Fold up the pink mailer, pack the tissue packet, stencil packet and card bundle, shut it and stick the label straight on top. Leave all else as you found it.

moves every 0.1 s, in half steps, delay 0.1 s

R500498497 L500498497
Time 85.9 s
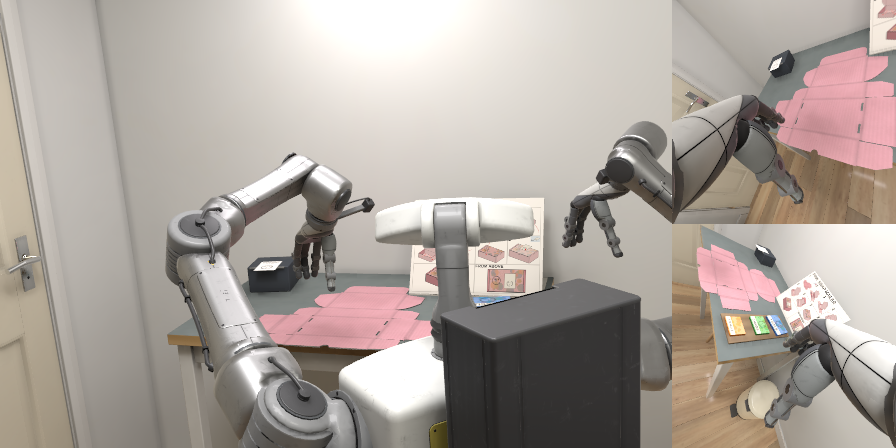C512 R618602611500600500456500590104t509490633i525612635m507613635r489613631e671614545 L481612629500600500544500410104t509510633i525388635m506387635r489387631e437570538

R500496497 L500496497
R500490497e500492500 L500490497e503496502
R498482496e500484500 L498482496e503486502
R498474496e500474500 L498474496e503478502
R498466496e500468500 L498468496e503472502
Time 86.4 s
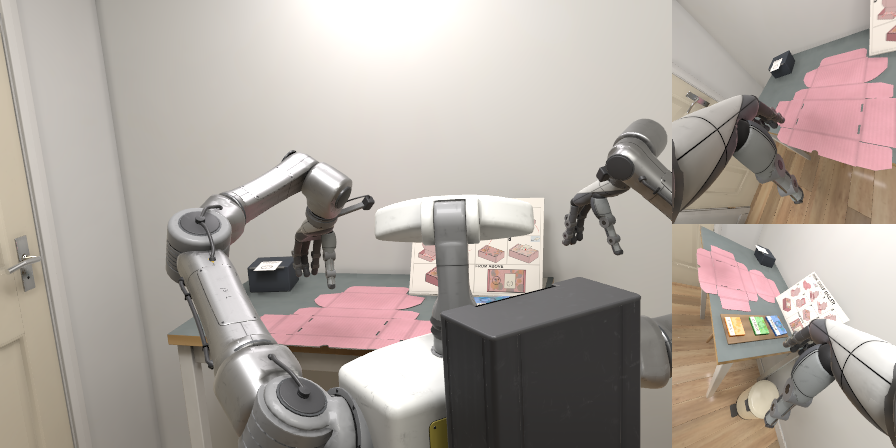C512 R618600611500600500456500590104t509490633i525612635m507613635r489613631e671613546 L481611629500600500544500410104t509510633i525388635m506387635r489387631e437568538

R500458497e500460500 L500460497e505466504
R500452497e499456502 L500452497e505460504
R498446496e498450503 L500444497e506456502
R498448496e499452502 L500448497e506456502
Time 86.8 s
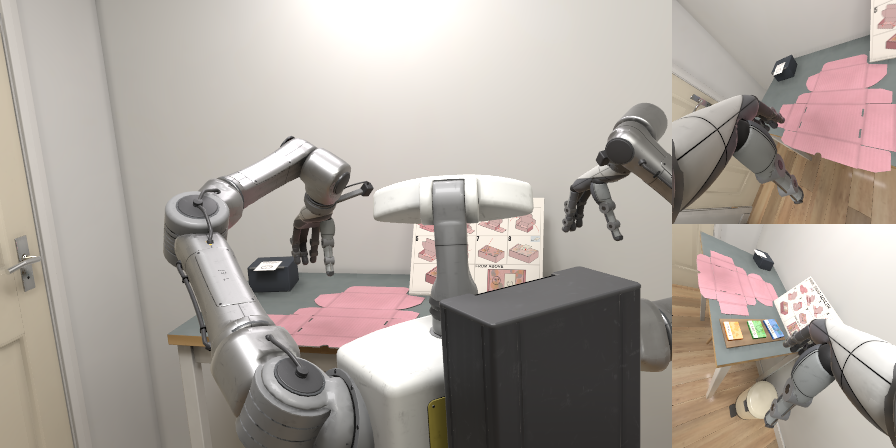C512 R618592611500600500456500590104t509490633i525612635m507613635r489613631e671605546 L481603629500600500545500410104t509510633i525388635m506387635r489387631e437561538

R498452496e500454500 L500454497e505460504
R500454497e500456500 L500456497e503460502
R500454497e500456500 L498454496e503458502
R500454497e500456500 L498454496e503458502
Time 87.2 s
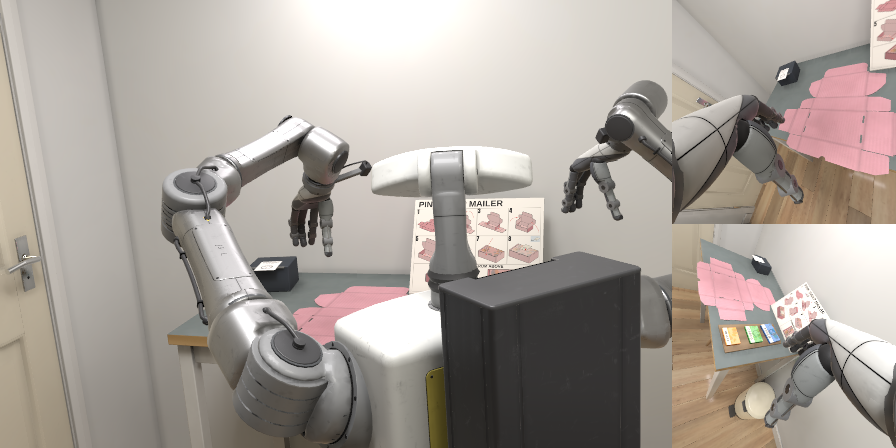C512 R618582611500600500456500590104t509490633i525612635m507613635r489613631e671595546 L481593629500600500544500410104t509510633i525388635m506387635r489387631e438552538

R498452496e500454500 L498454496e505458504
R498456496e500456500 L500456497e505460504
R500454497e500456500 L500454497e505460504
R500456497e500458500 L500456497e505460504
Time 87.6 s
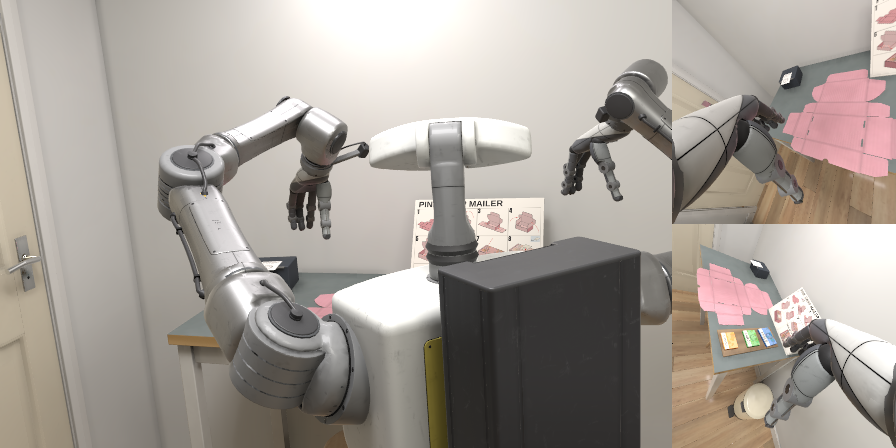C512 R618573611500600500456500590104t509490633i525612635m507613635r489613631e671586546 L481584629500600500545500410104t509510633i525388635m506387635r489387631e438542538

R500456497e500456500 L498456496e503460502
R498458496e500458500 L498458496e503462502
R498456496e499458502 L498458496e505462504
R498456496e499458502 L500458497e505462504
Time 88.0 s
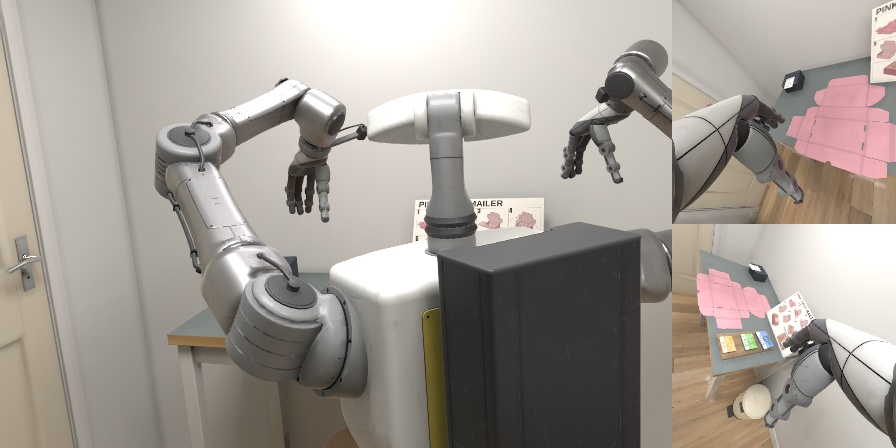C512 R618564611500600500456500590104t509490633i525612635m507613635r489613631e671578546 L481575629500600500544500410104t509510633i525388635m506387635r489387631e437534538

R500456497e500458500 L500456497e503462505
R500454497e500454500 L500454497e503460505
R498450496e500452500 L498450496e505456504
R498454496e500454500 L498454496e503458502
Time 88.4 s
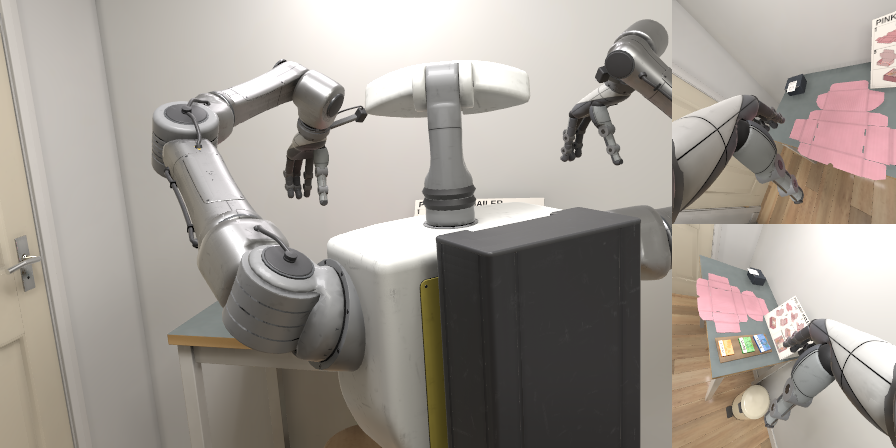C512 R618555611500600500456500590104t509490633i525612635m507613635r489613631e671569546 L481566630500600500544500410104t509510633i525388635m506387635r489387631e437525538

R498454496e500454500 L498454496e505458504
R498454496e500454500 L498454496e505458504
R500452497e499454502 L500452497e505458504
R500452497e500454500 L500452497e505458504
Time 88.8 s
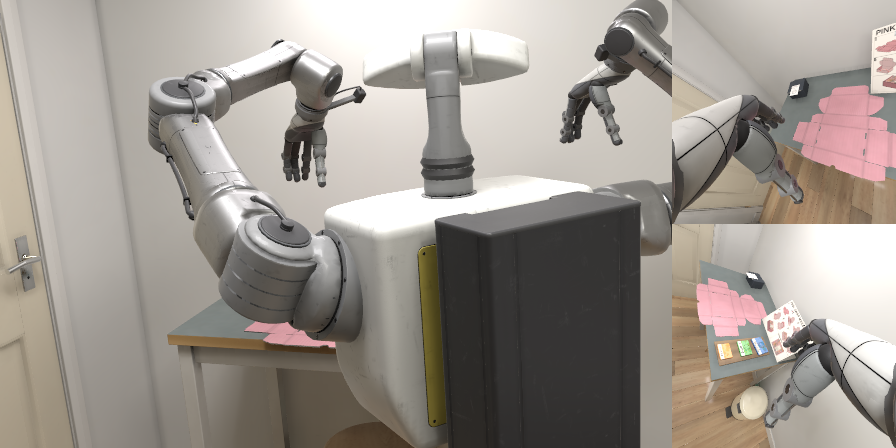C512 R618546611500600500456500590104t509490633i525612635m507613635r489613631e671559546 L481557629500600500544500410104t509510633i525388635m506387635r489387631e437515538

R498450496e500452500 L498452496e505456504
R498452496e500454500 L498454496e503458502
R498454496e500456500 L498454496e505460504
R498456496e500458500 L500456497e505460504
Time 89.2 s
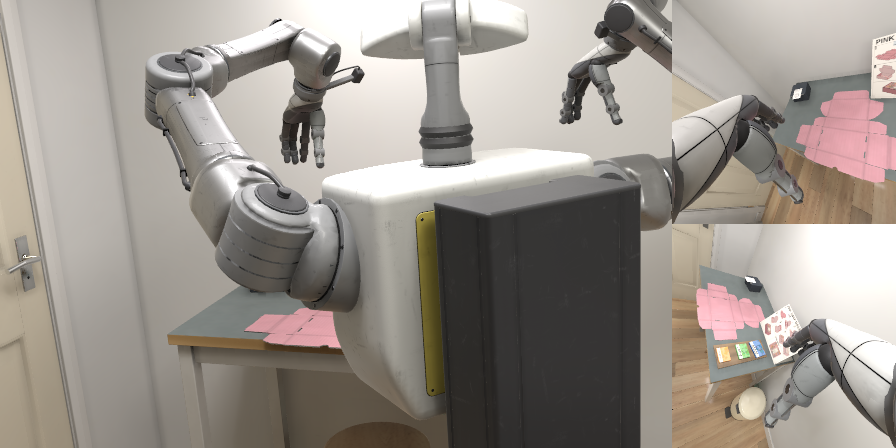C512 R618537611500600500456500590104t509490633i525612635m507613635r489613631e671550546 L481547629500600500544500410104t509510633i525388635m506387635r489387631e437506538

R498452496e500454500 L501452496e505458504
R500452497e500452500 L499452494e505456504
R498452496e500454500 L498452496e505458504
R498458496e500458500 L498458496e503460505
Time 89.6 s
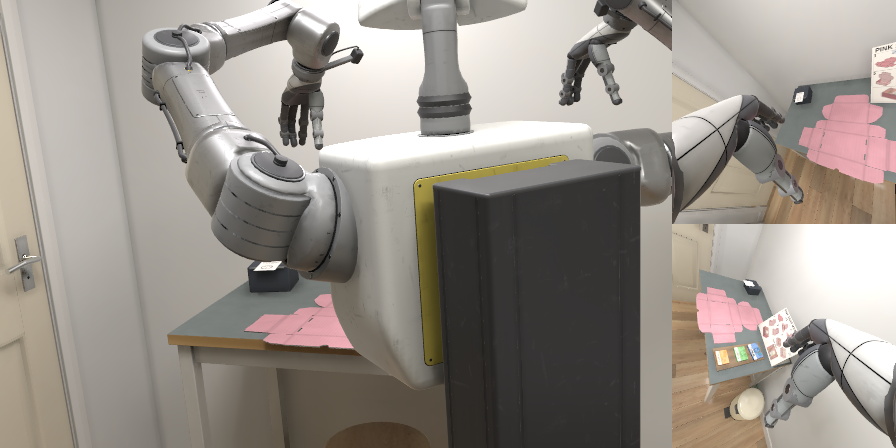C512 R618527611500600500456500590104t509490633i525612635m507613635r489613631e671541546 L481538629500600500544500410104t509510633i525388635m506387635r489387631e437497538

R498464496e502462497 L498466496e501462506
R500474497e502472497 L498474496e502472504
R499482494e501482498 L498482496e505484504
R499490494 L500490497
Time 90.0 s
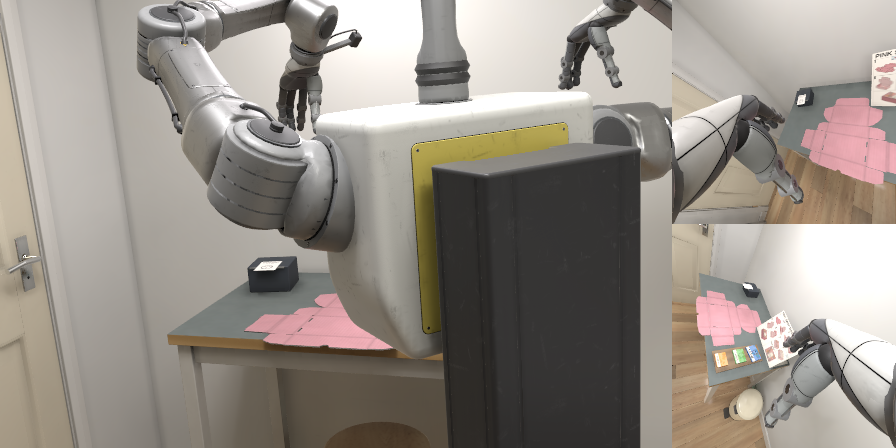C512 R618521611500600500456500590104t509490633i525612635m507613635r489613631e671533545 L481532629500600500544500410104t509510633i525388635m506387635r489387631e437488538

hold
L498496496
hold
R498496496
hold
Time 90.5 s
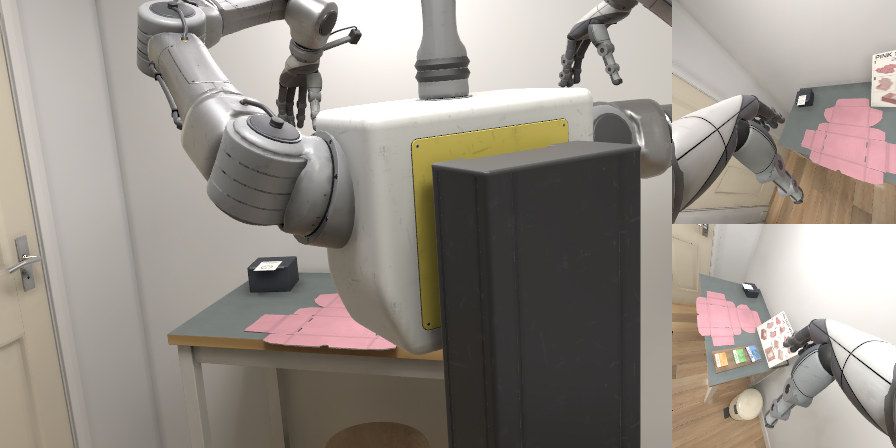C512 R618520611500600500456500590104t509490633i525612635m507613635r489613631e671532545 L481530630500600500544500410104t509510633i525388635m506387635r489387631e437488538

Lt501494502i500496498m500498500
Lt505469505i501488495m500487498r499495499
Lt511431499i502472484m499471493r497481493
Lt518405477i503466477m499459483r495473488
Lt517415463i503470474m498466482r494466479
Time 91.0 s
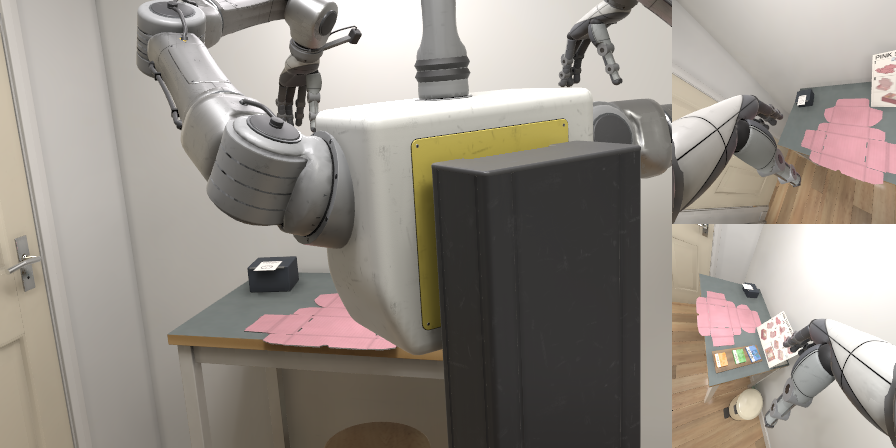C512 R618519611500600500456500590104t509490633i525612635m507613635r489613631e671532545 L481530629500600500544500410091t513480638i526374629m506373634r488380630e437488538

Lm499478483r496479485
Li501493492m499489490
Lt501495494i501500500m500498498r499498497
Lt500501500i502507506m500537522r500516511
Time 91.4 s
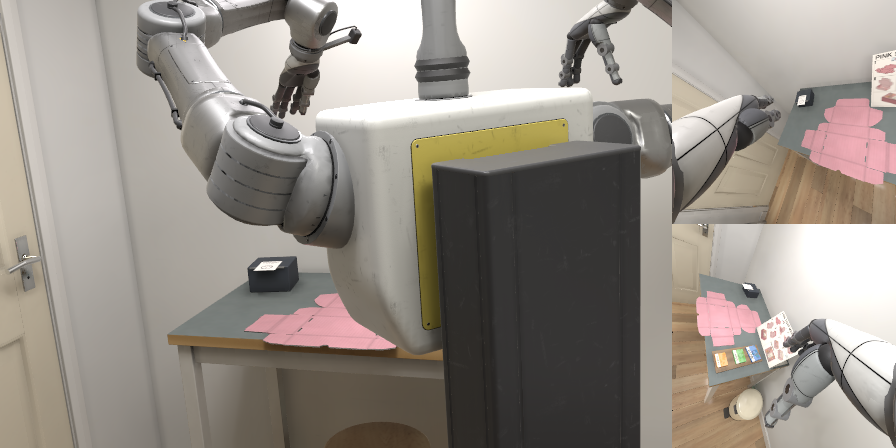C512 R618519611500600500456500590104t509490633i525612635m507613635r489613631e671532545 L481530629500600500544500410039t530397603i528347608m505337613r482348611e437488538

Lt498509502i502520516m500597514r504570519
Lt498514501i502527518m501614467r507607485
Lt498515500m501578435r507589442
Lt498511499i501509504
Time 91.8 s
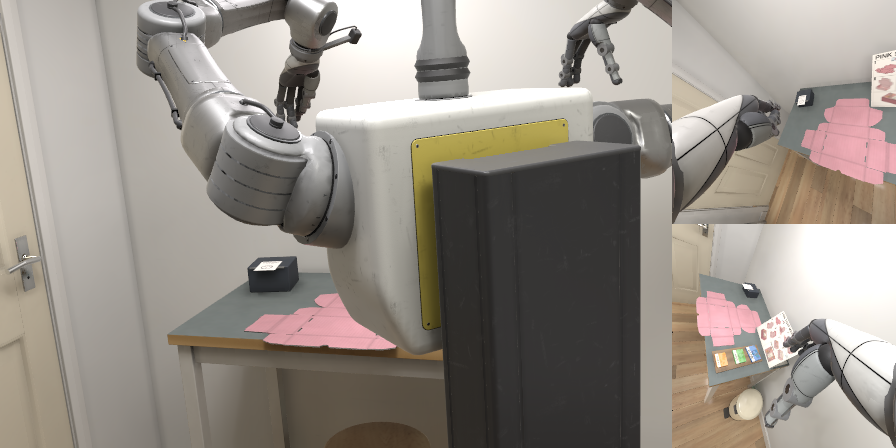C512 R618519611500600500456500590104t509490633i525612635m507613635r489613631e671532545 L481530629500600500544500410000t529403603i530369626m505431625r486418628e437488538

Lt500503498i501505501
Lt500502499i501500499
Lt500501500i501499499m501500498r500499495
L502500497501500498500t500501501i500497498m501500498
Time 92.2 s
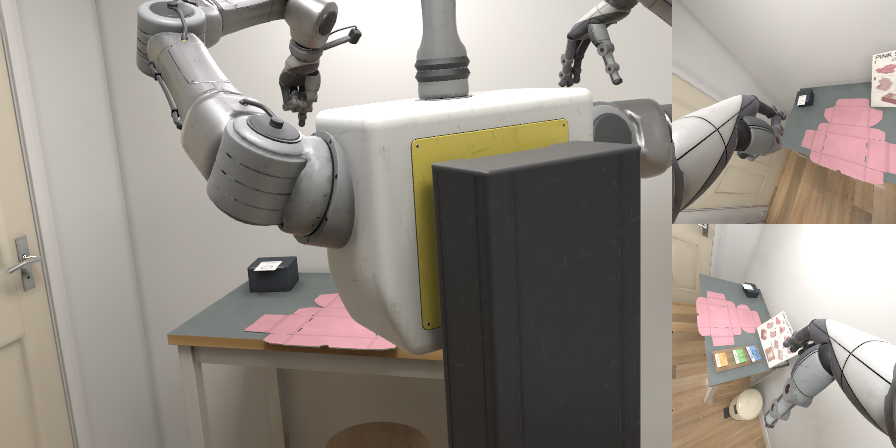C512 R618519611500600500456500590104t509490633i525612635m507613635r489613631e671532545 L481530629500600500545500410000t527413603i531384633m505457571r490460567e437488538

L511504496502502491500t500501500i500497498
L527512496502502481500t500500499m500500498
L543520494502502468500e487526507
L564524490500504454500t500500499e481534508
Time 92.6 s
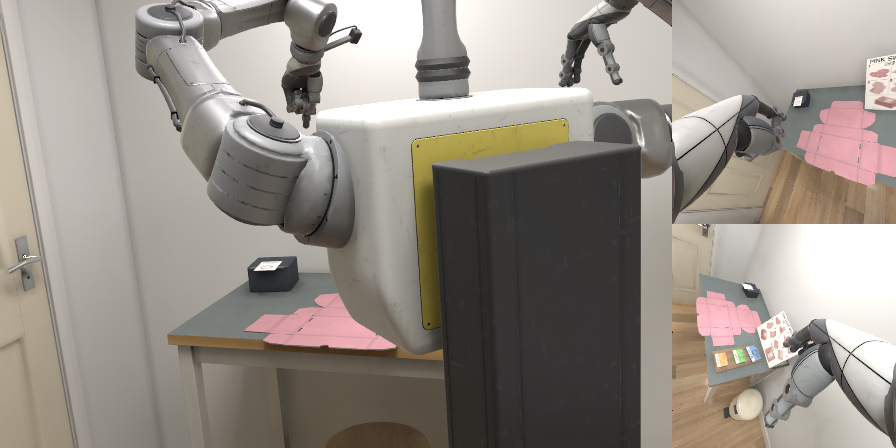C512 R618519611500600500456500590104t509490633i525612635m507613635r489613631e671532545 L483531630504600501544499410000t527415603i530385634m506456571r490459563e436489539

L578522485502504440500e471546508
L591512478500500426500e463556504
L596496472496496412500e459566503
R498496496 L599474466488490399500e454576500
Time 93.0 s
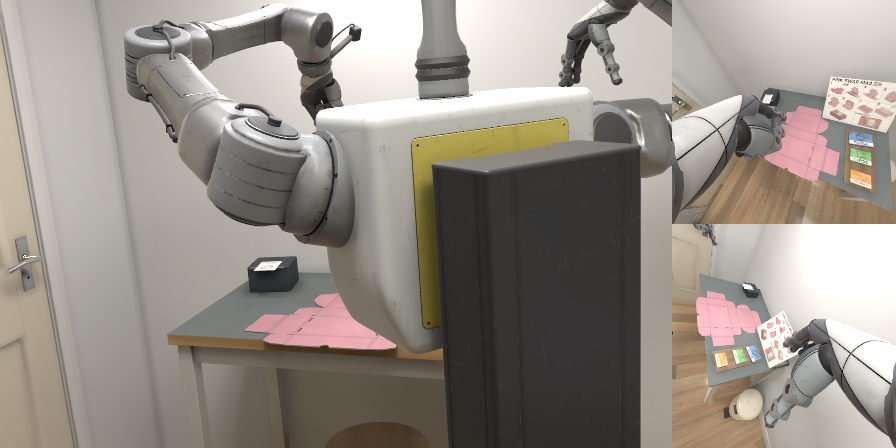C512 R618519611500600500456500590104t509490633i525612635m507613635r489613631e671532545 L502536628543590501538483409000t527415603i530386634m506456570r490459563e430497539

L588448463483486387500i501496498e450588496
L564420461474480375500e445596489
L529396467465476367500e442604482
L485380478455472360500e445612476
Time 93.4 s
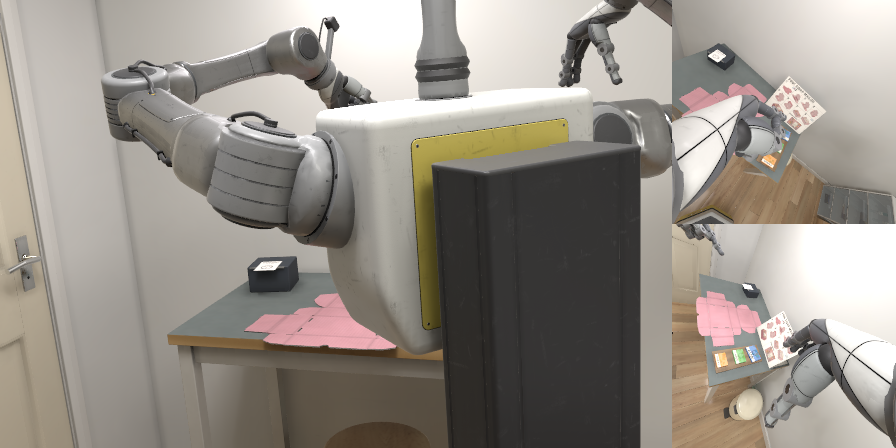C512 R618519611500600500456500590104t509490633i525612635m507613635r489613631e671532545 L522524621593535502521449416000t527415603i531386634m506456570r490459563e420512538

L435380492445468354500e445618469
L383396506436466349500e448626459
L336426520428466346500e455626454
L300470527424468348500
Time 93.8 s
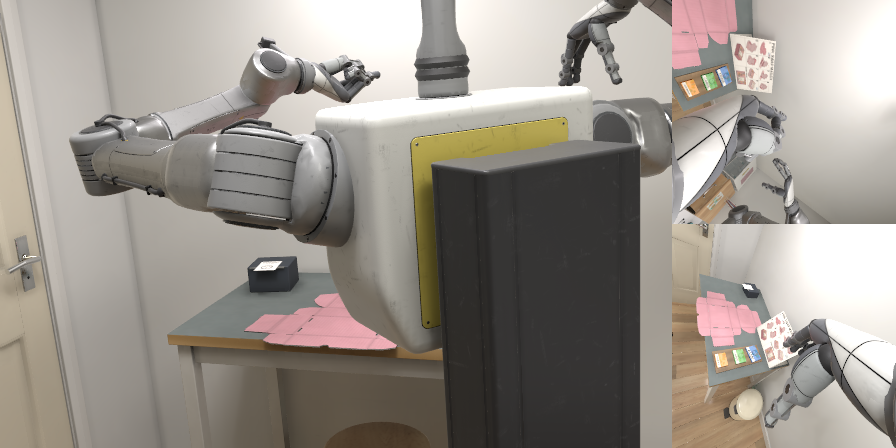C512 R618519611500600500456500590104t509490633i525612635m507613635r489613631e671532545 L511497621579446528471425440000t527415603i531386634m506456570r490459563e408532531

L278522526421466348500
L271578518420464350500e469620430
L282630501419462354500e477618423
L305670478420462363500e484608421
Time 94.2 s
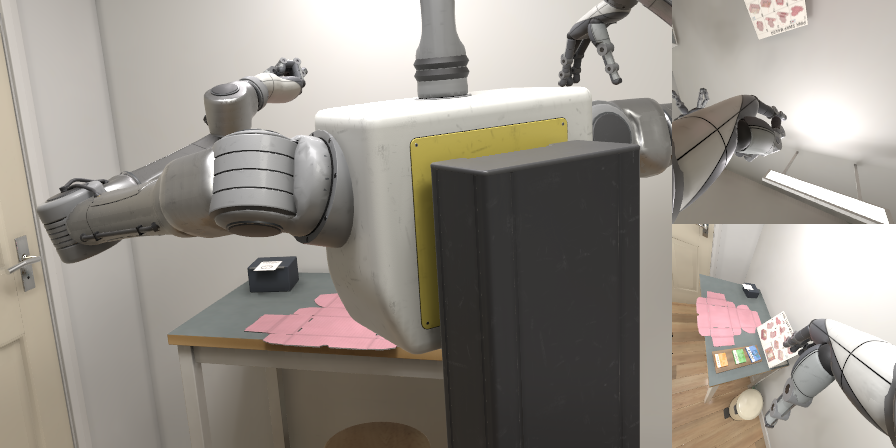C512 R618519611500600500456500590104t509490633i525612635m507613635r489613631e671532545 L464499628493435576417462460000t527415603i531386634m506456570r490459563e399554517

L334696452420460365500e486594418
L368700431423456365500e488578422
L402688414430454373500e493562428
L432670402435452382500e494548434
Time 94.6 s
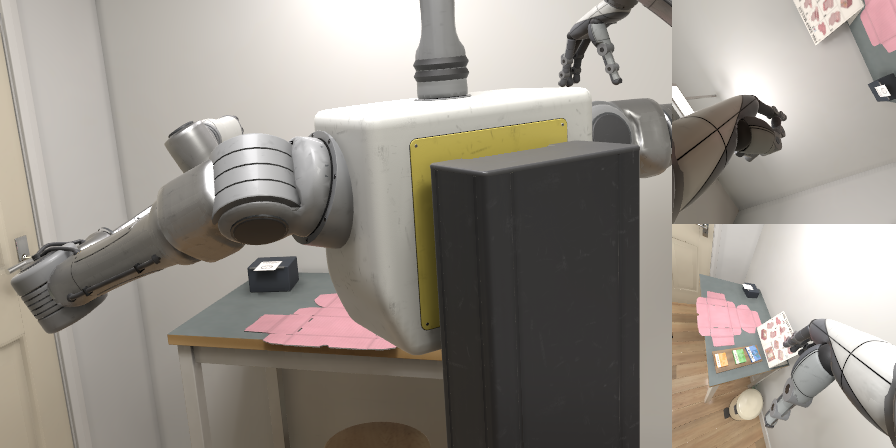C512 R618519611500600500456500590104t509490633i525612635m507613635r489613631e671532545 L428540621445517581421519442000t527415603i531386634m506456570r490459563e395572499

L456650394440452396500e494536439
L475632390444452410500e496530443
L489610392449454426500e497524449
L498592396452458439500e498518458
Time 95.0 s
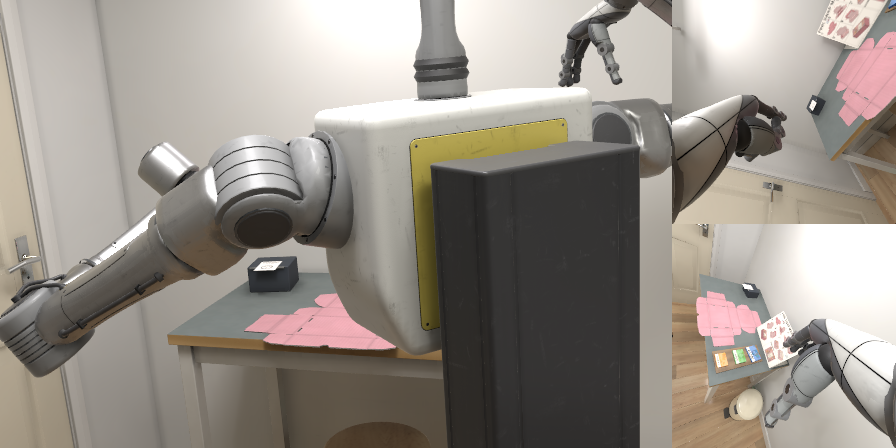C512 R618519611500600500456500590104t509490633i525612635m507613635r489613631e671532545 L419574599463582544467533411000t527415603i531386634m506456570r490459563e394581485

L502574404457464451500e499514463
L505558417464468461500e499510469
L505542433471474472500
L504526450478480480500
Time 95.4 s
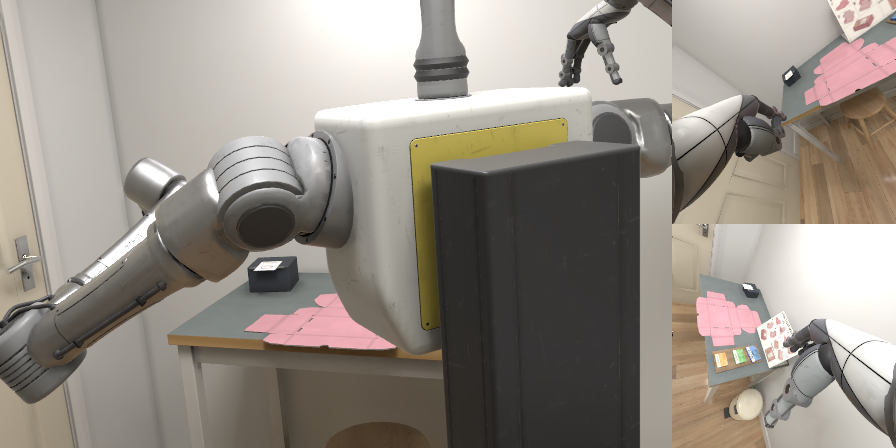C512 R618519611500600500456500590104t509490633i525612635m507613635r489613631e671532545 L420590580488598514498514401000t527415603i531386634m506456570r490459563e394585475

L503514467484488488500
L501506483
hold
hold
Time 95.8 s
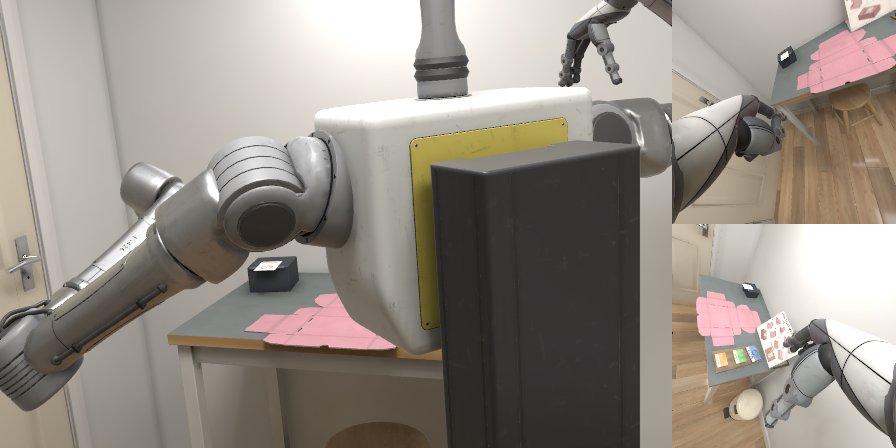C512 R618519611500600500456500590104t509490633i525612635m507613635r489613631e671532545 L421596571500600501511501401000t527415603i531386634m506456570r490459563e394586473

hold
hold
L498498496
L497498495
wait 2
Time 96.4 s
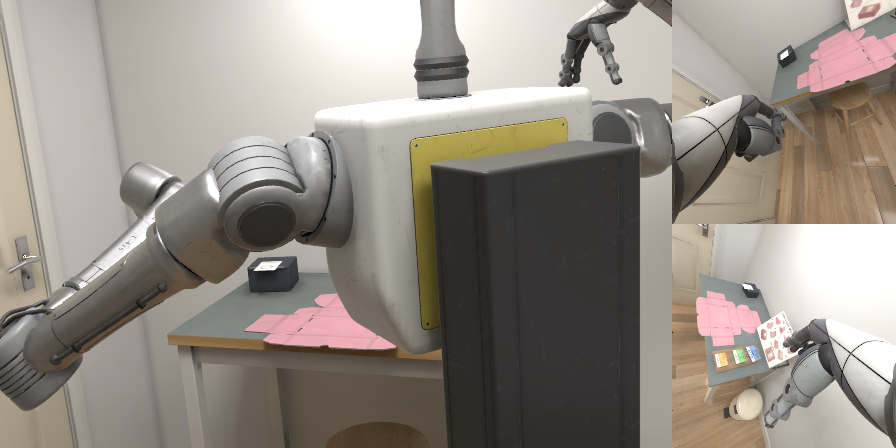C512 R618519611500600500456500590104t509490633i525612635m507613635r489613631e671532545 L421596571500600500511500401000t527415603i531386634m506456570r490459563e393586473

hold
Rt501506502i500505498m500501500
Rt505531505i501513495m500513498r499505499
Rt511569499i502528484m499530493r497519493
Rt518595477i503533477m498541483r495527488
Rt517585463i503529476m498534482r494534479
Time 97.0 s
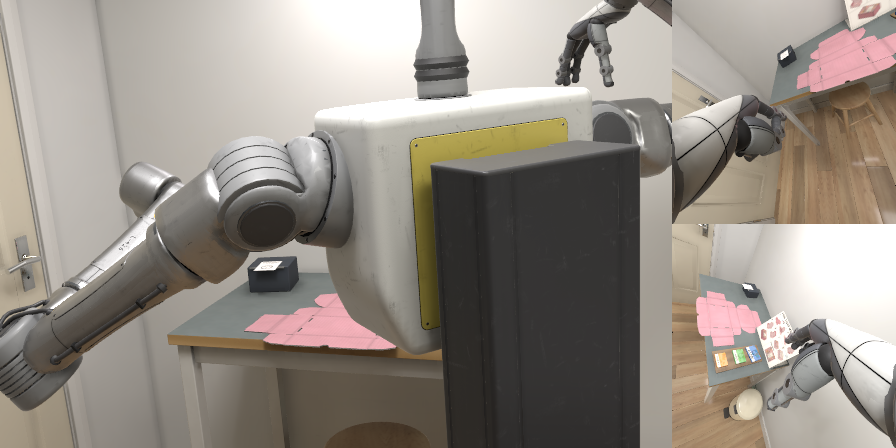C512 R618519611500600500456500590090t513520638i526626629m506627634r488620630e671532545 L421596571500600500511500401000t527415603i531386634m506456570r490459563e393586472

Rm499522483r496521485
Ri501506494m500511490
Rt501505494i501499501m500501498r499502497
Rt500499500i502490510m500469520r500485511
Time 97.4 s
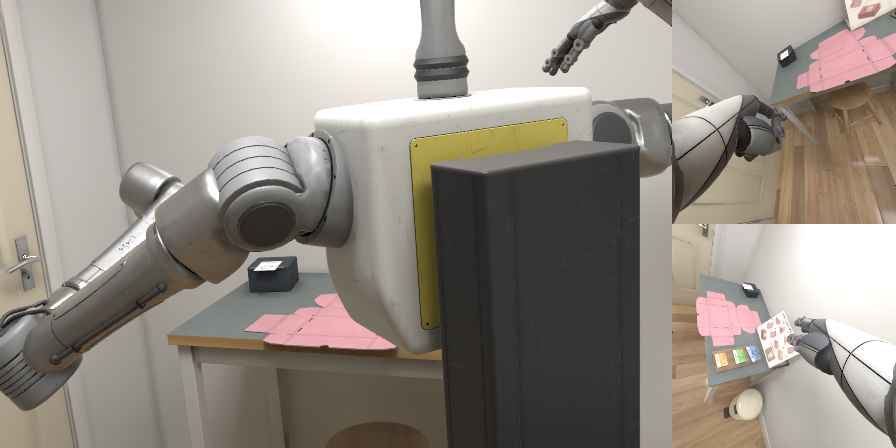C512 R618519611500600500456500590040t530602605i529654606m505662614r482651611e671532545 L421596571500600500511500401000t527415603i531386634m506456570r490459563e393586472

Rt498491502i502477519m500408516r504430519
Rt498486501i502473520m501386471r507393485
Rt498485500i501480513m501418439r507410442
Rt498489502i500488506m501469446
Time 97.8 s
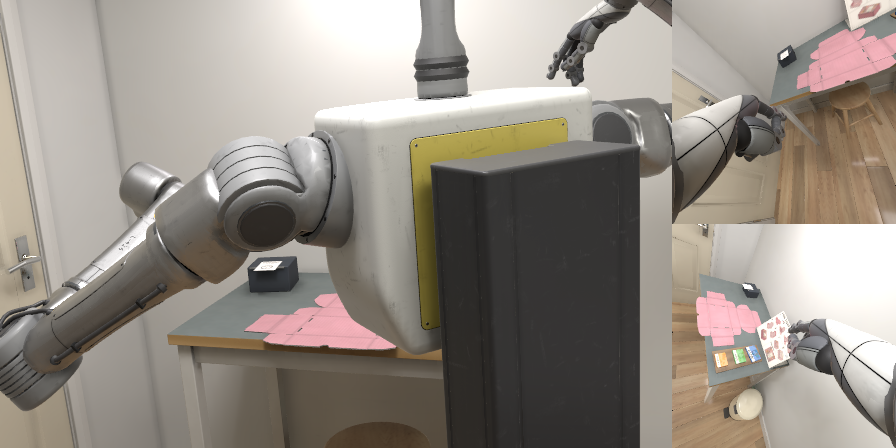C512 R618519611500600500456500590000t529598602i531634624m505573627r486582628e671532545 L421596571500600500511500401000t527415603i531386634m506456570r490459563e393586472

Rt499494501i500492503
Rt500497500m500500495r500500492
Rt500498500m500500497r500502495
R472524500500496500500 L495530506
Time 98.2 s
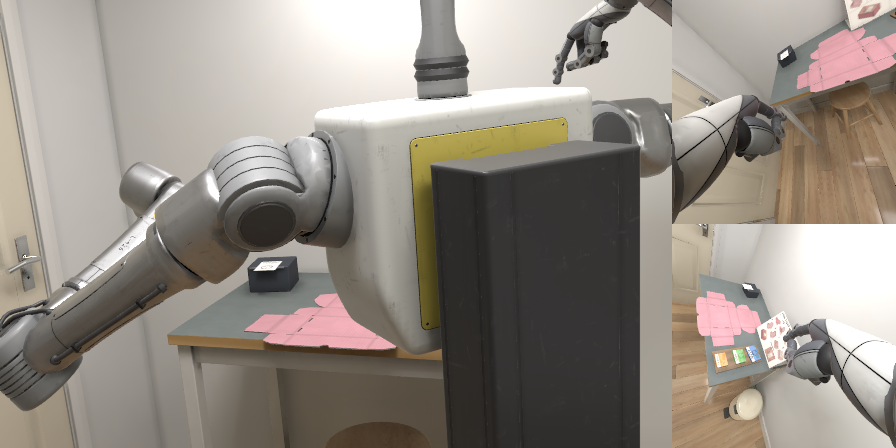C512 R618519611500600500456500590000t527587603i531621630m506543576r490539568e671532545 L421596571500600500511500401000t527415603i531386634m506456570r490459563e393586472

R433560508500492500500t500499501 L488572521
R406584512500490500500t500499500m500500497 L482602529
R398590516502490501500 L482608529
R398592513502490501500 L489580517
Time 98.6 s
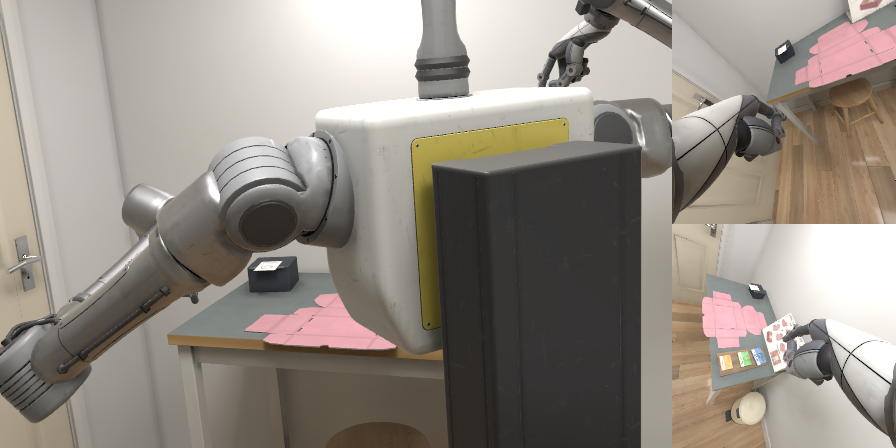C512 R607530613501600499452501587000t527586603i531619631m505543574r490541563e671533546 L419608575500600499511499401000t527415603i531386634m506456570r490459563e397591472

R400590510502490501500m501500497 L498536506
R400590510503488502500
R400590513502488504500
R399590514502490504500
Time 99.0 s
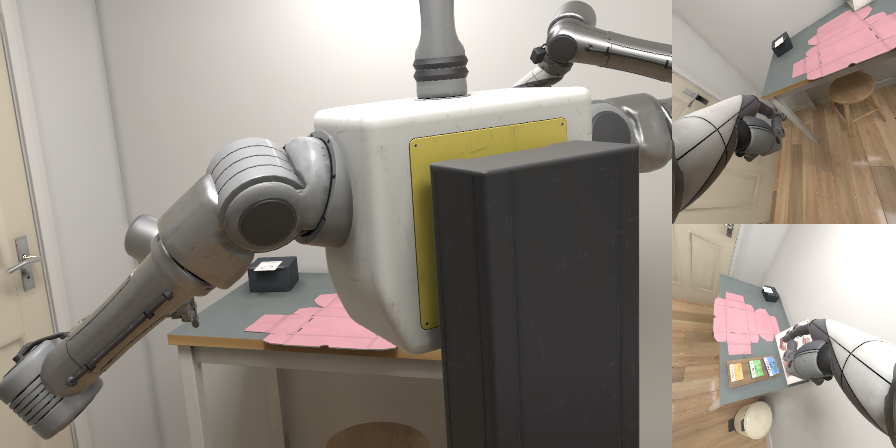C512 R586549616501600499445501584000t527586602i531619631m506543572r490541563e669527549 L418618577500600500511500401000t527415603i531386634m506456570r490459563e400595470

R399590514503490502500m500500497
R399590514503490502500e406332548
R400590513503490502500e375346564
R399592512502488504500e364406584
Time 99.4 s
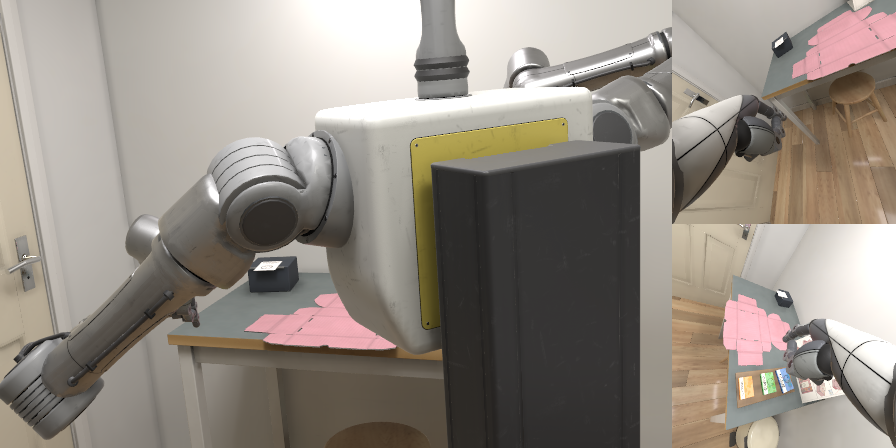C512 R568565620502600499440502580000t527586602i531619631m506544571r490541563e657500557 L418618577500600500511500401000t527415603i531386634m506456570r490459563e400595470

R397594510501488506500e379472595
R399594512501488506500e392520598
R400594513501488506500e403548594 L501498498
R399590514501488506500e389546585
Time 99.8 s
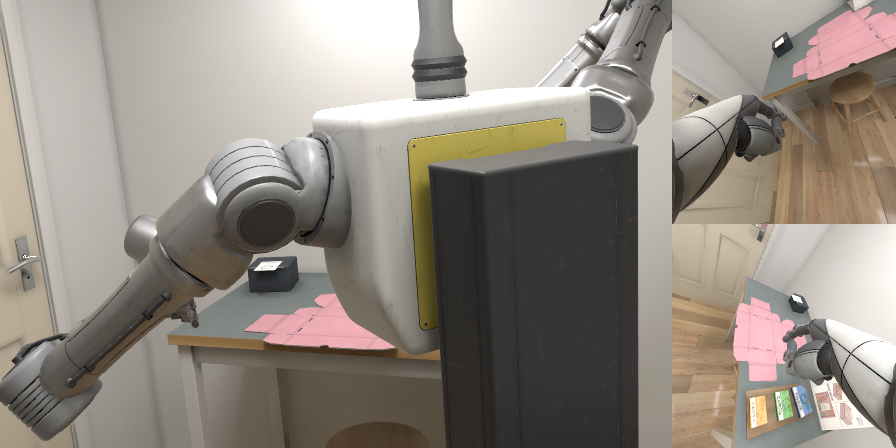C512 R545587623502600500433502575000t527585602i531619631m506544571r490541563e630488575 L418618577500600500511500401000t527415603i531386634m506456570r490459563e400595470

R421568509502490504500e402528560
R459534500e446514529
hold
hold
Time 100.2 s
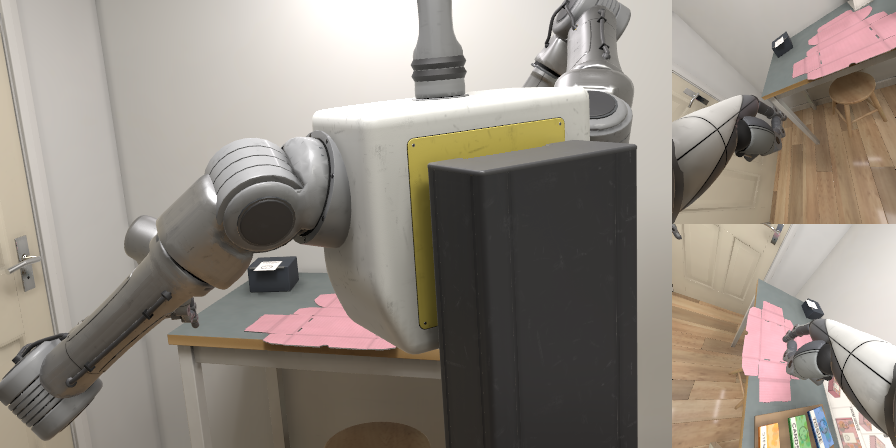C512 R529601625501600500429501570000t527585602i531619631m506544571r490541563e612493586 L417619577500600500511500401000t527415603i531386634m506456570r490459563e400595470

hold
hold
hold
L500500500
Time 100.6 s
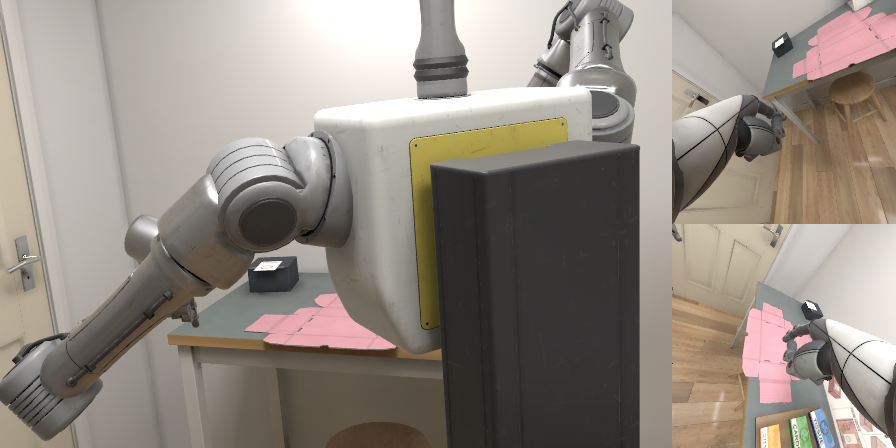C512 R530601625500600500429500570000t527585602i531619631m506544571r490541563e613494586 L418618577500600500511500401000t527415603i531386634m506456570r490459563e400595470

L502498501
hold
L501498498
hold
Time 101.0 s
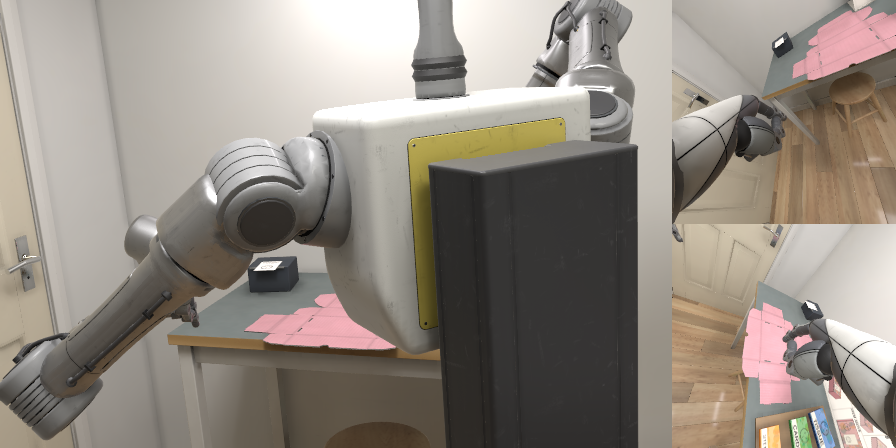C512 R529601625500600500429500570000t527585602i531619631m506544571r490541563e613494586 L418618578500600500511500401000t527415603i531386634m506456570r490459563e400595471

hold
B501501499
B503505494
B508512486
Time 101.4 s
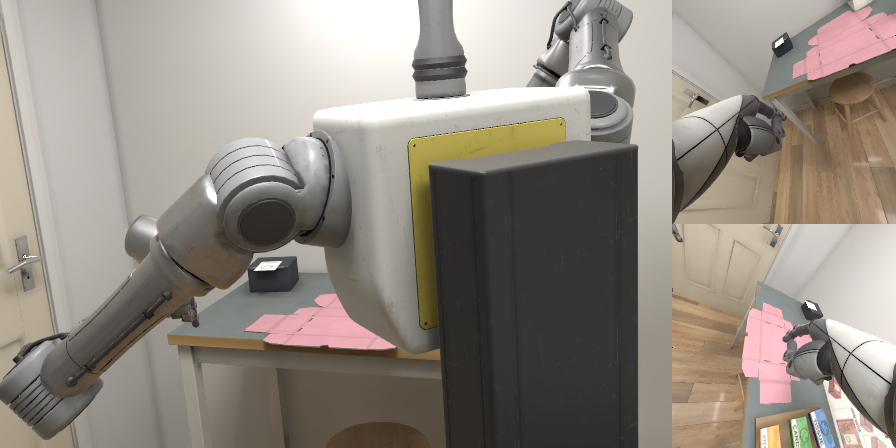C512 R530601625500600500429500570000t527585602i531619631m506544571r490541563e613494586 L418618578500600500511500401000t527415603i531386634m506456570r490459563e400595471

B513520476
B519527466
B524534458
B529540450
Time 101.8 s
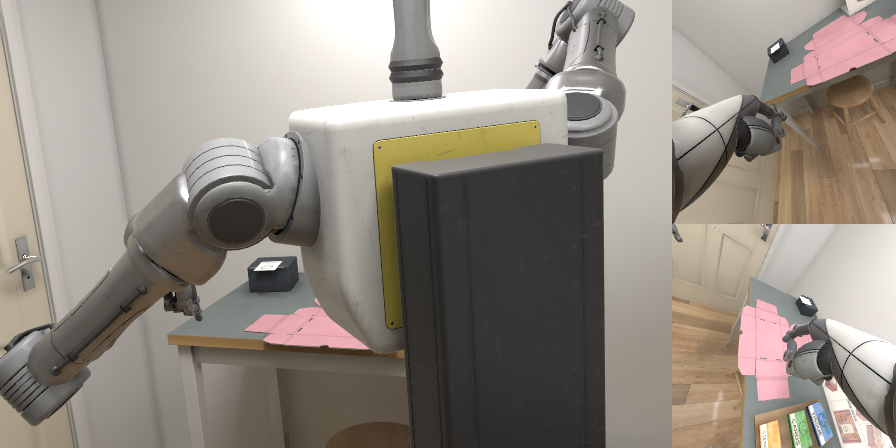C512 R532601627500600500435500576000t527585602i531619631m506544571r490541563e611494583 L416618588500600500503500400000t527415603i531386634m506456570r490459563e392595481

B533545443
B537550436
B540554432
B542557428
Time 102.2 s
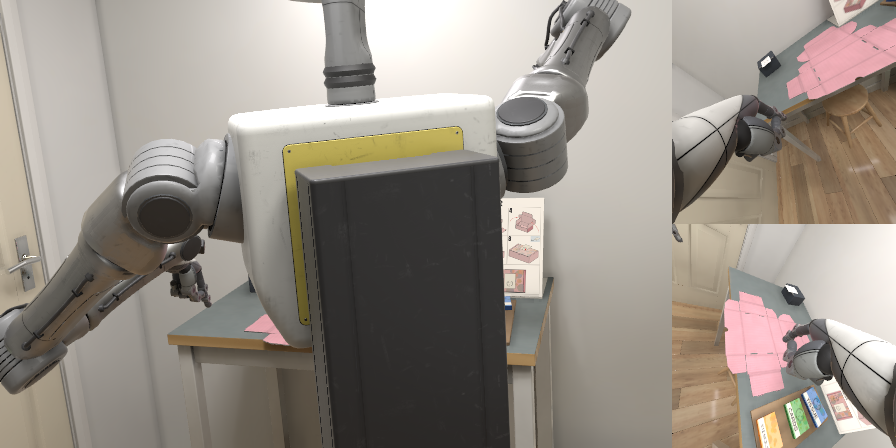C512 R535601630500600500446500584000t527585602i531619631m506544571r490541563e607494574 L415618608500600500489500401000t527415603i531386634m506456570r490459563e374595508

B543558426
B544559425
B544558425
B544558426
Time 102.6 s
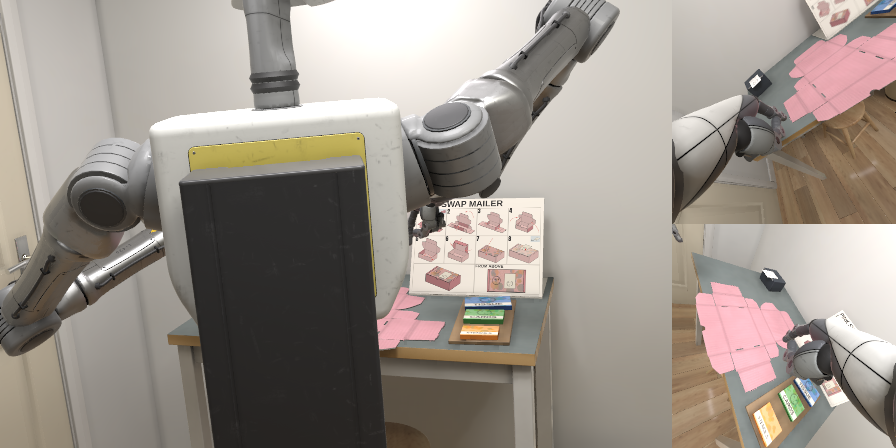C512 R540601634500600500467500595000t527585602i531619631m506544571r490541563e599494563 L419619640500600500466500406000t527415603i531386634m506456570r490459563e357595547

B542556429
B539553433
B536548438
B532544444
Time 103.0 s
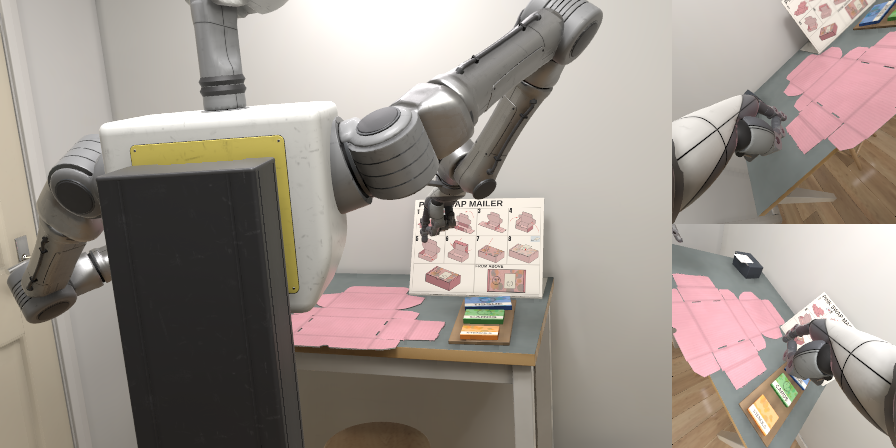C512 R546601636500600500487500599000t527585602i531619631m506544571r490541563e589494555 L428619667500600500448500415000t527415603i531386634m506456570r490459563e349595589

B527538452
B523533460
B518526468
B512518477
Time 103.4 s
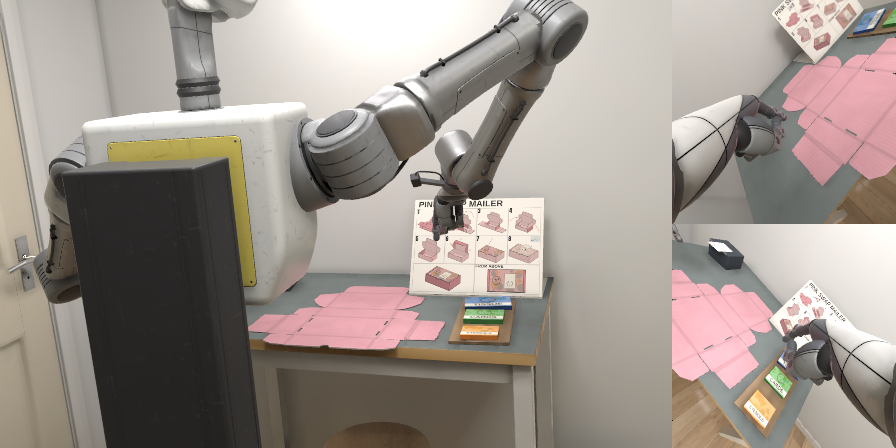C512 R550601637500600500500500600000t527585602i531619631m506544571r490541563e581494550 L437619683500600500437500422000t527415603i531386634m506456570r490459563e349595618

B507510487
hold
hold
hold
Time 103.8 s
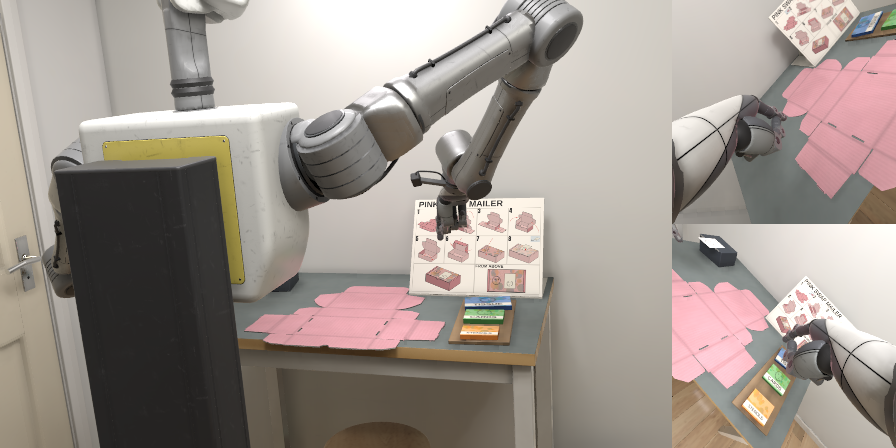C512 R551601637500600500503500600000t527585602i531619631m506544571r490541563e579494549 L440619687500600500434500424000t527415603i531386634m506456570r490459563e349595627

hold
hold
hold
R502496497
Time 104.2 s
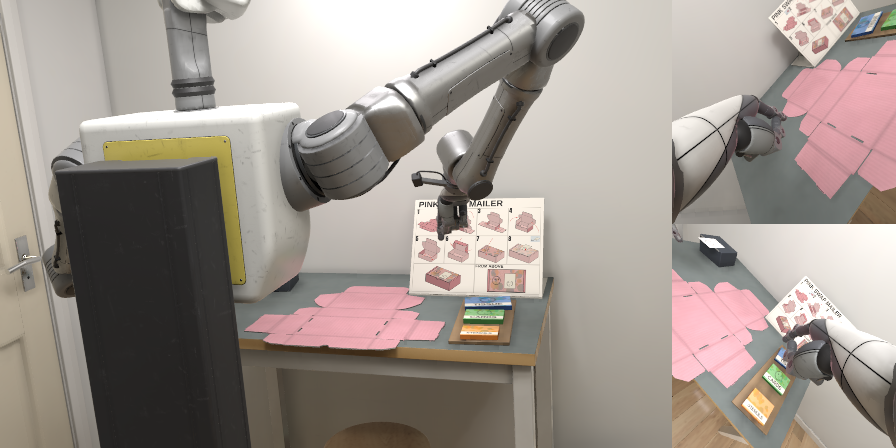C512 R551601636500600500503500600000t527585602i531619631m506544571r490541563e579494549 L440619686500600500435500424000t527415603i531386634m506456570r490459563e350595627

R512488494501502498500
R526476490505504497500
R538464487508504493500
R549454480508506493500
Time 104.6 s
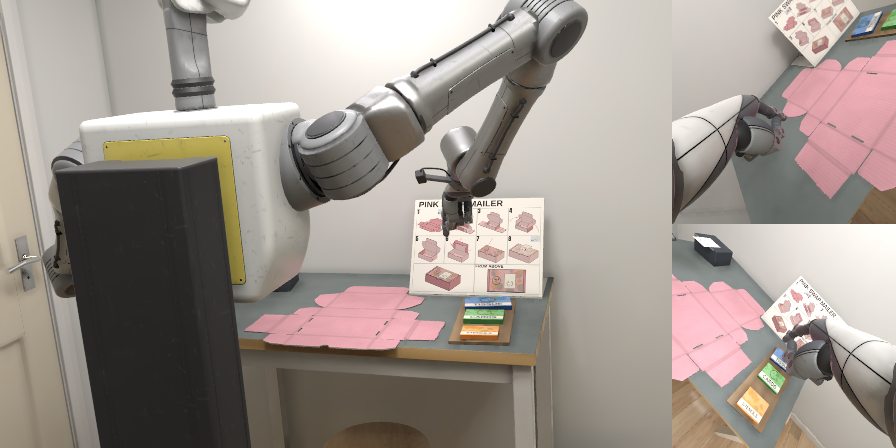C512 R555598636502600502505498600000t527585602i531619631m506544571r490541563e580493546 L440619686500600500435500424000t527415603i531386634m506456570r490459563e350595627

R560444473509508492500
R567436467512510492500
R571434462515510491500
R570434454513510493500
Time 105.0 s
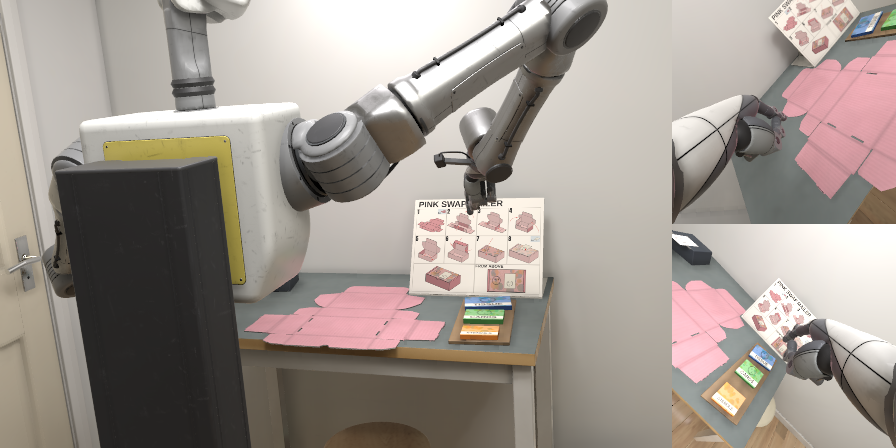C512 R566588632507599509510491599000t527585602i531619631m506544571r490541563e582489532 L440619686500600500435500424000t527415603i531386634m506456570r490459563e350595627

R567436448515512494500
R556444445517512498500
R545454444517510501500
R529464447518506504500
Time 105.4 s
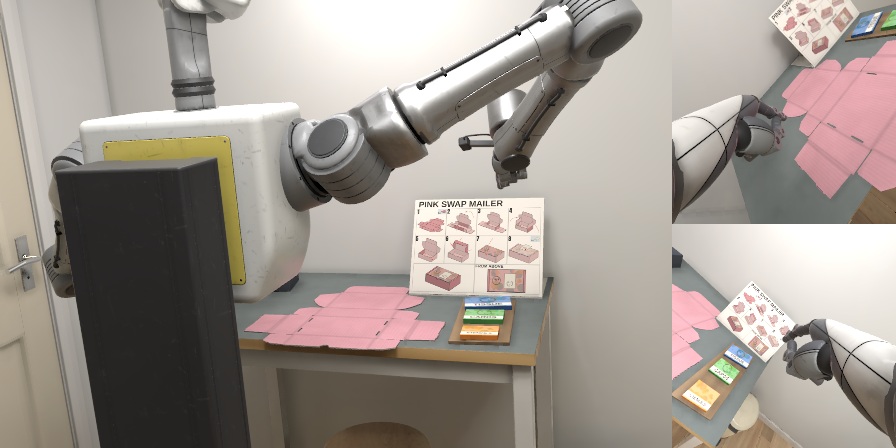C512 R582574621511597521518477596000t527585602i531619631m506544571r490541563e586493509 L440619686500600500435500424000t527415603i531386634m506456570r490459563e350595627

R512476456519504508500
R498490468520502511500e514606424
R497506478514506508500e515618446
R506526487505512504500e516622477
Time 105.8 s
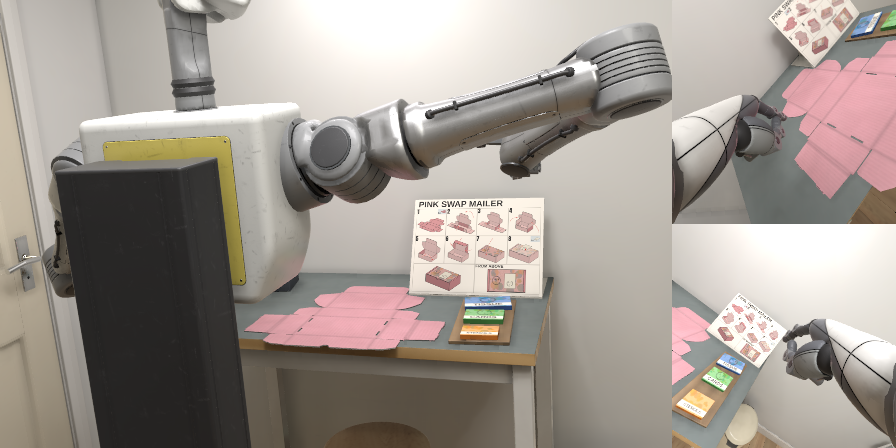C512 R584571613506594534522466591000t527585602i531619631m506544571r490541563e589512489 L441618686500600500435500424000t527415603i531386634m506456570r490459563e350595627

R517548491493520502500e516614502
R518562496486522502500e516610525
R509572507482518501500e513622548
R494578526482510504500e507638565
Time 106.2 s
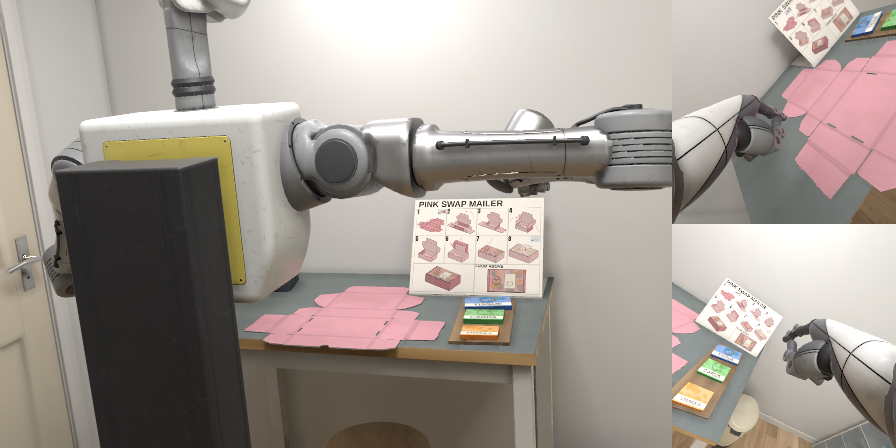C512 R588582612508596528535471589000t527585602i531619631m506544571r490541563e592537487 L441619686500600500435500424000t527415603i531386634m506456570r490459563e350595627

R476578547485500506500e499638581
R456576559487492507500e491630592
R437566570487484507500e484616604
R420556572486480504500e477602609
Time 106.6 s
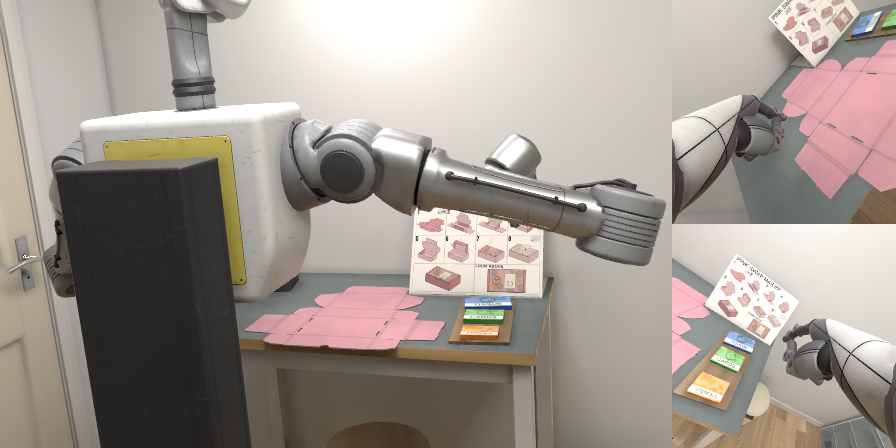C512 R583596620504598518536482591000t527585602i531619631m506544571r490541563e592564502 L441618686500600500435500424000t527415603i531386634m506456570r490459563e350595627

R409548573488476503500e472586613
R405536568488476503500e467570609
R405526562489474501500e465556605
R408518555490474500500e465542595
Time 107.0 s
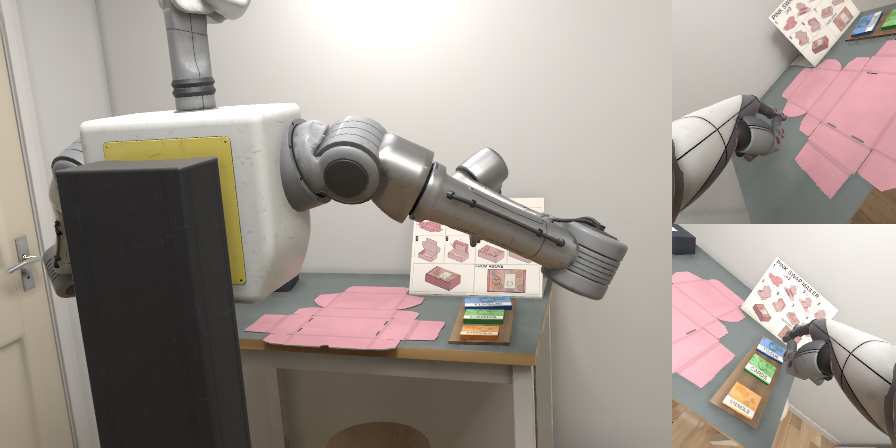C512 R563608637499600507519493598000t527585602i531619631m506544571r490541563e587582524 L440618686500600500435500424000t527415603i531386634m506456570r490459563e350595627

R416512545493476499500e467532584
R427506537494480498500e471522569
R440502527496484499500e475516554
R458500518498490499500e482510539
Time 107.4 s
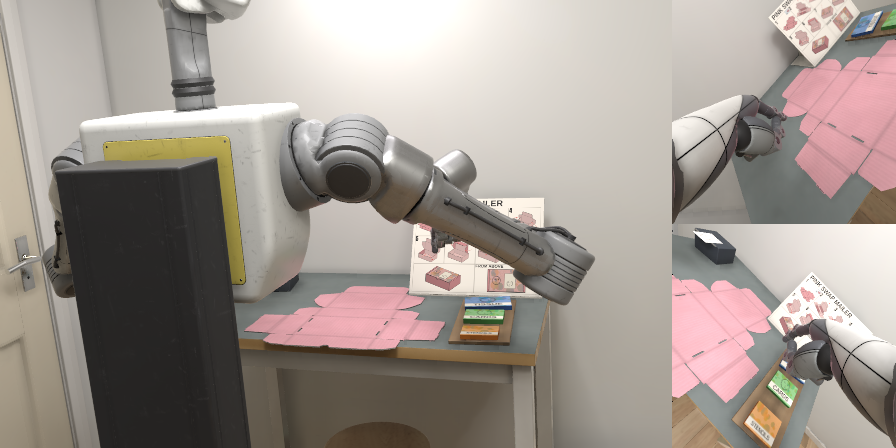C512 R547611646500600501503499600000t527585602i531619631m506544571r490541563e580589541 L440619686500600500435500424000t527415603i531386634m506456570r490459563e350595627

R475500509498494499500e489506524
hold
hold
R500498497
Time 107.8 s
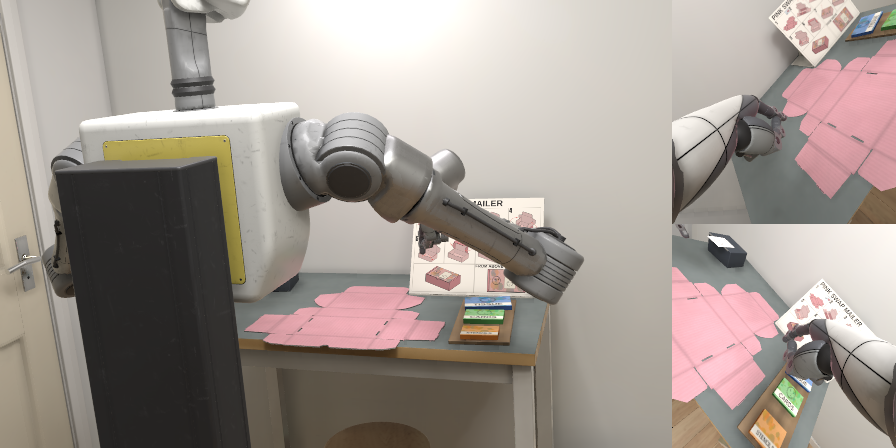C512 R542611647500600500499500600000t527585602i531619631m506544571r490541563e577591546 L440619686500600500435500424000t527415603i531386634m506456570r490459563e350595627

hold
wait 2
R500496497
hold
hold
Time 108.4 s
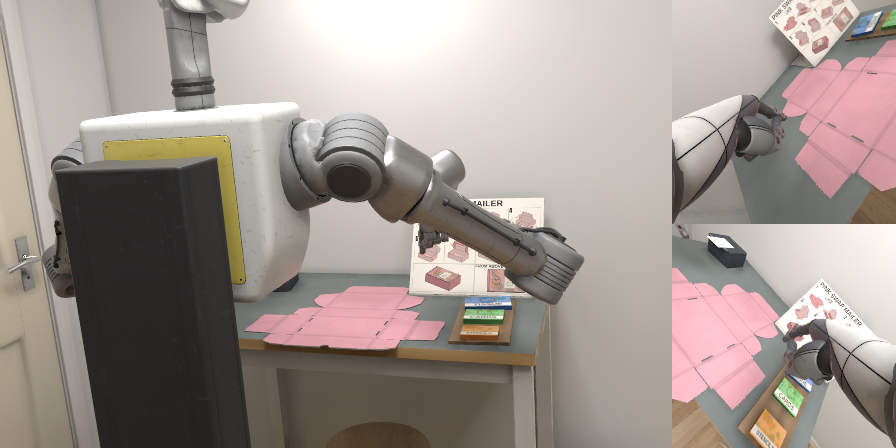C512 R542611647500600500499500600000t527585602i531619631m506544571r490541563e577591546 L440619686500600500435500424000t527415603i531386634m506456570r490459563e350595627

hold
R500536503 L491538505
R503576510 L482578514500498500500
R504598511 L476602517500496500500
R503596512 L476600517
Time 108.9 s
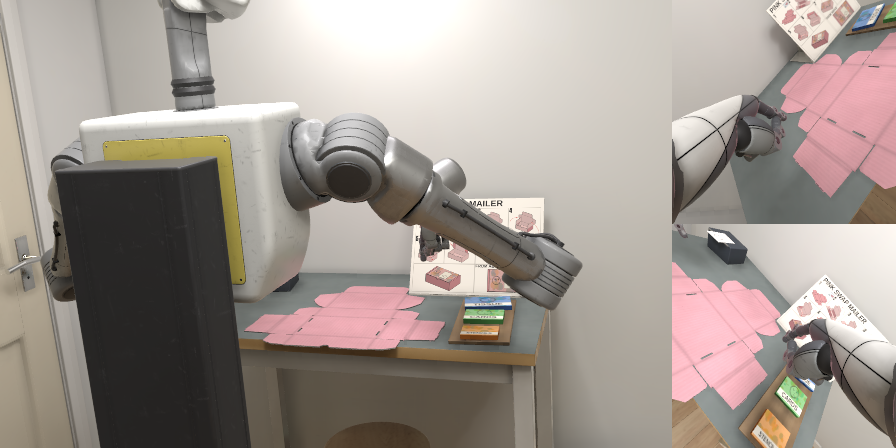C512 R543615648500600500499500600000t527585602i531619631m506544571r490541563e575593545 L439623687500600500435500424000t527415603i531386634m506456570r490459563e349598624

R504598511 L476594514
R503596512 L480584512500498500500
R504588511 L488564506
R502574507 L494542501
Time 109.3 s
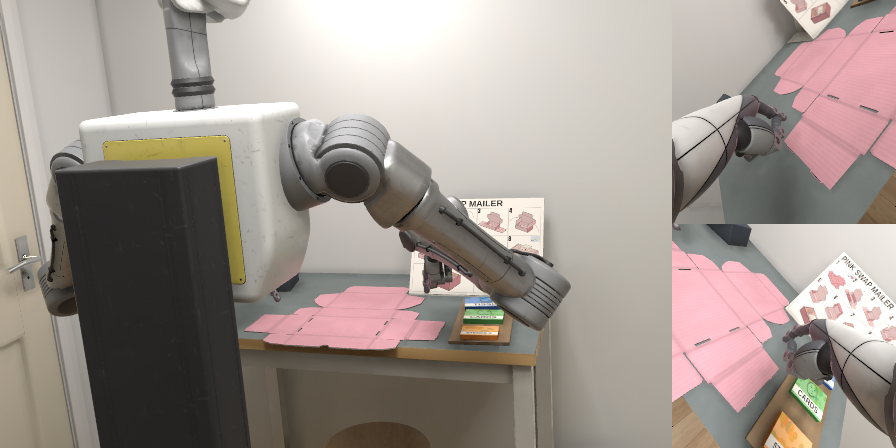C512 R544635651500600499499501600000t527585602i531619631m506544571r490541563e570601543 L435643691500600499436499423000t527415603i531386634m506456570r490459563e349603618

R502554501 L500530497503500500500
R498538499 L500526497
R498528499 L500516497
R500526497 Li501496497
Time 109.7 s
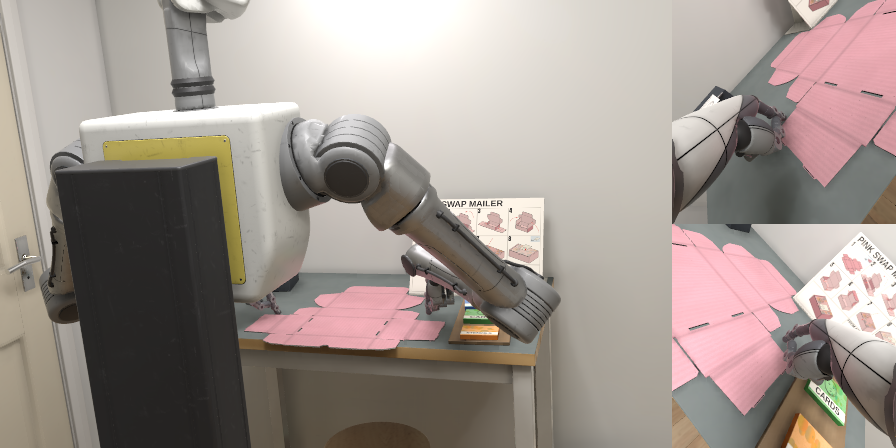C512 R544650653500600499499501600000t527585602i531619631m506544571r490541563e566605542 L434653692500600500436500423000t527415603i530386634m506456570r490459563e350606616

R500516500 Li501496497
R501506498 L497508498i501495496
R497502490 L496508489
R493502479 L492506478i501496496
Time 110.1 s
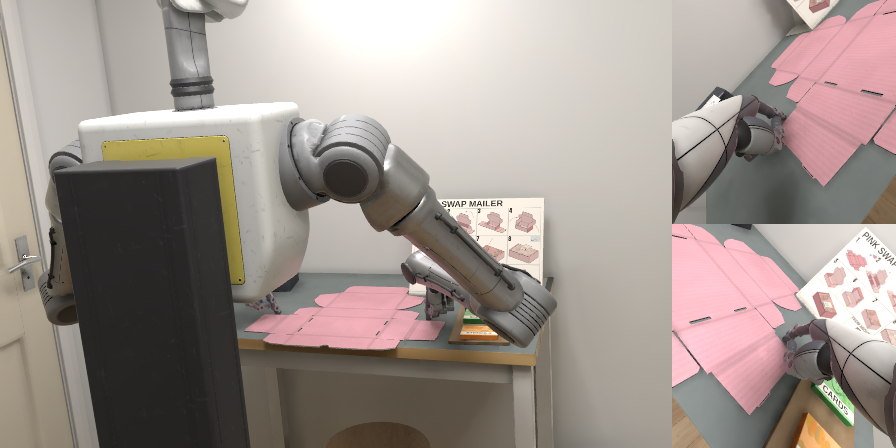C512 R544653652500600500499500600000t527585602i531619631m506544571r490541563e564606541 L434653692501600501436502423000t527415602i531384633m506456570r490459563e350606615

R491500470i500498501 L489504468i501498496
R486498463i500497502 L487500464i501500498
R485500460i500496502 L485498460i501500498
R485500460i500495502 L485498460i500502500
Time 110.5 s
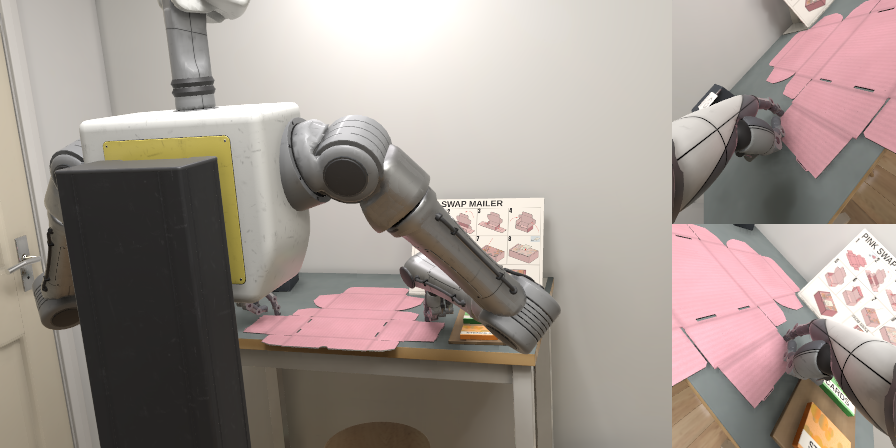C512 R542654648500600500499500600000t527585602i531622630m506544571r490541563e565607537 L432654687500600501437501423000t527415602i531377627m506456570r490459563e347607611

R485500460 L485500460i500503501
R485500460i500495502 L486500463i500504502
R488500460i500495502 L487500462i500504503
R489500463i500494502 L487498464i500504503
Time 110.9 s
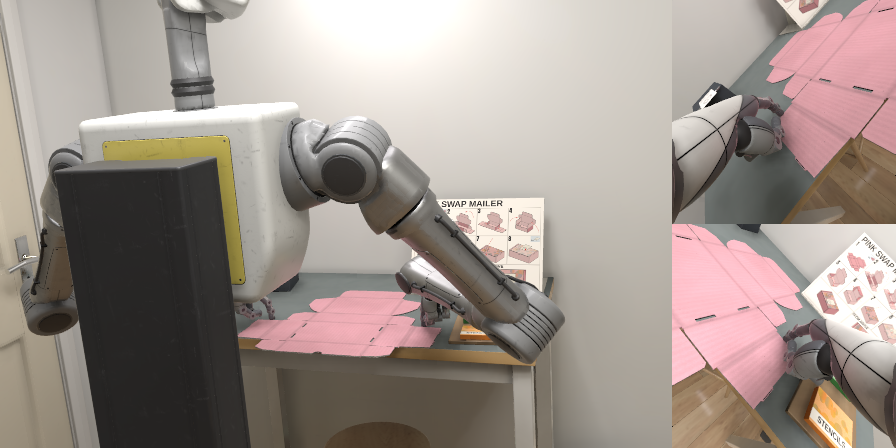C512 R540653640500600501499499600000t527585602i531620630m506544571r490541563e564609530 L429654679500600500437500423000t527415602i532377627m506456570r490459563e343608606

R491500475 L491500475i500504503
R494502488 Li500505503
R498502496
hold
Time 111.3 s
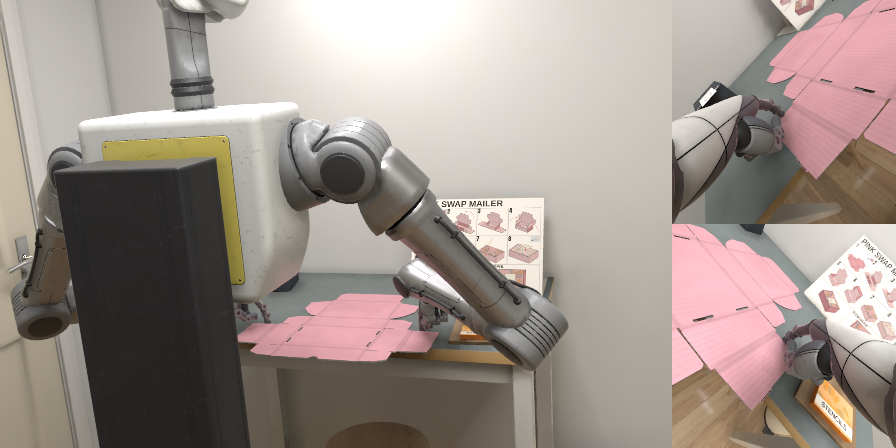C512 R538653636500600501499499600000t527585602i531618631m506544571r490541563e564609526 L428654674500600501437501423000t527415602i532379629m506456570r490459563e341608602

R498498496 L501496498i500505503
R489476494500500500500 L503476500i500505503
R477456487503502500500 L508456503499506502500i500505503
R449464462511504499500i500501500 L516462512500524500500
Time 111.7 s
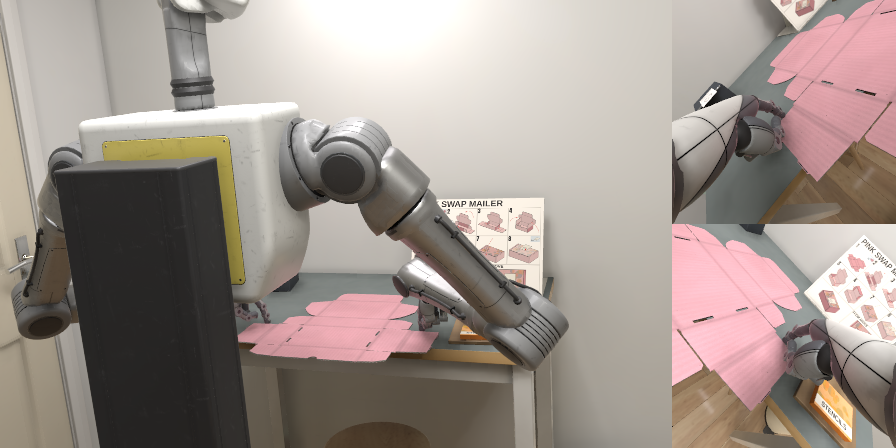C512 R537652635500600501499499600000t527585602i531616632m506544571r490541563e564609526 L428652674500600500436500423000t527415602i531382631m506456570r490459563e341608603

R417490434520506498500i500503499 L523480519500544500500i500498499
R399506418524508499500i500503499 L527494524500554500500
R396508415527510498500i500502499e401554393 L527496527500556500500
R395510417527508498500 L532496530498556499500
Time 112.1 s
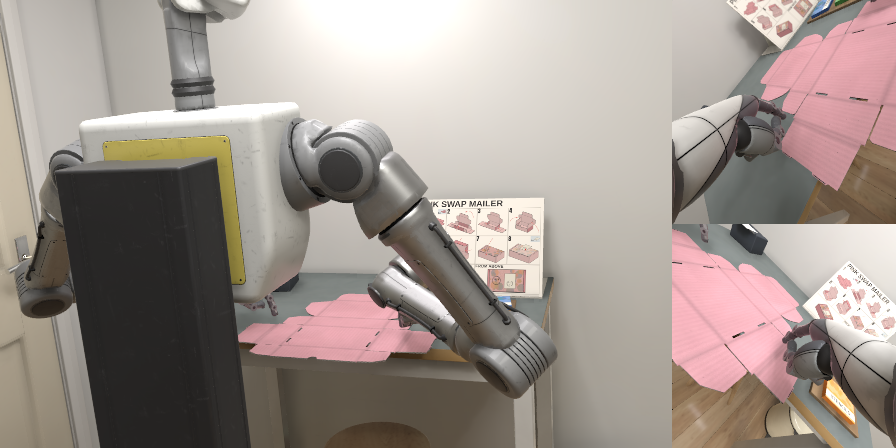C512 R523648625501599512503487599000t527585602i531618632m506544571r490541563e554617513 L432647678499600500419500442000t527415602i531383632m506456570r490459563e339599614

R397510418527508498500 L536496531498556499500i500499500
R398510419527508498500 L539494531498556499500
R400514420528508497500 L542494531498554499500
R401528429528508497500e349484385 L548494530500554497500
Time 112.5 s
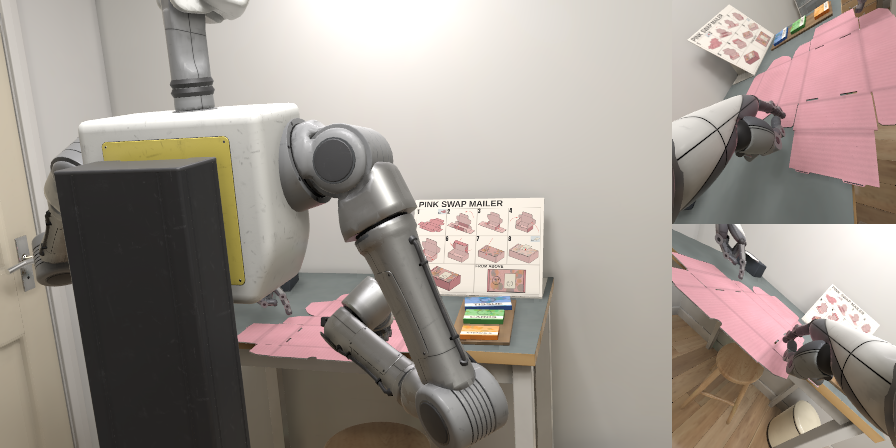C512 R503649609504595531510469595000t527585602i531619631m506544571r490541563e530624488 L439647684499600500402499478000t527415602i532381631m506456570r490459563e345588630

R405548440525508497500e344472404 L552496528501556498500
R420566462520506498500e356474437 L554496528500556500500
R435578482514504498500e409488479 L557498528500554500500
R461576507e481510518 L562510521500548500500
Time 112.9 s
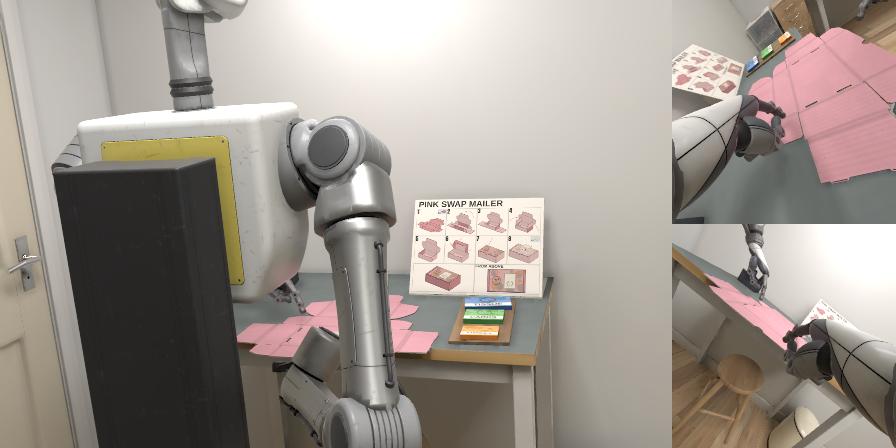C512 R484657597509588546514453587000t527585602i531619631m506544571r490541563e499619468 L449647691500600500402500518000t527415602i531381631m506456570r490459563e360583642

R484562526503498502500e520522542 L563526511500540500500
R510536546e544530558 L542532502502524501500
R519508553e541528558 L516530500502510501500
R515468540e523518539 L500518497
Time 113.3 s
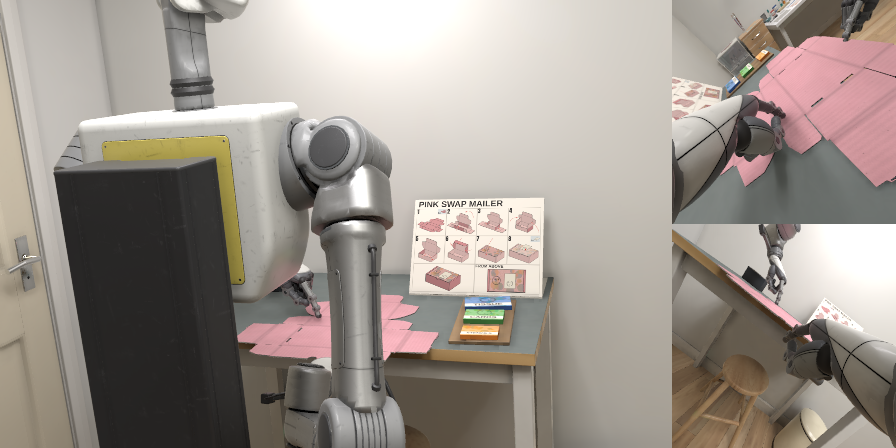C512 R480670603509587549515450585000t527585602i531619631m506544571r490541563e499623475 L461652694500600499410501544000t527415602i531381631m506456570r490459563e380582648

R505434522e506508515 Li499500500
R504416511e507504508
R505414509e510506513 Li500501500
R509414515e514510524
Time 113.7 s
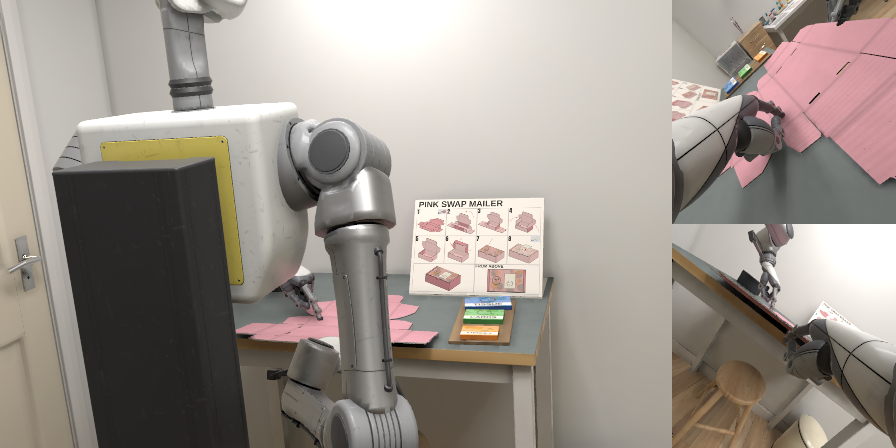C512 R482661609508587549515450585000t527585602i531618631m506544571r490541563e502625480 L461653694502600499411502545000t527415602i531380631m506456570r490459563e382582648

R510416523i500502499e514514537 Li500502500
R512420533e516516551 Li500503501
R515426540i501503499e516518564
R518430545e517520575
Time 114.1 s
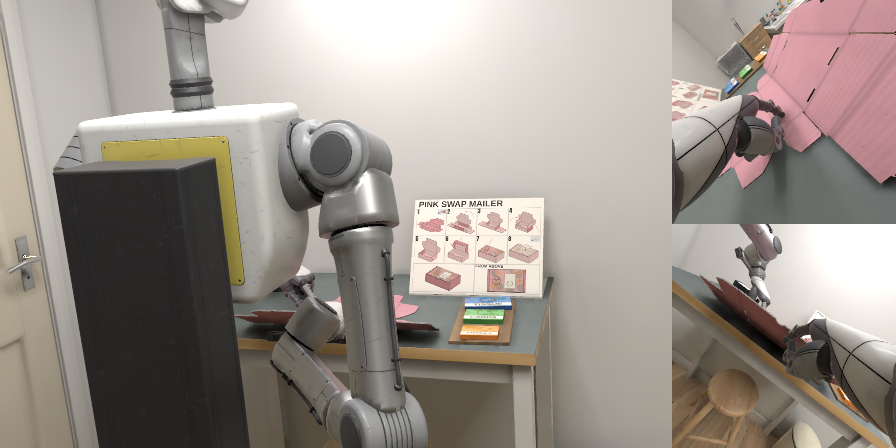C512 R483644613508587549515450586000t527585602i531617632m506544571r490541563e505628487 L461653694502600498411503545000t527415602i531380630m506456570r490459563e382582648

R520434552i501503499e536520587
R522438559e552514602 Li500504502
R524446563i500503499e544508602
R527454565e529504595 Li500505502
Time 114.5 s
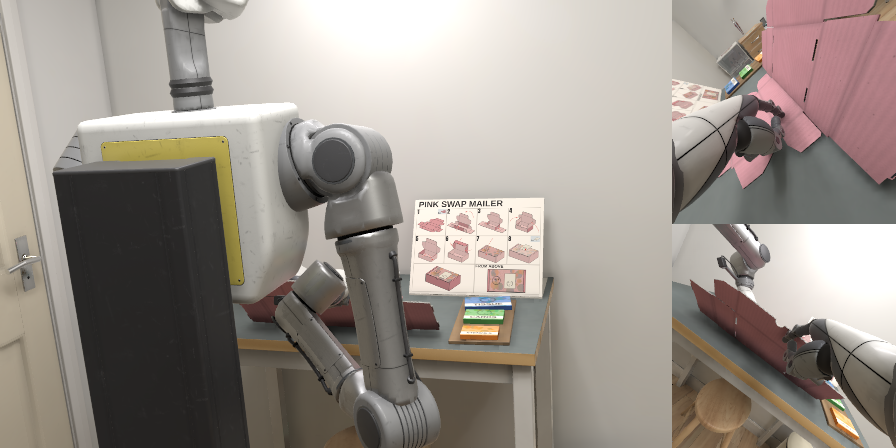C512 R488629624508587549514450586000t527585602i531618631m506544571r490541563e512631504 L461653694502600498411503545000t527415602i531380630m506456570r490459563e382582648

R527460570e535498597
R528468574e538494594
R528476571e529490582 Li501505502
R520486546 Li501506502
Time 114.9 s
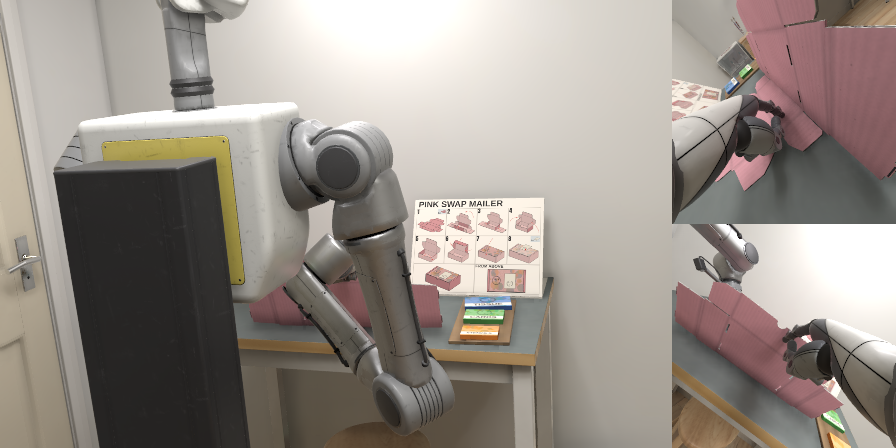C512 R492622637508587549515450586000t527585602i531618631m506544571r490541563e519631523 L461653694502600499411503545000t527415602i530380630m506456570r490459563e382582648

R505494509
R485508458
R471520418 Li500506503
R466536401e478506396
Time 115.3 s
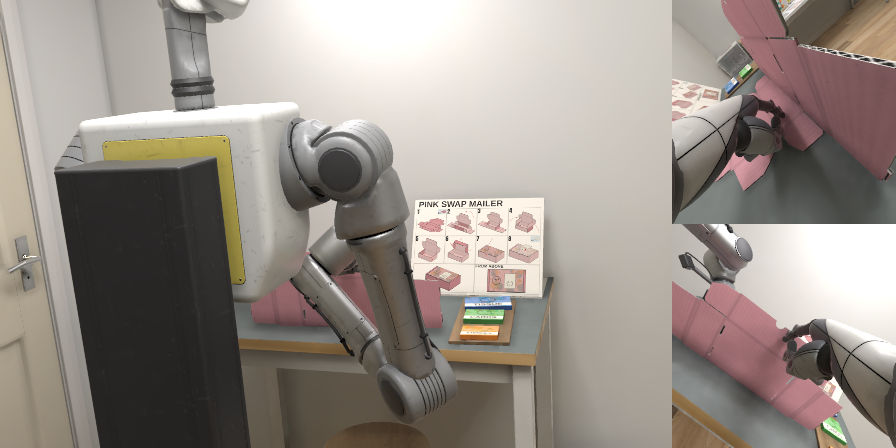C512 R494620642508587549515450586000t527585602i531620631m506544571r490541563e520631526 L461653694502600499411502545000t527415602i531380630m506456570r490459563e382582648

R466548404e482498391 Li500507503
R469564414e483492389 L497508498i501505502
R469566420497500500500i499500500e481486398 L496504499
R473534422490500503500i500499500e482488427 L482476504
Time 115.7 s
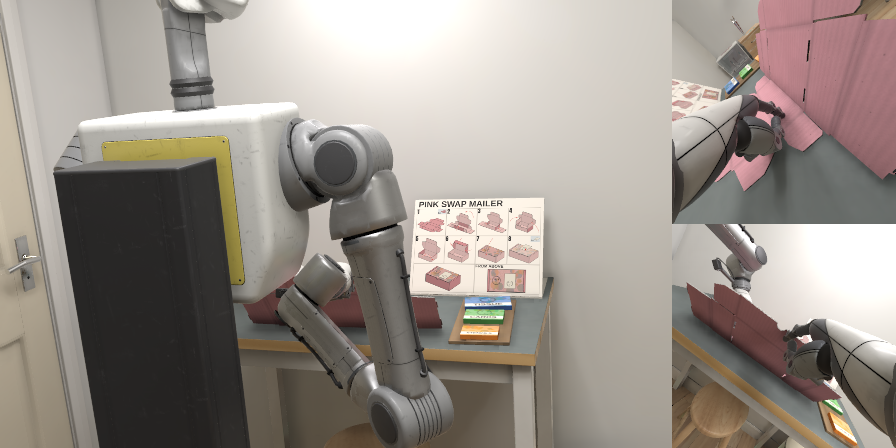C512 R488627625509586550515450585000t527585602i531620631m506544570r490541563e515631504 L461653694502600499411502545000t527415602i531381631m506456570r490459563e382582648

R476488430482500504500i500498500e479496468 L464446513503500502500i501505501
R487450462473500504500i500499500e484510536 L434436529501498498500
R497434498471500505500e489520601 L410448543497496495500i500497499
R507444526471498505500e504518636 L397460553493496492500i499496499
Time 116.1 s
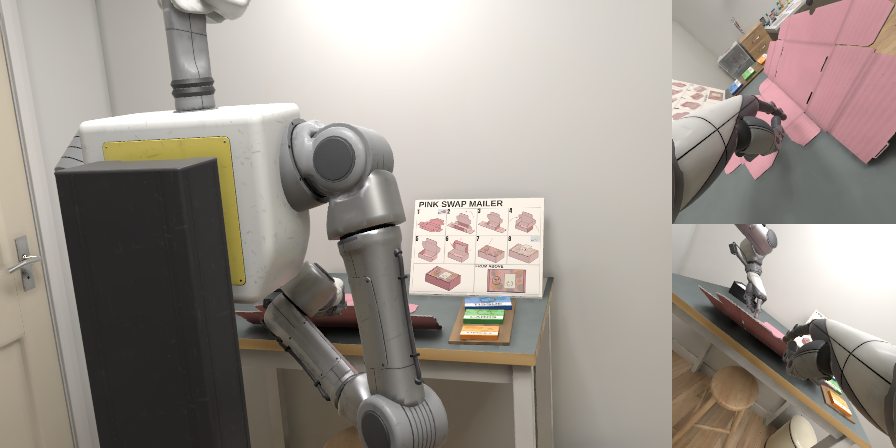C512 R483630610507591540516459590000t527585602i531619631m506544570r490541563e512630496 L454645697502600500411502545000t527415602i532386633m506456570r490459563e375578649

R512470540471498505500e521508637 L402466550492494491500i499497499
R509508533479500504500e536498590 L425478527480484497500
R500542516489500501500e529496528 L451492497466474504500
R489566501494500501500e512500484 L473502476455468508500
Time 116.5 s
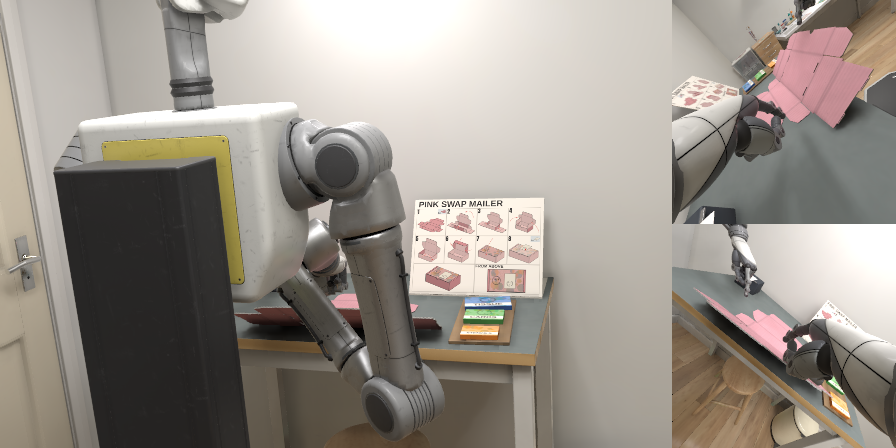C512 R484625616504597523516477596000t527585602i531619631m506544570r490541563e515632519 L435638706507599492408510539000t527415602i531382631m506456570r490459563e367573649

R479574504e499500476 L483504466450464509500
R477578520e494500488 L489506466447462509500
R477576538e507498513 L492504468446462511500
R479568552e509498537 L495502471444462509500
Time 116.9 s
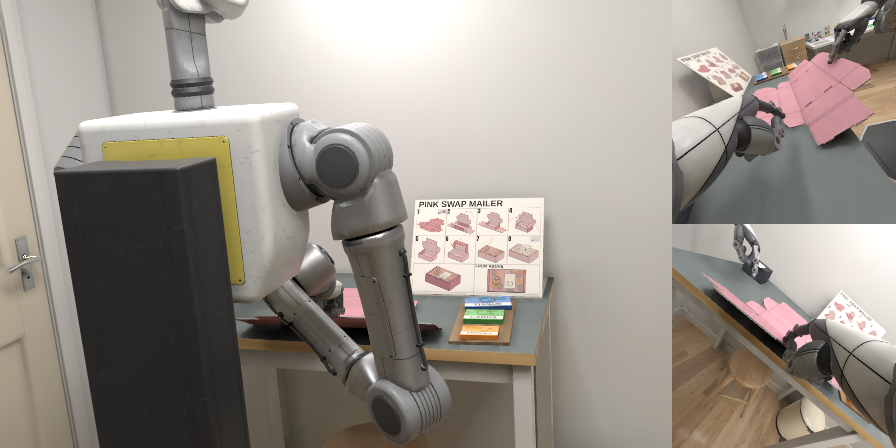C512 R481639618504598520516480597000t527585602i531619631m506544570r490541563e516632516 L430639699508592461401514510000t527415602i531382631m506456570r490459563e367574649

R480556561503500500500e518496555 L499498469447462509500
R481542559508502499500e519496556 L501494470447462509500
R482532552514504498500e508496542 L500488472447462509500
R483526540517504498500e493500525 L503486474447462509500
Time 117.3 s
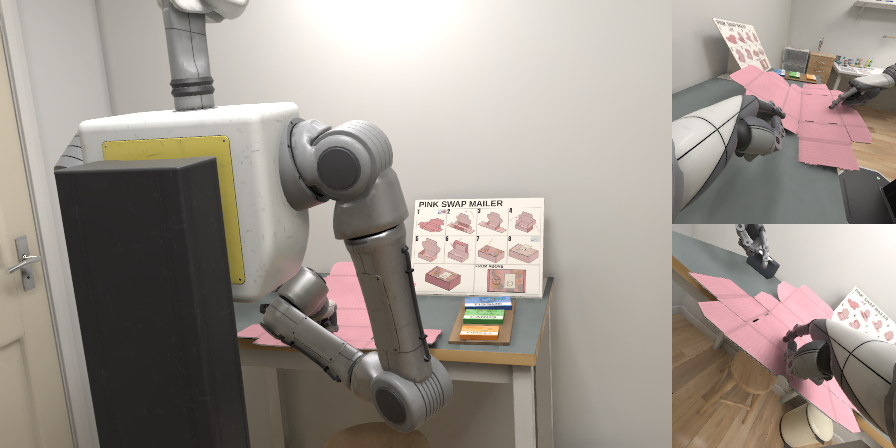C512 R476652630505598521517478596000t527585602i531619631m506544570r490541563e519631525 L430638693518571432402505479000t527415602i531382631m506456570r490459563e366577647

R486524530516504500500 L505484478448462507500
R494526518 L506486479445462508500
R498526506 L510484485445462508500
R501518498 L512482489447462509500
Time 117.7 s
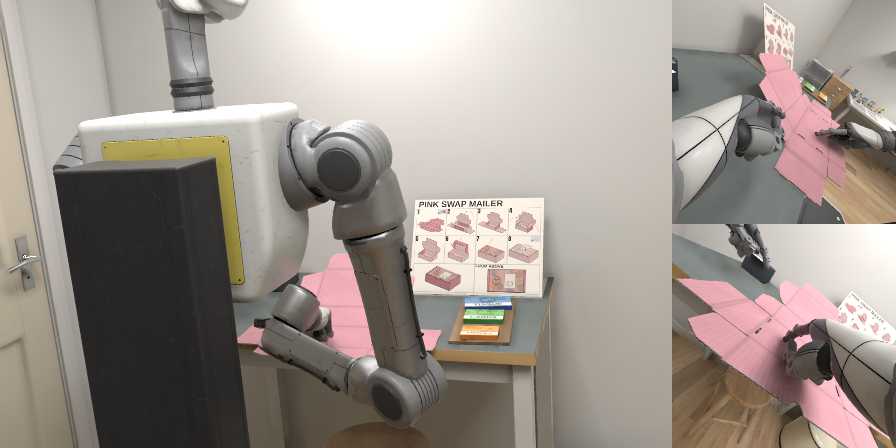C512 R474658637506595530519470593000t527585602i531619631m506544570r490541563e517631528 L432635688536543417412487455000t527415602i531382631m506456570r490459563e361580644

Ri501498501 L511480493447462509500
Ri501497502 L512482497447462509500
R502508501i501497502 L512484502447462509500e464498484
R502508501496500499500i501496502 L513484506447462509500e466490488
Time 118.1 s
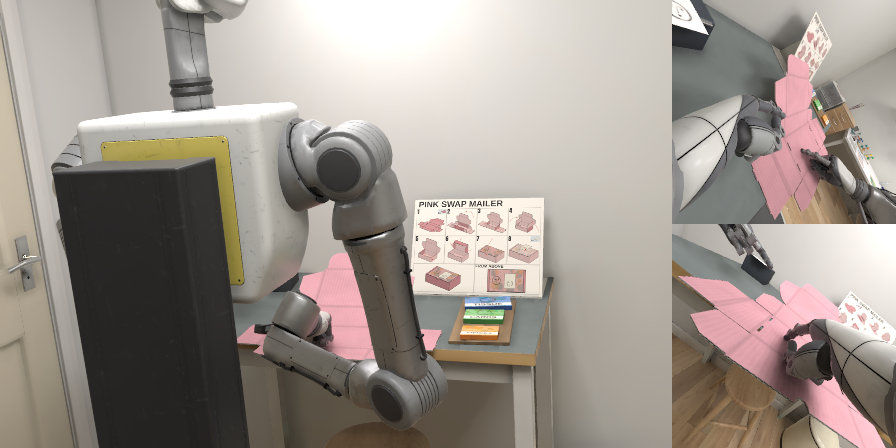C512 R473659637506595532519467593000t527585602i531622629m506544570r490541563e517631527 L435630686556514419427462443000t527415602i531382631m506456570r490459563e354581640

Ri501494502 L513484510447460509500e466492485
L512486514447460509500e468504480
Ri501493503 L510488516450464509500e472504480
L508492509468476505500e482502488
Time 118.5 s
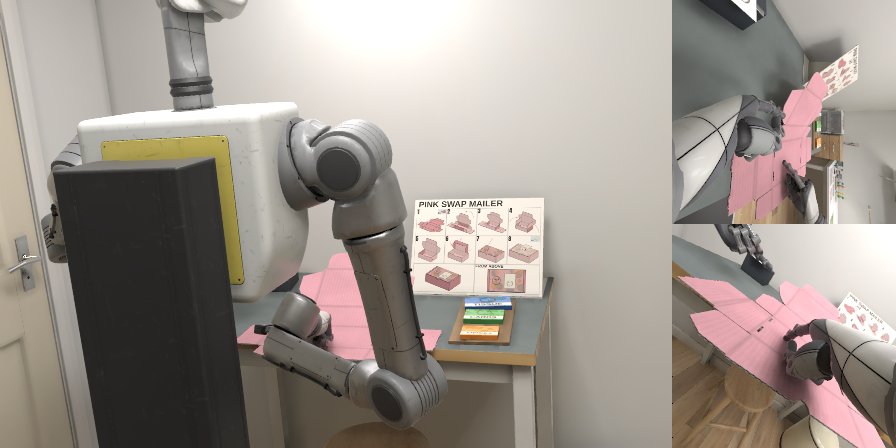C512 R473659638506594533519467592000t527585602i531621630m506544570r490541563e517631527 L438626690576490436446436445000t527415602i531382631m506456570r490459563e346580636

Ri501492503 Le494498498
hold
hold
Ri500492503 L501498498500500500500
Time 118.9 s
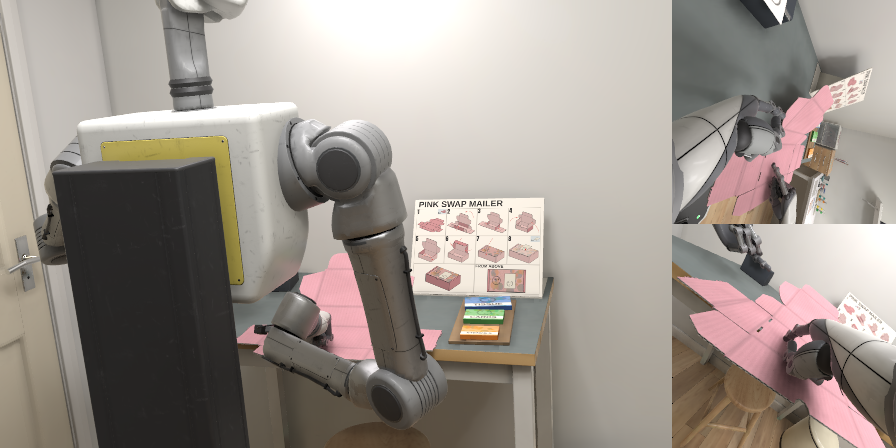C512 R473659638506594533519467592000t527585602i531621630m506544570r490541563e517631527 L439625691583483447453427450000t527415602i531382631m506456570r490459563e344580635

Ri500492503
Ri500491503 Lt499502503i500498499m500500499
Lt495519520i499492495m500498512r500501506
Lt486568535i496486490m500479539r498492533
Ri501490504 Lt481607518i495484487m500441550r497458556
Lt484599497i495485487m501412532r497407542
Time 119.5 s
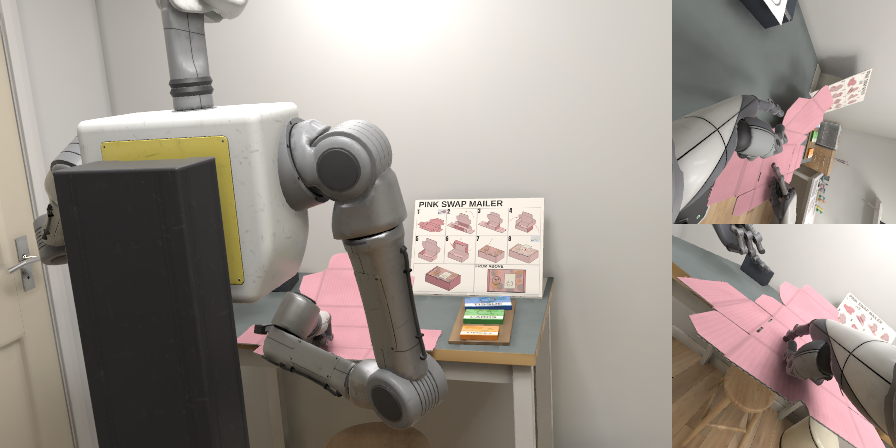C512 R473659638506594533520466592000t527585602i531620630m506544570r490541563e517631527 L439625691583483447453427450000t525424614i530377628m505456576r490460567e344580635

Lt491564479i497489489m501421504r501407512
Lt497528484i499493494r502439489
Lm500484492r502479489
Lt498520488m500495497r500493495
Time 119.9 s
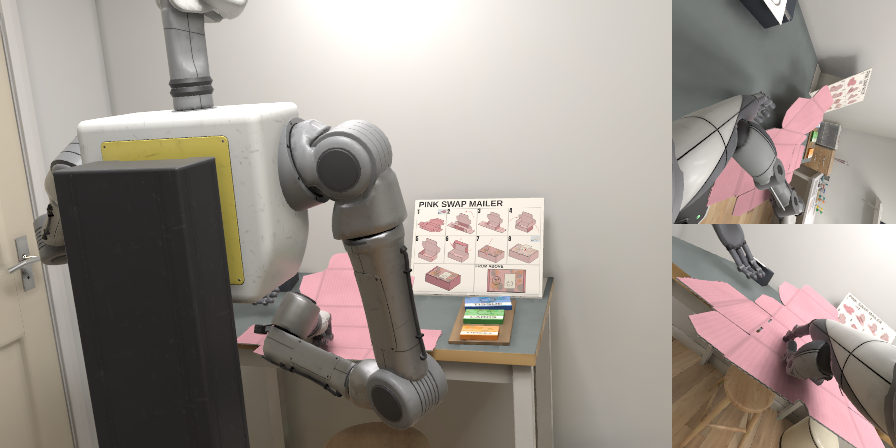C512 R474659638506594533520466592000t527585602i531620631m506544570r490541563e517631527 L439625691583483447453427450104t508519627i525359612m506362615r488364613e344580635

Lr500497498
hold
hold
L540516488500494500500
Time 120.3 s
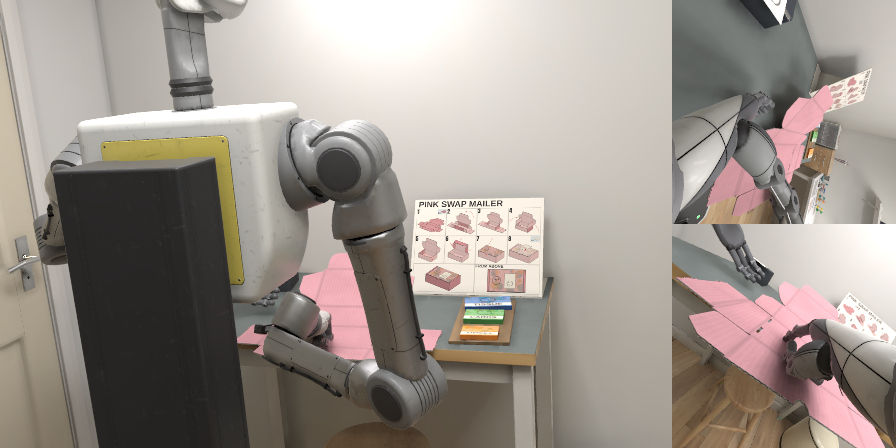C512 R474659638506594533520466592000t527585602i531620631m506544570r490541563e517631527 L439625691583483447453427450104t506539615i525357612m506357612r489357608e344580635

L579530478500490500500
L587526474500494497500
L571510478498502496500
Ri500490503 L559500480498506493500
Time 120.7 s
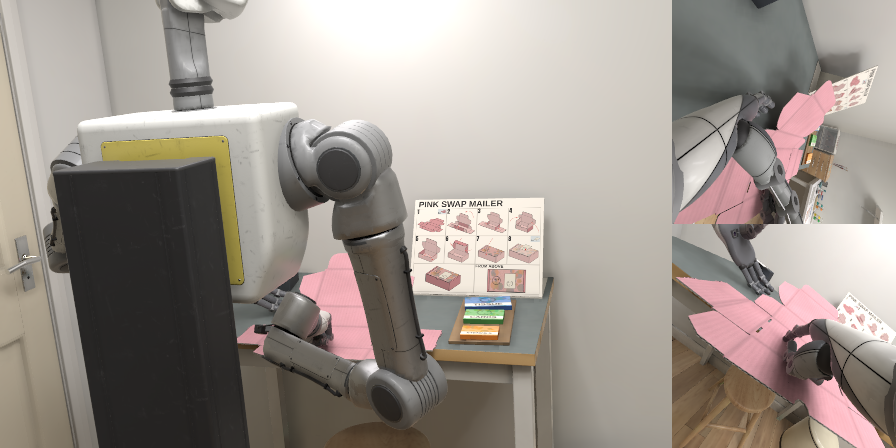C512 R474659638506594533520466592000t527585602i532620631m506544570r490541563e517631527 L452629688584482450454428448104t506539615i525357612m506357612r489357608e348585635

L556498481498506493500e540514511
L558500482497506495500e540512511
Ri500489503 L555498479499506494500e537514509
L530486468511508493500e510510497
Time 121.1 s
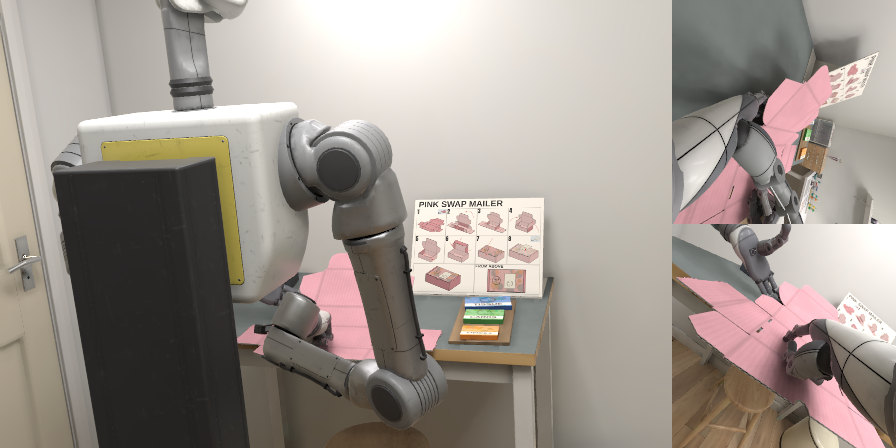C512 R474659638506594533520466592000t527585602i531620631m506544570r490541563e516631527 L464629685581477446448429452104t506539615i525357612m506357612r489357608e356588637

L505476455522510492500e480502487
Ri500489503 L486476450530512491500i500501500e468502482
L483486451534512489500e472508480
L482496452536514490500e476512479
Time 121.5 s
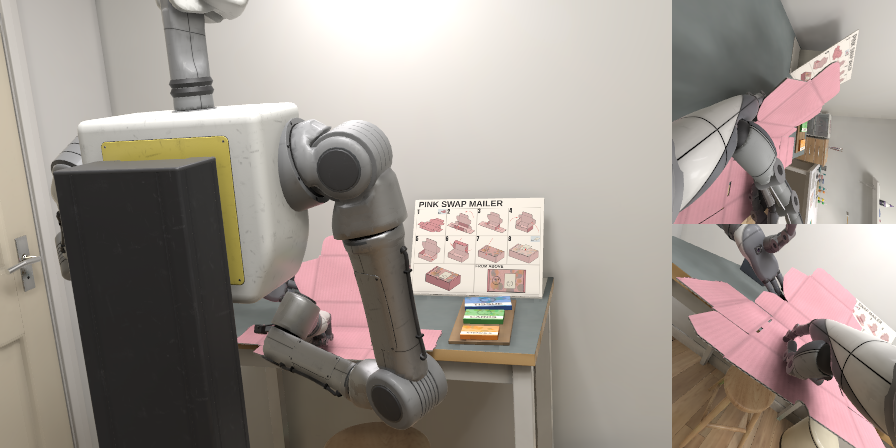C512 R473659638506594533520466592000t527585602i531619630m506544570r490541563e517631527 L464626676576482437441441445104t506539615i525358612m506357612r489357608e354589635

Ri500488504 L483502451537516491500
Ri500487504 L481506449537516491500
L481508449537514491500
L482512452539514495500
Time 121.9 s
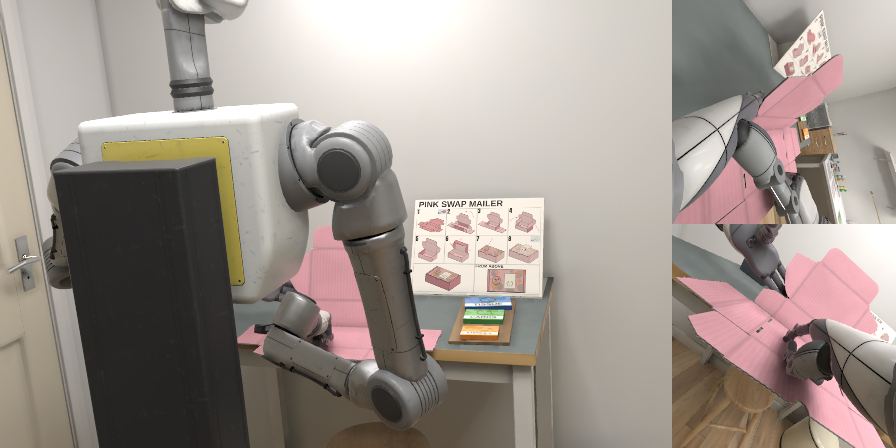C512 R474659638506594533520466592000t527585602i531619630m506544570r490541563e516631527 L460627666568496427432461438104t506539615i525358611m506357612r489357608e348591630

Ri500487504 L483514454541512500500
L487516452539510503500
Ri500486505 L489518450540506504500m499502501
L489522450539504508500e463478489
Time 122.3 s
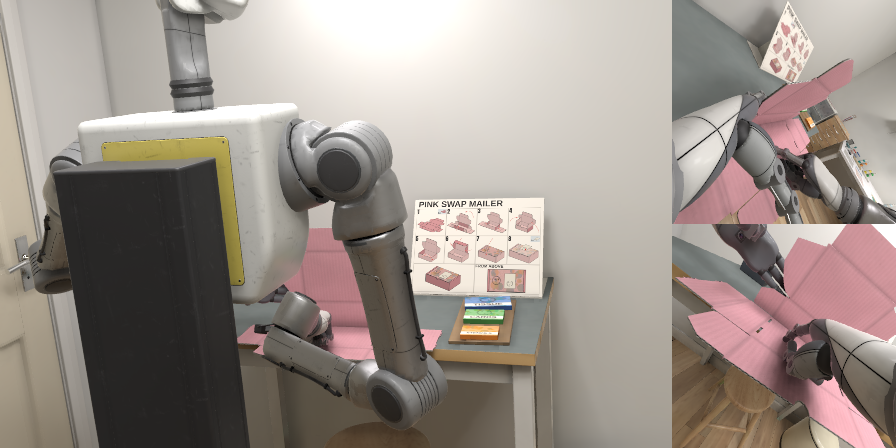C512 R474659638506594533520466592000t527585602i531619630m506544570r490541563e517631527 L457631657563518424427479435104t506539615i525358611m507356611r489356607e343592625

Ri500487505 L490522451536504513500e467470497
L491522460526504516500e475470503
L492522468516504512500m500502501r499503502e485476506
Ri500488504 L493522474510504513500m500502501r499504503e491478511
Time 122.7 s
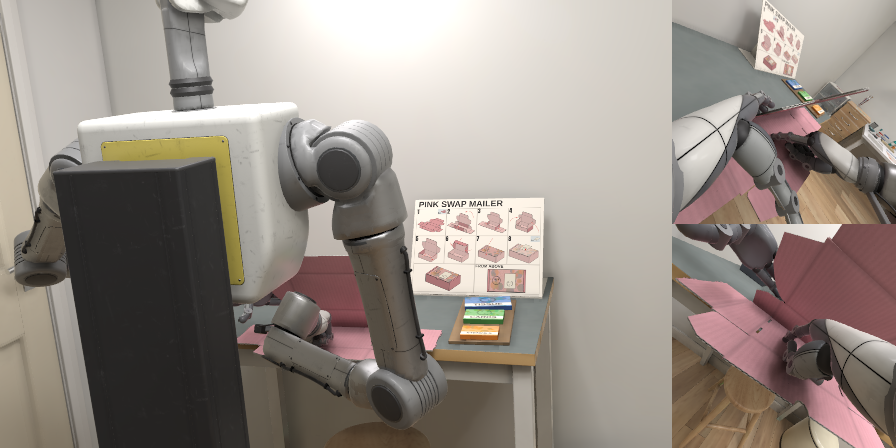C512 R474659638506594533520466592000t527585602i531619631m506544570r490541563e517631527 L454637648559540430427489433104t506539615i525358612m506357612r490354606e336587623

Ri500489503 L493522479509506515500
L496516486r498505504
Lm500499500r496506505
Ri500487503
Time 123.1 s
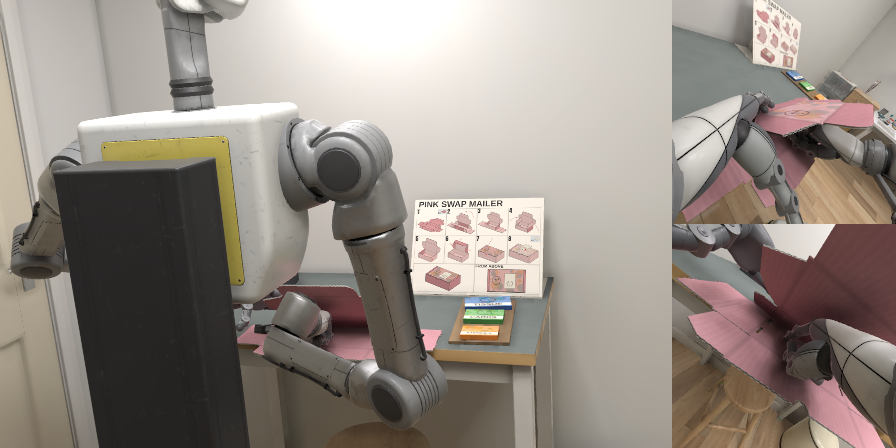C512 R474659638506594533520466592000t527585602i531619631m506544570r490541563e517631527 L453640645554548431425489434104t506539615i525358612m507358612r492354605e334584625

L501502498r495508506
L506492515487496494500m499500500r494508506
L512480533478492485500r494509507
Ri499487504 L515472545467492484500
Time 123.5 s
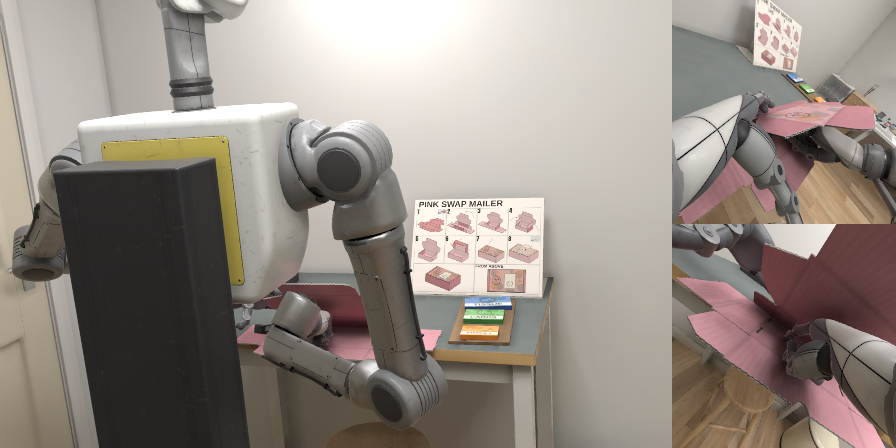C512 R474659638506594533520466592000t527585602i531619630m506544570r490541563e516631527 L454639647557543430426489434104t506539615i525358612m507357612r489358609e335585624

L516468551459494488500r497503502
L516474554458494492500r498501501
L518484555464492497500r499499500
Ri500486505 L519492556470490502500r500498499
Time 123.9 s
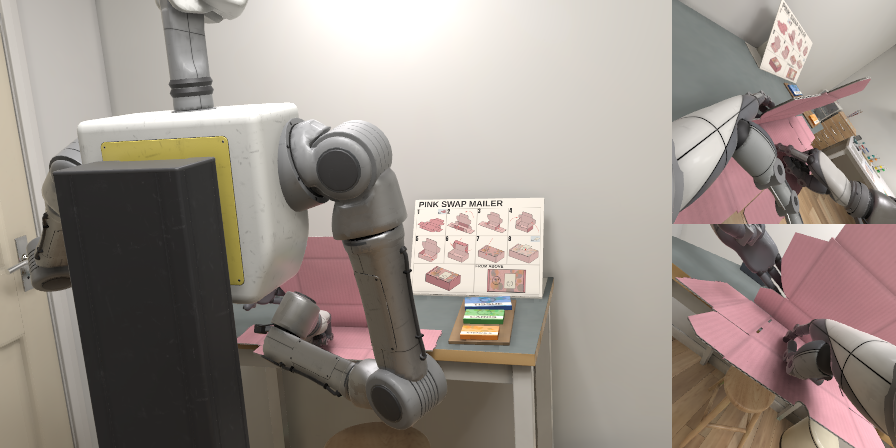C512 R473659638506594533520466592000t527585602i531619631m506544570r490541563e516631527 L457632658563519425428478434104t506539615i525358612m506357612r486361612e342591625

R502506494 L513496554476488504500r501498498
R511486483493494499500i500487505 L481498543491488505500r502497497e498484512
R518468468496490499500 L440500531504488508500r502497498
R513474432504490498500i499488503 L417500524513488510500
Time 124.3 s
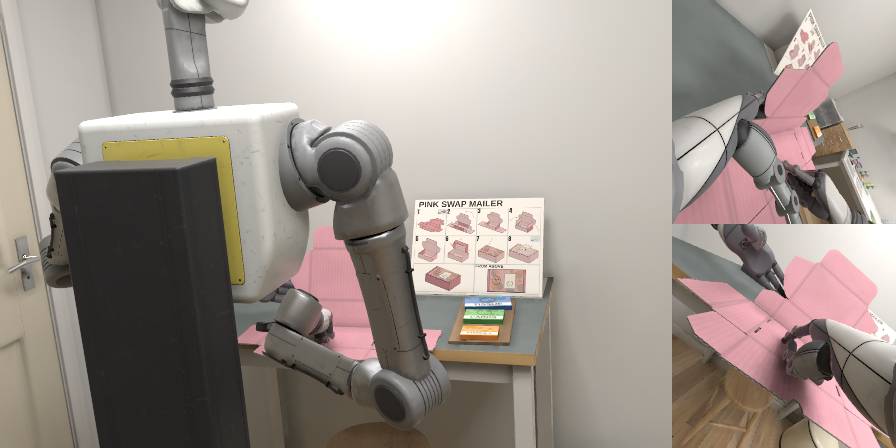C512 R475657637506595532517467593000t527585602i532612634m506544570r490541563e518631527 L456632669568512428434468432104t506539615i525358612m506357612r487358609e347591629

R502492397512494497500i499500500e530494404 L415500520514490508500r501499499
R496508379518496496500i500511496e526488380 L417500518514490508500
R496512379520496498500i500513496e523480378 L423502520514490508500
R497516385518496499500e524472383 L450502514
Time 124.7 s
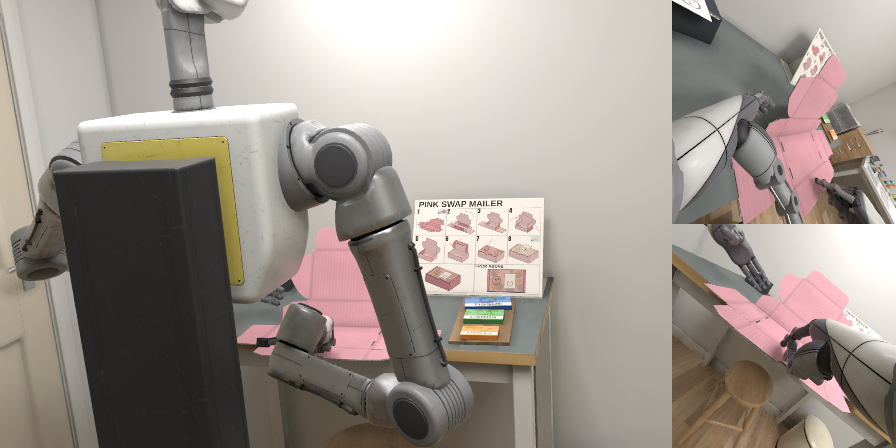C512 R475655617506591541513458590000t527585602i531612633m506544570r490541563e524630509 L438632673572523435441471424104t506539615i525358612m506357612r488357608e335585625

R502520394517496498500e527466399
R515532417e530468427
R526538444
R521528471
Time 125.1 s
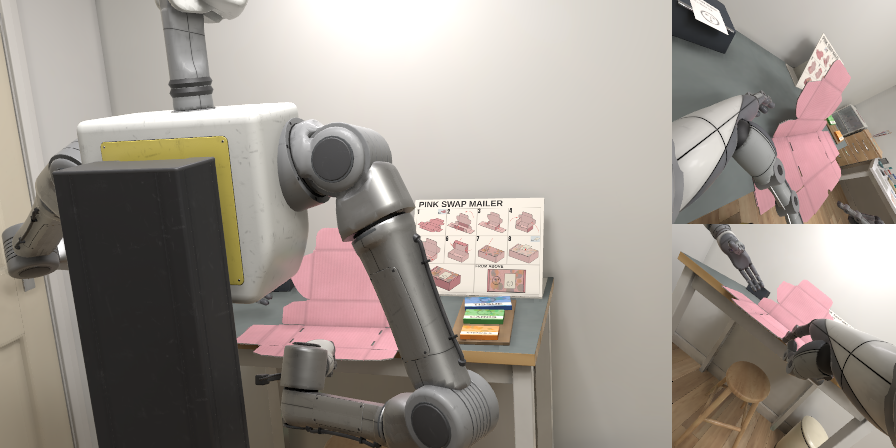C512 R476659599506587549510450586000t527585602i531618632m506544570r490541563e530623488 L434633675573525437443472423104t506539615i525358612m506357612r488357608e332583623

hold
hold
R501498498
hold
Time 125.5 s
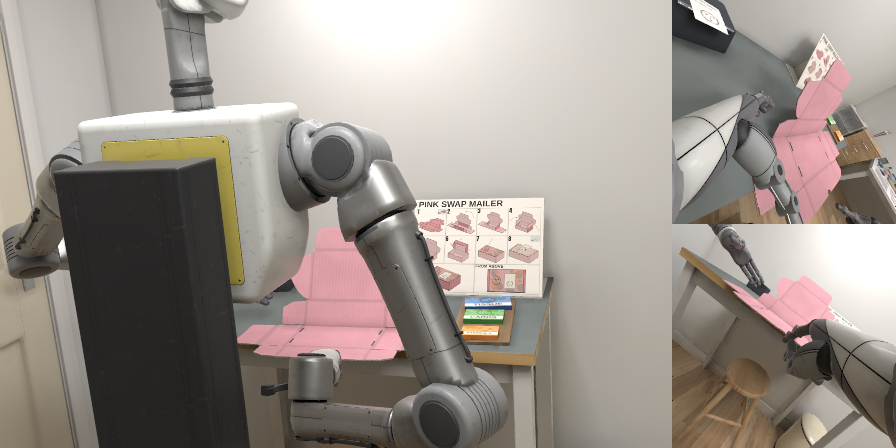C512 R479662596506587549510450586000t527585602i531618632m506544570r490541563e532622485 L434633675573525437443472423104t506539615i525358612m506357612r488357608e332583623

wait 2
R504500498 L502496494
hold
L502498497
hold
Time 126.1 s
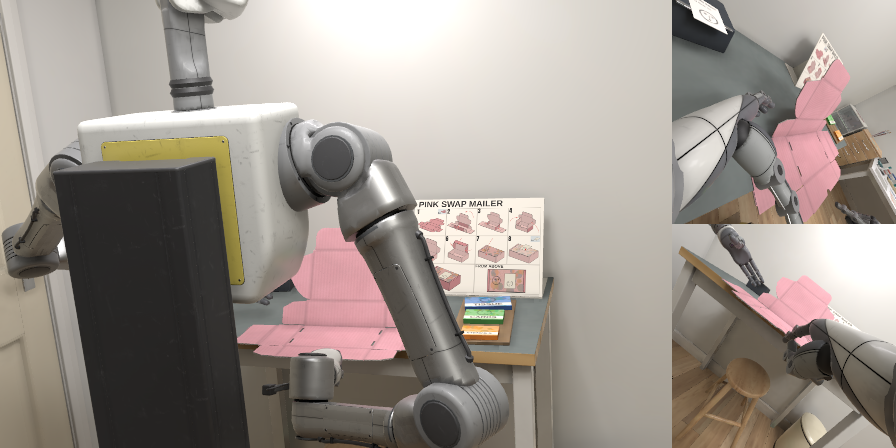C512 R479662596506587549510450586000t527585602i531618632m506544570r490541563e533621485 L434633674573525437443472423104t506539615i525358612m506357612r488357608e331583623

hold
Lt500498501i500499500
Lt502481512i501497499m500497501r500499500
Lt508438523i502495498m500489502r498496501
Lt516397511i503490495m499482499r496491499
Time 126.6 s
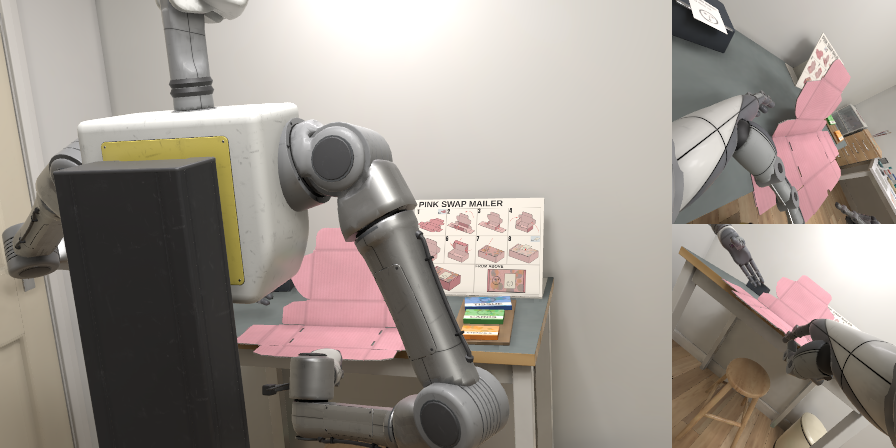C512 R479662596506587549510450586000t527585602i531618632m506544570r490541563e533621485 L434633675573525437443472423104t507529621i525356611m506355613r488356608e332583623

Lt521382480i503493497m498482496r494490497
Lt517413466m499490497r495493498
Lt510456472i501498498m499499502r497498501
hold
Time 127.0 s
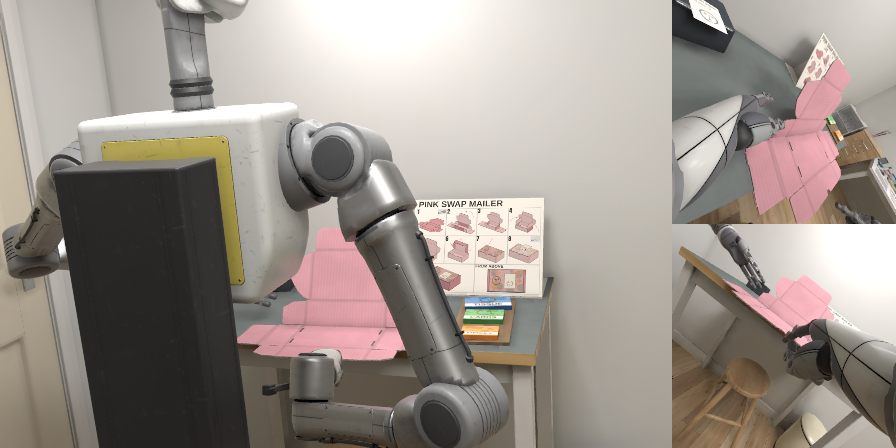C512 R479662596506587549510450586000t527585602i531618632m506544570r490541563e533621485 L434633675573525437443472423048t528405611i529348607m505335610r482345605e332583623

Lt500499498i501505505m500519515r500507507
Lt499504500i502518516m500577522r502545523
Lt498512499i503525520m501614484r506598506
Lt498513497i502527518m501595444r507604456
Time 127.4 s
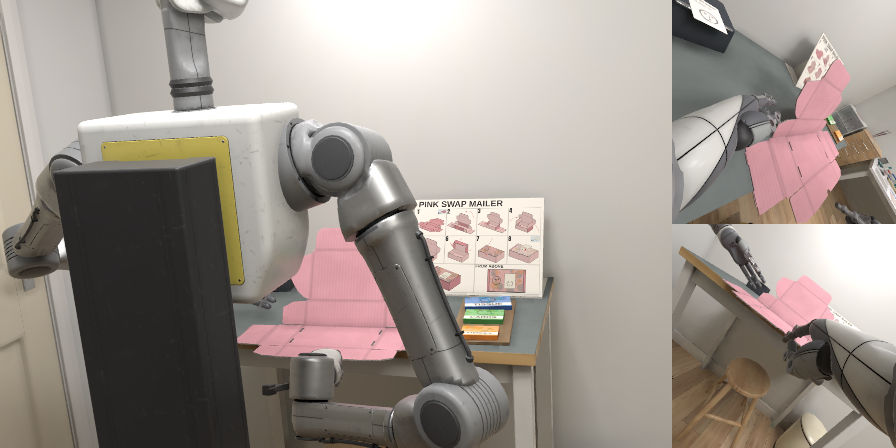C512 R479662596506587549510450586000t527585602i531618632m506544570r490541563e533621485 L434633675573525437443472423013t529401605i530357617m505386635r483372625e332583623

Lt498511498r505566435
Lt499507499i500510505m500507470r502517450
Lt500503498i499504502
Lr500499495
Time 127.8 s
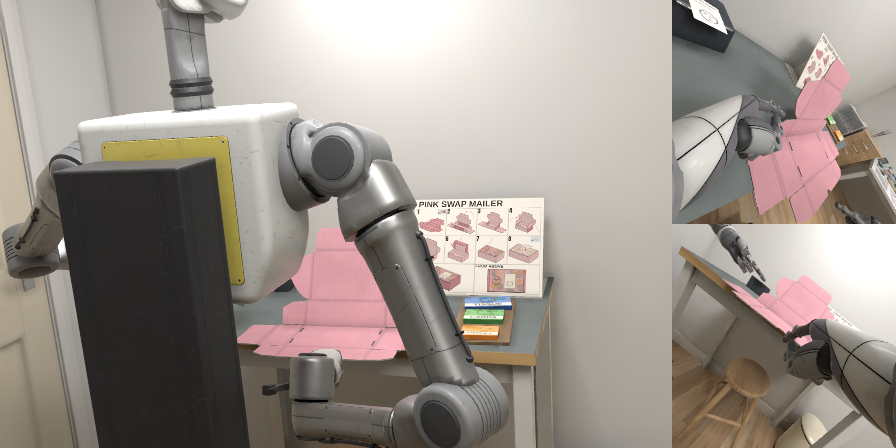C512 R479662596506587549510450586000t527585602i531618632m506544570r490541563e533621485 L434633675573525437443472423000t528413601i532380630m505457576r489460566e332583623

L499502494511502499500t500501501m501500497
L495510491532508498500
L489518488554514497500t500501502
L486520489562518496500e497526475
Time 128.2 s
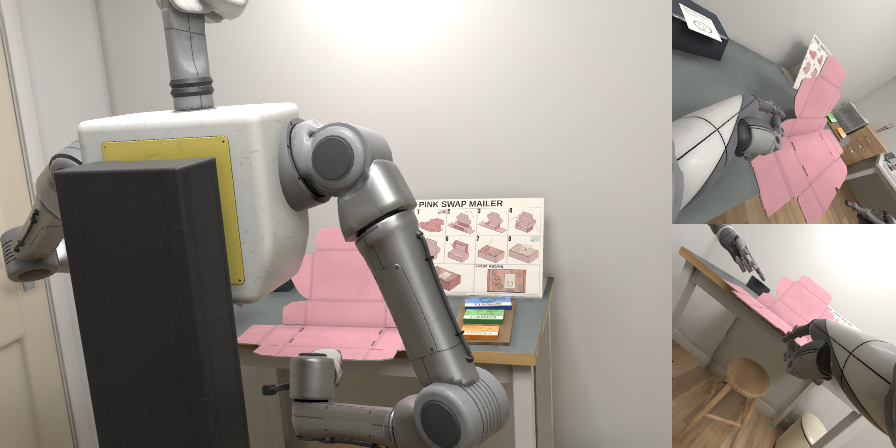C512 R479662596506587549510450586000t527585602i531618632m506544570r490541563e533621485 L433635674571534438440484422000t527414601i531381631m506457575r489459563e331584621

L486520489563518494500e498528473
L488520493563516494500e501530473
L490520497563516494500
L490516500562516496500m500500497
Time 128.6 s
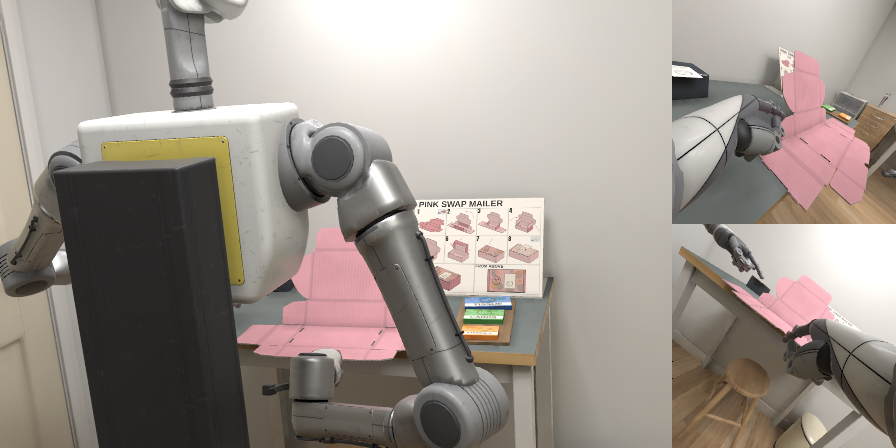C512 R479662596506587549510450586000t527585602i531618632m506544570r490541563e533622485 L431640673566555449432516429000t527414602i531381631m506457575r489459563e331590616

L490512500562518496500
L492510501562518496500
L493510502563516494500
L493506505563516494500m500500497e512526479
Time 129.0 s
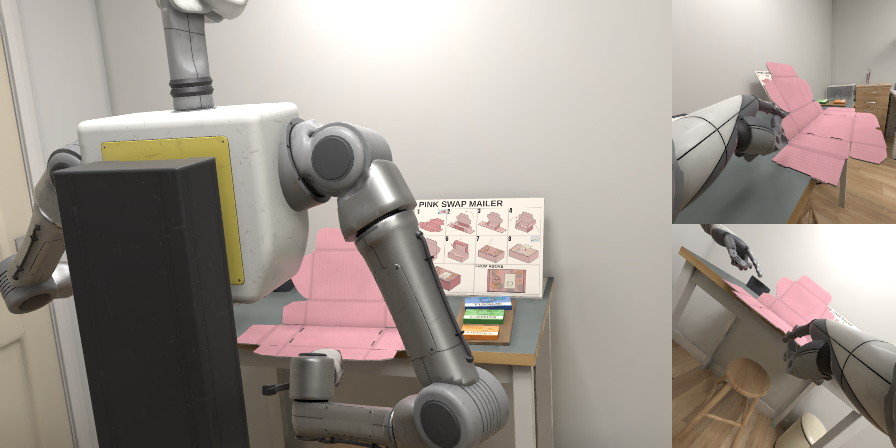C512 R479662596506587549510450586000t527585602i531618632m506544570r490541563e533621485 L428644675563573473425549456000t527414602i531381631m506457573r489459563e332596610

L495504503562518496500
L498500503560518499500
L515496494548518510500m500500497
L554490477526516531500
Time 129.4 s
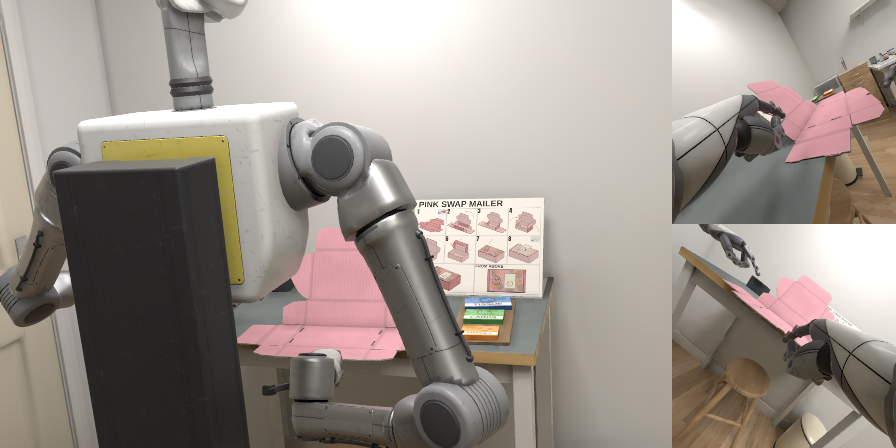C512 R479663596506587549510450586000t527585602i531618632m506544570r490541563e533621485 L427645677563578496423562486000t527414602i531381631m505457572r489459563e334602605

L587484462510514551500
L604482452503512561500
L608480451503512561500
L611480450501512560500
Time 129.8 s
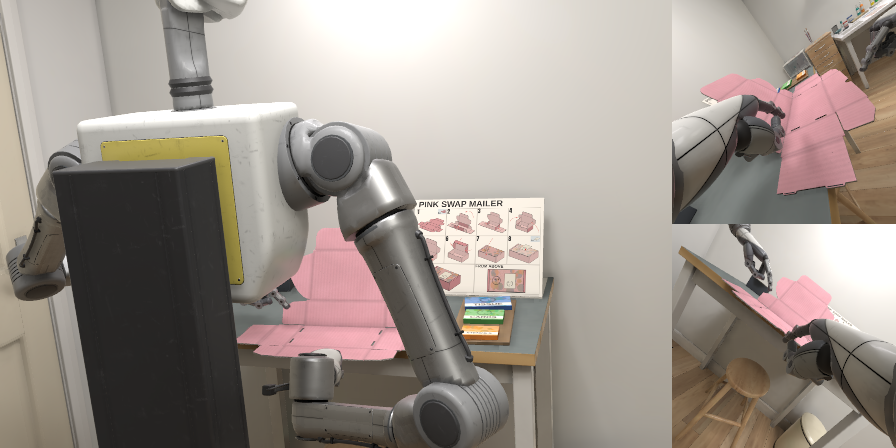C512 R479663596506587549510450586000t527585602i531618632m506544570r490541563e532621485 L443644670531595500405531503000t527414602i531381631m505456570r489459563e335593617

R502506501 L612488456503508554500
R506524512 L611508466504504537500
R510534523 L604526475504502521500
R511532532 L582536481501502511500
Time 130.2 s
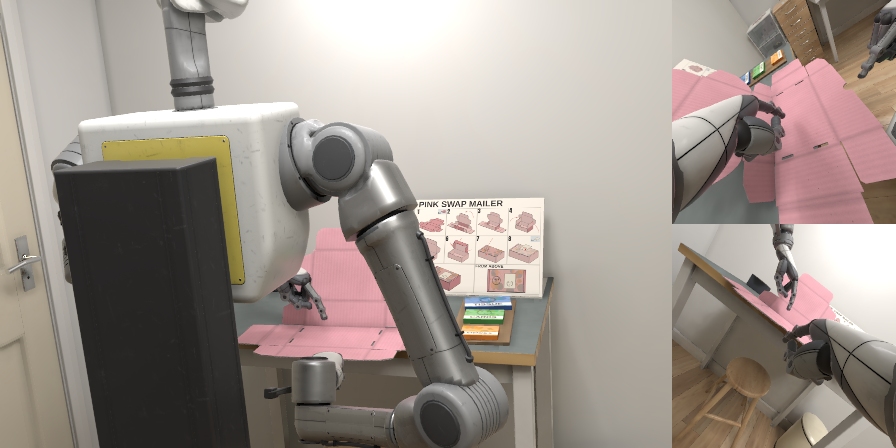C512 R480666598506587549510450586000t527585602i531618632m506544570r490541563e532622486 L465644662499600500400499508000t527414602i531381631m505456570r489459563e357592634

R512522540 L554538487501500506500
R514510547e506512543 L523538493
R512496543e509510537 L505532497
R507478526e507504523
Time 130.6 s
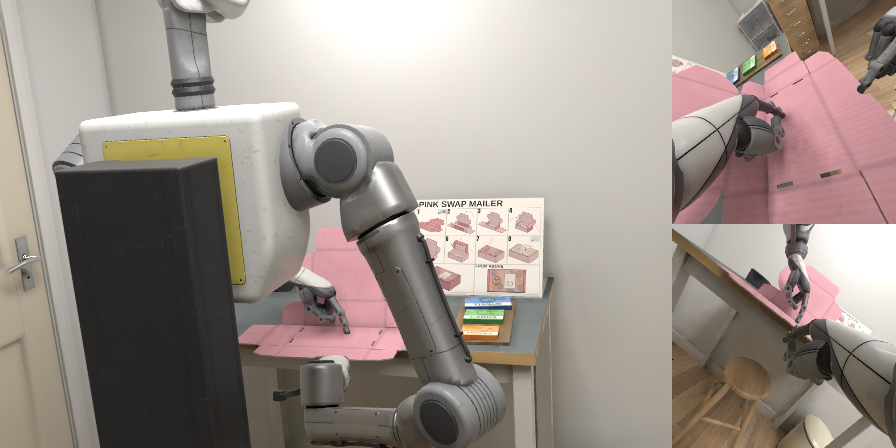C512 R483670607506587549510450586000t527585602i531618632m506544570r490541563e533624493 L475652661495600500400495508000t527414602i531381631m505456570r489459563e371597635

R503464510
R503458502 Li500501500
R503456502 L500512497i501502500
R503454505
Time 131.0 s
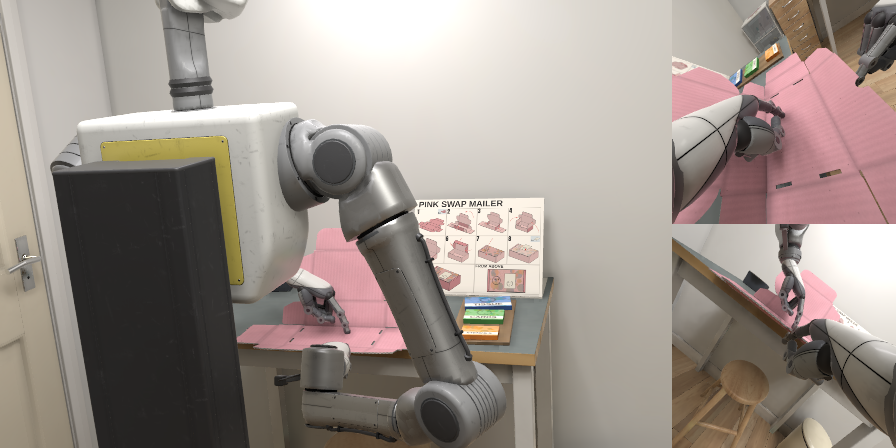C512 R483663609506587549510451586000t527585602i531614633m506544570r490541563e534624496 L474652661498600500400498508000t527414602i531381631m505456570r489459563e370598634

R506456512
R508458519e508502519 Li500503501
R509464525i500505498e509504527
R510470529i500506497
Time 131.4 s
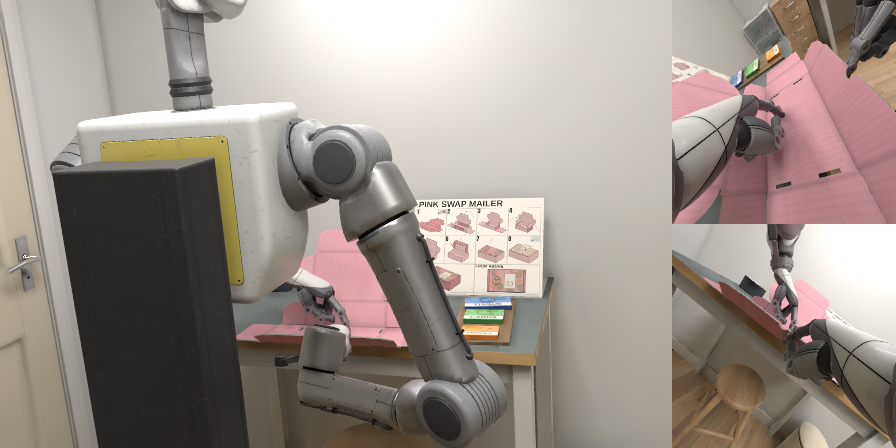C512 R484655612506587549510451586000t527585602i531613633m506544570r490541563e534624497 L475652661499600499400499508000t527414602i531380630m505456570r489459563e369598634

R511476534 Li500503502
R513484538i501508497 Li500503502
R515492540
R515500540i501511496
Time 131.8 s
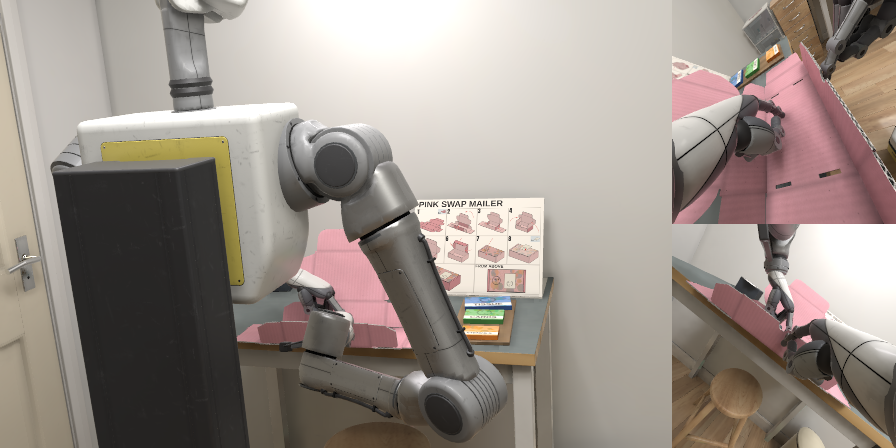C512 R486651619506587549510451586000t527585602i530609634m506544570r490541563e536625504 L475652661498600500400499508000t527414602i531380631m505456570r489459563e370598634

R513508541i500512496e505502535
R513518538i500514495e504502534 Li501504502
R512522530i500513495e503502525
R508516516i500511496e500502513
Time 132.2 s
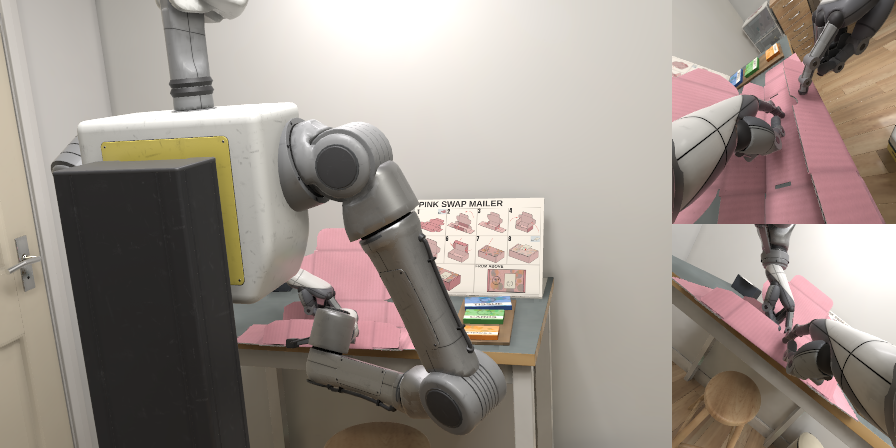C512 R488653626506587550510450586000t527585602i531616631m506544570r490541563e537626510 L475652661498600500400498508000t527414602i531380631m505456570r489459563e370598634

Ri500509496e499500507
hold
R501498498i500507497
R500480487 Li502504501
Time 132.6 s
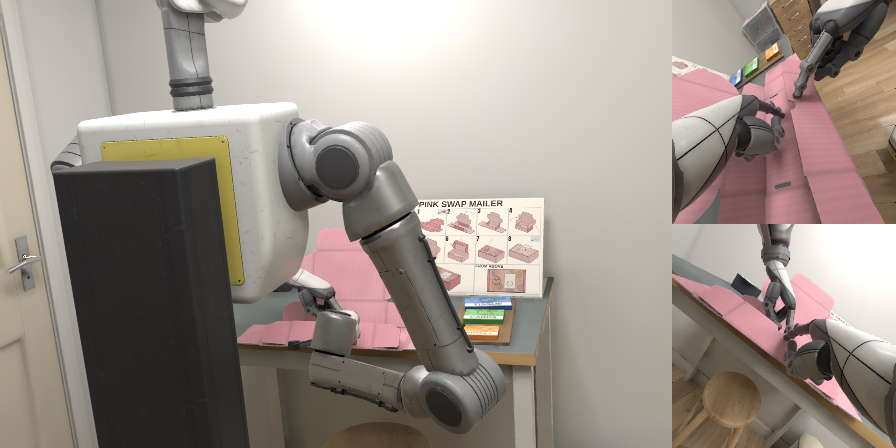C512 R489654628506586550510449586000t527585602i531622629m506544570r490541563e537626511 L475652661498600500400498508000t527414602i530380631m505456570r489459563e370598634

R498468473497500500500i500506497
R498466458494498501500i500501500
R498470448492494501500i500498501e527486476 Li501505502
R502474440489490501500i499497502
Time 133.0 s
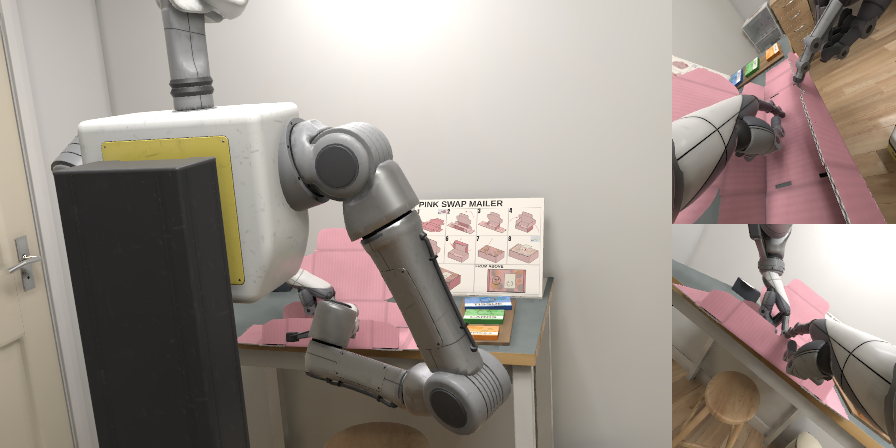C512 R489649623505587549509451586000t527585602i532627627m506544570r490541563e538625508 L475652661498600500400498508000t527414602i531380631m505456570r489459563e370598634

R513480442484482500500
R537486453481468495500i499494503 Li501506502
R558488469476454491500i500494502
R569490481475448490500e665376549 Li501506502
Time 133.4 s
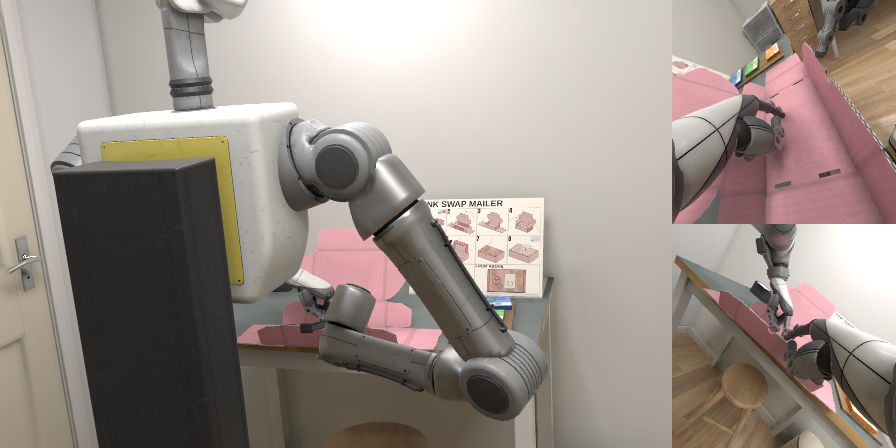C512 R493644611499592539492461592000t527585602i531622630m506544570r490541563e551618504 L475652661498600500400498508000t527414602i531380631m505456570r489459563e370598634

R571490488475444490500 Li501506502
R570492492473444489500
R568490495473444489500
R567490499475444490500
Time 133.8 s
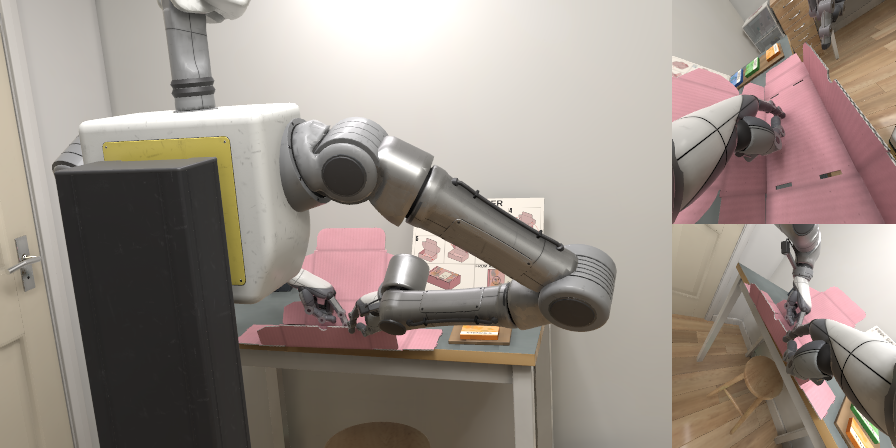C512 R507643608496598521454479587000t527585602i531619631m506544570r490541563e581590515 L475652661498600500400498508000t527414602i531381631m505456570r489459563e370598634

R567490502475444490500
R563492507473446489500e541332612
R563494514474448487500e517354613
R564500523478452485500e499374614
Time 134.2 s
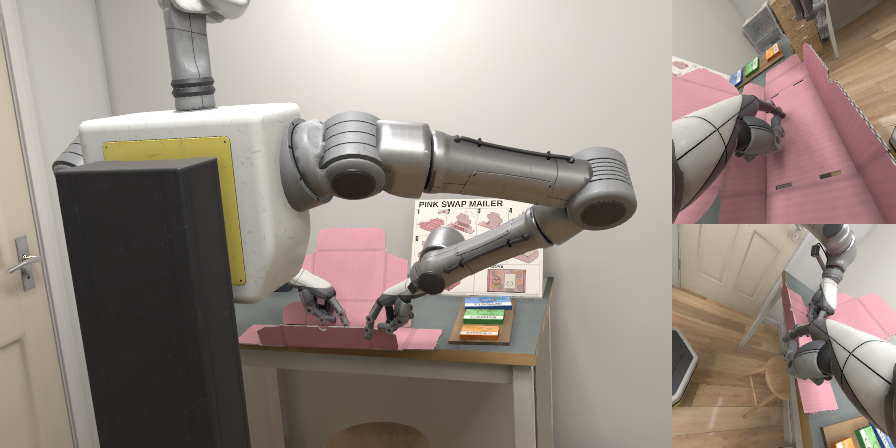C512 R520642608500600504423498564000t527585602i531619631m506544570r490541563e595557534 L475652661498600500400498508000t527414602i531381631m505456570r489459563e370598634

R556504526486462486500e489396601
R532502518492480491500
R512498507
Li500506502
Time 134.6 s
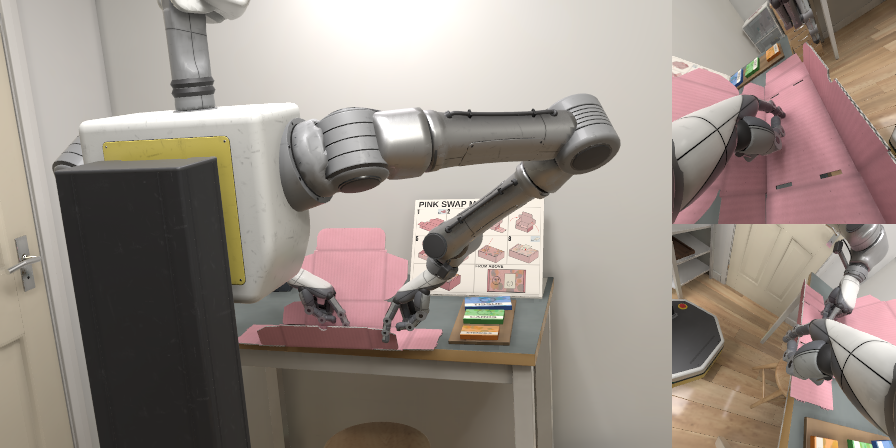C512 R529643612507600496411508545000t527585602i531619631m506544570r490541563e594538551 L475652661498600500400498508000t527414602i532381631m505456570r489459563e370598634

hold
R503500505
R515502520501498498500
R521500535501496498500
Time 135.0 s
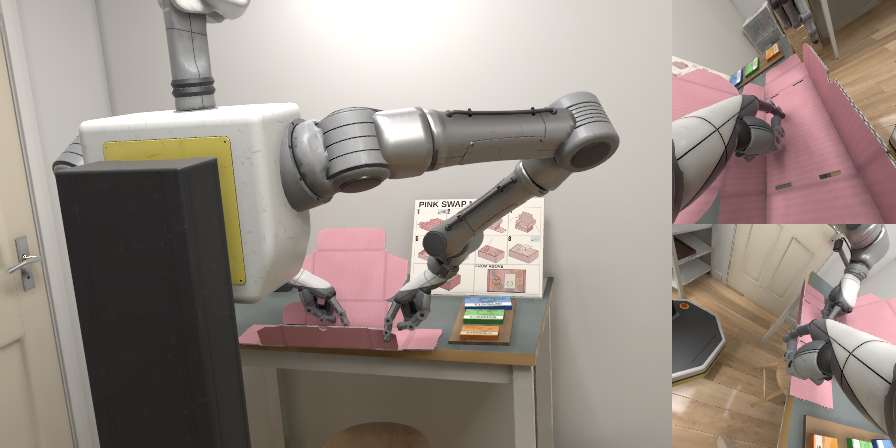C512 R530643613507600496411508545000t527585602i531619631m506544570r490541563e594537552 L475652661498600500400498508000t527414602i531381631m505456570r489459563e370598634

R515498545
R504498549
R496498550
R487498548i499500500
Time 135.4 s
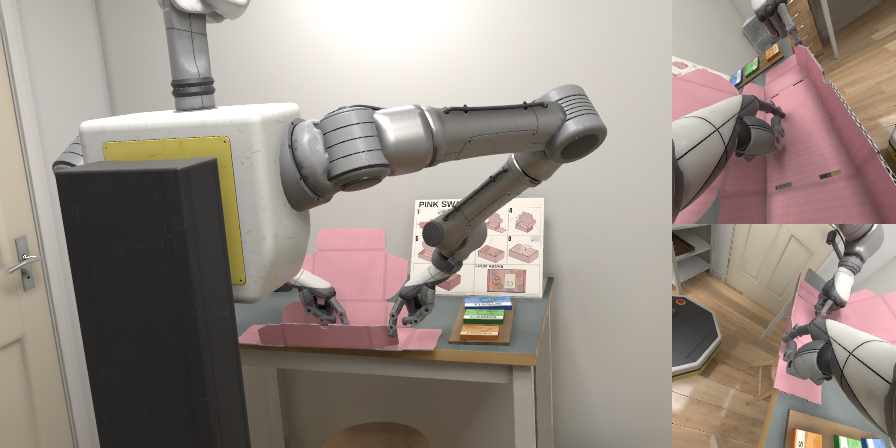C512 R533643622508600496410508544000t527585602i532618631m506544570r490541563e591534559 L475652661498600500400498508000t527414602i531381631m505456570r489459563e370598634

R480500545
R472498539e479506542
R462498531e479506542 Le511504499
R455498521i500502500
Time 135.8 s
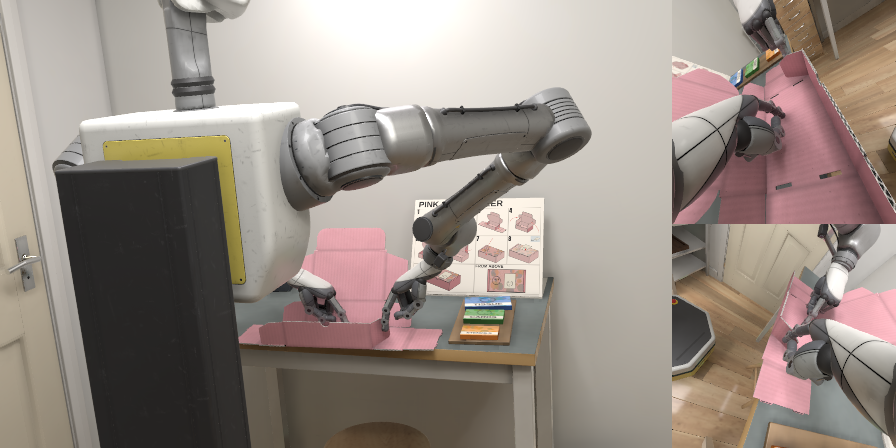C512 R528643631508600496410509544000t527585602i531617631m506544570r490541563e588535567 L475652661498600500400498508000t527414602i531381631m505456570r489459563e370598634

R453500511
R453498501
R452500490
R455498482i500503499
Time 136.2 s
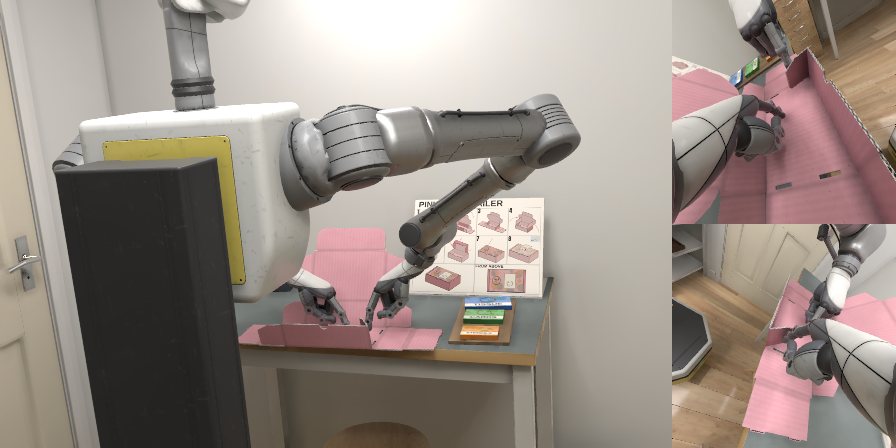C512 R519643633508600496411509544000t527585602i531618632m506544570r490541563e585538572 L475652661498600500400498508000t527414602i531381631m505456570r489459563e370598633

R465500480
R478494483i501504498
R492484491i501502499
R500466500i501501499
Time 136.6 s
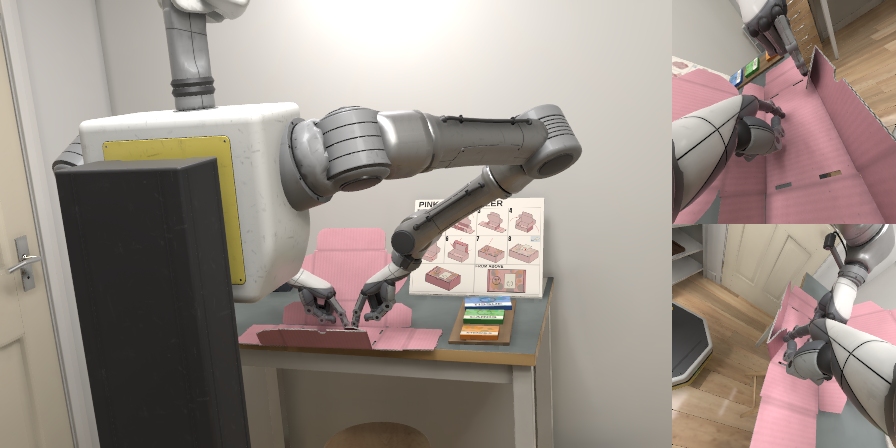C512 R513642630508600496411509544000t527585602i530621631m506544570r490541563e585542571 L475652661498600500400498508000t527414602i531381631m505456570r489459563e370598633

R506444505
R523438510499506502500
R558460518499522502500i501499500e514458476
R588486524500538500500i500498501e520478462
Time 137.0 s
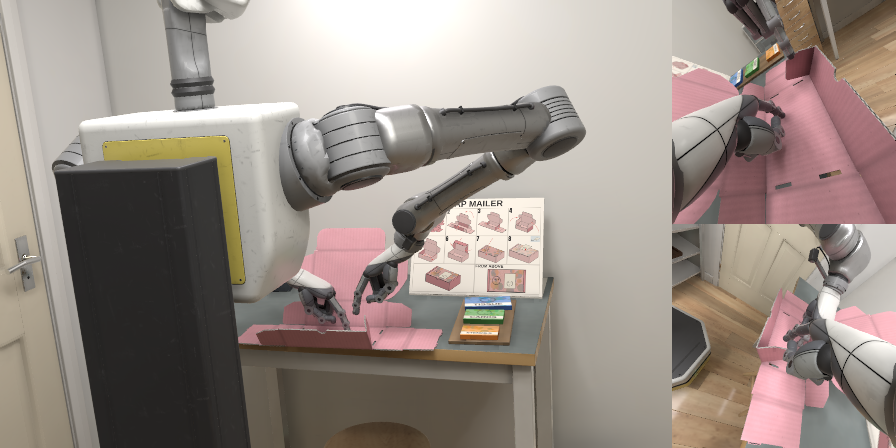C512 R516632632507600496412508547000t527585602i531621630m506544570r490541563e586534570 L475652661498600500400498508000t527414602i531381631m505456570r489459563e370598633

R601496527498544499500e522496456
R600504528498538499500e515500468 Li501507503
R594520539500526500500e500502497
R584532552501514498500
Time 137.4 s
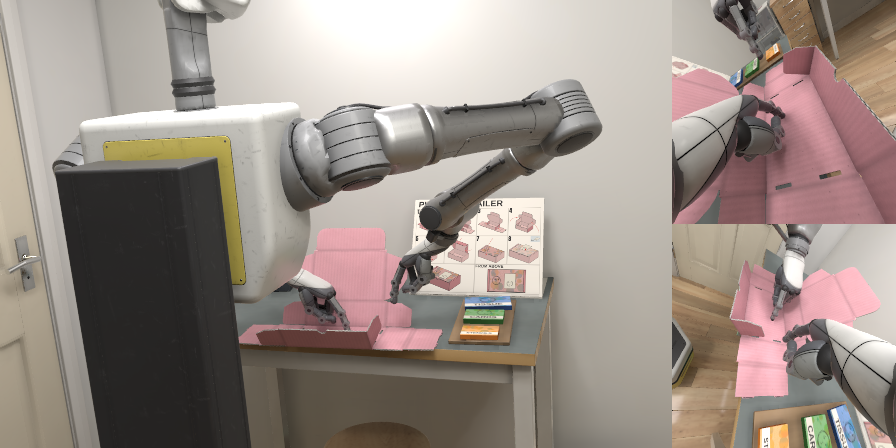C512 R537632638506600493428509569000t527585602i531619631m506544570r490541563e590532562 L475652661498600500400498508000t527414602i531381631m505456570r489459563e370598633

R568536559
R550536560 Li502505502
R531532560
R512524558 Li501505501
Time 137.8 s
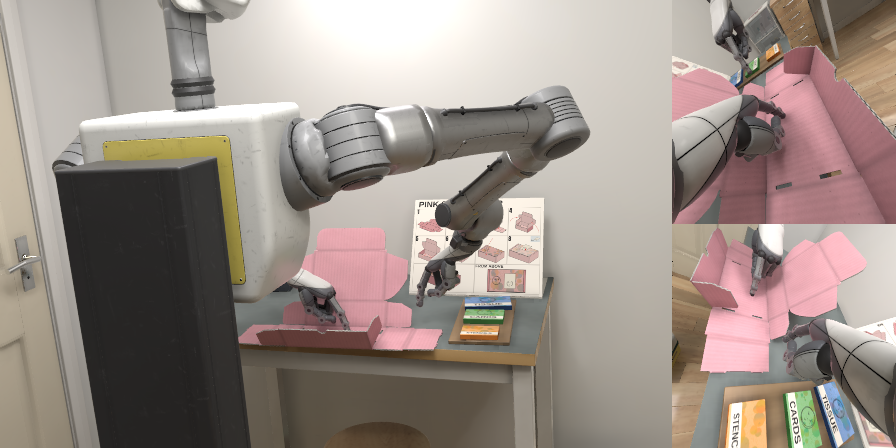C512 R550640650506600493431509572000t527585602i531619631m506544570r490541563e588534568 L475652661498600500400498508000t527414602i531381632m505456570r489459563e370598633

R483516550 Li501506501
R464508533
R460502502e486494524
R466500475e498484506
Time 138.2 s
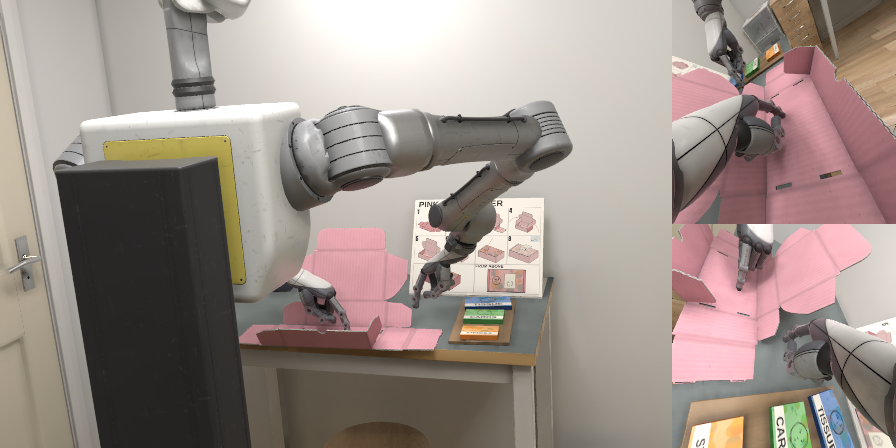C512 R546643659506600493431509572000t527585602i531619631m506544570r490541563e583540576 L475652661498600500400498508000t527414602i531381631m505456570r489459563e370598633

R472500458e506484492
R473500453
R469498455
R461500459i501499500
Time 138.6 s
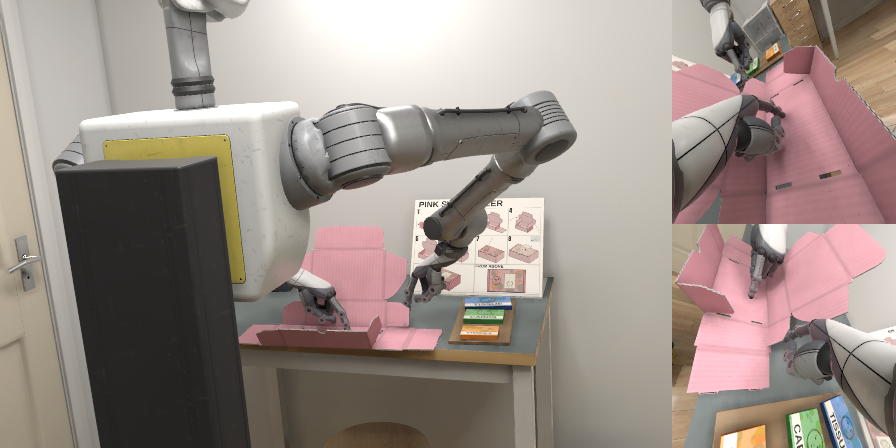C512 R542643652507600494431509572000t527585602i530619631m506544570r490541563e584536574 L475652661498600500400498508000t527414602i531381631m505456570r489459563e370598633

R456500465 Li501507503
R451502474
R449502487 Li501506503
R449500500
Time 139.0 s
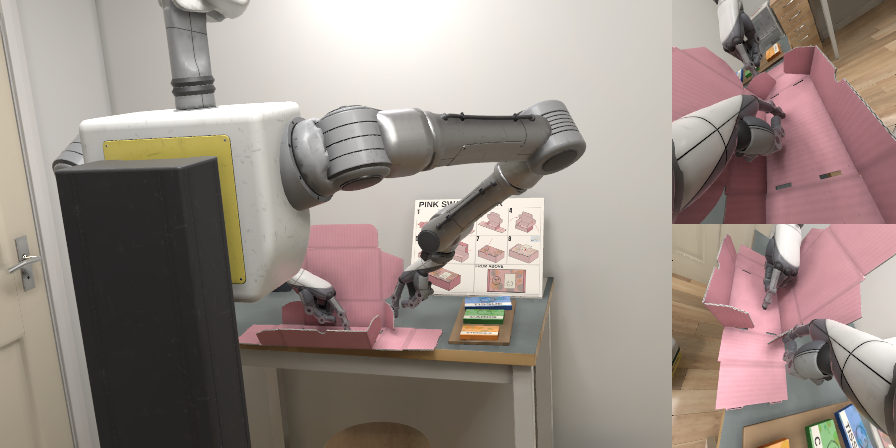C512 R532643645507600494431509572000t527585602i530617631m506544570r490541563e586540570 L475652661498600500400498508000t527414602i531381631m505456570r489459563e370598633

R450498511i501502499
R455500521i502502499 Li501505501
R462498531i502503499 Li501504501
R473498537 Li501505501
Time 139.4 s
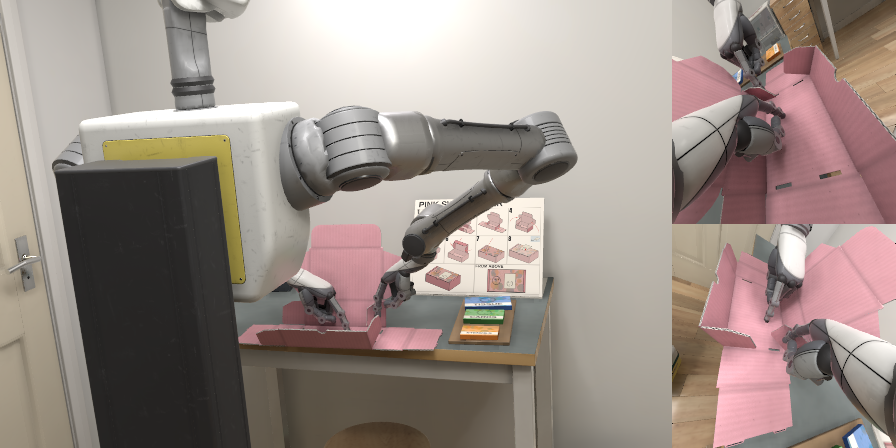C512 R523643648506600494431509572000t527585602i531617631m506544570r490541563e584545573 L475652661498600500400498508000t527414602i531381631m505456570r489459563e370598633

R481498536 Li501506502
R489496527i500502499
R496484512e491482518
R500466497i499501500
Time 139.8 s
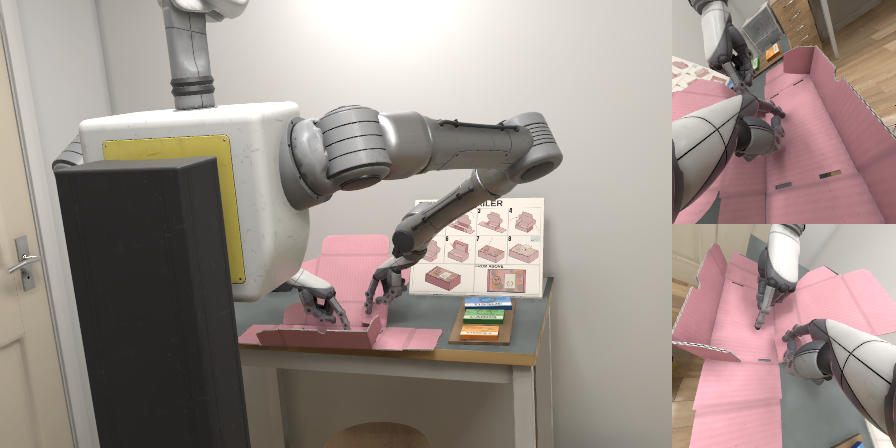C512 R519643655506600493431509572000t527585602i533619631m506544570r490541563e579545579 L475652661498600500400498508000t527414602i531381631m505456570r489459563e370598633

R503442487
R511438470505502504500i499501500
R527462437514502514500i499500500
R543492404524504524500i499499500 Li500507502
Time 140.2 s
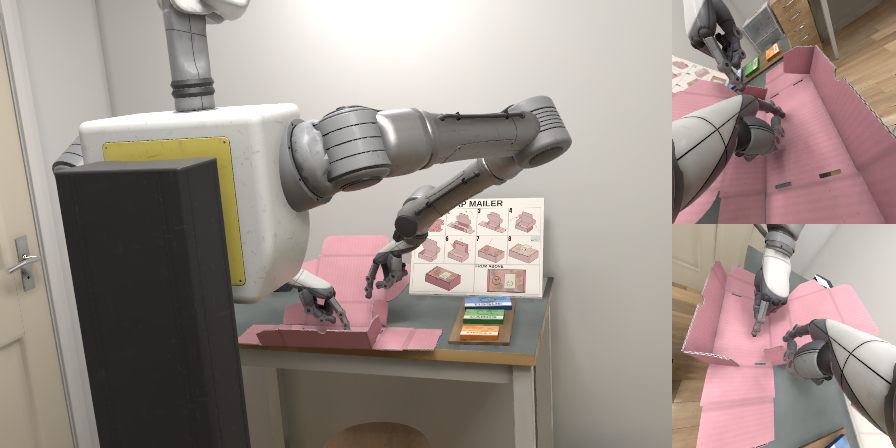C512 R520633653506600495431507572000t527585602i532620631m506544570r490541563e583538576 L475652661498600500400498508000t527414602i531381631m505456570r489459563e370599634

R551506390529504528500
R552514396530506529500i500499500 Li500508503
R548530408534506532500
R547548415538506533500
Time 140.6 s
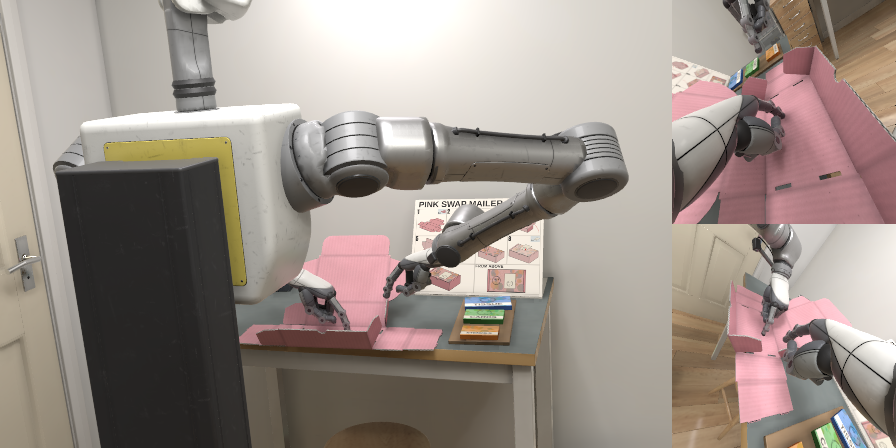C512 R530633632486598517435478573000t527585602i531619631m506544570r490541563e595548544 L475652661498600500400498508000t527414602i530382631m505456570r489459563e370599634

R550558417541506535500
R553564414544506538500
R548574420547508537500 Li501507502
R542586428547510537500
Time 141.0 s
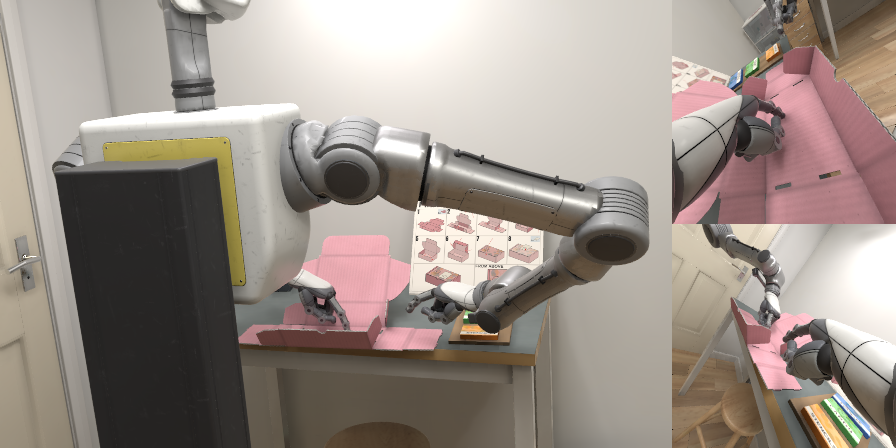C512 R538642618466585540446448566000t527585602i531619631m506544570r490541563e593566514 L475652661498600500400498508000t527414602i531381631m505456570r489459563e370599634

R531598438547510534500
R522602446542508531500
R509570466526504518500
R500530487511502506500
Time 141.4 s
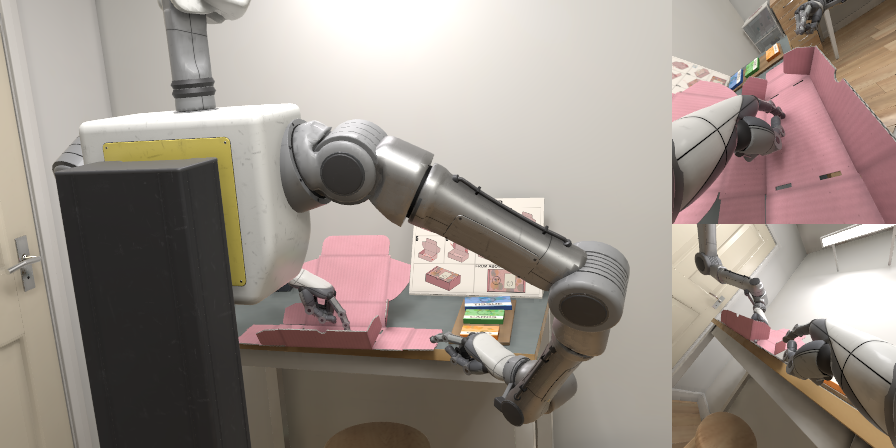C512 R546661605451555567468416545000t527585602i531619631m506544570r490541563e583587506 L475652661498600500400498508000t527414602i531382631m505456570r489459563e370599634

hold
Li501506502
hold
R498500499500500500500
R492518504502506501500
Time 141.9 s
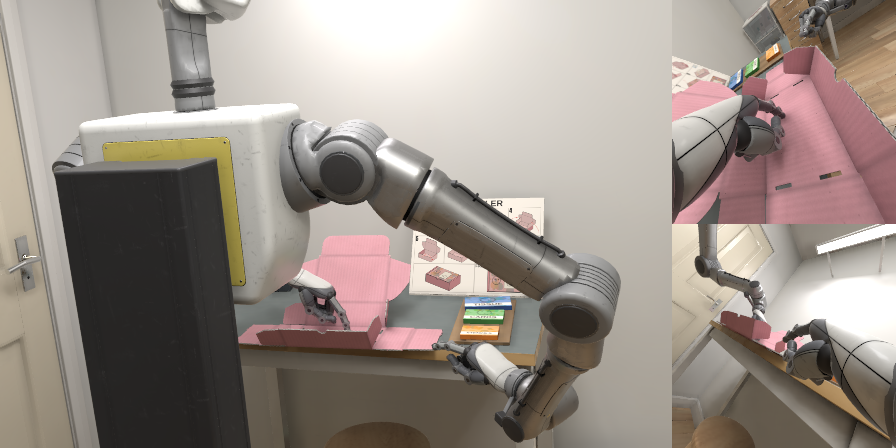C512 R546663605451553569469415543000t527585602i531619631m506544570r490541563e580592507 L475652661498600500400498508000t527414602i531382631m505456570r489459563e370599634

R480550512503518502500
R471572520503524502500
R467574525503524502500
R472554532503518500500
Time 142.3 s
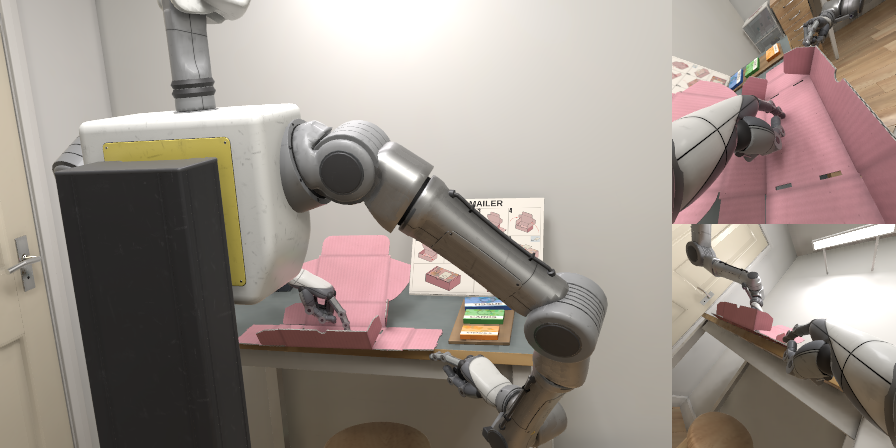C512 R543669607455551573474414544000t527585602i531619631m506544570r490541563e573601507 L475652661498600500400498508000t527414602i531382631m505456570r489459563e370599634

R476528537501510498500
R480508541 Li502506502
R480500541
R484490533
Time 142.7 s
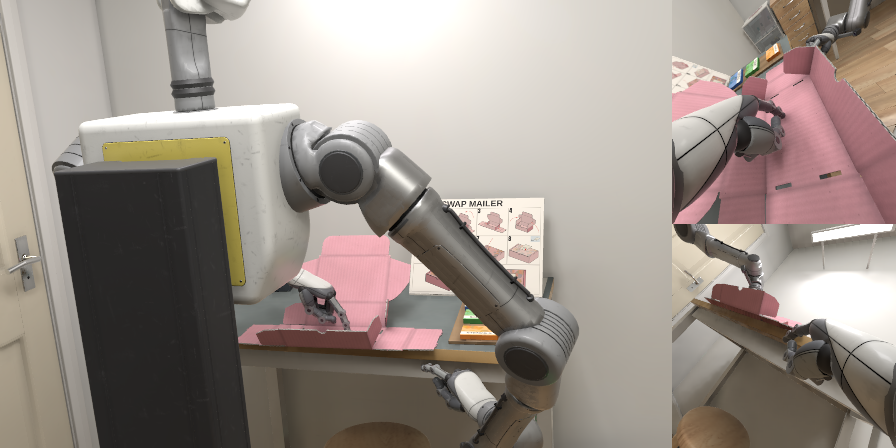C512 R538679615462550578478413545000t527585602i531619631m506544570r490541563e565609512 L475652661498600500400498508000t527414602i531381631m505456570r489459563e370599634

R491476518
R496466505
R504462498500498500500
R507462501500496500500 Li501506503
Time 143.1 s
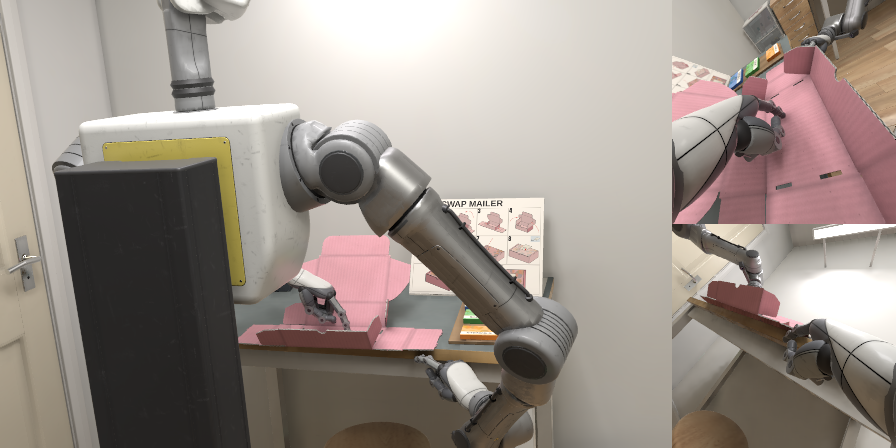C512 R536676620462550578478413545000t527585602i531619631m506544570r490541563e566609512 L475652661498600500400498508000t527414602i532381631m505456570r489459563e370599634

R511464506500494500500
R515456510498490499500
R521444512497484498500 Li501504502
R517434514496478499500
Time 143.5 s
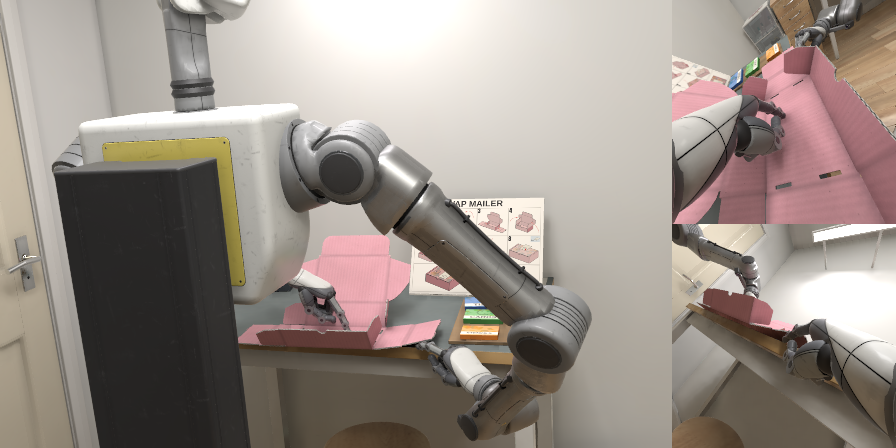C512 R538667621460551576476414545000t527585602i531618631m506544570r490541563e571603511 L475652661498600500400498508000t527414602i531381632m505456570r489459563e370599634

R510426526496470499500 Li501505502
R494430536494460498500 Li501505501
R479432542494456495500i500502500
R468440544494454495500 Li501504500
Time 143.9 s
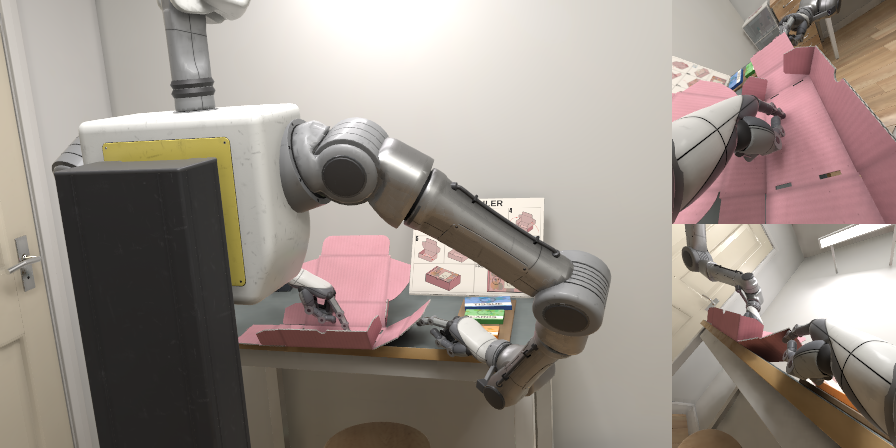C512 R539654625447554565466416542000t527585602i531617631m506544570r490541563e581592519 L475652661498600500400498508000t527414602i531381632m505456570r489459563e370599634

R460446545495456493500i500503499e517452601
R448456546495460493500e504462601 Li501506501
R440464547495464493500e494472597
R440474540497472495500e488484583 Li500506502
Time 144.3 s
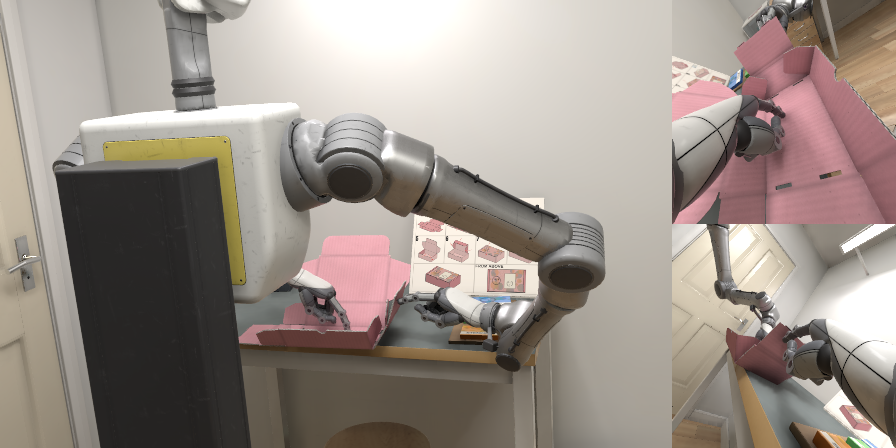C512 R531643633433559545451419532000t527585602i531618631m506544570r490541563e585582538 L475652661498600500400498508000t527414602i532381630m505456570r489459563e370598634

R448482530497480498500 Li500507502
R465490518497490498500
R482494506498496499500 Li500507503
R513504487502506501500
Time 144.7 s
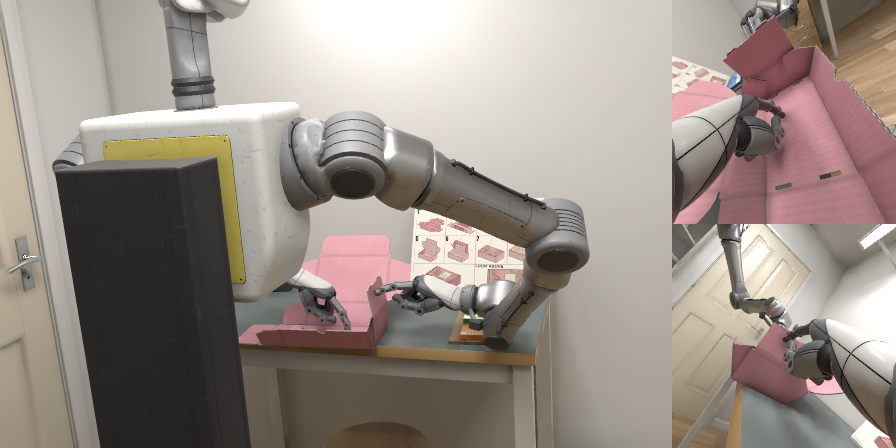C512 R521639639428561533444421526000t527585602i531619631m506544570r490541563e583579550 L475652661498600500400498508000t527414602i531381630m505456570r489459563e370598633

R549514465503520505500 Li500508503
R571530446503534505500 Li500507503
R571542439505544507500
R560552438507546508500i501499501 L490492497
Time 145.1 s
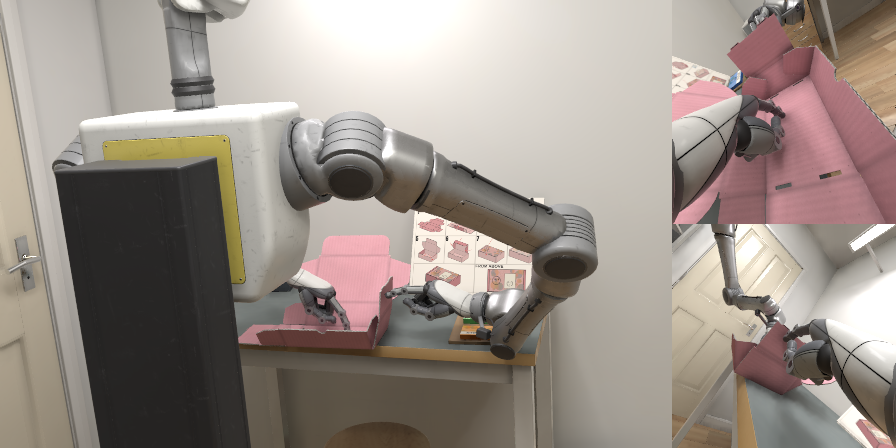C512 R529642634431559542450419531000t527585602i531620630m506544570r490541563e585581540 L475652661498600500400498508000t527414602i531381631m505456570r489459563e370598633

R550558437505548507500 L481458498
R538546430505538504500i500499500 L464430497
R526522419e497502423 L441422491i500497499
R513482429492504491500e525452443 L416430484i500494498
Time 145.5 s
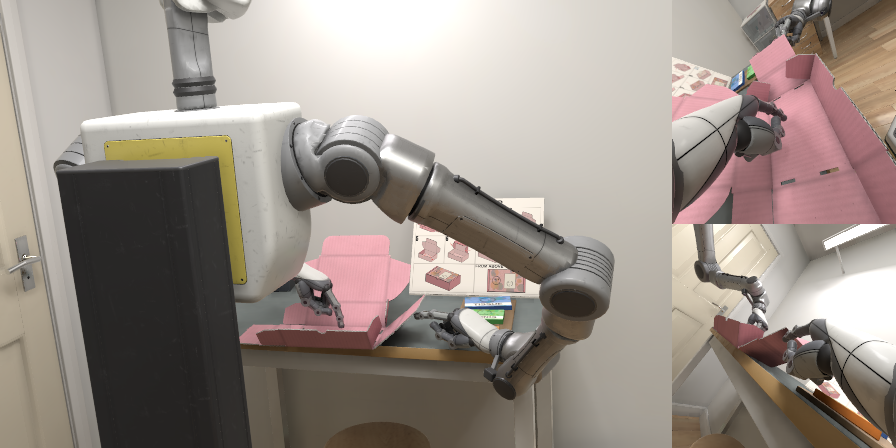C512 R541653622445555563465416542000t527585602i532619631m506544570r490541563e582589518 L472645660496600500400496508000t527414602i531388633m505456570r489459563e366595635

R495436458473492476500 L402436481
R477406487460484463500 L395452475499500502500
R465402505457480458500 L392476463498502503500
R454420530460480460500 L389492453499504504500
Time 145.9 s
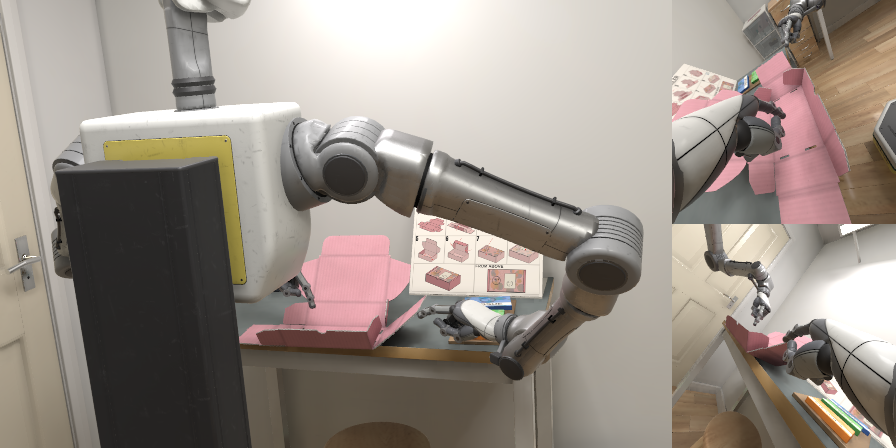C512 R541644612452571552452429552000t527585602i531619631m506544570r490541563e591571509 L454632656495600501400495508000t527414602i531382632m505456570r489459563e348587633

R439444561466482463500 L390498449498504506500
R430464582469482465500 L405510455498504506500
R427472585472484468500e495416683 L431524468
R428474584475484467500e474402694 L452538483
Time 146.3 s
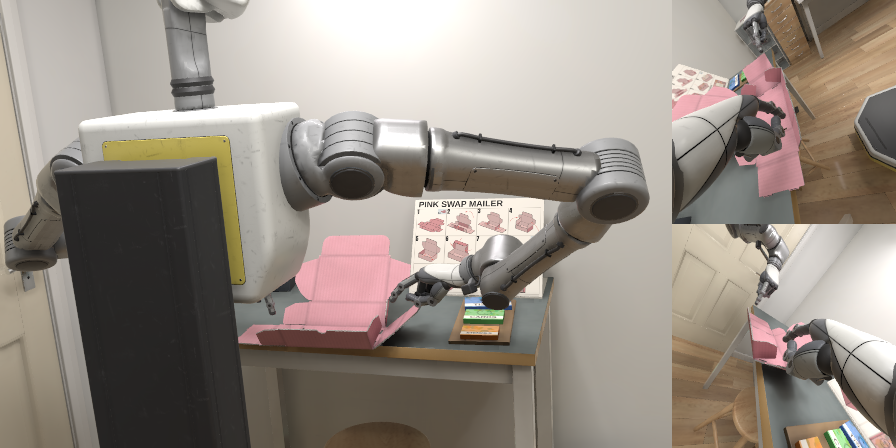C512 R530633621470592526429460558000t527585602i531619631m506544570r490541563e597551530 L433632647492600501401492510000t527414602i531382632m505456570r489459563e329579623

R426476584475484467500e447386705 L469550491
R428480581476484469500 L481552495
R437508567481488475500 L490534497
R445534553490492484500
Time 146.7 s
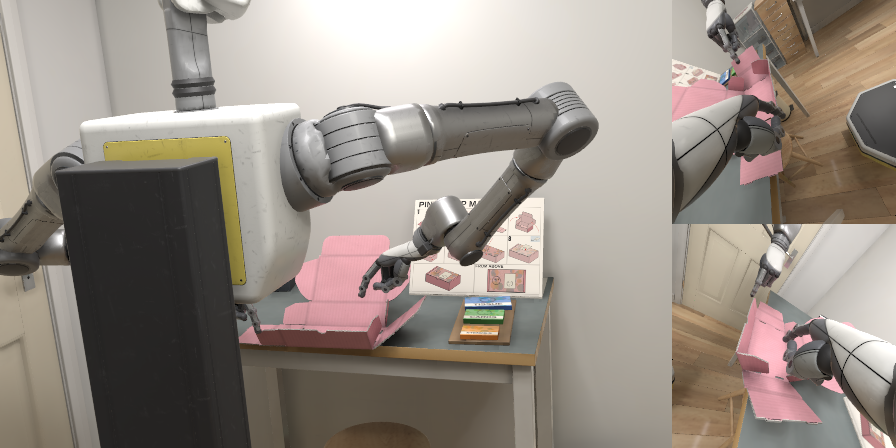C512 R516630638490599507417487554000t527585602i531619631m506544570r490541563e587530569 L426641645491600500401491511000t527414602i531382632m505456570r489459563e325580618

R450552544493494489500
R451554543495494491500
R450556544495494491500
R452554541496494489500
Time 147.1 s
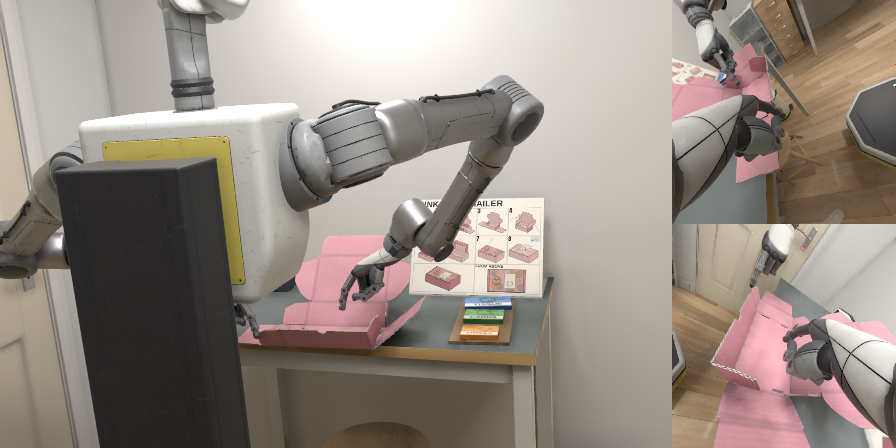C512 R506637647498600501414498551000t527585602i531619631m506544570r490541563e571530590 L425643644491600500401491511000t527414602i531382632m505456570r489459563e324581617

R465548528
R482540514500498497500
R496538502 L502498497
R500532497
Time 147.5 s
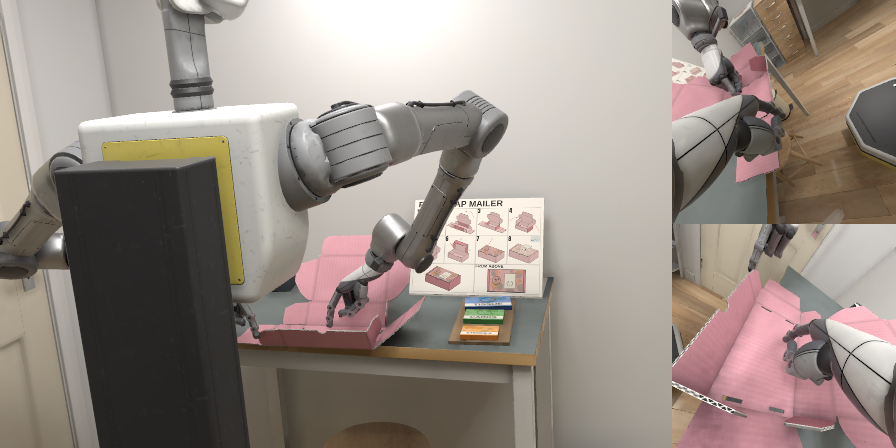C512 R498648655504600497412505548000t527585602i531619631m506544570r490541563e560536600 L425643645492600500401492511000t527414602i531382632m505456570r489459563e325581617

R501520496
R501514496500500497500i500499501
hold
Ri500497502
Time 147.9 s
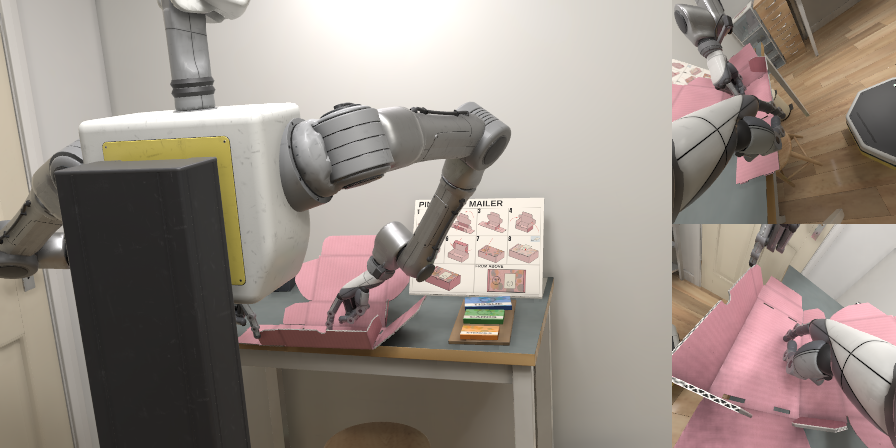C512 R498652655502600498412503548000t527585602i531621630m506544570r490541563e560541600 L426643644491600501401491511000t527414602i531382632m505456570r489459563e325581617

hold
Ri499497501
Ri499498501 L498498499
L497498500
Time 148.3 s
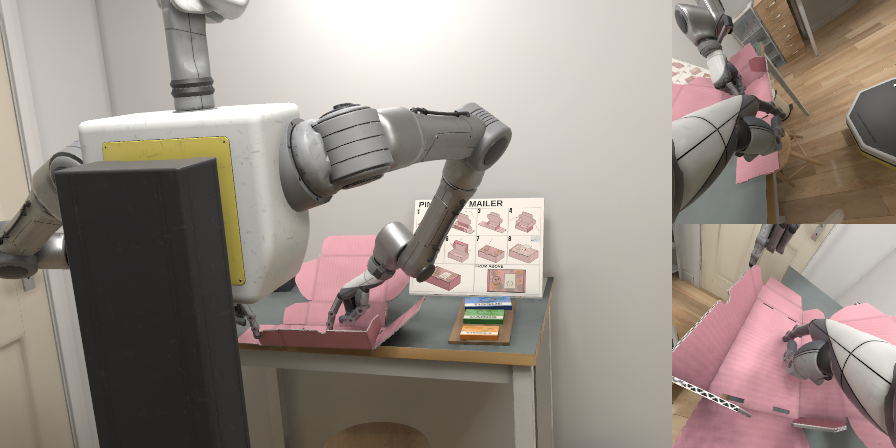C512 R498652655502600498412502547000t527585602i532620631m506544570r490541563e561541599 L425643644491600501401491511000t527414602i531382632m505456570r489459563e325581617

Ri499497501
hold
hold
Ri499496501 L506500518
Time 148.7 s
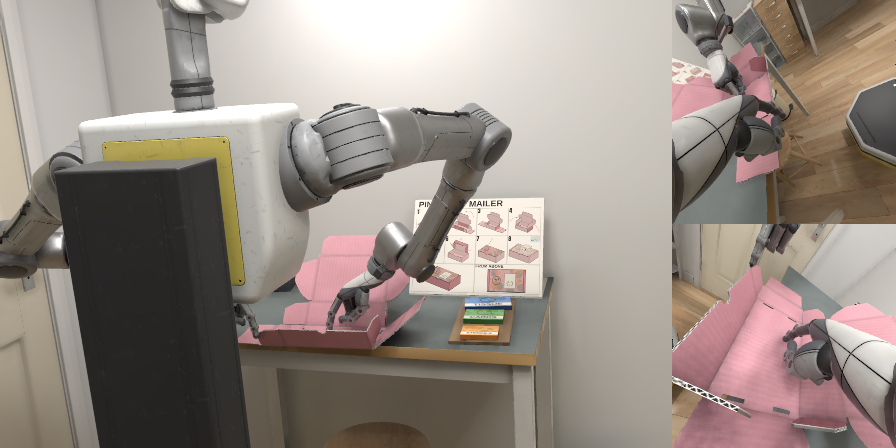C512 R498652655502600498412502547000t527585602i531620631m506544570r490541563e561541599 L425643645491600501401491511000t527414602i531382632m505456570r489459563e324580617

L513500538
Ri499496502 L522498546
Ri499495502 L530498542
L539498534i499499499
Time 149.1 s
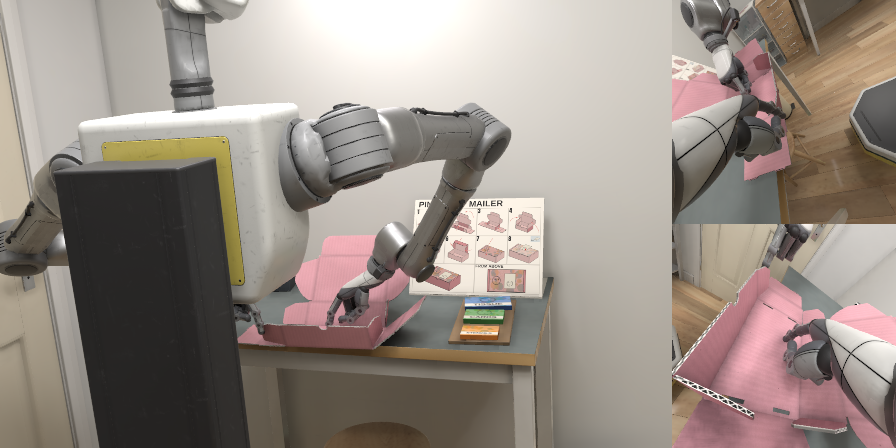C512 R498652655502600498412502547000t527585602i531619631m506544570r490541563e561541599 L428643652491600500401492511000t527414602i532382632m505456570r489459563e328581621

L544498528
Ri499495502 L549498519
L549498509i499497499
L551498494
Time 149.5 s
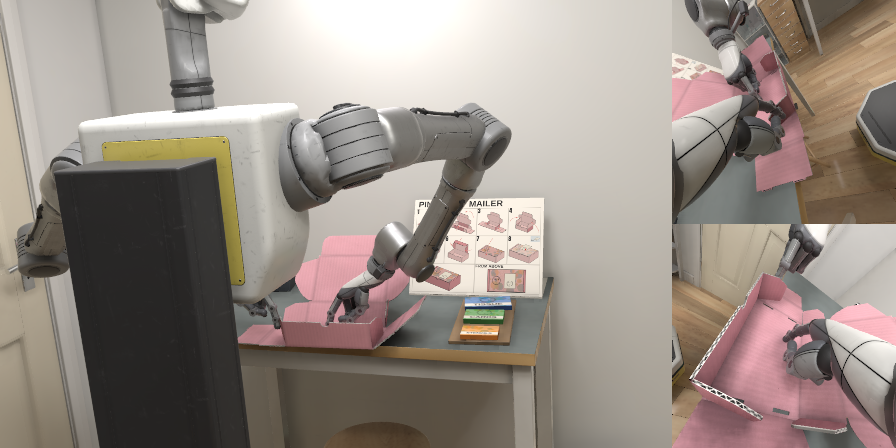C512 R498652655502600498412502547000t527585602i531619631m506544570r490541563e561541599 L437643657491600500401491511000t527414602i531383631m505456570r489459563e336584627

L549498480
L540498468
L531500461
Ri499494503 L521500458i501497499
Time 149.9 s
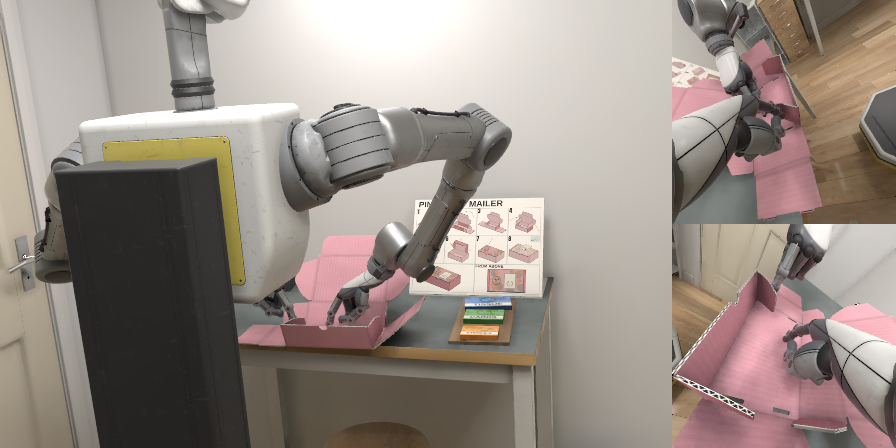C512 R498652655501600498412502547000t527585602i531620631m506544570r490541563e561541599 L446643653491600500401491511000t527414602i530382631m505456570r489459563e343588629

L514498463
L507488478i502498499
Ri499495502 L501476496
Ri499496502 L498450509
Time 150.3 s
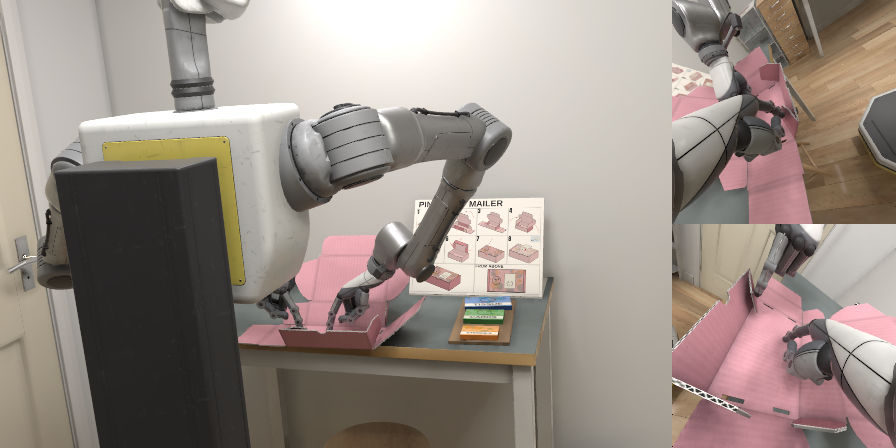C512 R498652655502600498412502547000t527585602i531619631m506544570r490541563e561541599 L449641647492600501401491511000t527414602i531380630m505456570r489459563e345591627

L494434518500498500500i501500500
Ri499496501 L472448542500484500500i501501500e481472508
Ri498495501 L447478567500468500500i500502501
L434496580500458500500
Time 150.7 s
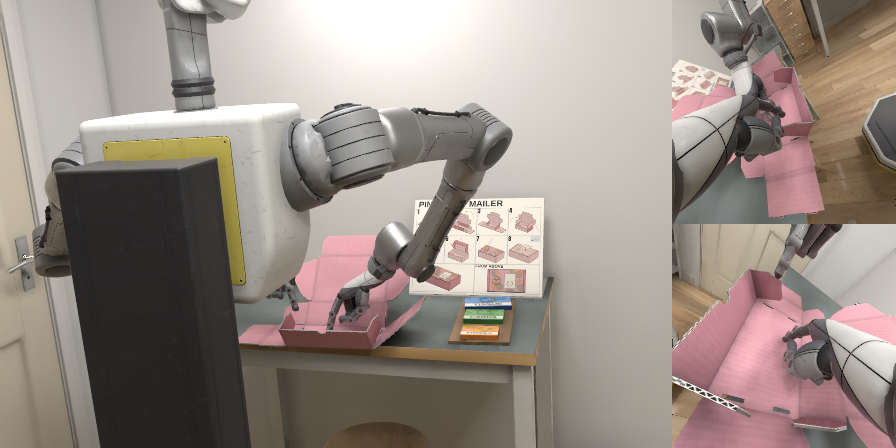C512 R498652655501600498412502547000t527585602i531620631m506544570r490541563e561541599 L445631653491600500400491504000t527414602i532380630m505456570r489459563e343585630

Ri498494502 L433502585500458500500i499501501
Ri499493502 L440514588500470500500
L452528592502482501500
L469536590502492501500
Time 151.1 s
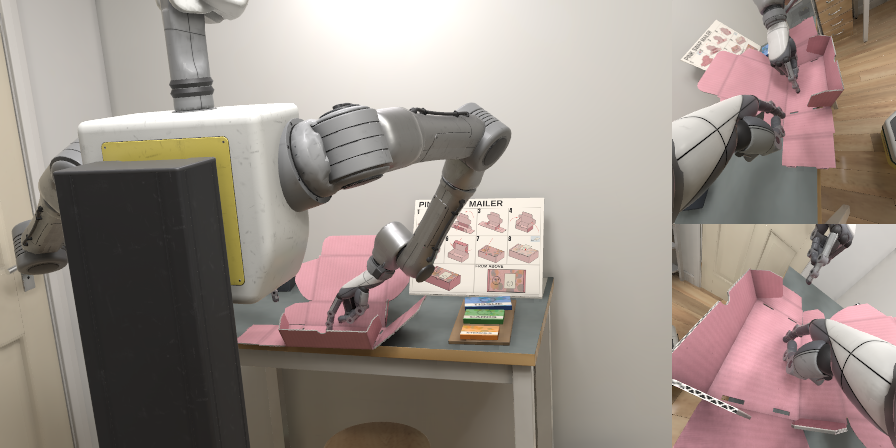C512 R498652655502600498412502547000t527585602i531619631m506544570r490541563e561541599 L432633671492600497403492479000t527414602i531381631m505456570r489459563e335582627

L487538581
L504534572
L517526562
L536518541
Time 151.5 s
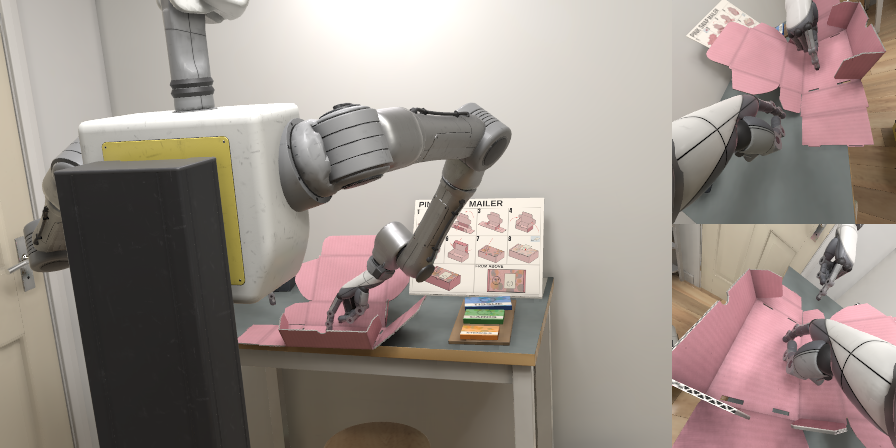C512 R498652655502600498412502547000t527585602i531619631m506544570r490541563e561541599 L429640686492600497403491477000t527414602i531381631m505456570r489459563e340582630

Ri498493503 L549512519
L542506490
L523502467
L507500452
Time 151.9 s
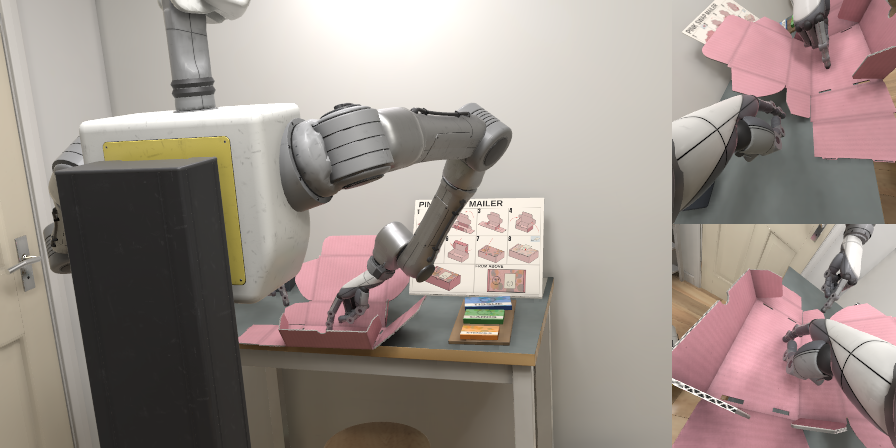C512 R498652655501600498412502547000t527585602i531619631m506544570r490541563e561541599 L437643690491600497403491477000t527414602i531381631m505456570r489459563e348585634

L498500448
L498502445
L505506443i503501500
L514500447i503500500
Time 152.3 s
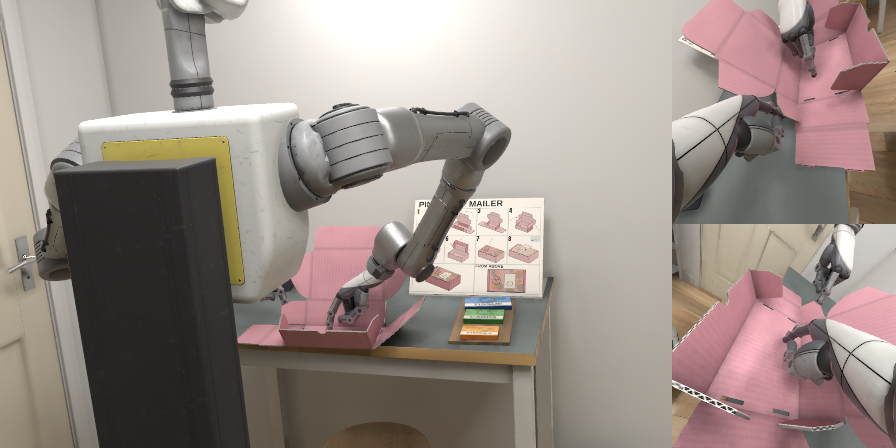C512 R497652655502600498412502547000t527585602i531618631m506544570r490541563e561541599 L437643680492600498403492476000t527414602i529382631m505456570r489459563e344587630

L523500449i503500499
Ri499493502 L532500456i504499499
L540500465i503499499
L546500478
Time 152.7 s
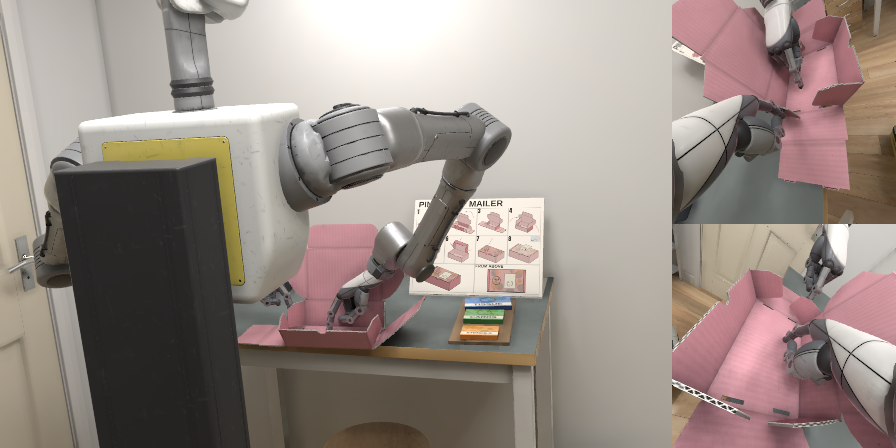C512 R498652655501600498412502547000t527585602i531619631m506544570r490541563e561541599 L442643671492600498403492476000t527414602i532383631m505456570r489459563e344590627

L550500489i501499500
L552498503
L547498514i500498500
L538498520i500497499
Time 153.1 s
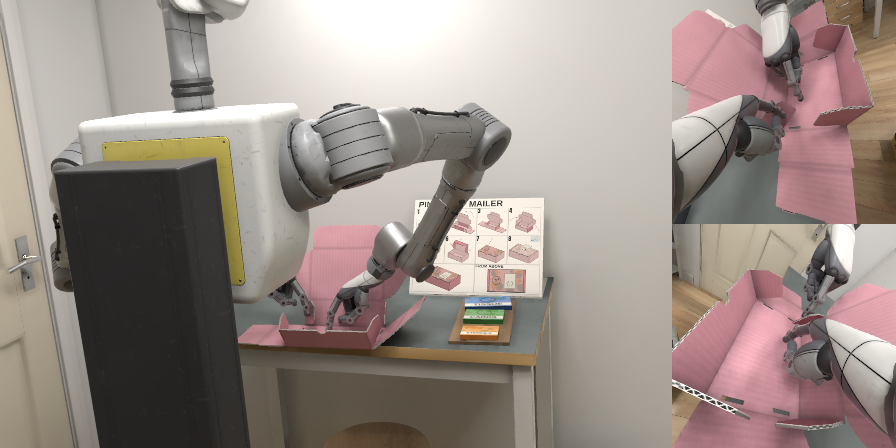C512 R498652655502600498412502547000t527585602i531619631m506544570r490541563e561541599 L452643670492600498403491477000t527414602i533383632m505456570r489459563e352594630

L529498518
L514488511i499497499
L503474500
L493448492i498498499
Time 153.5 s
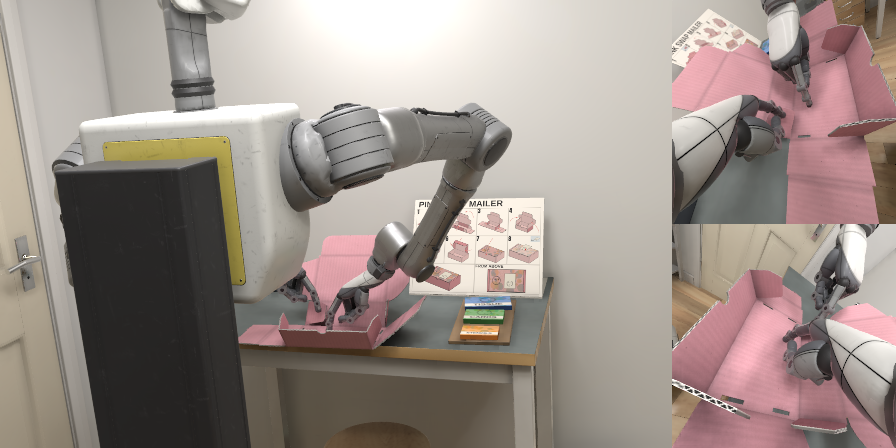C512 R498652655501600498412502547000t527585602i531619631m506544570r490541563e561541599 L457642673491600498403491477000t527414602i533381631m505456570r489459563e358594633

L482436491501502496500
L443460501503510477500i499500500
Ri499492503 L400498510505518455500
L377522517505522443500i500502501e368478416
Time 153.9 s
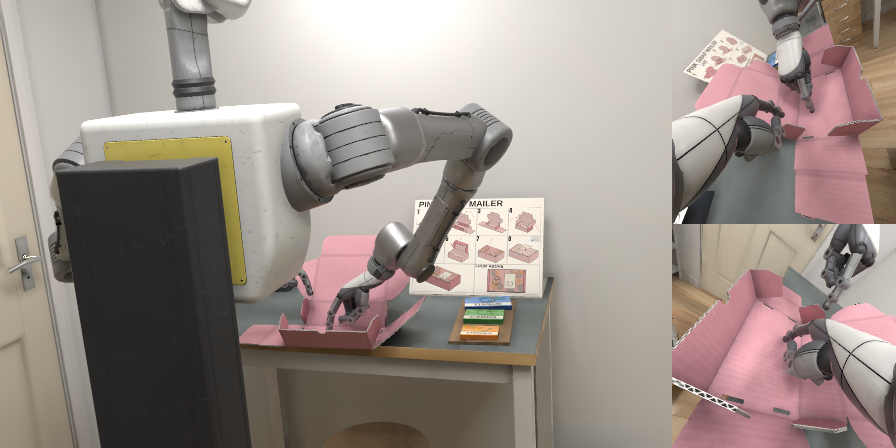C512 R498652655501600498412502547000t527585602i531620630m506544570r490541563e561541599 L450633673502600500402502481000t527414602i531380630m505456570r489459563e350589632

L381524521503520441500e398478426
L429520522484502456500e456492462
L481516521459484475500
L514514518444478486500
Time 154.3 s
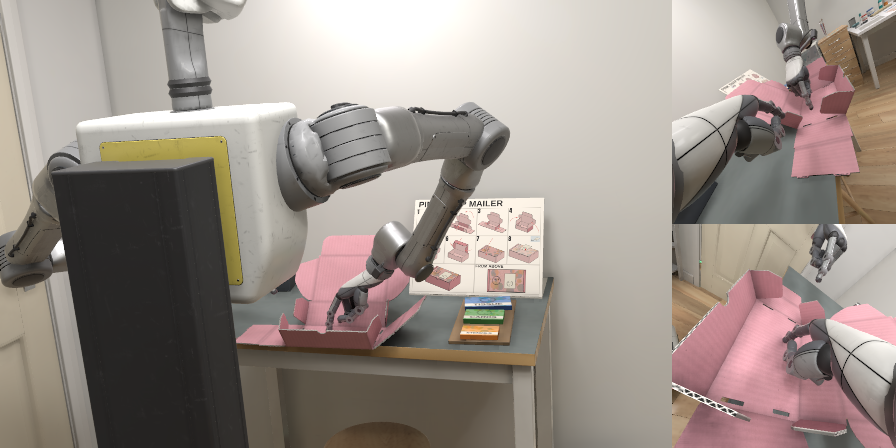C512 R497652655502600499412502548000t527585602i531618631m506544570r490541563e561541599 L433637676536593494407535487000t527414602i531381631m505456570r489459563e329586618

L516512518439476490500
L515508517439476490500
Ri498492503 L513508516439476490500
L514506518439476490500
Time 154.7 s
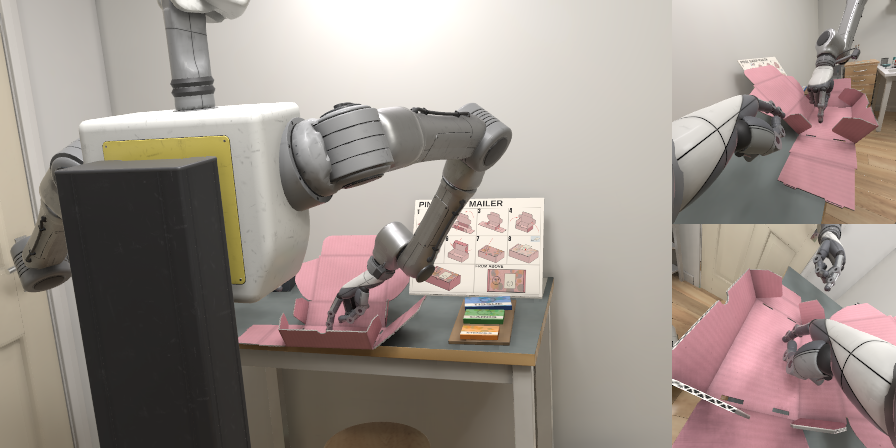C512 R498652655501600499412502547000t527585602i532619631m506544570r490541563e561541599 L436639679547580463415530457000t527414602i531381631m505456570r489459563e336590621

L515504520442476490500
L515504522442476490500
L517504524442476490500
L516502525439476490500e538508520
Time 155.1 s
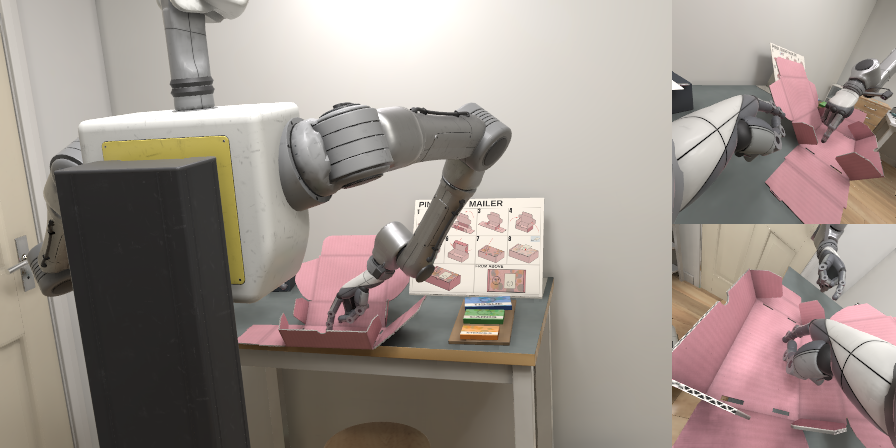C512 R498652655501600499412502547000t527585602i531619631m506544570r490541563e561541599 L440639682561555443426513434000t527414602i531381631m505456570r489459563e343593624

L516502528439476490500e536506519
L515500530442476490500
L515502530442476490500
L515500532442476490500
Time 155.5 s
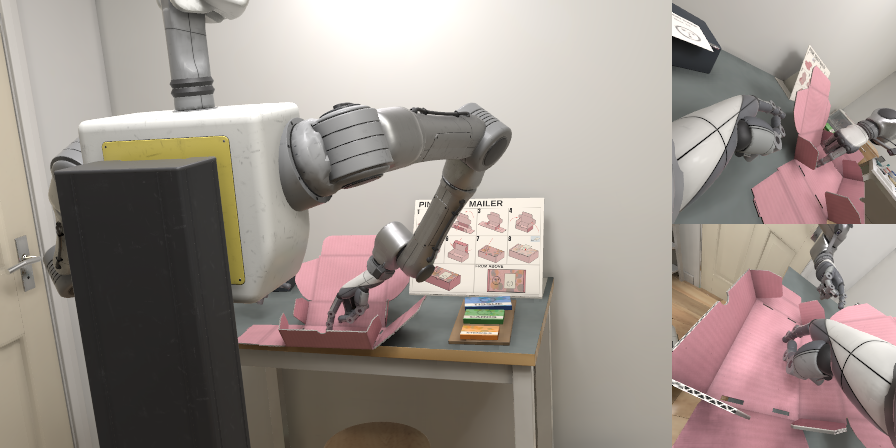C512 R498652655501600499412502547000t527585602i531619631m506544570r490541563e561541599 L444638688574523437438487422000t527414602i531381631m505456570r489459563e350595628

Ri498492502 L515502532443478491500
L511500522462486493500
L504498508484494498500
L500498500
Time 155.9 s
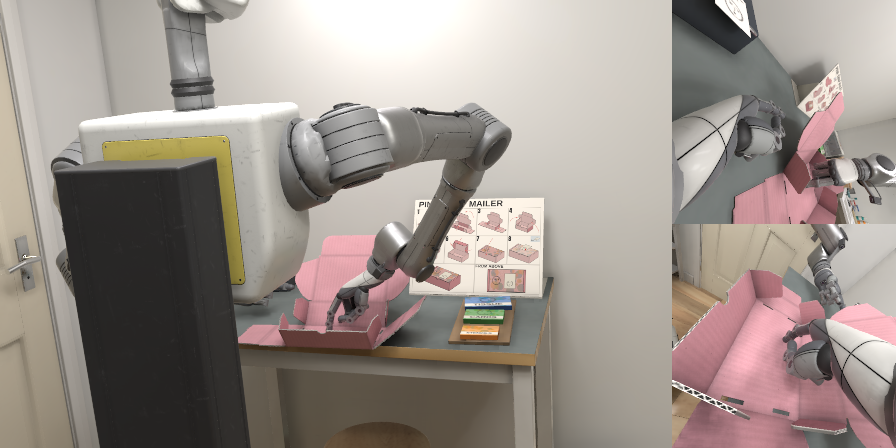C512 R498652655501600498412502547000t527585602i531619631m506544570r490541563e561541599 L446637694582497443446465423000t527414602i531381631m505456570r489459563e356597629

hold
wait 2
Ri499492503 L502500497
hold
hold
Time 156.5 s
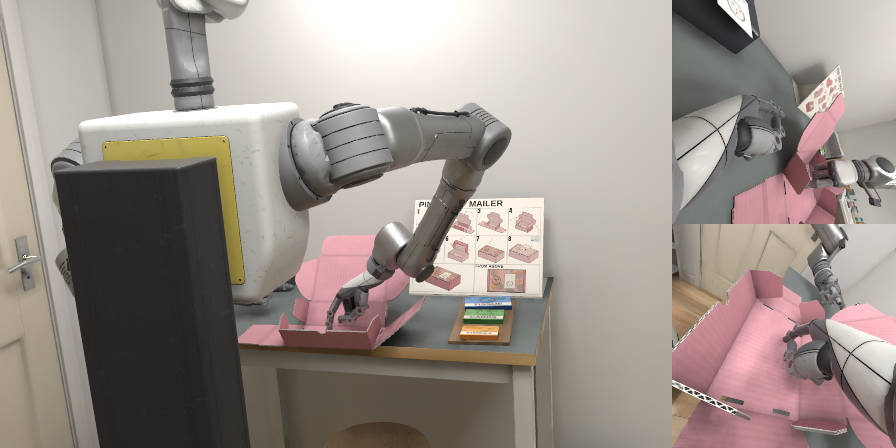C512 R497652655501600498412502547000t527585602i531619631m506544570r490541563e561541599 L446637694583497444446465423000t527414602i531381631m505456570r489459563e356597629

L501498498
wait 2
Lt499502502i500499499
Lt496516518i499493496m500499510r500501505
Lt487562536i497488492m500482537r499494530
Lt481602523i495481485m500445551r498462555
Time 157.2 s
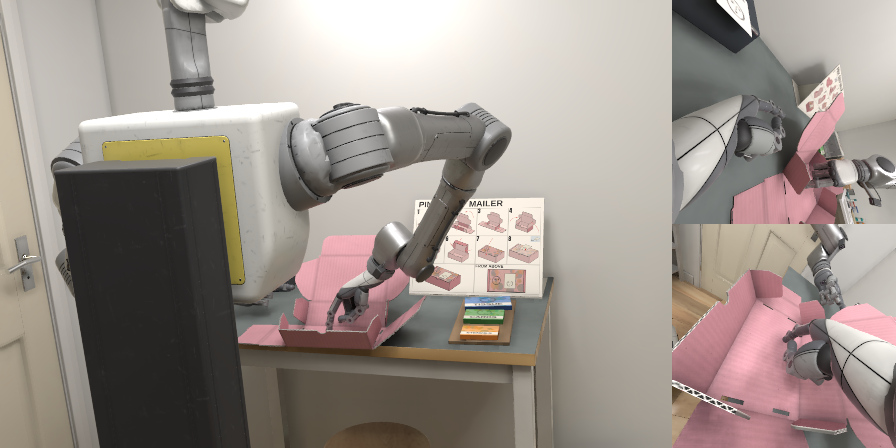C512 R498652655501600498412502547000t527585602i531619631m506544570r490541563e561541599 L446637694583498444446465423000t526417606i530380630m505457572r489460564e356597629

Lt483605495i495486488m501408531r498412545
Lt491565483i497489490m501418506r499410519
Lt496532482i499494494r502440494
Lm501484493r502479491
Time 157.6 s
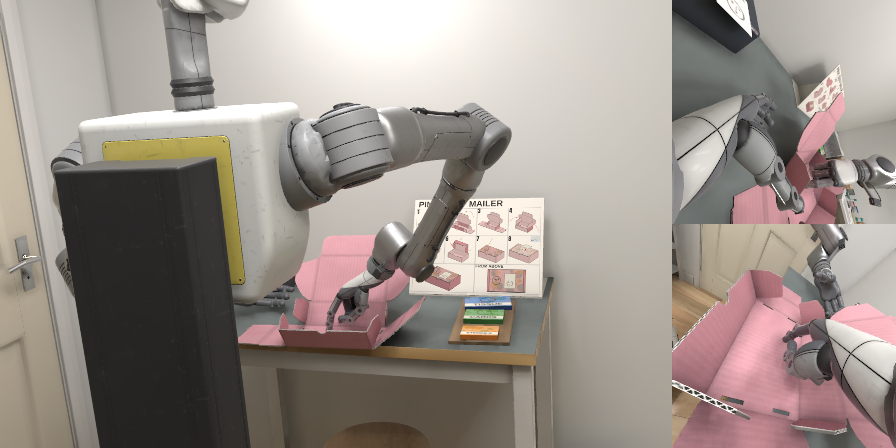C512 R498652655501600498412502547000t527585602i531619631m506544570r490541563e561541599 L446637694583498444446465423104t507525626i525361615m506373620r487385622e356597629

Lm500496497r501488492
Lt500502498
Li500501501m500501501r500498500
R500488487498504493500 L504500482t500498501i500505504m500505505r500505506
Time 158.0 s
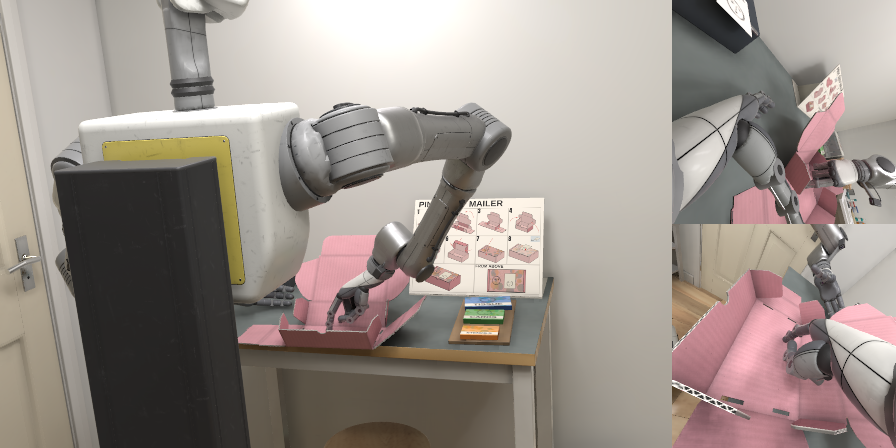C512 R498652655501600498412502547000t527585602i531619631m506544570r490541563e561541599 L446637694583498444446465423104t506539616i525357612m506358612r489358609e356597629

R497458478498510493500 L509500463t501494504i500508508m500508508r500510509
R485434460499516494500 L511500447t501492507i500510509m500510509r500511509
R473426440501520498500i501505499 L512500443t501488509i500511509m500511509r500511509e473504479
R463432422503520502500i501507498 L522500453t501489507i500511509m500511509r500511508
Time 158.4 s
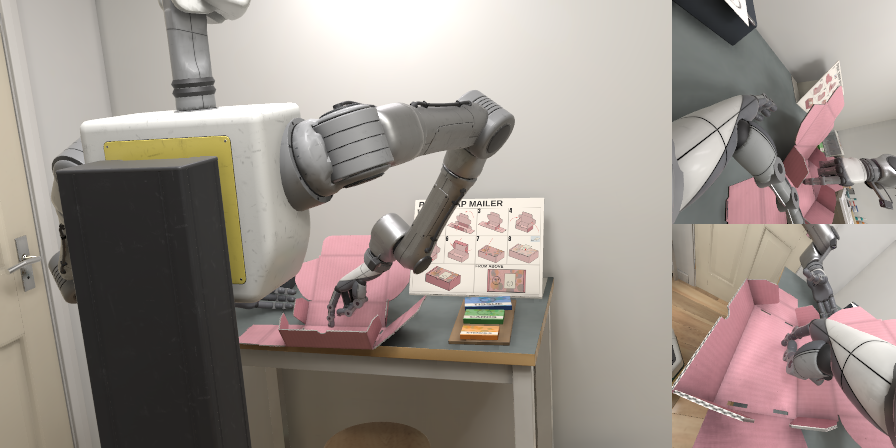C512 R497645652503600498415504553000t527585602i530611634m506544570r490541563e563533598 L448638689583498444447465423104t506534619i525365619m506365620r489367618e352598625

R457440412503522505500 L538500469t501489505i500511508m500511508r500511508
R449464406503522505500i501503498e527512473 L547502479t501492504i500511508m500511508r500510507
R442490400500524503500e513538487 L551500481i500505503m500505503r500504503e519506502
R442510408499520502500e501556498 L549500483t500497501i500505503m500505503r500504502
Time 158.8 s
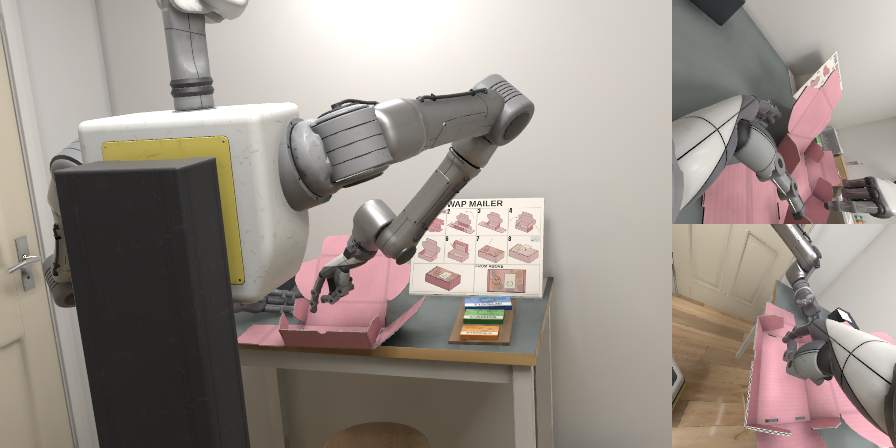C512 R489634637501600500423501564000t527585602i531618632m506544570r490541563e571529591 L453638682583498444446465423104t507522626i525377628m506377629r489379627e351600624

R450522427500516500500e489564507 L548500482t500497501i500504502
R467536458500510500500e485560509 L548500482t500499500i500501500m500501500
R482548488e487554507 L551500481t500490502i500509503m500505501
R493538502e492534504 L551500481t500498501i500501501m500501501
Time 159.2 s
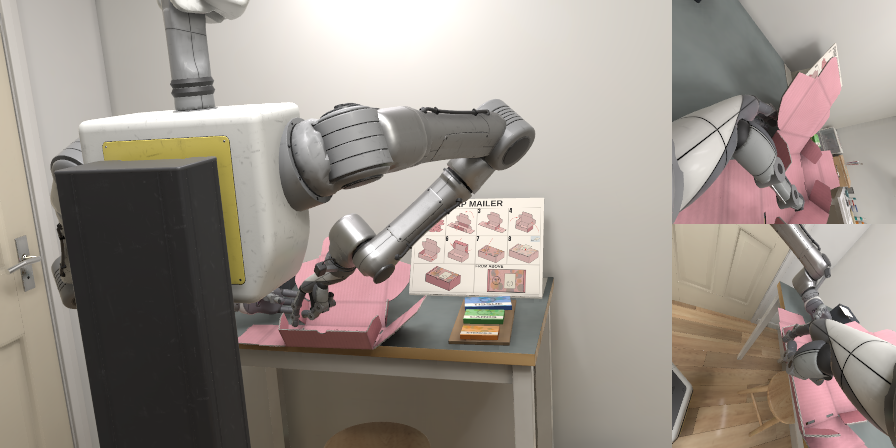C512 R478637621500600500433500574000t527585602i531618631m506544570r490541563e569541592 L463639679582497443446465423104t508517630i525383633m506383633r489384630e355601625

R499518502e496514502 L549500480t500494501i500501500m500501500
L534496486t499483504i500507502m500505501
L515498491t500501501i500499500m500499500
Lt499505499
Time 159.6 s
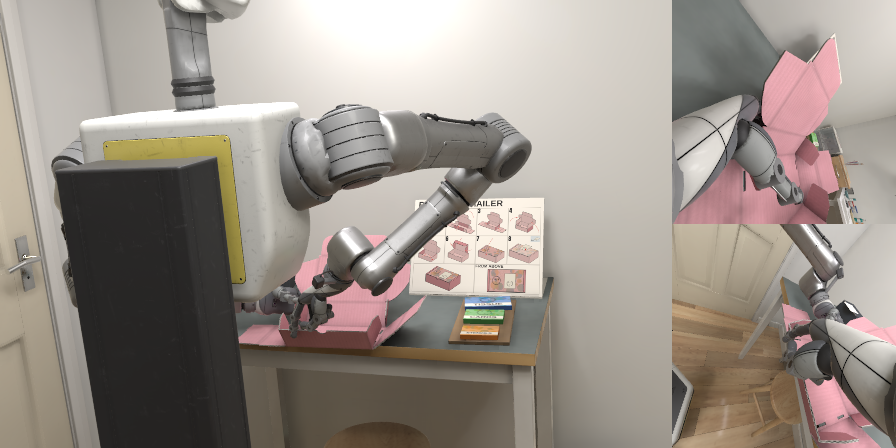C512 R477643620500600500433500575000t527585602i531619631m506544570r490541563e568546592 L474639675582497443446465423104t509508632i525388634m506386634r489384630e359602626

hold
Li500498499
hold
Re506510492 Lt500501500
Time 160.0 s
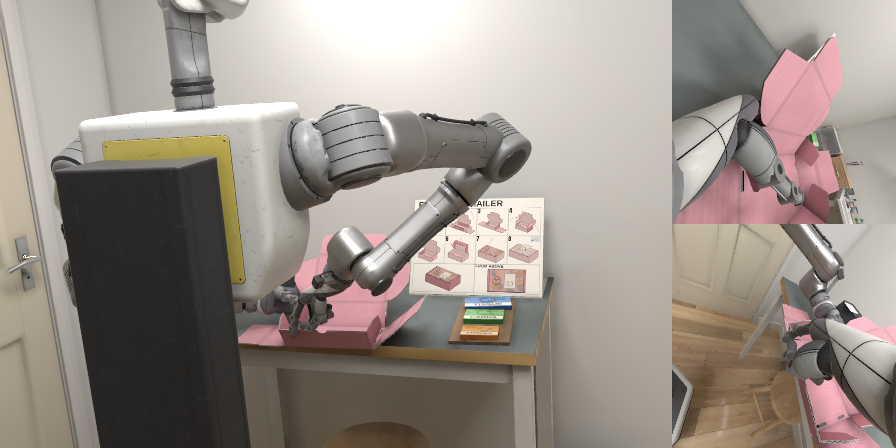C512 R477643620500600500433500575000t527585602i531619631m506544570r490541563e568546592 L474639675583497444446465423104t509512631i525385634m506384634r489384630e359602626

Re517534475
Re525556459
Re527568450
Re522574446
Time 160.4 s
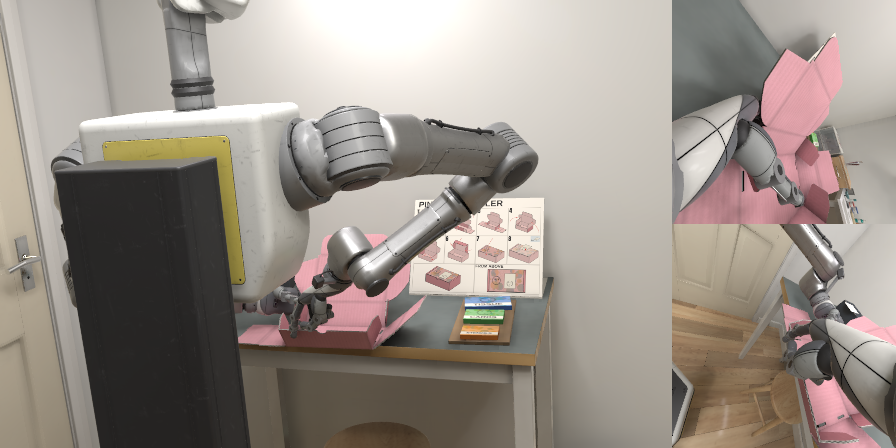C512 R477643620500600499433501575000t527585602i531619631m506544570r490541563e571552588 L474639675583498444447465423104t508513631i525385633m506384634r489384630e359602626

Re516578444
R498498499e513578442
Re503582441
R500500500e498578445 Lt500501499i500499499m500499499r500498499
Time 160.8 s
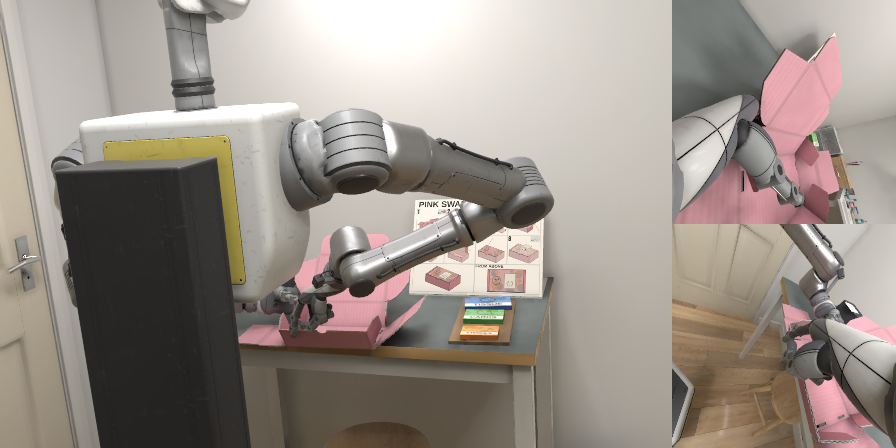C512 R477643620500600499433501575000t527585602i531619631m506544570r490541563e575567577 L474639675583498444447465423104t508513631i525385633m506384634r489384630e359602626

R500500510503506500500e492556465 L501496493503504500500t500503498i500497498m500497498r500496498
R499500520503510500500e489530491 L500496487507508498500m500497498
R498498529503512500500 L500494484508512496500i500497499
R498500529500514500500 L500496484508514496500
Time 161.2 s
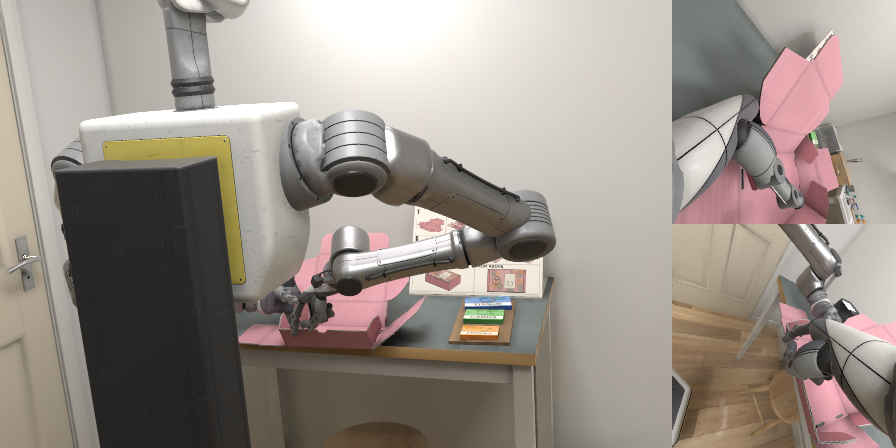C512 R477643623500600500436500577000t527585602i532618631m506544570r490541563e574579569 L474638674581498441444467424104t508515630i525382632m506382632r489381628e360602626

R499498530500514500500i499500501 L500494484508514496500
R499498530500514500500 L501494483508514496500
R499498530501514498500 L501492483508514496500
R498498529501514498500i499501500 L501494483510512497500
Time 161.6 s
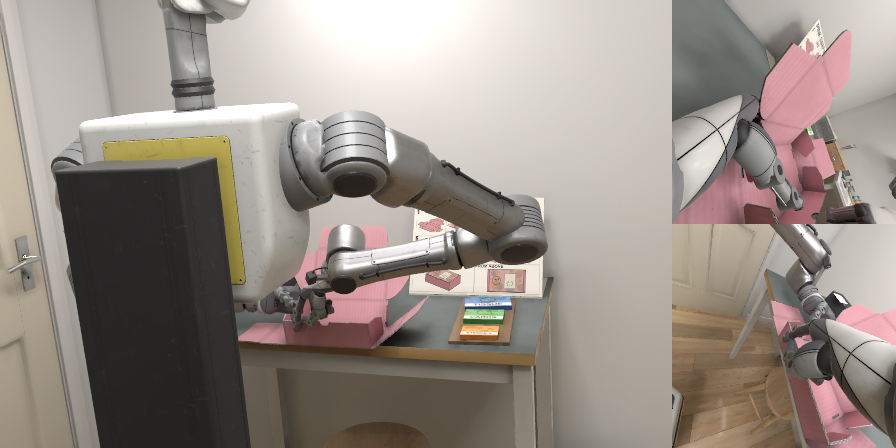C512 R477643629500600499444500583000t527585602i532618632m506544570r490541563e571581572 L474638671575500434436472428104t508516629i525381631m506381632r489380628e362603626

R498498519i499502499 L500498484512508494500i500501500
Ri499500499 L497502488516504492500
Ri499500499 L496504489513500493500
Ri499502499 L498504493508500496500
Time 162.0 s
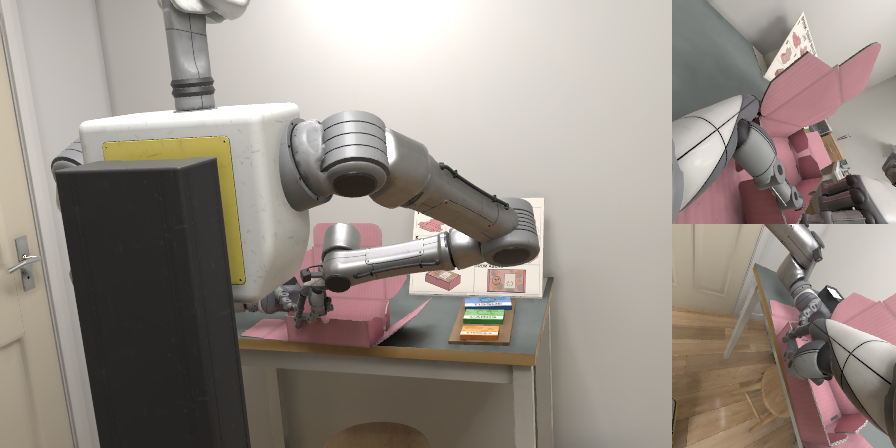C512 R476643634500600500449501586000t527585602i531618632m506544570r490541563e569582574 L474638668571502429431479430104t508516629i525381631m506381632r489380628e363605625

L499506494505500497500
R501498496 L500506497505500497500
R501494476 L500504497
R506488451503500502500 Li499500500
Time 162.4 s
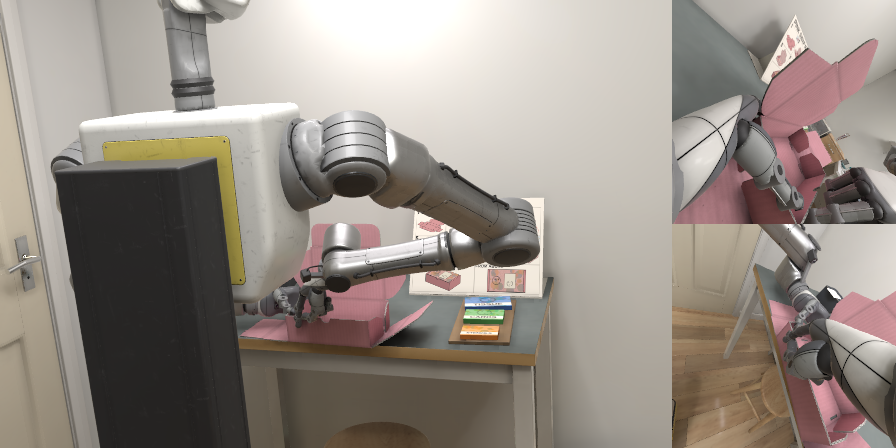C512 R476643633501600500449500586000t527585602i530619631m506544570r490541563e569582574 L473639667571505430431487429104t508516629i525381631m506381632r489380628e364606623

R540500437516498512500i501499500
R578516434531494522500e571520334 Lt500501500
R602528433540492527500
R605528435542492528500
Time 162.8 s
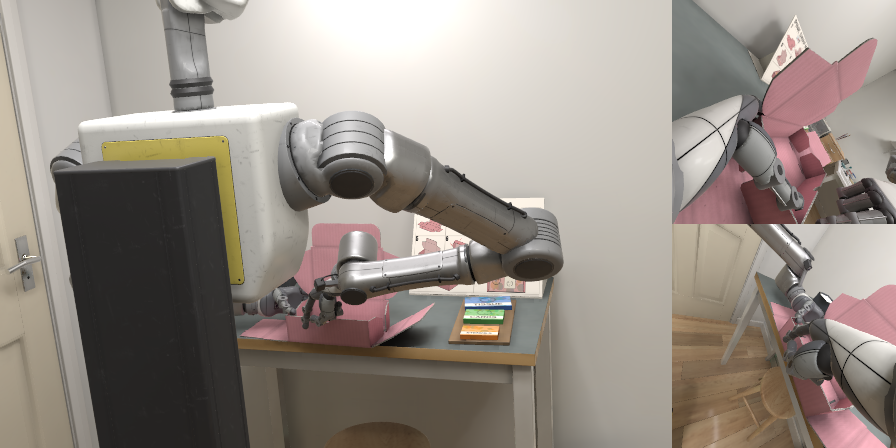C512 R484643623493599510448487584000t527585602i531619631m506544570r490541563e578585555 L473639668571505430431486429104t508516629i524381631m506381632r489380628e364606624

R601528440542492528500 Li501500500
R596530443540490527500
R596532446539492525500
R601532450539494525500e398572342
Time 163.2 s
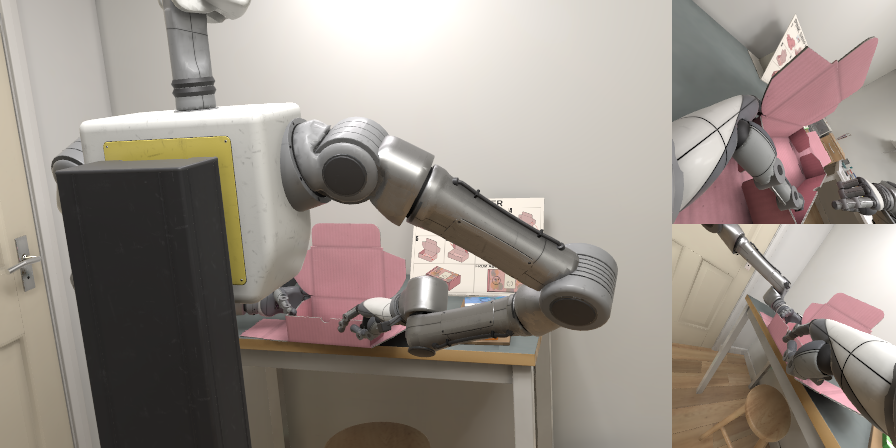C512 R501647614475591534448458575000t527585602i531619631m506544570r490541563e580591510 L473639667571505430431486429104t508517629i525381631m506381632r489380628e364606624

R608530463539500525500e401568396
R614528478539504525500
R614524491537506527500
R612522494536506526500 L500504497
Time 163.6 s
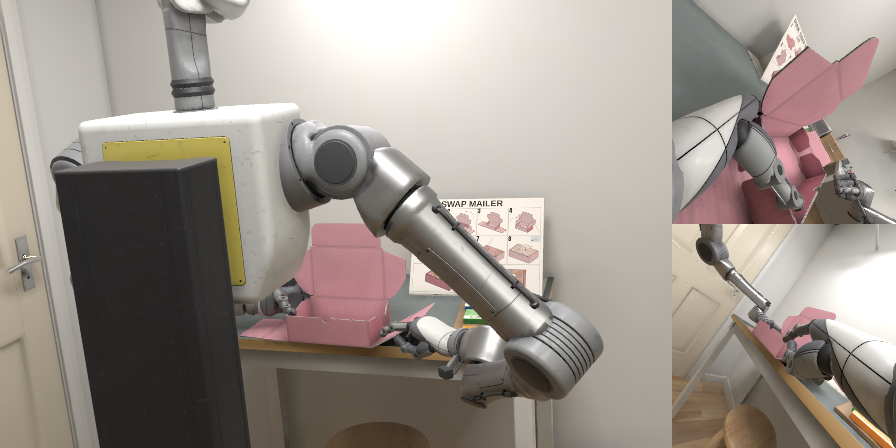C512 R524652606457570557458429556000t527585602i531619631m506544570r490541563e563604487 L473639667571505430431486429104t508517629i525381631m506381632r489380628e364606624

R578512495525506517500
R535504497
hold
hold
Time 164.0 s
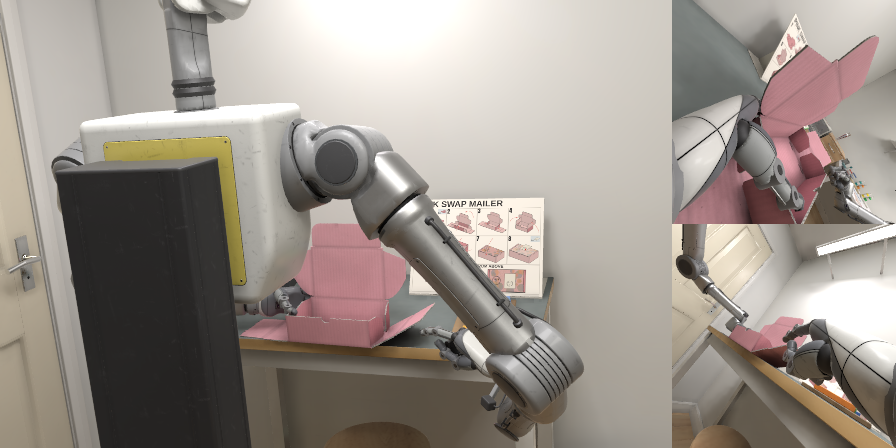C512 R540655605451553569469415543000t527585602i531619631m506544570r490541563e558609489 L474639667571505430431486429104t508517629i525381631m506381632r489380628e364606624

hold
hold
R497498500
R496498502
Li499500500
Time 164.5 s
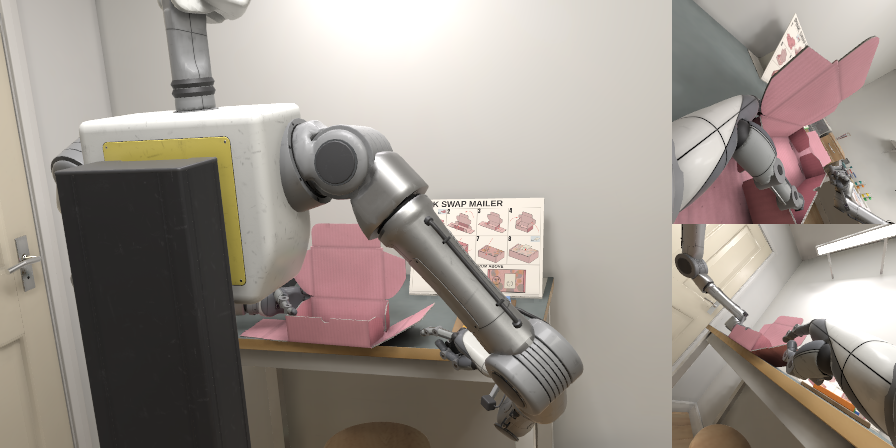C512 R540655606451553569469415544000t527585602i531619631m506544570r490541563e558609489 L474639667571505429431486429104t508517629i525381631m506381632r489380628e364606624

R497498500
hold
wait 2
Rt498490510i497499501m501500500 Li501500500
Rt491462530i492497503m501500502r500500502
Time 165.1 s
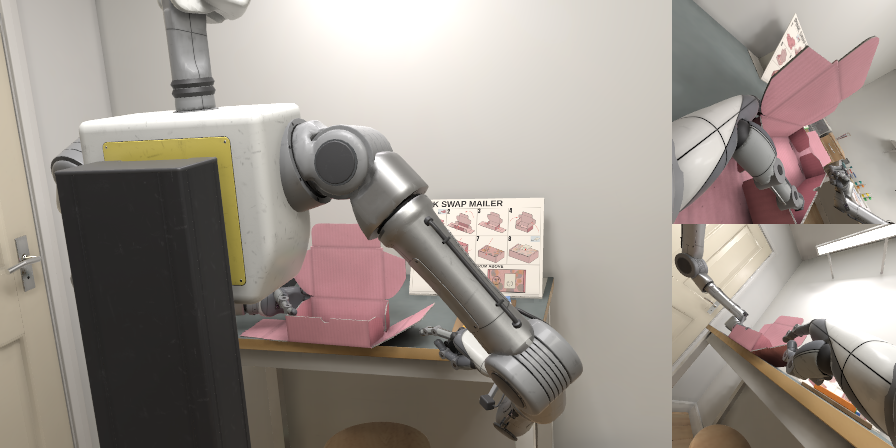C512 R540655606451553569469415544000t527585602i531619631m506544570r490541563e558609490 L473639667571505429431486429104t508517629i524381631m506381632r489380628e364606624

Rt486432533i490495503m501501504r500501505
Rt485419521i491494503m501502507r500502507
Rt490439504i493496501r500502506
Rt495466496m500502505
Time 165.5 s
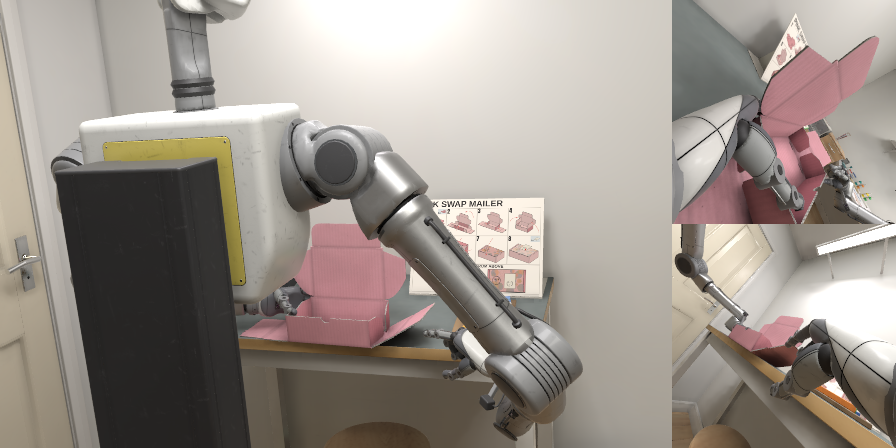C512 R540655606451553569469415544051t512512637i520614634m507545576r490542569e558609490 L473639667571505429431486429104t508517629i525381631m506381632r489380628e364606624

Rt498487497i497499500m500502503
hold
Rm500501501
Li500500501
R490504513502502501500t500504500i500493501
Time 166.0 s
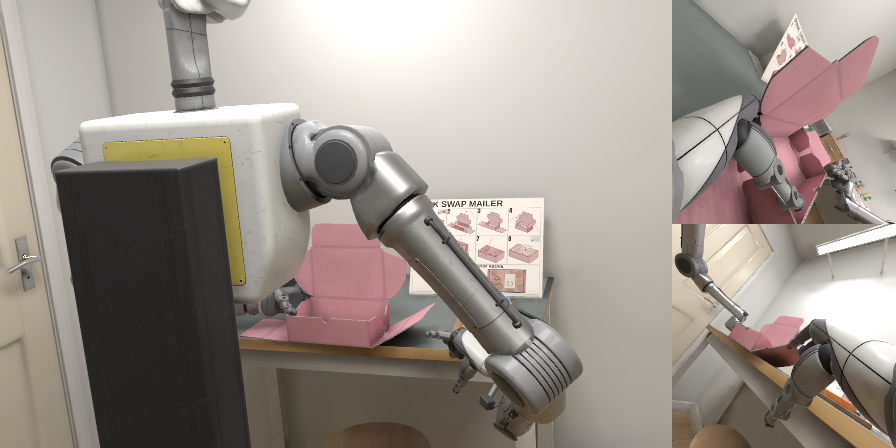C512 R540655606451553569469415544073t509490633i516612634m507547580r490543571e558609490 L473639667571505429431486429104t508517629i525381631m506381632r489380628e364606624

R475512539503508502500t501507500i500489501
R467512561503510502500t501509501i500488501
R476504563t502510500i500489500
R485488554500498497500t502510500i500490500 Li500501499
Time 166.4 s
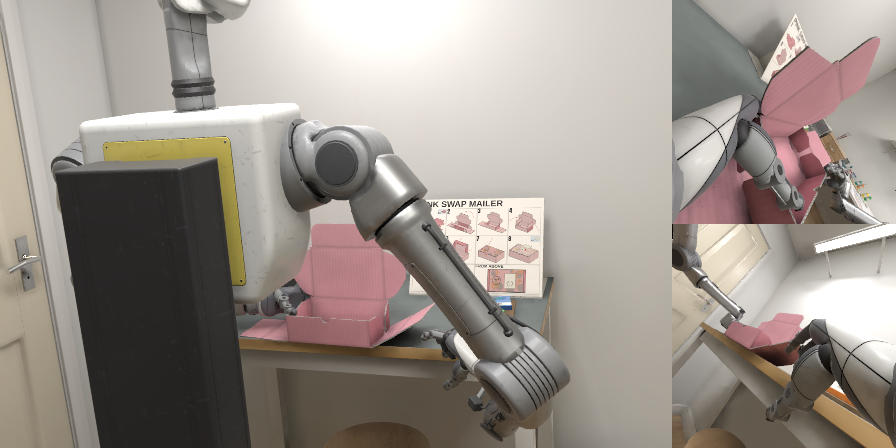C512 R537656611452552571472414543063t510496633i516603635m507547580r490543571e554614494 L474639667571505429431486429104t508517629i525381632m506381632r489380628e364606624

R487468546498490496500t502511500i500489500
R483448540497482498500t502510500i500489500
R480434535495478496500t502511500i500495500
R478430534494474495500t501509500i500495500
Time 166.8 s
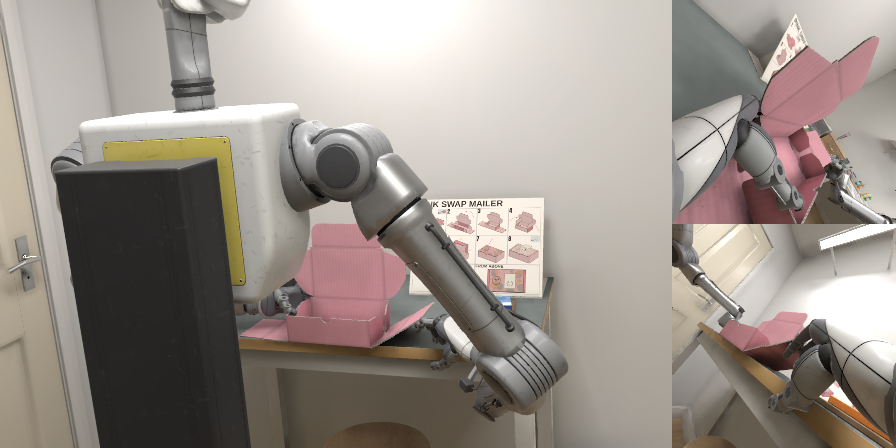C512 R533651623449553568469415542042t512510634i516588635m507547580r490543571e558613503 L473639667571505429431486429104t508517629i525382631m506381632r489380628e364606624

R477426533494472495500t500507500i501492499m500500499r500500499 Lt500500499
R470434535494472495500t501518497i502478496m500500497r500500497 Li499500500
R456452539495470493500t502532492i504466490m500500496
R444466545497468495500t499497500i499508501m500500501r500500501 Lt500501499i500498499r500501500
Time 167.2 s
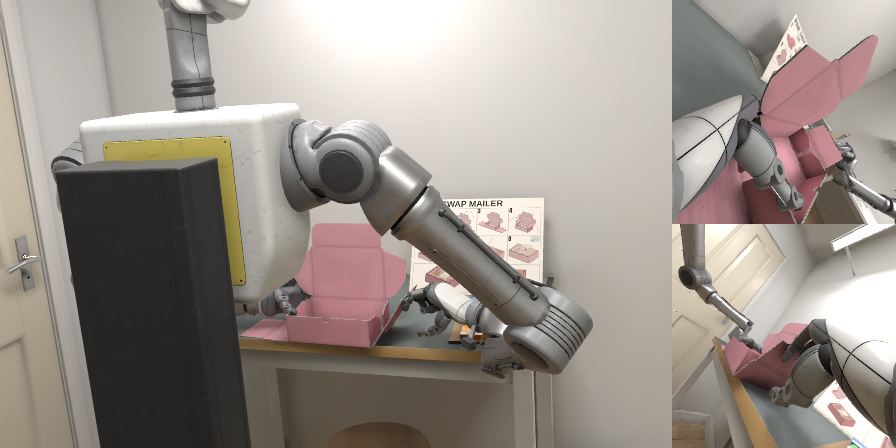C512 R527638630440558555458418539023t514522634i517575634m507547579r490543570e570604514 L473639667571505429431486429104t508516629i525381631m506381632r489380628e364606624

R443474546497470495500i498523504 Lt500495502i500502501m500502501r500504502
R444480542495474493500i497532506 Lt499495502r500505503
R447488537496480492500i498519501 Lt499495502m500502500
R451500530495488491500i499511500 Lt499497501m500502500r500502500
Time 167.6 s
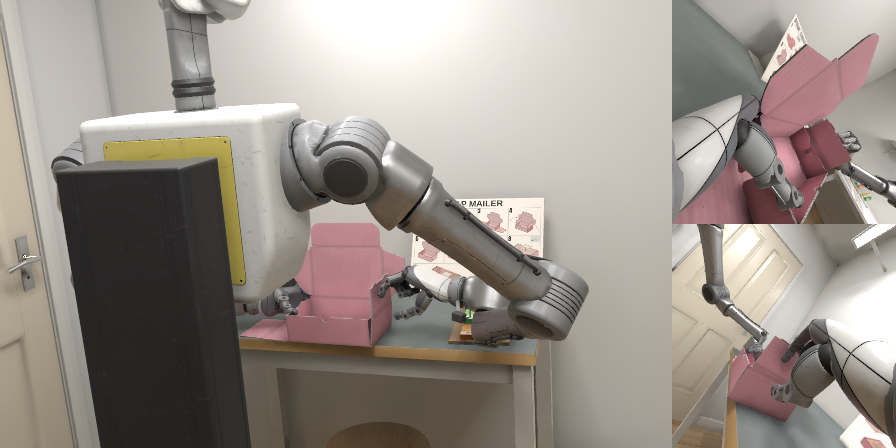C512 R516632639432562540447421532028t514521633i516583636m507547580r490543571e574599532 L473639667571505429431486429104t509513630i524382631m506382632r489383629e364606624

R455514521493494487500i499506500 Lt499498501i500502501r500503501
R463520514489498481500i500502500 Lt499498501m500502501
R474516510486500473500i500498500 Lt499498501r500501500
R483512505483500466500i501495500 Lt499498501i500502501m500503502r500502501
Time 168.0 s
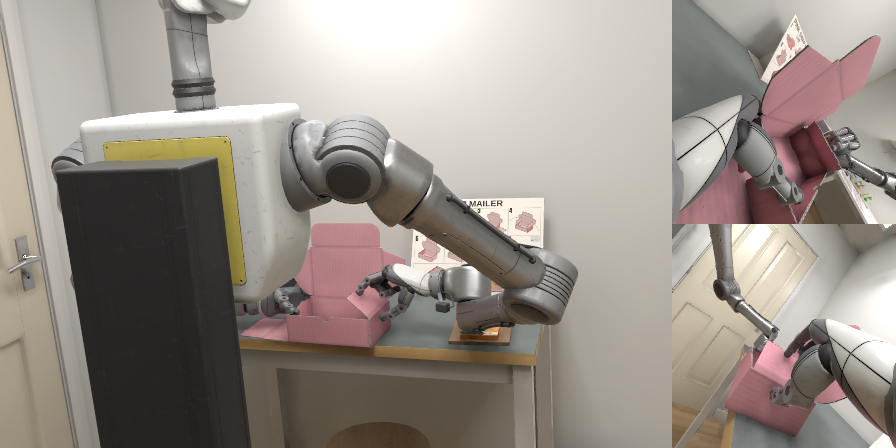C512 R507635644436569533438428532035t513519634i515593636m507547580r490543571e574597542 L473639667571505430431486429104t509511631i524383632m506382632r489383630e364606624

R489510501483500464500t500506500i501497500 Lt499500500
R492510501485500470500t500507500i501496500m500500498r500501498 Lt499501500i500501501r500501500
Rt500506500i501495500 Lr500502501
R497500498497500495500t500505500m500500498 Lt499502499
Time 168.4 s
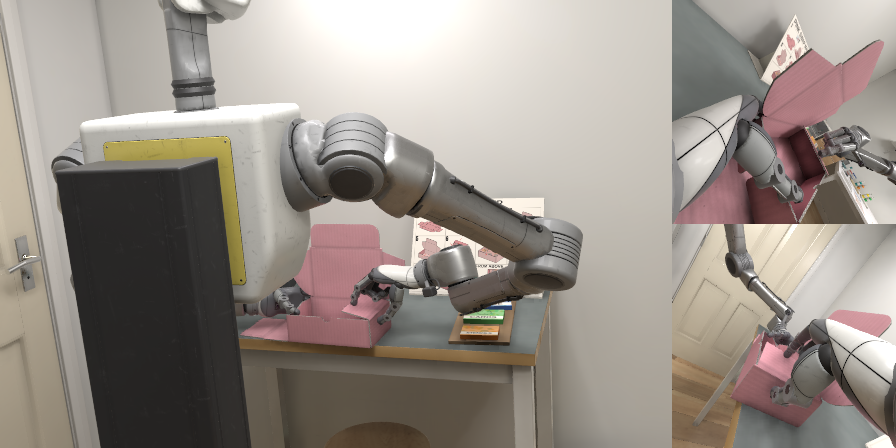C512 R505638644454585524424448539033t514520634i516592636m507547579r490543571e580585549 L473639667571505430431486429104t509510632i524384633m506383634r489384630e364606623

R497500498t500505499i501494500m500500498r500500499 Lr500501500
Rt500505499r500500499 Lr500502501
Rt500506499i500494500 Lt499502499i501499499
Rt500506500i500494500 Lm500501500r500501500
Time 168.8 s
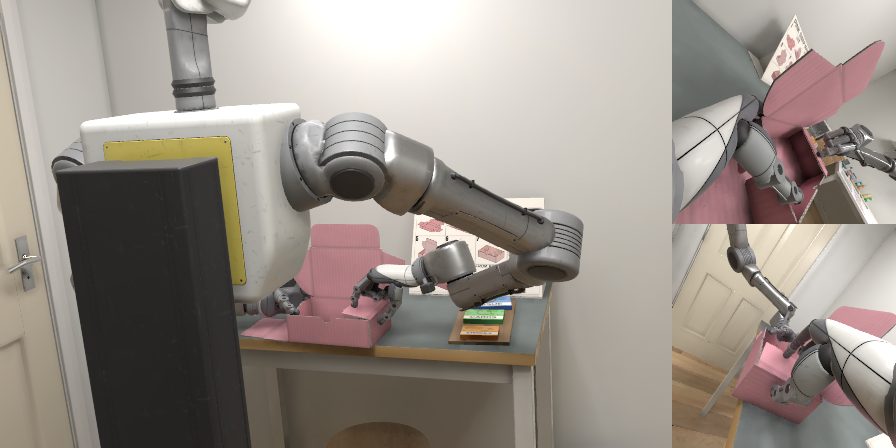C512 R505638644456587523423450540031t514522634i516590636m507547577r490544569e581583550 L473639667571505430431487429104t509511632i524384633m506384634r489384630e364606623

R495502503496500492500t500506500 Lr500503501
R493504509489500478500
R491506511484500469500t500507499i500494499 L497500498501500498500t500502500r500501500
R490508510482500465500t500507499 L497502498r500502500
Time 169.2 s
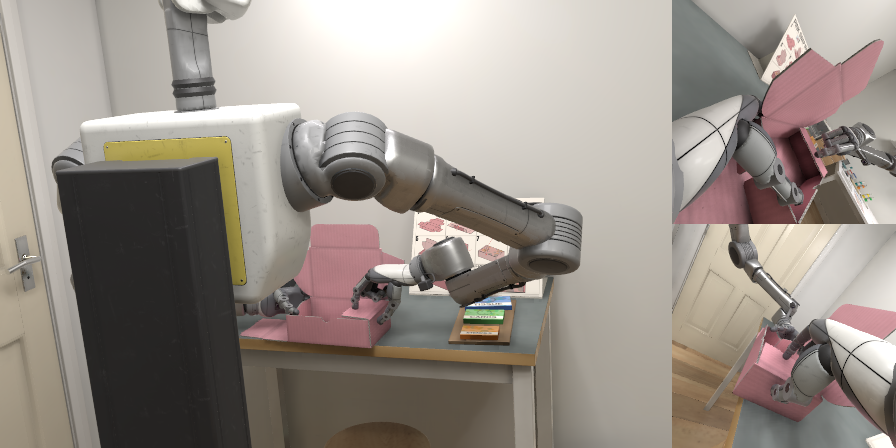C512 R505639645462590520420457542028t514523634i516587636m507547576r490544568e582579554 L473639667571505430431487429104t509512631i525383632m506384634r489384631e364606623

R492508507482500465500t500507499i500495500
R493510505482500465500t500507499 Lr500501500
R495512503483500466500t500506499
R496512502484500469500
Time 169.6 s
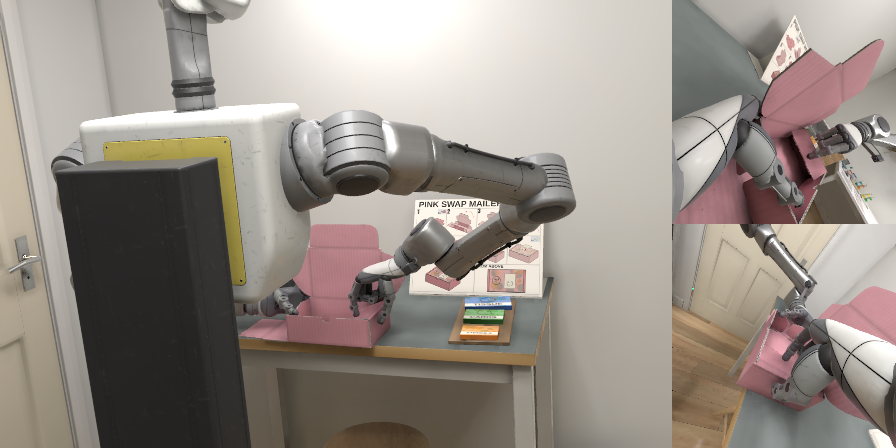C512 R505641645485598508413483546024t514525634i516583635m507547576r489544568e582560571 L473639667571505430431487429104t508513631i525383632m506384634r489385630e364606623

R499512502486500476500t500508499i500496499
R500510500489498481500
R502510497493498487500t500507499
R502510497t500507499i500496500
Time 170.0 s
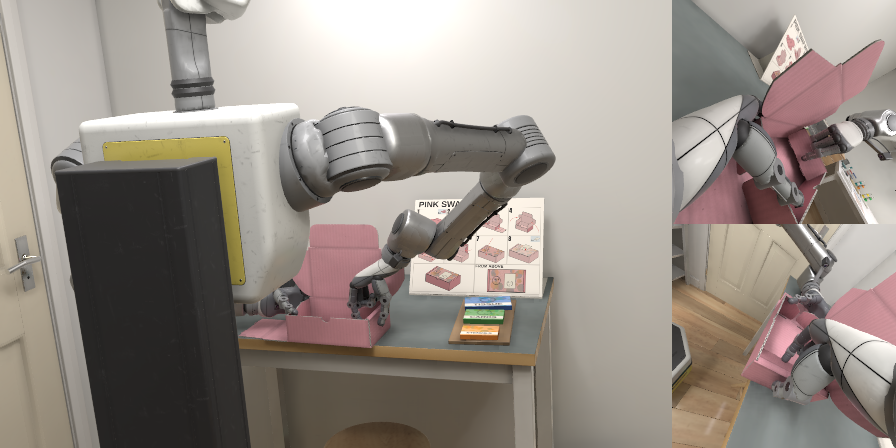C512 R506644646502600499411502546019t515528633i517580635m507547576r489544568e576546584 L473639667571505430431487429104t508514631i525383632m506384634r489384630e364606623

R502510497t500507499i501495500r500500499e496514502
R500508497t500508499i501494500m500500499e498518499
R498508499t500509498i501494499
R498508499t500510498i501492499m500500499r500500499
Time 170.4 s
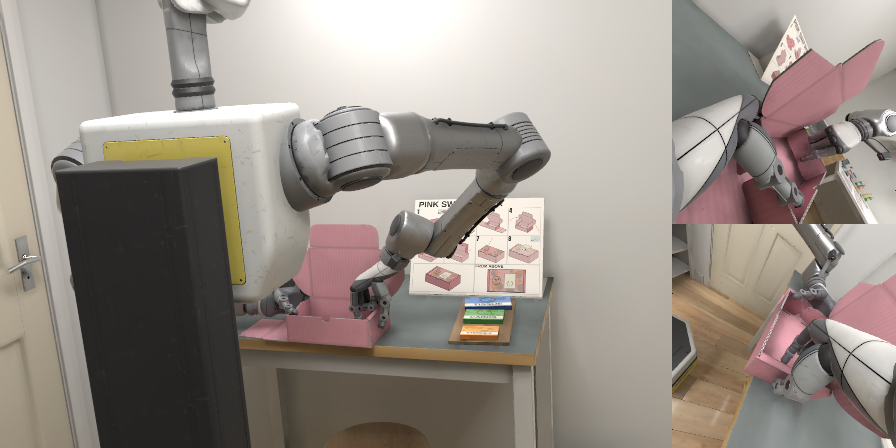C512 R507645645505600498411505546014t516532633i517577635m507547576r490544568e575546585 L473639667571505430431487429104t508514631i525383632m506384634r489384630e364606623

R498508499t500512497i500493498m500500499
Rt500514497i500493499r500500499 Lr500501500
Rt500516496i500493499
Rt500517495i501492498r500500499
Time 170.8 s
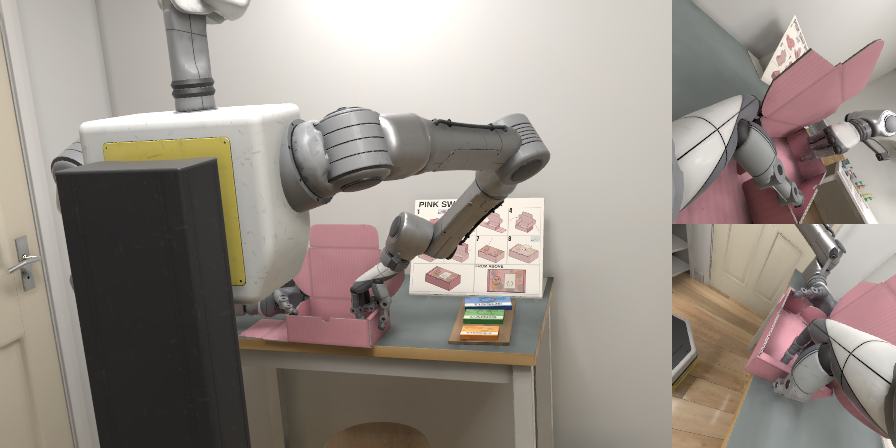C512 R507646645505600498411506546011t516533633i517572634m507548574r490544567e575546585 L473639667571505430431487429104t508514631i525383632m506384634r489384630e364607623

Rt500518495i501492498m500499499 Lr500499500
Rt500519494i501492498r500501499
Rt501520493
R494502498t501521493i501493498m500500499r500501499 Lr500501500
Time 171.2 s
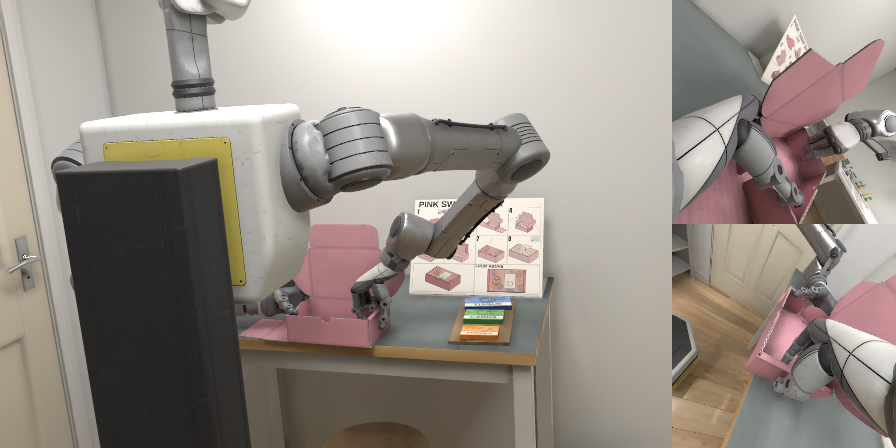C512 R507646645506600497411506546007t516534634i517568633m507548573r490544566e575546585 L473639667571505430431487429104t508514631i525383632m506384634r489383630e364607623

R494500498t501522492i501492497
R494498498t501523492i501492497r500500499
R494496498t501524491m500499499
Rt501527490i501490497r500500499
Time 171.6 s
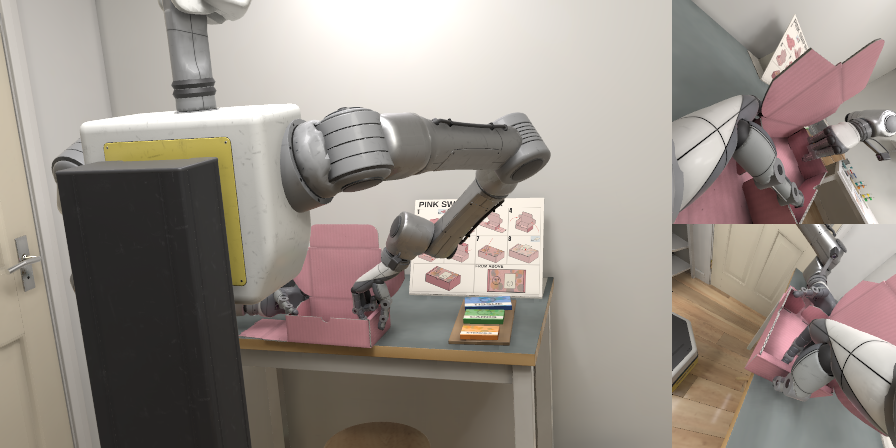C512 R507646645506600497411506546005t516536633i518564632m507548572r490545565e575546585 L473639667571505430431487429104t508514631i525383632m506384634r489384630e364607623

R496494499t501526490i502488496
R496492499t501527489i502487496r499500499
Rt501528488i502486495
Rt501528488i502485495m500500499r500500499
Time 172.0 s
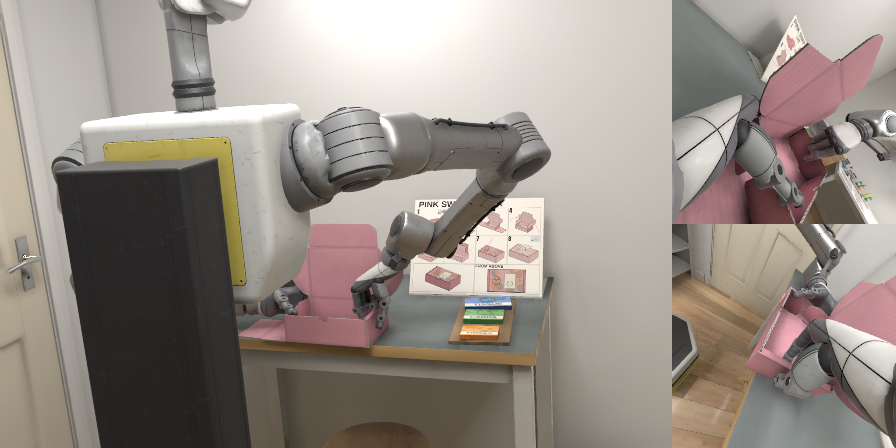C512 R507646645505600497411506546000t517540633i518563632m507548571r489545564e575545585 L473639667571505430431487429104t508514631i525383632m506384634r489384630e364606623

Rt501529487i502485494
Rt502531486i503484494r500501499
Rt502532485i503483492
R494500501t501529487i502483493m500500499r500501498
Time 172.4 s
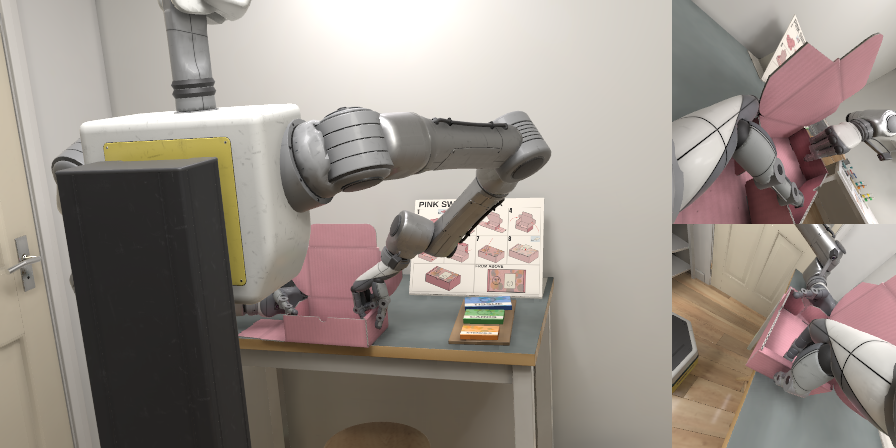C512 R507645645505600497411506546000t517542633i519561632m507549570r489545563e575545585 L473639667571505430431487429104t508514631i525383632m506384634r489384630e364606623

R494508501t500524490i500488495
R493514499t500520492i500491497m500500498
R496518499t499518493i501494498
R496524499t499516494i501497499
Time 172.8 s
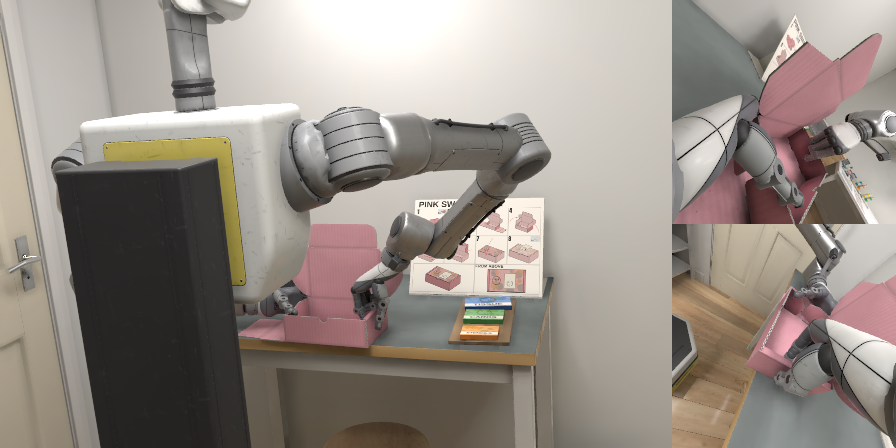C512 R507646645505600497411506546000t517542633i518561633m507549568r489546561e575546585 L473639667571505430431487429104t508514631i525383632m506384633r489384630e364606623

R496530499t501515495i500495498
R497534498t501514495i500496499
R500538497t501515495i500498499
R501540496t501516495
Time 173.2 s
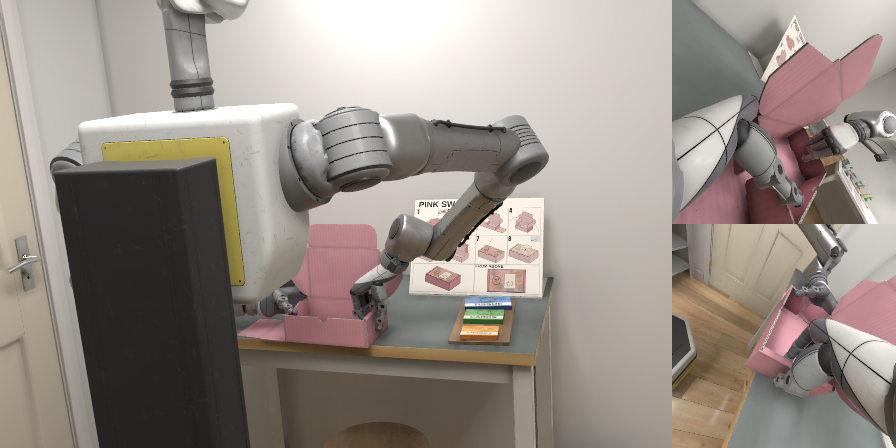C512 R506647645506600498411506546000t516538634i518559632m507549564r489546561e574547586 L473639667571505430431487429104t508513631i525383632m506383633r488384630e364607623

Rt502516495i500500501
Rt502517495i500501501
Rt502517495
Rt502517495
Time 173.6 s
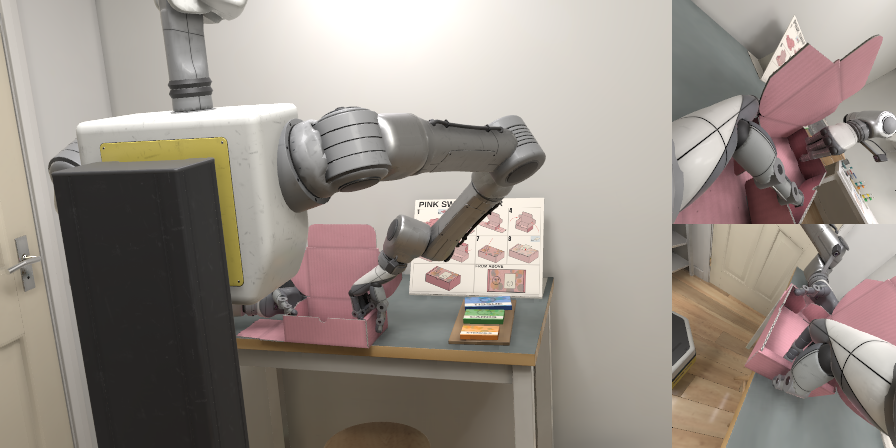C512 R506648646507600499411507546002t516536635i518559632m507548562r489546561e574547586 L473639667571505430431487429104t508513631i525383632m506383633r488384630e364607623

Rt502517495
R505532491t501514496i499503500r500500499
R505524491t501511497i499505501
R503522492t501509498i499507502m500500507r500500501
R503522492t501508498i499506502m500500508r500499502
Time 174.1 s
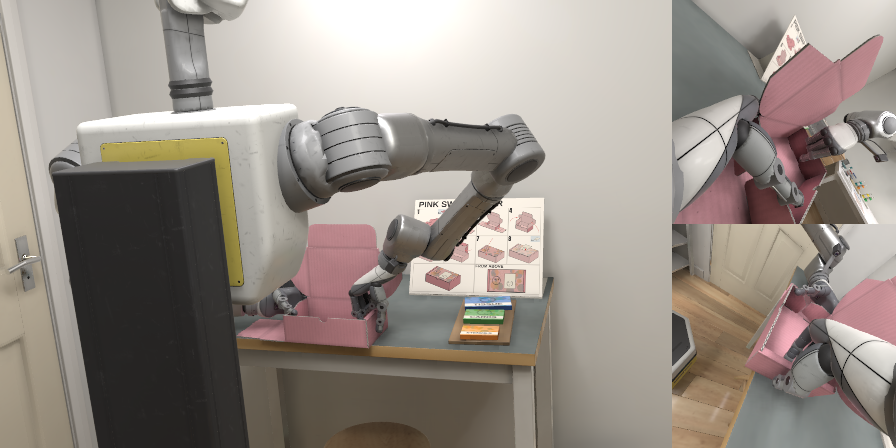C512 R506648646507600498411507546003t516536635i518562633m507548562r489546560e574547587 L473639667571505430431487429104t508514631i525383632m506383633r488384630e364607623

Rt501507498i500505501m499499510r500499503
R501500498500500500500m499499510r500499503 L501500498500500500500
Ri500501500m499499511r500499503
Rt501506499
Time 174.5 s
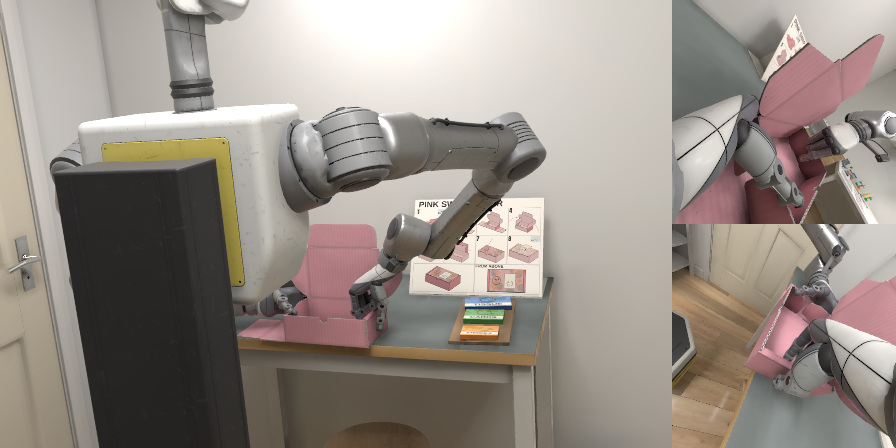C512 R506647646508600499411507546005t516537634i517569634m507547568r489545563e574546587 L473639667571505430431486429104t508514631i525383632m506384634r489384630e364607624

Rr500499502
Rm500500506r500500501
Rm500500506r500500501
Rt501505499i500501501m500500507r500500501
hold
Rm500500508r500500501
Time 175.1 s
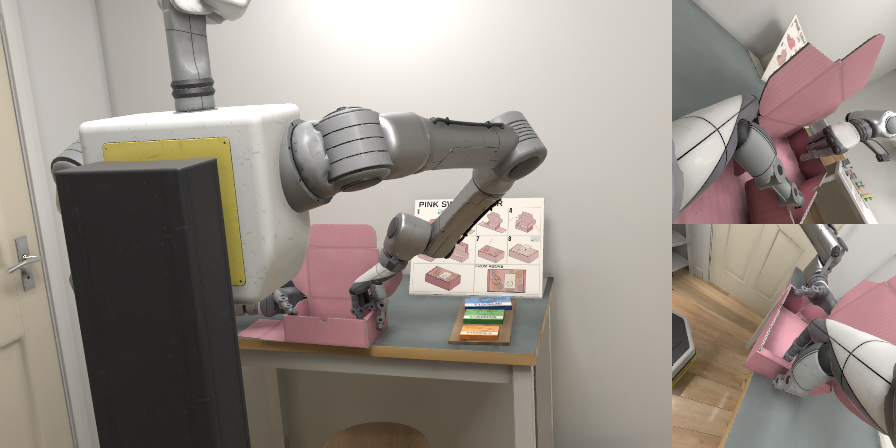C512 R506646646507600499411507546006t516537635i517570635m507547569r489544566e574545587 L473639667571505430431486429104t508514631i525383632m506384634r489384630e364606623

Rr500500501
Rt501504499r500500501
R498514496m500501508r500500501
R501522493498500503500 L501500498501500498500
R502524491496500505500i500501500r500500501
R502514491
R502506491 L501502498501500498500
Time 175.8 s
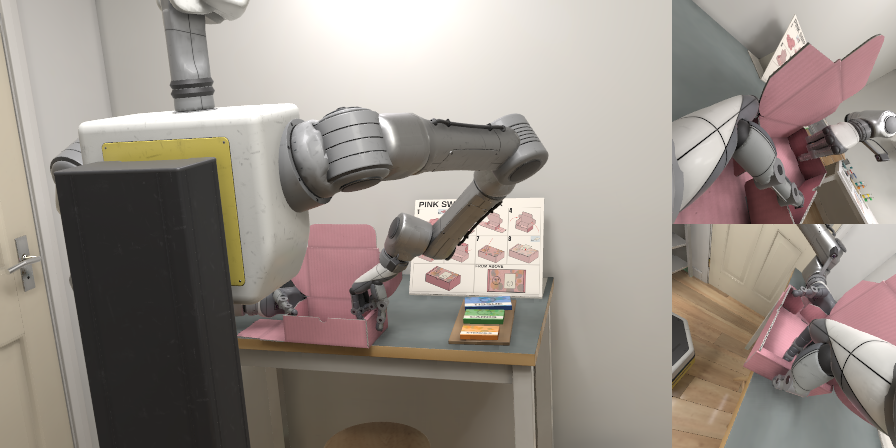C512 R506647646505600499411505546006t516536635i517571635m507547568r489544568e575547586 L473639667571505430431486429104t508514631i525383632m506384634r488384630e364606623

R499498492m500500509
R499496492r500499501
R498498493 Lt500501499i500498499m500497498r500496498
hold
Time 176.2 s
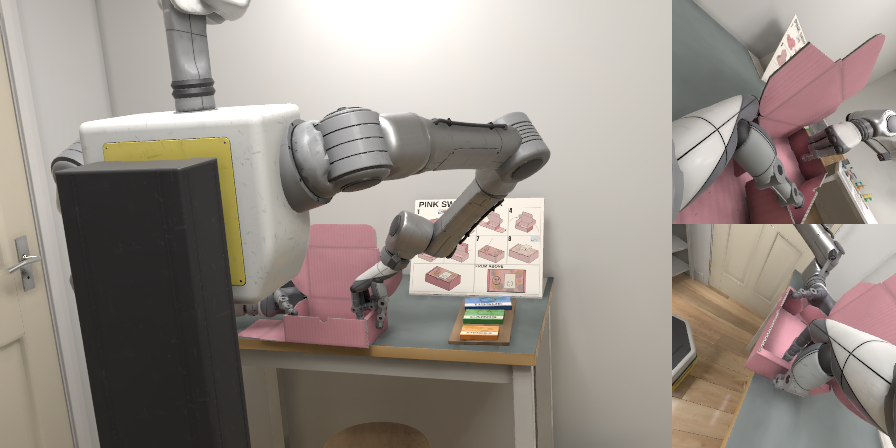C512 R507645645505600498411506546005t516537635i517572636m507547573r489544568e575545585 L473640667571505430431486429104t508515631i525383632m506384634r489384630e364607623

hold
Lt500502499
hold
L500498497500500500500t500502499
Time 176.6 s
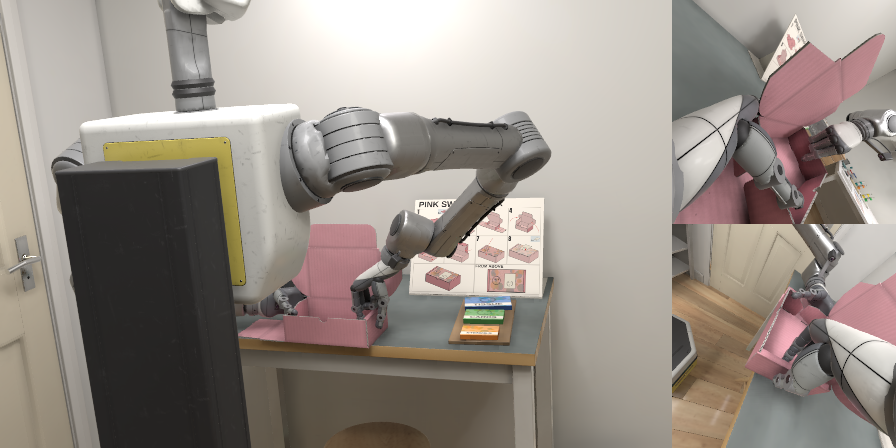C512 R507645645505600498411505546005t516538635i517572636m507547575r489543569e575545585 L473640667571505430431486429104t508515630i525381631m506381632r488380628e364606623

Lt500502499
hold
hold
L500498497500500500500
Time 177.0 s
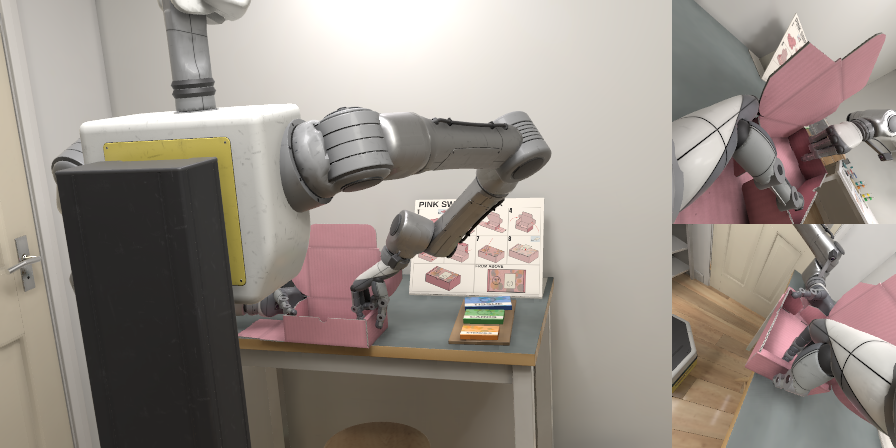C512 R507645645505600498411505546005t516538635i517572636m507547575r489543569e575545585 L473640667571505430431486429104t508516629i525381631m506381632r488380628e364606624

Lt500501500
hold
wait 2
Lt500503499i500498499m500498499r500498499
Lt500503498
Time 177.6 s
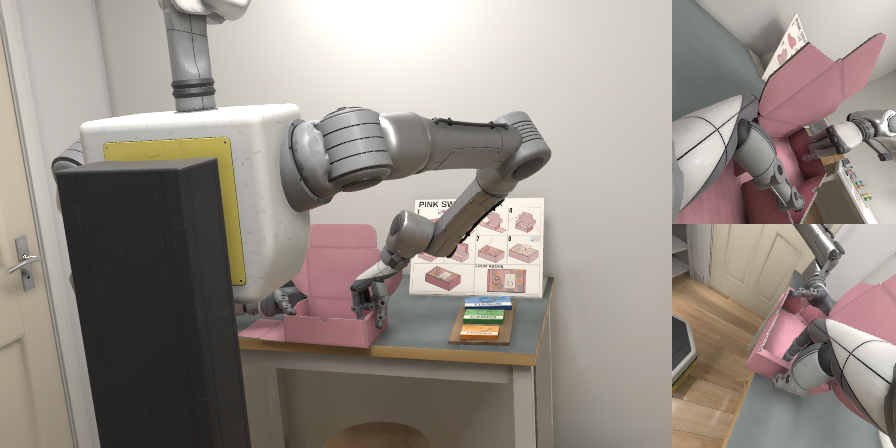C512 R507645645505600498411505546005t516538635i517572636m507547575r489543569e575545585 L473639667571505430431485429104t508517629i525381631m506381632r488380628e363606624

hold
Lt500502499
hold
hold
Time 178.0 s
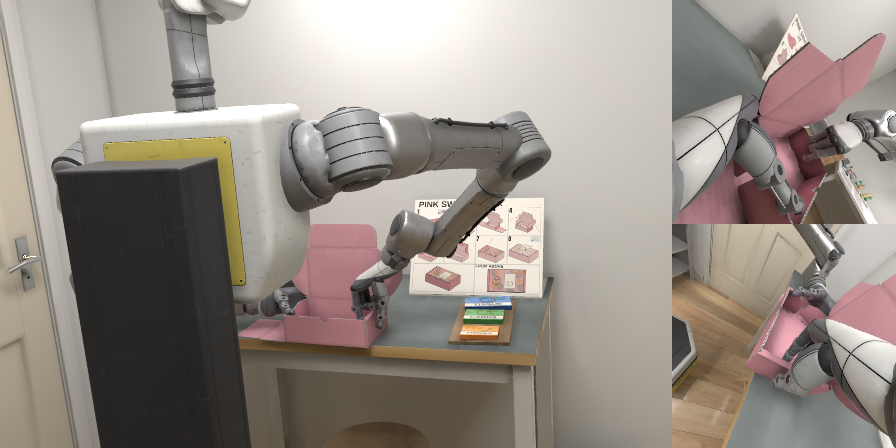C512 R507645645505600498411505546005t516538635i517572636m507547575r489543569e575545585 L473639667571505430431485429104t508520627i525379630m506379631r488378627e363606624

Lt500499500
hold
L497498498502500497500
hold
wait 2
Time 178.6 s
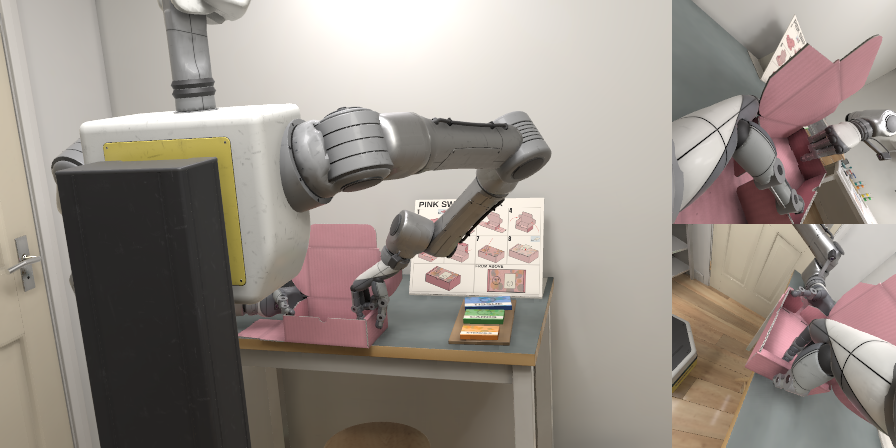C512 R507645645505600498411505546005t517538635i517572636m507547575r489543569e575545585 L473639667571505429431486429104t508519628i525379630m506379631r488378627e364607623

hold
Rt501504499i500498499
Rt501508497i500494498m499501501r500501498 Lt500500501
Rt501508497i500493498m500501498r500500497
Rt500508498i500495499m500500497r500500497
R497502498t500508498m500500497r500500497 Lt500499500
Rt500507498m500500497r500501497
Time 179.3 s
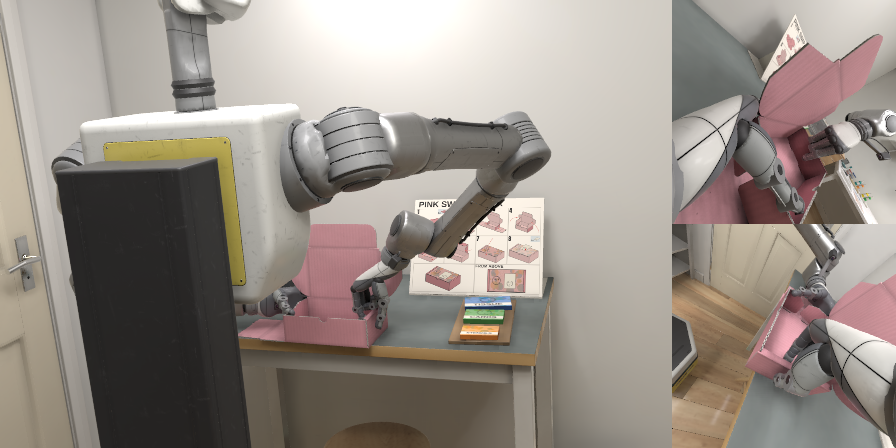C512 R507645645505600497411506546001t517540634i517565634m507548573r489544567e575545585 L473639667571505429431486429104t508519628i525379630m506379631r488378627e364606623

Rt500507498m500501497r500501497 Lt500499500
Rt500507498r500501497
R496500499t500507498i500499500
R496506499t500507498r500501498
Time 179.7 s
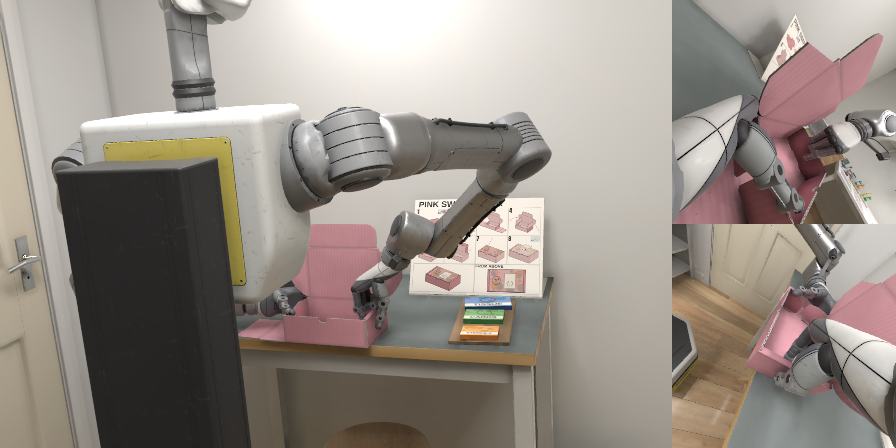C512 R507645645505600497411506546000t517541634i517565634m507548569r489545562e575545585 L473639667571505430431486429104t508518628i525379630m506379631r488378627e363606623

R496512499t500506498r500501499
R494518498t500506498
R497522498t500507498
R497526498t501508498 Lt500500499
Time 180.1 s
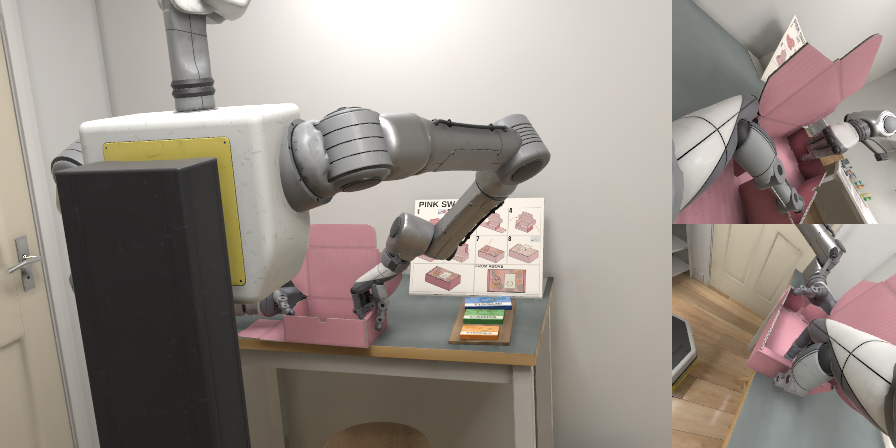C512 R507647645505600498411505546001t517540634i517564634m507549566r489546561e575547585 L473639667571505430431486429104t508518628i525379630m506379631r488378627e364606623

R498530496t501508498
R499534494t501509498
R502534494t501510497
R502500501500500500500t501511497 L502500501500500500500
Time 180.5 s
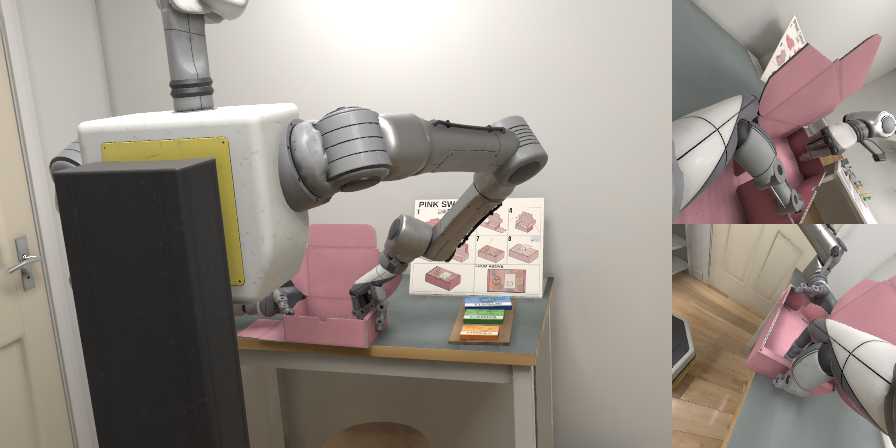C512 R506647646505600499411505546003t516537635i517564634m507548563r489546561e574547586 L473639667571505429430487429104t508518628i525379630m506379631r488378627e364606623

R503498500t501511497
Rt501510497 Lt500501500
Rt501510497
Rt501509497
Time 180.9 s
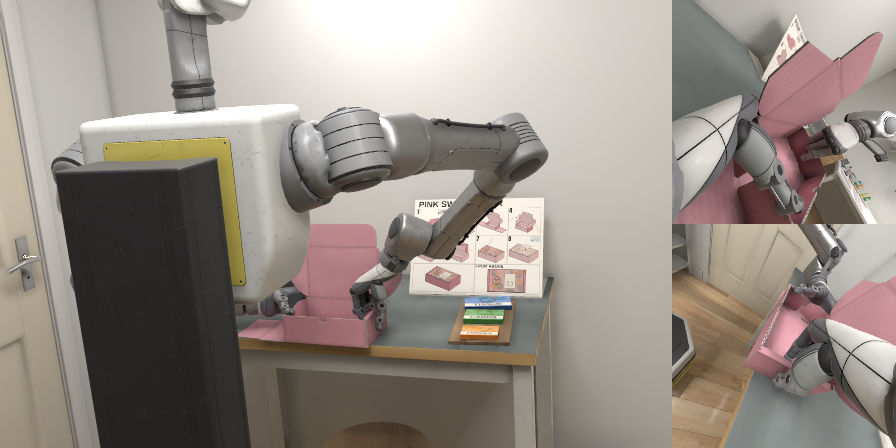C512 R507647646506600499411506546002t517538635i517564634m507549566r489546561e574546586 L473639667571505429431486429104t508519627i525379630m506379631r488378627e364607624

Rt501509497 Lt500500501
Rt501509497
Rt501509498
Rt501509498
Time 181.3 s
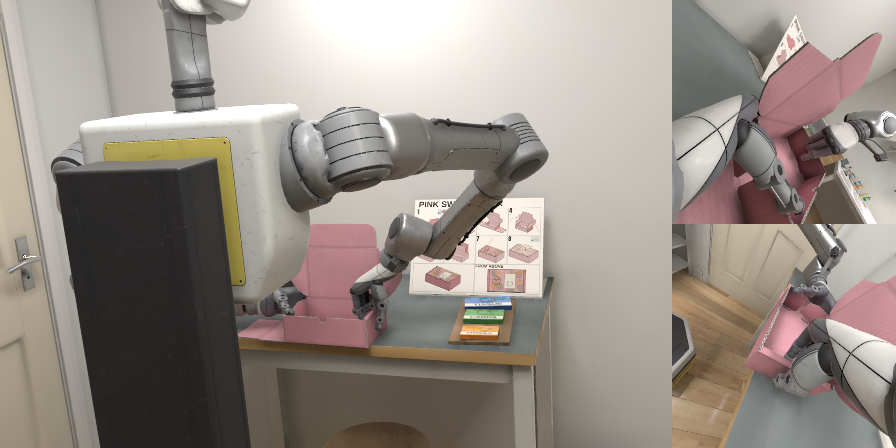C512 R506647646506600499411506546002t517539634i517564634m507549566r489546561e574546586 L473639667571505429431486429104t508520628i525379630m506379631r488378627e364606623

Rt501509497 Lt500498501
Rt501509497
R498512496t501509497 L500500497t500498500
R498530493498500503500t501509497
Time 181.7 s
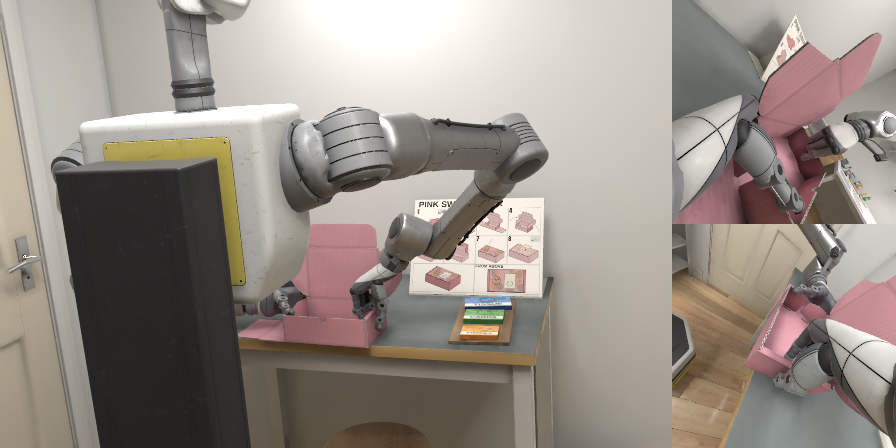C512 R507647646506600499411506546002t517539635i517564634m507549566r489546561e574546586 L473639667571505429431486429104t508519628i525379630m506379631r488378627e364606623

R499540492t501509497 L501502496503500500500
R502540488t501510497
Rt501512497
Rt501512497
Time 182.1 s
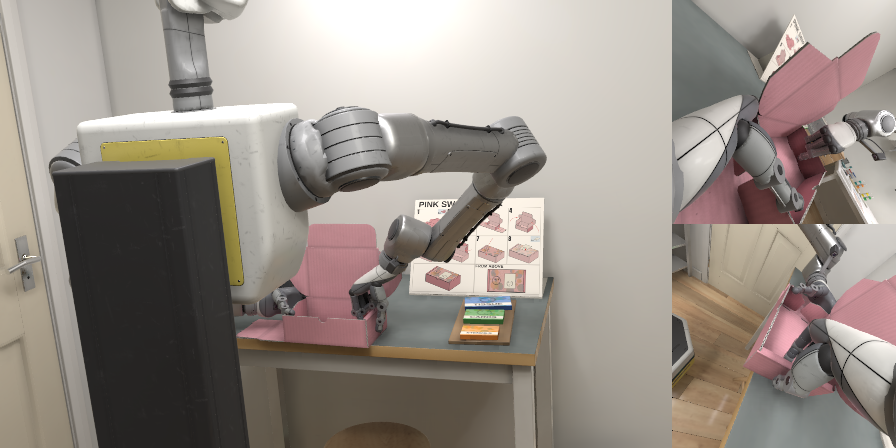C512 R506648646506600499411505546004t516536635i517564634m507548563r489546561e574548586 L472639667571505429430487429104t508517628i525379630m506379631r488378627e364606623

Rt501512497 Lt500502500
Rt501513497
Rt501513497 Lt500502499
R504538488t501513497
R504540488t501513497
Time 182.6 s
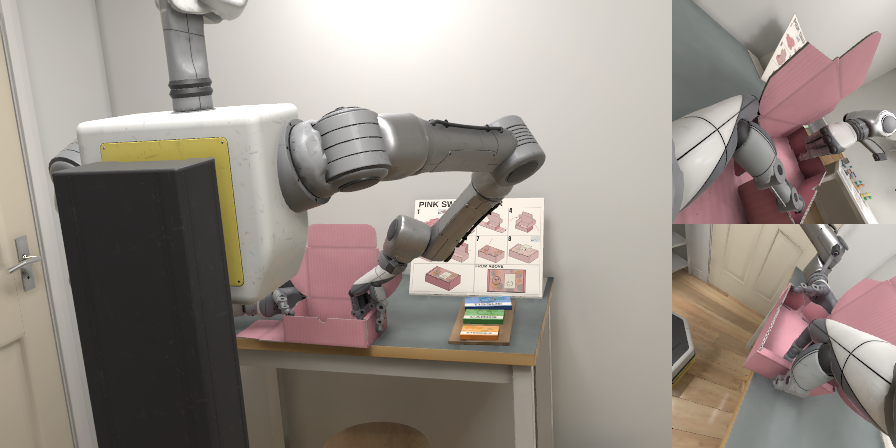C512 R506648646506600499411506546004t516535635i517564634m507548562r489546561e574547586 L473639667571505429430486429104t508518628i525379630m506379631r488378627e364606624

R506540489t501513497
R506540489t501513497
Rt502513496
Rt502513496
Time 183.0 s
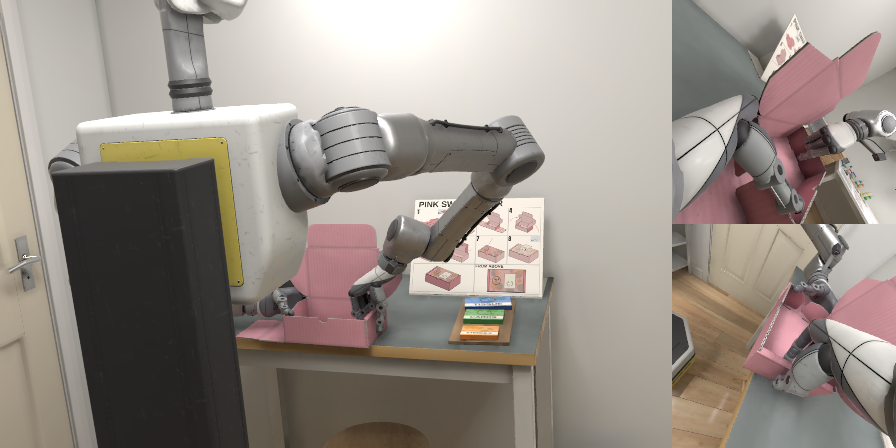C512 R506648646507600499411506546005t516535636i517564634m507548561r489546561e573548587 L473639667571505429430487429104t508519628i525379630m506379631r488378627e364607624

Rt502513496
Rt502514497
R504534488t502512497i500502500
R504526488t502510498i500503501m499500509r500500501
R504516488t501509498i499504501m499500510r500499502
R504508488m500500511r500499503 Lt500500501
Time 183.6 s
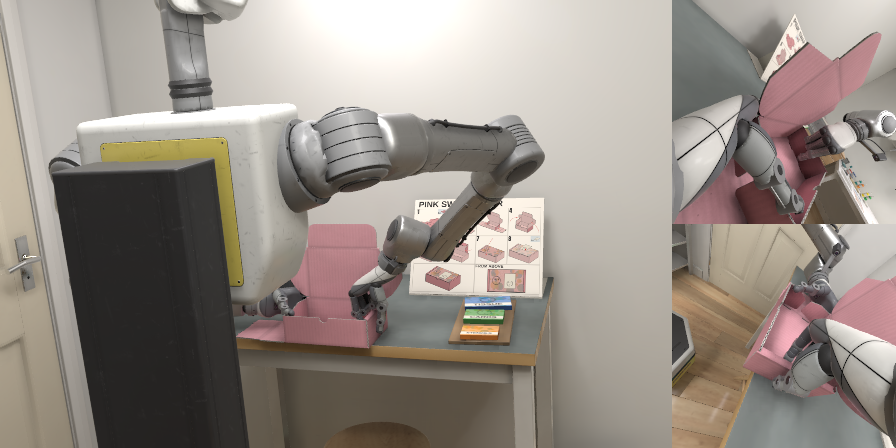C512 R506648646507600499411507546006t516534635i517565634m507548561r489546561e573547587 L473639667571505429430487429104t508519628i525379630m506379631r488378627e364607624

R503500490t501507498i500503500m500500512r500499504 Lt500499501
R501492493i500502500m500499511
R499490494m500499510r500499503
Rr500499502
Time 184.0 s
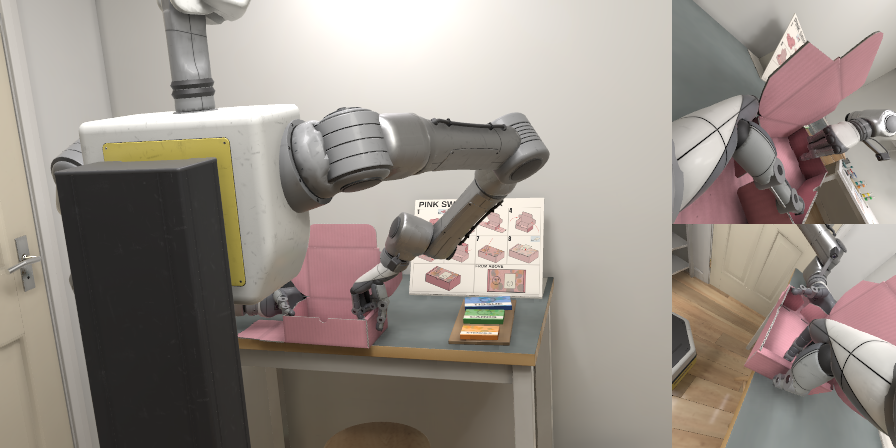C512 R507646645506600498411506546004t516538635i517569635m507547569r489545565e575546585 L473640667571506430431486429104t508520628i525379630m506379631r488378627e364607623

Rm500500505r500499502
Rt500502500 Lt500498501
Ri500500501m499501504r500500501
Rr500500501
L498498499500500500500t500498500
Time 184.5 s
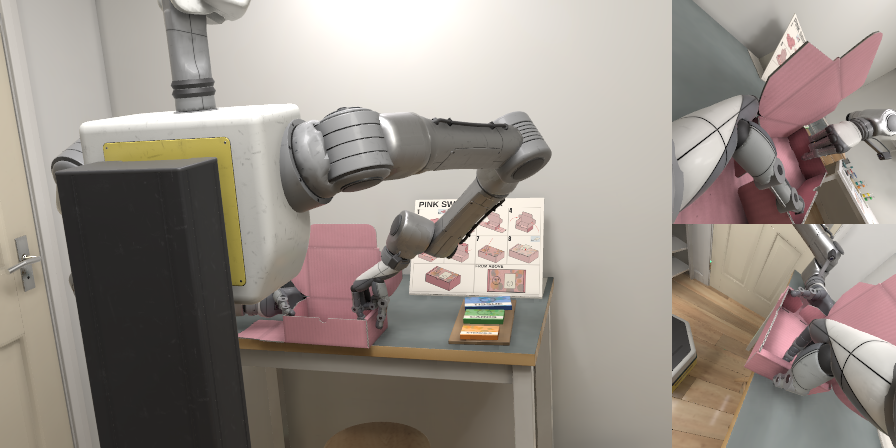C512 R507645645505600498411505546004t516538635i517570635m507546574r489544568e575545585 L473640667571506430431486429104t508519628i525379630m506379631r488378627e363606623

hold
hold
hold
Lt500501499i499499499m500499499r500499499
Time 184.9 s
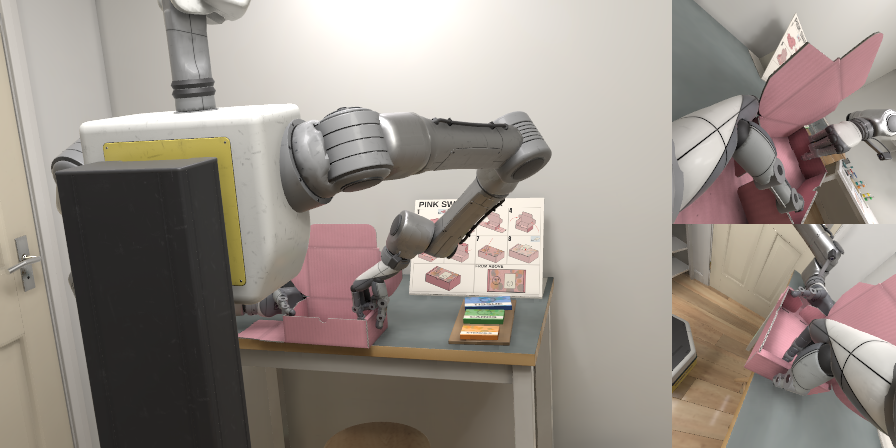C512 R507645645505600498411505546004t516538635i517570636m507547574r489544569e575545585 L473639667571506430431486429104t508517628i525379630m506379631r488378627e363606623

Ri500500499 Lt500503499i499498499m500498499r500498498
Li500498499m500498499
Lt500503499
Lm500499499
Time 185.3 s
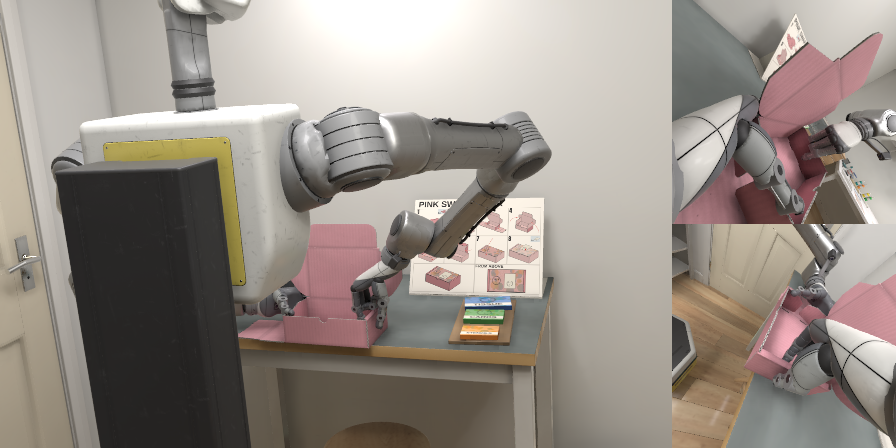C512 R507645645505600498411505546004t516538635i517570635m507547574r489544569e575545585 L473639667571505430431486429104t508520627i525378629m506378630r488377625e363606623

hold
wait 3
Rt501505499i500499500m500500504r500500501
Rt501510497i500493499m500500502r500500499
Rt501516495i501488497m500501500r500501497
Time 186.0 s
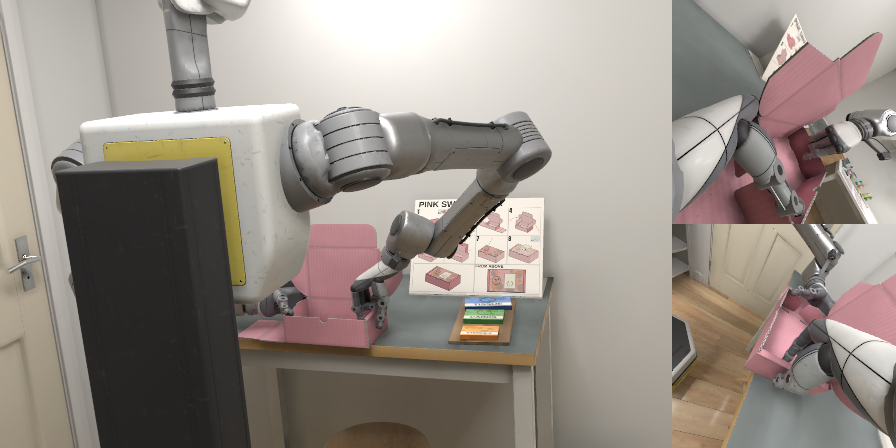C512 R507645645505600498411505546004t516538635i517570635m507547574r489544569e575545585 L473639667571505430431486429104t508521627i525377629m506377629r488376625e363606623

Rt502519493i502486496m500501498r500500497
Rt502518494m500500497r500500497
Rt502518493i501492497m500500497r500501497 Lt500500501
Rt502518494m500500497r500501497
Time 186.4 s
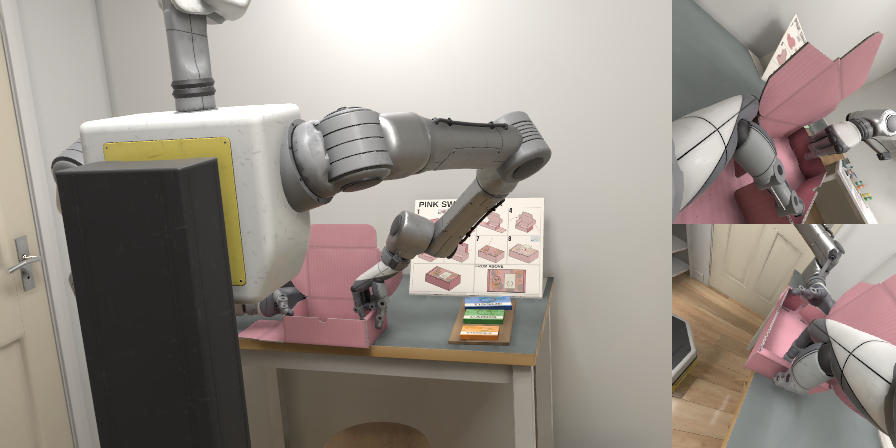C512 R507645645505600498411505546000t517541634i518561633m507548573r489544566e575545585 L473639667571505430431486429104t508521627i525377629m506377629r488376625e363606623

Rt502517494m500500497r500501497
Rt501517494m500501497r500501497 Lt500499500
Rt501517494
R494504498t501517494r500501498 Lt500499500
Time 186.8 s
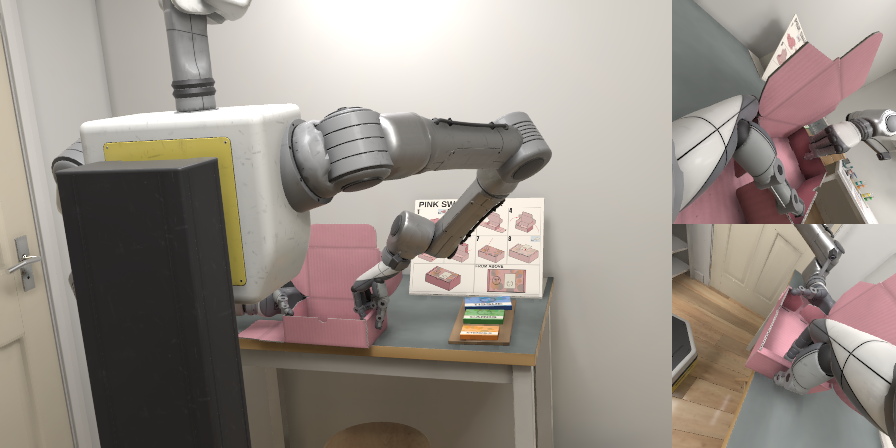C512 R507645645505600498411505546000t517541634i518562633m507548569r489545562e575545585 L473639667571505430431486429104t507521627i525377629m506377629r488376625e363606623

R494510498t501517494
R494516498t501517494
R496522499t501517494
R496526499t501517494i501493498
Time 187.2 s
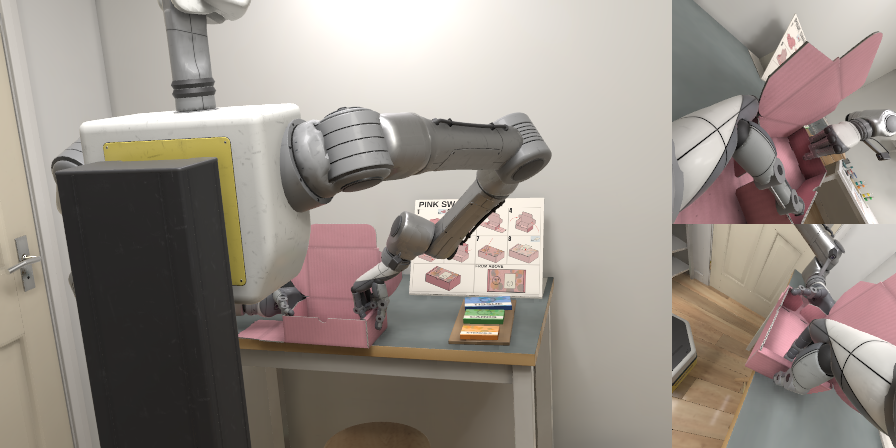C512 R507646645505600498411505546000t517541634i518561633m507549568r489546560e575546585 L473639667571505430431486429104t508520627i525377629m506377629r488376625e363606623

R497530498t502518493 L501500498
R497534498t502518493
R498540496t502519493
R499540494t502520493
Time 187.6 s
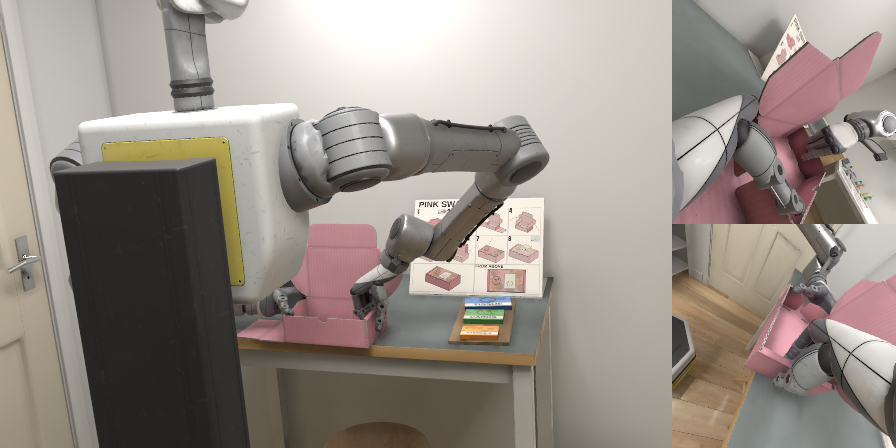C512 R506647646505600499411505546000t516538635i518559632m507549564r489546560e575547585 L473639667571505429431486429104t508520627i525377629m506377629r488376625e364606623

Rt503521493
Rt503522493 Lt500500499
Rt503522493
Rt503522493 Lt500501499
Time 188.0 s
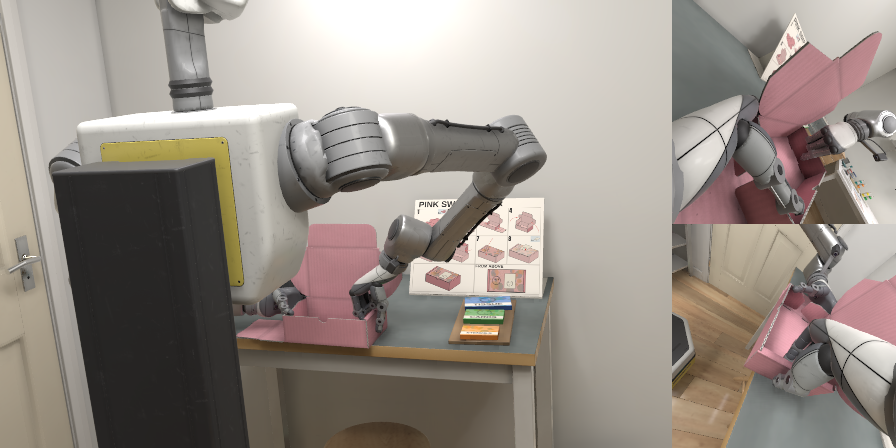C512 R506648646506600499411506546000t516537635i518557632m507548562r489546560e574547586 L473639667571505429431486429104t508520627i525377629m506377629r488376625e364606624

Rt503522493
Rt503522493
Rt503522493
R502532494t502518495i500501501 Lt500502500
R502524494t502514496i500504501
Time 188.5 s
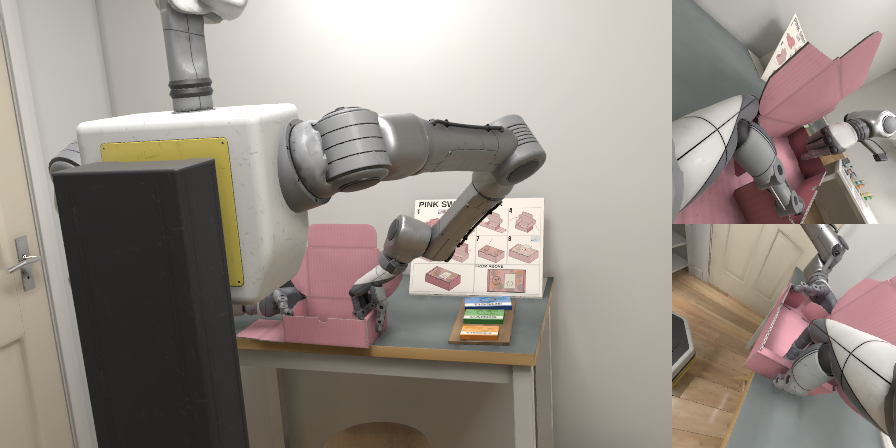C512 R506648646506600499411506546000t516537635i518557632m507548562r489546560e574547586 L473639667571506429431486429104t508520627i525377629m506377629r488376625e364606624

R501516493t501512497i499506502 L500498500498500499500
R499508494498498503500t501510497i499506501m500500507r500500501 L501496498496500499500
R498500496t501509498i499505502m500499508r500499503 L500496497
R497494498499498504500t501507498i499504501m500499509r500499504 L498496496497500500500t500499500
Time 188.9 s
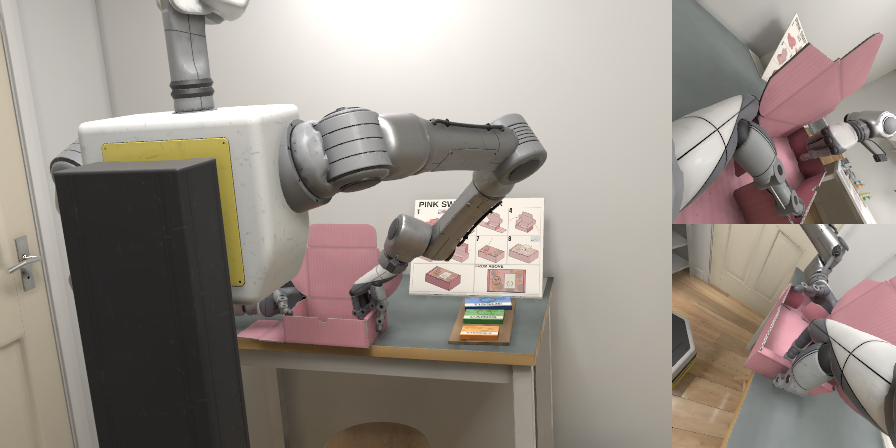C512 R506647646506600498411506545002t516537635i517563634m507549563r489546560e574546586 L473639667571504429431485430104t507522627i525377629m506377629r488376625e363606624

R495492496m500499509r500499504 L498494496
Rt501506498i500502500m500500508r500499503
Rt501505499i500501500m500500506r500499503
Rm500500506r500499503
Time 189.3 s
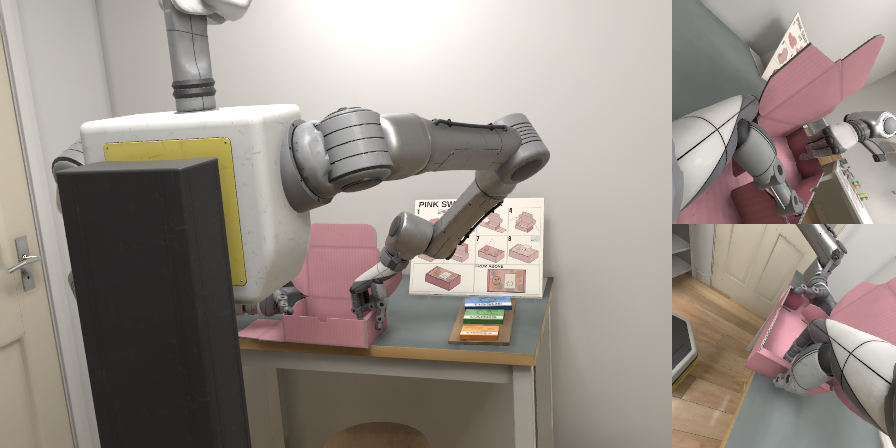C512 R506646646505600498411505545003t516538635i517568635m507547570r489545564e575546585 L473639667571503429431484430104t508521627i525377629m506377629r488376625e363606623

R500498497500500500500 L500498497
hold
Rm499500504r500500501
hold
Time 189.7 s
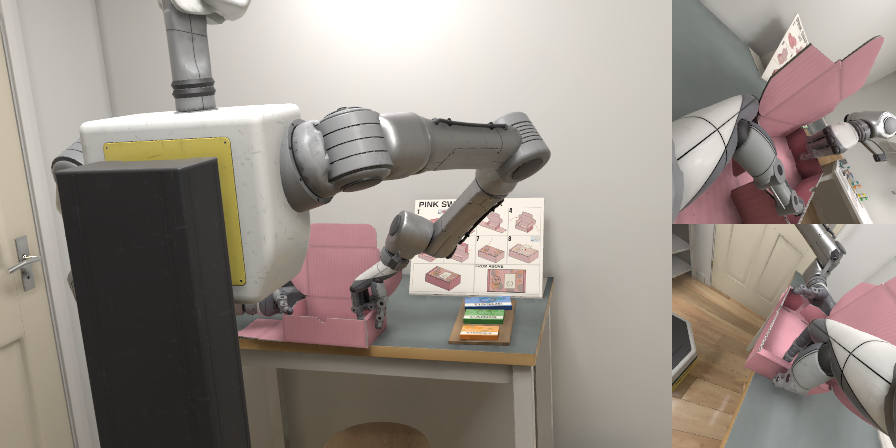C512 R506645645505600498411505545003t516538635i517568635m507547573r489544568e575546585 L473638667571503429431484430104t508521627i525377629m506377629r488376625e363606623

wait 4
Rm500501504
hold
Ri500501500
R496504499r500500501
hold
R496506499 L501500498
hold
hold
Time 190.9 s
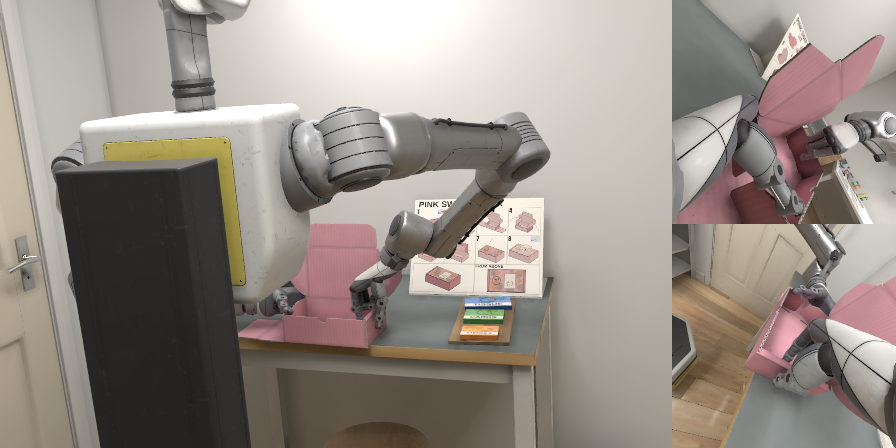C512 R506645645505600498411505545004t516538635i517569635m507547574r489544569e575546585 L473639667571503429431484430104t508521627i525377629m506377629r488376625e363606623

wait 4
R496504499497498500500
hold
hold
L500498497
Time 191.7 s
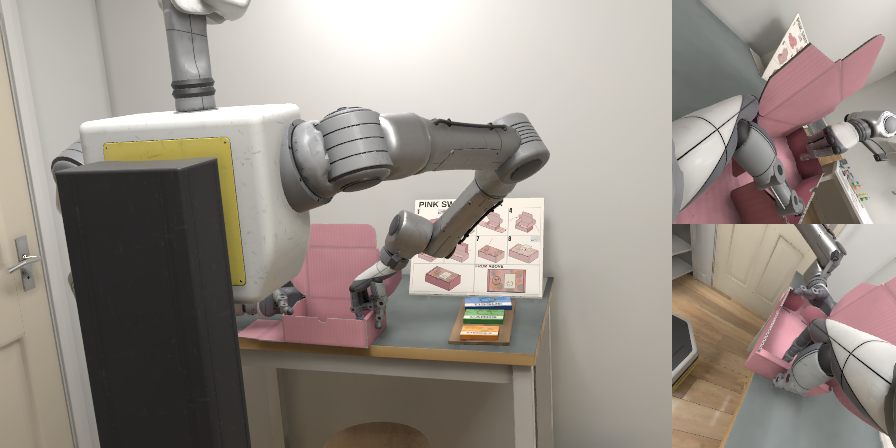C512 R506645645505600498410505544004t516538635i517569635m507547574r489544569e575546585 L473639667571503429431484430104t508521627i525377629m506377629r488376625e363606623

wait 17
R498498499500500500500
hold
R498500499
Rm500500503
R500498497
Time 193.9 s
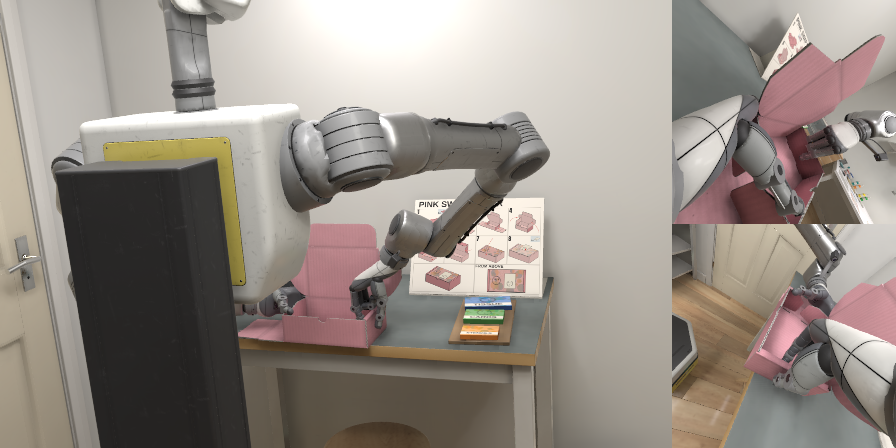C512 R506645645505600498411506544004t516538635i517570635m507547575r489544569e575545585 L473639667571503429431484430104t508521627i525377629m506377629r488376625e363606623

hold
hold
hold
R500498497
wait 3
R496504499
R496508499t501507498i500496500m500501500r500500499
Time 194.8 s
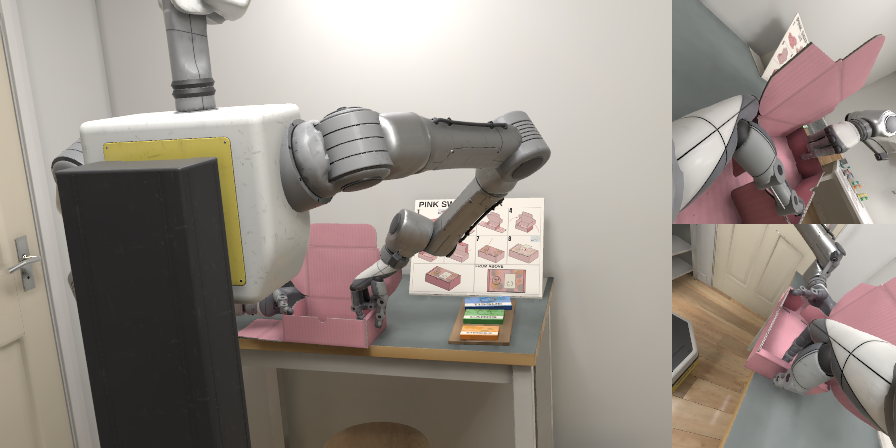C512 R507645645505600498410506544003t517539635i517570635m507547577r489544569e575545585 L473639667571503429431484430104t508521627i525377629m506377629r488376625e363606623

Ri500495499m500501498r500500497
Rm500501498
R498502499t501508498m500500498r500500497
R498498499t501508498m500500498r500501497
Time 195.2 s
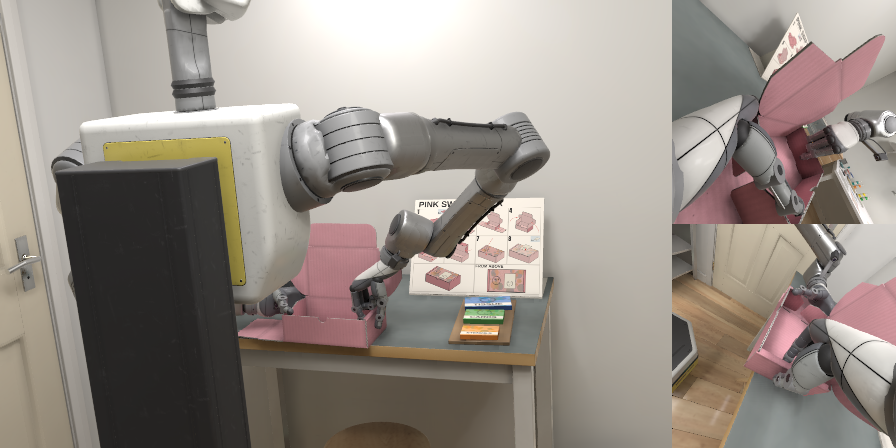C512 R506645645505600498410506544001t517539635i517565634m507548574r489544567e575546585 L473639667571503429431484430104t508521627i525377629m506377629r488376625e363606623

R498494499t501508498
R497492498
Rt500504499i500499500
R498496499i500498500m500500499
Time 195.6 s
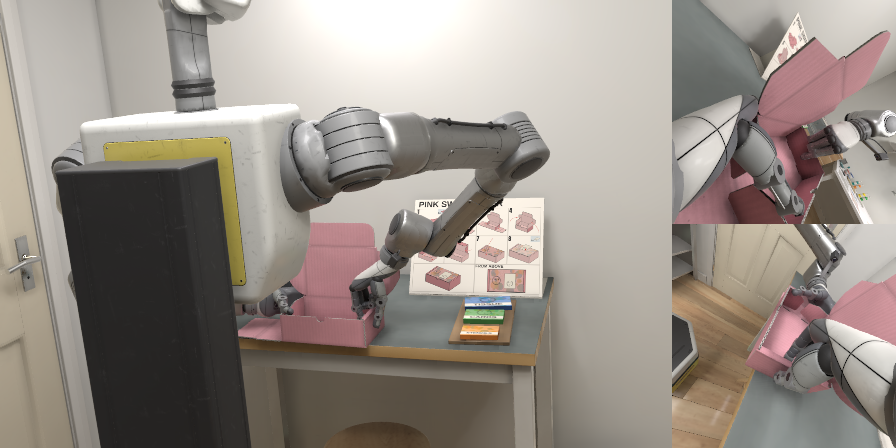C512 R506645646505600497410506544000t517542634i517566634m507548572r489545564e575545585 L473639667571503429431484430104t508521627i525377629m506377629r488376625e363606623

hold
Rt500505498i500497499
Rt500505498
Rt500505498
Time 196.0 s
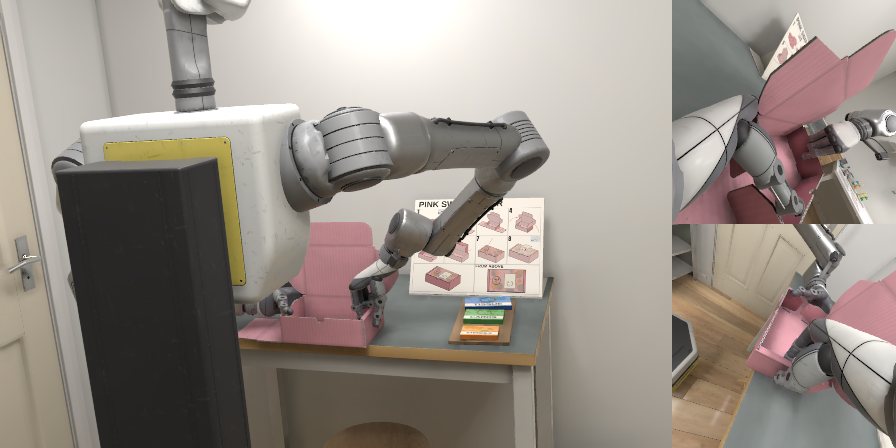C512 R506644646505600498410506544000t517542634i517566634m507548571r489545564e575545585 L473639667571503429431484430104t508521627i525377629m506377629r488376625e363606623

Rt500505499
Rt500505499
R500498497t500505499
R499496494
hold
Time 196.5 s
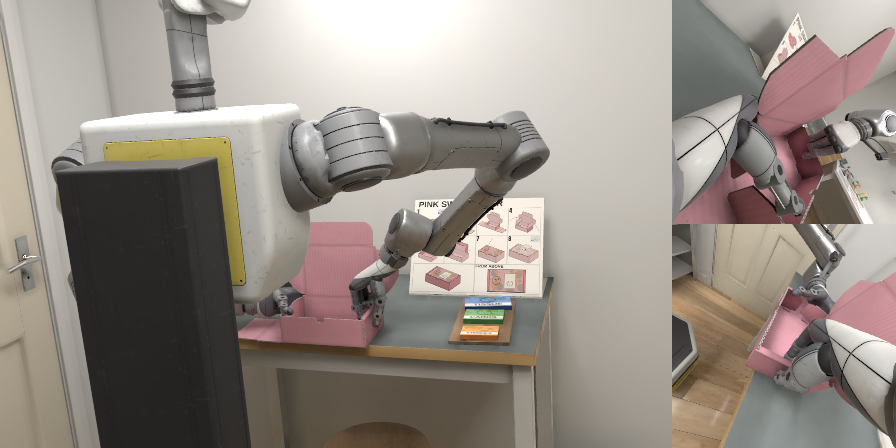C512 R506644646505600498410505544000t517542634i517565634m507548571r489545564e575545585 L473639667571503429431484430104t508521627i525377629m506377629r488376625e363606623

R500498497
hold
hold
R500502497t500502499i500498500
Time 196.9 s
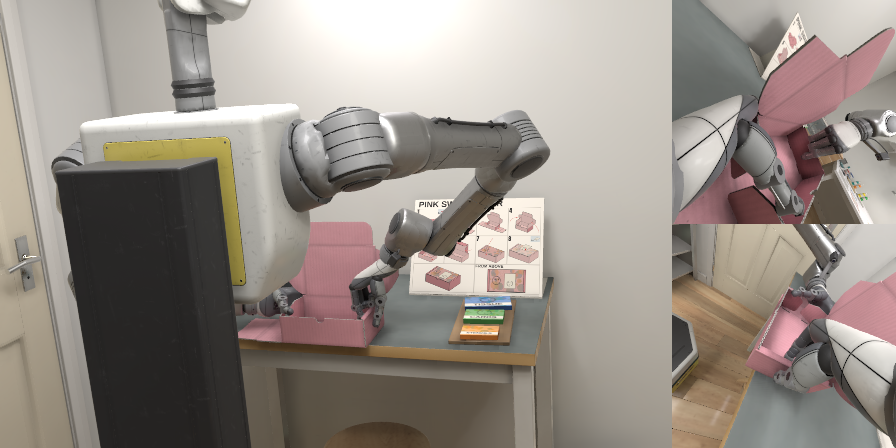C512 R506644645505600498410506544000t517543634i517566634m507548571r489545564e575545585 L473639667571503429431484430104t508521627i525377629m506377629r488376625e363606623

R498504499t500499500i500499500
R494504501500498500500i500501500
R490502503
R492500501t500500499i500502500
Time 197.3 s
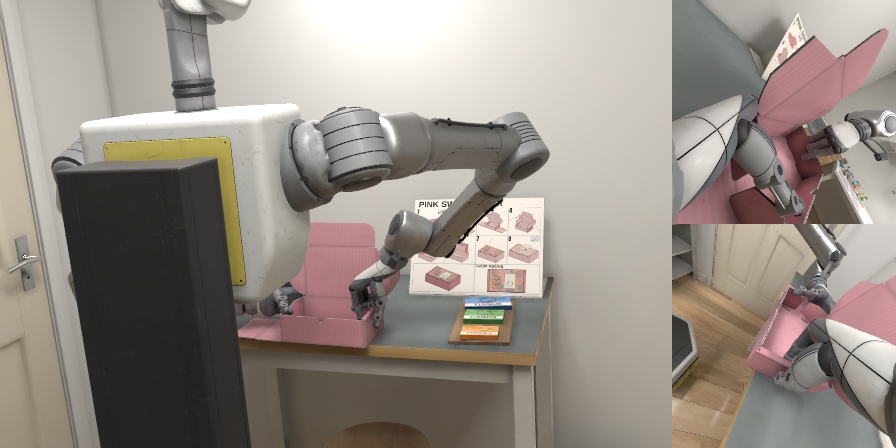C512 R506645645505600498410505544000t517541635i517566634m507548571r489545564e575546586 L473639667571503429431484430104t508521627i525377629m506377629r488376625e363606623

R493496499502500501500t500500499i500502500
R497492498502500504500t500496499i500505500
R500488497504500508500t498488500i499510501m500499503r500499504
R501486496505500509500t497482499i499514501m500499505r500499505
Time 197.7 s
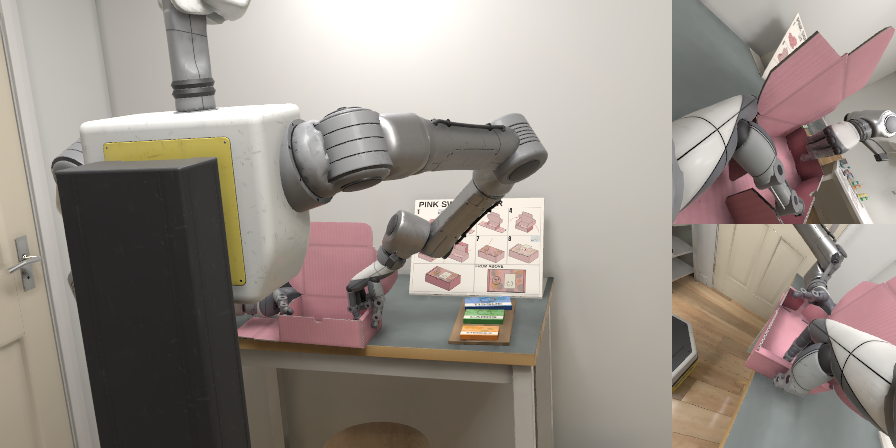C512 R504645646504600498410504543004t517538634i517568634m507548571r489545564e574546586 L473639667571503429431484430104t508521627i525377629m506377629r488376625e363606623

R501488496506500512500t497485500i499513501m500501504r500499506
R500488497507500513500t499492500m500500506
R500488497507500513500i500502500
R497490498507500513500r500500501
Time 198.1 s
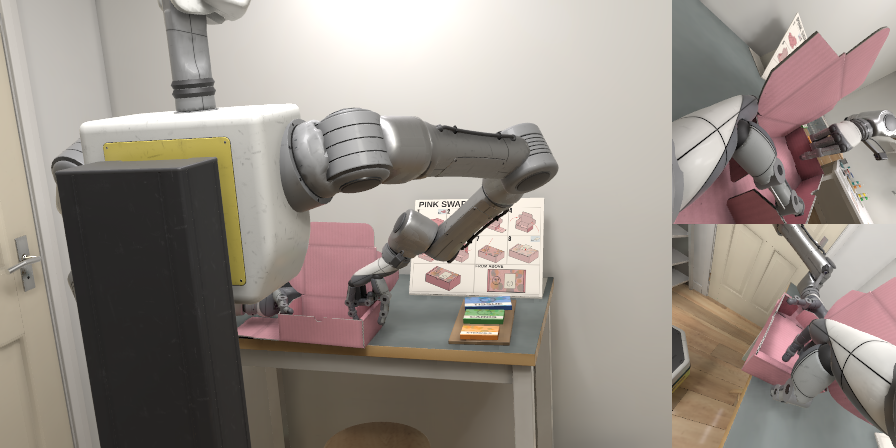C512 R504642646496600502410495543028t514521634i516584636m507548577r489544570e578551580 L473639667571503429431484430104t508521627i525377629m506377629r488376625e363606623

R496492499507500513500i500498500
R497494498507500513500i500497500
R498492499506500512500
R500494497504500508500i500498500
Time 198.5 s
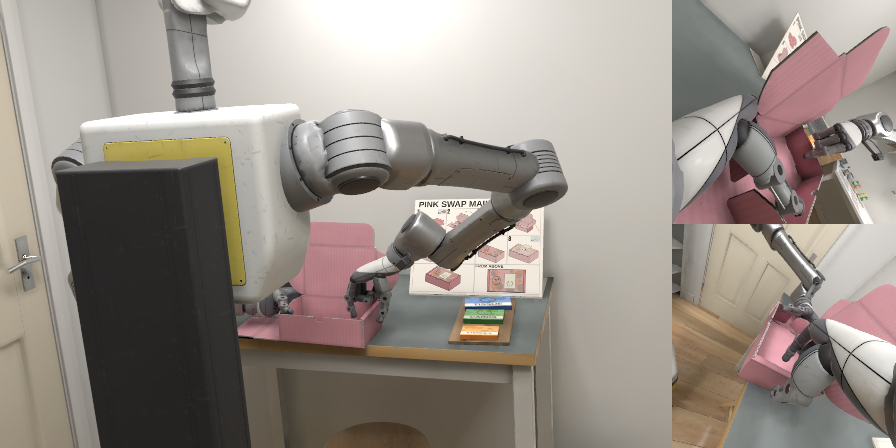C512 R503641646486599506411485543027t514521634i516582635m507547580r489544571e581558574 L473639667571503429431484430104t508521627i525377629m506377629r488376625e363606623

hold
hold
hold
hold
R498498499e497484513
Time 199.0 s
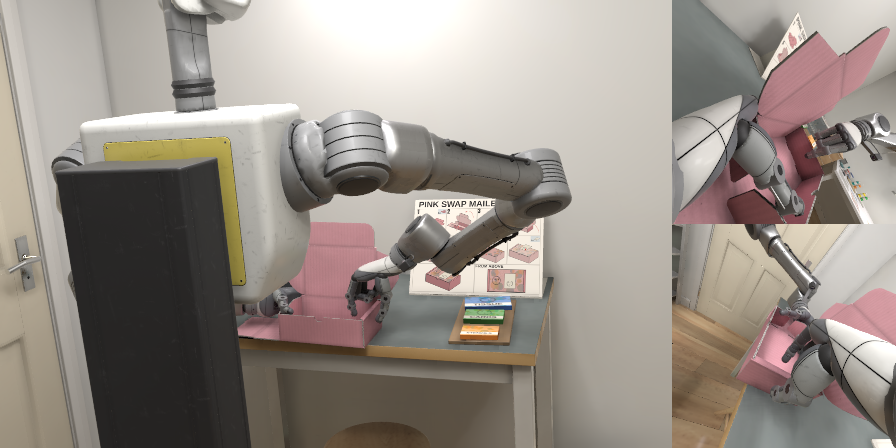C512 R503640646483598508411481542026t514521634i516580635m507547580r489544571e581560571 L473639667571503429431484430104t508521627i525377629m506377629r488376625e363606623

Re496464525
R498498499e495454529
Re493456528
Re494464521
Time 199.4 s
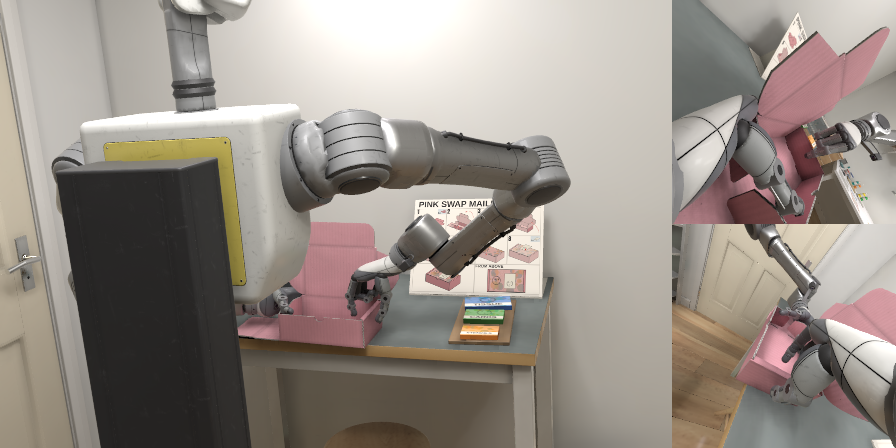C512 R503640646483598508411481542026t514521634i516580635m507547580r489544571e581554575 L473639667571503429431484430104t508521627i525377629m506377629r488376625e363606623

Re491464524
Re491468521
Re490468523
Re489474520
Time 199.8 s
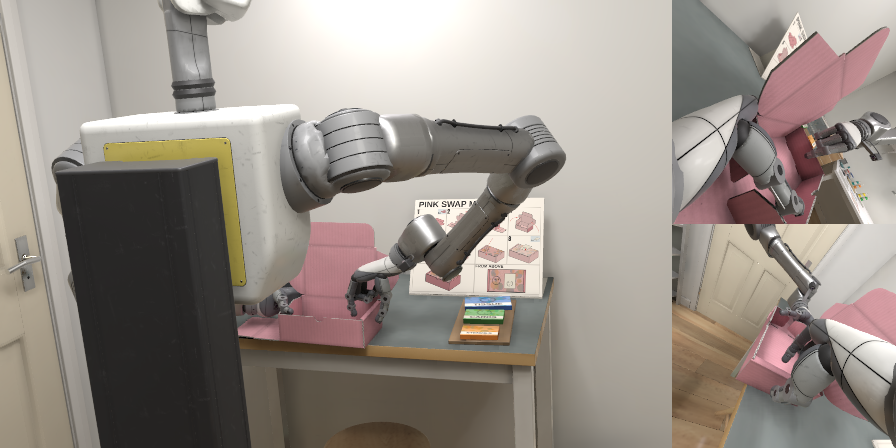C512 R503640646483598508411481542026t514521634i516580635m507547580r489544571e580546579 L473639667571503429431484430104t508521627i525377629m506377629r488376625e363606623

Re489478520
Re490474515
Re488474518
Re485470522
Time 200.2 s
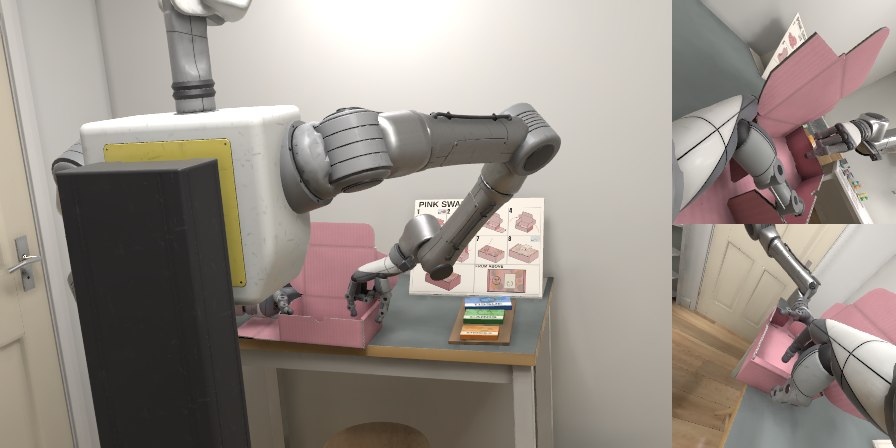C512 R503640646483598508411481542026t514521634i516580635m507547580r489544571e578541582 L473639667571503429431484430104t508521627i525377629m506377629r488376625e362607623

Re485476522
Re484474520 Le506504502
Re483472522
R500498497500500497500t500499500i500501500e478468528 Le507498501
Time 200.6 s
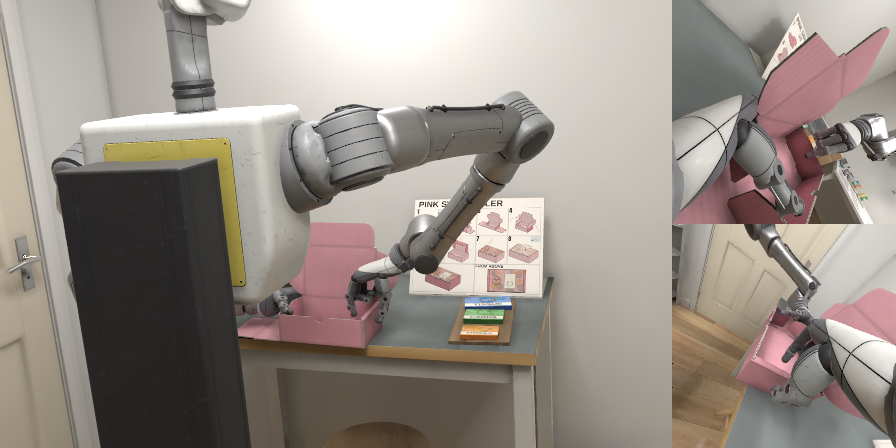C512 R503640646482598508411481542026t514521634i516580635m507547580r489544571e576536585 L473639667571503429431484430104t508521627i525377629m506377629r488376625e363607623

R498500496495498483500t499495500i500505500e474468530
R495502493492494465500t499492500i500508500
R491500493489492456500t498491500i500509500e462470539
R489502491488494454500t499494500e454472545
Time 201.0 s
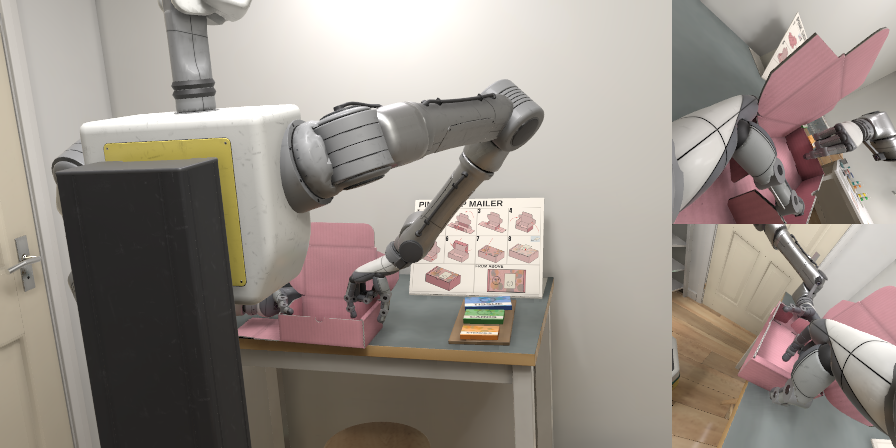C512 R503641646493600505409492541033t513517634i516585635m507547580r489544571e572530589 L473639667571503429431484430104t508521627i525377629m506377629r488376625e363607623

R488506486490498458500
R490506487494500462500
R490512484496502466500
R490510487496502466500
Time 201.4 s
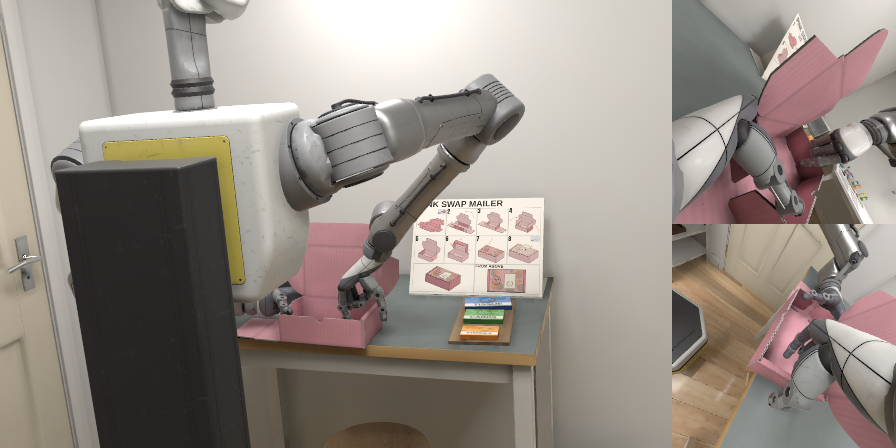C512 R503642644523597498410521538041t512511634i516591635m507547580r489544571e566528596 L473639667571503429431484430104t508521627i525377629m506377629r488376625e363606623

R490512487496504466500
R490512487498504468500
R493512489500502477500
R497512495503500490500
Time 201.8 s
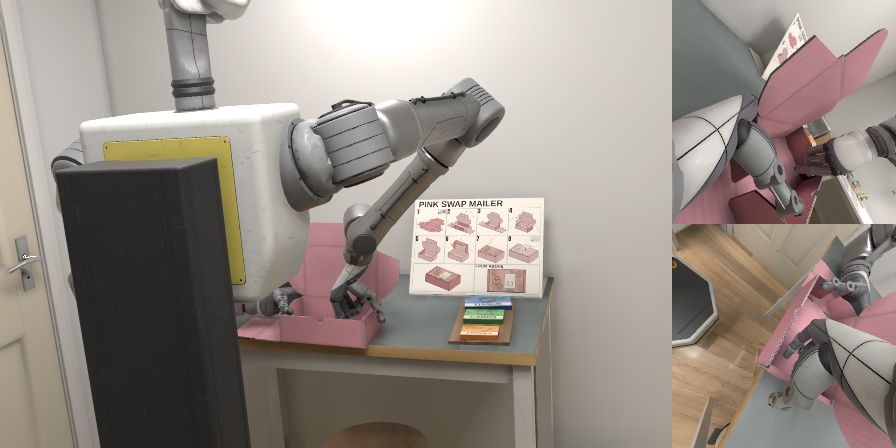C512 R502645641545589495419543540041t512511634i516591635m507547580r489544571e557530602 L473639667571503429431484430104t508521627i525377629m506377629r488376625e363606623

R501516496505500497500
R501516496507500498500
R503514492508500496500
R505512491509500495500
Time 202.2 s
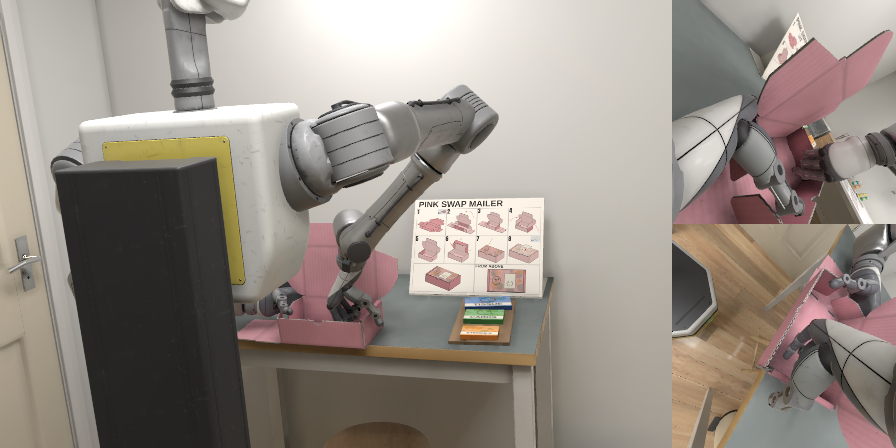C512 R501647641549587498421545541040t512511634i516588635m507547580r489544571e556533603 L473639667571503429431484430104t508521627i525377629m506377629r488376625e363606623

R505512491512500494500i501505501
R505512491512500494500i501506501
R507512491513500493500i501507501
R507512491512500492500i501509500
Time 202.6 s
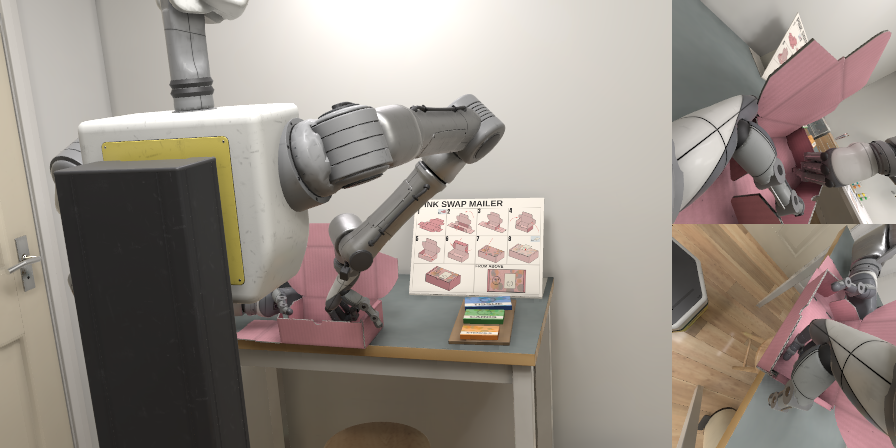C512 R500647641551586506422543545039t512511634i516586635m507547580r489544571e559538601 L472639667571503429430484430104t508521627i525377629m506377629r488376625e363606623

R506512492i501509500
Ri501510500
Ri501511500
Ri502512500
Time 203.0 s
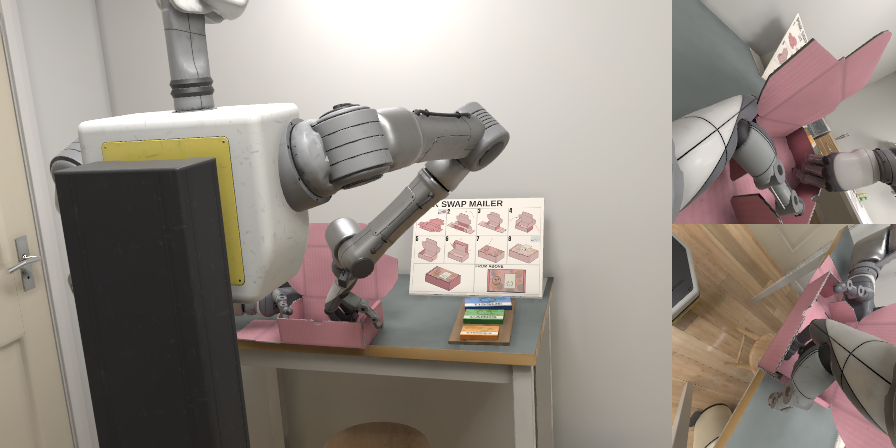C512 R500647640553584512423542548040t512511634i516586635m507547580r489544571e560541600 L472639667571503429430484430104t508521627i525377629m506377629r488376625e363606623

R508510496t500499500i501503501
R505502504492502504500t500503500i500497501
R500494513484502510500i500496501e487468513
R504486518481502521500i500495500e494454508
R506478518482506529500t500502500i500494500e508456496
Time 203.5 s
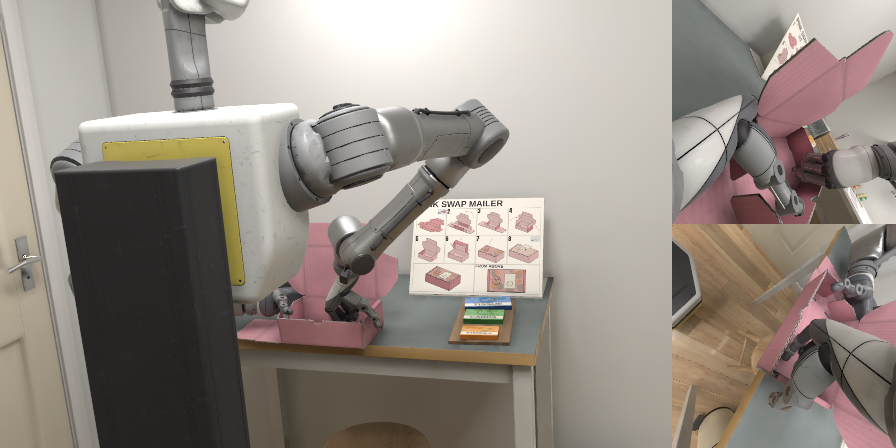C512 R500647641550586507422541546037t512513634i516584636m507547580r489544571e560538601 L473639667571503429430484430104t508521627i525377629m506377629r488376625e363606623

R510478516485504534500t500502500i500494500
R510486513487500536500t500502500i500494500
R510490513490498535500t500503500i500494500
R509492515495500535500t501504500i500493500e496472502
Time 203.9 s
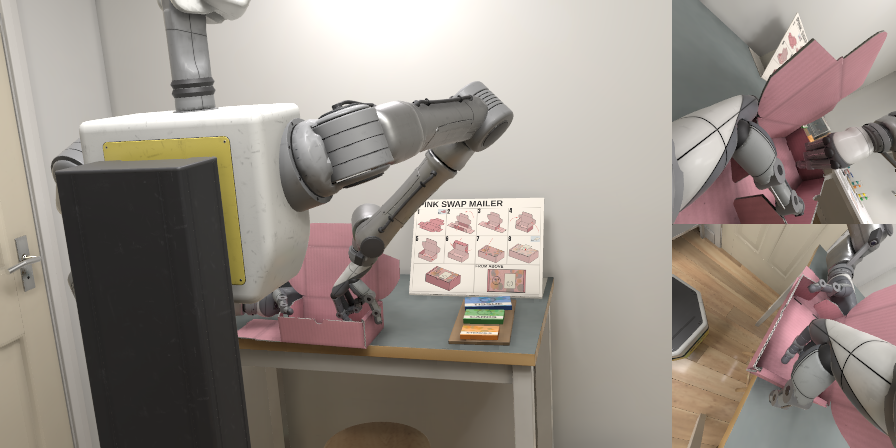C512 R501644644533594497415531544032t513515634i516578636m507547580r489544571e562530599 L473639667571503429430484430104t508521627i525377629m506377629r488376625e363606623

R508494509502500530500t501505500i500494500e514496488
R509498502507500523500t501505500i501493500 Le505500504
R507500495508500516500t501505500i501493500
R506504492505502509500t501505500i501493500
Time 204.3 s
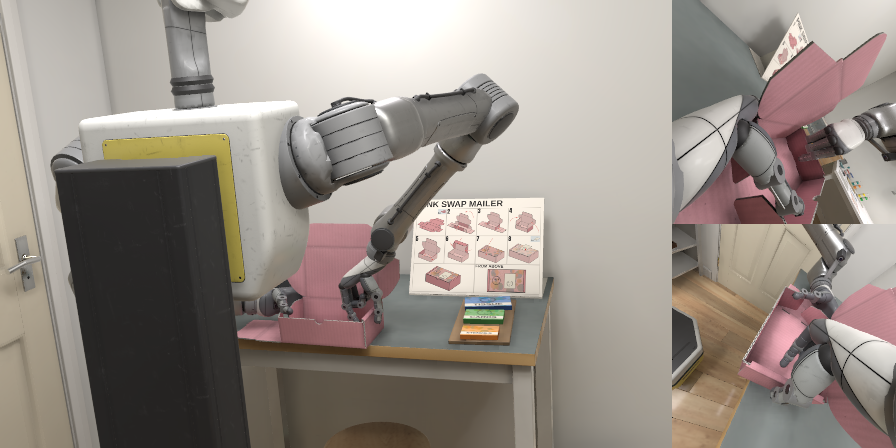C512 R502643647509600496410510542022t514520634i516569636m507547580r489544571e565528596 L473639667571503429431484430104t508521627i525377629m506377629r488376625e363606623

R504500495502500504500t501505500i501493500
R502502494t501506500i500493500
R501500496t501505500i501493500
R503500492t500502500i500496499
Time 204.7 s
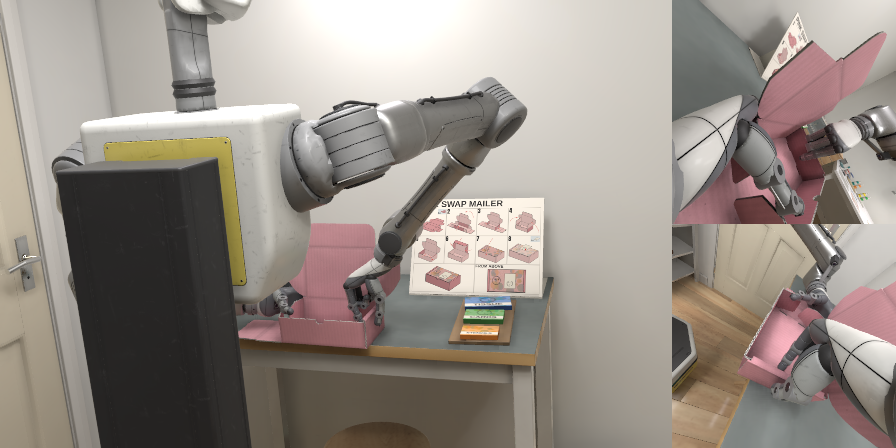C512 R503644647505600498410505543013t514525634i518561636m507547580r489544571e567530595 L473639667571503429431484430104t508521627i525377629m506377629r488376625e363606623

R505498491t500505499i501495498m499500499r500500499
R506498489t501512497i501491496m500500496r500500497
R503500490t501512498i502490497
Rt500509498m500500497r500500497
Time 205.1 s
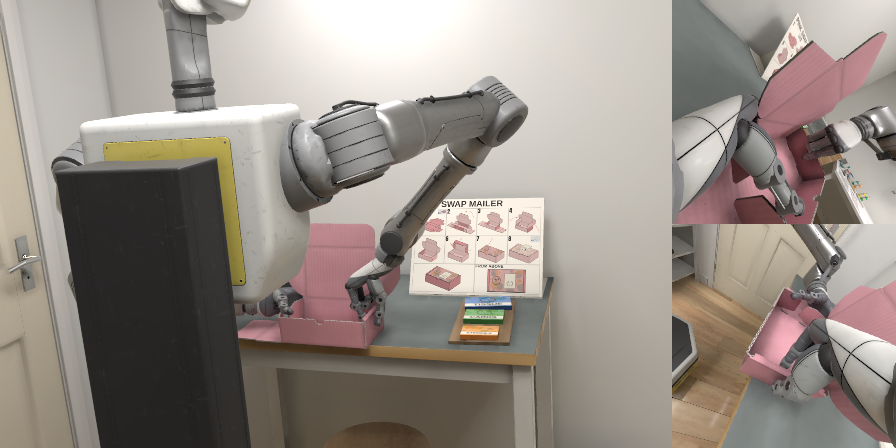C512 R504644646505600498410505543006t515529634i518555635m507547579r489544571e568529594 L473639667571503429431484430104t508521627i525377629m506377629r488376625e363606623

Rt500507498m500500497r500500497
Rt500508498i501491497m500500497r500500497
R498506496t500509498m500500497r500500497
R498512496t500509498m500500497r500501497
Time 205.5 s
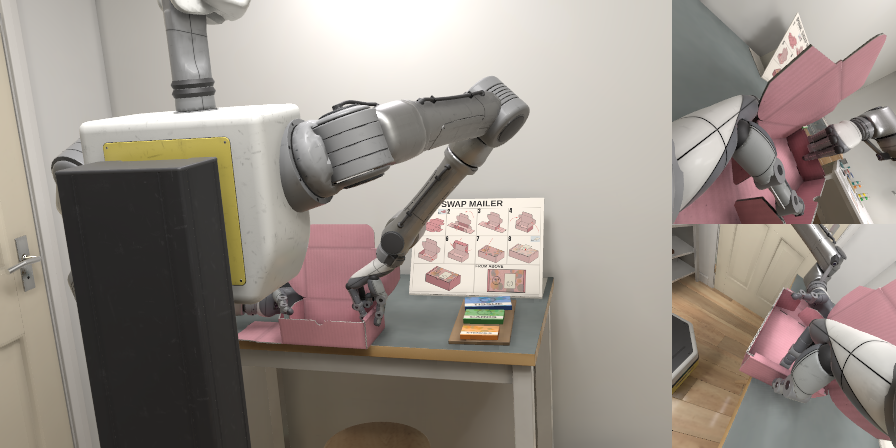C512 R504644646505600498410505543002t516532633i519553635m507547574r489544566e568529594 L473639667571503429431484430104t508521627i525377629m506377629r488376625e363606623

R499518494
R499522494t501510498i501494498m500500497r500501497
R501524496
R501522496t501510498m500501497r500501498
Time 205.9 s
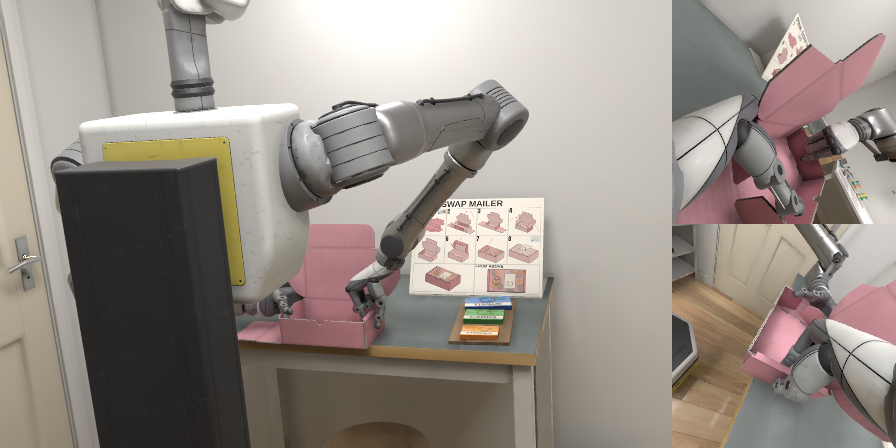C512 R504646646505600498410505543002t515531634i519552634m507547571r489545563e568531594 L473639667571503429431484430104t508521627i525377629m506377629r488376625e363606623

R501522496
R501524496
R501522496
hold
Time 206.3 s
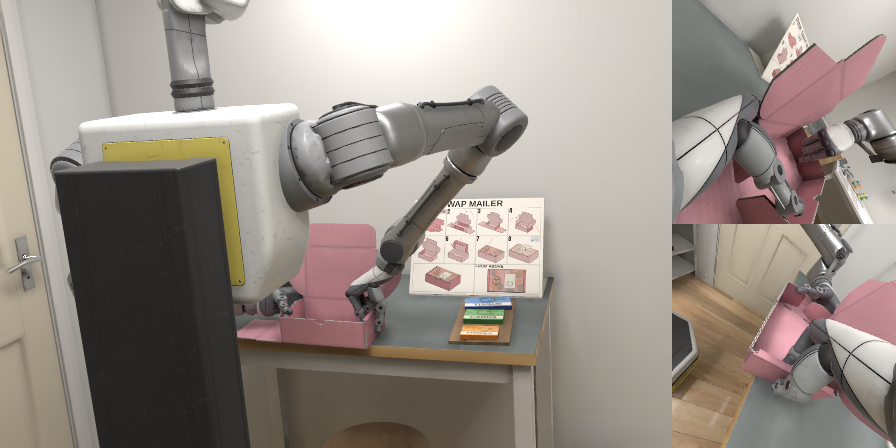C512 R504648646505600498410505542004t515530634i519551634m507549566r489546561e567534594 L473639666571503429431484430104t508521627i525377629m506377629r488376625e363606623

hold
R503518492
R503522492
hold
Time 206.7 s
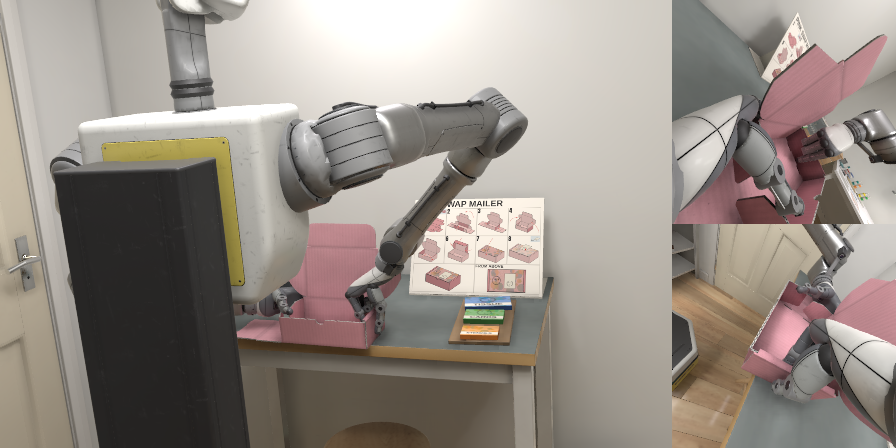C512 R504649646506600498410506542004t515529634i519550634m507549564r489546561e568535594 L473639666571503429431484430104t508521627i525377629m506377629r488376625e363606623

hold
hold
hold
R502514494
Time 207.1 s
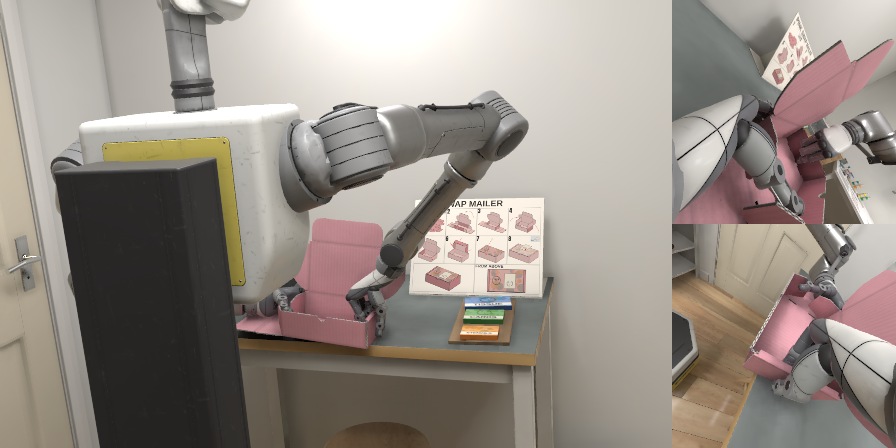C512 R504650646506600498410506542004t515529634i519550634m507548568r489547559e568536594 L473639667571503429431484430104t508521627i525377629m506377629r488376625e363606623

R501516496
hold
hold
R501506496499502502500t501509498r500500501
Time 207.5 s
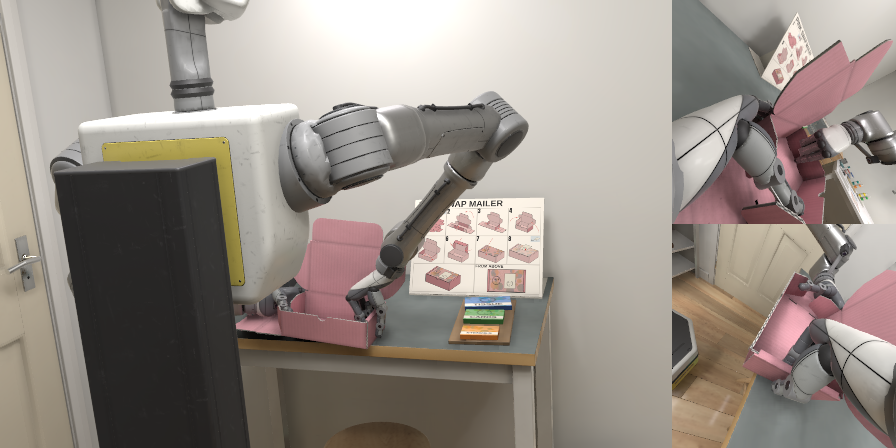C512 R504651646506600498410506542004t515529634i519550634m507548568r489546558e568536594 L473639666571504429431484430104t508521627i525377629m506377629r488376625e363606623

R500498497499504502500t500503500i500499500
R500496497t500499500i500501500
hold
R500498497500500503500
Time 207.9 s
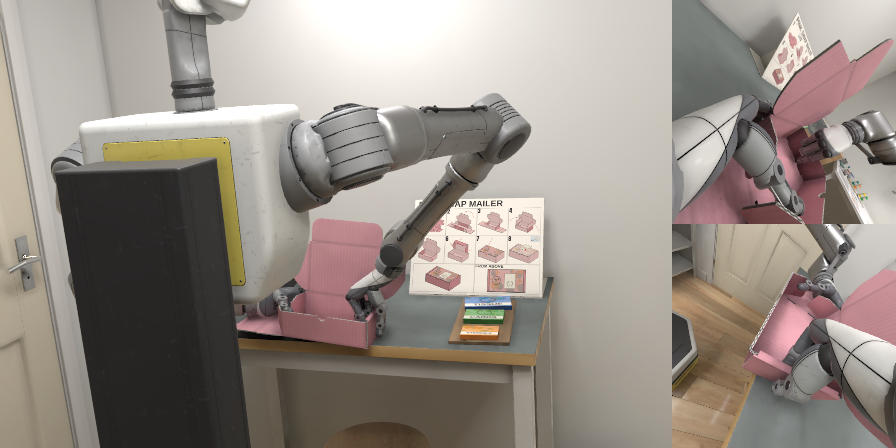C512 R504650646506600498410506544005t515528635i519550634m507548568r489547559e569537593 L473639667571503429431484430104t508521627i525377629m506377629r488376625e363606623

R498496496t500501499i499503501
R498486496t500499499i499506502
R498474496t500498499i498515503m500499504r500498503
R498468496i498515501m500499507r500498506
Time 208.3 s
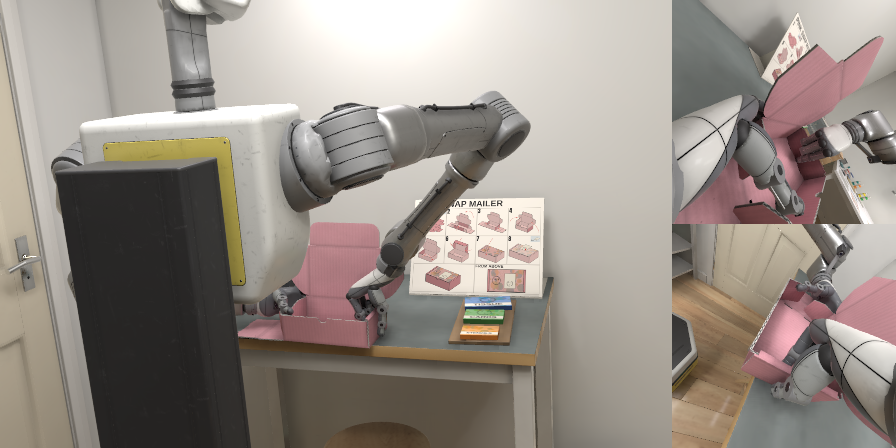C512 R504649646505600498410505544008t514524634i519550634m507548568r489547559e568535593 L473639667571503429431484430104t508521627i525377629m506377629r488376625e363606623

R499468494t500501500i497518502
R505478491500500503500t500502500i498510500m500500507r500499506
R509488489503500505500t500503500i499505499m500500503r500499506
R513496487503500505500t500503500i500500499m500500502r500499505
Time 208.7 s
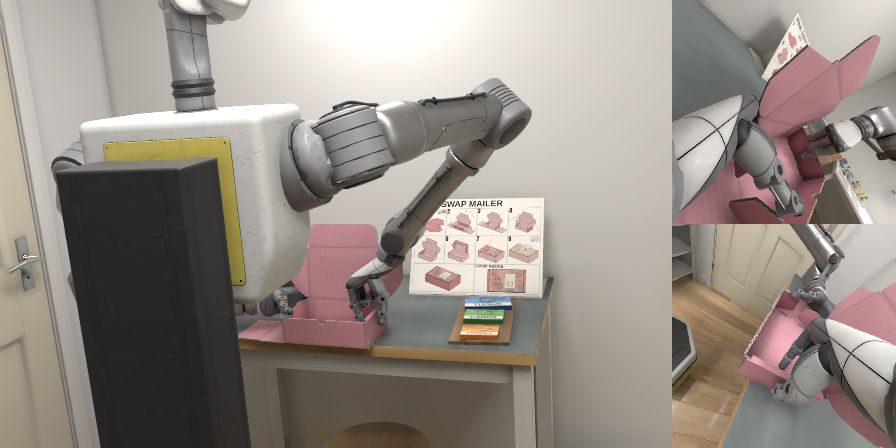C512 R504644647504600498410505544017t514523634i517566636m507547575r489545565e569530593 L473639667571503429431484430104t508521627i525377629m506377629r488376625e363606623

R513498487502500507500t500503500m500500502
R506498492t501503500
R501498496t501503500m500500502r500500501
Rt500503500
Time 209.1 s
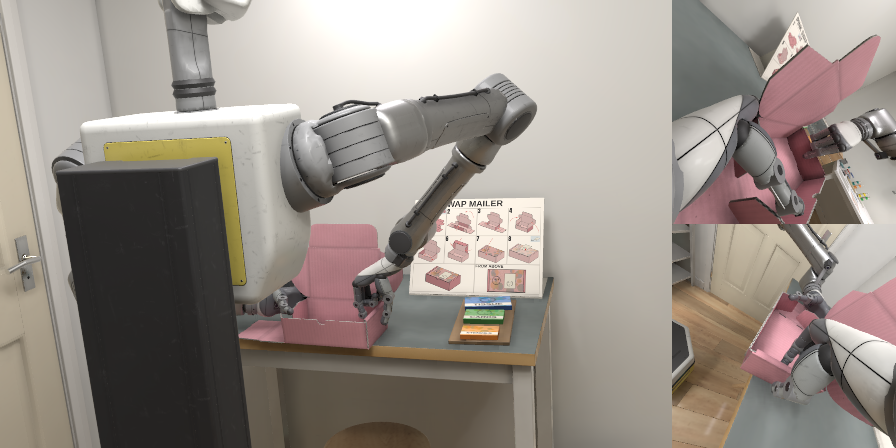C512 R507643645500600500410500544014t515527634i516567635m507547579r489543571e570528591 L473639667571503429431484430104t508521627i525377629m506377629r488376625e363606623

Rt500503500
Rt500503500
Rt500503500
R496502492t500503500
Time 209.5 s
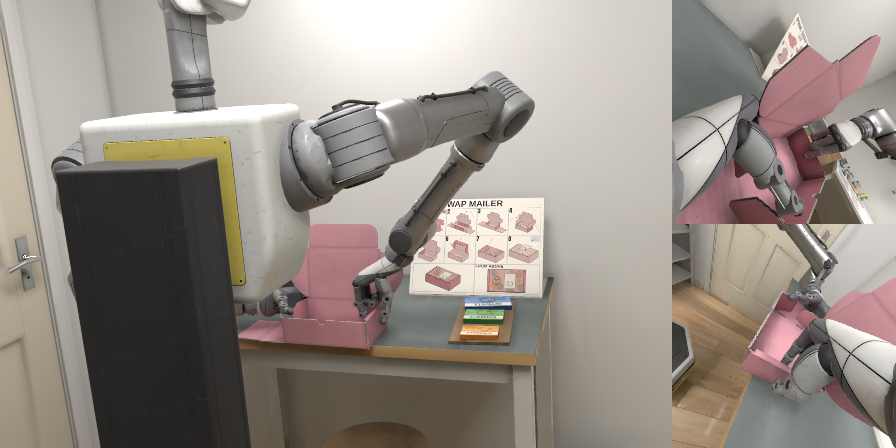C512 R507643645500600500410500544010t515531634i516568635m507547580r489543571e570527592 L473639667571503429431484430104t508521627i525377629m506377629r488376625e363606623

hold
hold
hold
R499504494
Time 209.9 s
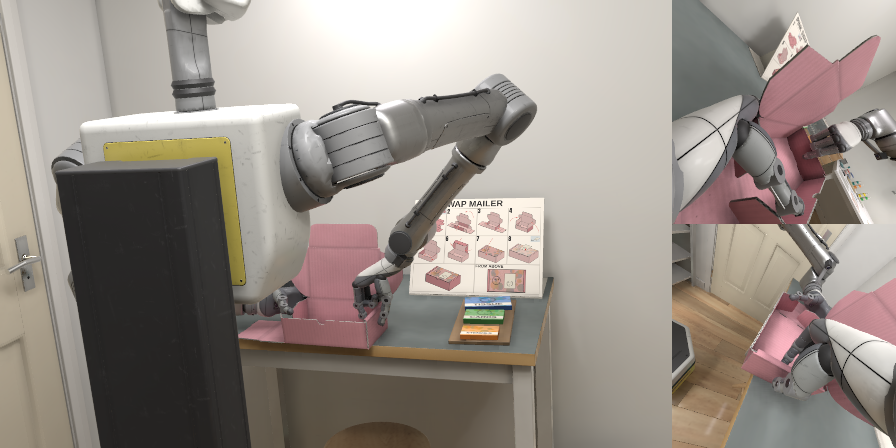C512 R507643645500600499410500544008t516534634i516568635m507547580r489543571e571528591 L473639667571503429431484430104t508521627i525377629m506377629r488376625e363606623

R503508492
R503512492500502500500
R502514494
R501516493
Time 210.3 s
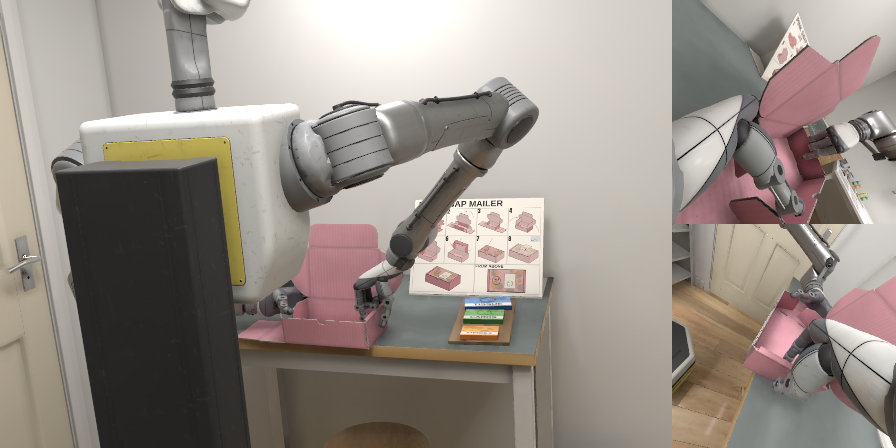C512 R507644644500600500410500544007t516534634i516568635m507547578r489543571e571530590 L473639667571503429431484430104t508521627i525377629m506377629r488376625e363606623

R501520493m499500503
R501526493500500500500
R503528492
R505526491m500501505
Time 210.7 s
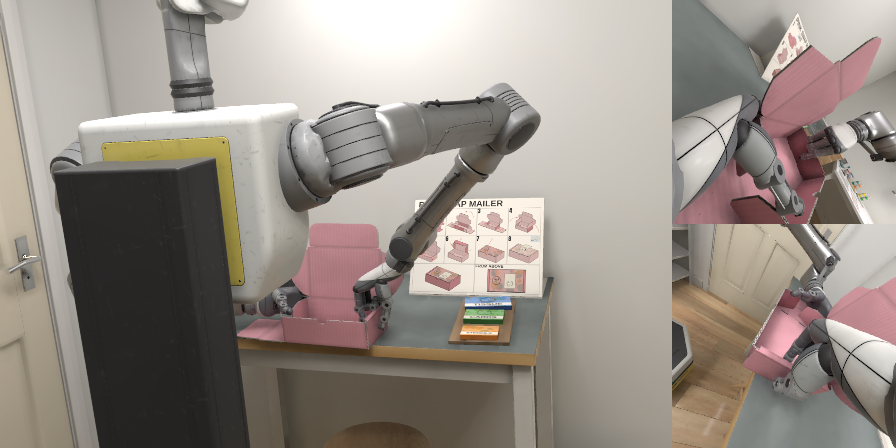C512 R507646645500600501410499544007t516534634i517567635m507547573r489543571e572533590 L472639666571503429431484430104t508521627i525377629m506377629r488376625e363606623

Rm500500507
hold
Rm499499509
Rm499500511
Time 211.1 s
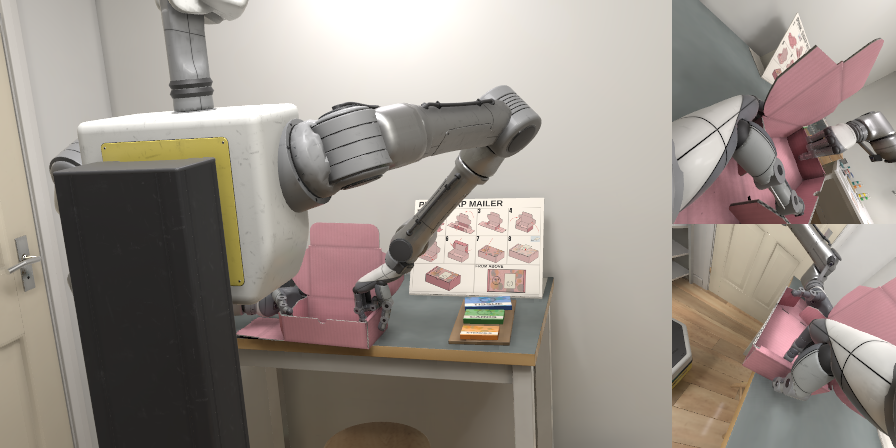C512 R507646645500600501410499544008t516534634i517567635m507548572r489543571e572534589 L472639666571503429431484430104t508521627i525377629m506377629r488376625e363606623

Rm499500512
Rm500500513
Rm500501513 L501498498499498502500
R502518491m500501513 L502498494498494503500
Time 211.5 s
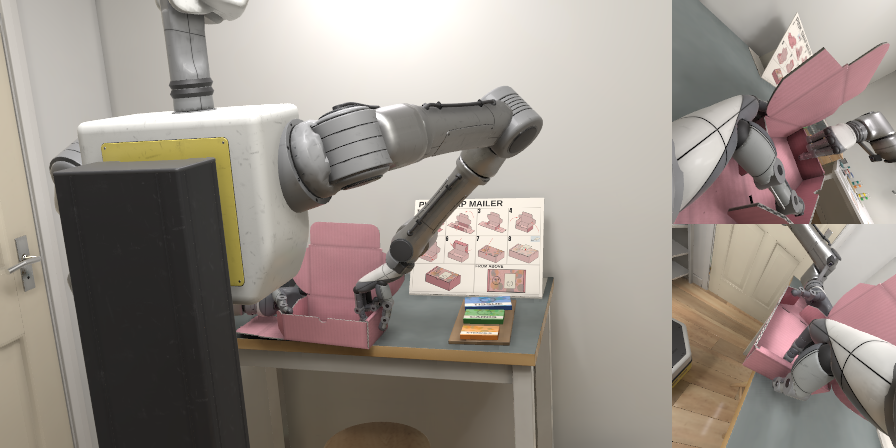C512 R507646645500600502410499544007t516534634i517567635m507547574r489543571e573534589 L473639666571503429431484430104t508521627i525377629m506377629r488376625e363606623

R501514493m499501514 L503496490496490502500
R501510493497502500500m499501514 L501492486496486502500
R501508493m499502515 L502492484496486502500
R499510492496500502500m499504514 L500494484496490502500
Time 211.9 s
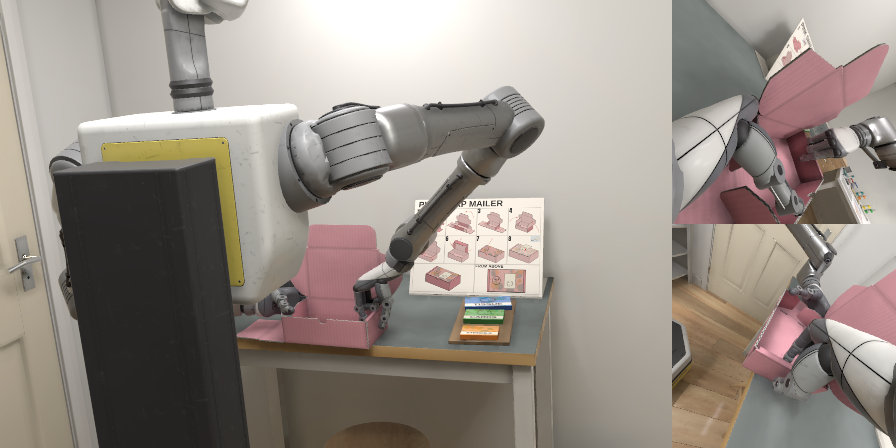C512 R507645645500600502411499545006t516534634i516568635m507545579r489543571e574534588 L473638665576503435436481425104t508521627i525377629m506377629r488376625e359606621

R498512493496496502500 L497496488499492502500
R498514493496494499500m500505510 L497498488500494500500i500500499
R499514494497494498500 L496500486500494500500
R499516494498494499500 L496500486500494500500
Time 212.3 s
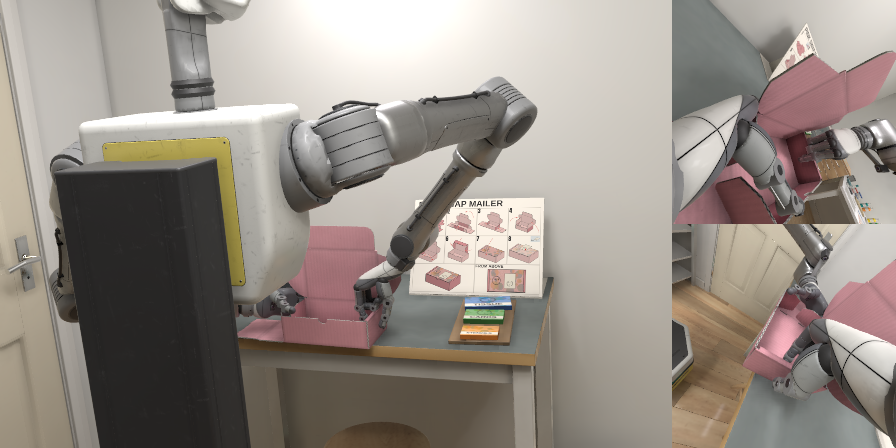C512 R507645645500600501409499542006t516534634i517568635m507545582r489543571e571530591 L473637663579502439441479422104t508521627i525378629m506377629r488376625e354606619

R499516494497494500500m499505509 L497498488500494500500
Rm499505508 L500500490
Rm499504509
Rm500504508 Lr501501501
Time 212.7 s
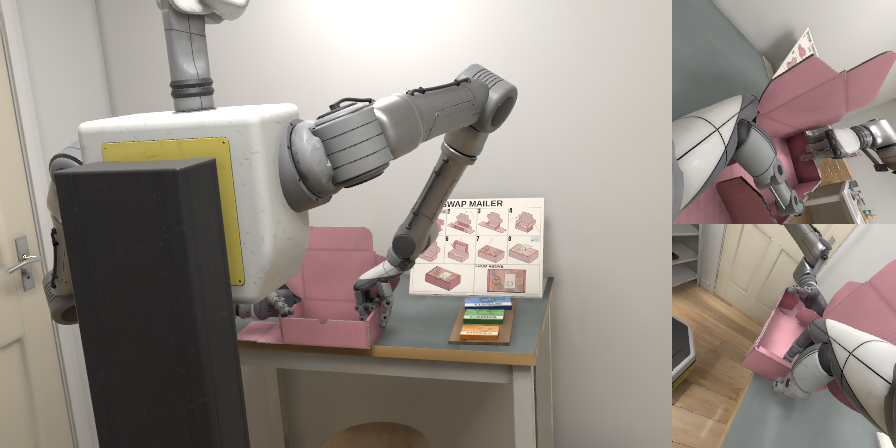C512 R507645645499600501408499539007t516534634i516568635m507546581r489543571e564523597 L472637661581502442443479420104t508521627i525377628m506377629r488376625e352606617

R501514493 Li499499501
R500500497500500500500m499503507
R500500497m499503507 Li499500501
hold
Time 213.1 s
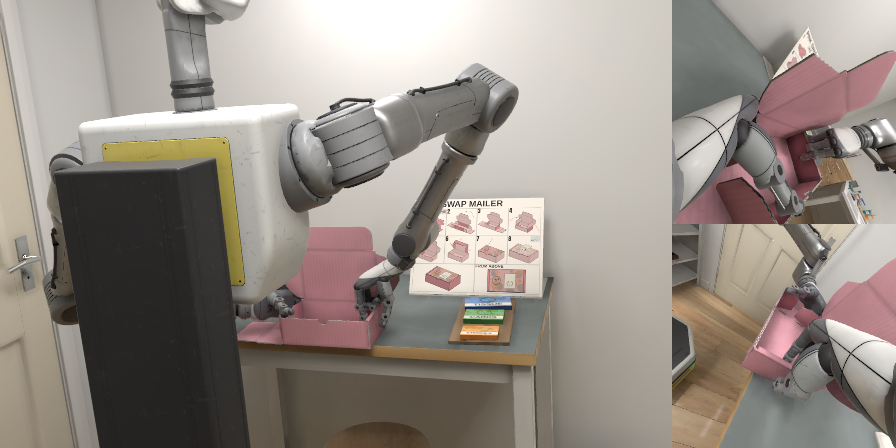C512 R508644645499600501408499539008t516534634i516568635m507547583r489543571e564523596 L472637661581502442443479420104t508521627i524376629m506377629r489376625e352606616

Rm500502505 Li500501500
Rm500502504 Lr499500500
R498498496500500500500
Rm499502502 Li501500500
Rm499501502
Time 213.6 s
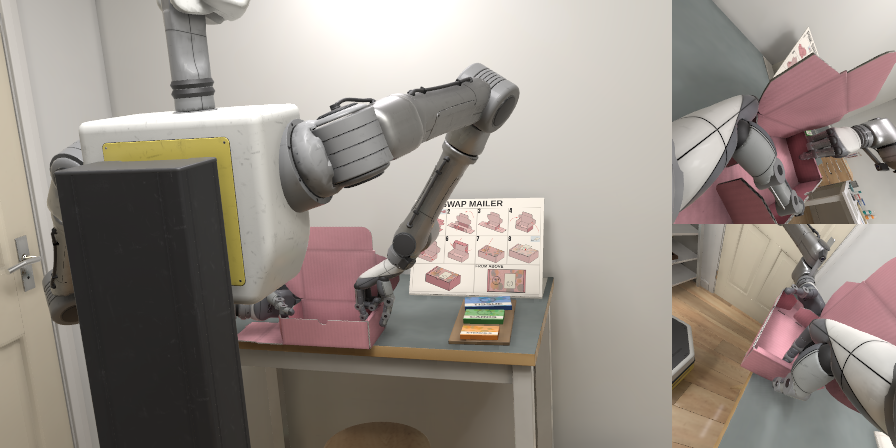C512 R508644645499600502408498539008t516534634i516568635m507548586r489543571e565523596 L472637661581502442444479420104t508521627i524377629m506377629r489376625e351606616

Rm500499497
Rm501499496
Rt500498500i500502500
Rt499495500i500505500m500499497 L499496504499500502500
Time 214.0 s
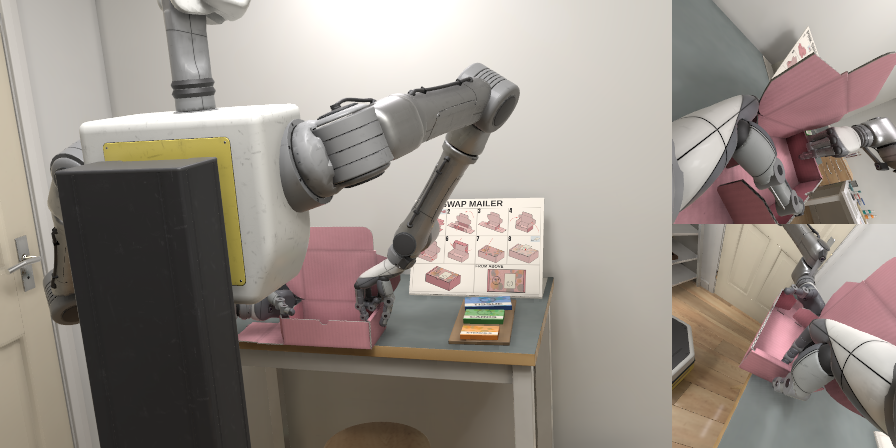C512 R508644645499600502408499539008t516534634i517567635m506549586r489543571e565523596 L472637661581502442443479420104t508521627i525377629m506377629r488376625e351606616

Rt499492500i500509500m500499498 L497494510496500502500
R497484495497500498500t498490500i499511500m500499498 L496492515493500502500
R496464492t499491500i500509500m500499498 L493494515493498502500
R492446494 L464494523
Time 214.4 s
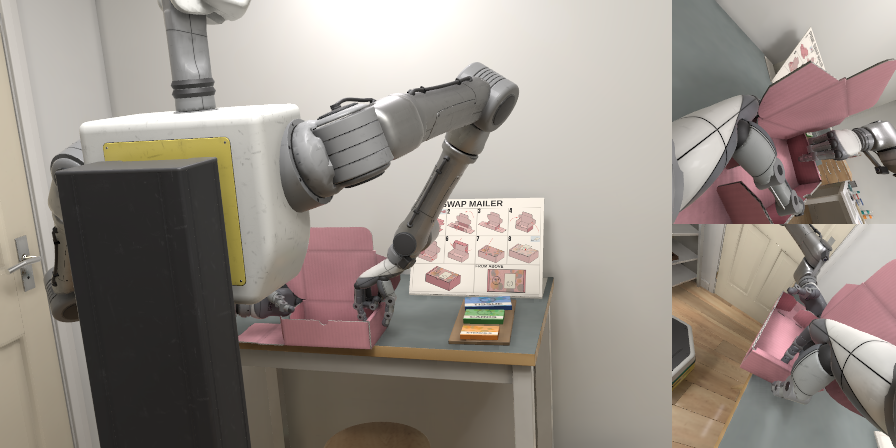C512 R508643645499600501408499539019t515526634i517575635m507548582r489543571e563521597 L472637663581501442444476421104t508521627i525377629m506377629r488376626e352605618

R488440496i500502500 L431496532499500502500
R463458504500498500500 L409494538497500500500
R438486514 L402494537497500500500e467482497
R428512520 L395488529497500500500
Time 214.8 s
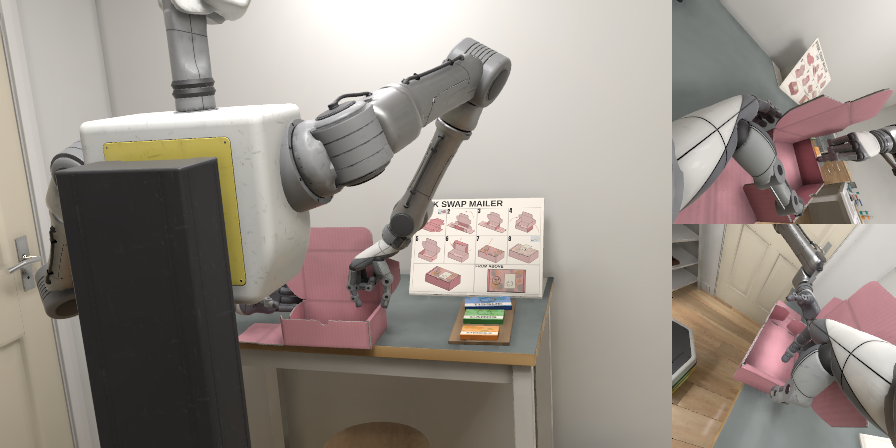C512 R506633645500600500408500539027t514521634i517581635m507547581r489543571e561511597 L462636668582501442444474421104t508521627i525377629m506377629r488376626e347603617

R438526517 L391482515499502502500
R460548509 L413484494520500501500
R478566503 L443492475548500500500
R490568497 L463500463564498500500
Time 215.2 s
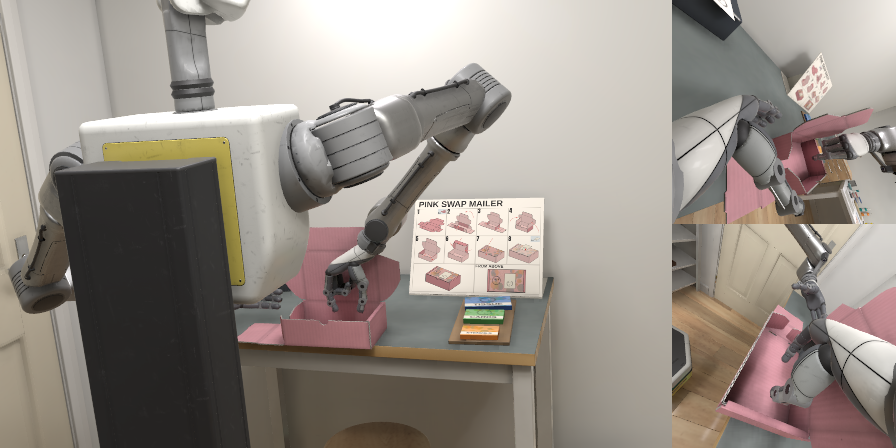C512 R493636649500600499408501538027t514520634i516581635m507547581r489543571e562525599 L440633674582502442445473421104t508521627i525377629m506377629r488376626e336598613

R497556498 L467502464567498499500e476518443
R500542497 L466504465565498498500e482520442
R500534497 L466504468565498498500
R501522498 L466506468565498498500
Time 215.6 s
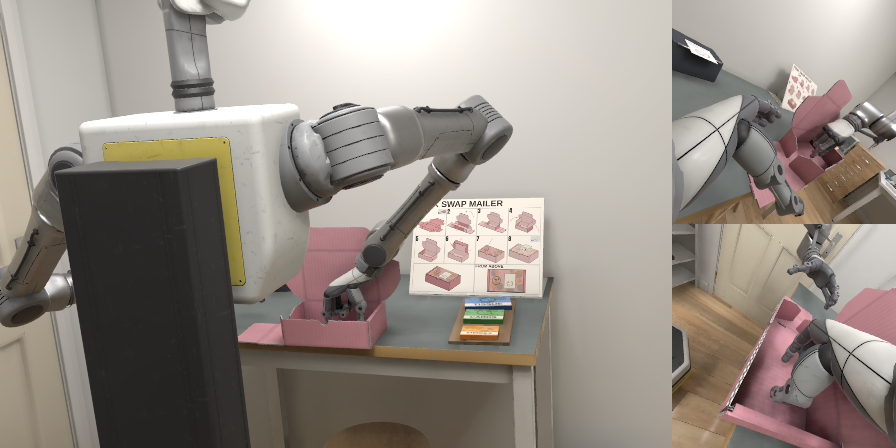C512 R490650650500600500408500538027t514520634i516581635m507547581r489543571e561539599 L431635667582529452446514417104t508521627i525377629m506377629r488376626e330601600

R504514495 L468504467567498499500
Ri499502500 L468506470567498499500
Ri499503500 L467506474564500500500
Ri499503501 L467504477564500500500e513530442
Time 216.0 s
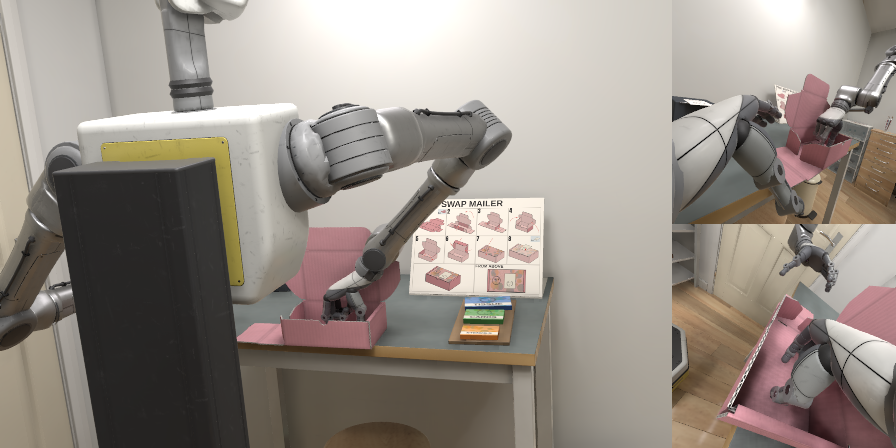C512 R490651650500600501408500538027t514520634i517579635m507547581r489543571e561540599 L424637661583548472448551432104t508521627i525377629m506377629r488376626e329607585

L467504477565498498500e516528441
Ri499504501 L467502477567498499500
Rt500501501 L469504475564498500500
L474516472556496501500
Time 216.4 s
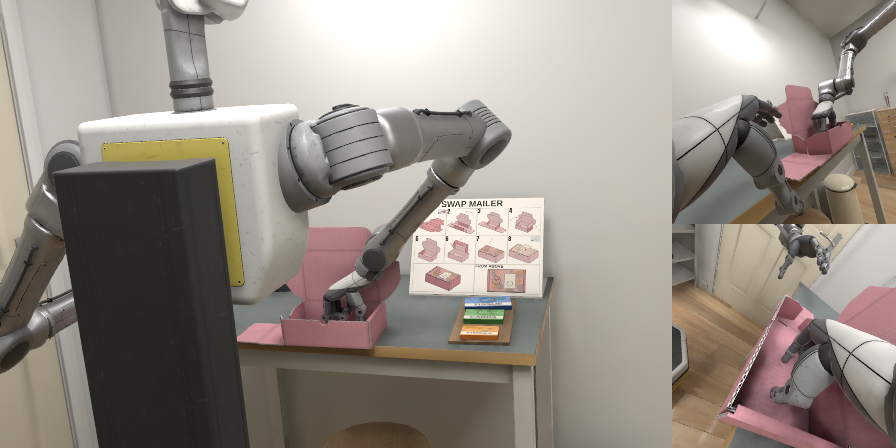C512 R490651650500600501408500538027t514520634i516579635m507547581r489543571e561540599 L417638658583555495448574457104t508521627i525377629m506377629r488376626e332613572

Rt500501501i499505501 L479536465544492499500
Rt500501500 L489564456526484500500
Ri499505501 L499588446510478500500e543524420
Ri499506501 L504570457502482501500
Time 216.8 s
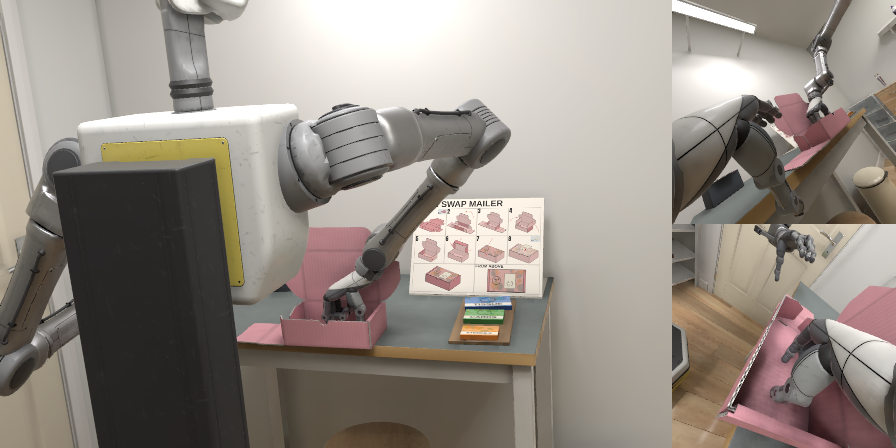C512 R490651650500600500408500538027t514521635i516580635m507547581r489543571e561540600 L411643653582553520449585485104t508521627i525377629m506377629r488376626e339619558

L503532480
hold
Ri499506500
hold
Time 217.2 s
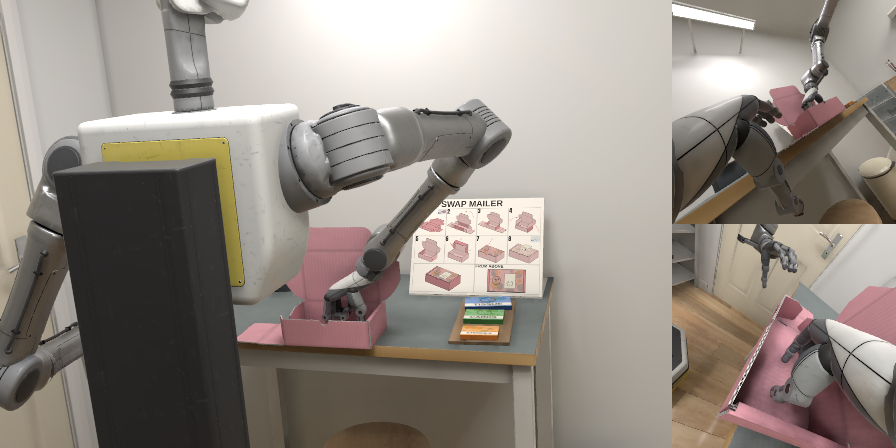C512 R490651650500600501408499538026t514521634i516580636m507547581r489543571e561540600 L412654646579553530450585482104t508521627i525377629m506377629r488376626e344621550

hold
hold
Rt500499500 L502498501
hold
Ri498507501
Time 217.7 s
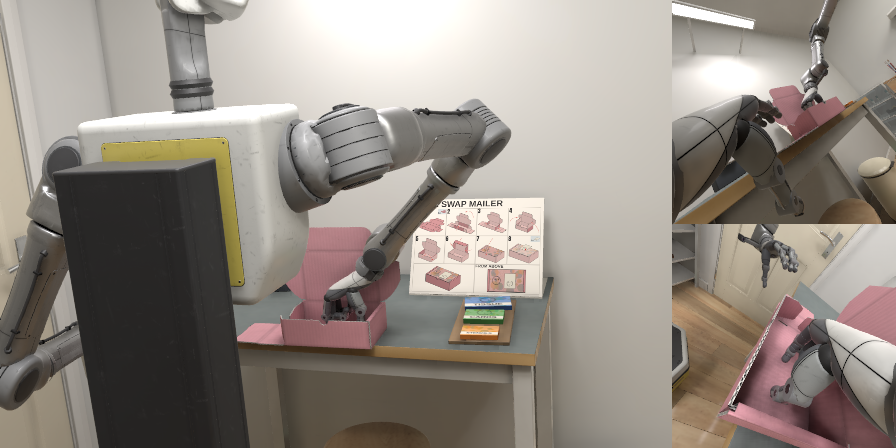C512 R490651650500600500408500538027t514521634i517580635m507547581r489543571e561540600 L412654646579553529450585482104t508521627i525377629m506377629r488376626e343621550

hold
hold
L500500500
Lt500498502i497502502m499513502r500505501
Lt501495504i495506504m499545495r499532502
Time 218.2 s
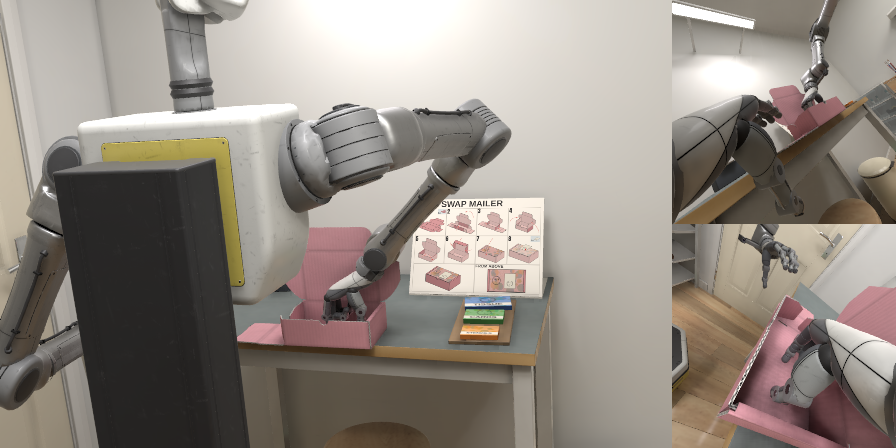C512 R490651650499600501408499538027t514521634i516580635m507547581r489543571e561540600 L412654647579553529450585482104t508521627i525377629m506377629r488376626e343621551

R502514497498502499500i498508500 Lt501491505i493509504m499568471r499571479
Lt501490505i494509504m501558457r500571453
Lt501494503m501531461r503543447
R501514496i499508501 Lm500508482
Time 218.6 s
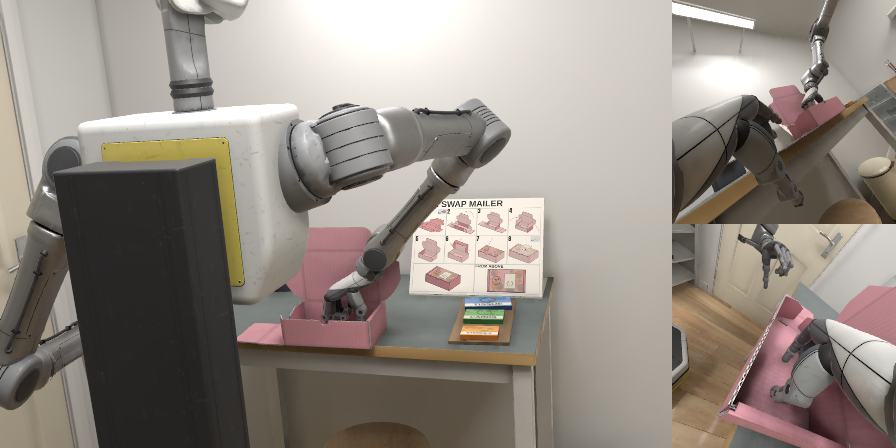C512 R490651650500600500408500538027t514521634i516581635m507547581r489543571e561539600 L412654647579553529450585481078t509512632i518386634m506448596r488453594e343621551

Lm501502490r501501488
Lr501500496
Rt500498501 Lt500498501i500499500
Lt503480504i502489496m499500512r500501503
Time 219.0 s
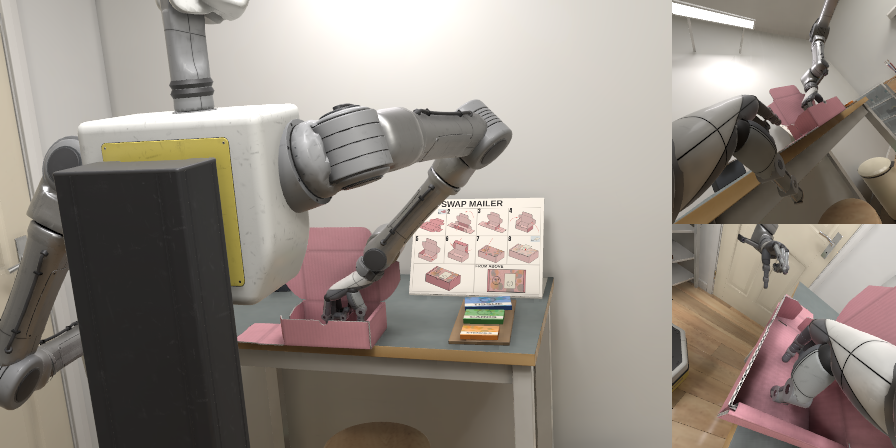C512 R490651650499600501408499539027t514521634i516581635m507547581r489543571e561540599 L412654647579553529450585482074t509510633i517388634m507452581r489456572e343621551

Lt510440502i506475487m498479543r499497526
Lt516409485i509468480m497426552r495460556
Ri499507501 Lt518409467i510470477m499393522r492403540
Lt513440467i507481484m500404485r493397509
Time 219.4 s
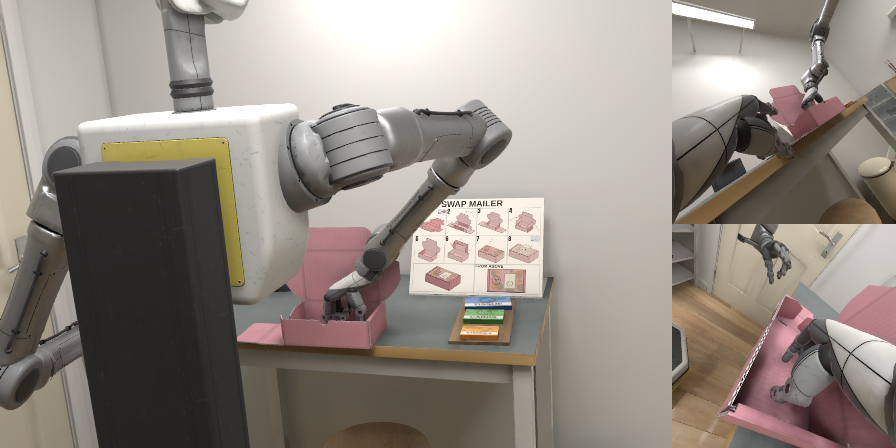C512 R490651650500600500408500539027t514521634i516581636m507547581r489543571e561540599 L412654647579553529450585482038t520440632i524362621m504409635r486440618e343621551

hold
Ri499507500 Li501499498m500486488r500481489
Lt500500499i501505505m500514511r501501501
Lt499505501i502516513m500575524r502540518
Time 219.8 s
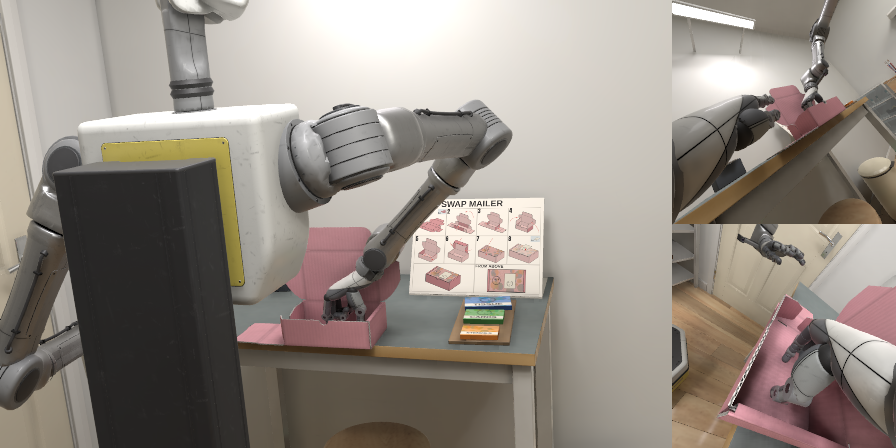C512 R490651650500600500408500539027t514521634i516581636m507547581r489543571e561540599 L412654647579553529450585482038t530398604i529349610m505337612r481352613e343621551

Lt499510498i503522516m501613488r506592500
Rt500497500 Lt498514499i502525516m501596447r507600454
Li501517509m501546436r505564437
Ri500505501 Lt499506499i500510505
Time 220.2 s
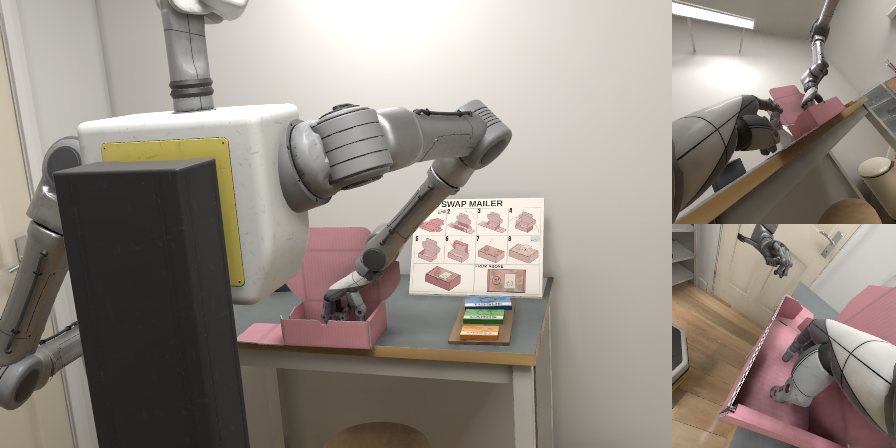C512 R490651650500600500408500539028t514521634i516582635m507547581r489543571e561540599 L412654647579553529450585481000t529406602i531371626m505449607r487443614e343621551

Lt500503500
Lt500503500m500500495r500499493
L510488503497498508500m500500498
L536460516488494531500t500502502m500500498
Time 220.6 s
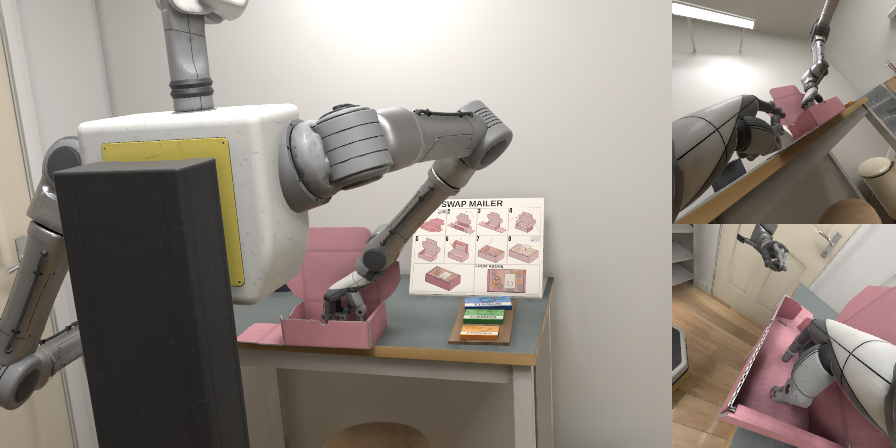C512 R490651650499600501408499539028t514520634i516581636m507547581r489543571e561540599 L412654647579554529450584481000t527413601i531381631m505457571r489460565e343621551

L555438524482488545500t500501501e398436544
Rt500498500i500505500 L561438520485486539500e396426570
L557450512489488527500e447458557
L558458508493490522500e523518519
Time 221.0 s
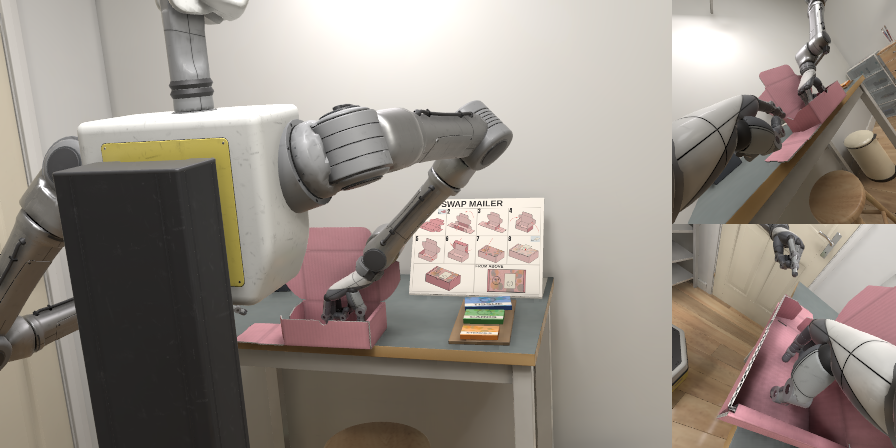C512 R490651650499600500408499539028t514520634i516582635m507547581r489543571e561540599 L421645651560575526432566468000t527414602i531381631m505456570r489459563e327611559

L574456510490486525500e602576494
Rt500505500i501496500m500500499r500500499 L593454518484482533500e653600509
Rt501511499i502489499m500500496r500500497 L603454525481478536500e673590543
Rt501518497i502482497 L601462527481478536500
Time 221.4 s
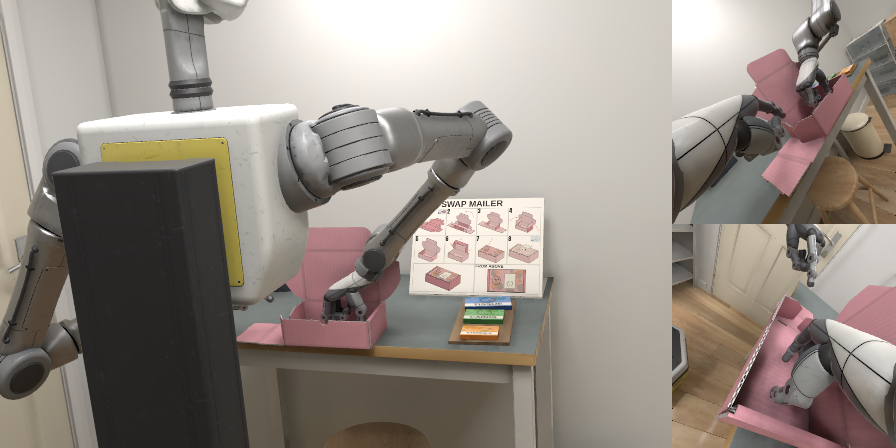C512 R490651650500600500408499539028t514520634i516582635m507547580r489543571e561541599 L436637654542588522424547456000t527414602i531381631m505456570r489459563e342621562

Rt501516497i502483497m500500496r500500497 L590486528485480529500
Rt501511498i501491498m500500497r500500497 L576514530488482521500
Rt499495501i498513502m500500502r500500503 L557538528493486515500
Rt499492502i498515503m500500502 L540546524495490509500
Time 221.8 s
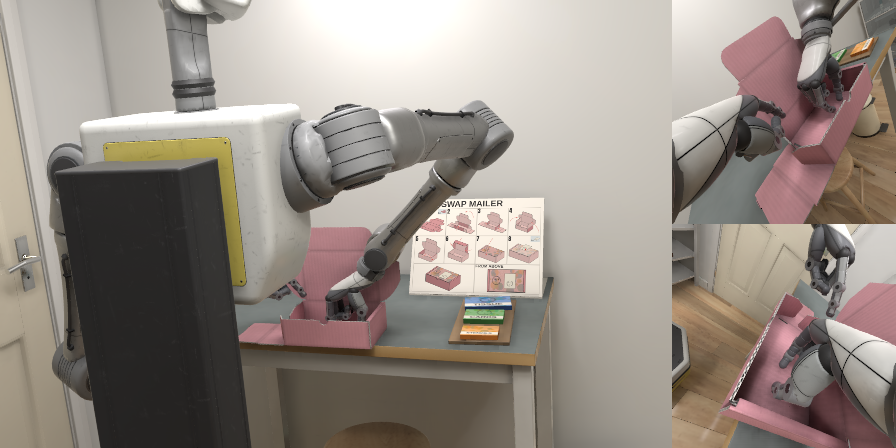C512 R491651650501600500408501539014t515526633i518566633m507547575r489543567e561540599 L453637660523596516424528441000t527414602i531381631m505456570r489459563e370630575

Rt498492502i498513502 L525540520498496506500e521500519
Rt499492501i499511502m500500502 L514526518e505498522
Rt499493501i499511502 L506512518e502498520
Rt499493501i499511502m500500502 L506506515e506498515
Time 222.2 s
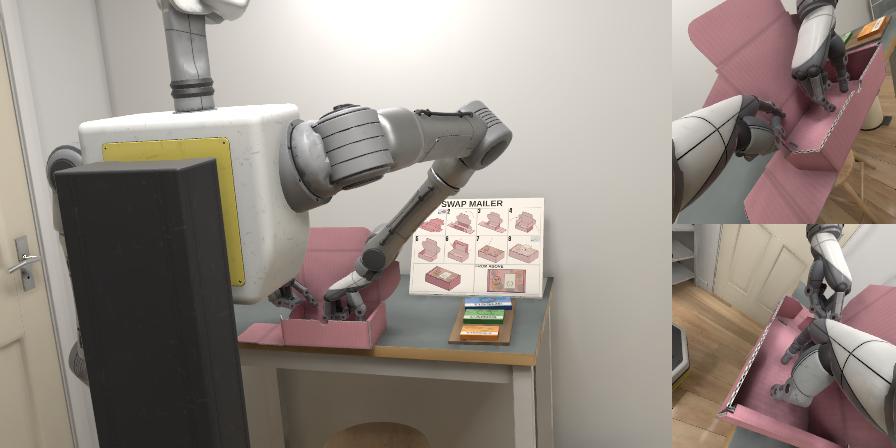C512 R490651650501600500408500539023t514523634i517576634m507547578r489543571e561540599 L457645664518597515424524439000t527414602i531381631m505456570r489459563e377631579

Rt499492501i499512501m500500502 L506500512
Ri499512501
Ri499512501 L495492491i499498499
Rt499492501 L486480473500500500500i498497498
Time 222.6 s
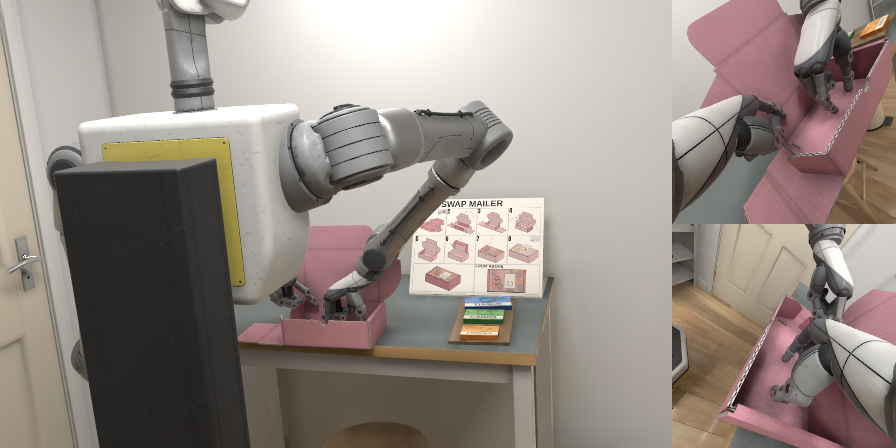C512 R490651650500600500408500539026t514522634i516581635m507547580r489543571e561540599 L458645666519597515424524439000t527414602i532384632m505456570r489459563e377630581

L471458466500510500500i499498499
L454438471500522500500i500499500
Rt498491500 L427454486501538496500
L403490500502552491500e351440543
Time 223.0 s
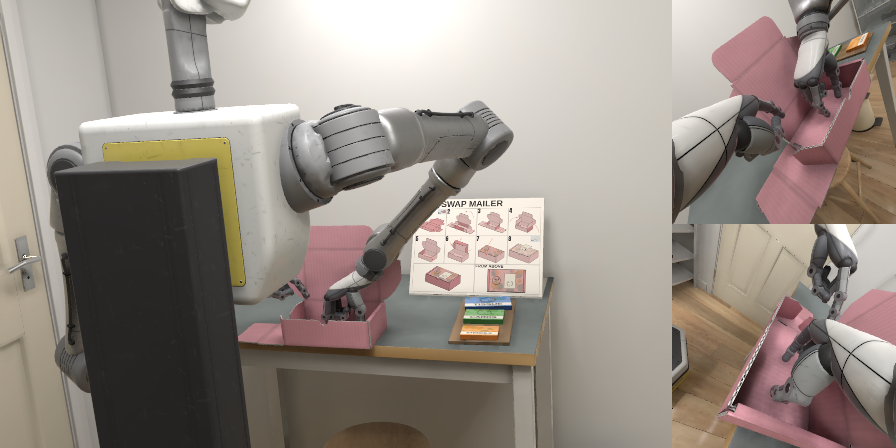C512 R490651650500600500408500539027t514522634i516583636m507547581r489543571e561540599 L452635660521597515419525447000t527414602i531380631m505456570r489459563e370629581

Ri499506500 L403522507500556490500i500501500e355428541
Ri499505500 L422540512501552493500e390430545
L454550512499544494500e437448544
L485552509498534496500
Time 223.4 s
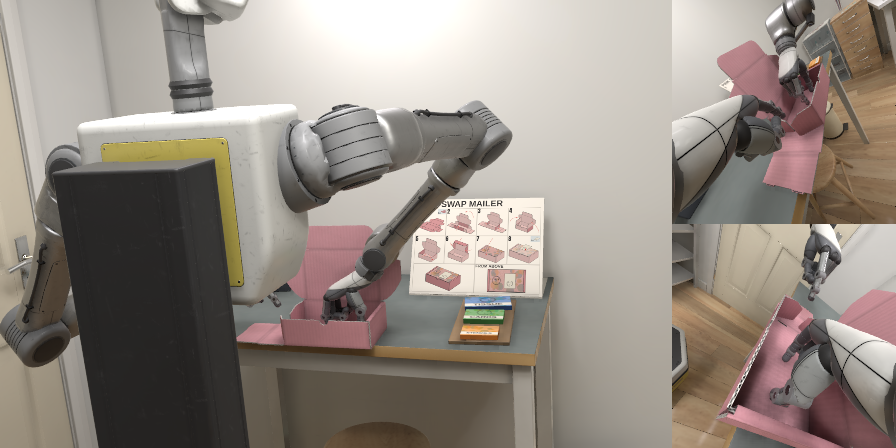C512 R490651650500600501408499539031t513518634i516582635m507547581r489543571e562540599 L434641661529595507406530481000t527414602i531382631m505456570r489459563e343616588

Rt500497500 L512540502498522499500
Ri500505501 L529522492
L540508485
Rt500498501 L542504485
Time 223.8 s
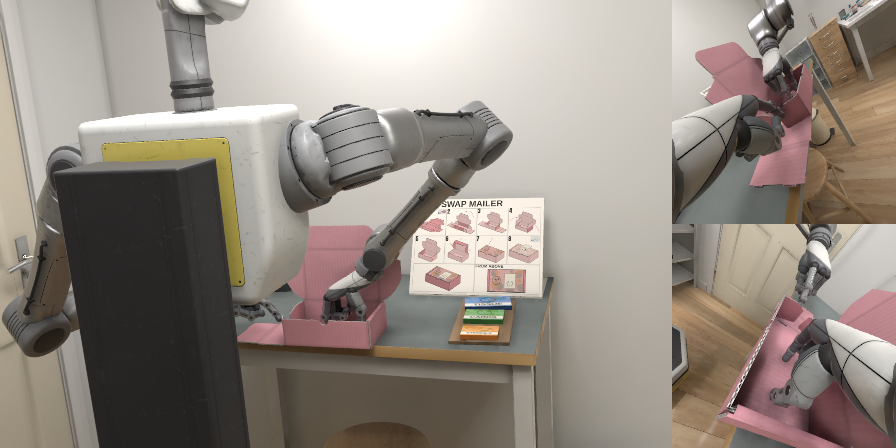C512 R490651650499600500408499539031t513518634i516582635m507547581r489543571e562540599 L437648660531595502405531493000t527414602i531382631m505456570r489459563e341614594

Rt500499501i500504500 L532504489
hold
Rt500499501i500503500 L476502501501498493500
L436506503502496484500
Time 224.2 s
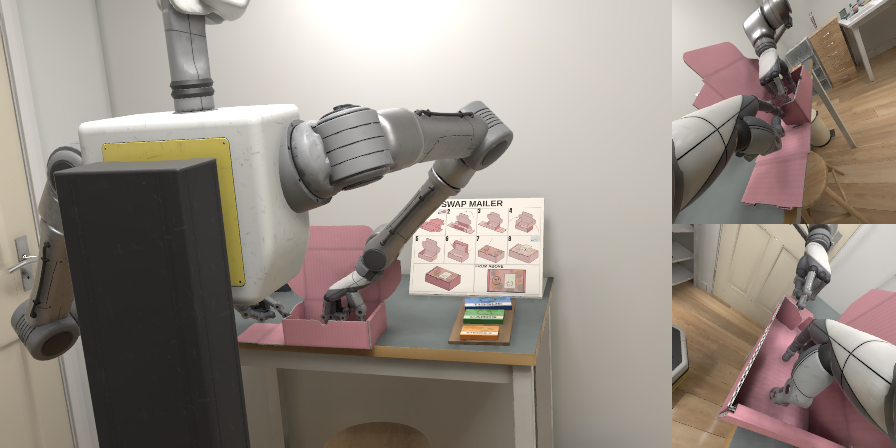C512 R490651650500600500408500539030t513519634i516583635m507547581r489543571e562540599 L442648659531595502405531493000t527414602i531382631m505456570r489459563e345616594

Rt500499500i500502500 L411514493504490472500e448492428
L407520482505484461500e457502400
Rt500501500i500501501 L410524472507480449500e479514379
Rt500501500 L416526464509476443500e510526372
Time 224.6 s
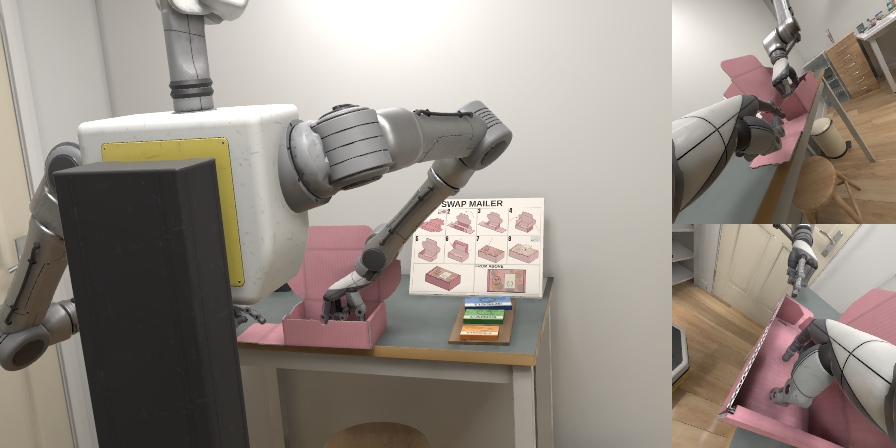C512 R490651650500600500408500539031t513518634i516583635m507547581r489543571e561540599 L427651658547588507413548488000t527414602i531382631m505456570r489459563e336614580

Ri500501501 L430524452512474440500
Rt500502500i500501500 L448520441514474440500
L469512452513482454500
Rt500503500i500499500 L489504476
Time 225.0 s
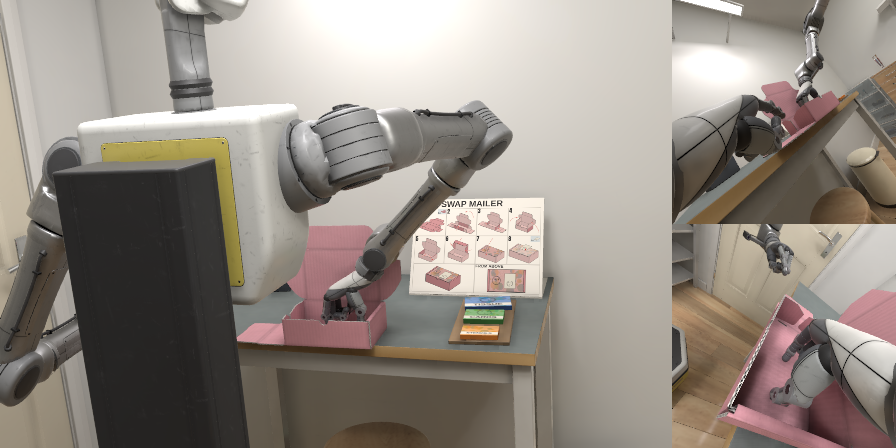C512 R490651650500600501408499539030t513518634i516583636m507547581r489543571e562540599 L414654649575561525442579481000t527414602i531382631m505456570r489459563e342621554

L501500496
hold
L501500498500500500500
Rt501504500
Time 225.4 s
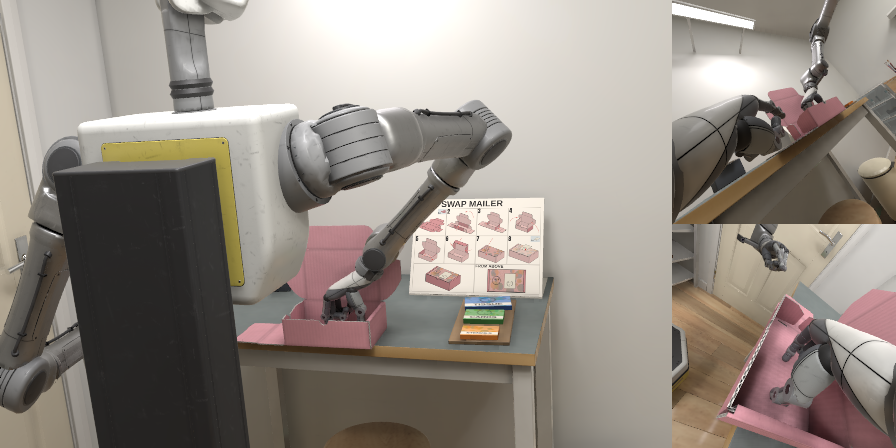C512 R490651650500600500408500539030t513518634i516583635m507547581r489543571e561540599 L412654647580553529450585482000t527414602i531382631m505456570r489459563e346622550

Ri501498501
Lt497510510i497501501m501500500
Rt501505499i501497500 Lt491539529i492503502m501500502r500499502
Lt486569533i490505503m501498506r500499505
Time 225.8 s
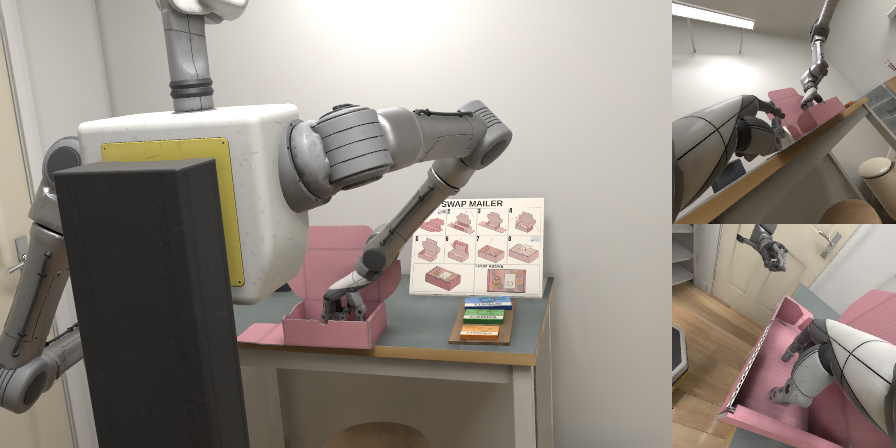C512 R490651650499600501408499539030t513519634i516582636m507547581r489543571e561540599 L412654646580553529450585482000t526419607i529382631m506457570r489459563e347622549

Rt501506499 Lt485580521i491505502r500498507
Ri500497500 Lt490561504i493504501m500497508r500498506
Lt495534497
Ri500496500
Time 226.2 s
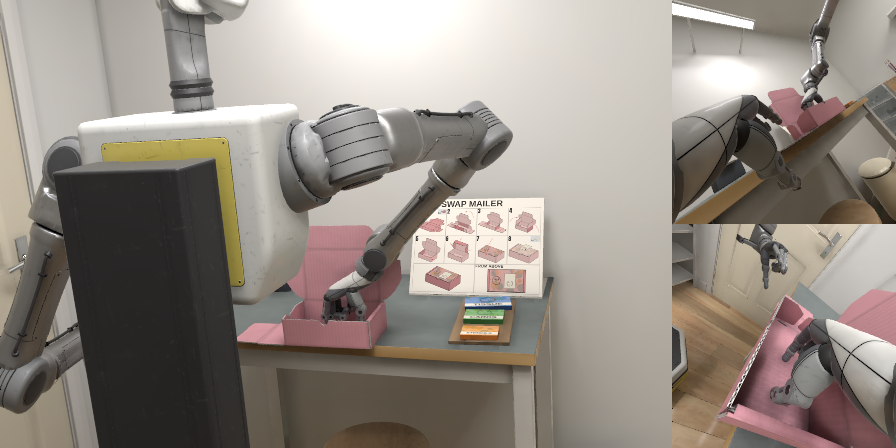C512 R490651650499600501408499539029t513519634i516582636m507547581r489543571e561540599 L412654647580553529450585482065t510502635i518387634m506454578r489457571e347622549

Rt501506500
hold
hold
Ri501495500
hold
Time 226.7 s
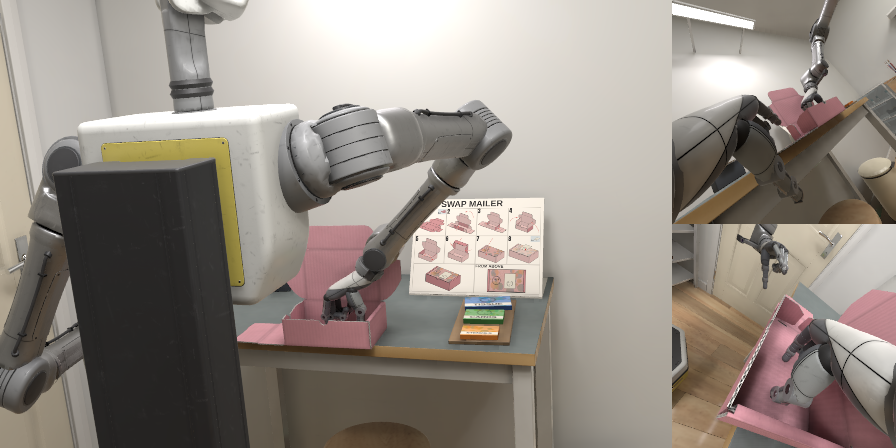C512 R490651650499600501408499539028t514520634i516582636m507547581r489543571e561540599 L412654647580553529450585482073t509510633i517388634m506453580r489457571e347622549

Ri501495499
hold
Ri501494499
hold
Ri500496500
hold
hold
hold
Ri500497500
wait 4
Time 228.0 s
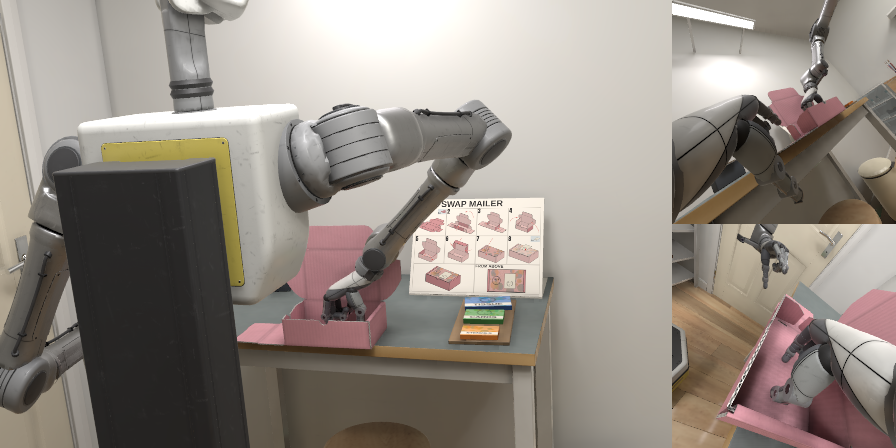C512 R490651650500600500408500539027t514521634i516580635m507547581r489543571e561540599 L412654647580553529450585482073t509510633i517388634m506453580r489457571e347622549

hold
hold
Ri500498500
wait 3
L510534510501500498500t501495501i500508502
Rt501504500i500498501 L517570521501500496500t501492501i499512502
L523584526501500496500t502489500i500514501
L526574526502500497500t502489500i500512500
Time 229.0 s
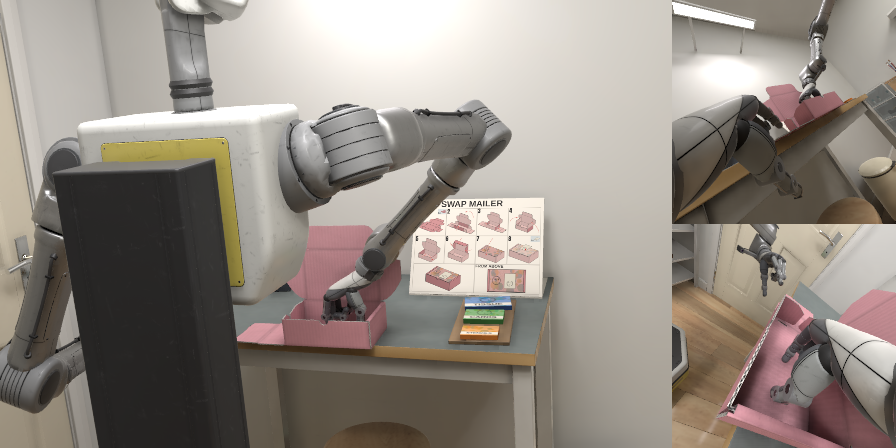C512 R490651650500600501408500539027t514521634i516580636m507547581r489543571e561540599 L414663649581551530452586482062t510504634i516397636m506453580r489457571e351625553

Ri500499500 L530546524t502490500i500510500
L537518524t502490500i500510500
Ri500500499 L540502524t502490500i500510500
L539496521499500502500t502489500i500504500e513504523
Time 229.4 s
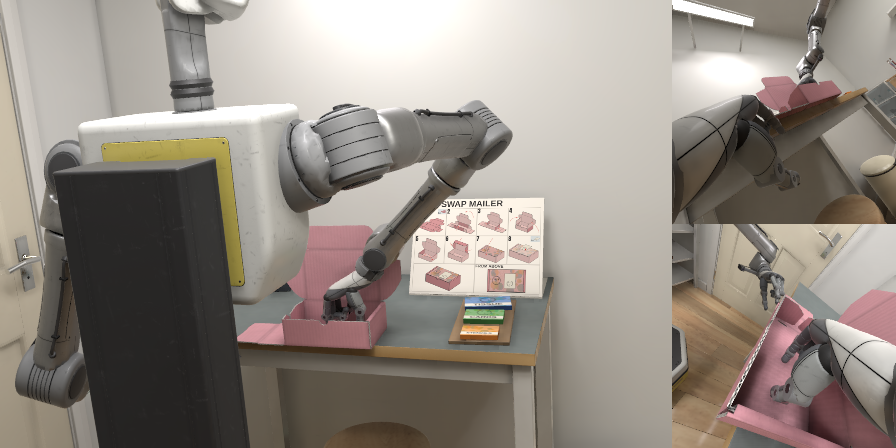C512 R490651650499600501408499539026t514521634i516580636m507547581r489543571e561540599 L421672655582549530454587483042t512491634i516411636m506453580r489457571e359628563

L529486515t501496500i500504500e503500512
Rt501502500 L515472510t501498500
Ri500500501 L506460505t500499500
L500454503500502500500
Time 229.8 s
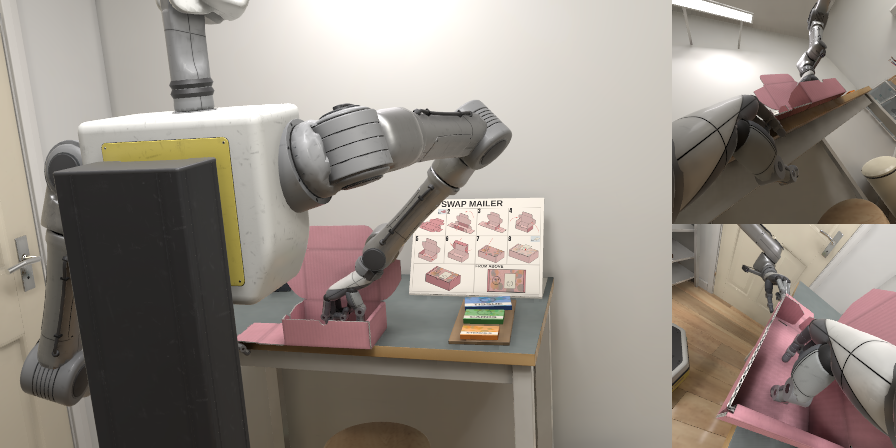C512 R490651650500600500408500539026t514522634i516581635m507547581r489543571e561540599 L426668658581550530453587483033t513484634i517416636m506453580r489457571e360629565

Rt500501500 L496446505499506502500t500502500i500501500
L495436509500510503500t500495500i500508499m500500499r500500499
L498428512499514504500t501486498i501515497m501500497r500500497
L504422511499516504500t502478497i502519496m501500496e455480534
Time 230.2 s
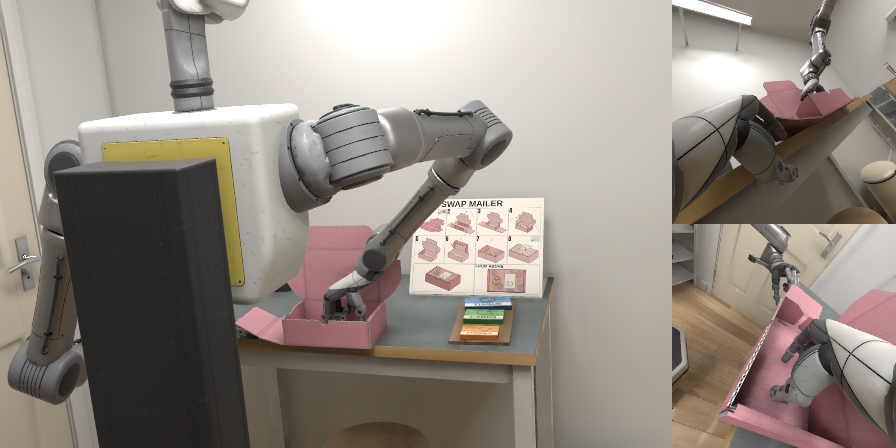C512 R490651650500600501408499539026t514522634i516580636m507547581r489543571e561540599 L425657659582552526451586485028t513482634i517422635m506453580r489457571e355627565

Rt500501500 L521426509499522504500t500502500i499491501m500500501r500500501
L539432505498526506500i498482503
L550436504499528507500t498513502i498477503
Rt500501500i499502500 L554440502499530507500i499486500
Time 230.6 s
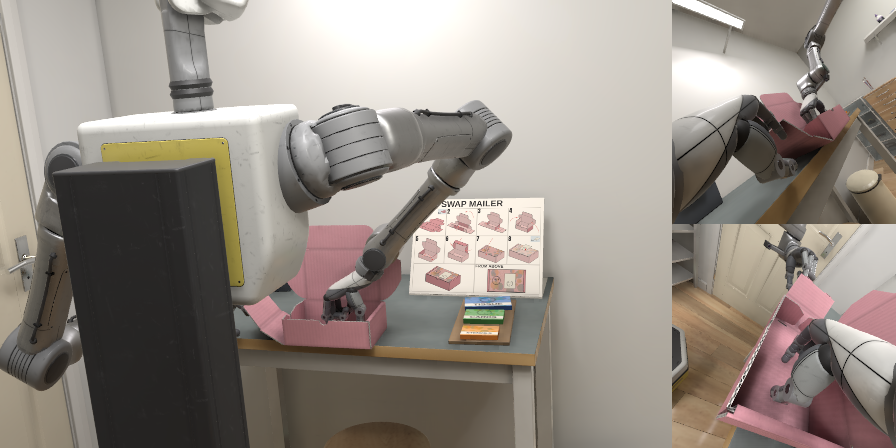C512 R490651650500600501408499539026t514521634i516580636m507547581r489543571e561540599 L431642660582556511445583492026t514478634i516419636m507453580r489457571e348623574

L561452500499532507500
Rt500500499 L569466496499532507500
Rt500499500 L573476494502530507500i499499500
L572480496501526508500i499501500
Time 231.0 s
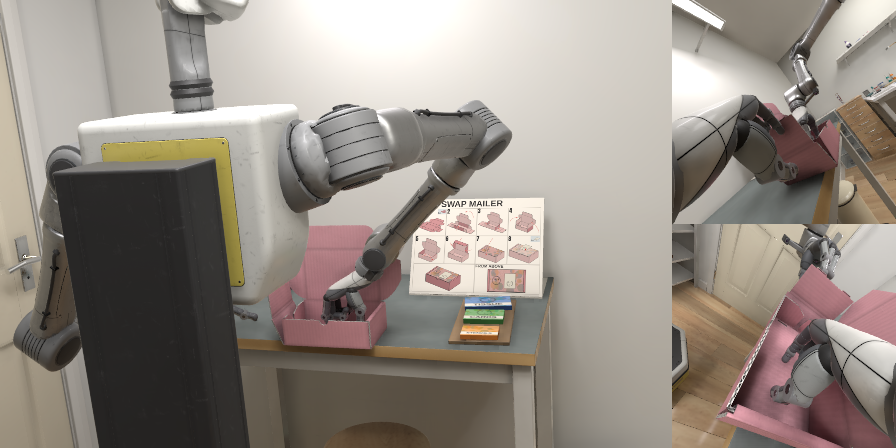C512 R490651650500600500408500539026t514521634i516580635m507547581r489543571e561540599 L442634660580559495441581503034t513481634i516410635m507453580r489457571e349620589

Ri500503501 L566488494501520508500i500503500
L559496493501514508500i500503500
L550510489503508512500i501503500
L544520486505502517500i500502501
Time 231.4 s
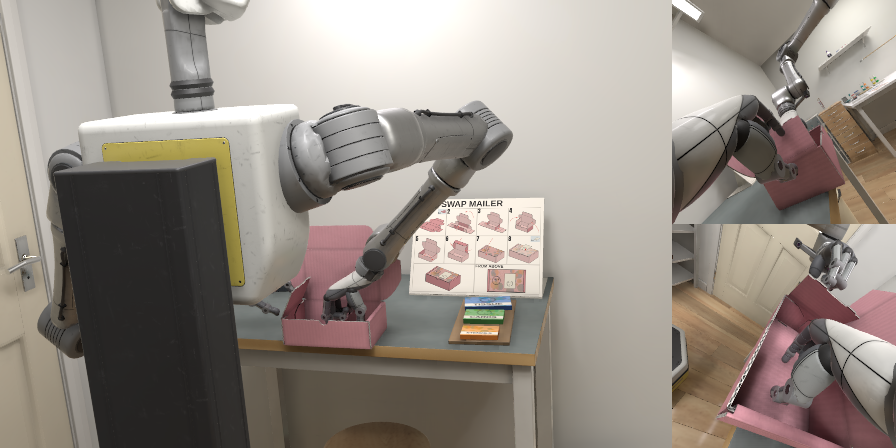C512 R490651650499600500408499539026t514521634i516580635m507547581r489543571e561540599 L455632659575564484438577513032t513481634i516414635m507453580r489457571e356618600

Ri500504501 L530520488507500526500e496486525
L519516492508500535500i500501500
L511512496510500539500i501502500
Rt500499501 L508510496510498536500
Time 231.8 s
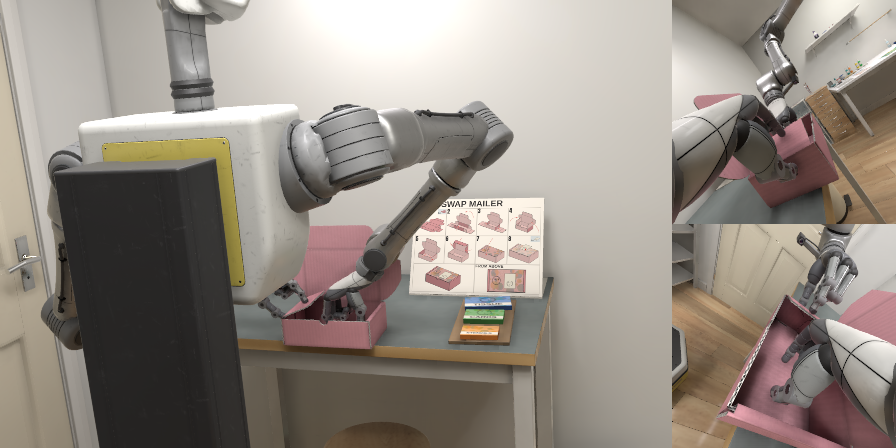C512 R490651650499600501408499539026t514521634i516580636m507547581r489543571e562540599 L461637657560579486423562518031t513481634i516415636m507453580r489457571e356616605

L505506497507498523500i501503500
Li500504500
Ri499504500 Li500504499
Rt499497501
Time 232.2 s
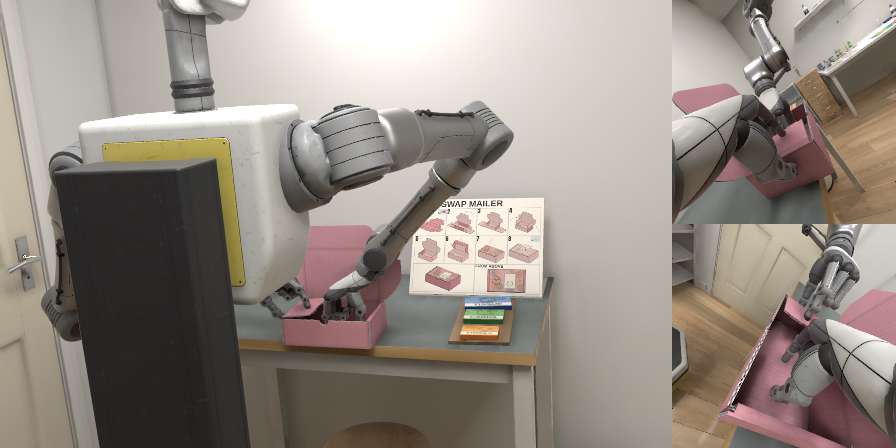C512 R490651650499600501408499539026t514522634i516581636m507547581r489543571e562540599 L462638656549587489416550519031t513481634i516415636m507453580r489457571e354613610

L500500500i501504499
Rt499497500
hold
Rt499496500
L501500498500500503500t500499500i500502500
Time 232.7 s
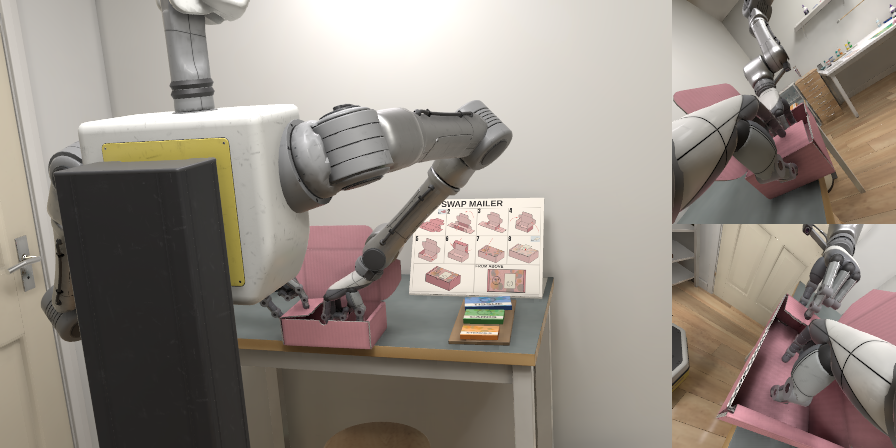C512 R490651650500600500408500539026t514521634i516580635m507547581r489543571e561540599 L462638657549586489416550519030t513481634i517417635m507453580r489457571e354613609

L506504502503502515500t501496500i500504500
L510508503506502528500
Rt499496500 L512512504510500536500t500499500
Ri499505500 L510516500510500539500t500501500i500504500
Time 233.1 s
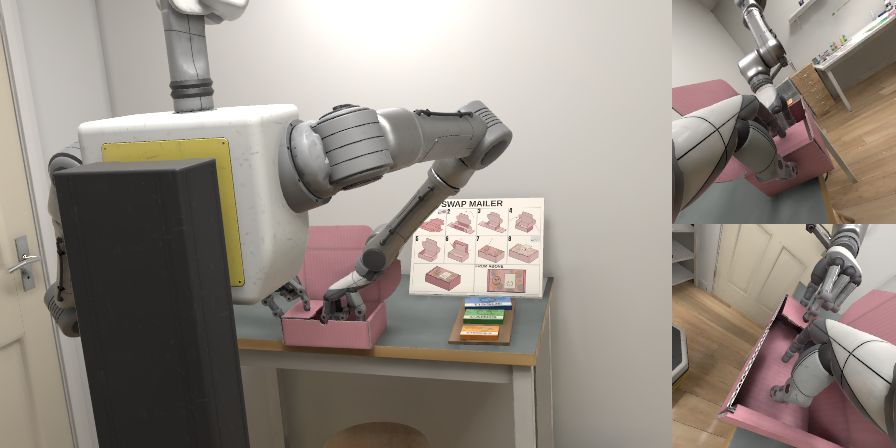C512 R490651650500600500408500539026t514521634i516580635m507547581r489543571e561540599 L462639657540591490411542520027t514479634i516419635m507453580r489457571e355611613

L508518499510500539500t500495499i500504500
L506520499509500537500t500492499i500505500m500500499r500500499
Rt499495501 L503520500508498535500t500492499i500505499m500500498r500500498
Ri500505501 L503520500508500532500t500494499i500505499m500500497
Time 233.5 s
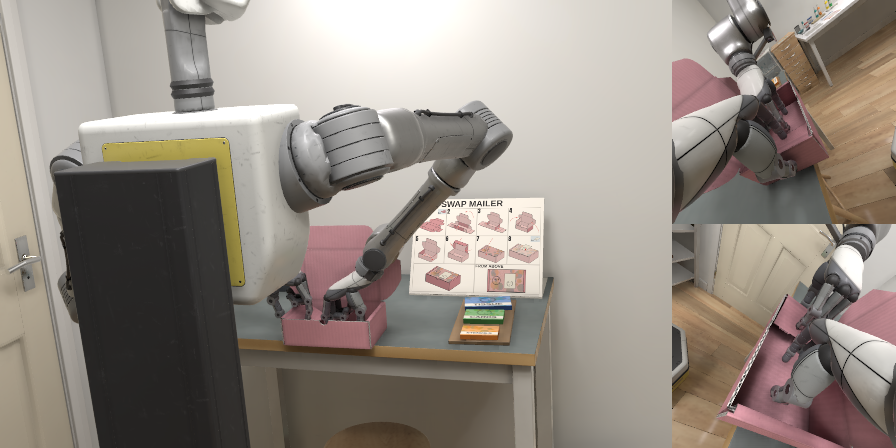C512 R490651650500600500408500539026t514521634i516581635m507547581r489543571e561540599 L463643657515599496404515522021t514475634i517423635m507453580r489457571e360607621

L501518498509500530500t500495499i500505499r500500498
L500514500509500527500t499496500
L500510500505500519500t499496500
Rt499494501 L497506500t499495500i500504500
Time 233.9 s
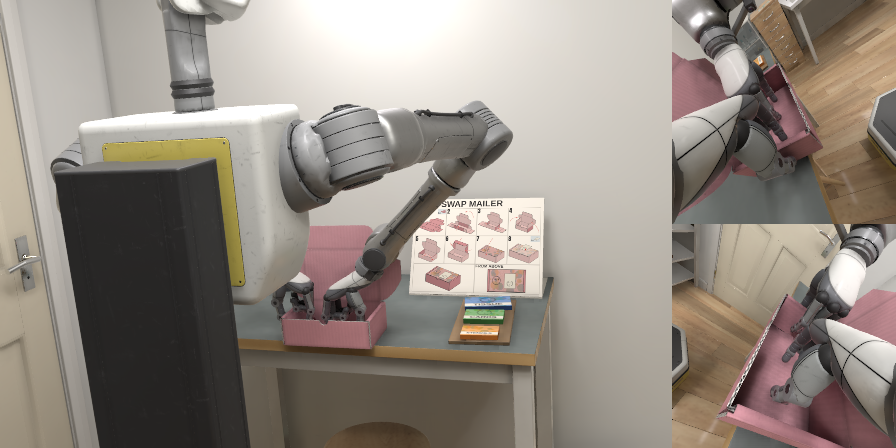C512 R490651650500600500408500539026t514522634i516581635m507547581r489543571e561540599 L462647658493600502403493522014t515471633i517427634m507454577r489457569e365605626

Lt500494499i501506500m500499499r500499499
Lt500492498i501508499
Rt499493501i499505501 Lt500491498i501509498r500499498
Lt500489498i501509498m500501499
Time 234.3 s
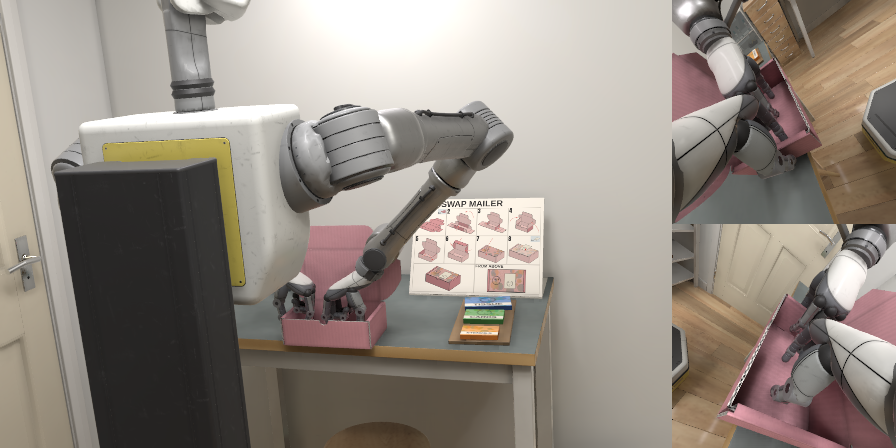C512 R490651650500600500408500539026t514522634i516581635m507547581r489543571e561540599 L462647658489599503403489522012t515469634i517429635m507452576r489456568e366605627

Rt499493500 Lt500488497i501509498m500501499
Rt499492500 Lt500487496i501511497
Lt500485496i501512497m500501498r500500499
Lt500484495i501513496
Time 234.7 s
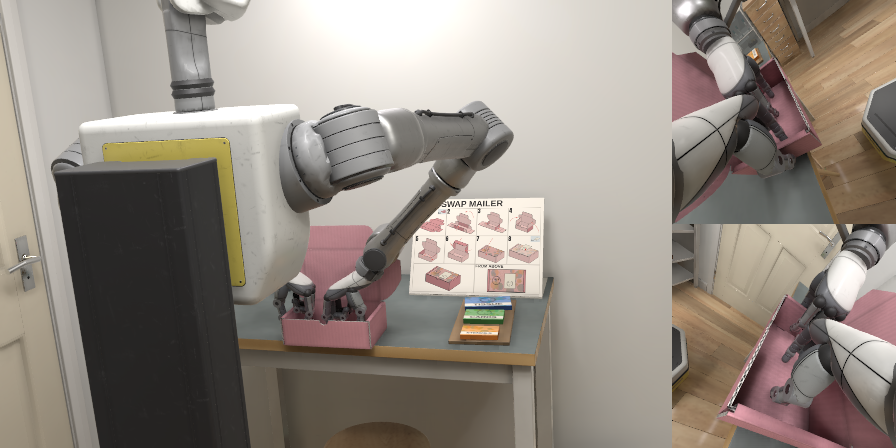C512 R490651650499600500408499539028t513520634i516581636m507547581r489543571e562540599 L462647658489599503403489522009t516467633i517432634m507452576r489455566e366604627

Lt500483495i502514496
Lt500481494i502515495m500500498r500500499
Rt499495501 L497500500500500497500t501480494i503516495
L496496499498500496500t501479493i503517494
Ri500506501 L494494501498500496500t500478493i503519494m500501499
L494492501498500496500t500478492i503521492r500499499
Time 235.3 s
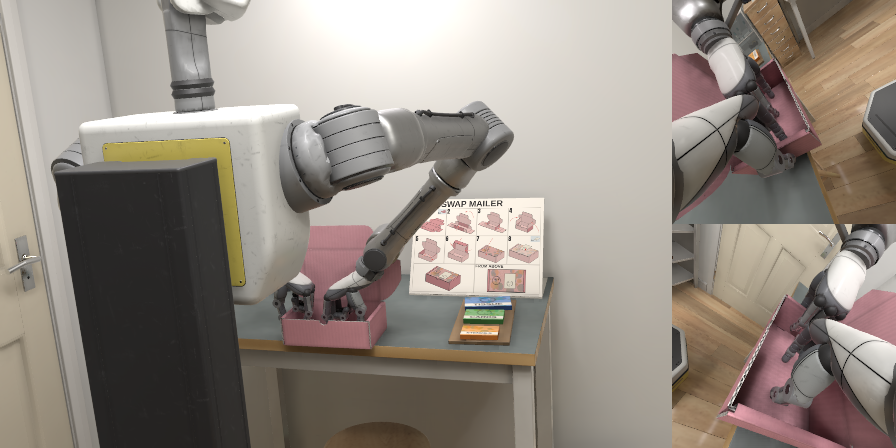C512 R490651650499600500408499539028t513520634i516581636m507547581r489543571e562540599 L461647658490600502403490522008t516466634i517432635m507452573r489455565e365604627

Rt499495500 L493490499t500476492i503522492m500501498
Rt499495500 L492488501499498494500t501475491i504524491
Ri499506500 L492486501t501474490i504525490r500500499
L493484502499500494500t500474490i504528489
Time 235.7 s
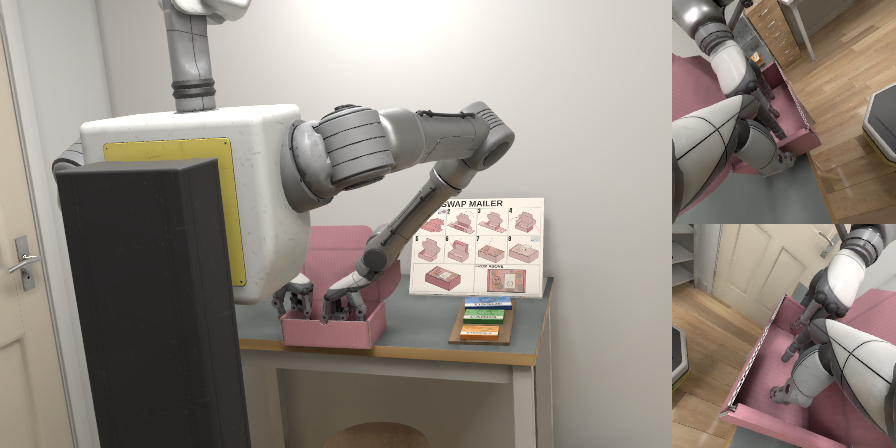C512 R490651650499600500408499539028t514520634i517581636m507547581r489543571e562541599 L461647658492600501403492522007t516465634i517432635m507452571r489454564e364605626

Lt500474489i504530487m500500499r500500499
Rt499497500i499504500 Lt500473489i503529487
Lt501473488i501528487r500500499
Rt500498500i500503500 Lt501472488i503521490
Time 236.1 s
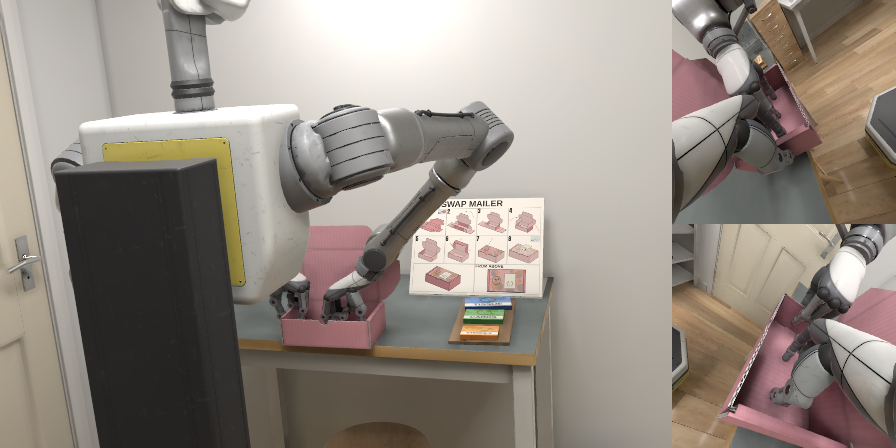C512 R490651650499600500408499539031t513518634i516583635m507547581r489543571e562541599 L460646658495600501403495522000t517460633i519441633m507452570r489454563e362604625

Rt500499501i500502501 L501492498t501470486i504523489m500500499
L501494498t501470487r500499499
Rt500500501i500501501 L501502498t500475490i503519492m500499499
L501508498t499480492i502515494m500499499r500499498
L501512498t499483493i499512495
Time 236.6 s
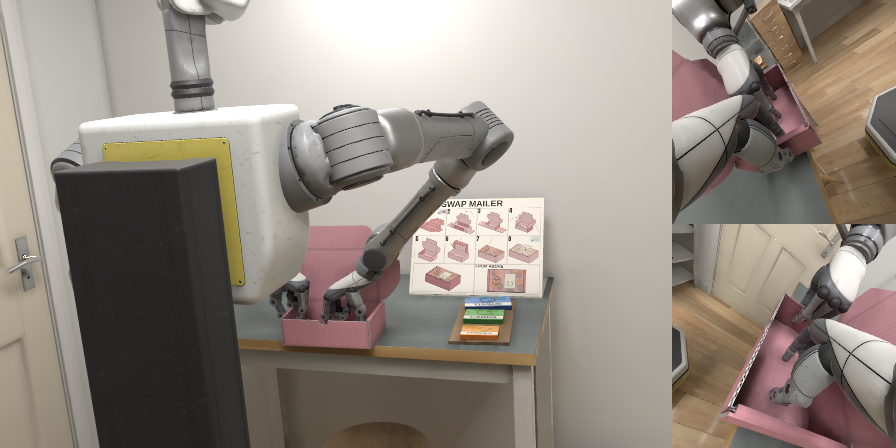C512 R490651650499600500408499539030t513518634i516583636m507547581r489543571e562541599 L460645658495600501403495522000t517460633i519441633m507452569r489454562e362604625

Rt500501500i499500500 L502518497t499485495i495510496m500500499
Ri500499500 L503524500t499487496i500509497
L500528500t499487496i501507498
Rt500502500 L500530500t501487496i501507498
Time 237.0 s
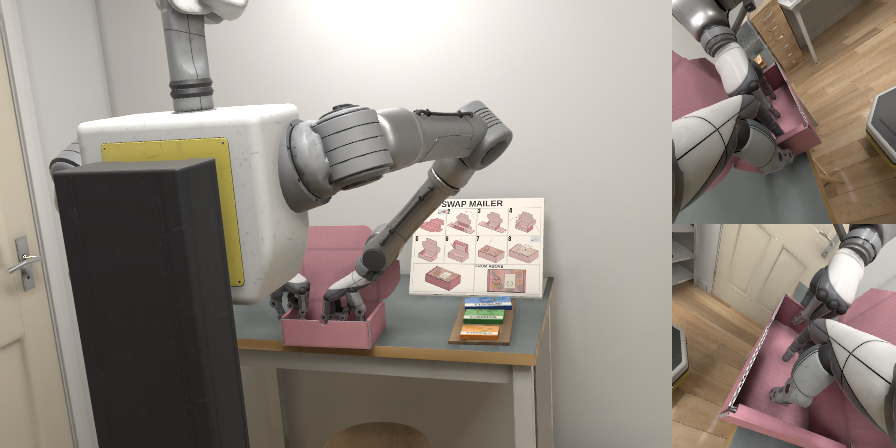C512 R490651650500600501408500539030t513519635i516583636m507547581r489543571e561540599 L460647658495600501403495522000t517462634i518442633m507451567r489453560e363605625

Ri500498500 L498532499t501487496i500506498
L497532500t501487496
Rt500502499i500497499 Lt501486496i500504498
Rt501503499i501496499 Lt501486496
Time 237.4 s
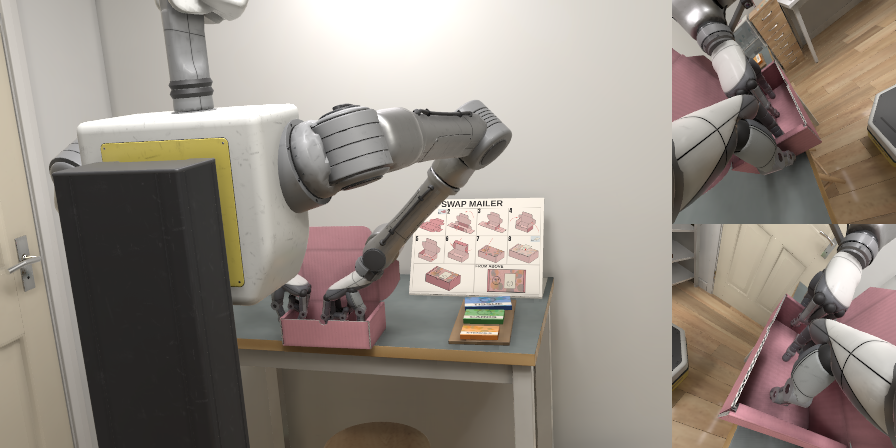C512 R490651650500600501408500538030t513519634i516583636m507547581r489543571e561540599 L460648658495600502403495523000t516464634i518443633m507451564r489453560e363605625

Lt501486496
R500500503500500500500i501495500 Lt501486496
Ri501494500 Lt501486496
Lt501486496
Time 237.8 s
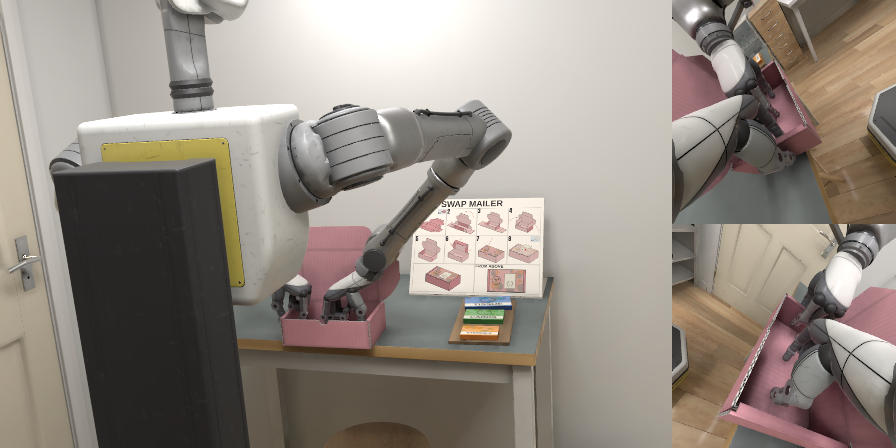C512 R490651650500600501408500538030t513519634i516584635m507547581r489543571e561540600 L461648658495600503403495523001t516464634i518443633m507451563r489453560e363605625

R500502497i500500501 Lt501486496
Ri500501500 Lt501486496
R500500500t500500501 Lt501486496
Rt500499501i500501500 Lt501486496
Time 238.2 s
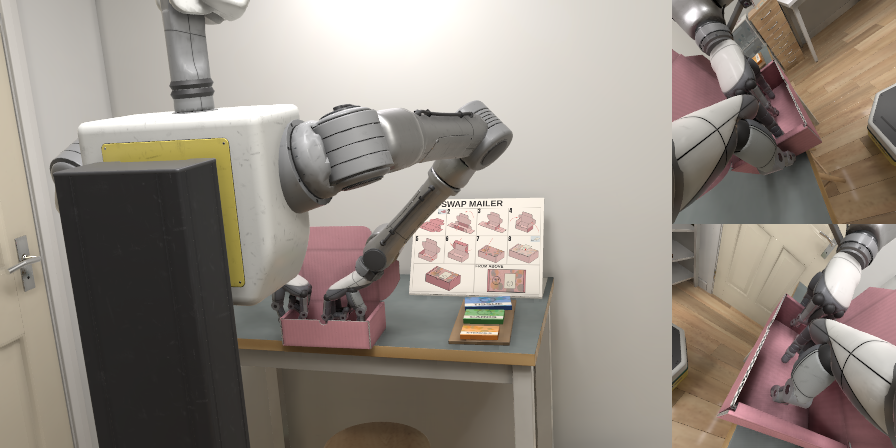C512 R490651650500600501408499538025t514522633i516580636m507547581r489543571e561540599 L461648658495600503403495523001t516464634i518444632m507451563r489453560e363605625

Lt501486496
Rt500499500 Lt501486496
Lt501486496m500500503
Rt499495500i500503500 L496516499t500493498i500501499m500500502
Rt499491500i500507500 L498502499t500501500i500499500m500500501
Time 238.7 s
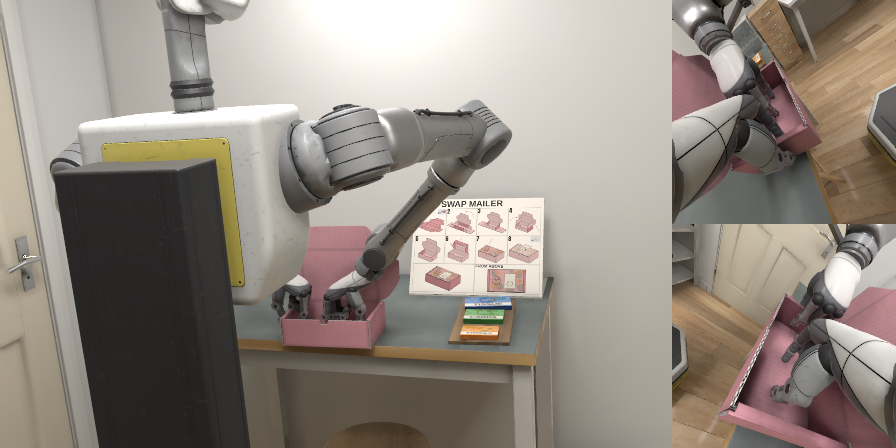C512 R490651650500600501408500538026t514521634i516581636m507547581r489543571e561540599 L461648658495600503403495523001t516464634i518444632m507451563r489453560e363605625

Rt498489500i500508500 L500496500
Rt499491500i500508500
Rt499494500i499507500 Lt500501500i500499500
Rt500501500 Lt500502500i500497501m500501501r500501501
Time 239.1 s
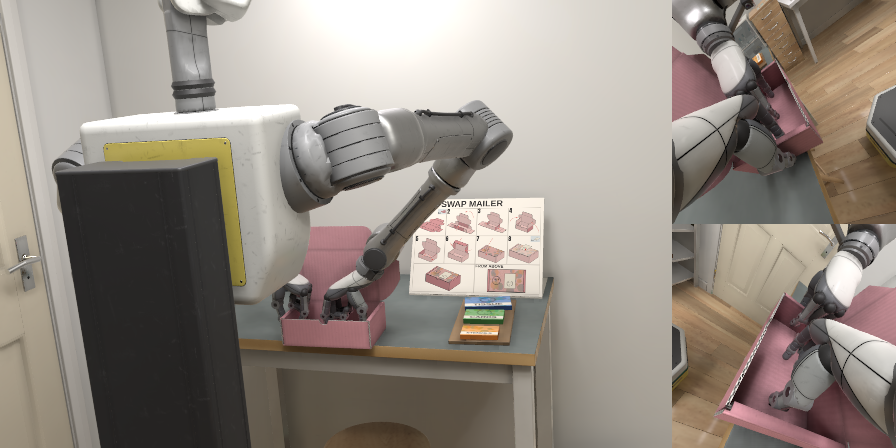C512 R490651651500600501408500538039t512511634i517587635m507547581r489543571e561540599 L461648659495600501403495522003t516466634i518442633m507451564r489453560e363605625

Lt499506500i499492501m500501502r500501502
Rt501504500i500501500 Lt499508500i499486502m500501504r500501505
Rt500505500i501494500m500500499 Lt498509500i498484502m500501510r500503507
Rt501520498i502478498m500500497r500500498 Lt499510499i499484501m500503512r500502507
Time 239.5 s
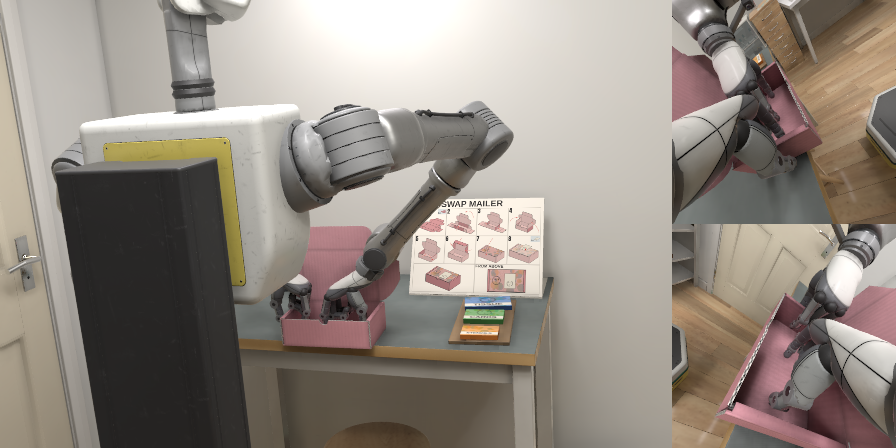C512 R490651651500600501408500538041t512512634i516592635m507547581r489543571e562540599 L461647659495600501403495522012t515471635i517434634m507452565r489454562e363605625

Rt503534493i504464493m500500496r500500497 L500484497t498510500i499486501m499500515r500501506
Rt499496500i499505500m500500501r500500501 L497458498498498496500t499510499i500488500m499498514
R499488494i498518502r500500502 L498434499498498493500t499507500m499498510
R503468487498500499500 L498422499498498493500m500499502r500500501
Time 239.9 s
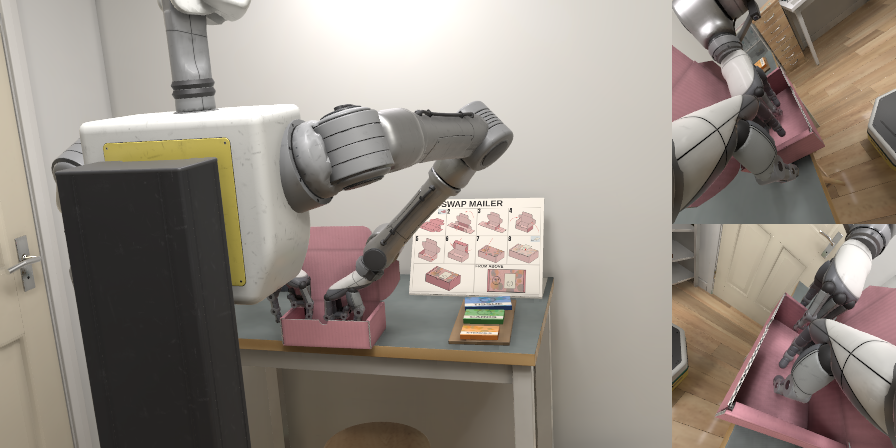C512 R490651651500600501408500538016t515529633i518574634m507547579r489543570e561540599 L460641658497600501402497522035t513484634i516414635m507453582r489456571e362604626

R505448484 L500440497499498494500m500500498
R504438485 Lm500500496
R503434487t500499500 L500494497
R502434488499498502500
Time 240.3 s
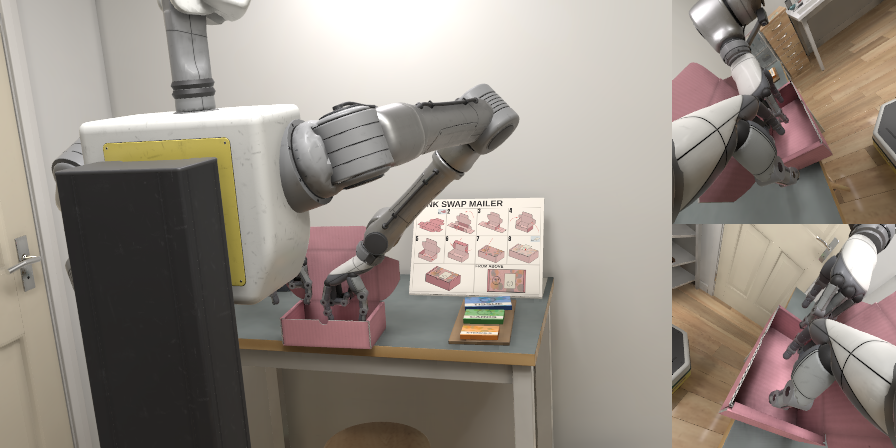C512 R492640649500600500408500538038t512513634i516588635m507547580r489544571e564533597 L461632658500600500402500521039t512487634i516412635m506453581r489456571e360601628

R526448480499500502500 L512498472500502500500
R566468465500504500500 L532496431500506500500
R597484452500506500500 L548494398500508500500
R607490449500506500500 L555492388500508500500e543536481
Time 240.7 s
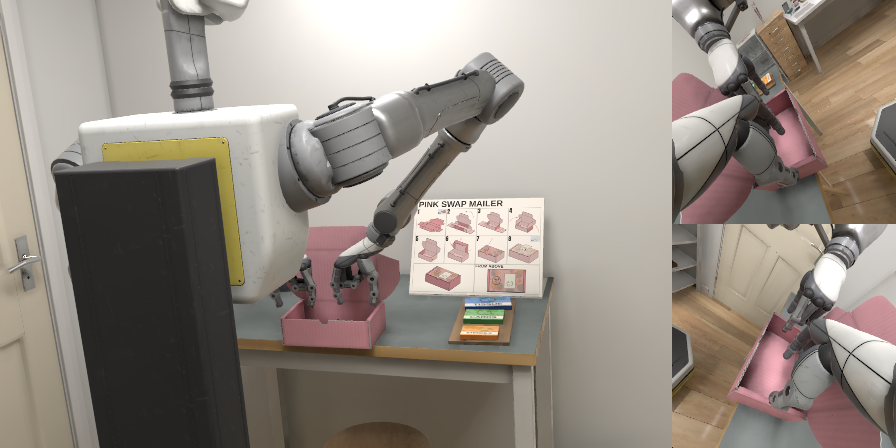C512 R501631645500600500408500540039t512513634i516588635m507547580r489544571e567519594 L464631650500600500403500523039t512487634i516412635m506453580r489456571e362602627

R606490454498506499500 L549512409500506500500e544536476
R602490456498506499500e501446480 L538544443500506500500e536532475
R600490464498510499500e537482453 L528566471500506500500e527526476
R598496473497514500500e555508437 L527570486
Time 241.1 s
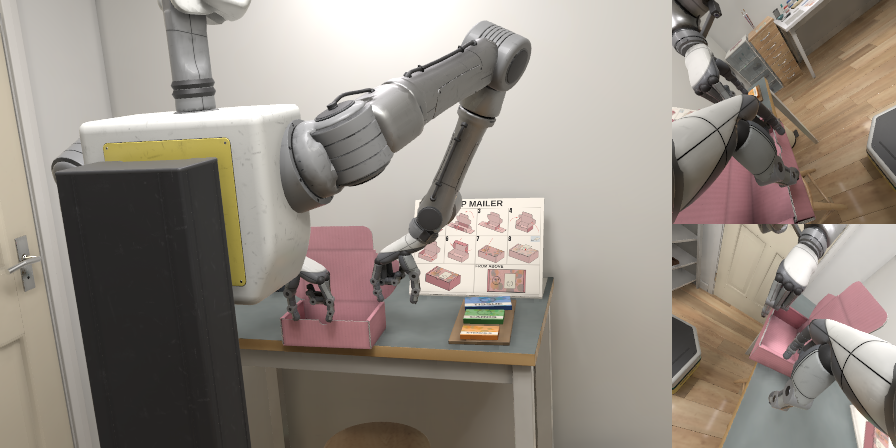C512 R523628636500600501410499544039t512513634i516588635m507547580r489544571e568504588 L474637634500600500404500528039t512487634i516411635m506453580r489456571e370609623

R590500502497526500500e545520449 L524554501500504500500
R577504538498542499500 L518534522
R563504565500552500500 L513516541
R557504576500556500500 L512506553
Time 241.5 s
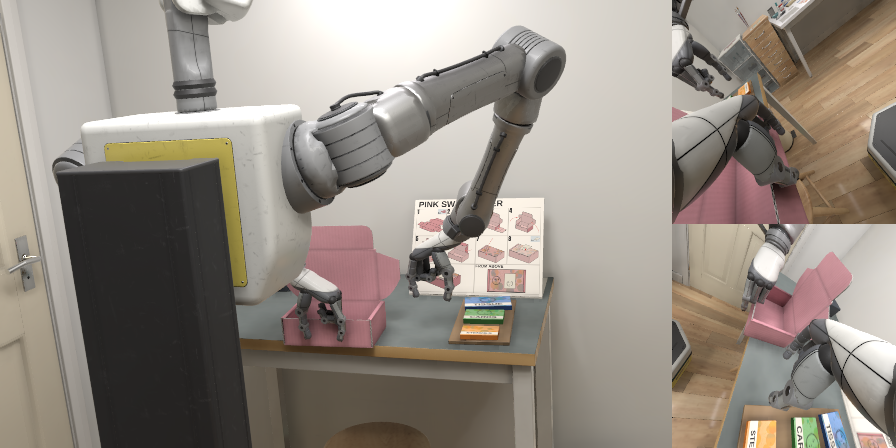C512 R541629640500600500422500563039t512513634i516588635m507547580r489544571e579508576 L479647636499600500405499530039t512487634i516411635m506453580r489456571e374612621

R559504577501556498500 L514500557498502499500
R561504574501556498500 L515498555500504500500
R565502572501556498500 L516498554501504498500
R565502572501556498500 L517496552
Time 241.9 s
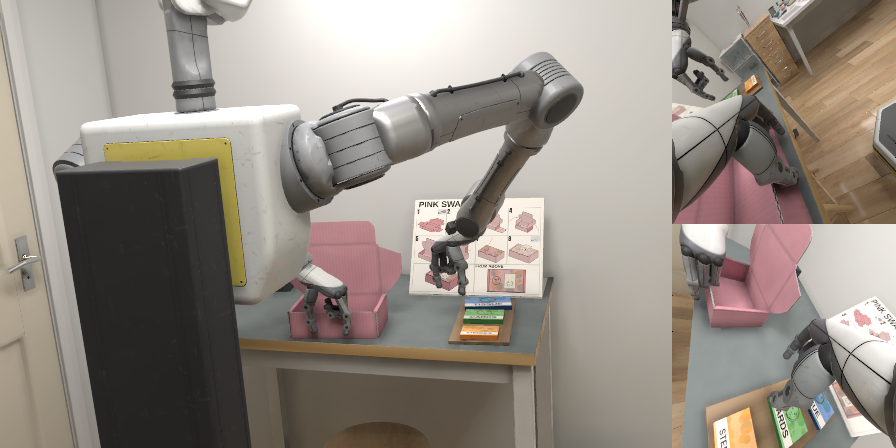C512 R553630655499600499453501588039t512513634i516588635m507547580r489544571e585520571 L482647648499600500405500532039t512487634i516411635m506453580r489456571e378608626

R564502574502556497500 L498486529501502498500m501500501
R563504575504556498500 L463470489
R563502575504556498500 L427458476499494489500
R560502573502556497500 L401452490494484472500
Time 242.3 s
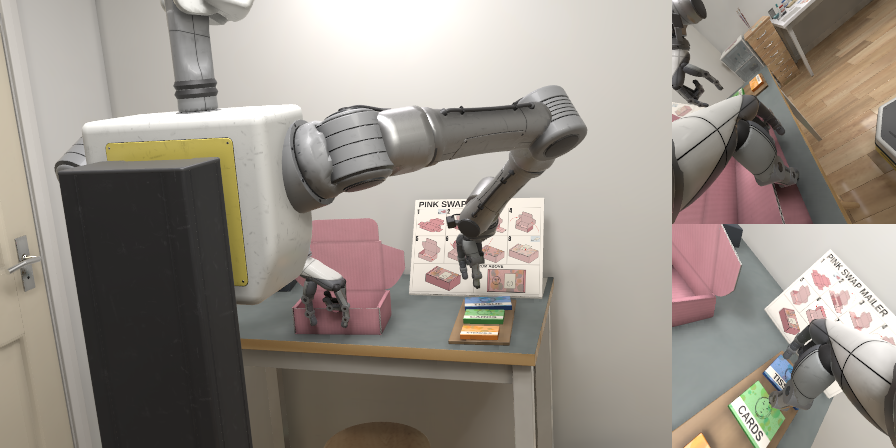C512 R565631669499600499485501599039t512513634i516588635m507547580r489544571e586534570 L481645652500600500406500533039t512487634i516411635m507453581r489456571e378605630

R542500556502542497500e472536542 L386454509492476458500m499500499e365514426
R518500529501522498500 L380456520490474451500e364510407
L379456521489472450500e373502399
L381456521490472449500e387496398
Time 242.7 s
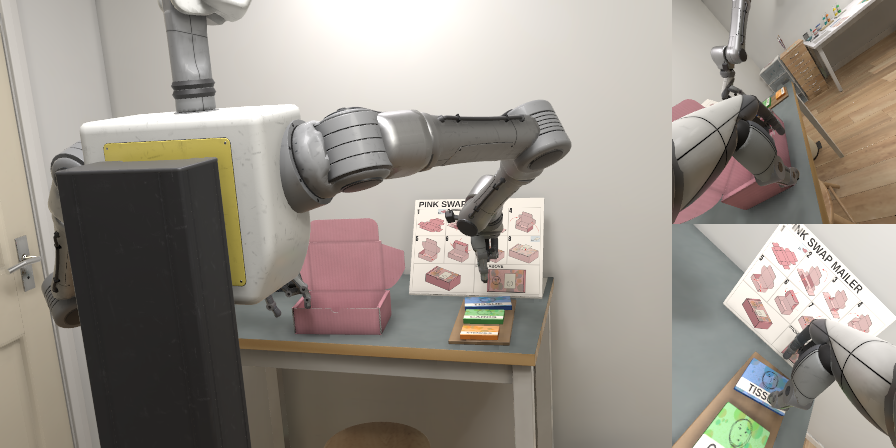C512 R575632681499600499515501599039t512513634i516588635m507547580r489544571e582540576 L458634653530595498406530517039t512487634i516411635m506453580r489456571e352608615

L398460526485470455500e419496413
L425464537475470464500
L456468549460470473500
L481474559449472480500
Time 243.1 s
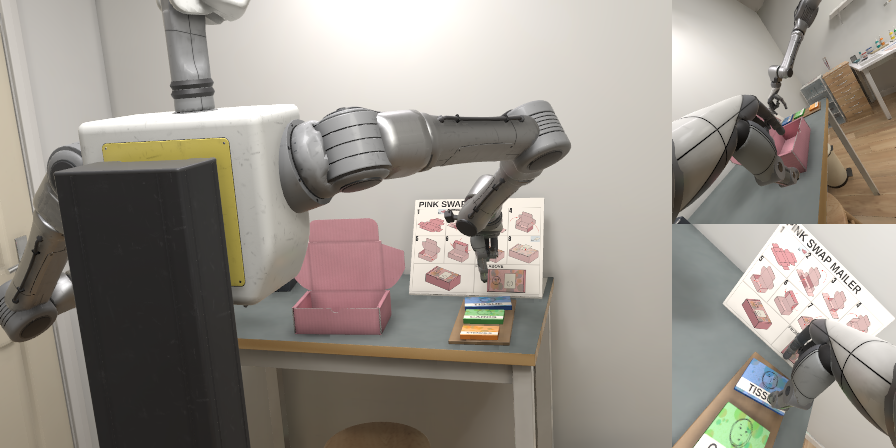C512 R574631680500600500515500599039t512513634i516588635m507547580r489544571e582541576 L442626658555583497417555496039t512487634i516411635m506453580r489456571e334607597

L496476563444472484500
R500498497 L500480561444472486500
L498482560443472488500
L496484556443474488500
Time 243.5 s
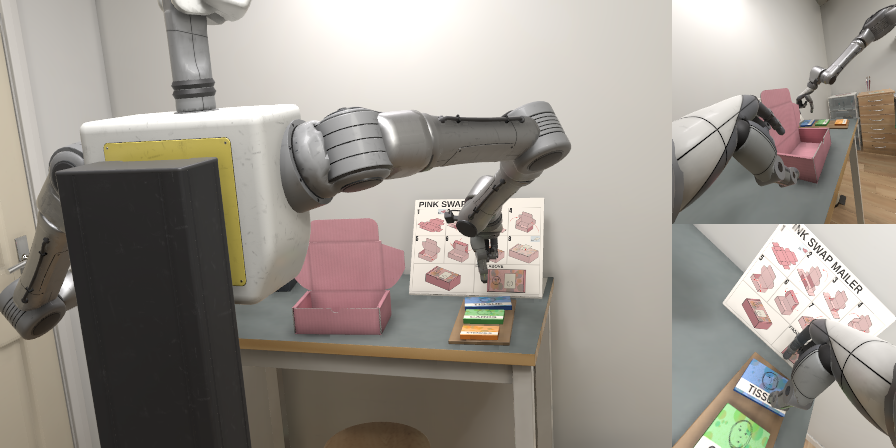C512 R574632681500600500515500599039t512513634i516588635m507547580r489544571e582541577 L440620671569569478430555454039t512487634i516411635m506453580r489456571e336607601

L496488556444474486500
L495492555444472486500
L495494552443472488500
L494496546443472488500
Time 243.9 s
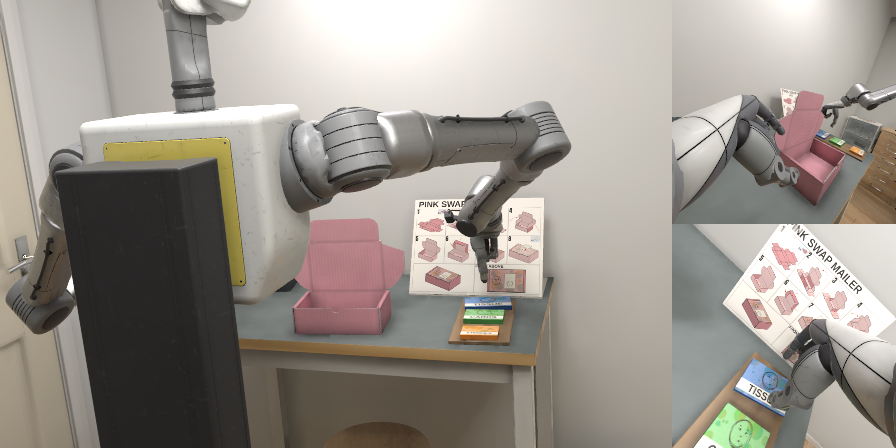C512 R574632681500600500515500599039t512513634i516588635m507547580r489544571e582541576 L439617683580550467446535423039t512487634i516411635m506453580r489456571e339606606

L494498543443472488500
L493500541446472488500
L496500530459478490500
hold
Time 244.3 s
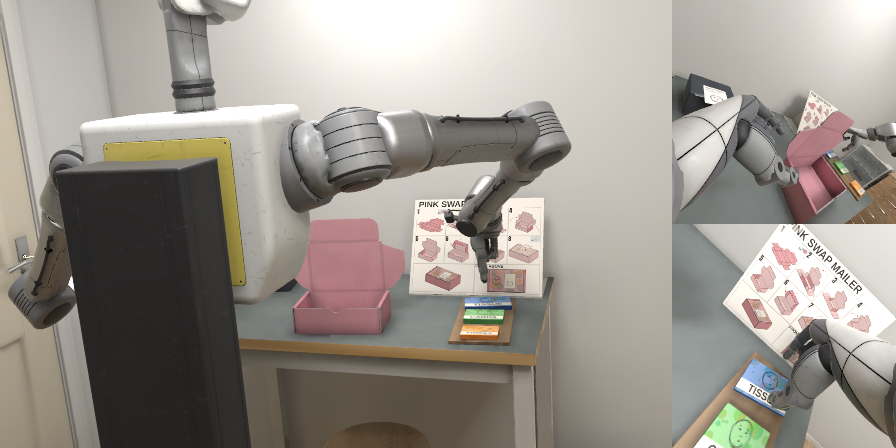C512 R574632681500600500515500599039t512513634i516588635m507547580r489544571e582541576 L438616692590528467464504407039t512487634i516411635m506453580r489456571e339604608

L499498502496496499500
hold
hold
hold
hold
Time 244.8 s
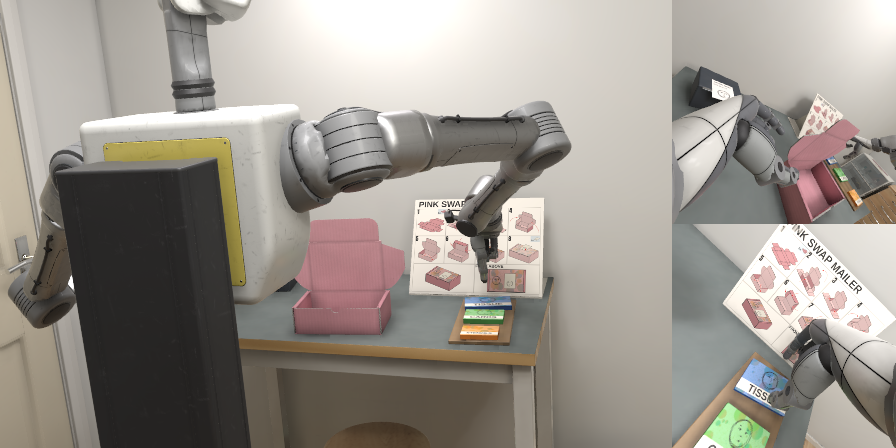C512 R574632681500600500515500599039t512513634i516588635m507547580r489544571e582541576 L438616693591525468467500406039t512487634i516411635m506453580r489456571e339604609

R500498500 L501498496
R502496501
R501496498
hold
hold
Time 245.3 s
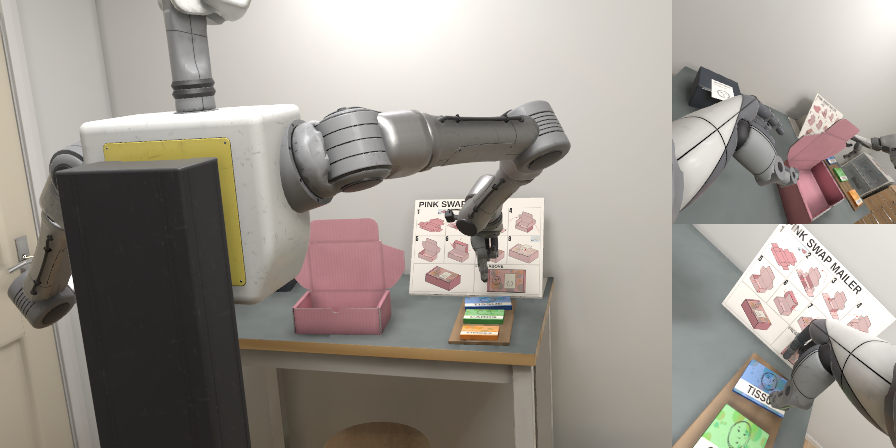C512 R575631681500600500515500599039t512513634i516588635m507547580r489544571e582540577 L438616693591526468467500406039t512487634i516411635m506453580r489456571e339604608

hold
Rt499497501i501504501m499500506r500499501
Rt498490501i504512501m499503523r500498516
Rt497482500i506518500m498527546r498512543
Rt497481498i506516499m500554547r497545557
Rt498487498i505510499m501554529r499570541
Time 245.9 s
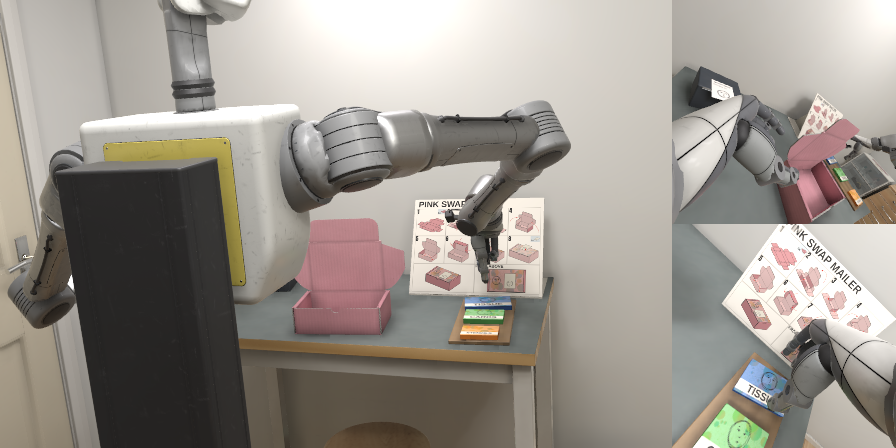C512 R575631681500600500515500599049t511506635i518597637m506547596r489541581e582540577 L438616693591526468467500406039t512487634i516411635m506453580r489456571e339604608

Ri503506499m502535508r500558516
Rm501519500r502529500
Rr501509499
hold
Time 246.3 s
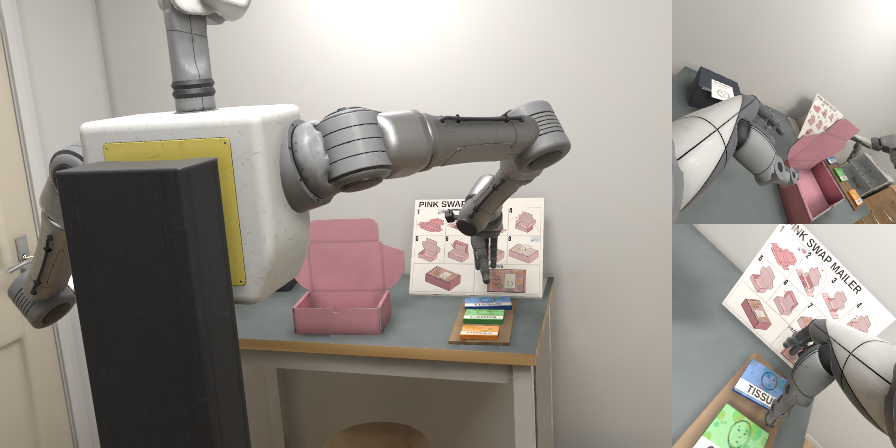C512 R575631681500600500515500599102t509490633i524612635m506604635r487609632e582540577 L438616693591526468467500406039t512487634i516411635m506453580r489456571e339604608

Rm500502500 Li500499501m500500501
Lt499505501i501494502m500500511r500501504
Lt498513501i504489501m499488534r500501522
Lt497519500i506482500m499465549r498476552
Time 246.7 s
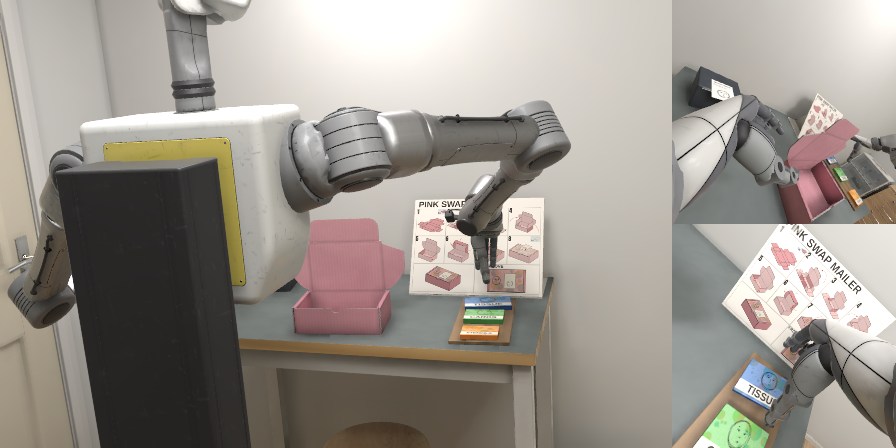C512 R575631681500600500515500599104t509490633i524612635m507612635r488613632e582540577 L438616693591526468467500406039t512487634i516410636m506453581r489456571e339604608

Lt497517498i507483498m500440541r498447555
Li505489498m501447521r498436535
Lr502456509
Lm501488500r502477499
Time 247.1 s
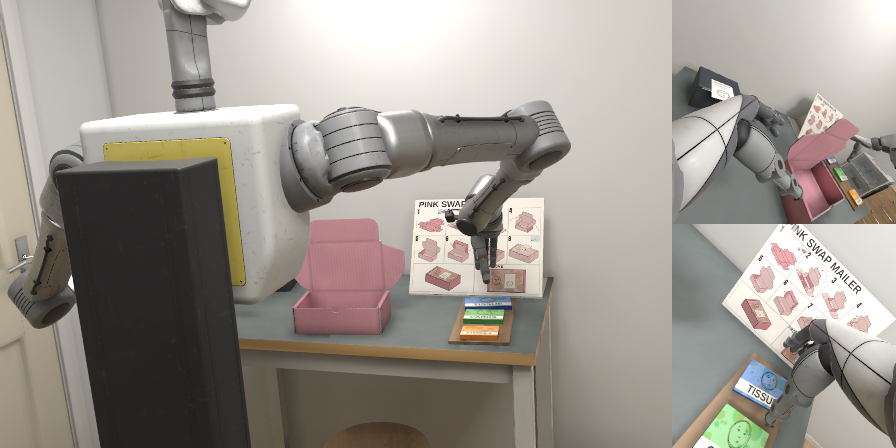C512 R575631681500600500515500599104t509490633i524612635m507612635r488613632e582540577 L438616693591526468467500406097t509508634i524391636m506399635r487411633e339604608

Lt500501500r501489499
R500512497t501505500i500497500m500496500r500497500 Li500497499r500494499
R500542497t501508500i500494500m500493500r500493500
R500564497t502510500i500491500m500490500r500490500 L500498497
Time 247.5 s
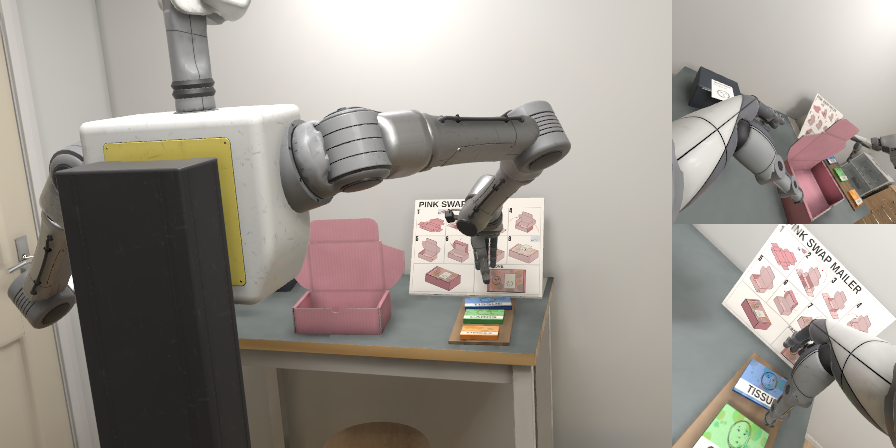C512 R575632681500600500515500599104t509491633i524611635m507612635r488613632e582541577 L438616693591526468467500406104t509510633i525390636m507388636r489387632e339604608

R500564497t501505500i500495500m500494500r500490500
R500552497t501504500i500494500m500494500r500496500
R500542497t500509501i500495501m500498500r500497500
R498530496t500502500i501499500r500500499
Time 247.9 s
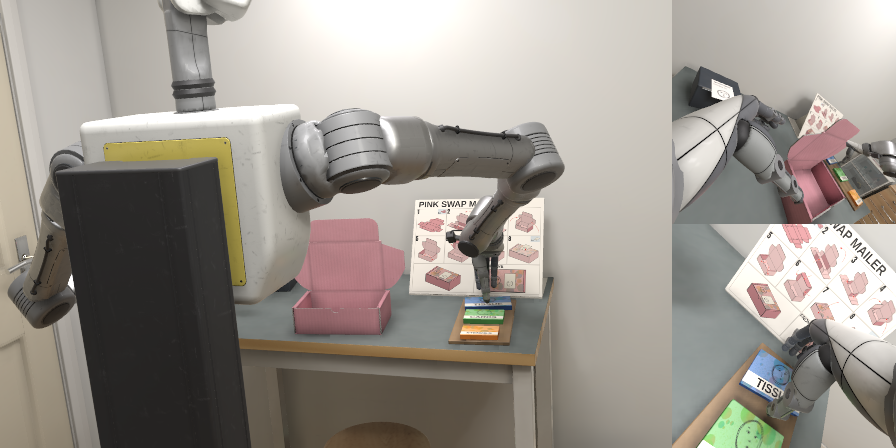C512 R575645681500600499514501599086t510500633i524602635m506602635r488602632e579551578 L438616693591526468467500406104t509510633i525390635m507388635r489387631e339604608

Ri501499500m500499500r500499500
R500502497
hold
hold
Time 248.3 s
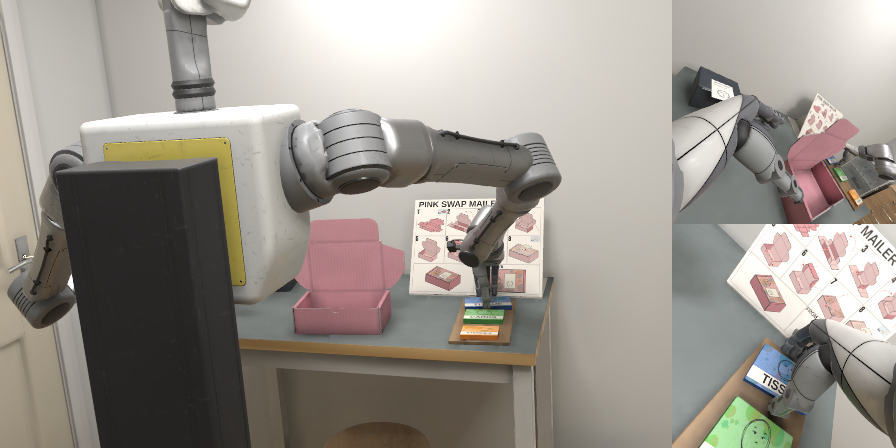C512 R575649681500600500515501599081t511503634i525599635m506600635r488601631e578554578 L438616693591526468467500406104t509510633i525390635m507387635r489387631e339604608

Rt501504500i500497500m500497500r500497500
Rt501508500i500494500m500493500r500494500
Rt502511500i500491500m500490500r500491500
Rt501506500i500489500m500489500r500490500
Rt500500501i499500500m500499500r500495500
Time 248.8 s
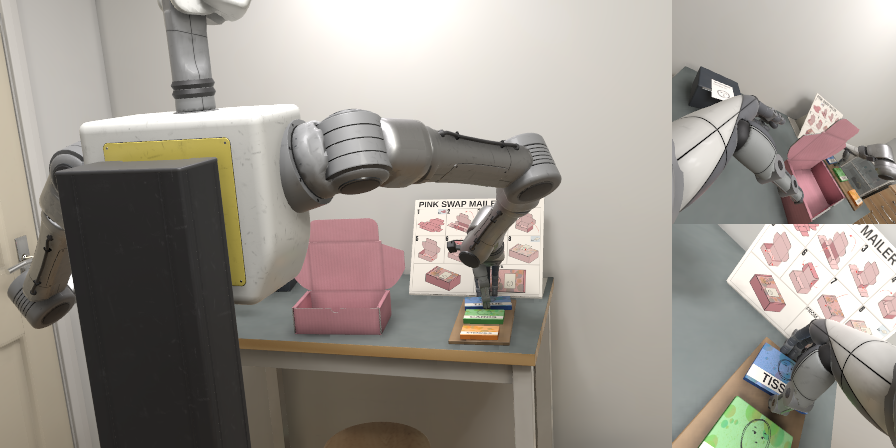C512 R575649681500600500515500599068t512509634i525594635m506594635r488595632e578554578 L438616693591526468467500406104t509510633i525390635m507387635r489387631e339604608

Rt500506500i499499500r500497500
Rt501513500i499498500m500501500r500499500
Rt501516499i500494500m500497500
R498486499t501514500i500493500
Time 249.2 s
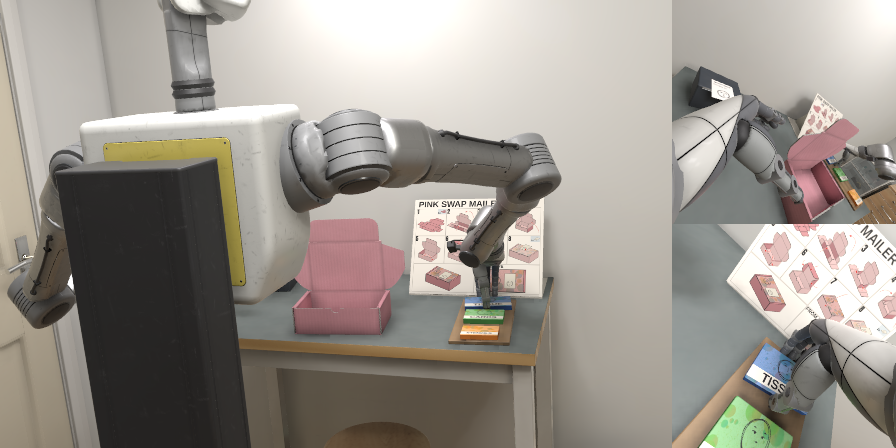C512 R575649681500600500515500599067t512509634i525592635m506593635r488591632e578554578 L438616693591526468467500406104t509510633i525390635m507387635r489387631e339604608

R498462499t500514499i500491499m500495499
R498436496501498498500t500513499r500497499e511448499
R493420492500494500500t500513499i499492500e513432500
R480428484500480500500t500514499
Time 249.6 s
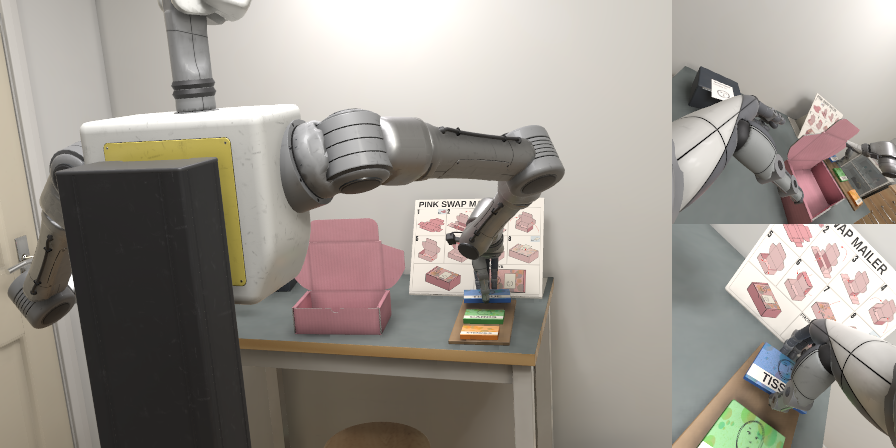C512 R575642681500600500514500599065t512510634i525591635m507592635r488591632e580549577 L438616693591526468467500406104t509510633i525390635m507387635r489387631e339604608

R458456472500460500500t500514499m500497500r500497500
R443484462499444502500t500514499i500493500
R435494459499438502500t500514499
R441492461499442502500t500514499e467412545
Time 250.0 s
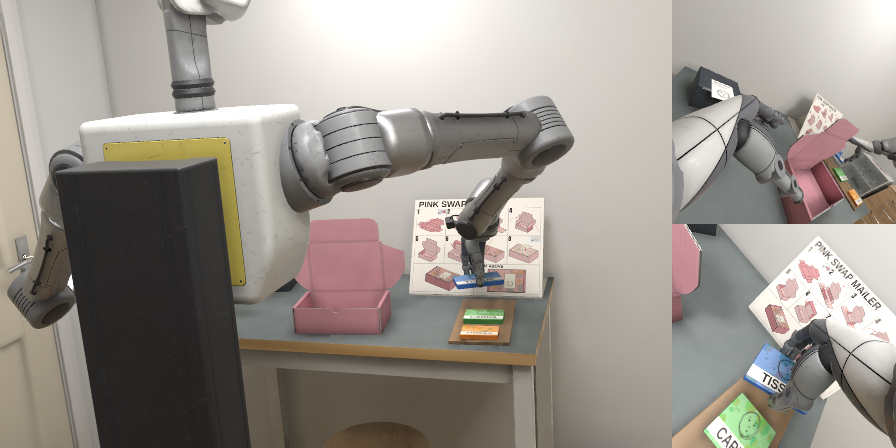C512 R567633676500600500489500599065t512510634i525591636m507592635r488591631e583537576 L438616693591526468467500406104t509510633i525390635m507387635r489387631e339604608

R452492467498452499500t500514499
R457492471498458499500t500514499
R449494467497456500500t500514499
R446494462499448502500t500514499
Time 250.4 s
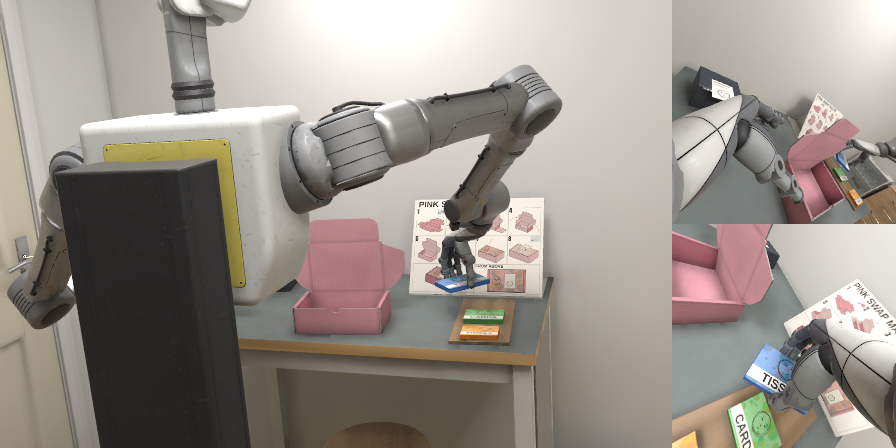C512 R559632671501600501458500591065t512510634i525591636m507592635r488591631e580526580 L438616693591526468467500406104t509510633i525390635m507387635r489387631e339604609

R443492460499442502500t500514499
R438492459499438502500t500514499 L500498497
R437492460499436502500t500514499e497540500
R437492463499436502500t500514499e490534513
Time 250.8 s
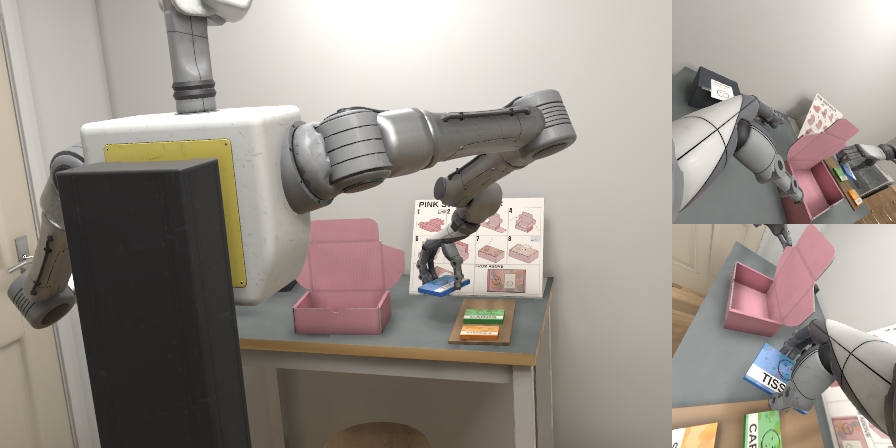C512 R548631664501600500428500569065t512510634i525591636m507592635r488591631e584536574 L439616693591526468467500406104t509510633i525390635m507387635r489387631e339604608

R445492466499444502500t500514499e485522522
R466498478499466502500t500514499e490518513
Rt500514499
R498500496t500514499
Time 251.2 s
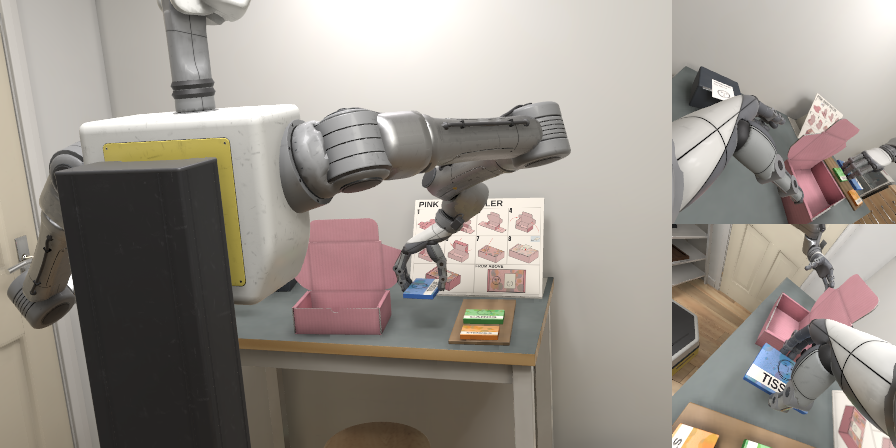C512 R537629657500600500406500535065t512510634i525591636m507592635r488591631e583540575 L438616693591526468467500406104t509510633i525390635m507387635r489387631e339604608

Rt500514499
R486498502499498502500t499514499r501497500
R444500512500492500500t499514499
R406502522500488500500t499514499e458508559
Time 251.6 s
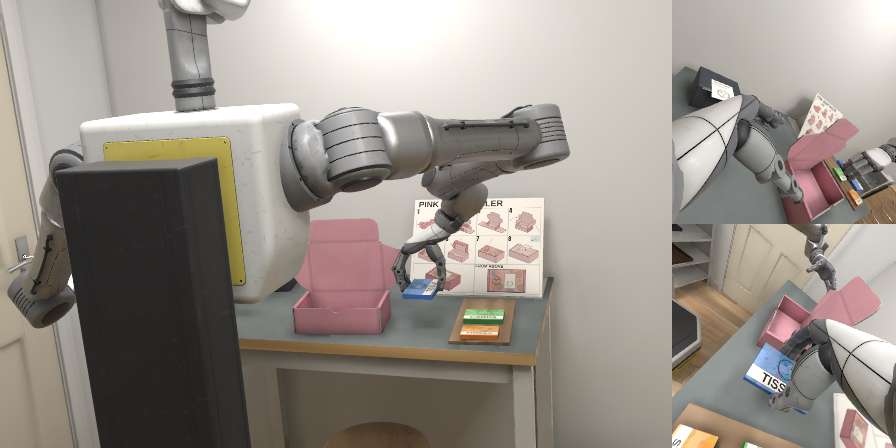C512 R535629657500600500405500532065t512510634i525591636m507592635r489591631e582541576 L438616693591526468467500406104t509510633i525390635m507387635r489387631e339604608

R385502529500486500500t499514499r500497500
R382502529500488500500t499514499
R385502532500492500500t499514499e438510566
R390504533t499514499e433508565
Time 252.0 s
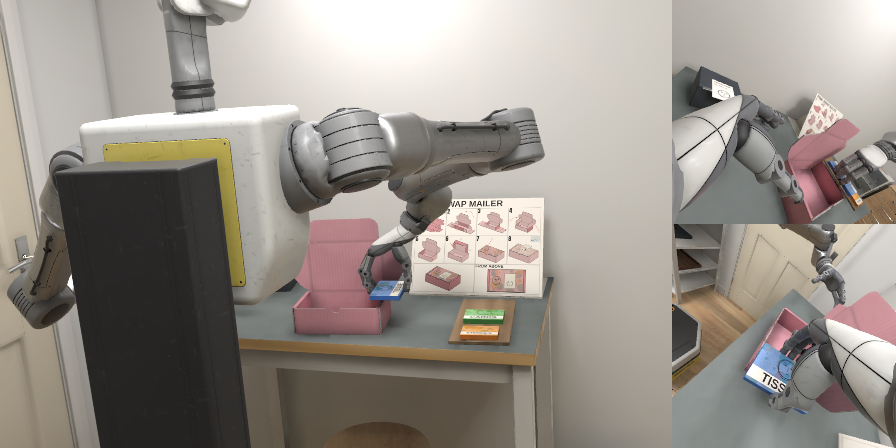C512 R517630662500600499403500525065t512510634i525591636m507592635r489591631e573542588 L438616693591526468467500406104t509510633i525390635m507387635r489387631e339604608

R397510533t499514499e432514561
R412522527t499514499e438524546
R439538518503500500500t499514499e450534531
R468554511t499514499e462544519
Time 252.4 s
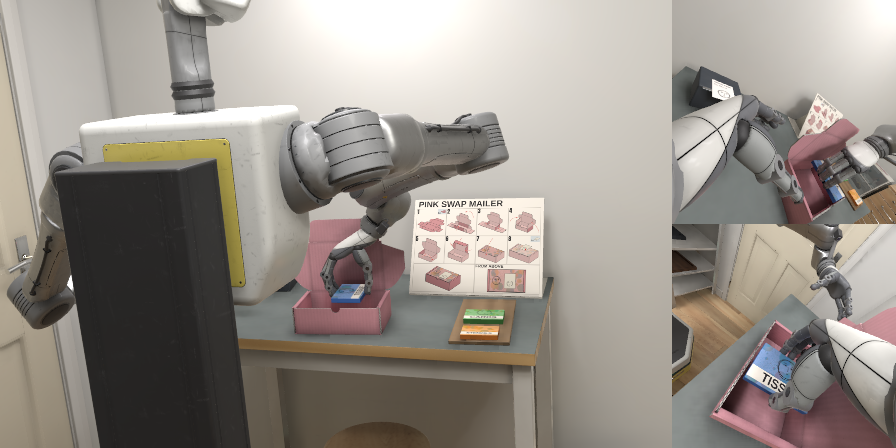C512 R493633669500600499403500522065t512510634i525591636m507592635r489591631e560545600 L438616693591525468467500406104t509510633i525390635m507387635r489387631e339604608

R490566503t499514499e473554509
R500564500t499514499e478554503
R503550500t499514499e480544502
R503534500t499514499
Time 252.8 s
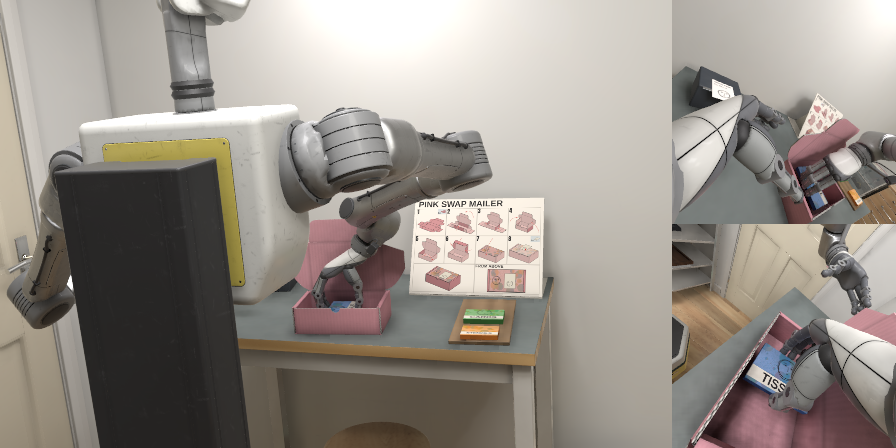C512 R488644671500600499403500522065t512510634i525591636m507592635r489591631e553554603 L438616693591526468467500406104t509510633i525390635m507387635r489387631e339604608

R501516498t499514499
R501504498t499514499
Rt499514499
Rt499514499
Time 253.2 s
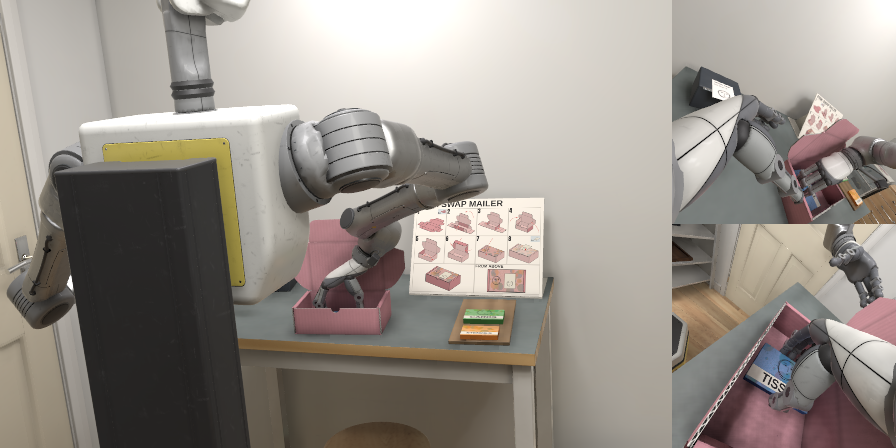C512 R488650672500600500403500522065t512510634i525591636m507592635r489591631e552557603 L438616693591526468467500406104t509510633i525390635m507387635r489387631e339604608

Rt499514499
Rt499514499
R502498497t499514499
Rt499514499
Rt499514499
Rt499514499
Rt499514499
Rt499512499
Rt500506500i500497500m500499500r500499500
Rt500499500i500501500m500501500r500501500
hold
Ri500501500m500501500r500501500
Rt500499500i500501500m500501500r500501500
Rt500498500i500502500m500502500r500502500
Rt499494500i500505500m500505500r500506500
Rt499492500i500508500m500508500r500509500
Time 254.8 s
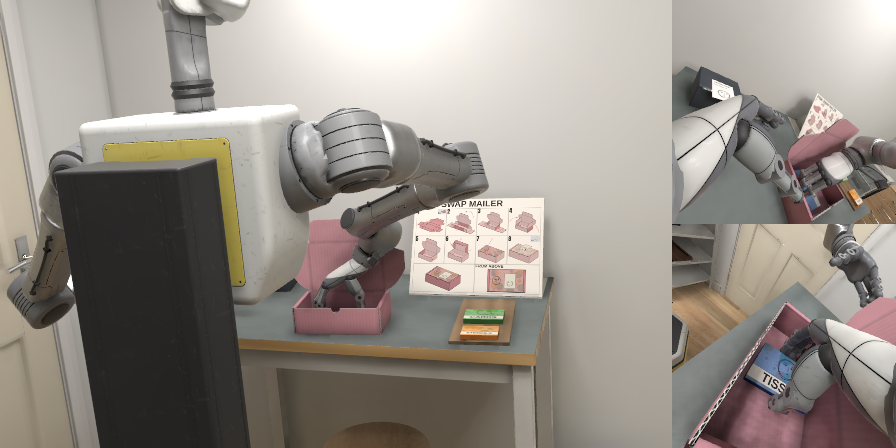C512 R489650672500600500403500522071t511507634i525594636m507594635r489594631e552557602 L438616693591526468467500406104t509510633i525390635m507387635r489387631e339604608

Rt499491500i500509500m500510500r500511500
Rm500507500r500507500
hold
R501496498
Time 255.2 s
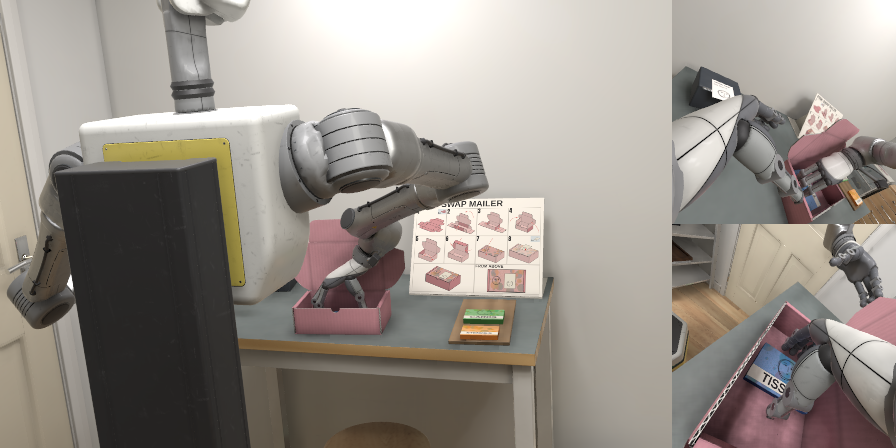C512 R489650672500600500403500522090t510498634i525604636m507605635r489605631e552557602 L438616693591526468467500406104t509510633i525390635m507387635r489387631e339604608

R502472494
R503438490
R521414481e538438487
R545408469e554434474
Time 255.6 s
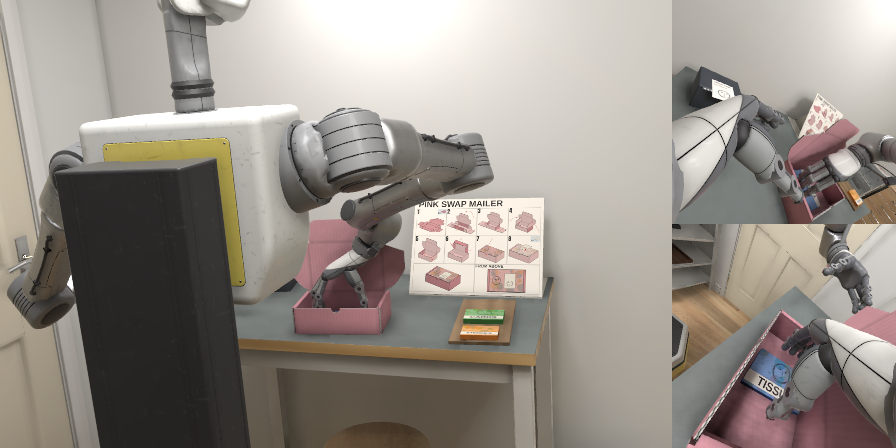C512 R489643671500600500403500522091t510497634i525604636m507605635r489605631e554553602 L438616693591525468467500406104t509510633i525390635m507387635r489387631e339604608

R579430461500502500500e567450454
R610460457499506502500e572474442
R629482460499508502500e570490431
R635492462497510500500e564500429
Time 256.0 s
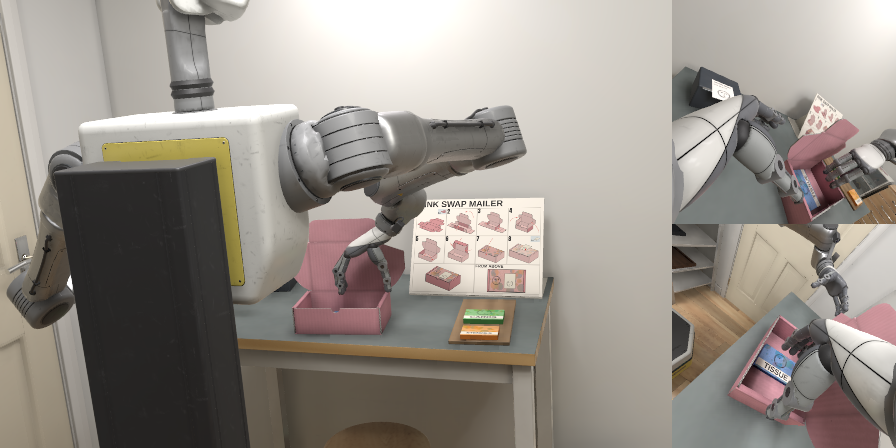C512 R507630664500600501403500525091t510497634i525604636m507605635r489605631e568541593 L438616693591526468467500406104t509510633i525390635m507387635r489387631e339604608

R637494463497510500500e555500434
R632498462497512500500e549502432
R604496465500526500500e543490437
R567502464498544499500e535474446
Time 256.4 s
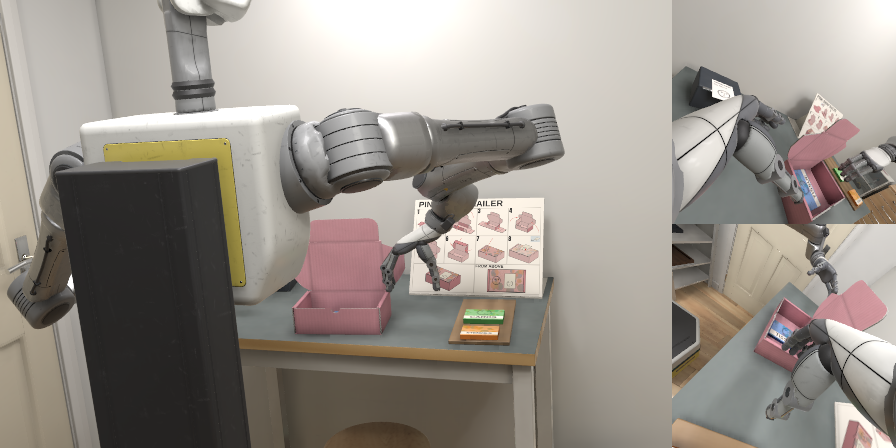C512 R534629657500600500406500533091t510497634i525604636m507605635r489605631e581541578 L438616693591526468467500406104t509510633i525390635m507387635r489387631e339604608

R541508464498556499500e528456458
R535508466500560497500e518442468
R531504471501556498500e510442477
R524504473502548501500e515484468
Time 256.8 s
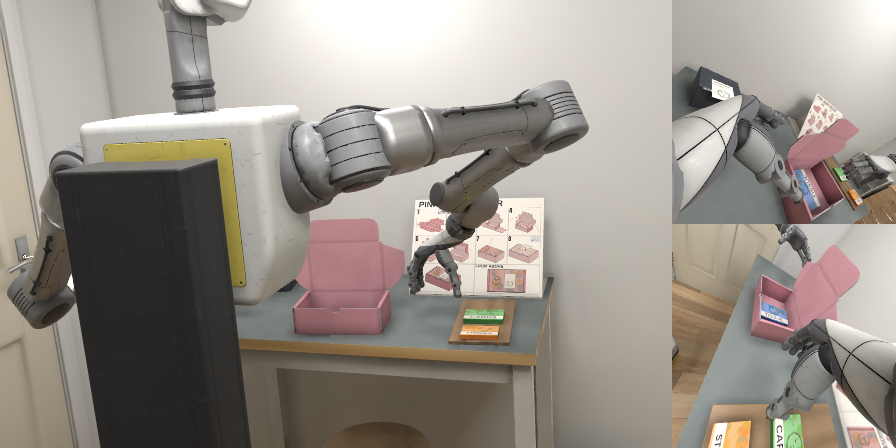C512 R544631651501600499426501567091t510497634i525604636m507605635r489605631e587532568 L438616693591526468467500406104t509510633i525390635m507387635r489387631e339604608

R520506472502544501500e530540440
R525508469502548501500
R532508466502556501500
R536508467503560500500
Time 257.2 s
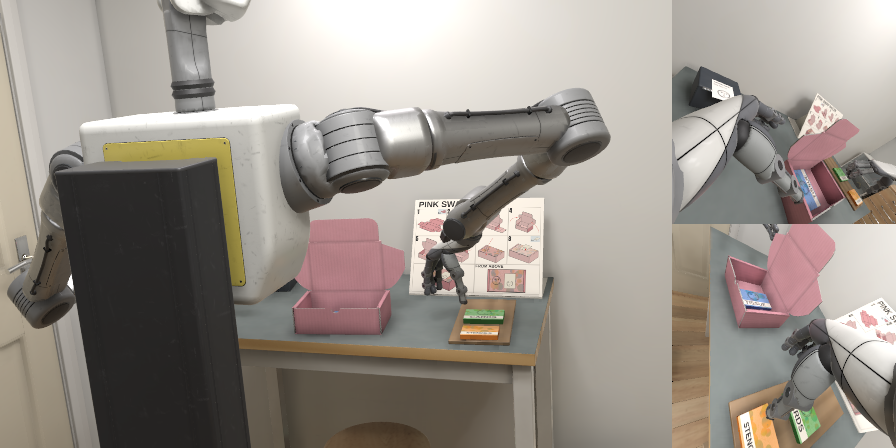C512 R549632645500600499453501588091t510497634i525604636m507605635r489605631e593535556 L438616693591526468467500406104t509510633i525390635m507387635r489387631e339604608

R538508469501560498500
R536508470501562498500
R536508470501562498500
R538508469501560498500
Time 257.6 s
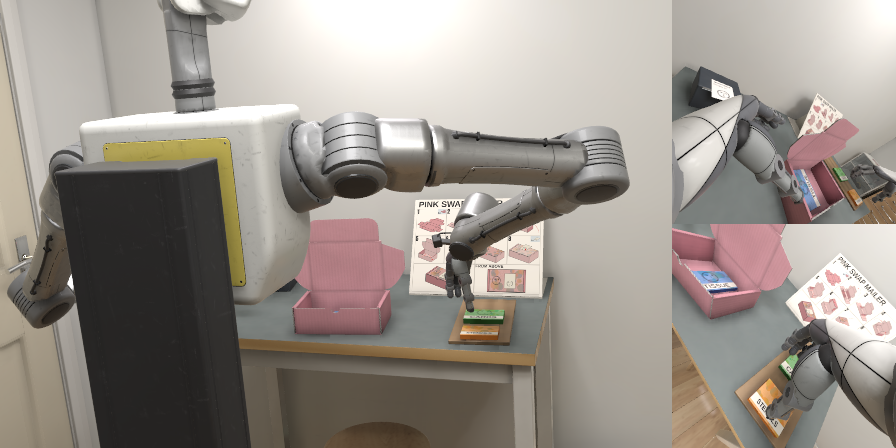C512 R556634639499600499494500600091t510497634i525604636m507605635r489605631e596550541 L438616693591526468467500406104t509510633i525390635m507387635r489387631e339604608

R538508469501558498500e499526476
R525506479501540498500e497518490
hold
R501500498
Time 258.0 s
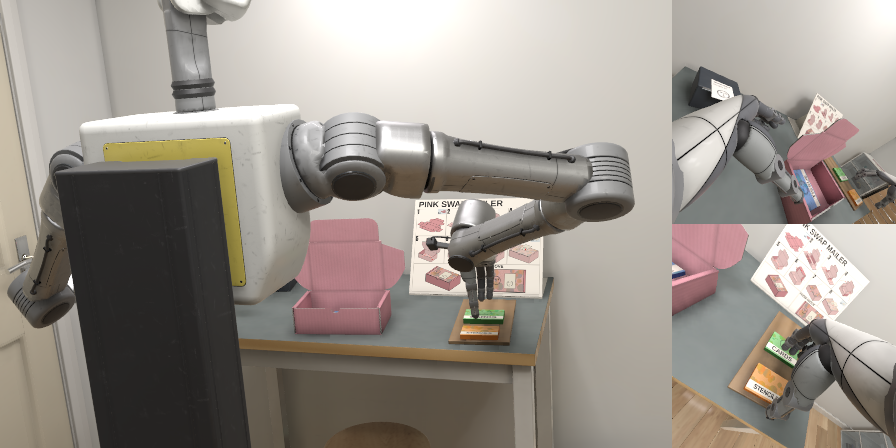C512 R562635634499600501527499596091t510497634i525604636m507605635r489605631e596555535 L438616693591526468467500406104t509510633i525390635m507387635r489387631e339604609

R501498498498500499500
hold
R500498497
hold
hold
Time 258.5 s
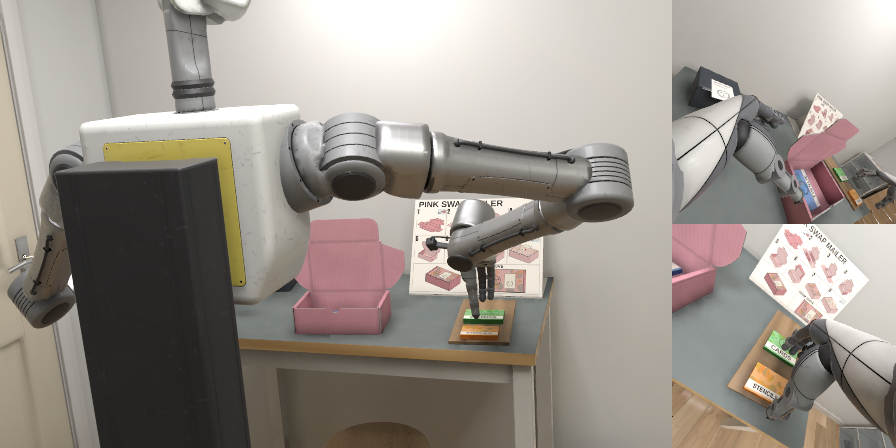C512 R562635634500600500528500596091t510497634i525604636m507605635r489605631e596556535 L438616693591526468467500406104t509510633i525390635m507387635r489387631e339604609

R498500499
R496500499
hold
hold
hold
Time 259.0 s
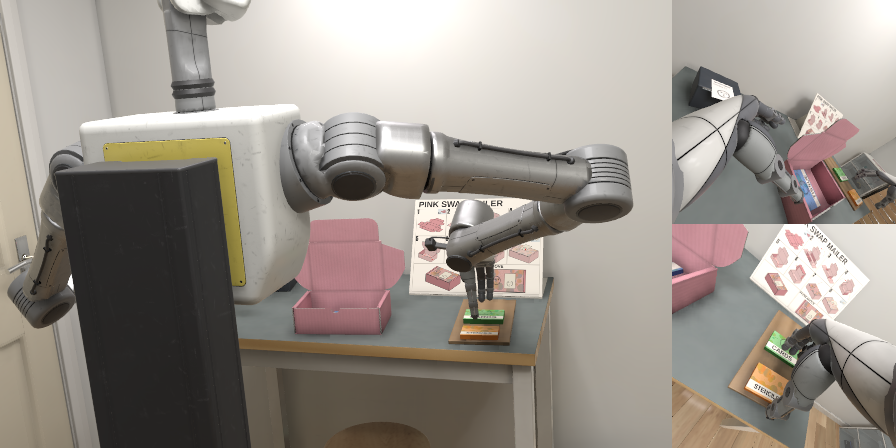C512 R562635635500600500527500596091t510497634i525604636m507605635r489605631e595556535 L438616693591526468467500406104t509510633i525390635m507387635r489387631e339604609

R500524497t500502500i500498500m500497500r500497500
R500550500t501506500i500494500m500493500r500494500
R500554500t501509500i500491500m500490500r500491500
R498540499t502510500i500491500m500495500r500495500
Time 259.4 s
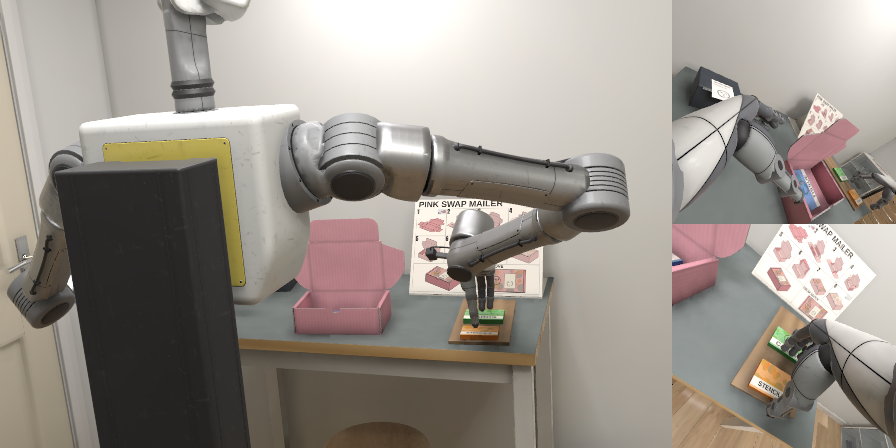C512 R562642635500600500527500596083t510501634i525600636m507600635r489601631e595559536 L438616693591526468467500406104t509510633i525390635m507387635r489387631e339604609

R497532498t501504500i500496500m500495500r500495500
R500530497t501504500i500497500m500496500r500496500
R500518497t500508500i499495500
Rt500500499i500499500m500499500r500499500
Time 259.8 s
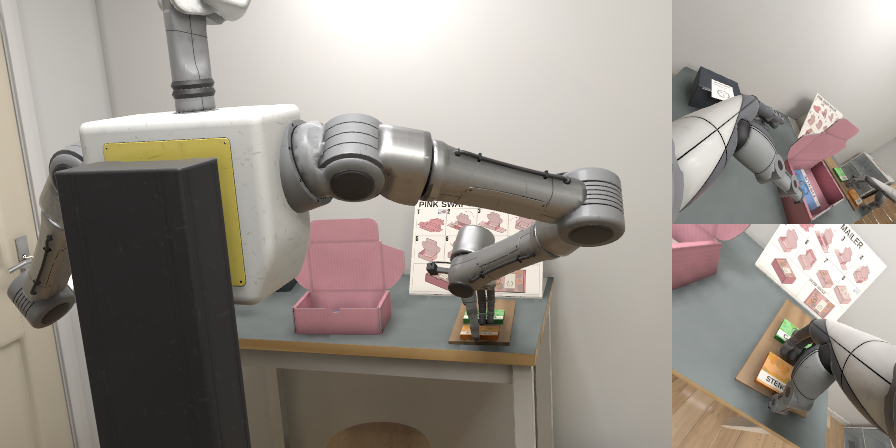C512 R562649635500600500527500596069t512509634i525593636m507593635r489594631e593565536 L438616693591526468467500406104t509510633i525390635m507387635r489387631e339604609

Rt500505500i500497500m500498500r500499500
Rt500497500i500502500m500499500
Rt500502500i500499500m500498500r500498500
Rt501504500i500496500m500496500r500495500
Rt501508500i500492500m500492500r500492500
Rt502510500i500490500m500490500r500490500
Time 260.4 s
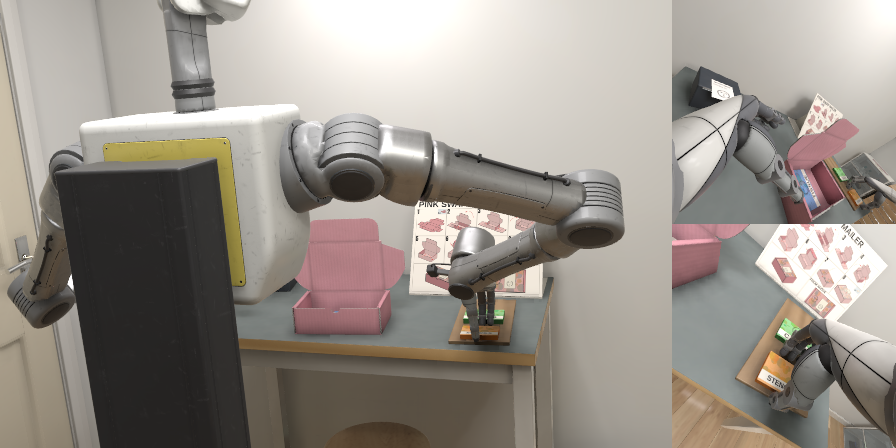C512 R562649635500600500527500596063t512512634i525591636m507591635r489592631e593566536 L438616693591526468467500406104t509510633i525390635m507387635r489387631e339604609

Rt500501500i500499500m500497500r500494500
Rt500504500i500499500m500501500r500496500
Rt501510499i500497499m500501499r500499500
Rt501514498i500494499m500498499
R498496499t501512498r500497499
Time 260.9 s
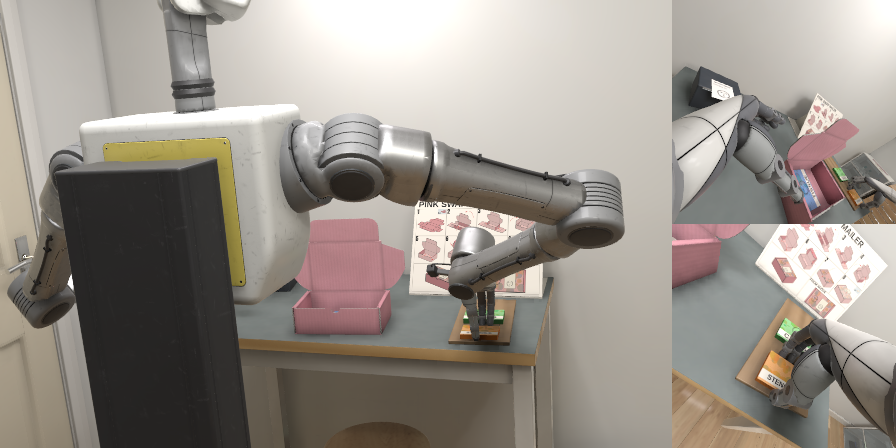C512 R562649635500600500527500596052t513517634i525585636m507586635r489584632e593566536 L438616693591526468467500406104t509510633i525390635m507387635r489387631e339604609

R498476499t501513498i499491499m500495499
R498450499t500512498
R497426500500498500500t500512499m500496500e515446504
R495418503500492500500t500513498
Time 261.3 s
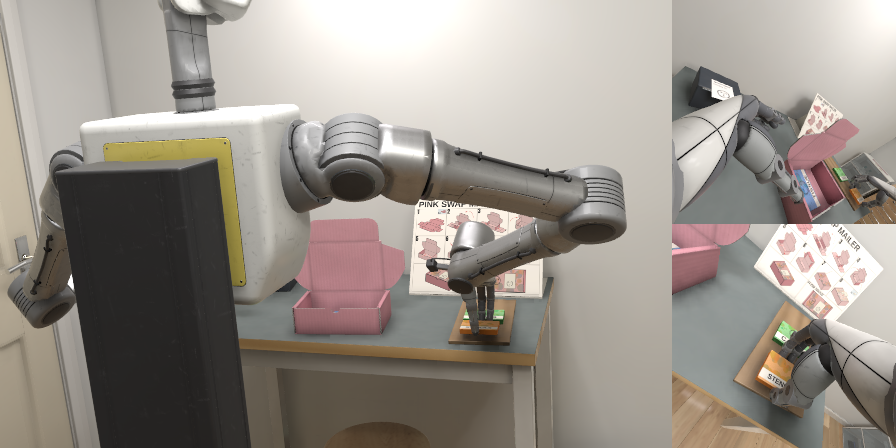C512 R562645635500600500528500596050t513518634i525584635m507585635r489584631e594563536 L438616693591526468467500406104t509510633i525390635m507387635r489387631e339604609

R483442512500472500500t500513498i500493499
R470472522500452500500t501514498
R465490528500442500500t500513498
R464492530499440502500t500513498
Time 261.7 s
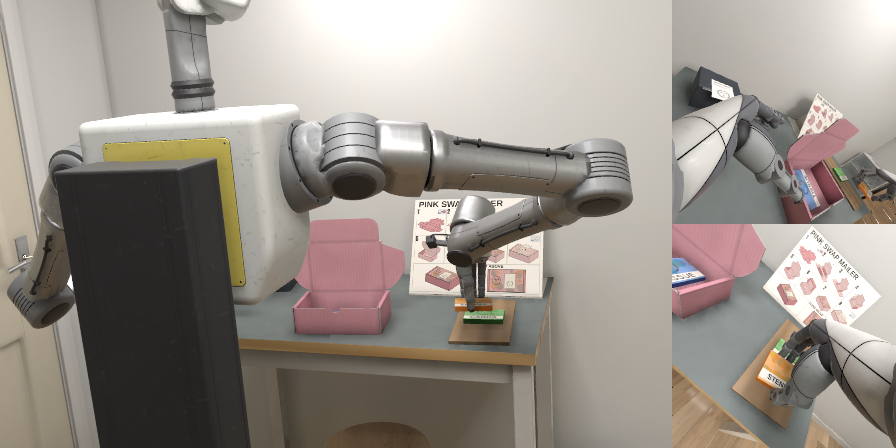C512 R559633636500600500515500599050t513517634i525584635m507584635r489584631e596553537 L438616693591526468467500406104t509510633i525390635m507387635r489387631e339604609

R463492527499440502500t500513498
R463490527500440500500t500513498e492442565
R462492529502440501500t500513498r500498500e485426580
R464492530500442503500t500513498e474412597
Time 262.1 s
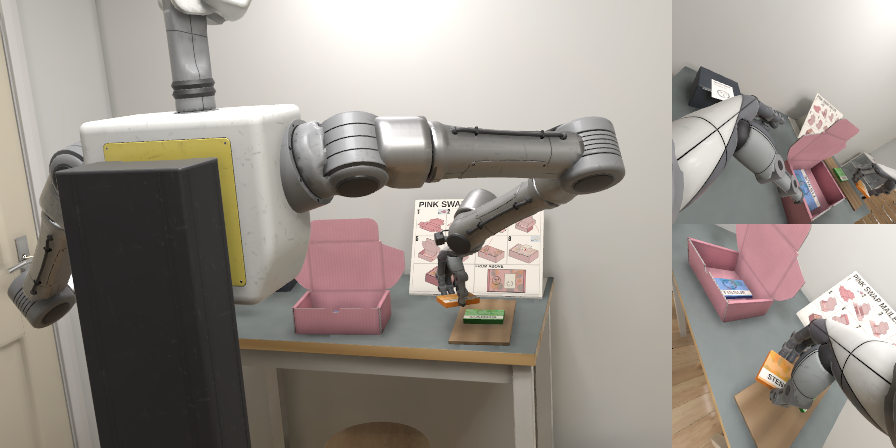C512 R551632643500600499467501594050t513518634i525584635m507584635r489584631e595544547 L438616693591526468467500406104t509510633i525390635m507387635r489387631e339604609

R470492528500446500500t500513498e464414599 Le506498502
R476490527501450498500t500513498e467448581 Le506500502
R473492524500450497500t500513498e478512554
R464490525498446499500t500513498
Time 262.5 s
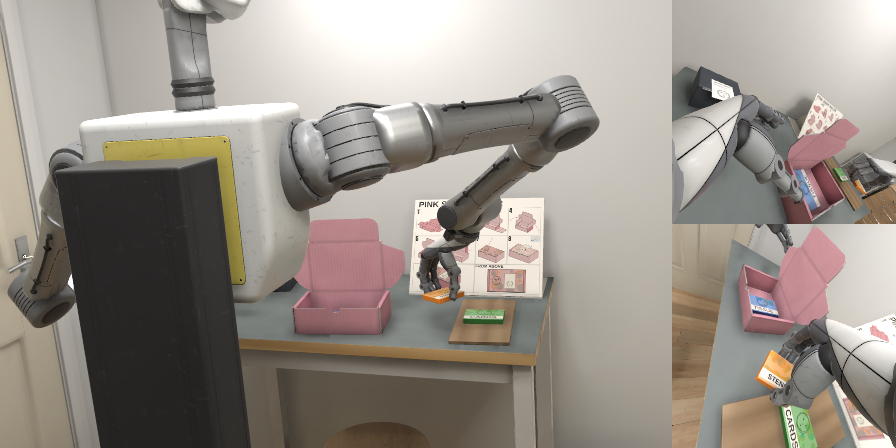C512 R545631649500600500434500575050t513518634i525584635m507584635r489584631e589530564 L438616693591526468467500406104t509510633i525390635m507387635r489387631e339604608

R462490526499442502500t500513498
R464490530499440502500t500513498
R471492523499452502500t500513498i499493499
R484496510499474502500t500513498
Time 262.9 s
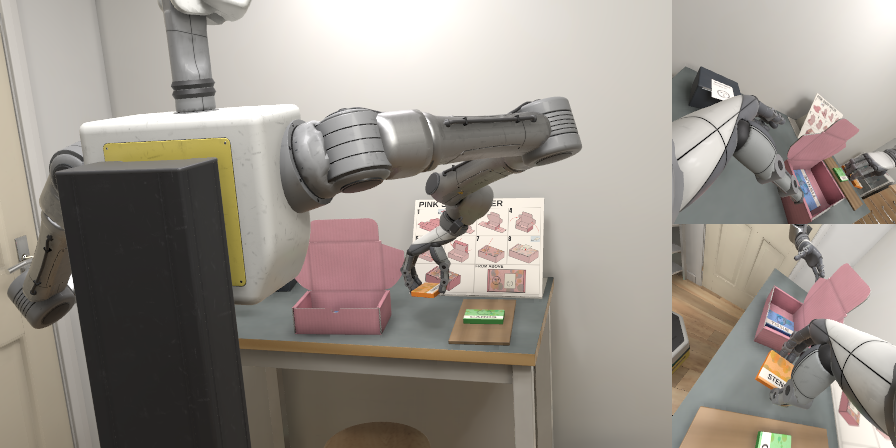C512 R538630655500600500410500543050t513518634i525584635m507584635r489584631e585539572 L438616693591526468467500406104t509510633i525390635m507387635r489387631e339604608

R496498499t500513498
Rt500513498
Rt500513498
Rt500513498
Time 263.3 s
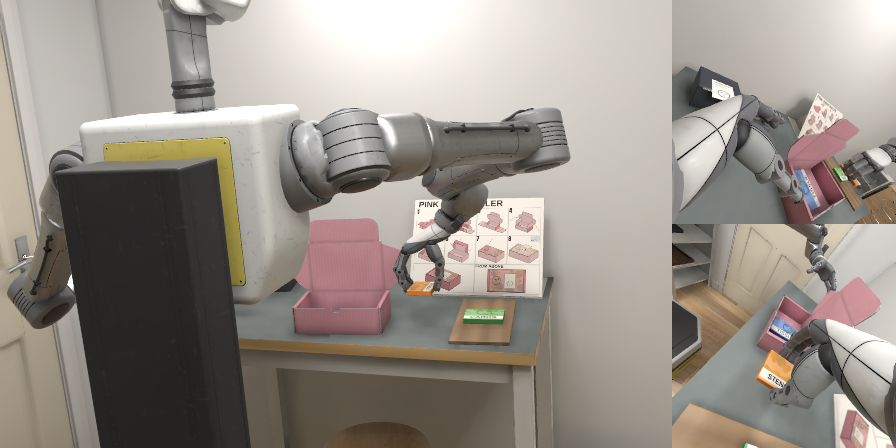C512 R536629657499600500405499532050t513518634i525584635m507584635r489584631e583542575 L438616693591526468467500406104t509510633i525390635m507387635r489387631e339604608

Rt500513498
R503500500t500513498
Rt500513498
Rt500513498
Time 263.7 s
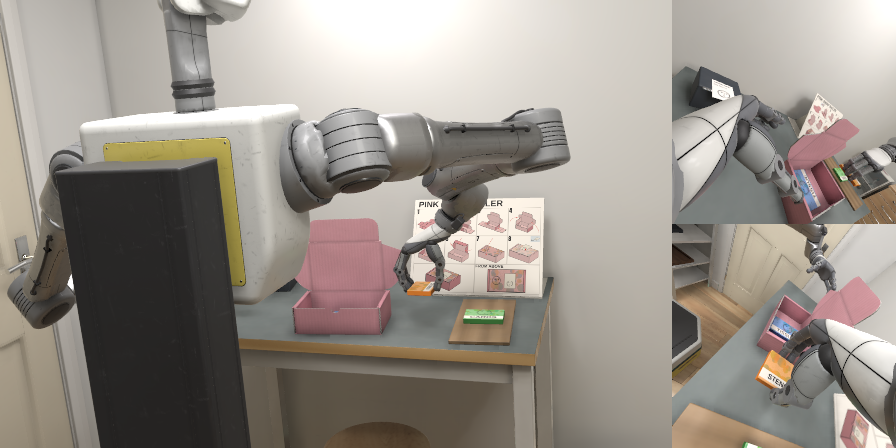C512 R536629657500600500405500532050t513518634i525584635m507584635r489584631e583542575 L438616693591526468467500406104t509510633i525390635m507387635r489387631e339604608

Rt500513498
Rt500513498
R492498501t500513498m500496499
R449500510501494498500t500513498e477500535
R402502524501488498500t500513498e458504559
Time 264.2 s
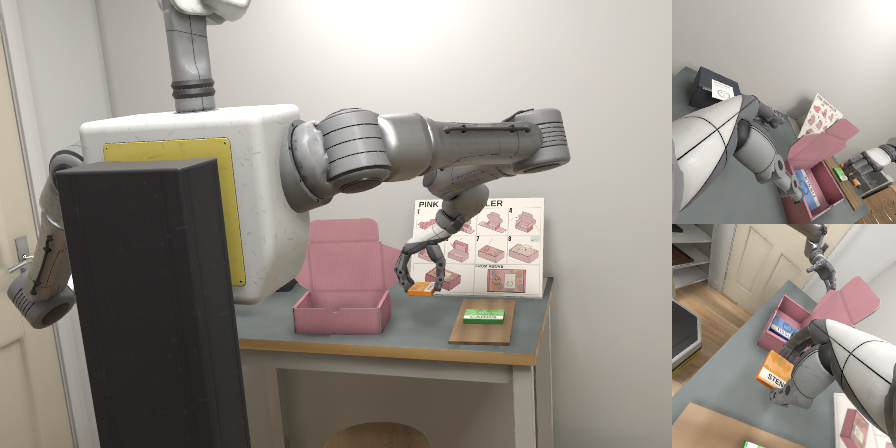C512 R536629657499600500405500533050t513518634i525584635m507584635r489584631e583542575 L438616693591526468467500406104t509510633i525390635m507387635r489387631e339604608

R375502531500484500500t500513498e442510576
R371502533500486500500t500513498e437516573
R373502535t500513498e432512573
R379506537t499513498e428512568
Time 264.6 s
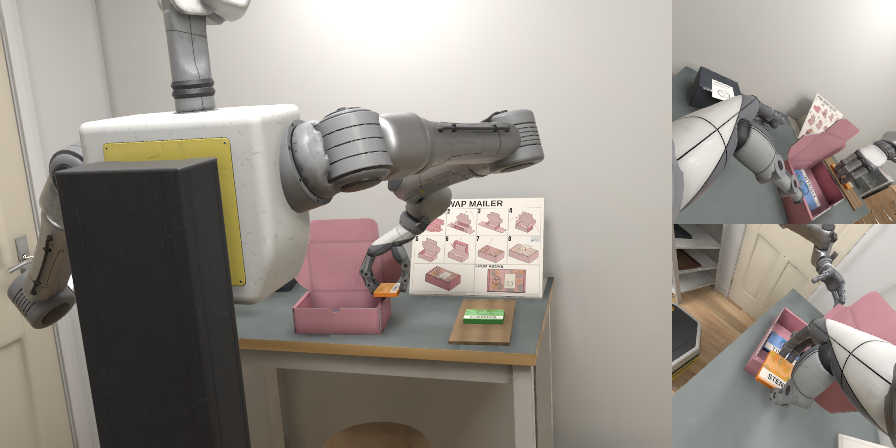C512 R517630662500600499403500524050t513518634i525584635m507584635r489584631e573543588 L438616693591526468467500406104t509510633i525390635m507387635r489387631e339604608

R393516535t499513498e426520564
R412528530t499513498e432530551
R449554516t499513498e450546531
R483568505t499513498e467556512
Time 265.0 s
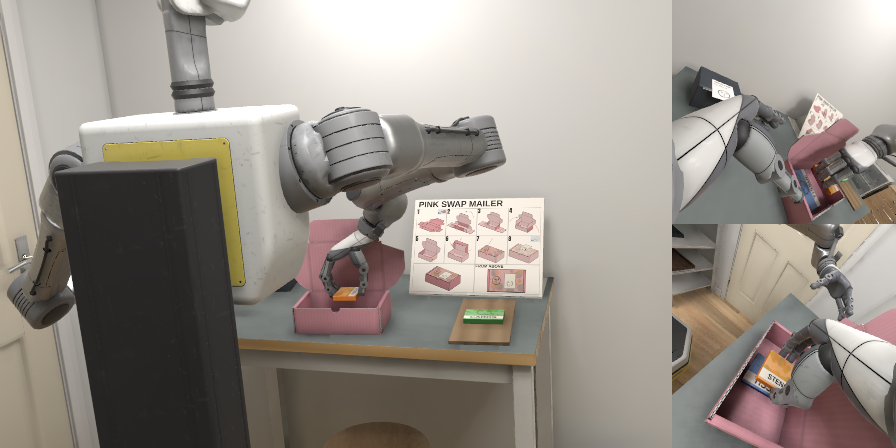C512 R491634670500600499403501522050t513518634i525584635m507584635r489584631e558546601 L438616693591526468467500406104t509510633i525390635m507387635r489387631e339604608

R501564498t499513498e479554501
R506544499t499513498e482538504
R503522500t499513498e488522503
Rt499513498
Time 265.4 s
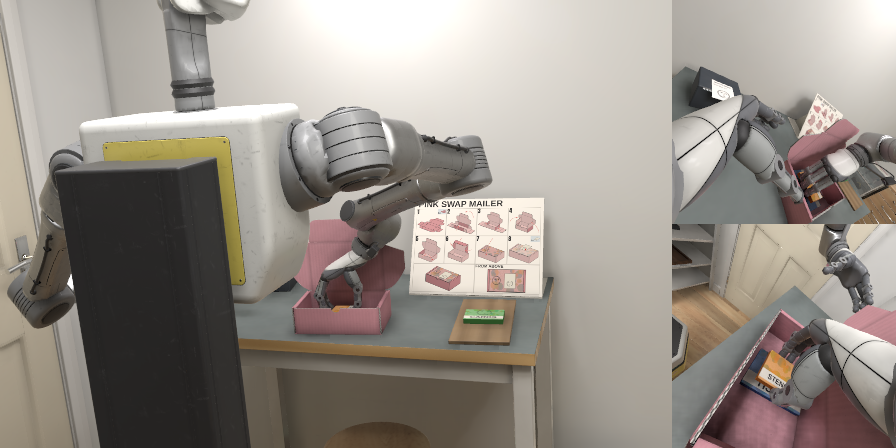C512 R489646672500600500403500523050t513518634i525584635m507584635r489584631e553555602 L438616693591526468467500406104t509510633i525390635m507387635r489387631e339604608

R500498497t499513498
Rt499513498
Rt499513498
Rt499513498
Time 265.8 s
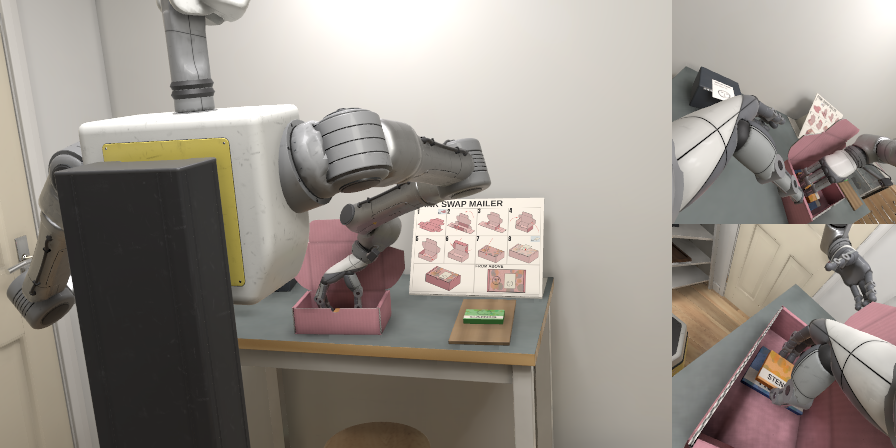C512 R488647672500600500403500523050t513518634i525584635m507584635r489584631e553556602 L438616693591526468467500406104t509510633i525390635m507387635r489387631e339604608

Rt499513498
R502496494t499513498
Rt499513498
Rt499513498
R501498498t499513498
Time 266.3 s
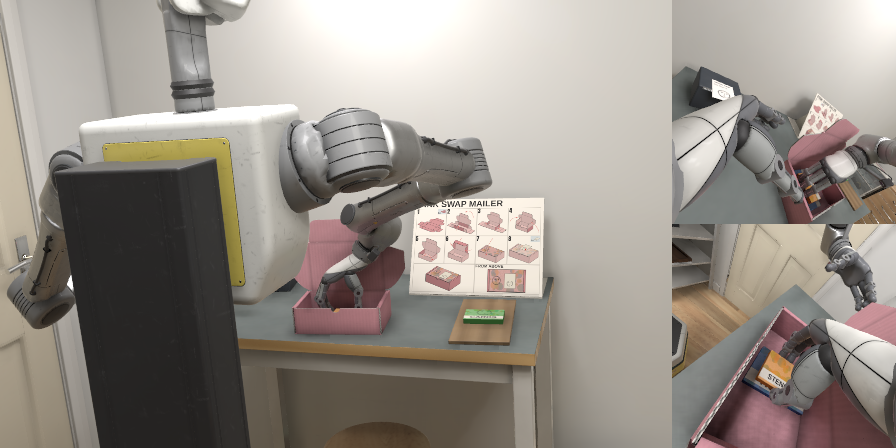C512 R489647671500600500403500523050t513518634i525584635m507584635r489584631e554556602 L438616693591526468467500406104t509510633i525390635m507387635r489387631e339604608

Rt499513498
Rt499507500i500497500m500498500r500499500
Rt500501500i500499500m500499500r500499500
Rt500499500i500501500m500501500r500501500
hold
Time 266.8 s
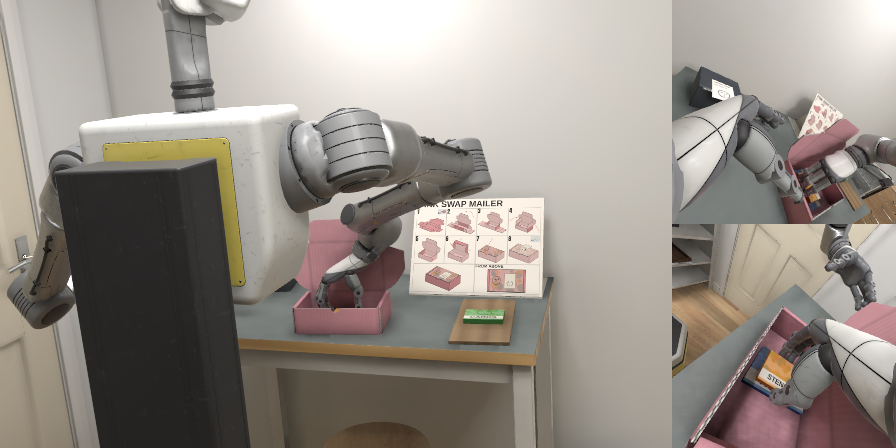C512 R489647672500600500403500523051t513517634i525584635m507584635r489584631e553556602 L438616693591526468467500406104t509510633i525390635m507387635r489387631e339604608

Rt500500499i500501500m500502500r500502500
Rt500499500i500502500r500502500
Rt499495500i500505500m500505500r500505500
Rt499492500i500508500m500508500r500509500
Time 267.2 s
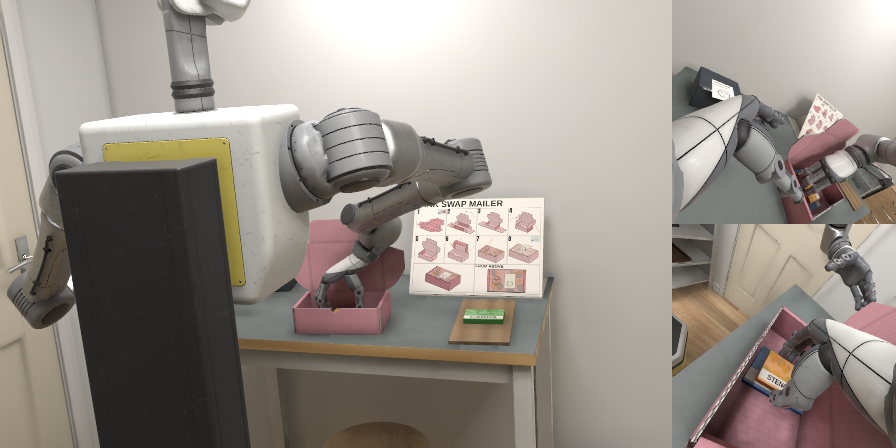C512 R489647672500600500403500523055t513515634i525586635m507586635r489586631e553556602 L438616693591526468467500406104t509510633i525390635m507387635r489387631e339604608

Rt499491500i500509500m500509500r500510500
hold
hold
Rt500499500
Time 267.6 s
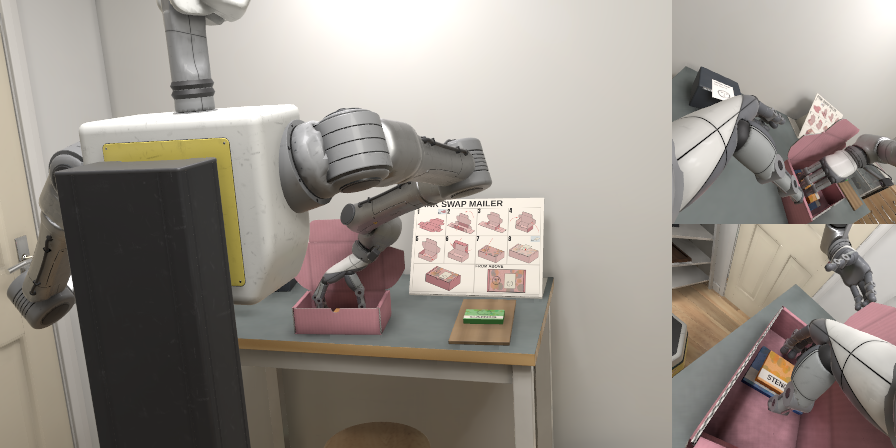C512 R489647672500600500403500523074t511506634i525596635m507596635r489596631e553556602 L438616693591526468467500406104t509510633i525390635m507387635r489387631e339604608

R502480494
R502446491
R521424483
R550422469e552442473
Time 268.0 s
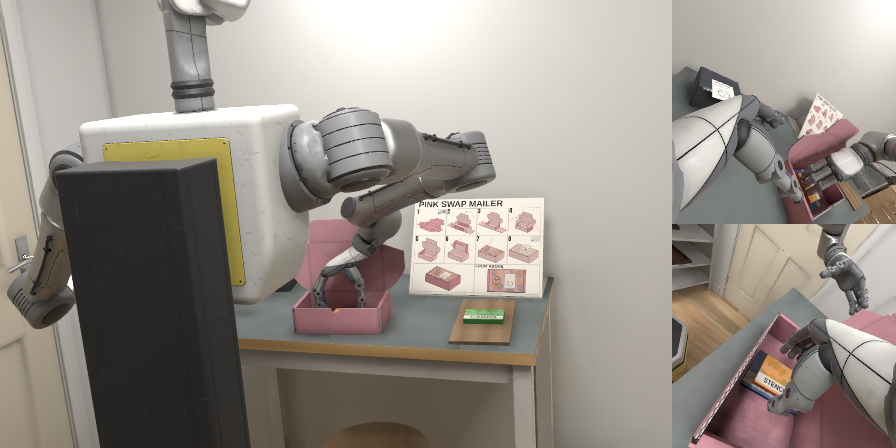C512 R489641671500600500403500523075t511505634i525596635m507596635r489597631e555553601 L438616693591525468467500406104t509510633i525390635m507387635r489387631e339604608

R586440456499502502500
R613464457499504502500
R626486460497508500500e566494433
R631494464497510500500e559496432
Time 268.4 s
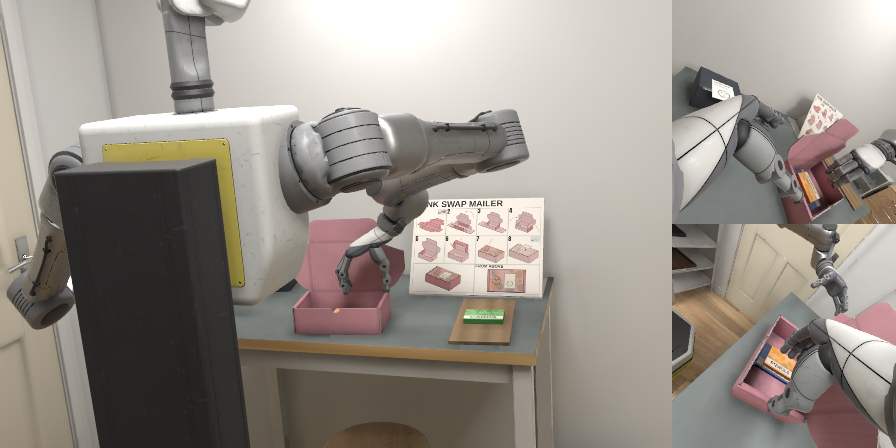C512 R507630664500600501403500525075t511505634i525596635m507596635r489597631e569543592 L438616693591526468467500406104t509510633i525390635m507387635r489387631e339604608

R630494465498512499500e553496433
R627496465500514500500e547498438
R606498472500524500500
R572502486498542499500
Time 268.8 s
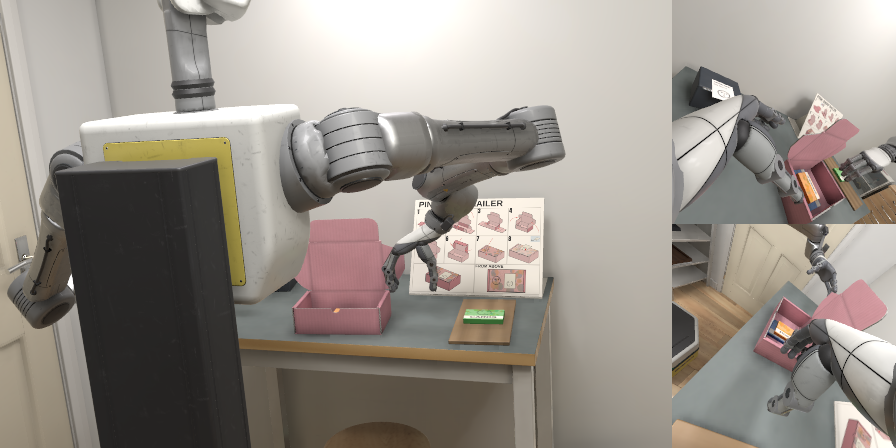C512 R534630657500600501406499534075t511505634i525596635m507596635r489597631e581541578 L438616693591526468467500406104t509510633i525390635m507387635r489387631e339604608

R549504496498554499500
R541506500500558500500e511464483 Le506500502
R540506501500558500500
R538506500501554498500
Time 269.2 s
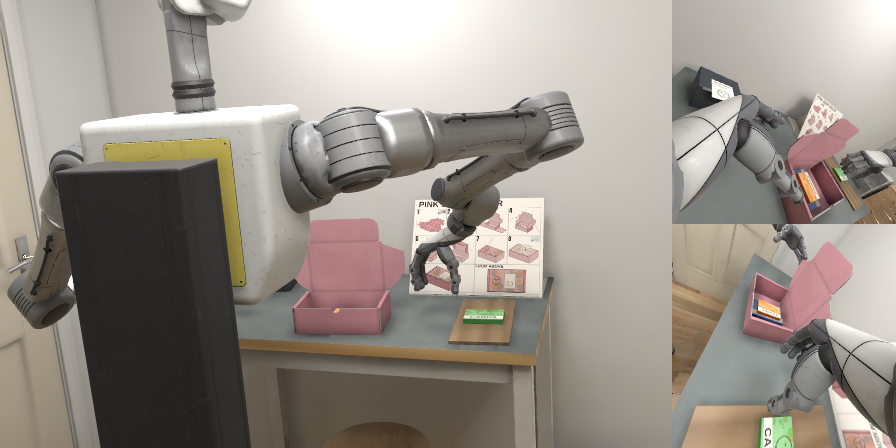C512 R545631657500600500425500566075t511505634i525596635m507596635r489597631e586536570 L438616693591526468467500406104t509510633i525390635m507387635r489387631e339604608

R536506500501552498500e508494486
R534506499502554501500e521542458 Le506500502
R538510497502558501500 Le498496509
R544508499503560500500
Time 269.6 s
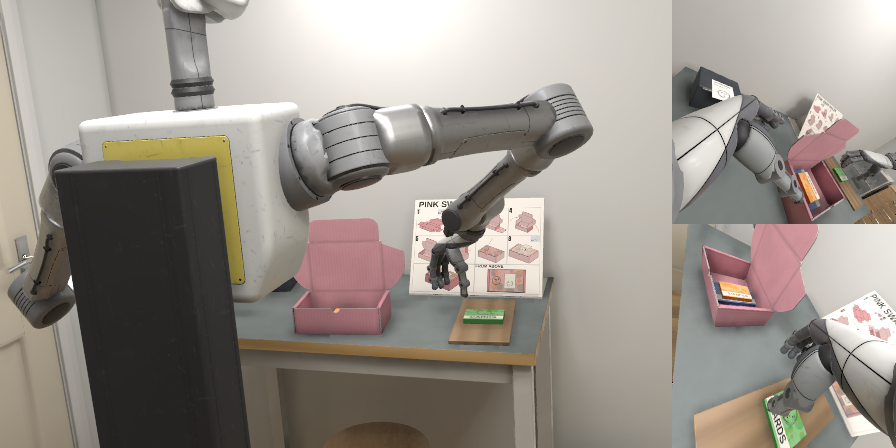C512 R553632657500600499456501590075t511505634i525596635m507596635r489597631e589534566 L438616693591526468467500406104t509510633i525390635m507387635r489387631e339604608

R544506502503560500500
R543506504503558500500
R542508502501558498500
R542508502501560498500
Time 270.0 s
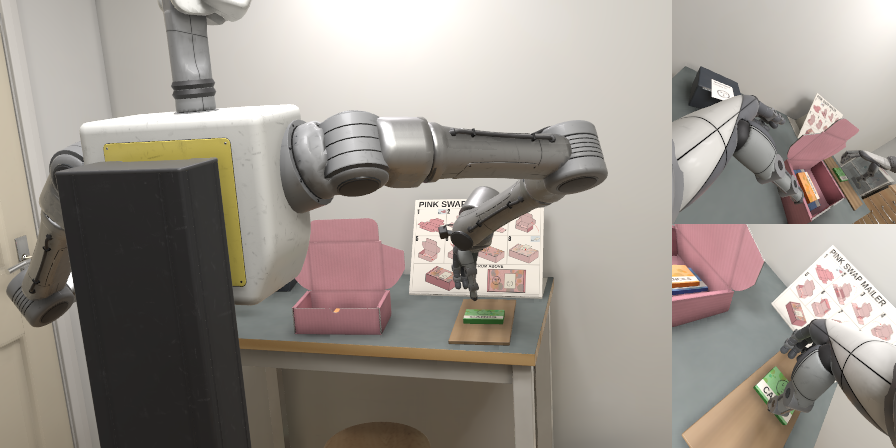C512 R562634658499600499496501600075t511505634i525596635m507596635r489597631e592548556 L438616693591526468467500406104t509510633i525390635m507387635r489387631e338603609

R537506501501554498500
R523504500501532498500
hold
hold
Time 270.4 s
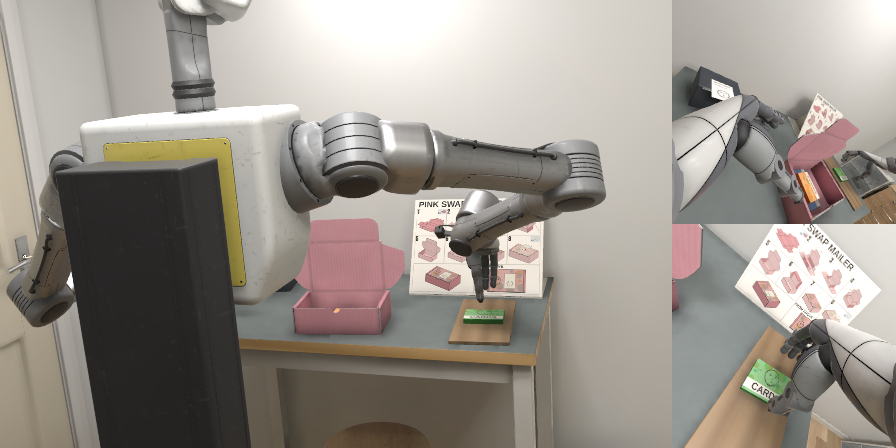C512 R569635658499600499526501597075t511505634i525596635m507596635r489597631e591555554 L438616693591526468467500406104t509510633i525390635m507387635r489387631e338603609

hold
hold
hold
R497498500
R496498499
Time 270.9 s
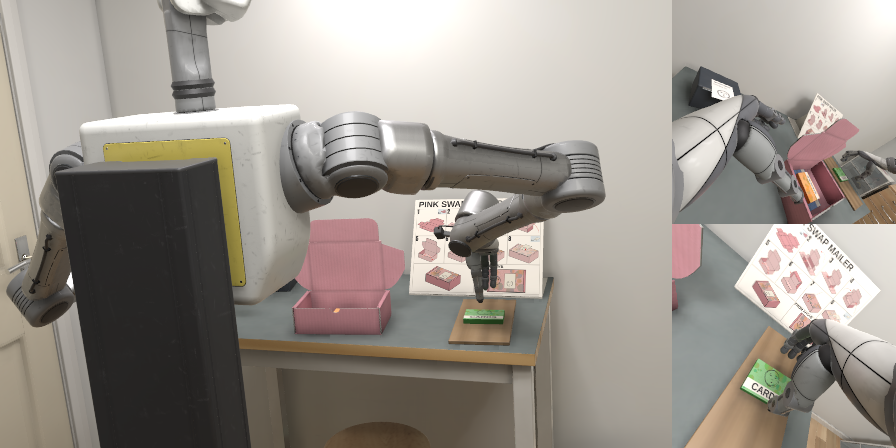C512 R569635658500600500526500597075t511505634i525596635m507596635r489597631e591556554 L438616693591526468467500406104t509510633i525390635m507387635r489387631e338603609

hold
hold
hold
R501524498t500501500
R501548498e488530511
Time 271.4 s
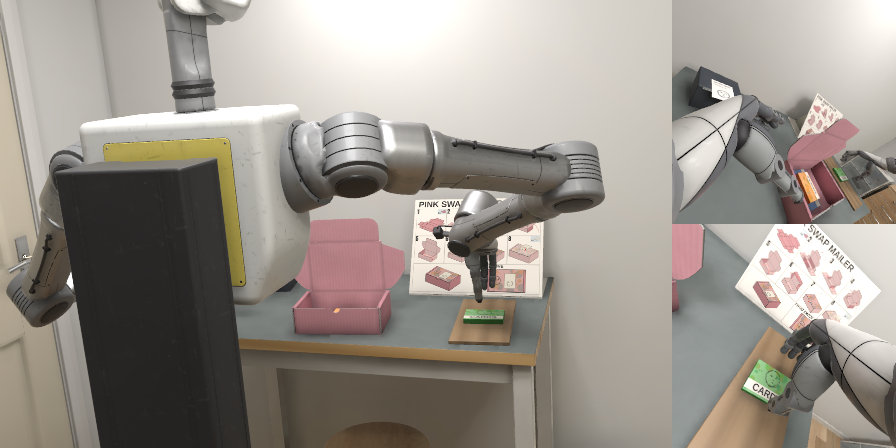C512 R568635659500600500526500597075t511505634i525596635m507596635r489597631e591556554 L438616693591526468467500406104t509510633i525390635m507387635r489387631e338603609

R500552497e488532508
R500540497e489526507
R500532497e491524505
R497528498
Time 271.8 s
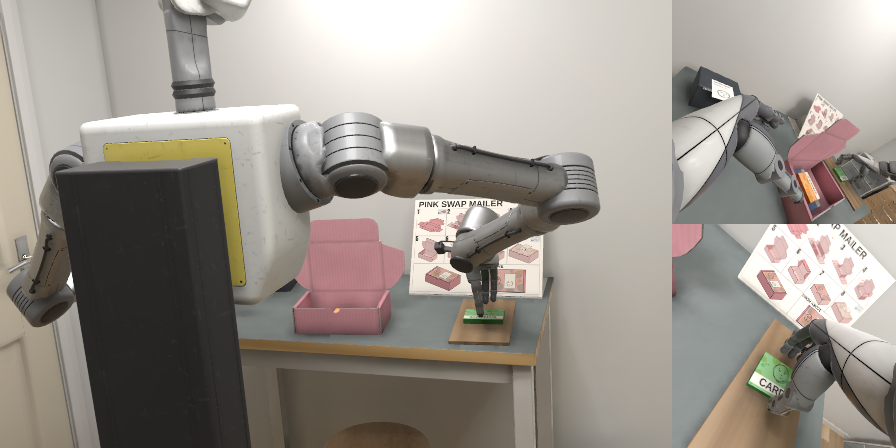C512 R569644659500600499526501597074t511506634i525596635m507596635r489597631e589561555 L438616693591526468467500406104t509510633i525390635m507387635r489387631e339603609

R498518499
R498506499
hold
hold
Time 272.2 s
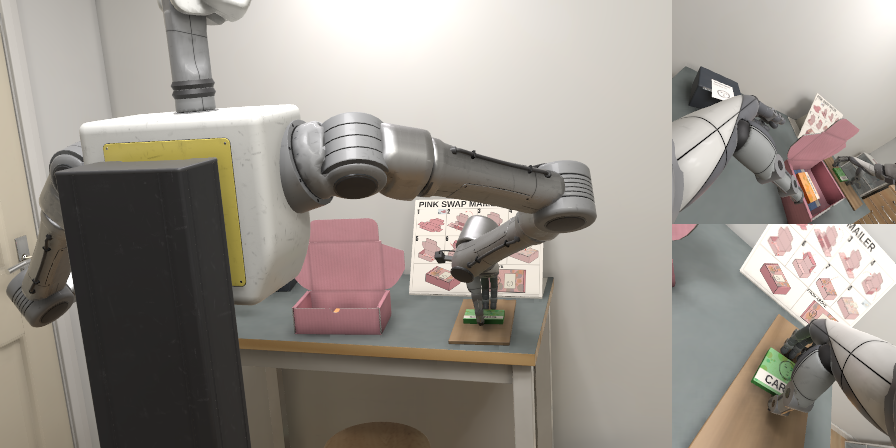C512 R568649659500600499526501597074t511506634i525596635m507596635r489597631e588564556 L438616693591526468467500406104t509510633i525390635m507387635r489387631e338603609

Rt500502500i500498500m500498500r500498500
Rt501506500i500495500m500495500r500495500
Rt501509500i500492500m500491500r500492500
Rt502510500i500490500m500490500r500490500
Rt500501500i500498500m500498500r500494500
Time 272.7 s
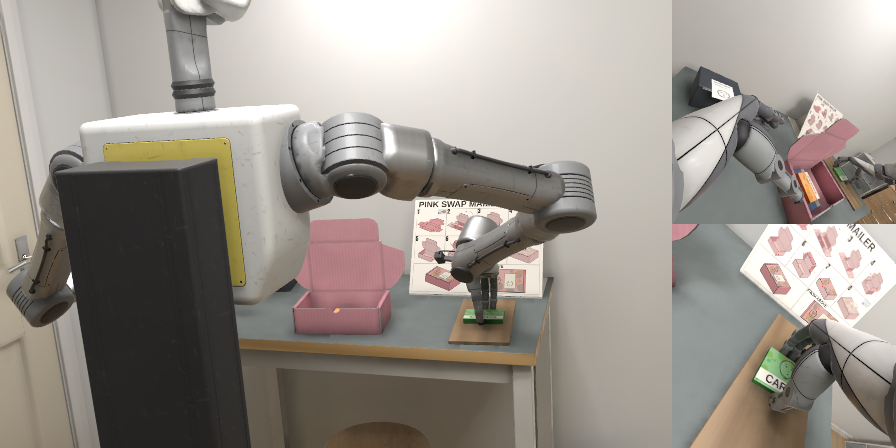C512 R568649659500600500526500597064t512511634i525591635m507591635r489592631e588564556 L438616693591526468467500406104t509510633i525390635m507387635r489387631e338603609

Rt500505500i500499500r500499500
Rt501512499i500497499m500500499r500499500
Rt501515499i499495500m500498499
R500494497t501513499
R500474497t501514499i499492500m499494500
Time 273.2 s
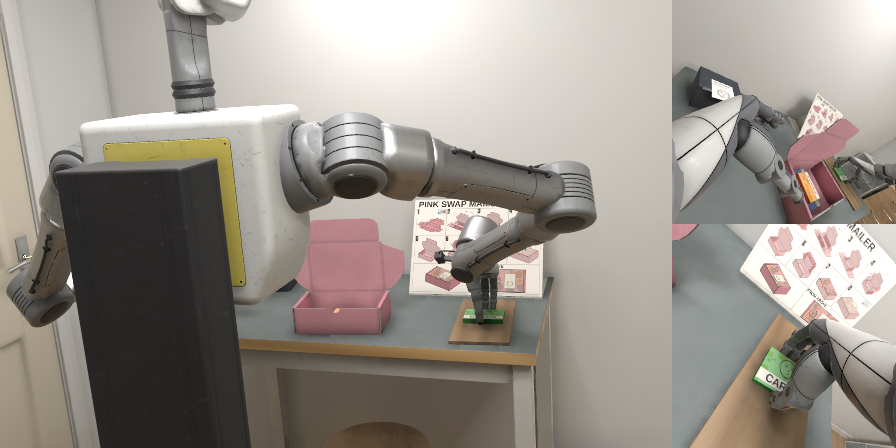C512 R568649659500600500526500597060t512513634i525590635m507590635r489589632e588564556 L438616693591526468467500406104t509510633i525390635m507387635r489387631e338603609

R500450497t501513499
R498426499500498500500t500513499
R494418498500492500500t500514499m500495499
R478440498500474500500t500514499e512446502
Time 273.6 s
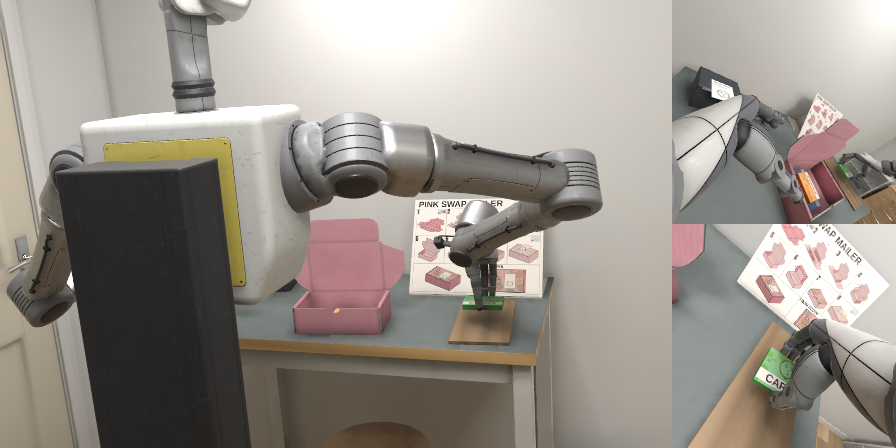C512 R568638659500600500525500597060t512513634i524589636m506589636r489589632e590559554 L438616693591526468467500406104t509510633i525390635m507387635r489387631e338603609

R463472496500454500500t500514499e505458509
R455490495500442500500t500514498e501462518
R455492495500440500500t500514498e499454524
R455492495499440502500t500514498
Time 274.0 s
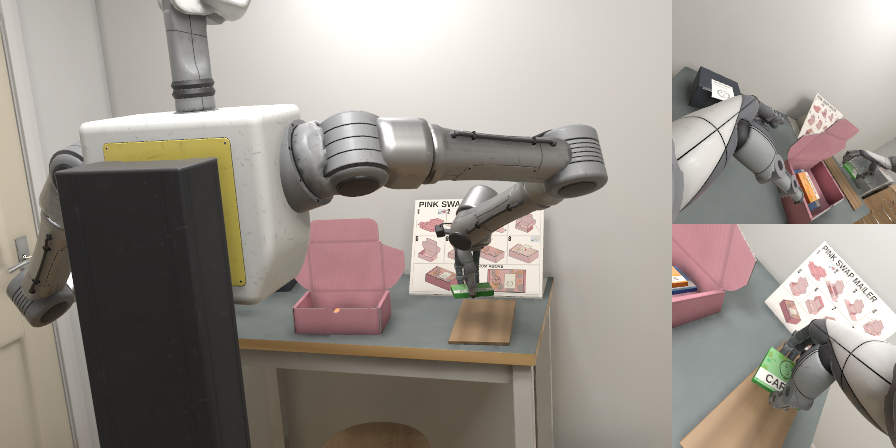C512 R561633658501600500493500600060t512513634i524589636m506589636r489589632e592550555 L438616693591526468467500406104t509510633i525390635m507387635r489387631e339603609

R453492495499440502500t500514499
R453492495499440502500t500514499
R455492495500442500500t500514499
R461490497500446500500t500514499m500496499e475458551
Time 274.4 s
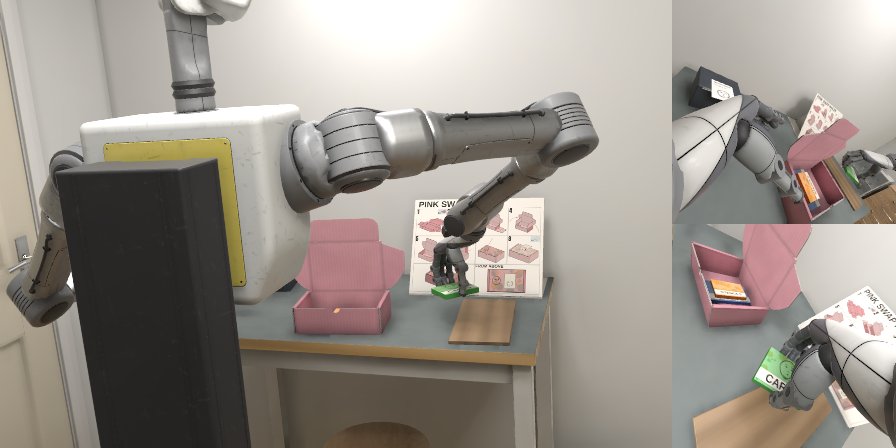C512 R552632657500600500452500588060t512513634i524589636m506589635r489589632e590537563 L438616693591526468467500406104t509510633i525390635m507387635r489387631e338603609

R461492497500450500500t500514499e484504530
R457494494499448502500t500514498
R455492495499442502500t499514498
R455492495499440502500t499514498
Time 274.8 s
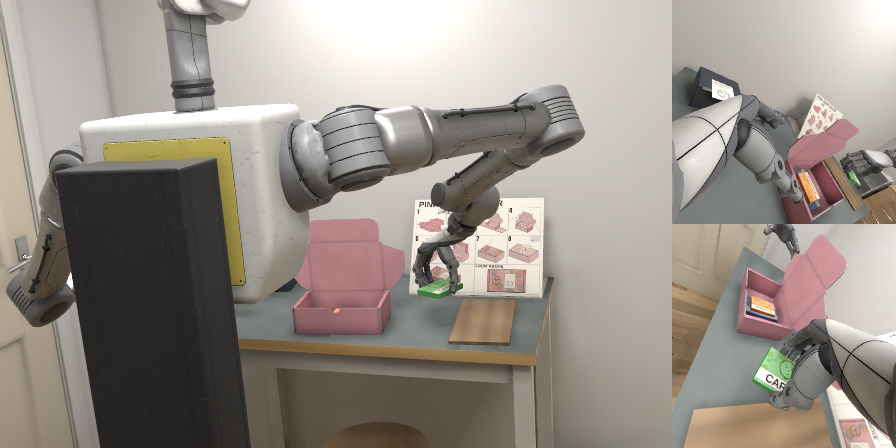C512 R544630657500600501423500564060t512513634i524589636m506589635r489589632e587534570 L438616693591526468467500406104t509510633i525390635m507387635r489387631e338603609

R454492497499440502500t499514499
R464494497499456502500t499514499e477526535
R481496498498478499500t499514499e485510522
R496498499498494499500t499514499e493504509
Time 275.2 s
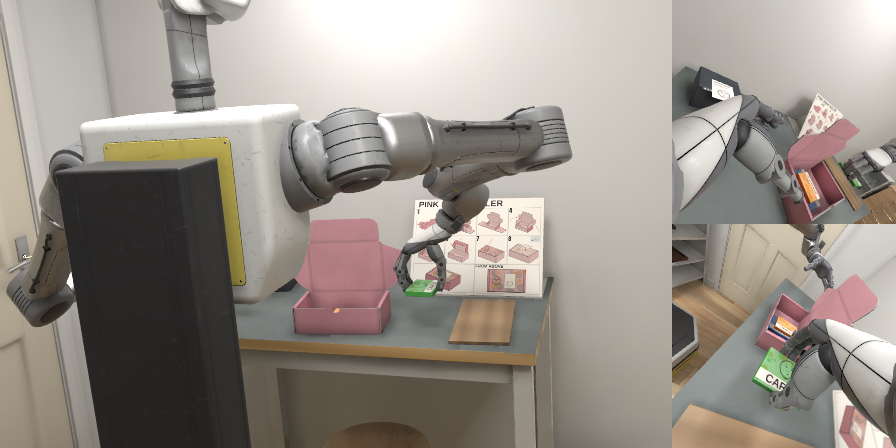C512 R536629657500600500406499534060t512513634i524589636m506589635r489589632e583541574 L438616693591526468467500406104t509510633i525390635m507387635r489387631e339603609

R501498496t499514499e496506505
Rt499514498i500493499e496506505
Rt499514498
Rt499514498 Lt500498501r500501500
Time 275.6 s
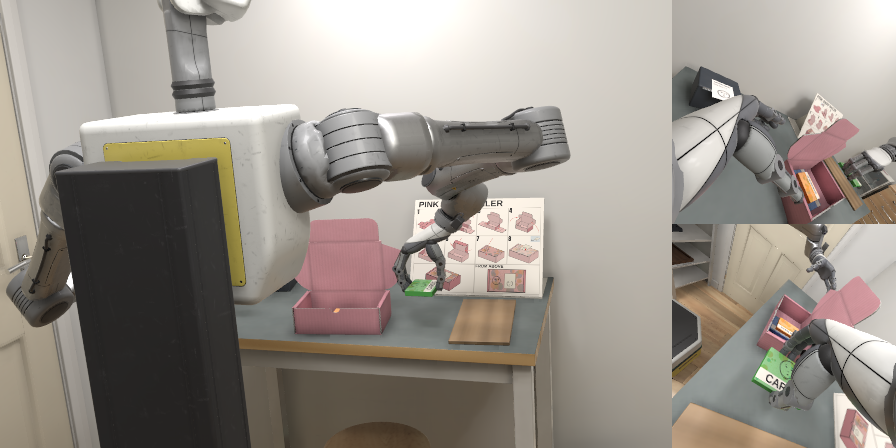C512 R536629657500600500406500533060t512513634i525589635m507589635r489589632e583541575 L438616693591526468467500406104t509510633i525390635m507387635r489387631e338603609

R467502507500496500500t500525496i499486499m500492499r500496499 L507498511500498500500t501494501i500502500m500504500r500505500
R417502518500490500500t502539491i499479497m500488498r500494499e465508551 L522498530500496500500t501491501i500505500m500507500r500508500
R380504530500486500500t502541490i499477497e448508569 L531498545500494500500t502490501i500508500m500510500r500510500
R370504535500486500500t502542489i499477496m500487497e439510574 L531500550500492500500t501493500i501505499m500505500r500506500
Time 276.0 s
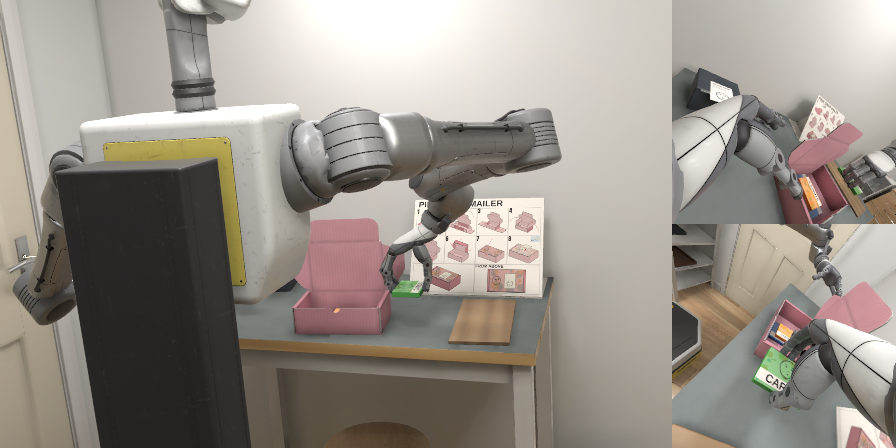C512 R526630659500600499404500528058t513514634i525588635m507588635r489588631e580542580 L441616697592525470469500405093t510504634i524397637m507393635r489393631e341603611

R371502538500490500500t502542489e433512572 L533498549500492500500m500505500r500504500
R373500537t502542489e426510574 L532496546502492501500i500498499m500503500
R386510534t502542489e426516564 L535494546502492501500t498511498m500501500
R405526529503500500500t502542489i498477496e432528551 L534498545499490502500t499494501i499506500m500505500
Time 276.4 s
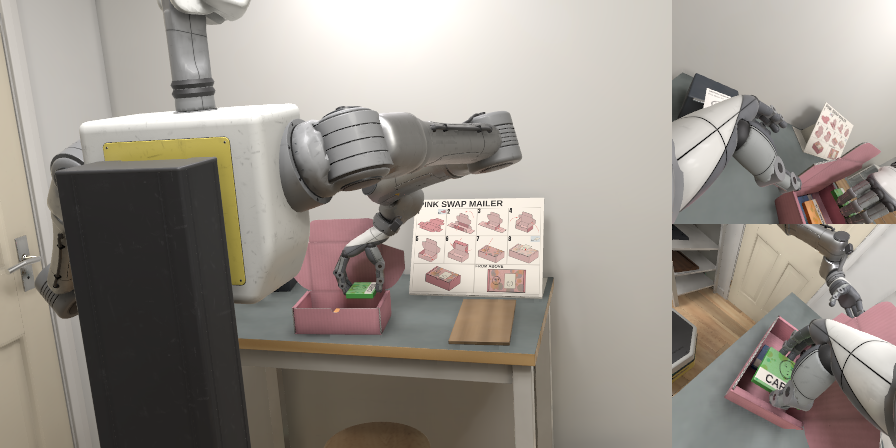C512 R499631667500600499403501523058t513514634i526588635m507588635r489588631e566544595 L448616708593526474473500404083t511498634i525399636m507399635r489399631e349603619

R440542521t502542489e447540535 L527496534t500498500i500500499m500501500
R474556510t502542489e464548517 L514498514502496501500t500499499i500500499
R499556502t502542489e478548505 L504498501t500503499
R504544498t502542489e484538500 Lt499499500i500503501m500501500
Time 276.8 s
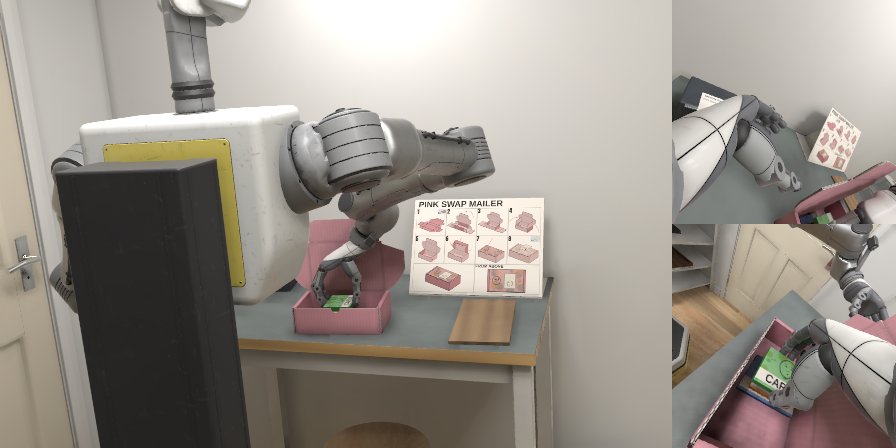C512 R488641672500600499403501523058t513514634i525588635m507588635r489588631e555550602 L452616715594526478477500403083t510500634i524400635m507400635r489399631e355603624

R502528497t502542489e488530498 Lt500486501i500509501m500504500
R501510498t502542489e492516501 Lt500500499i501500500m500499500
Rt502542489m499487498e493512502 Lt499502500i500498500m500499500
Rt502542489 Lt499506499i500495500m500497500
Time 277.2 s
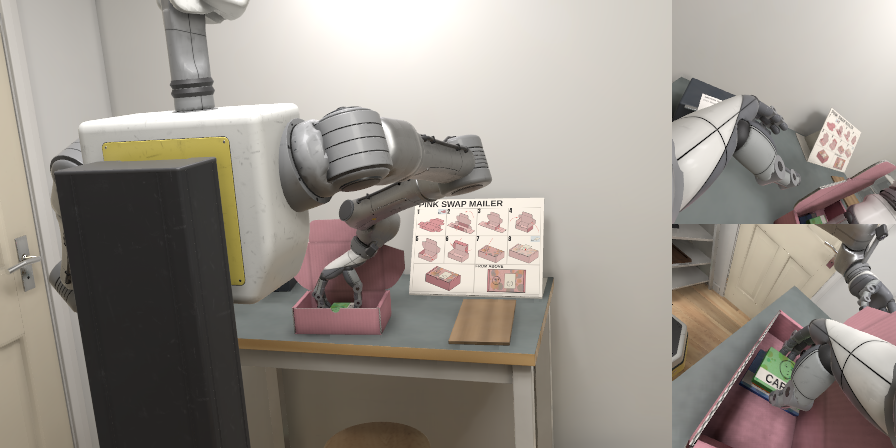C512 R488645672500600500403500523058t513514634i525588635m507588635r489588631e553554602 L452616714594526478477500403072t511492635i525405636m507402635r489399631e355602623

Rt502542489 Li500498500
Rt502542489
R502510497t502542489
R502512497t502542489
Rt502542489
R502512497t502542489r500494500
Rt502542489
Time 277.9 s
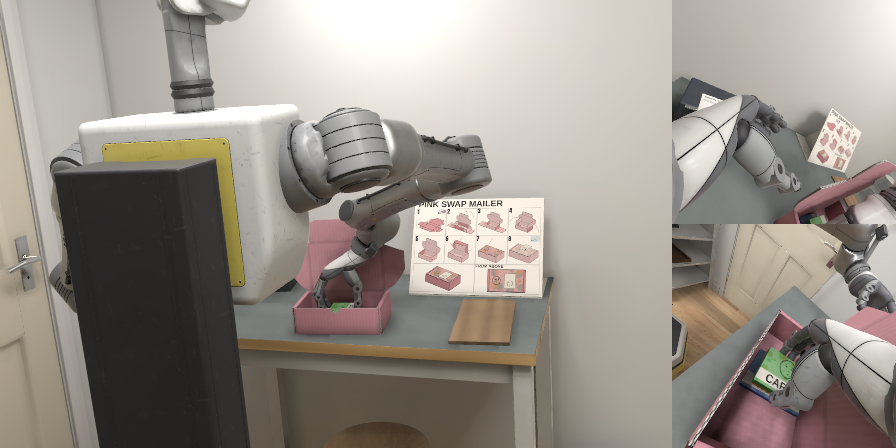C512 R488645672500600500403500523058t513514634i525587635m507588635r489588631e553554602 L452616714594526478477500403082t511498634i525400636m507400635r489399631e355602624

Rt502542489
Rt502542489
Rt502542489 Li500499500r500501500
Rt502542489 L511498496t501497500i500503500m500504500r500505500
Rt502542489m500488498 L526500493t501496500i500504500m500505500r500506500
Rt502542489 L537500486t501496500m500505500r500506500
Rt502542489 L538500481t501496500i500504500m500505500r500506500
Rt502542489 L530500475t501496500i500504500m500505500r500505500
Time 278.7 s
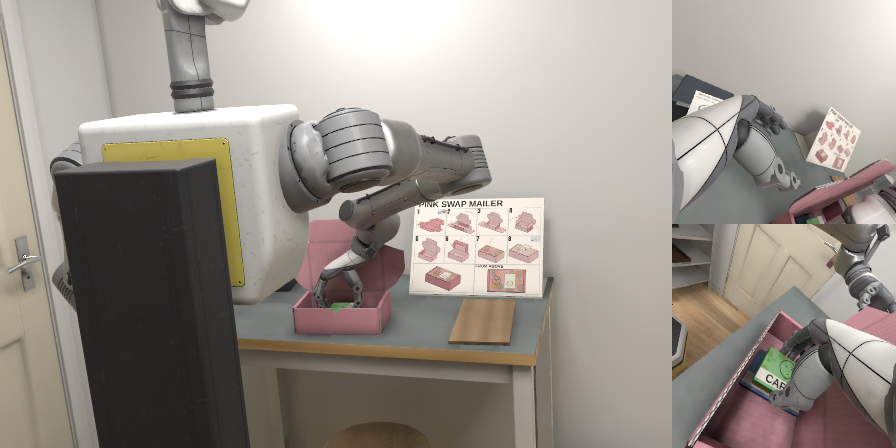C512 R488645672500600500403500523058t513514634i525587635m507588635r489588631e553554602 L455616714594526478477500403076t511495634i525403636m507404635r489404631e357603624

Rt502542489 L521500471t501496500i500504500m500505500r500505500
Rt502542489 L510500462t501495500i500504500m500505500r500505500
Rt502542489 L502502456t501496500i500504500m500505500r500505500
Rt502542489 L500502452t501496500i500504500m500505500r500505500
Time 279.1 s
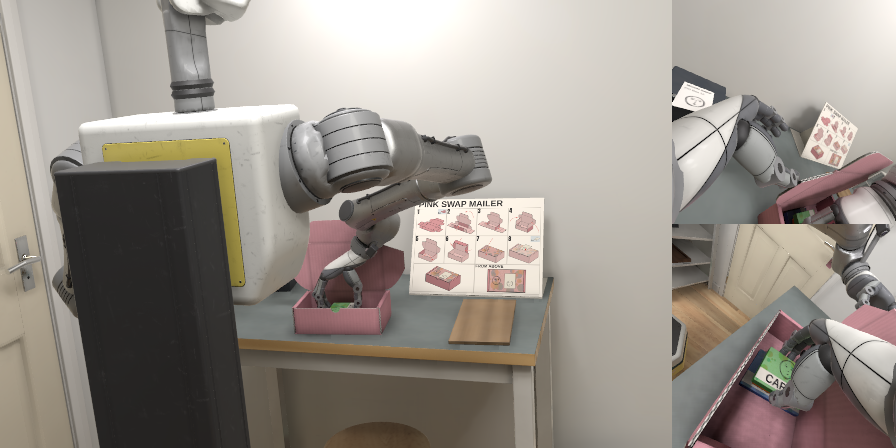C512 R488645672500600500403500523058t513514634i525587635m507588635r489588631e553554602 L460616707594526478477500403064t512489634i525408636m507410636r489411631e356605621

Rt502542488 L506502451t501496500i500504500m500505500r500505500
Rt502542488r500494499 L516500454t501496500i500505500m500505500r500505500
Rt502542489 L524500457t500497501i500505500m500505500r500505500
Rt502542489 L528502461t500498501i500505500m500505500r500505500
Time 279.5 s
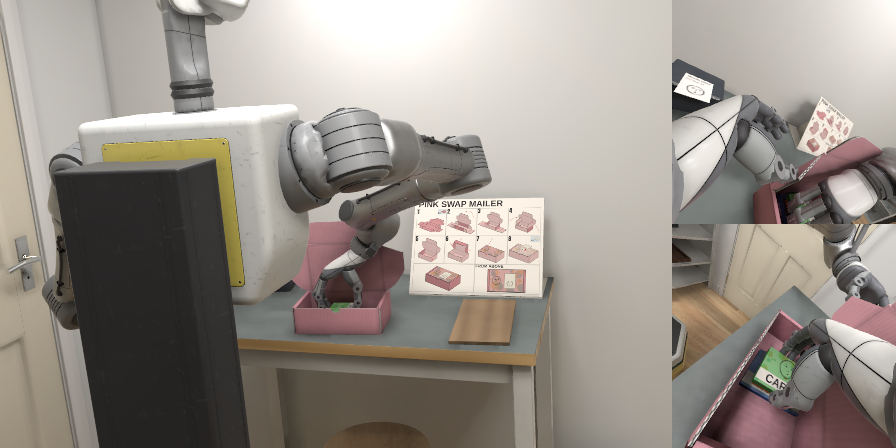C512 R488645672500600500403500523058t513514634i525587635m507588635r489588631e553554602 L461617699594526478477500403051t513482634i525413636m506416636r489416631e353609615

Rt502542489 L532502466t500498501i500506500m500505500r500505500
Rt502542489 L534500473t500497500i500506500m500505500r500505500
Rt502542489 L536500480t500497500i500506500m500505500r500504500
Rt502542489 L537500489t500497500i500506500m500505500r500504500
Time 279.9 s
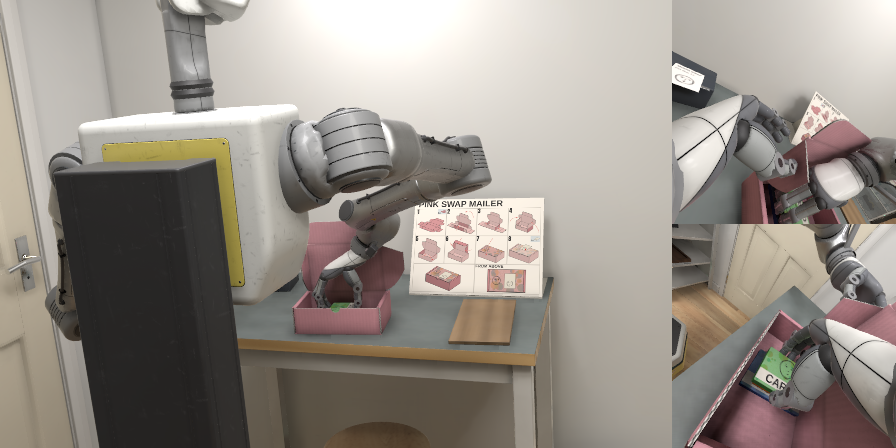C512 R488645672500600500403500523058t513514634i525587635m507588635r489588631e553555602 L466617692594526478477500403038t514475634i525419636m506422636r489423631e356613610

Rt502542489 L535500495t500497500i500506500m500505500r500504500
Rt502542489 L531500499t501497500i500506500m500505500r500504500
Rt502542489 L528500500t500501500i500506500m500506500r500504500
Rt502542489 L524496501i500506500m500506500r500504500
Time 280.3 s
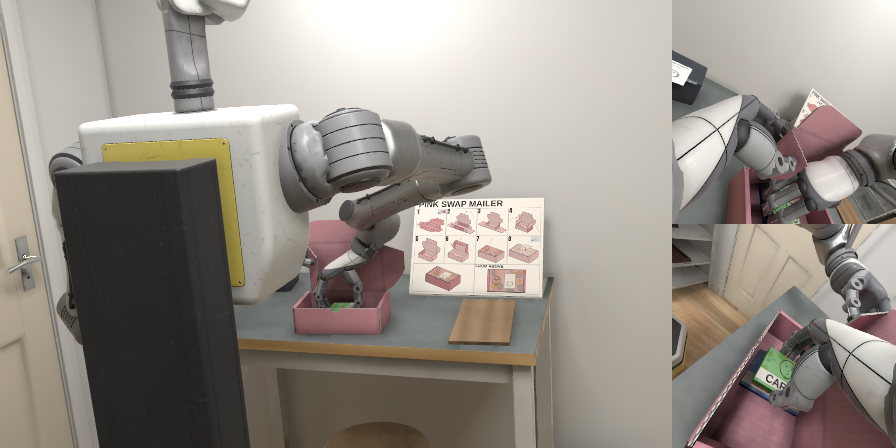C512 R488645672500600500403500523058t513514634i525587635m507588635r489588631e553555602 L473617690594526478477500403027t515471634i525428636m506429636r489428631e362616610

Rt502542489 L518492504500500500500i500506500m500506500r500504500
Rt502542489 L515492504i500506499m500500499r500504500
Rt502542489 L510492503i500507500r500504500
Rt502542489 L509494502t500498500i500501500m500501500r500505500
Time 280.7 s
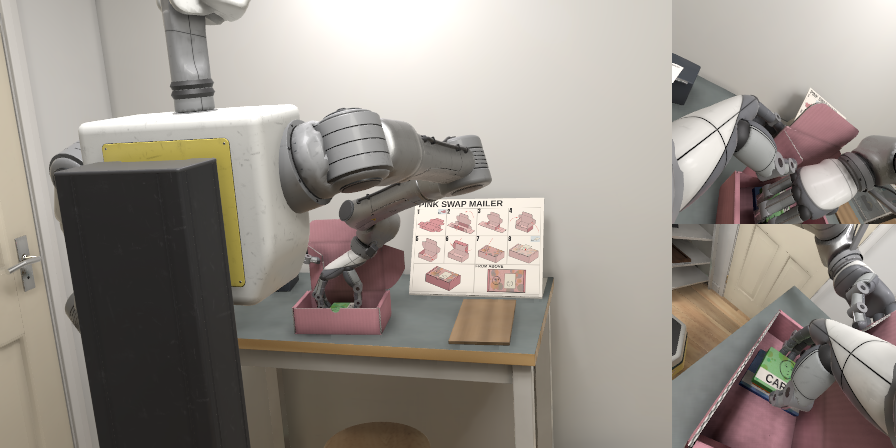C512 R488645672500600500403500523058t513514634i525587635m507588635r489588631e553555602 L477616691594526478477500403023t514474634i525435636m506435636r489433631e366616611

Rt502542489 L506494502t502482496i499508497m500507499r500507500
Rt502542489 L506496499t504467489i497515493m500511496r500505500
Rt502542489 Lt504461484i497520491m499512495r500505498
Rt502542489 Lt502474488i497517491r500505498
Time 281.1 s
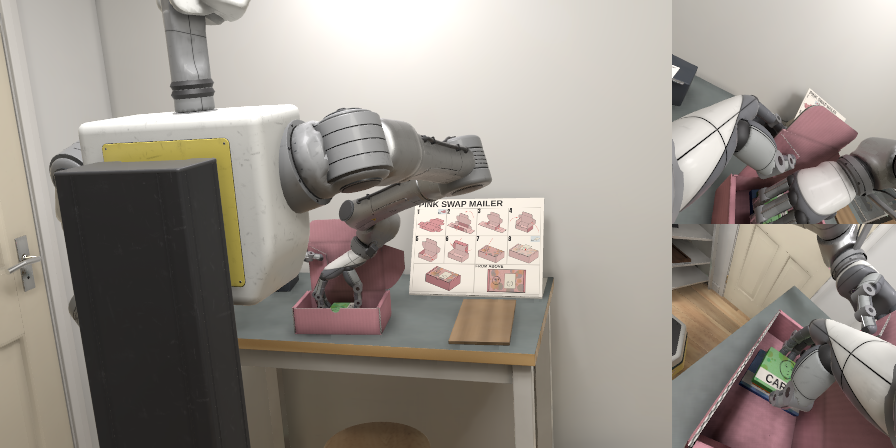C512 R488645672500600500403500523058t513514634i525587635m507588635r489588631e553554602 L478615692594526478477500403006t517462632i524441634m506439634r489440631e367616612

Rt502542489 Lt501475489i497520491m499510497r500506497
Rt502542489 Lt501475489i497521491m500510496
Rt502542489 Lt501473489i499521491m500511496r500505498
Rt502542489 Lt501471487i497521490m500511495
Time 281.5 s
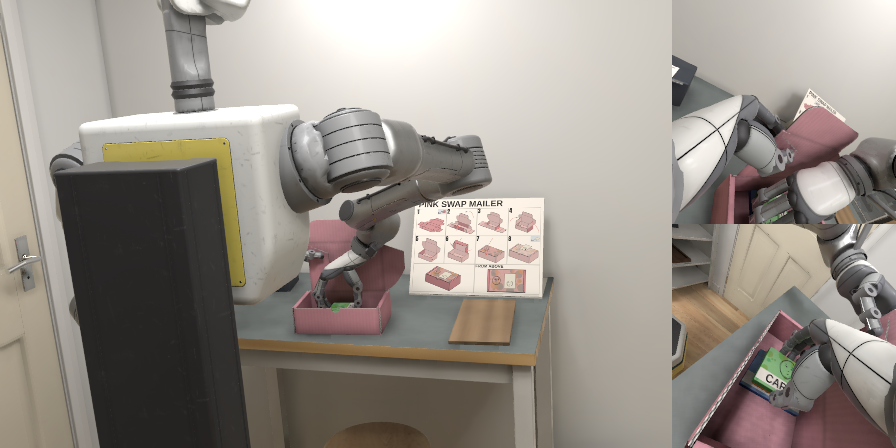C512 R488645672500600500403500523058t513514634i525587635m507588635r489588631e553554602 L478615692594526478477500403002t517460632i524443634m506442634r489441630e367616612

Rt502542489 Lt501470486i496520490
Rt502542489 Lt501470486
Rt502542489 Lt500470487
R501498498500500500500t502542489 Lt500470487i496519491
Rt502542489 Lt500470487
Rt502542489 Lt500470486
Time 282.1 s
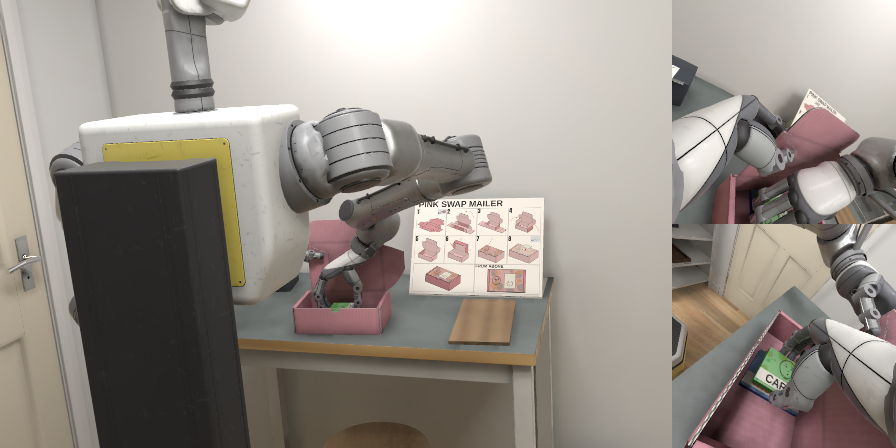C512 R488645672500600500403500523058t513514634i525587635m507588635r489588631e553554602 L478615692594526478477500403002t517461632i525443634m506442634r489442630e367616612

Rt502542489 Lt499470486
Rt502542489 Lt499470486
R500498497t502542489 Lt499470486m500511494
Rt502542489 Lt499470486
Rt502542489 Lt499470486
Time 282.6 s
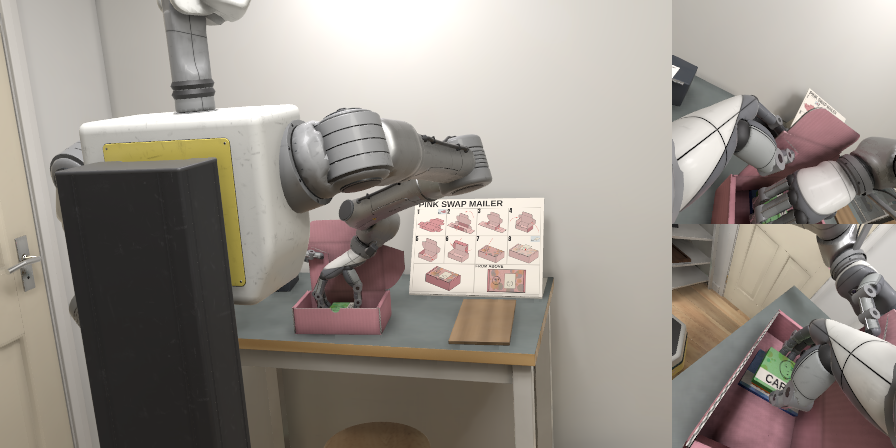C512 R488645672500600500403500523058t513514634i525587635m507588635r489588631e553554602 L478615692594526478477500403002t517461633i526444635m507443634r489442630e367616612

Rt502542489 L502498497t498470486
Rt502542489 Lt498471486
Rt502542489 Lt498471486
Rt502542489 Lt498471486
Rt502542489 Lt498471487
Rt501532493i498483497m499491498r500496500 Lt498471487
Rt500511499i499494500m500497500r500499500 Lt497471487
Rt500499500i500501500m500501500r500501500 Lt497471487
Lt497471487i495518491
Ri500501500m500501500r500501500 Lt497471487
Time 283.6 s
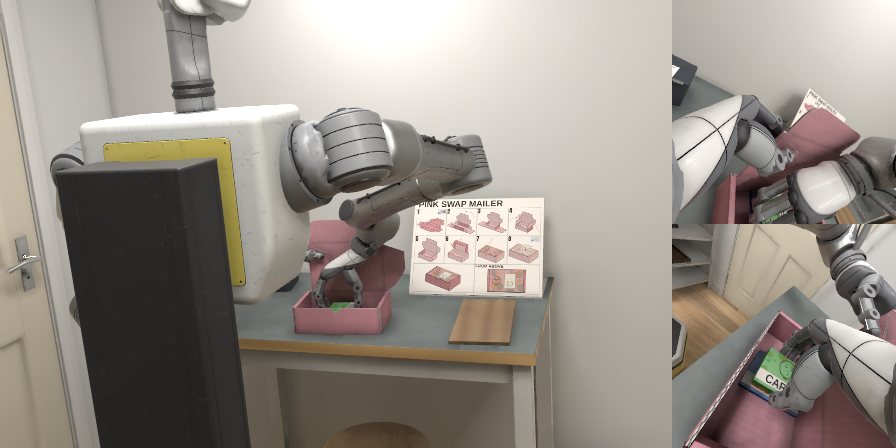C512 R488645672500600500403500523061t512512634i525589635m507589636r489589631e553554602 L478615692594526478477500403002t517461632i526444635m507443634r489442630e367616612

Rt500500499m500501500r500501500 Lt497471487m498512493
Rt500498500i500503500m500503500r500503500 Lt497471487i494517492
Rt499494500i500507500m500506500r500506500 Lt497470487
Rt499492500i500510500m500509500r500509500 Lt496471487i495517491
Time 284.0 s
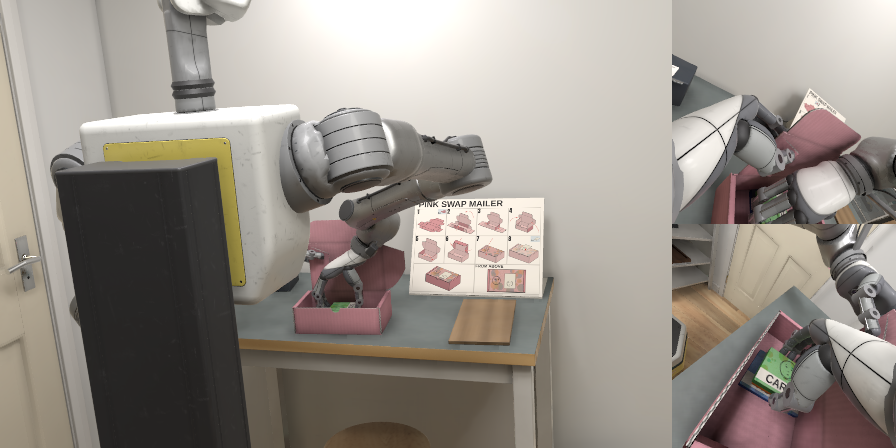C512 R488645672500600500403500523065t512510633i525591635m507591635r489591631e554554602 L478615692594526478477500403002t517461632i524444635m506443634r489442630e367617612

Rt499492500i500510500m500510500r500511500 Lt496471487i499519490
Ri500505500r500507500 Lt496471487i499520490
Rt500498500i500501500m499502500r500502500 Lt495471487i498519491
R500494497i500499500m499499500 Lt495471487i497518491
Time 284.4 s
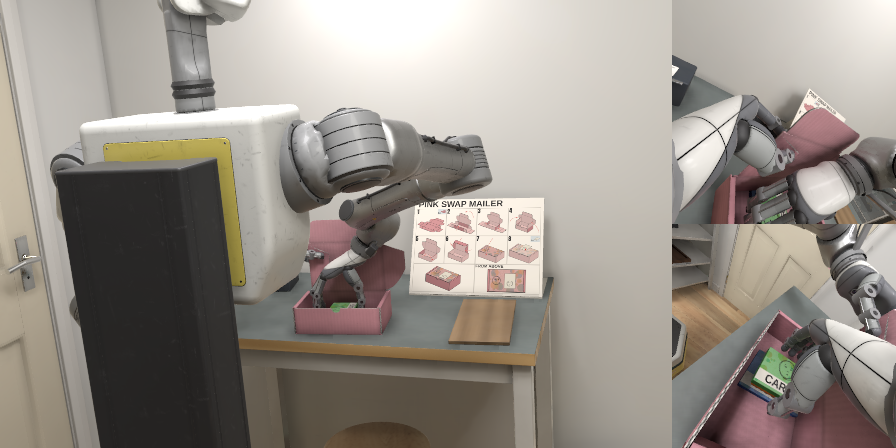C512 R488645672500600500403500523084t511501633i525601636m507602636r489602631e553554602 L478615692594526478477500403002t517462632i524444635m506443634r489442630e367616612

R502478497 Lt495471487
R508460493 Lt495471487i496517492
R533440478 Lt494470487i494515493
R562430460499502502500e564452461 Lt494471487i496517492
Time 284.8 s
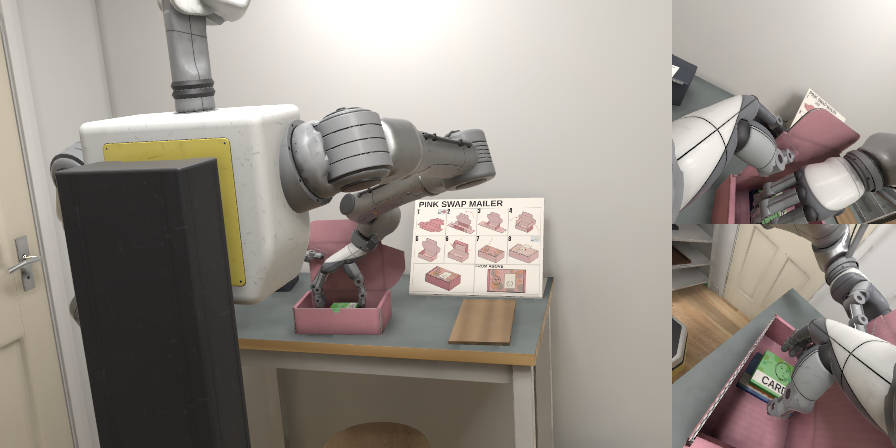C512 R489639672500600500403500523083t511502633i525601635m506601636r489601631e555552602 L478615692594526478477500403002t517462633i522444635m506443634r489442630e367617612

R598442447495508509500e582466435 Lt494471486i500519490
R624464443492514514500e586494418 Lt494471487i498518491m500512493
R637480443488518518500e581512408 Lt493471487i501520490
R639486444485522522500e568518414 Lt493471487i500519491
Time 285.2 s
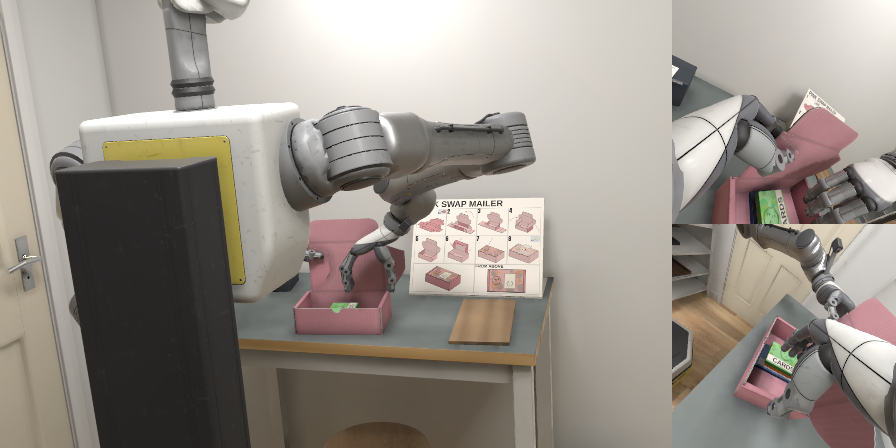C512 R510629662494600497405495530083t511502633i525601635m506601636r489601631e571544589 L478615692594526478477500403002t517462633i521444634m508444634r489443630e367616612

R629484457483526525500e553520420 Lt493471487i499518491
R615484468479530529500e534528441 Lt493470487i497516492
R589480491476538537500e517532462 Lt493470486i497515492
R567480509474546543500e505536481 Lt493470486i495513493
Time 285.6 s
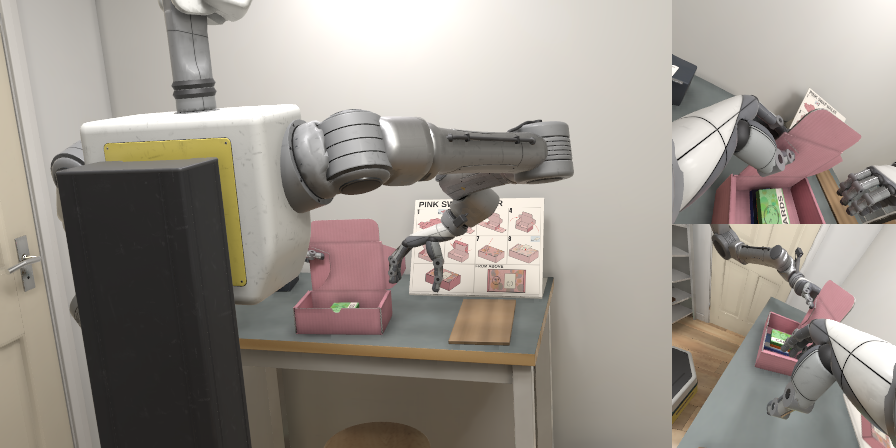C512 R532626654478597490412484546083t511501633i525601635m506601636r489601631e584547572 L478615692594526478477500403002t517462633i527445634m509444634r489443630e367616612

R555480521471548546500e496550486 Lt493469486i493509496
R551480523471550546500e494564482 Lt493469486i493510495
R543482529471550546500e487574487 Lt493470486i495513494m496511493
R533484542473550547500e478576495 Lt493470487i496515493
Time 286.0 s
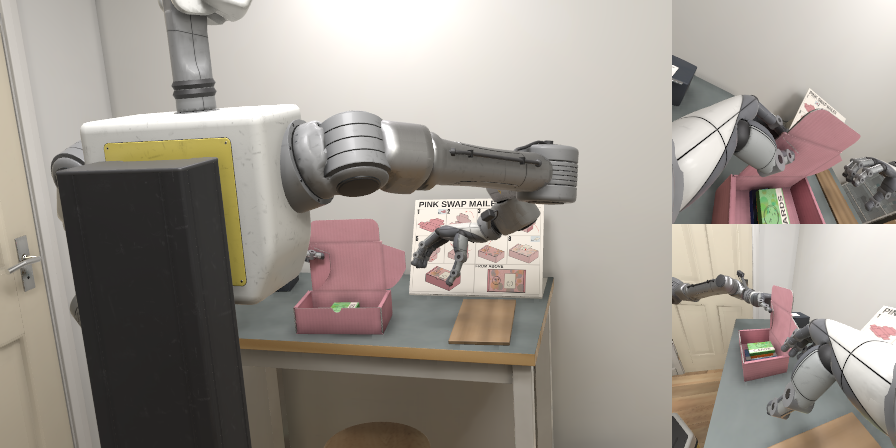C512 R544621658441580486444473578083t511501633i525601635m506600636r489601631e585556567 L478615692594526478477500403002t517462632i525444635m509444634r489442630e367616612

R513488567473550547500e462578519 L498500496t493468486i496519492m497515492
R497492587471552546500e454564535 L498504499t493468486i495518492
R487496597471552546500e451554543 L498506499t493468486
R485498596473552547500e452544541 L498508499t494467485
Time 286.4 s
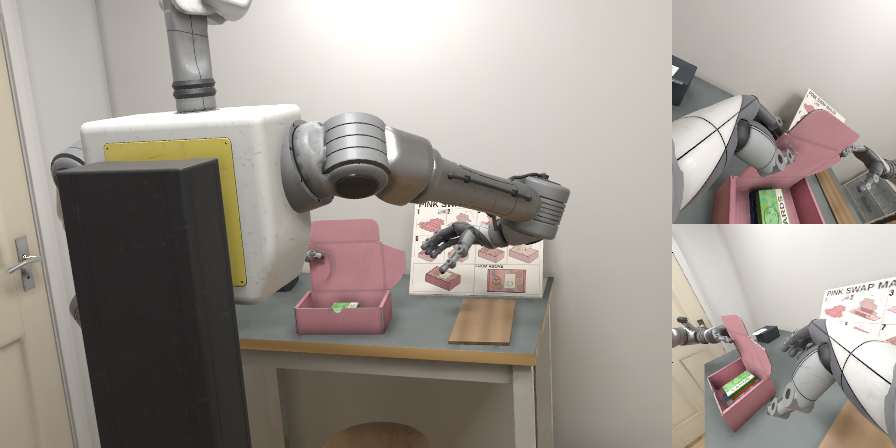C512 R546617674416554497483479596083t511501633i525601635m506600636r489601631e579570569 L478615692594526478477500403002t516463633i525445635m505445634r489443630e367616612

R483500592473552547500e457538535 L500510497t494466485i495516492r500501500
R483500583474548543500e460532527 Lt494466485
R488500554483532528500e472524516 L500510497t494466485
R494500521494516511500 Lt494466485i493514494r500502499
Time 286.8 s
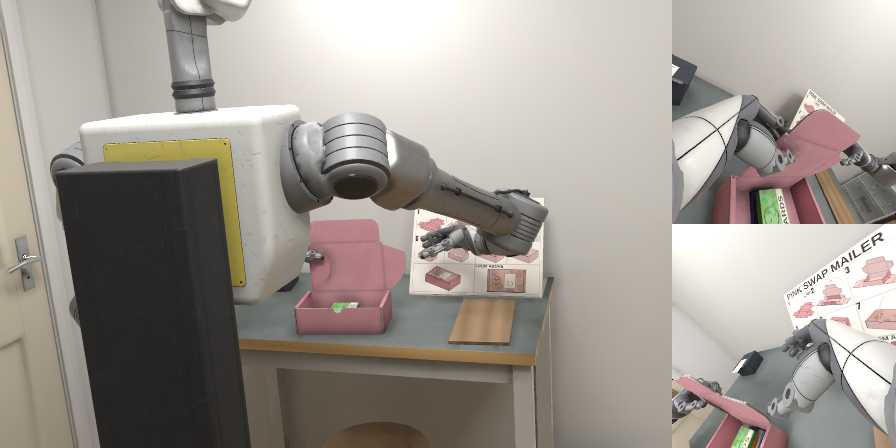C512 R542616692406527519519499598083t511501633i525601635m506600636r489601631e571577576 L478616692594525478477500403002t516464633i529446635m506445634r489444630e367617612

Lt494465485
Lt494466484i493514493
Lt494466485i494517492m500514491
Lt493466485i494517491
R499500502 Lt493466485m500515491
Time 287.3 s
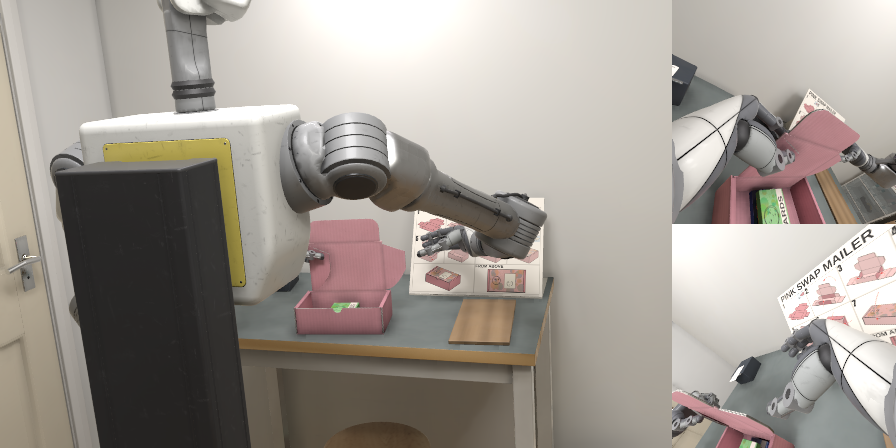C512 R542616694406526522523500597083t511501633i525601635m506600636r489601631e570579575 L478615692594525478477501403002t516463633i526445635m505445634r489444630e367616612

Lt493466485
Lt494466485i494516492
Lt494466484
R498498499 Lt493466484
Lt493466485i494517492
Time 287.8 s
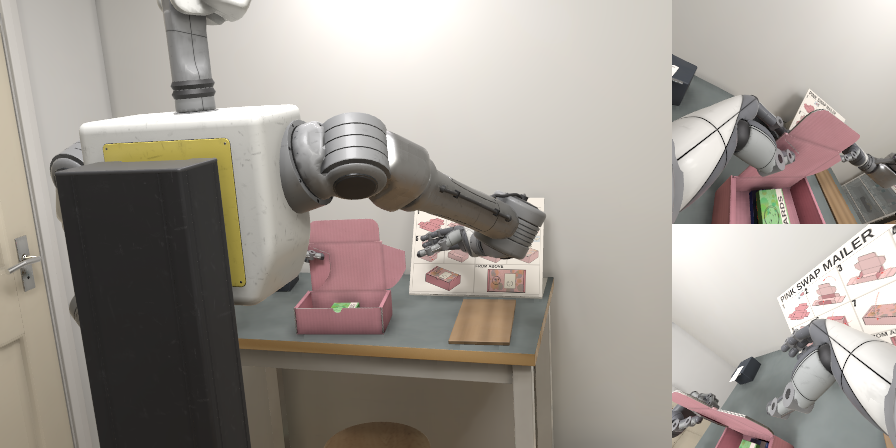C512 R542616694406526522523500597083t511501633i525601636m506600636r489601631e570579576 L478615692594525478477500403002t516463633i526446635m506445634r489444630e367616612

R483498502500498500500t501505501i500497500m500497500r500497500 Lt493466485
R459498506500496500500t501507501i500495500m500495500r500495500 L500512497t493466484i494517491r500501500
R445500505500496500500t501506500r500495500 L500514497t493466484
R448500497i500495500m500495500r500495500 L500516497t493466484
R463500486t500503500i500495500m500495500r500495500 Lt493466484r501502499
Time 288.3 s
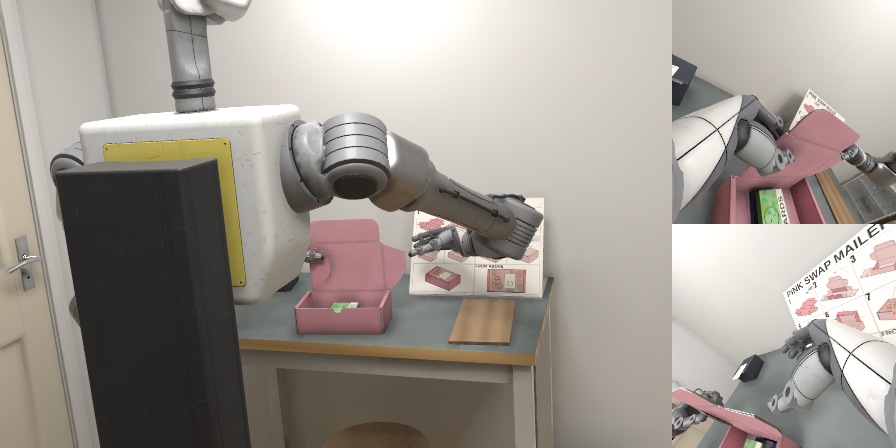C512 R536616695406526520521500598073t511507634i525596635m506596636r489597631e569579576 L478616692594525478477501403002t516463633i527446635m506445634r489443630e367616612

R474500472t501504500i500495500m500495500r500495500 Lt504464483i493519491m500510496r500503499
R479502463t501505500i500495500m500495500r500495500 Lt504464483
R480504458t501504500i500495500m500495500r500495500 Lt504464483
R475502460t501504500i500495500m500495500r500495500e521498471 Lt504464483i494520490
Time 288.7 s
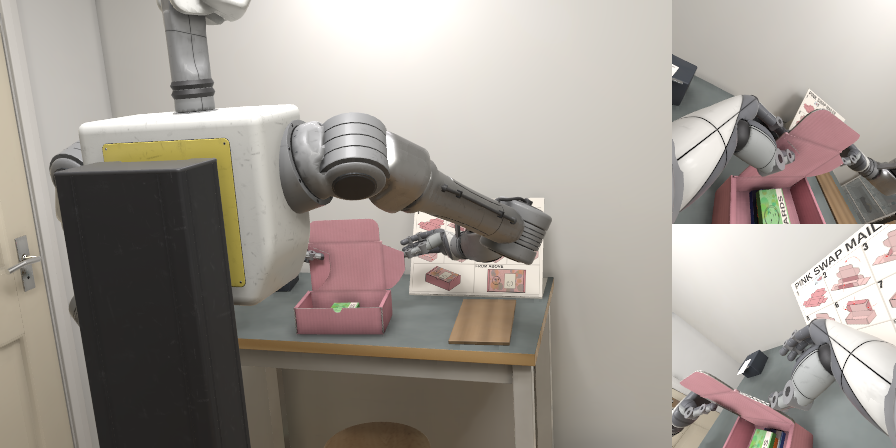C512 R530617690406526521521500598061t512513634i525590635m506590636r489591631e572581571 L478616692594525478477501403002t516463633i526445635m506444635r489443630e367616612

R469502462500498500500t500503500i500495500m500495500r500495500 Lt504464483
R466502468t500502501i500495500m500495500r500495500 Lt504464483
R460502476t500501501i500495500m500494500r500495500 Lt504464483i495520489
R460500483t500500501i500495500m500494500r500495500 Lt504464483
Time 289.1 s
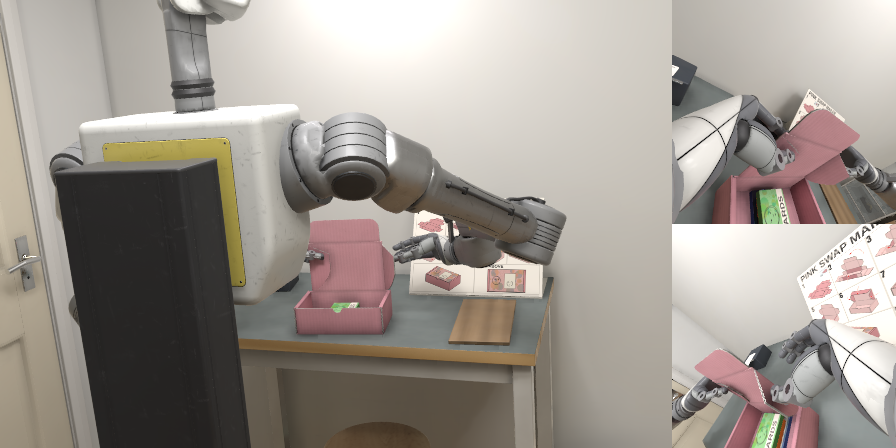C512 R525617683406526520521500598047t514522633i525585635m506585636r489585631e577580564 L478616692594525478477501403002t516463633i525445635m507444635r489444630e367616612

R457500489t500501501i500495500m500494500r500495500 Lt504464483
R461500497t500502500i500495500m500494500r499495500 Lt504464483
R462500503t501503500i500495500m500494500r499495500 L501516498t504465483
R465500508t501504500i500495500m500494500r500495500 Lt504465483
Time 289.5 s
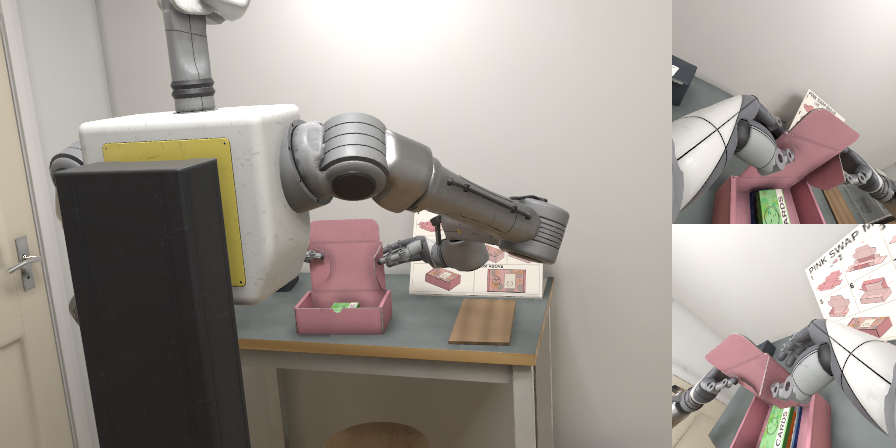C512 R517617680405526520521500598035t515526634i525578636m506577636r489578631e577579564 L478616692594525478477501403001t517462633i524445635m507444635r489443631e367616612

R470498512i500495500m500494500r500495500 Lt504465483
R476498514t500498500i500495500m500500499r500495500 Lt504465483
R482500514i500495500r500495500 Lt504465483
R488502511i500494500r500495500 Lt504465483
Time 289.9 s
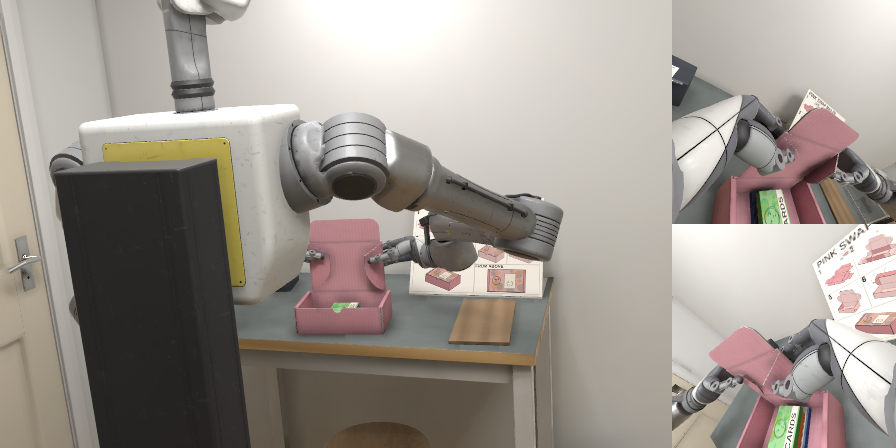C512 R511617681405526520520500598026t515529634i525572636m506571636r489573631e576579567 L478616692594525478477501403001t517462633i524445635m507444635r489444630e367616612

R494502511i500494500r500495500 Lt504465483
R497504508i500494500r500495500 Lt504465483
R498504506t500501500i500494500r500495500 Lt504465483
R498502506i500494500m500501501r500495500 Lt504465483
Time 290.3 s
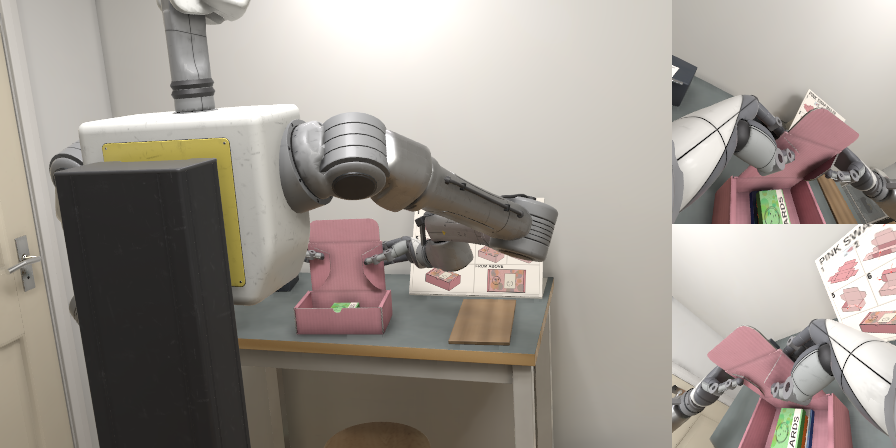C512 R509618684405526520520500598028t514525634i525565636m506573635r489566631e574580569 L478616692594525478477501403001t517462633i524445635m507444635r489444630e367616612

Rt500503500i500499500r500499500 Lt504465483
Rt502517496i498493497m500497499 Lt504465483
R497500500t503532490i497486493m500492497 Lt504465483
Rt504539484i497480490m500489496 Lt504465483
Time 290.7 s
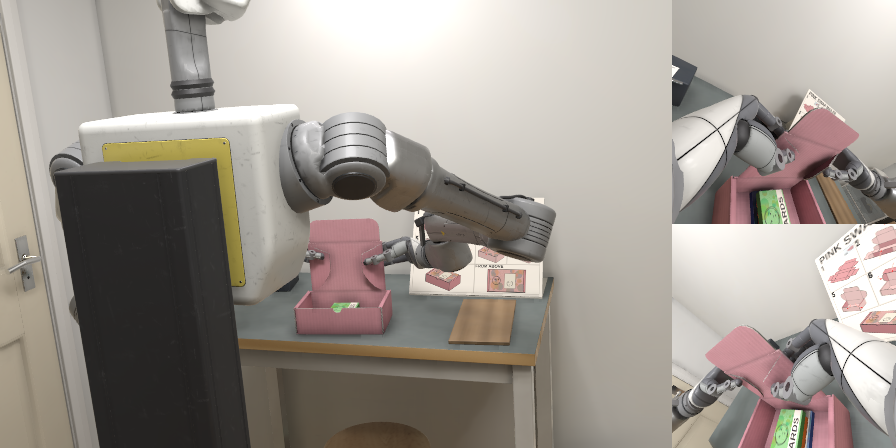C512 R509618684405526520520500598026t514525634i525561636m506574636r489562631e574580569 L478616692594525478477501403001t517462633i524445635m507444635r489444630e367616612

R498500499t502527489i497480490 Lt504465483
Rt501523490i494477489m500493498r500497500 Lt504465483
Rt501524490m500495499r500496500 Lt504464483
Rt501524490i494475489r500495500 Lt504465483
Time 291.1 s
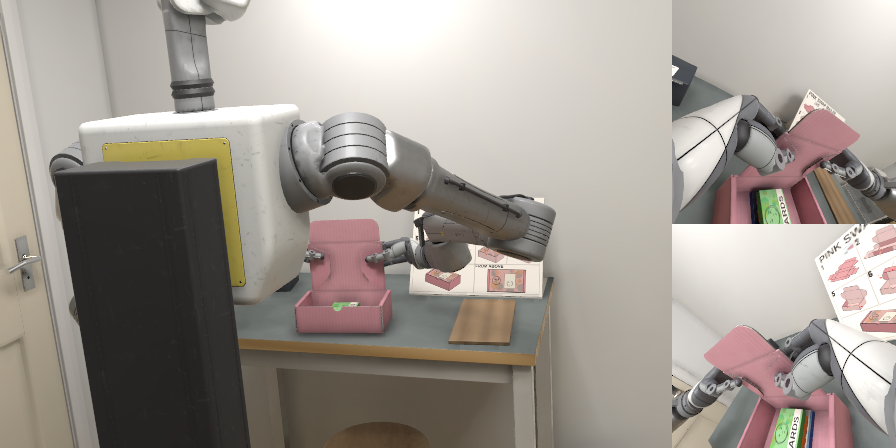C512 R509618684405526520521501598004t517541631i527559634m506563632r489563631e574580569 L478616692594525478477501403002t517462633i524445635m507444635r489443631e367616612

Rt501527488i493473487m500495499r500494497 Lt504465483
Rt501528488i493472487m500495499r500493497 Lt504465483
Rt501529487i493472486m500494498 Lt504465483r500504499
Rt501530486m500495498r500496498 Lt504464483
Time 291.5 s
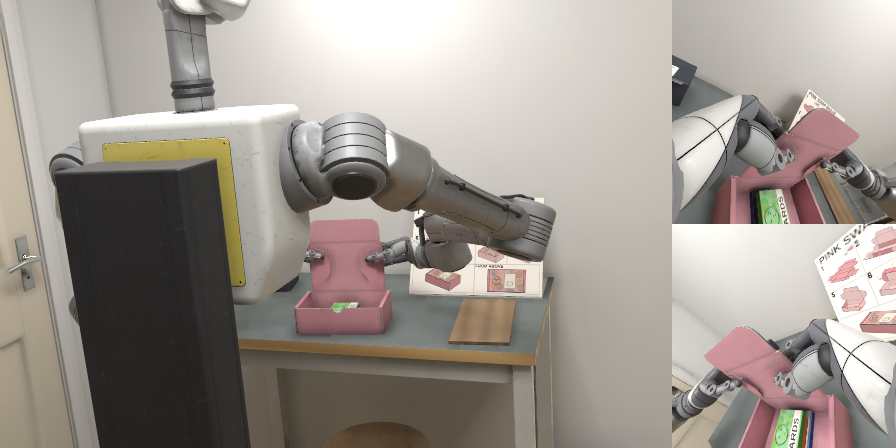C512 R509618684405526520521500598002t517540632i526557636m506559632r488559631e574580569 L478616692594525478477501403002t517462633i524445635m507444635r489444631e367616612

R497500498t500516494i496486494m500498499r500498499 Lt504464483
R497500495t500500499i500501500m500501500r500501500 Lt504464483r500504498
R496500492 Lt504464483
R496500489t500499500m500501500r500501500 Lt504464483
R504500488500500500500t500499500i500499499m500500499 Lt504464483
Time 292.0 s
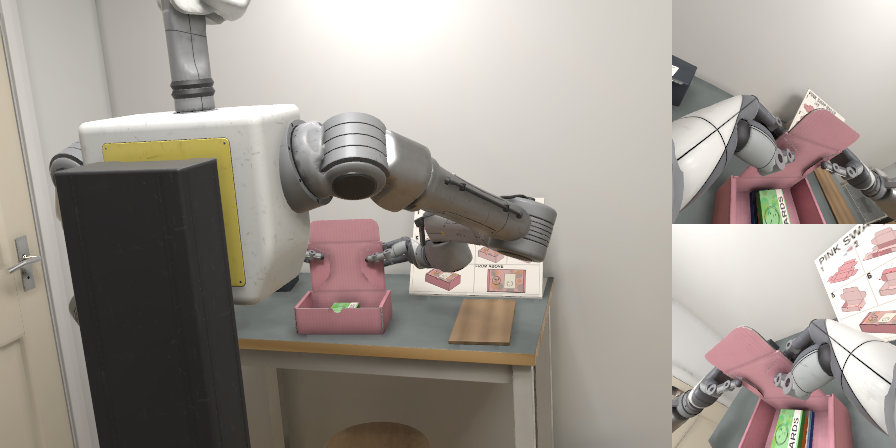C512 R509618684406526520521500598006t517539632i526560637m507561633r488561632e574580569 L478616692594525478477501403002t516462633i524445635m507445635r488444631e367616612

R517504485i499499499m500500499r500500499e506502489 Lt504464483
R532508485500502500500t499496500i499502499m500503499r500503499 Lt504464483
R548510485500506500500t498491501i499509498m499509500r501509499 Lt504464483
R558510485501508498500t498485501i499516498m499515501r501515499 Lt504464483
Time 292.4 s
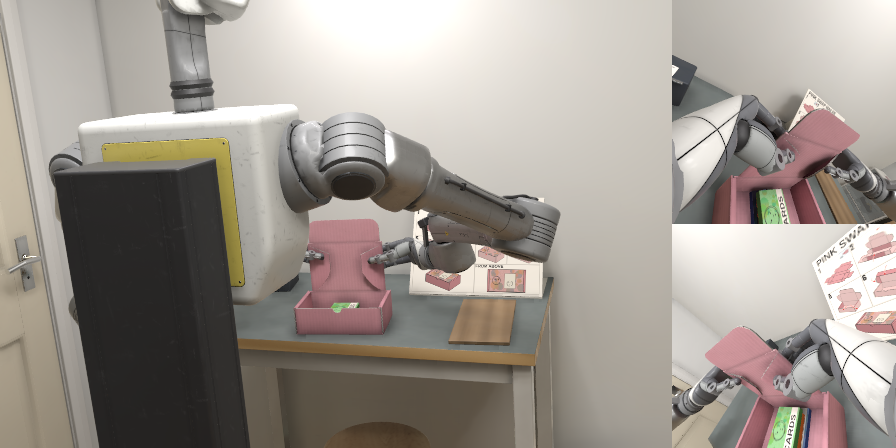C512 R512618682406526521521500598013t516536632i527565637m507565633r488565632e575580566 L478616692594525478477501403002t516462633i524445635m507445635r488444631e367616612

R564506487503512500500t498487501i499516496m500515502r501513499 Lt504464483
R551494494510506487500t499494501i499507500m500507502r500506500 Lt504465483
R528472507522494466500t500501501i499500501m500500501 Lt504465483
R505456517528482448500m500496500r500498500 Lt504465483
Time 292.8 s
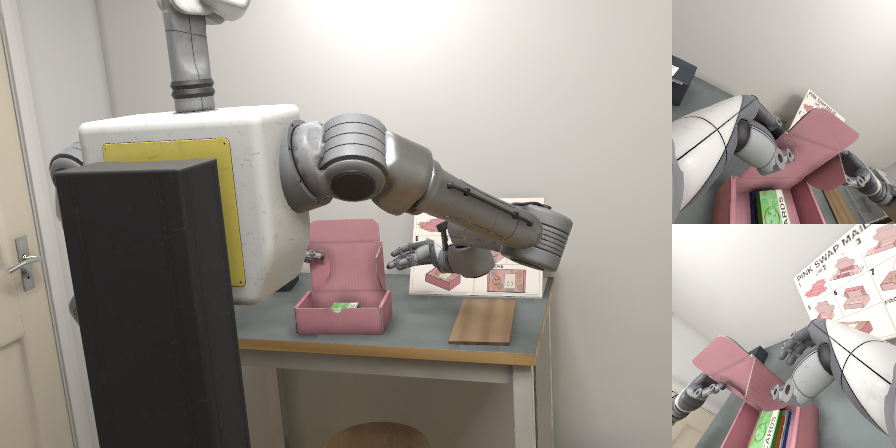C512 R524620680408528527527496596043t514521634i525581634m506581635r489580631e578581560 L478616692594525478477501403001t517462633i524445635m507444635r488444631e367616612

R496454518530478442500i500497500e514446531 Lt504465483
R495456516530478442500r500499500e513444528 Lt504465483
R494456513530478442500i500499500e511446524 Lt504465483
R493458512530478442500e510444523 Lt504465483
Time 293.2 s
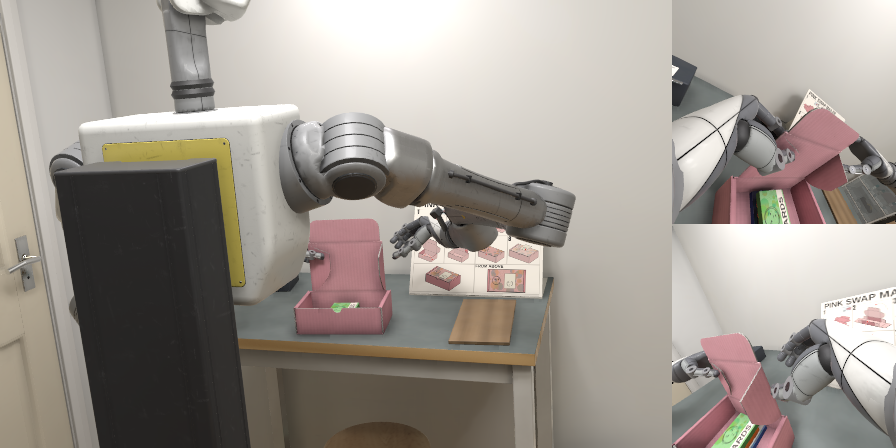C512 R525613683418552525510471595037t514524635i525578635m506578635r489578631e581571564 L478616692594525478477501403001t517462633i524445635m507444635r488444631e367616612

R494460511530478442500e509442525 Lt504465483
R493464509530478442500e507440523 Lt504465483
R491466508532478444500e507436521 Lt504465483
R488472508525482449500e503428525 Lt504465483
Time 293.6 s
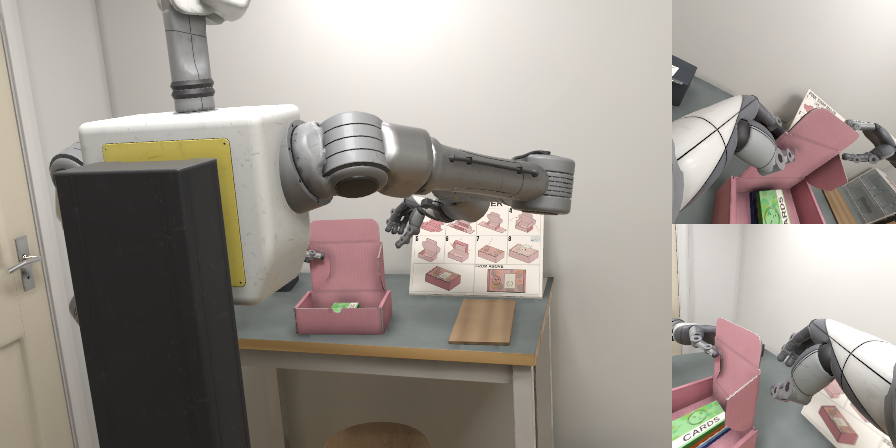C512 R525605686445578529475451584037t514524635i525577635m506577635r489578631e583559569 L478616692594525478477501403001t517462633i524445635m507444635r488444631e367616612

R493478509514492460500e500424526 Lt504465483
R490480510508496471500e497446520 Lt504465483
R484482508501502476500e494510508 Lt504465483
R476482517486520479500 Lt504465483
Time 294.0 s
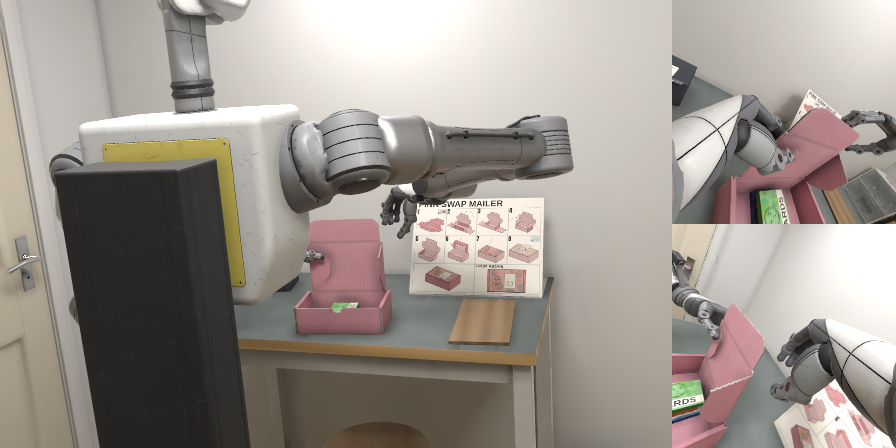C512 R524600688467587536454452574037t514524635i525577635m506577635r489578631e584545573 L478616692594525478477501403001t517462633i524445635m507444635r488444631e367616612

R476476530472542483500 Lt504465483
R476472540466554485500 Lt504465483
R473470540466558485500 Lt504465483
R463474537466556485500 Lt504465483
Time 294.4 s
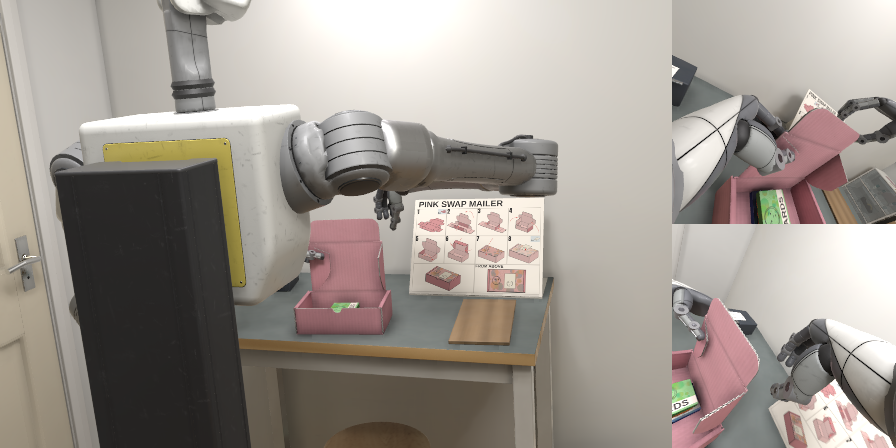C512 R520596693486596526468471590037t514524635i525577635m506577635r489578631e578554579 L478616692594525478477501403001t517462633i524445635m507444635r488444631e367616612

R451480533469550488500 Lt504465483
R427490531477542494500 Lt504465483
R402500530484536498500e403490581 Lt504465483
R391506528488532498500e395490578 Lt504465483
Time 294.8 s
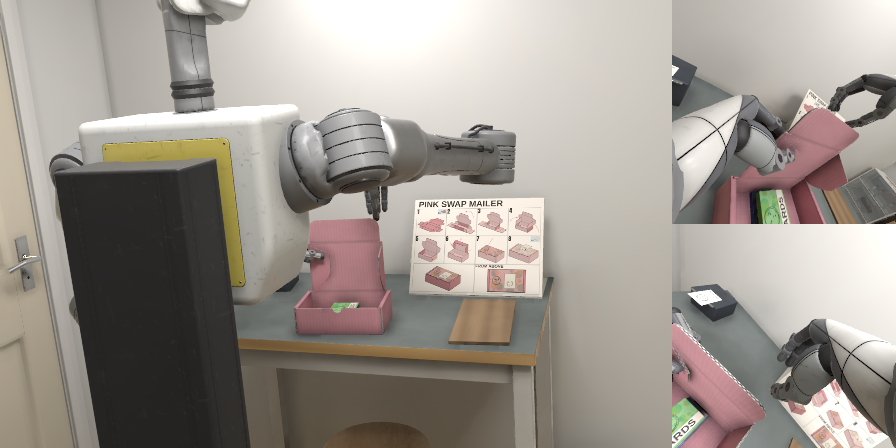C512 R511592699498600507501493600037t514524635i525577635m506577635r489578631e563550596 L478616692594525478477501403001t517462633i524445635m507444635r488444631e367616612

R393508522488530498500 Lt504465483
R422510502493520499500 Lt504465483
R457510481 Lt504465483
R483508466 Lt504465483
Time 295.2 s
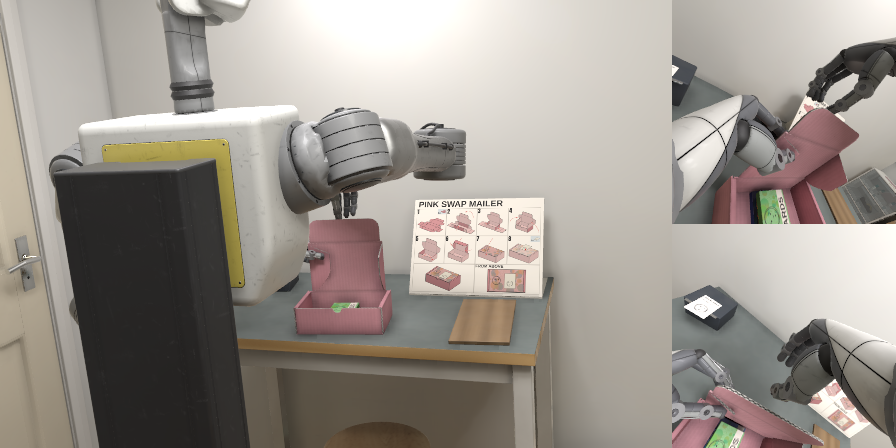C512 R491594703500600500521500598037t514524635i525577635m506577635r489578631e544549609 L478616692594525478477501403002t517462633i524445635m507444635r488444631e367617612

R491504460 Lt504465483
R491504460 Lt504465483
R491508463t500498500 Lt504464483
R491514463 Lt504464483
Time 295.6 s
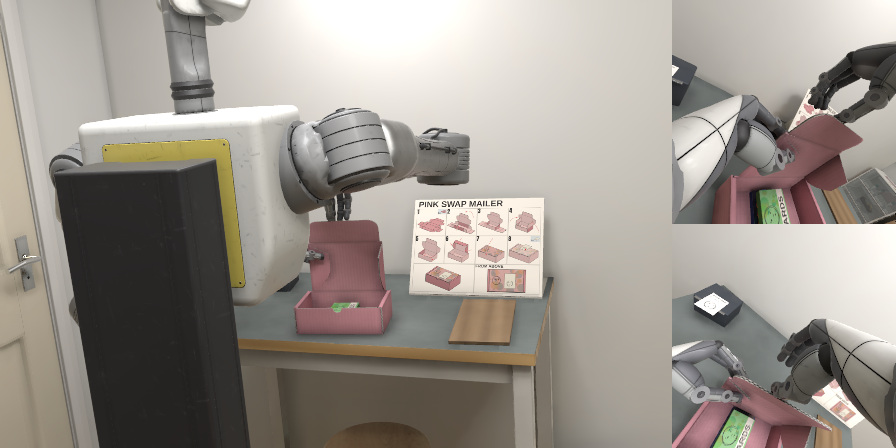C512 R488595695500600500521500598034t515527634i525577635m506577635r489578631e546551607 L478616692594525478477501403002t516463633i524445635m507444635r488444631e367617612

R491518463t499494500 Lt504464483
R493524467 Lt505463482
R494532472t498490501 Lt505463482
R496540479t498489501e503518492 Lt505463482
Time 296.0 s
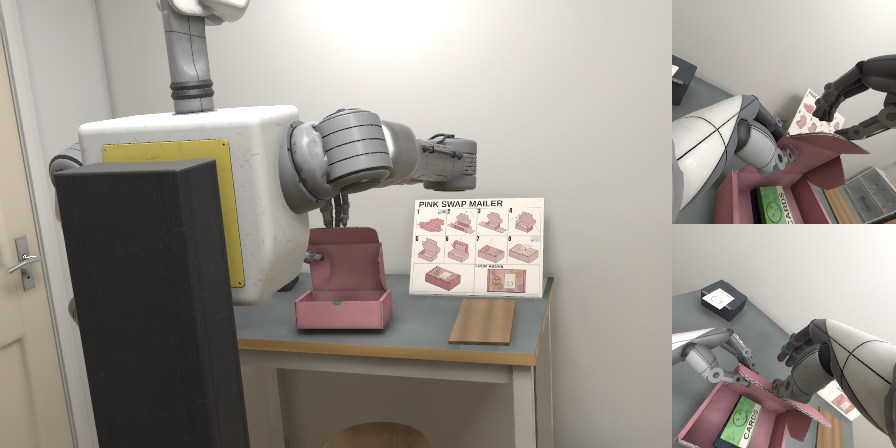C512 R486597689500600501521500598030t515531633i525577635m506577635r489578631e549555605 L478616691594525478477501403002t516464634i524447634m507445635r488443631e367617612

R498546486t498488501 Lt505463482
R501548496t498488502 Lt505463482
R502546501t498488502 Lt505463482
R503530502 Lt505463482
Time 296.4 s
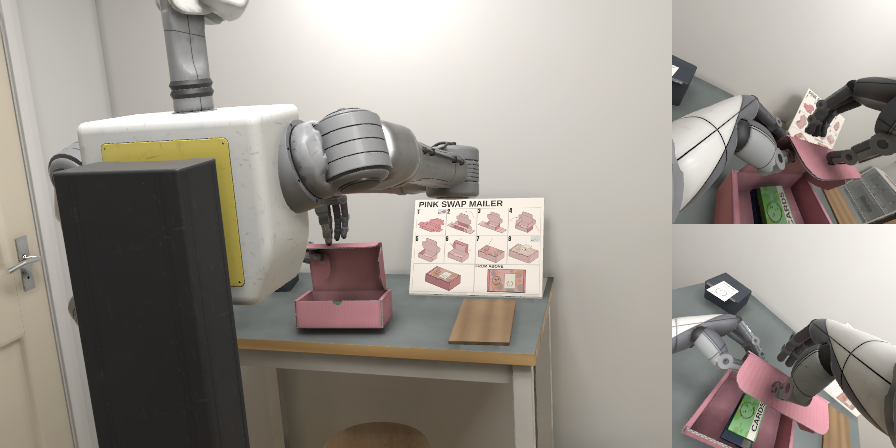C512 R485605686499600500521500598036t514525633i525577635m506577635r489578631e550558603 L478616692594525478477501403002t516464634i524447634m507444635r488442631e367616612

R503514502 Lt504463482
Rt500499500 Lt505463482
Rt500502500 Lt505463482
Rt501503500 Lt504463482
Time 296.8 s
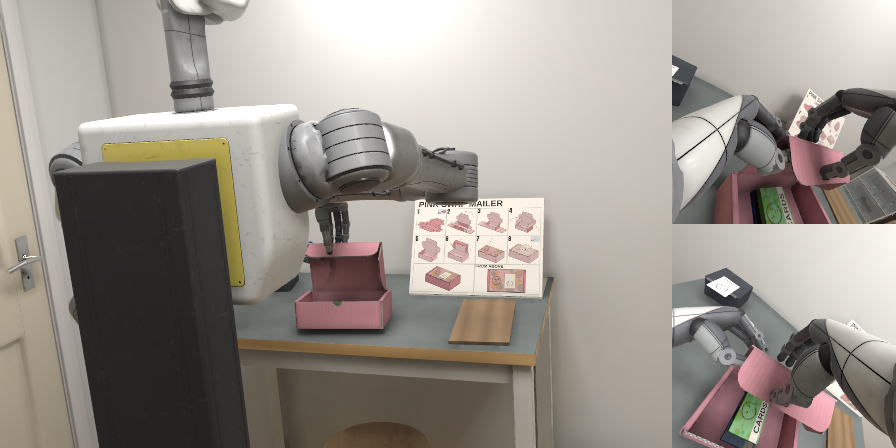C512 R485608686500600500521500598044t513517635i525577635m506577635r489578631e549560603 L478616692594525478477501403002t516463634i524446634m507444635r488443631e367616612

Rt501505500 Lt504463482
Rt501506500 Lt504464482
Rt501506499 Lt504464482
Rt501507499 Lt504464482
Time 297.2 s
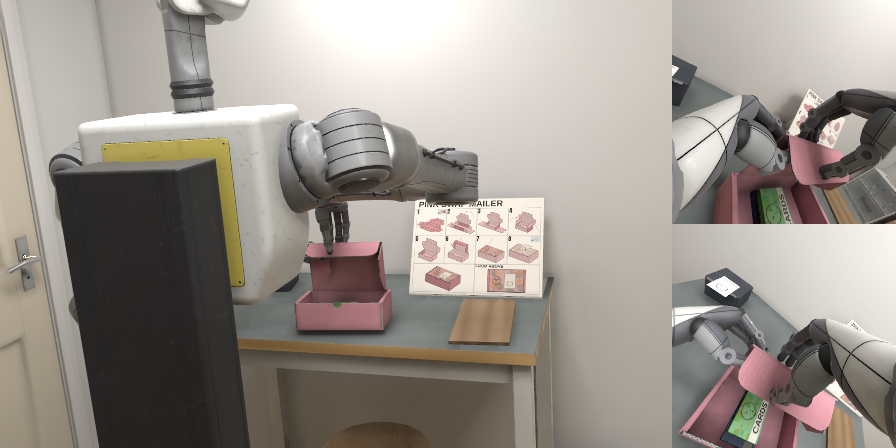C512 R486608686500600500521500598042t513519635i525577635m506577635r489578631e549560603 L478616692594525478477501403002t516463633i524446635m507444635r488443631e367616612

Rt501507499 Lt504464483
Rt501507499 Lt504464483
Rt501507499 Lt504464483
Rt501507499 Lt504464483
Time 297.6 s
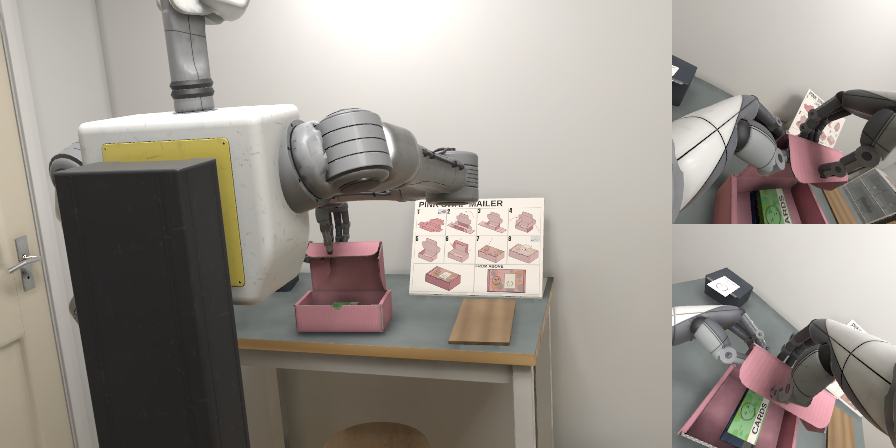C512 R486609686500600500521500598040t514521634i525577635m506577635r489578631e549560603 L478616692594525478477501403002t517462633i524445635m507444635r488443631e367616612

Rt501507499 Lt504464483m499511494
L499514494t502476491i498513494m499507496r500503499
Rt501507499 L498508493t500494498i500503498m500502499r500501500
Rt501507500 L496504489499498502500t500501500i499500500m501500500r500499500
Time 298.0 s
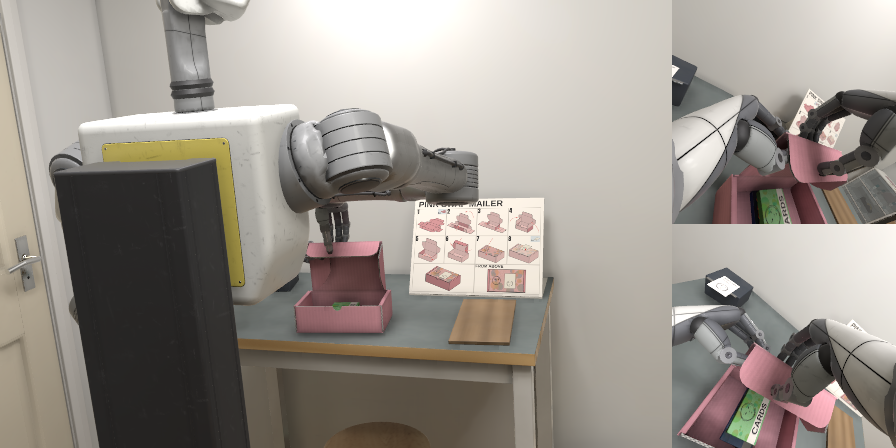C512 R486609686500600500521500598038t514523634i525577635m506577635r489578631e549560603 L478616692594525478477501403002t516462633i524445635m506444635r488443631e367616612

L494498488i499500500m501500500
L489496488499498502500t500501500i499500500m500500499r500499499
R501500498501500498500 L478496493500498500500t500501500m499500499r500500499
L464500497t500503500i500498499m499498499r500497499
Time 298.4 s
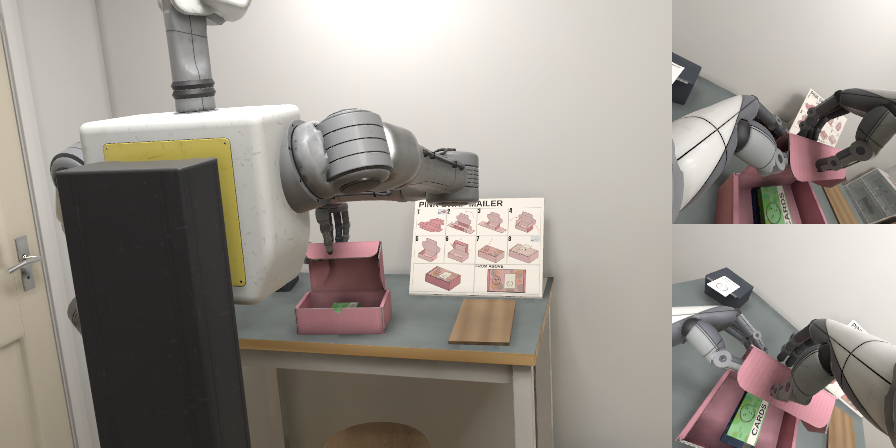C512 R485609686499600499521501598037t514524635i525577635m506577635r489578631e549560603 L476616691594526479479500402008t516465634i524441636m507440636r488440631e367618609

Rt501506499 L453504504501496498500t499506500i500491499m499491499r500490500
L445506508503492500500t498510500i500486498m499488499r501491499
L442504512503488500500t498511500i500483498m499486499r501488500
R501504493503500500500t500501499 L433502513504486501500t499505500i501491500m500492500
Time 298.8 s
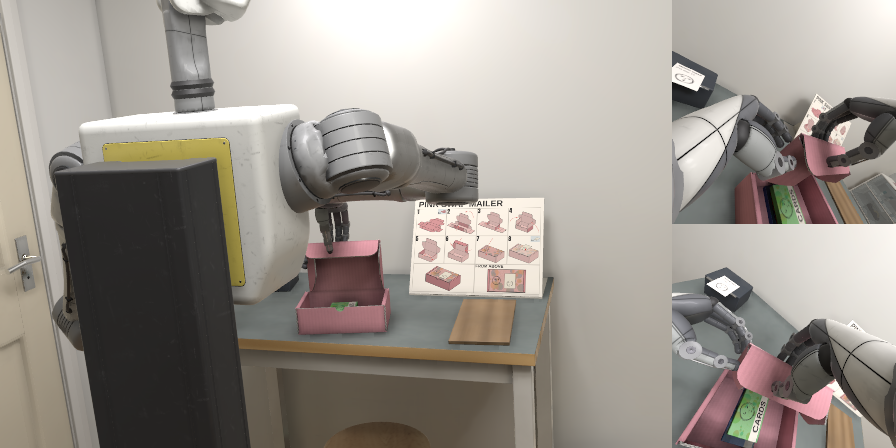C512 R485609686500600500521500598033t515528634i525577635m506577635r489578631e549560603 L466617692595526484483501402027t515473634i524430634m506430635r489431630e360617607

R497514475515500497500 L417500511505486504500t500500501i501498501m500497500r500495501
R492522458525500494500t500499499 L403498507507486508500t500497501
R490532451528500494500t500499500 L403496503511488512500t500497500
R490538454526500493500t500499500e512548472 L420498498520488516500
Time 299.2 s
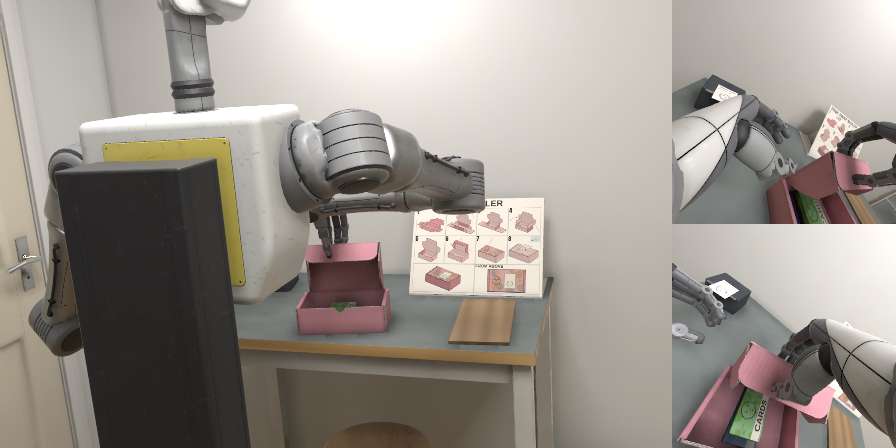C512 R485611681503599511521488597034t515527633i525577635m506577635r489578631e551564600 L448617695595530494493505400034t514475635i525425635m506425635r489425631e351617600

R491542457525500494500t500499501e507548472 L447498496533490523500
R493546461525500494500e504548472 L469498494544492532500
R493548464527500496500t500501501 L480498489548492536500
R493550467527500496500 L480500487547490537500
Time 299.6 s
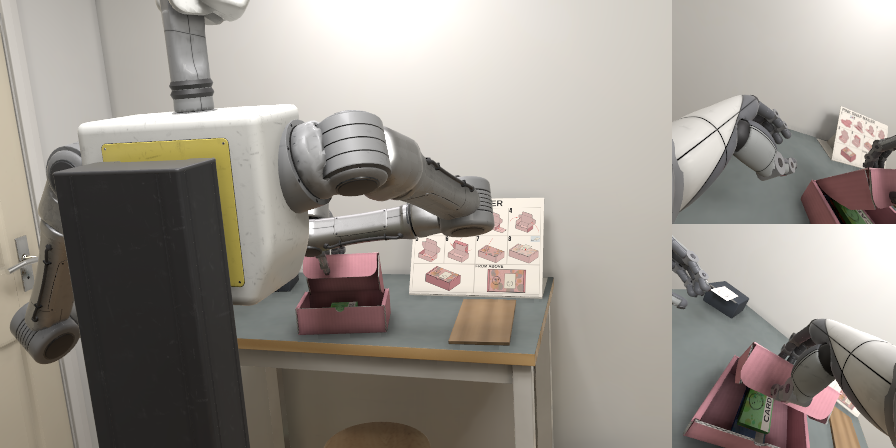C512 R483617673506596529520470593038t514523634i525577635m506577635r489578631e554573595 L437617695588547510496528404032t515473634i525425635m506425635r489425631e346617592

R494548469525500494500 L480500487547490534500
R496544473523500493500 L480500487547492534500
R496540479522500495500t501504500 L480502487548492536500
R496536482518500496500m500499501e492532481 L480502487548492536500
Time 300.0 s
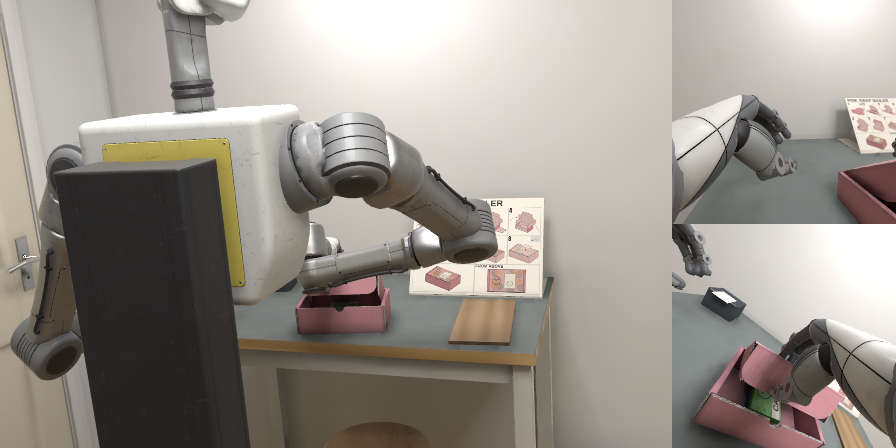C512 R482626668510589545519454587040t514522635i525578636m506578635r489578631e553583589 L432618693572561534491557418032t515473634i525425635m506425635r489425631e349622583

R496532482518500496500e491526485 L480504487548492536500
R497528485515500497500t501506499 L480504487547492534500
R499520492 L480504487547492534500
R500510497t501507499 L482506488542492531500
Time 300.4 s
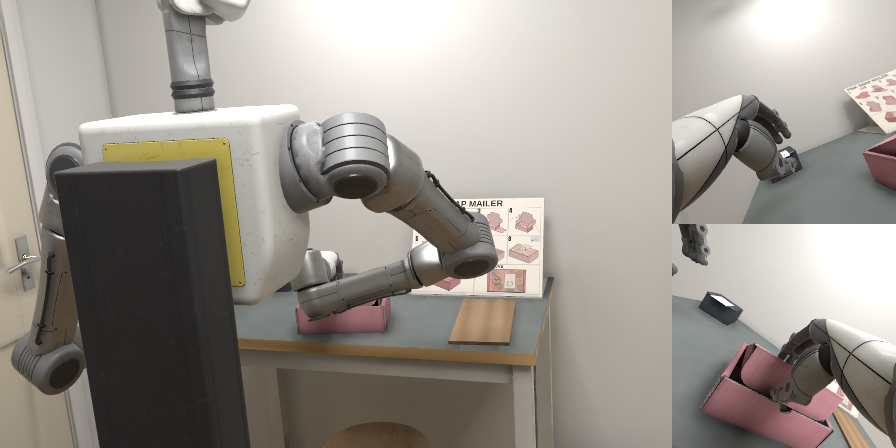C512 R481631665512583555518444581041t514522635i525579636m506579636r489578631e552589585 L427619692553561559477577440032t515473634i525425635m506425635r489425631e353625574

R500504500500500500500m501497499 L491504493525494520500
Rt501507498i500498499 L497502498508498506500
hold
Rt501508498i500497499m500496499
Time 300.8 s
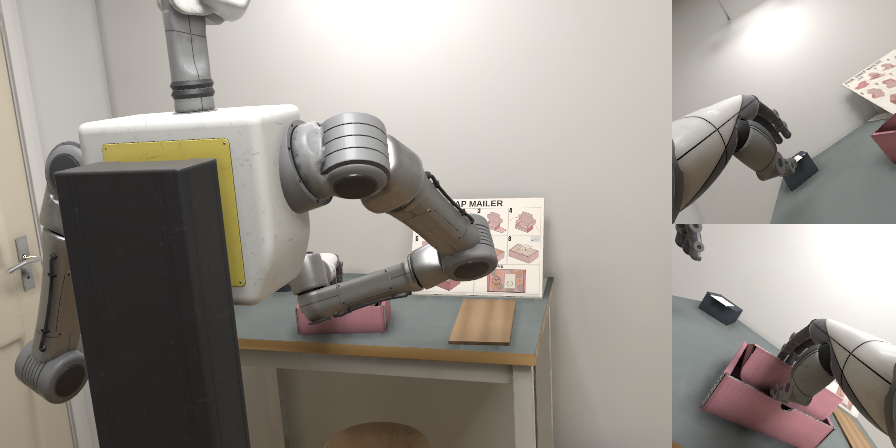C512 R481631665512582556518443580040t514522634i525578635m507579636r489578631e551590585 L424619691543557569469582452032t515473634i525425635m506425635r489425631e357627568

Rt501506499i500499500m500497499
Rt501509499i500497500r500496500
Rt500506500r500497500
R499502494497496500500t500502500i500499500m500499500r500499500
R500504490497494500500t500499500i500501500m500500501r500502500
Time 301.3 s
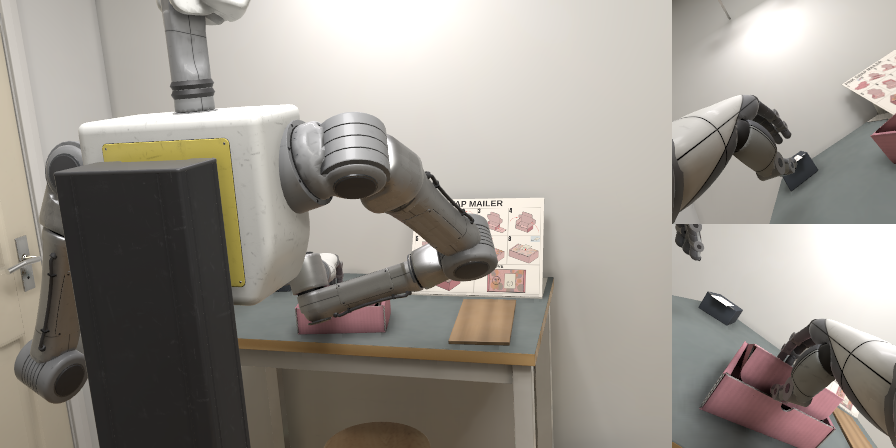C512 R481631665512582555518443580039t514523634i525578635m507579635r489577632e551590585 L424619691544557569469582451032t515473634i525425635m506425635r489425631e357627568

R499504492497496500500m500501500 Le491496508
Rt500499500i500501500m500501500r500502500 Le483492512
R500502497t500498500r500502500 Le480492515
Rt499496500i500502500m500502500r500503500 Le483492515
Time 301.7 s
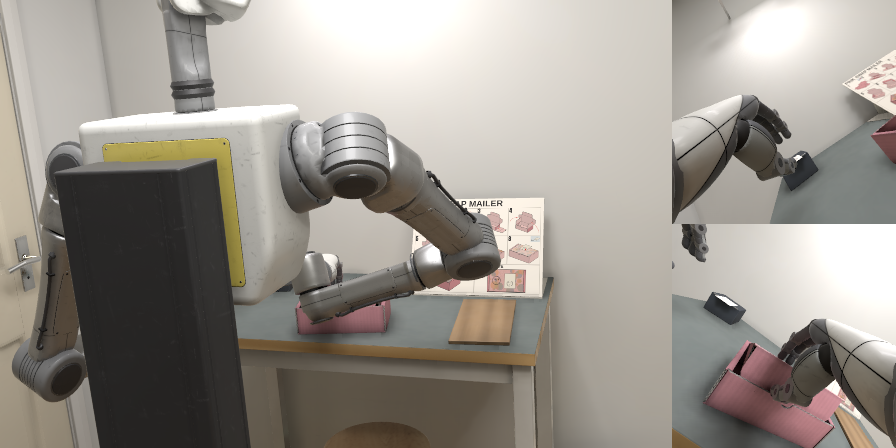C512 R481632664510583554516445582042t514522634i525581635m507581636r489579632e553590584 L424619691543558569470582451032t515473634i525425635m506425635r489425631e355627569

Rt499491500i500506500m500507500r500508500 L501498498e484492513
Rt498486499i500510499m500510499r500509500 Le487492513
R501502498t498485500i500509500m500509499
Rt498485500i500504500m500503500 Le493496509
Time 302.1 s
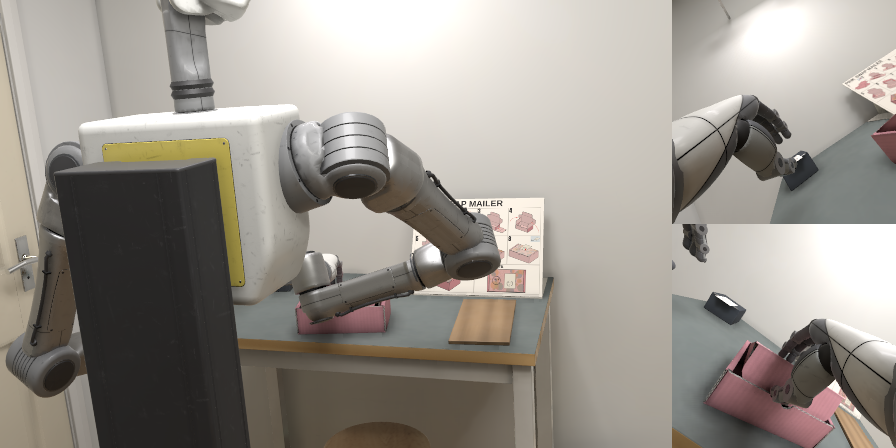C512 R481632664510583554516445582048t514521634i525585636m507586636r489585632e553590584 L424619691543558569469582451032t515473634i525425635m506425635r489425631e351625571

Rt499492500i500500501m500499500
Rt500502500i500498500m499500500
Rt502520500i499492500m499497500r500499500
R501500496500498500500t503536496i499485498m500493499r500497500 L508504522500492500500e512500527
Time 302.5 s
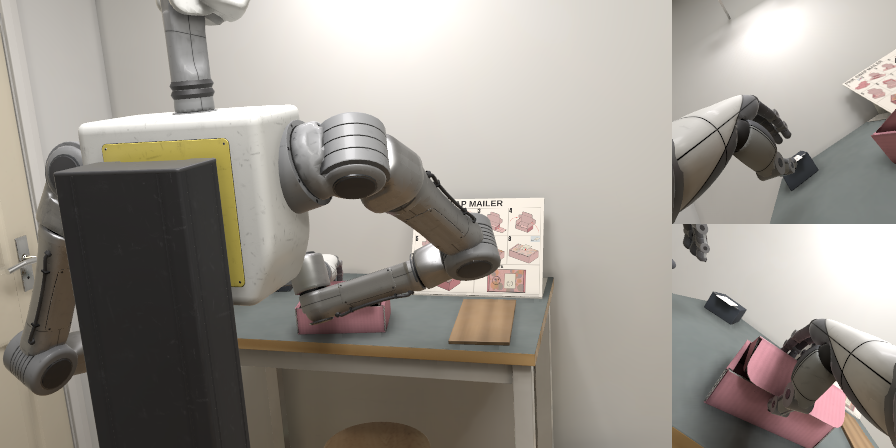C512 R481632664510583554516445582070t511505633i525591636m507592635r489590632e553590584 L424619691543558569470582451032t515473634i525425635m506425635r489425631e350624572

R500502490497494500500t504543491i498478497m500489498r500494499 L518510558500482500500e525500558
R500508487493494502500t502532494m500487498 L526516587500474500500e543502578
R501512483490494503500t500520497i499481499m500489499r500496500 L528514591500472500500e551502581
R499518479486496502500t498511499i499484499m500490499r500497500 L527514588500472500500e561502574
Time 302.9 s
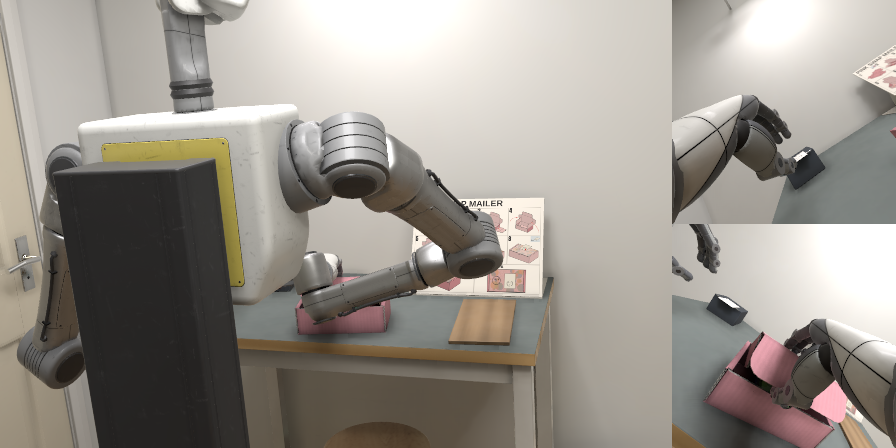C512 R481631664509583555514444582058t514520633i525594635m507595635r489593631e554589583 L426621699538557573474582449032t515473634i525425635m506425635r489425631e355625581

R499522476482498504500t498506500i500487500m500492500r500497500 L526514587502472501500e576502568
R496526476479498504500t498507500m500489499 L526514587502472501500e587500567
R497526478478498503500t499515498i500480499m500486498 L526514587500472500500e589492568
R498524483478498503500t500530495i499473498m500481498r500493500 L520508565500478500500e566490552
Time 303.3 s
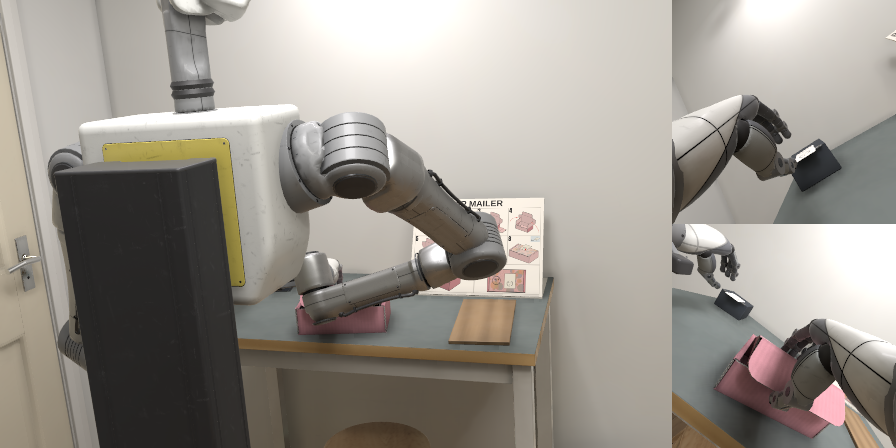C512 R480635660507587549513450586070t512512634i525598635m506599636r488596631e555589582 L431625721521557580486582445032t515473634i525425635m506425635r489425631e369625595

R499522489479498504500t502540492i498468497m500477497r500492500 L509502527
R499522492480498502500t502541492r500493500
R500518497483500502500t503533491i499477496m500486498r500494500 L498498499
R500516497486500502500t500512497i500483497m500492500
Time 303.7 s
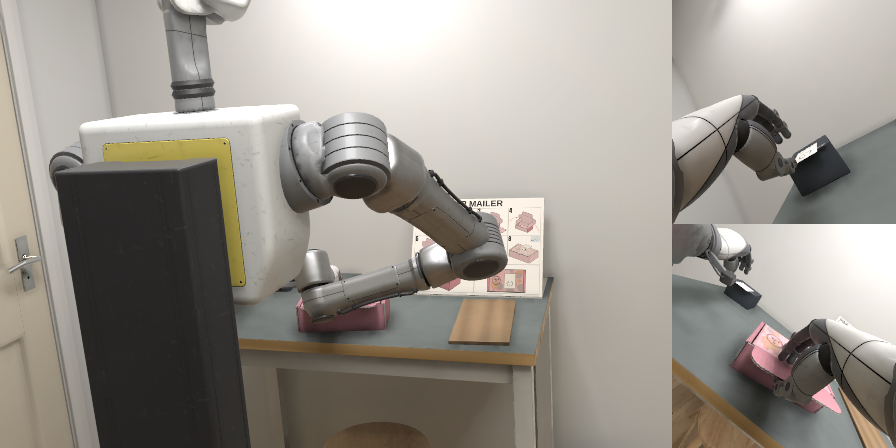C512 R480638657505592540513460591023t517539629i524579635m506579633r488588631e555589582 L433626729513557581491582444032t515473634i525425635m506425635r489425631e377624601

Rt497497503i500486498m500495501
R501502496490498500500t496489505i500490499m500497501r500498500
R501482496487498500500t496486505i500494500e509476515
R516462500486486499500t497490503i500494500m500499501e535448510
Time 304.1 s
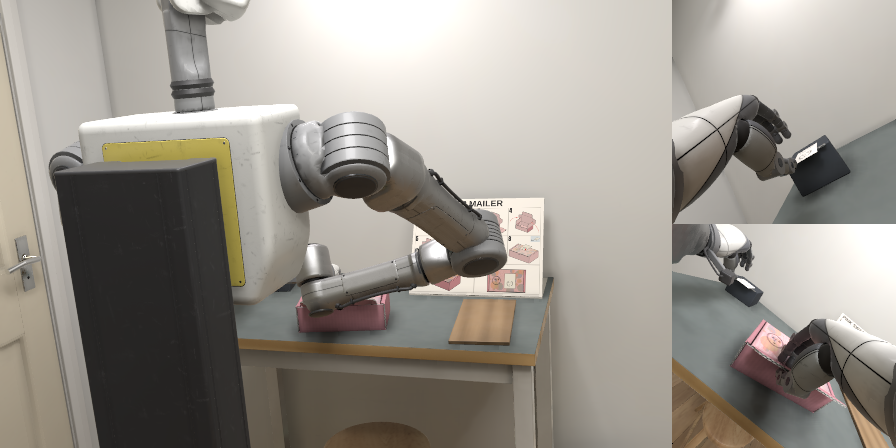C512 R480638657505593536514464592014t518544630i524575635m506574633r489584631e556588583 L433626729513557581491582444032t515473634i525425635m506425635r489425631e378624602

R539446503486470499500t499494502i500499501e569416496
R560442504486454499500t499497501e593390479
R572440506486446499500e598370470
R577440510486442499500t500498501e583362469
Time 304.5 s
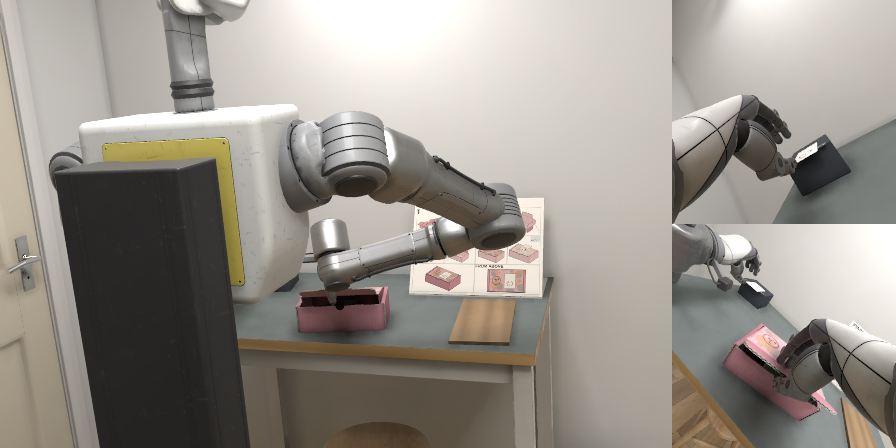C512 R484631658501596528500472596023t516534633i524572635m506574634r489583631e567573583 L433627730513557581491582444032t515473634i525425635m506425635r489425631e377624601

R577442515486440499500m500500501e566356471
R567458528487440500500e535358495
R555482546490440497500t500499500
R545502559491440495500
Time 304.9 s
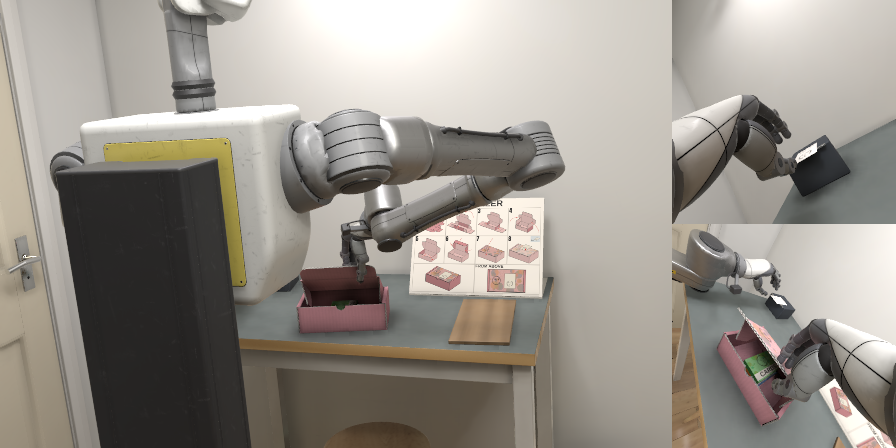C512 R500620661493598516456483588027t515531634i524573636m506574635r488583631e580545578 L433626729513557581491582444032t515473634i525425635m506425635r489425631e378624601

R542512566492440497500
R545512572495442496500e372380616
R547508573497442495500e367438606
R533504549495458493500e402490575
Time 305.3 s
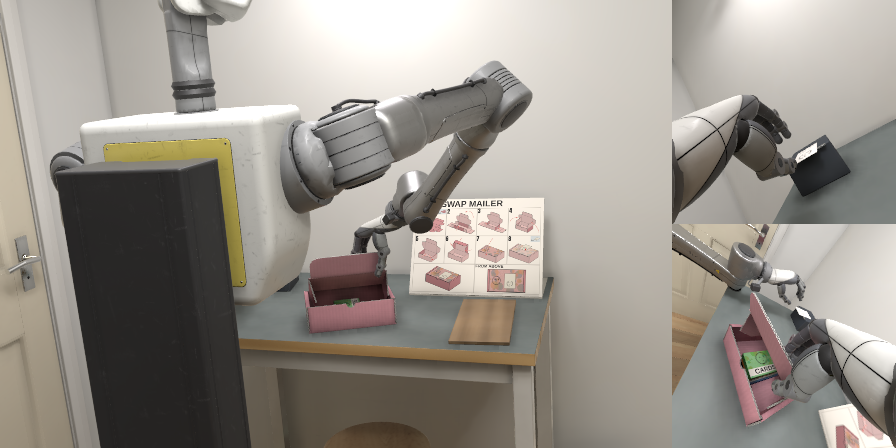C512 R509622674490599508423487563028t515530634i524573636m506574635r488583631e565520595 L433626729513557581491582444032t515473634i525425635m506425635r489425631e378624601

R516502518495480493500e450506537
R506502499498494496500e482508514
hold
hold
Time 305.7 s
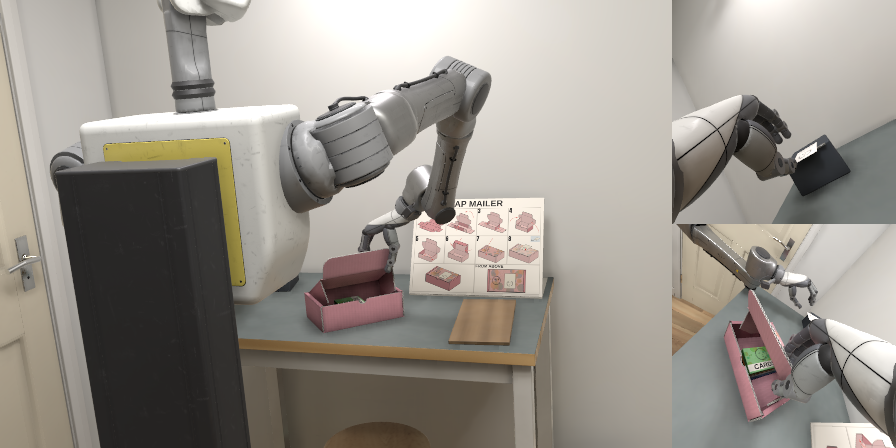C512 R513623680492600504412491547029t515529634i524575636m506574635r488583631e554518603 L433626730513557581491582444032t515473634i525425635m506425635r489425631e378624601

Ri501497499
hold
hold
L498498499
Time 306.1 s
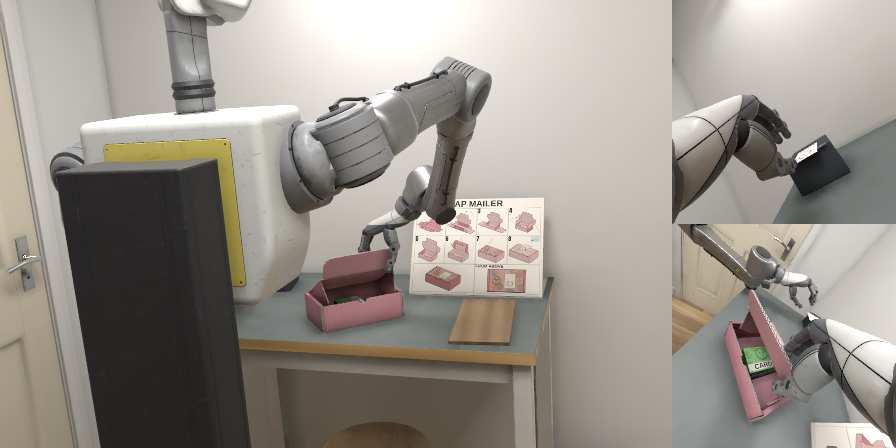C512 R513623680492600504412491547029t515529634i525574636m506574635r488583631e554518604 L433626729513557581491582444032t515473634i525425635m506425635r489425631e378625601

hold
hold
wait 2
Lt499505501i499493502m500507497r500503499
Lt497517502i497480503m499521482r499518489
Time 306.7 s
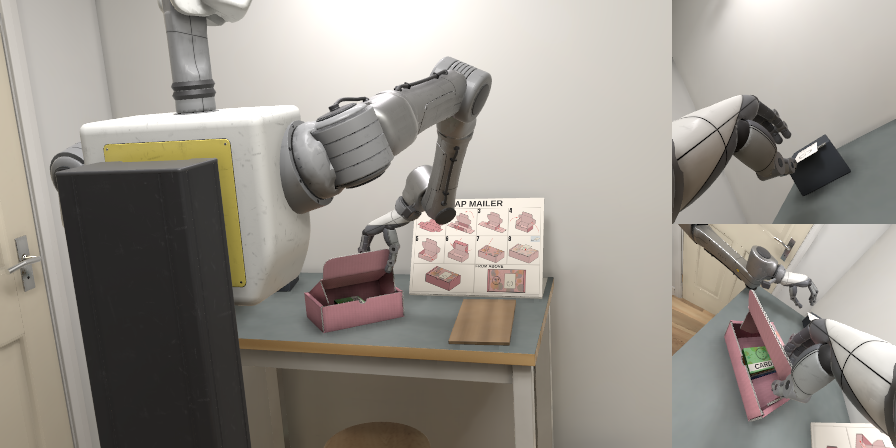C512 R513623680492600504412491547029t515529634i525574635m506574635r488583631e554518604 L433627730513557581491582444032t515473634i525425635m506425635r489425631e378624601

Lt495528501i495473501m500525464r499528471
Lt495530498i494474498m501519455r500528451
Lt497521496i494481496r501513456
Lm501502482r501503472
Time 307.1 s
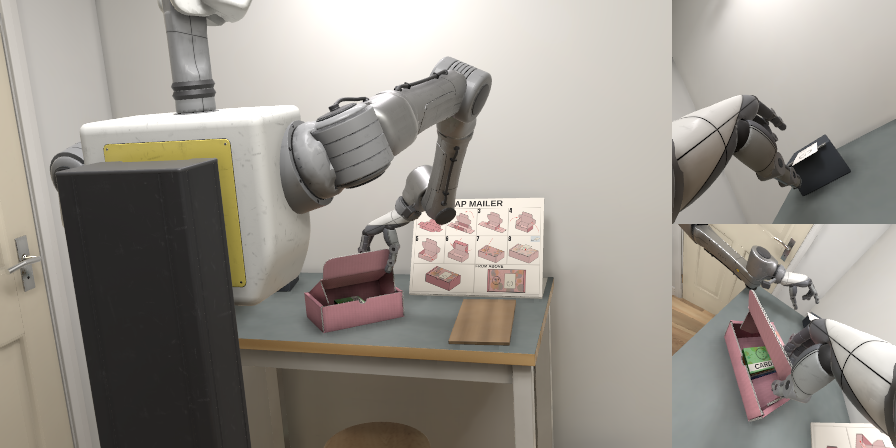C512 R513623680492600504412491547029t515529634i525574635m506574635r488583631e554518604 L433627730513557581491582444059t510500636i520398637m506451599r488454601e377624601

Lt499504499m500500493
Lm500500496r500500495
hold
hold
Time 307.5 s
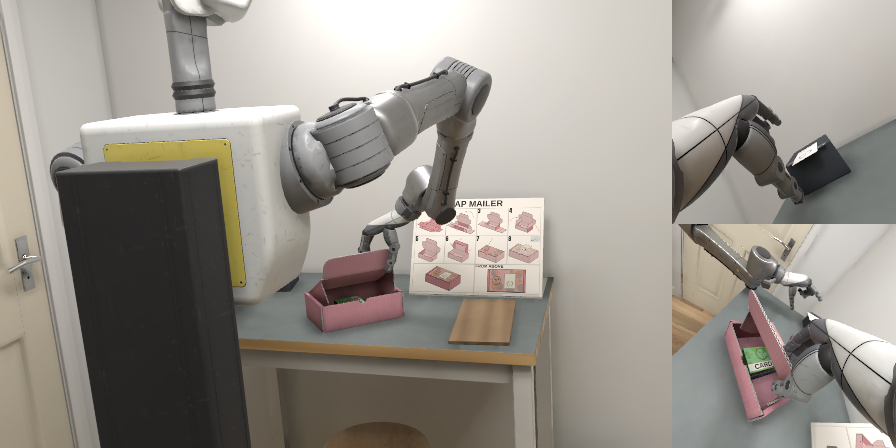C512 R513623680492600504412491547029t515529634i525574635m506574635r488583631e554518604 L433627730513557581491582444074t509511633i516388634m506453581r489457573e377624601

hold
hold
hold
hold
hold
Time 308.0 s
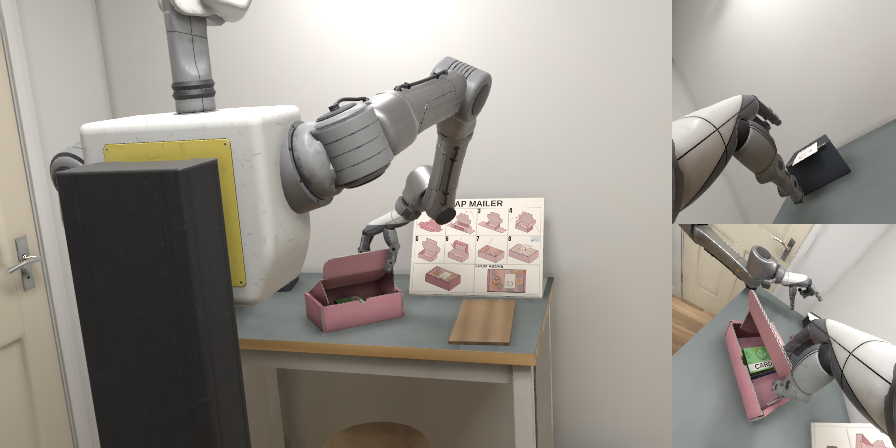C512 R513623680492600504412491547029t515529634i525574635m506574635r488583631e554518604 L433627730513557581491582444074t509510633i516388634m507453580r489457571e378624601

hold
hold
hold
hold
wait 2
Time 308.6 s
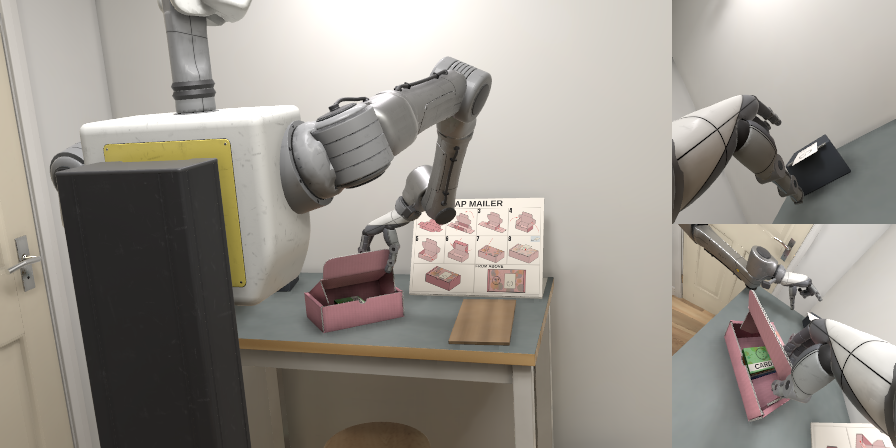C512 R513623680492600504412491547029t515529634i525574635m506574635r488583631e554518604 L433627730513557581491582444074t509510633i516388634m507453580r489457571e378624601

hold
hold
hold
hold
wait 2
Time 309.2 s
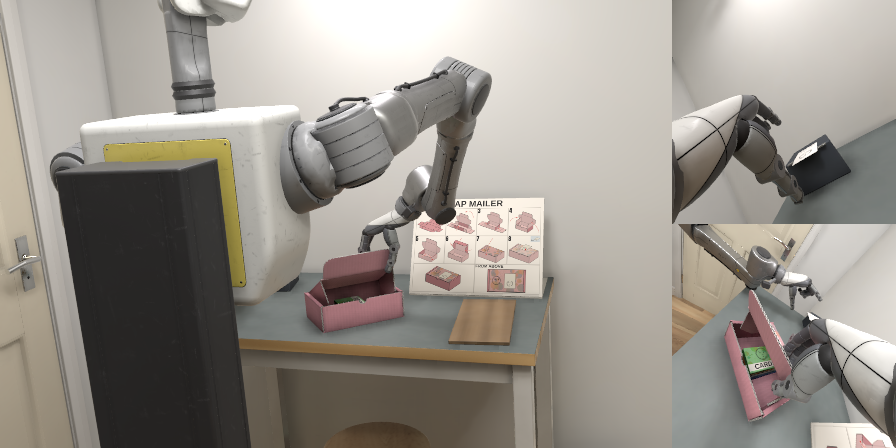C512 R513623680492600504412491547029t515529634i525574635m506574635r488583631e554518604 L433627730513557581491582444074t509510633i516388634m507453580r489457571e378624601

hold
hold
hold
hold
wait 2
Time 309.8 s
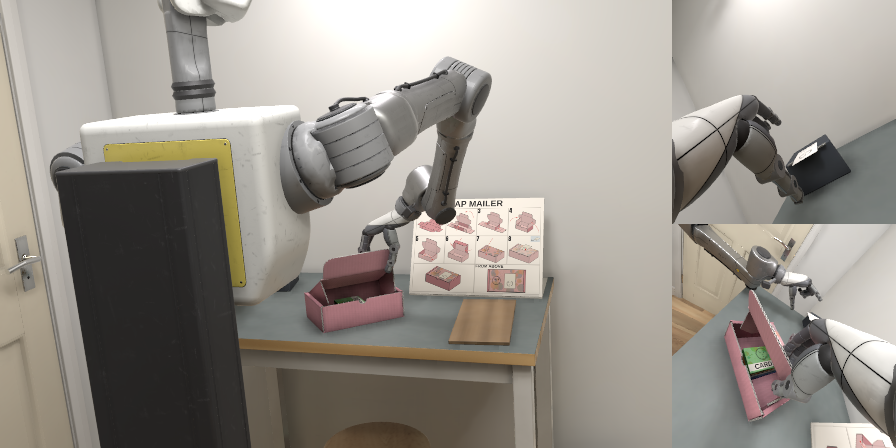C512 R513623680492600504412491547029t515529634i525574635m506574635r488583631e554518604 L433627730513557581491582444074t509510633i516388634m507453580r489457571e378624601

hold
hold
hold
hold
hold
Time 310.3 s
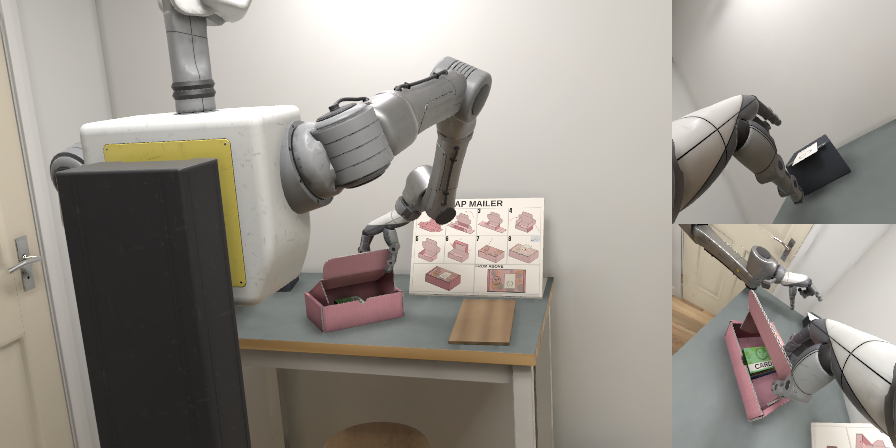C512 R513623680492600504412491547029t515529634i525574635m506574635r488583631e554518604 L433627730513557581491582444074t509510633i516388634m507453580r489457571e378624601

hold
hold
hold
hold
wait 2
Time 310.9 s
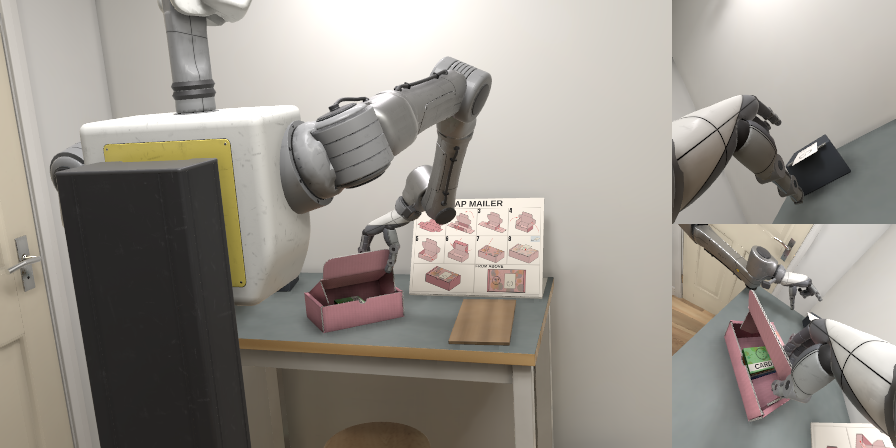C512 R513623680492600504412491547029t515529634i525574635m506574635r488583631e554518604 L433627730513557581491582444074t509510633i516388634m507453580r489457571e378624601

hold
hold
hold
hold
hold
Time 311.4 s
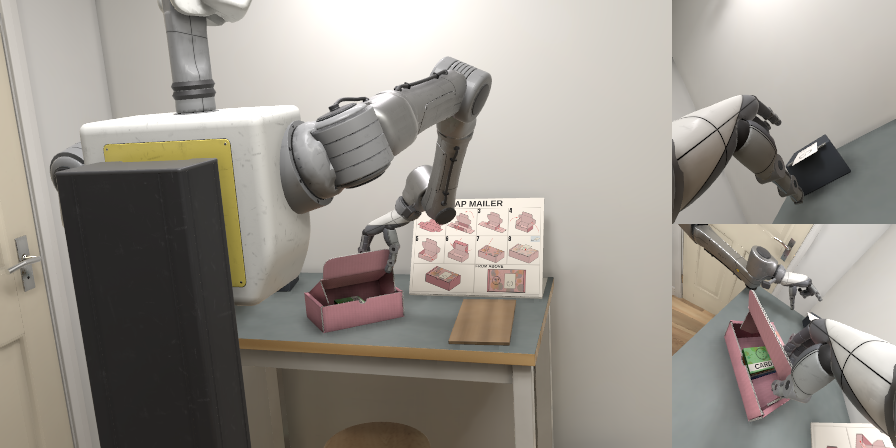C512 R513623680492600504412491547029t515529634i525574635m506574635r488583631e554518604 L433627730513557581491582444074t509510633i516388634m507453580r489457571e378624601

hold
hold
hold
hold
hold
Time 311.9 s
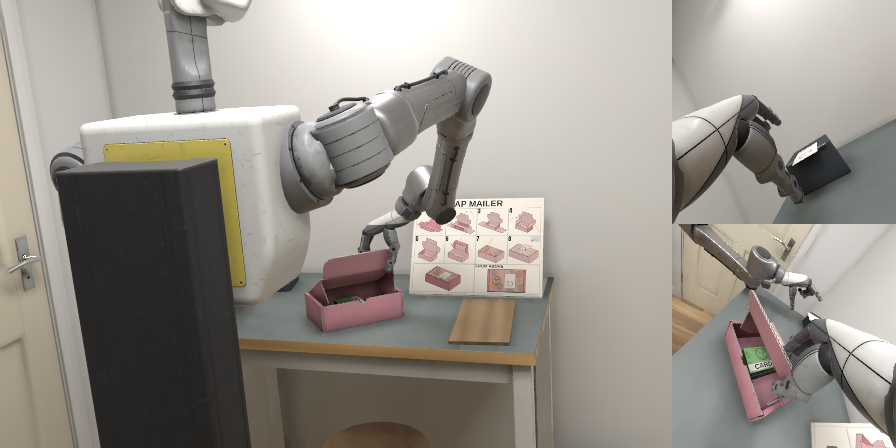C512 R513623680492600504412491547029t515529634i525574635m506574635r488583631e554518604 L433627730513557581491582444074t509510633i516388634m507453580r489457571e378624601

hold
hold
hold
hold
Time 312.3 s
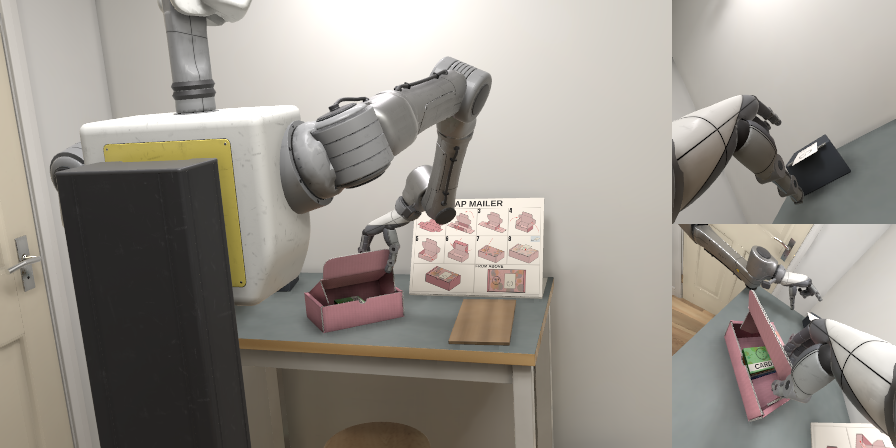C512 R513623680492600504412491547029t515529634i525574635m506574635r488583631e554518604 L433627730513557581491582444074t509510633i516388634m507453580r489457571e378624601

hold
hold
hold
hold
hold
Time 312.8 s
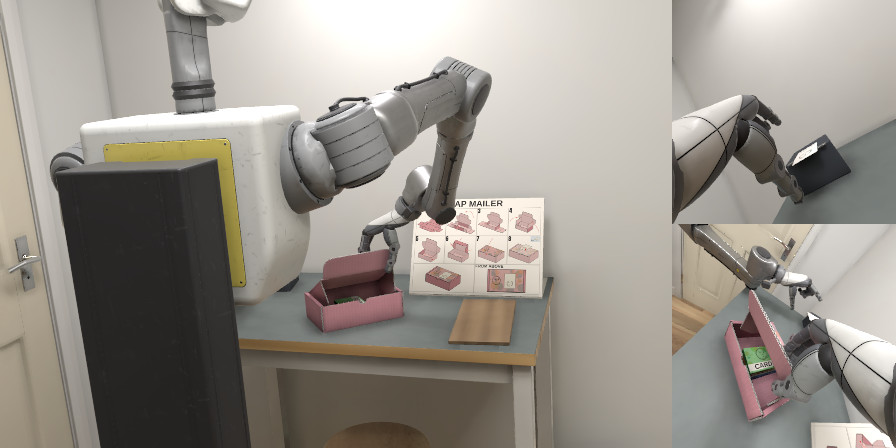C512 R513623680492600504412491547029t515529634i525574635m506574635r488583631e554518604 L433627730513557581491582444074t509510633i516388634m507453580r489457571e378624601

hold
hold
hold
hold
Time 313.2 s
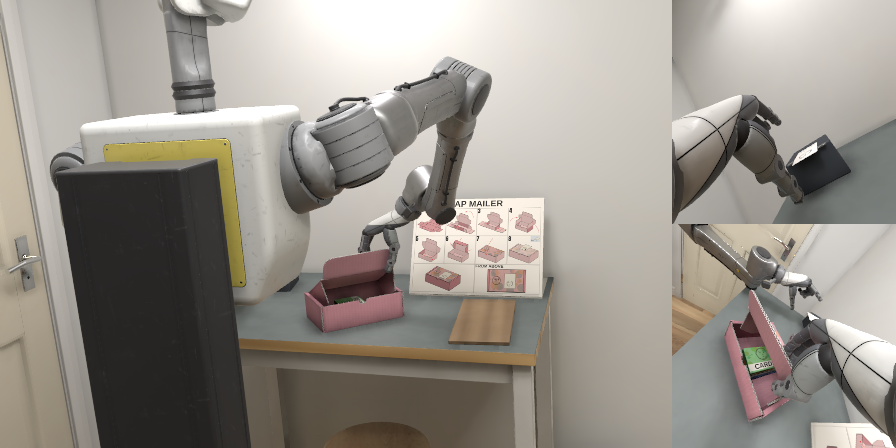C512 R513623680492600504412491547029t515529634i525574635m506574635r488583631e554518604 L433627730513557581491582444074t509510633i516388634m507453580r489457571e378624601

hold
hold
hold
hold
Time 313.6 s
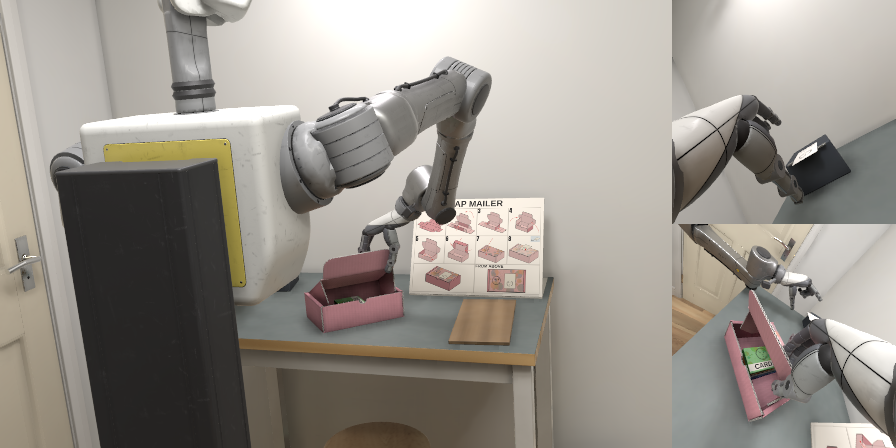C512 R513623680492600504412491547029t515529634i525574635m506574635r488583631e554518604 L433627730513557581491582444074t509510633i516388634m507453580r489457571e378624601

hold
hold
hold
hold
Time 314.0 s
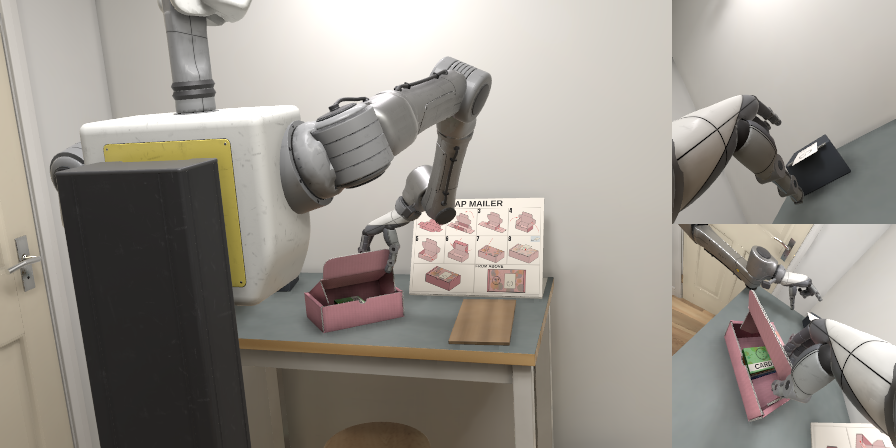C512 R513623680492600504412491547029t515529634i525574635m506574635r488583631e554518604 L433627730513557581491582444074t509510633i516388634m507453580r489457571e378624601

hold
hold
hold
hold
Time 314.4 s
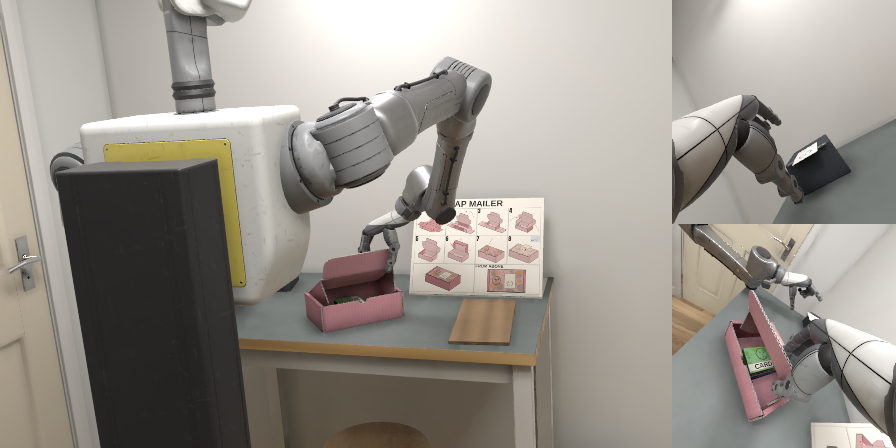C512 R513623680492600504412491547029t515529634i525574635m506574635r488583631e554518604 L433627730513557581491582444074t509510633i516388634m507453580r489457571e378624601

hold
hold
hold
hold
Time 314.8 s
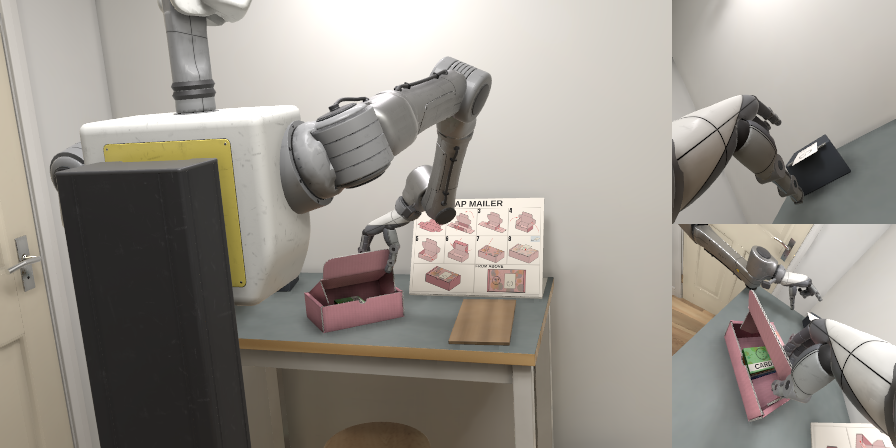C512 R513623680492600504412491547029t515529634i525574635m506574635r488583631e554518604 L433627730513557581491582444074t509510633i516388634m507453580r489457571e378624601

hold
hold
hold
hold
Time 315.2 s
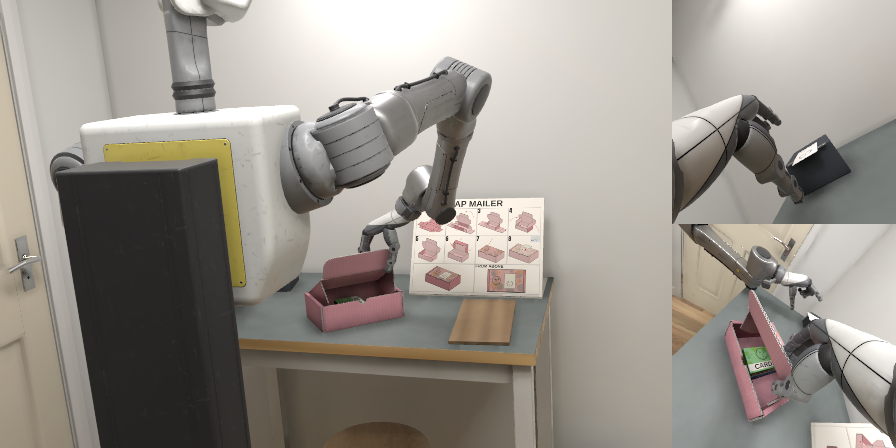C512 R513623680492600504412491547029t515529634i525574635m506574635r488583631e554518604 L433627730513557581491582444074t509510633i516388634m507453580r489457571e378624601

hold
hold
hold
hold
hold
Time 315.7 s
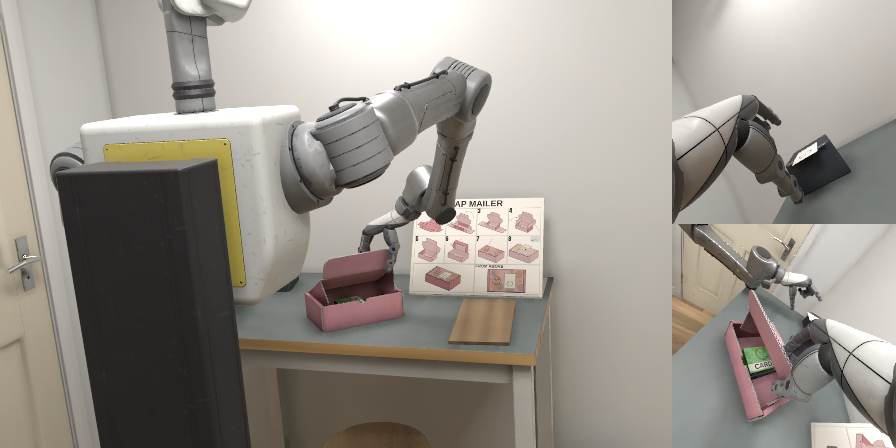C512 R513623680492600504412491547029t515529634i525574635m506574635r488583631e554518604 L433627730513557581491582444074t509510633i516388634m507453580r489457571e378624601

hold
R499500494502512504500t500501500i500498500e522518489
R498502493505522507500t499496500i500502500m500504500r500502500
R500502490507528511500t498488500i500511500m500511500r500505500
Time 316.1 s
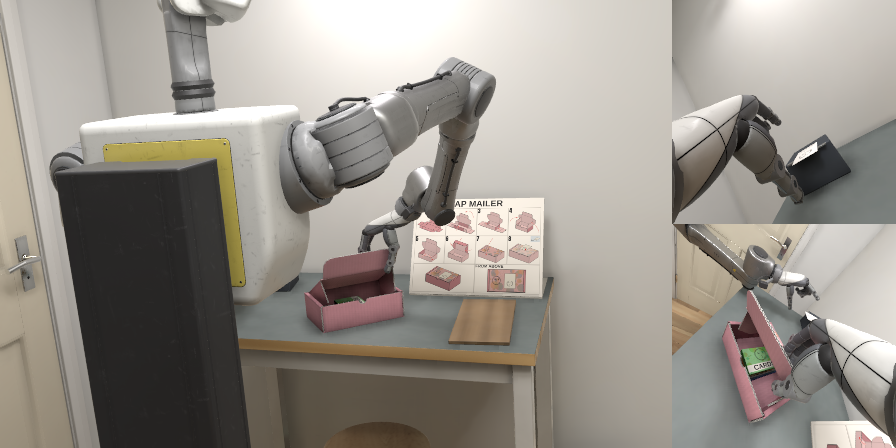C512 R513623680491599505414490549028t515529634i525573635m506574635r488583631e556519602 L433627730513557581491582444074t509510633i516388634m507453580r489457571e378624601

R497502490507530511500t497484500i500516500m500516500r500507500
R493500489510534510500t498486500i500515500r500506500
R487496490514540511500i500511500
R489494488516542512500i500504500
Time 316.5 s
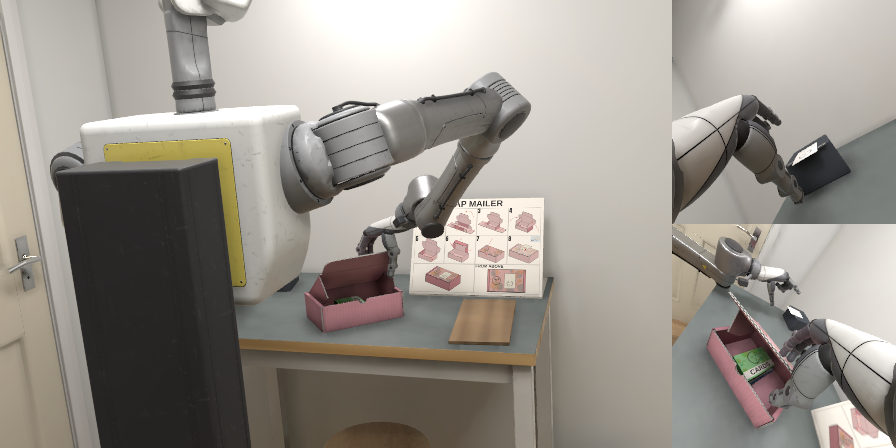C512 R512623679486598512427481566058t513514634i525588635m506588636r488590631e568528593 L433627730513557581491582444074t509510633i516388634m507453580r489457571e377624601

R493492489516542512500t500499500i500499500
R492488497512538507500
R488484503506534502500
R481482508503532500500
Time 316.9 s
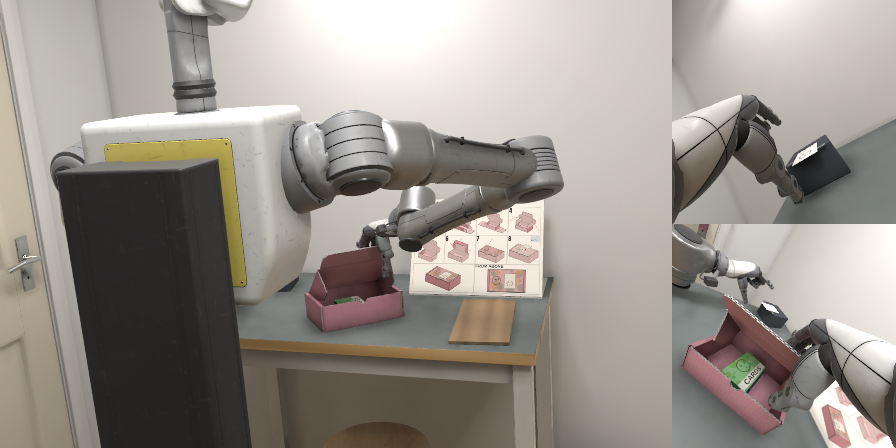C512 R510621678485595526453470583063t512511634i525591635m506590635r488591631e580555577 L433626729513557581491582444074t509510633i516388634m507453580r489457571e377624601

R480482509500528500500
R482480514496518499500
R485476522491506495500
R486472524485500493500
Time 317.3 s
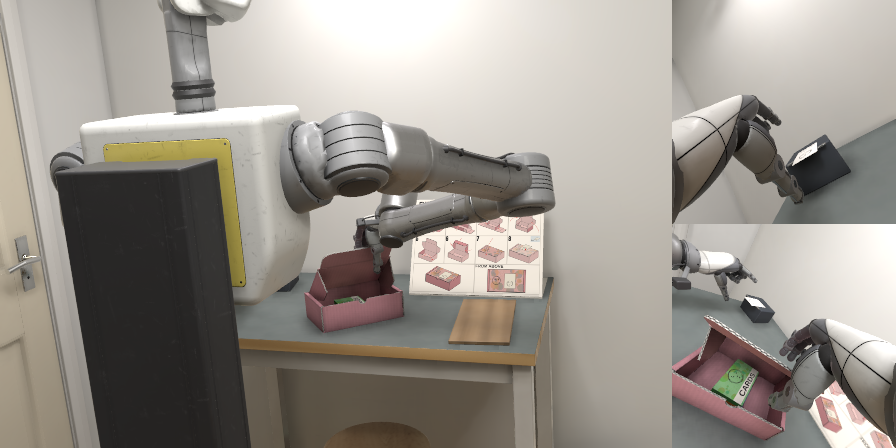C512 R507618681489596527467471590063t512511634i525590635m506590635r488591631e577562577 L433627730513557581491582444074t509510633i516388634m507453580r489457571e378624601

R489472524485500493500
R490480515491500495500
L500496497
hold
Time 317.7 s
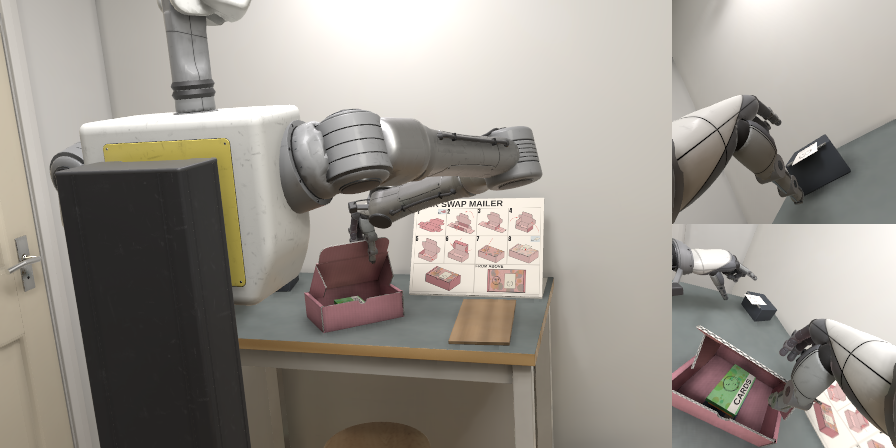C512 R505614685493598518466481592063t512511634i525590635m506590635r488591631e573550586 L433627730513557581491582444074t509510633i516388634m507453580r489457571e378624601

hold
hold
hold
hold
hold
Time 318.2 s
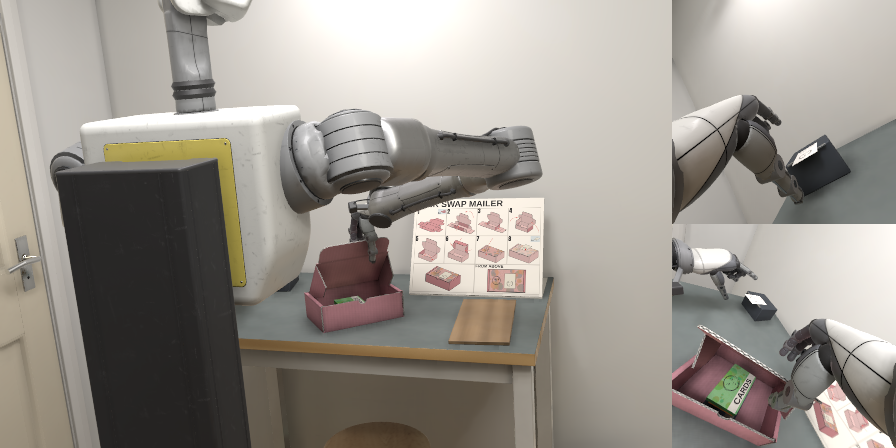C512 R505614685493598518466481592063t512511634i525590635m506590635r488591631e573550586 L433626730513557581491582444074t509510633i516388634m507453580r489457571e378624601

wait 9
Li501500500m500500501
Li503500500m499498516r500501508
Li506500501m499483539r499495534
Li507500501m499449551r499470555
Lm501445537r500441550
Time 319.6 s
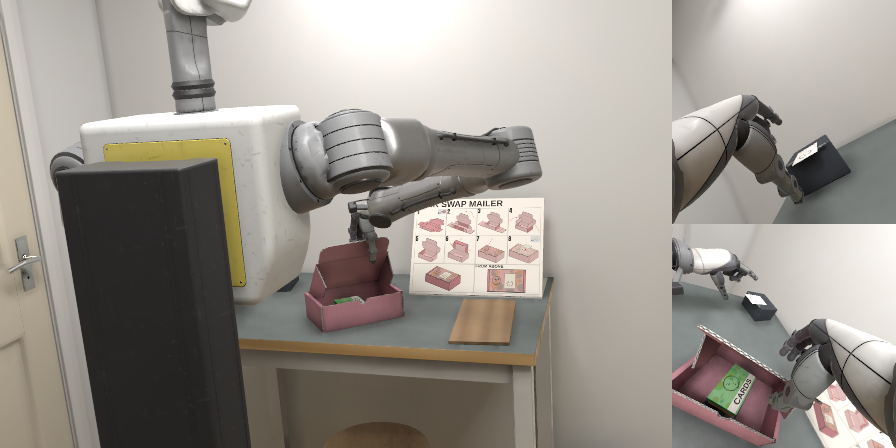C512 R505614685493598518466481592063t512511634i525590635m506590635r488591631e573550586 L433626730513557581491582444075t509510633i519388634m506451599r488459583e378624601

Lm501458514r501442526
Li501500500m501478501r500464505
Lm500488500r500483498
Lr500490499
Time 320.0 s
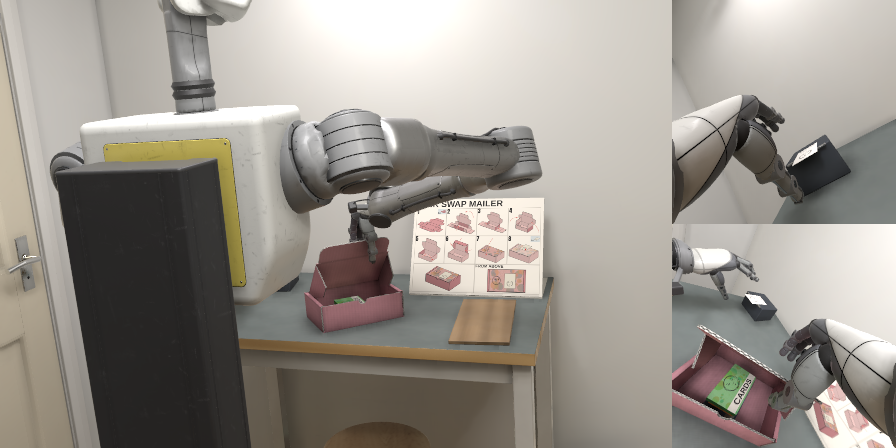C512 R505614685494598518466481592063t512511634i525590635m506590635r488591631e573550586 L433626730513557581491582444103t509510633i524388635m506394635r489397633e378624601

hold
R498498493 L499498494 B501500500
R497498488e501498498 L496498489 B504500500
R495498483e504498495 L495498483 B507500500
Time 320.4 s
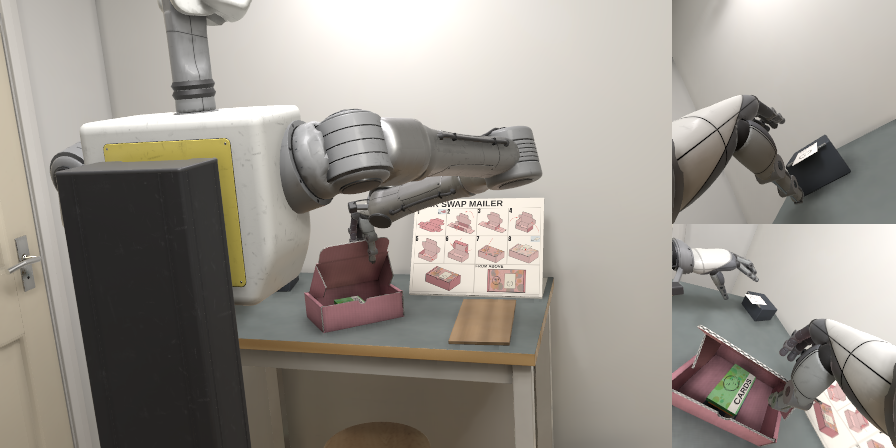C512 R505614685494598518466481592063t512511634i525590635m506590635r488591631e573550586 L433626730513557581491582444104t509510633i525389635m506387635r489387631e378624601

R492500481e504500495 L492498481 B510500500
R489502476 L490498477 B513500500
R491500473 L490498474 B514500500
R491498473 L491498473 B514500500
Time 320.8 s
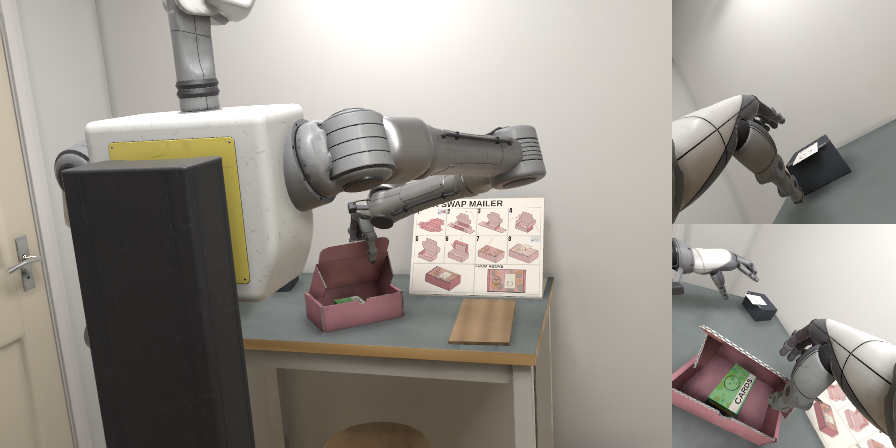C512 R505614685494598518466481592063t512511634i525590635m506590635r488591631e576551588 L433626729513557581491582444104t509510633i525389635m506387635r489387631e378626601

R490498474 L491496473 B513500500
R490496477 L491496475500500500500 B511500500
R494498482 L494498485 B508500500
R494498488 L496498489 B505500500
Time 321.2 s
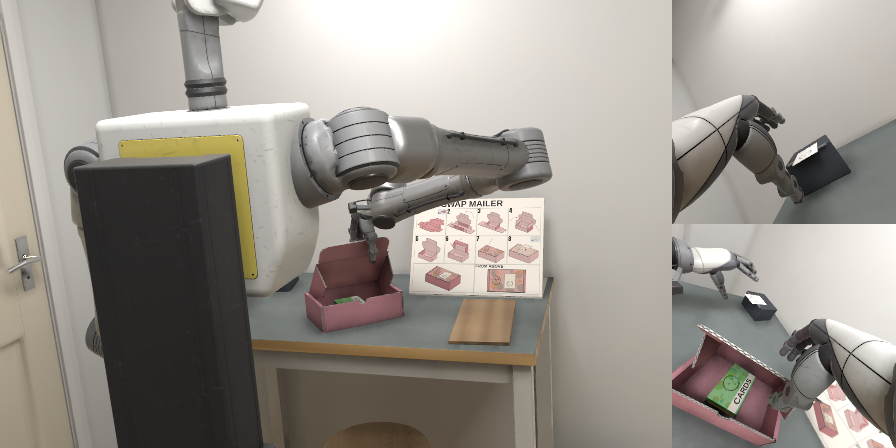C512 R505614685494598518466481592063t512511634i525590635m506590635r488591631e579552591 L433626730513557581491582444104t509510633i525389635m506387635r489387631e378627601

hold
R498498496
hold
hold
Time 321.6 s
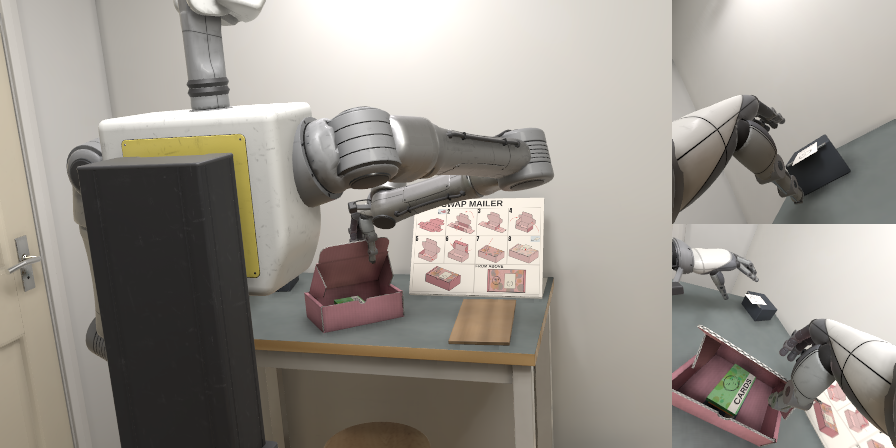C512 R505614685493598518466481592063t512511634i525590635m506590635r488591631e580552592 L433626730513557581491582444104t509510633i525389635m506387635r489387631e378627601

hold
hold
Le527508491
Le557514476
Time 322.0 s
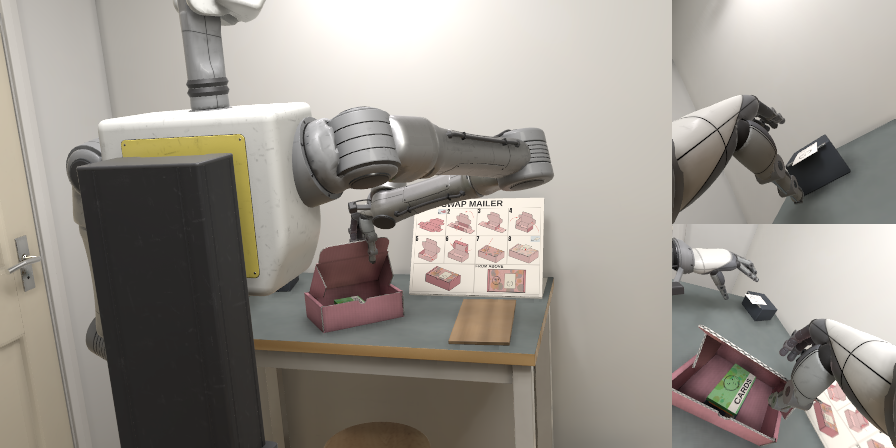C512 R505614685493598518466481592063t512511634i525590635m506590635r488591631e580552592 L433626730513557581491582444104t509510633i525389635m506387635r489387631e378627602

Le575516470
Le578512473
Lt500498501e579508478
R499502502506500502500t501503500i500496500m500496500r500496500 Lt501494501i500503500m500504500r500504500e557502486
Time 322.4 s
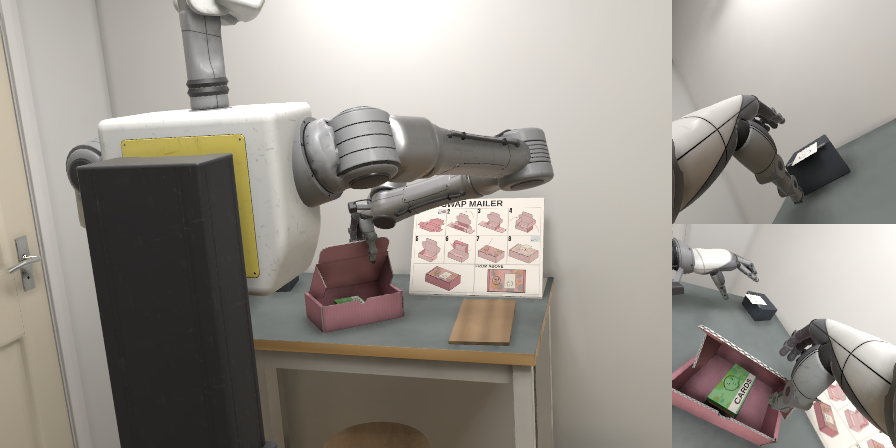C512 R505614685493598518466481592063t512511634i525590635m506590635r488591631e580552592 L433627730513557581491582444104t509510633i525389635m506387635r489387631e391630596

R496510505513500506500t501504500i500495500m500495500r500495500 Lt501491501i500506500m500507500r500507500
R494518508518502506500i500495500m500495500r500495500 Lt502490500i500508500m500510500r500510500e501500506
R494520511521502506500t500499500i500495500m500495500r500495500 Lt501493500i500507499m500511500r500510500
R493512512521500506500i500495500m500495500r500495500 Li500507499m500511500r500511500
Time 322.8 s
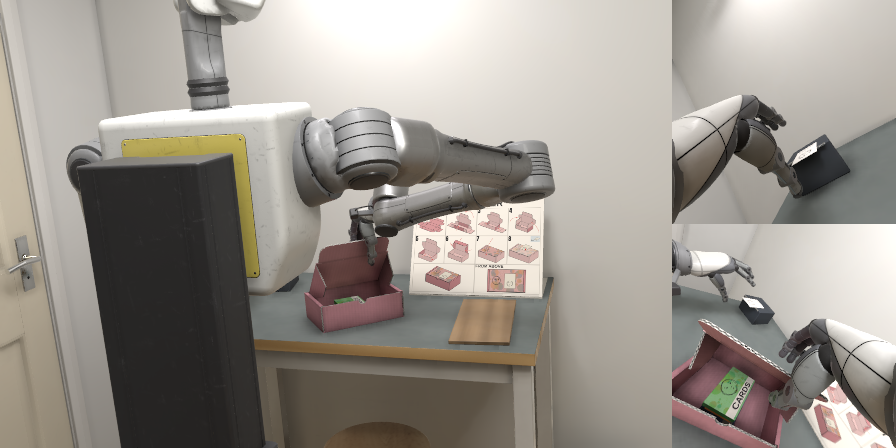C512 R504616686491596525467473591056t513514634i525586635m506586636r489587631e580560589 L433627730513557581491582444090t510502635i525396636m506394635r489394631e398631594

R496498512518500506500i500495500m500495500r500495500 Lt500498499i500508500m500511500r500511500
R497490510516500505500i500495500m500495500r500495500 Lt501494500i500510500m500511500r500511500
R497488510516500505500i500495500m500495500r500495500 Lt501491500i500505500m500505500r500505500
R497488510i500495500m500495500r500495500 Lt502490500i500504500m500504500r500504500
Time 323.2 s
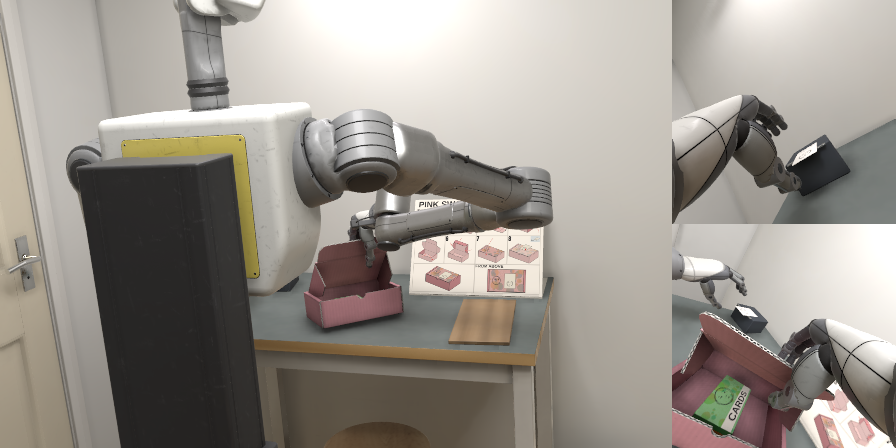C512 R503616689487592537469461587052t512512634i525580636m506580635r489581631e579570585 L433626730513557581491582444073t511496634i525406636m506408635r489408631e398631594

R497488510502500501500i500495500m500495500r500495500 Lt500501500i501500500m500501500
R497488510i500495500m500495500r500495500 Lt500497500i500505500m500504500
R495488509496500499500i500495500m500495500r500495500 Lt500499500i500501500m500501500
R495488509494500498500i500495500m500495500r500495500 Lt501496500i500503500
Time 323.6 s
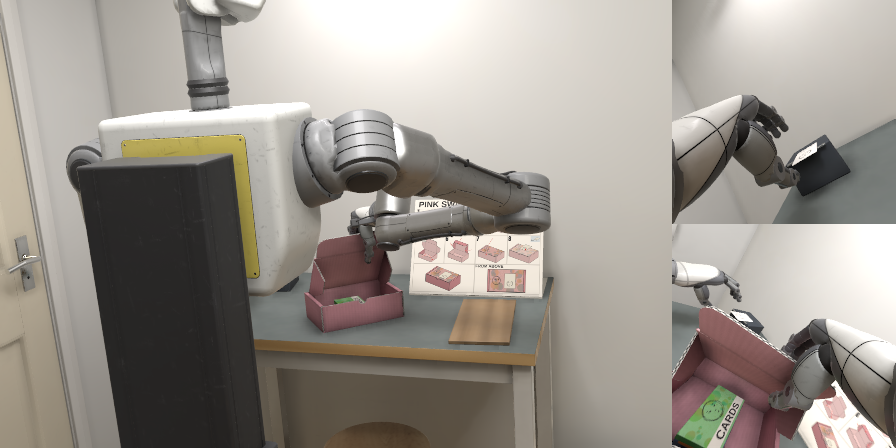C512 R503614692485591540469458585045t512512634i525573636m506573636r489574631e578571586 L433627730513557581491582444064t512491634i525410636m506412635r489412631e398631594

R495488509492500497500i500495500m500495500r500495500 Li500502500m501500500
R494490511492500497500i500494500m500495500r500495500 L496492489500512500500t500490499i500507499m500503499
R496490512491500495500i500494500m500495500r500495500 L495486478500530500500t500499500i500500499m500499500e404494515
R497490510491500495500i500494500m500494500r500495500 L492482471500542500500i500498500m500499500e363484524
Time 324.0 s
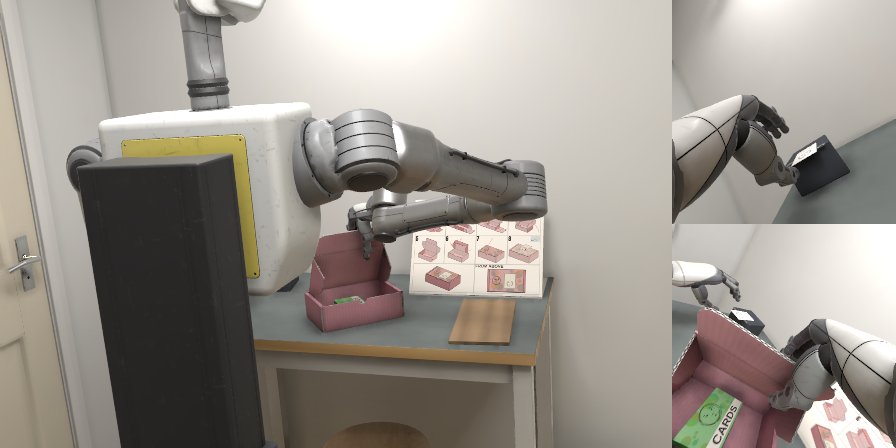C512 R502612694487592536468462587040t512512634i525568636m506568636r489569631e577566590 L433626730514557581491582444058t512487634i525413636m507413635r489412631e396631594

R495492506492500497500i500494500m500494500r500495500 L489484468500548500500
R496496505494500498500i500494500m500494500r500495500 L491484470498548499500
R499496504494500498500i500494500m500494500r500495500 L495484468498548499500e423472523
R502496501494500498500t501508499i500498499m500499499r500494500 L496482469500548500500e435472527
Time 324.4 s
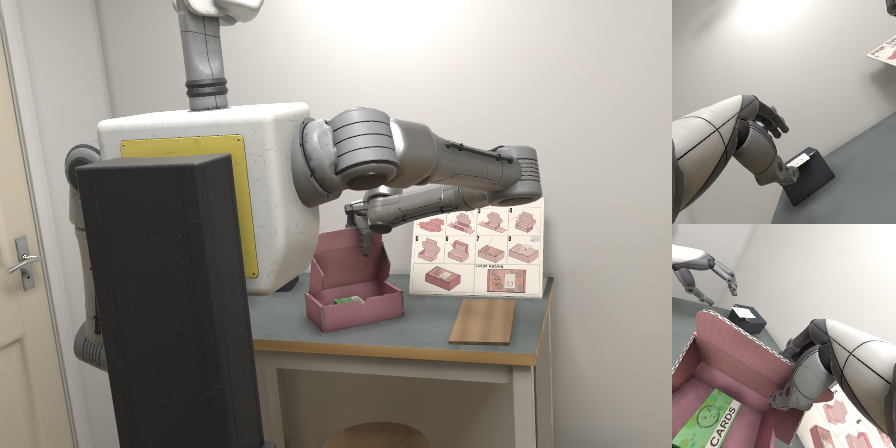C512 R501611696489595530467468589032t512512634i525560636m506560636r489562631e576560594 L433623723539557572473582450057t513486634i525412635m507413635r489412631e371627597

R501498498496500499500t501514499i499497498m500500499r500494500 L494482469500548500500e450472531
Rt501513499m500500499r500495500 L497482475495544496500
R501500496498500499500t501510499i499496499m500497499r500496500 L503482480489538494500
R502498494498500499500t500508499i500495499m500496499r500496500 L510484487479528488500
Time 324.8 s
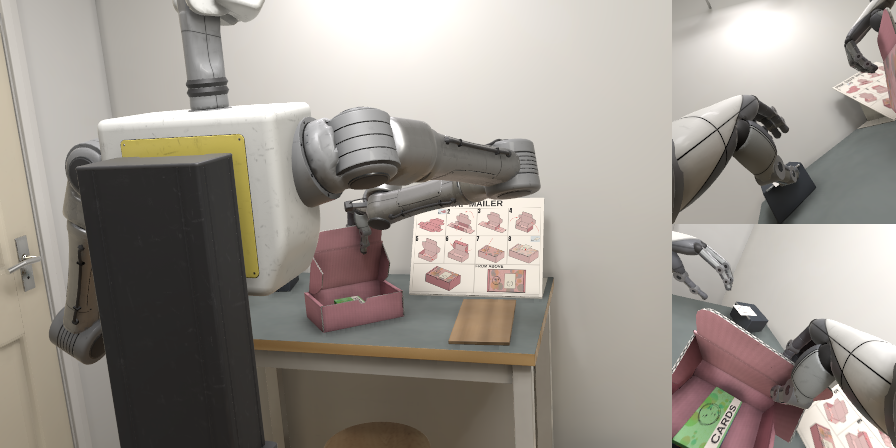C512 R502611696490596527467471590018t514522634i524555634m506558635r489555632e575557596 L433620716560558555458582460058t513486634i525412635m507413635r489412631e359622602

Rt500508499i500495499m500496499 L518488494467518484500
R502498497500506500500t500508499i499495499m500496500 L522490497459512480500
R504498495500512500500t500508499i499495500m500496500 L524492499459510480500
R506498492500518500500t500508499i499495499m500495500 L524492499459508480500
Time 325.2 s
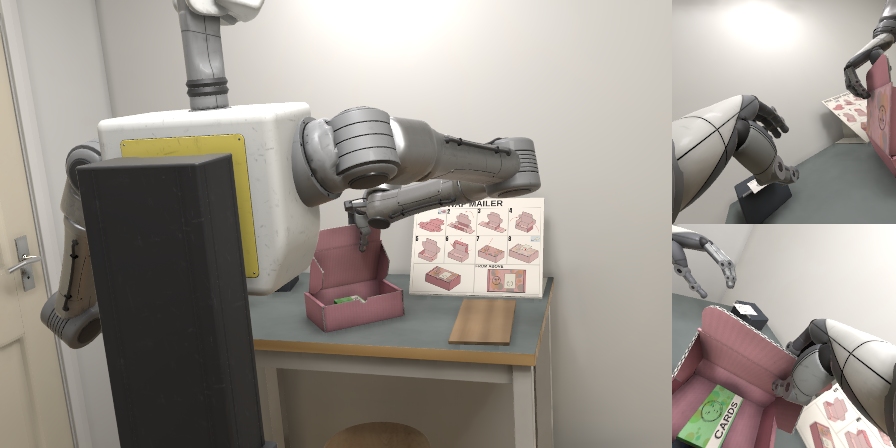C512 R502611696491596526468472591005t515531633i524550633m506553634r489551632e575557596 L437618714574559533460577450058t513486634i525412635m507413635r489412631e353616610

R507498491500522500500t500509498i499495498m500495499e494514501 L525494497458508482500
R509496489500528500500t500511498i499495498r500497498e492514504 L525494497458508482500
R509496489500530500500t501513497i499495498 L528496497459508480500
R508498486500532500500t501514496m499496498 L528498497459508480500
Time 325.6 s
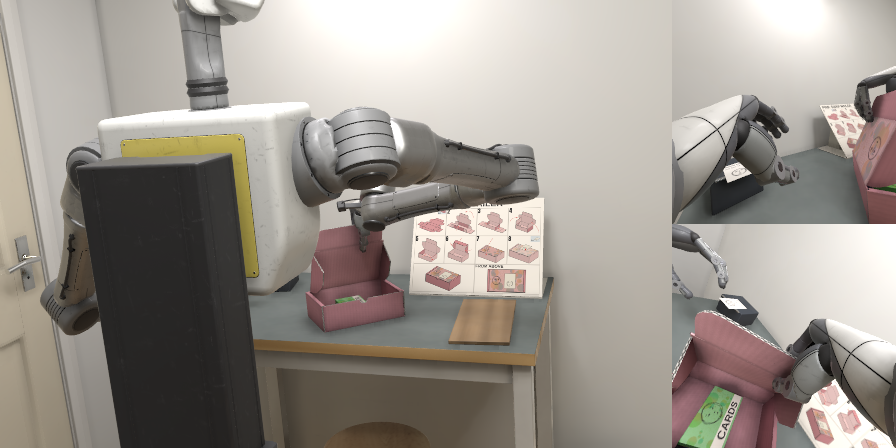C512 R504611695495596527483472595000t516533633i523547633m507550634r489552632e575560595 L442617714583555511467564431058t513486634i525412635m507413635r489412631e351611617

R508500486500532500500t501516495i498494497 L528500494459508480500
R507498485500534500500t501517495r500496498 L528500494458508482500
R506498487500534500500t501518494i498494497m500495497 L528502494460508483500
R506498487500532497500t501519494i498493497 L528500494461508482500
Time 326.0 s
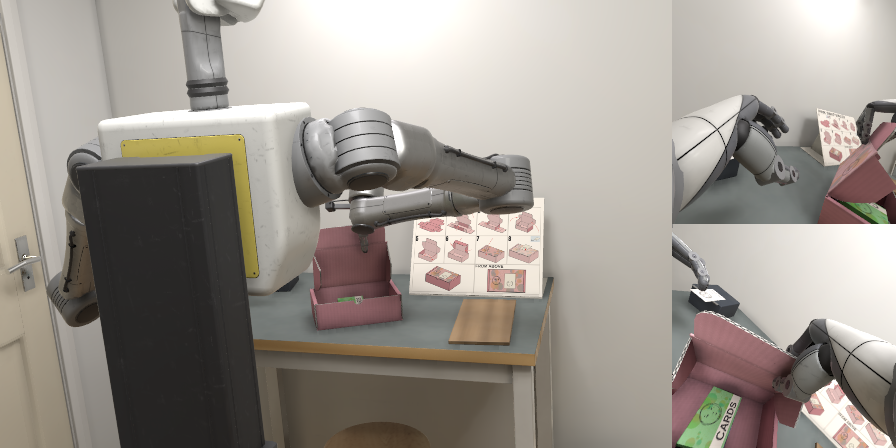C512 R506611693501596528505472596000t516533633i524547633m506550635r488552632e572565596 L448617712590542491470545416058t513486634i525412635m507413635r489412631e353609622

R506498487500528497500t501518494r501496498e479510517 L530502491459508480500
R504498488500524500500t501518494e480506515 L523502493470506486500
R503498490500522500500t501518494 L512500494485502493500
R502498491498516499500t501519494
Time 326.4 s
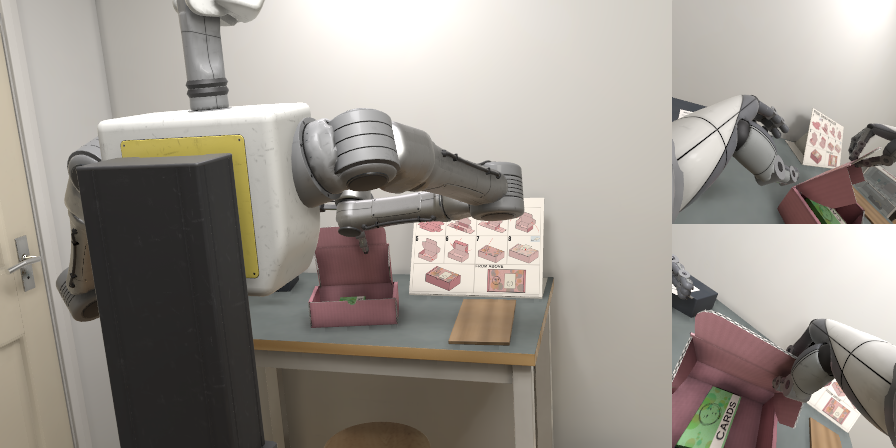C512 R507611690506596527524472593000t516534633i524547633m507550634r489552631e569568598 L454617711594526476470525408058t513486634i525412635m507413635r489412631e356608626

Rt501519494
Rt501519494
Rt501519494m499494497
Rt501519494
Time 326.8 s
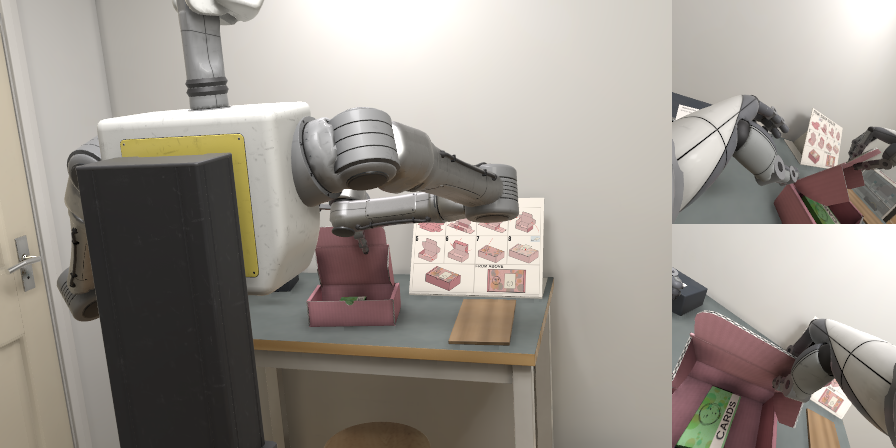C512 R507611690509596526530473591000t516534633i524547633m507550634r489552631e567569599 L454617711594525476470524408058t513486634i525412635m507413635r489412631e357608625

Rt501519494
R502498497t501519494
R504498498t501519494 L502496497
Rt501519494r500497499
Rt501519494
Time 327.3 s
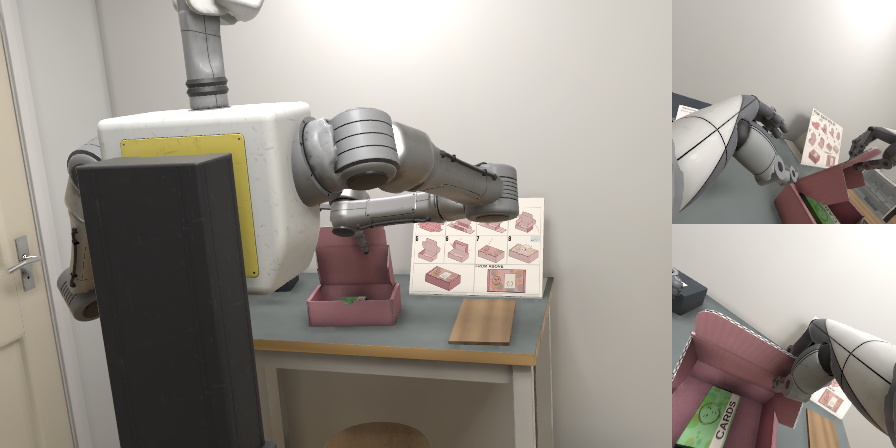C512 R507611690509596526530473591000t516533633i524547633m506549635r489551631e567568599 L454617711594525476470524408058t513486634i525412635m507413635r489412631e357608625

Rt502519494
Rt502519494
Rt502519494 L507500488503498500500t500498500i500502500m500502500r500502500
Rt502519494 L527504450515486497500t501495500i500505500m500505500r500505500e519550441
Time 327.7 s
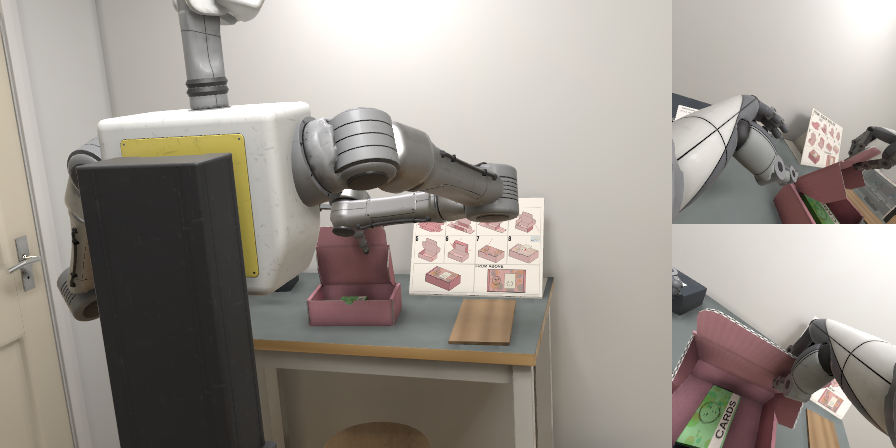C512 R507611690509596526530473591000t516533633i524547633m506549634r489551631e567568599 L454617711594525476470524408058t513486634i525412635m507413635r489412631e357608625

Rt502519494 L546508419525476494500r500505500
R502498494t502519494 L561506426519482495500t501495500i500505500m500505500r500505500
Rt502519494 L572502455508492496500t501496500i500505500m500505500r500505500
Rt502519494 L570502473t501496500i500505500m500505500r500505500
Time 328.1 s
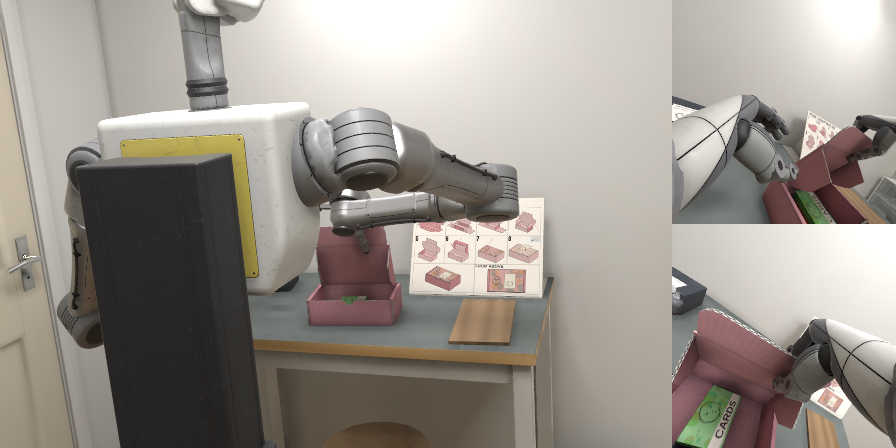C512 R507611689509596526530473591000t516534633i524547633m506549634r489551631e567569599 L462619700596525490481536409048t513481634i525417635m507418635r489417632e361619611

Rt502519494r500499499 L562504480t501496500i500505500m500505500r500505500
Rt502519494 L549500483t501496500i500505500m500505500r500505500
Rt502519494 L542498485t501496500i500505500m500505500r500505500
Rt502519494 L535496492t501496500i500505500m500505500r500505500
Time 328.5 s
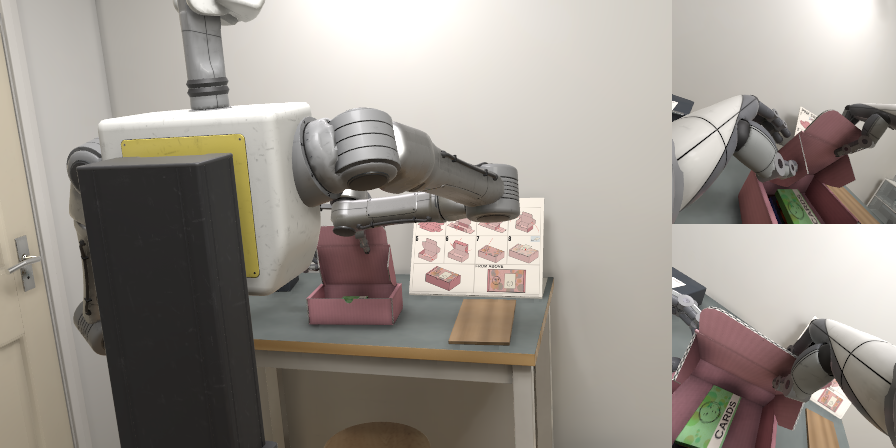C512 R508611690509596526530473591000t516534633i524547633m506549634r489551631e567568599 L475620696597524490482536409036t514476634i525424635m506424635r489423632e369622610

Rt502519494 L527494496t500499500i500505500m500505500r500506500
Rt502519494 L520494498t500501500i500505500m500505500r500506500
Rt502519494 L514492498i500505500m500505500r500506500
Rt502519494 L511490499t500501500i500505500m500505500r500506500
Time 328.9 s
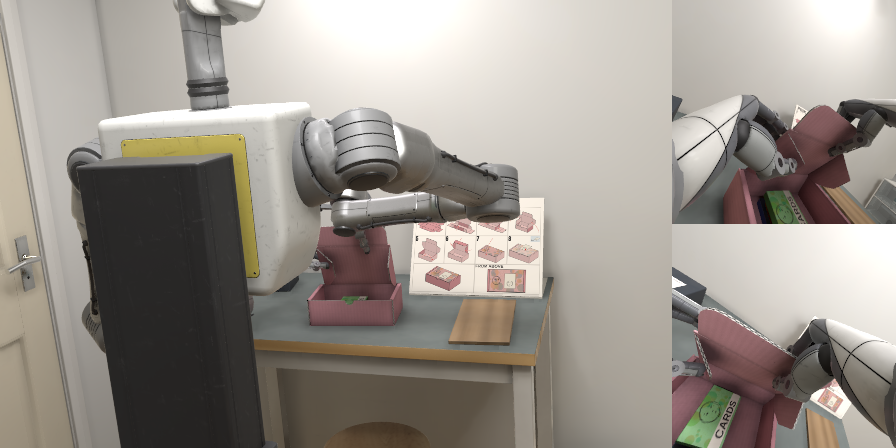C512 R508611690509596526530473591000t516534633i524547633m506549634r489551631e567569599 L481619695597524490482536409028t514475634i525430635m506430635r489430632e373622612

Rt502519494 L508490499i500505500m500505500r500506500
Rt502519494 L507492498i500505500m500505500r500506500
Rt502519494r500499500 L505494497i500505500m500505500r500506500
Rt502519494 Li500505500m500505500r500506500
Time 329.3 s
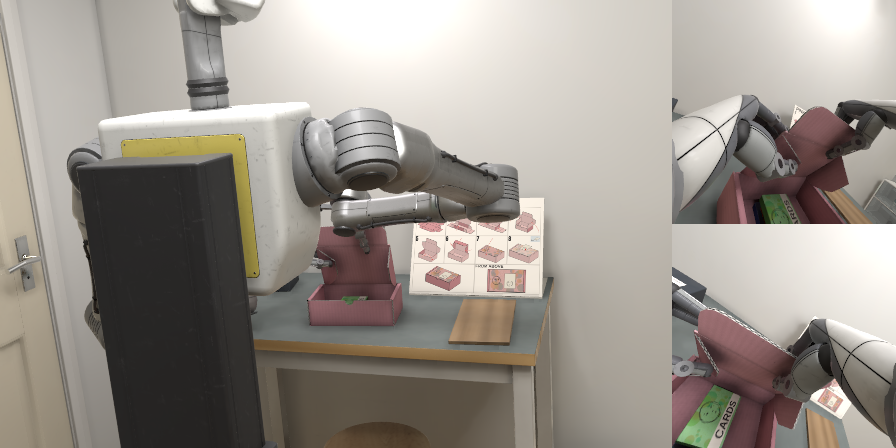C512 R508611690509596526530473591000t516534633i524547633m506549634r489551631e567569599 L483618695597524490482536409024t514476634i525436636m506437635r489438632e373622613

Rt502519494 Li500506500m500505500r500505500
Rt502519494 L501498496i500506500m500505500r500500499
Rt502520494 Lt501488498i499504498m500502499r500504498
Rt502520494 Lt503473493i498510494m500505496r500505498
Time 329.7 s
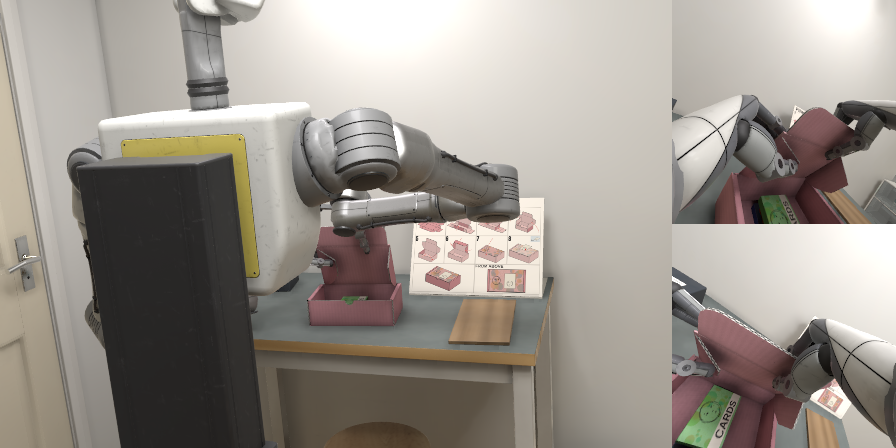C512 R508611690509596526530473591000t516534633i524547633m506549634r489551631e567569599 L483617695597524491482537409019t514477634i525442636m507442636r489441632e373622613

Rt502520494 Lt504461486i496516490m499509494r500505498
Rt502520493 Lt503467486i496518490m499511494r500507497
Rt502519493m499494496 Lt502471487i498519491m499511495r500507497
Rt502519493 Lt501471487r500506497
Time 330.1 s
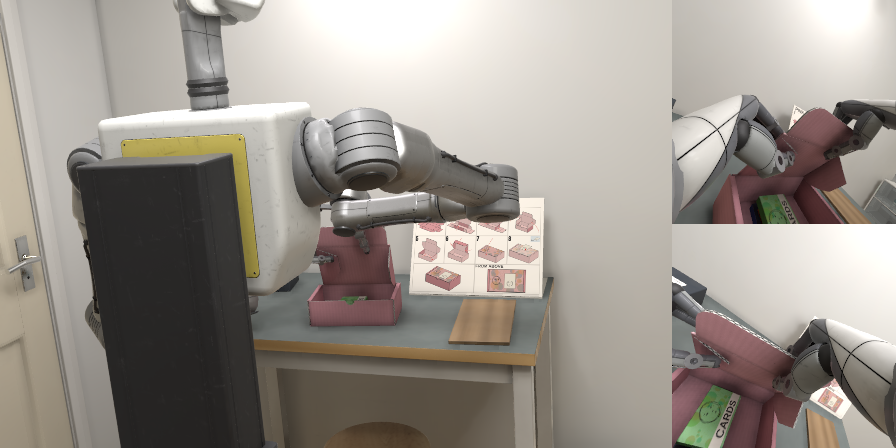C512 R508611690509596526530473591000t516534634i524547633m506549635r489552632e567569599 L484617695597524491482537409003t516464632i520446633m506444634r489443631e373622613

Rt502519493 Lt501471488i497518492m500511495
Rt501514496i498495498m500495498 Lt501470487r500506497
Rt500504499i499499499m501499499r500499500 Lt501470487
Rt500499500i500501500m500501500r500501500 Lt501470487i497518491
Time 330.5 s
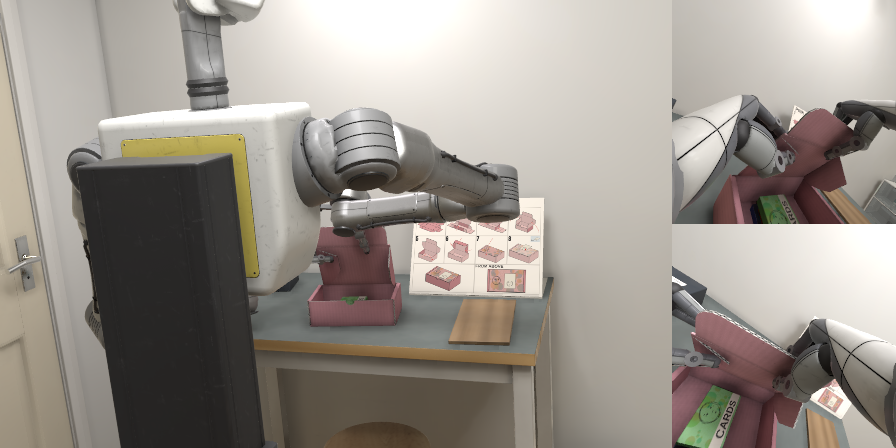C512 R508611690509596526530473591000t516533633i524547633m505550634r489551632e567569599 L483617695597524491482537409002t516464633i523447634m508445634r489444631e373622613

Rm500501500 Lt500470487
Ri501502501m500502500r500502500 Lt500470487i497517491m497510494
Rt500501499i501503501r500502500 Lt500469486
Rt500499499i502509503m500504500r500504500 Lt500469487i496516492
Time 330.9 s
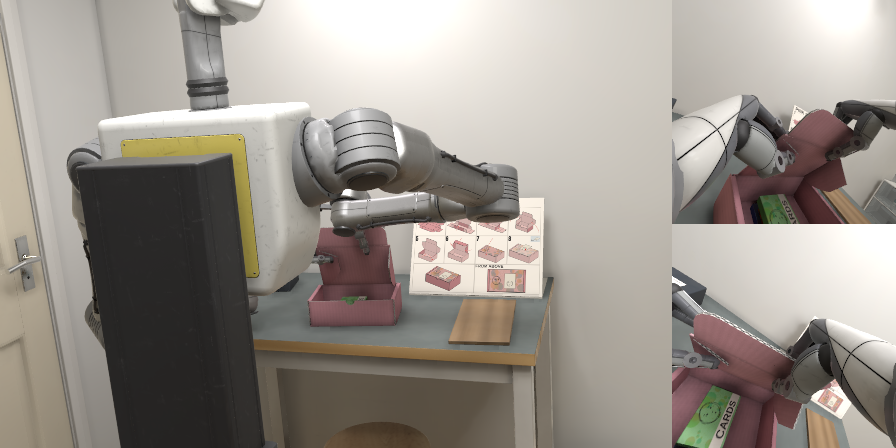C512 R508611690509596526530473591002t515530634i524546633m505551634r489552632e567569599 L483617695597524490482536409002t516465633i524447634m508446634r489444630e373622613

Rt499495500i501512501m500510501r500508500 Lt500469487
Rt499491500i503527502m500513500r500517501 Lt500469487
Rt498490501i501522501m500516500r500518500 Lt499469486
Rt498490500i500519500m501515500r500512499 Lt499469486
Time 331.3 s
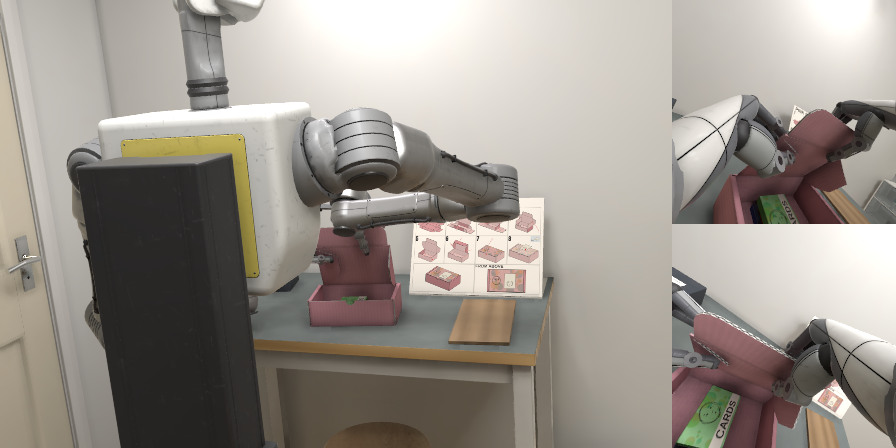C512 R508611690509596526530473591017t515526633i525558635m506560635r489561632e567569599 L483617695597524490482536409002t516465633i525448634m506446634r489444630e373622613

Rt498491500i499512500m501516501r500513499 Lt499469486
Rt498490500i499511500m501515501r500512500 Lt499469487i496515492
Rt498489500i500511500m500514500r500513500 Lt498469487
Rt498489500i500511500m500512500r500512500 Lt498469486
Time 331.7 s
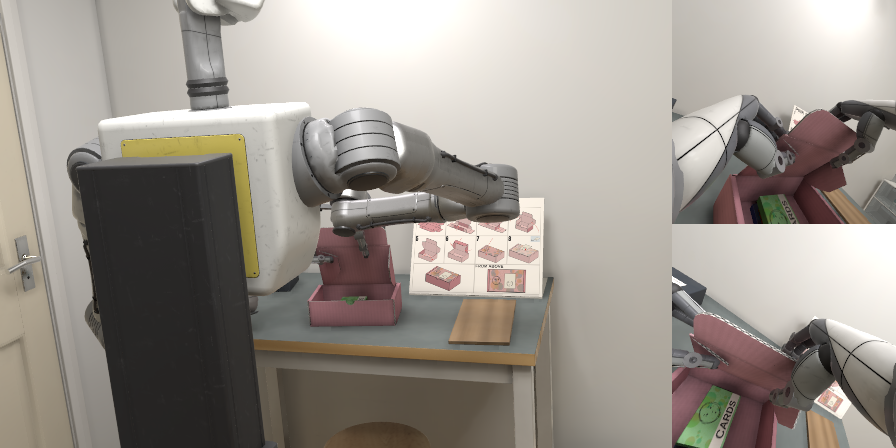C512 R508611690509596526530473591046t513515634i525578635m507577635r489577631e567569599 L483617695597524490482536409002t516465633i525448634m506446634r489445630e373622613

Rt498489500i500511500m500511500r500512500 Lt498469486i497516491
Rt498489500i500512500m500511500r500512500 Lt497469486r500505498
Rt499491500i500510500m500509500r500509500 Lt497469486
Rt499496500i500506500 Lt497469487i497516492
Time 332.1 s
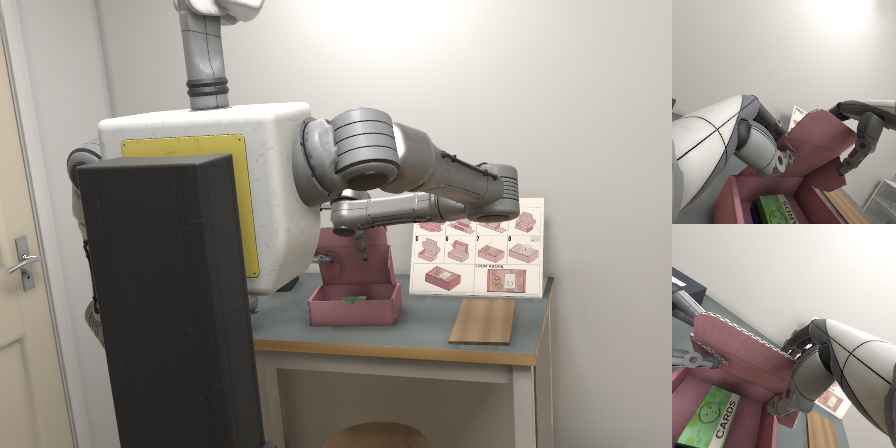C512 R508611690509596526530473591079t510500634i525594635m507594635r489595632e567569599 L483617695597524490482537409002t516465633i524447634m505446634r489445630e374622613

Rt500501500 Lt497470487
Rr500501500 Lt496470487r501506498
Rt500503500 Lt496470487
Rt500502500 Lt496470487
Rt500502500 Lt495470487r500506497
Rt500502500 Lt495470487
Rt500503500 Lt495470487
Lt495470487
Lt494470487i497515492
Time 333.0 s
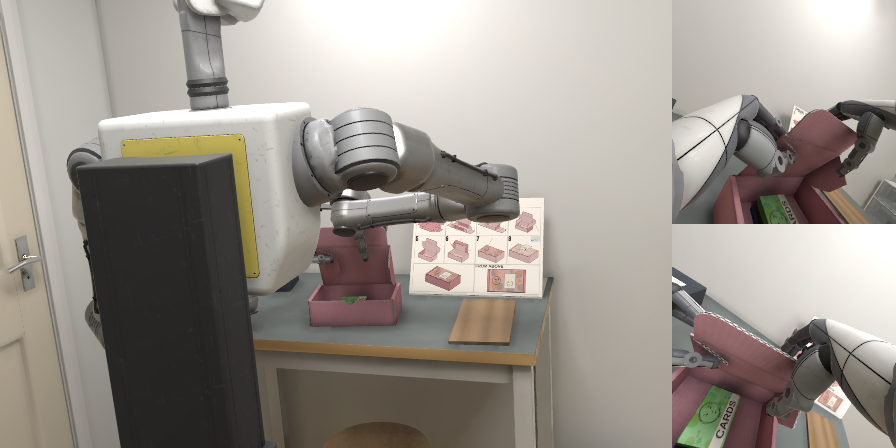C512 R508611690509596526530473591082t511502634i525600635m507600635r489601631e567569599 L483617695597524490482537409002t516465633i524447634m505446634r489445631e373622613

Lt494470486
Lt494470486
Lt494469486i496512493
Lt494469486i496511494
R499490494503498500500 Lt493469487i495510495
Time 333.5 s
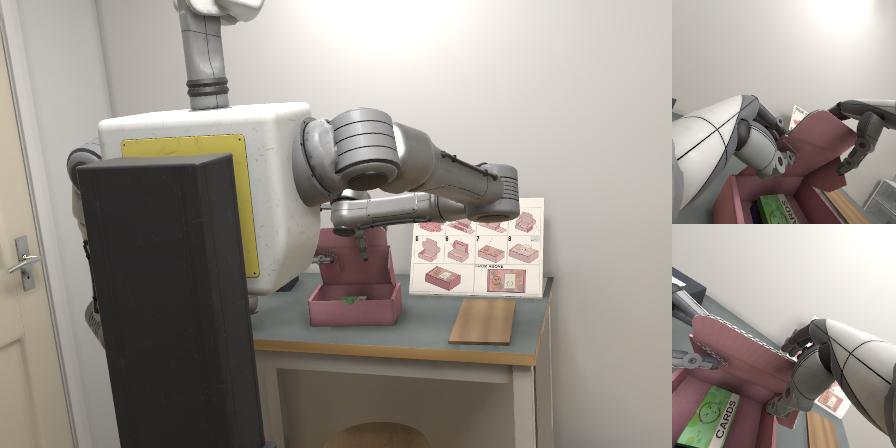C512 R508611690509596526530473591082t511502634i525600635m507600635r489601631e567569599 L483617695597524490482536409002t516466633i527448633m505446634r489445631e373622613

R495462478506492499500 Lt493469487
R491432463507488498500 Lt493469487i495511495
R489418453507484498500e534458486 Lt493467486i496518492m500513494
R489422450507480498500e538454481 Lt493467486i497519492
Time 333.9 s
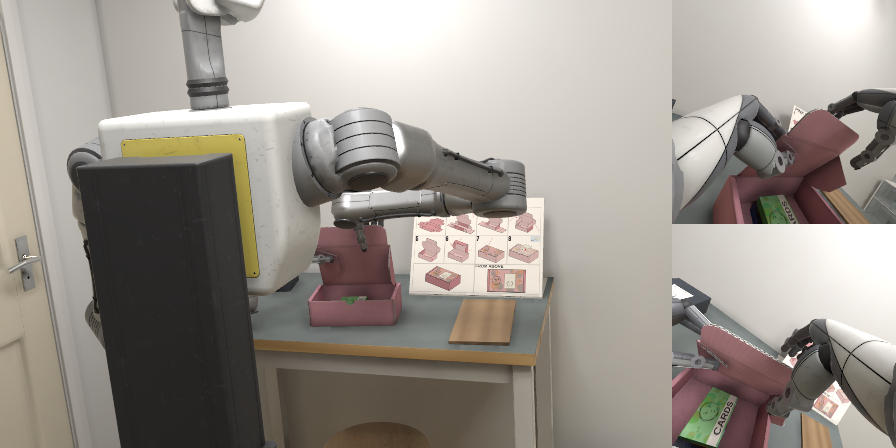C512 R506602685508595530524469592082t511502634i525600635m507600635r489601631e570566597 L483617695597524490482537409002t516465632i523447634m505446634r489445631e373622613

R488440447502468497500 Lt493467486i496518492
R488460444500456497500 Lt493465485i496515493
R490474441495446496500 Lt493465485i496514493m501512493
R489484443492442497500 Lt492465485
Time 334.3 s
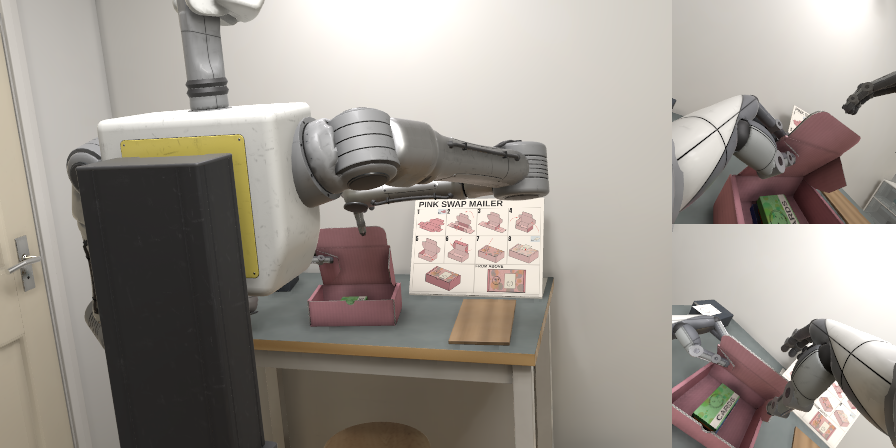C512 R504592676503594534505466594082t511502634i525600635m507600635r489601631e579558591 L483617695597523490482537409002t516466633i524449634m505447635r489446631e373622613

R489496456492442494500e542448454 Lt492465485i497517491r500505498
R487510472495442491500e530446468 Lt492465484m501513492
R485520483496442486500e516450487 Lt492465485i497516492
R483526489494442485500 Lt492465484i496513493m501512493
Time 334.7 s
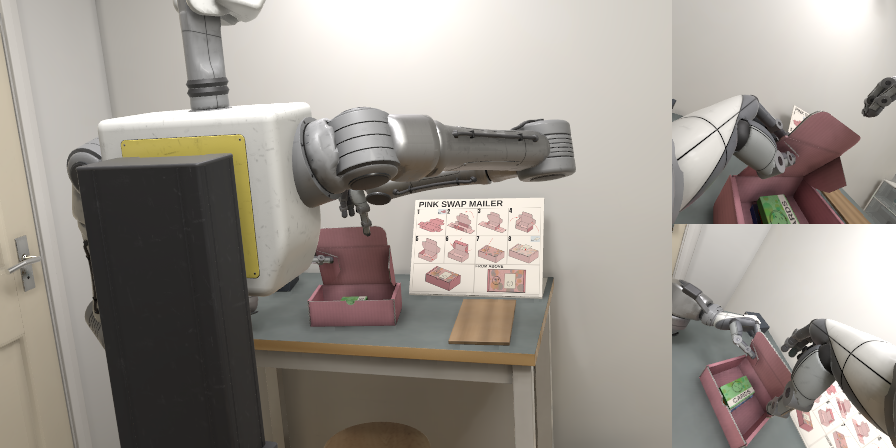C512 R501591667496596529460472587082t511502634i525600635m507600635r489601631e588548582 L483617695597524490482537409002t516466633i525449634m506447634r489446631e374622613

R483526492494442485500 Lt492464484m499511494
R485526493494442485500 Lt492465484i496514493
R485526490497444485500 Lt492465485m500512493
R484532495495444483500 Lt492465484i496514493m499511493
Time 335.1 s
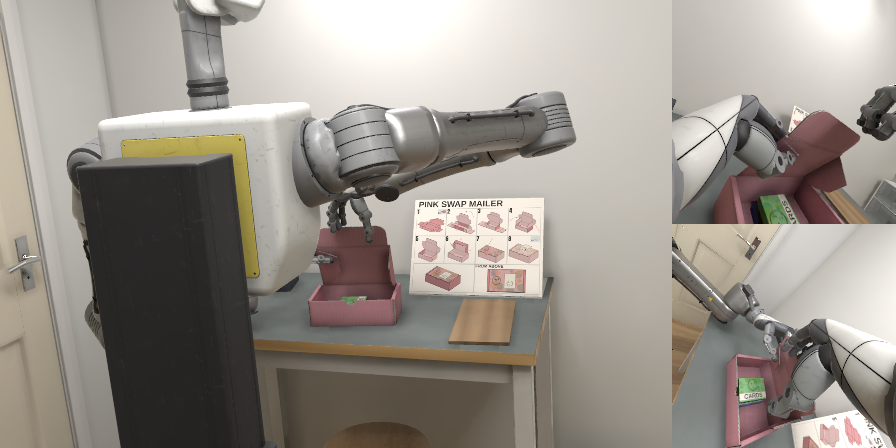C512 R498597665497597524426482564082t511502634i525600635m507600635r489601631e588536584 L483617695597524491482537409002t516466633i525449634m507447635r489446631e373622613

R481556511496444482500e438402576 Lt492465485m498510494
R479576529498446480500e405402601 Lt492465484i496515492
R480590535498454480500e371406615 Lt492465485i497517492m500512493
R484590533498464483500 Lt492465485i497516492
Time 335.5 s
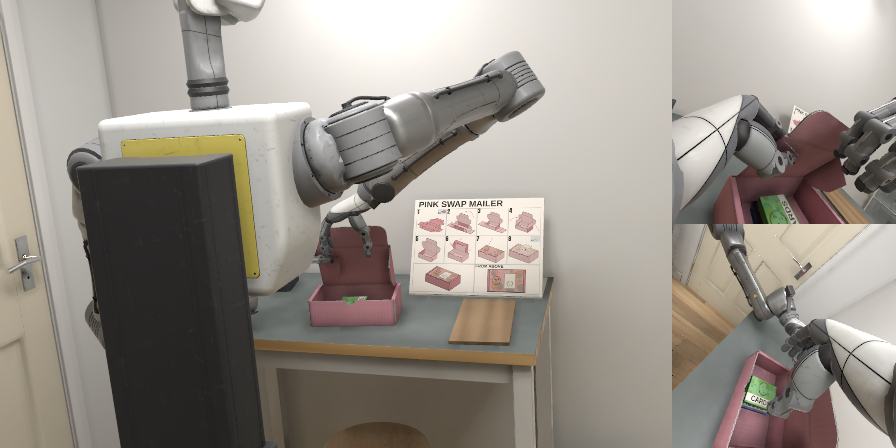C512 R494611668500598522405493531082t511502634i525600635m507600635r489601631e576519598 L483617695597524491482537409002t516466633i525449634m506447635r489446631e373622613

R496586528500480487500 Lt492465485i496513494
R504584521 Lt492465484m500513492
R506592512 Lt492465484i497516491
R504584511 Lt492465484i500522488m500512493
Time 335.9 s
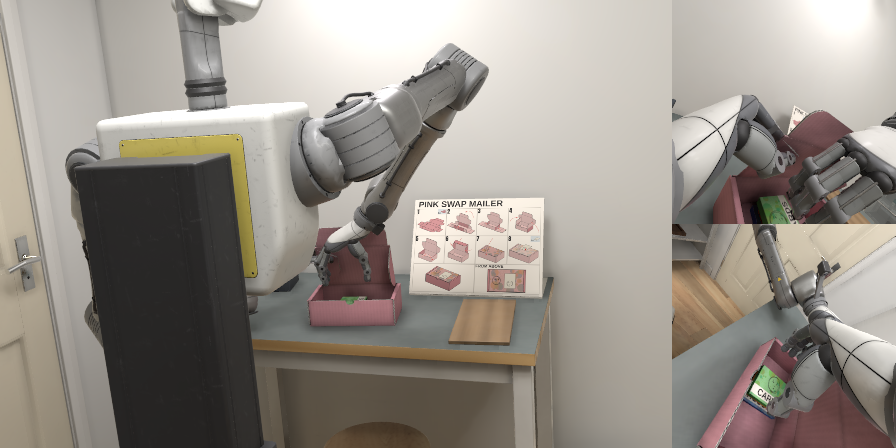C512 R493627674504597522402500518082t511502634i525600635m507600635r489601631e555513614 L483617695597523490482537409002t516466633i518448634m505447635r489446631e374622613

R501552506 Lt492465484i499520489m498510494
R497518500 Lt492465484i497514493
Lt492465484i497512494m499511494
Lt492464484m501513492
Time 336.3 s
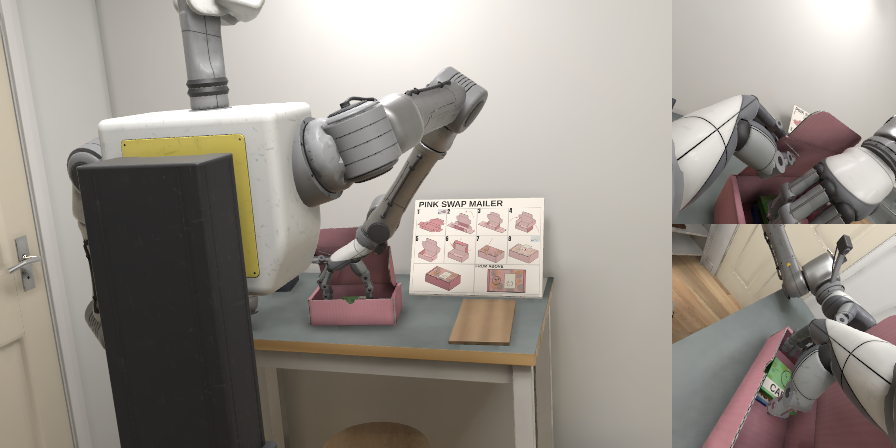C512 R493638676505598522402500518082t511502634i525600635m507600635r489601631e554524616 L484617695597524490482536409002t516466633i524449634m504447634r489446631e373622613

R501498496 Lt492464484i497513493m502514491
Lt492465484i497515492
R501512498 Lt492465484i497516492m499512493
R502532501 Lt492465485i497514494m499511494
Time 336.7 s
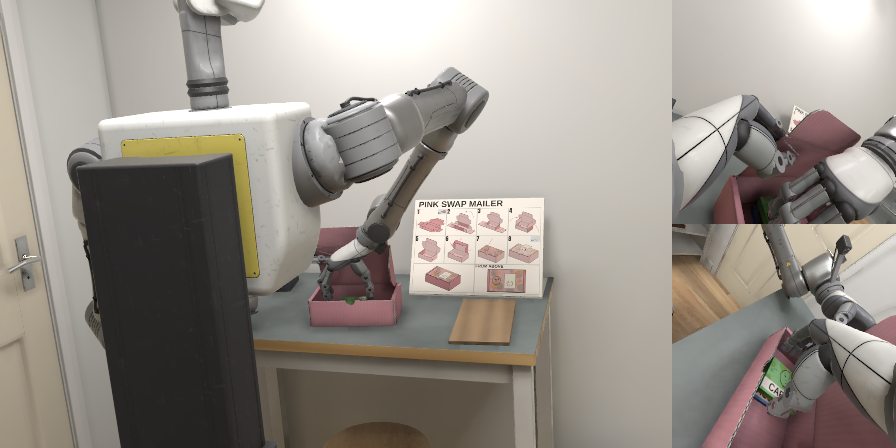C512 R494638676505597522402500519082t511502634i525600635m507600635r489601631e554524616 L484617695597524490482537409002t516466633i525449634m507447634r489446631e374622613

R502544504 Lt492465484i496511495m498510494
R501540506 Lt492465484i496512494m497509495
R503534505 Lt492465484i497515492m498511494
R502530504 Lt492465485i498518491m500513493
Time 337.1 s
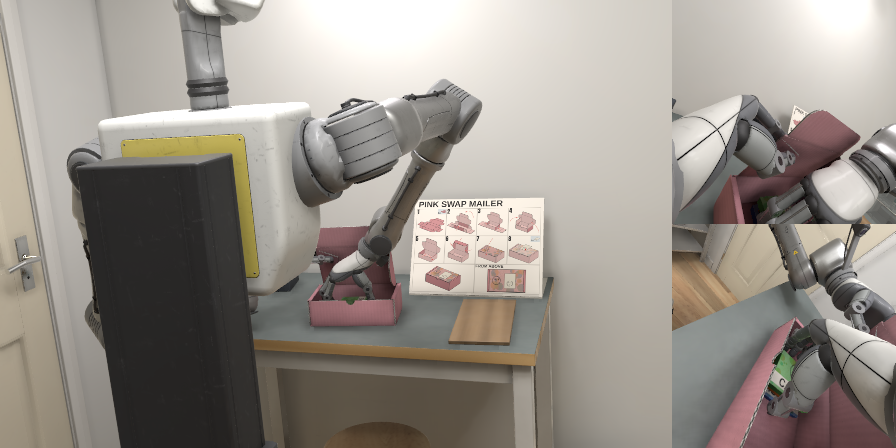C512 R494647678504598522402500519082t511502634i525600635m507600635r489601631e551529618 L484617695597524490482537409002t516466633i520448634m506447635r489446631e373622613

R502522501 Lt492465485i499520490m499512493
R498508499502500501500 Lt492465484i497514493m500513492
Lt492464484i497513494
Lt492464484i497511495m497509495
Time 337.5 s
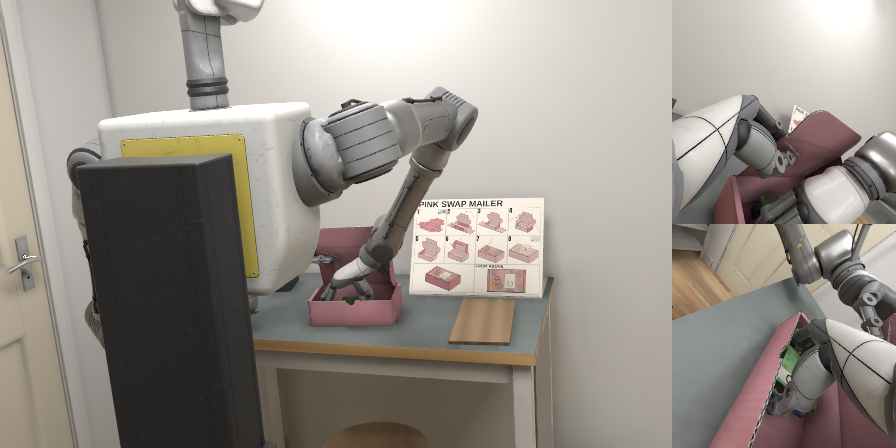C512 R494650678504597522402500519082t511502634i525600635m507600635r489601631e550533619 L483617695597524491482537409002t516466633i525449634m508448634r489446631e373622613

Lt492464484i497510495
Lt492465484i497512494m498510494
Lt492465484i496510495m500513492
R498500496 Lt492465484i495507497
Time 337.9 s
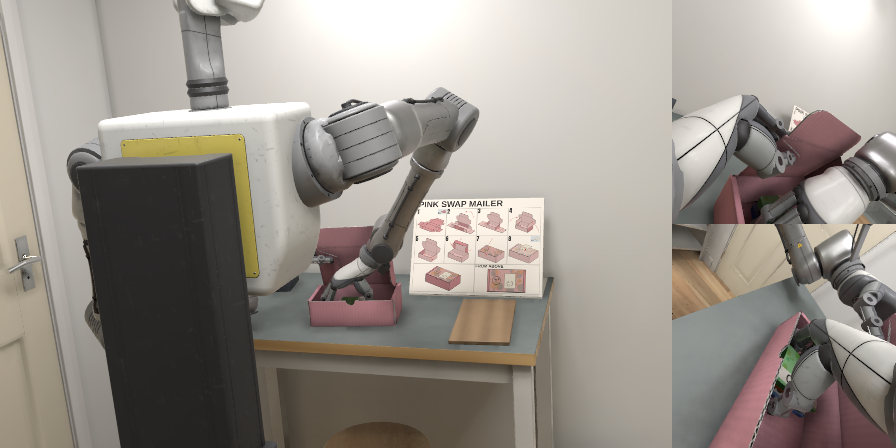C512 R494650678504597522402500519082t511502634i525600635m507600635r489601631e550533619 L483617695597524491482537409002t516466633i528449634m507447634r489446631e373622613

Lt492464484i495506497m499511493
Lt492465484i495509496m500513492
Lt492465485i496513494m502515491
Lt492465485r500504498
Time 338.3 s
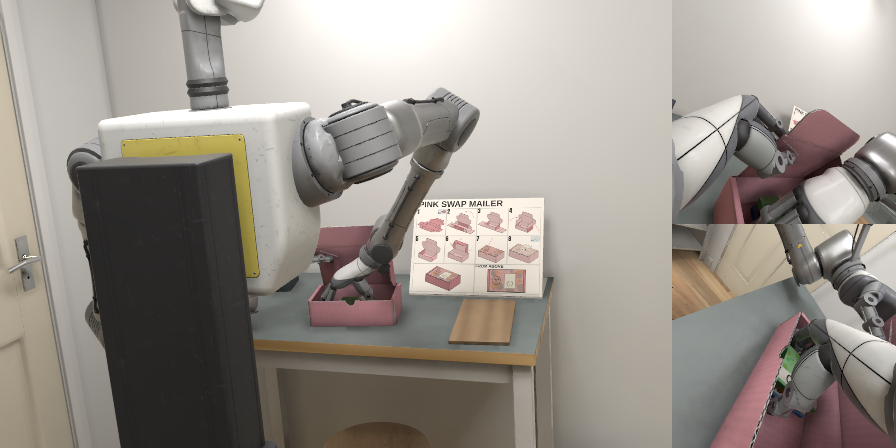C512 R494650678504597522402500519082t511502634i525600635m507600635r489601631e550533619 L483617695597524491482537409002t516465633i525447635m505446635r489445631e374622613

Rt500501500i500498500m500498500r500498500 Lt492466485m499513493
Rt501505500i500494500m500494500r500495500 Lt492465484i494507497
Rt501508500i500491500m500491500r500492500 Lt492465484m499511493
Rt502510500i500488500m500490500r500490500 Lt492465484i494509496m497508495r500505498
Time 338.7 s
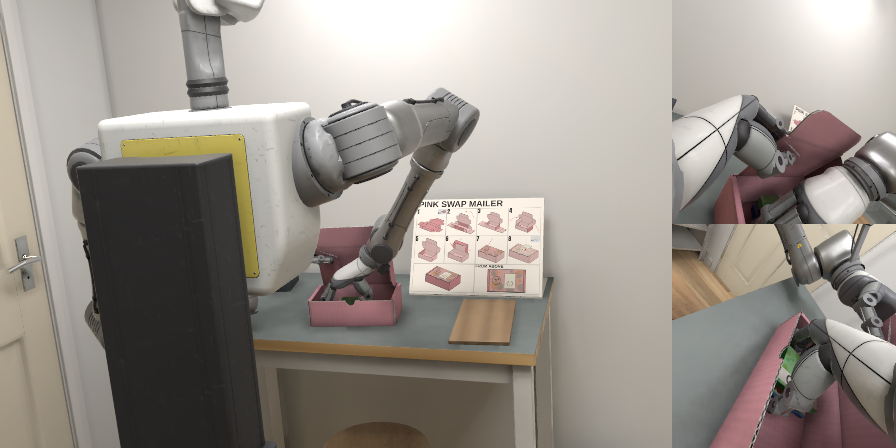C512 R494650678504597522402500519076t511505634i525598635m507596635r489597631e550533619 L483617695597524491482537409002t516466633i527448635m509447635r488445631e373622613

Rt502511500i500488500m500495500r500490500 Lt492465485i495514494m497509495
Rt500498500i500495500m500501500r500495500 Lt493464484i495517492m498514493
Rt500503500i500499500m500499500r500497500 Lt493465484i495518492
Rt500508500i500496500m500497500 Lt493464484m498515492
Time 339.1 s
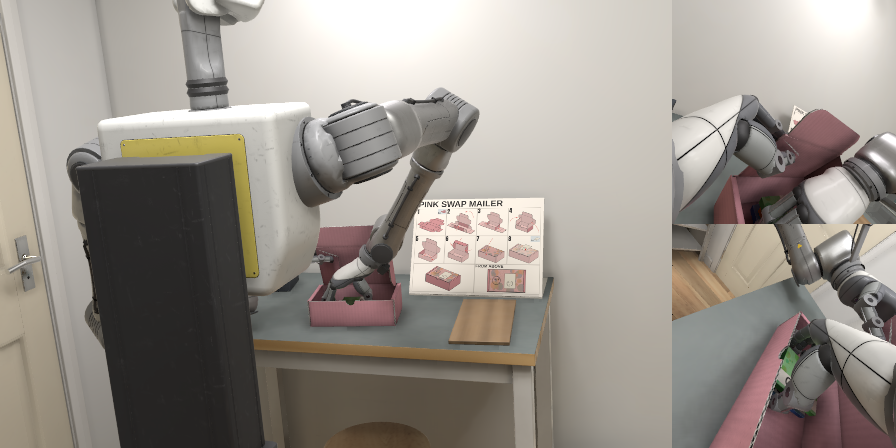C512 R494650678504597522402499519068t512508634i524592635m507592635r489588632e550533619 L483617695597524491482537409002t516465633i525447635m506446635r488445631e373622613

Rt501515499i500493500m500495499 Lt493464484m499515492
Rt501513499 Lt493463483r501505498
Rt500513499i500491500m500494499r500498500 Lt493463484i496515493m498513493
Rt500513499 L501500498t493463483
Rt500513500 Lt493463483m498514492
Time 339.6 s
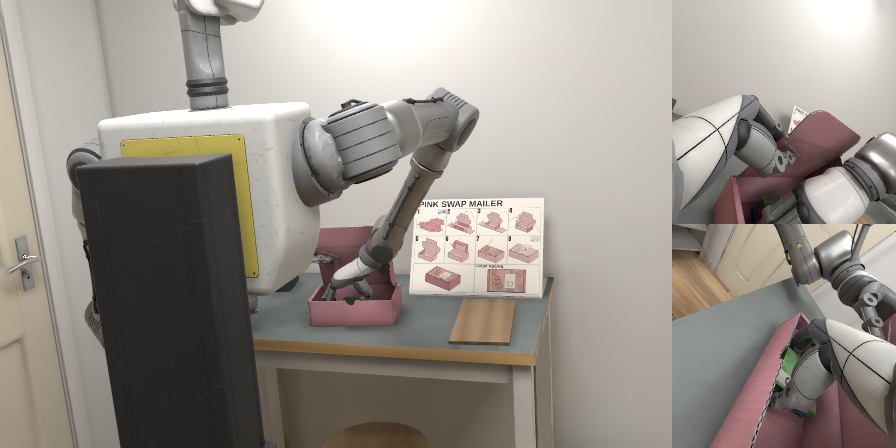C512 R494650678504597522402499519065t512510634i525592635m507592635r489587632e550533619 L483617695597524491482537409002t516466633i524449635m507447635r489446631e373622613

Rt500513499 Lt493463483i496516492
Rt500513499 Lt493463483
R501500498t500513499 Lt493463483m497513492
R500500503t500513499 Lt493463483i496515493m497513493
R502500507t500513499 Lt493463483
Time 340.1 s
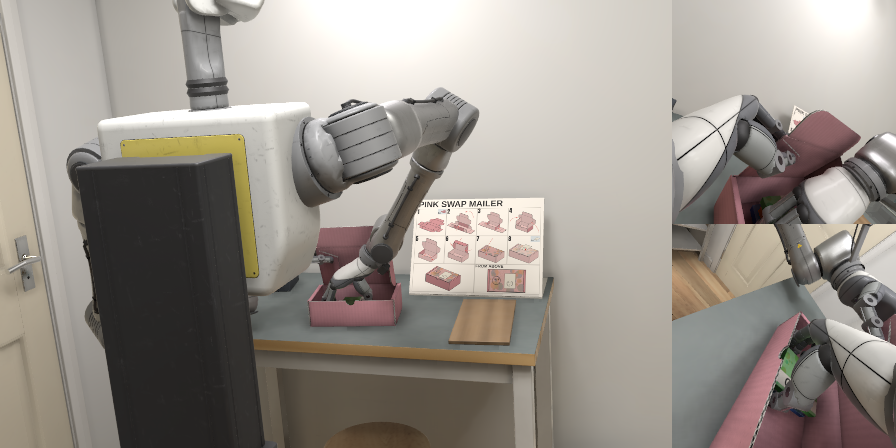C512 R494650678503597522402499519065t512511634i525592635m507592635r489586632e550533619 L483617695597524491482537409002t516466633i525448635m508447635r489446631e373622613

R504500508t500513499 Lt493463483m497512493
R504500508t500513499 Lt493463483
R502500507t500513499 Lt493463483m497514492
Rt500513499 Lt493463484m499515491
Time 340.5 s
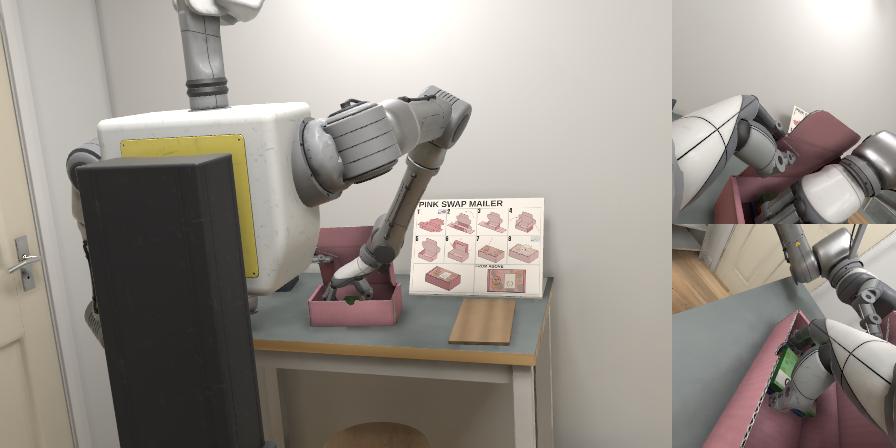C512 R494650680503597522402499518065t512510634i525591635m507591635r489586632e547532621 L483617695597524491482537409002t516466633i525448635m506447635r489446631e374622613

Rt500513499 Lt493463483
Rt500513499 Lt493463483m498514492
Rt500513499 Lt493463483
Rt500513499 Lt493463483
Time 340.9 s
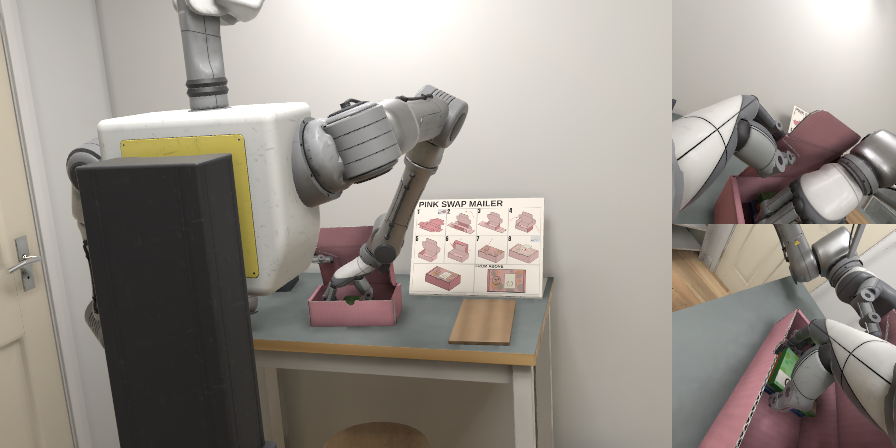C512 R494650681503598522402499518065t512510634i525591635m507591635r489586632e545531621 L483617695597524491482537409002t516466633i525448635m507447635r489446631e374622613

R502500501t500513499 Lt493463483m499516490
R503498502t500513499 Lt493463483
R503498502t500513499 Lt493463483
Rt500513499 Lt493463483m499515491
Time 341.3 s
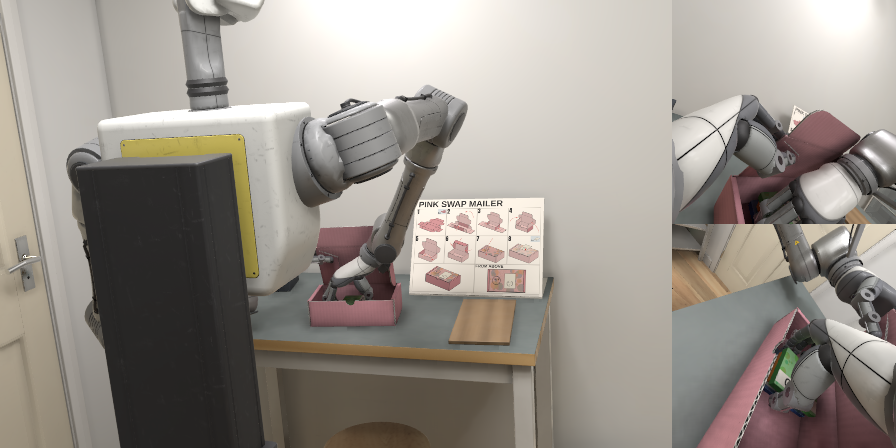C512 R494650681503598522402499518065t512510634i525591635m507591635r489585632e545531621 L483617695597524491482537409002t516466633i525448635m506447635r489446631e374622613

Rt501513499 Lt493463483
Rt501513499 Lt493463483
Rt501513499 Lt493463483m499516490
Rt501513500 Lt493463483
Rt500506500i499496500m500497500 Lt493463483
Rt500499500i500501500m500501500 Lt493463483m498515491
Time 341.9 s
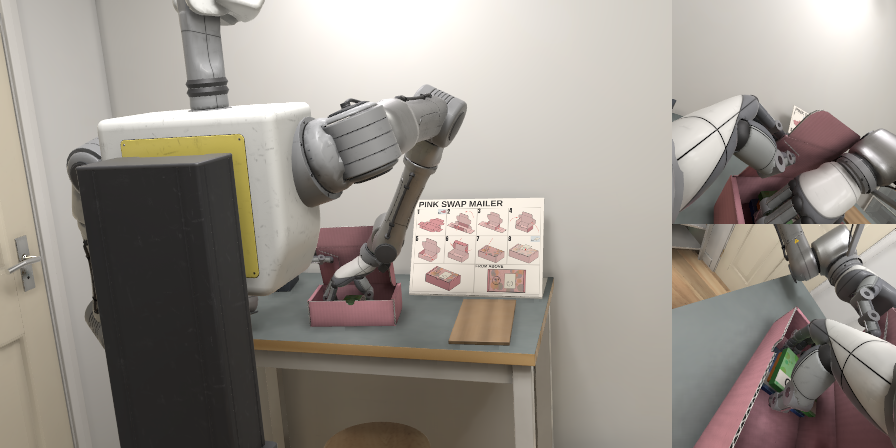C512 R495650681504597522402500519065t512510634i525591635m507591635r489585632e545531622 L483617695597524491482537409002t516466633i525448635m507447635r489446631e374622613

Rr500501500 Lt493463483
Ri500501500m500501500r500502500 Lt493463483
Rt500499500i500501500m500501500 Lt493463484m498514492r500504498
Ri500502500m500502500r500503500 Lt493463484
Rt499495500i500506500m500505500r500506500 Lt493463483m498515491
Rt499494500i500507500m500506500r500510500 Lt493463483m499516490
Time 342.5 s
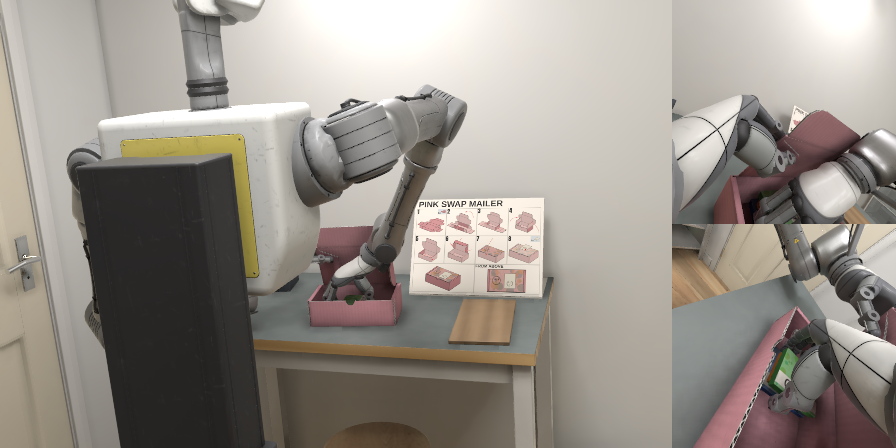C512 R495650681504597522402500519070t512507634i525593635m507593635r489587632e545531621 L483617695597524491482537409002t516466633i525448635m506447635r489446631e373622613

Rt499496500i500504500r500511500 Lt493463483
Rr500507500 Lt493463483
Lt493463484
Lt493463483m498515491
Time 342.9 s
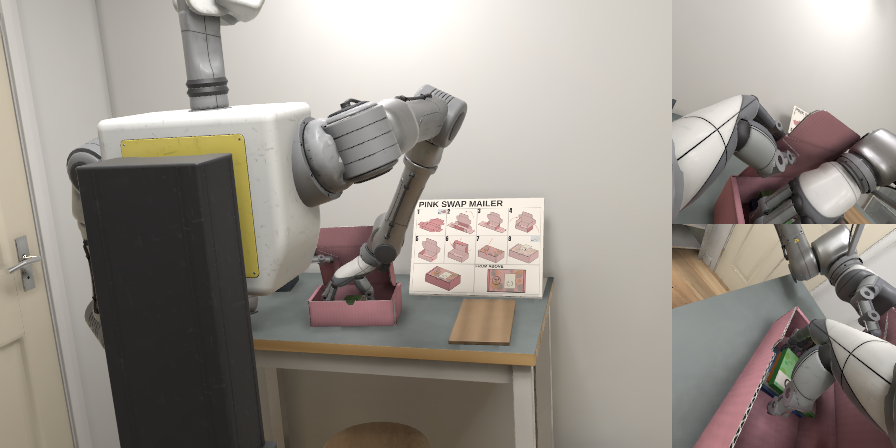C512 R495650681504597522402500519080t511502634i525599635m507599635r489599632e545531621 L483617695597524491482537409002t516466633i525448635m507447635r489446631e373622613

R499486492 Lt493463483
R496468482 Lt493463483
R496448473 Lt493463483
R495436468 Lt493463483
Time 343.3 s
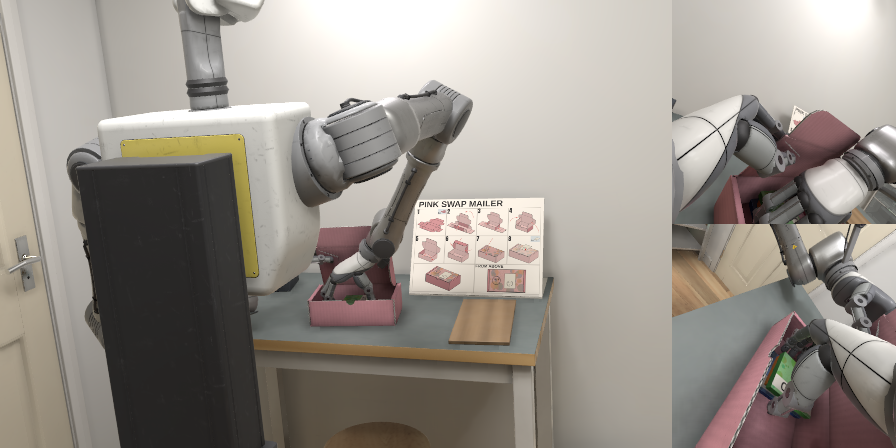C512 R494646680504597522402500519080t511502634i525599635m507599635r489599632e548529620 L483617695597524490482537409002t516466633i525448635m507447635r489446631e373622613

R496420466 Lt493463483
R495408468 Lt493463483
R494400469 Lt493463483
R494400469 Lt493463483
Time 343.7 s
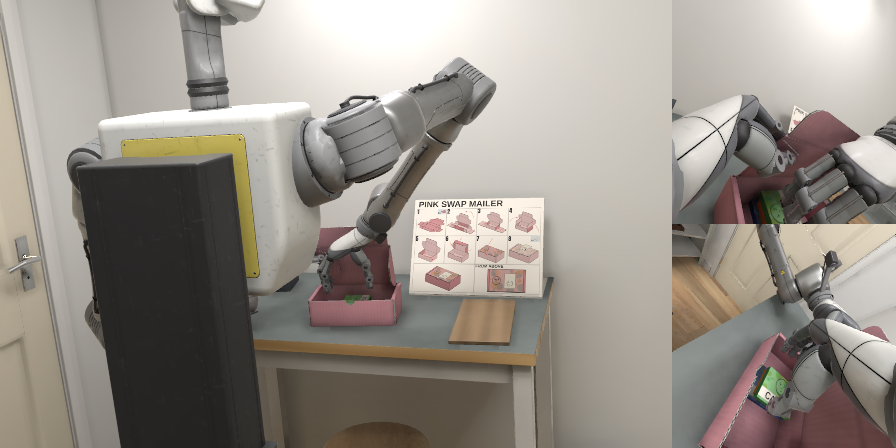C512 R494629674504597523402500519080t511502634i525599635m507599635r489599632e557520614 L483617695597524491482537409002t516466633i525448635m507447635r489445631e373622613

R494424475 Lt493463484
R497462485 Lt493463484
Lt493463483
Lt493463483
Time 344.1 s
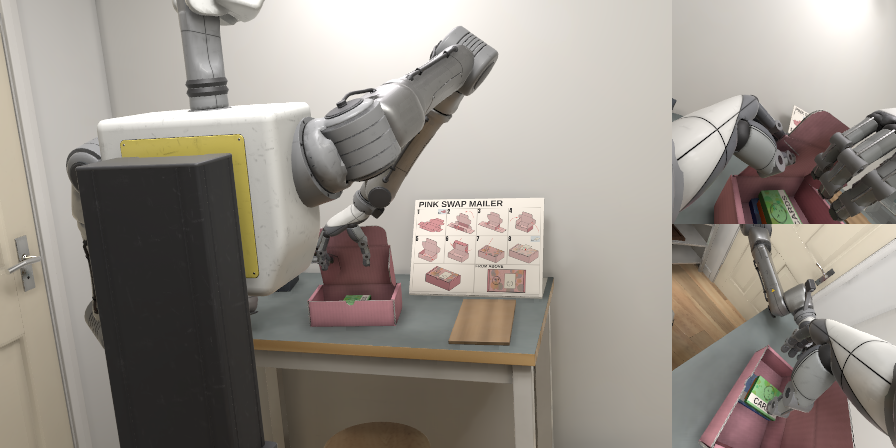C512 R493616671504597523402500519080t511502634i525599635m507599635r489599632e558506610 L483617695597524491482537409002t516466633i525448635m507447635r489445631e374622613

Lt493463483
Lt493463483r500504499
R497496490499504502500t500502500i500498500m499498500r500499500 Lt493463483m498515490
R502472481498520509500t501505500i500495500m499494500r500495500 Lt493463483
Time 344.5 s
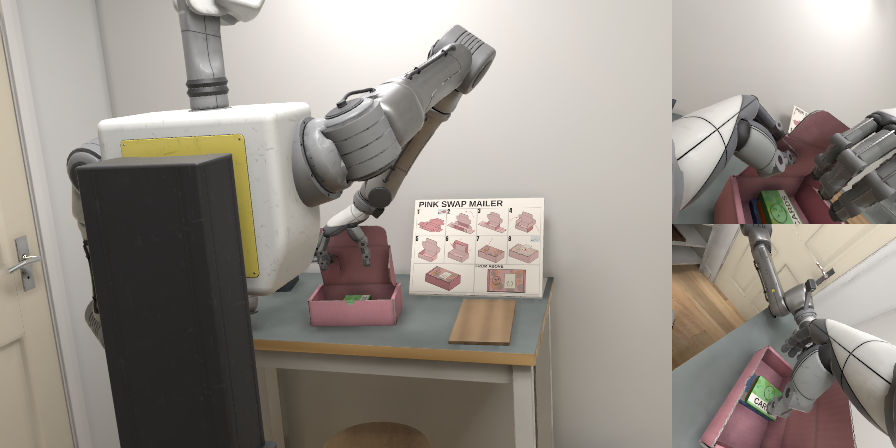C512 R493616671504597522402500519080t511502634i525599635m507599635r489599632e557505610 L483617695597524491482537409002t516466633i525448635m507447635r489445631e373622613

R512446472499538514500t501508500i500491500m500491500r500492500 Lt493463483m498516490r500505498
R527430466501548518500t502510500i500490500m500490500r500490500 Lt493463483
R526424464501552521500t502511500i500489500m500489500r500489500 Lt493463483
R513432480502554520500t502510500i500489500m500489500r500489500 Lt493463483
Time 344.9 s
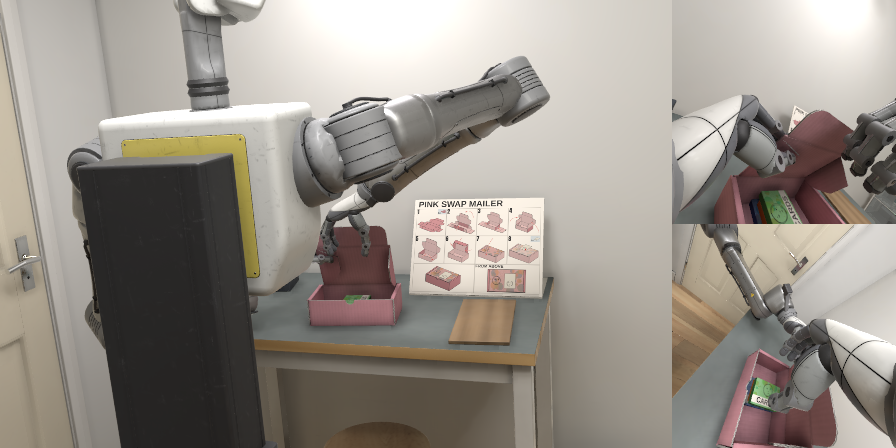C512 R496606665500598521411491544061t512512634i525589635m506589635r489590632e578521596 L483617695597524491482537409002t516466633i525448635m506447635r489446632e373622613

R504444501502556517500t502510500i500489500m500489500r500489500 Lt493463483
R499452514502556517500t502509500i500495500m500495500r500495500 Lt493463483
R499454517502556517500t501503500i500495500m500495500r500495500 Lt493463483
R498454516502556517500t500502500r500497500 Lt493463483
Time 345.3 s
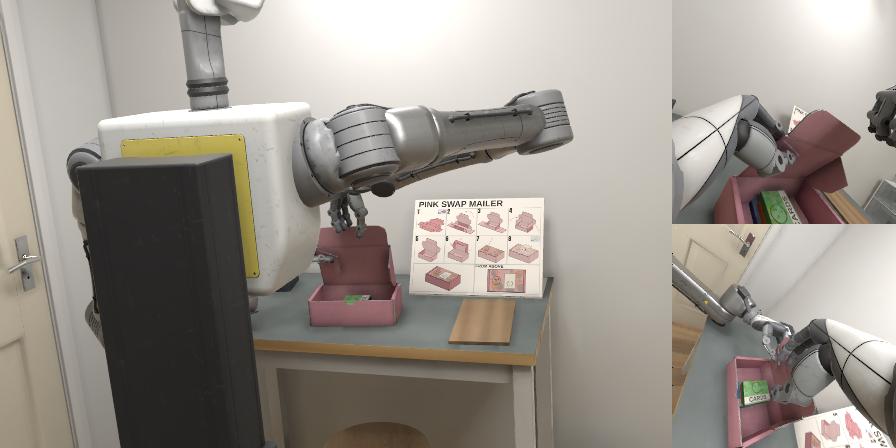C512 R497594666496598522437481575038t514523634i525578635m506578635r489579632e587535585 L483617695597524490482537409002t516466633i525448635m506447635r489446632e374622613

R496454518502556517500i500498500m500499500 Lt493463483
R491468544503556512500t501512498i499493499m500497499e467528545 Lt493463483
R486488578501556508500t500501500i500499500m500499500e439524577 Lt493463483
R481500605499558504500t500504500i500498500m500498500e421524593 Lt493463483
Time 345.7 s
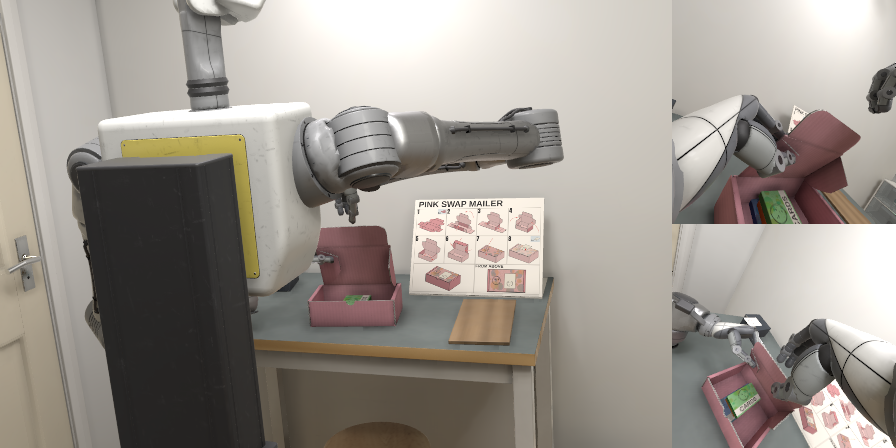C512 R497587673495597524473475593028t515529633i525572635m506575635r489576632e584543589 L483617695597524491482537409002t516466633i525448635m506447635r489446632e373622613

R480506612499558502500t499496501i500503500m500501500e410520594 Lt493463483
R485518593503550500500i500502500m500501500 Lt493463483
R491532567506542499500 Lt493463483
R495528535506528499500 Lt493463483
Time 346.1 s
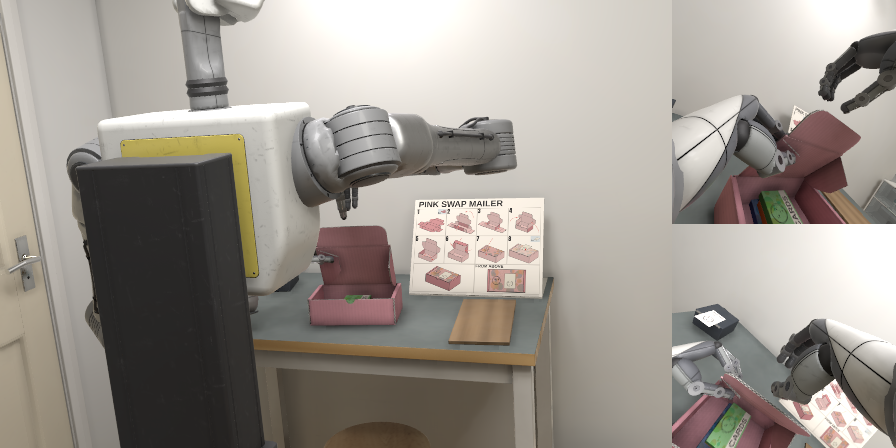C512 R494590693502597524510476597032t515527634i525574635m506575635r489576632e568547606 L484617695597524490482537409002t516466633i525448635m506447635r489446632e374622613

R497514513 Lt493463483
Lt493463483
R500500497501500498500 Lt493463483r500505498
Lt493463483
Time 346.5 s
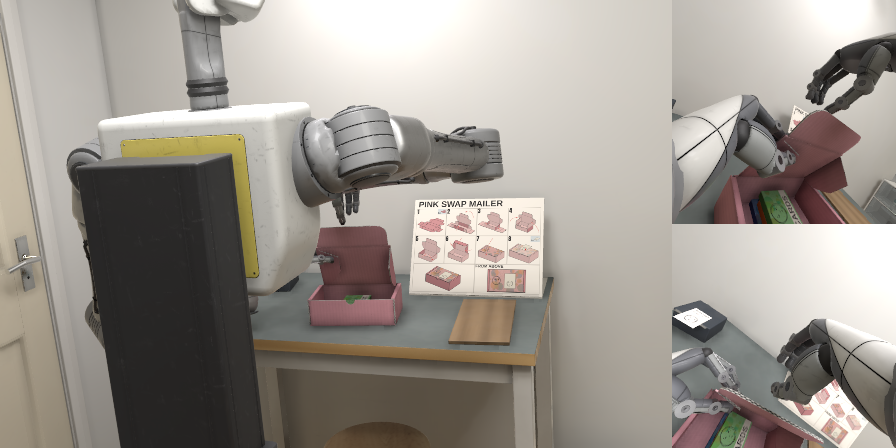C512 R494592697504597525518474595032t515526634i525575635m506575635r489576632e562551610 L483617695597524490482537409002t516466633i525448635m506447635r489446632e374622613

Lt493463483
Lt493463483r501506498
Lt493463483
R501498498 Lt493463483
Lt493463483
R500498500 Lt493463483
R500498500 Lt493463483
Lt493463483
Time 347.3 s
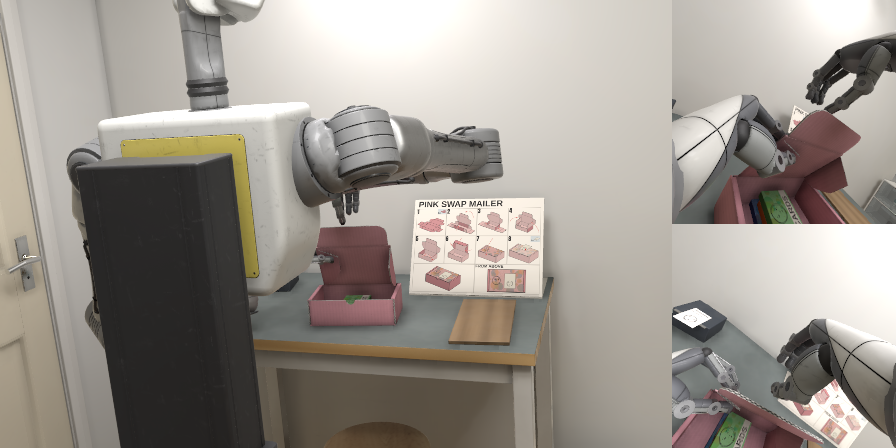C512 R494592697505597525518474595032t515526634i525575635m506575635r489576632e562551610 L483617695597524491482537409002t516466633i525448635m506447635r489446632e374622613

Lt493463483
R499502494t500498500i500503500m500502500r500502500 Lt493463483
R495514483 Lt493463483
R490522474i500502500m500502500 Lt493463483
R491522467 Lt493463483
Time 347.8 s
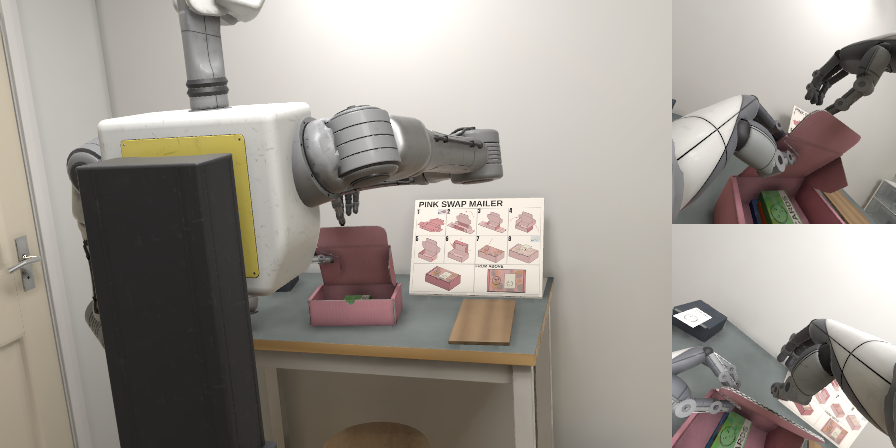C512 R494594696505597525518474595035t514525634i525577635m506576635r489577632e562552610 L483617695597524491482537409002t516466633i525448635m506447635r489446632e374622613

R493518464 Lt493463483
R494520462e506512492 Lt493463483r500506497
R495522465t500499500 Lt493463483
R494524469 Lt493463483
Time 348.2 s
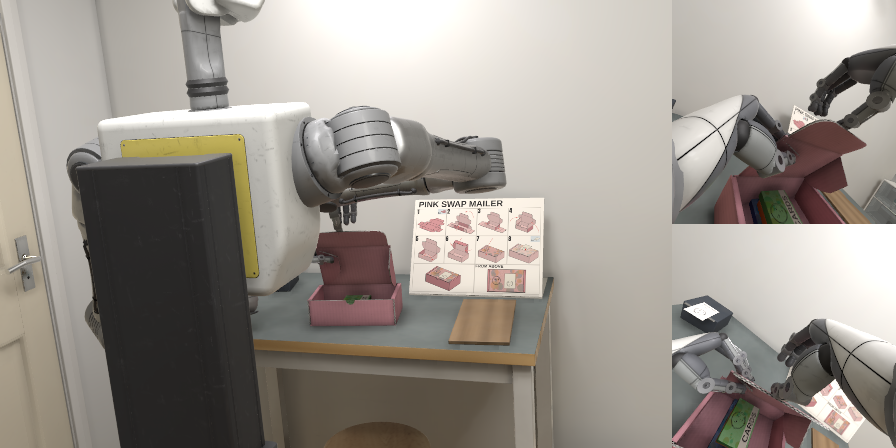C512 R492598689505597526518474595036t514526634i525577635m506577635r489578632e563556608 L483617695597524490482537409002t516466633i525449635m506447635r489446632e373622613

R494530472t499497500 Lt493463483
R496536479 Lt493462483
R498538486t499494501 Lt493462483
R501540496t499493501 Lt493462483
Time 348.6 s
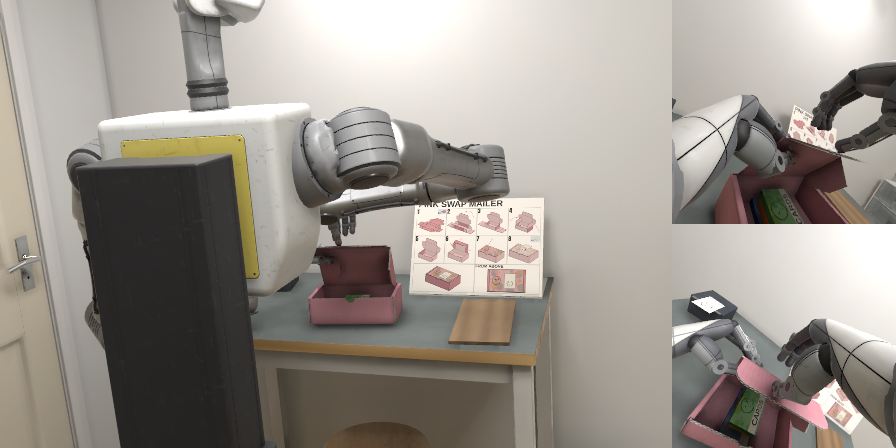C512 R491604684505597526518474595033t515528633i525577635m506577635r489578632e563560606 L483617695597524490482537409002t516467634i525449635m506447635r489446632e373622613

R502540504t499492501e494516498 Lt493462483i496513494
R503538512t498491501 Lt493462483
R503532515 Lt493462483i496512494
R504520508t499495501 Lt493461483i495509496r500507497
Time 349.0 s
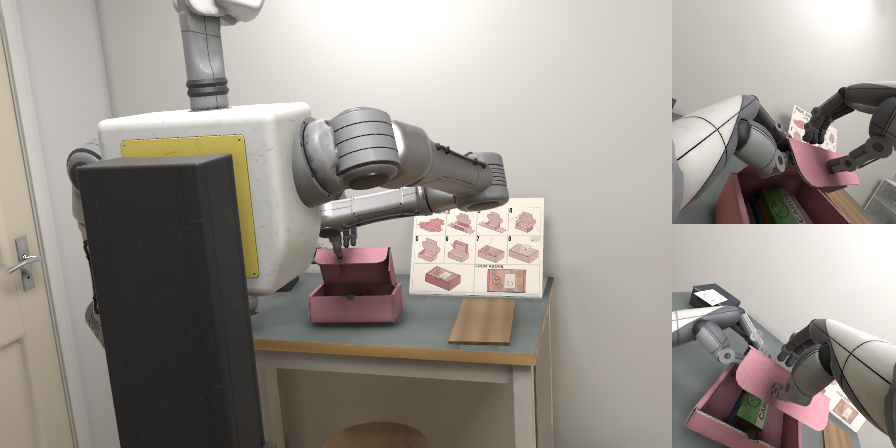C512 R491611685505597525518474595036t514525634i525577635m506577635r489578632e562564605 L483618695597524491482537409002t516467634i526450634m506448635r489445632e374622613

Lt493462482i495510495
Rt500499501 Lt493462483i496514493
Rt500500501 Lt493462483i496515493
R503502500t500501500 Lt493462483
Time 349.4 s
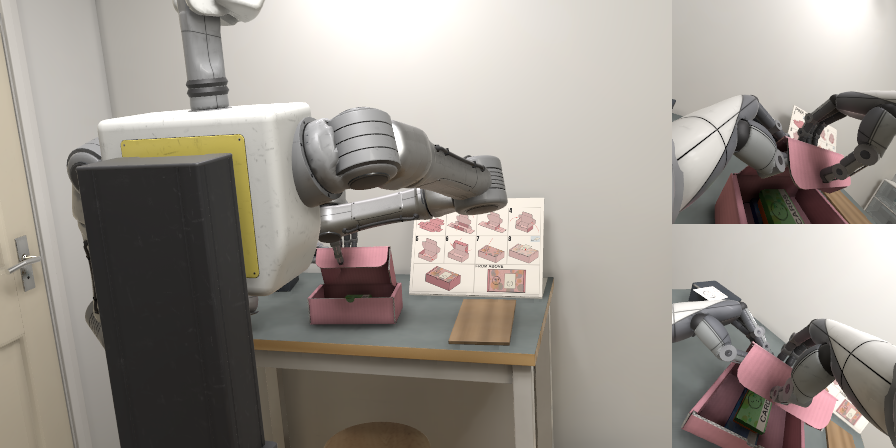C512 R491614686505597525518474595041t513520635i525577635m506577635r489578632e562565605 L483617695597524491482537409002t516466634i524449635m506447635r489445632e374622613

Rt500502500 Lt493462483i495511495
Rt501503500 L500498497t497475491i496507497m499510494r500504498
R501500498t501503500 L497498490502500501500t498494499i500501500m500502499r500501500
Rt501504500 L496502486503500500500t500501500i503500500m500499500r500499500
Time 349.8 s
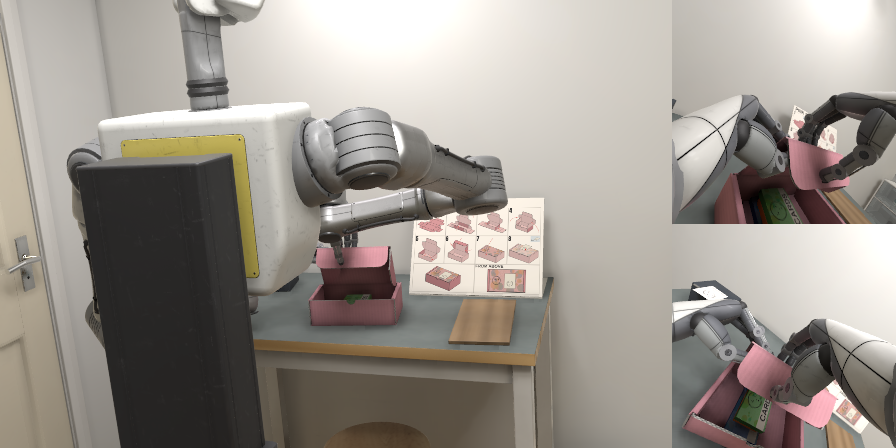C512 R491614686505597525518474595040t514521635i525577635m506577635r489578632e562565605 L483617695597524491482537409002t516467634i523449635m506447635r489446632e374622613

R501500498500502500500 L494502485503502500500i501499500
Rt501507499 L490502487503502500500t500500499i501499500m500499499r500499500
L478504493t500500499
R500500500503502500500t501508499 L466508501501498498500t500502499i503492502m500497499r500496499e495506483
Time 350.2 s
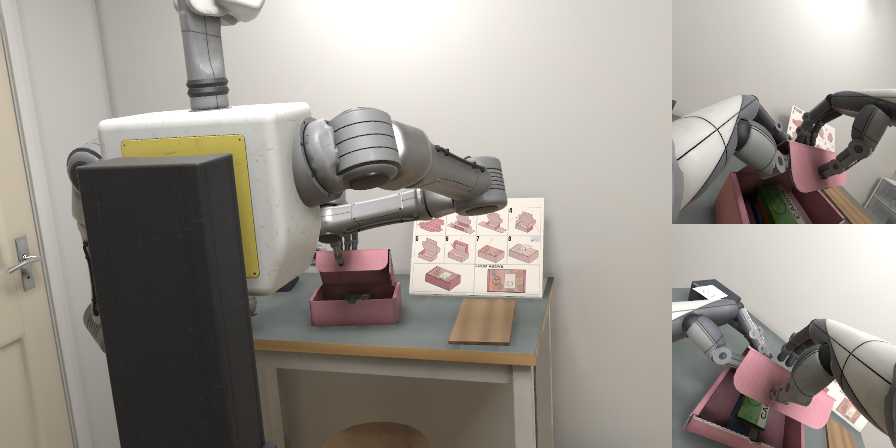C512 R491614686505597525519475595041t513520635i525577635m506577635r489578632e562565605 L482618693597524490481539410006t515470634i525450634m506445635r489443633e373623611

Rt501507499 L454506507500496497500t499504500i501488500m500489500r500492499e495508481
Rt501506499 L449504510501494496500t499505500i501476499m500486500r500488499e493508477
L440502514502490494500t499508501i499485499m500485501r500487498e493508474
R501498498500500500500t500502499 L434498516497488498500t499507500i499486500m500490500r500489499e473500479
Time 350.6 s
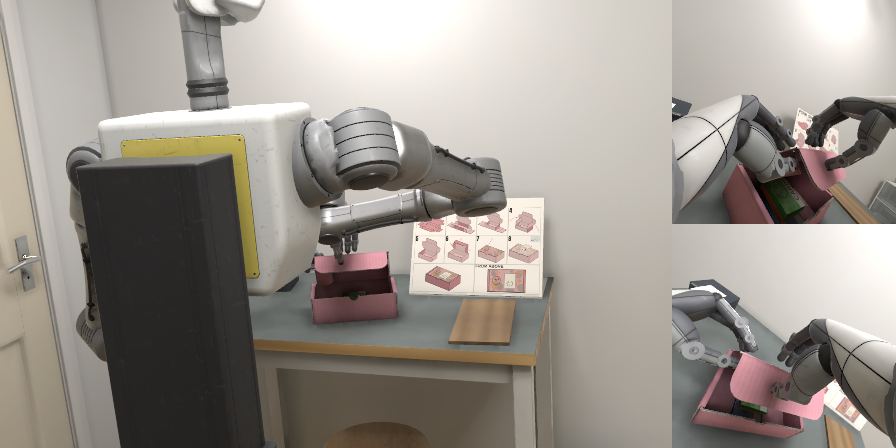C512 R491614686505597525520474595035t515527634i525577635m506577635r489578632e561566605 L474619694597523493484540410021t514474634i527440635m506436635r489435632e371624606

L414490511474486507500t500502500m500494500
R499500494t500499500 L403482510455484515500t500498500i499496501
R494510488507500498500t500498500 L403484510455482521500t501496500
R493520479510500497500t500497501 L418488517474480526500
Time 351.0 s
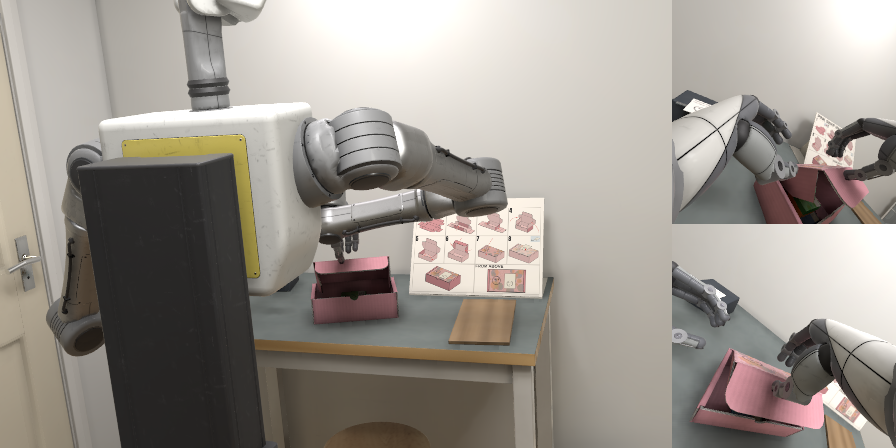C512 R491615686505597525520474595033t515528633i525577635m506577635r489578632e561566605 L457618697597526499492524403037t514479634i526426635m506426635r489425631e352616607

R497524475512500497500 L448496527503478535500t500497500r499500501e432408553
R500526474515500497500t499497501 L474502536528478542500t500497501e480454538
R500528477515500497500 L489510537538478548500e504478534
R497528478515500497500 L488508541541476548500t500498500e514484534
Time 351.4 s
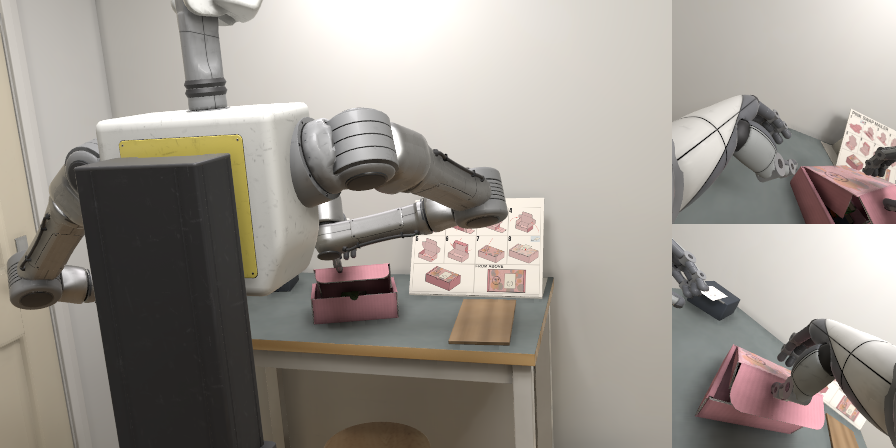C512 R490619682507594534519466592036t514525634i525577635m506577635r489578632e562572602 L444618703588547513503521402034t514475634i525425636m506425635r488424632e333596618

R495528481515500497500 L485508542541476548500e519490533
R496526482514500498500t500499500 L486510540540476547500e526498531
R499516489508500499500t500499500 L489512540540478547500e533508529
L490512541540478547500e540516524
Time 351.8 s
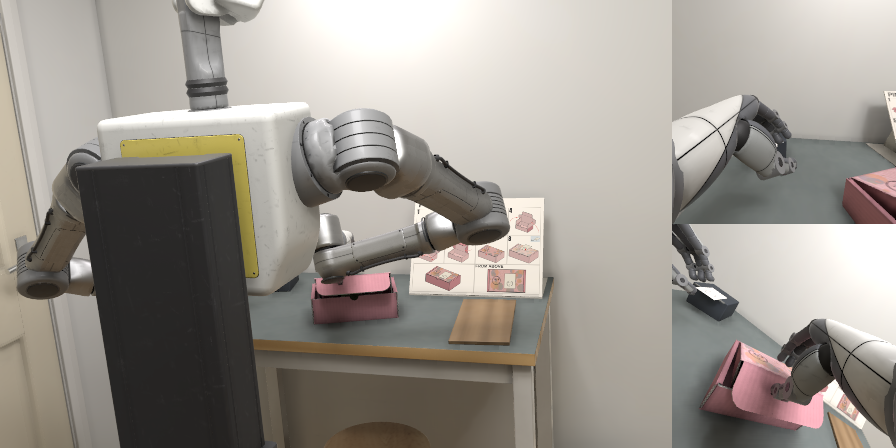C512 R490624679509590542518457588037t514524634i525577635m506577635r489578632e561578599 L440621712567563539507546412032t515473634i525425636m506425635r488424632e336594624

R501500498 L489514540540476547500e544520522
L489514540540476547500e549522521
L488514541540476547500e552522521
L490512535535480540500e549520519
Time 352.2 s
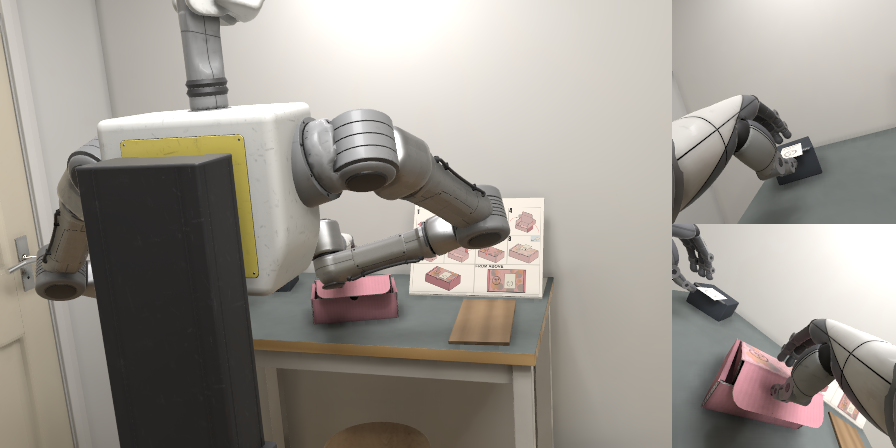C512 R489625679509589544518455587038t514523634i525577635m506577635r489578632e561579598 L435625724532565569499573431032t515473634i525425636m506425635r488424632e344597628

L495506519520488523500
L499502504507496508500
hold
Rt500501499
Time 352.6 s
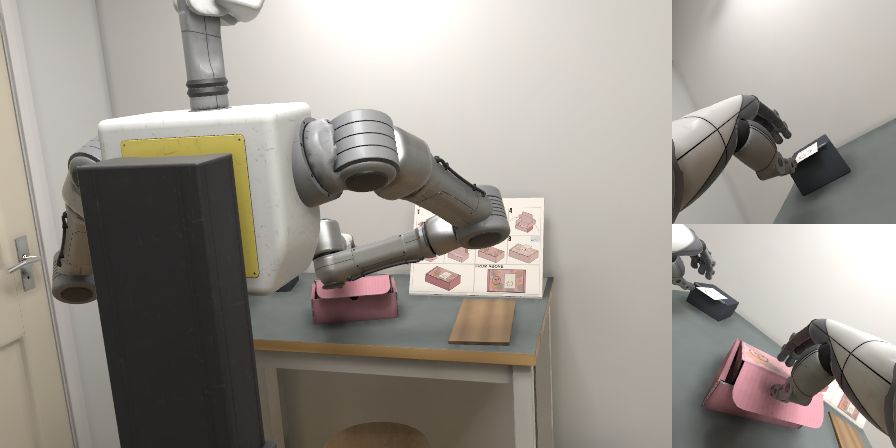C512 R489625679509589544518455587038t514523634i525577635m506577635r489578632e561579598 L433626729513557581491582443032t515473634i525425636m506425635r488424632e350600631

Rt500498499i500503500m500503500r500503500 L508496496494506501500
Rt499495499i500506500m500506500r500506500 L526488493481522508500
Rt499494500i500505500m500505500 L544478486468538515500e470436538
Rt499494500 L555474482461548517500e471412556
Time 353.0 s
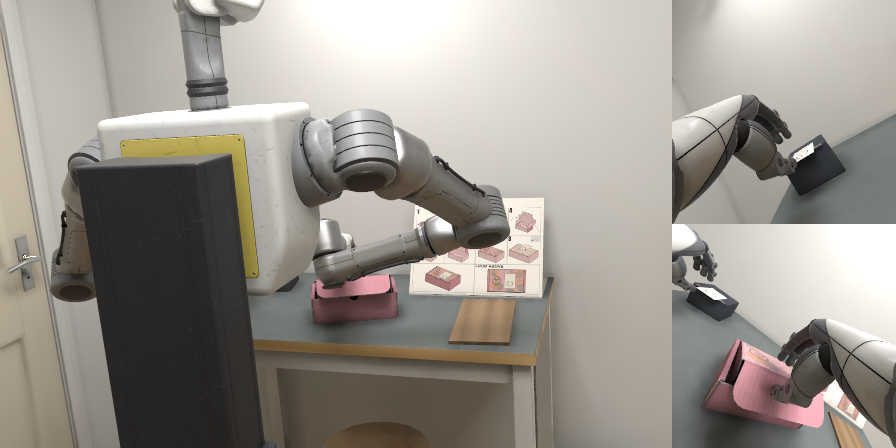C512 R489625679509589544518455587042t514522633i525580635m506580635r489581632e561579598 L435626729517562577485578440032t515473634i525425636m506425635r488425632e349598632

L558478482459550516500e482398568
L564486484458550518500
Rt500499501 L570494486461550520500
L578504488464552523500
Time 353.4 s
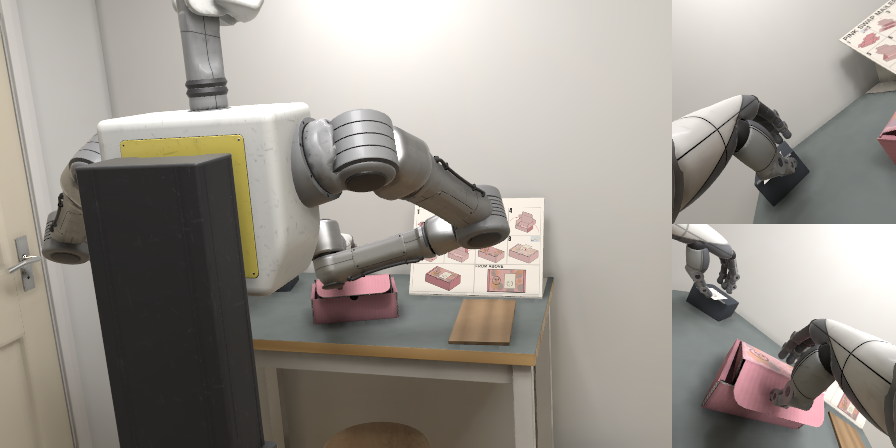C512 R489625679509589544518455587050t513516633i525583635m506583635r489584632e561579598 L448624725529583548455556431032t515473634i525425636m506425635r488425632e345579644

R501498496500498500500t500501501 L586514489467552522500
R501496496500496500500 L589518491467552522500
R501496496499494502500 L589520491467552522500
R501494496497492500500t500501500 L587518493470550522500
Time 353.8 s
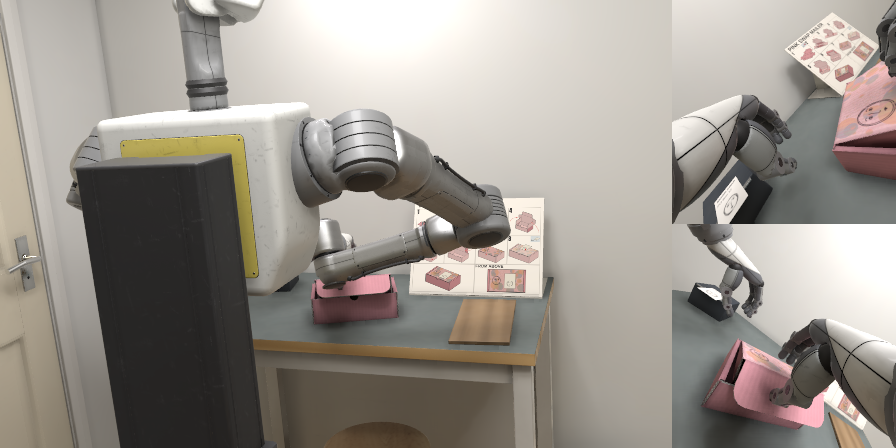C512 R489625679509589544517455588050t513517634i525583635m506583635r489584632e561579598 L465628722527595516424531443032t515473634i525425636m506425635r488425632e360556661

R502494494497492500500t500501500 L582520493473548522500e693414540
R501494493497492500500t500501500 L570530489478538518500
R499494494497492500500t500501500 L558542482483530515500
R498492496497492500500 L547546476488522508500
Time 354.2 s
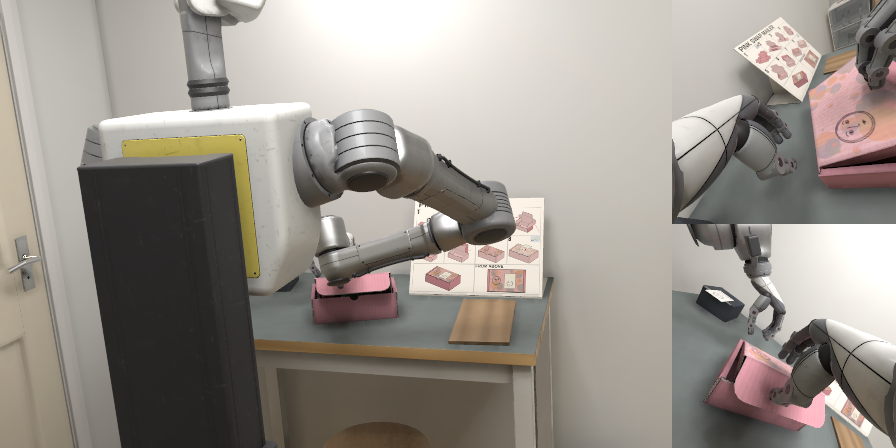C512 R489625678506590543512457589049t513518634i525583635m506583635r489584632e563577598 L481634720515598489406511467032t515473634i525425636m506425635r488424632e394539671

R497492495497492500500t500501499 L536536475491516505500
R497494495497492500500e510484500 L518524471495508503500e532538492
R499496494499492502500 L506512474e502524497
R500496497499496502500 L498504483e496514499
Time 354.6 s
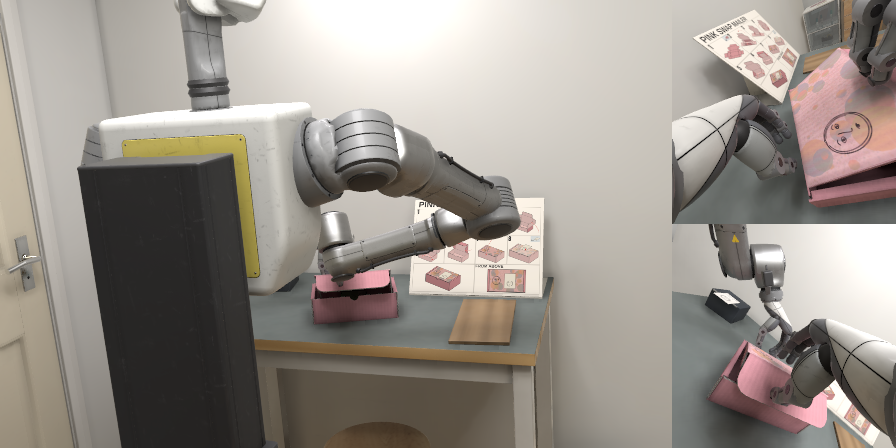C512 R489623678504591541507459591047t513519634i525583635m506583635r489584632e565574597 L489642715509598481402504479032t515473634i525425636m506425635r488424632e408546670

Le504510498
hold
Rt500499501
hold
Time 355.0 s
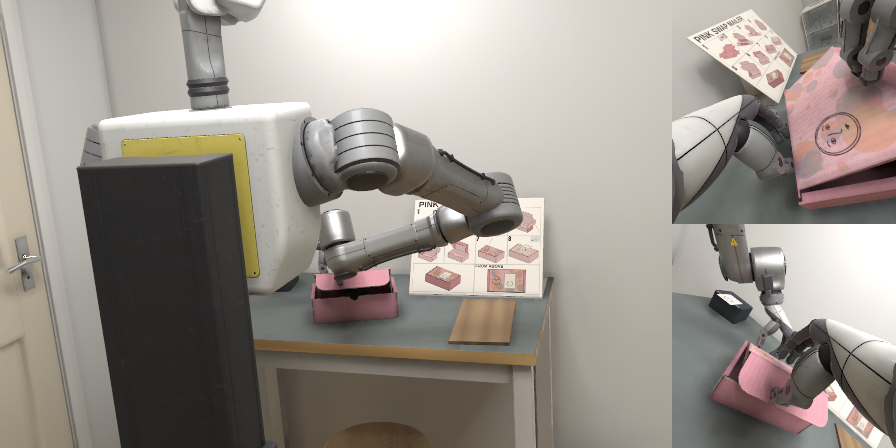C512 R489623677502591540506460591048t513519634i525583635m506583635r489584632e566573597 L489643713509598481402504478032t515473634i525425636m506425635r488424632e407547670

L498498496
hold
hold
R500504500503496500500 L498498496
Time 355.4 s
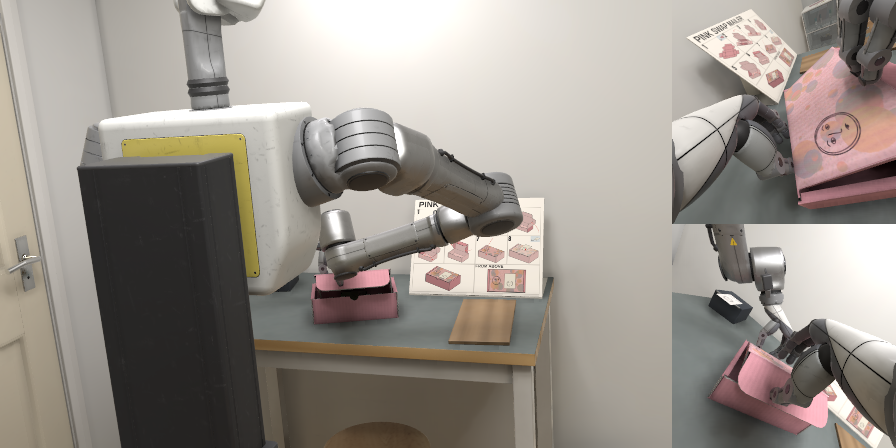C512 R489623677502591540506460591048t513518634i525583635m506583635r489584632e566573597 L489643713509598481402504478032t515473634i525425636m506425635r488424632e407547670

R499508504503494500500
R499508507504494501500
R500504510506496499500
R500502513506498499500t500501499
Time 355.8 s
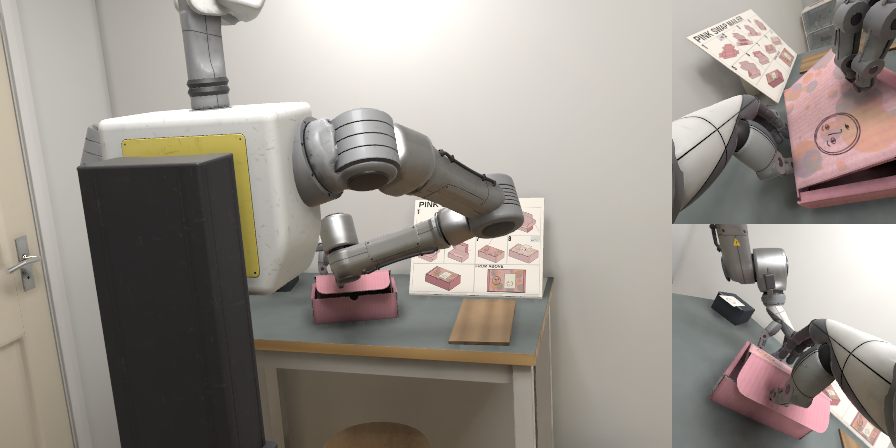C512 R489625679501590543502457590049t513517635i525583635m506583635r489584632e566574597 L488643713509598481402504478032t515473634i525425636m506425635r488424632e406547670

R499500514506500499500t500502499
R499498514
R500498513504500501500
R500498513504500501500t501503500
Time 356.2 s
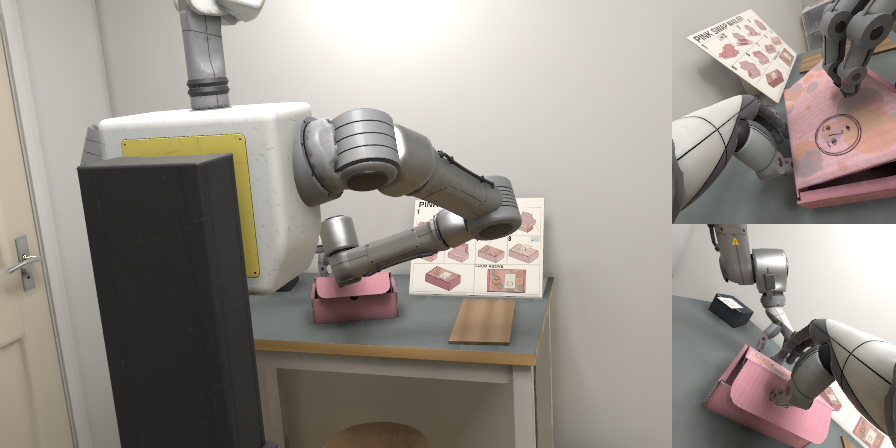C512 R489625682501589545502455589050t513517634i525583635m506583635r489584632e565575597 L488643713509598481402504478032t515473634i525425636m506425635r488424632e406547670

R500502513t501504500e494498508
R502506514503500500500t501505500
R500506513t501506500
R500504510t501507500
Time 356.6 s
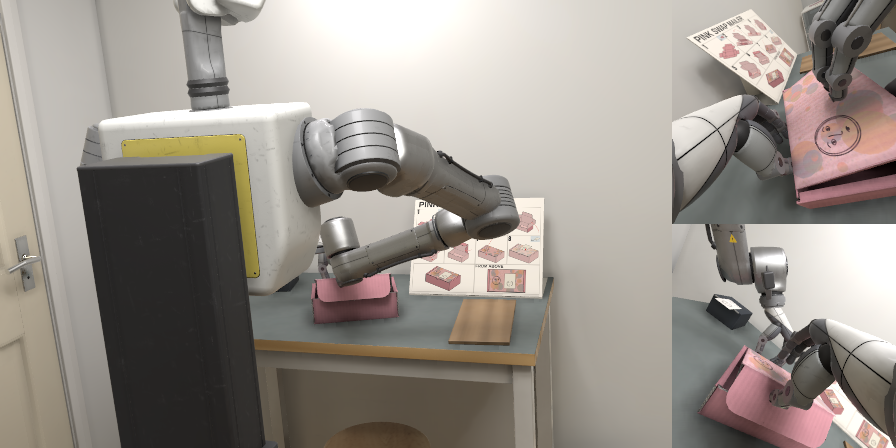C512 R489626685501589546502454589052t513515634i525583635m506583635r489584632e565575598 L488643713509598481402504478032t515473634i525425636m506425635r488424632e406547670

Rt501509500 L499498494
hold
Rt502511499
Rt502512499
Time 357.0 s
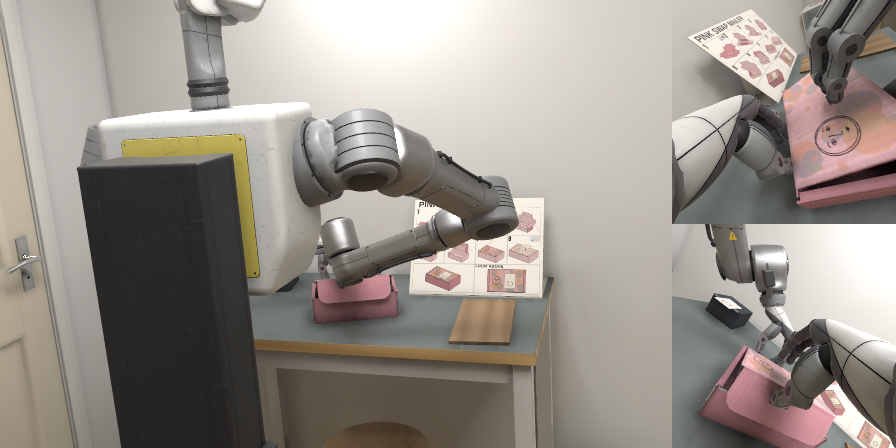C512 R489626685501589546502454589053t513514634i525583635m506583635r489584632e564575598 L488643714509598481402504478032t515473634i525425636m506425635r488424632e406547670

R499496502t502513499
R499490504500500500500
R499484507498500499500t502512499
R498482509498500499500t502512499 Li500501499
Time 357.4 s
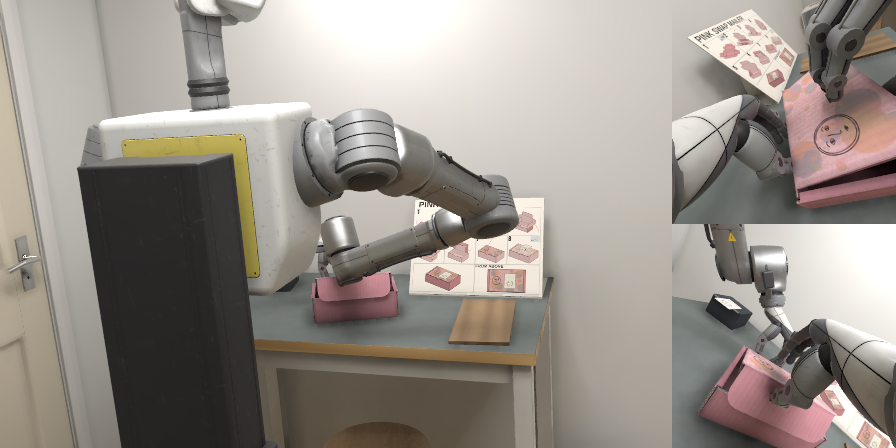C512 R489625686501589545502455589050t513517634i525583635m506583635r489584632e564574598 L488643714509598481402504478032t515473634i525425636m506425635r488424632e406547670

R498482512497502500500t502512499
R500484510
R498486509500500500500t502511499
R498488509 Li500501500
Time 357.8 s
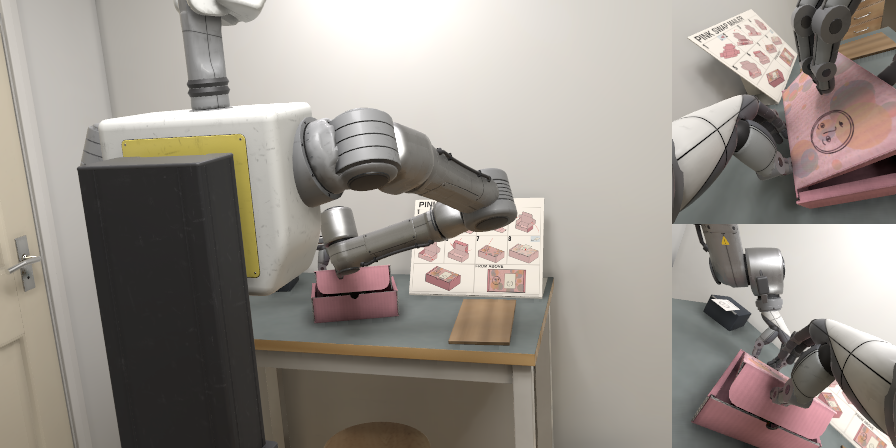C512 R489622687501590543503457590048t513519634i525583635m506583635r489584632e564572600 L488643714509598481402504478032t515473634i525425635m506425635r488424632e406547670

R498490509
R498494509
R499498507 Li501501501
hold
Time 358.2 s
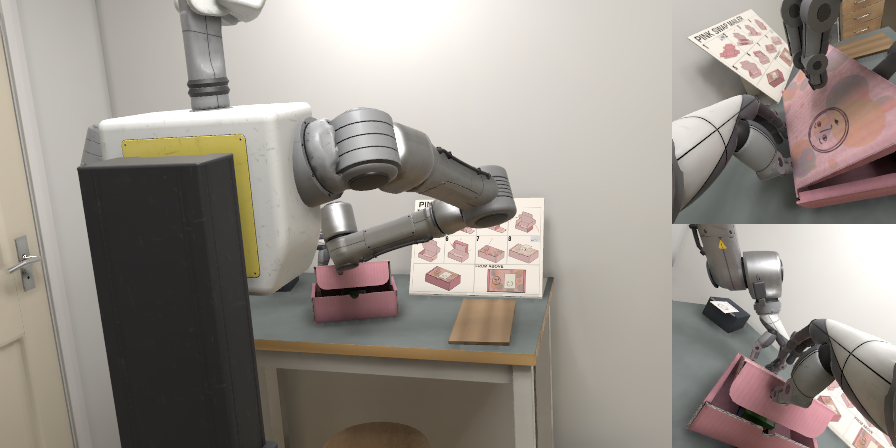C512 R489620689501590543502457590047t514520634i525583635m506583635r489584632e564570601 L488643714509598481402504479032t515473634i524425635m506425635r488424632e406547670

Rt501508499 L501498493500500500500
hold
hold
R498508499504500501500t501507500e496508499
R498516493507500501500t501506500e498516493 Li500500499
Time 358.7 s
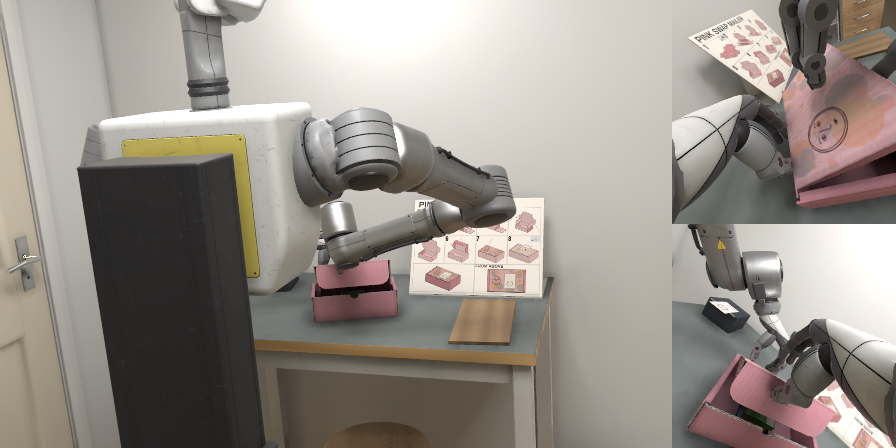C512 R489620689501590543502457590046t514521634i525583635m506583635r489584632e564570601 L488643714509598481402505479032t515473634i525426636m506425635r488424632e407547670

R497522490510500500500e496526489
R499524492510500500500
R499522492510500500500t501507499
R499522492510500500500
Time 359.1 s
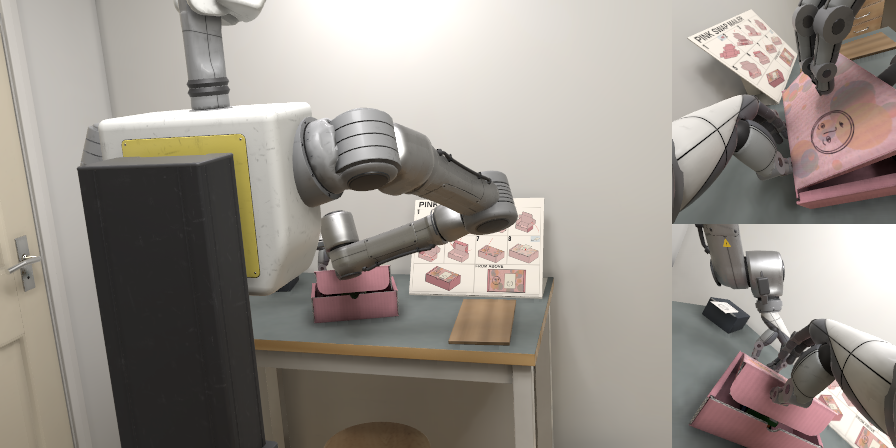C512 R489622687501588547502453588048t513519634i525583635m506583635r489584632e564573599 L488643714509598481402505479032t515473634i525426635m506425635r488424632e407547670

R499522494510500500500
R499524494510500500500 Lt500499500
R498522496
R498520496506500499500
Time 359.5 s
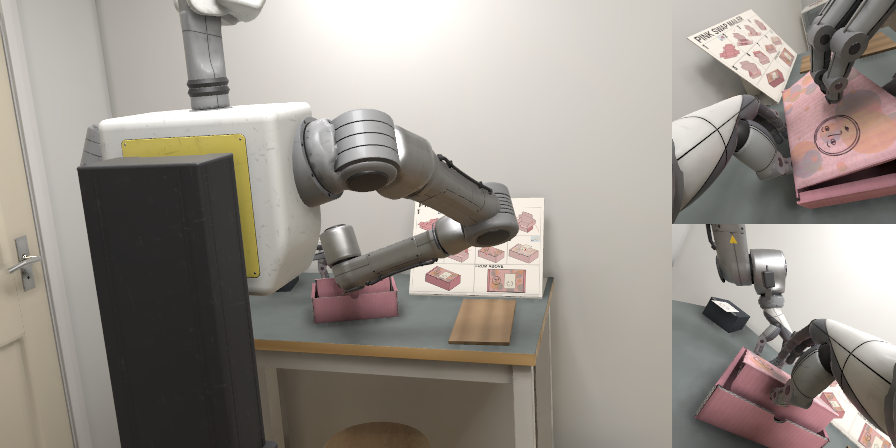C512 R489627686501585552502448585049t513518634i525583635m506583635r489584632e564579596 L488643714509598481402504479032t515473634i525426635m506425635r488424632e407547670

R498512499e494508501
Re496502502
hold
Rt501508500 Li501500501
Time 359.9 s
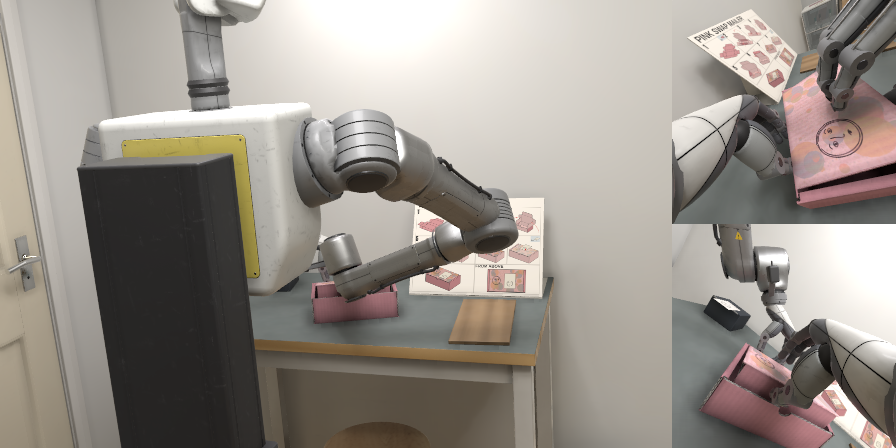C512 R489630685501584554502446584049t513518634i525583635m506583635r489584632e563581595 L488643714509598481402504479032t515473634i525425635m506425635r488424632e406547670

R500500500
R502500494499498502500t501509500
R504500488494496501500
R506500482493496499500
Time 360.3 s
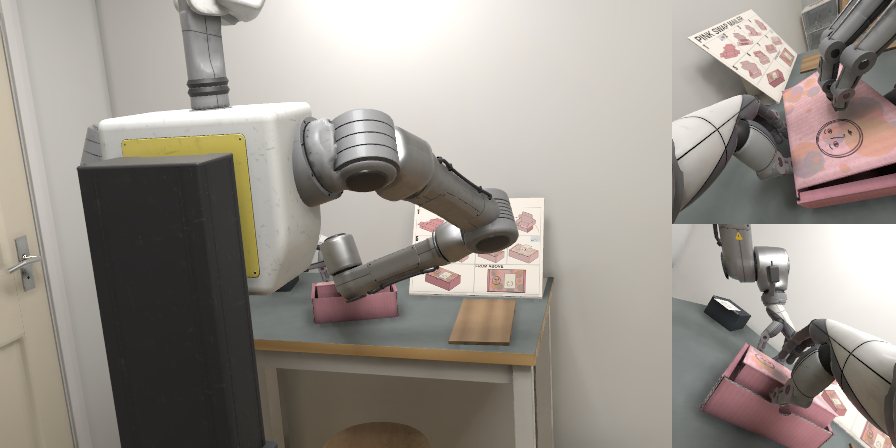C512 R489630685501584554502446584049t513518634i525583635m506583635r489584632e564580595 L488643714509598481402505479032t515473634i525425636m506425635r488424632e407547670

R507500478490496500500
R510500475484496500500t501503499
R511500473480496499500t499496500e520466503 Li500500499
R509508479483498499500t499493500e511474506
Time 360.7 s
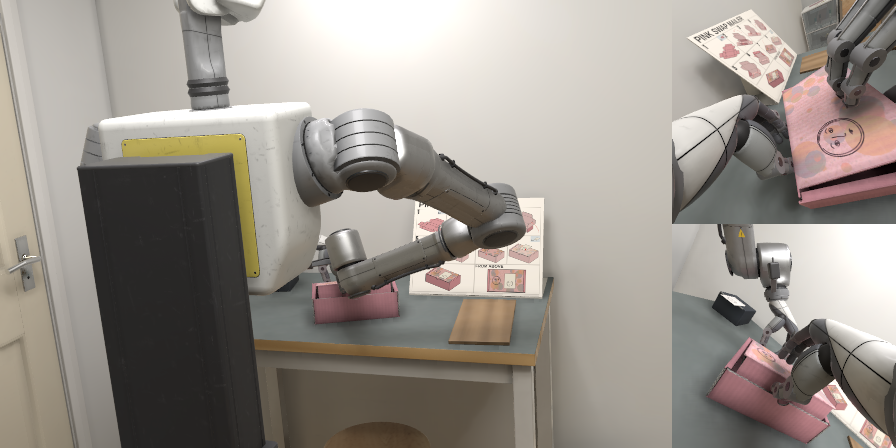C512 R490630680499589546499454589040t515526634i525583635m506583635r489584632e567578594 L488643714509598481402504479031t515473634i525426636m506425635r488424632e406547670

R506518489488498498500t499493500e502490504 L498498496t500501500
R502522494493500499500e498502503
R501522496493500499500
R501522496494500501500 Li499500500
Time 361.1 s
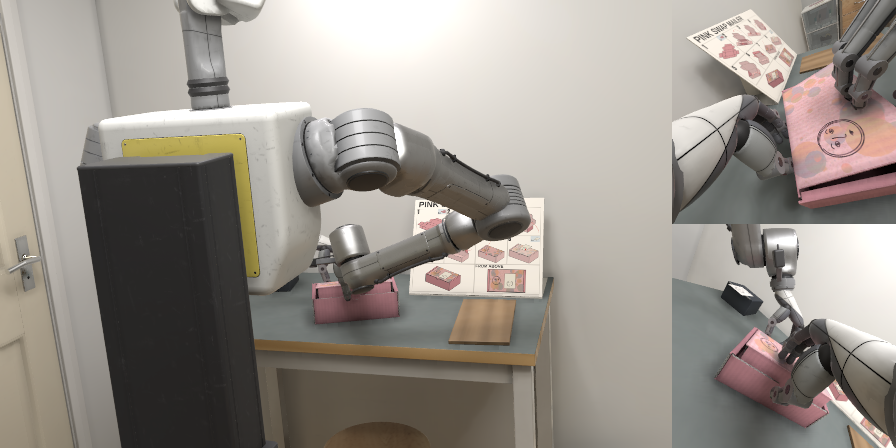C512 R492633678499592538497462592047t514520634i525583635m506583635r489584632e569575594 L488643713509598481402504479031t515473634i525426635m506425635r488424632e406547670

R501520496 L500496500
R501518496497500500500 L499492514
R500516497 L492482529501496498500
L465458534508482496500
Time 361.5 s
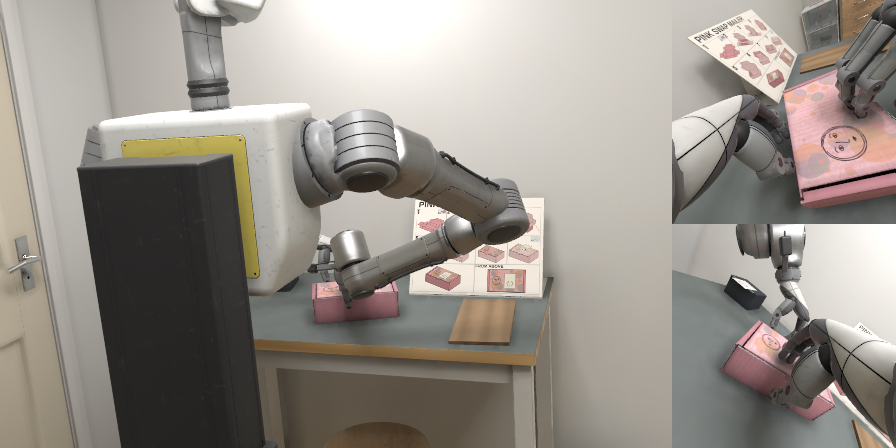C512 R492638677499593535498465593048t513519634i525583635m507583635r489584632e568576594 L488642714509598481402504479032t515474634i524425635m506425635r488424632e407547670

R500502497 L435436530516468490500
R500490497496500499500 L415434520522460485500
R498476499 L410450508528454481500
R497464500494500501500e505466517 L411466503529450480500
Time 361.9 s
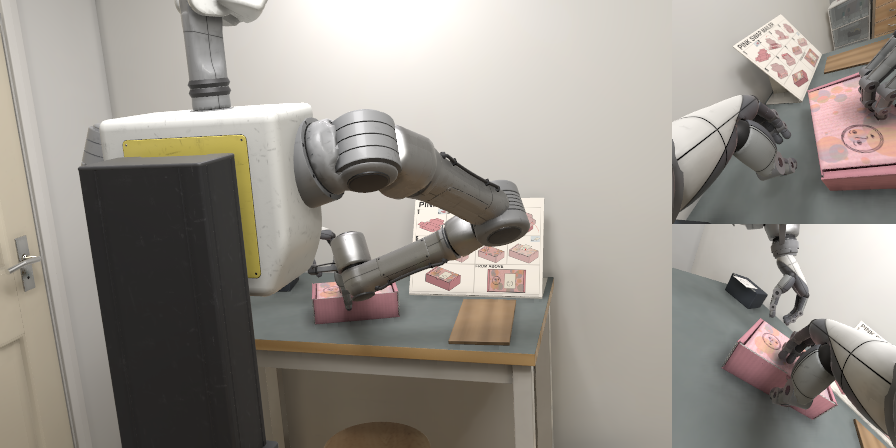C512 R492639677499594534497466594048t513519634i525583635m507584635r489584632e568576594 L478632721517598493409513461032t515474634i524425635m506425635r488424632e387540671

R504462501493498499500 L406472502530448478500i501500500
R524456509491478498500 L406476502533446478500
R546452516490458497500 L408480503534446476500e398636409
R559446522488446496500 L417488505536448477500
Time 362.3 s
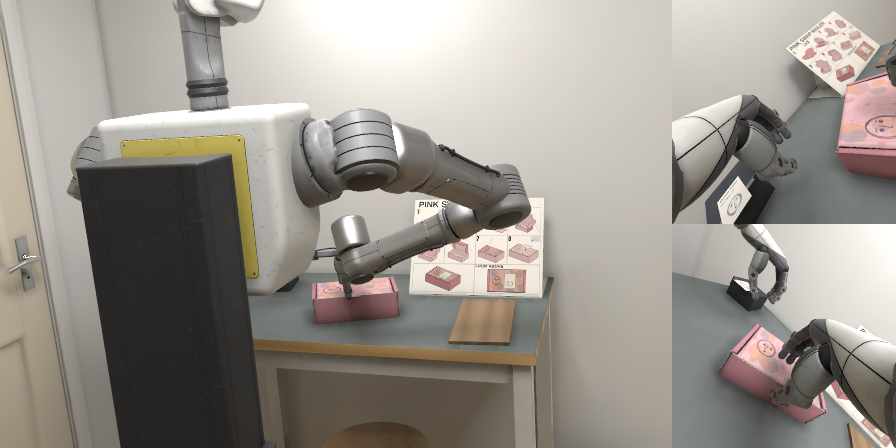C512 R493632678498596529492471595048t513519634i525583635m506583635r489584632e571568596 L460625723528593522431536437032t515474634i525426635m506425635r488424632e354558658

R561446523487442497500 L425496507537448479500
R559446526487442497500 L433510508542450480500
R555450531487444497500 L440522508543450481500e517626421
R546470544490444497500 L441528510545450482500e535612433
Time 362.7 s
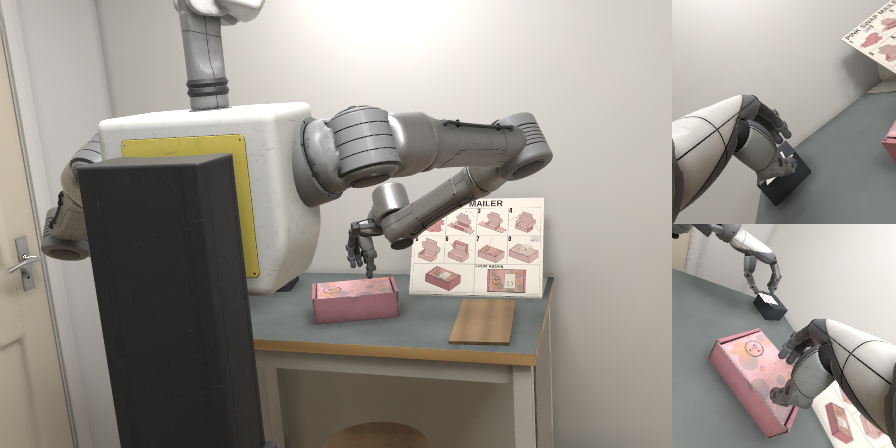C512 R503623682493598520459478589048t513519634i525583635m506583635r489584632e579543595 L445622726528581551459558430032t515474634i525426635m506425635r488425632e344583640

R541494558492444497500 L450526509542454482500e545590449
R537510565494442495500e396452589 L469522504527470488500
R536510567496444492500e397502582
R531514558496448492500e408548568
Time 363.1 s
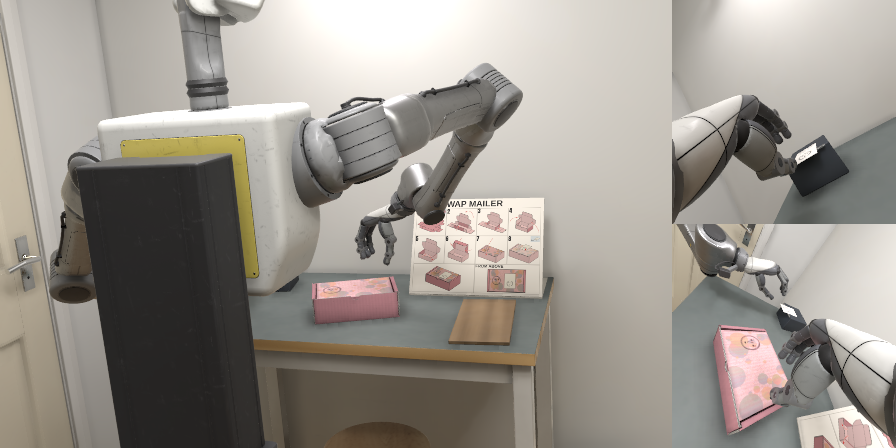C512 R512619691489599510427485566048t513519634i525583635m506583635r489584632e566523608 L433625729515559579489580442032t515474634i525425635m506425635r488425632e350600630

R527514550495454493500e411584557 Le506500502
R519510533495464496500
R507504513497480498500
R502498501
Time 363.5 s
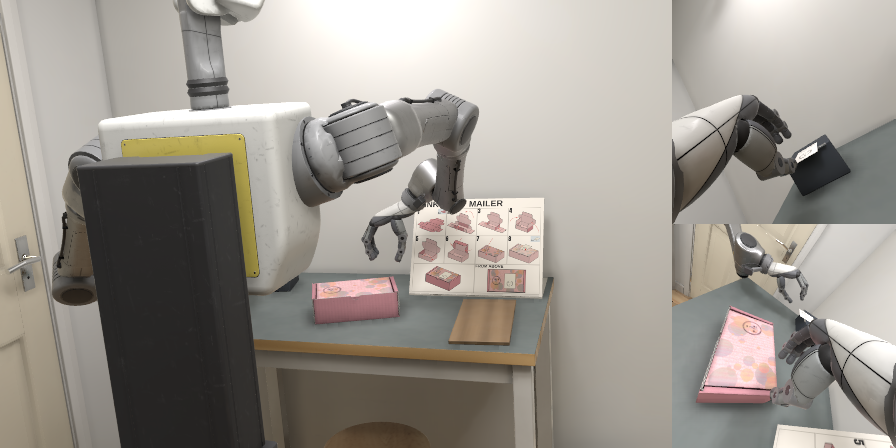C512 R518623703491600504407490537048t513519634i525583635m506583635r489584632e549535620 L433626729513558581491582443032t515474634i525425635m506425635r488425632e350601630

hold
hold
hold
R501498496
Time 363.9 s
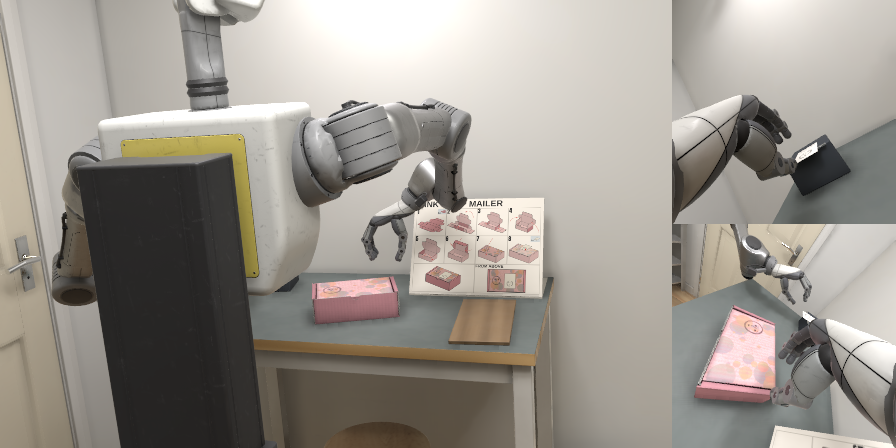C512 R518623705492600502406491532048t513519634i525583635m506583635r489584632e547538620 L433626729513558581491582443032t515474634i525425635m506425635r488425632e350601630

R502498494 L503498500
hold
hold
hold
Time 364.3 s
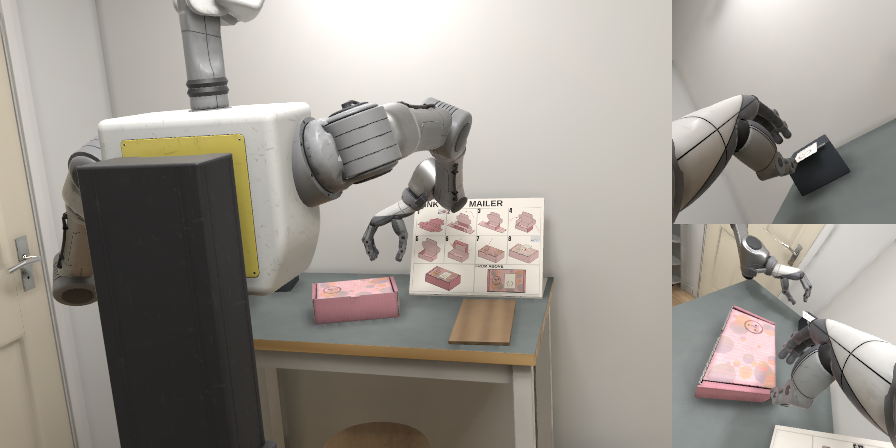C512 R519623705492600502406491532048t513519634i525583635m506583635r489584632e547537620 L433626730513558581491582443032t515474634i525425635m506425635r488425632e351601630

Li499499501
Lt499507501i499490502m499509495r500505498
Lt497520502i496477503m499523478r500520486
Lt495530500i494472500m500525461r500533463
Lt496528498i493474497m501516458r501527452
Lt497518497i495484496m501506472r501511457
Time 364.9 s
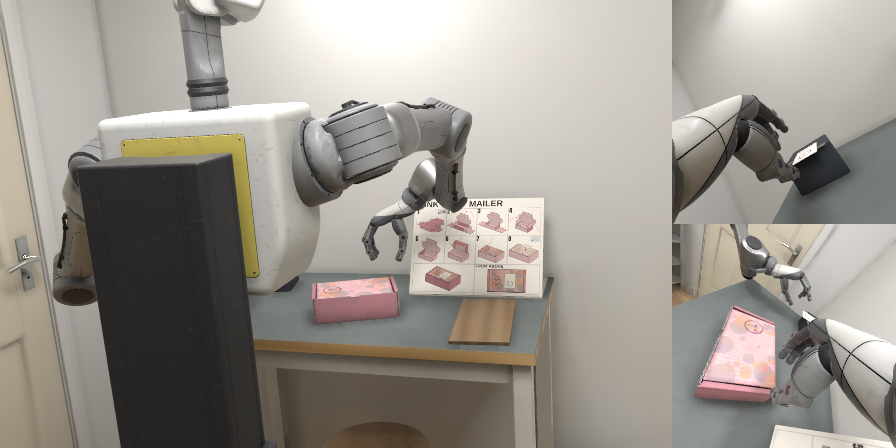C512 R519623705492600502406491532048t513519634i525583635m506583635r489584632e547537620 L433626730513558581491582443050t511492636i522404638m505448612r488446616e351601630

Lm501502488r501498478
Lm500501493r500498490
Lm500500495
Rt500503500i500497500m500497500r500496500 L503500500t501497501i500504501
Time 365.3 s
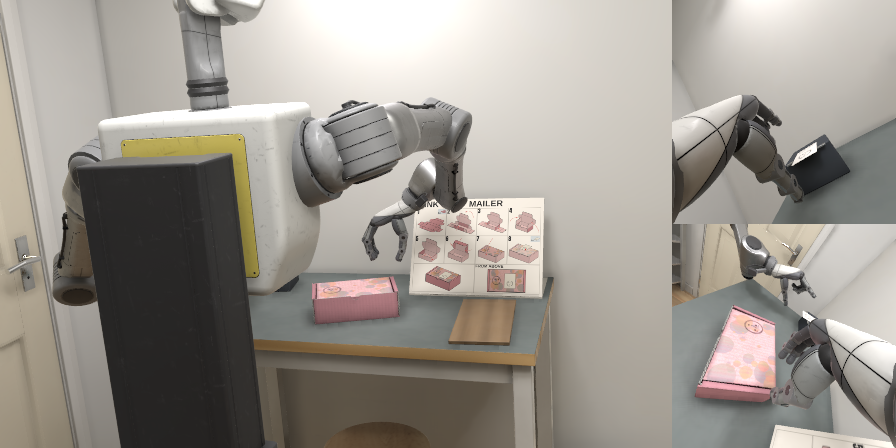C512 R519623705492600502406491532048t513519634i525583635m506583635r489584632e547537620 L433626730513558581491582443072t509509633i517389635m507453585r489456574e351601630

Rt501507500i500494500m500493500r500493500 L503508505t501493501i500507501
Rt502510500i500491500m500491500r500490500 L504514508t502490500i500509500
Rt502511500i500489500m500489500r500489500 L504516511t502490500i500506499
Rt501509500i500489500m500489500r500489500 L504516511t501492499
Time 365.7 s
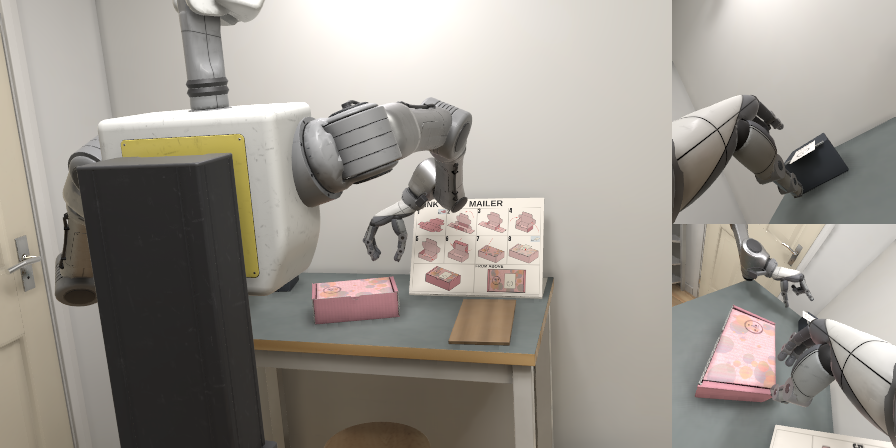C512 R519623705492600502406491532036t514524634i525577635m506577635r489577632e547537620 L433628731513558581491582443061t510502634i517398637m506453580r489457572e352601630

Rt501509501m500495500r500494500 L505514509t501491500i499505499
Rt500502501i500495500m500495500r500494499 L505514509t501490500i499508500
Rt500502500i500497500m500497500 L505514509t502489500i500510500
Rt500503499m500499500 L504516514t502489500i500511500
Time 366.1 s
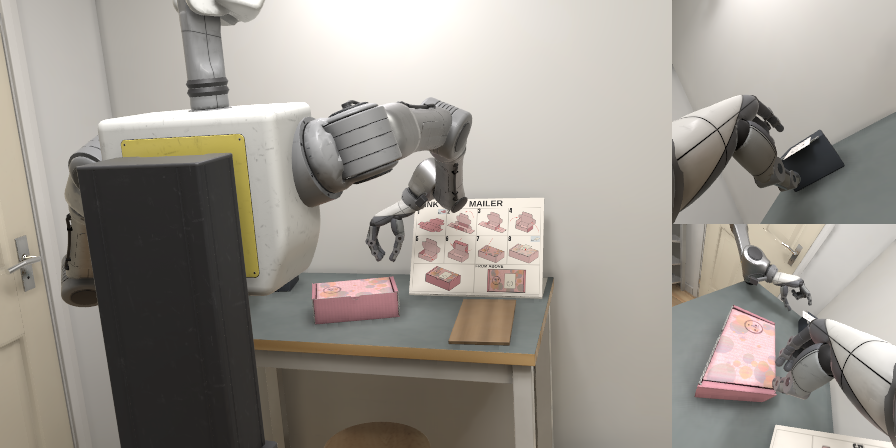C512 R519623705492600502406491532016t516535635i525566635m506567635r489567632e547537620 L434632734513558581491582443046t512491634i516405635m506453580r489457572e355602631

Rt501512497i499494498m500497499 L505512517t501490500i500511500
Rt500502500i500499500m500499500 L505506522t501491500i500511500
Rt500505498i500496499m500497499 L506500528t501493500i500511500
Rt499496501i501502501m500500501 L507498533t501494500i500505500
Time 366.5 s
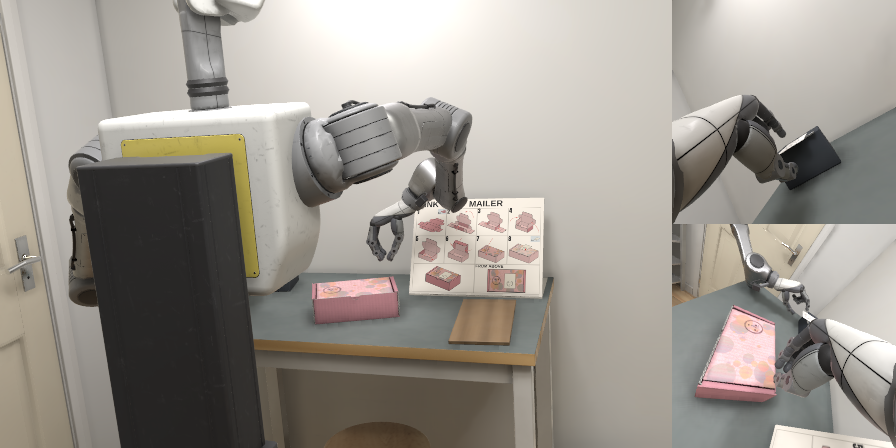C512 R519623705492600502406491532006t517541633i524562635m506564635r489564631e547537620 L435635737513558581491582443029t514480634i516417636m506453580r489457572e358603633

L508496535t500499500i500505500
Ri500503501 L506496528t500498500i500502500
L503496512i500505499r500500499
Lt501488498i502514497m500500498r500500497
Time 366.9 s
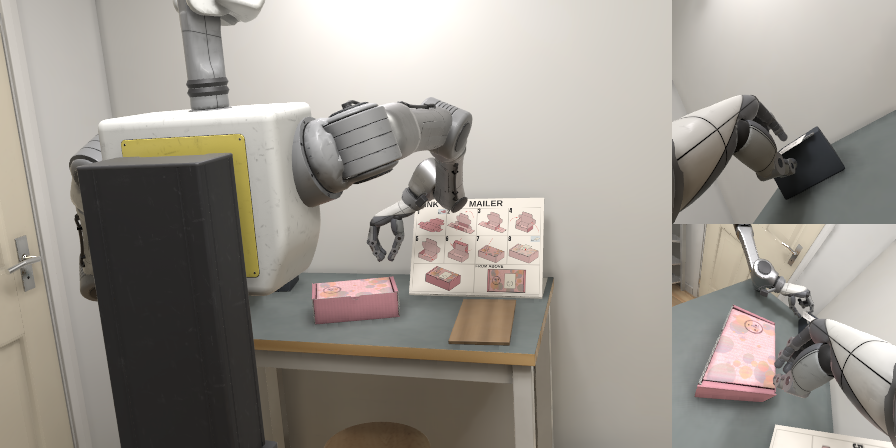C512 R519623705492600502406491532010t517538634i525563635m506564636r489564631e547537620 L436635745513558581491582443019t514474634i516425636m506453580r489457572e363602637

Lt500499500i499500500m500499500r501500500
Li499496501r500500501
Lm500500501
Lt500501500i500501500
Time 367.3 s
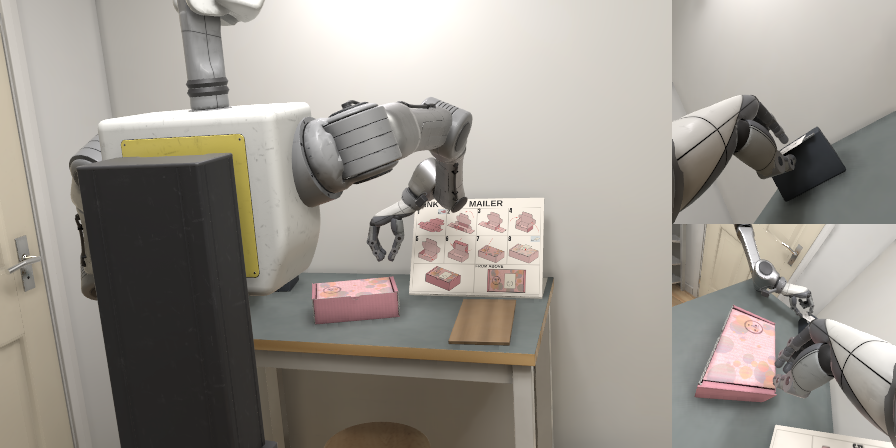C512 R519623705492600502406491532010t516538634i525564636m506564636r489564631e547537620 L436635745513558581491582443013t515470634i516429635m507453580r489457571e363601637

Lt501496500i500506500
Lt501495500
Li500505500
Lt501497500i501506500
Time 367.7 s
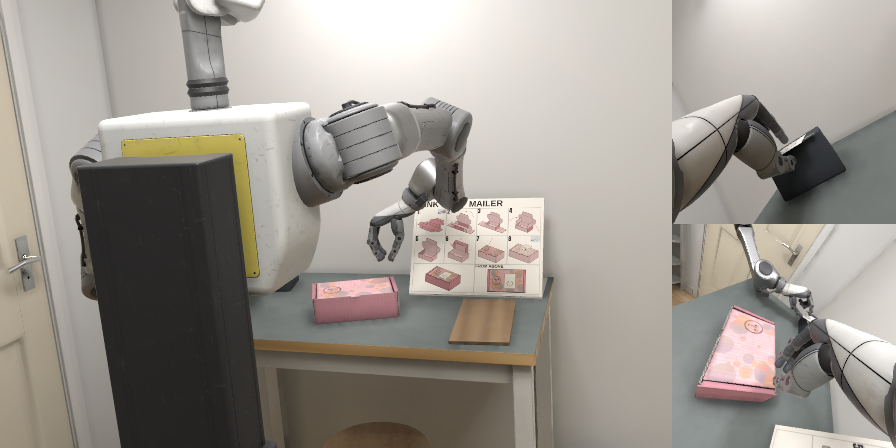C512 R519623705492600502406491532010t516538634i525564636m506564636r489564631e547537620 L436635745513558581491582443011t515469634i516432636m507453580r489457571e363601637

Lt501497500i501506500
Lt501497500i501506500
Lt500497500i500506500
Lt500497500i500506500
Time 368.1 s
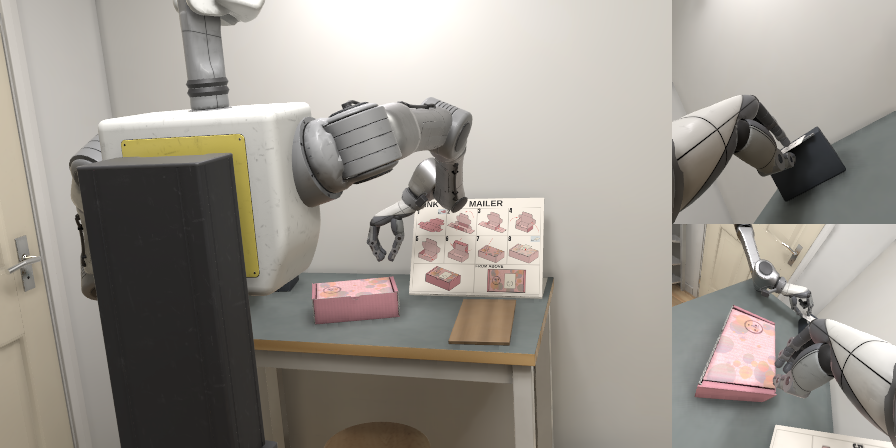C512 R519623705492600502406491532010t516538634i525564636m506564636r489564631e547537620 L436635745513558581491582443004t516465634i517438636m507453580r489457571e363601637

Lt501497500i501505499
Lt500496500i500502499
Lt500500501i500502499
Lt500497499i501508498r500500499
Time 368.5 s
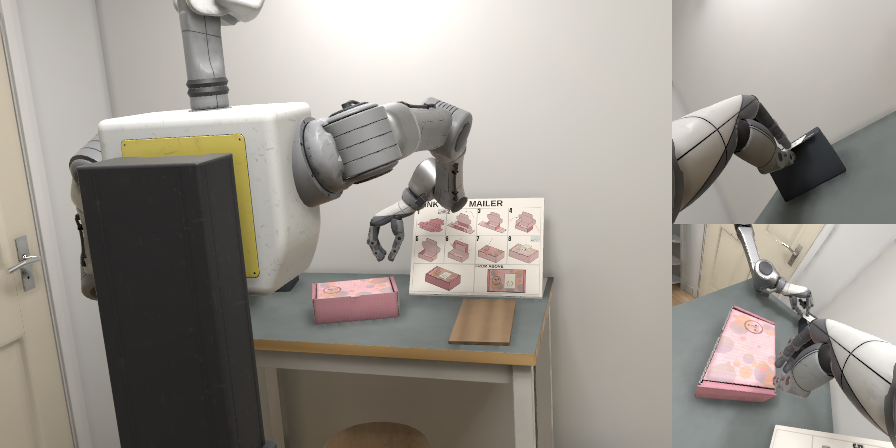C512 R519623705492600502406491532010t516538634i525564636m506564636r489564631e547537620 L436635745513558581491582443000t516462634i518442636m507453580r489457571e363601637

Lt500492497i502513496m500500497r500500497
Lt501488496i503515495
Lt501490497m500500496r500500497
Lt500492497i502515494m500500497r500500497
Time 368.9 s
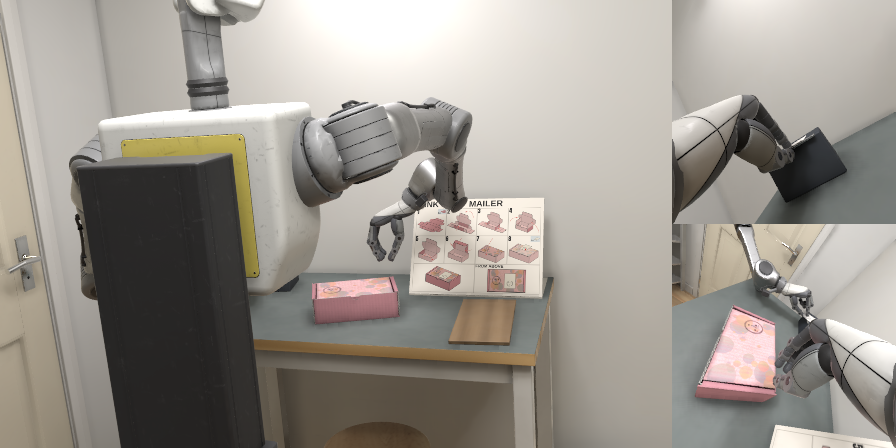C512 R519623705492600502406491532010t516538634i525564636m506564636r489564631e547537620 L436635745513557581491582443000t517459633i518444636m507453578r489457569e363601637

Lt500493497m500500497r500500497
Lt500493498m500500497r500500497
Lt500492498m500500497r500499497
L501502496t500492498m500500497r500499497
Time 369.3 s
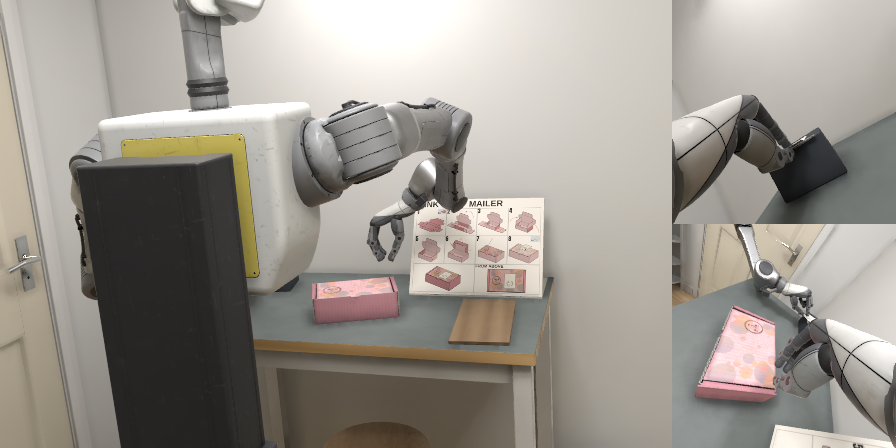C512 R519623705492600502406491532010t516538634i525564636m506564636r489564631e547537620 L436635746513557581491582443000t517459633i518444636m507453574r489457566e363601637

Lt500492498m500500497r500499497
Lt500493498m500500497
Lt500493498m500499497r500499498
Lt500493497
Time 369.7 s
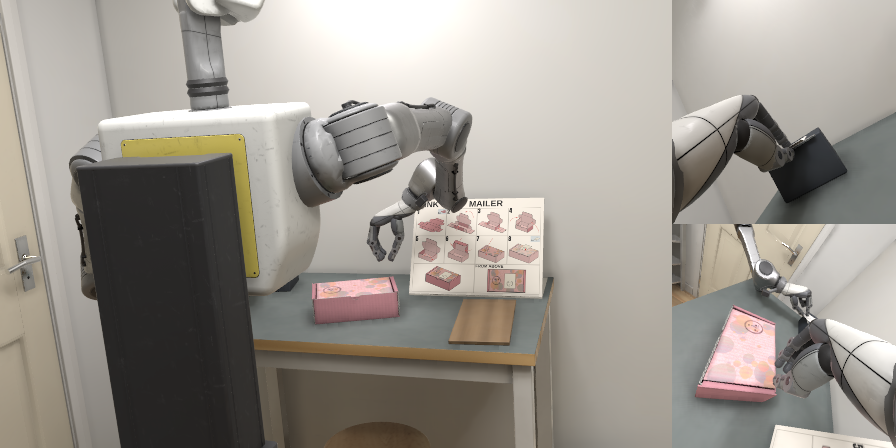C512 R519623705492600502406491532010t516538634i525564636m506564636r489564631e547537620 L436635745513557581491582443000t517458633i518444636m507453570r489455562e363601637

Lt500493497m500499499r500498499
Lt500493497m500499499
Lt500493498
Lt500493498
Lt500493498
L502490494t500493498
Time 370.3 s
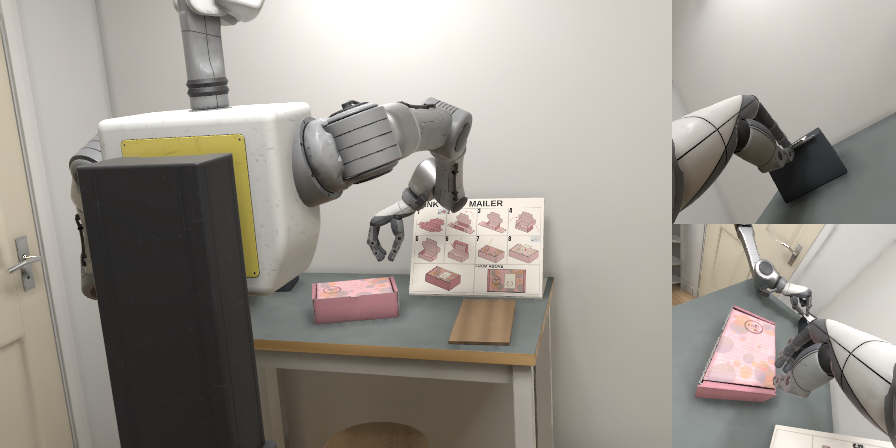C512 R519623705492600502406491532010t516538634i525564636m506564636r489564631e547537620 L436635746513557581491582443000t517459633i518444636m507451567r489453560e363601637

L501476493t500493498
L500462490t500493498i503515495
L500452484t500491497e485488503
L499442482t500491497i502511496e482484506
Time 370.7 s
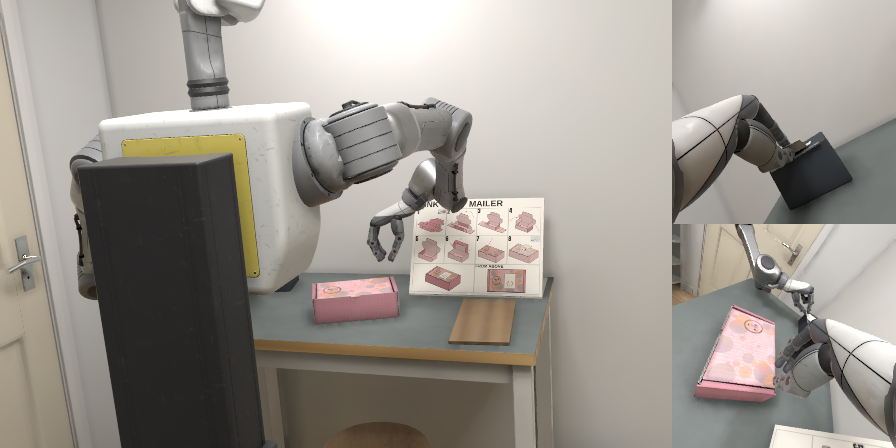C512 R519623705492600502406491532010t516538634i525564636m506564636r489564631e547537620 L436631745513558580491582443000t517459633i518448635m507451567r489453560e361601637

L502438478502498501500t500490497e483486505
L523452465502496501500t500490497
L554472445503496500500t500490497
L578486431503494500500t500489496
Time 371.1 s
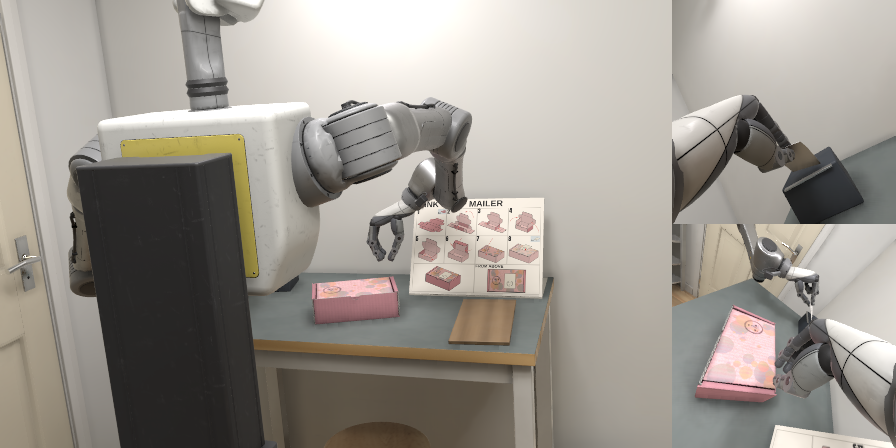C512 R519623705492600502406491532010t516538634i525564636m506564636r489564631e547537620 L437620740512558581491582443000t517460634i519448635m507451567r489453560e357599636

L587492423503492500500t501489496e567542489
L592496420503490500500t501489496e576540488
L592496420503492500500t501489496
L591496421503492500500t501489496
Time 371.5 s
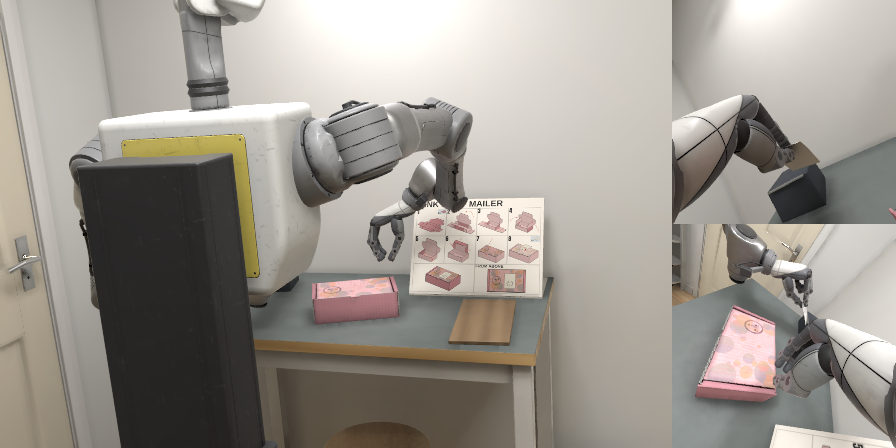C512 R519623705492600502406491532010t516538634i525564636m506564636r489564631e547537620 L457618724508556582495583444000t517460634i519449634m507451567r489453560e368607634

L589498423503492500500t501489496
L591496421503492500500t501489496e595528481
L591496421503492502500e596522482
L589496423502492501500e599518479
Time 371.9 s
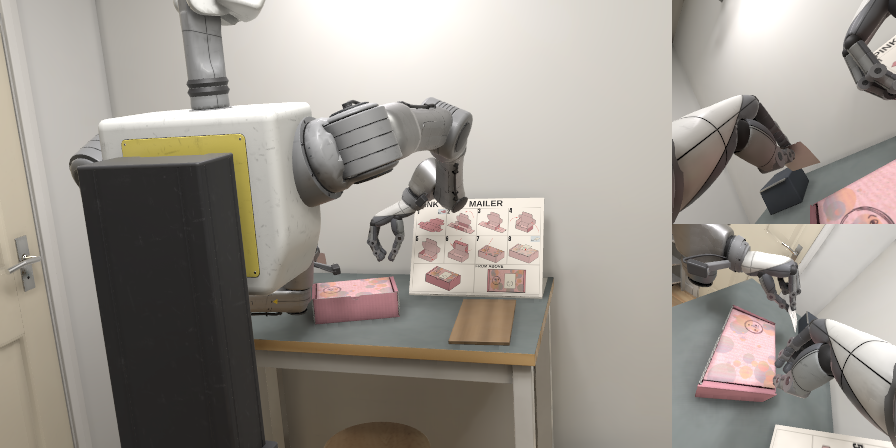C512 R519623705492600502406491532010t516538634i525564636m506564636r489564631e547537620 L473618710504555584498584445000t517460633i519449634m507451567r489453560e386615629

L589496423503492500500e601516473
L586498430503492500500e596508472
L578504440502494501500e590502474
L564510464500496500500
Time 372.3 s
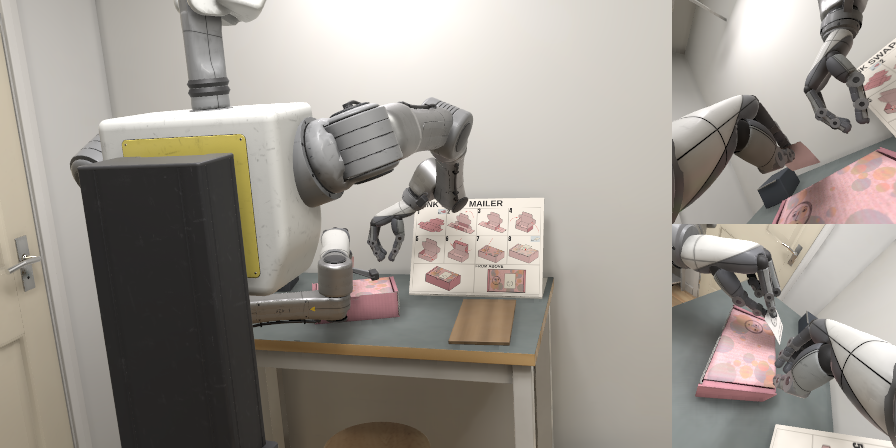C512 R519623704491600502406491532010t516538634i525564636m506564636r489564631e547537620 L493618694498553585501585447000t517460633i519449634m507451567r489453560e406618623

L550518486
L527516498
L508506499
L498498499
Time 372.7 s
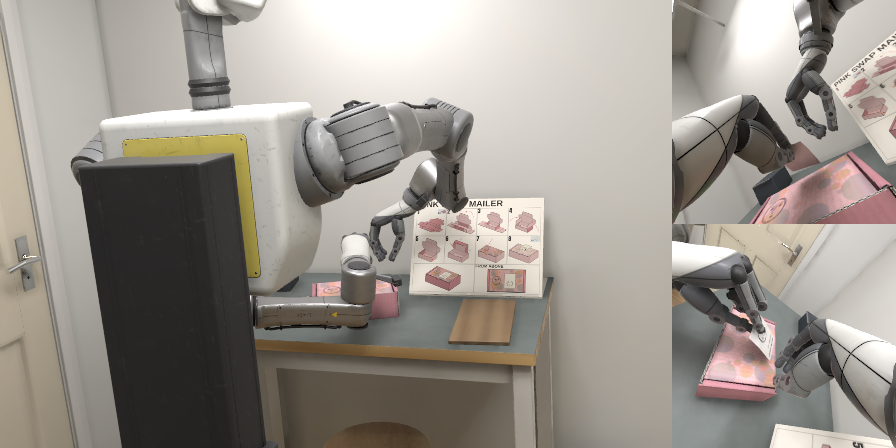C512 R519623704491600502406491532010t516538634i525564636m506564636r489564631e547537620 L502621691497553585502585447000t517460633i519449634m507451567r489453560e417617620

hold
hold
hold
L497498500
L494498501
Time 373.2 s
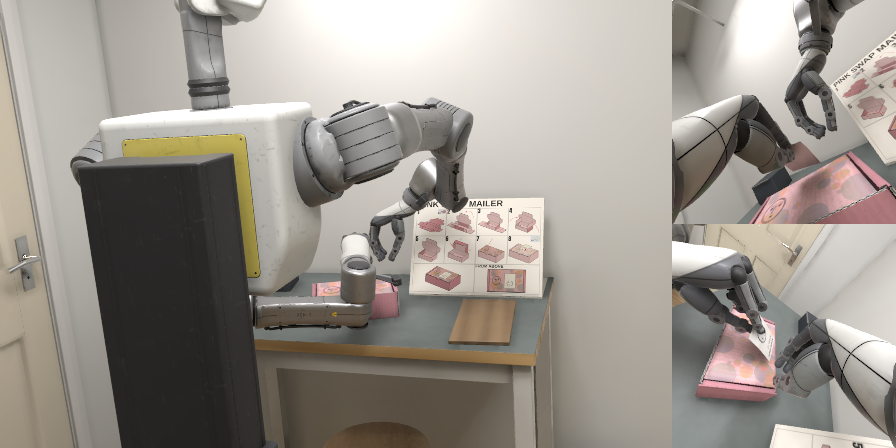C512 R519623704491600502406491532010t516538634i525564636m506564636r489564631e547537620 L502621691497553585502585447000t517460633i519449634m507451567r489453560e417617620

hold
hold
hold
L499504502496496492500
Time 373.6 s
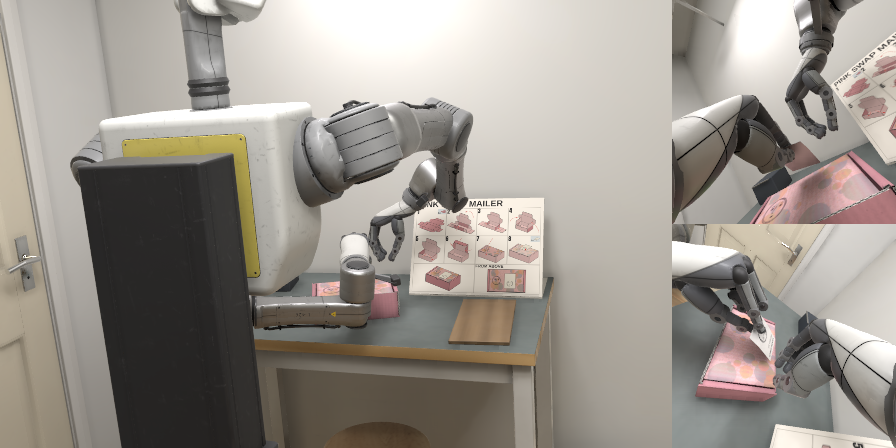C512 R519623704491600502406491532010t516538634i525564636m506564636r489564631e547537620 L502621691497553585502585447000t517460633i519449634m507451567r489453560e417617620

L499510507492490484500
L500512510492488478500
L499512507493488479500
L498514499496492486500
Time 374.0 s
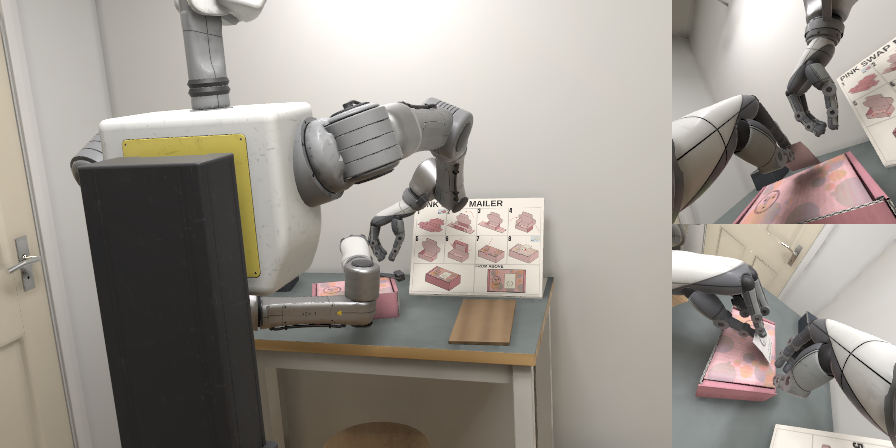C512 R519623704491600502406491532010t516538634i525564636m506564636r489564631e547537620 L502623693498557582515581444000t517460633i519449634m507451567r489453560e420618619

R494498495502500501500 L498518493497496495500
R474504494506500512500e507530495 L496520489498498499500i501509497
R452510493510500523500e518554486 L497522488
R441514491510500529500e518570484 L498522486
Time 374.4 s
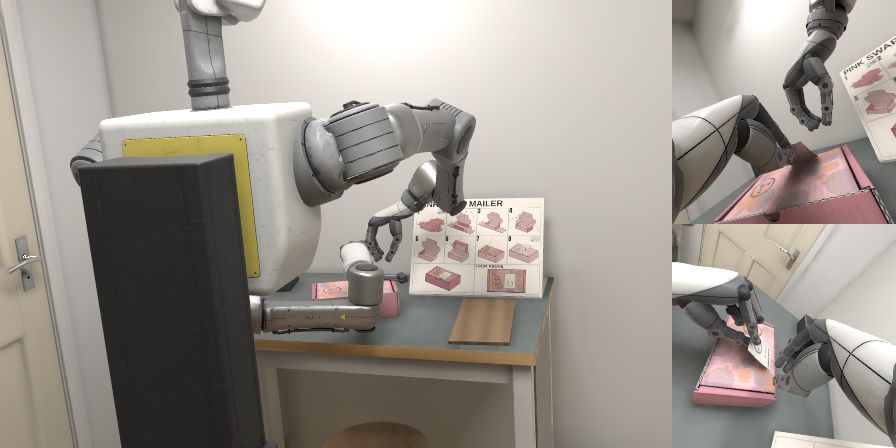C512 R515624704486599505406485531010t516538634i525564636m506564636r489564631e548538620 L502628692498559581520579443000t517460633i519449634m507451567r489453560e422618616

R442514492511500532500e507566485 L501520486
R441516491511500532500e499564489 L498520486
R442518492509500530500 L497518488
R463518496508500519500 L496512492
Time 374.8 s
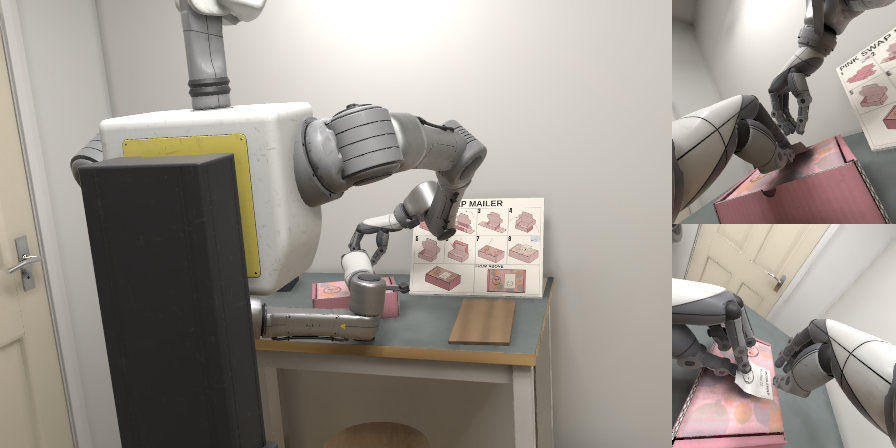C512 R504626704468594511411466530010t516538634i525564636m506564636r489564631e552549617 L502632690498559581520580443000t517461633i519449634m507451567r489453560e423619614

R484522495504500508500 L498504496
R495522496
R497524495 Lt503488496i501508497
R498522496
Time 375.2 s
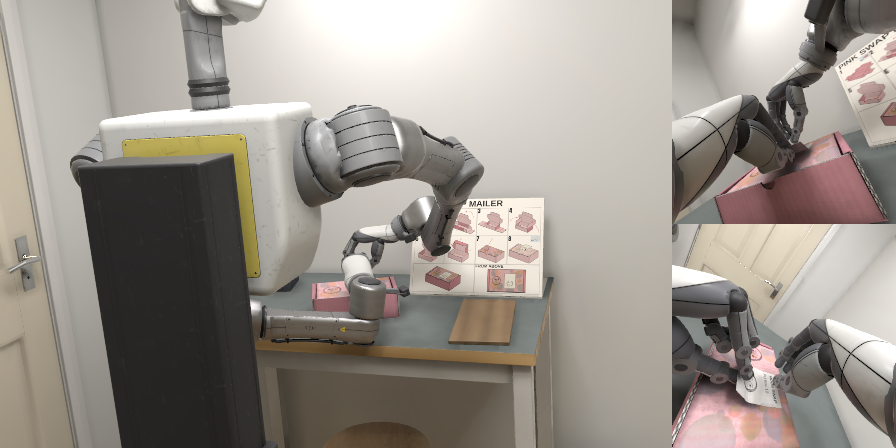C512 R500631703460591513414458528010t516538634i525564636m506564636r489564631e550557616 L502633689498559581520580443000t517461633i519449634m507451567r489453560e423619613

R498520496
R498510496
Rt499497501m500500499
Rt499495502
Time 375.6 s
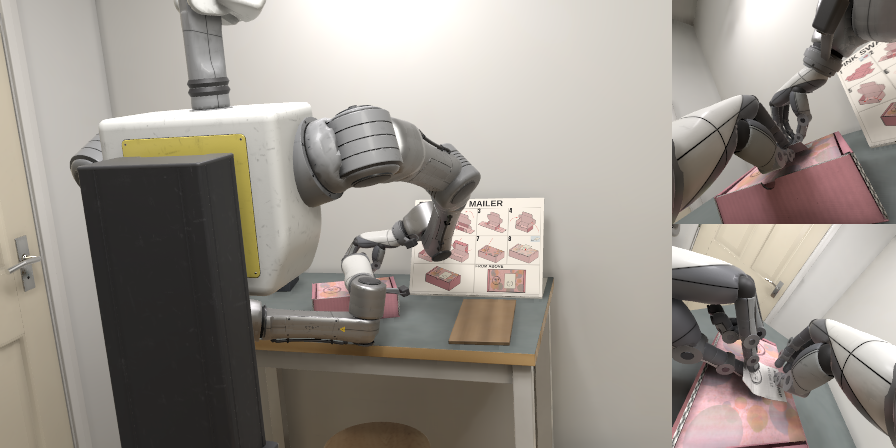C512 R500634703460591513414458529007t517541633i525564636m506564636r489564631e548561616 L502633689498559581520580443000t517460633i519449634m507451567r489453560e423619613

Rt499494502
Rt499493502 Lt503491498i501506498
Rt499492502 Lt501497499i500502499
Lt500501500i500499500
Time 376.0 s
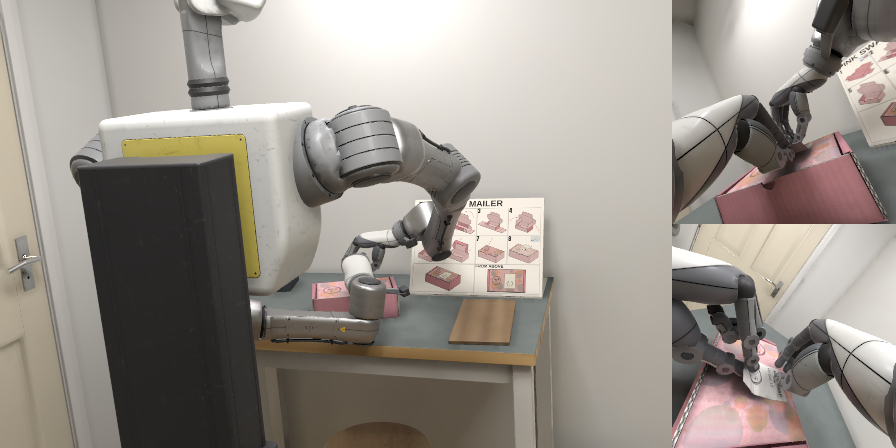C512 R500634703460591513414458529007t517541633i525564636m506564635r489564631e548561616 L502633689498559581520580443000t517460634i519448634m507451567r489453560e423619613

Rt498491503
R495506496t498490503 Lt500501500
Li499497501
Rt498489502 Lt500502500i499494502
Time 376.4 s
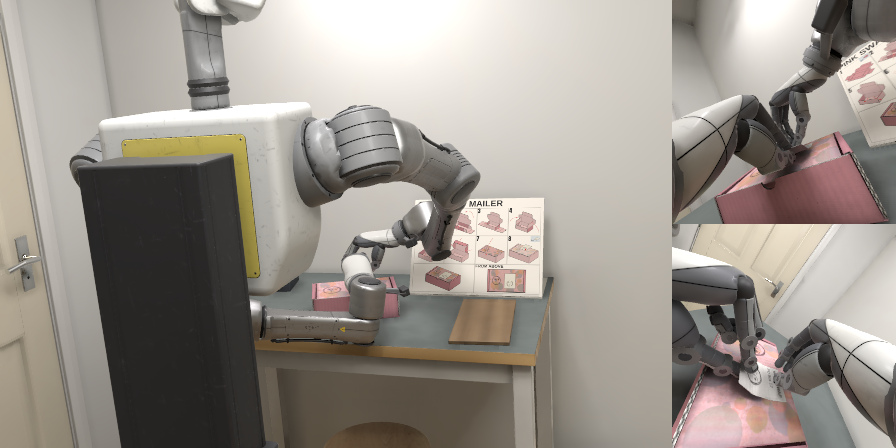C512 R500634703460591513414458529007t517541634i525564636m506564635r489564631e548561616 L502633689498559581520580443000t516463634i519450634m507451567r489453560e423619613

Rt498488502 L497498500t499506499i498485502m500501504r500501503
Lt498509500i497482502m500502507r500501506
Rt498487502 Lt499510500i499489500m500501509
Rt498487502 Lt498509501r500501506
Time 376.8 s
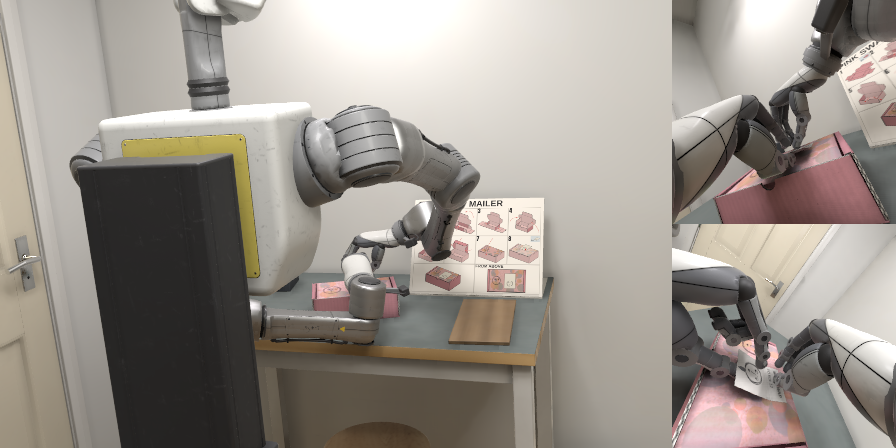C512 R500634703460591513414458529008t517540634i525564636m506564635r489564631e548561616 L502633689498559581520580443007t516467633i517435636m507453573r489454565e423619613

Rt498486503 Lt498509501i500500499m500499504r500502505
Lt499510501
Rt497486503 Lt498510501m500500502r500501502
L500498497t498510501
Rt497485502 L500496497t498511501m500500502r500500501
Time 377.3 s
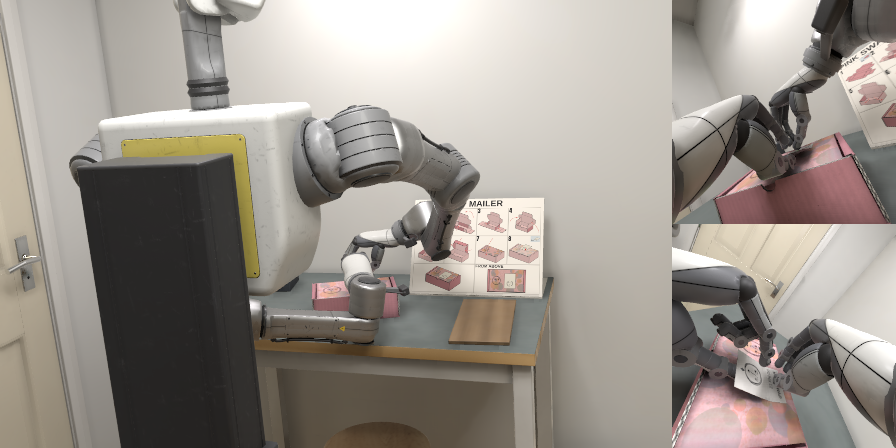C512 R500634703460591513414458529009t517539634i525564636m506564635r489564631e548561616 L502633689498559581520580443010t515469633i517433635m507452578r489456570e423619614

L498496496t498511502m500500502
Rt497484502 L498494496
L499494494
Rt497484503 L499496482
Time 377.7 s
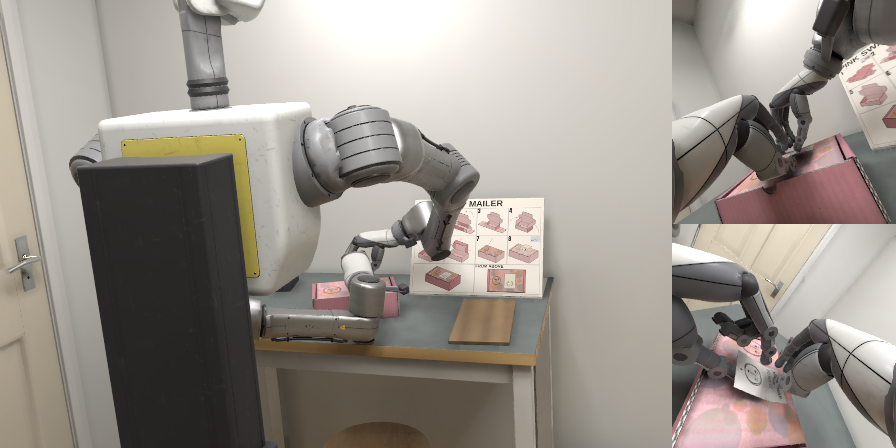C512 R499634703460591513414458529009t517539634i525564636m506564635r489564631e548561616 L502632689498559581520580443013t515473634i517433635m507453580r489456571e423619614

Rt497484503 L499498466
Rt497484503 L500498454t499506501
L500498449
L499496446e497506488
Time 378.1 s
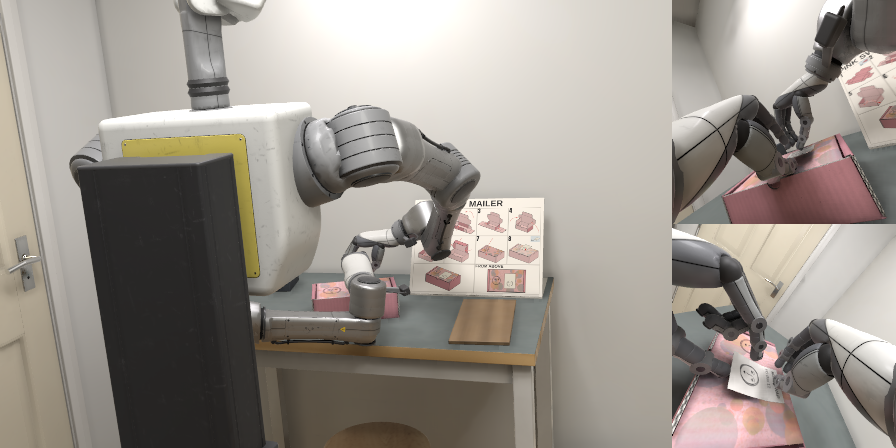C512 R500634703460591513414458529012t516536634i525564636m506564635r489564631e548560616 L502632684498559581520580443016t514475635i517433635m507453581r489456571e422621611

L494494437t499504500e490508490
L470486441499504502500t499504500
L440476457498508506500t501496499
L405472475498512509500t501492499
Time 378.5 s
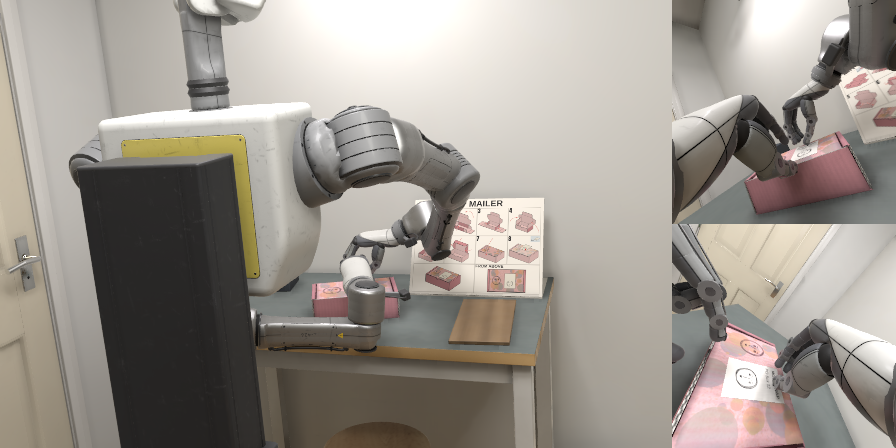C512 R500634703460591513414458529011t516537634i525564636m506564635r489564631e548561616 L501630672499559581519579442019t514478635i517433635m507453581r489456571e419623608

L383468486498514512500t501492499e369512514
L374466492498514512500t501494500e358500518
Rt498486503 L374466492498514512500t501496500e355490515
L377466491500514513500t501497500e356480511
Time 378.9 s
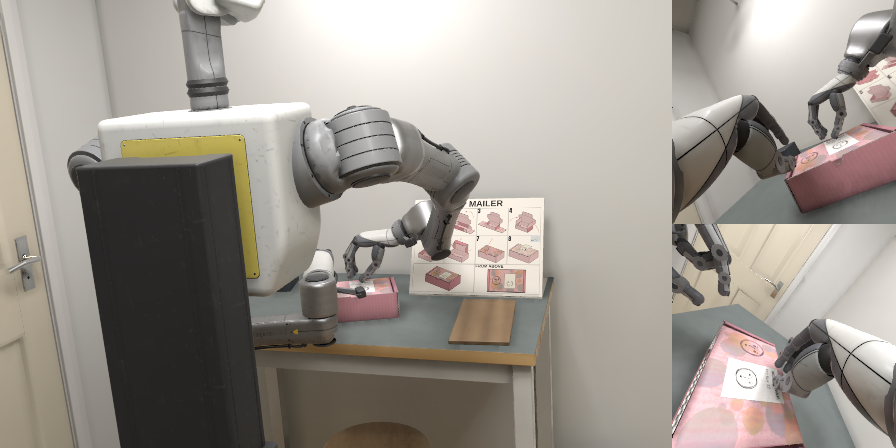C512 R500634703460591513414458529012t516536634i525564636m506564635r489564631e548561616 L479624668503561579507579439011t515470634i517433635m507453581r489456571e393626609

L385468490500514513500t501497500e364472507
Rt498487502 L425478494
L470492499500502503500t500498500
hold
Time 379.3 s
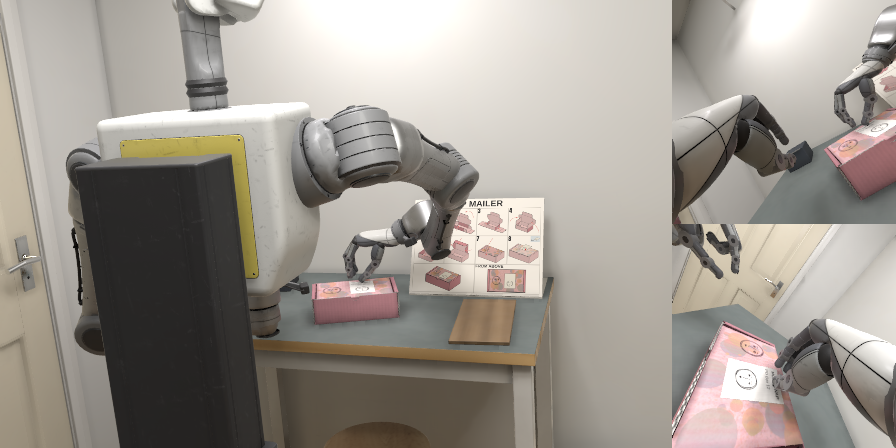C512 R500633703460591513414458529012t516536635i525564636m506564635r489564631e548561616 L459618666506562578496579438008t516467634i517433635m507453581r489456571e368621610

Rt498488501
hold
L498498499
R495502496
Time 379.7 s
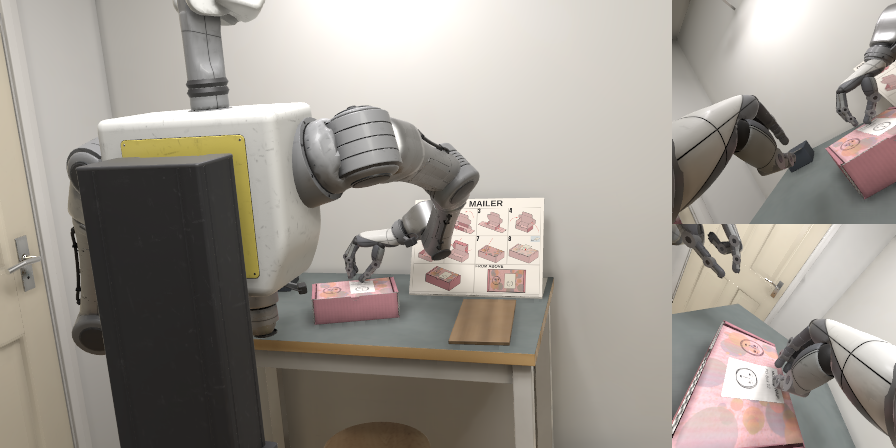C512 R500634703460591513414458529011t516537634i525564636m506564635r489564631e548561616 L457618666505562578495579438006t516465634i517433635m507453581r489456571e367621610

R498490496t498488502
R509484495
R529486492t499493501
R530500491t500501500
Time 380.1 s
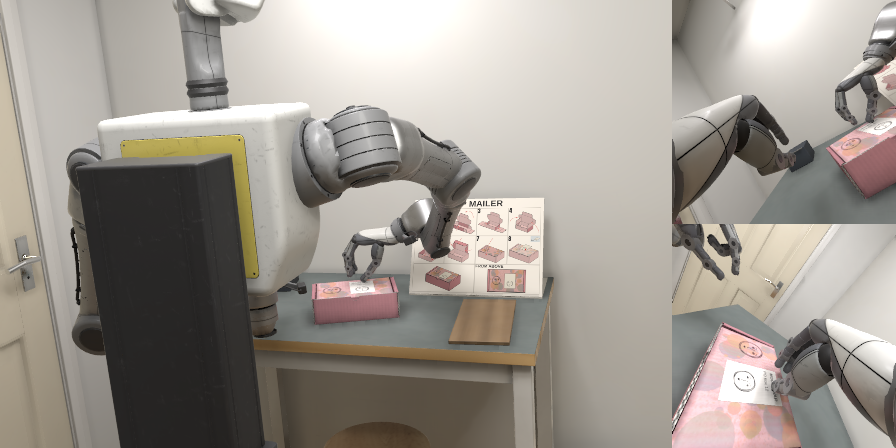C512 R499633703460591513414458529018t515530636i525564636m506564635r489564631e549559616 L457618666505562578495579438006t516465634i517433635m507453581r489456571e367621610

R517520491t502509499
R502526494t502510499
Rt501508499
R492506497
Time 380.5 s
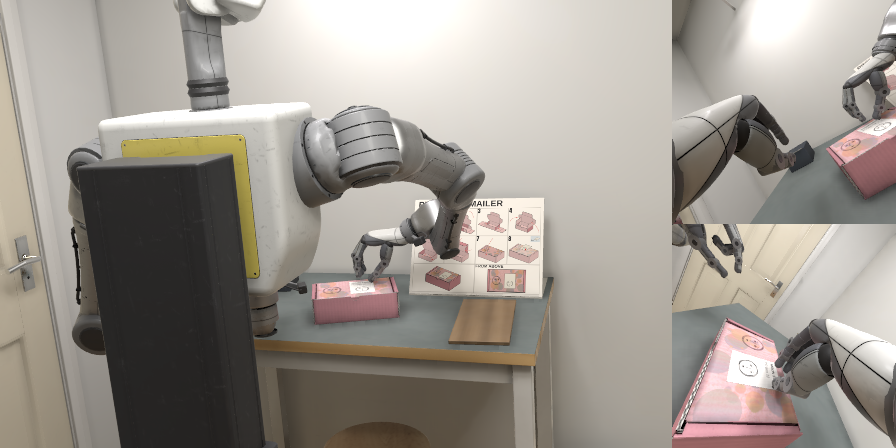C512 R505633703460591514414458529014t516534635i525564636m506564635r489564631e550561615 L457618666505562578495579438006t516465634i517433635m507453581r489456571e367621610

R494488498t500498500
R477478497
R445480495t500498500
R438496494
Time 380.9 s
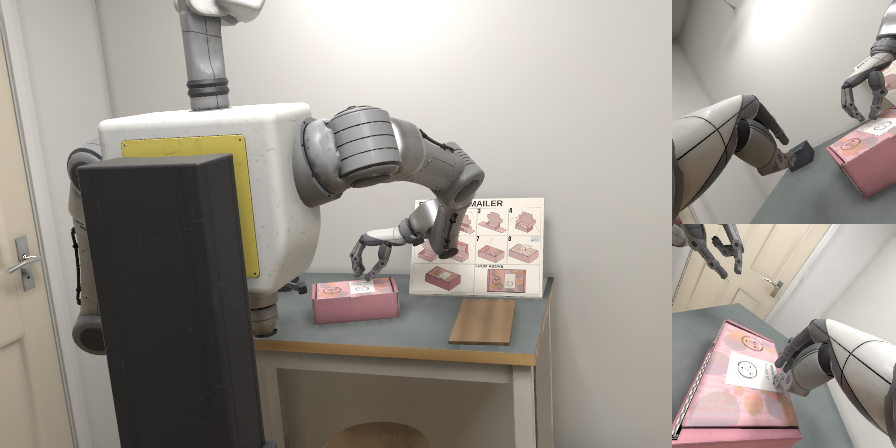C512 R503633703460591513414458529009t517538634i525564636m506564635r489564631e550559615 L457618666505562578495579438006t516465634i517433635m507453581r489456571e367621610

R464520494500502500500
R490526497
R500516497t500499500
R500500497
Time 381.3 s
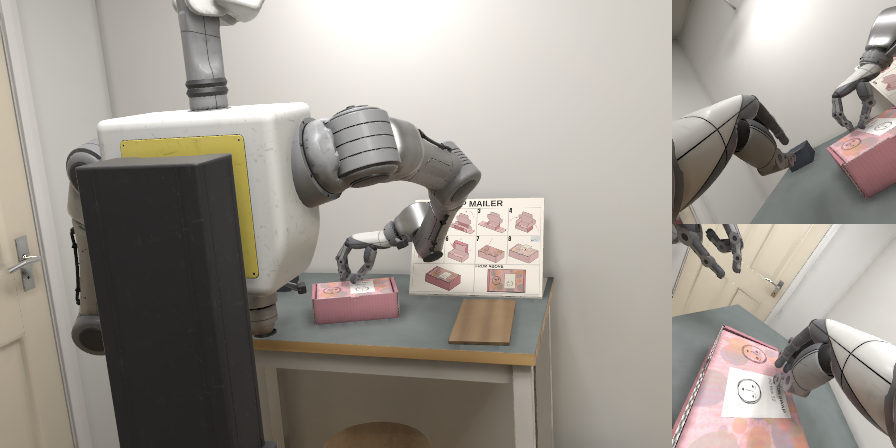C512 R495634702460591513414458529007t517541633i525564636m506564635r489564631e549560615 L457618666505562578495579438006t516465634i517433635m507453581r489456571e367621610

R498484496t499494502
R499478482t499493503
R502480453t499496501e551464481
R502500443t500500499
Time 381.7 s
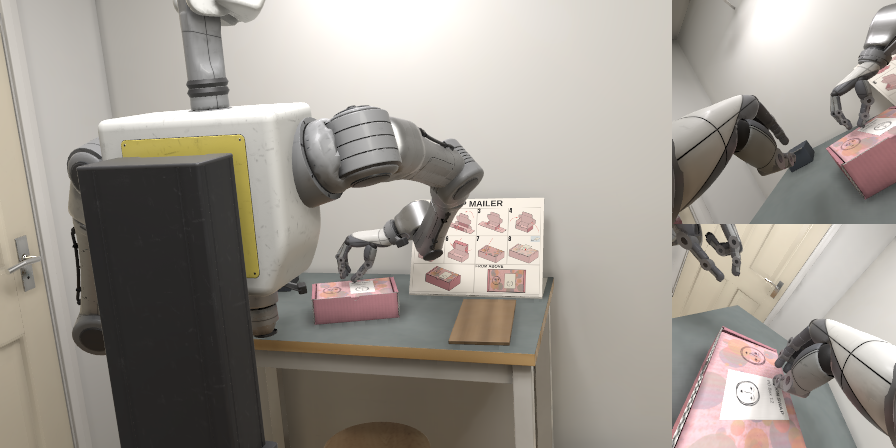C512 R495633702460591513414458529010t516538634i525564636m506564635r489564631e551558615 L457618666505562578495579438006t516465634i517433635m507453581r489456571e367621610

R500518464t500502499
R499526489
R500518500
R498502499
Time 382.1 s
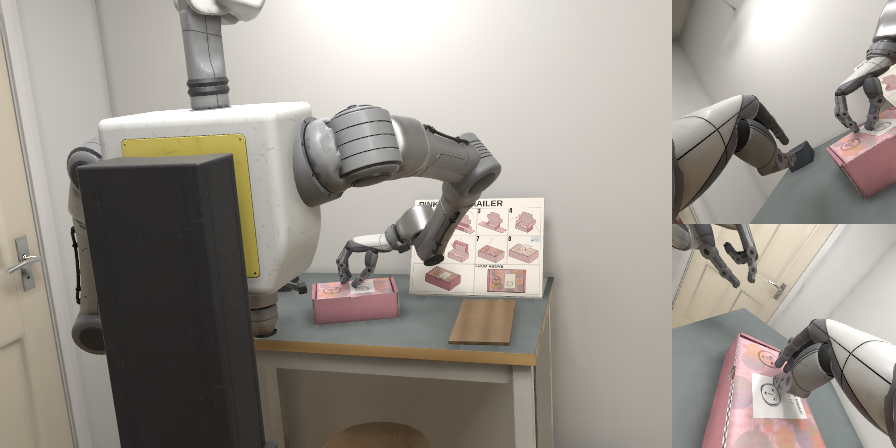C512 R495635694460591514414458529008t517540633i525564636m506564635r489564631e557556611 L457618666505562578495579438006t516465634i517433635m507453581r489456571e367621610

R496484499t499495502
R514476498t499494502
R551480497
R559498496t500499500
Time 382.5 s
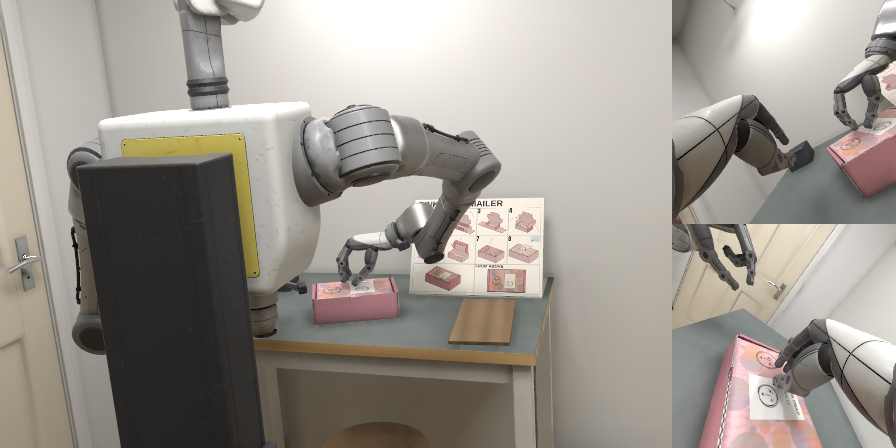C512 R495633695460591513414458529010t516538634i525564636m506564635r489564631e558554611 L457618666505562578495579438006t516465634i517433635m507453581r489456571e367621610

R535520497t500501500
R508528499
R498516499
R495502496
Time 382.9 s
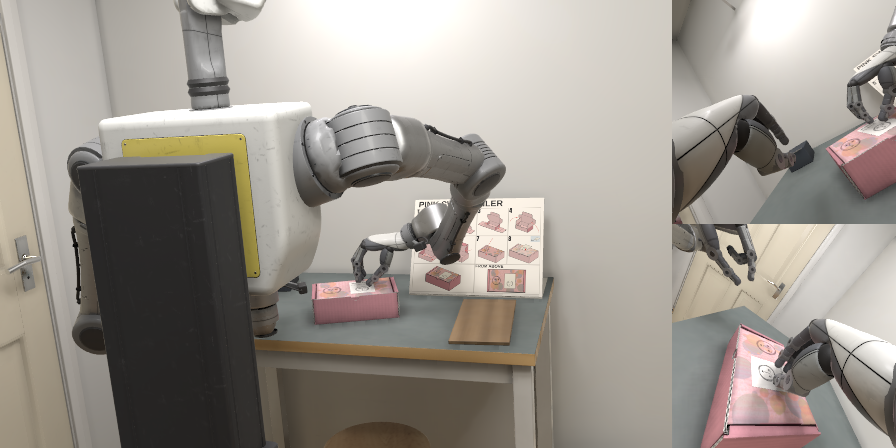C512 R505634695460591514414458529007t517540634i525564636m506564635r489564631e559557610 L458618666505562578495579438006t516465634i517433635m507453581r489456571e367621610

R495486496t499494501
R496480482t499494501
R499482456
R501498447t500500499
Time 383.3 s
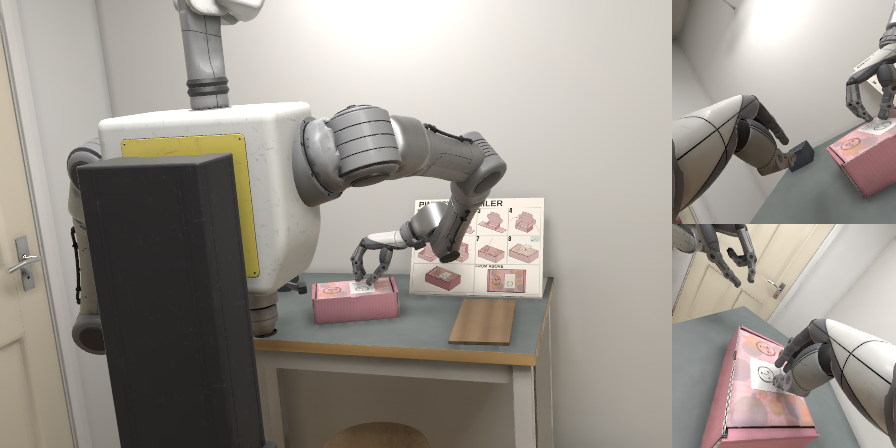C512 R504633694460591513414458529011t516537635i525564636m506564635r489564631e561555609 L457618666505562578495579438006t516465634i517433635m507453581r489456571e367621610

R500518464t500501500
R499526489
hold
R497502500
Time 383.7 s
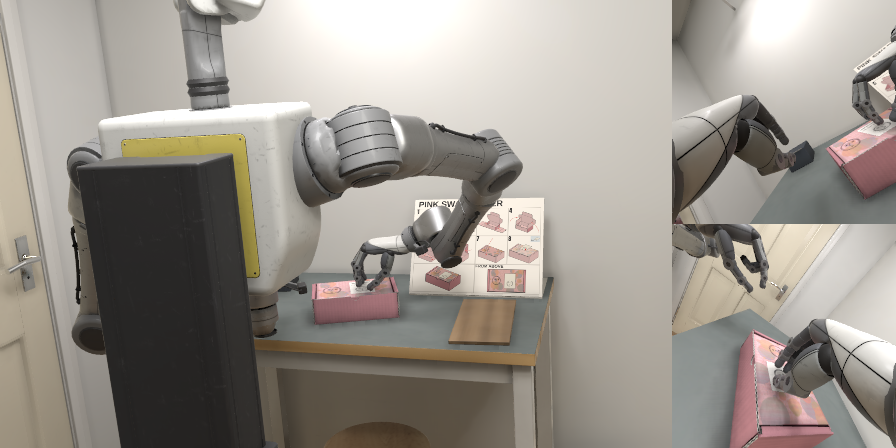C512 R505634687460591514414458529010t516537634i525564636m506564635r489564631e566555605 L457618666505562578495579438006t516465634i517433635m507453581r489456571e367621610

R496486499
R478478498t499494502
R446480498t499497501e488488516
R437498496t500499500
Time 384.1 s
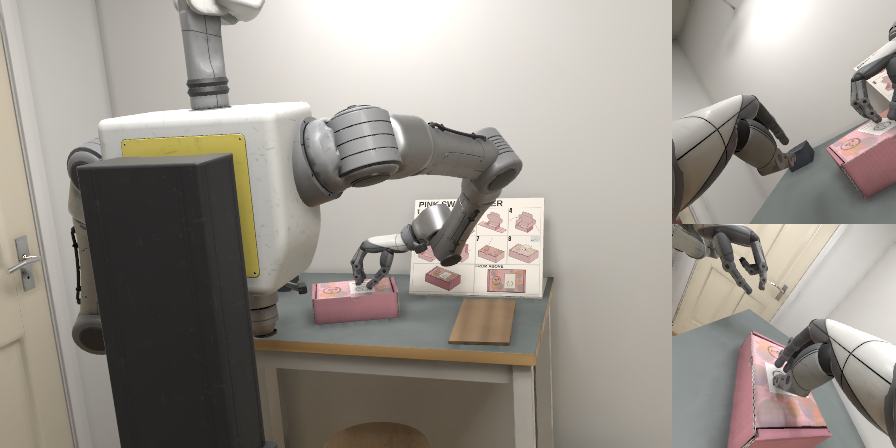C512 R504634687460591513414458529010t516538634i525564636m506564635r489564631e567553605 L457618666505562578495579438006t516465634i517433635m507453581r489456571e367621610

R463518496t500501499
R491526498
Rt500501500
R500502497
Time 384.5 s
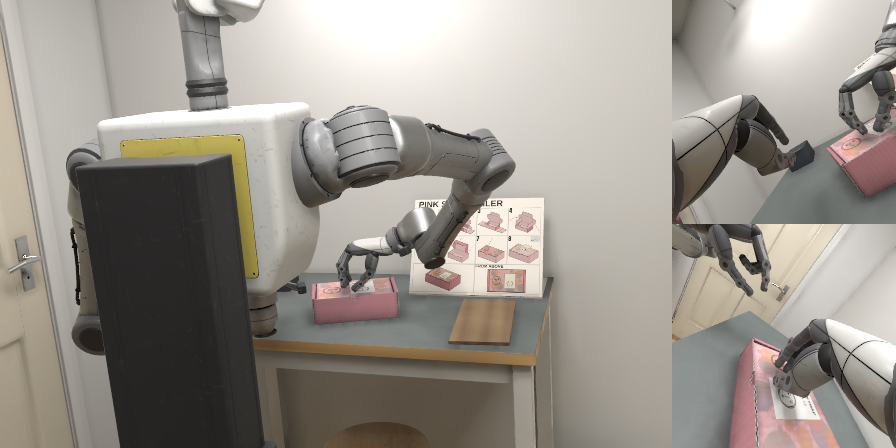C512 R495635687460591514414458529008t517540633i525564636m506564635r489564631e564554607 L457618666505562578495579438006t516465634i517433635m507453581r489456571e367621610

R497484498t499495502
R502462501t499494502
R512438504500502500500
R535434510500508500500t500499500
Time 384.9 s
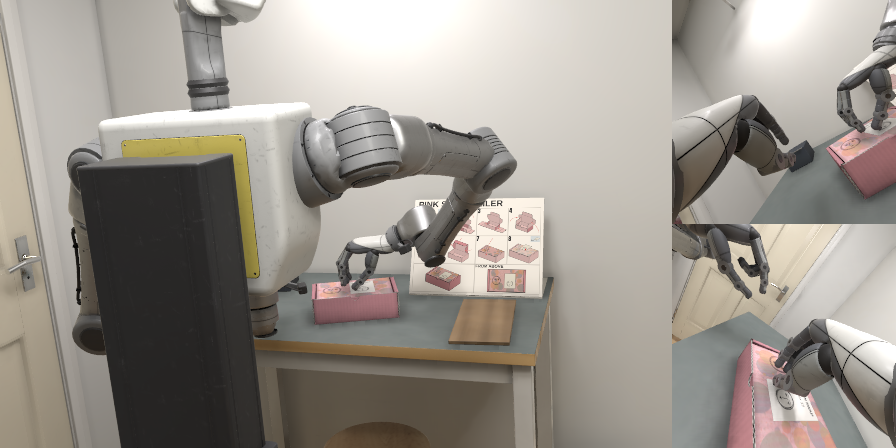C512 R496632687460591513414458530011t516537635i525564636m506564635r489564631e565552607 L457618666505562578495579438006t516465634i517433635m507453581r489456571e367621610

R568446518500516500500t500501499
R591460527500520500500
R600466531502522501500
R599466530502522501500
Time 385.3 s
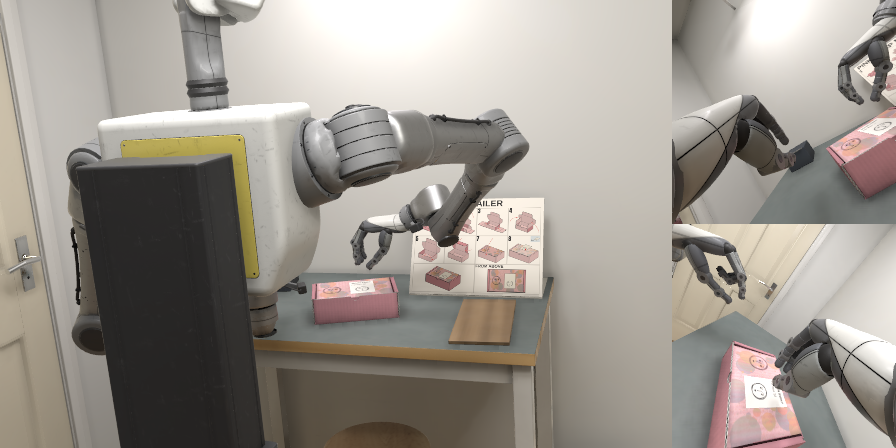C512 R508621692462591517417458538011t516537634i525564636m506564635r489564631e571544604 L457618666505562578495579438006t516465634i517433635m507453581r489456571e367621610

R599464530500524500500
R577470523500518500500
R537484509
R507496501
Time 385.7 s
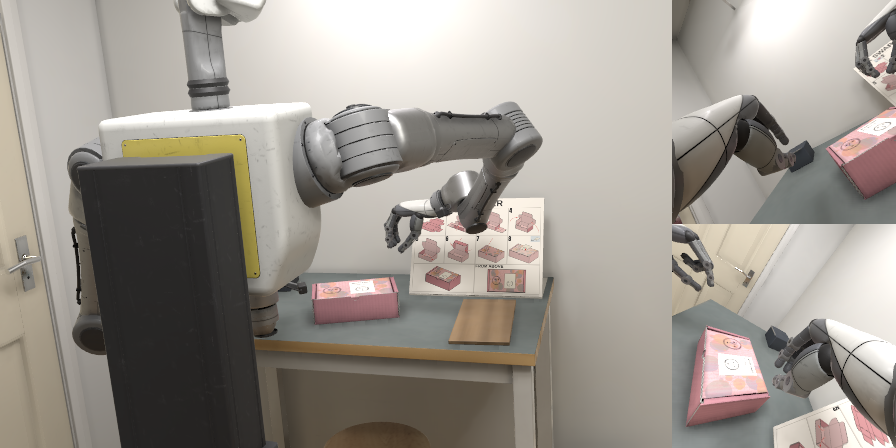C512 R526615698464591523424458549011t516537634i525564636m506564635r489564631e575542600 L457618666505562578495579438006t516465634i517433635m507453581r489456571e367621610

hold
hold
hold
hold
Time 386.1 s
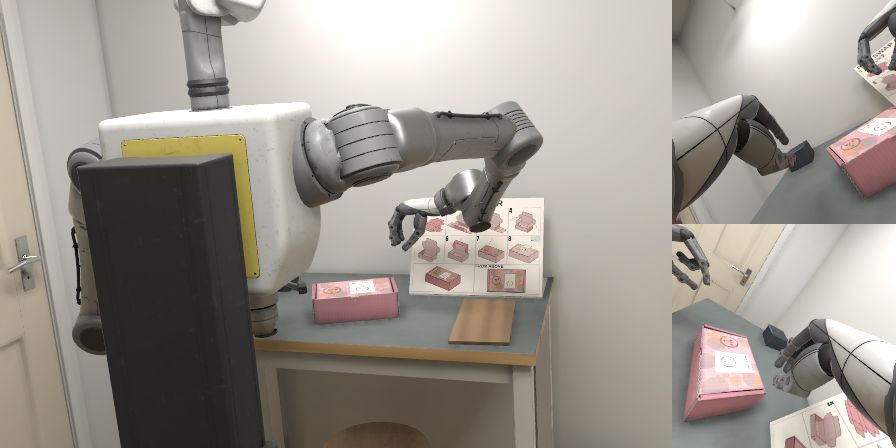C512 R528614699464590523425457550011t516537634i525564636m506564635r489564631e575542599 L457618666505562578495579438006t516465634i517433635m507453581r489456571e367621610

R497498498
R496498499
hold
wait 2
R499490476t499496500i500504500m500504500r500504500e511484486 L496492492t499504500i499496500
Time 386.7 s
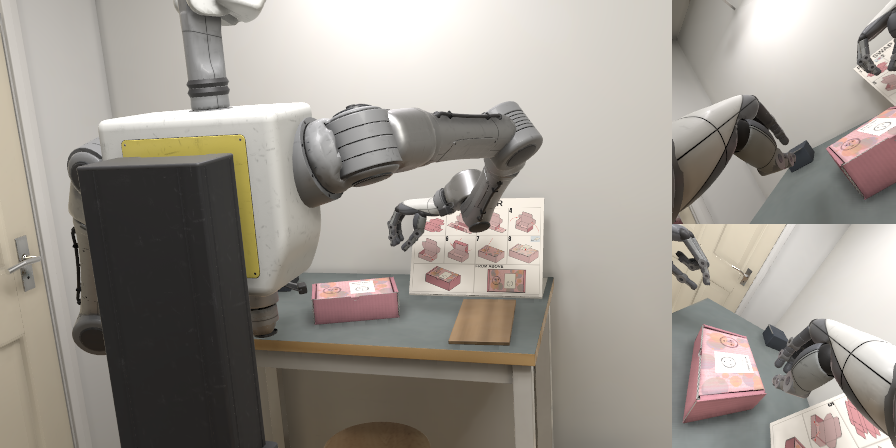C512 R528614699464590523425457550011t516537634i525564636m506564635r489564631e575542600 L457618666505562578495579438006t516465634i517433635m507453581r489456571e367621610

R499482456t499493500i500507500m500508500r500508500 L494484485t499508500i500492500
R499478443t498490500i500510500m500510500r500511500 L493480479t498511500i499489500
R499480443t498489500i500511500m500511501r500511500 L493480479t498511500i500488500
R499480446500500500500t498489500i500511500m500511501r500511500 L492480481t498511500i500489500
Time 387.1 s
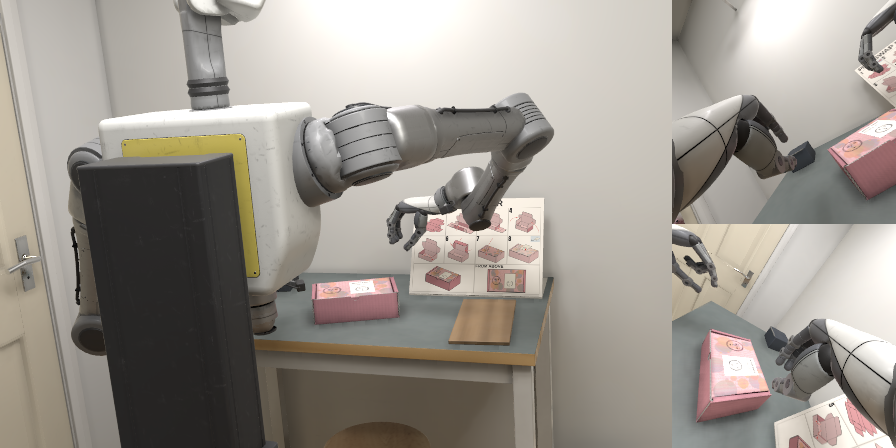C512 R528612692465591524425457550024t515531634i525571636m506571635r489572631e580537594 L457616664506562578495579438017t515472634i516426635m507452581r489456571e367622609

R500480449t498489500i500511500m500511500r500511500 L491482483i500492500
R498482448 L491482483
R499482450 L492482484
R498488468 L496488489
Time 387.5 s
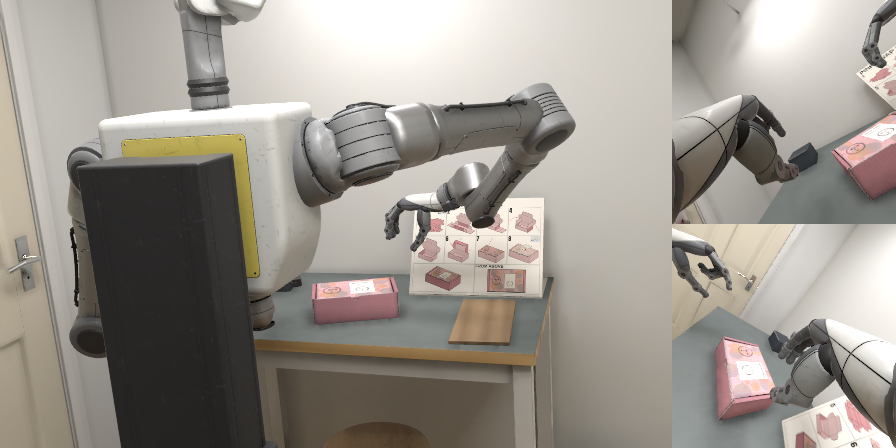C512 R529608681465591524425458550050t513518634i525584636m506584635r489585631e587533585 L455612660505562578495579438033t513483634i516415635m507452581r489456571e366622608

R498494486
L498498499
hold
R496498499
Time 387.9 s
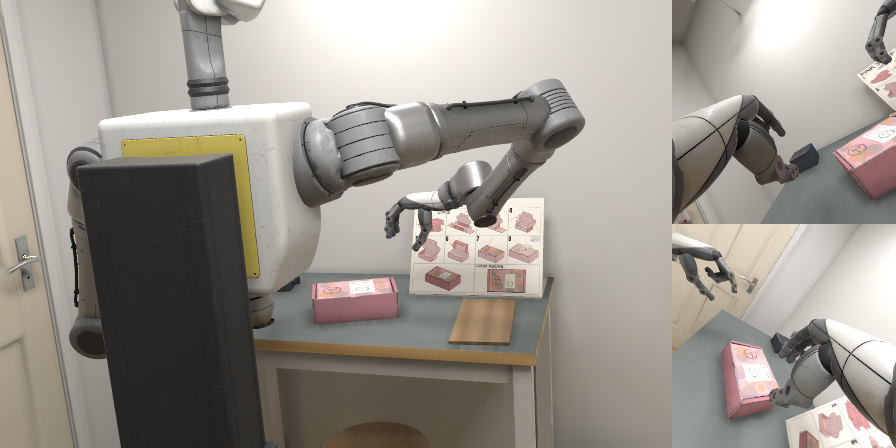C512 R529607677465590524425457550053t513516634i525585636m506585635r489586631e589532582 L455611659505562578495579438033t513483634i516415635m507452581r489456571e367622607

hold
hold
L498498496
hold
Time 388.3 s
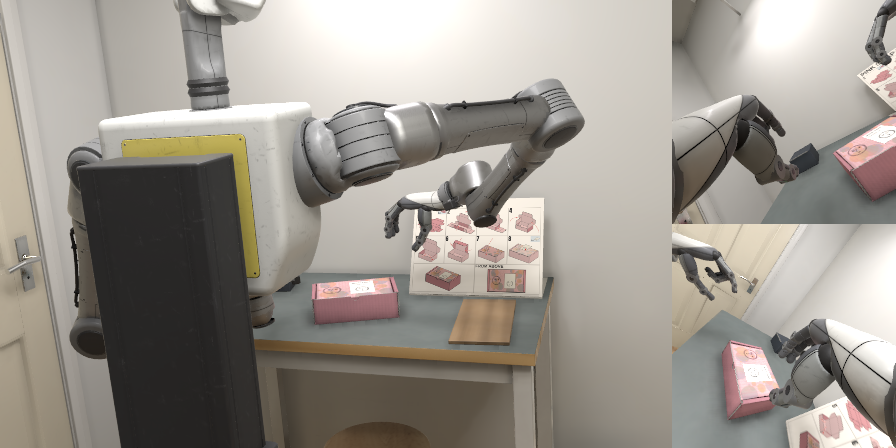C512 R528606677465590524425457550053t513516634i525585636m506585635r489586631e589532582 L455610659505562578495579438033t513483634i516415635m507452581r489456571e367622607

R498498499
hold
hold
hold
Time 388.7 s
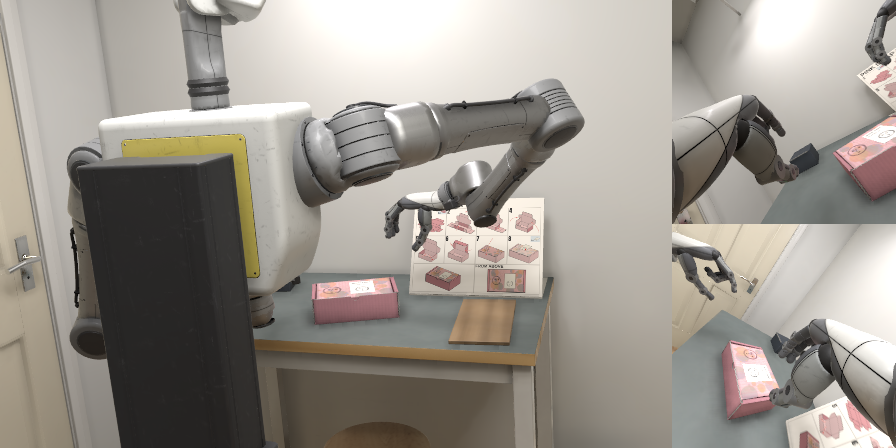C512 R529606677465590524425457550053t513516634i525585636m506585635r489586631e589532582 L455610659505562578495579438033t513483634i516415635m507452581r489456571e367622607

hold
hold
hold
hold
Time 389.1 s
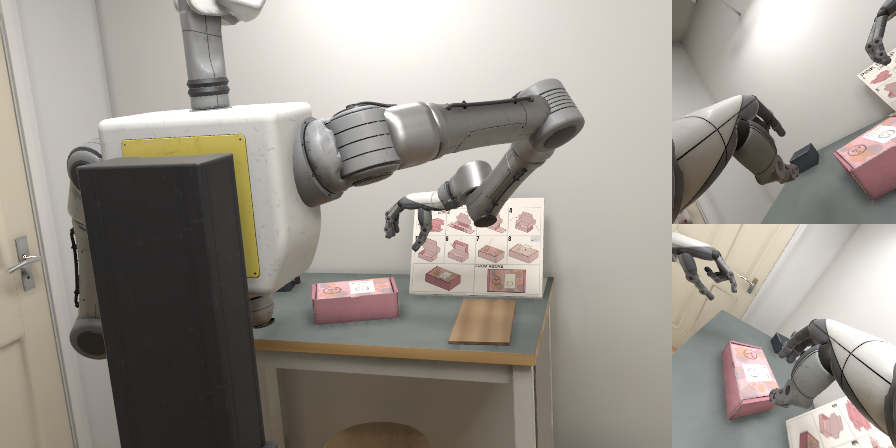C512 R529606677465590524425457550053t513516634i525585636m506585635r489586631e589532582 L455610659505562578495579438033t513483634i516415635m507452581r489456571e367622607

done
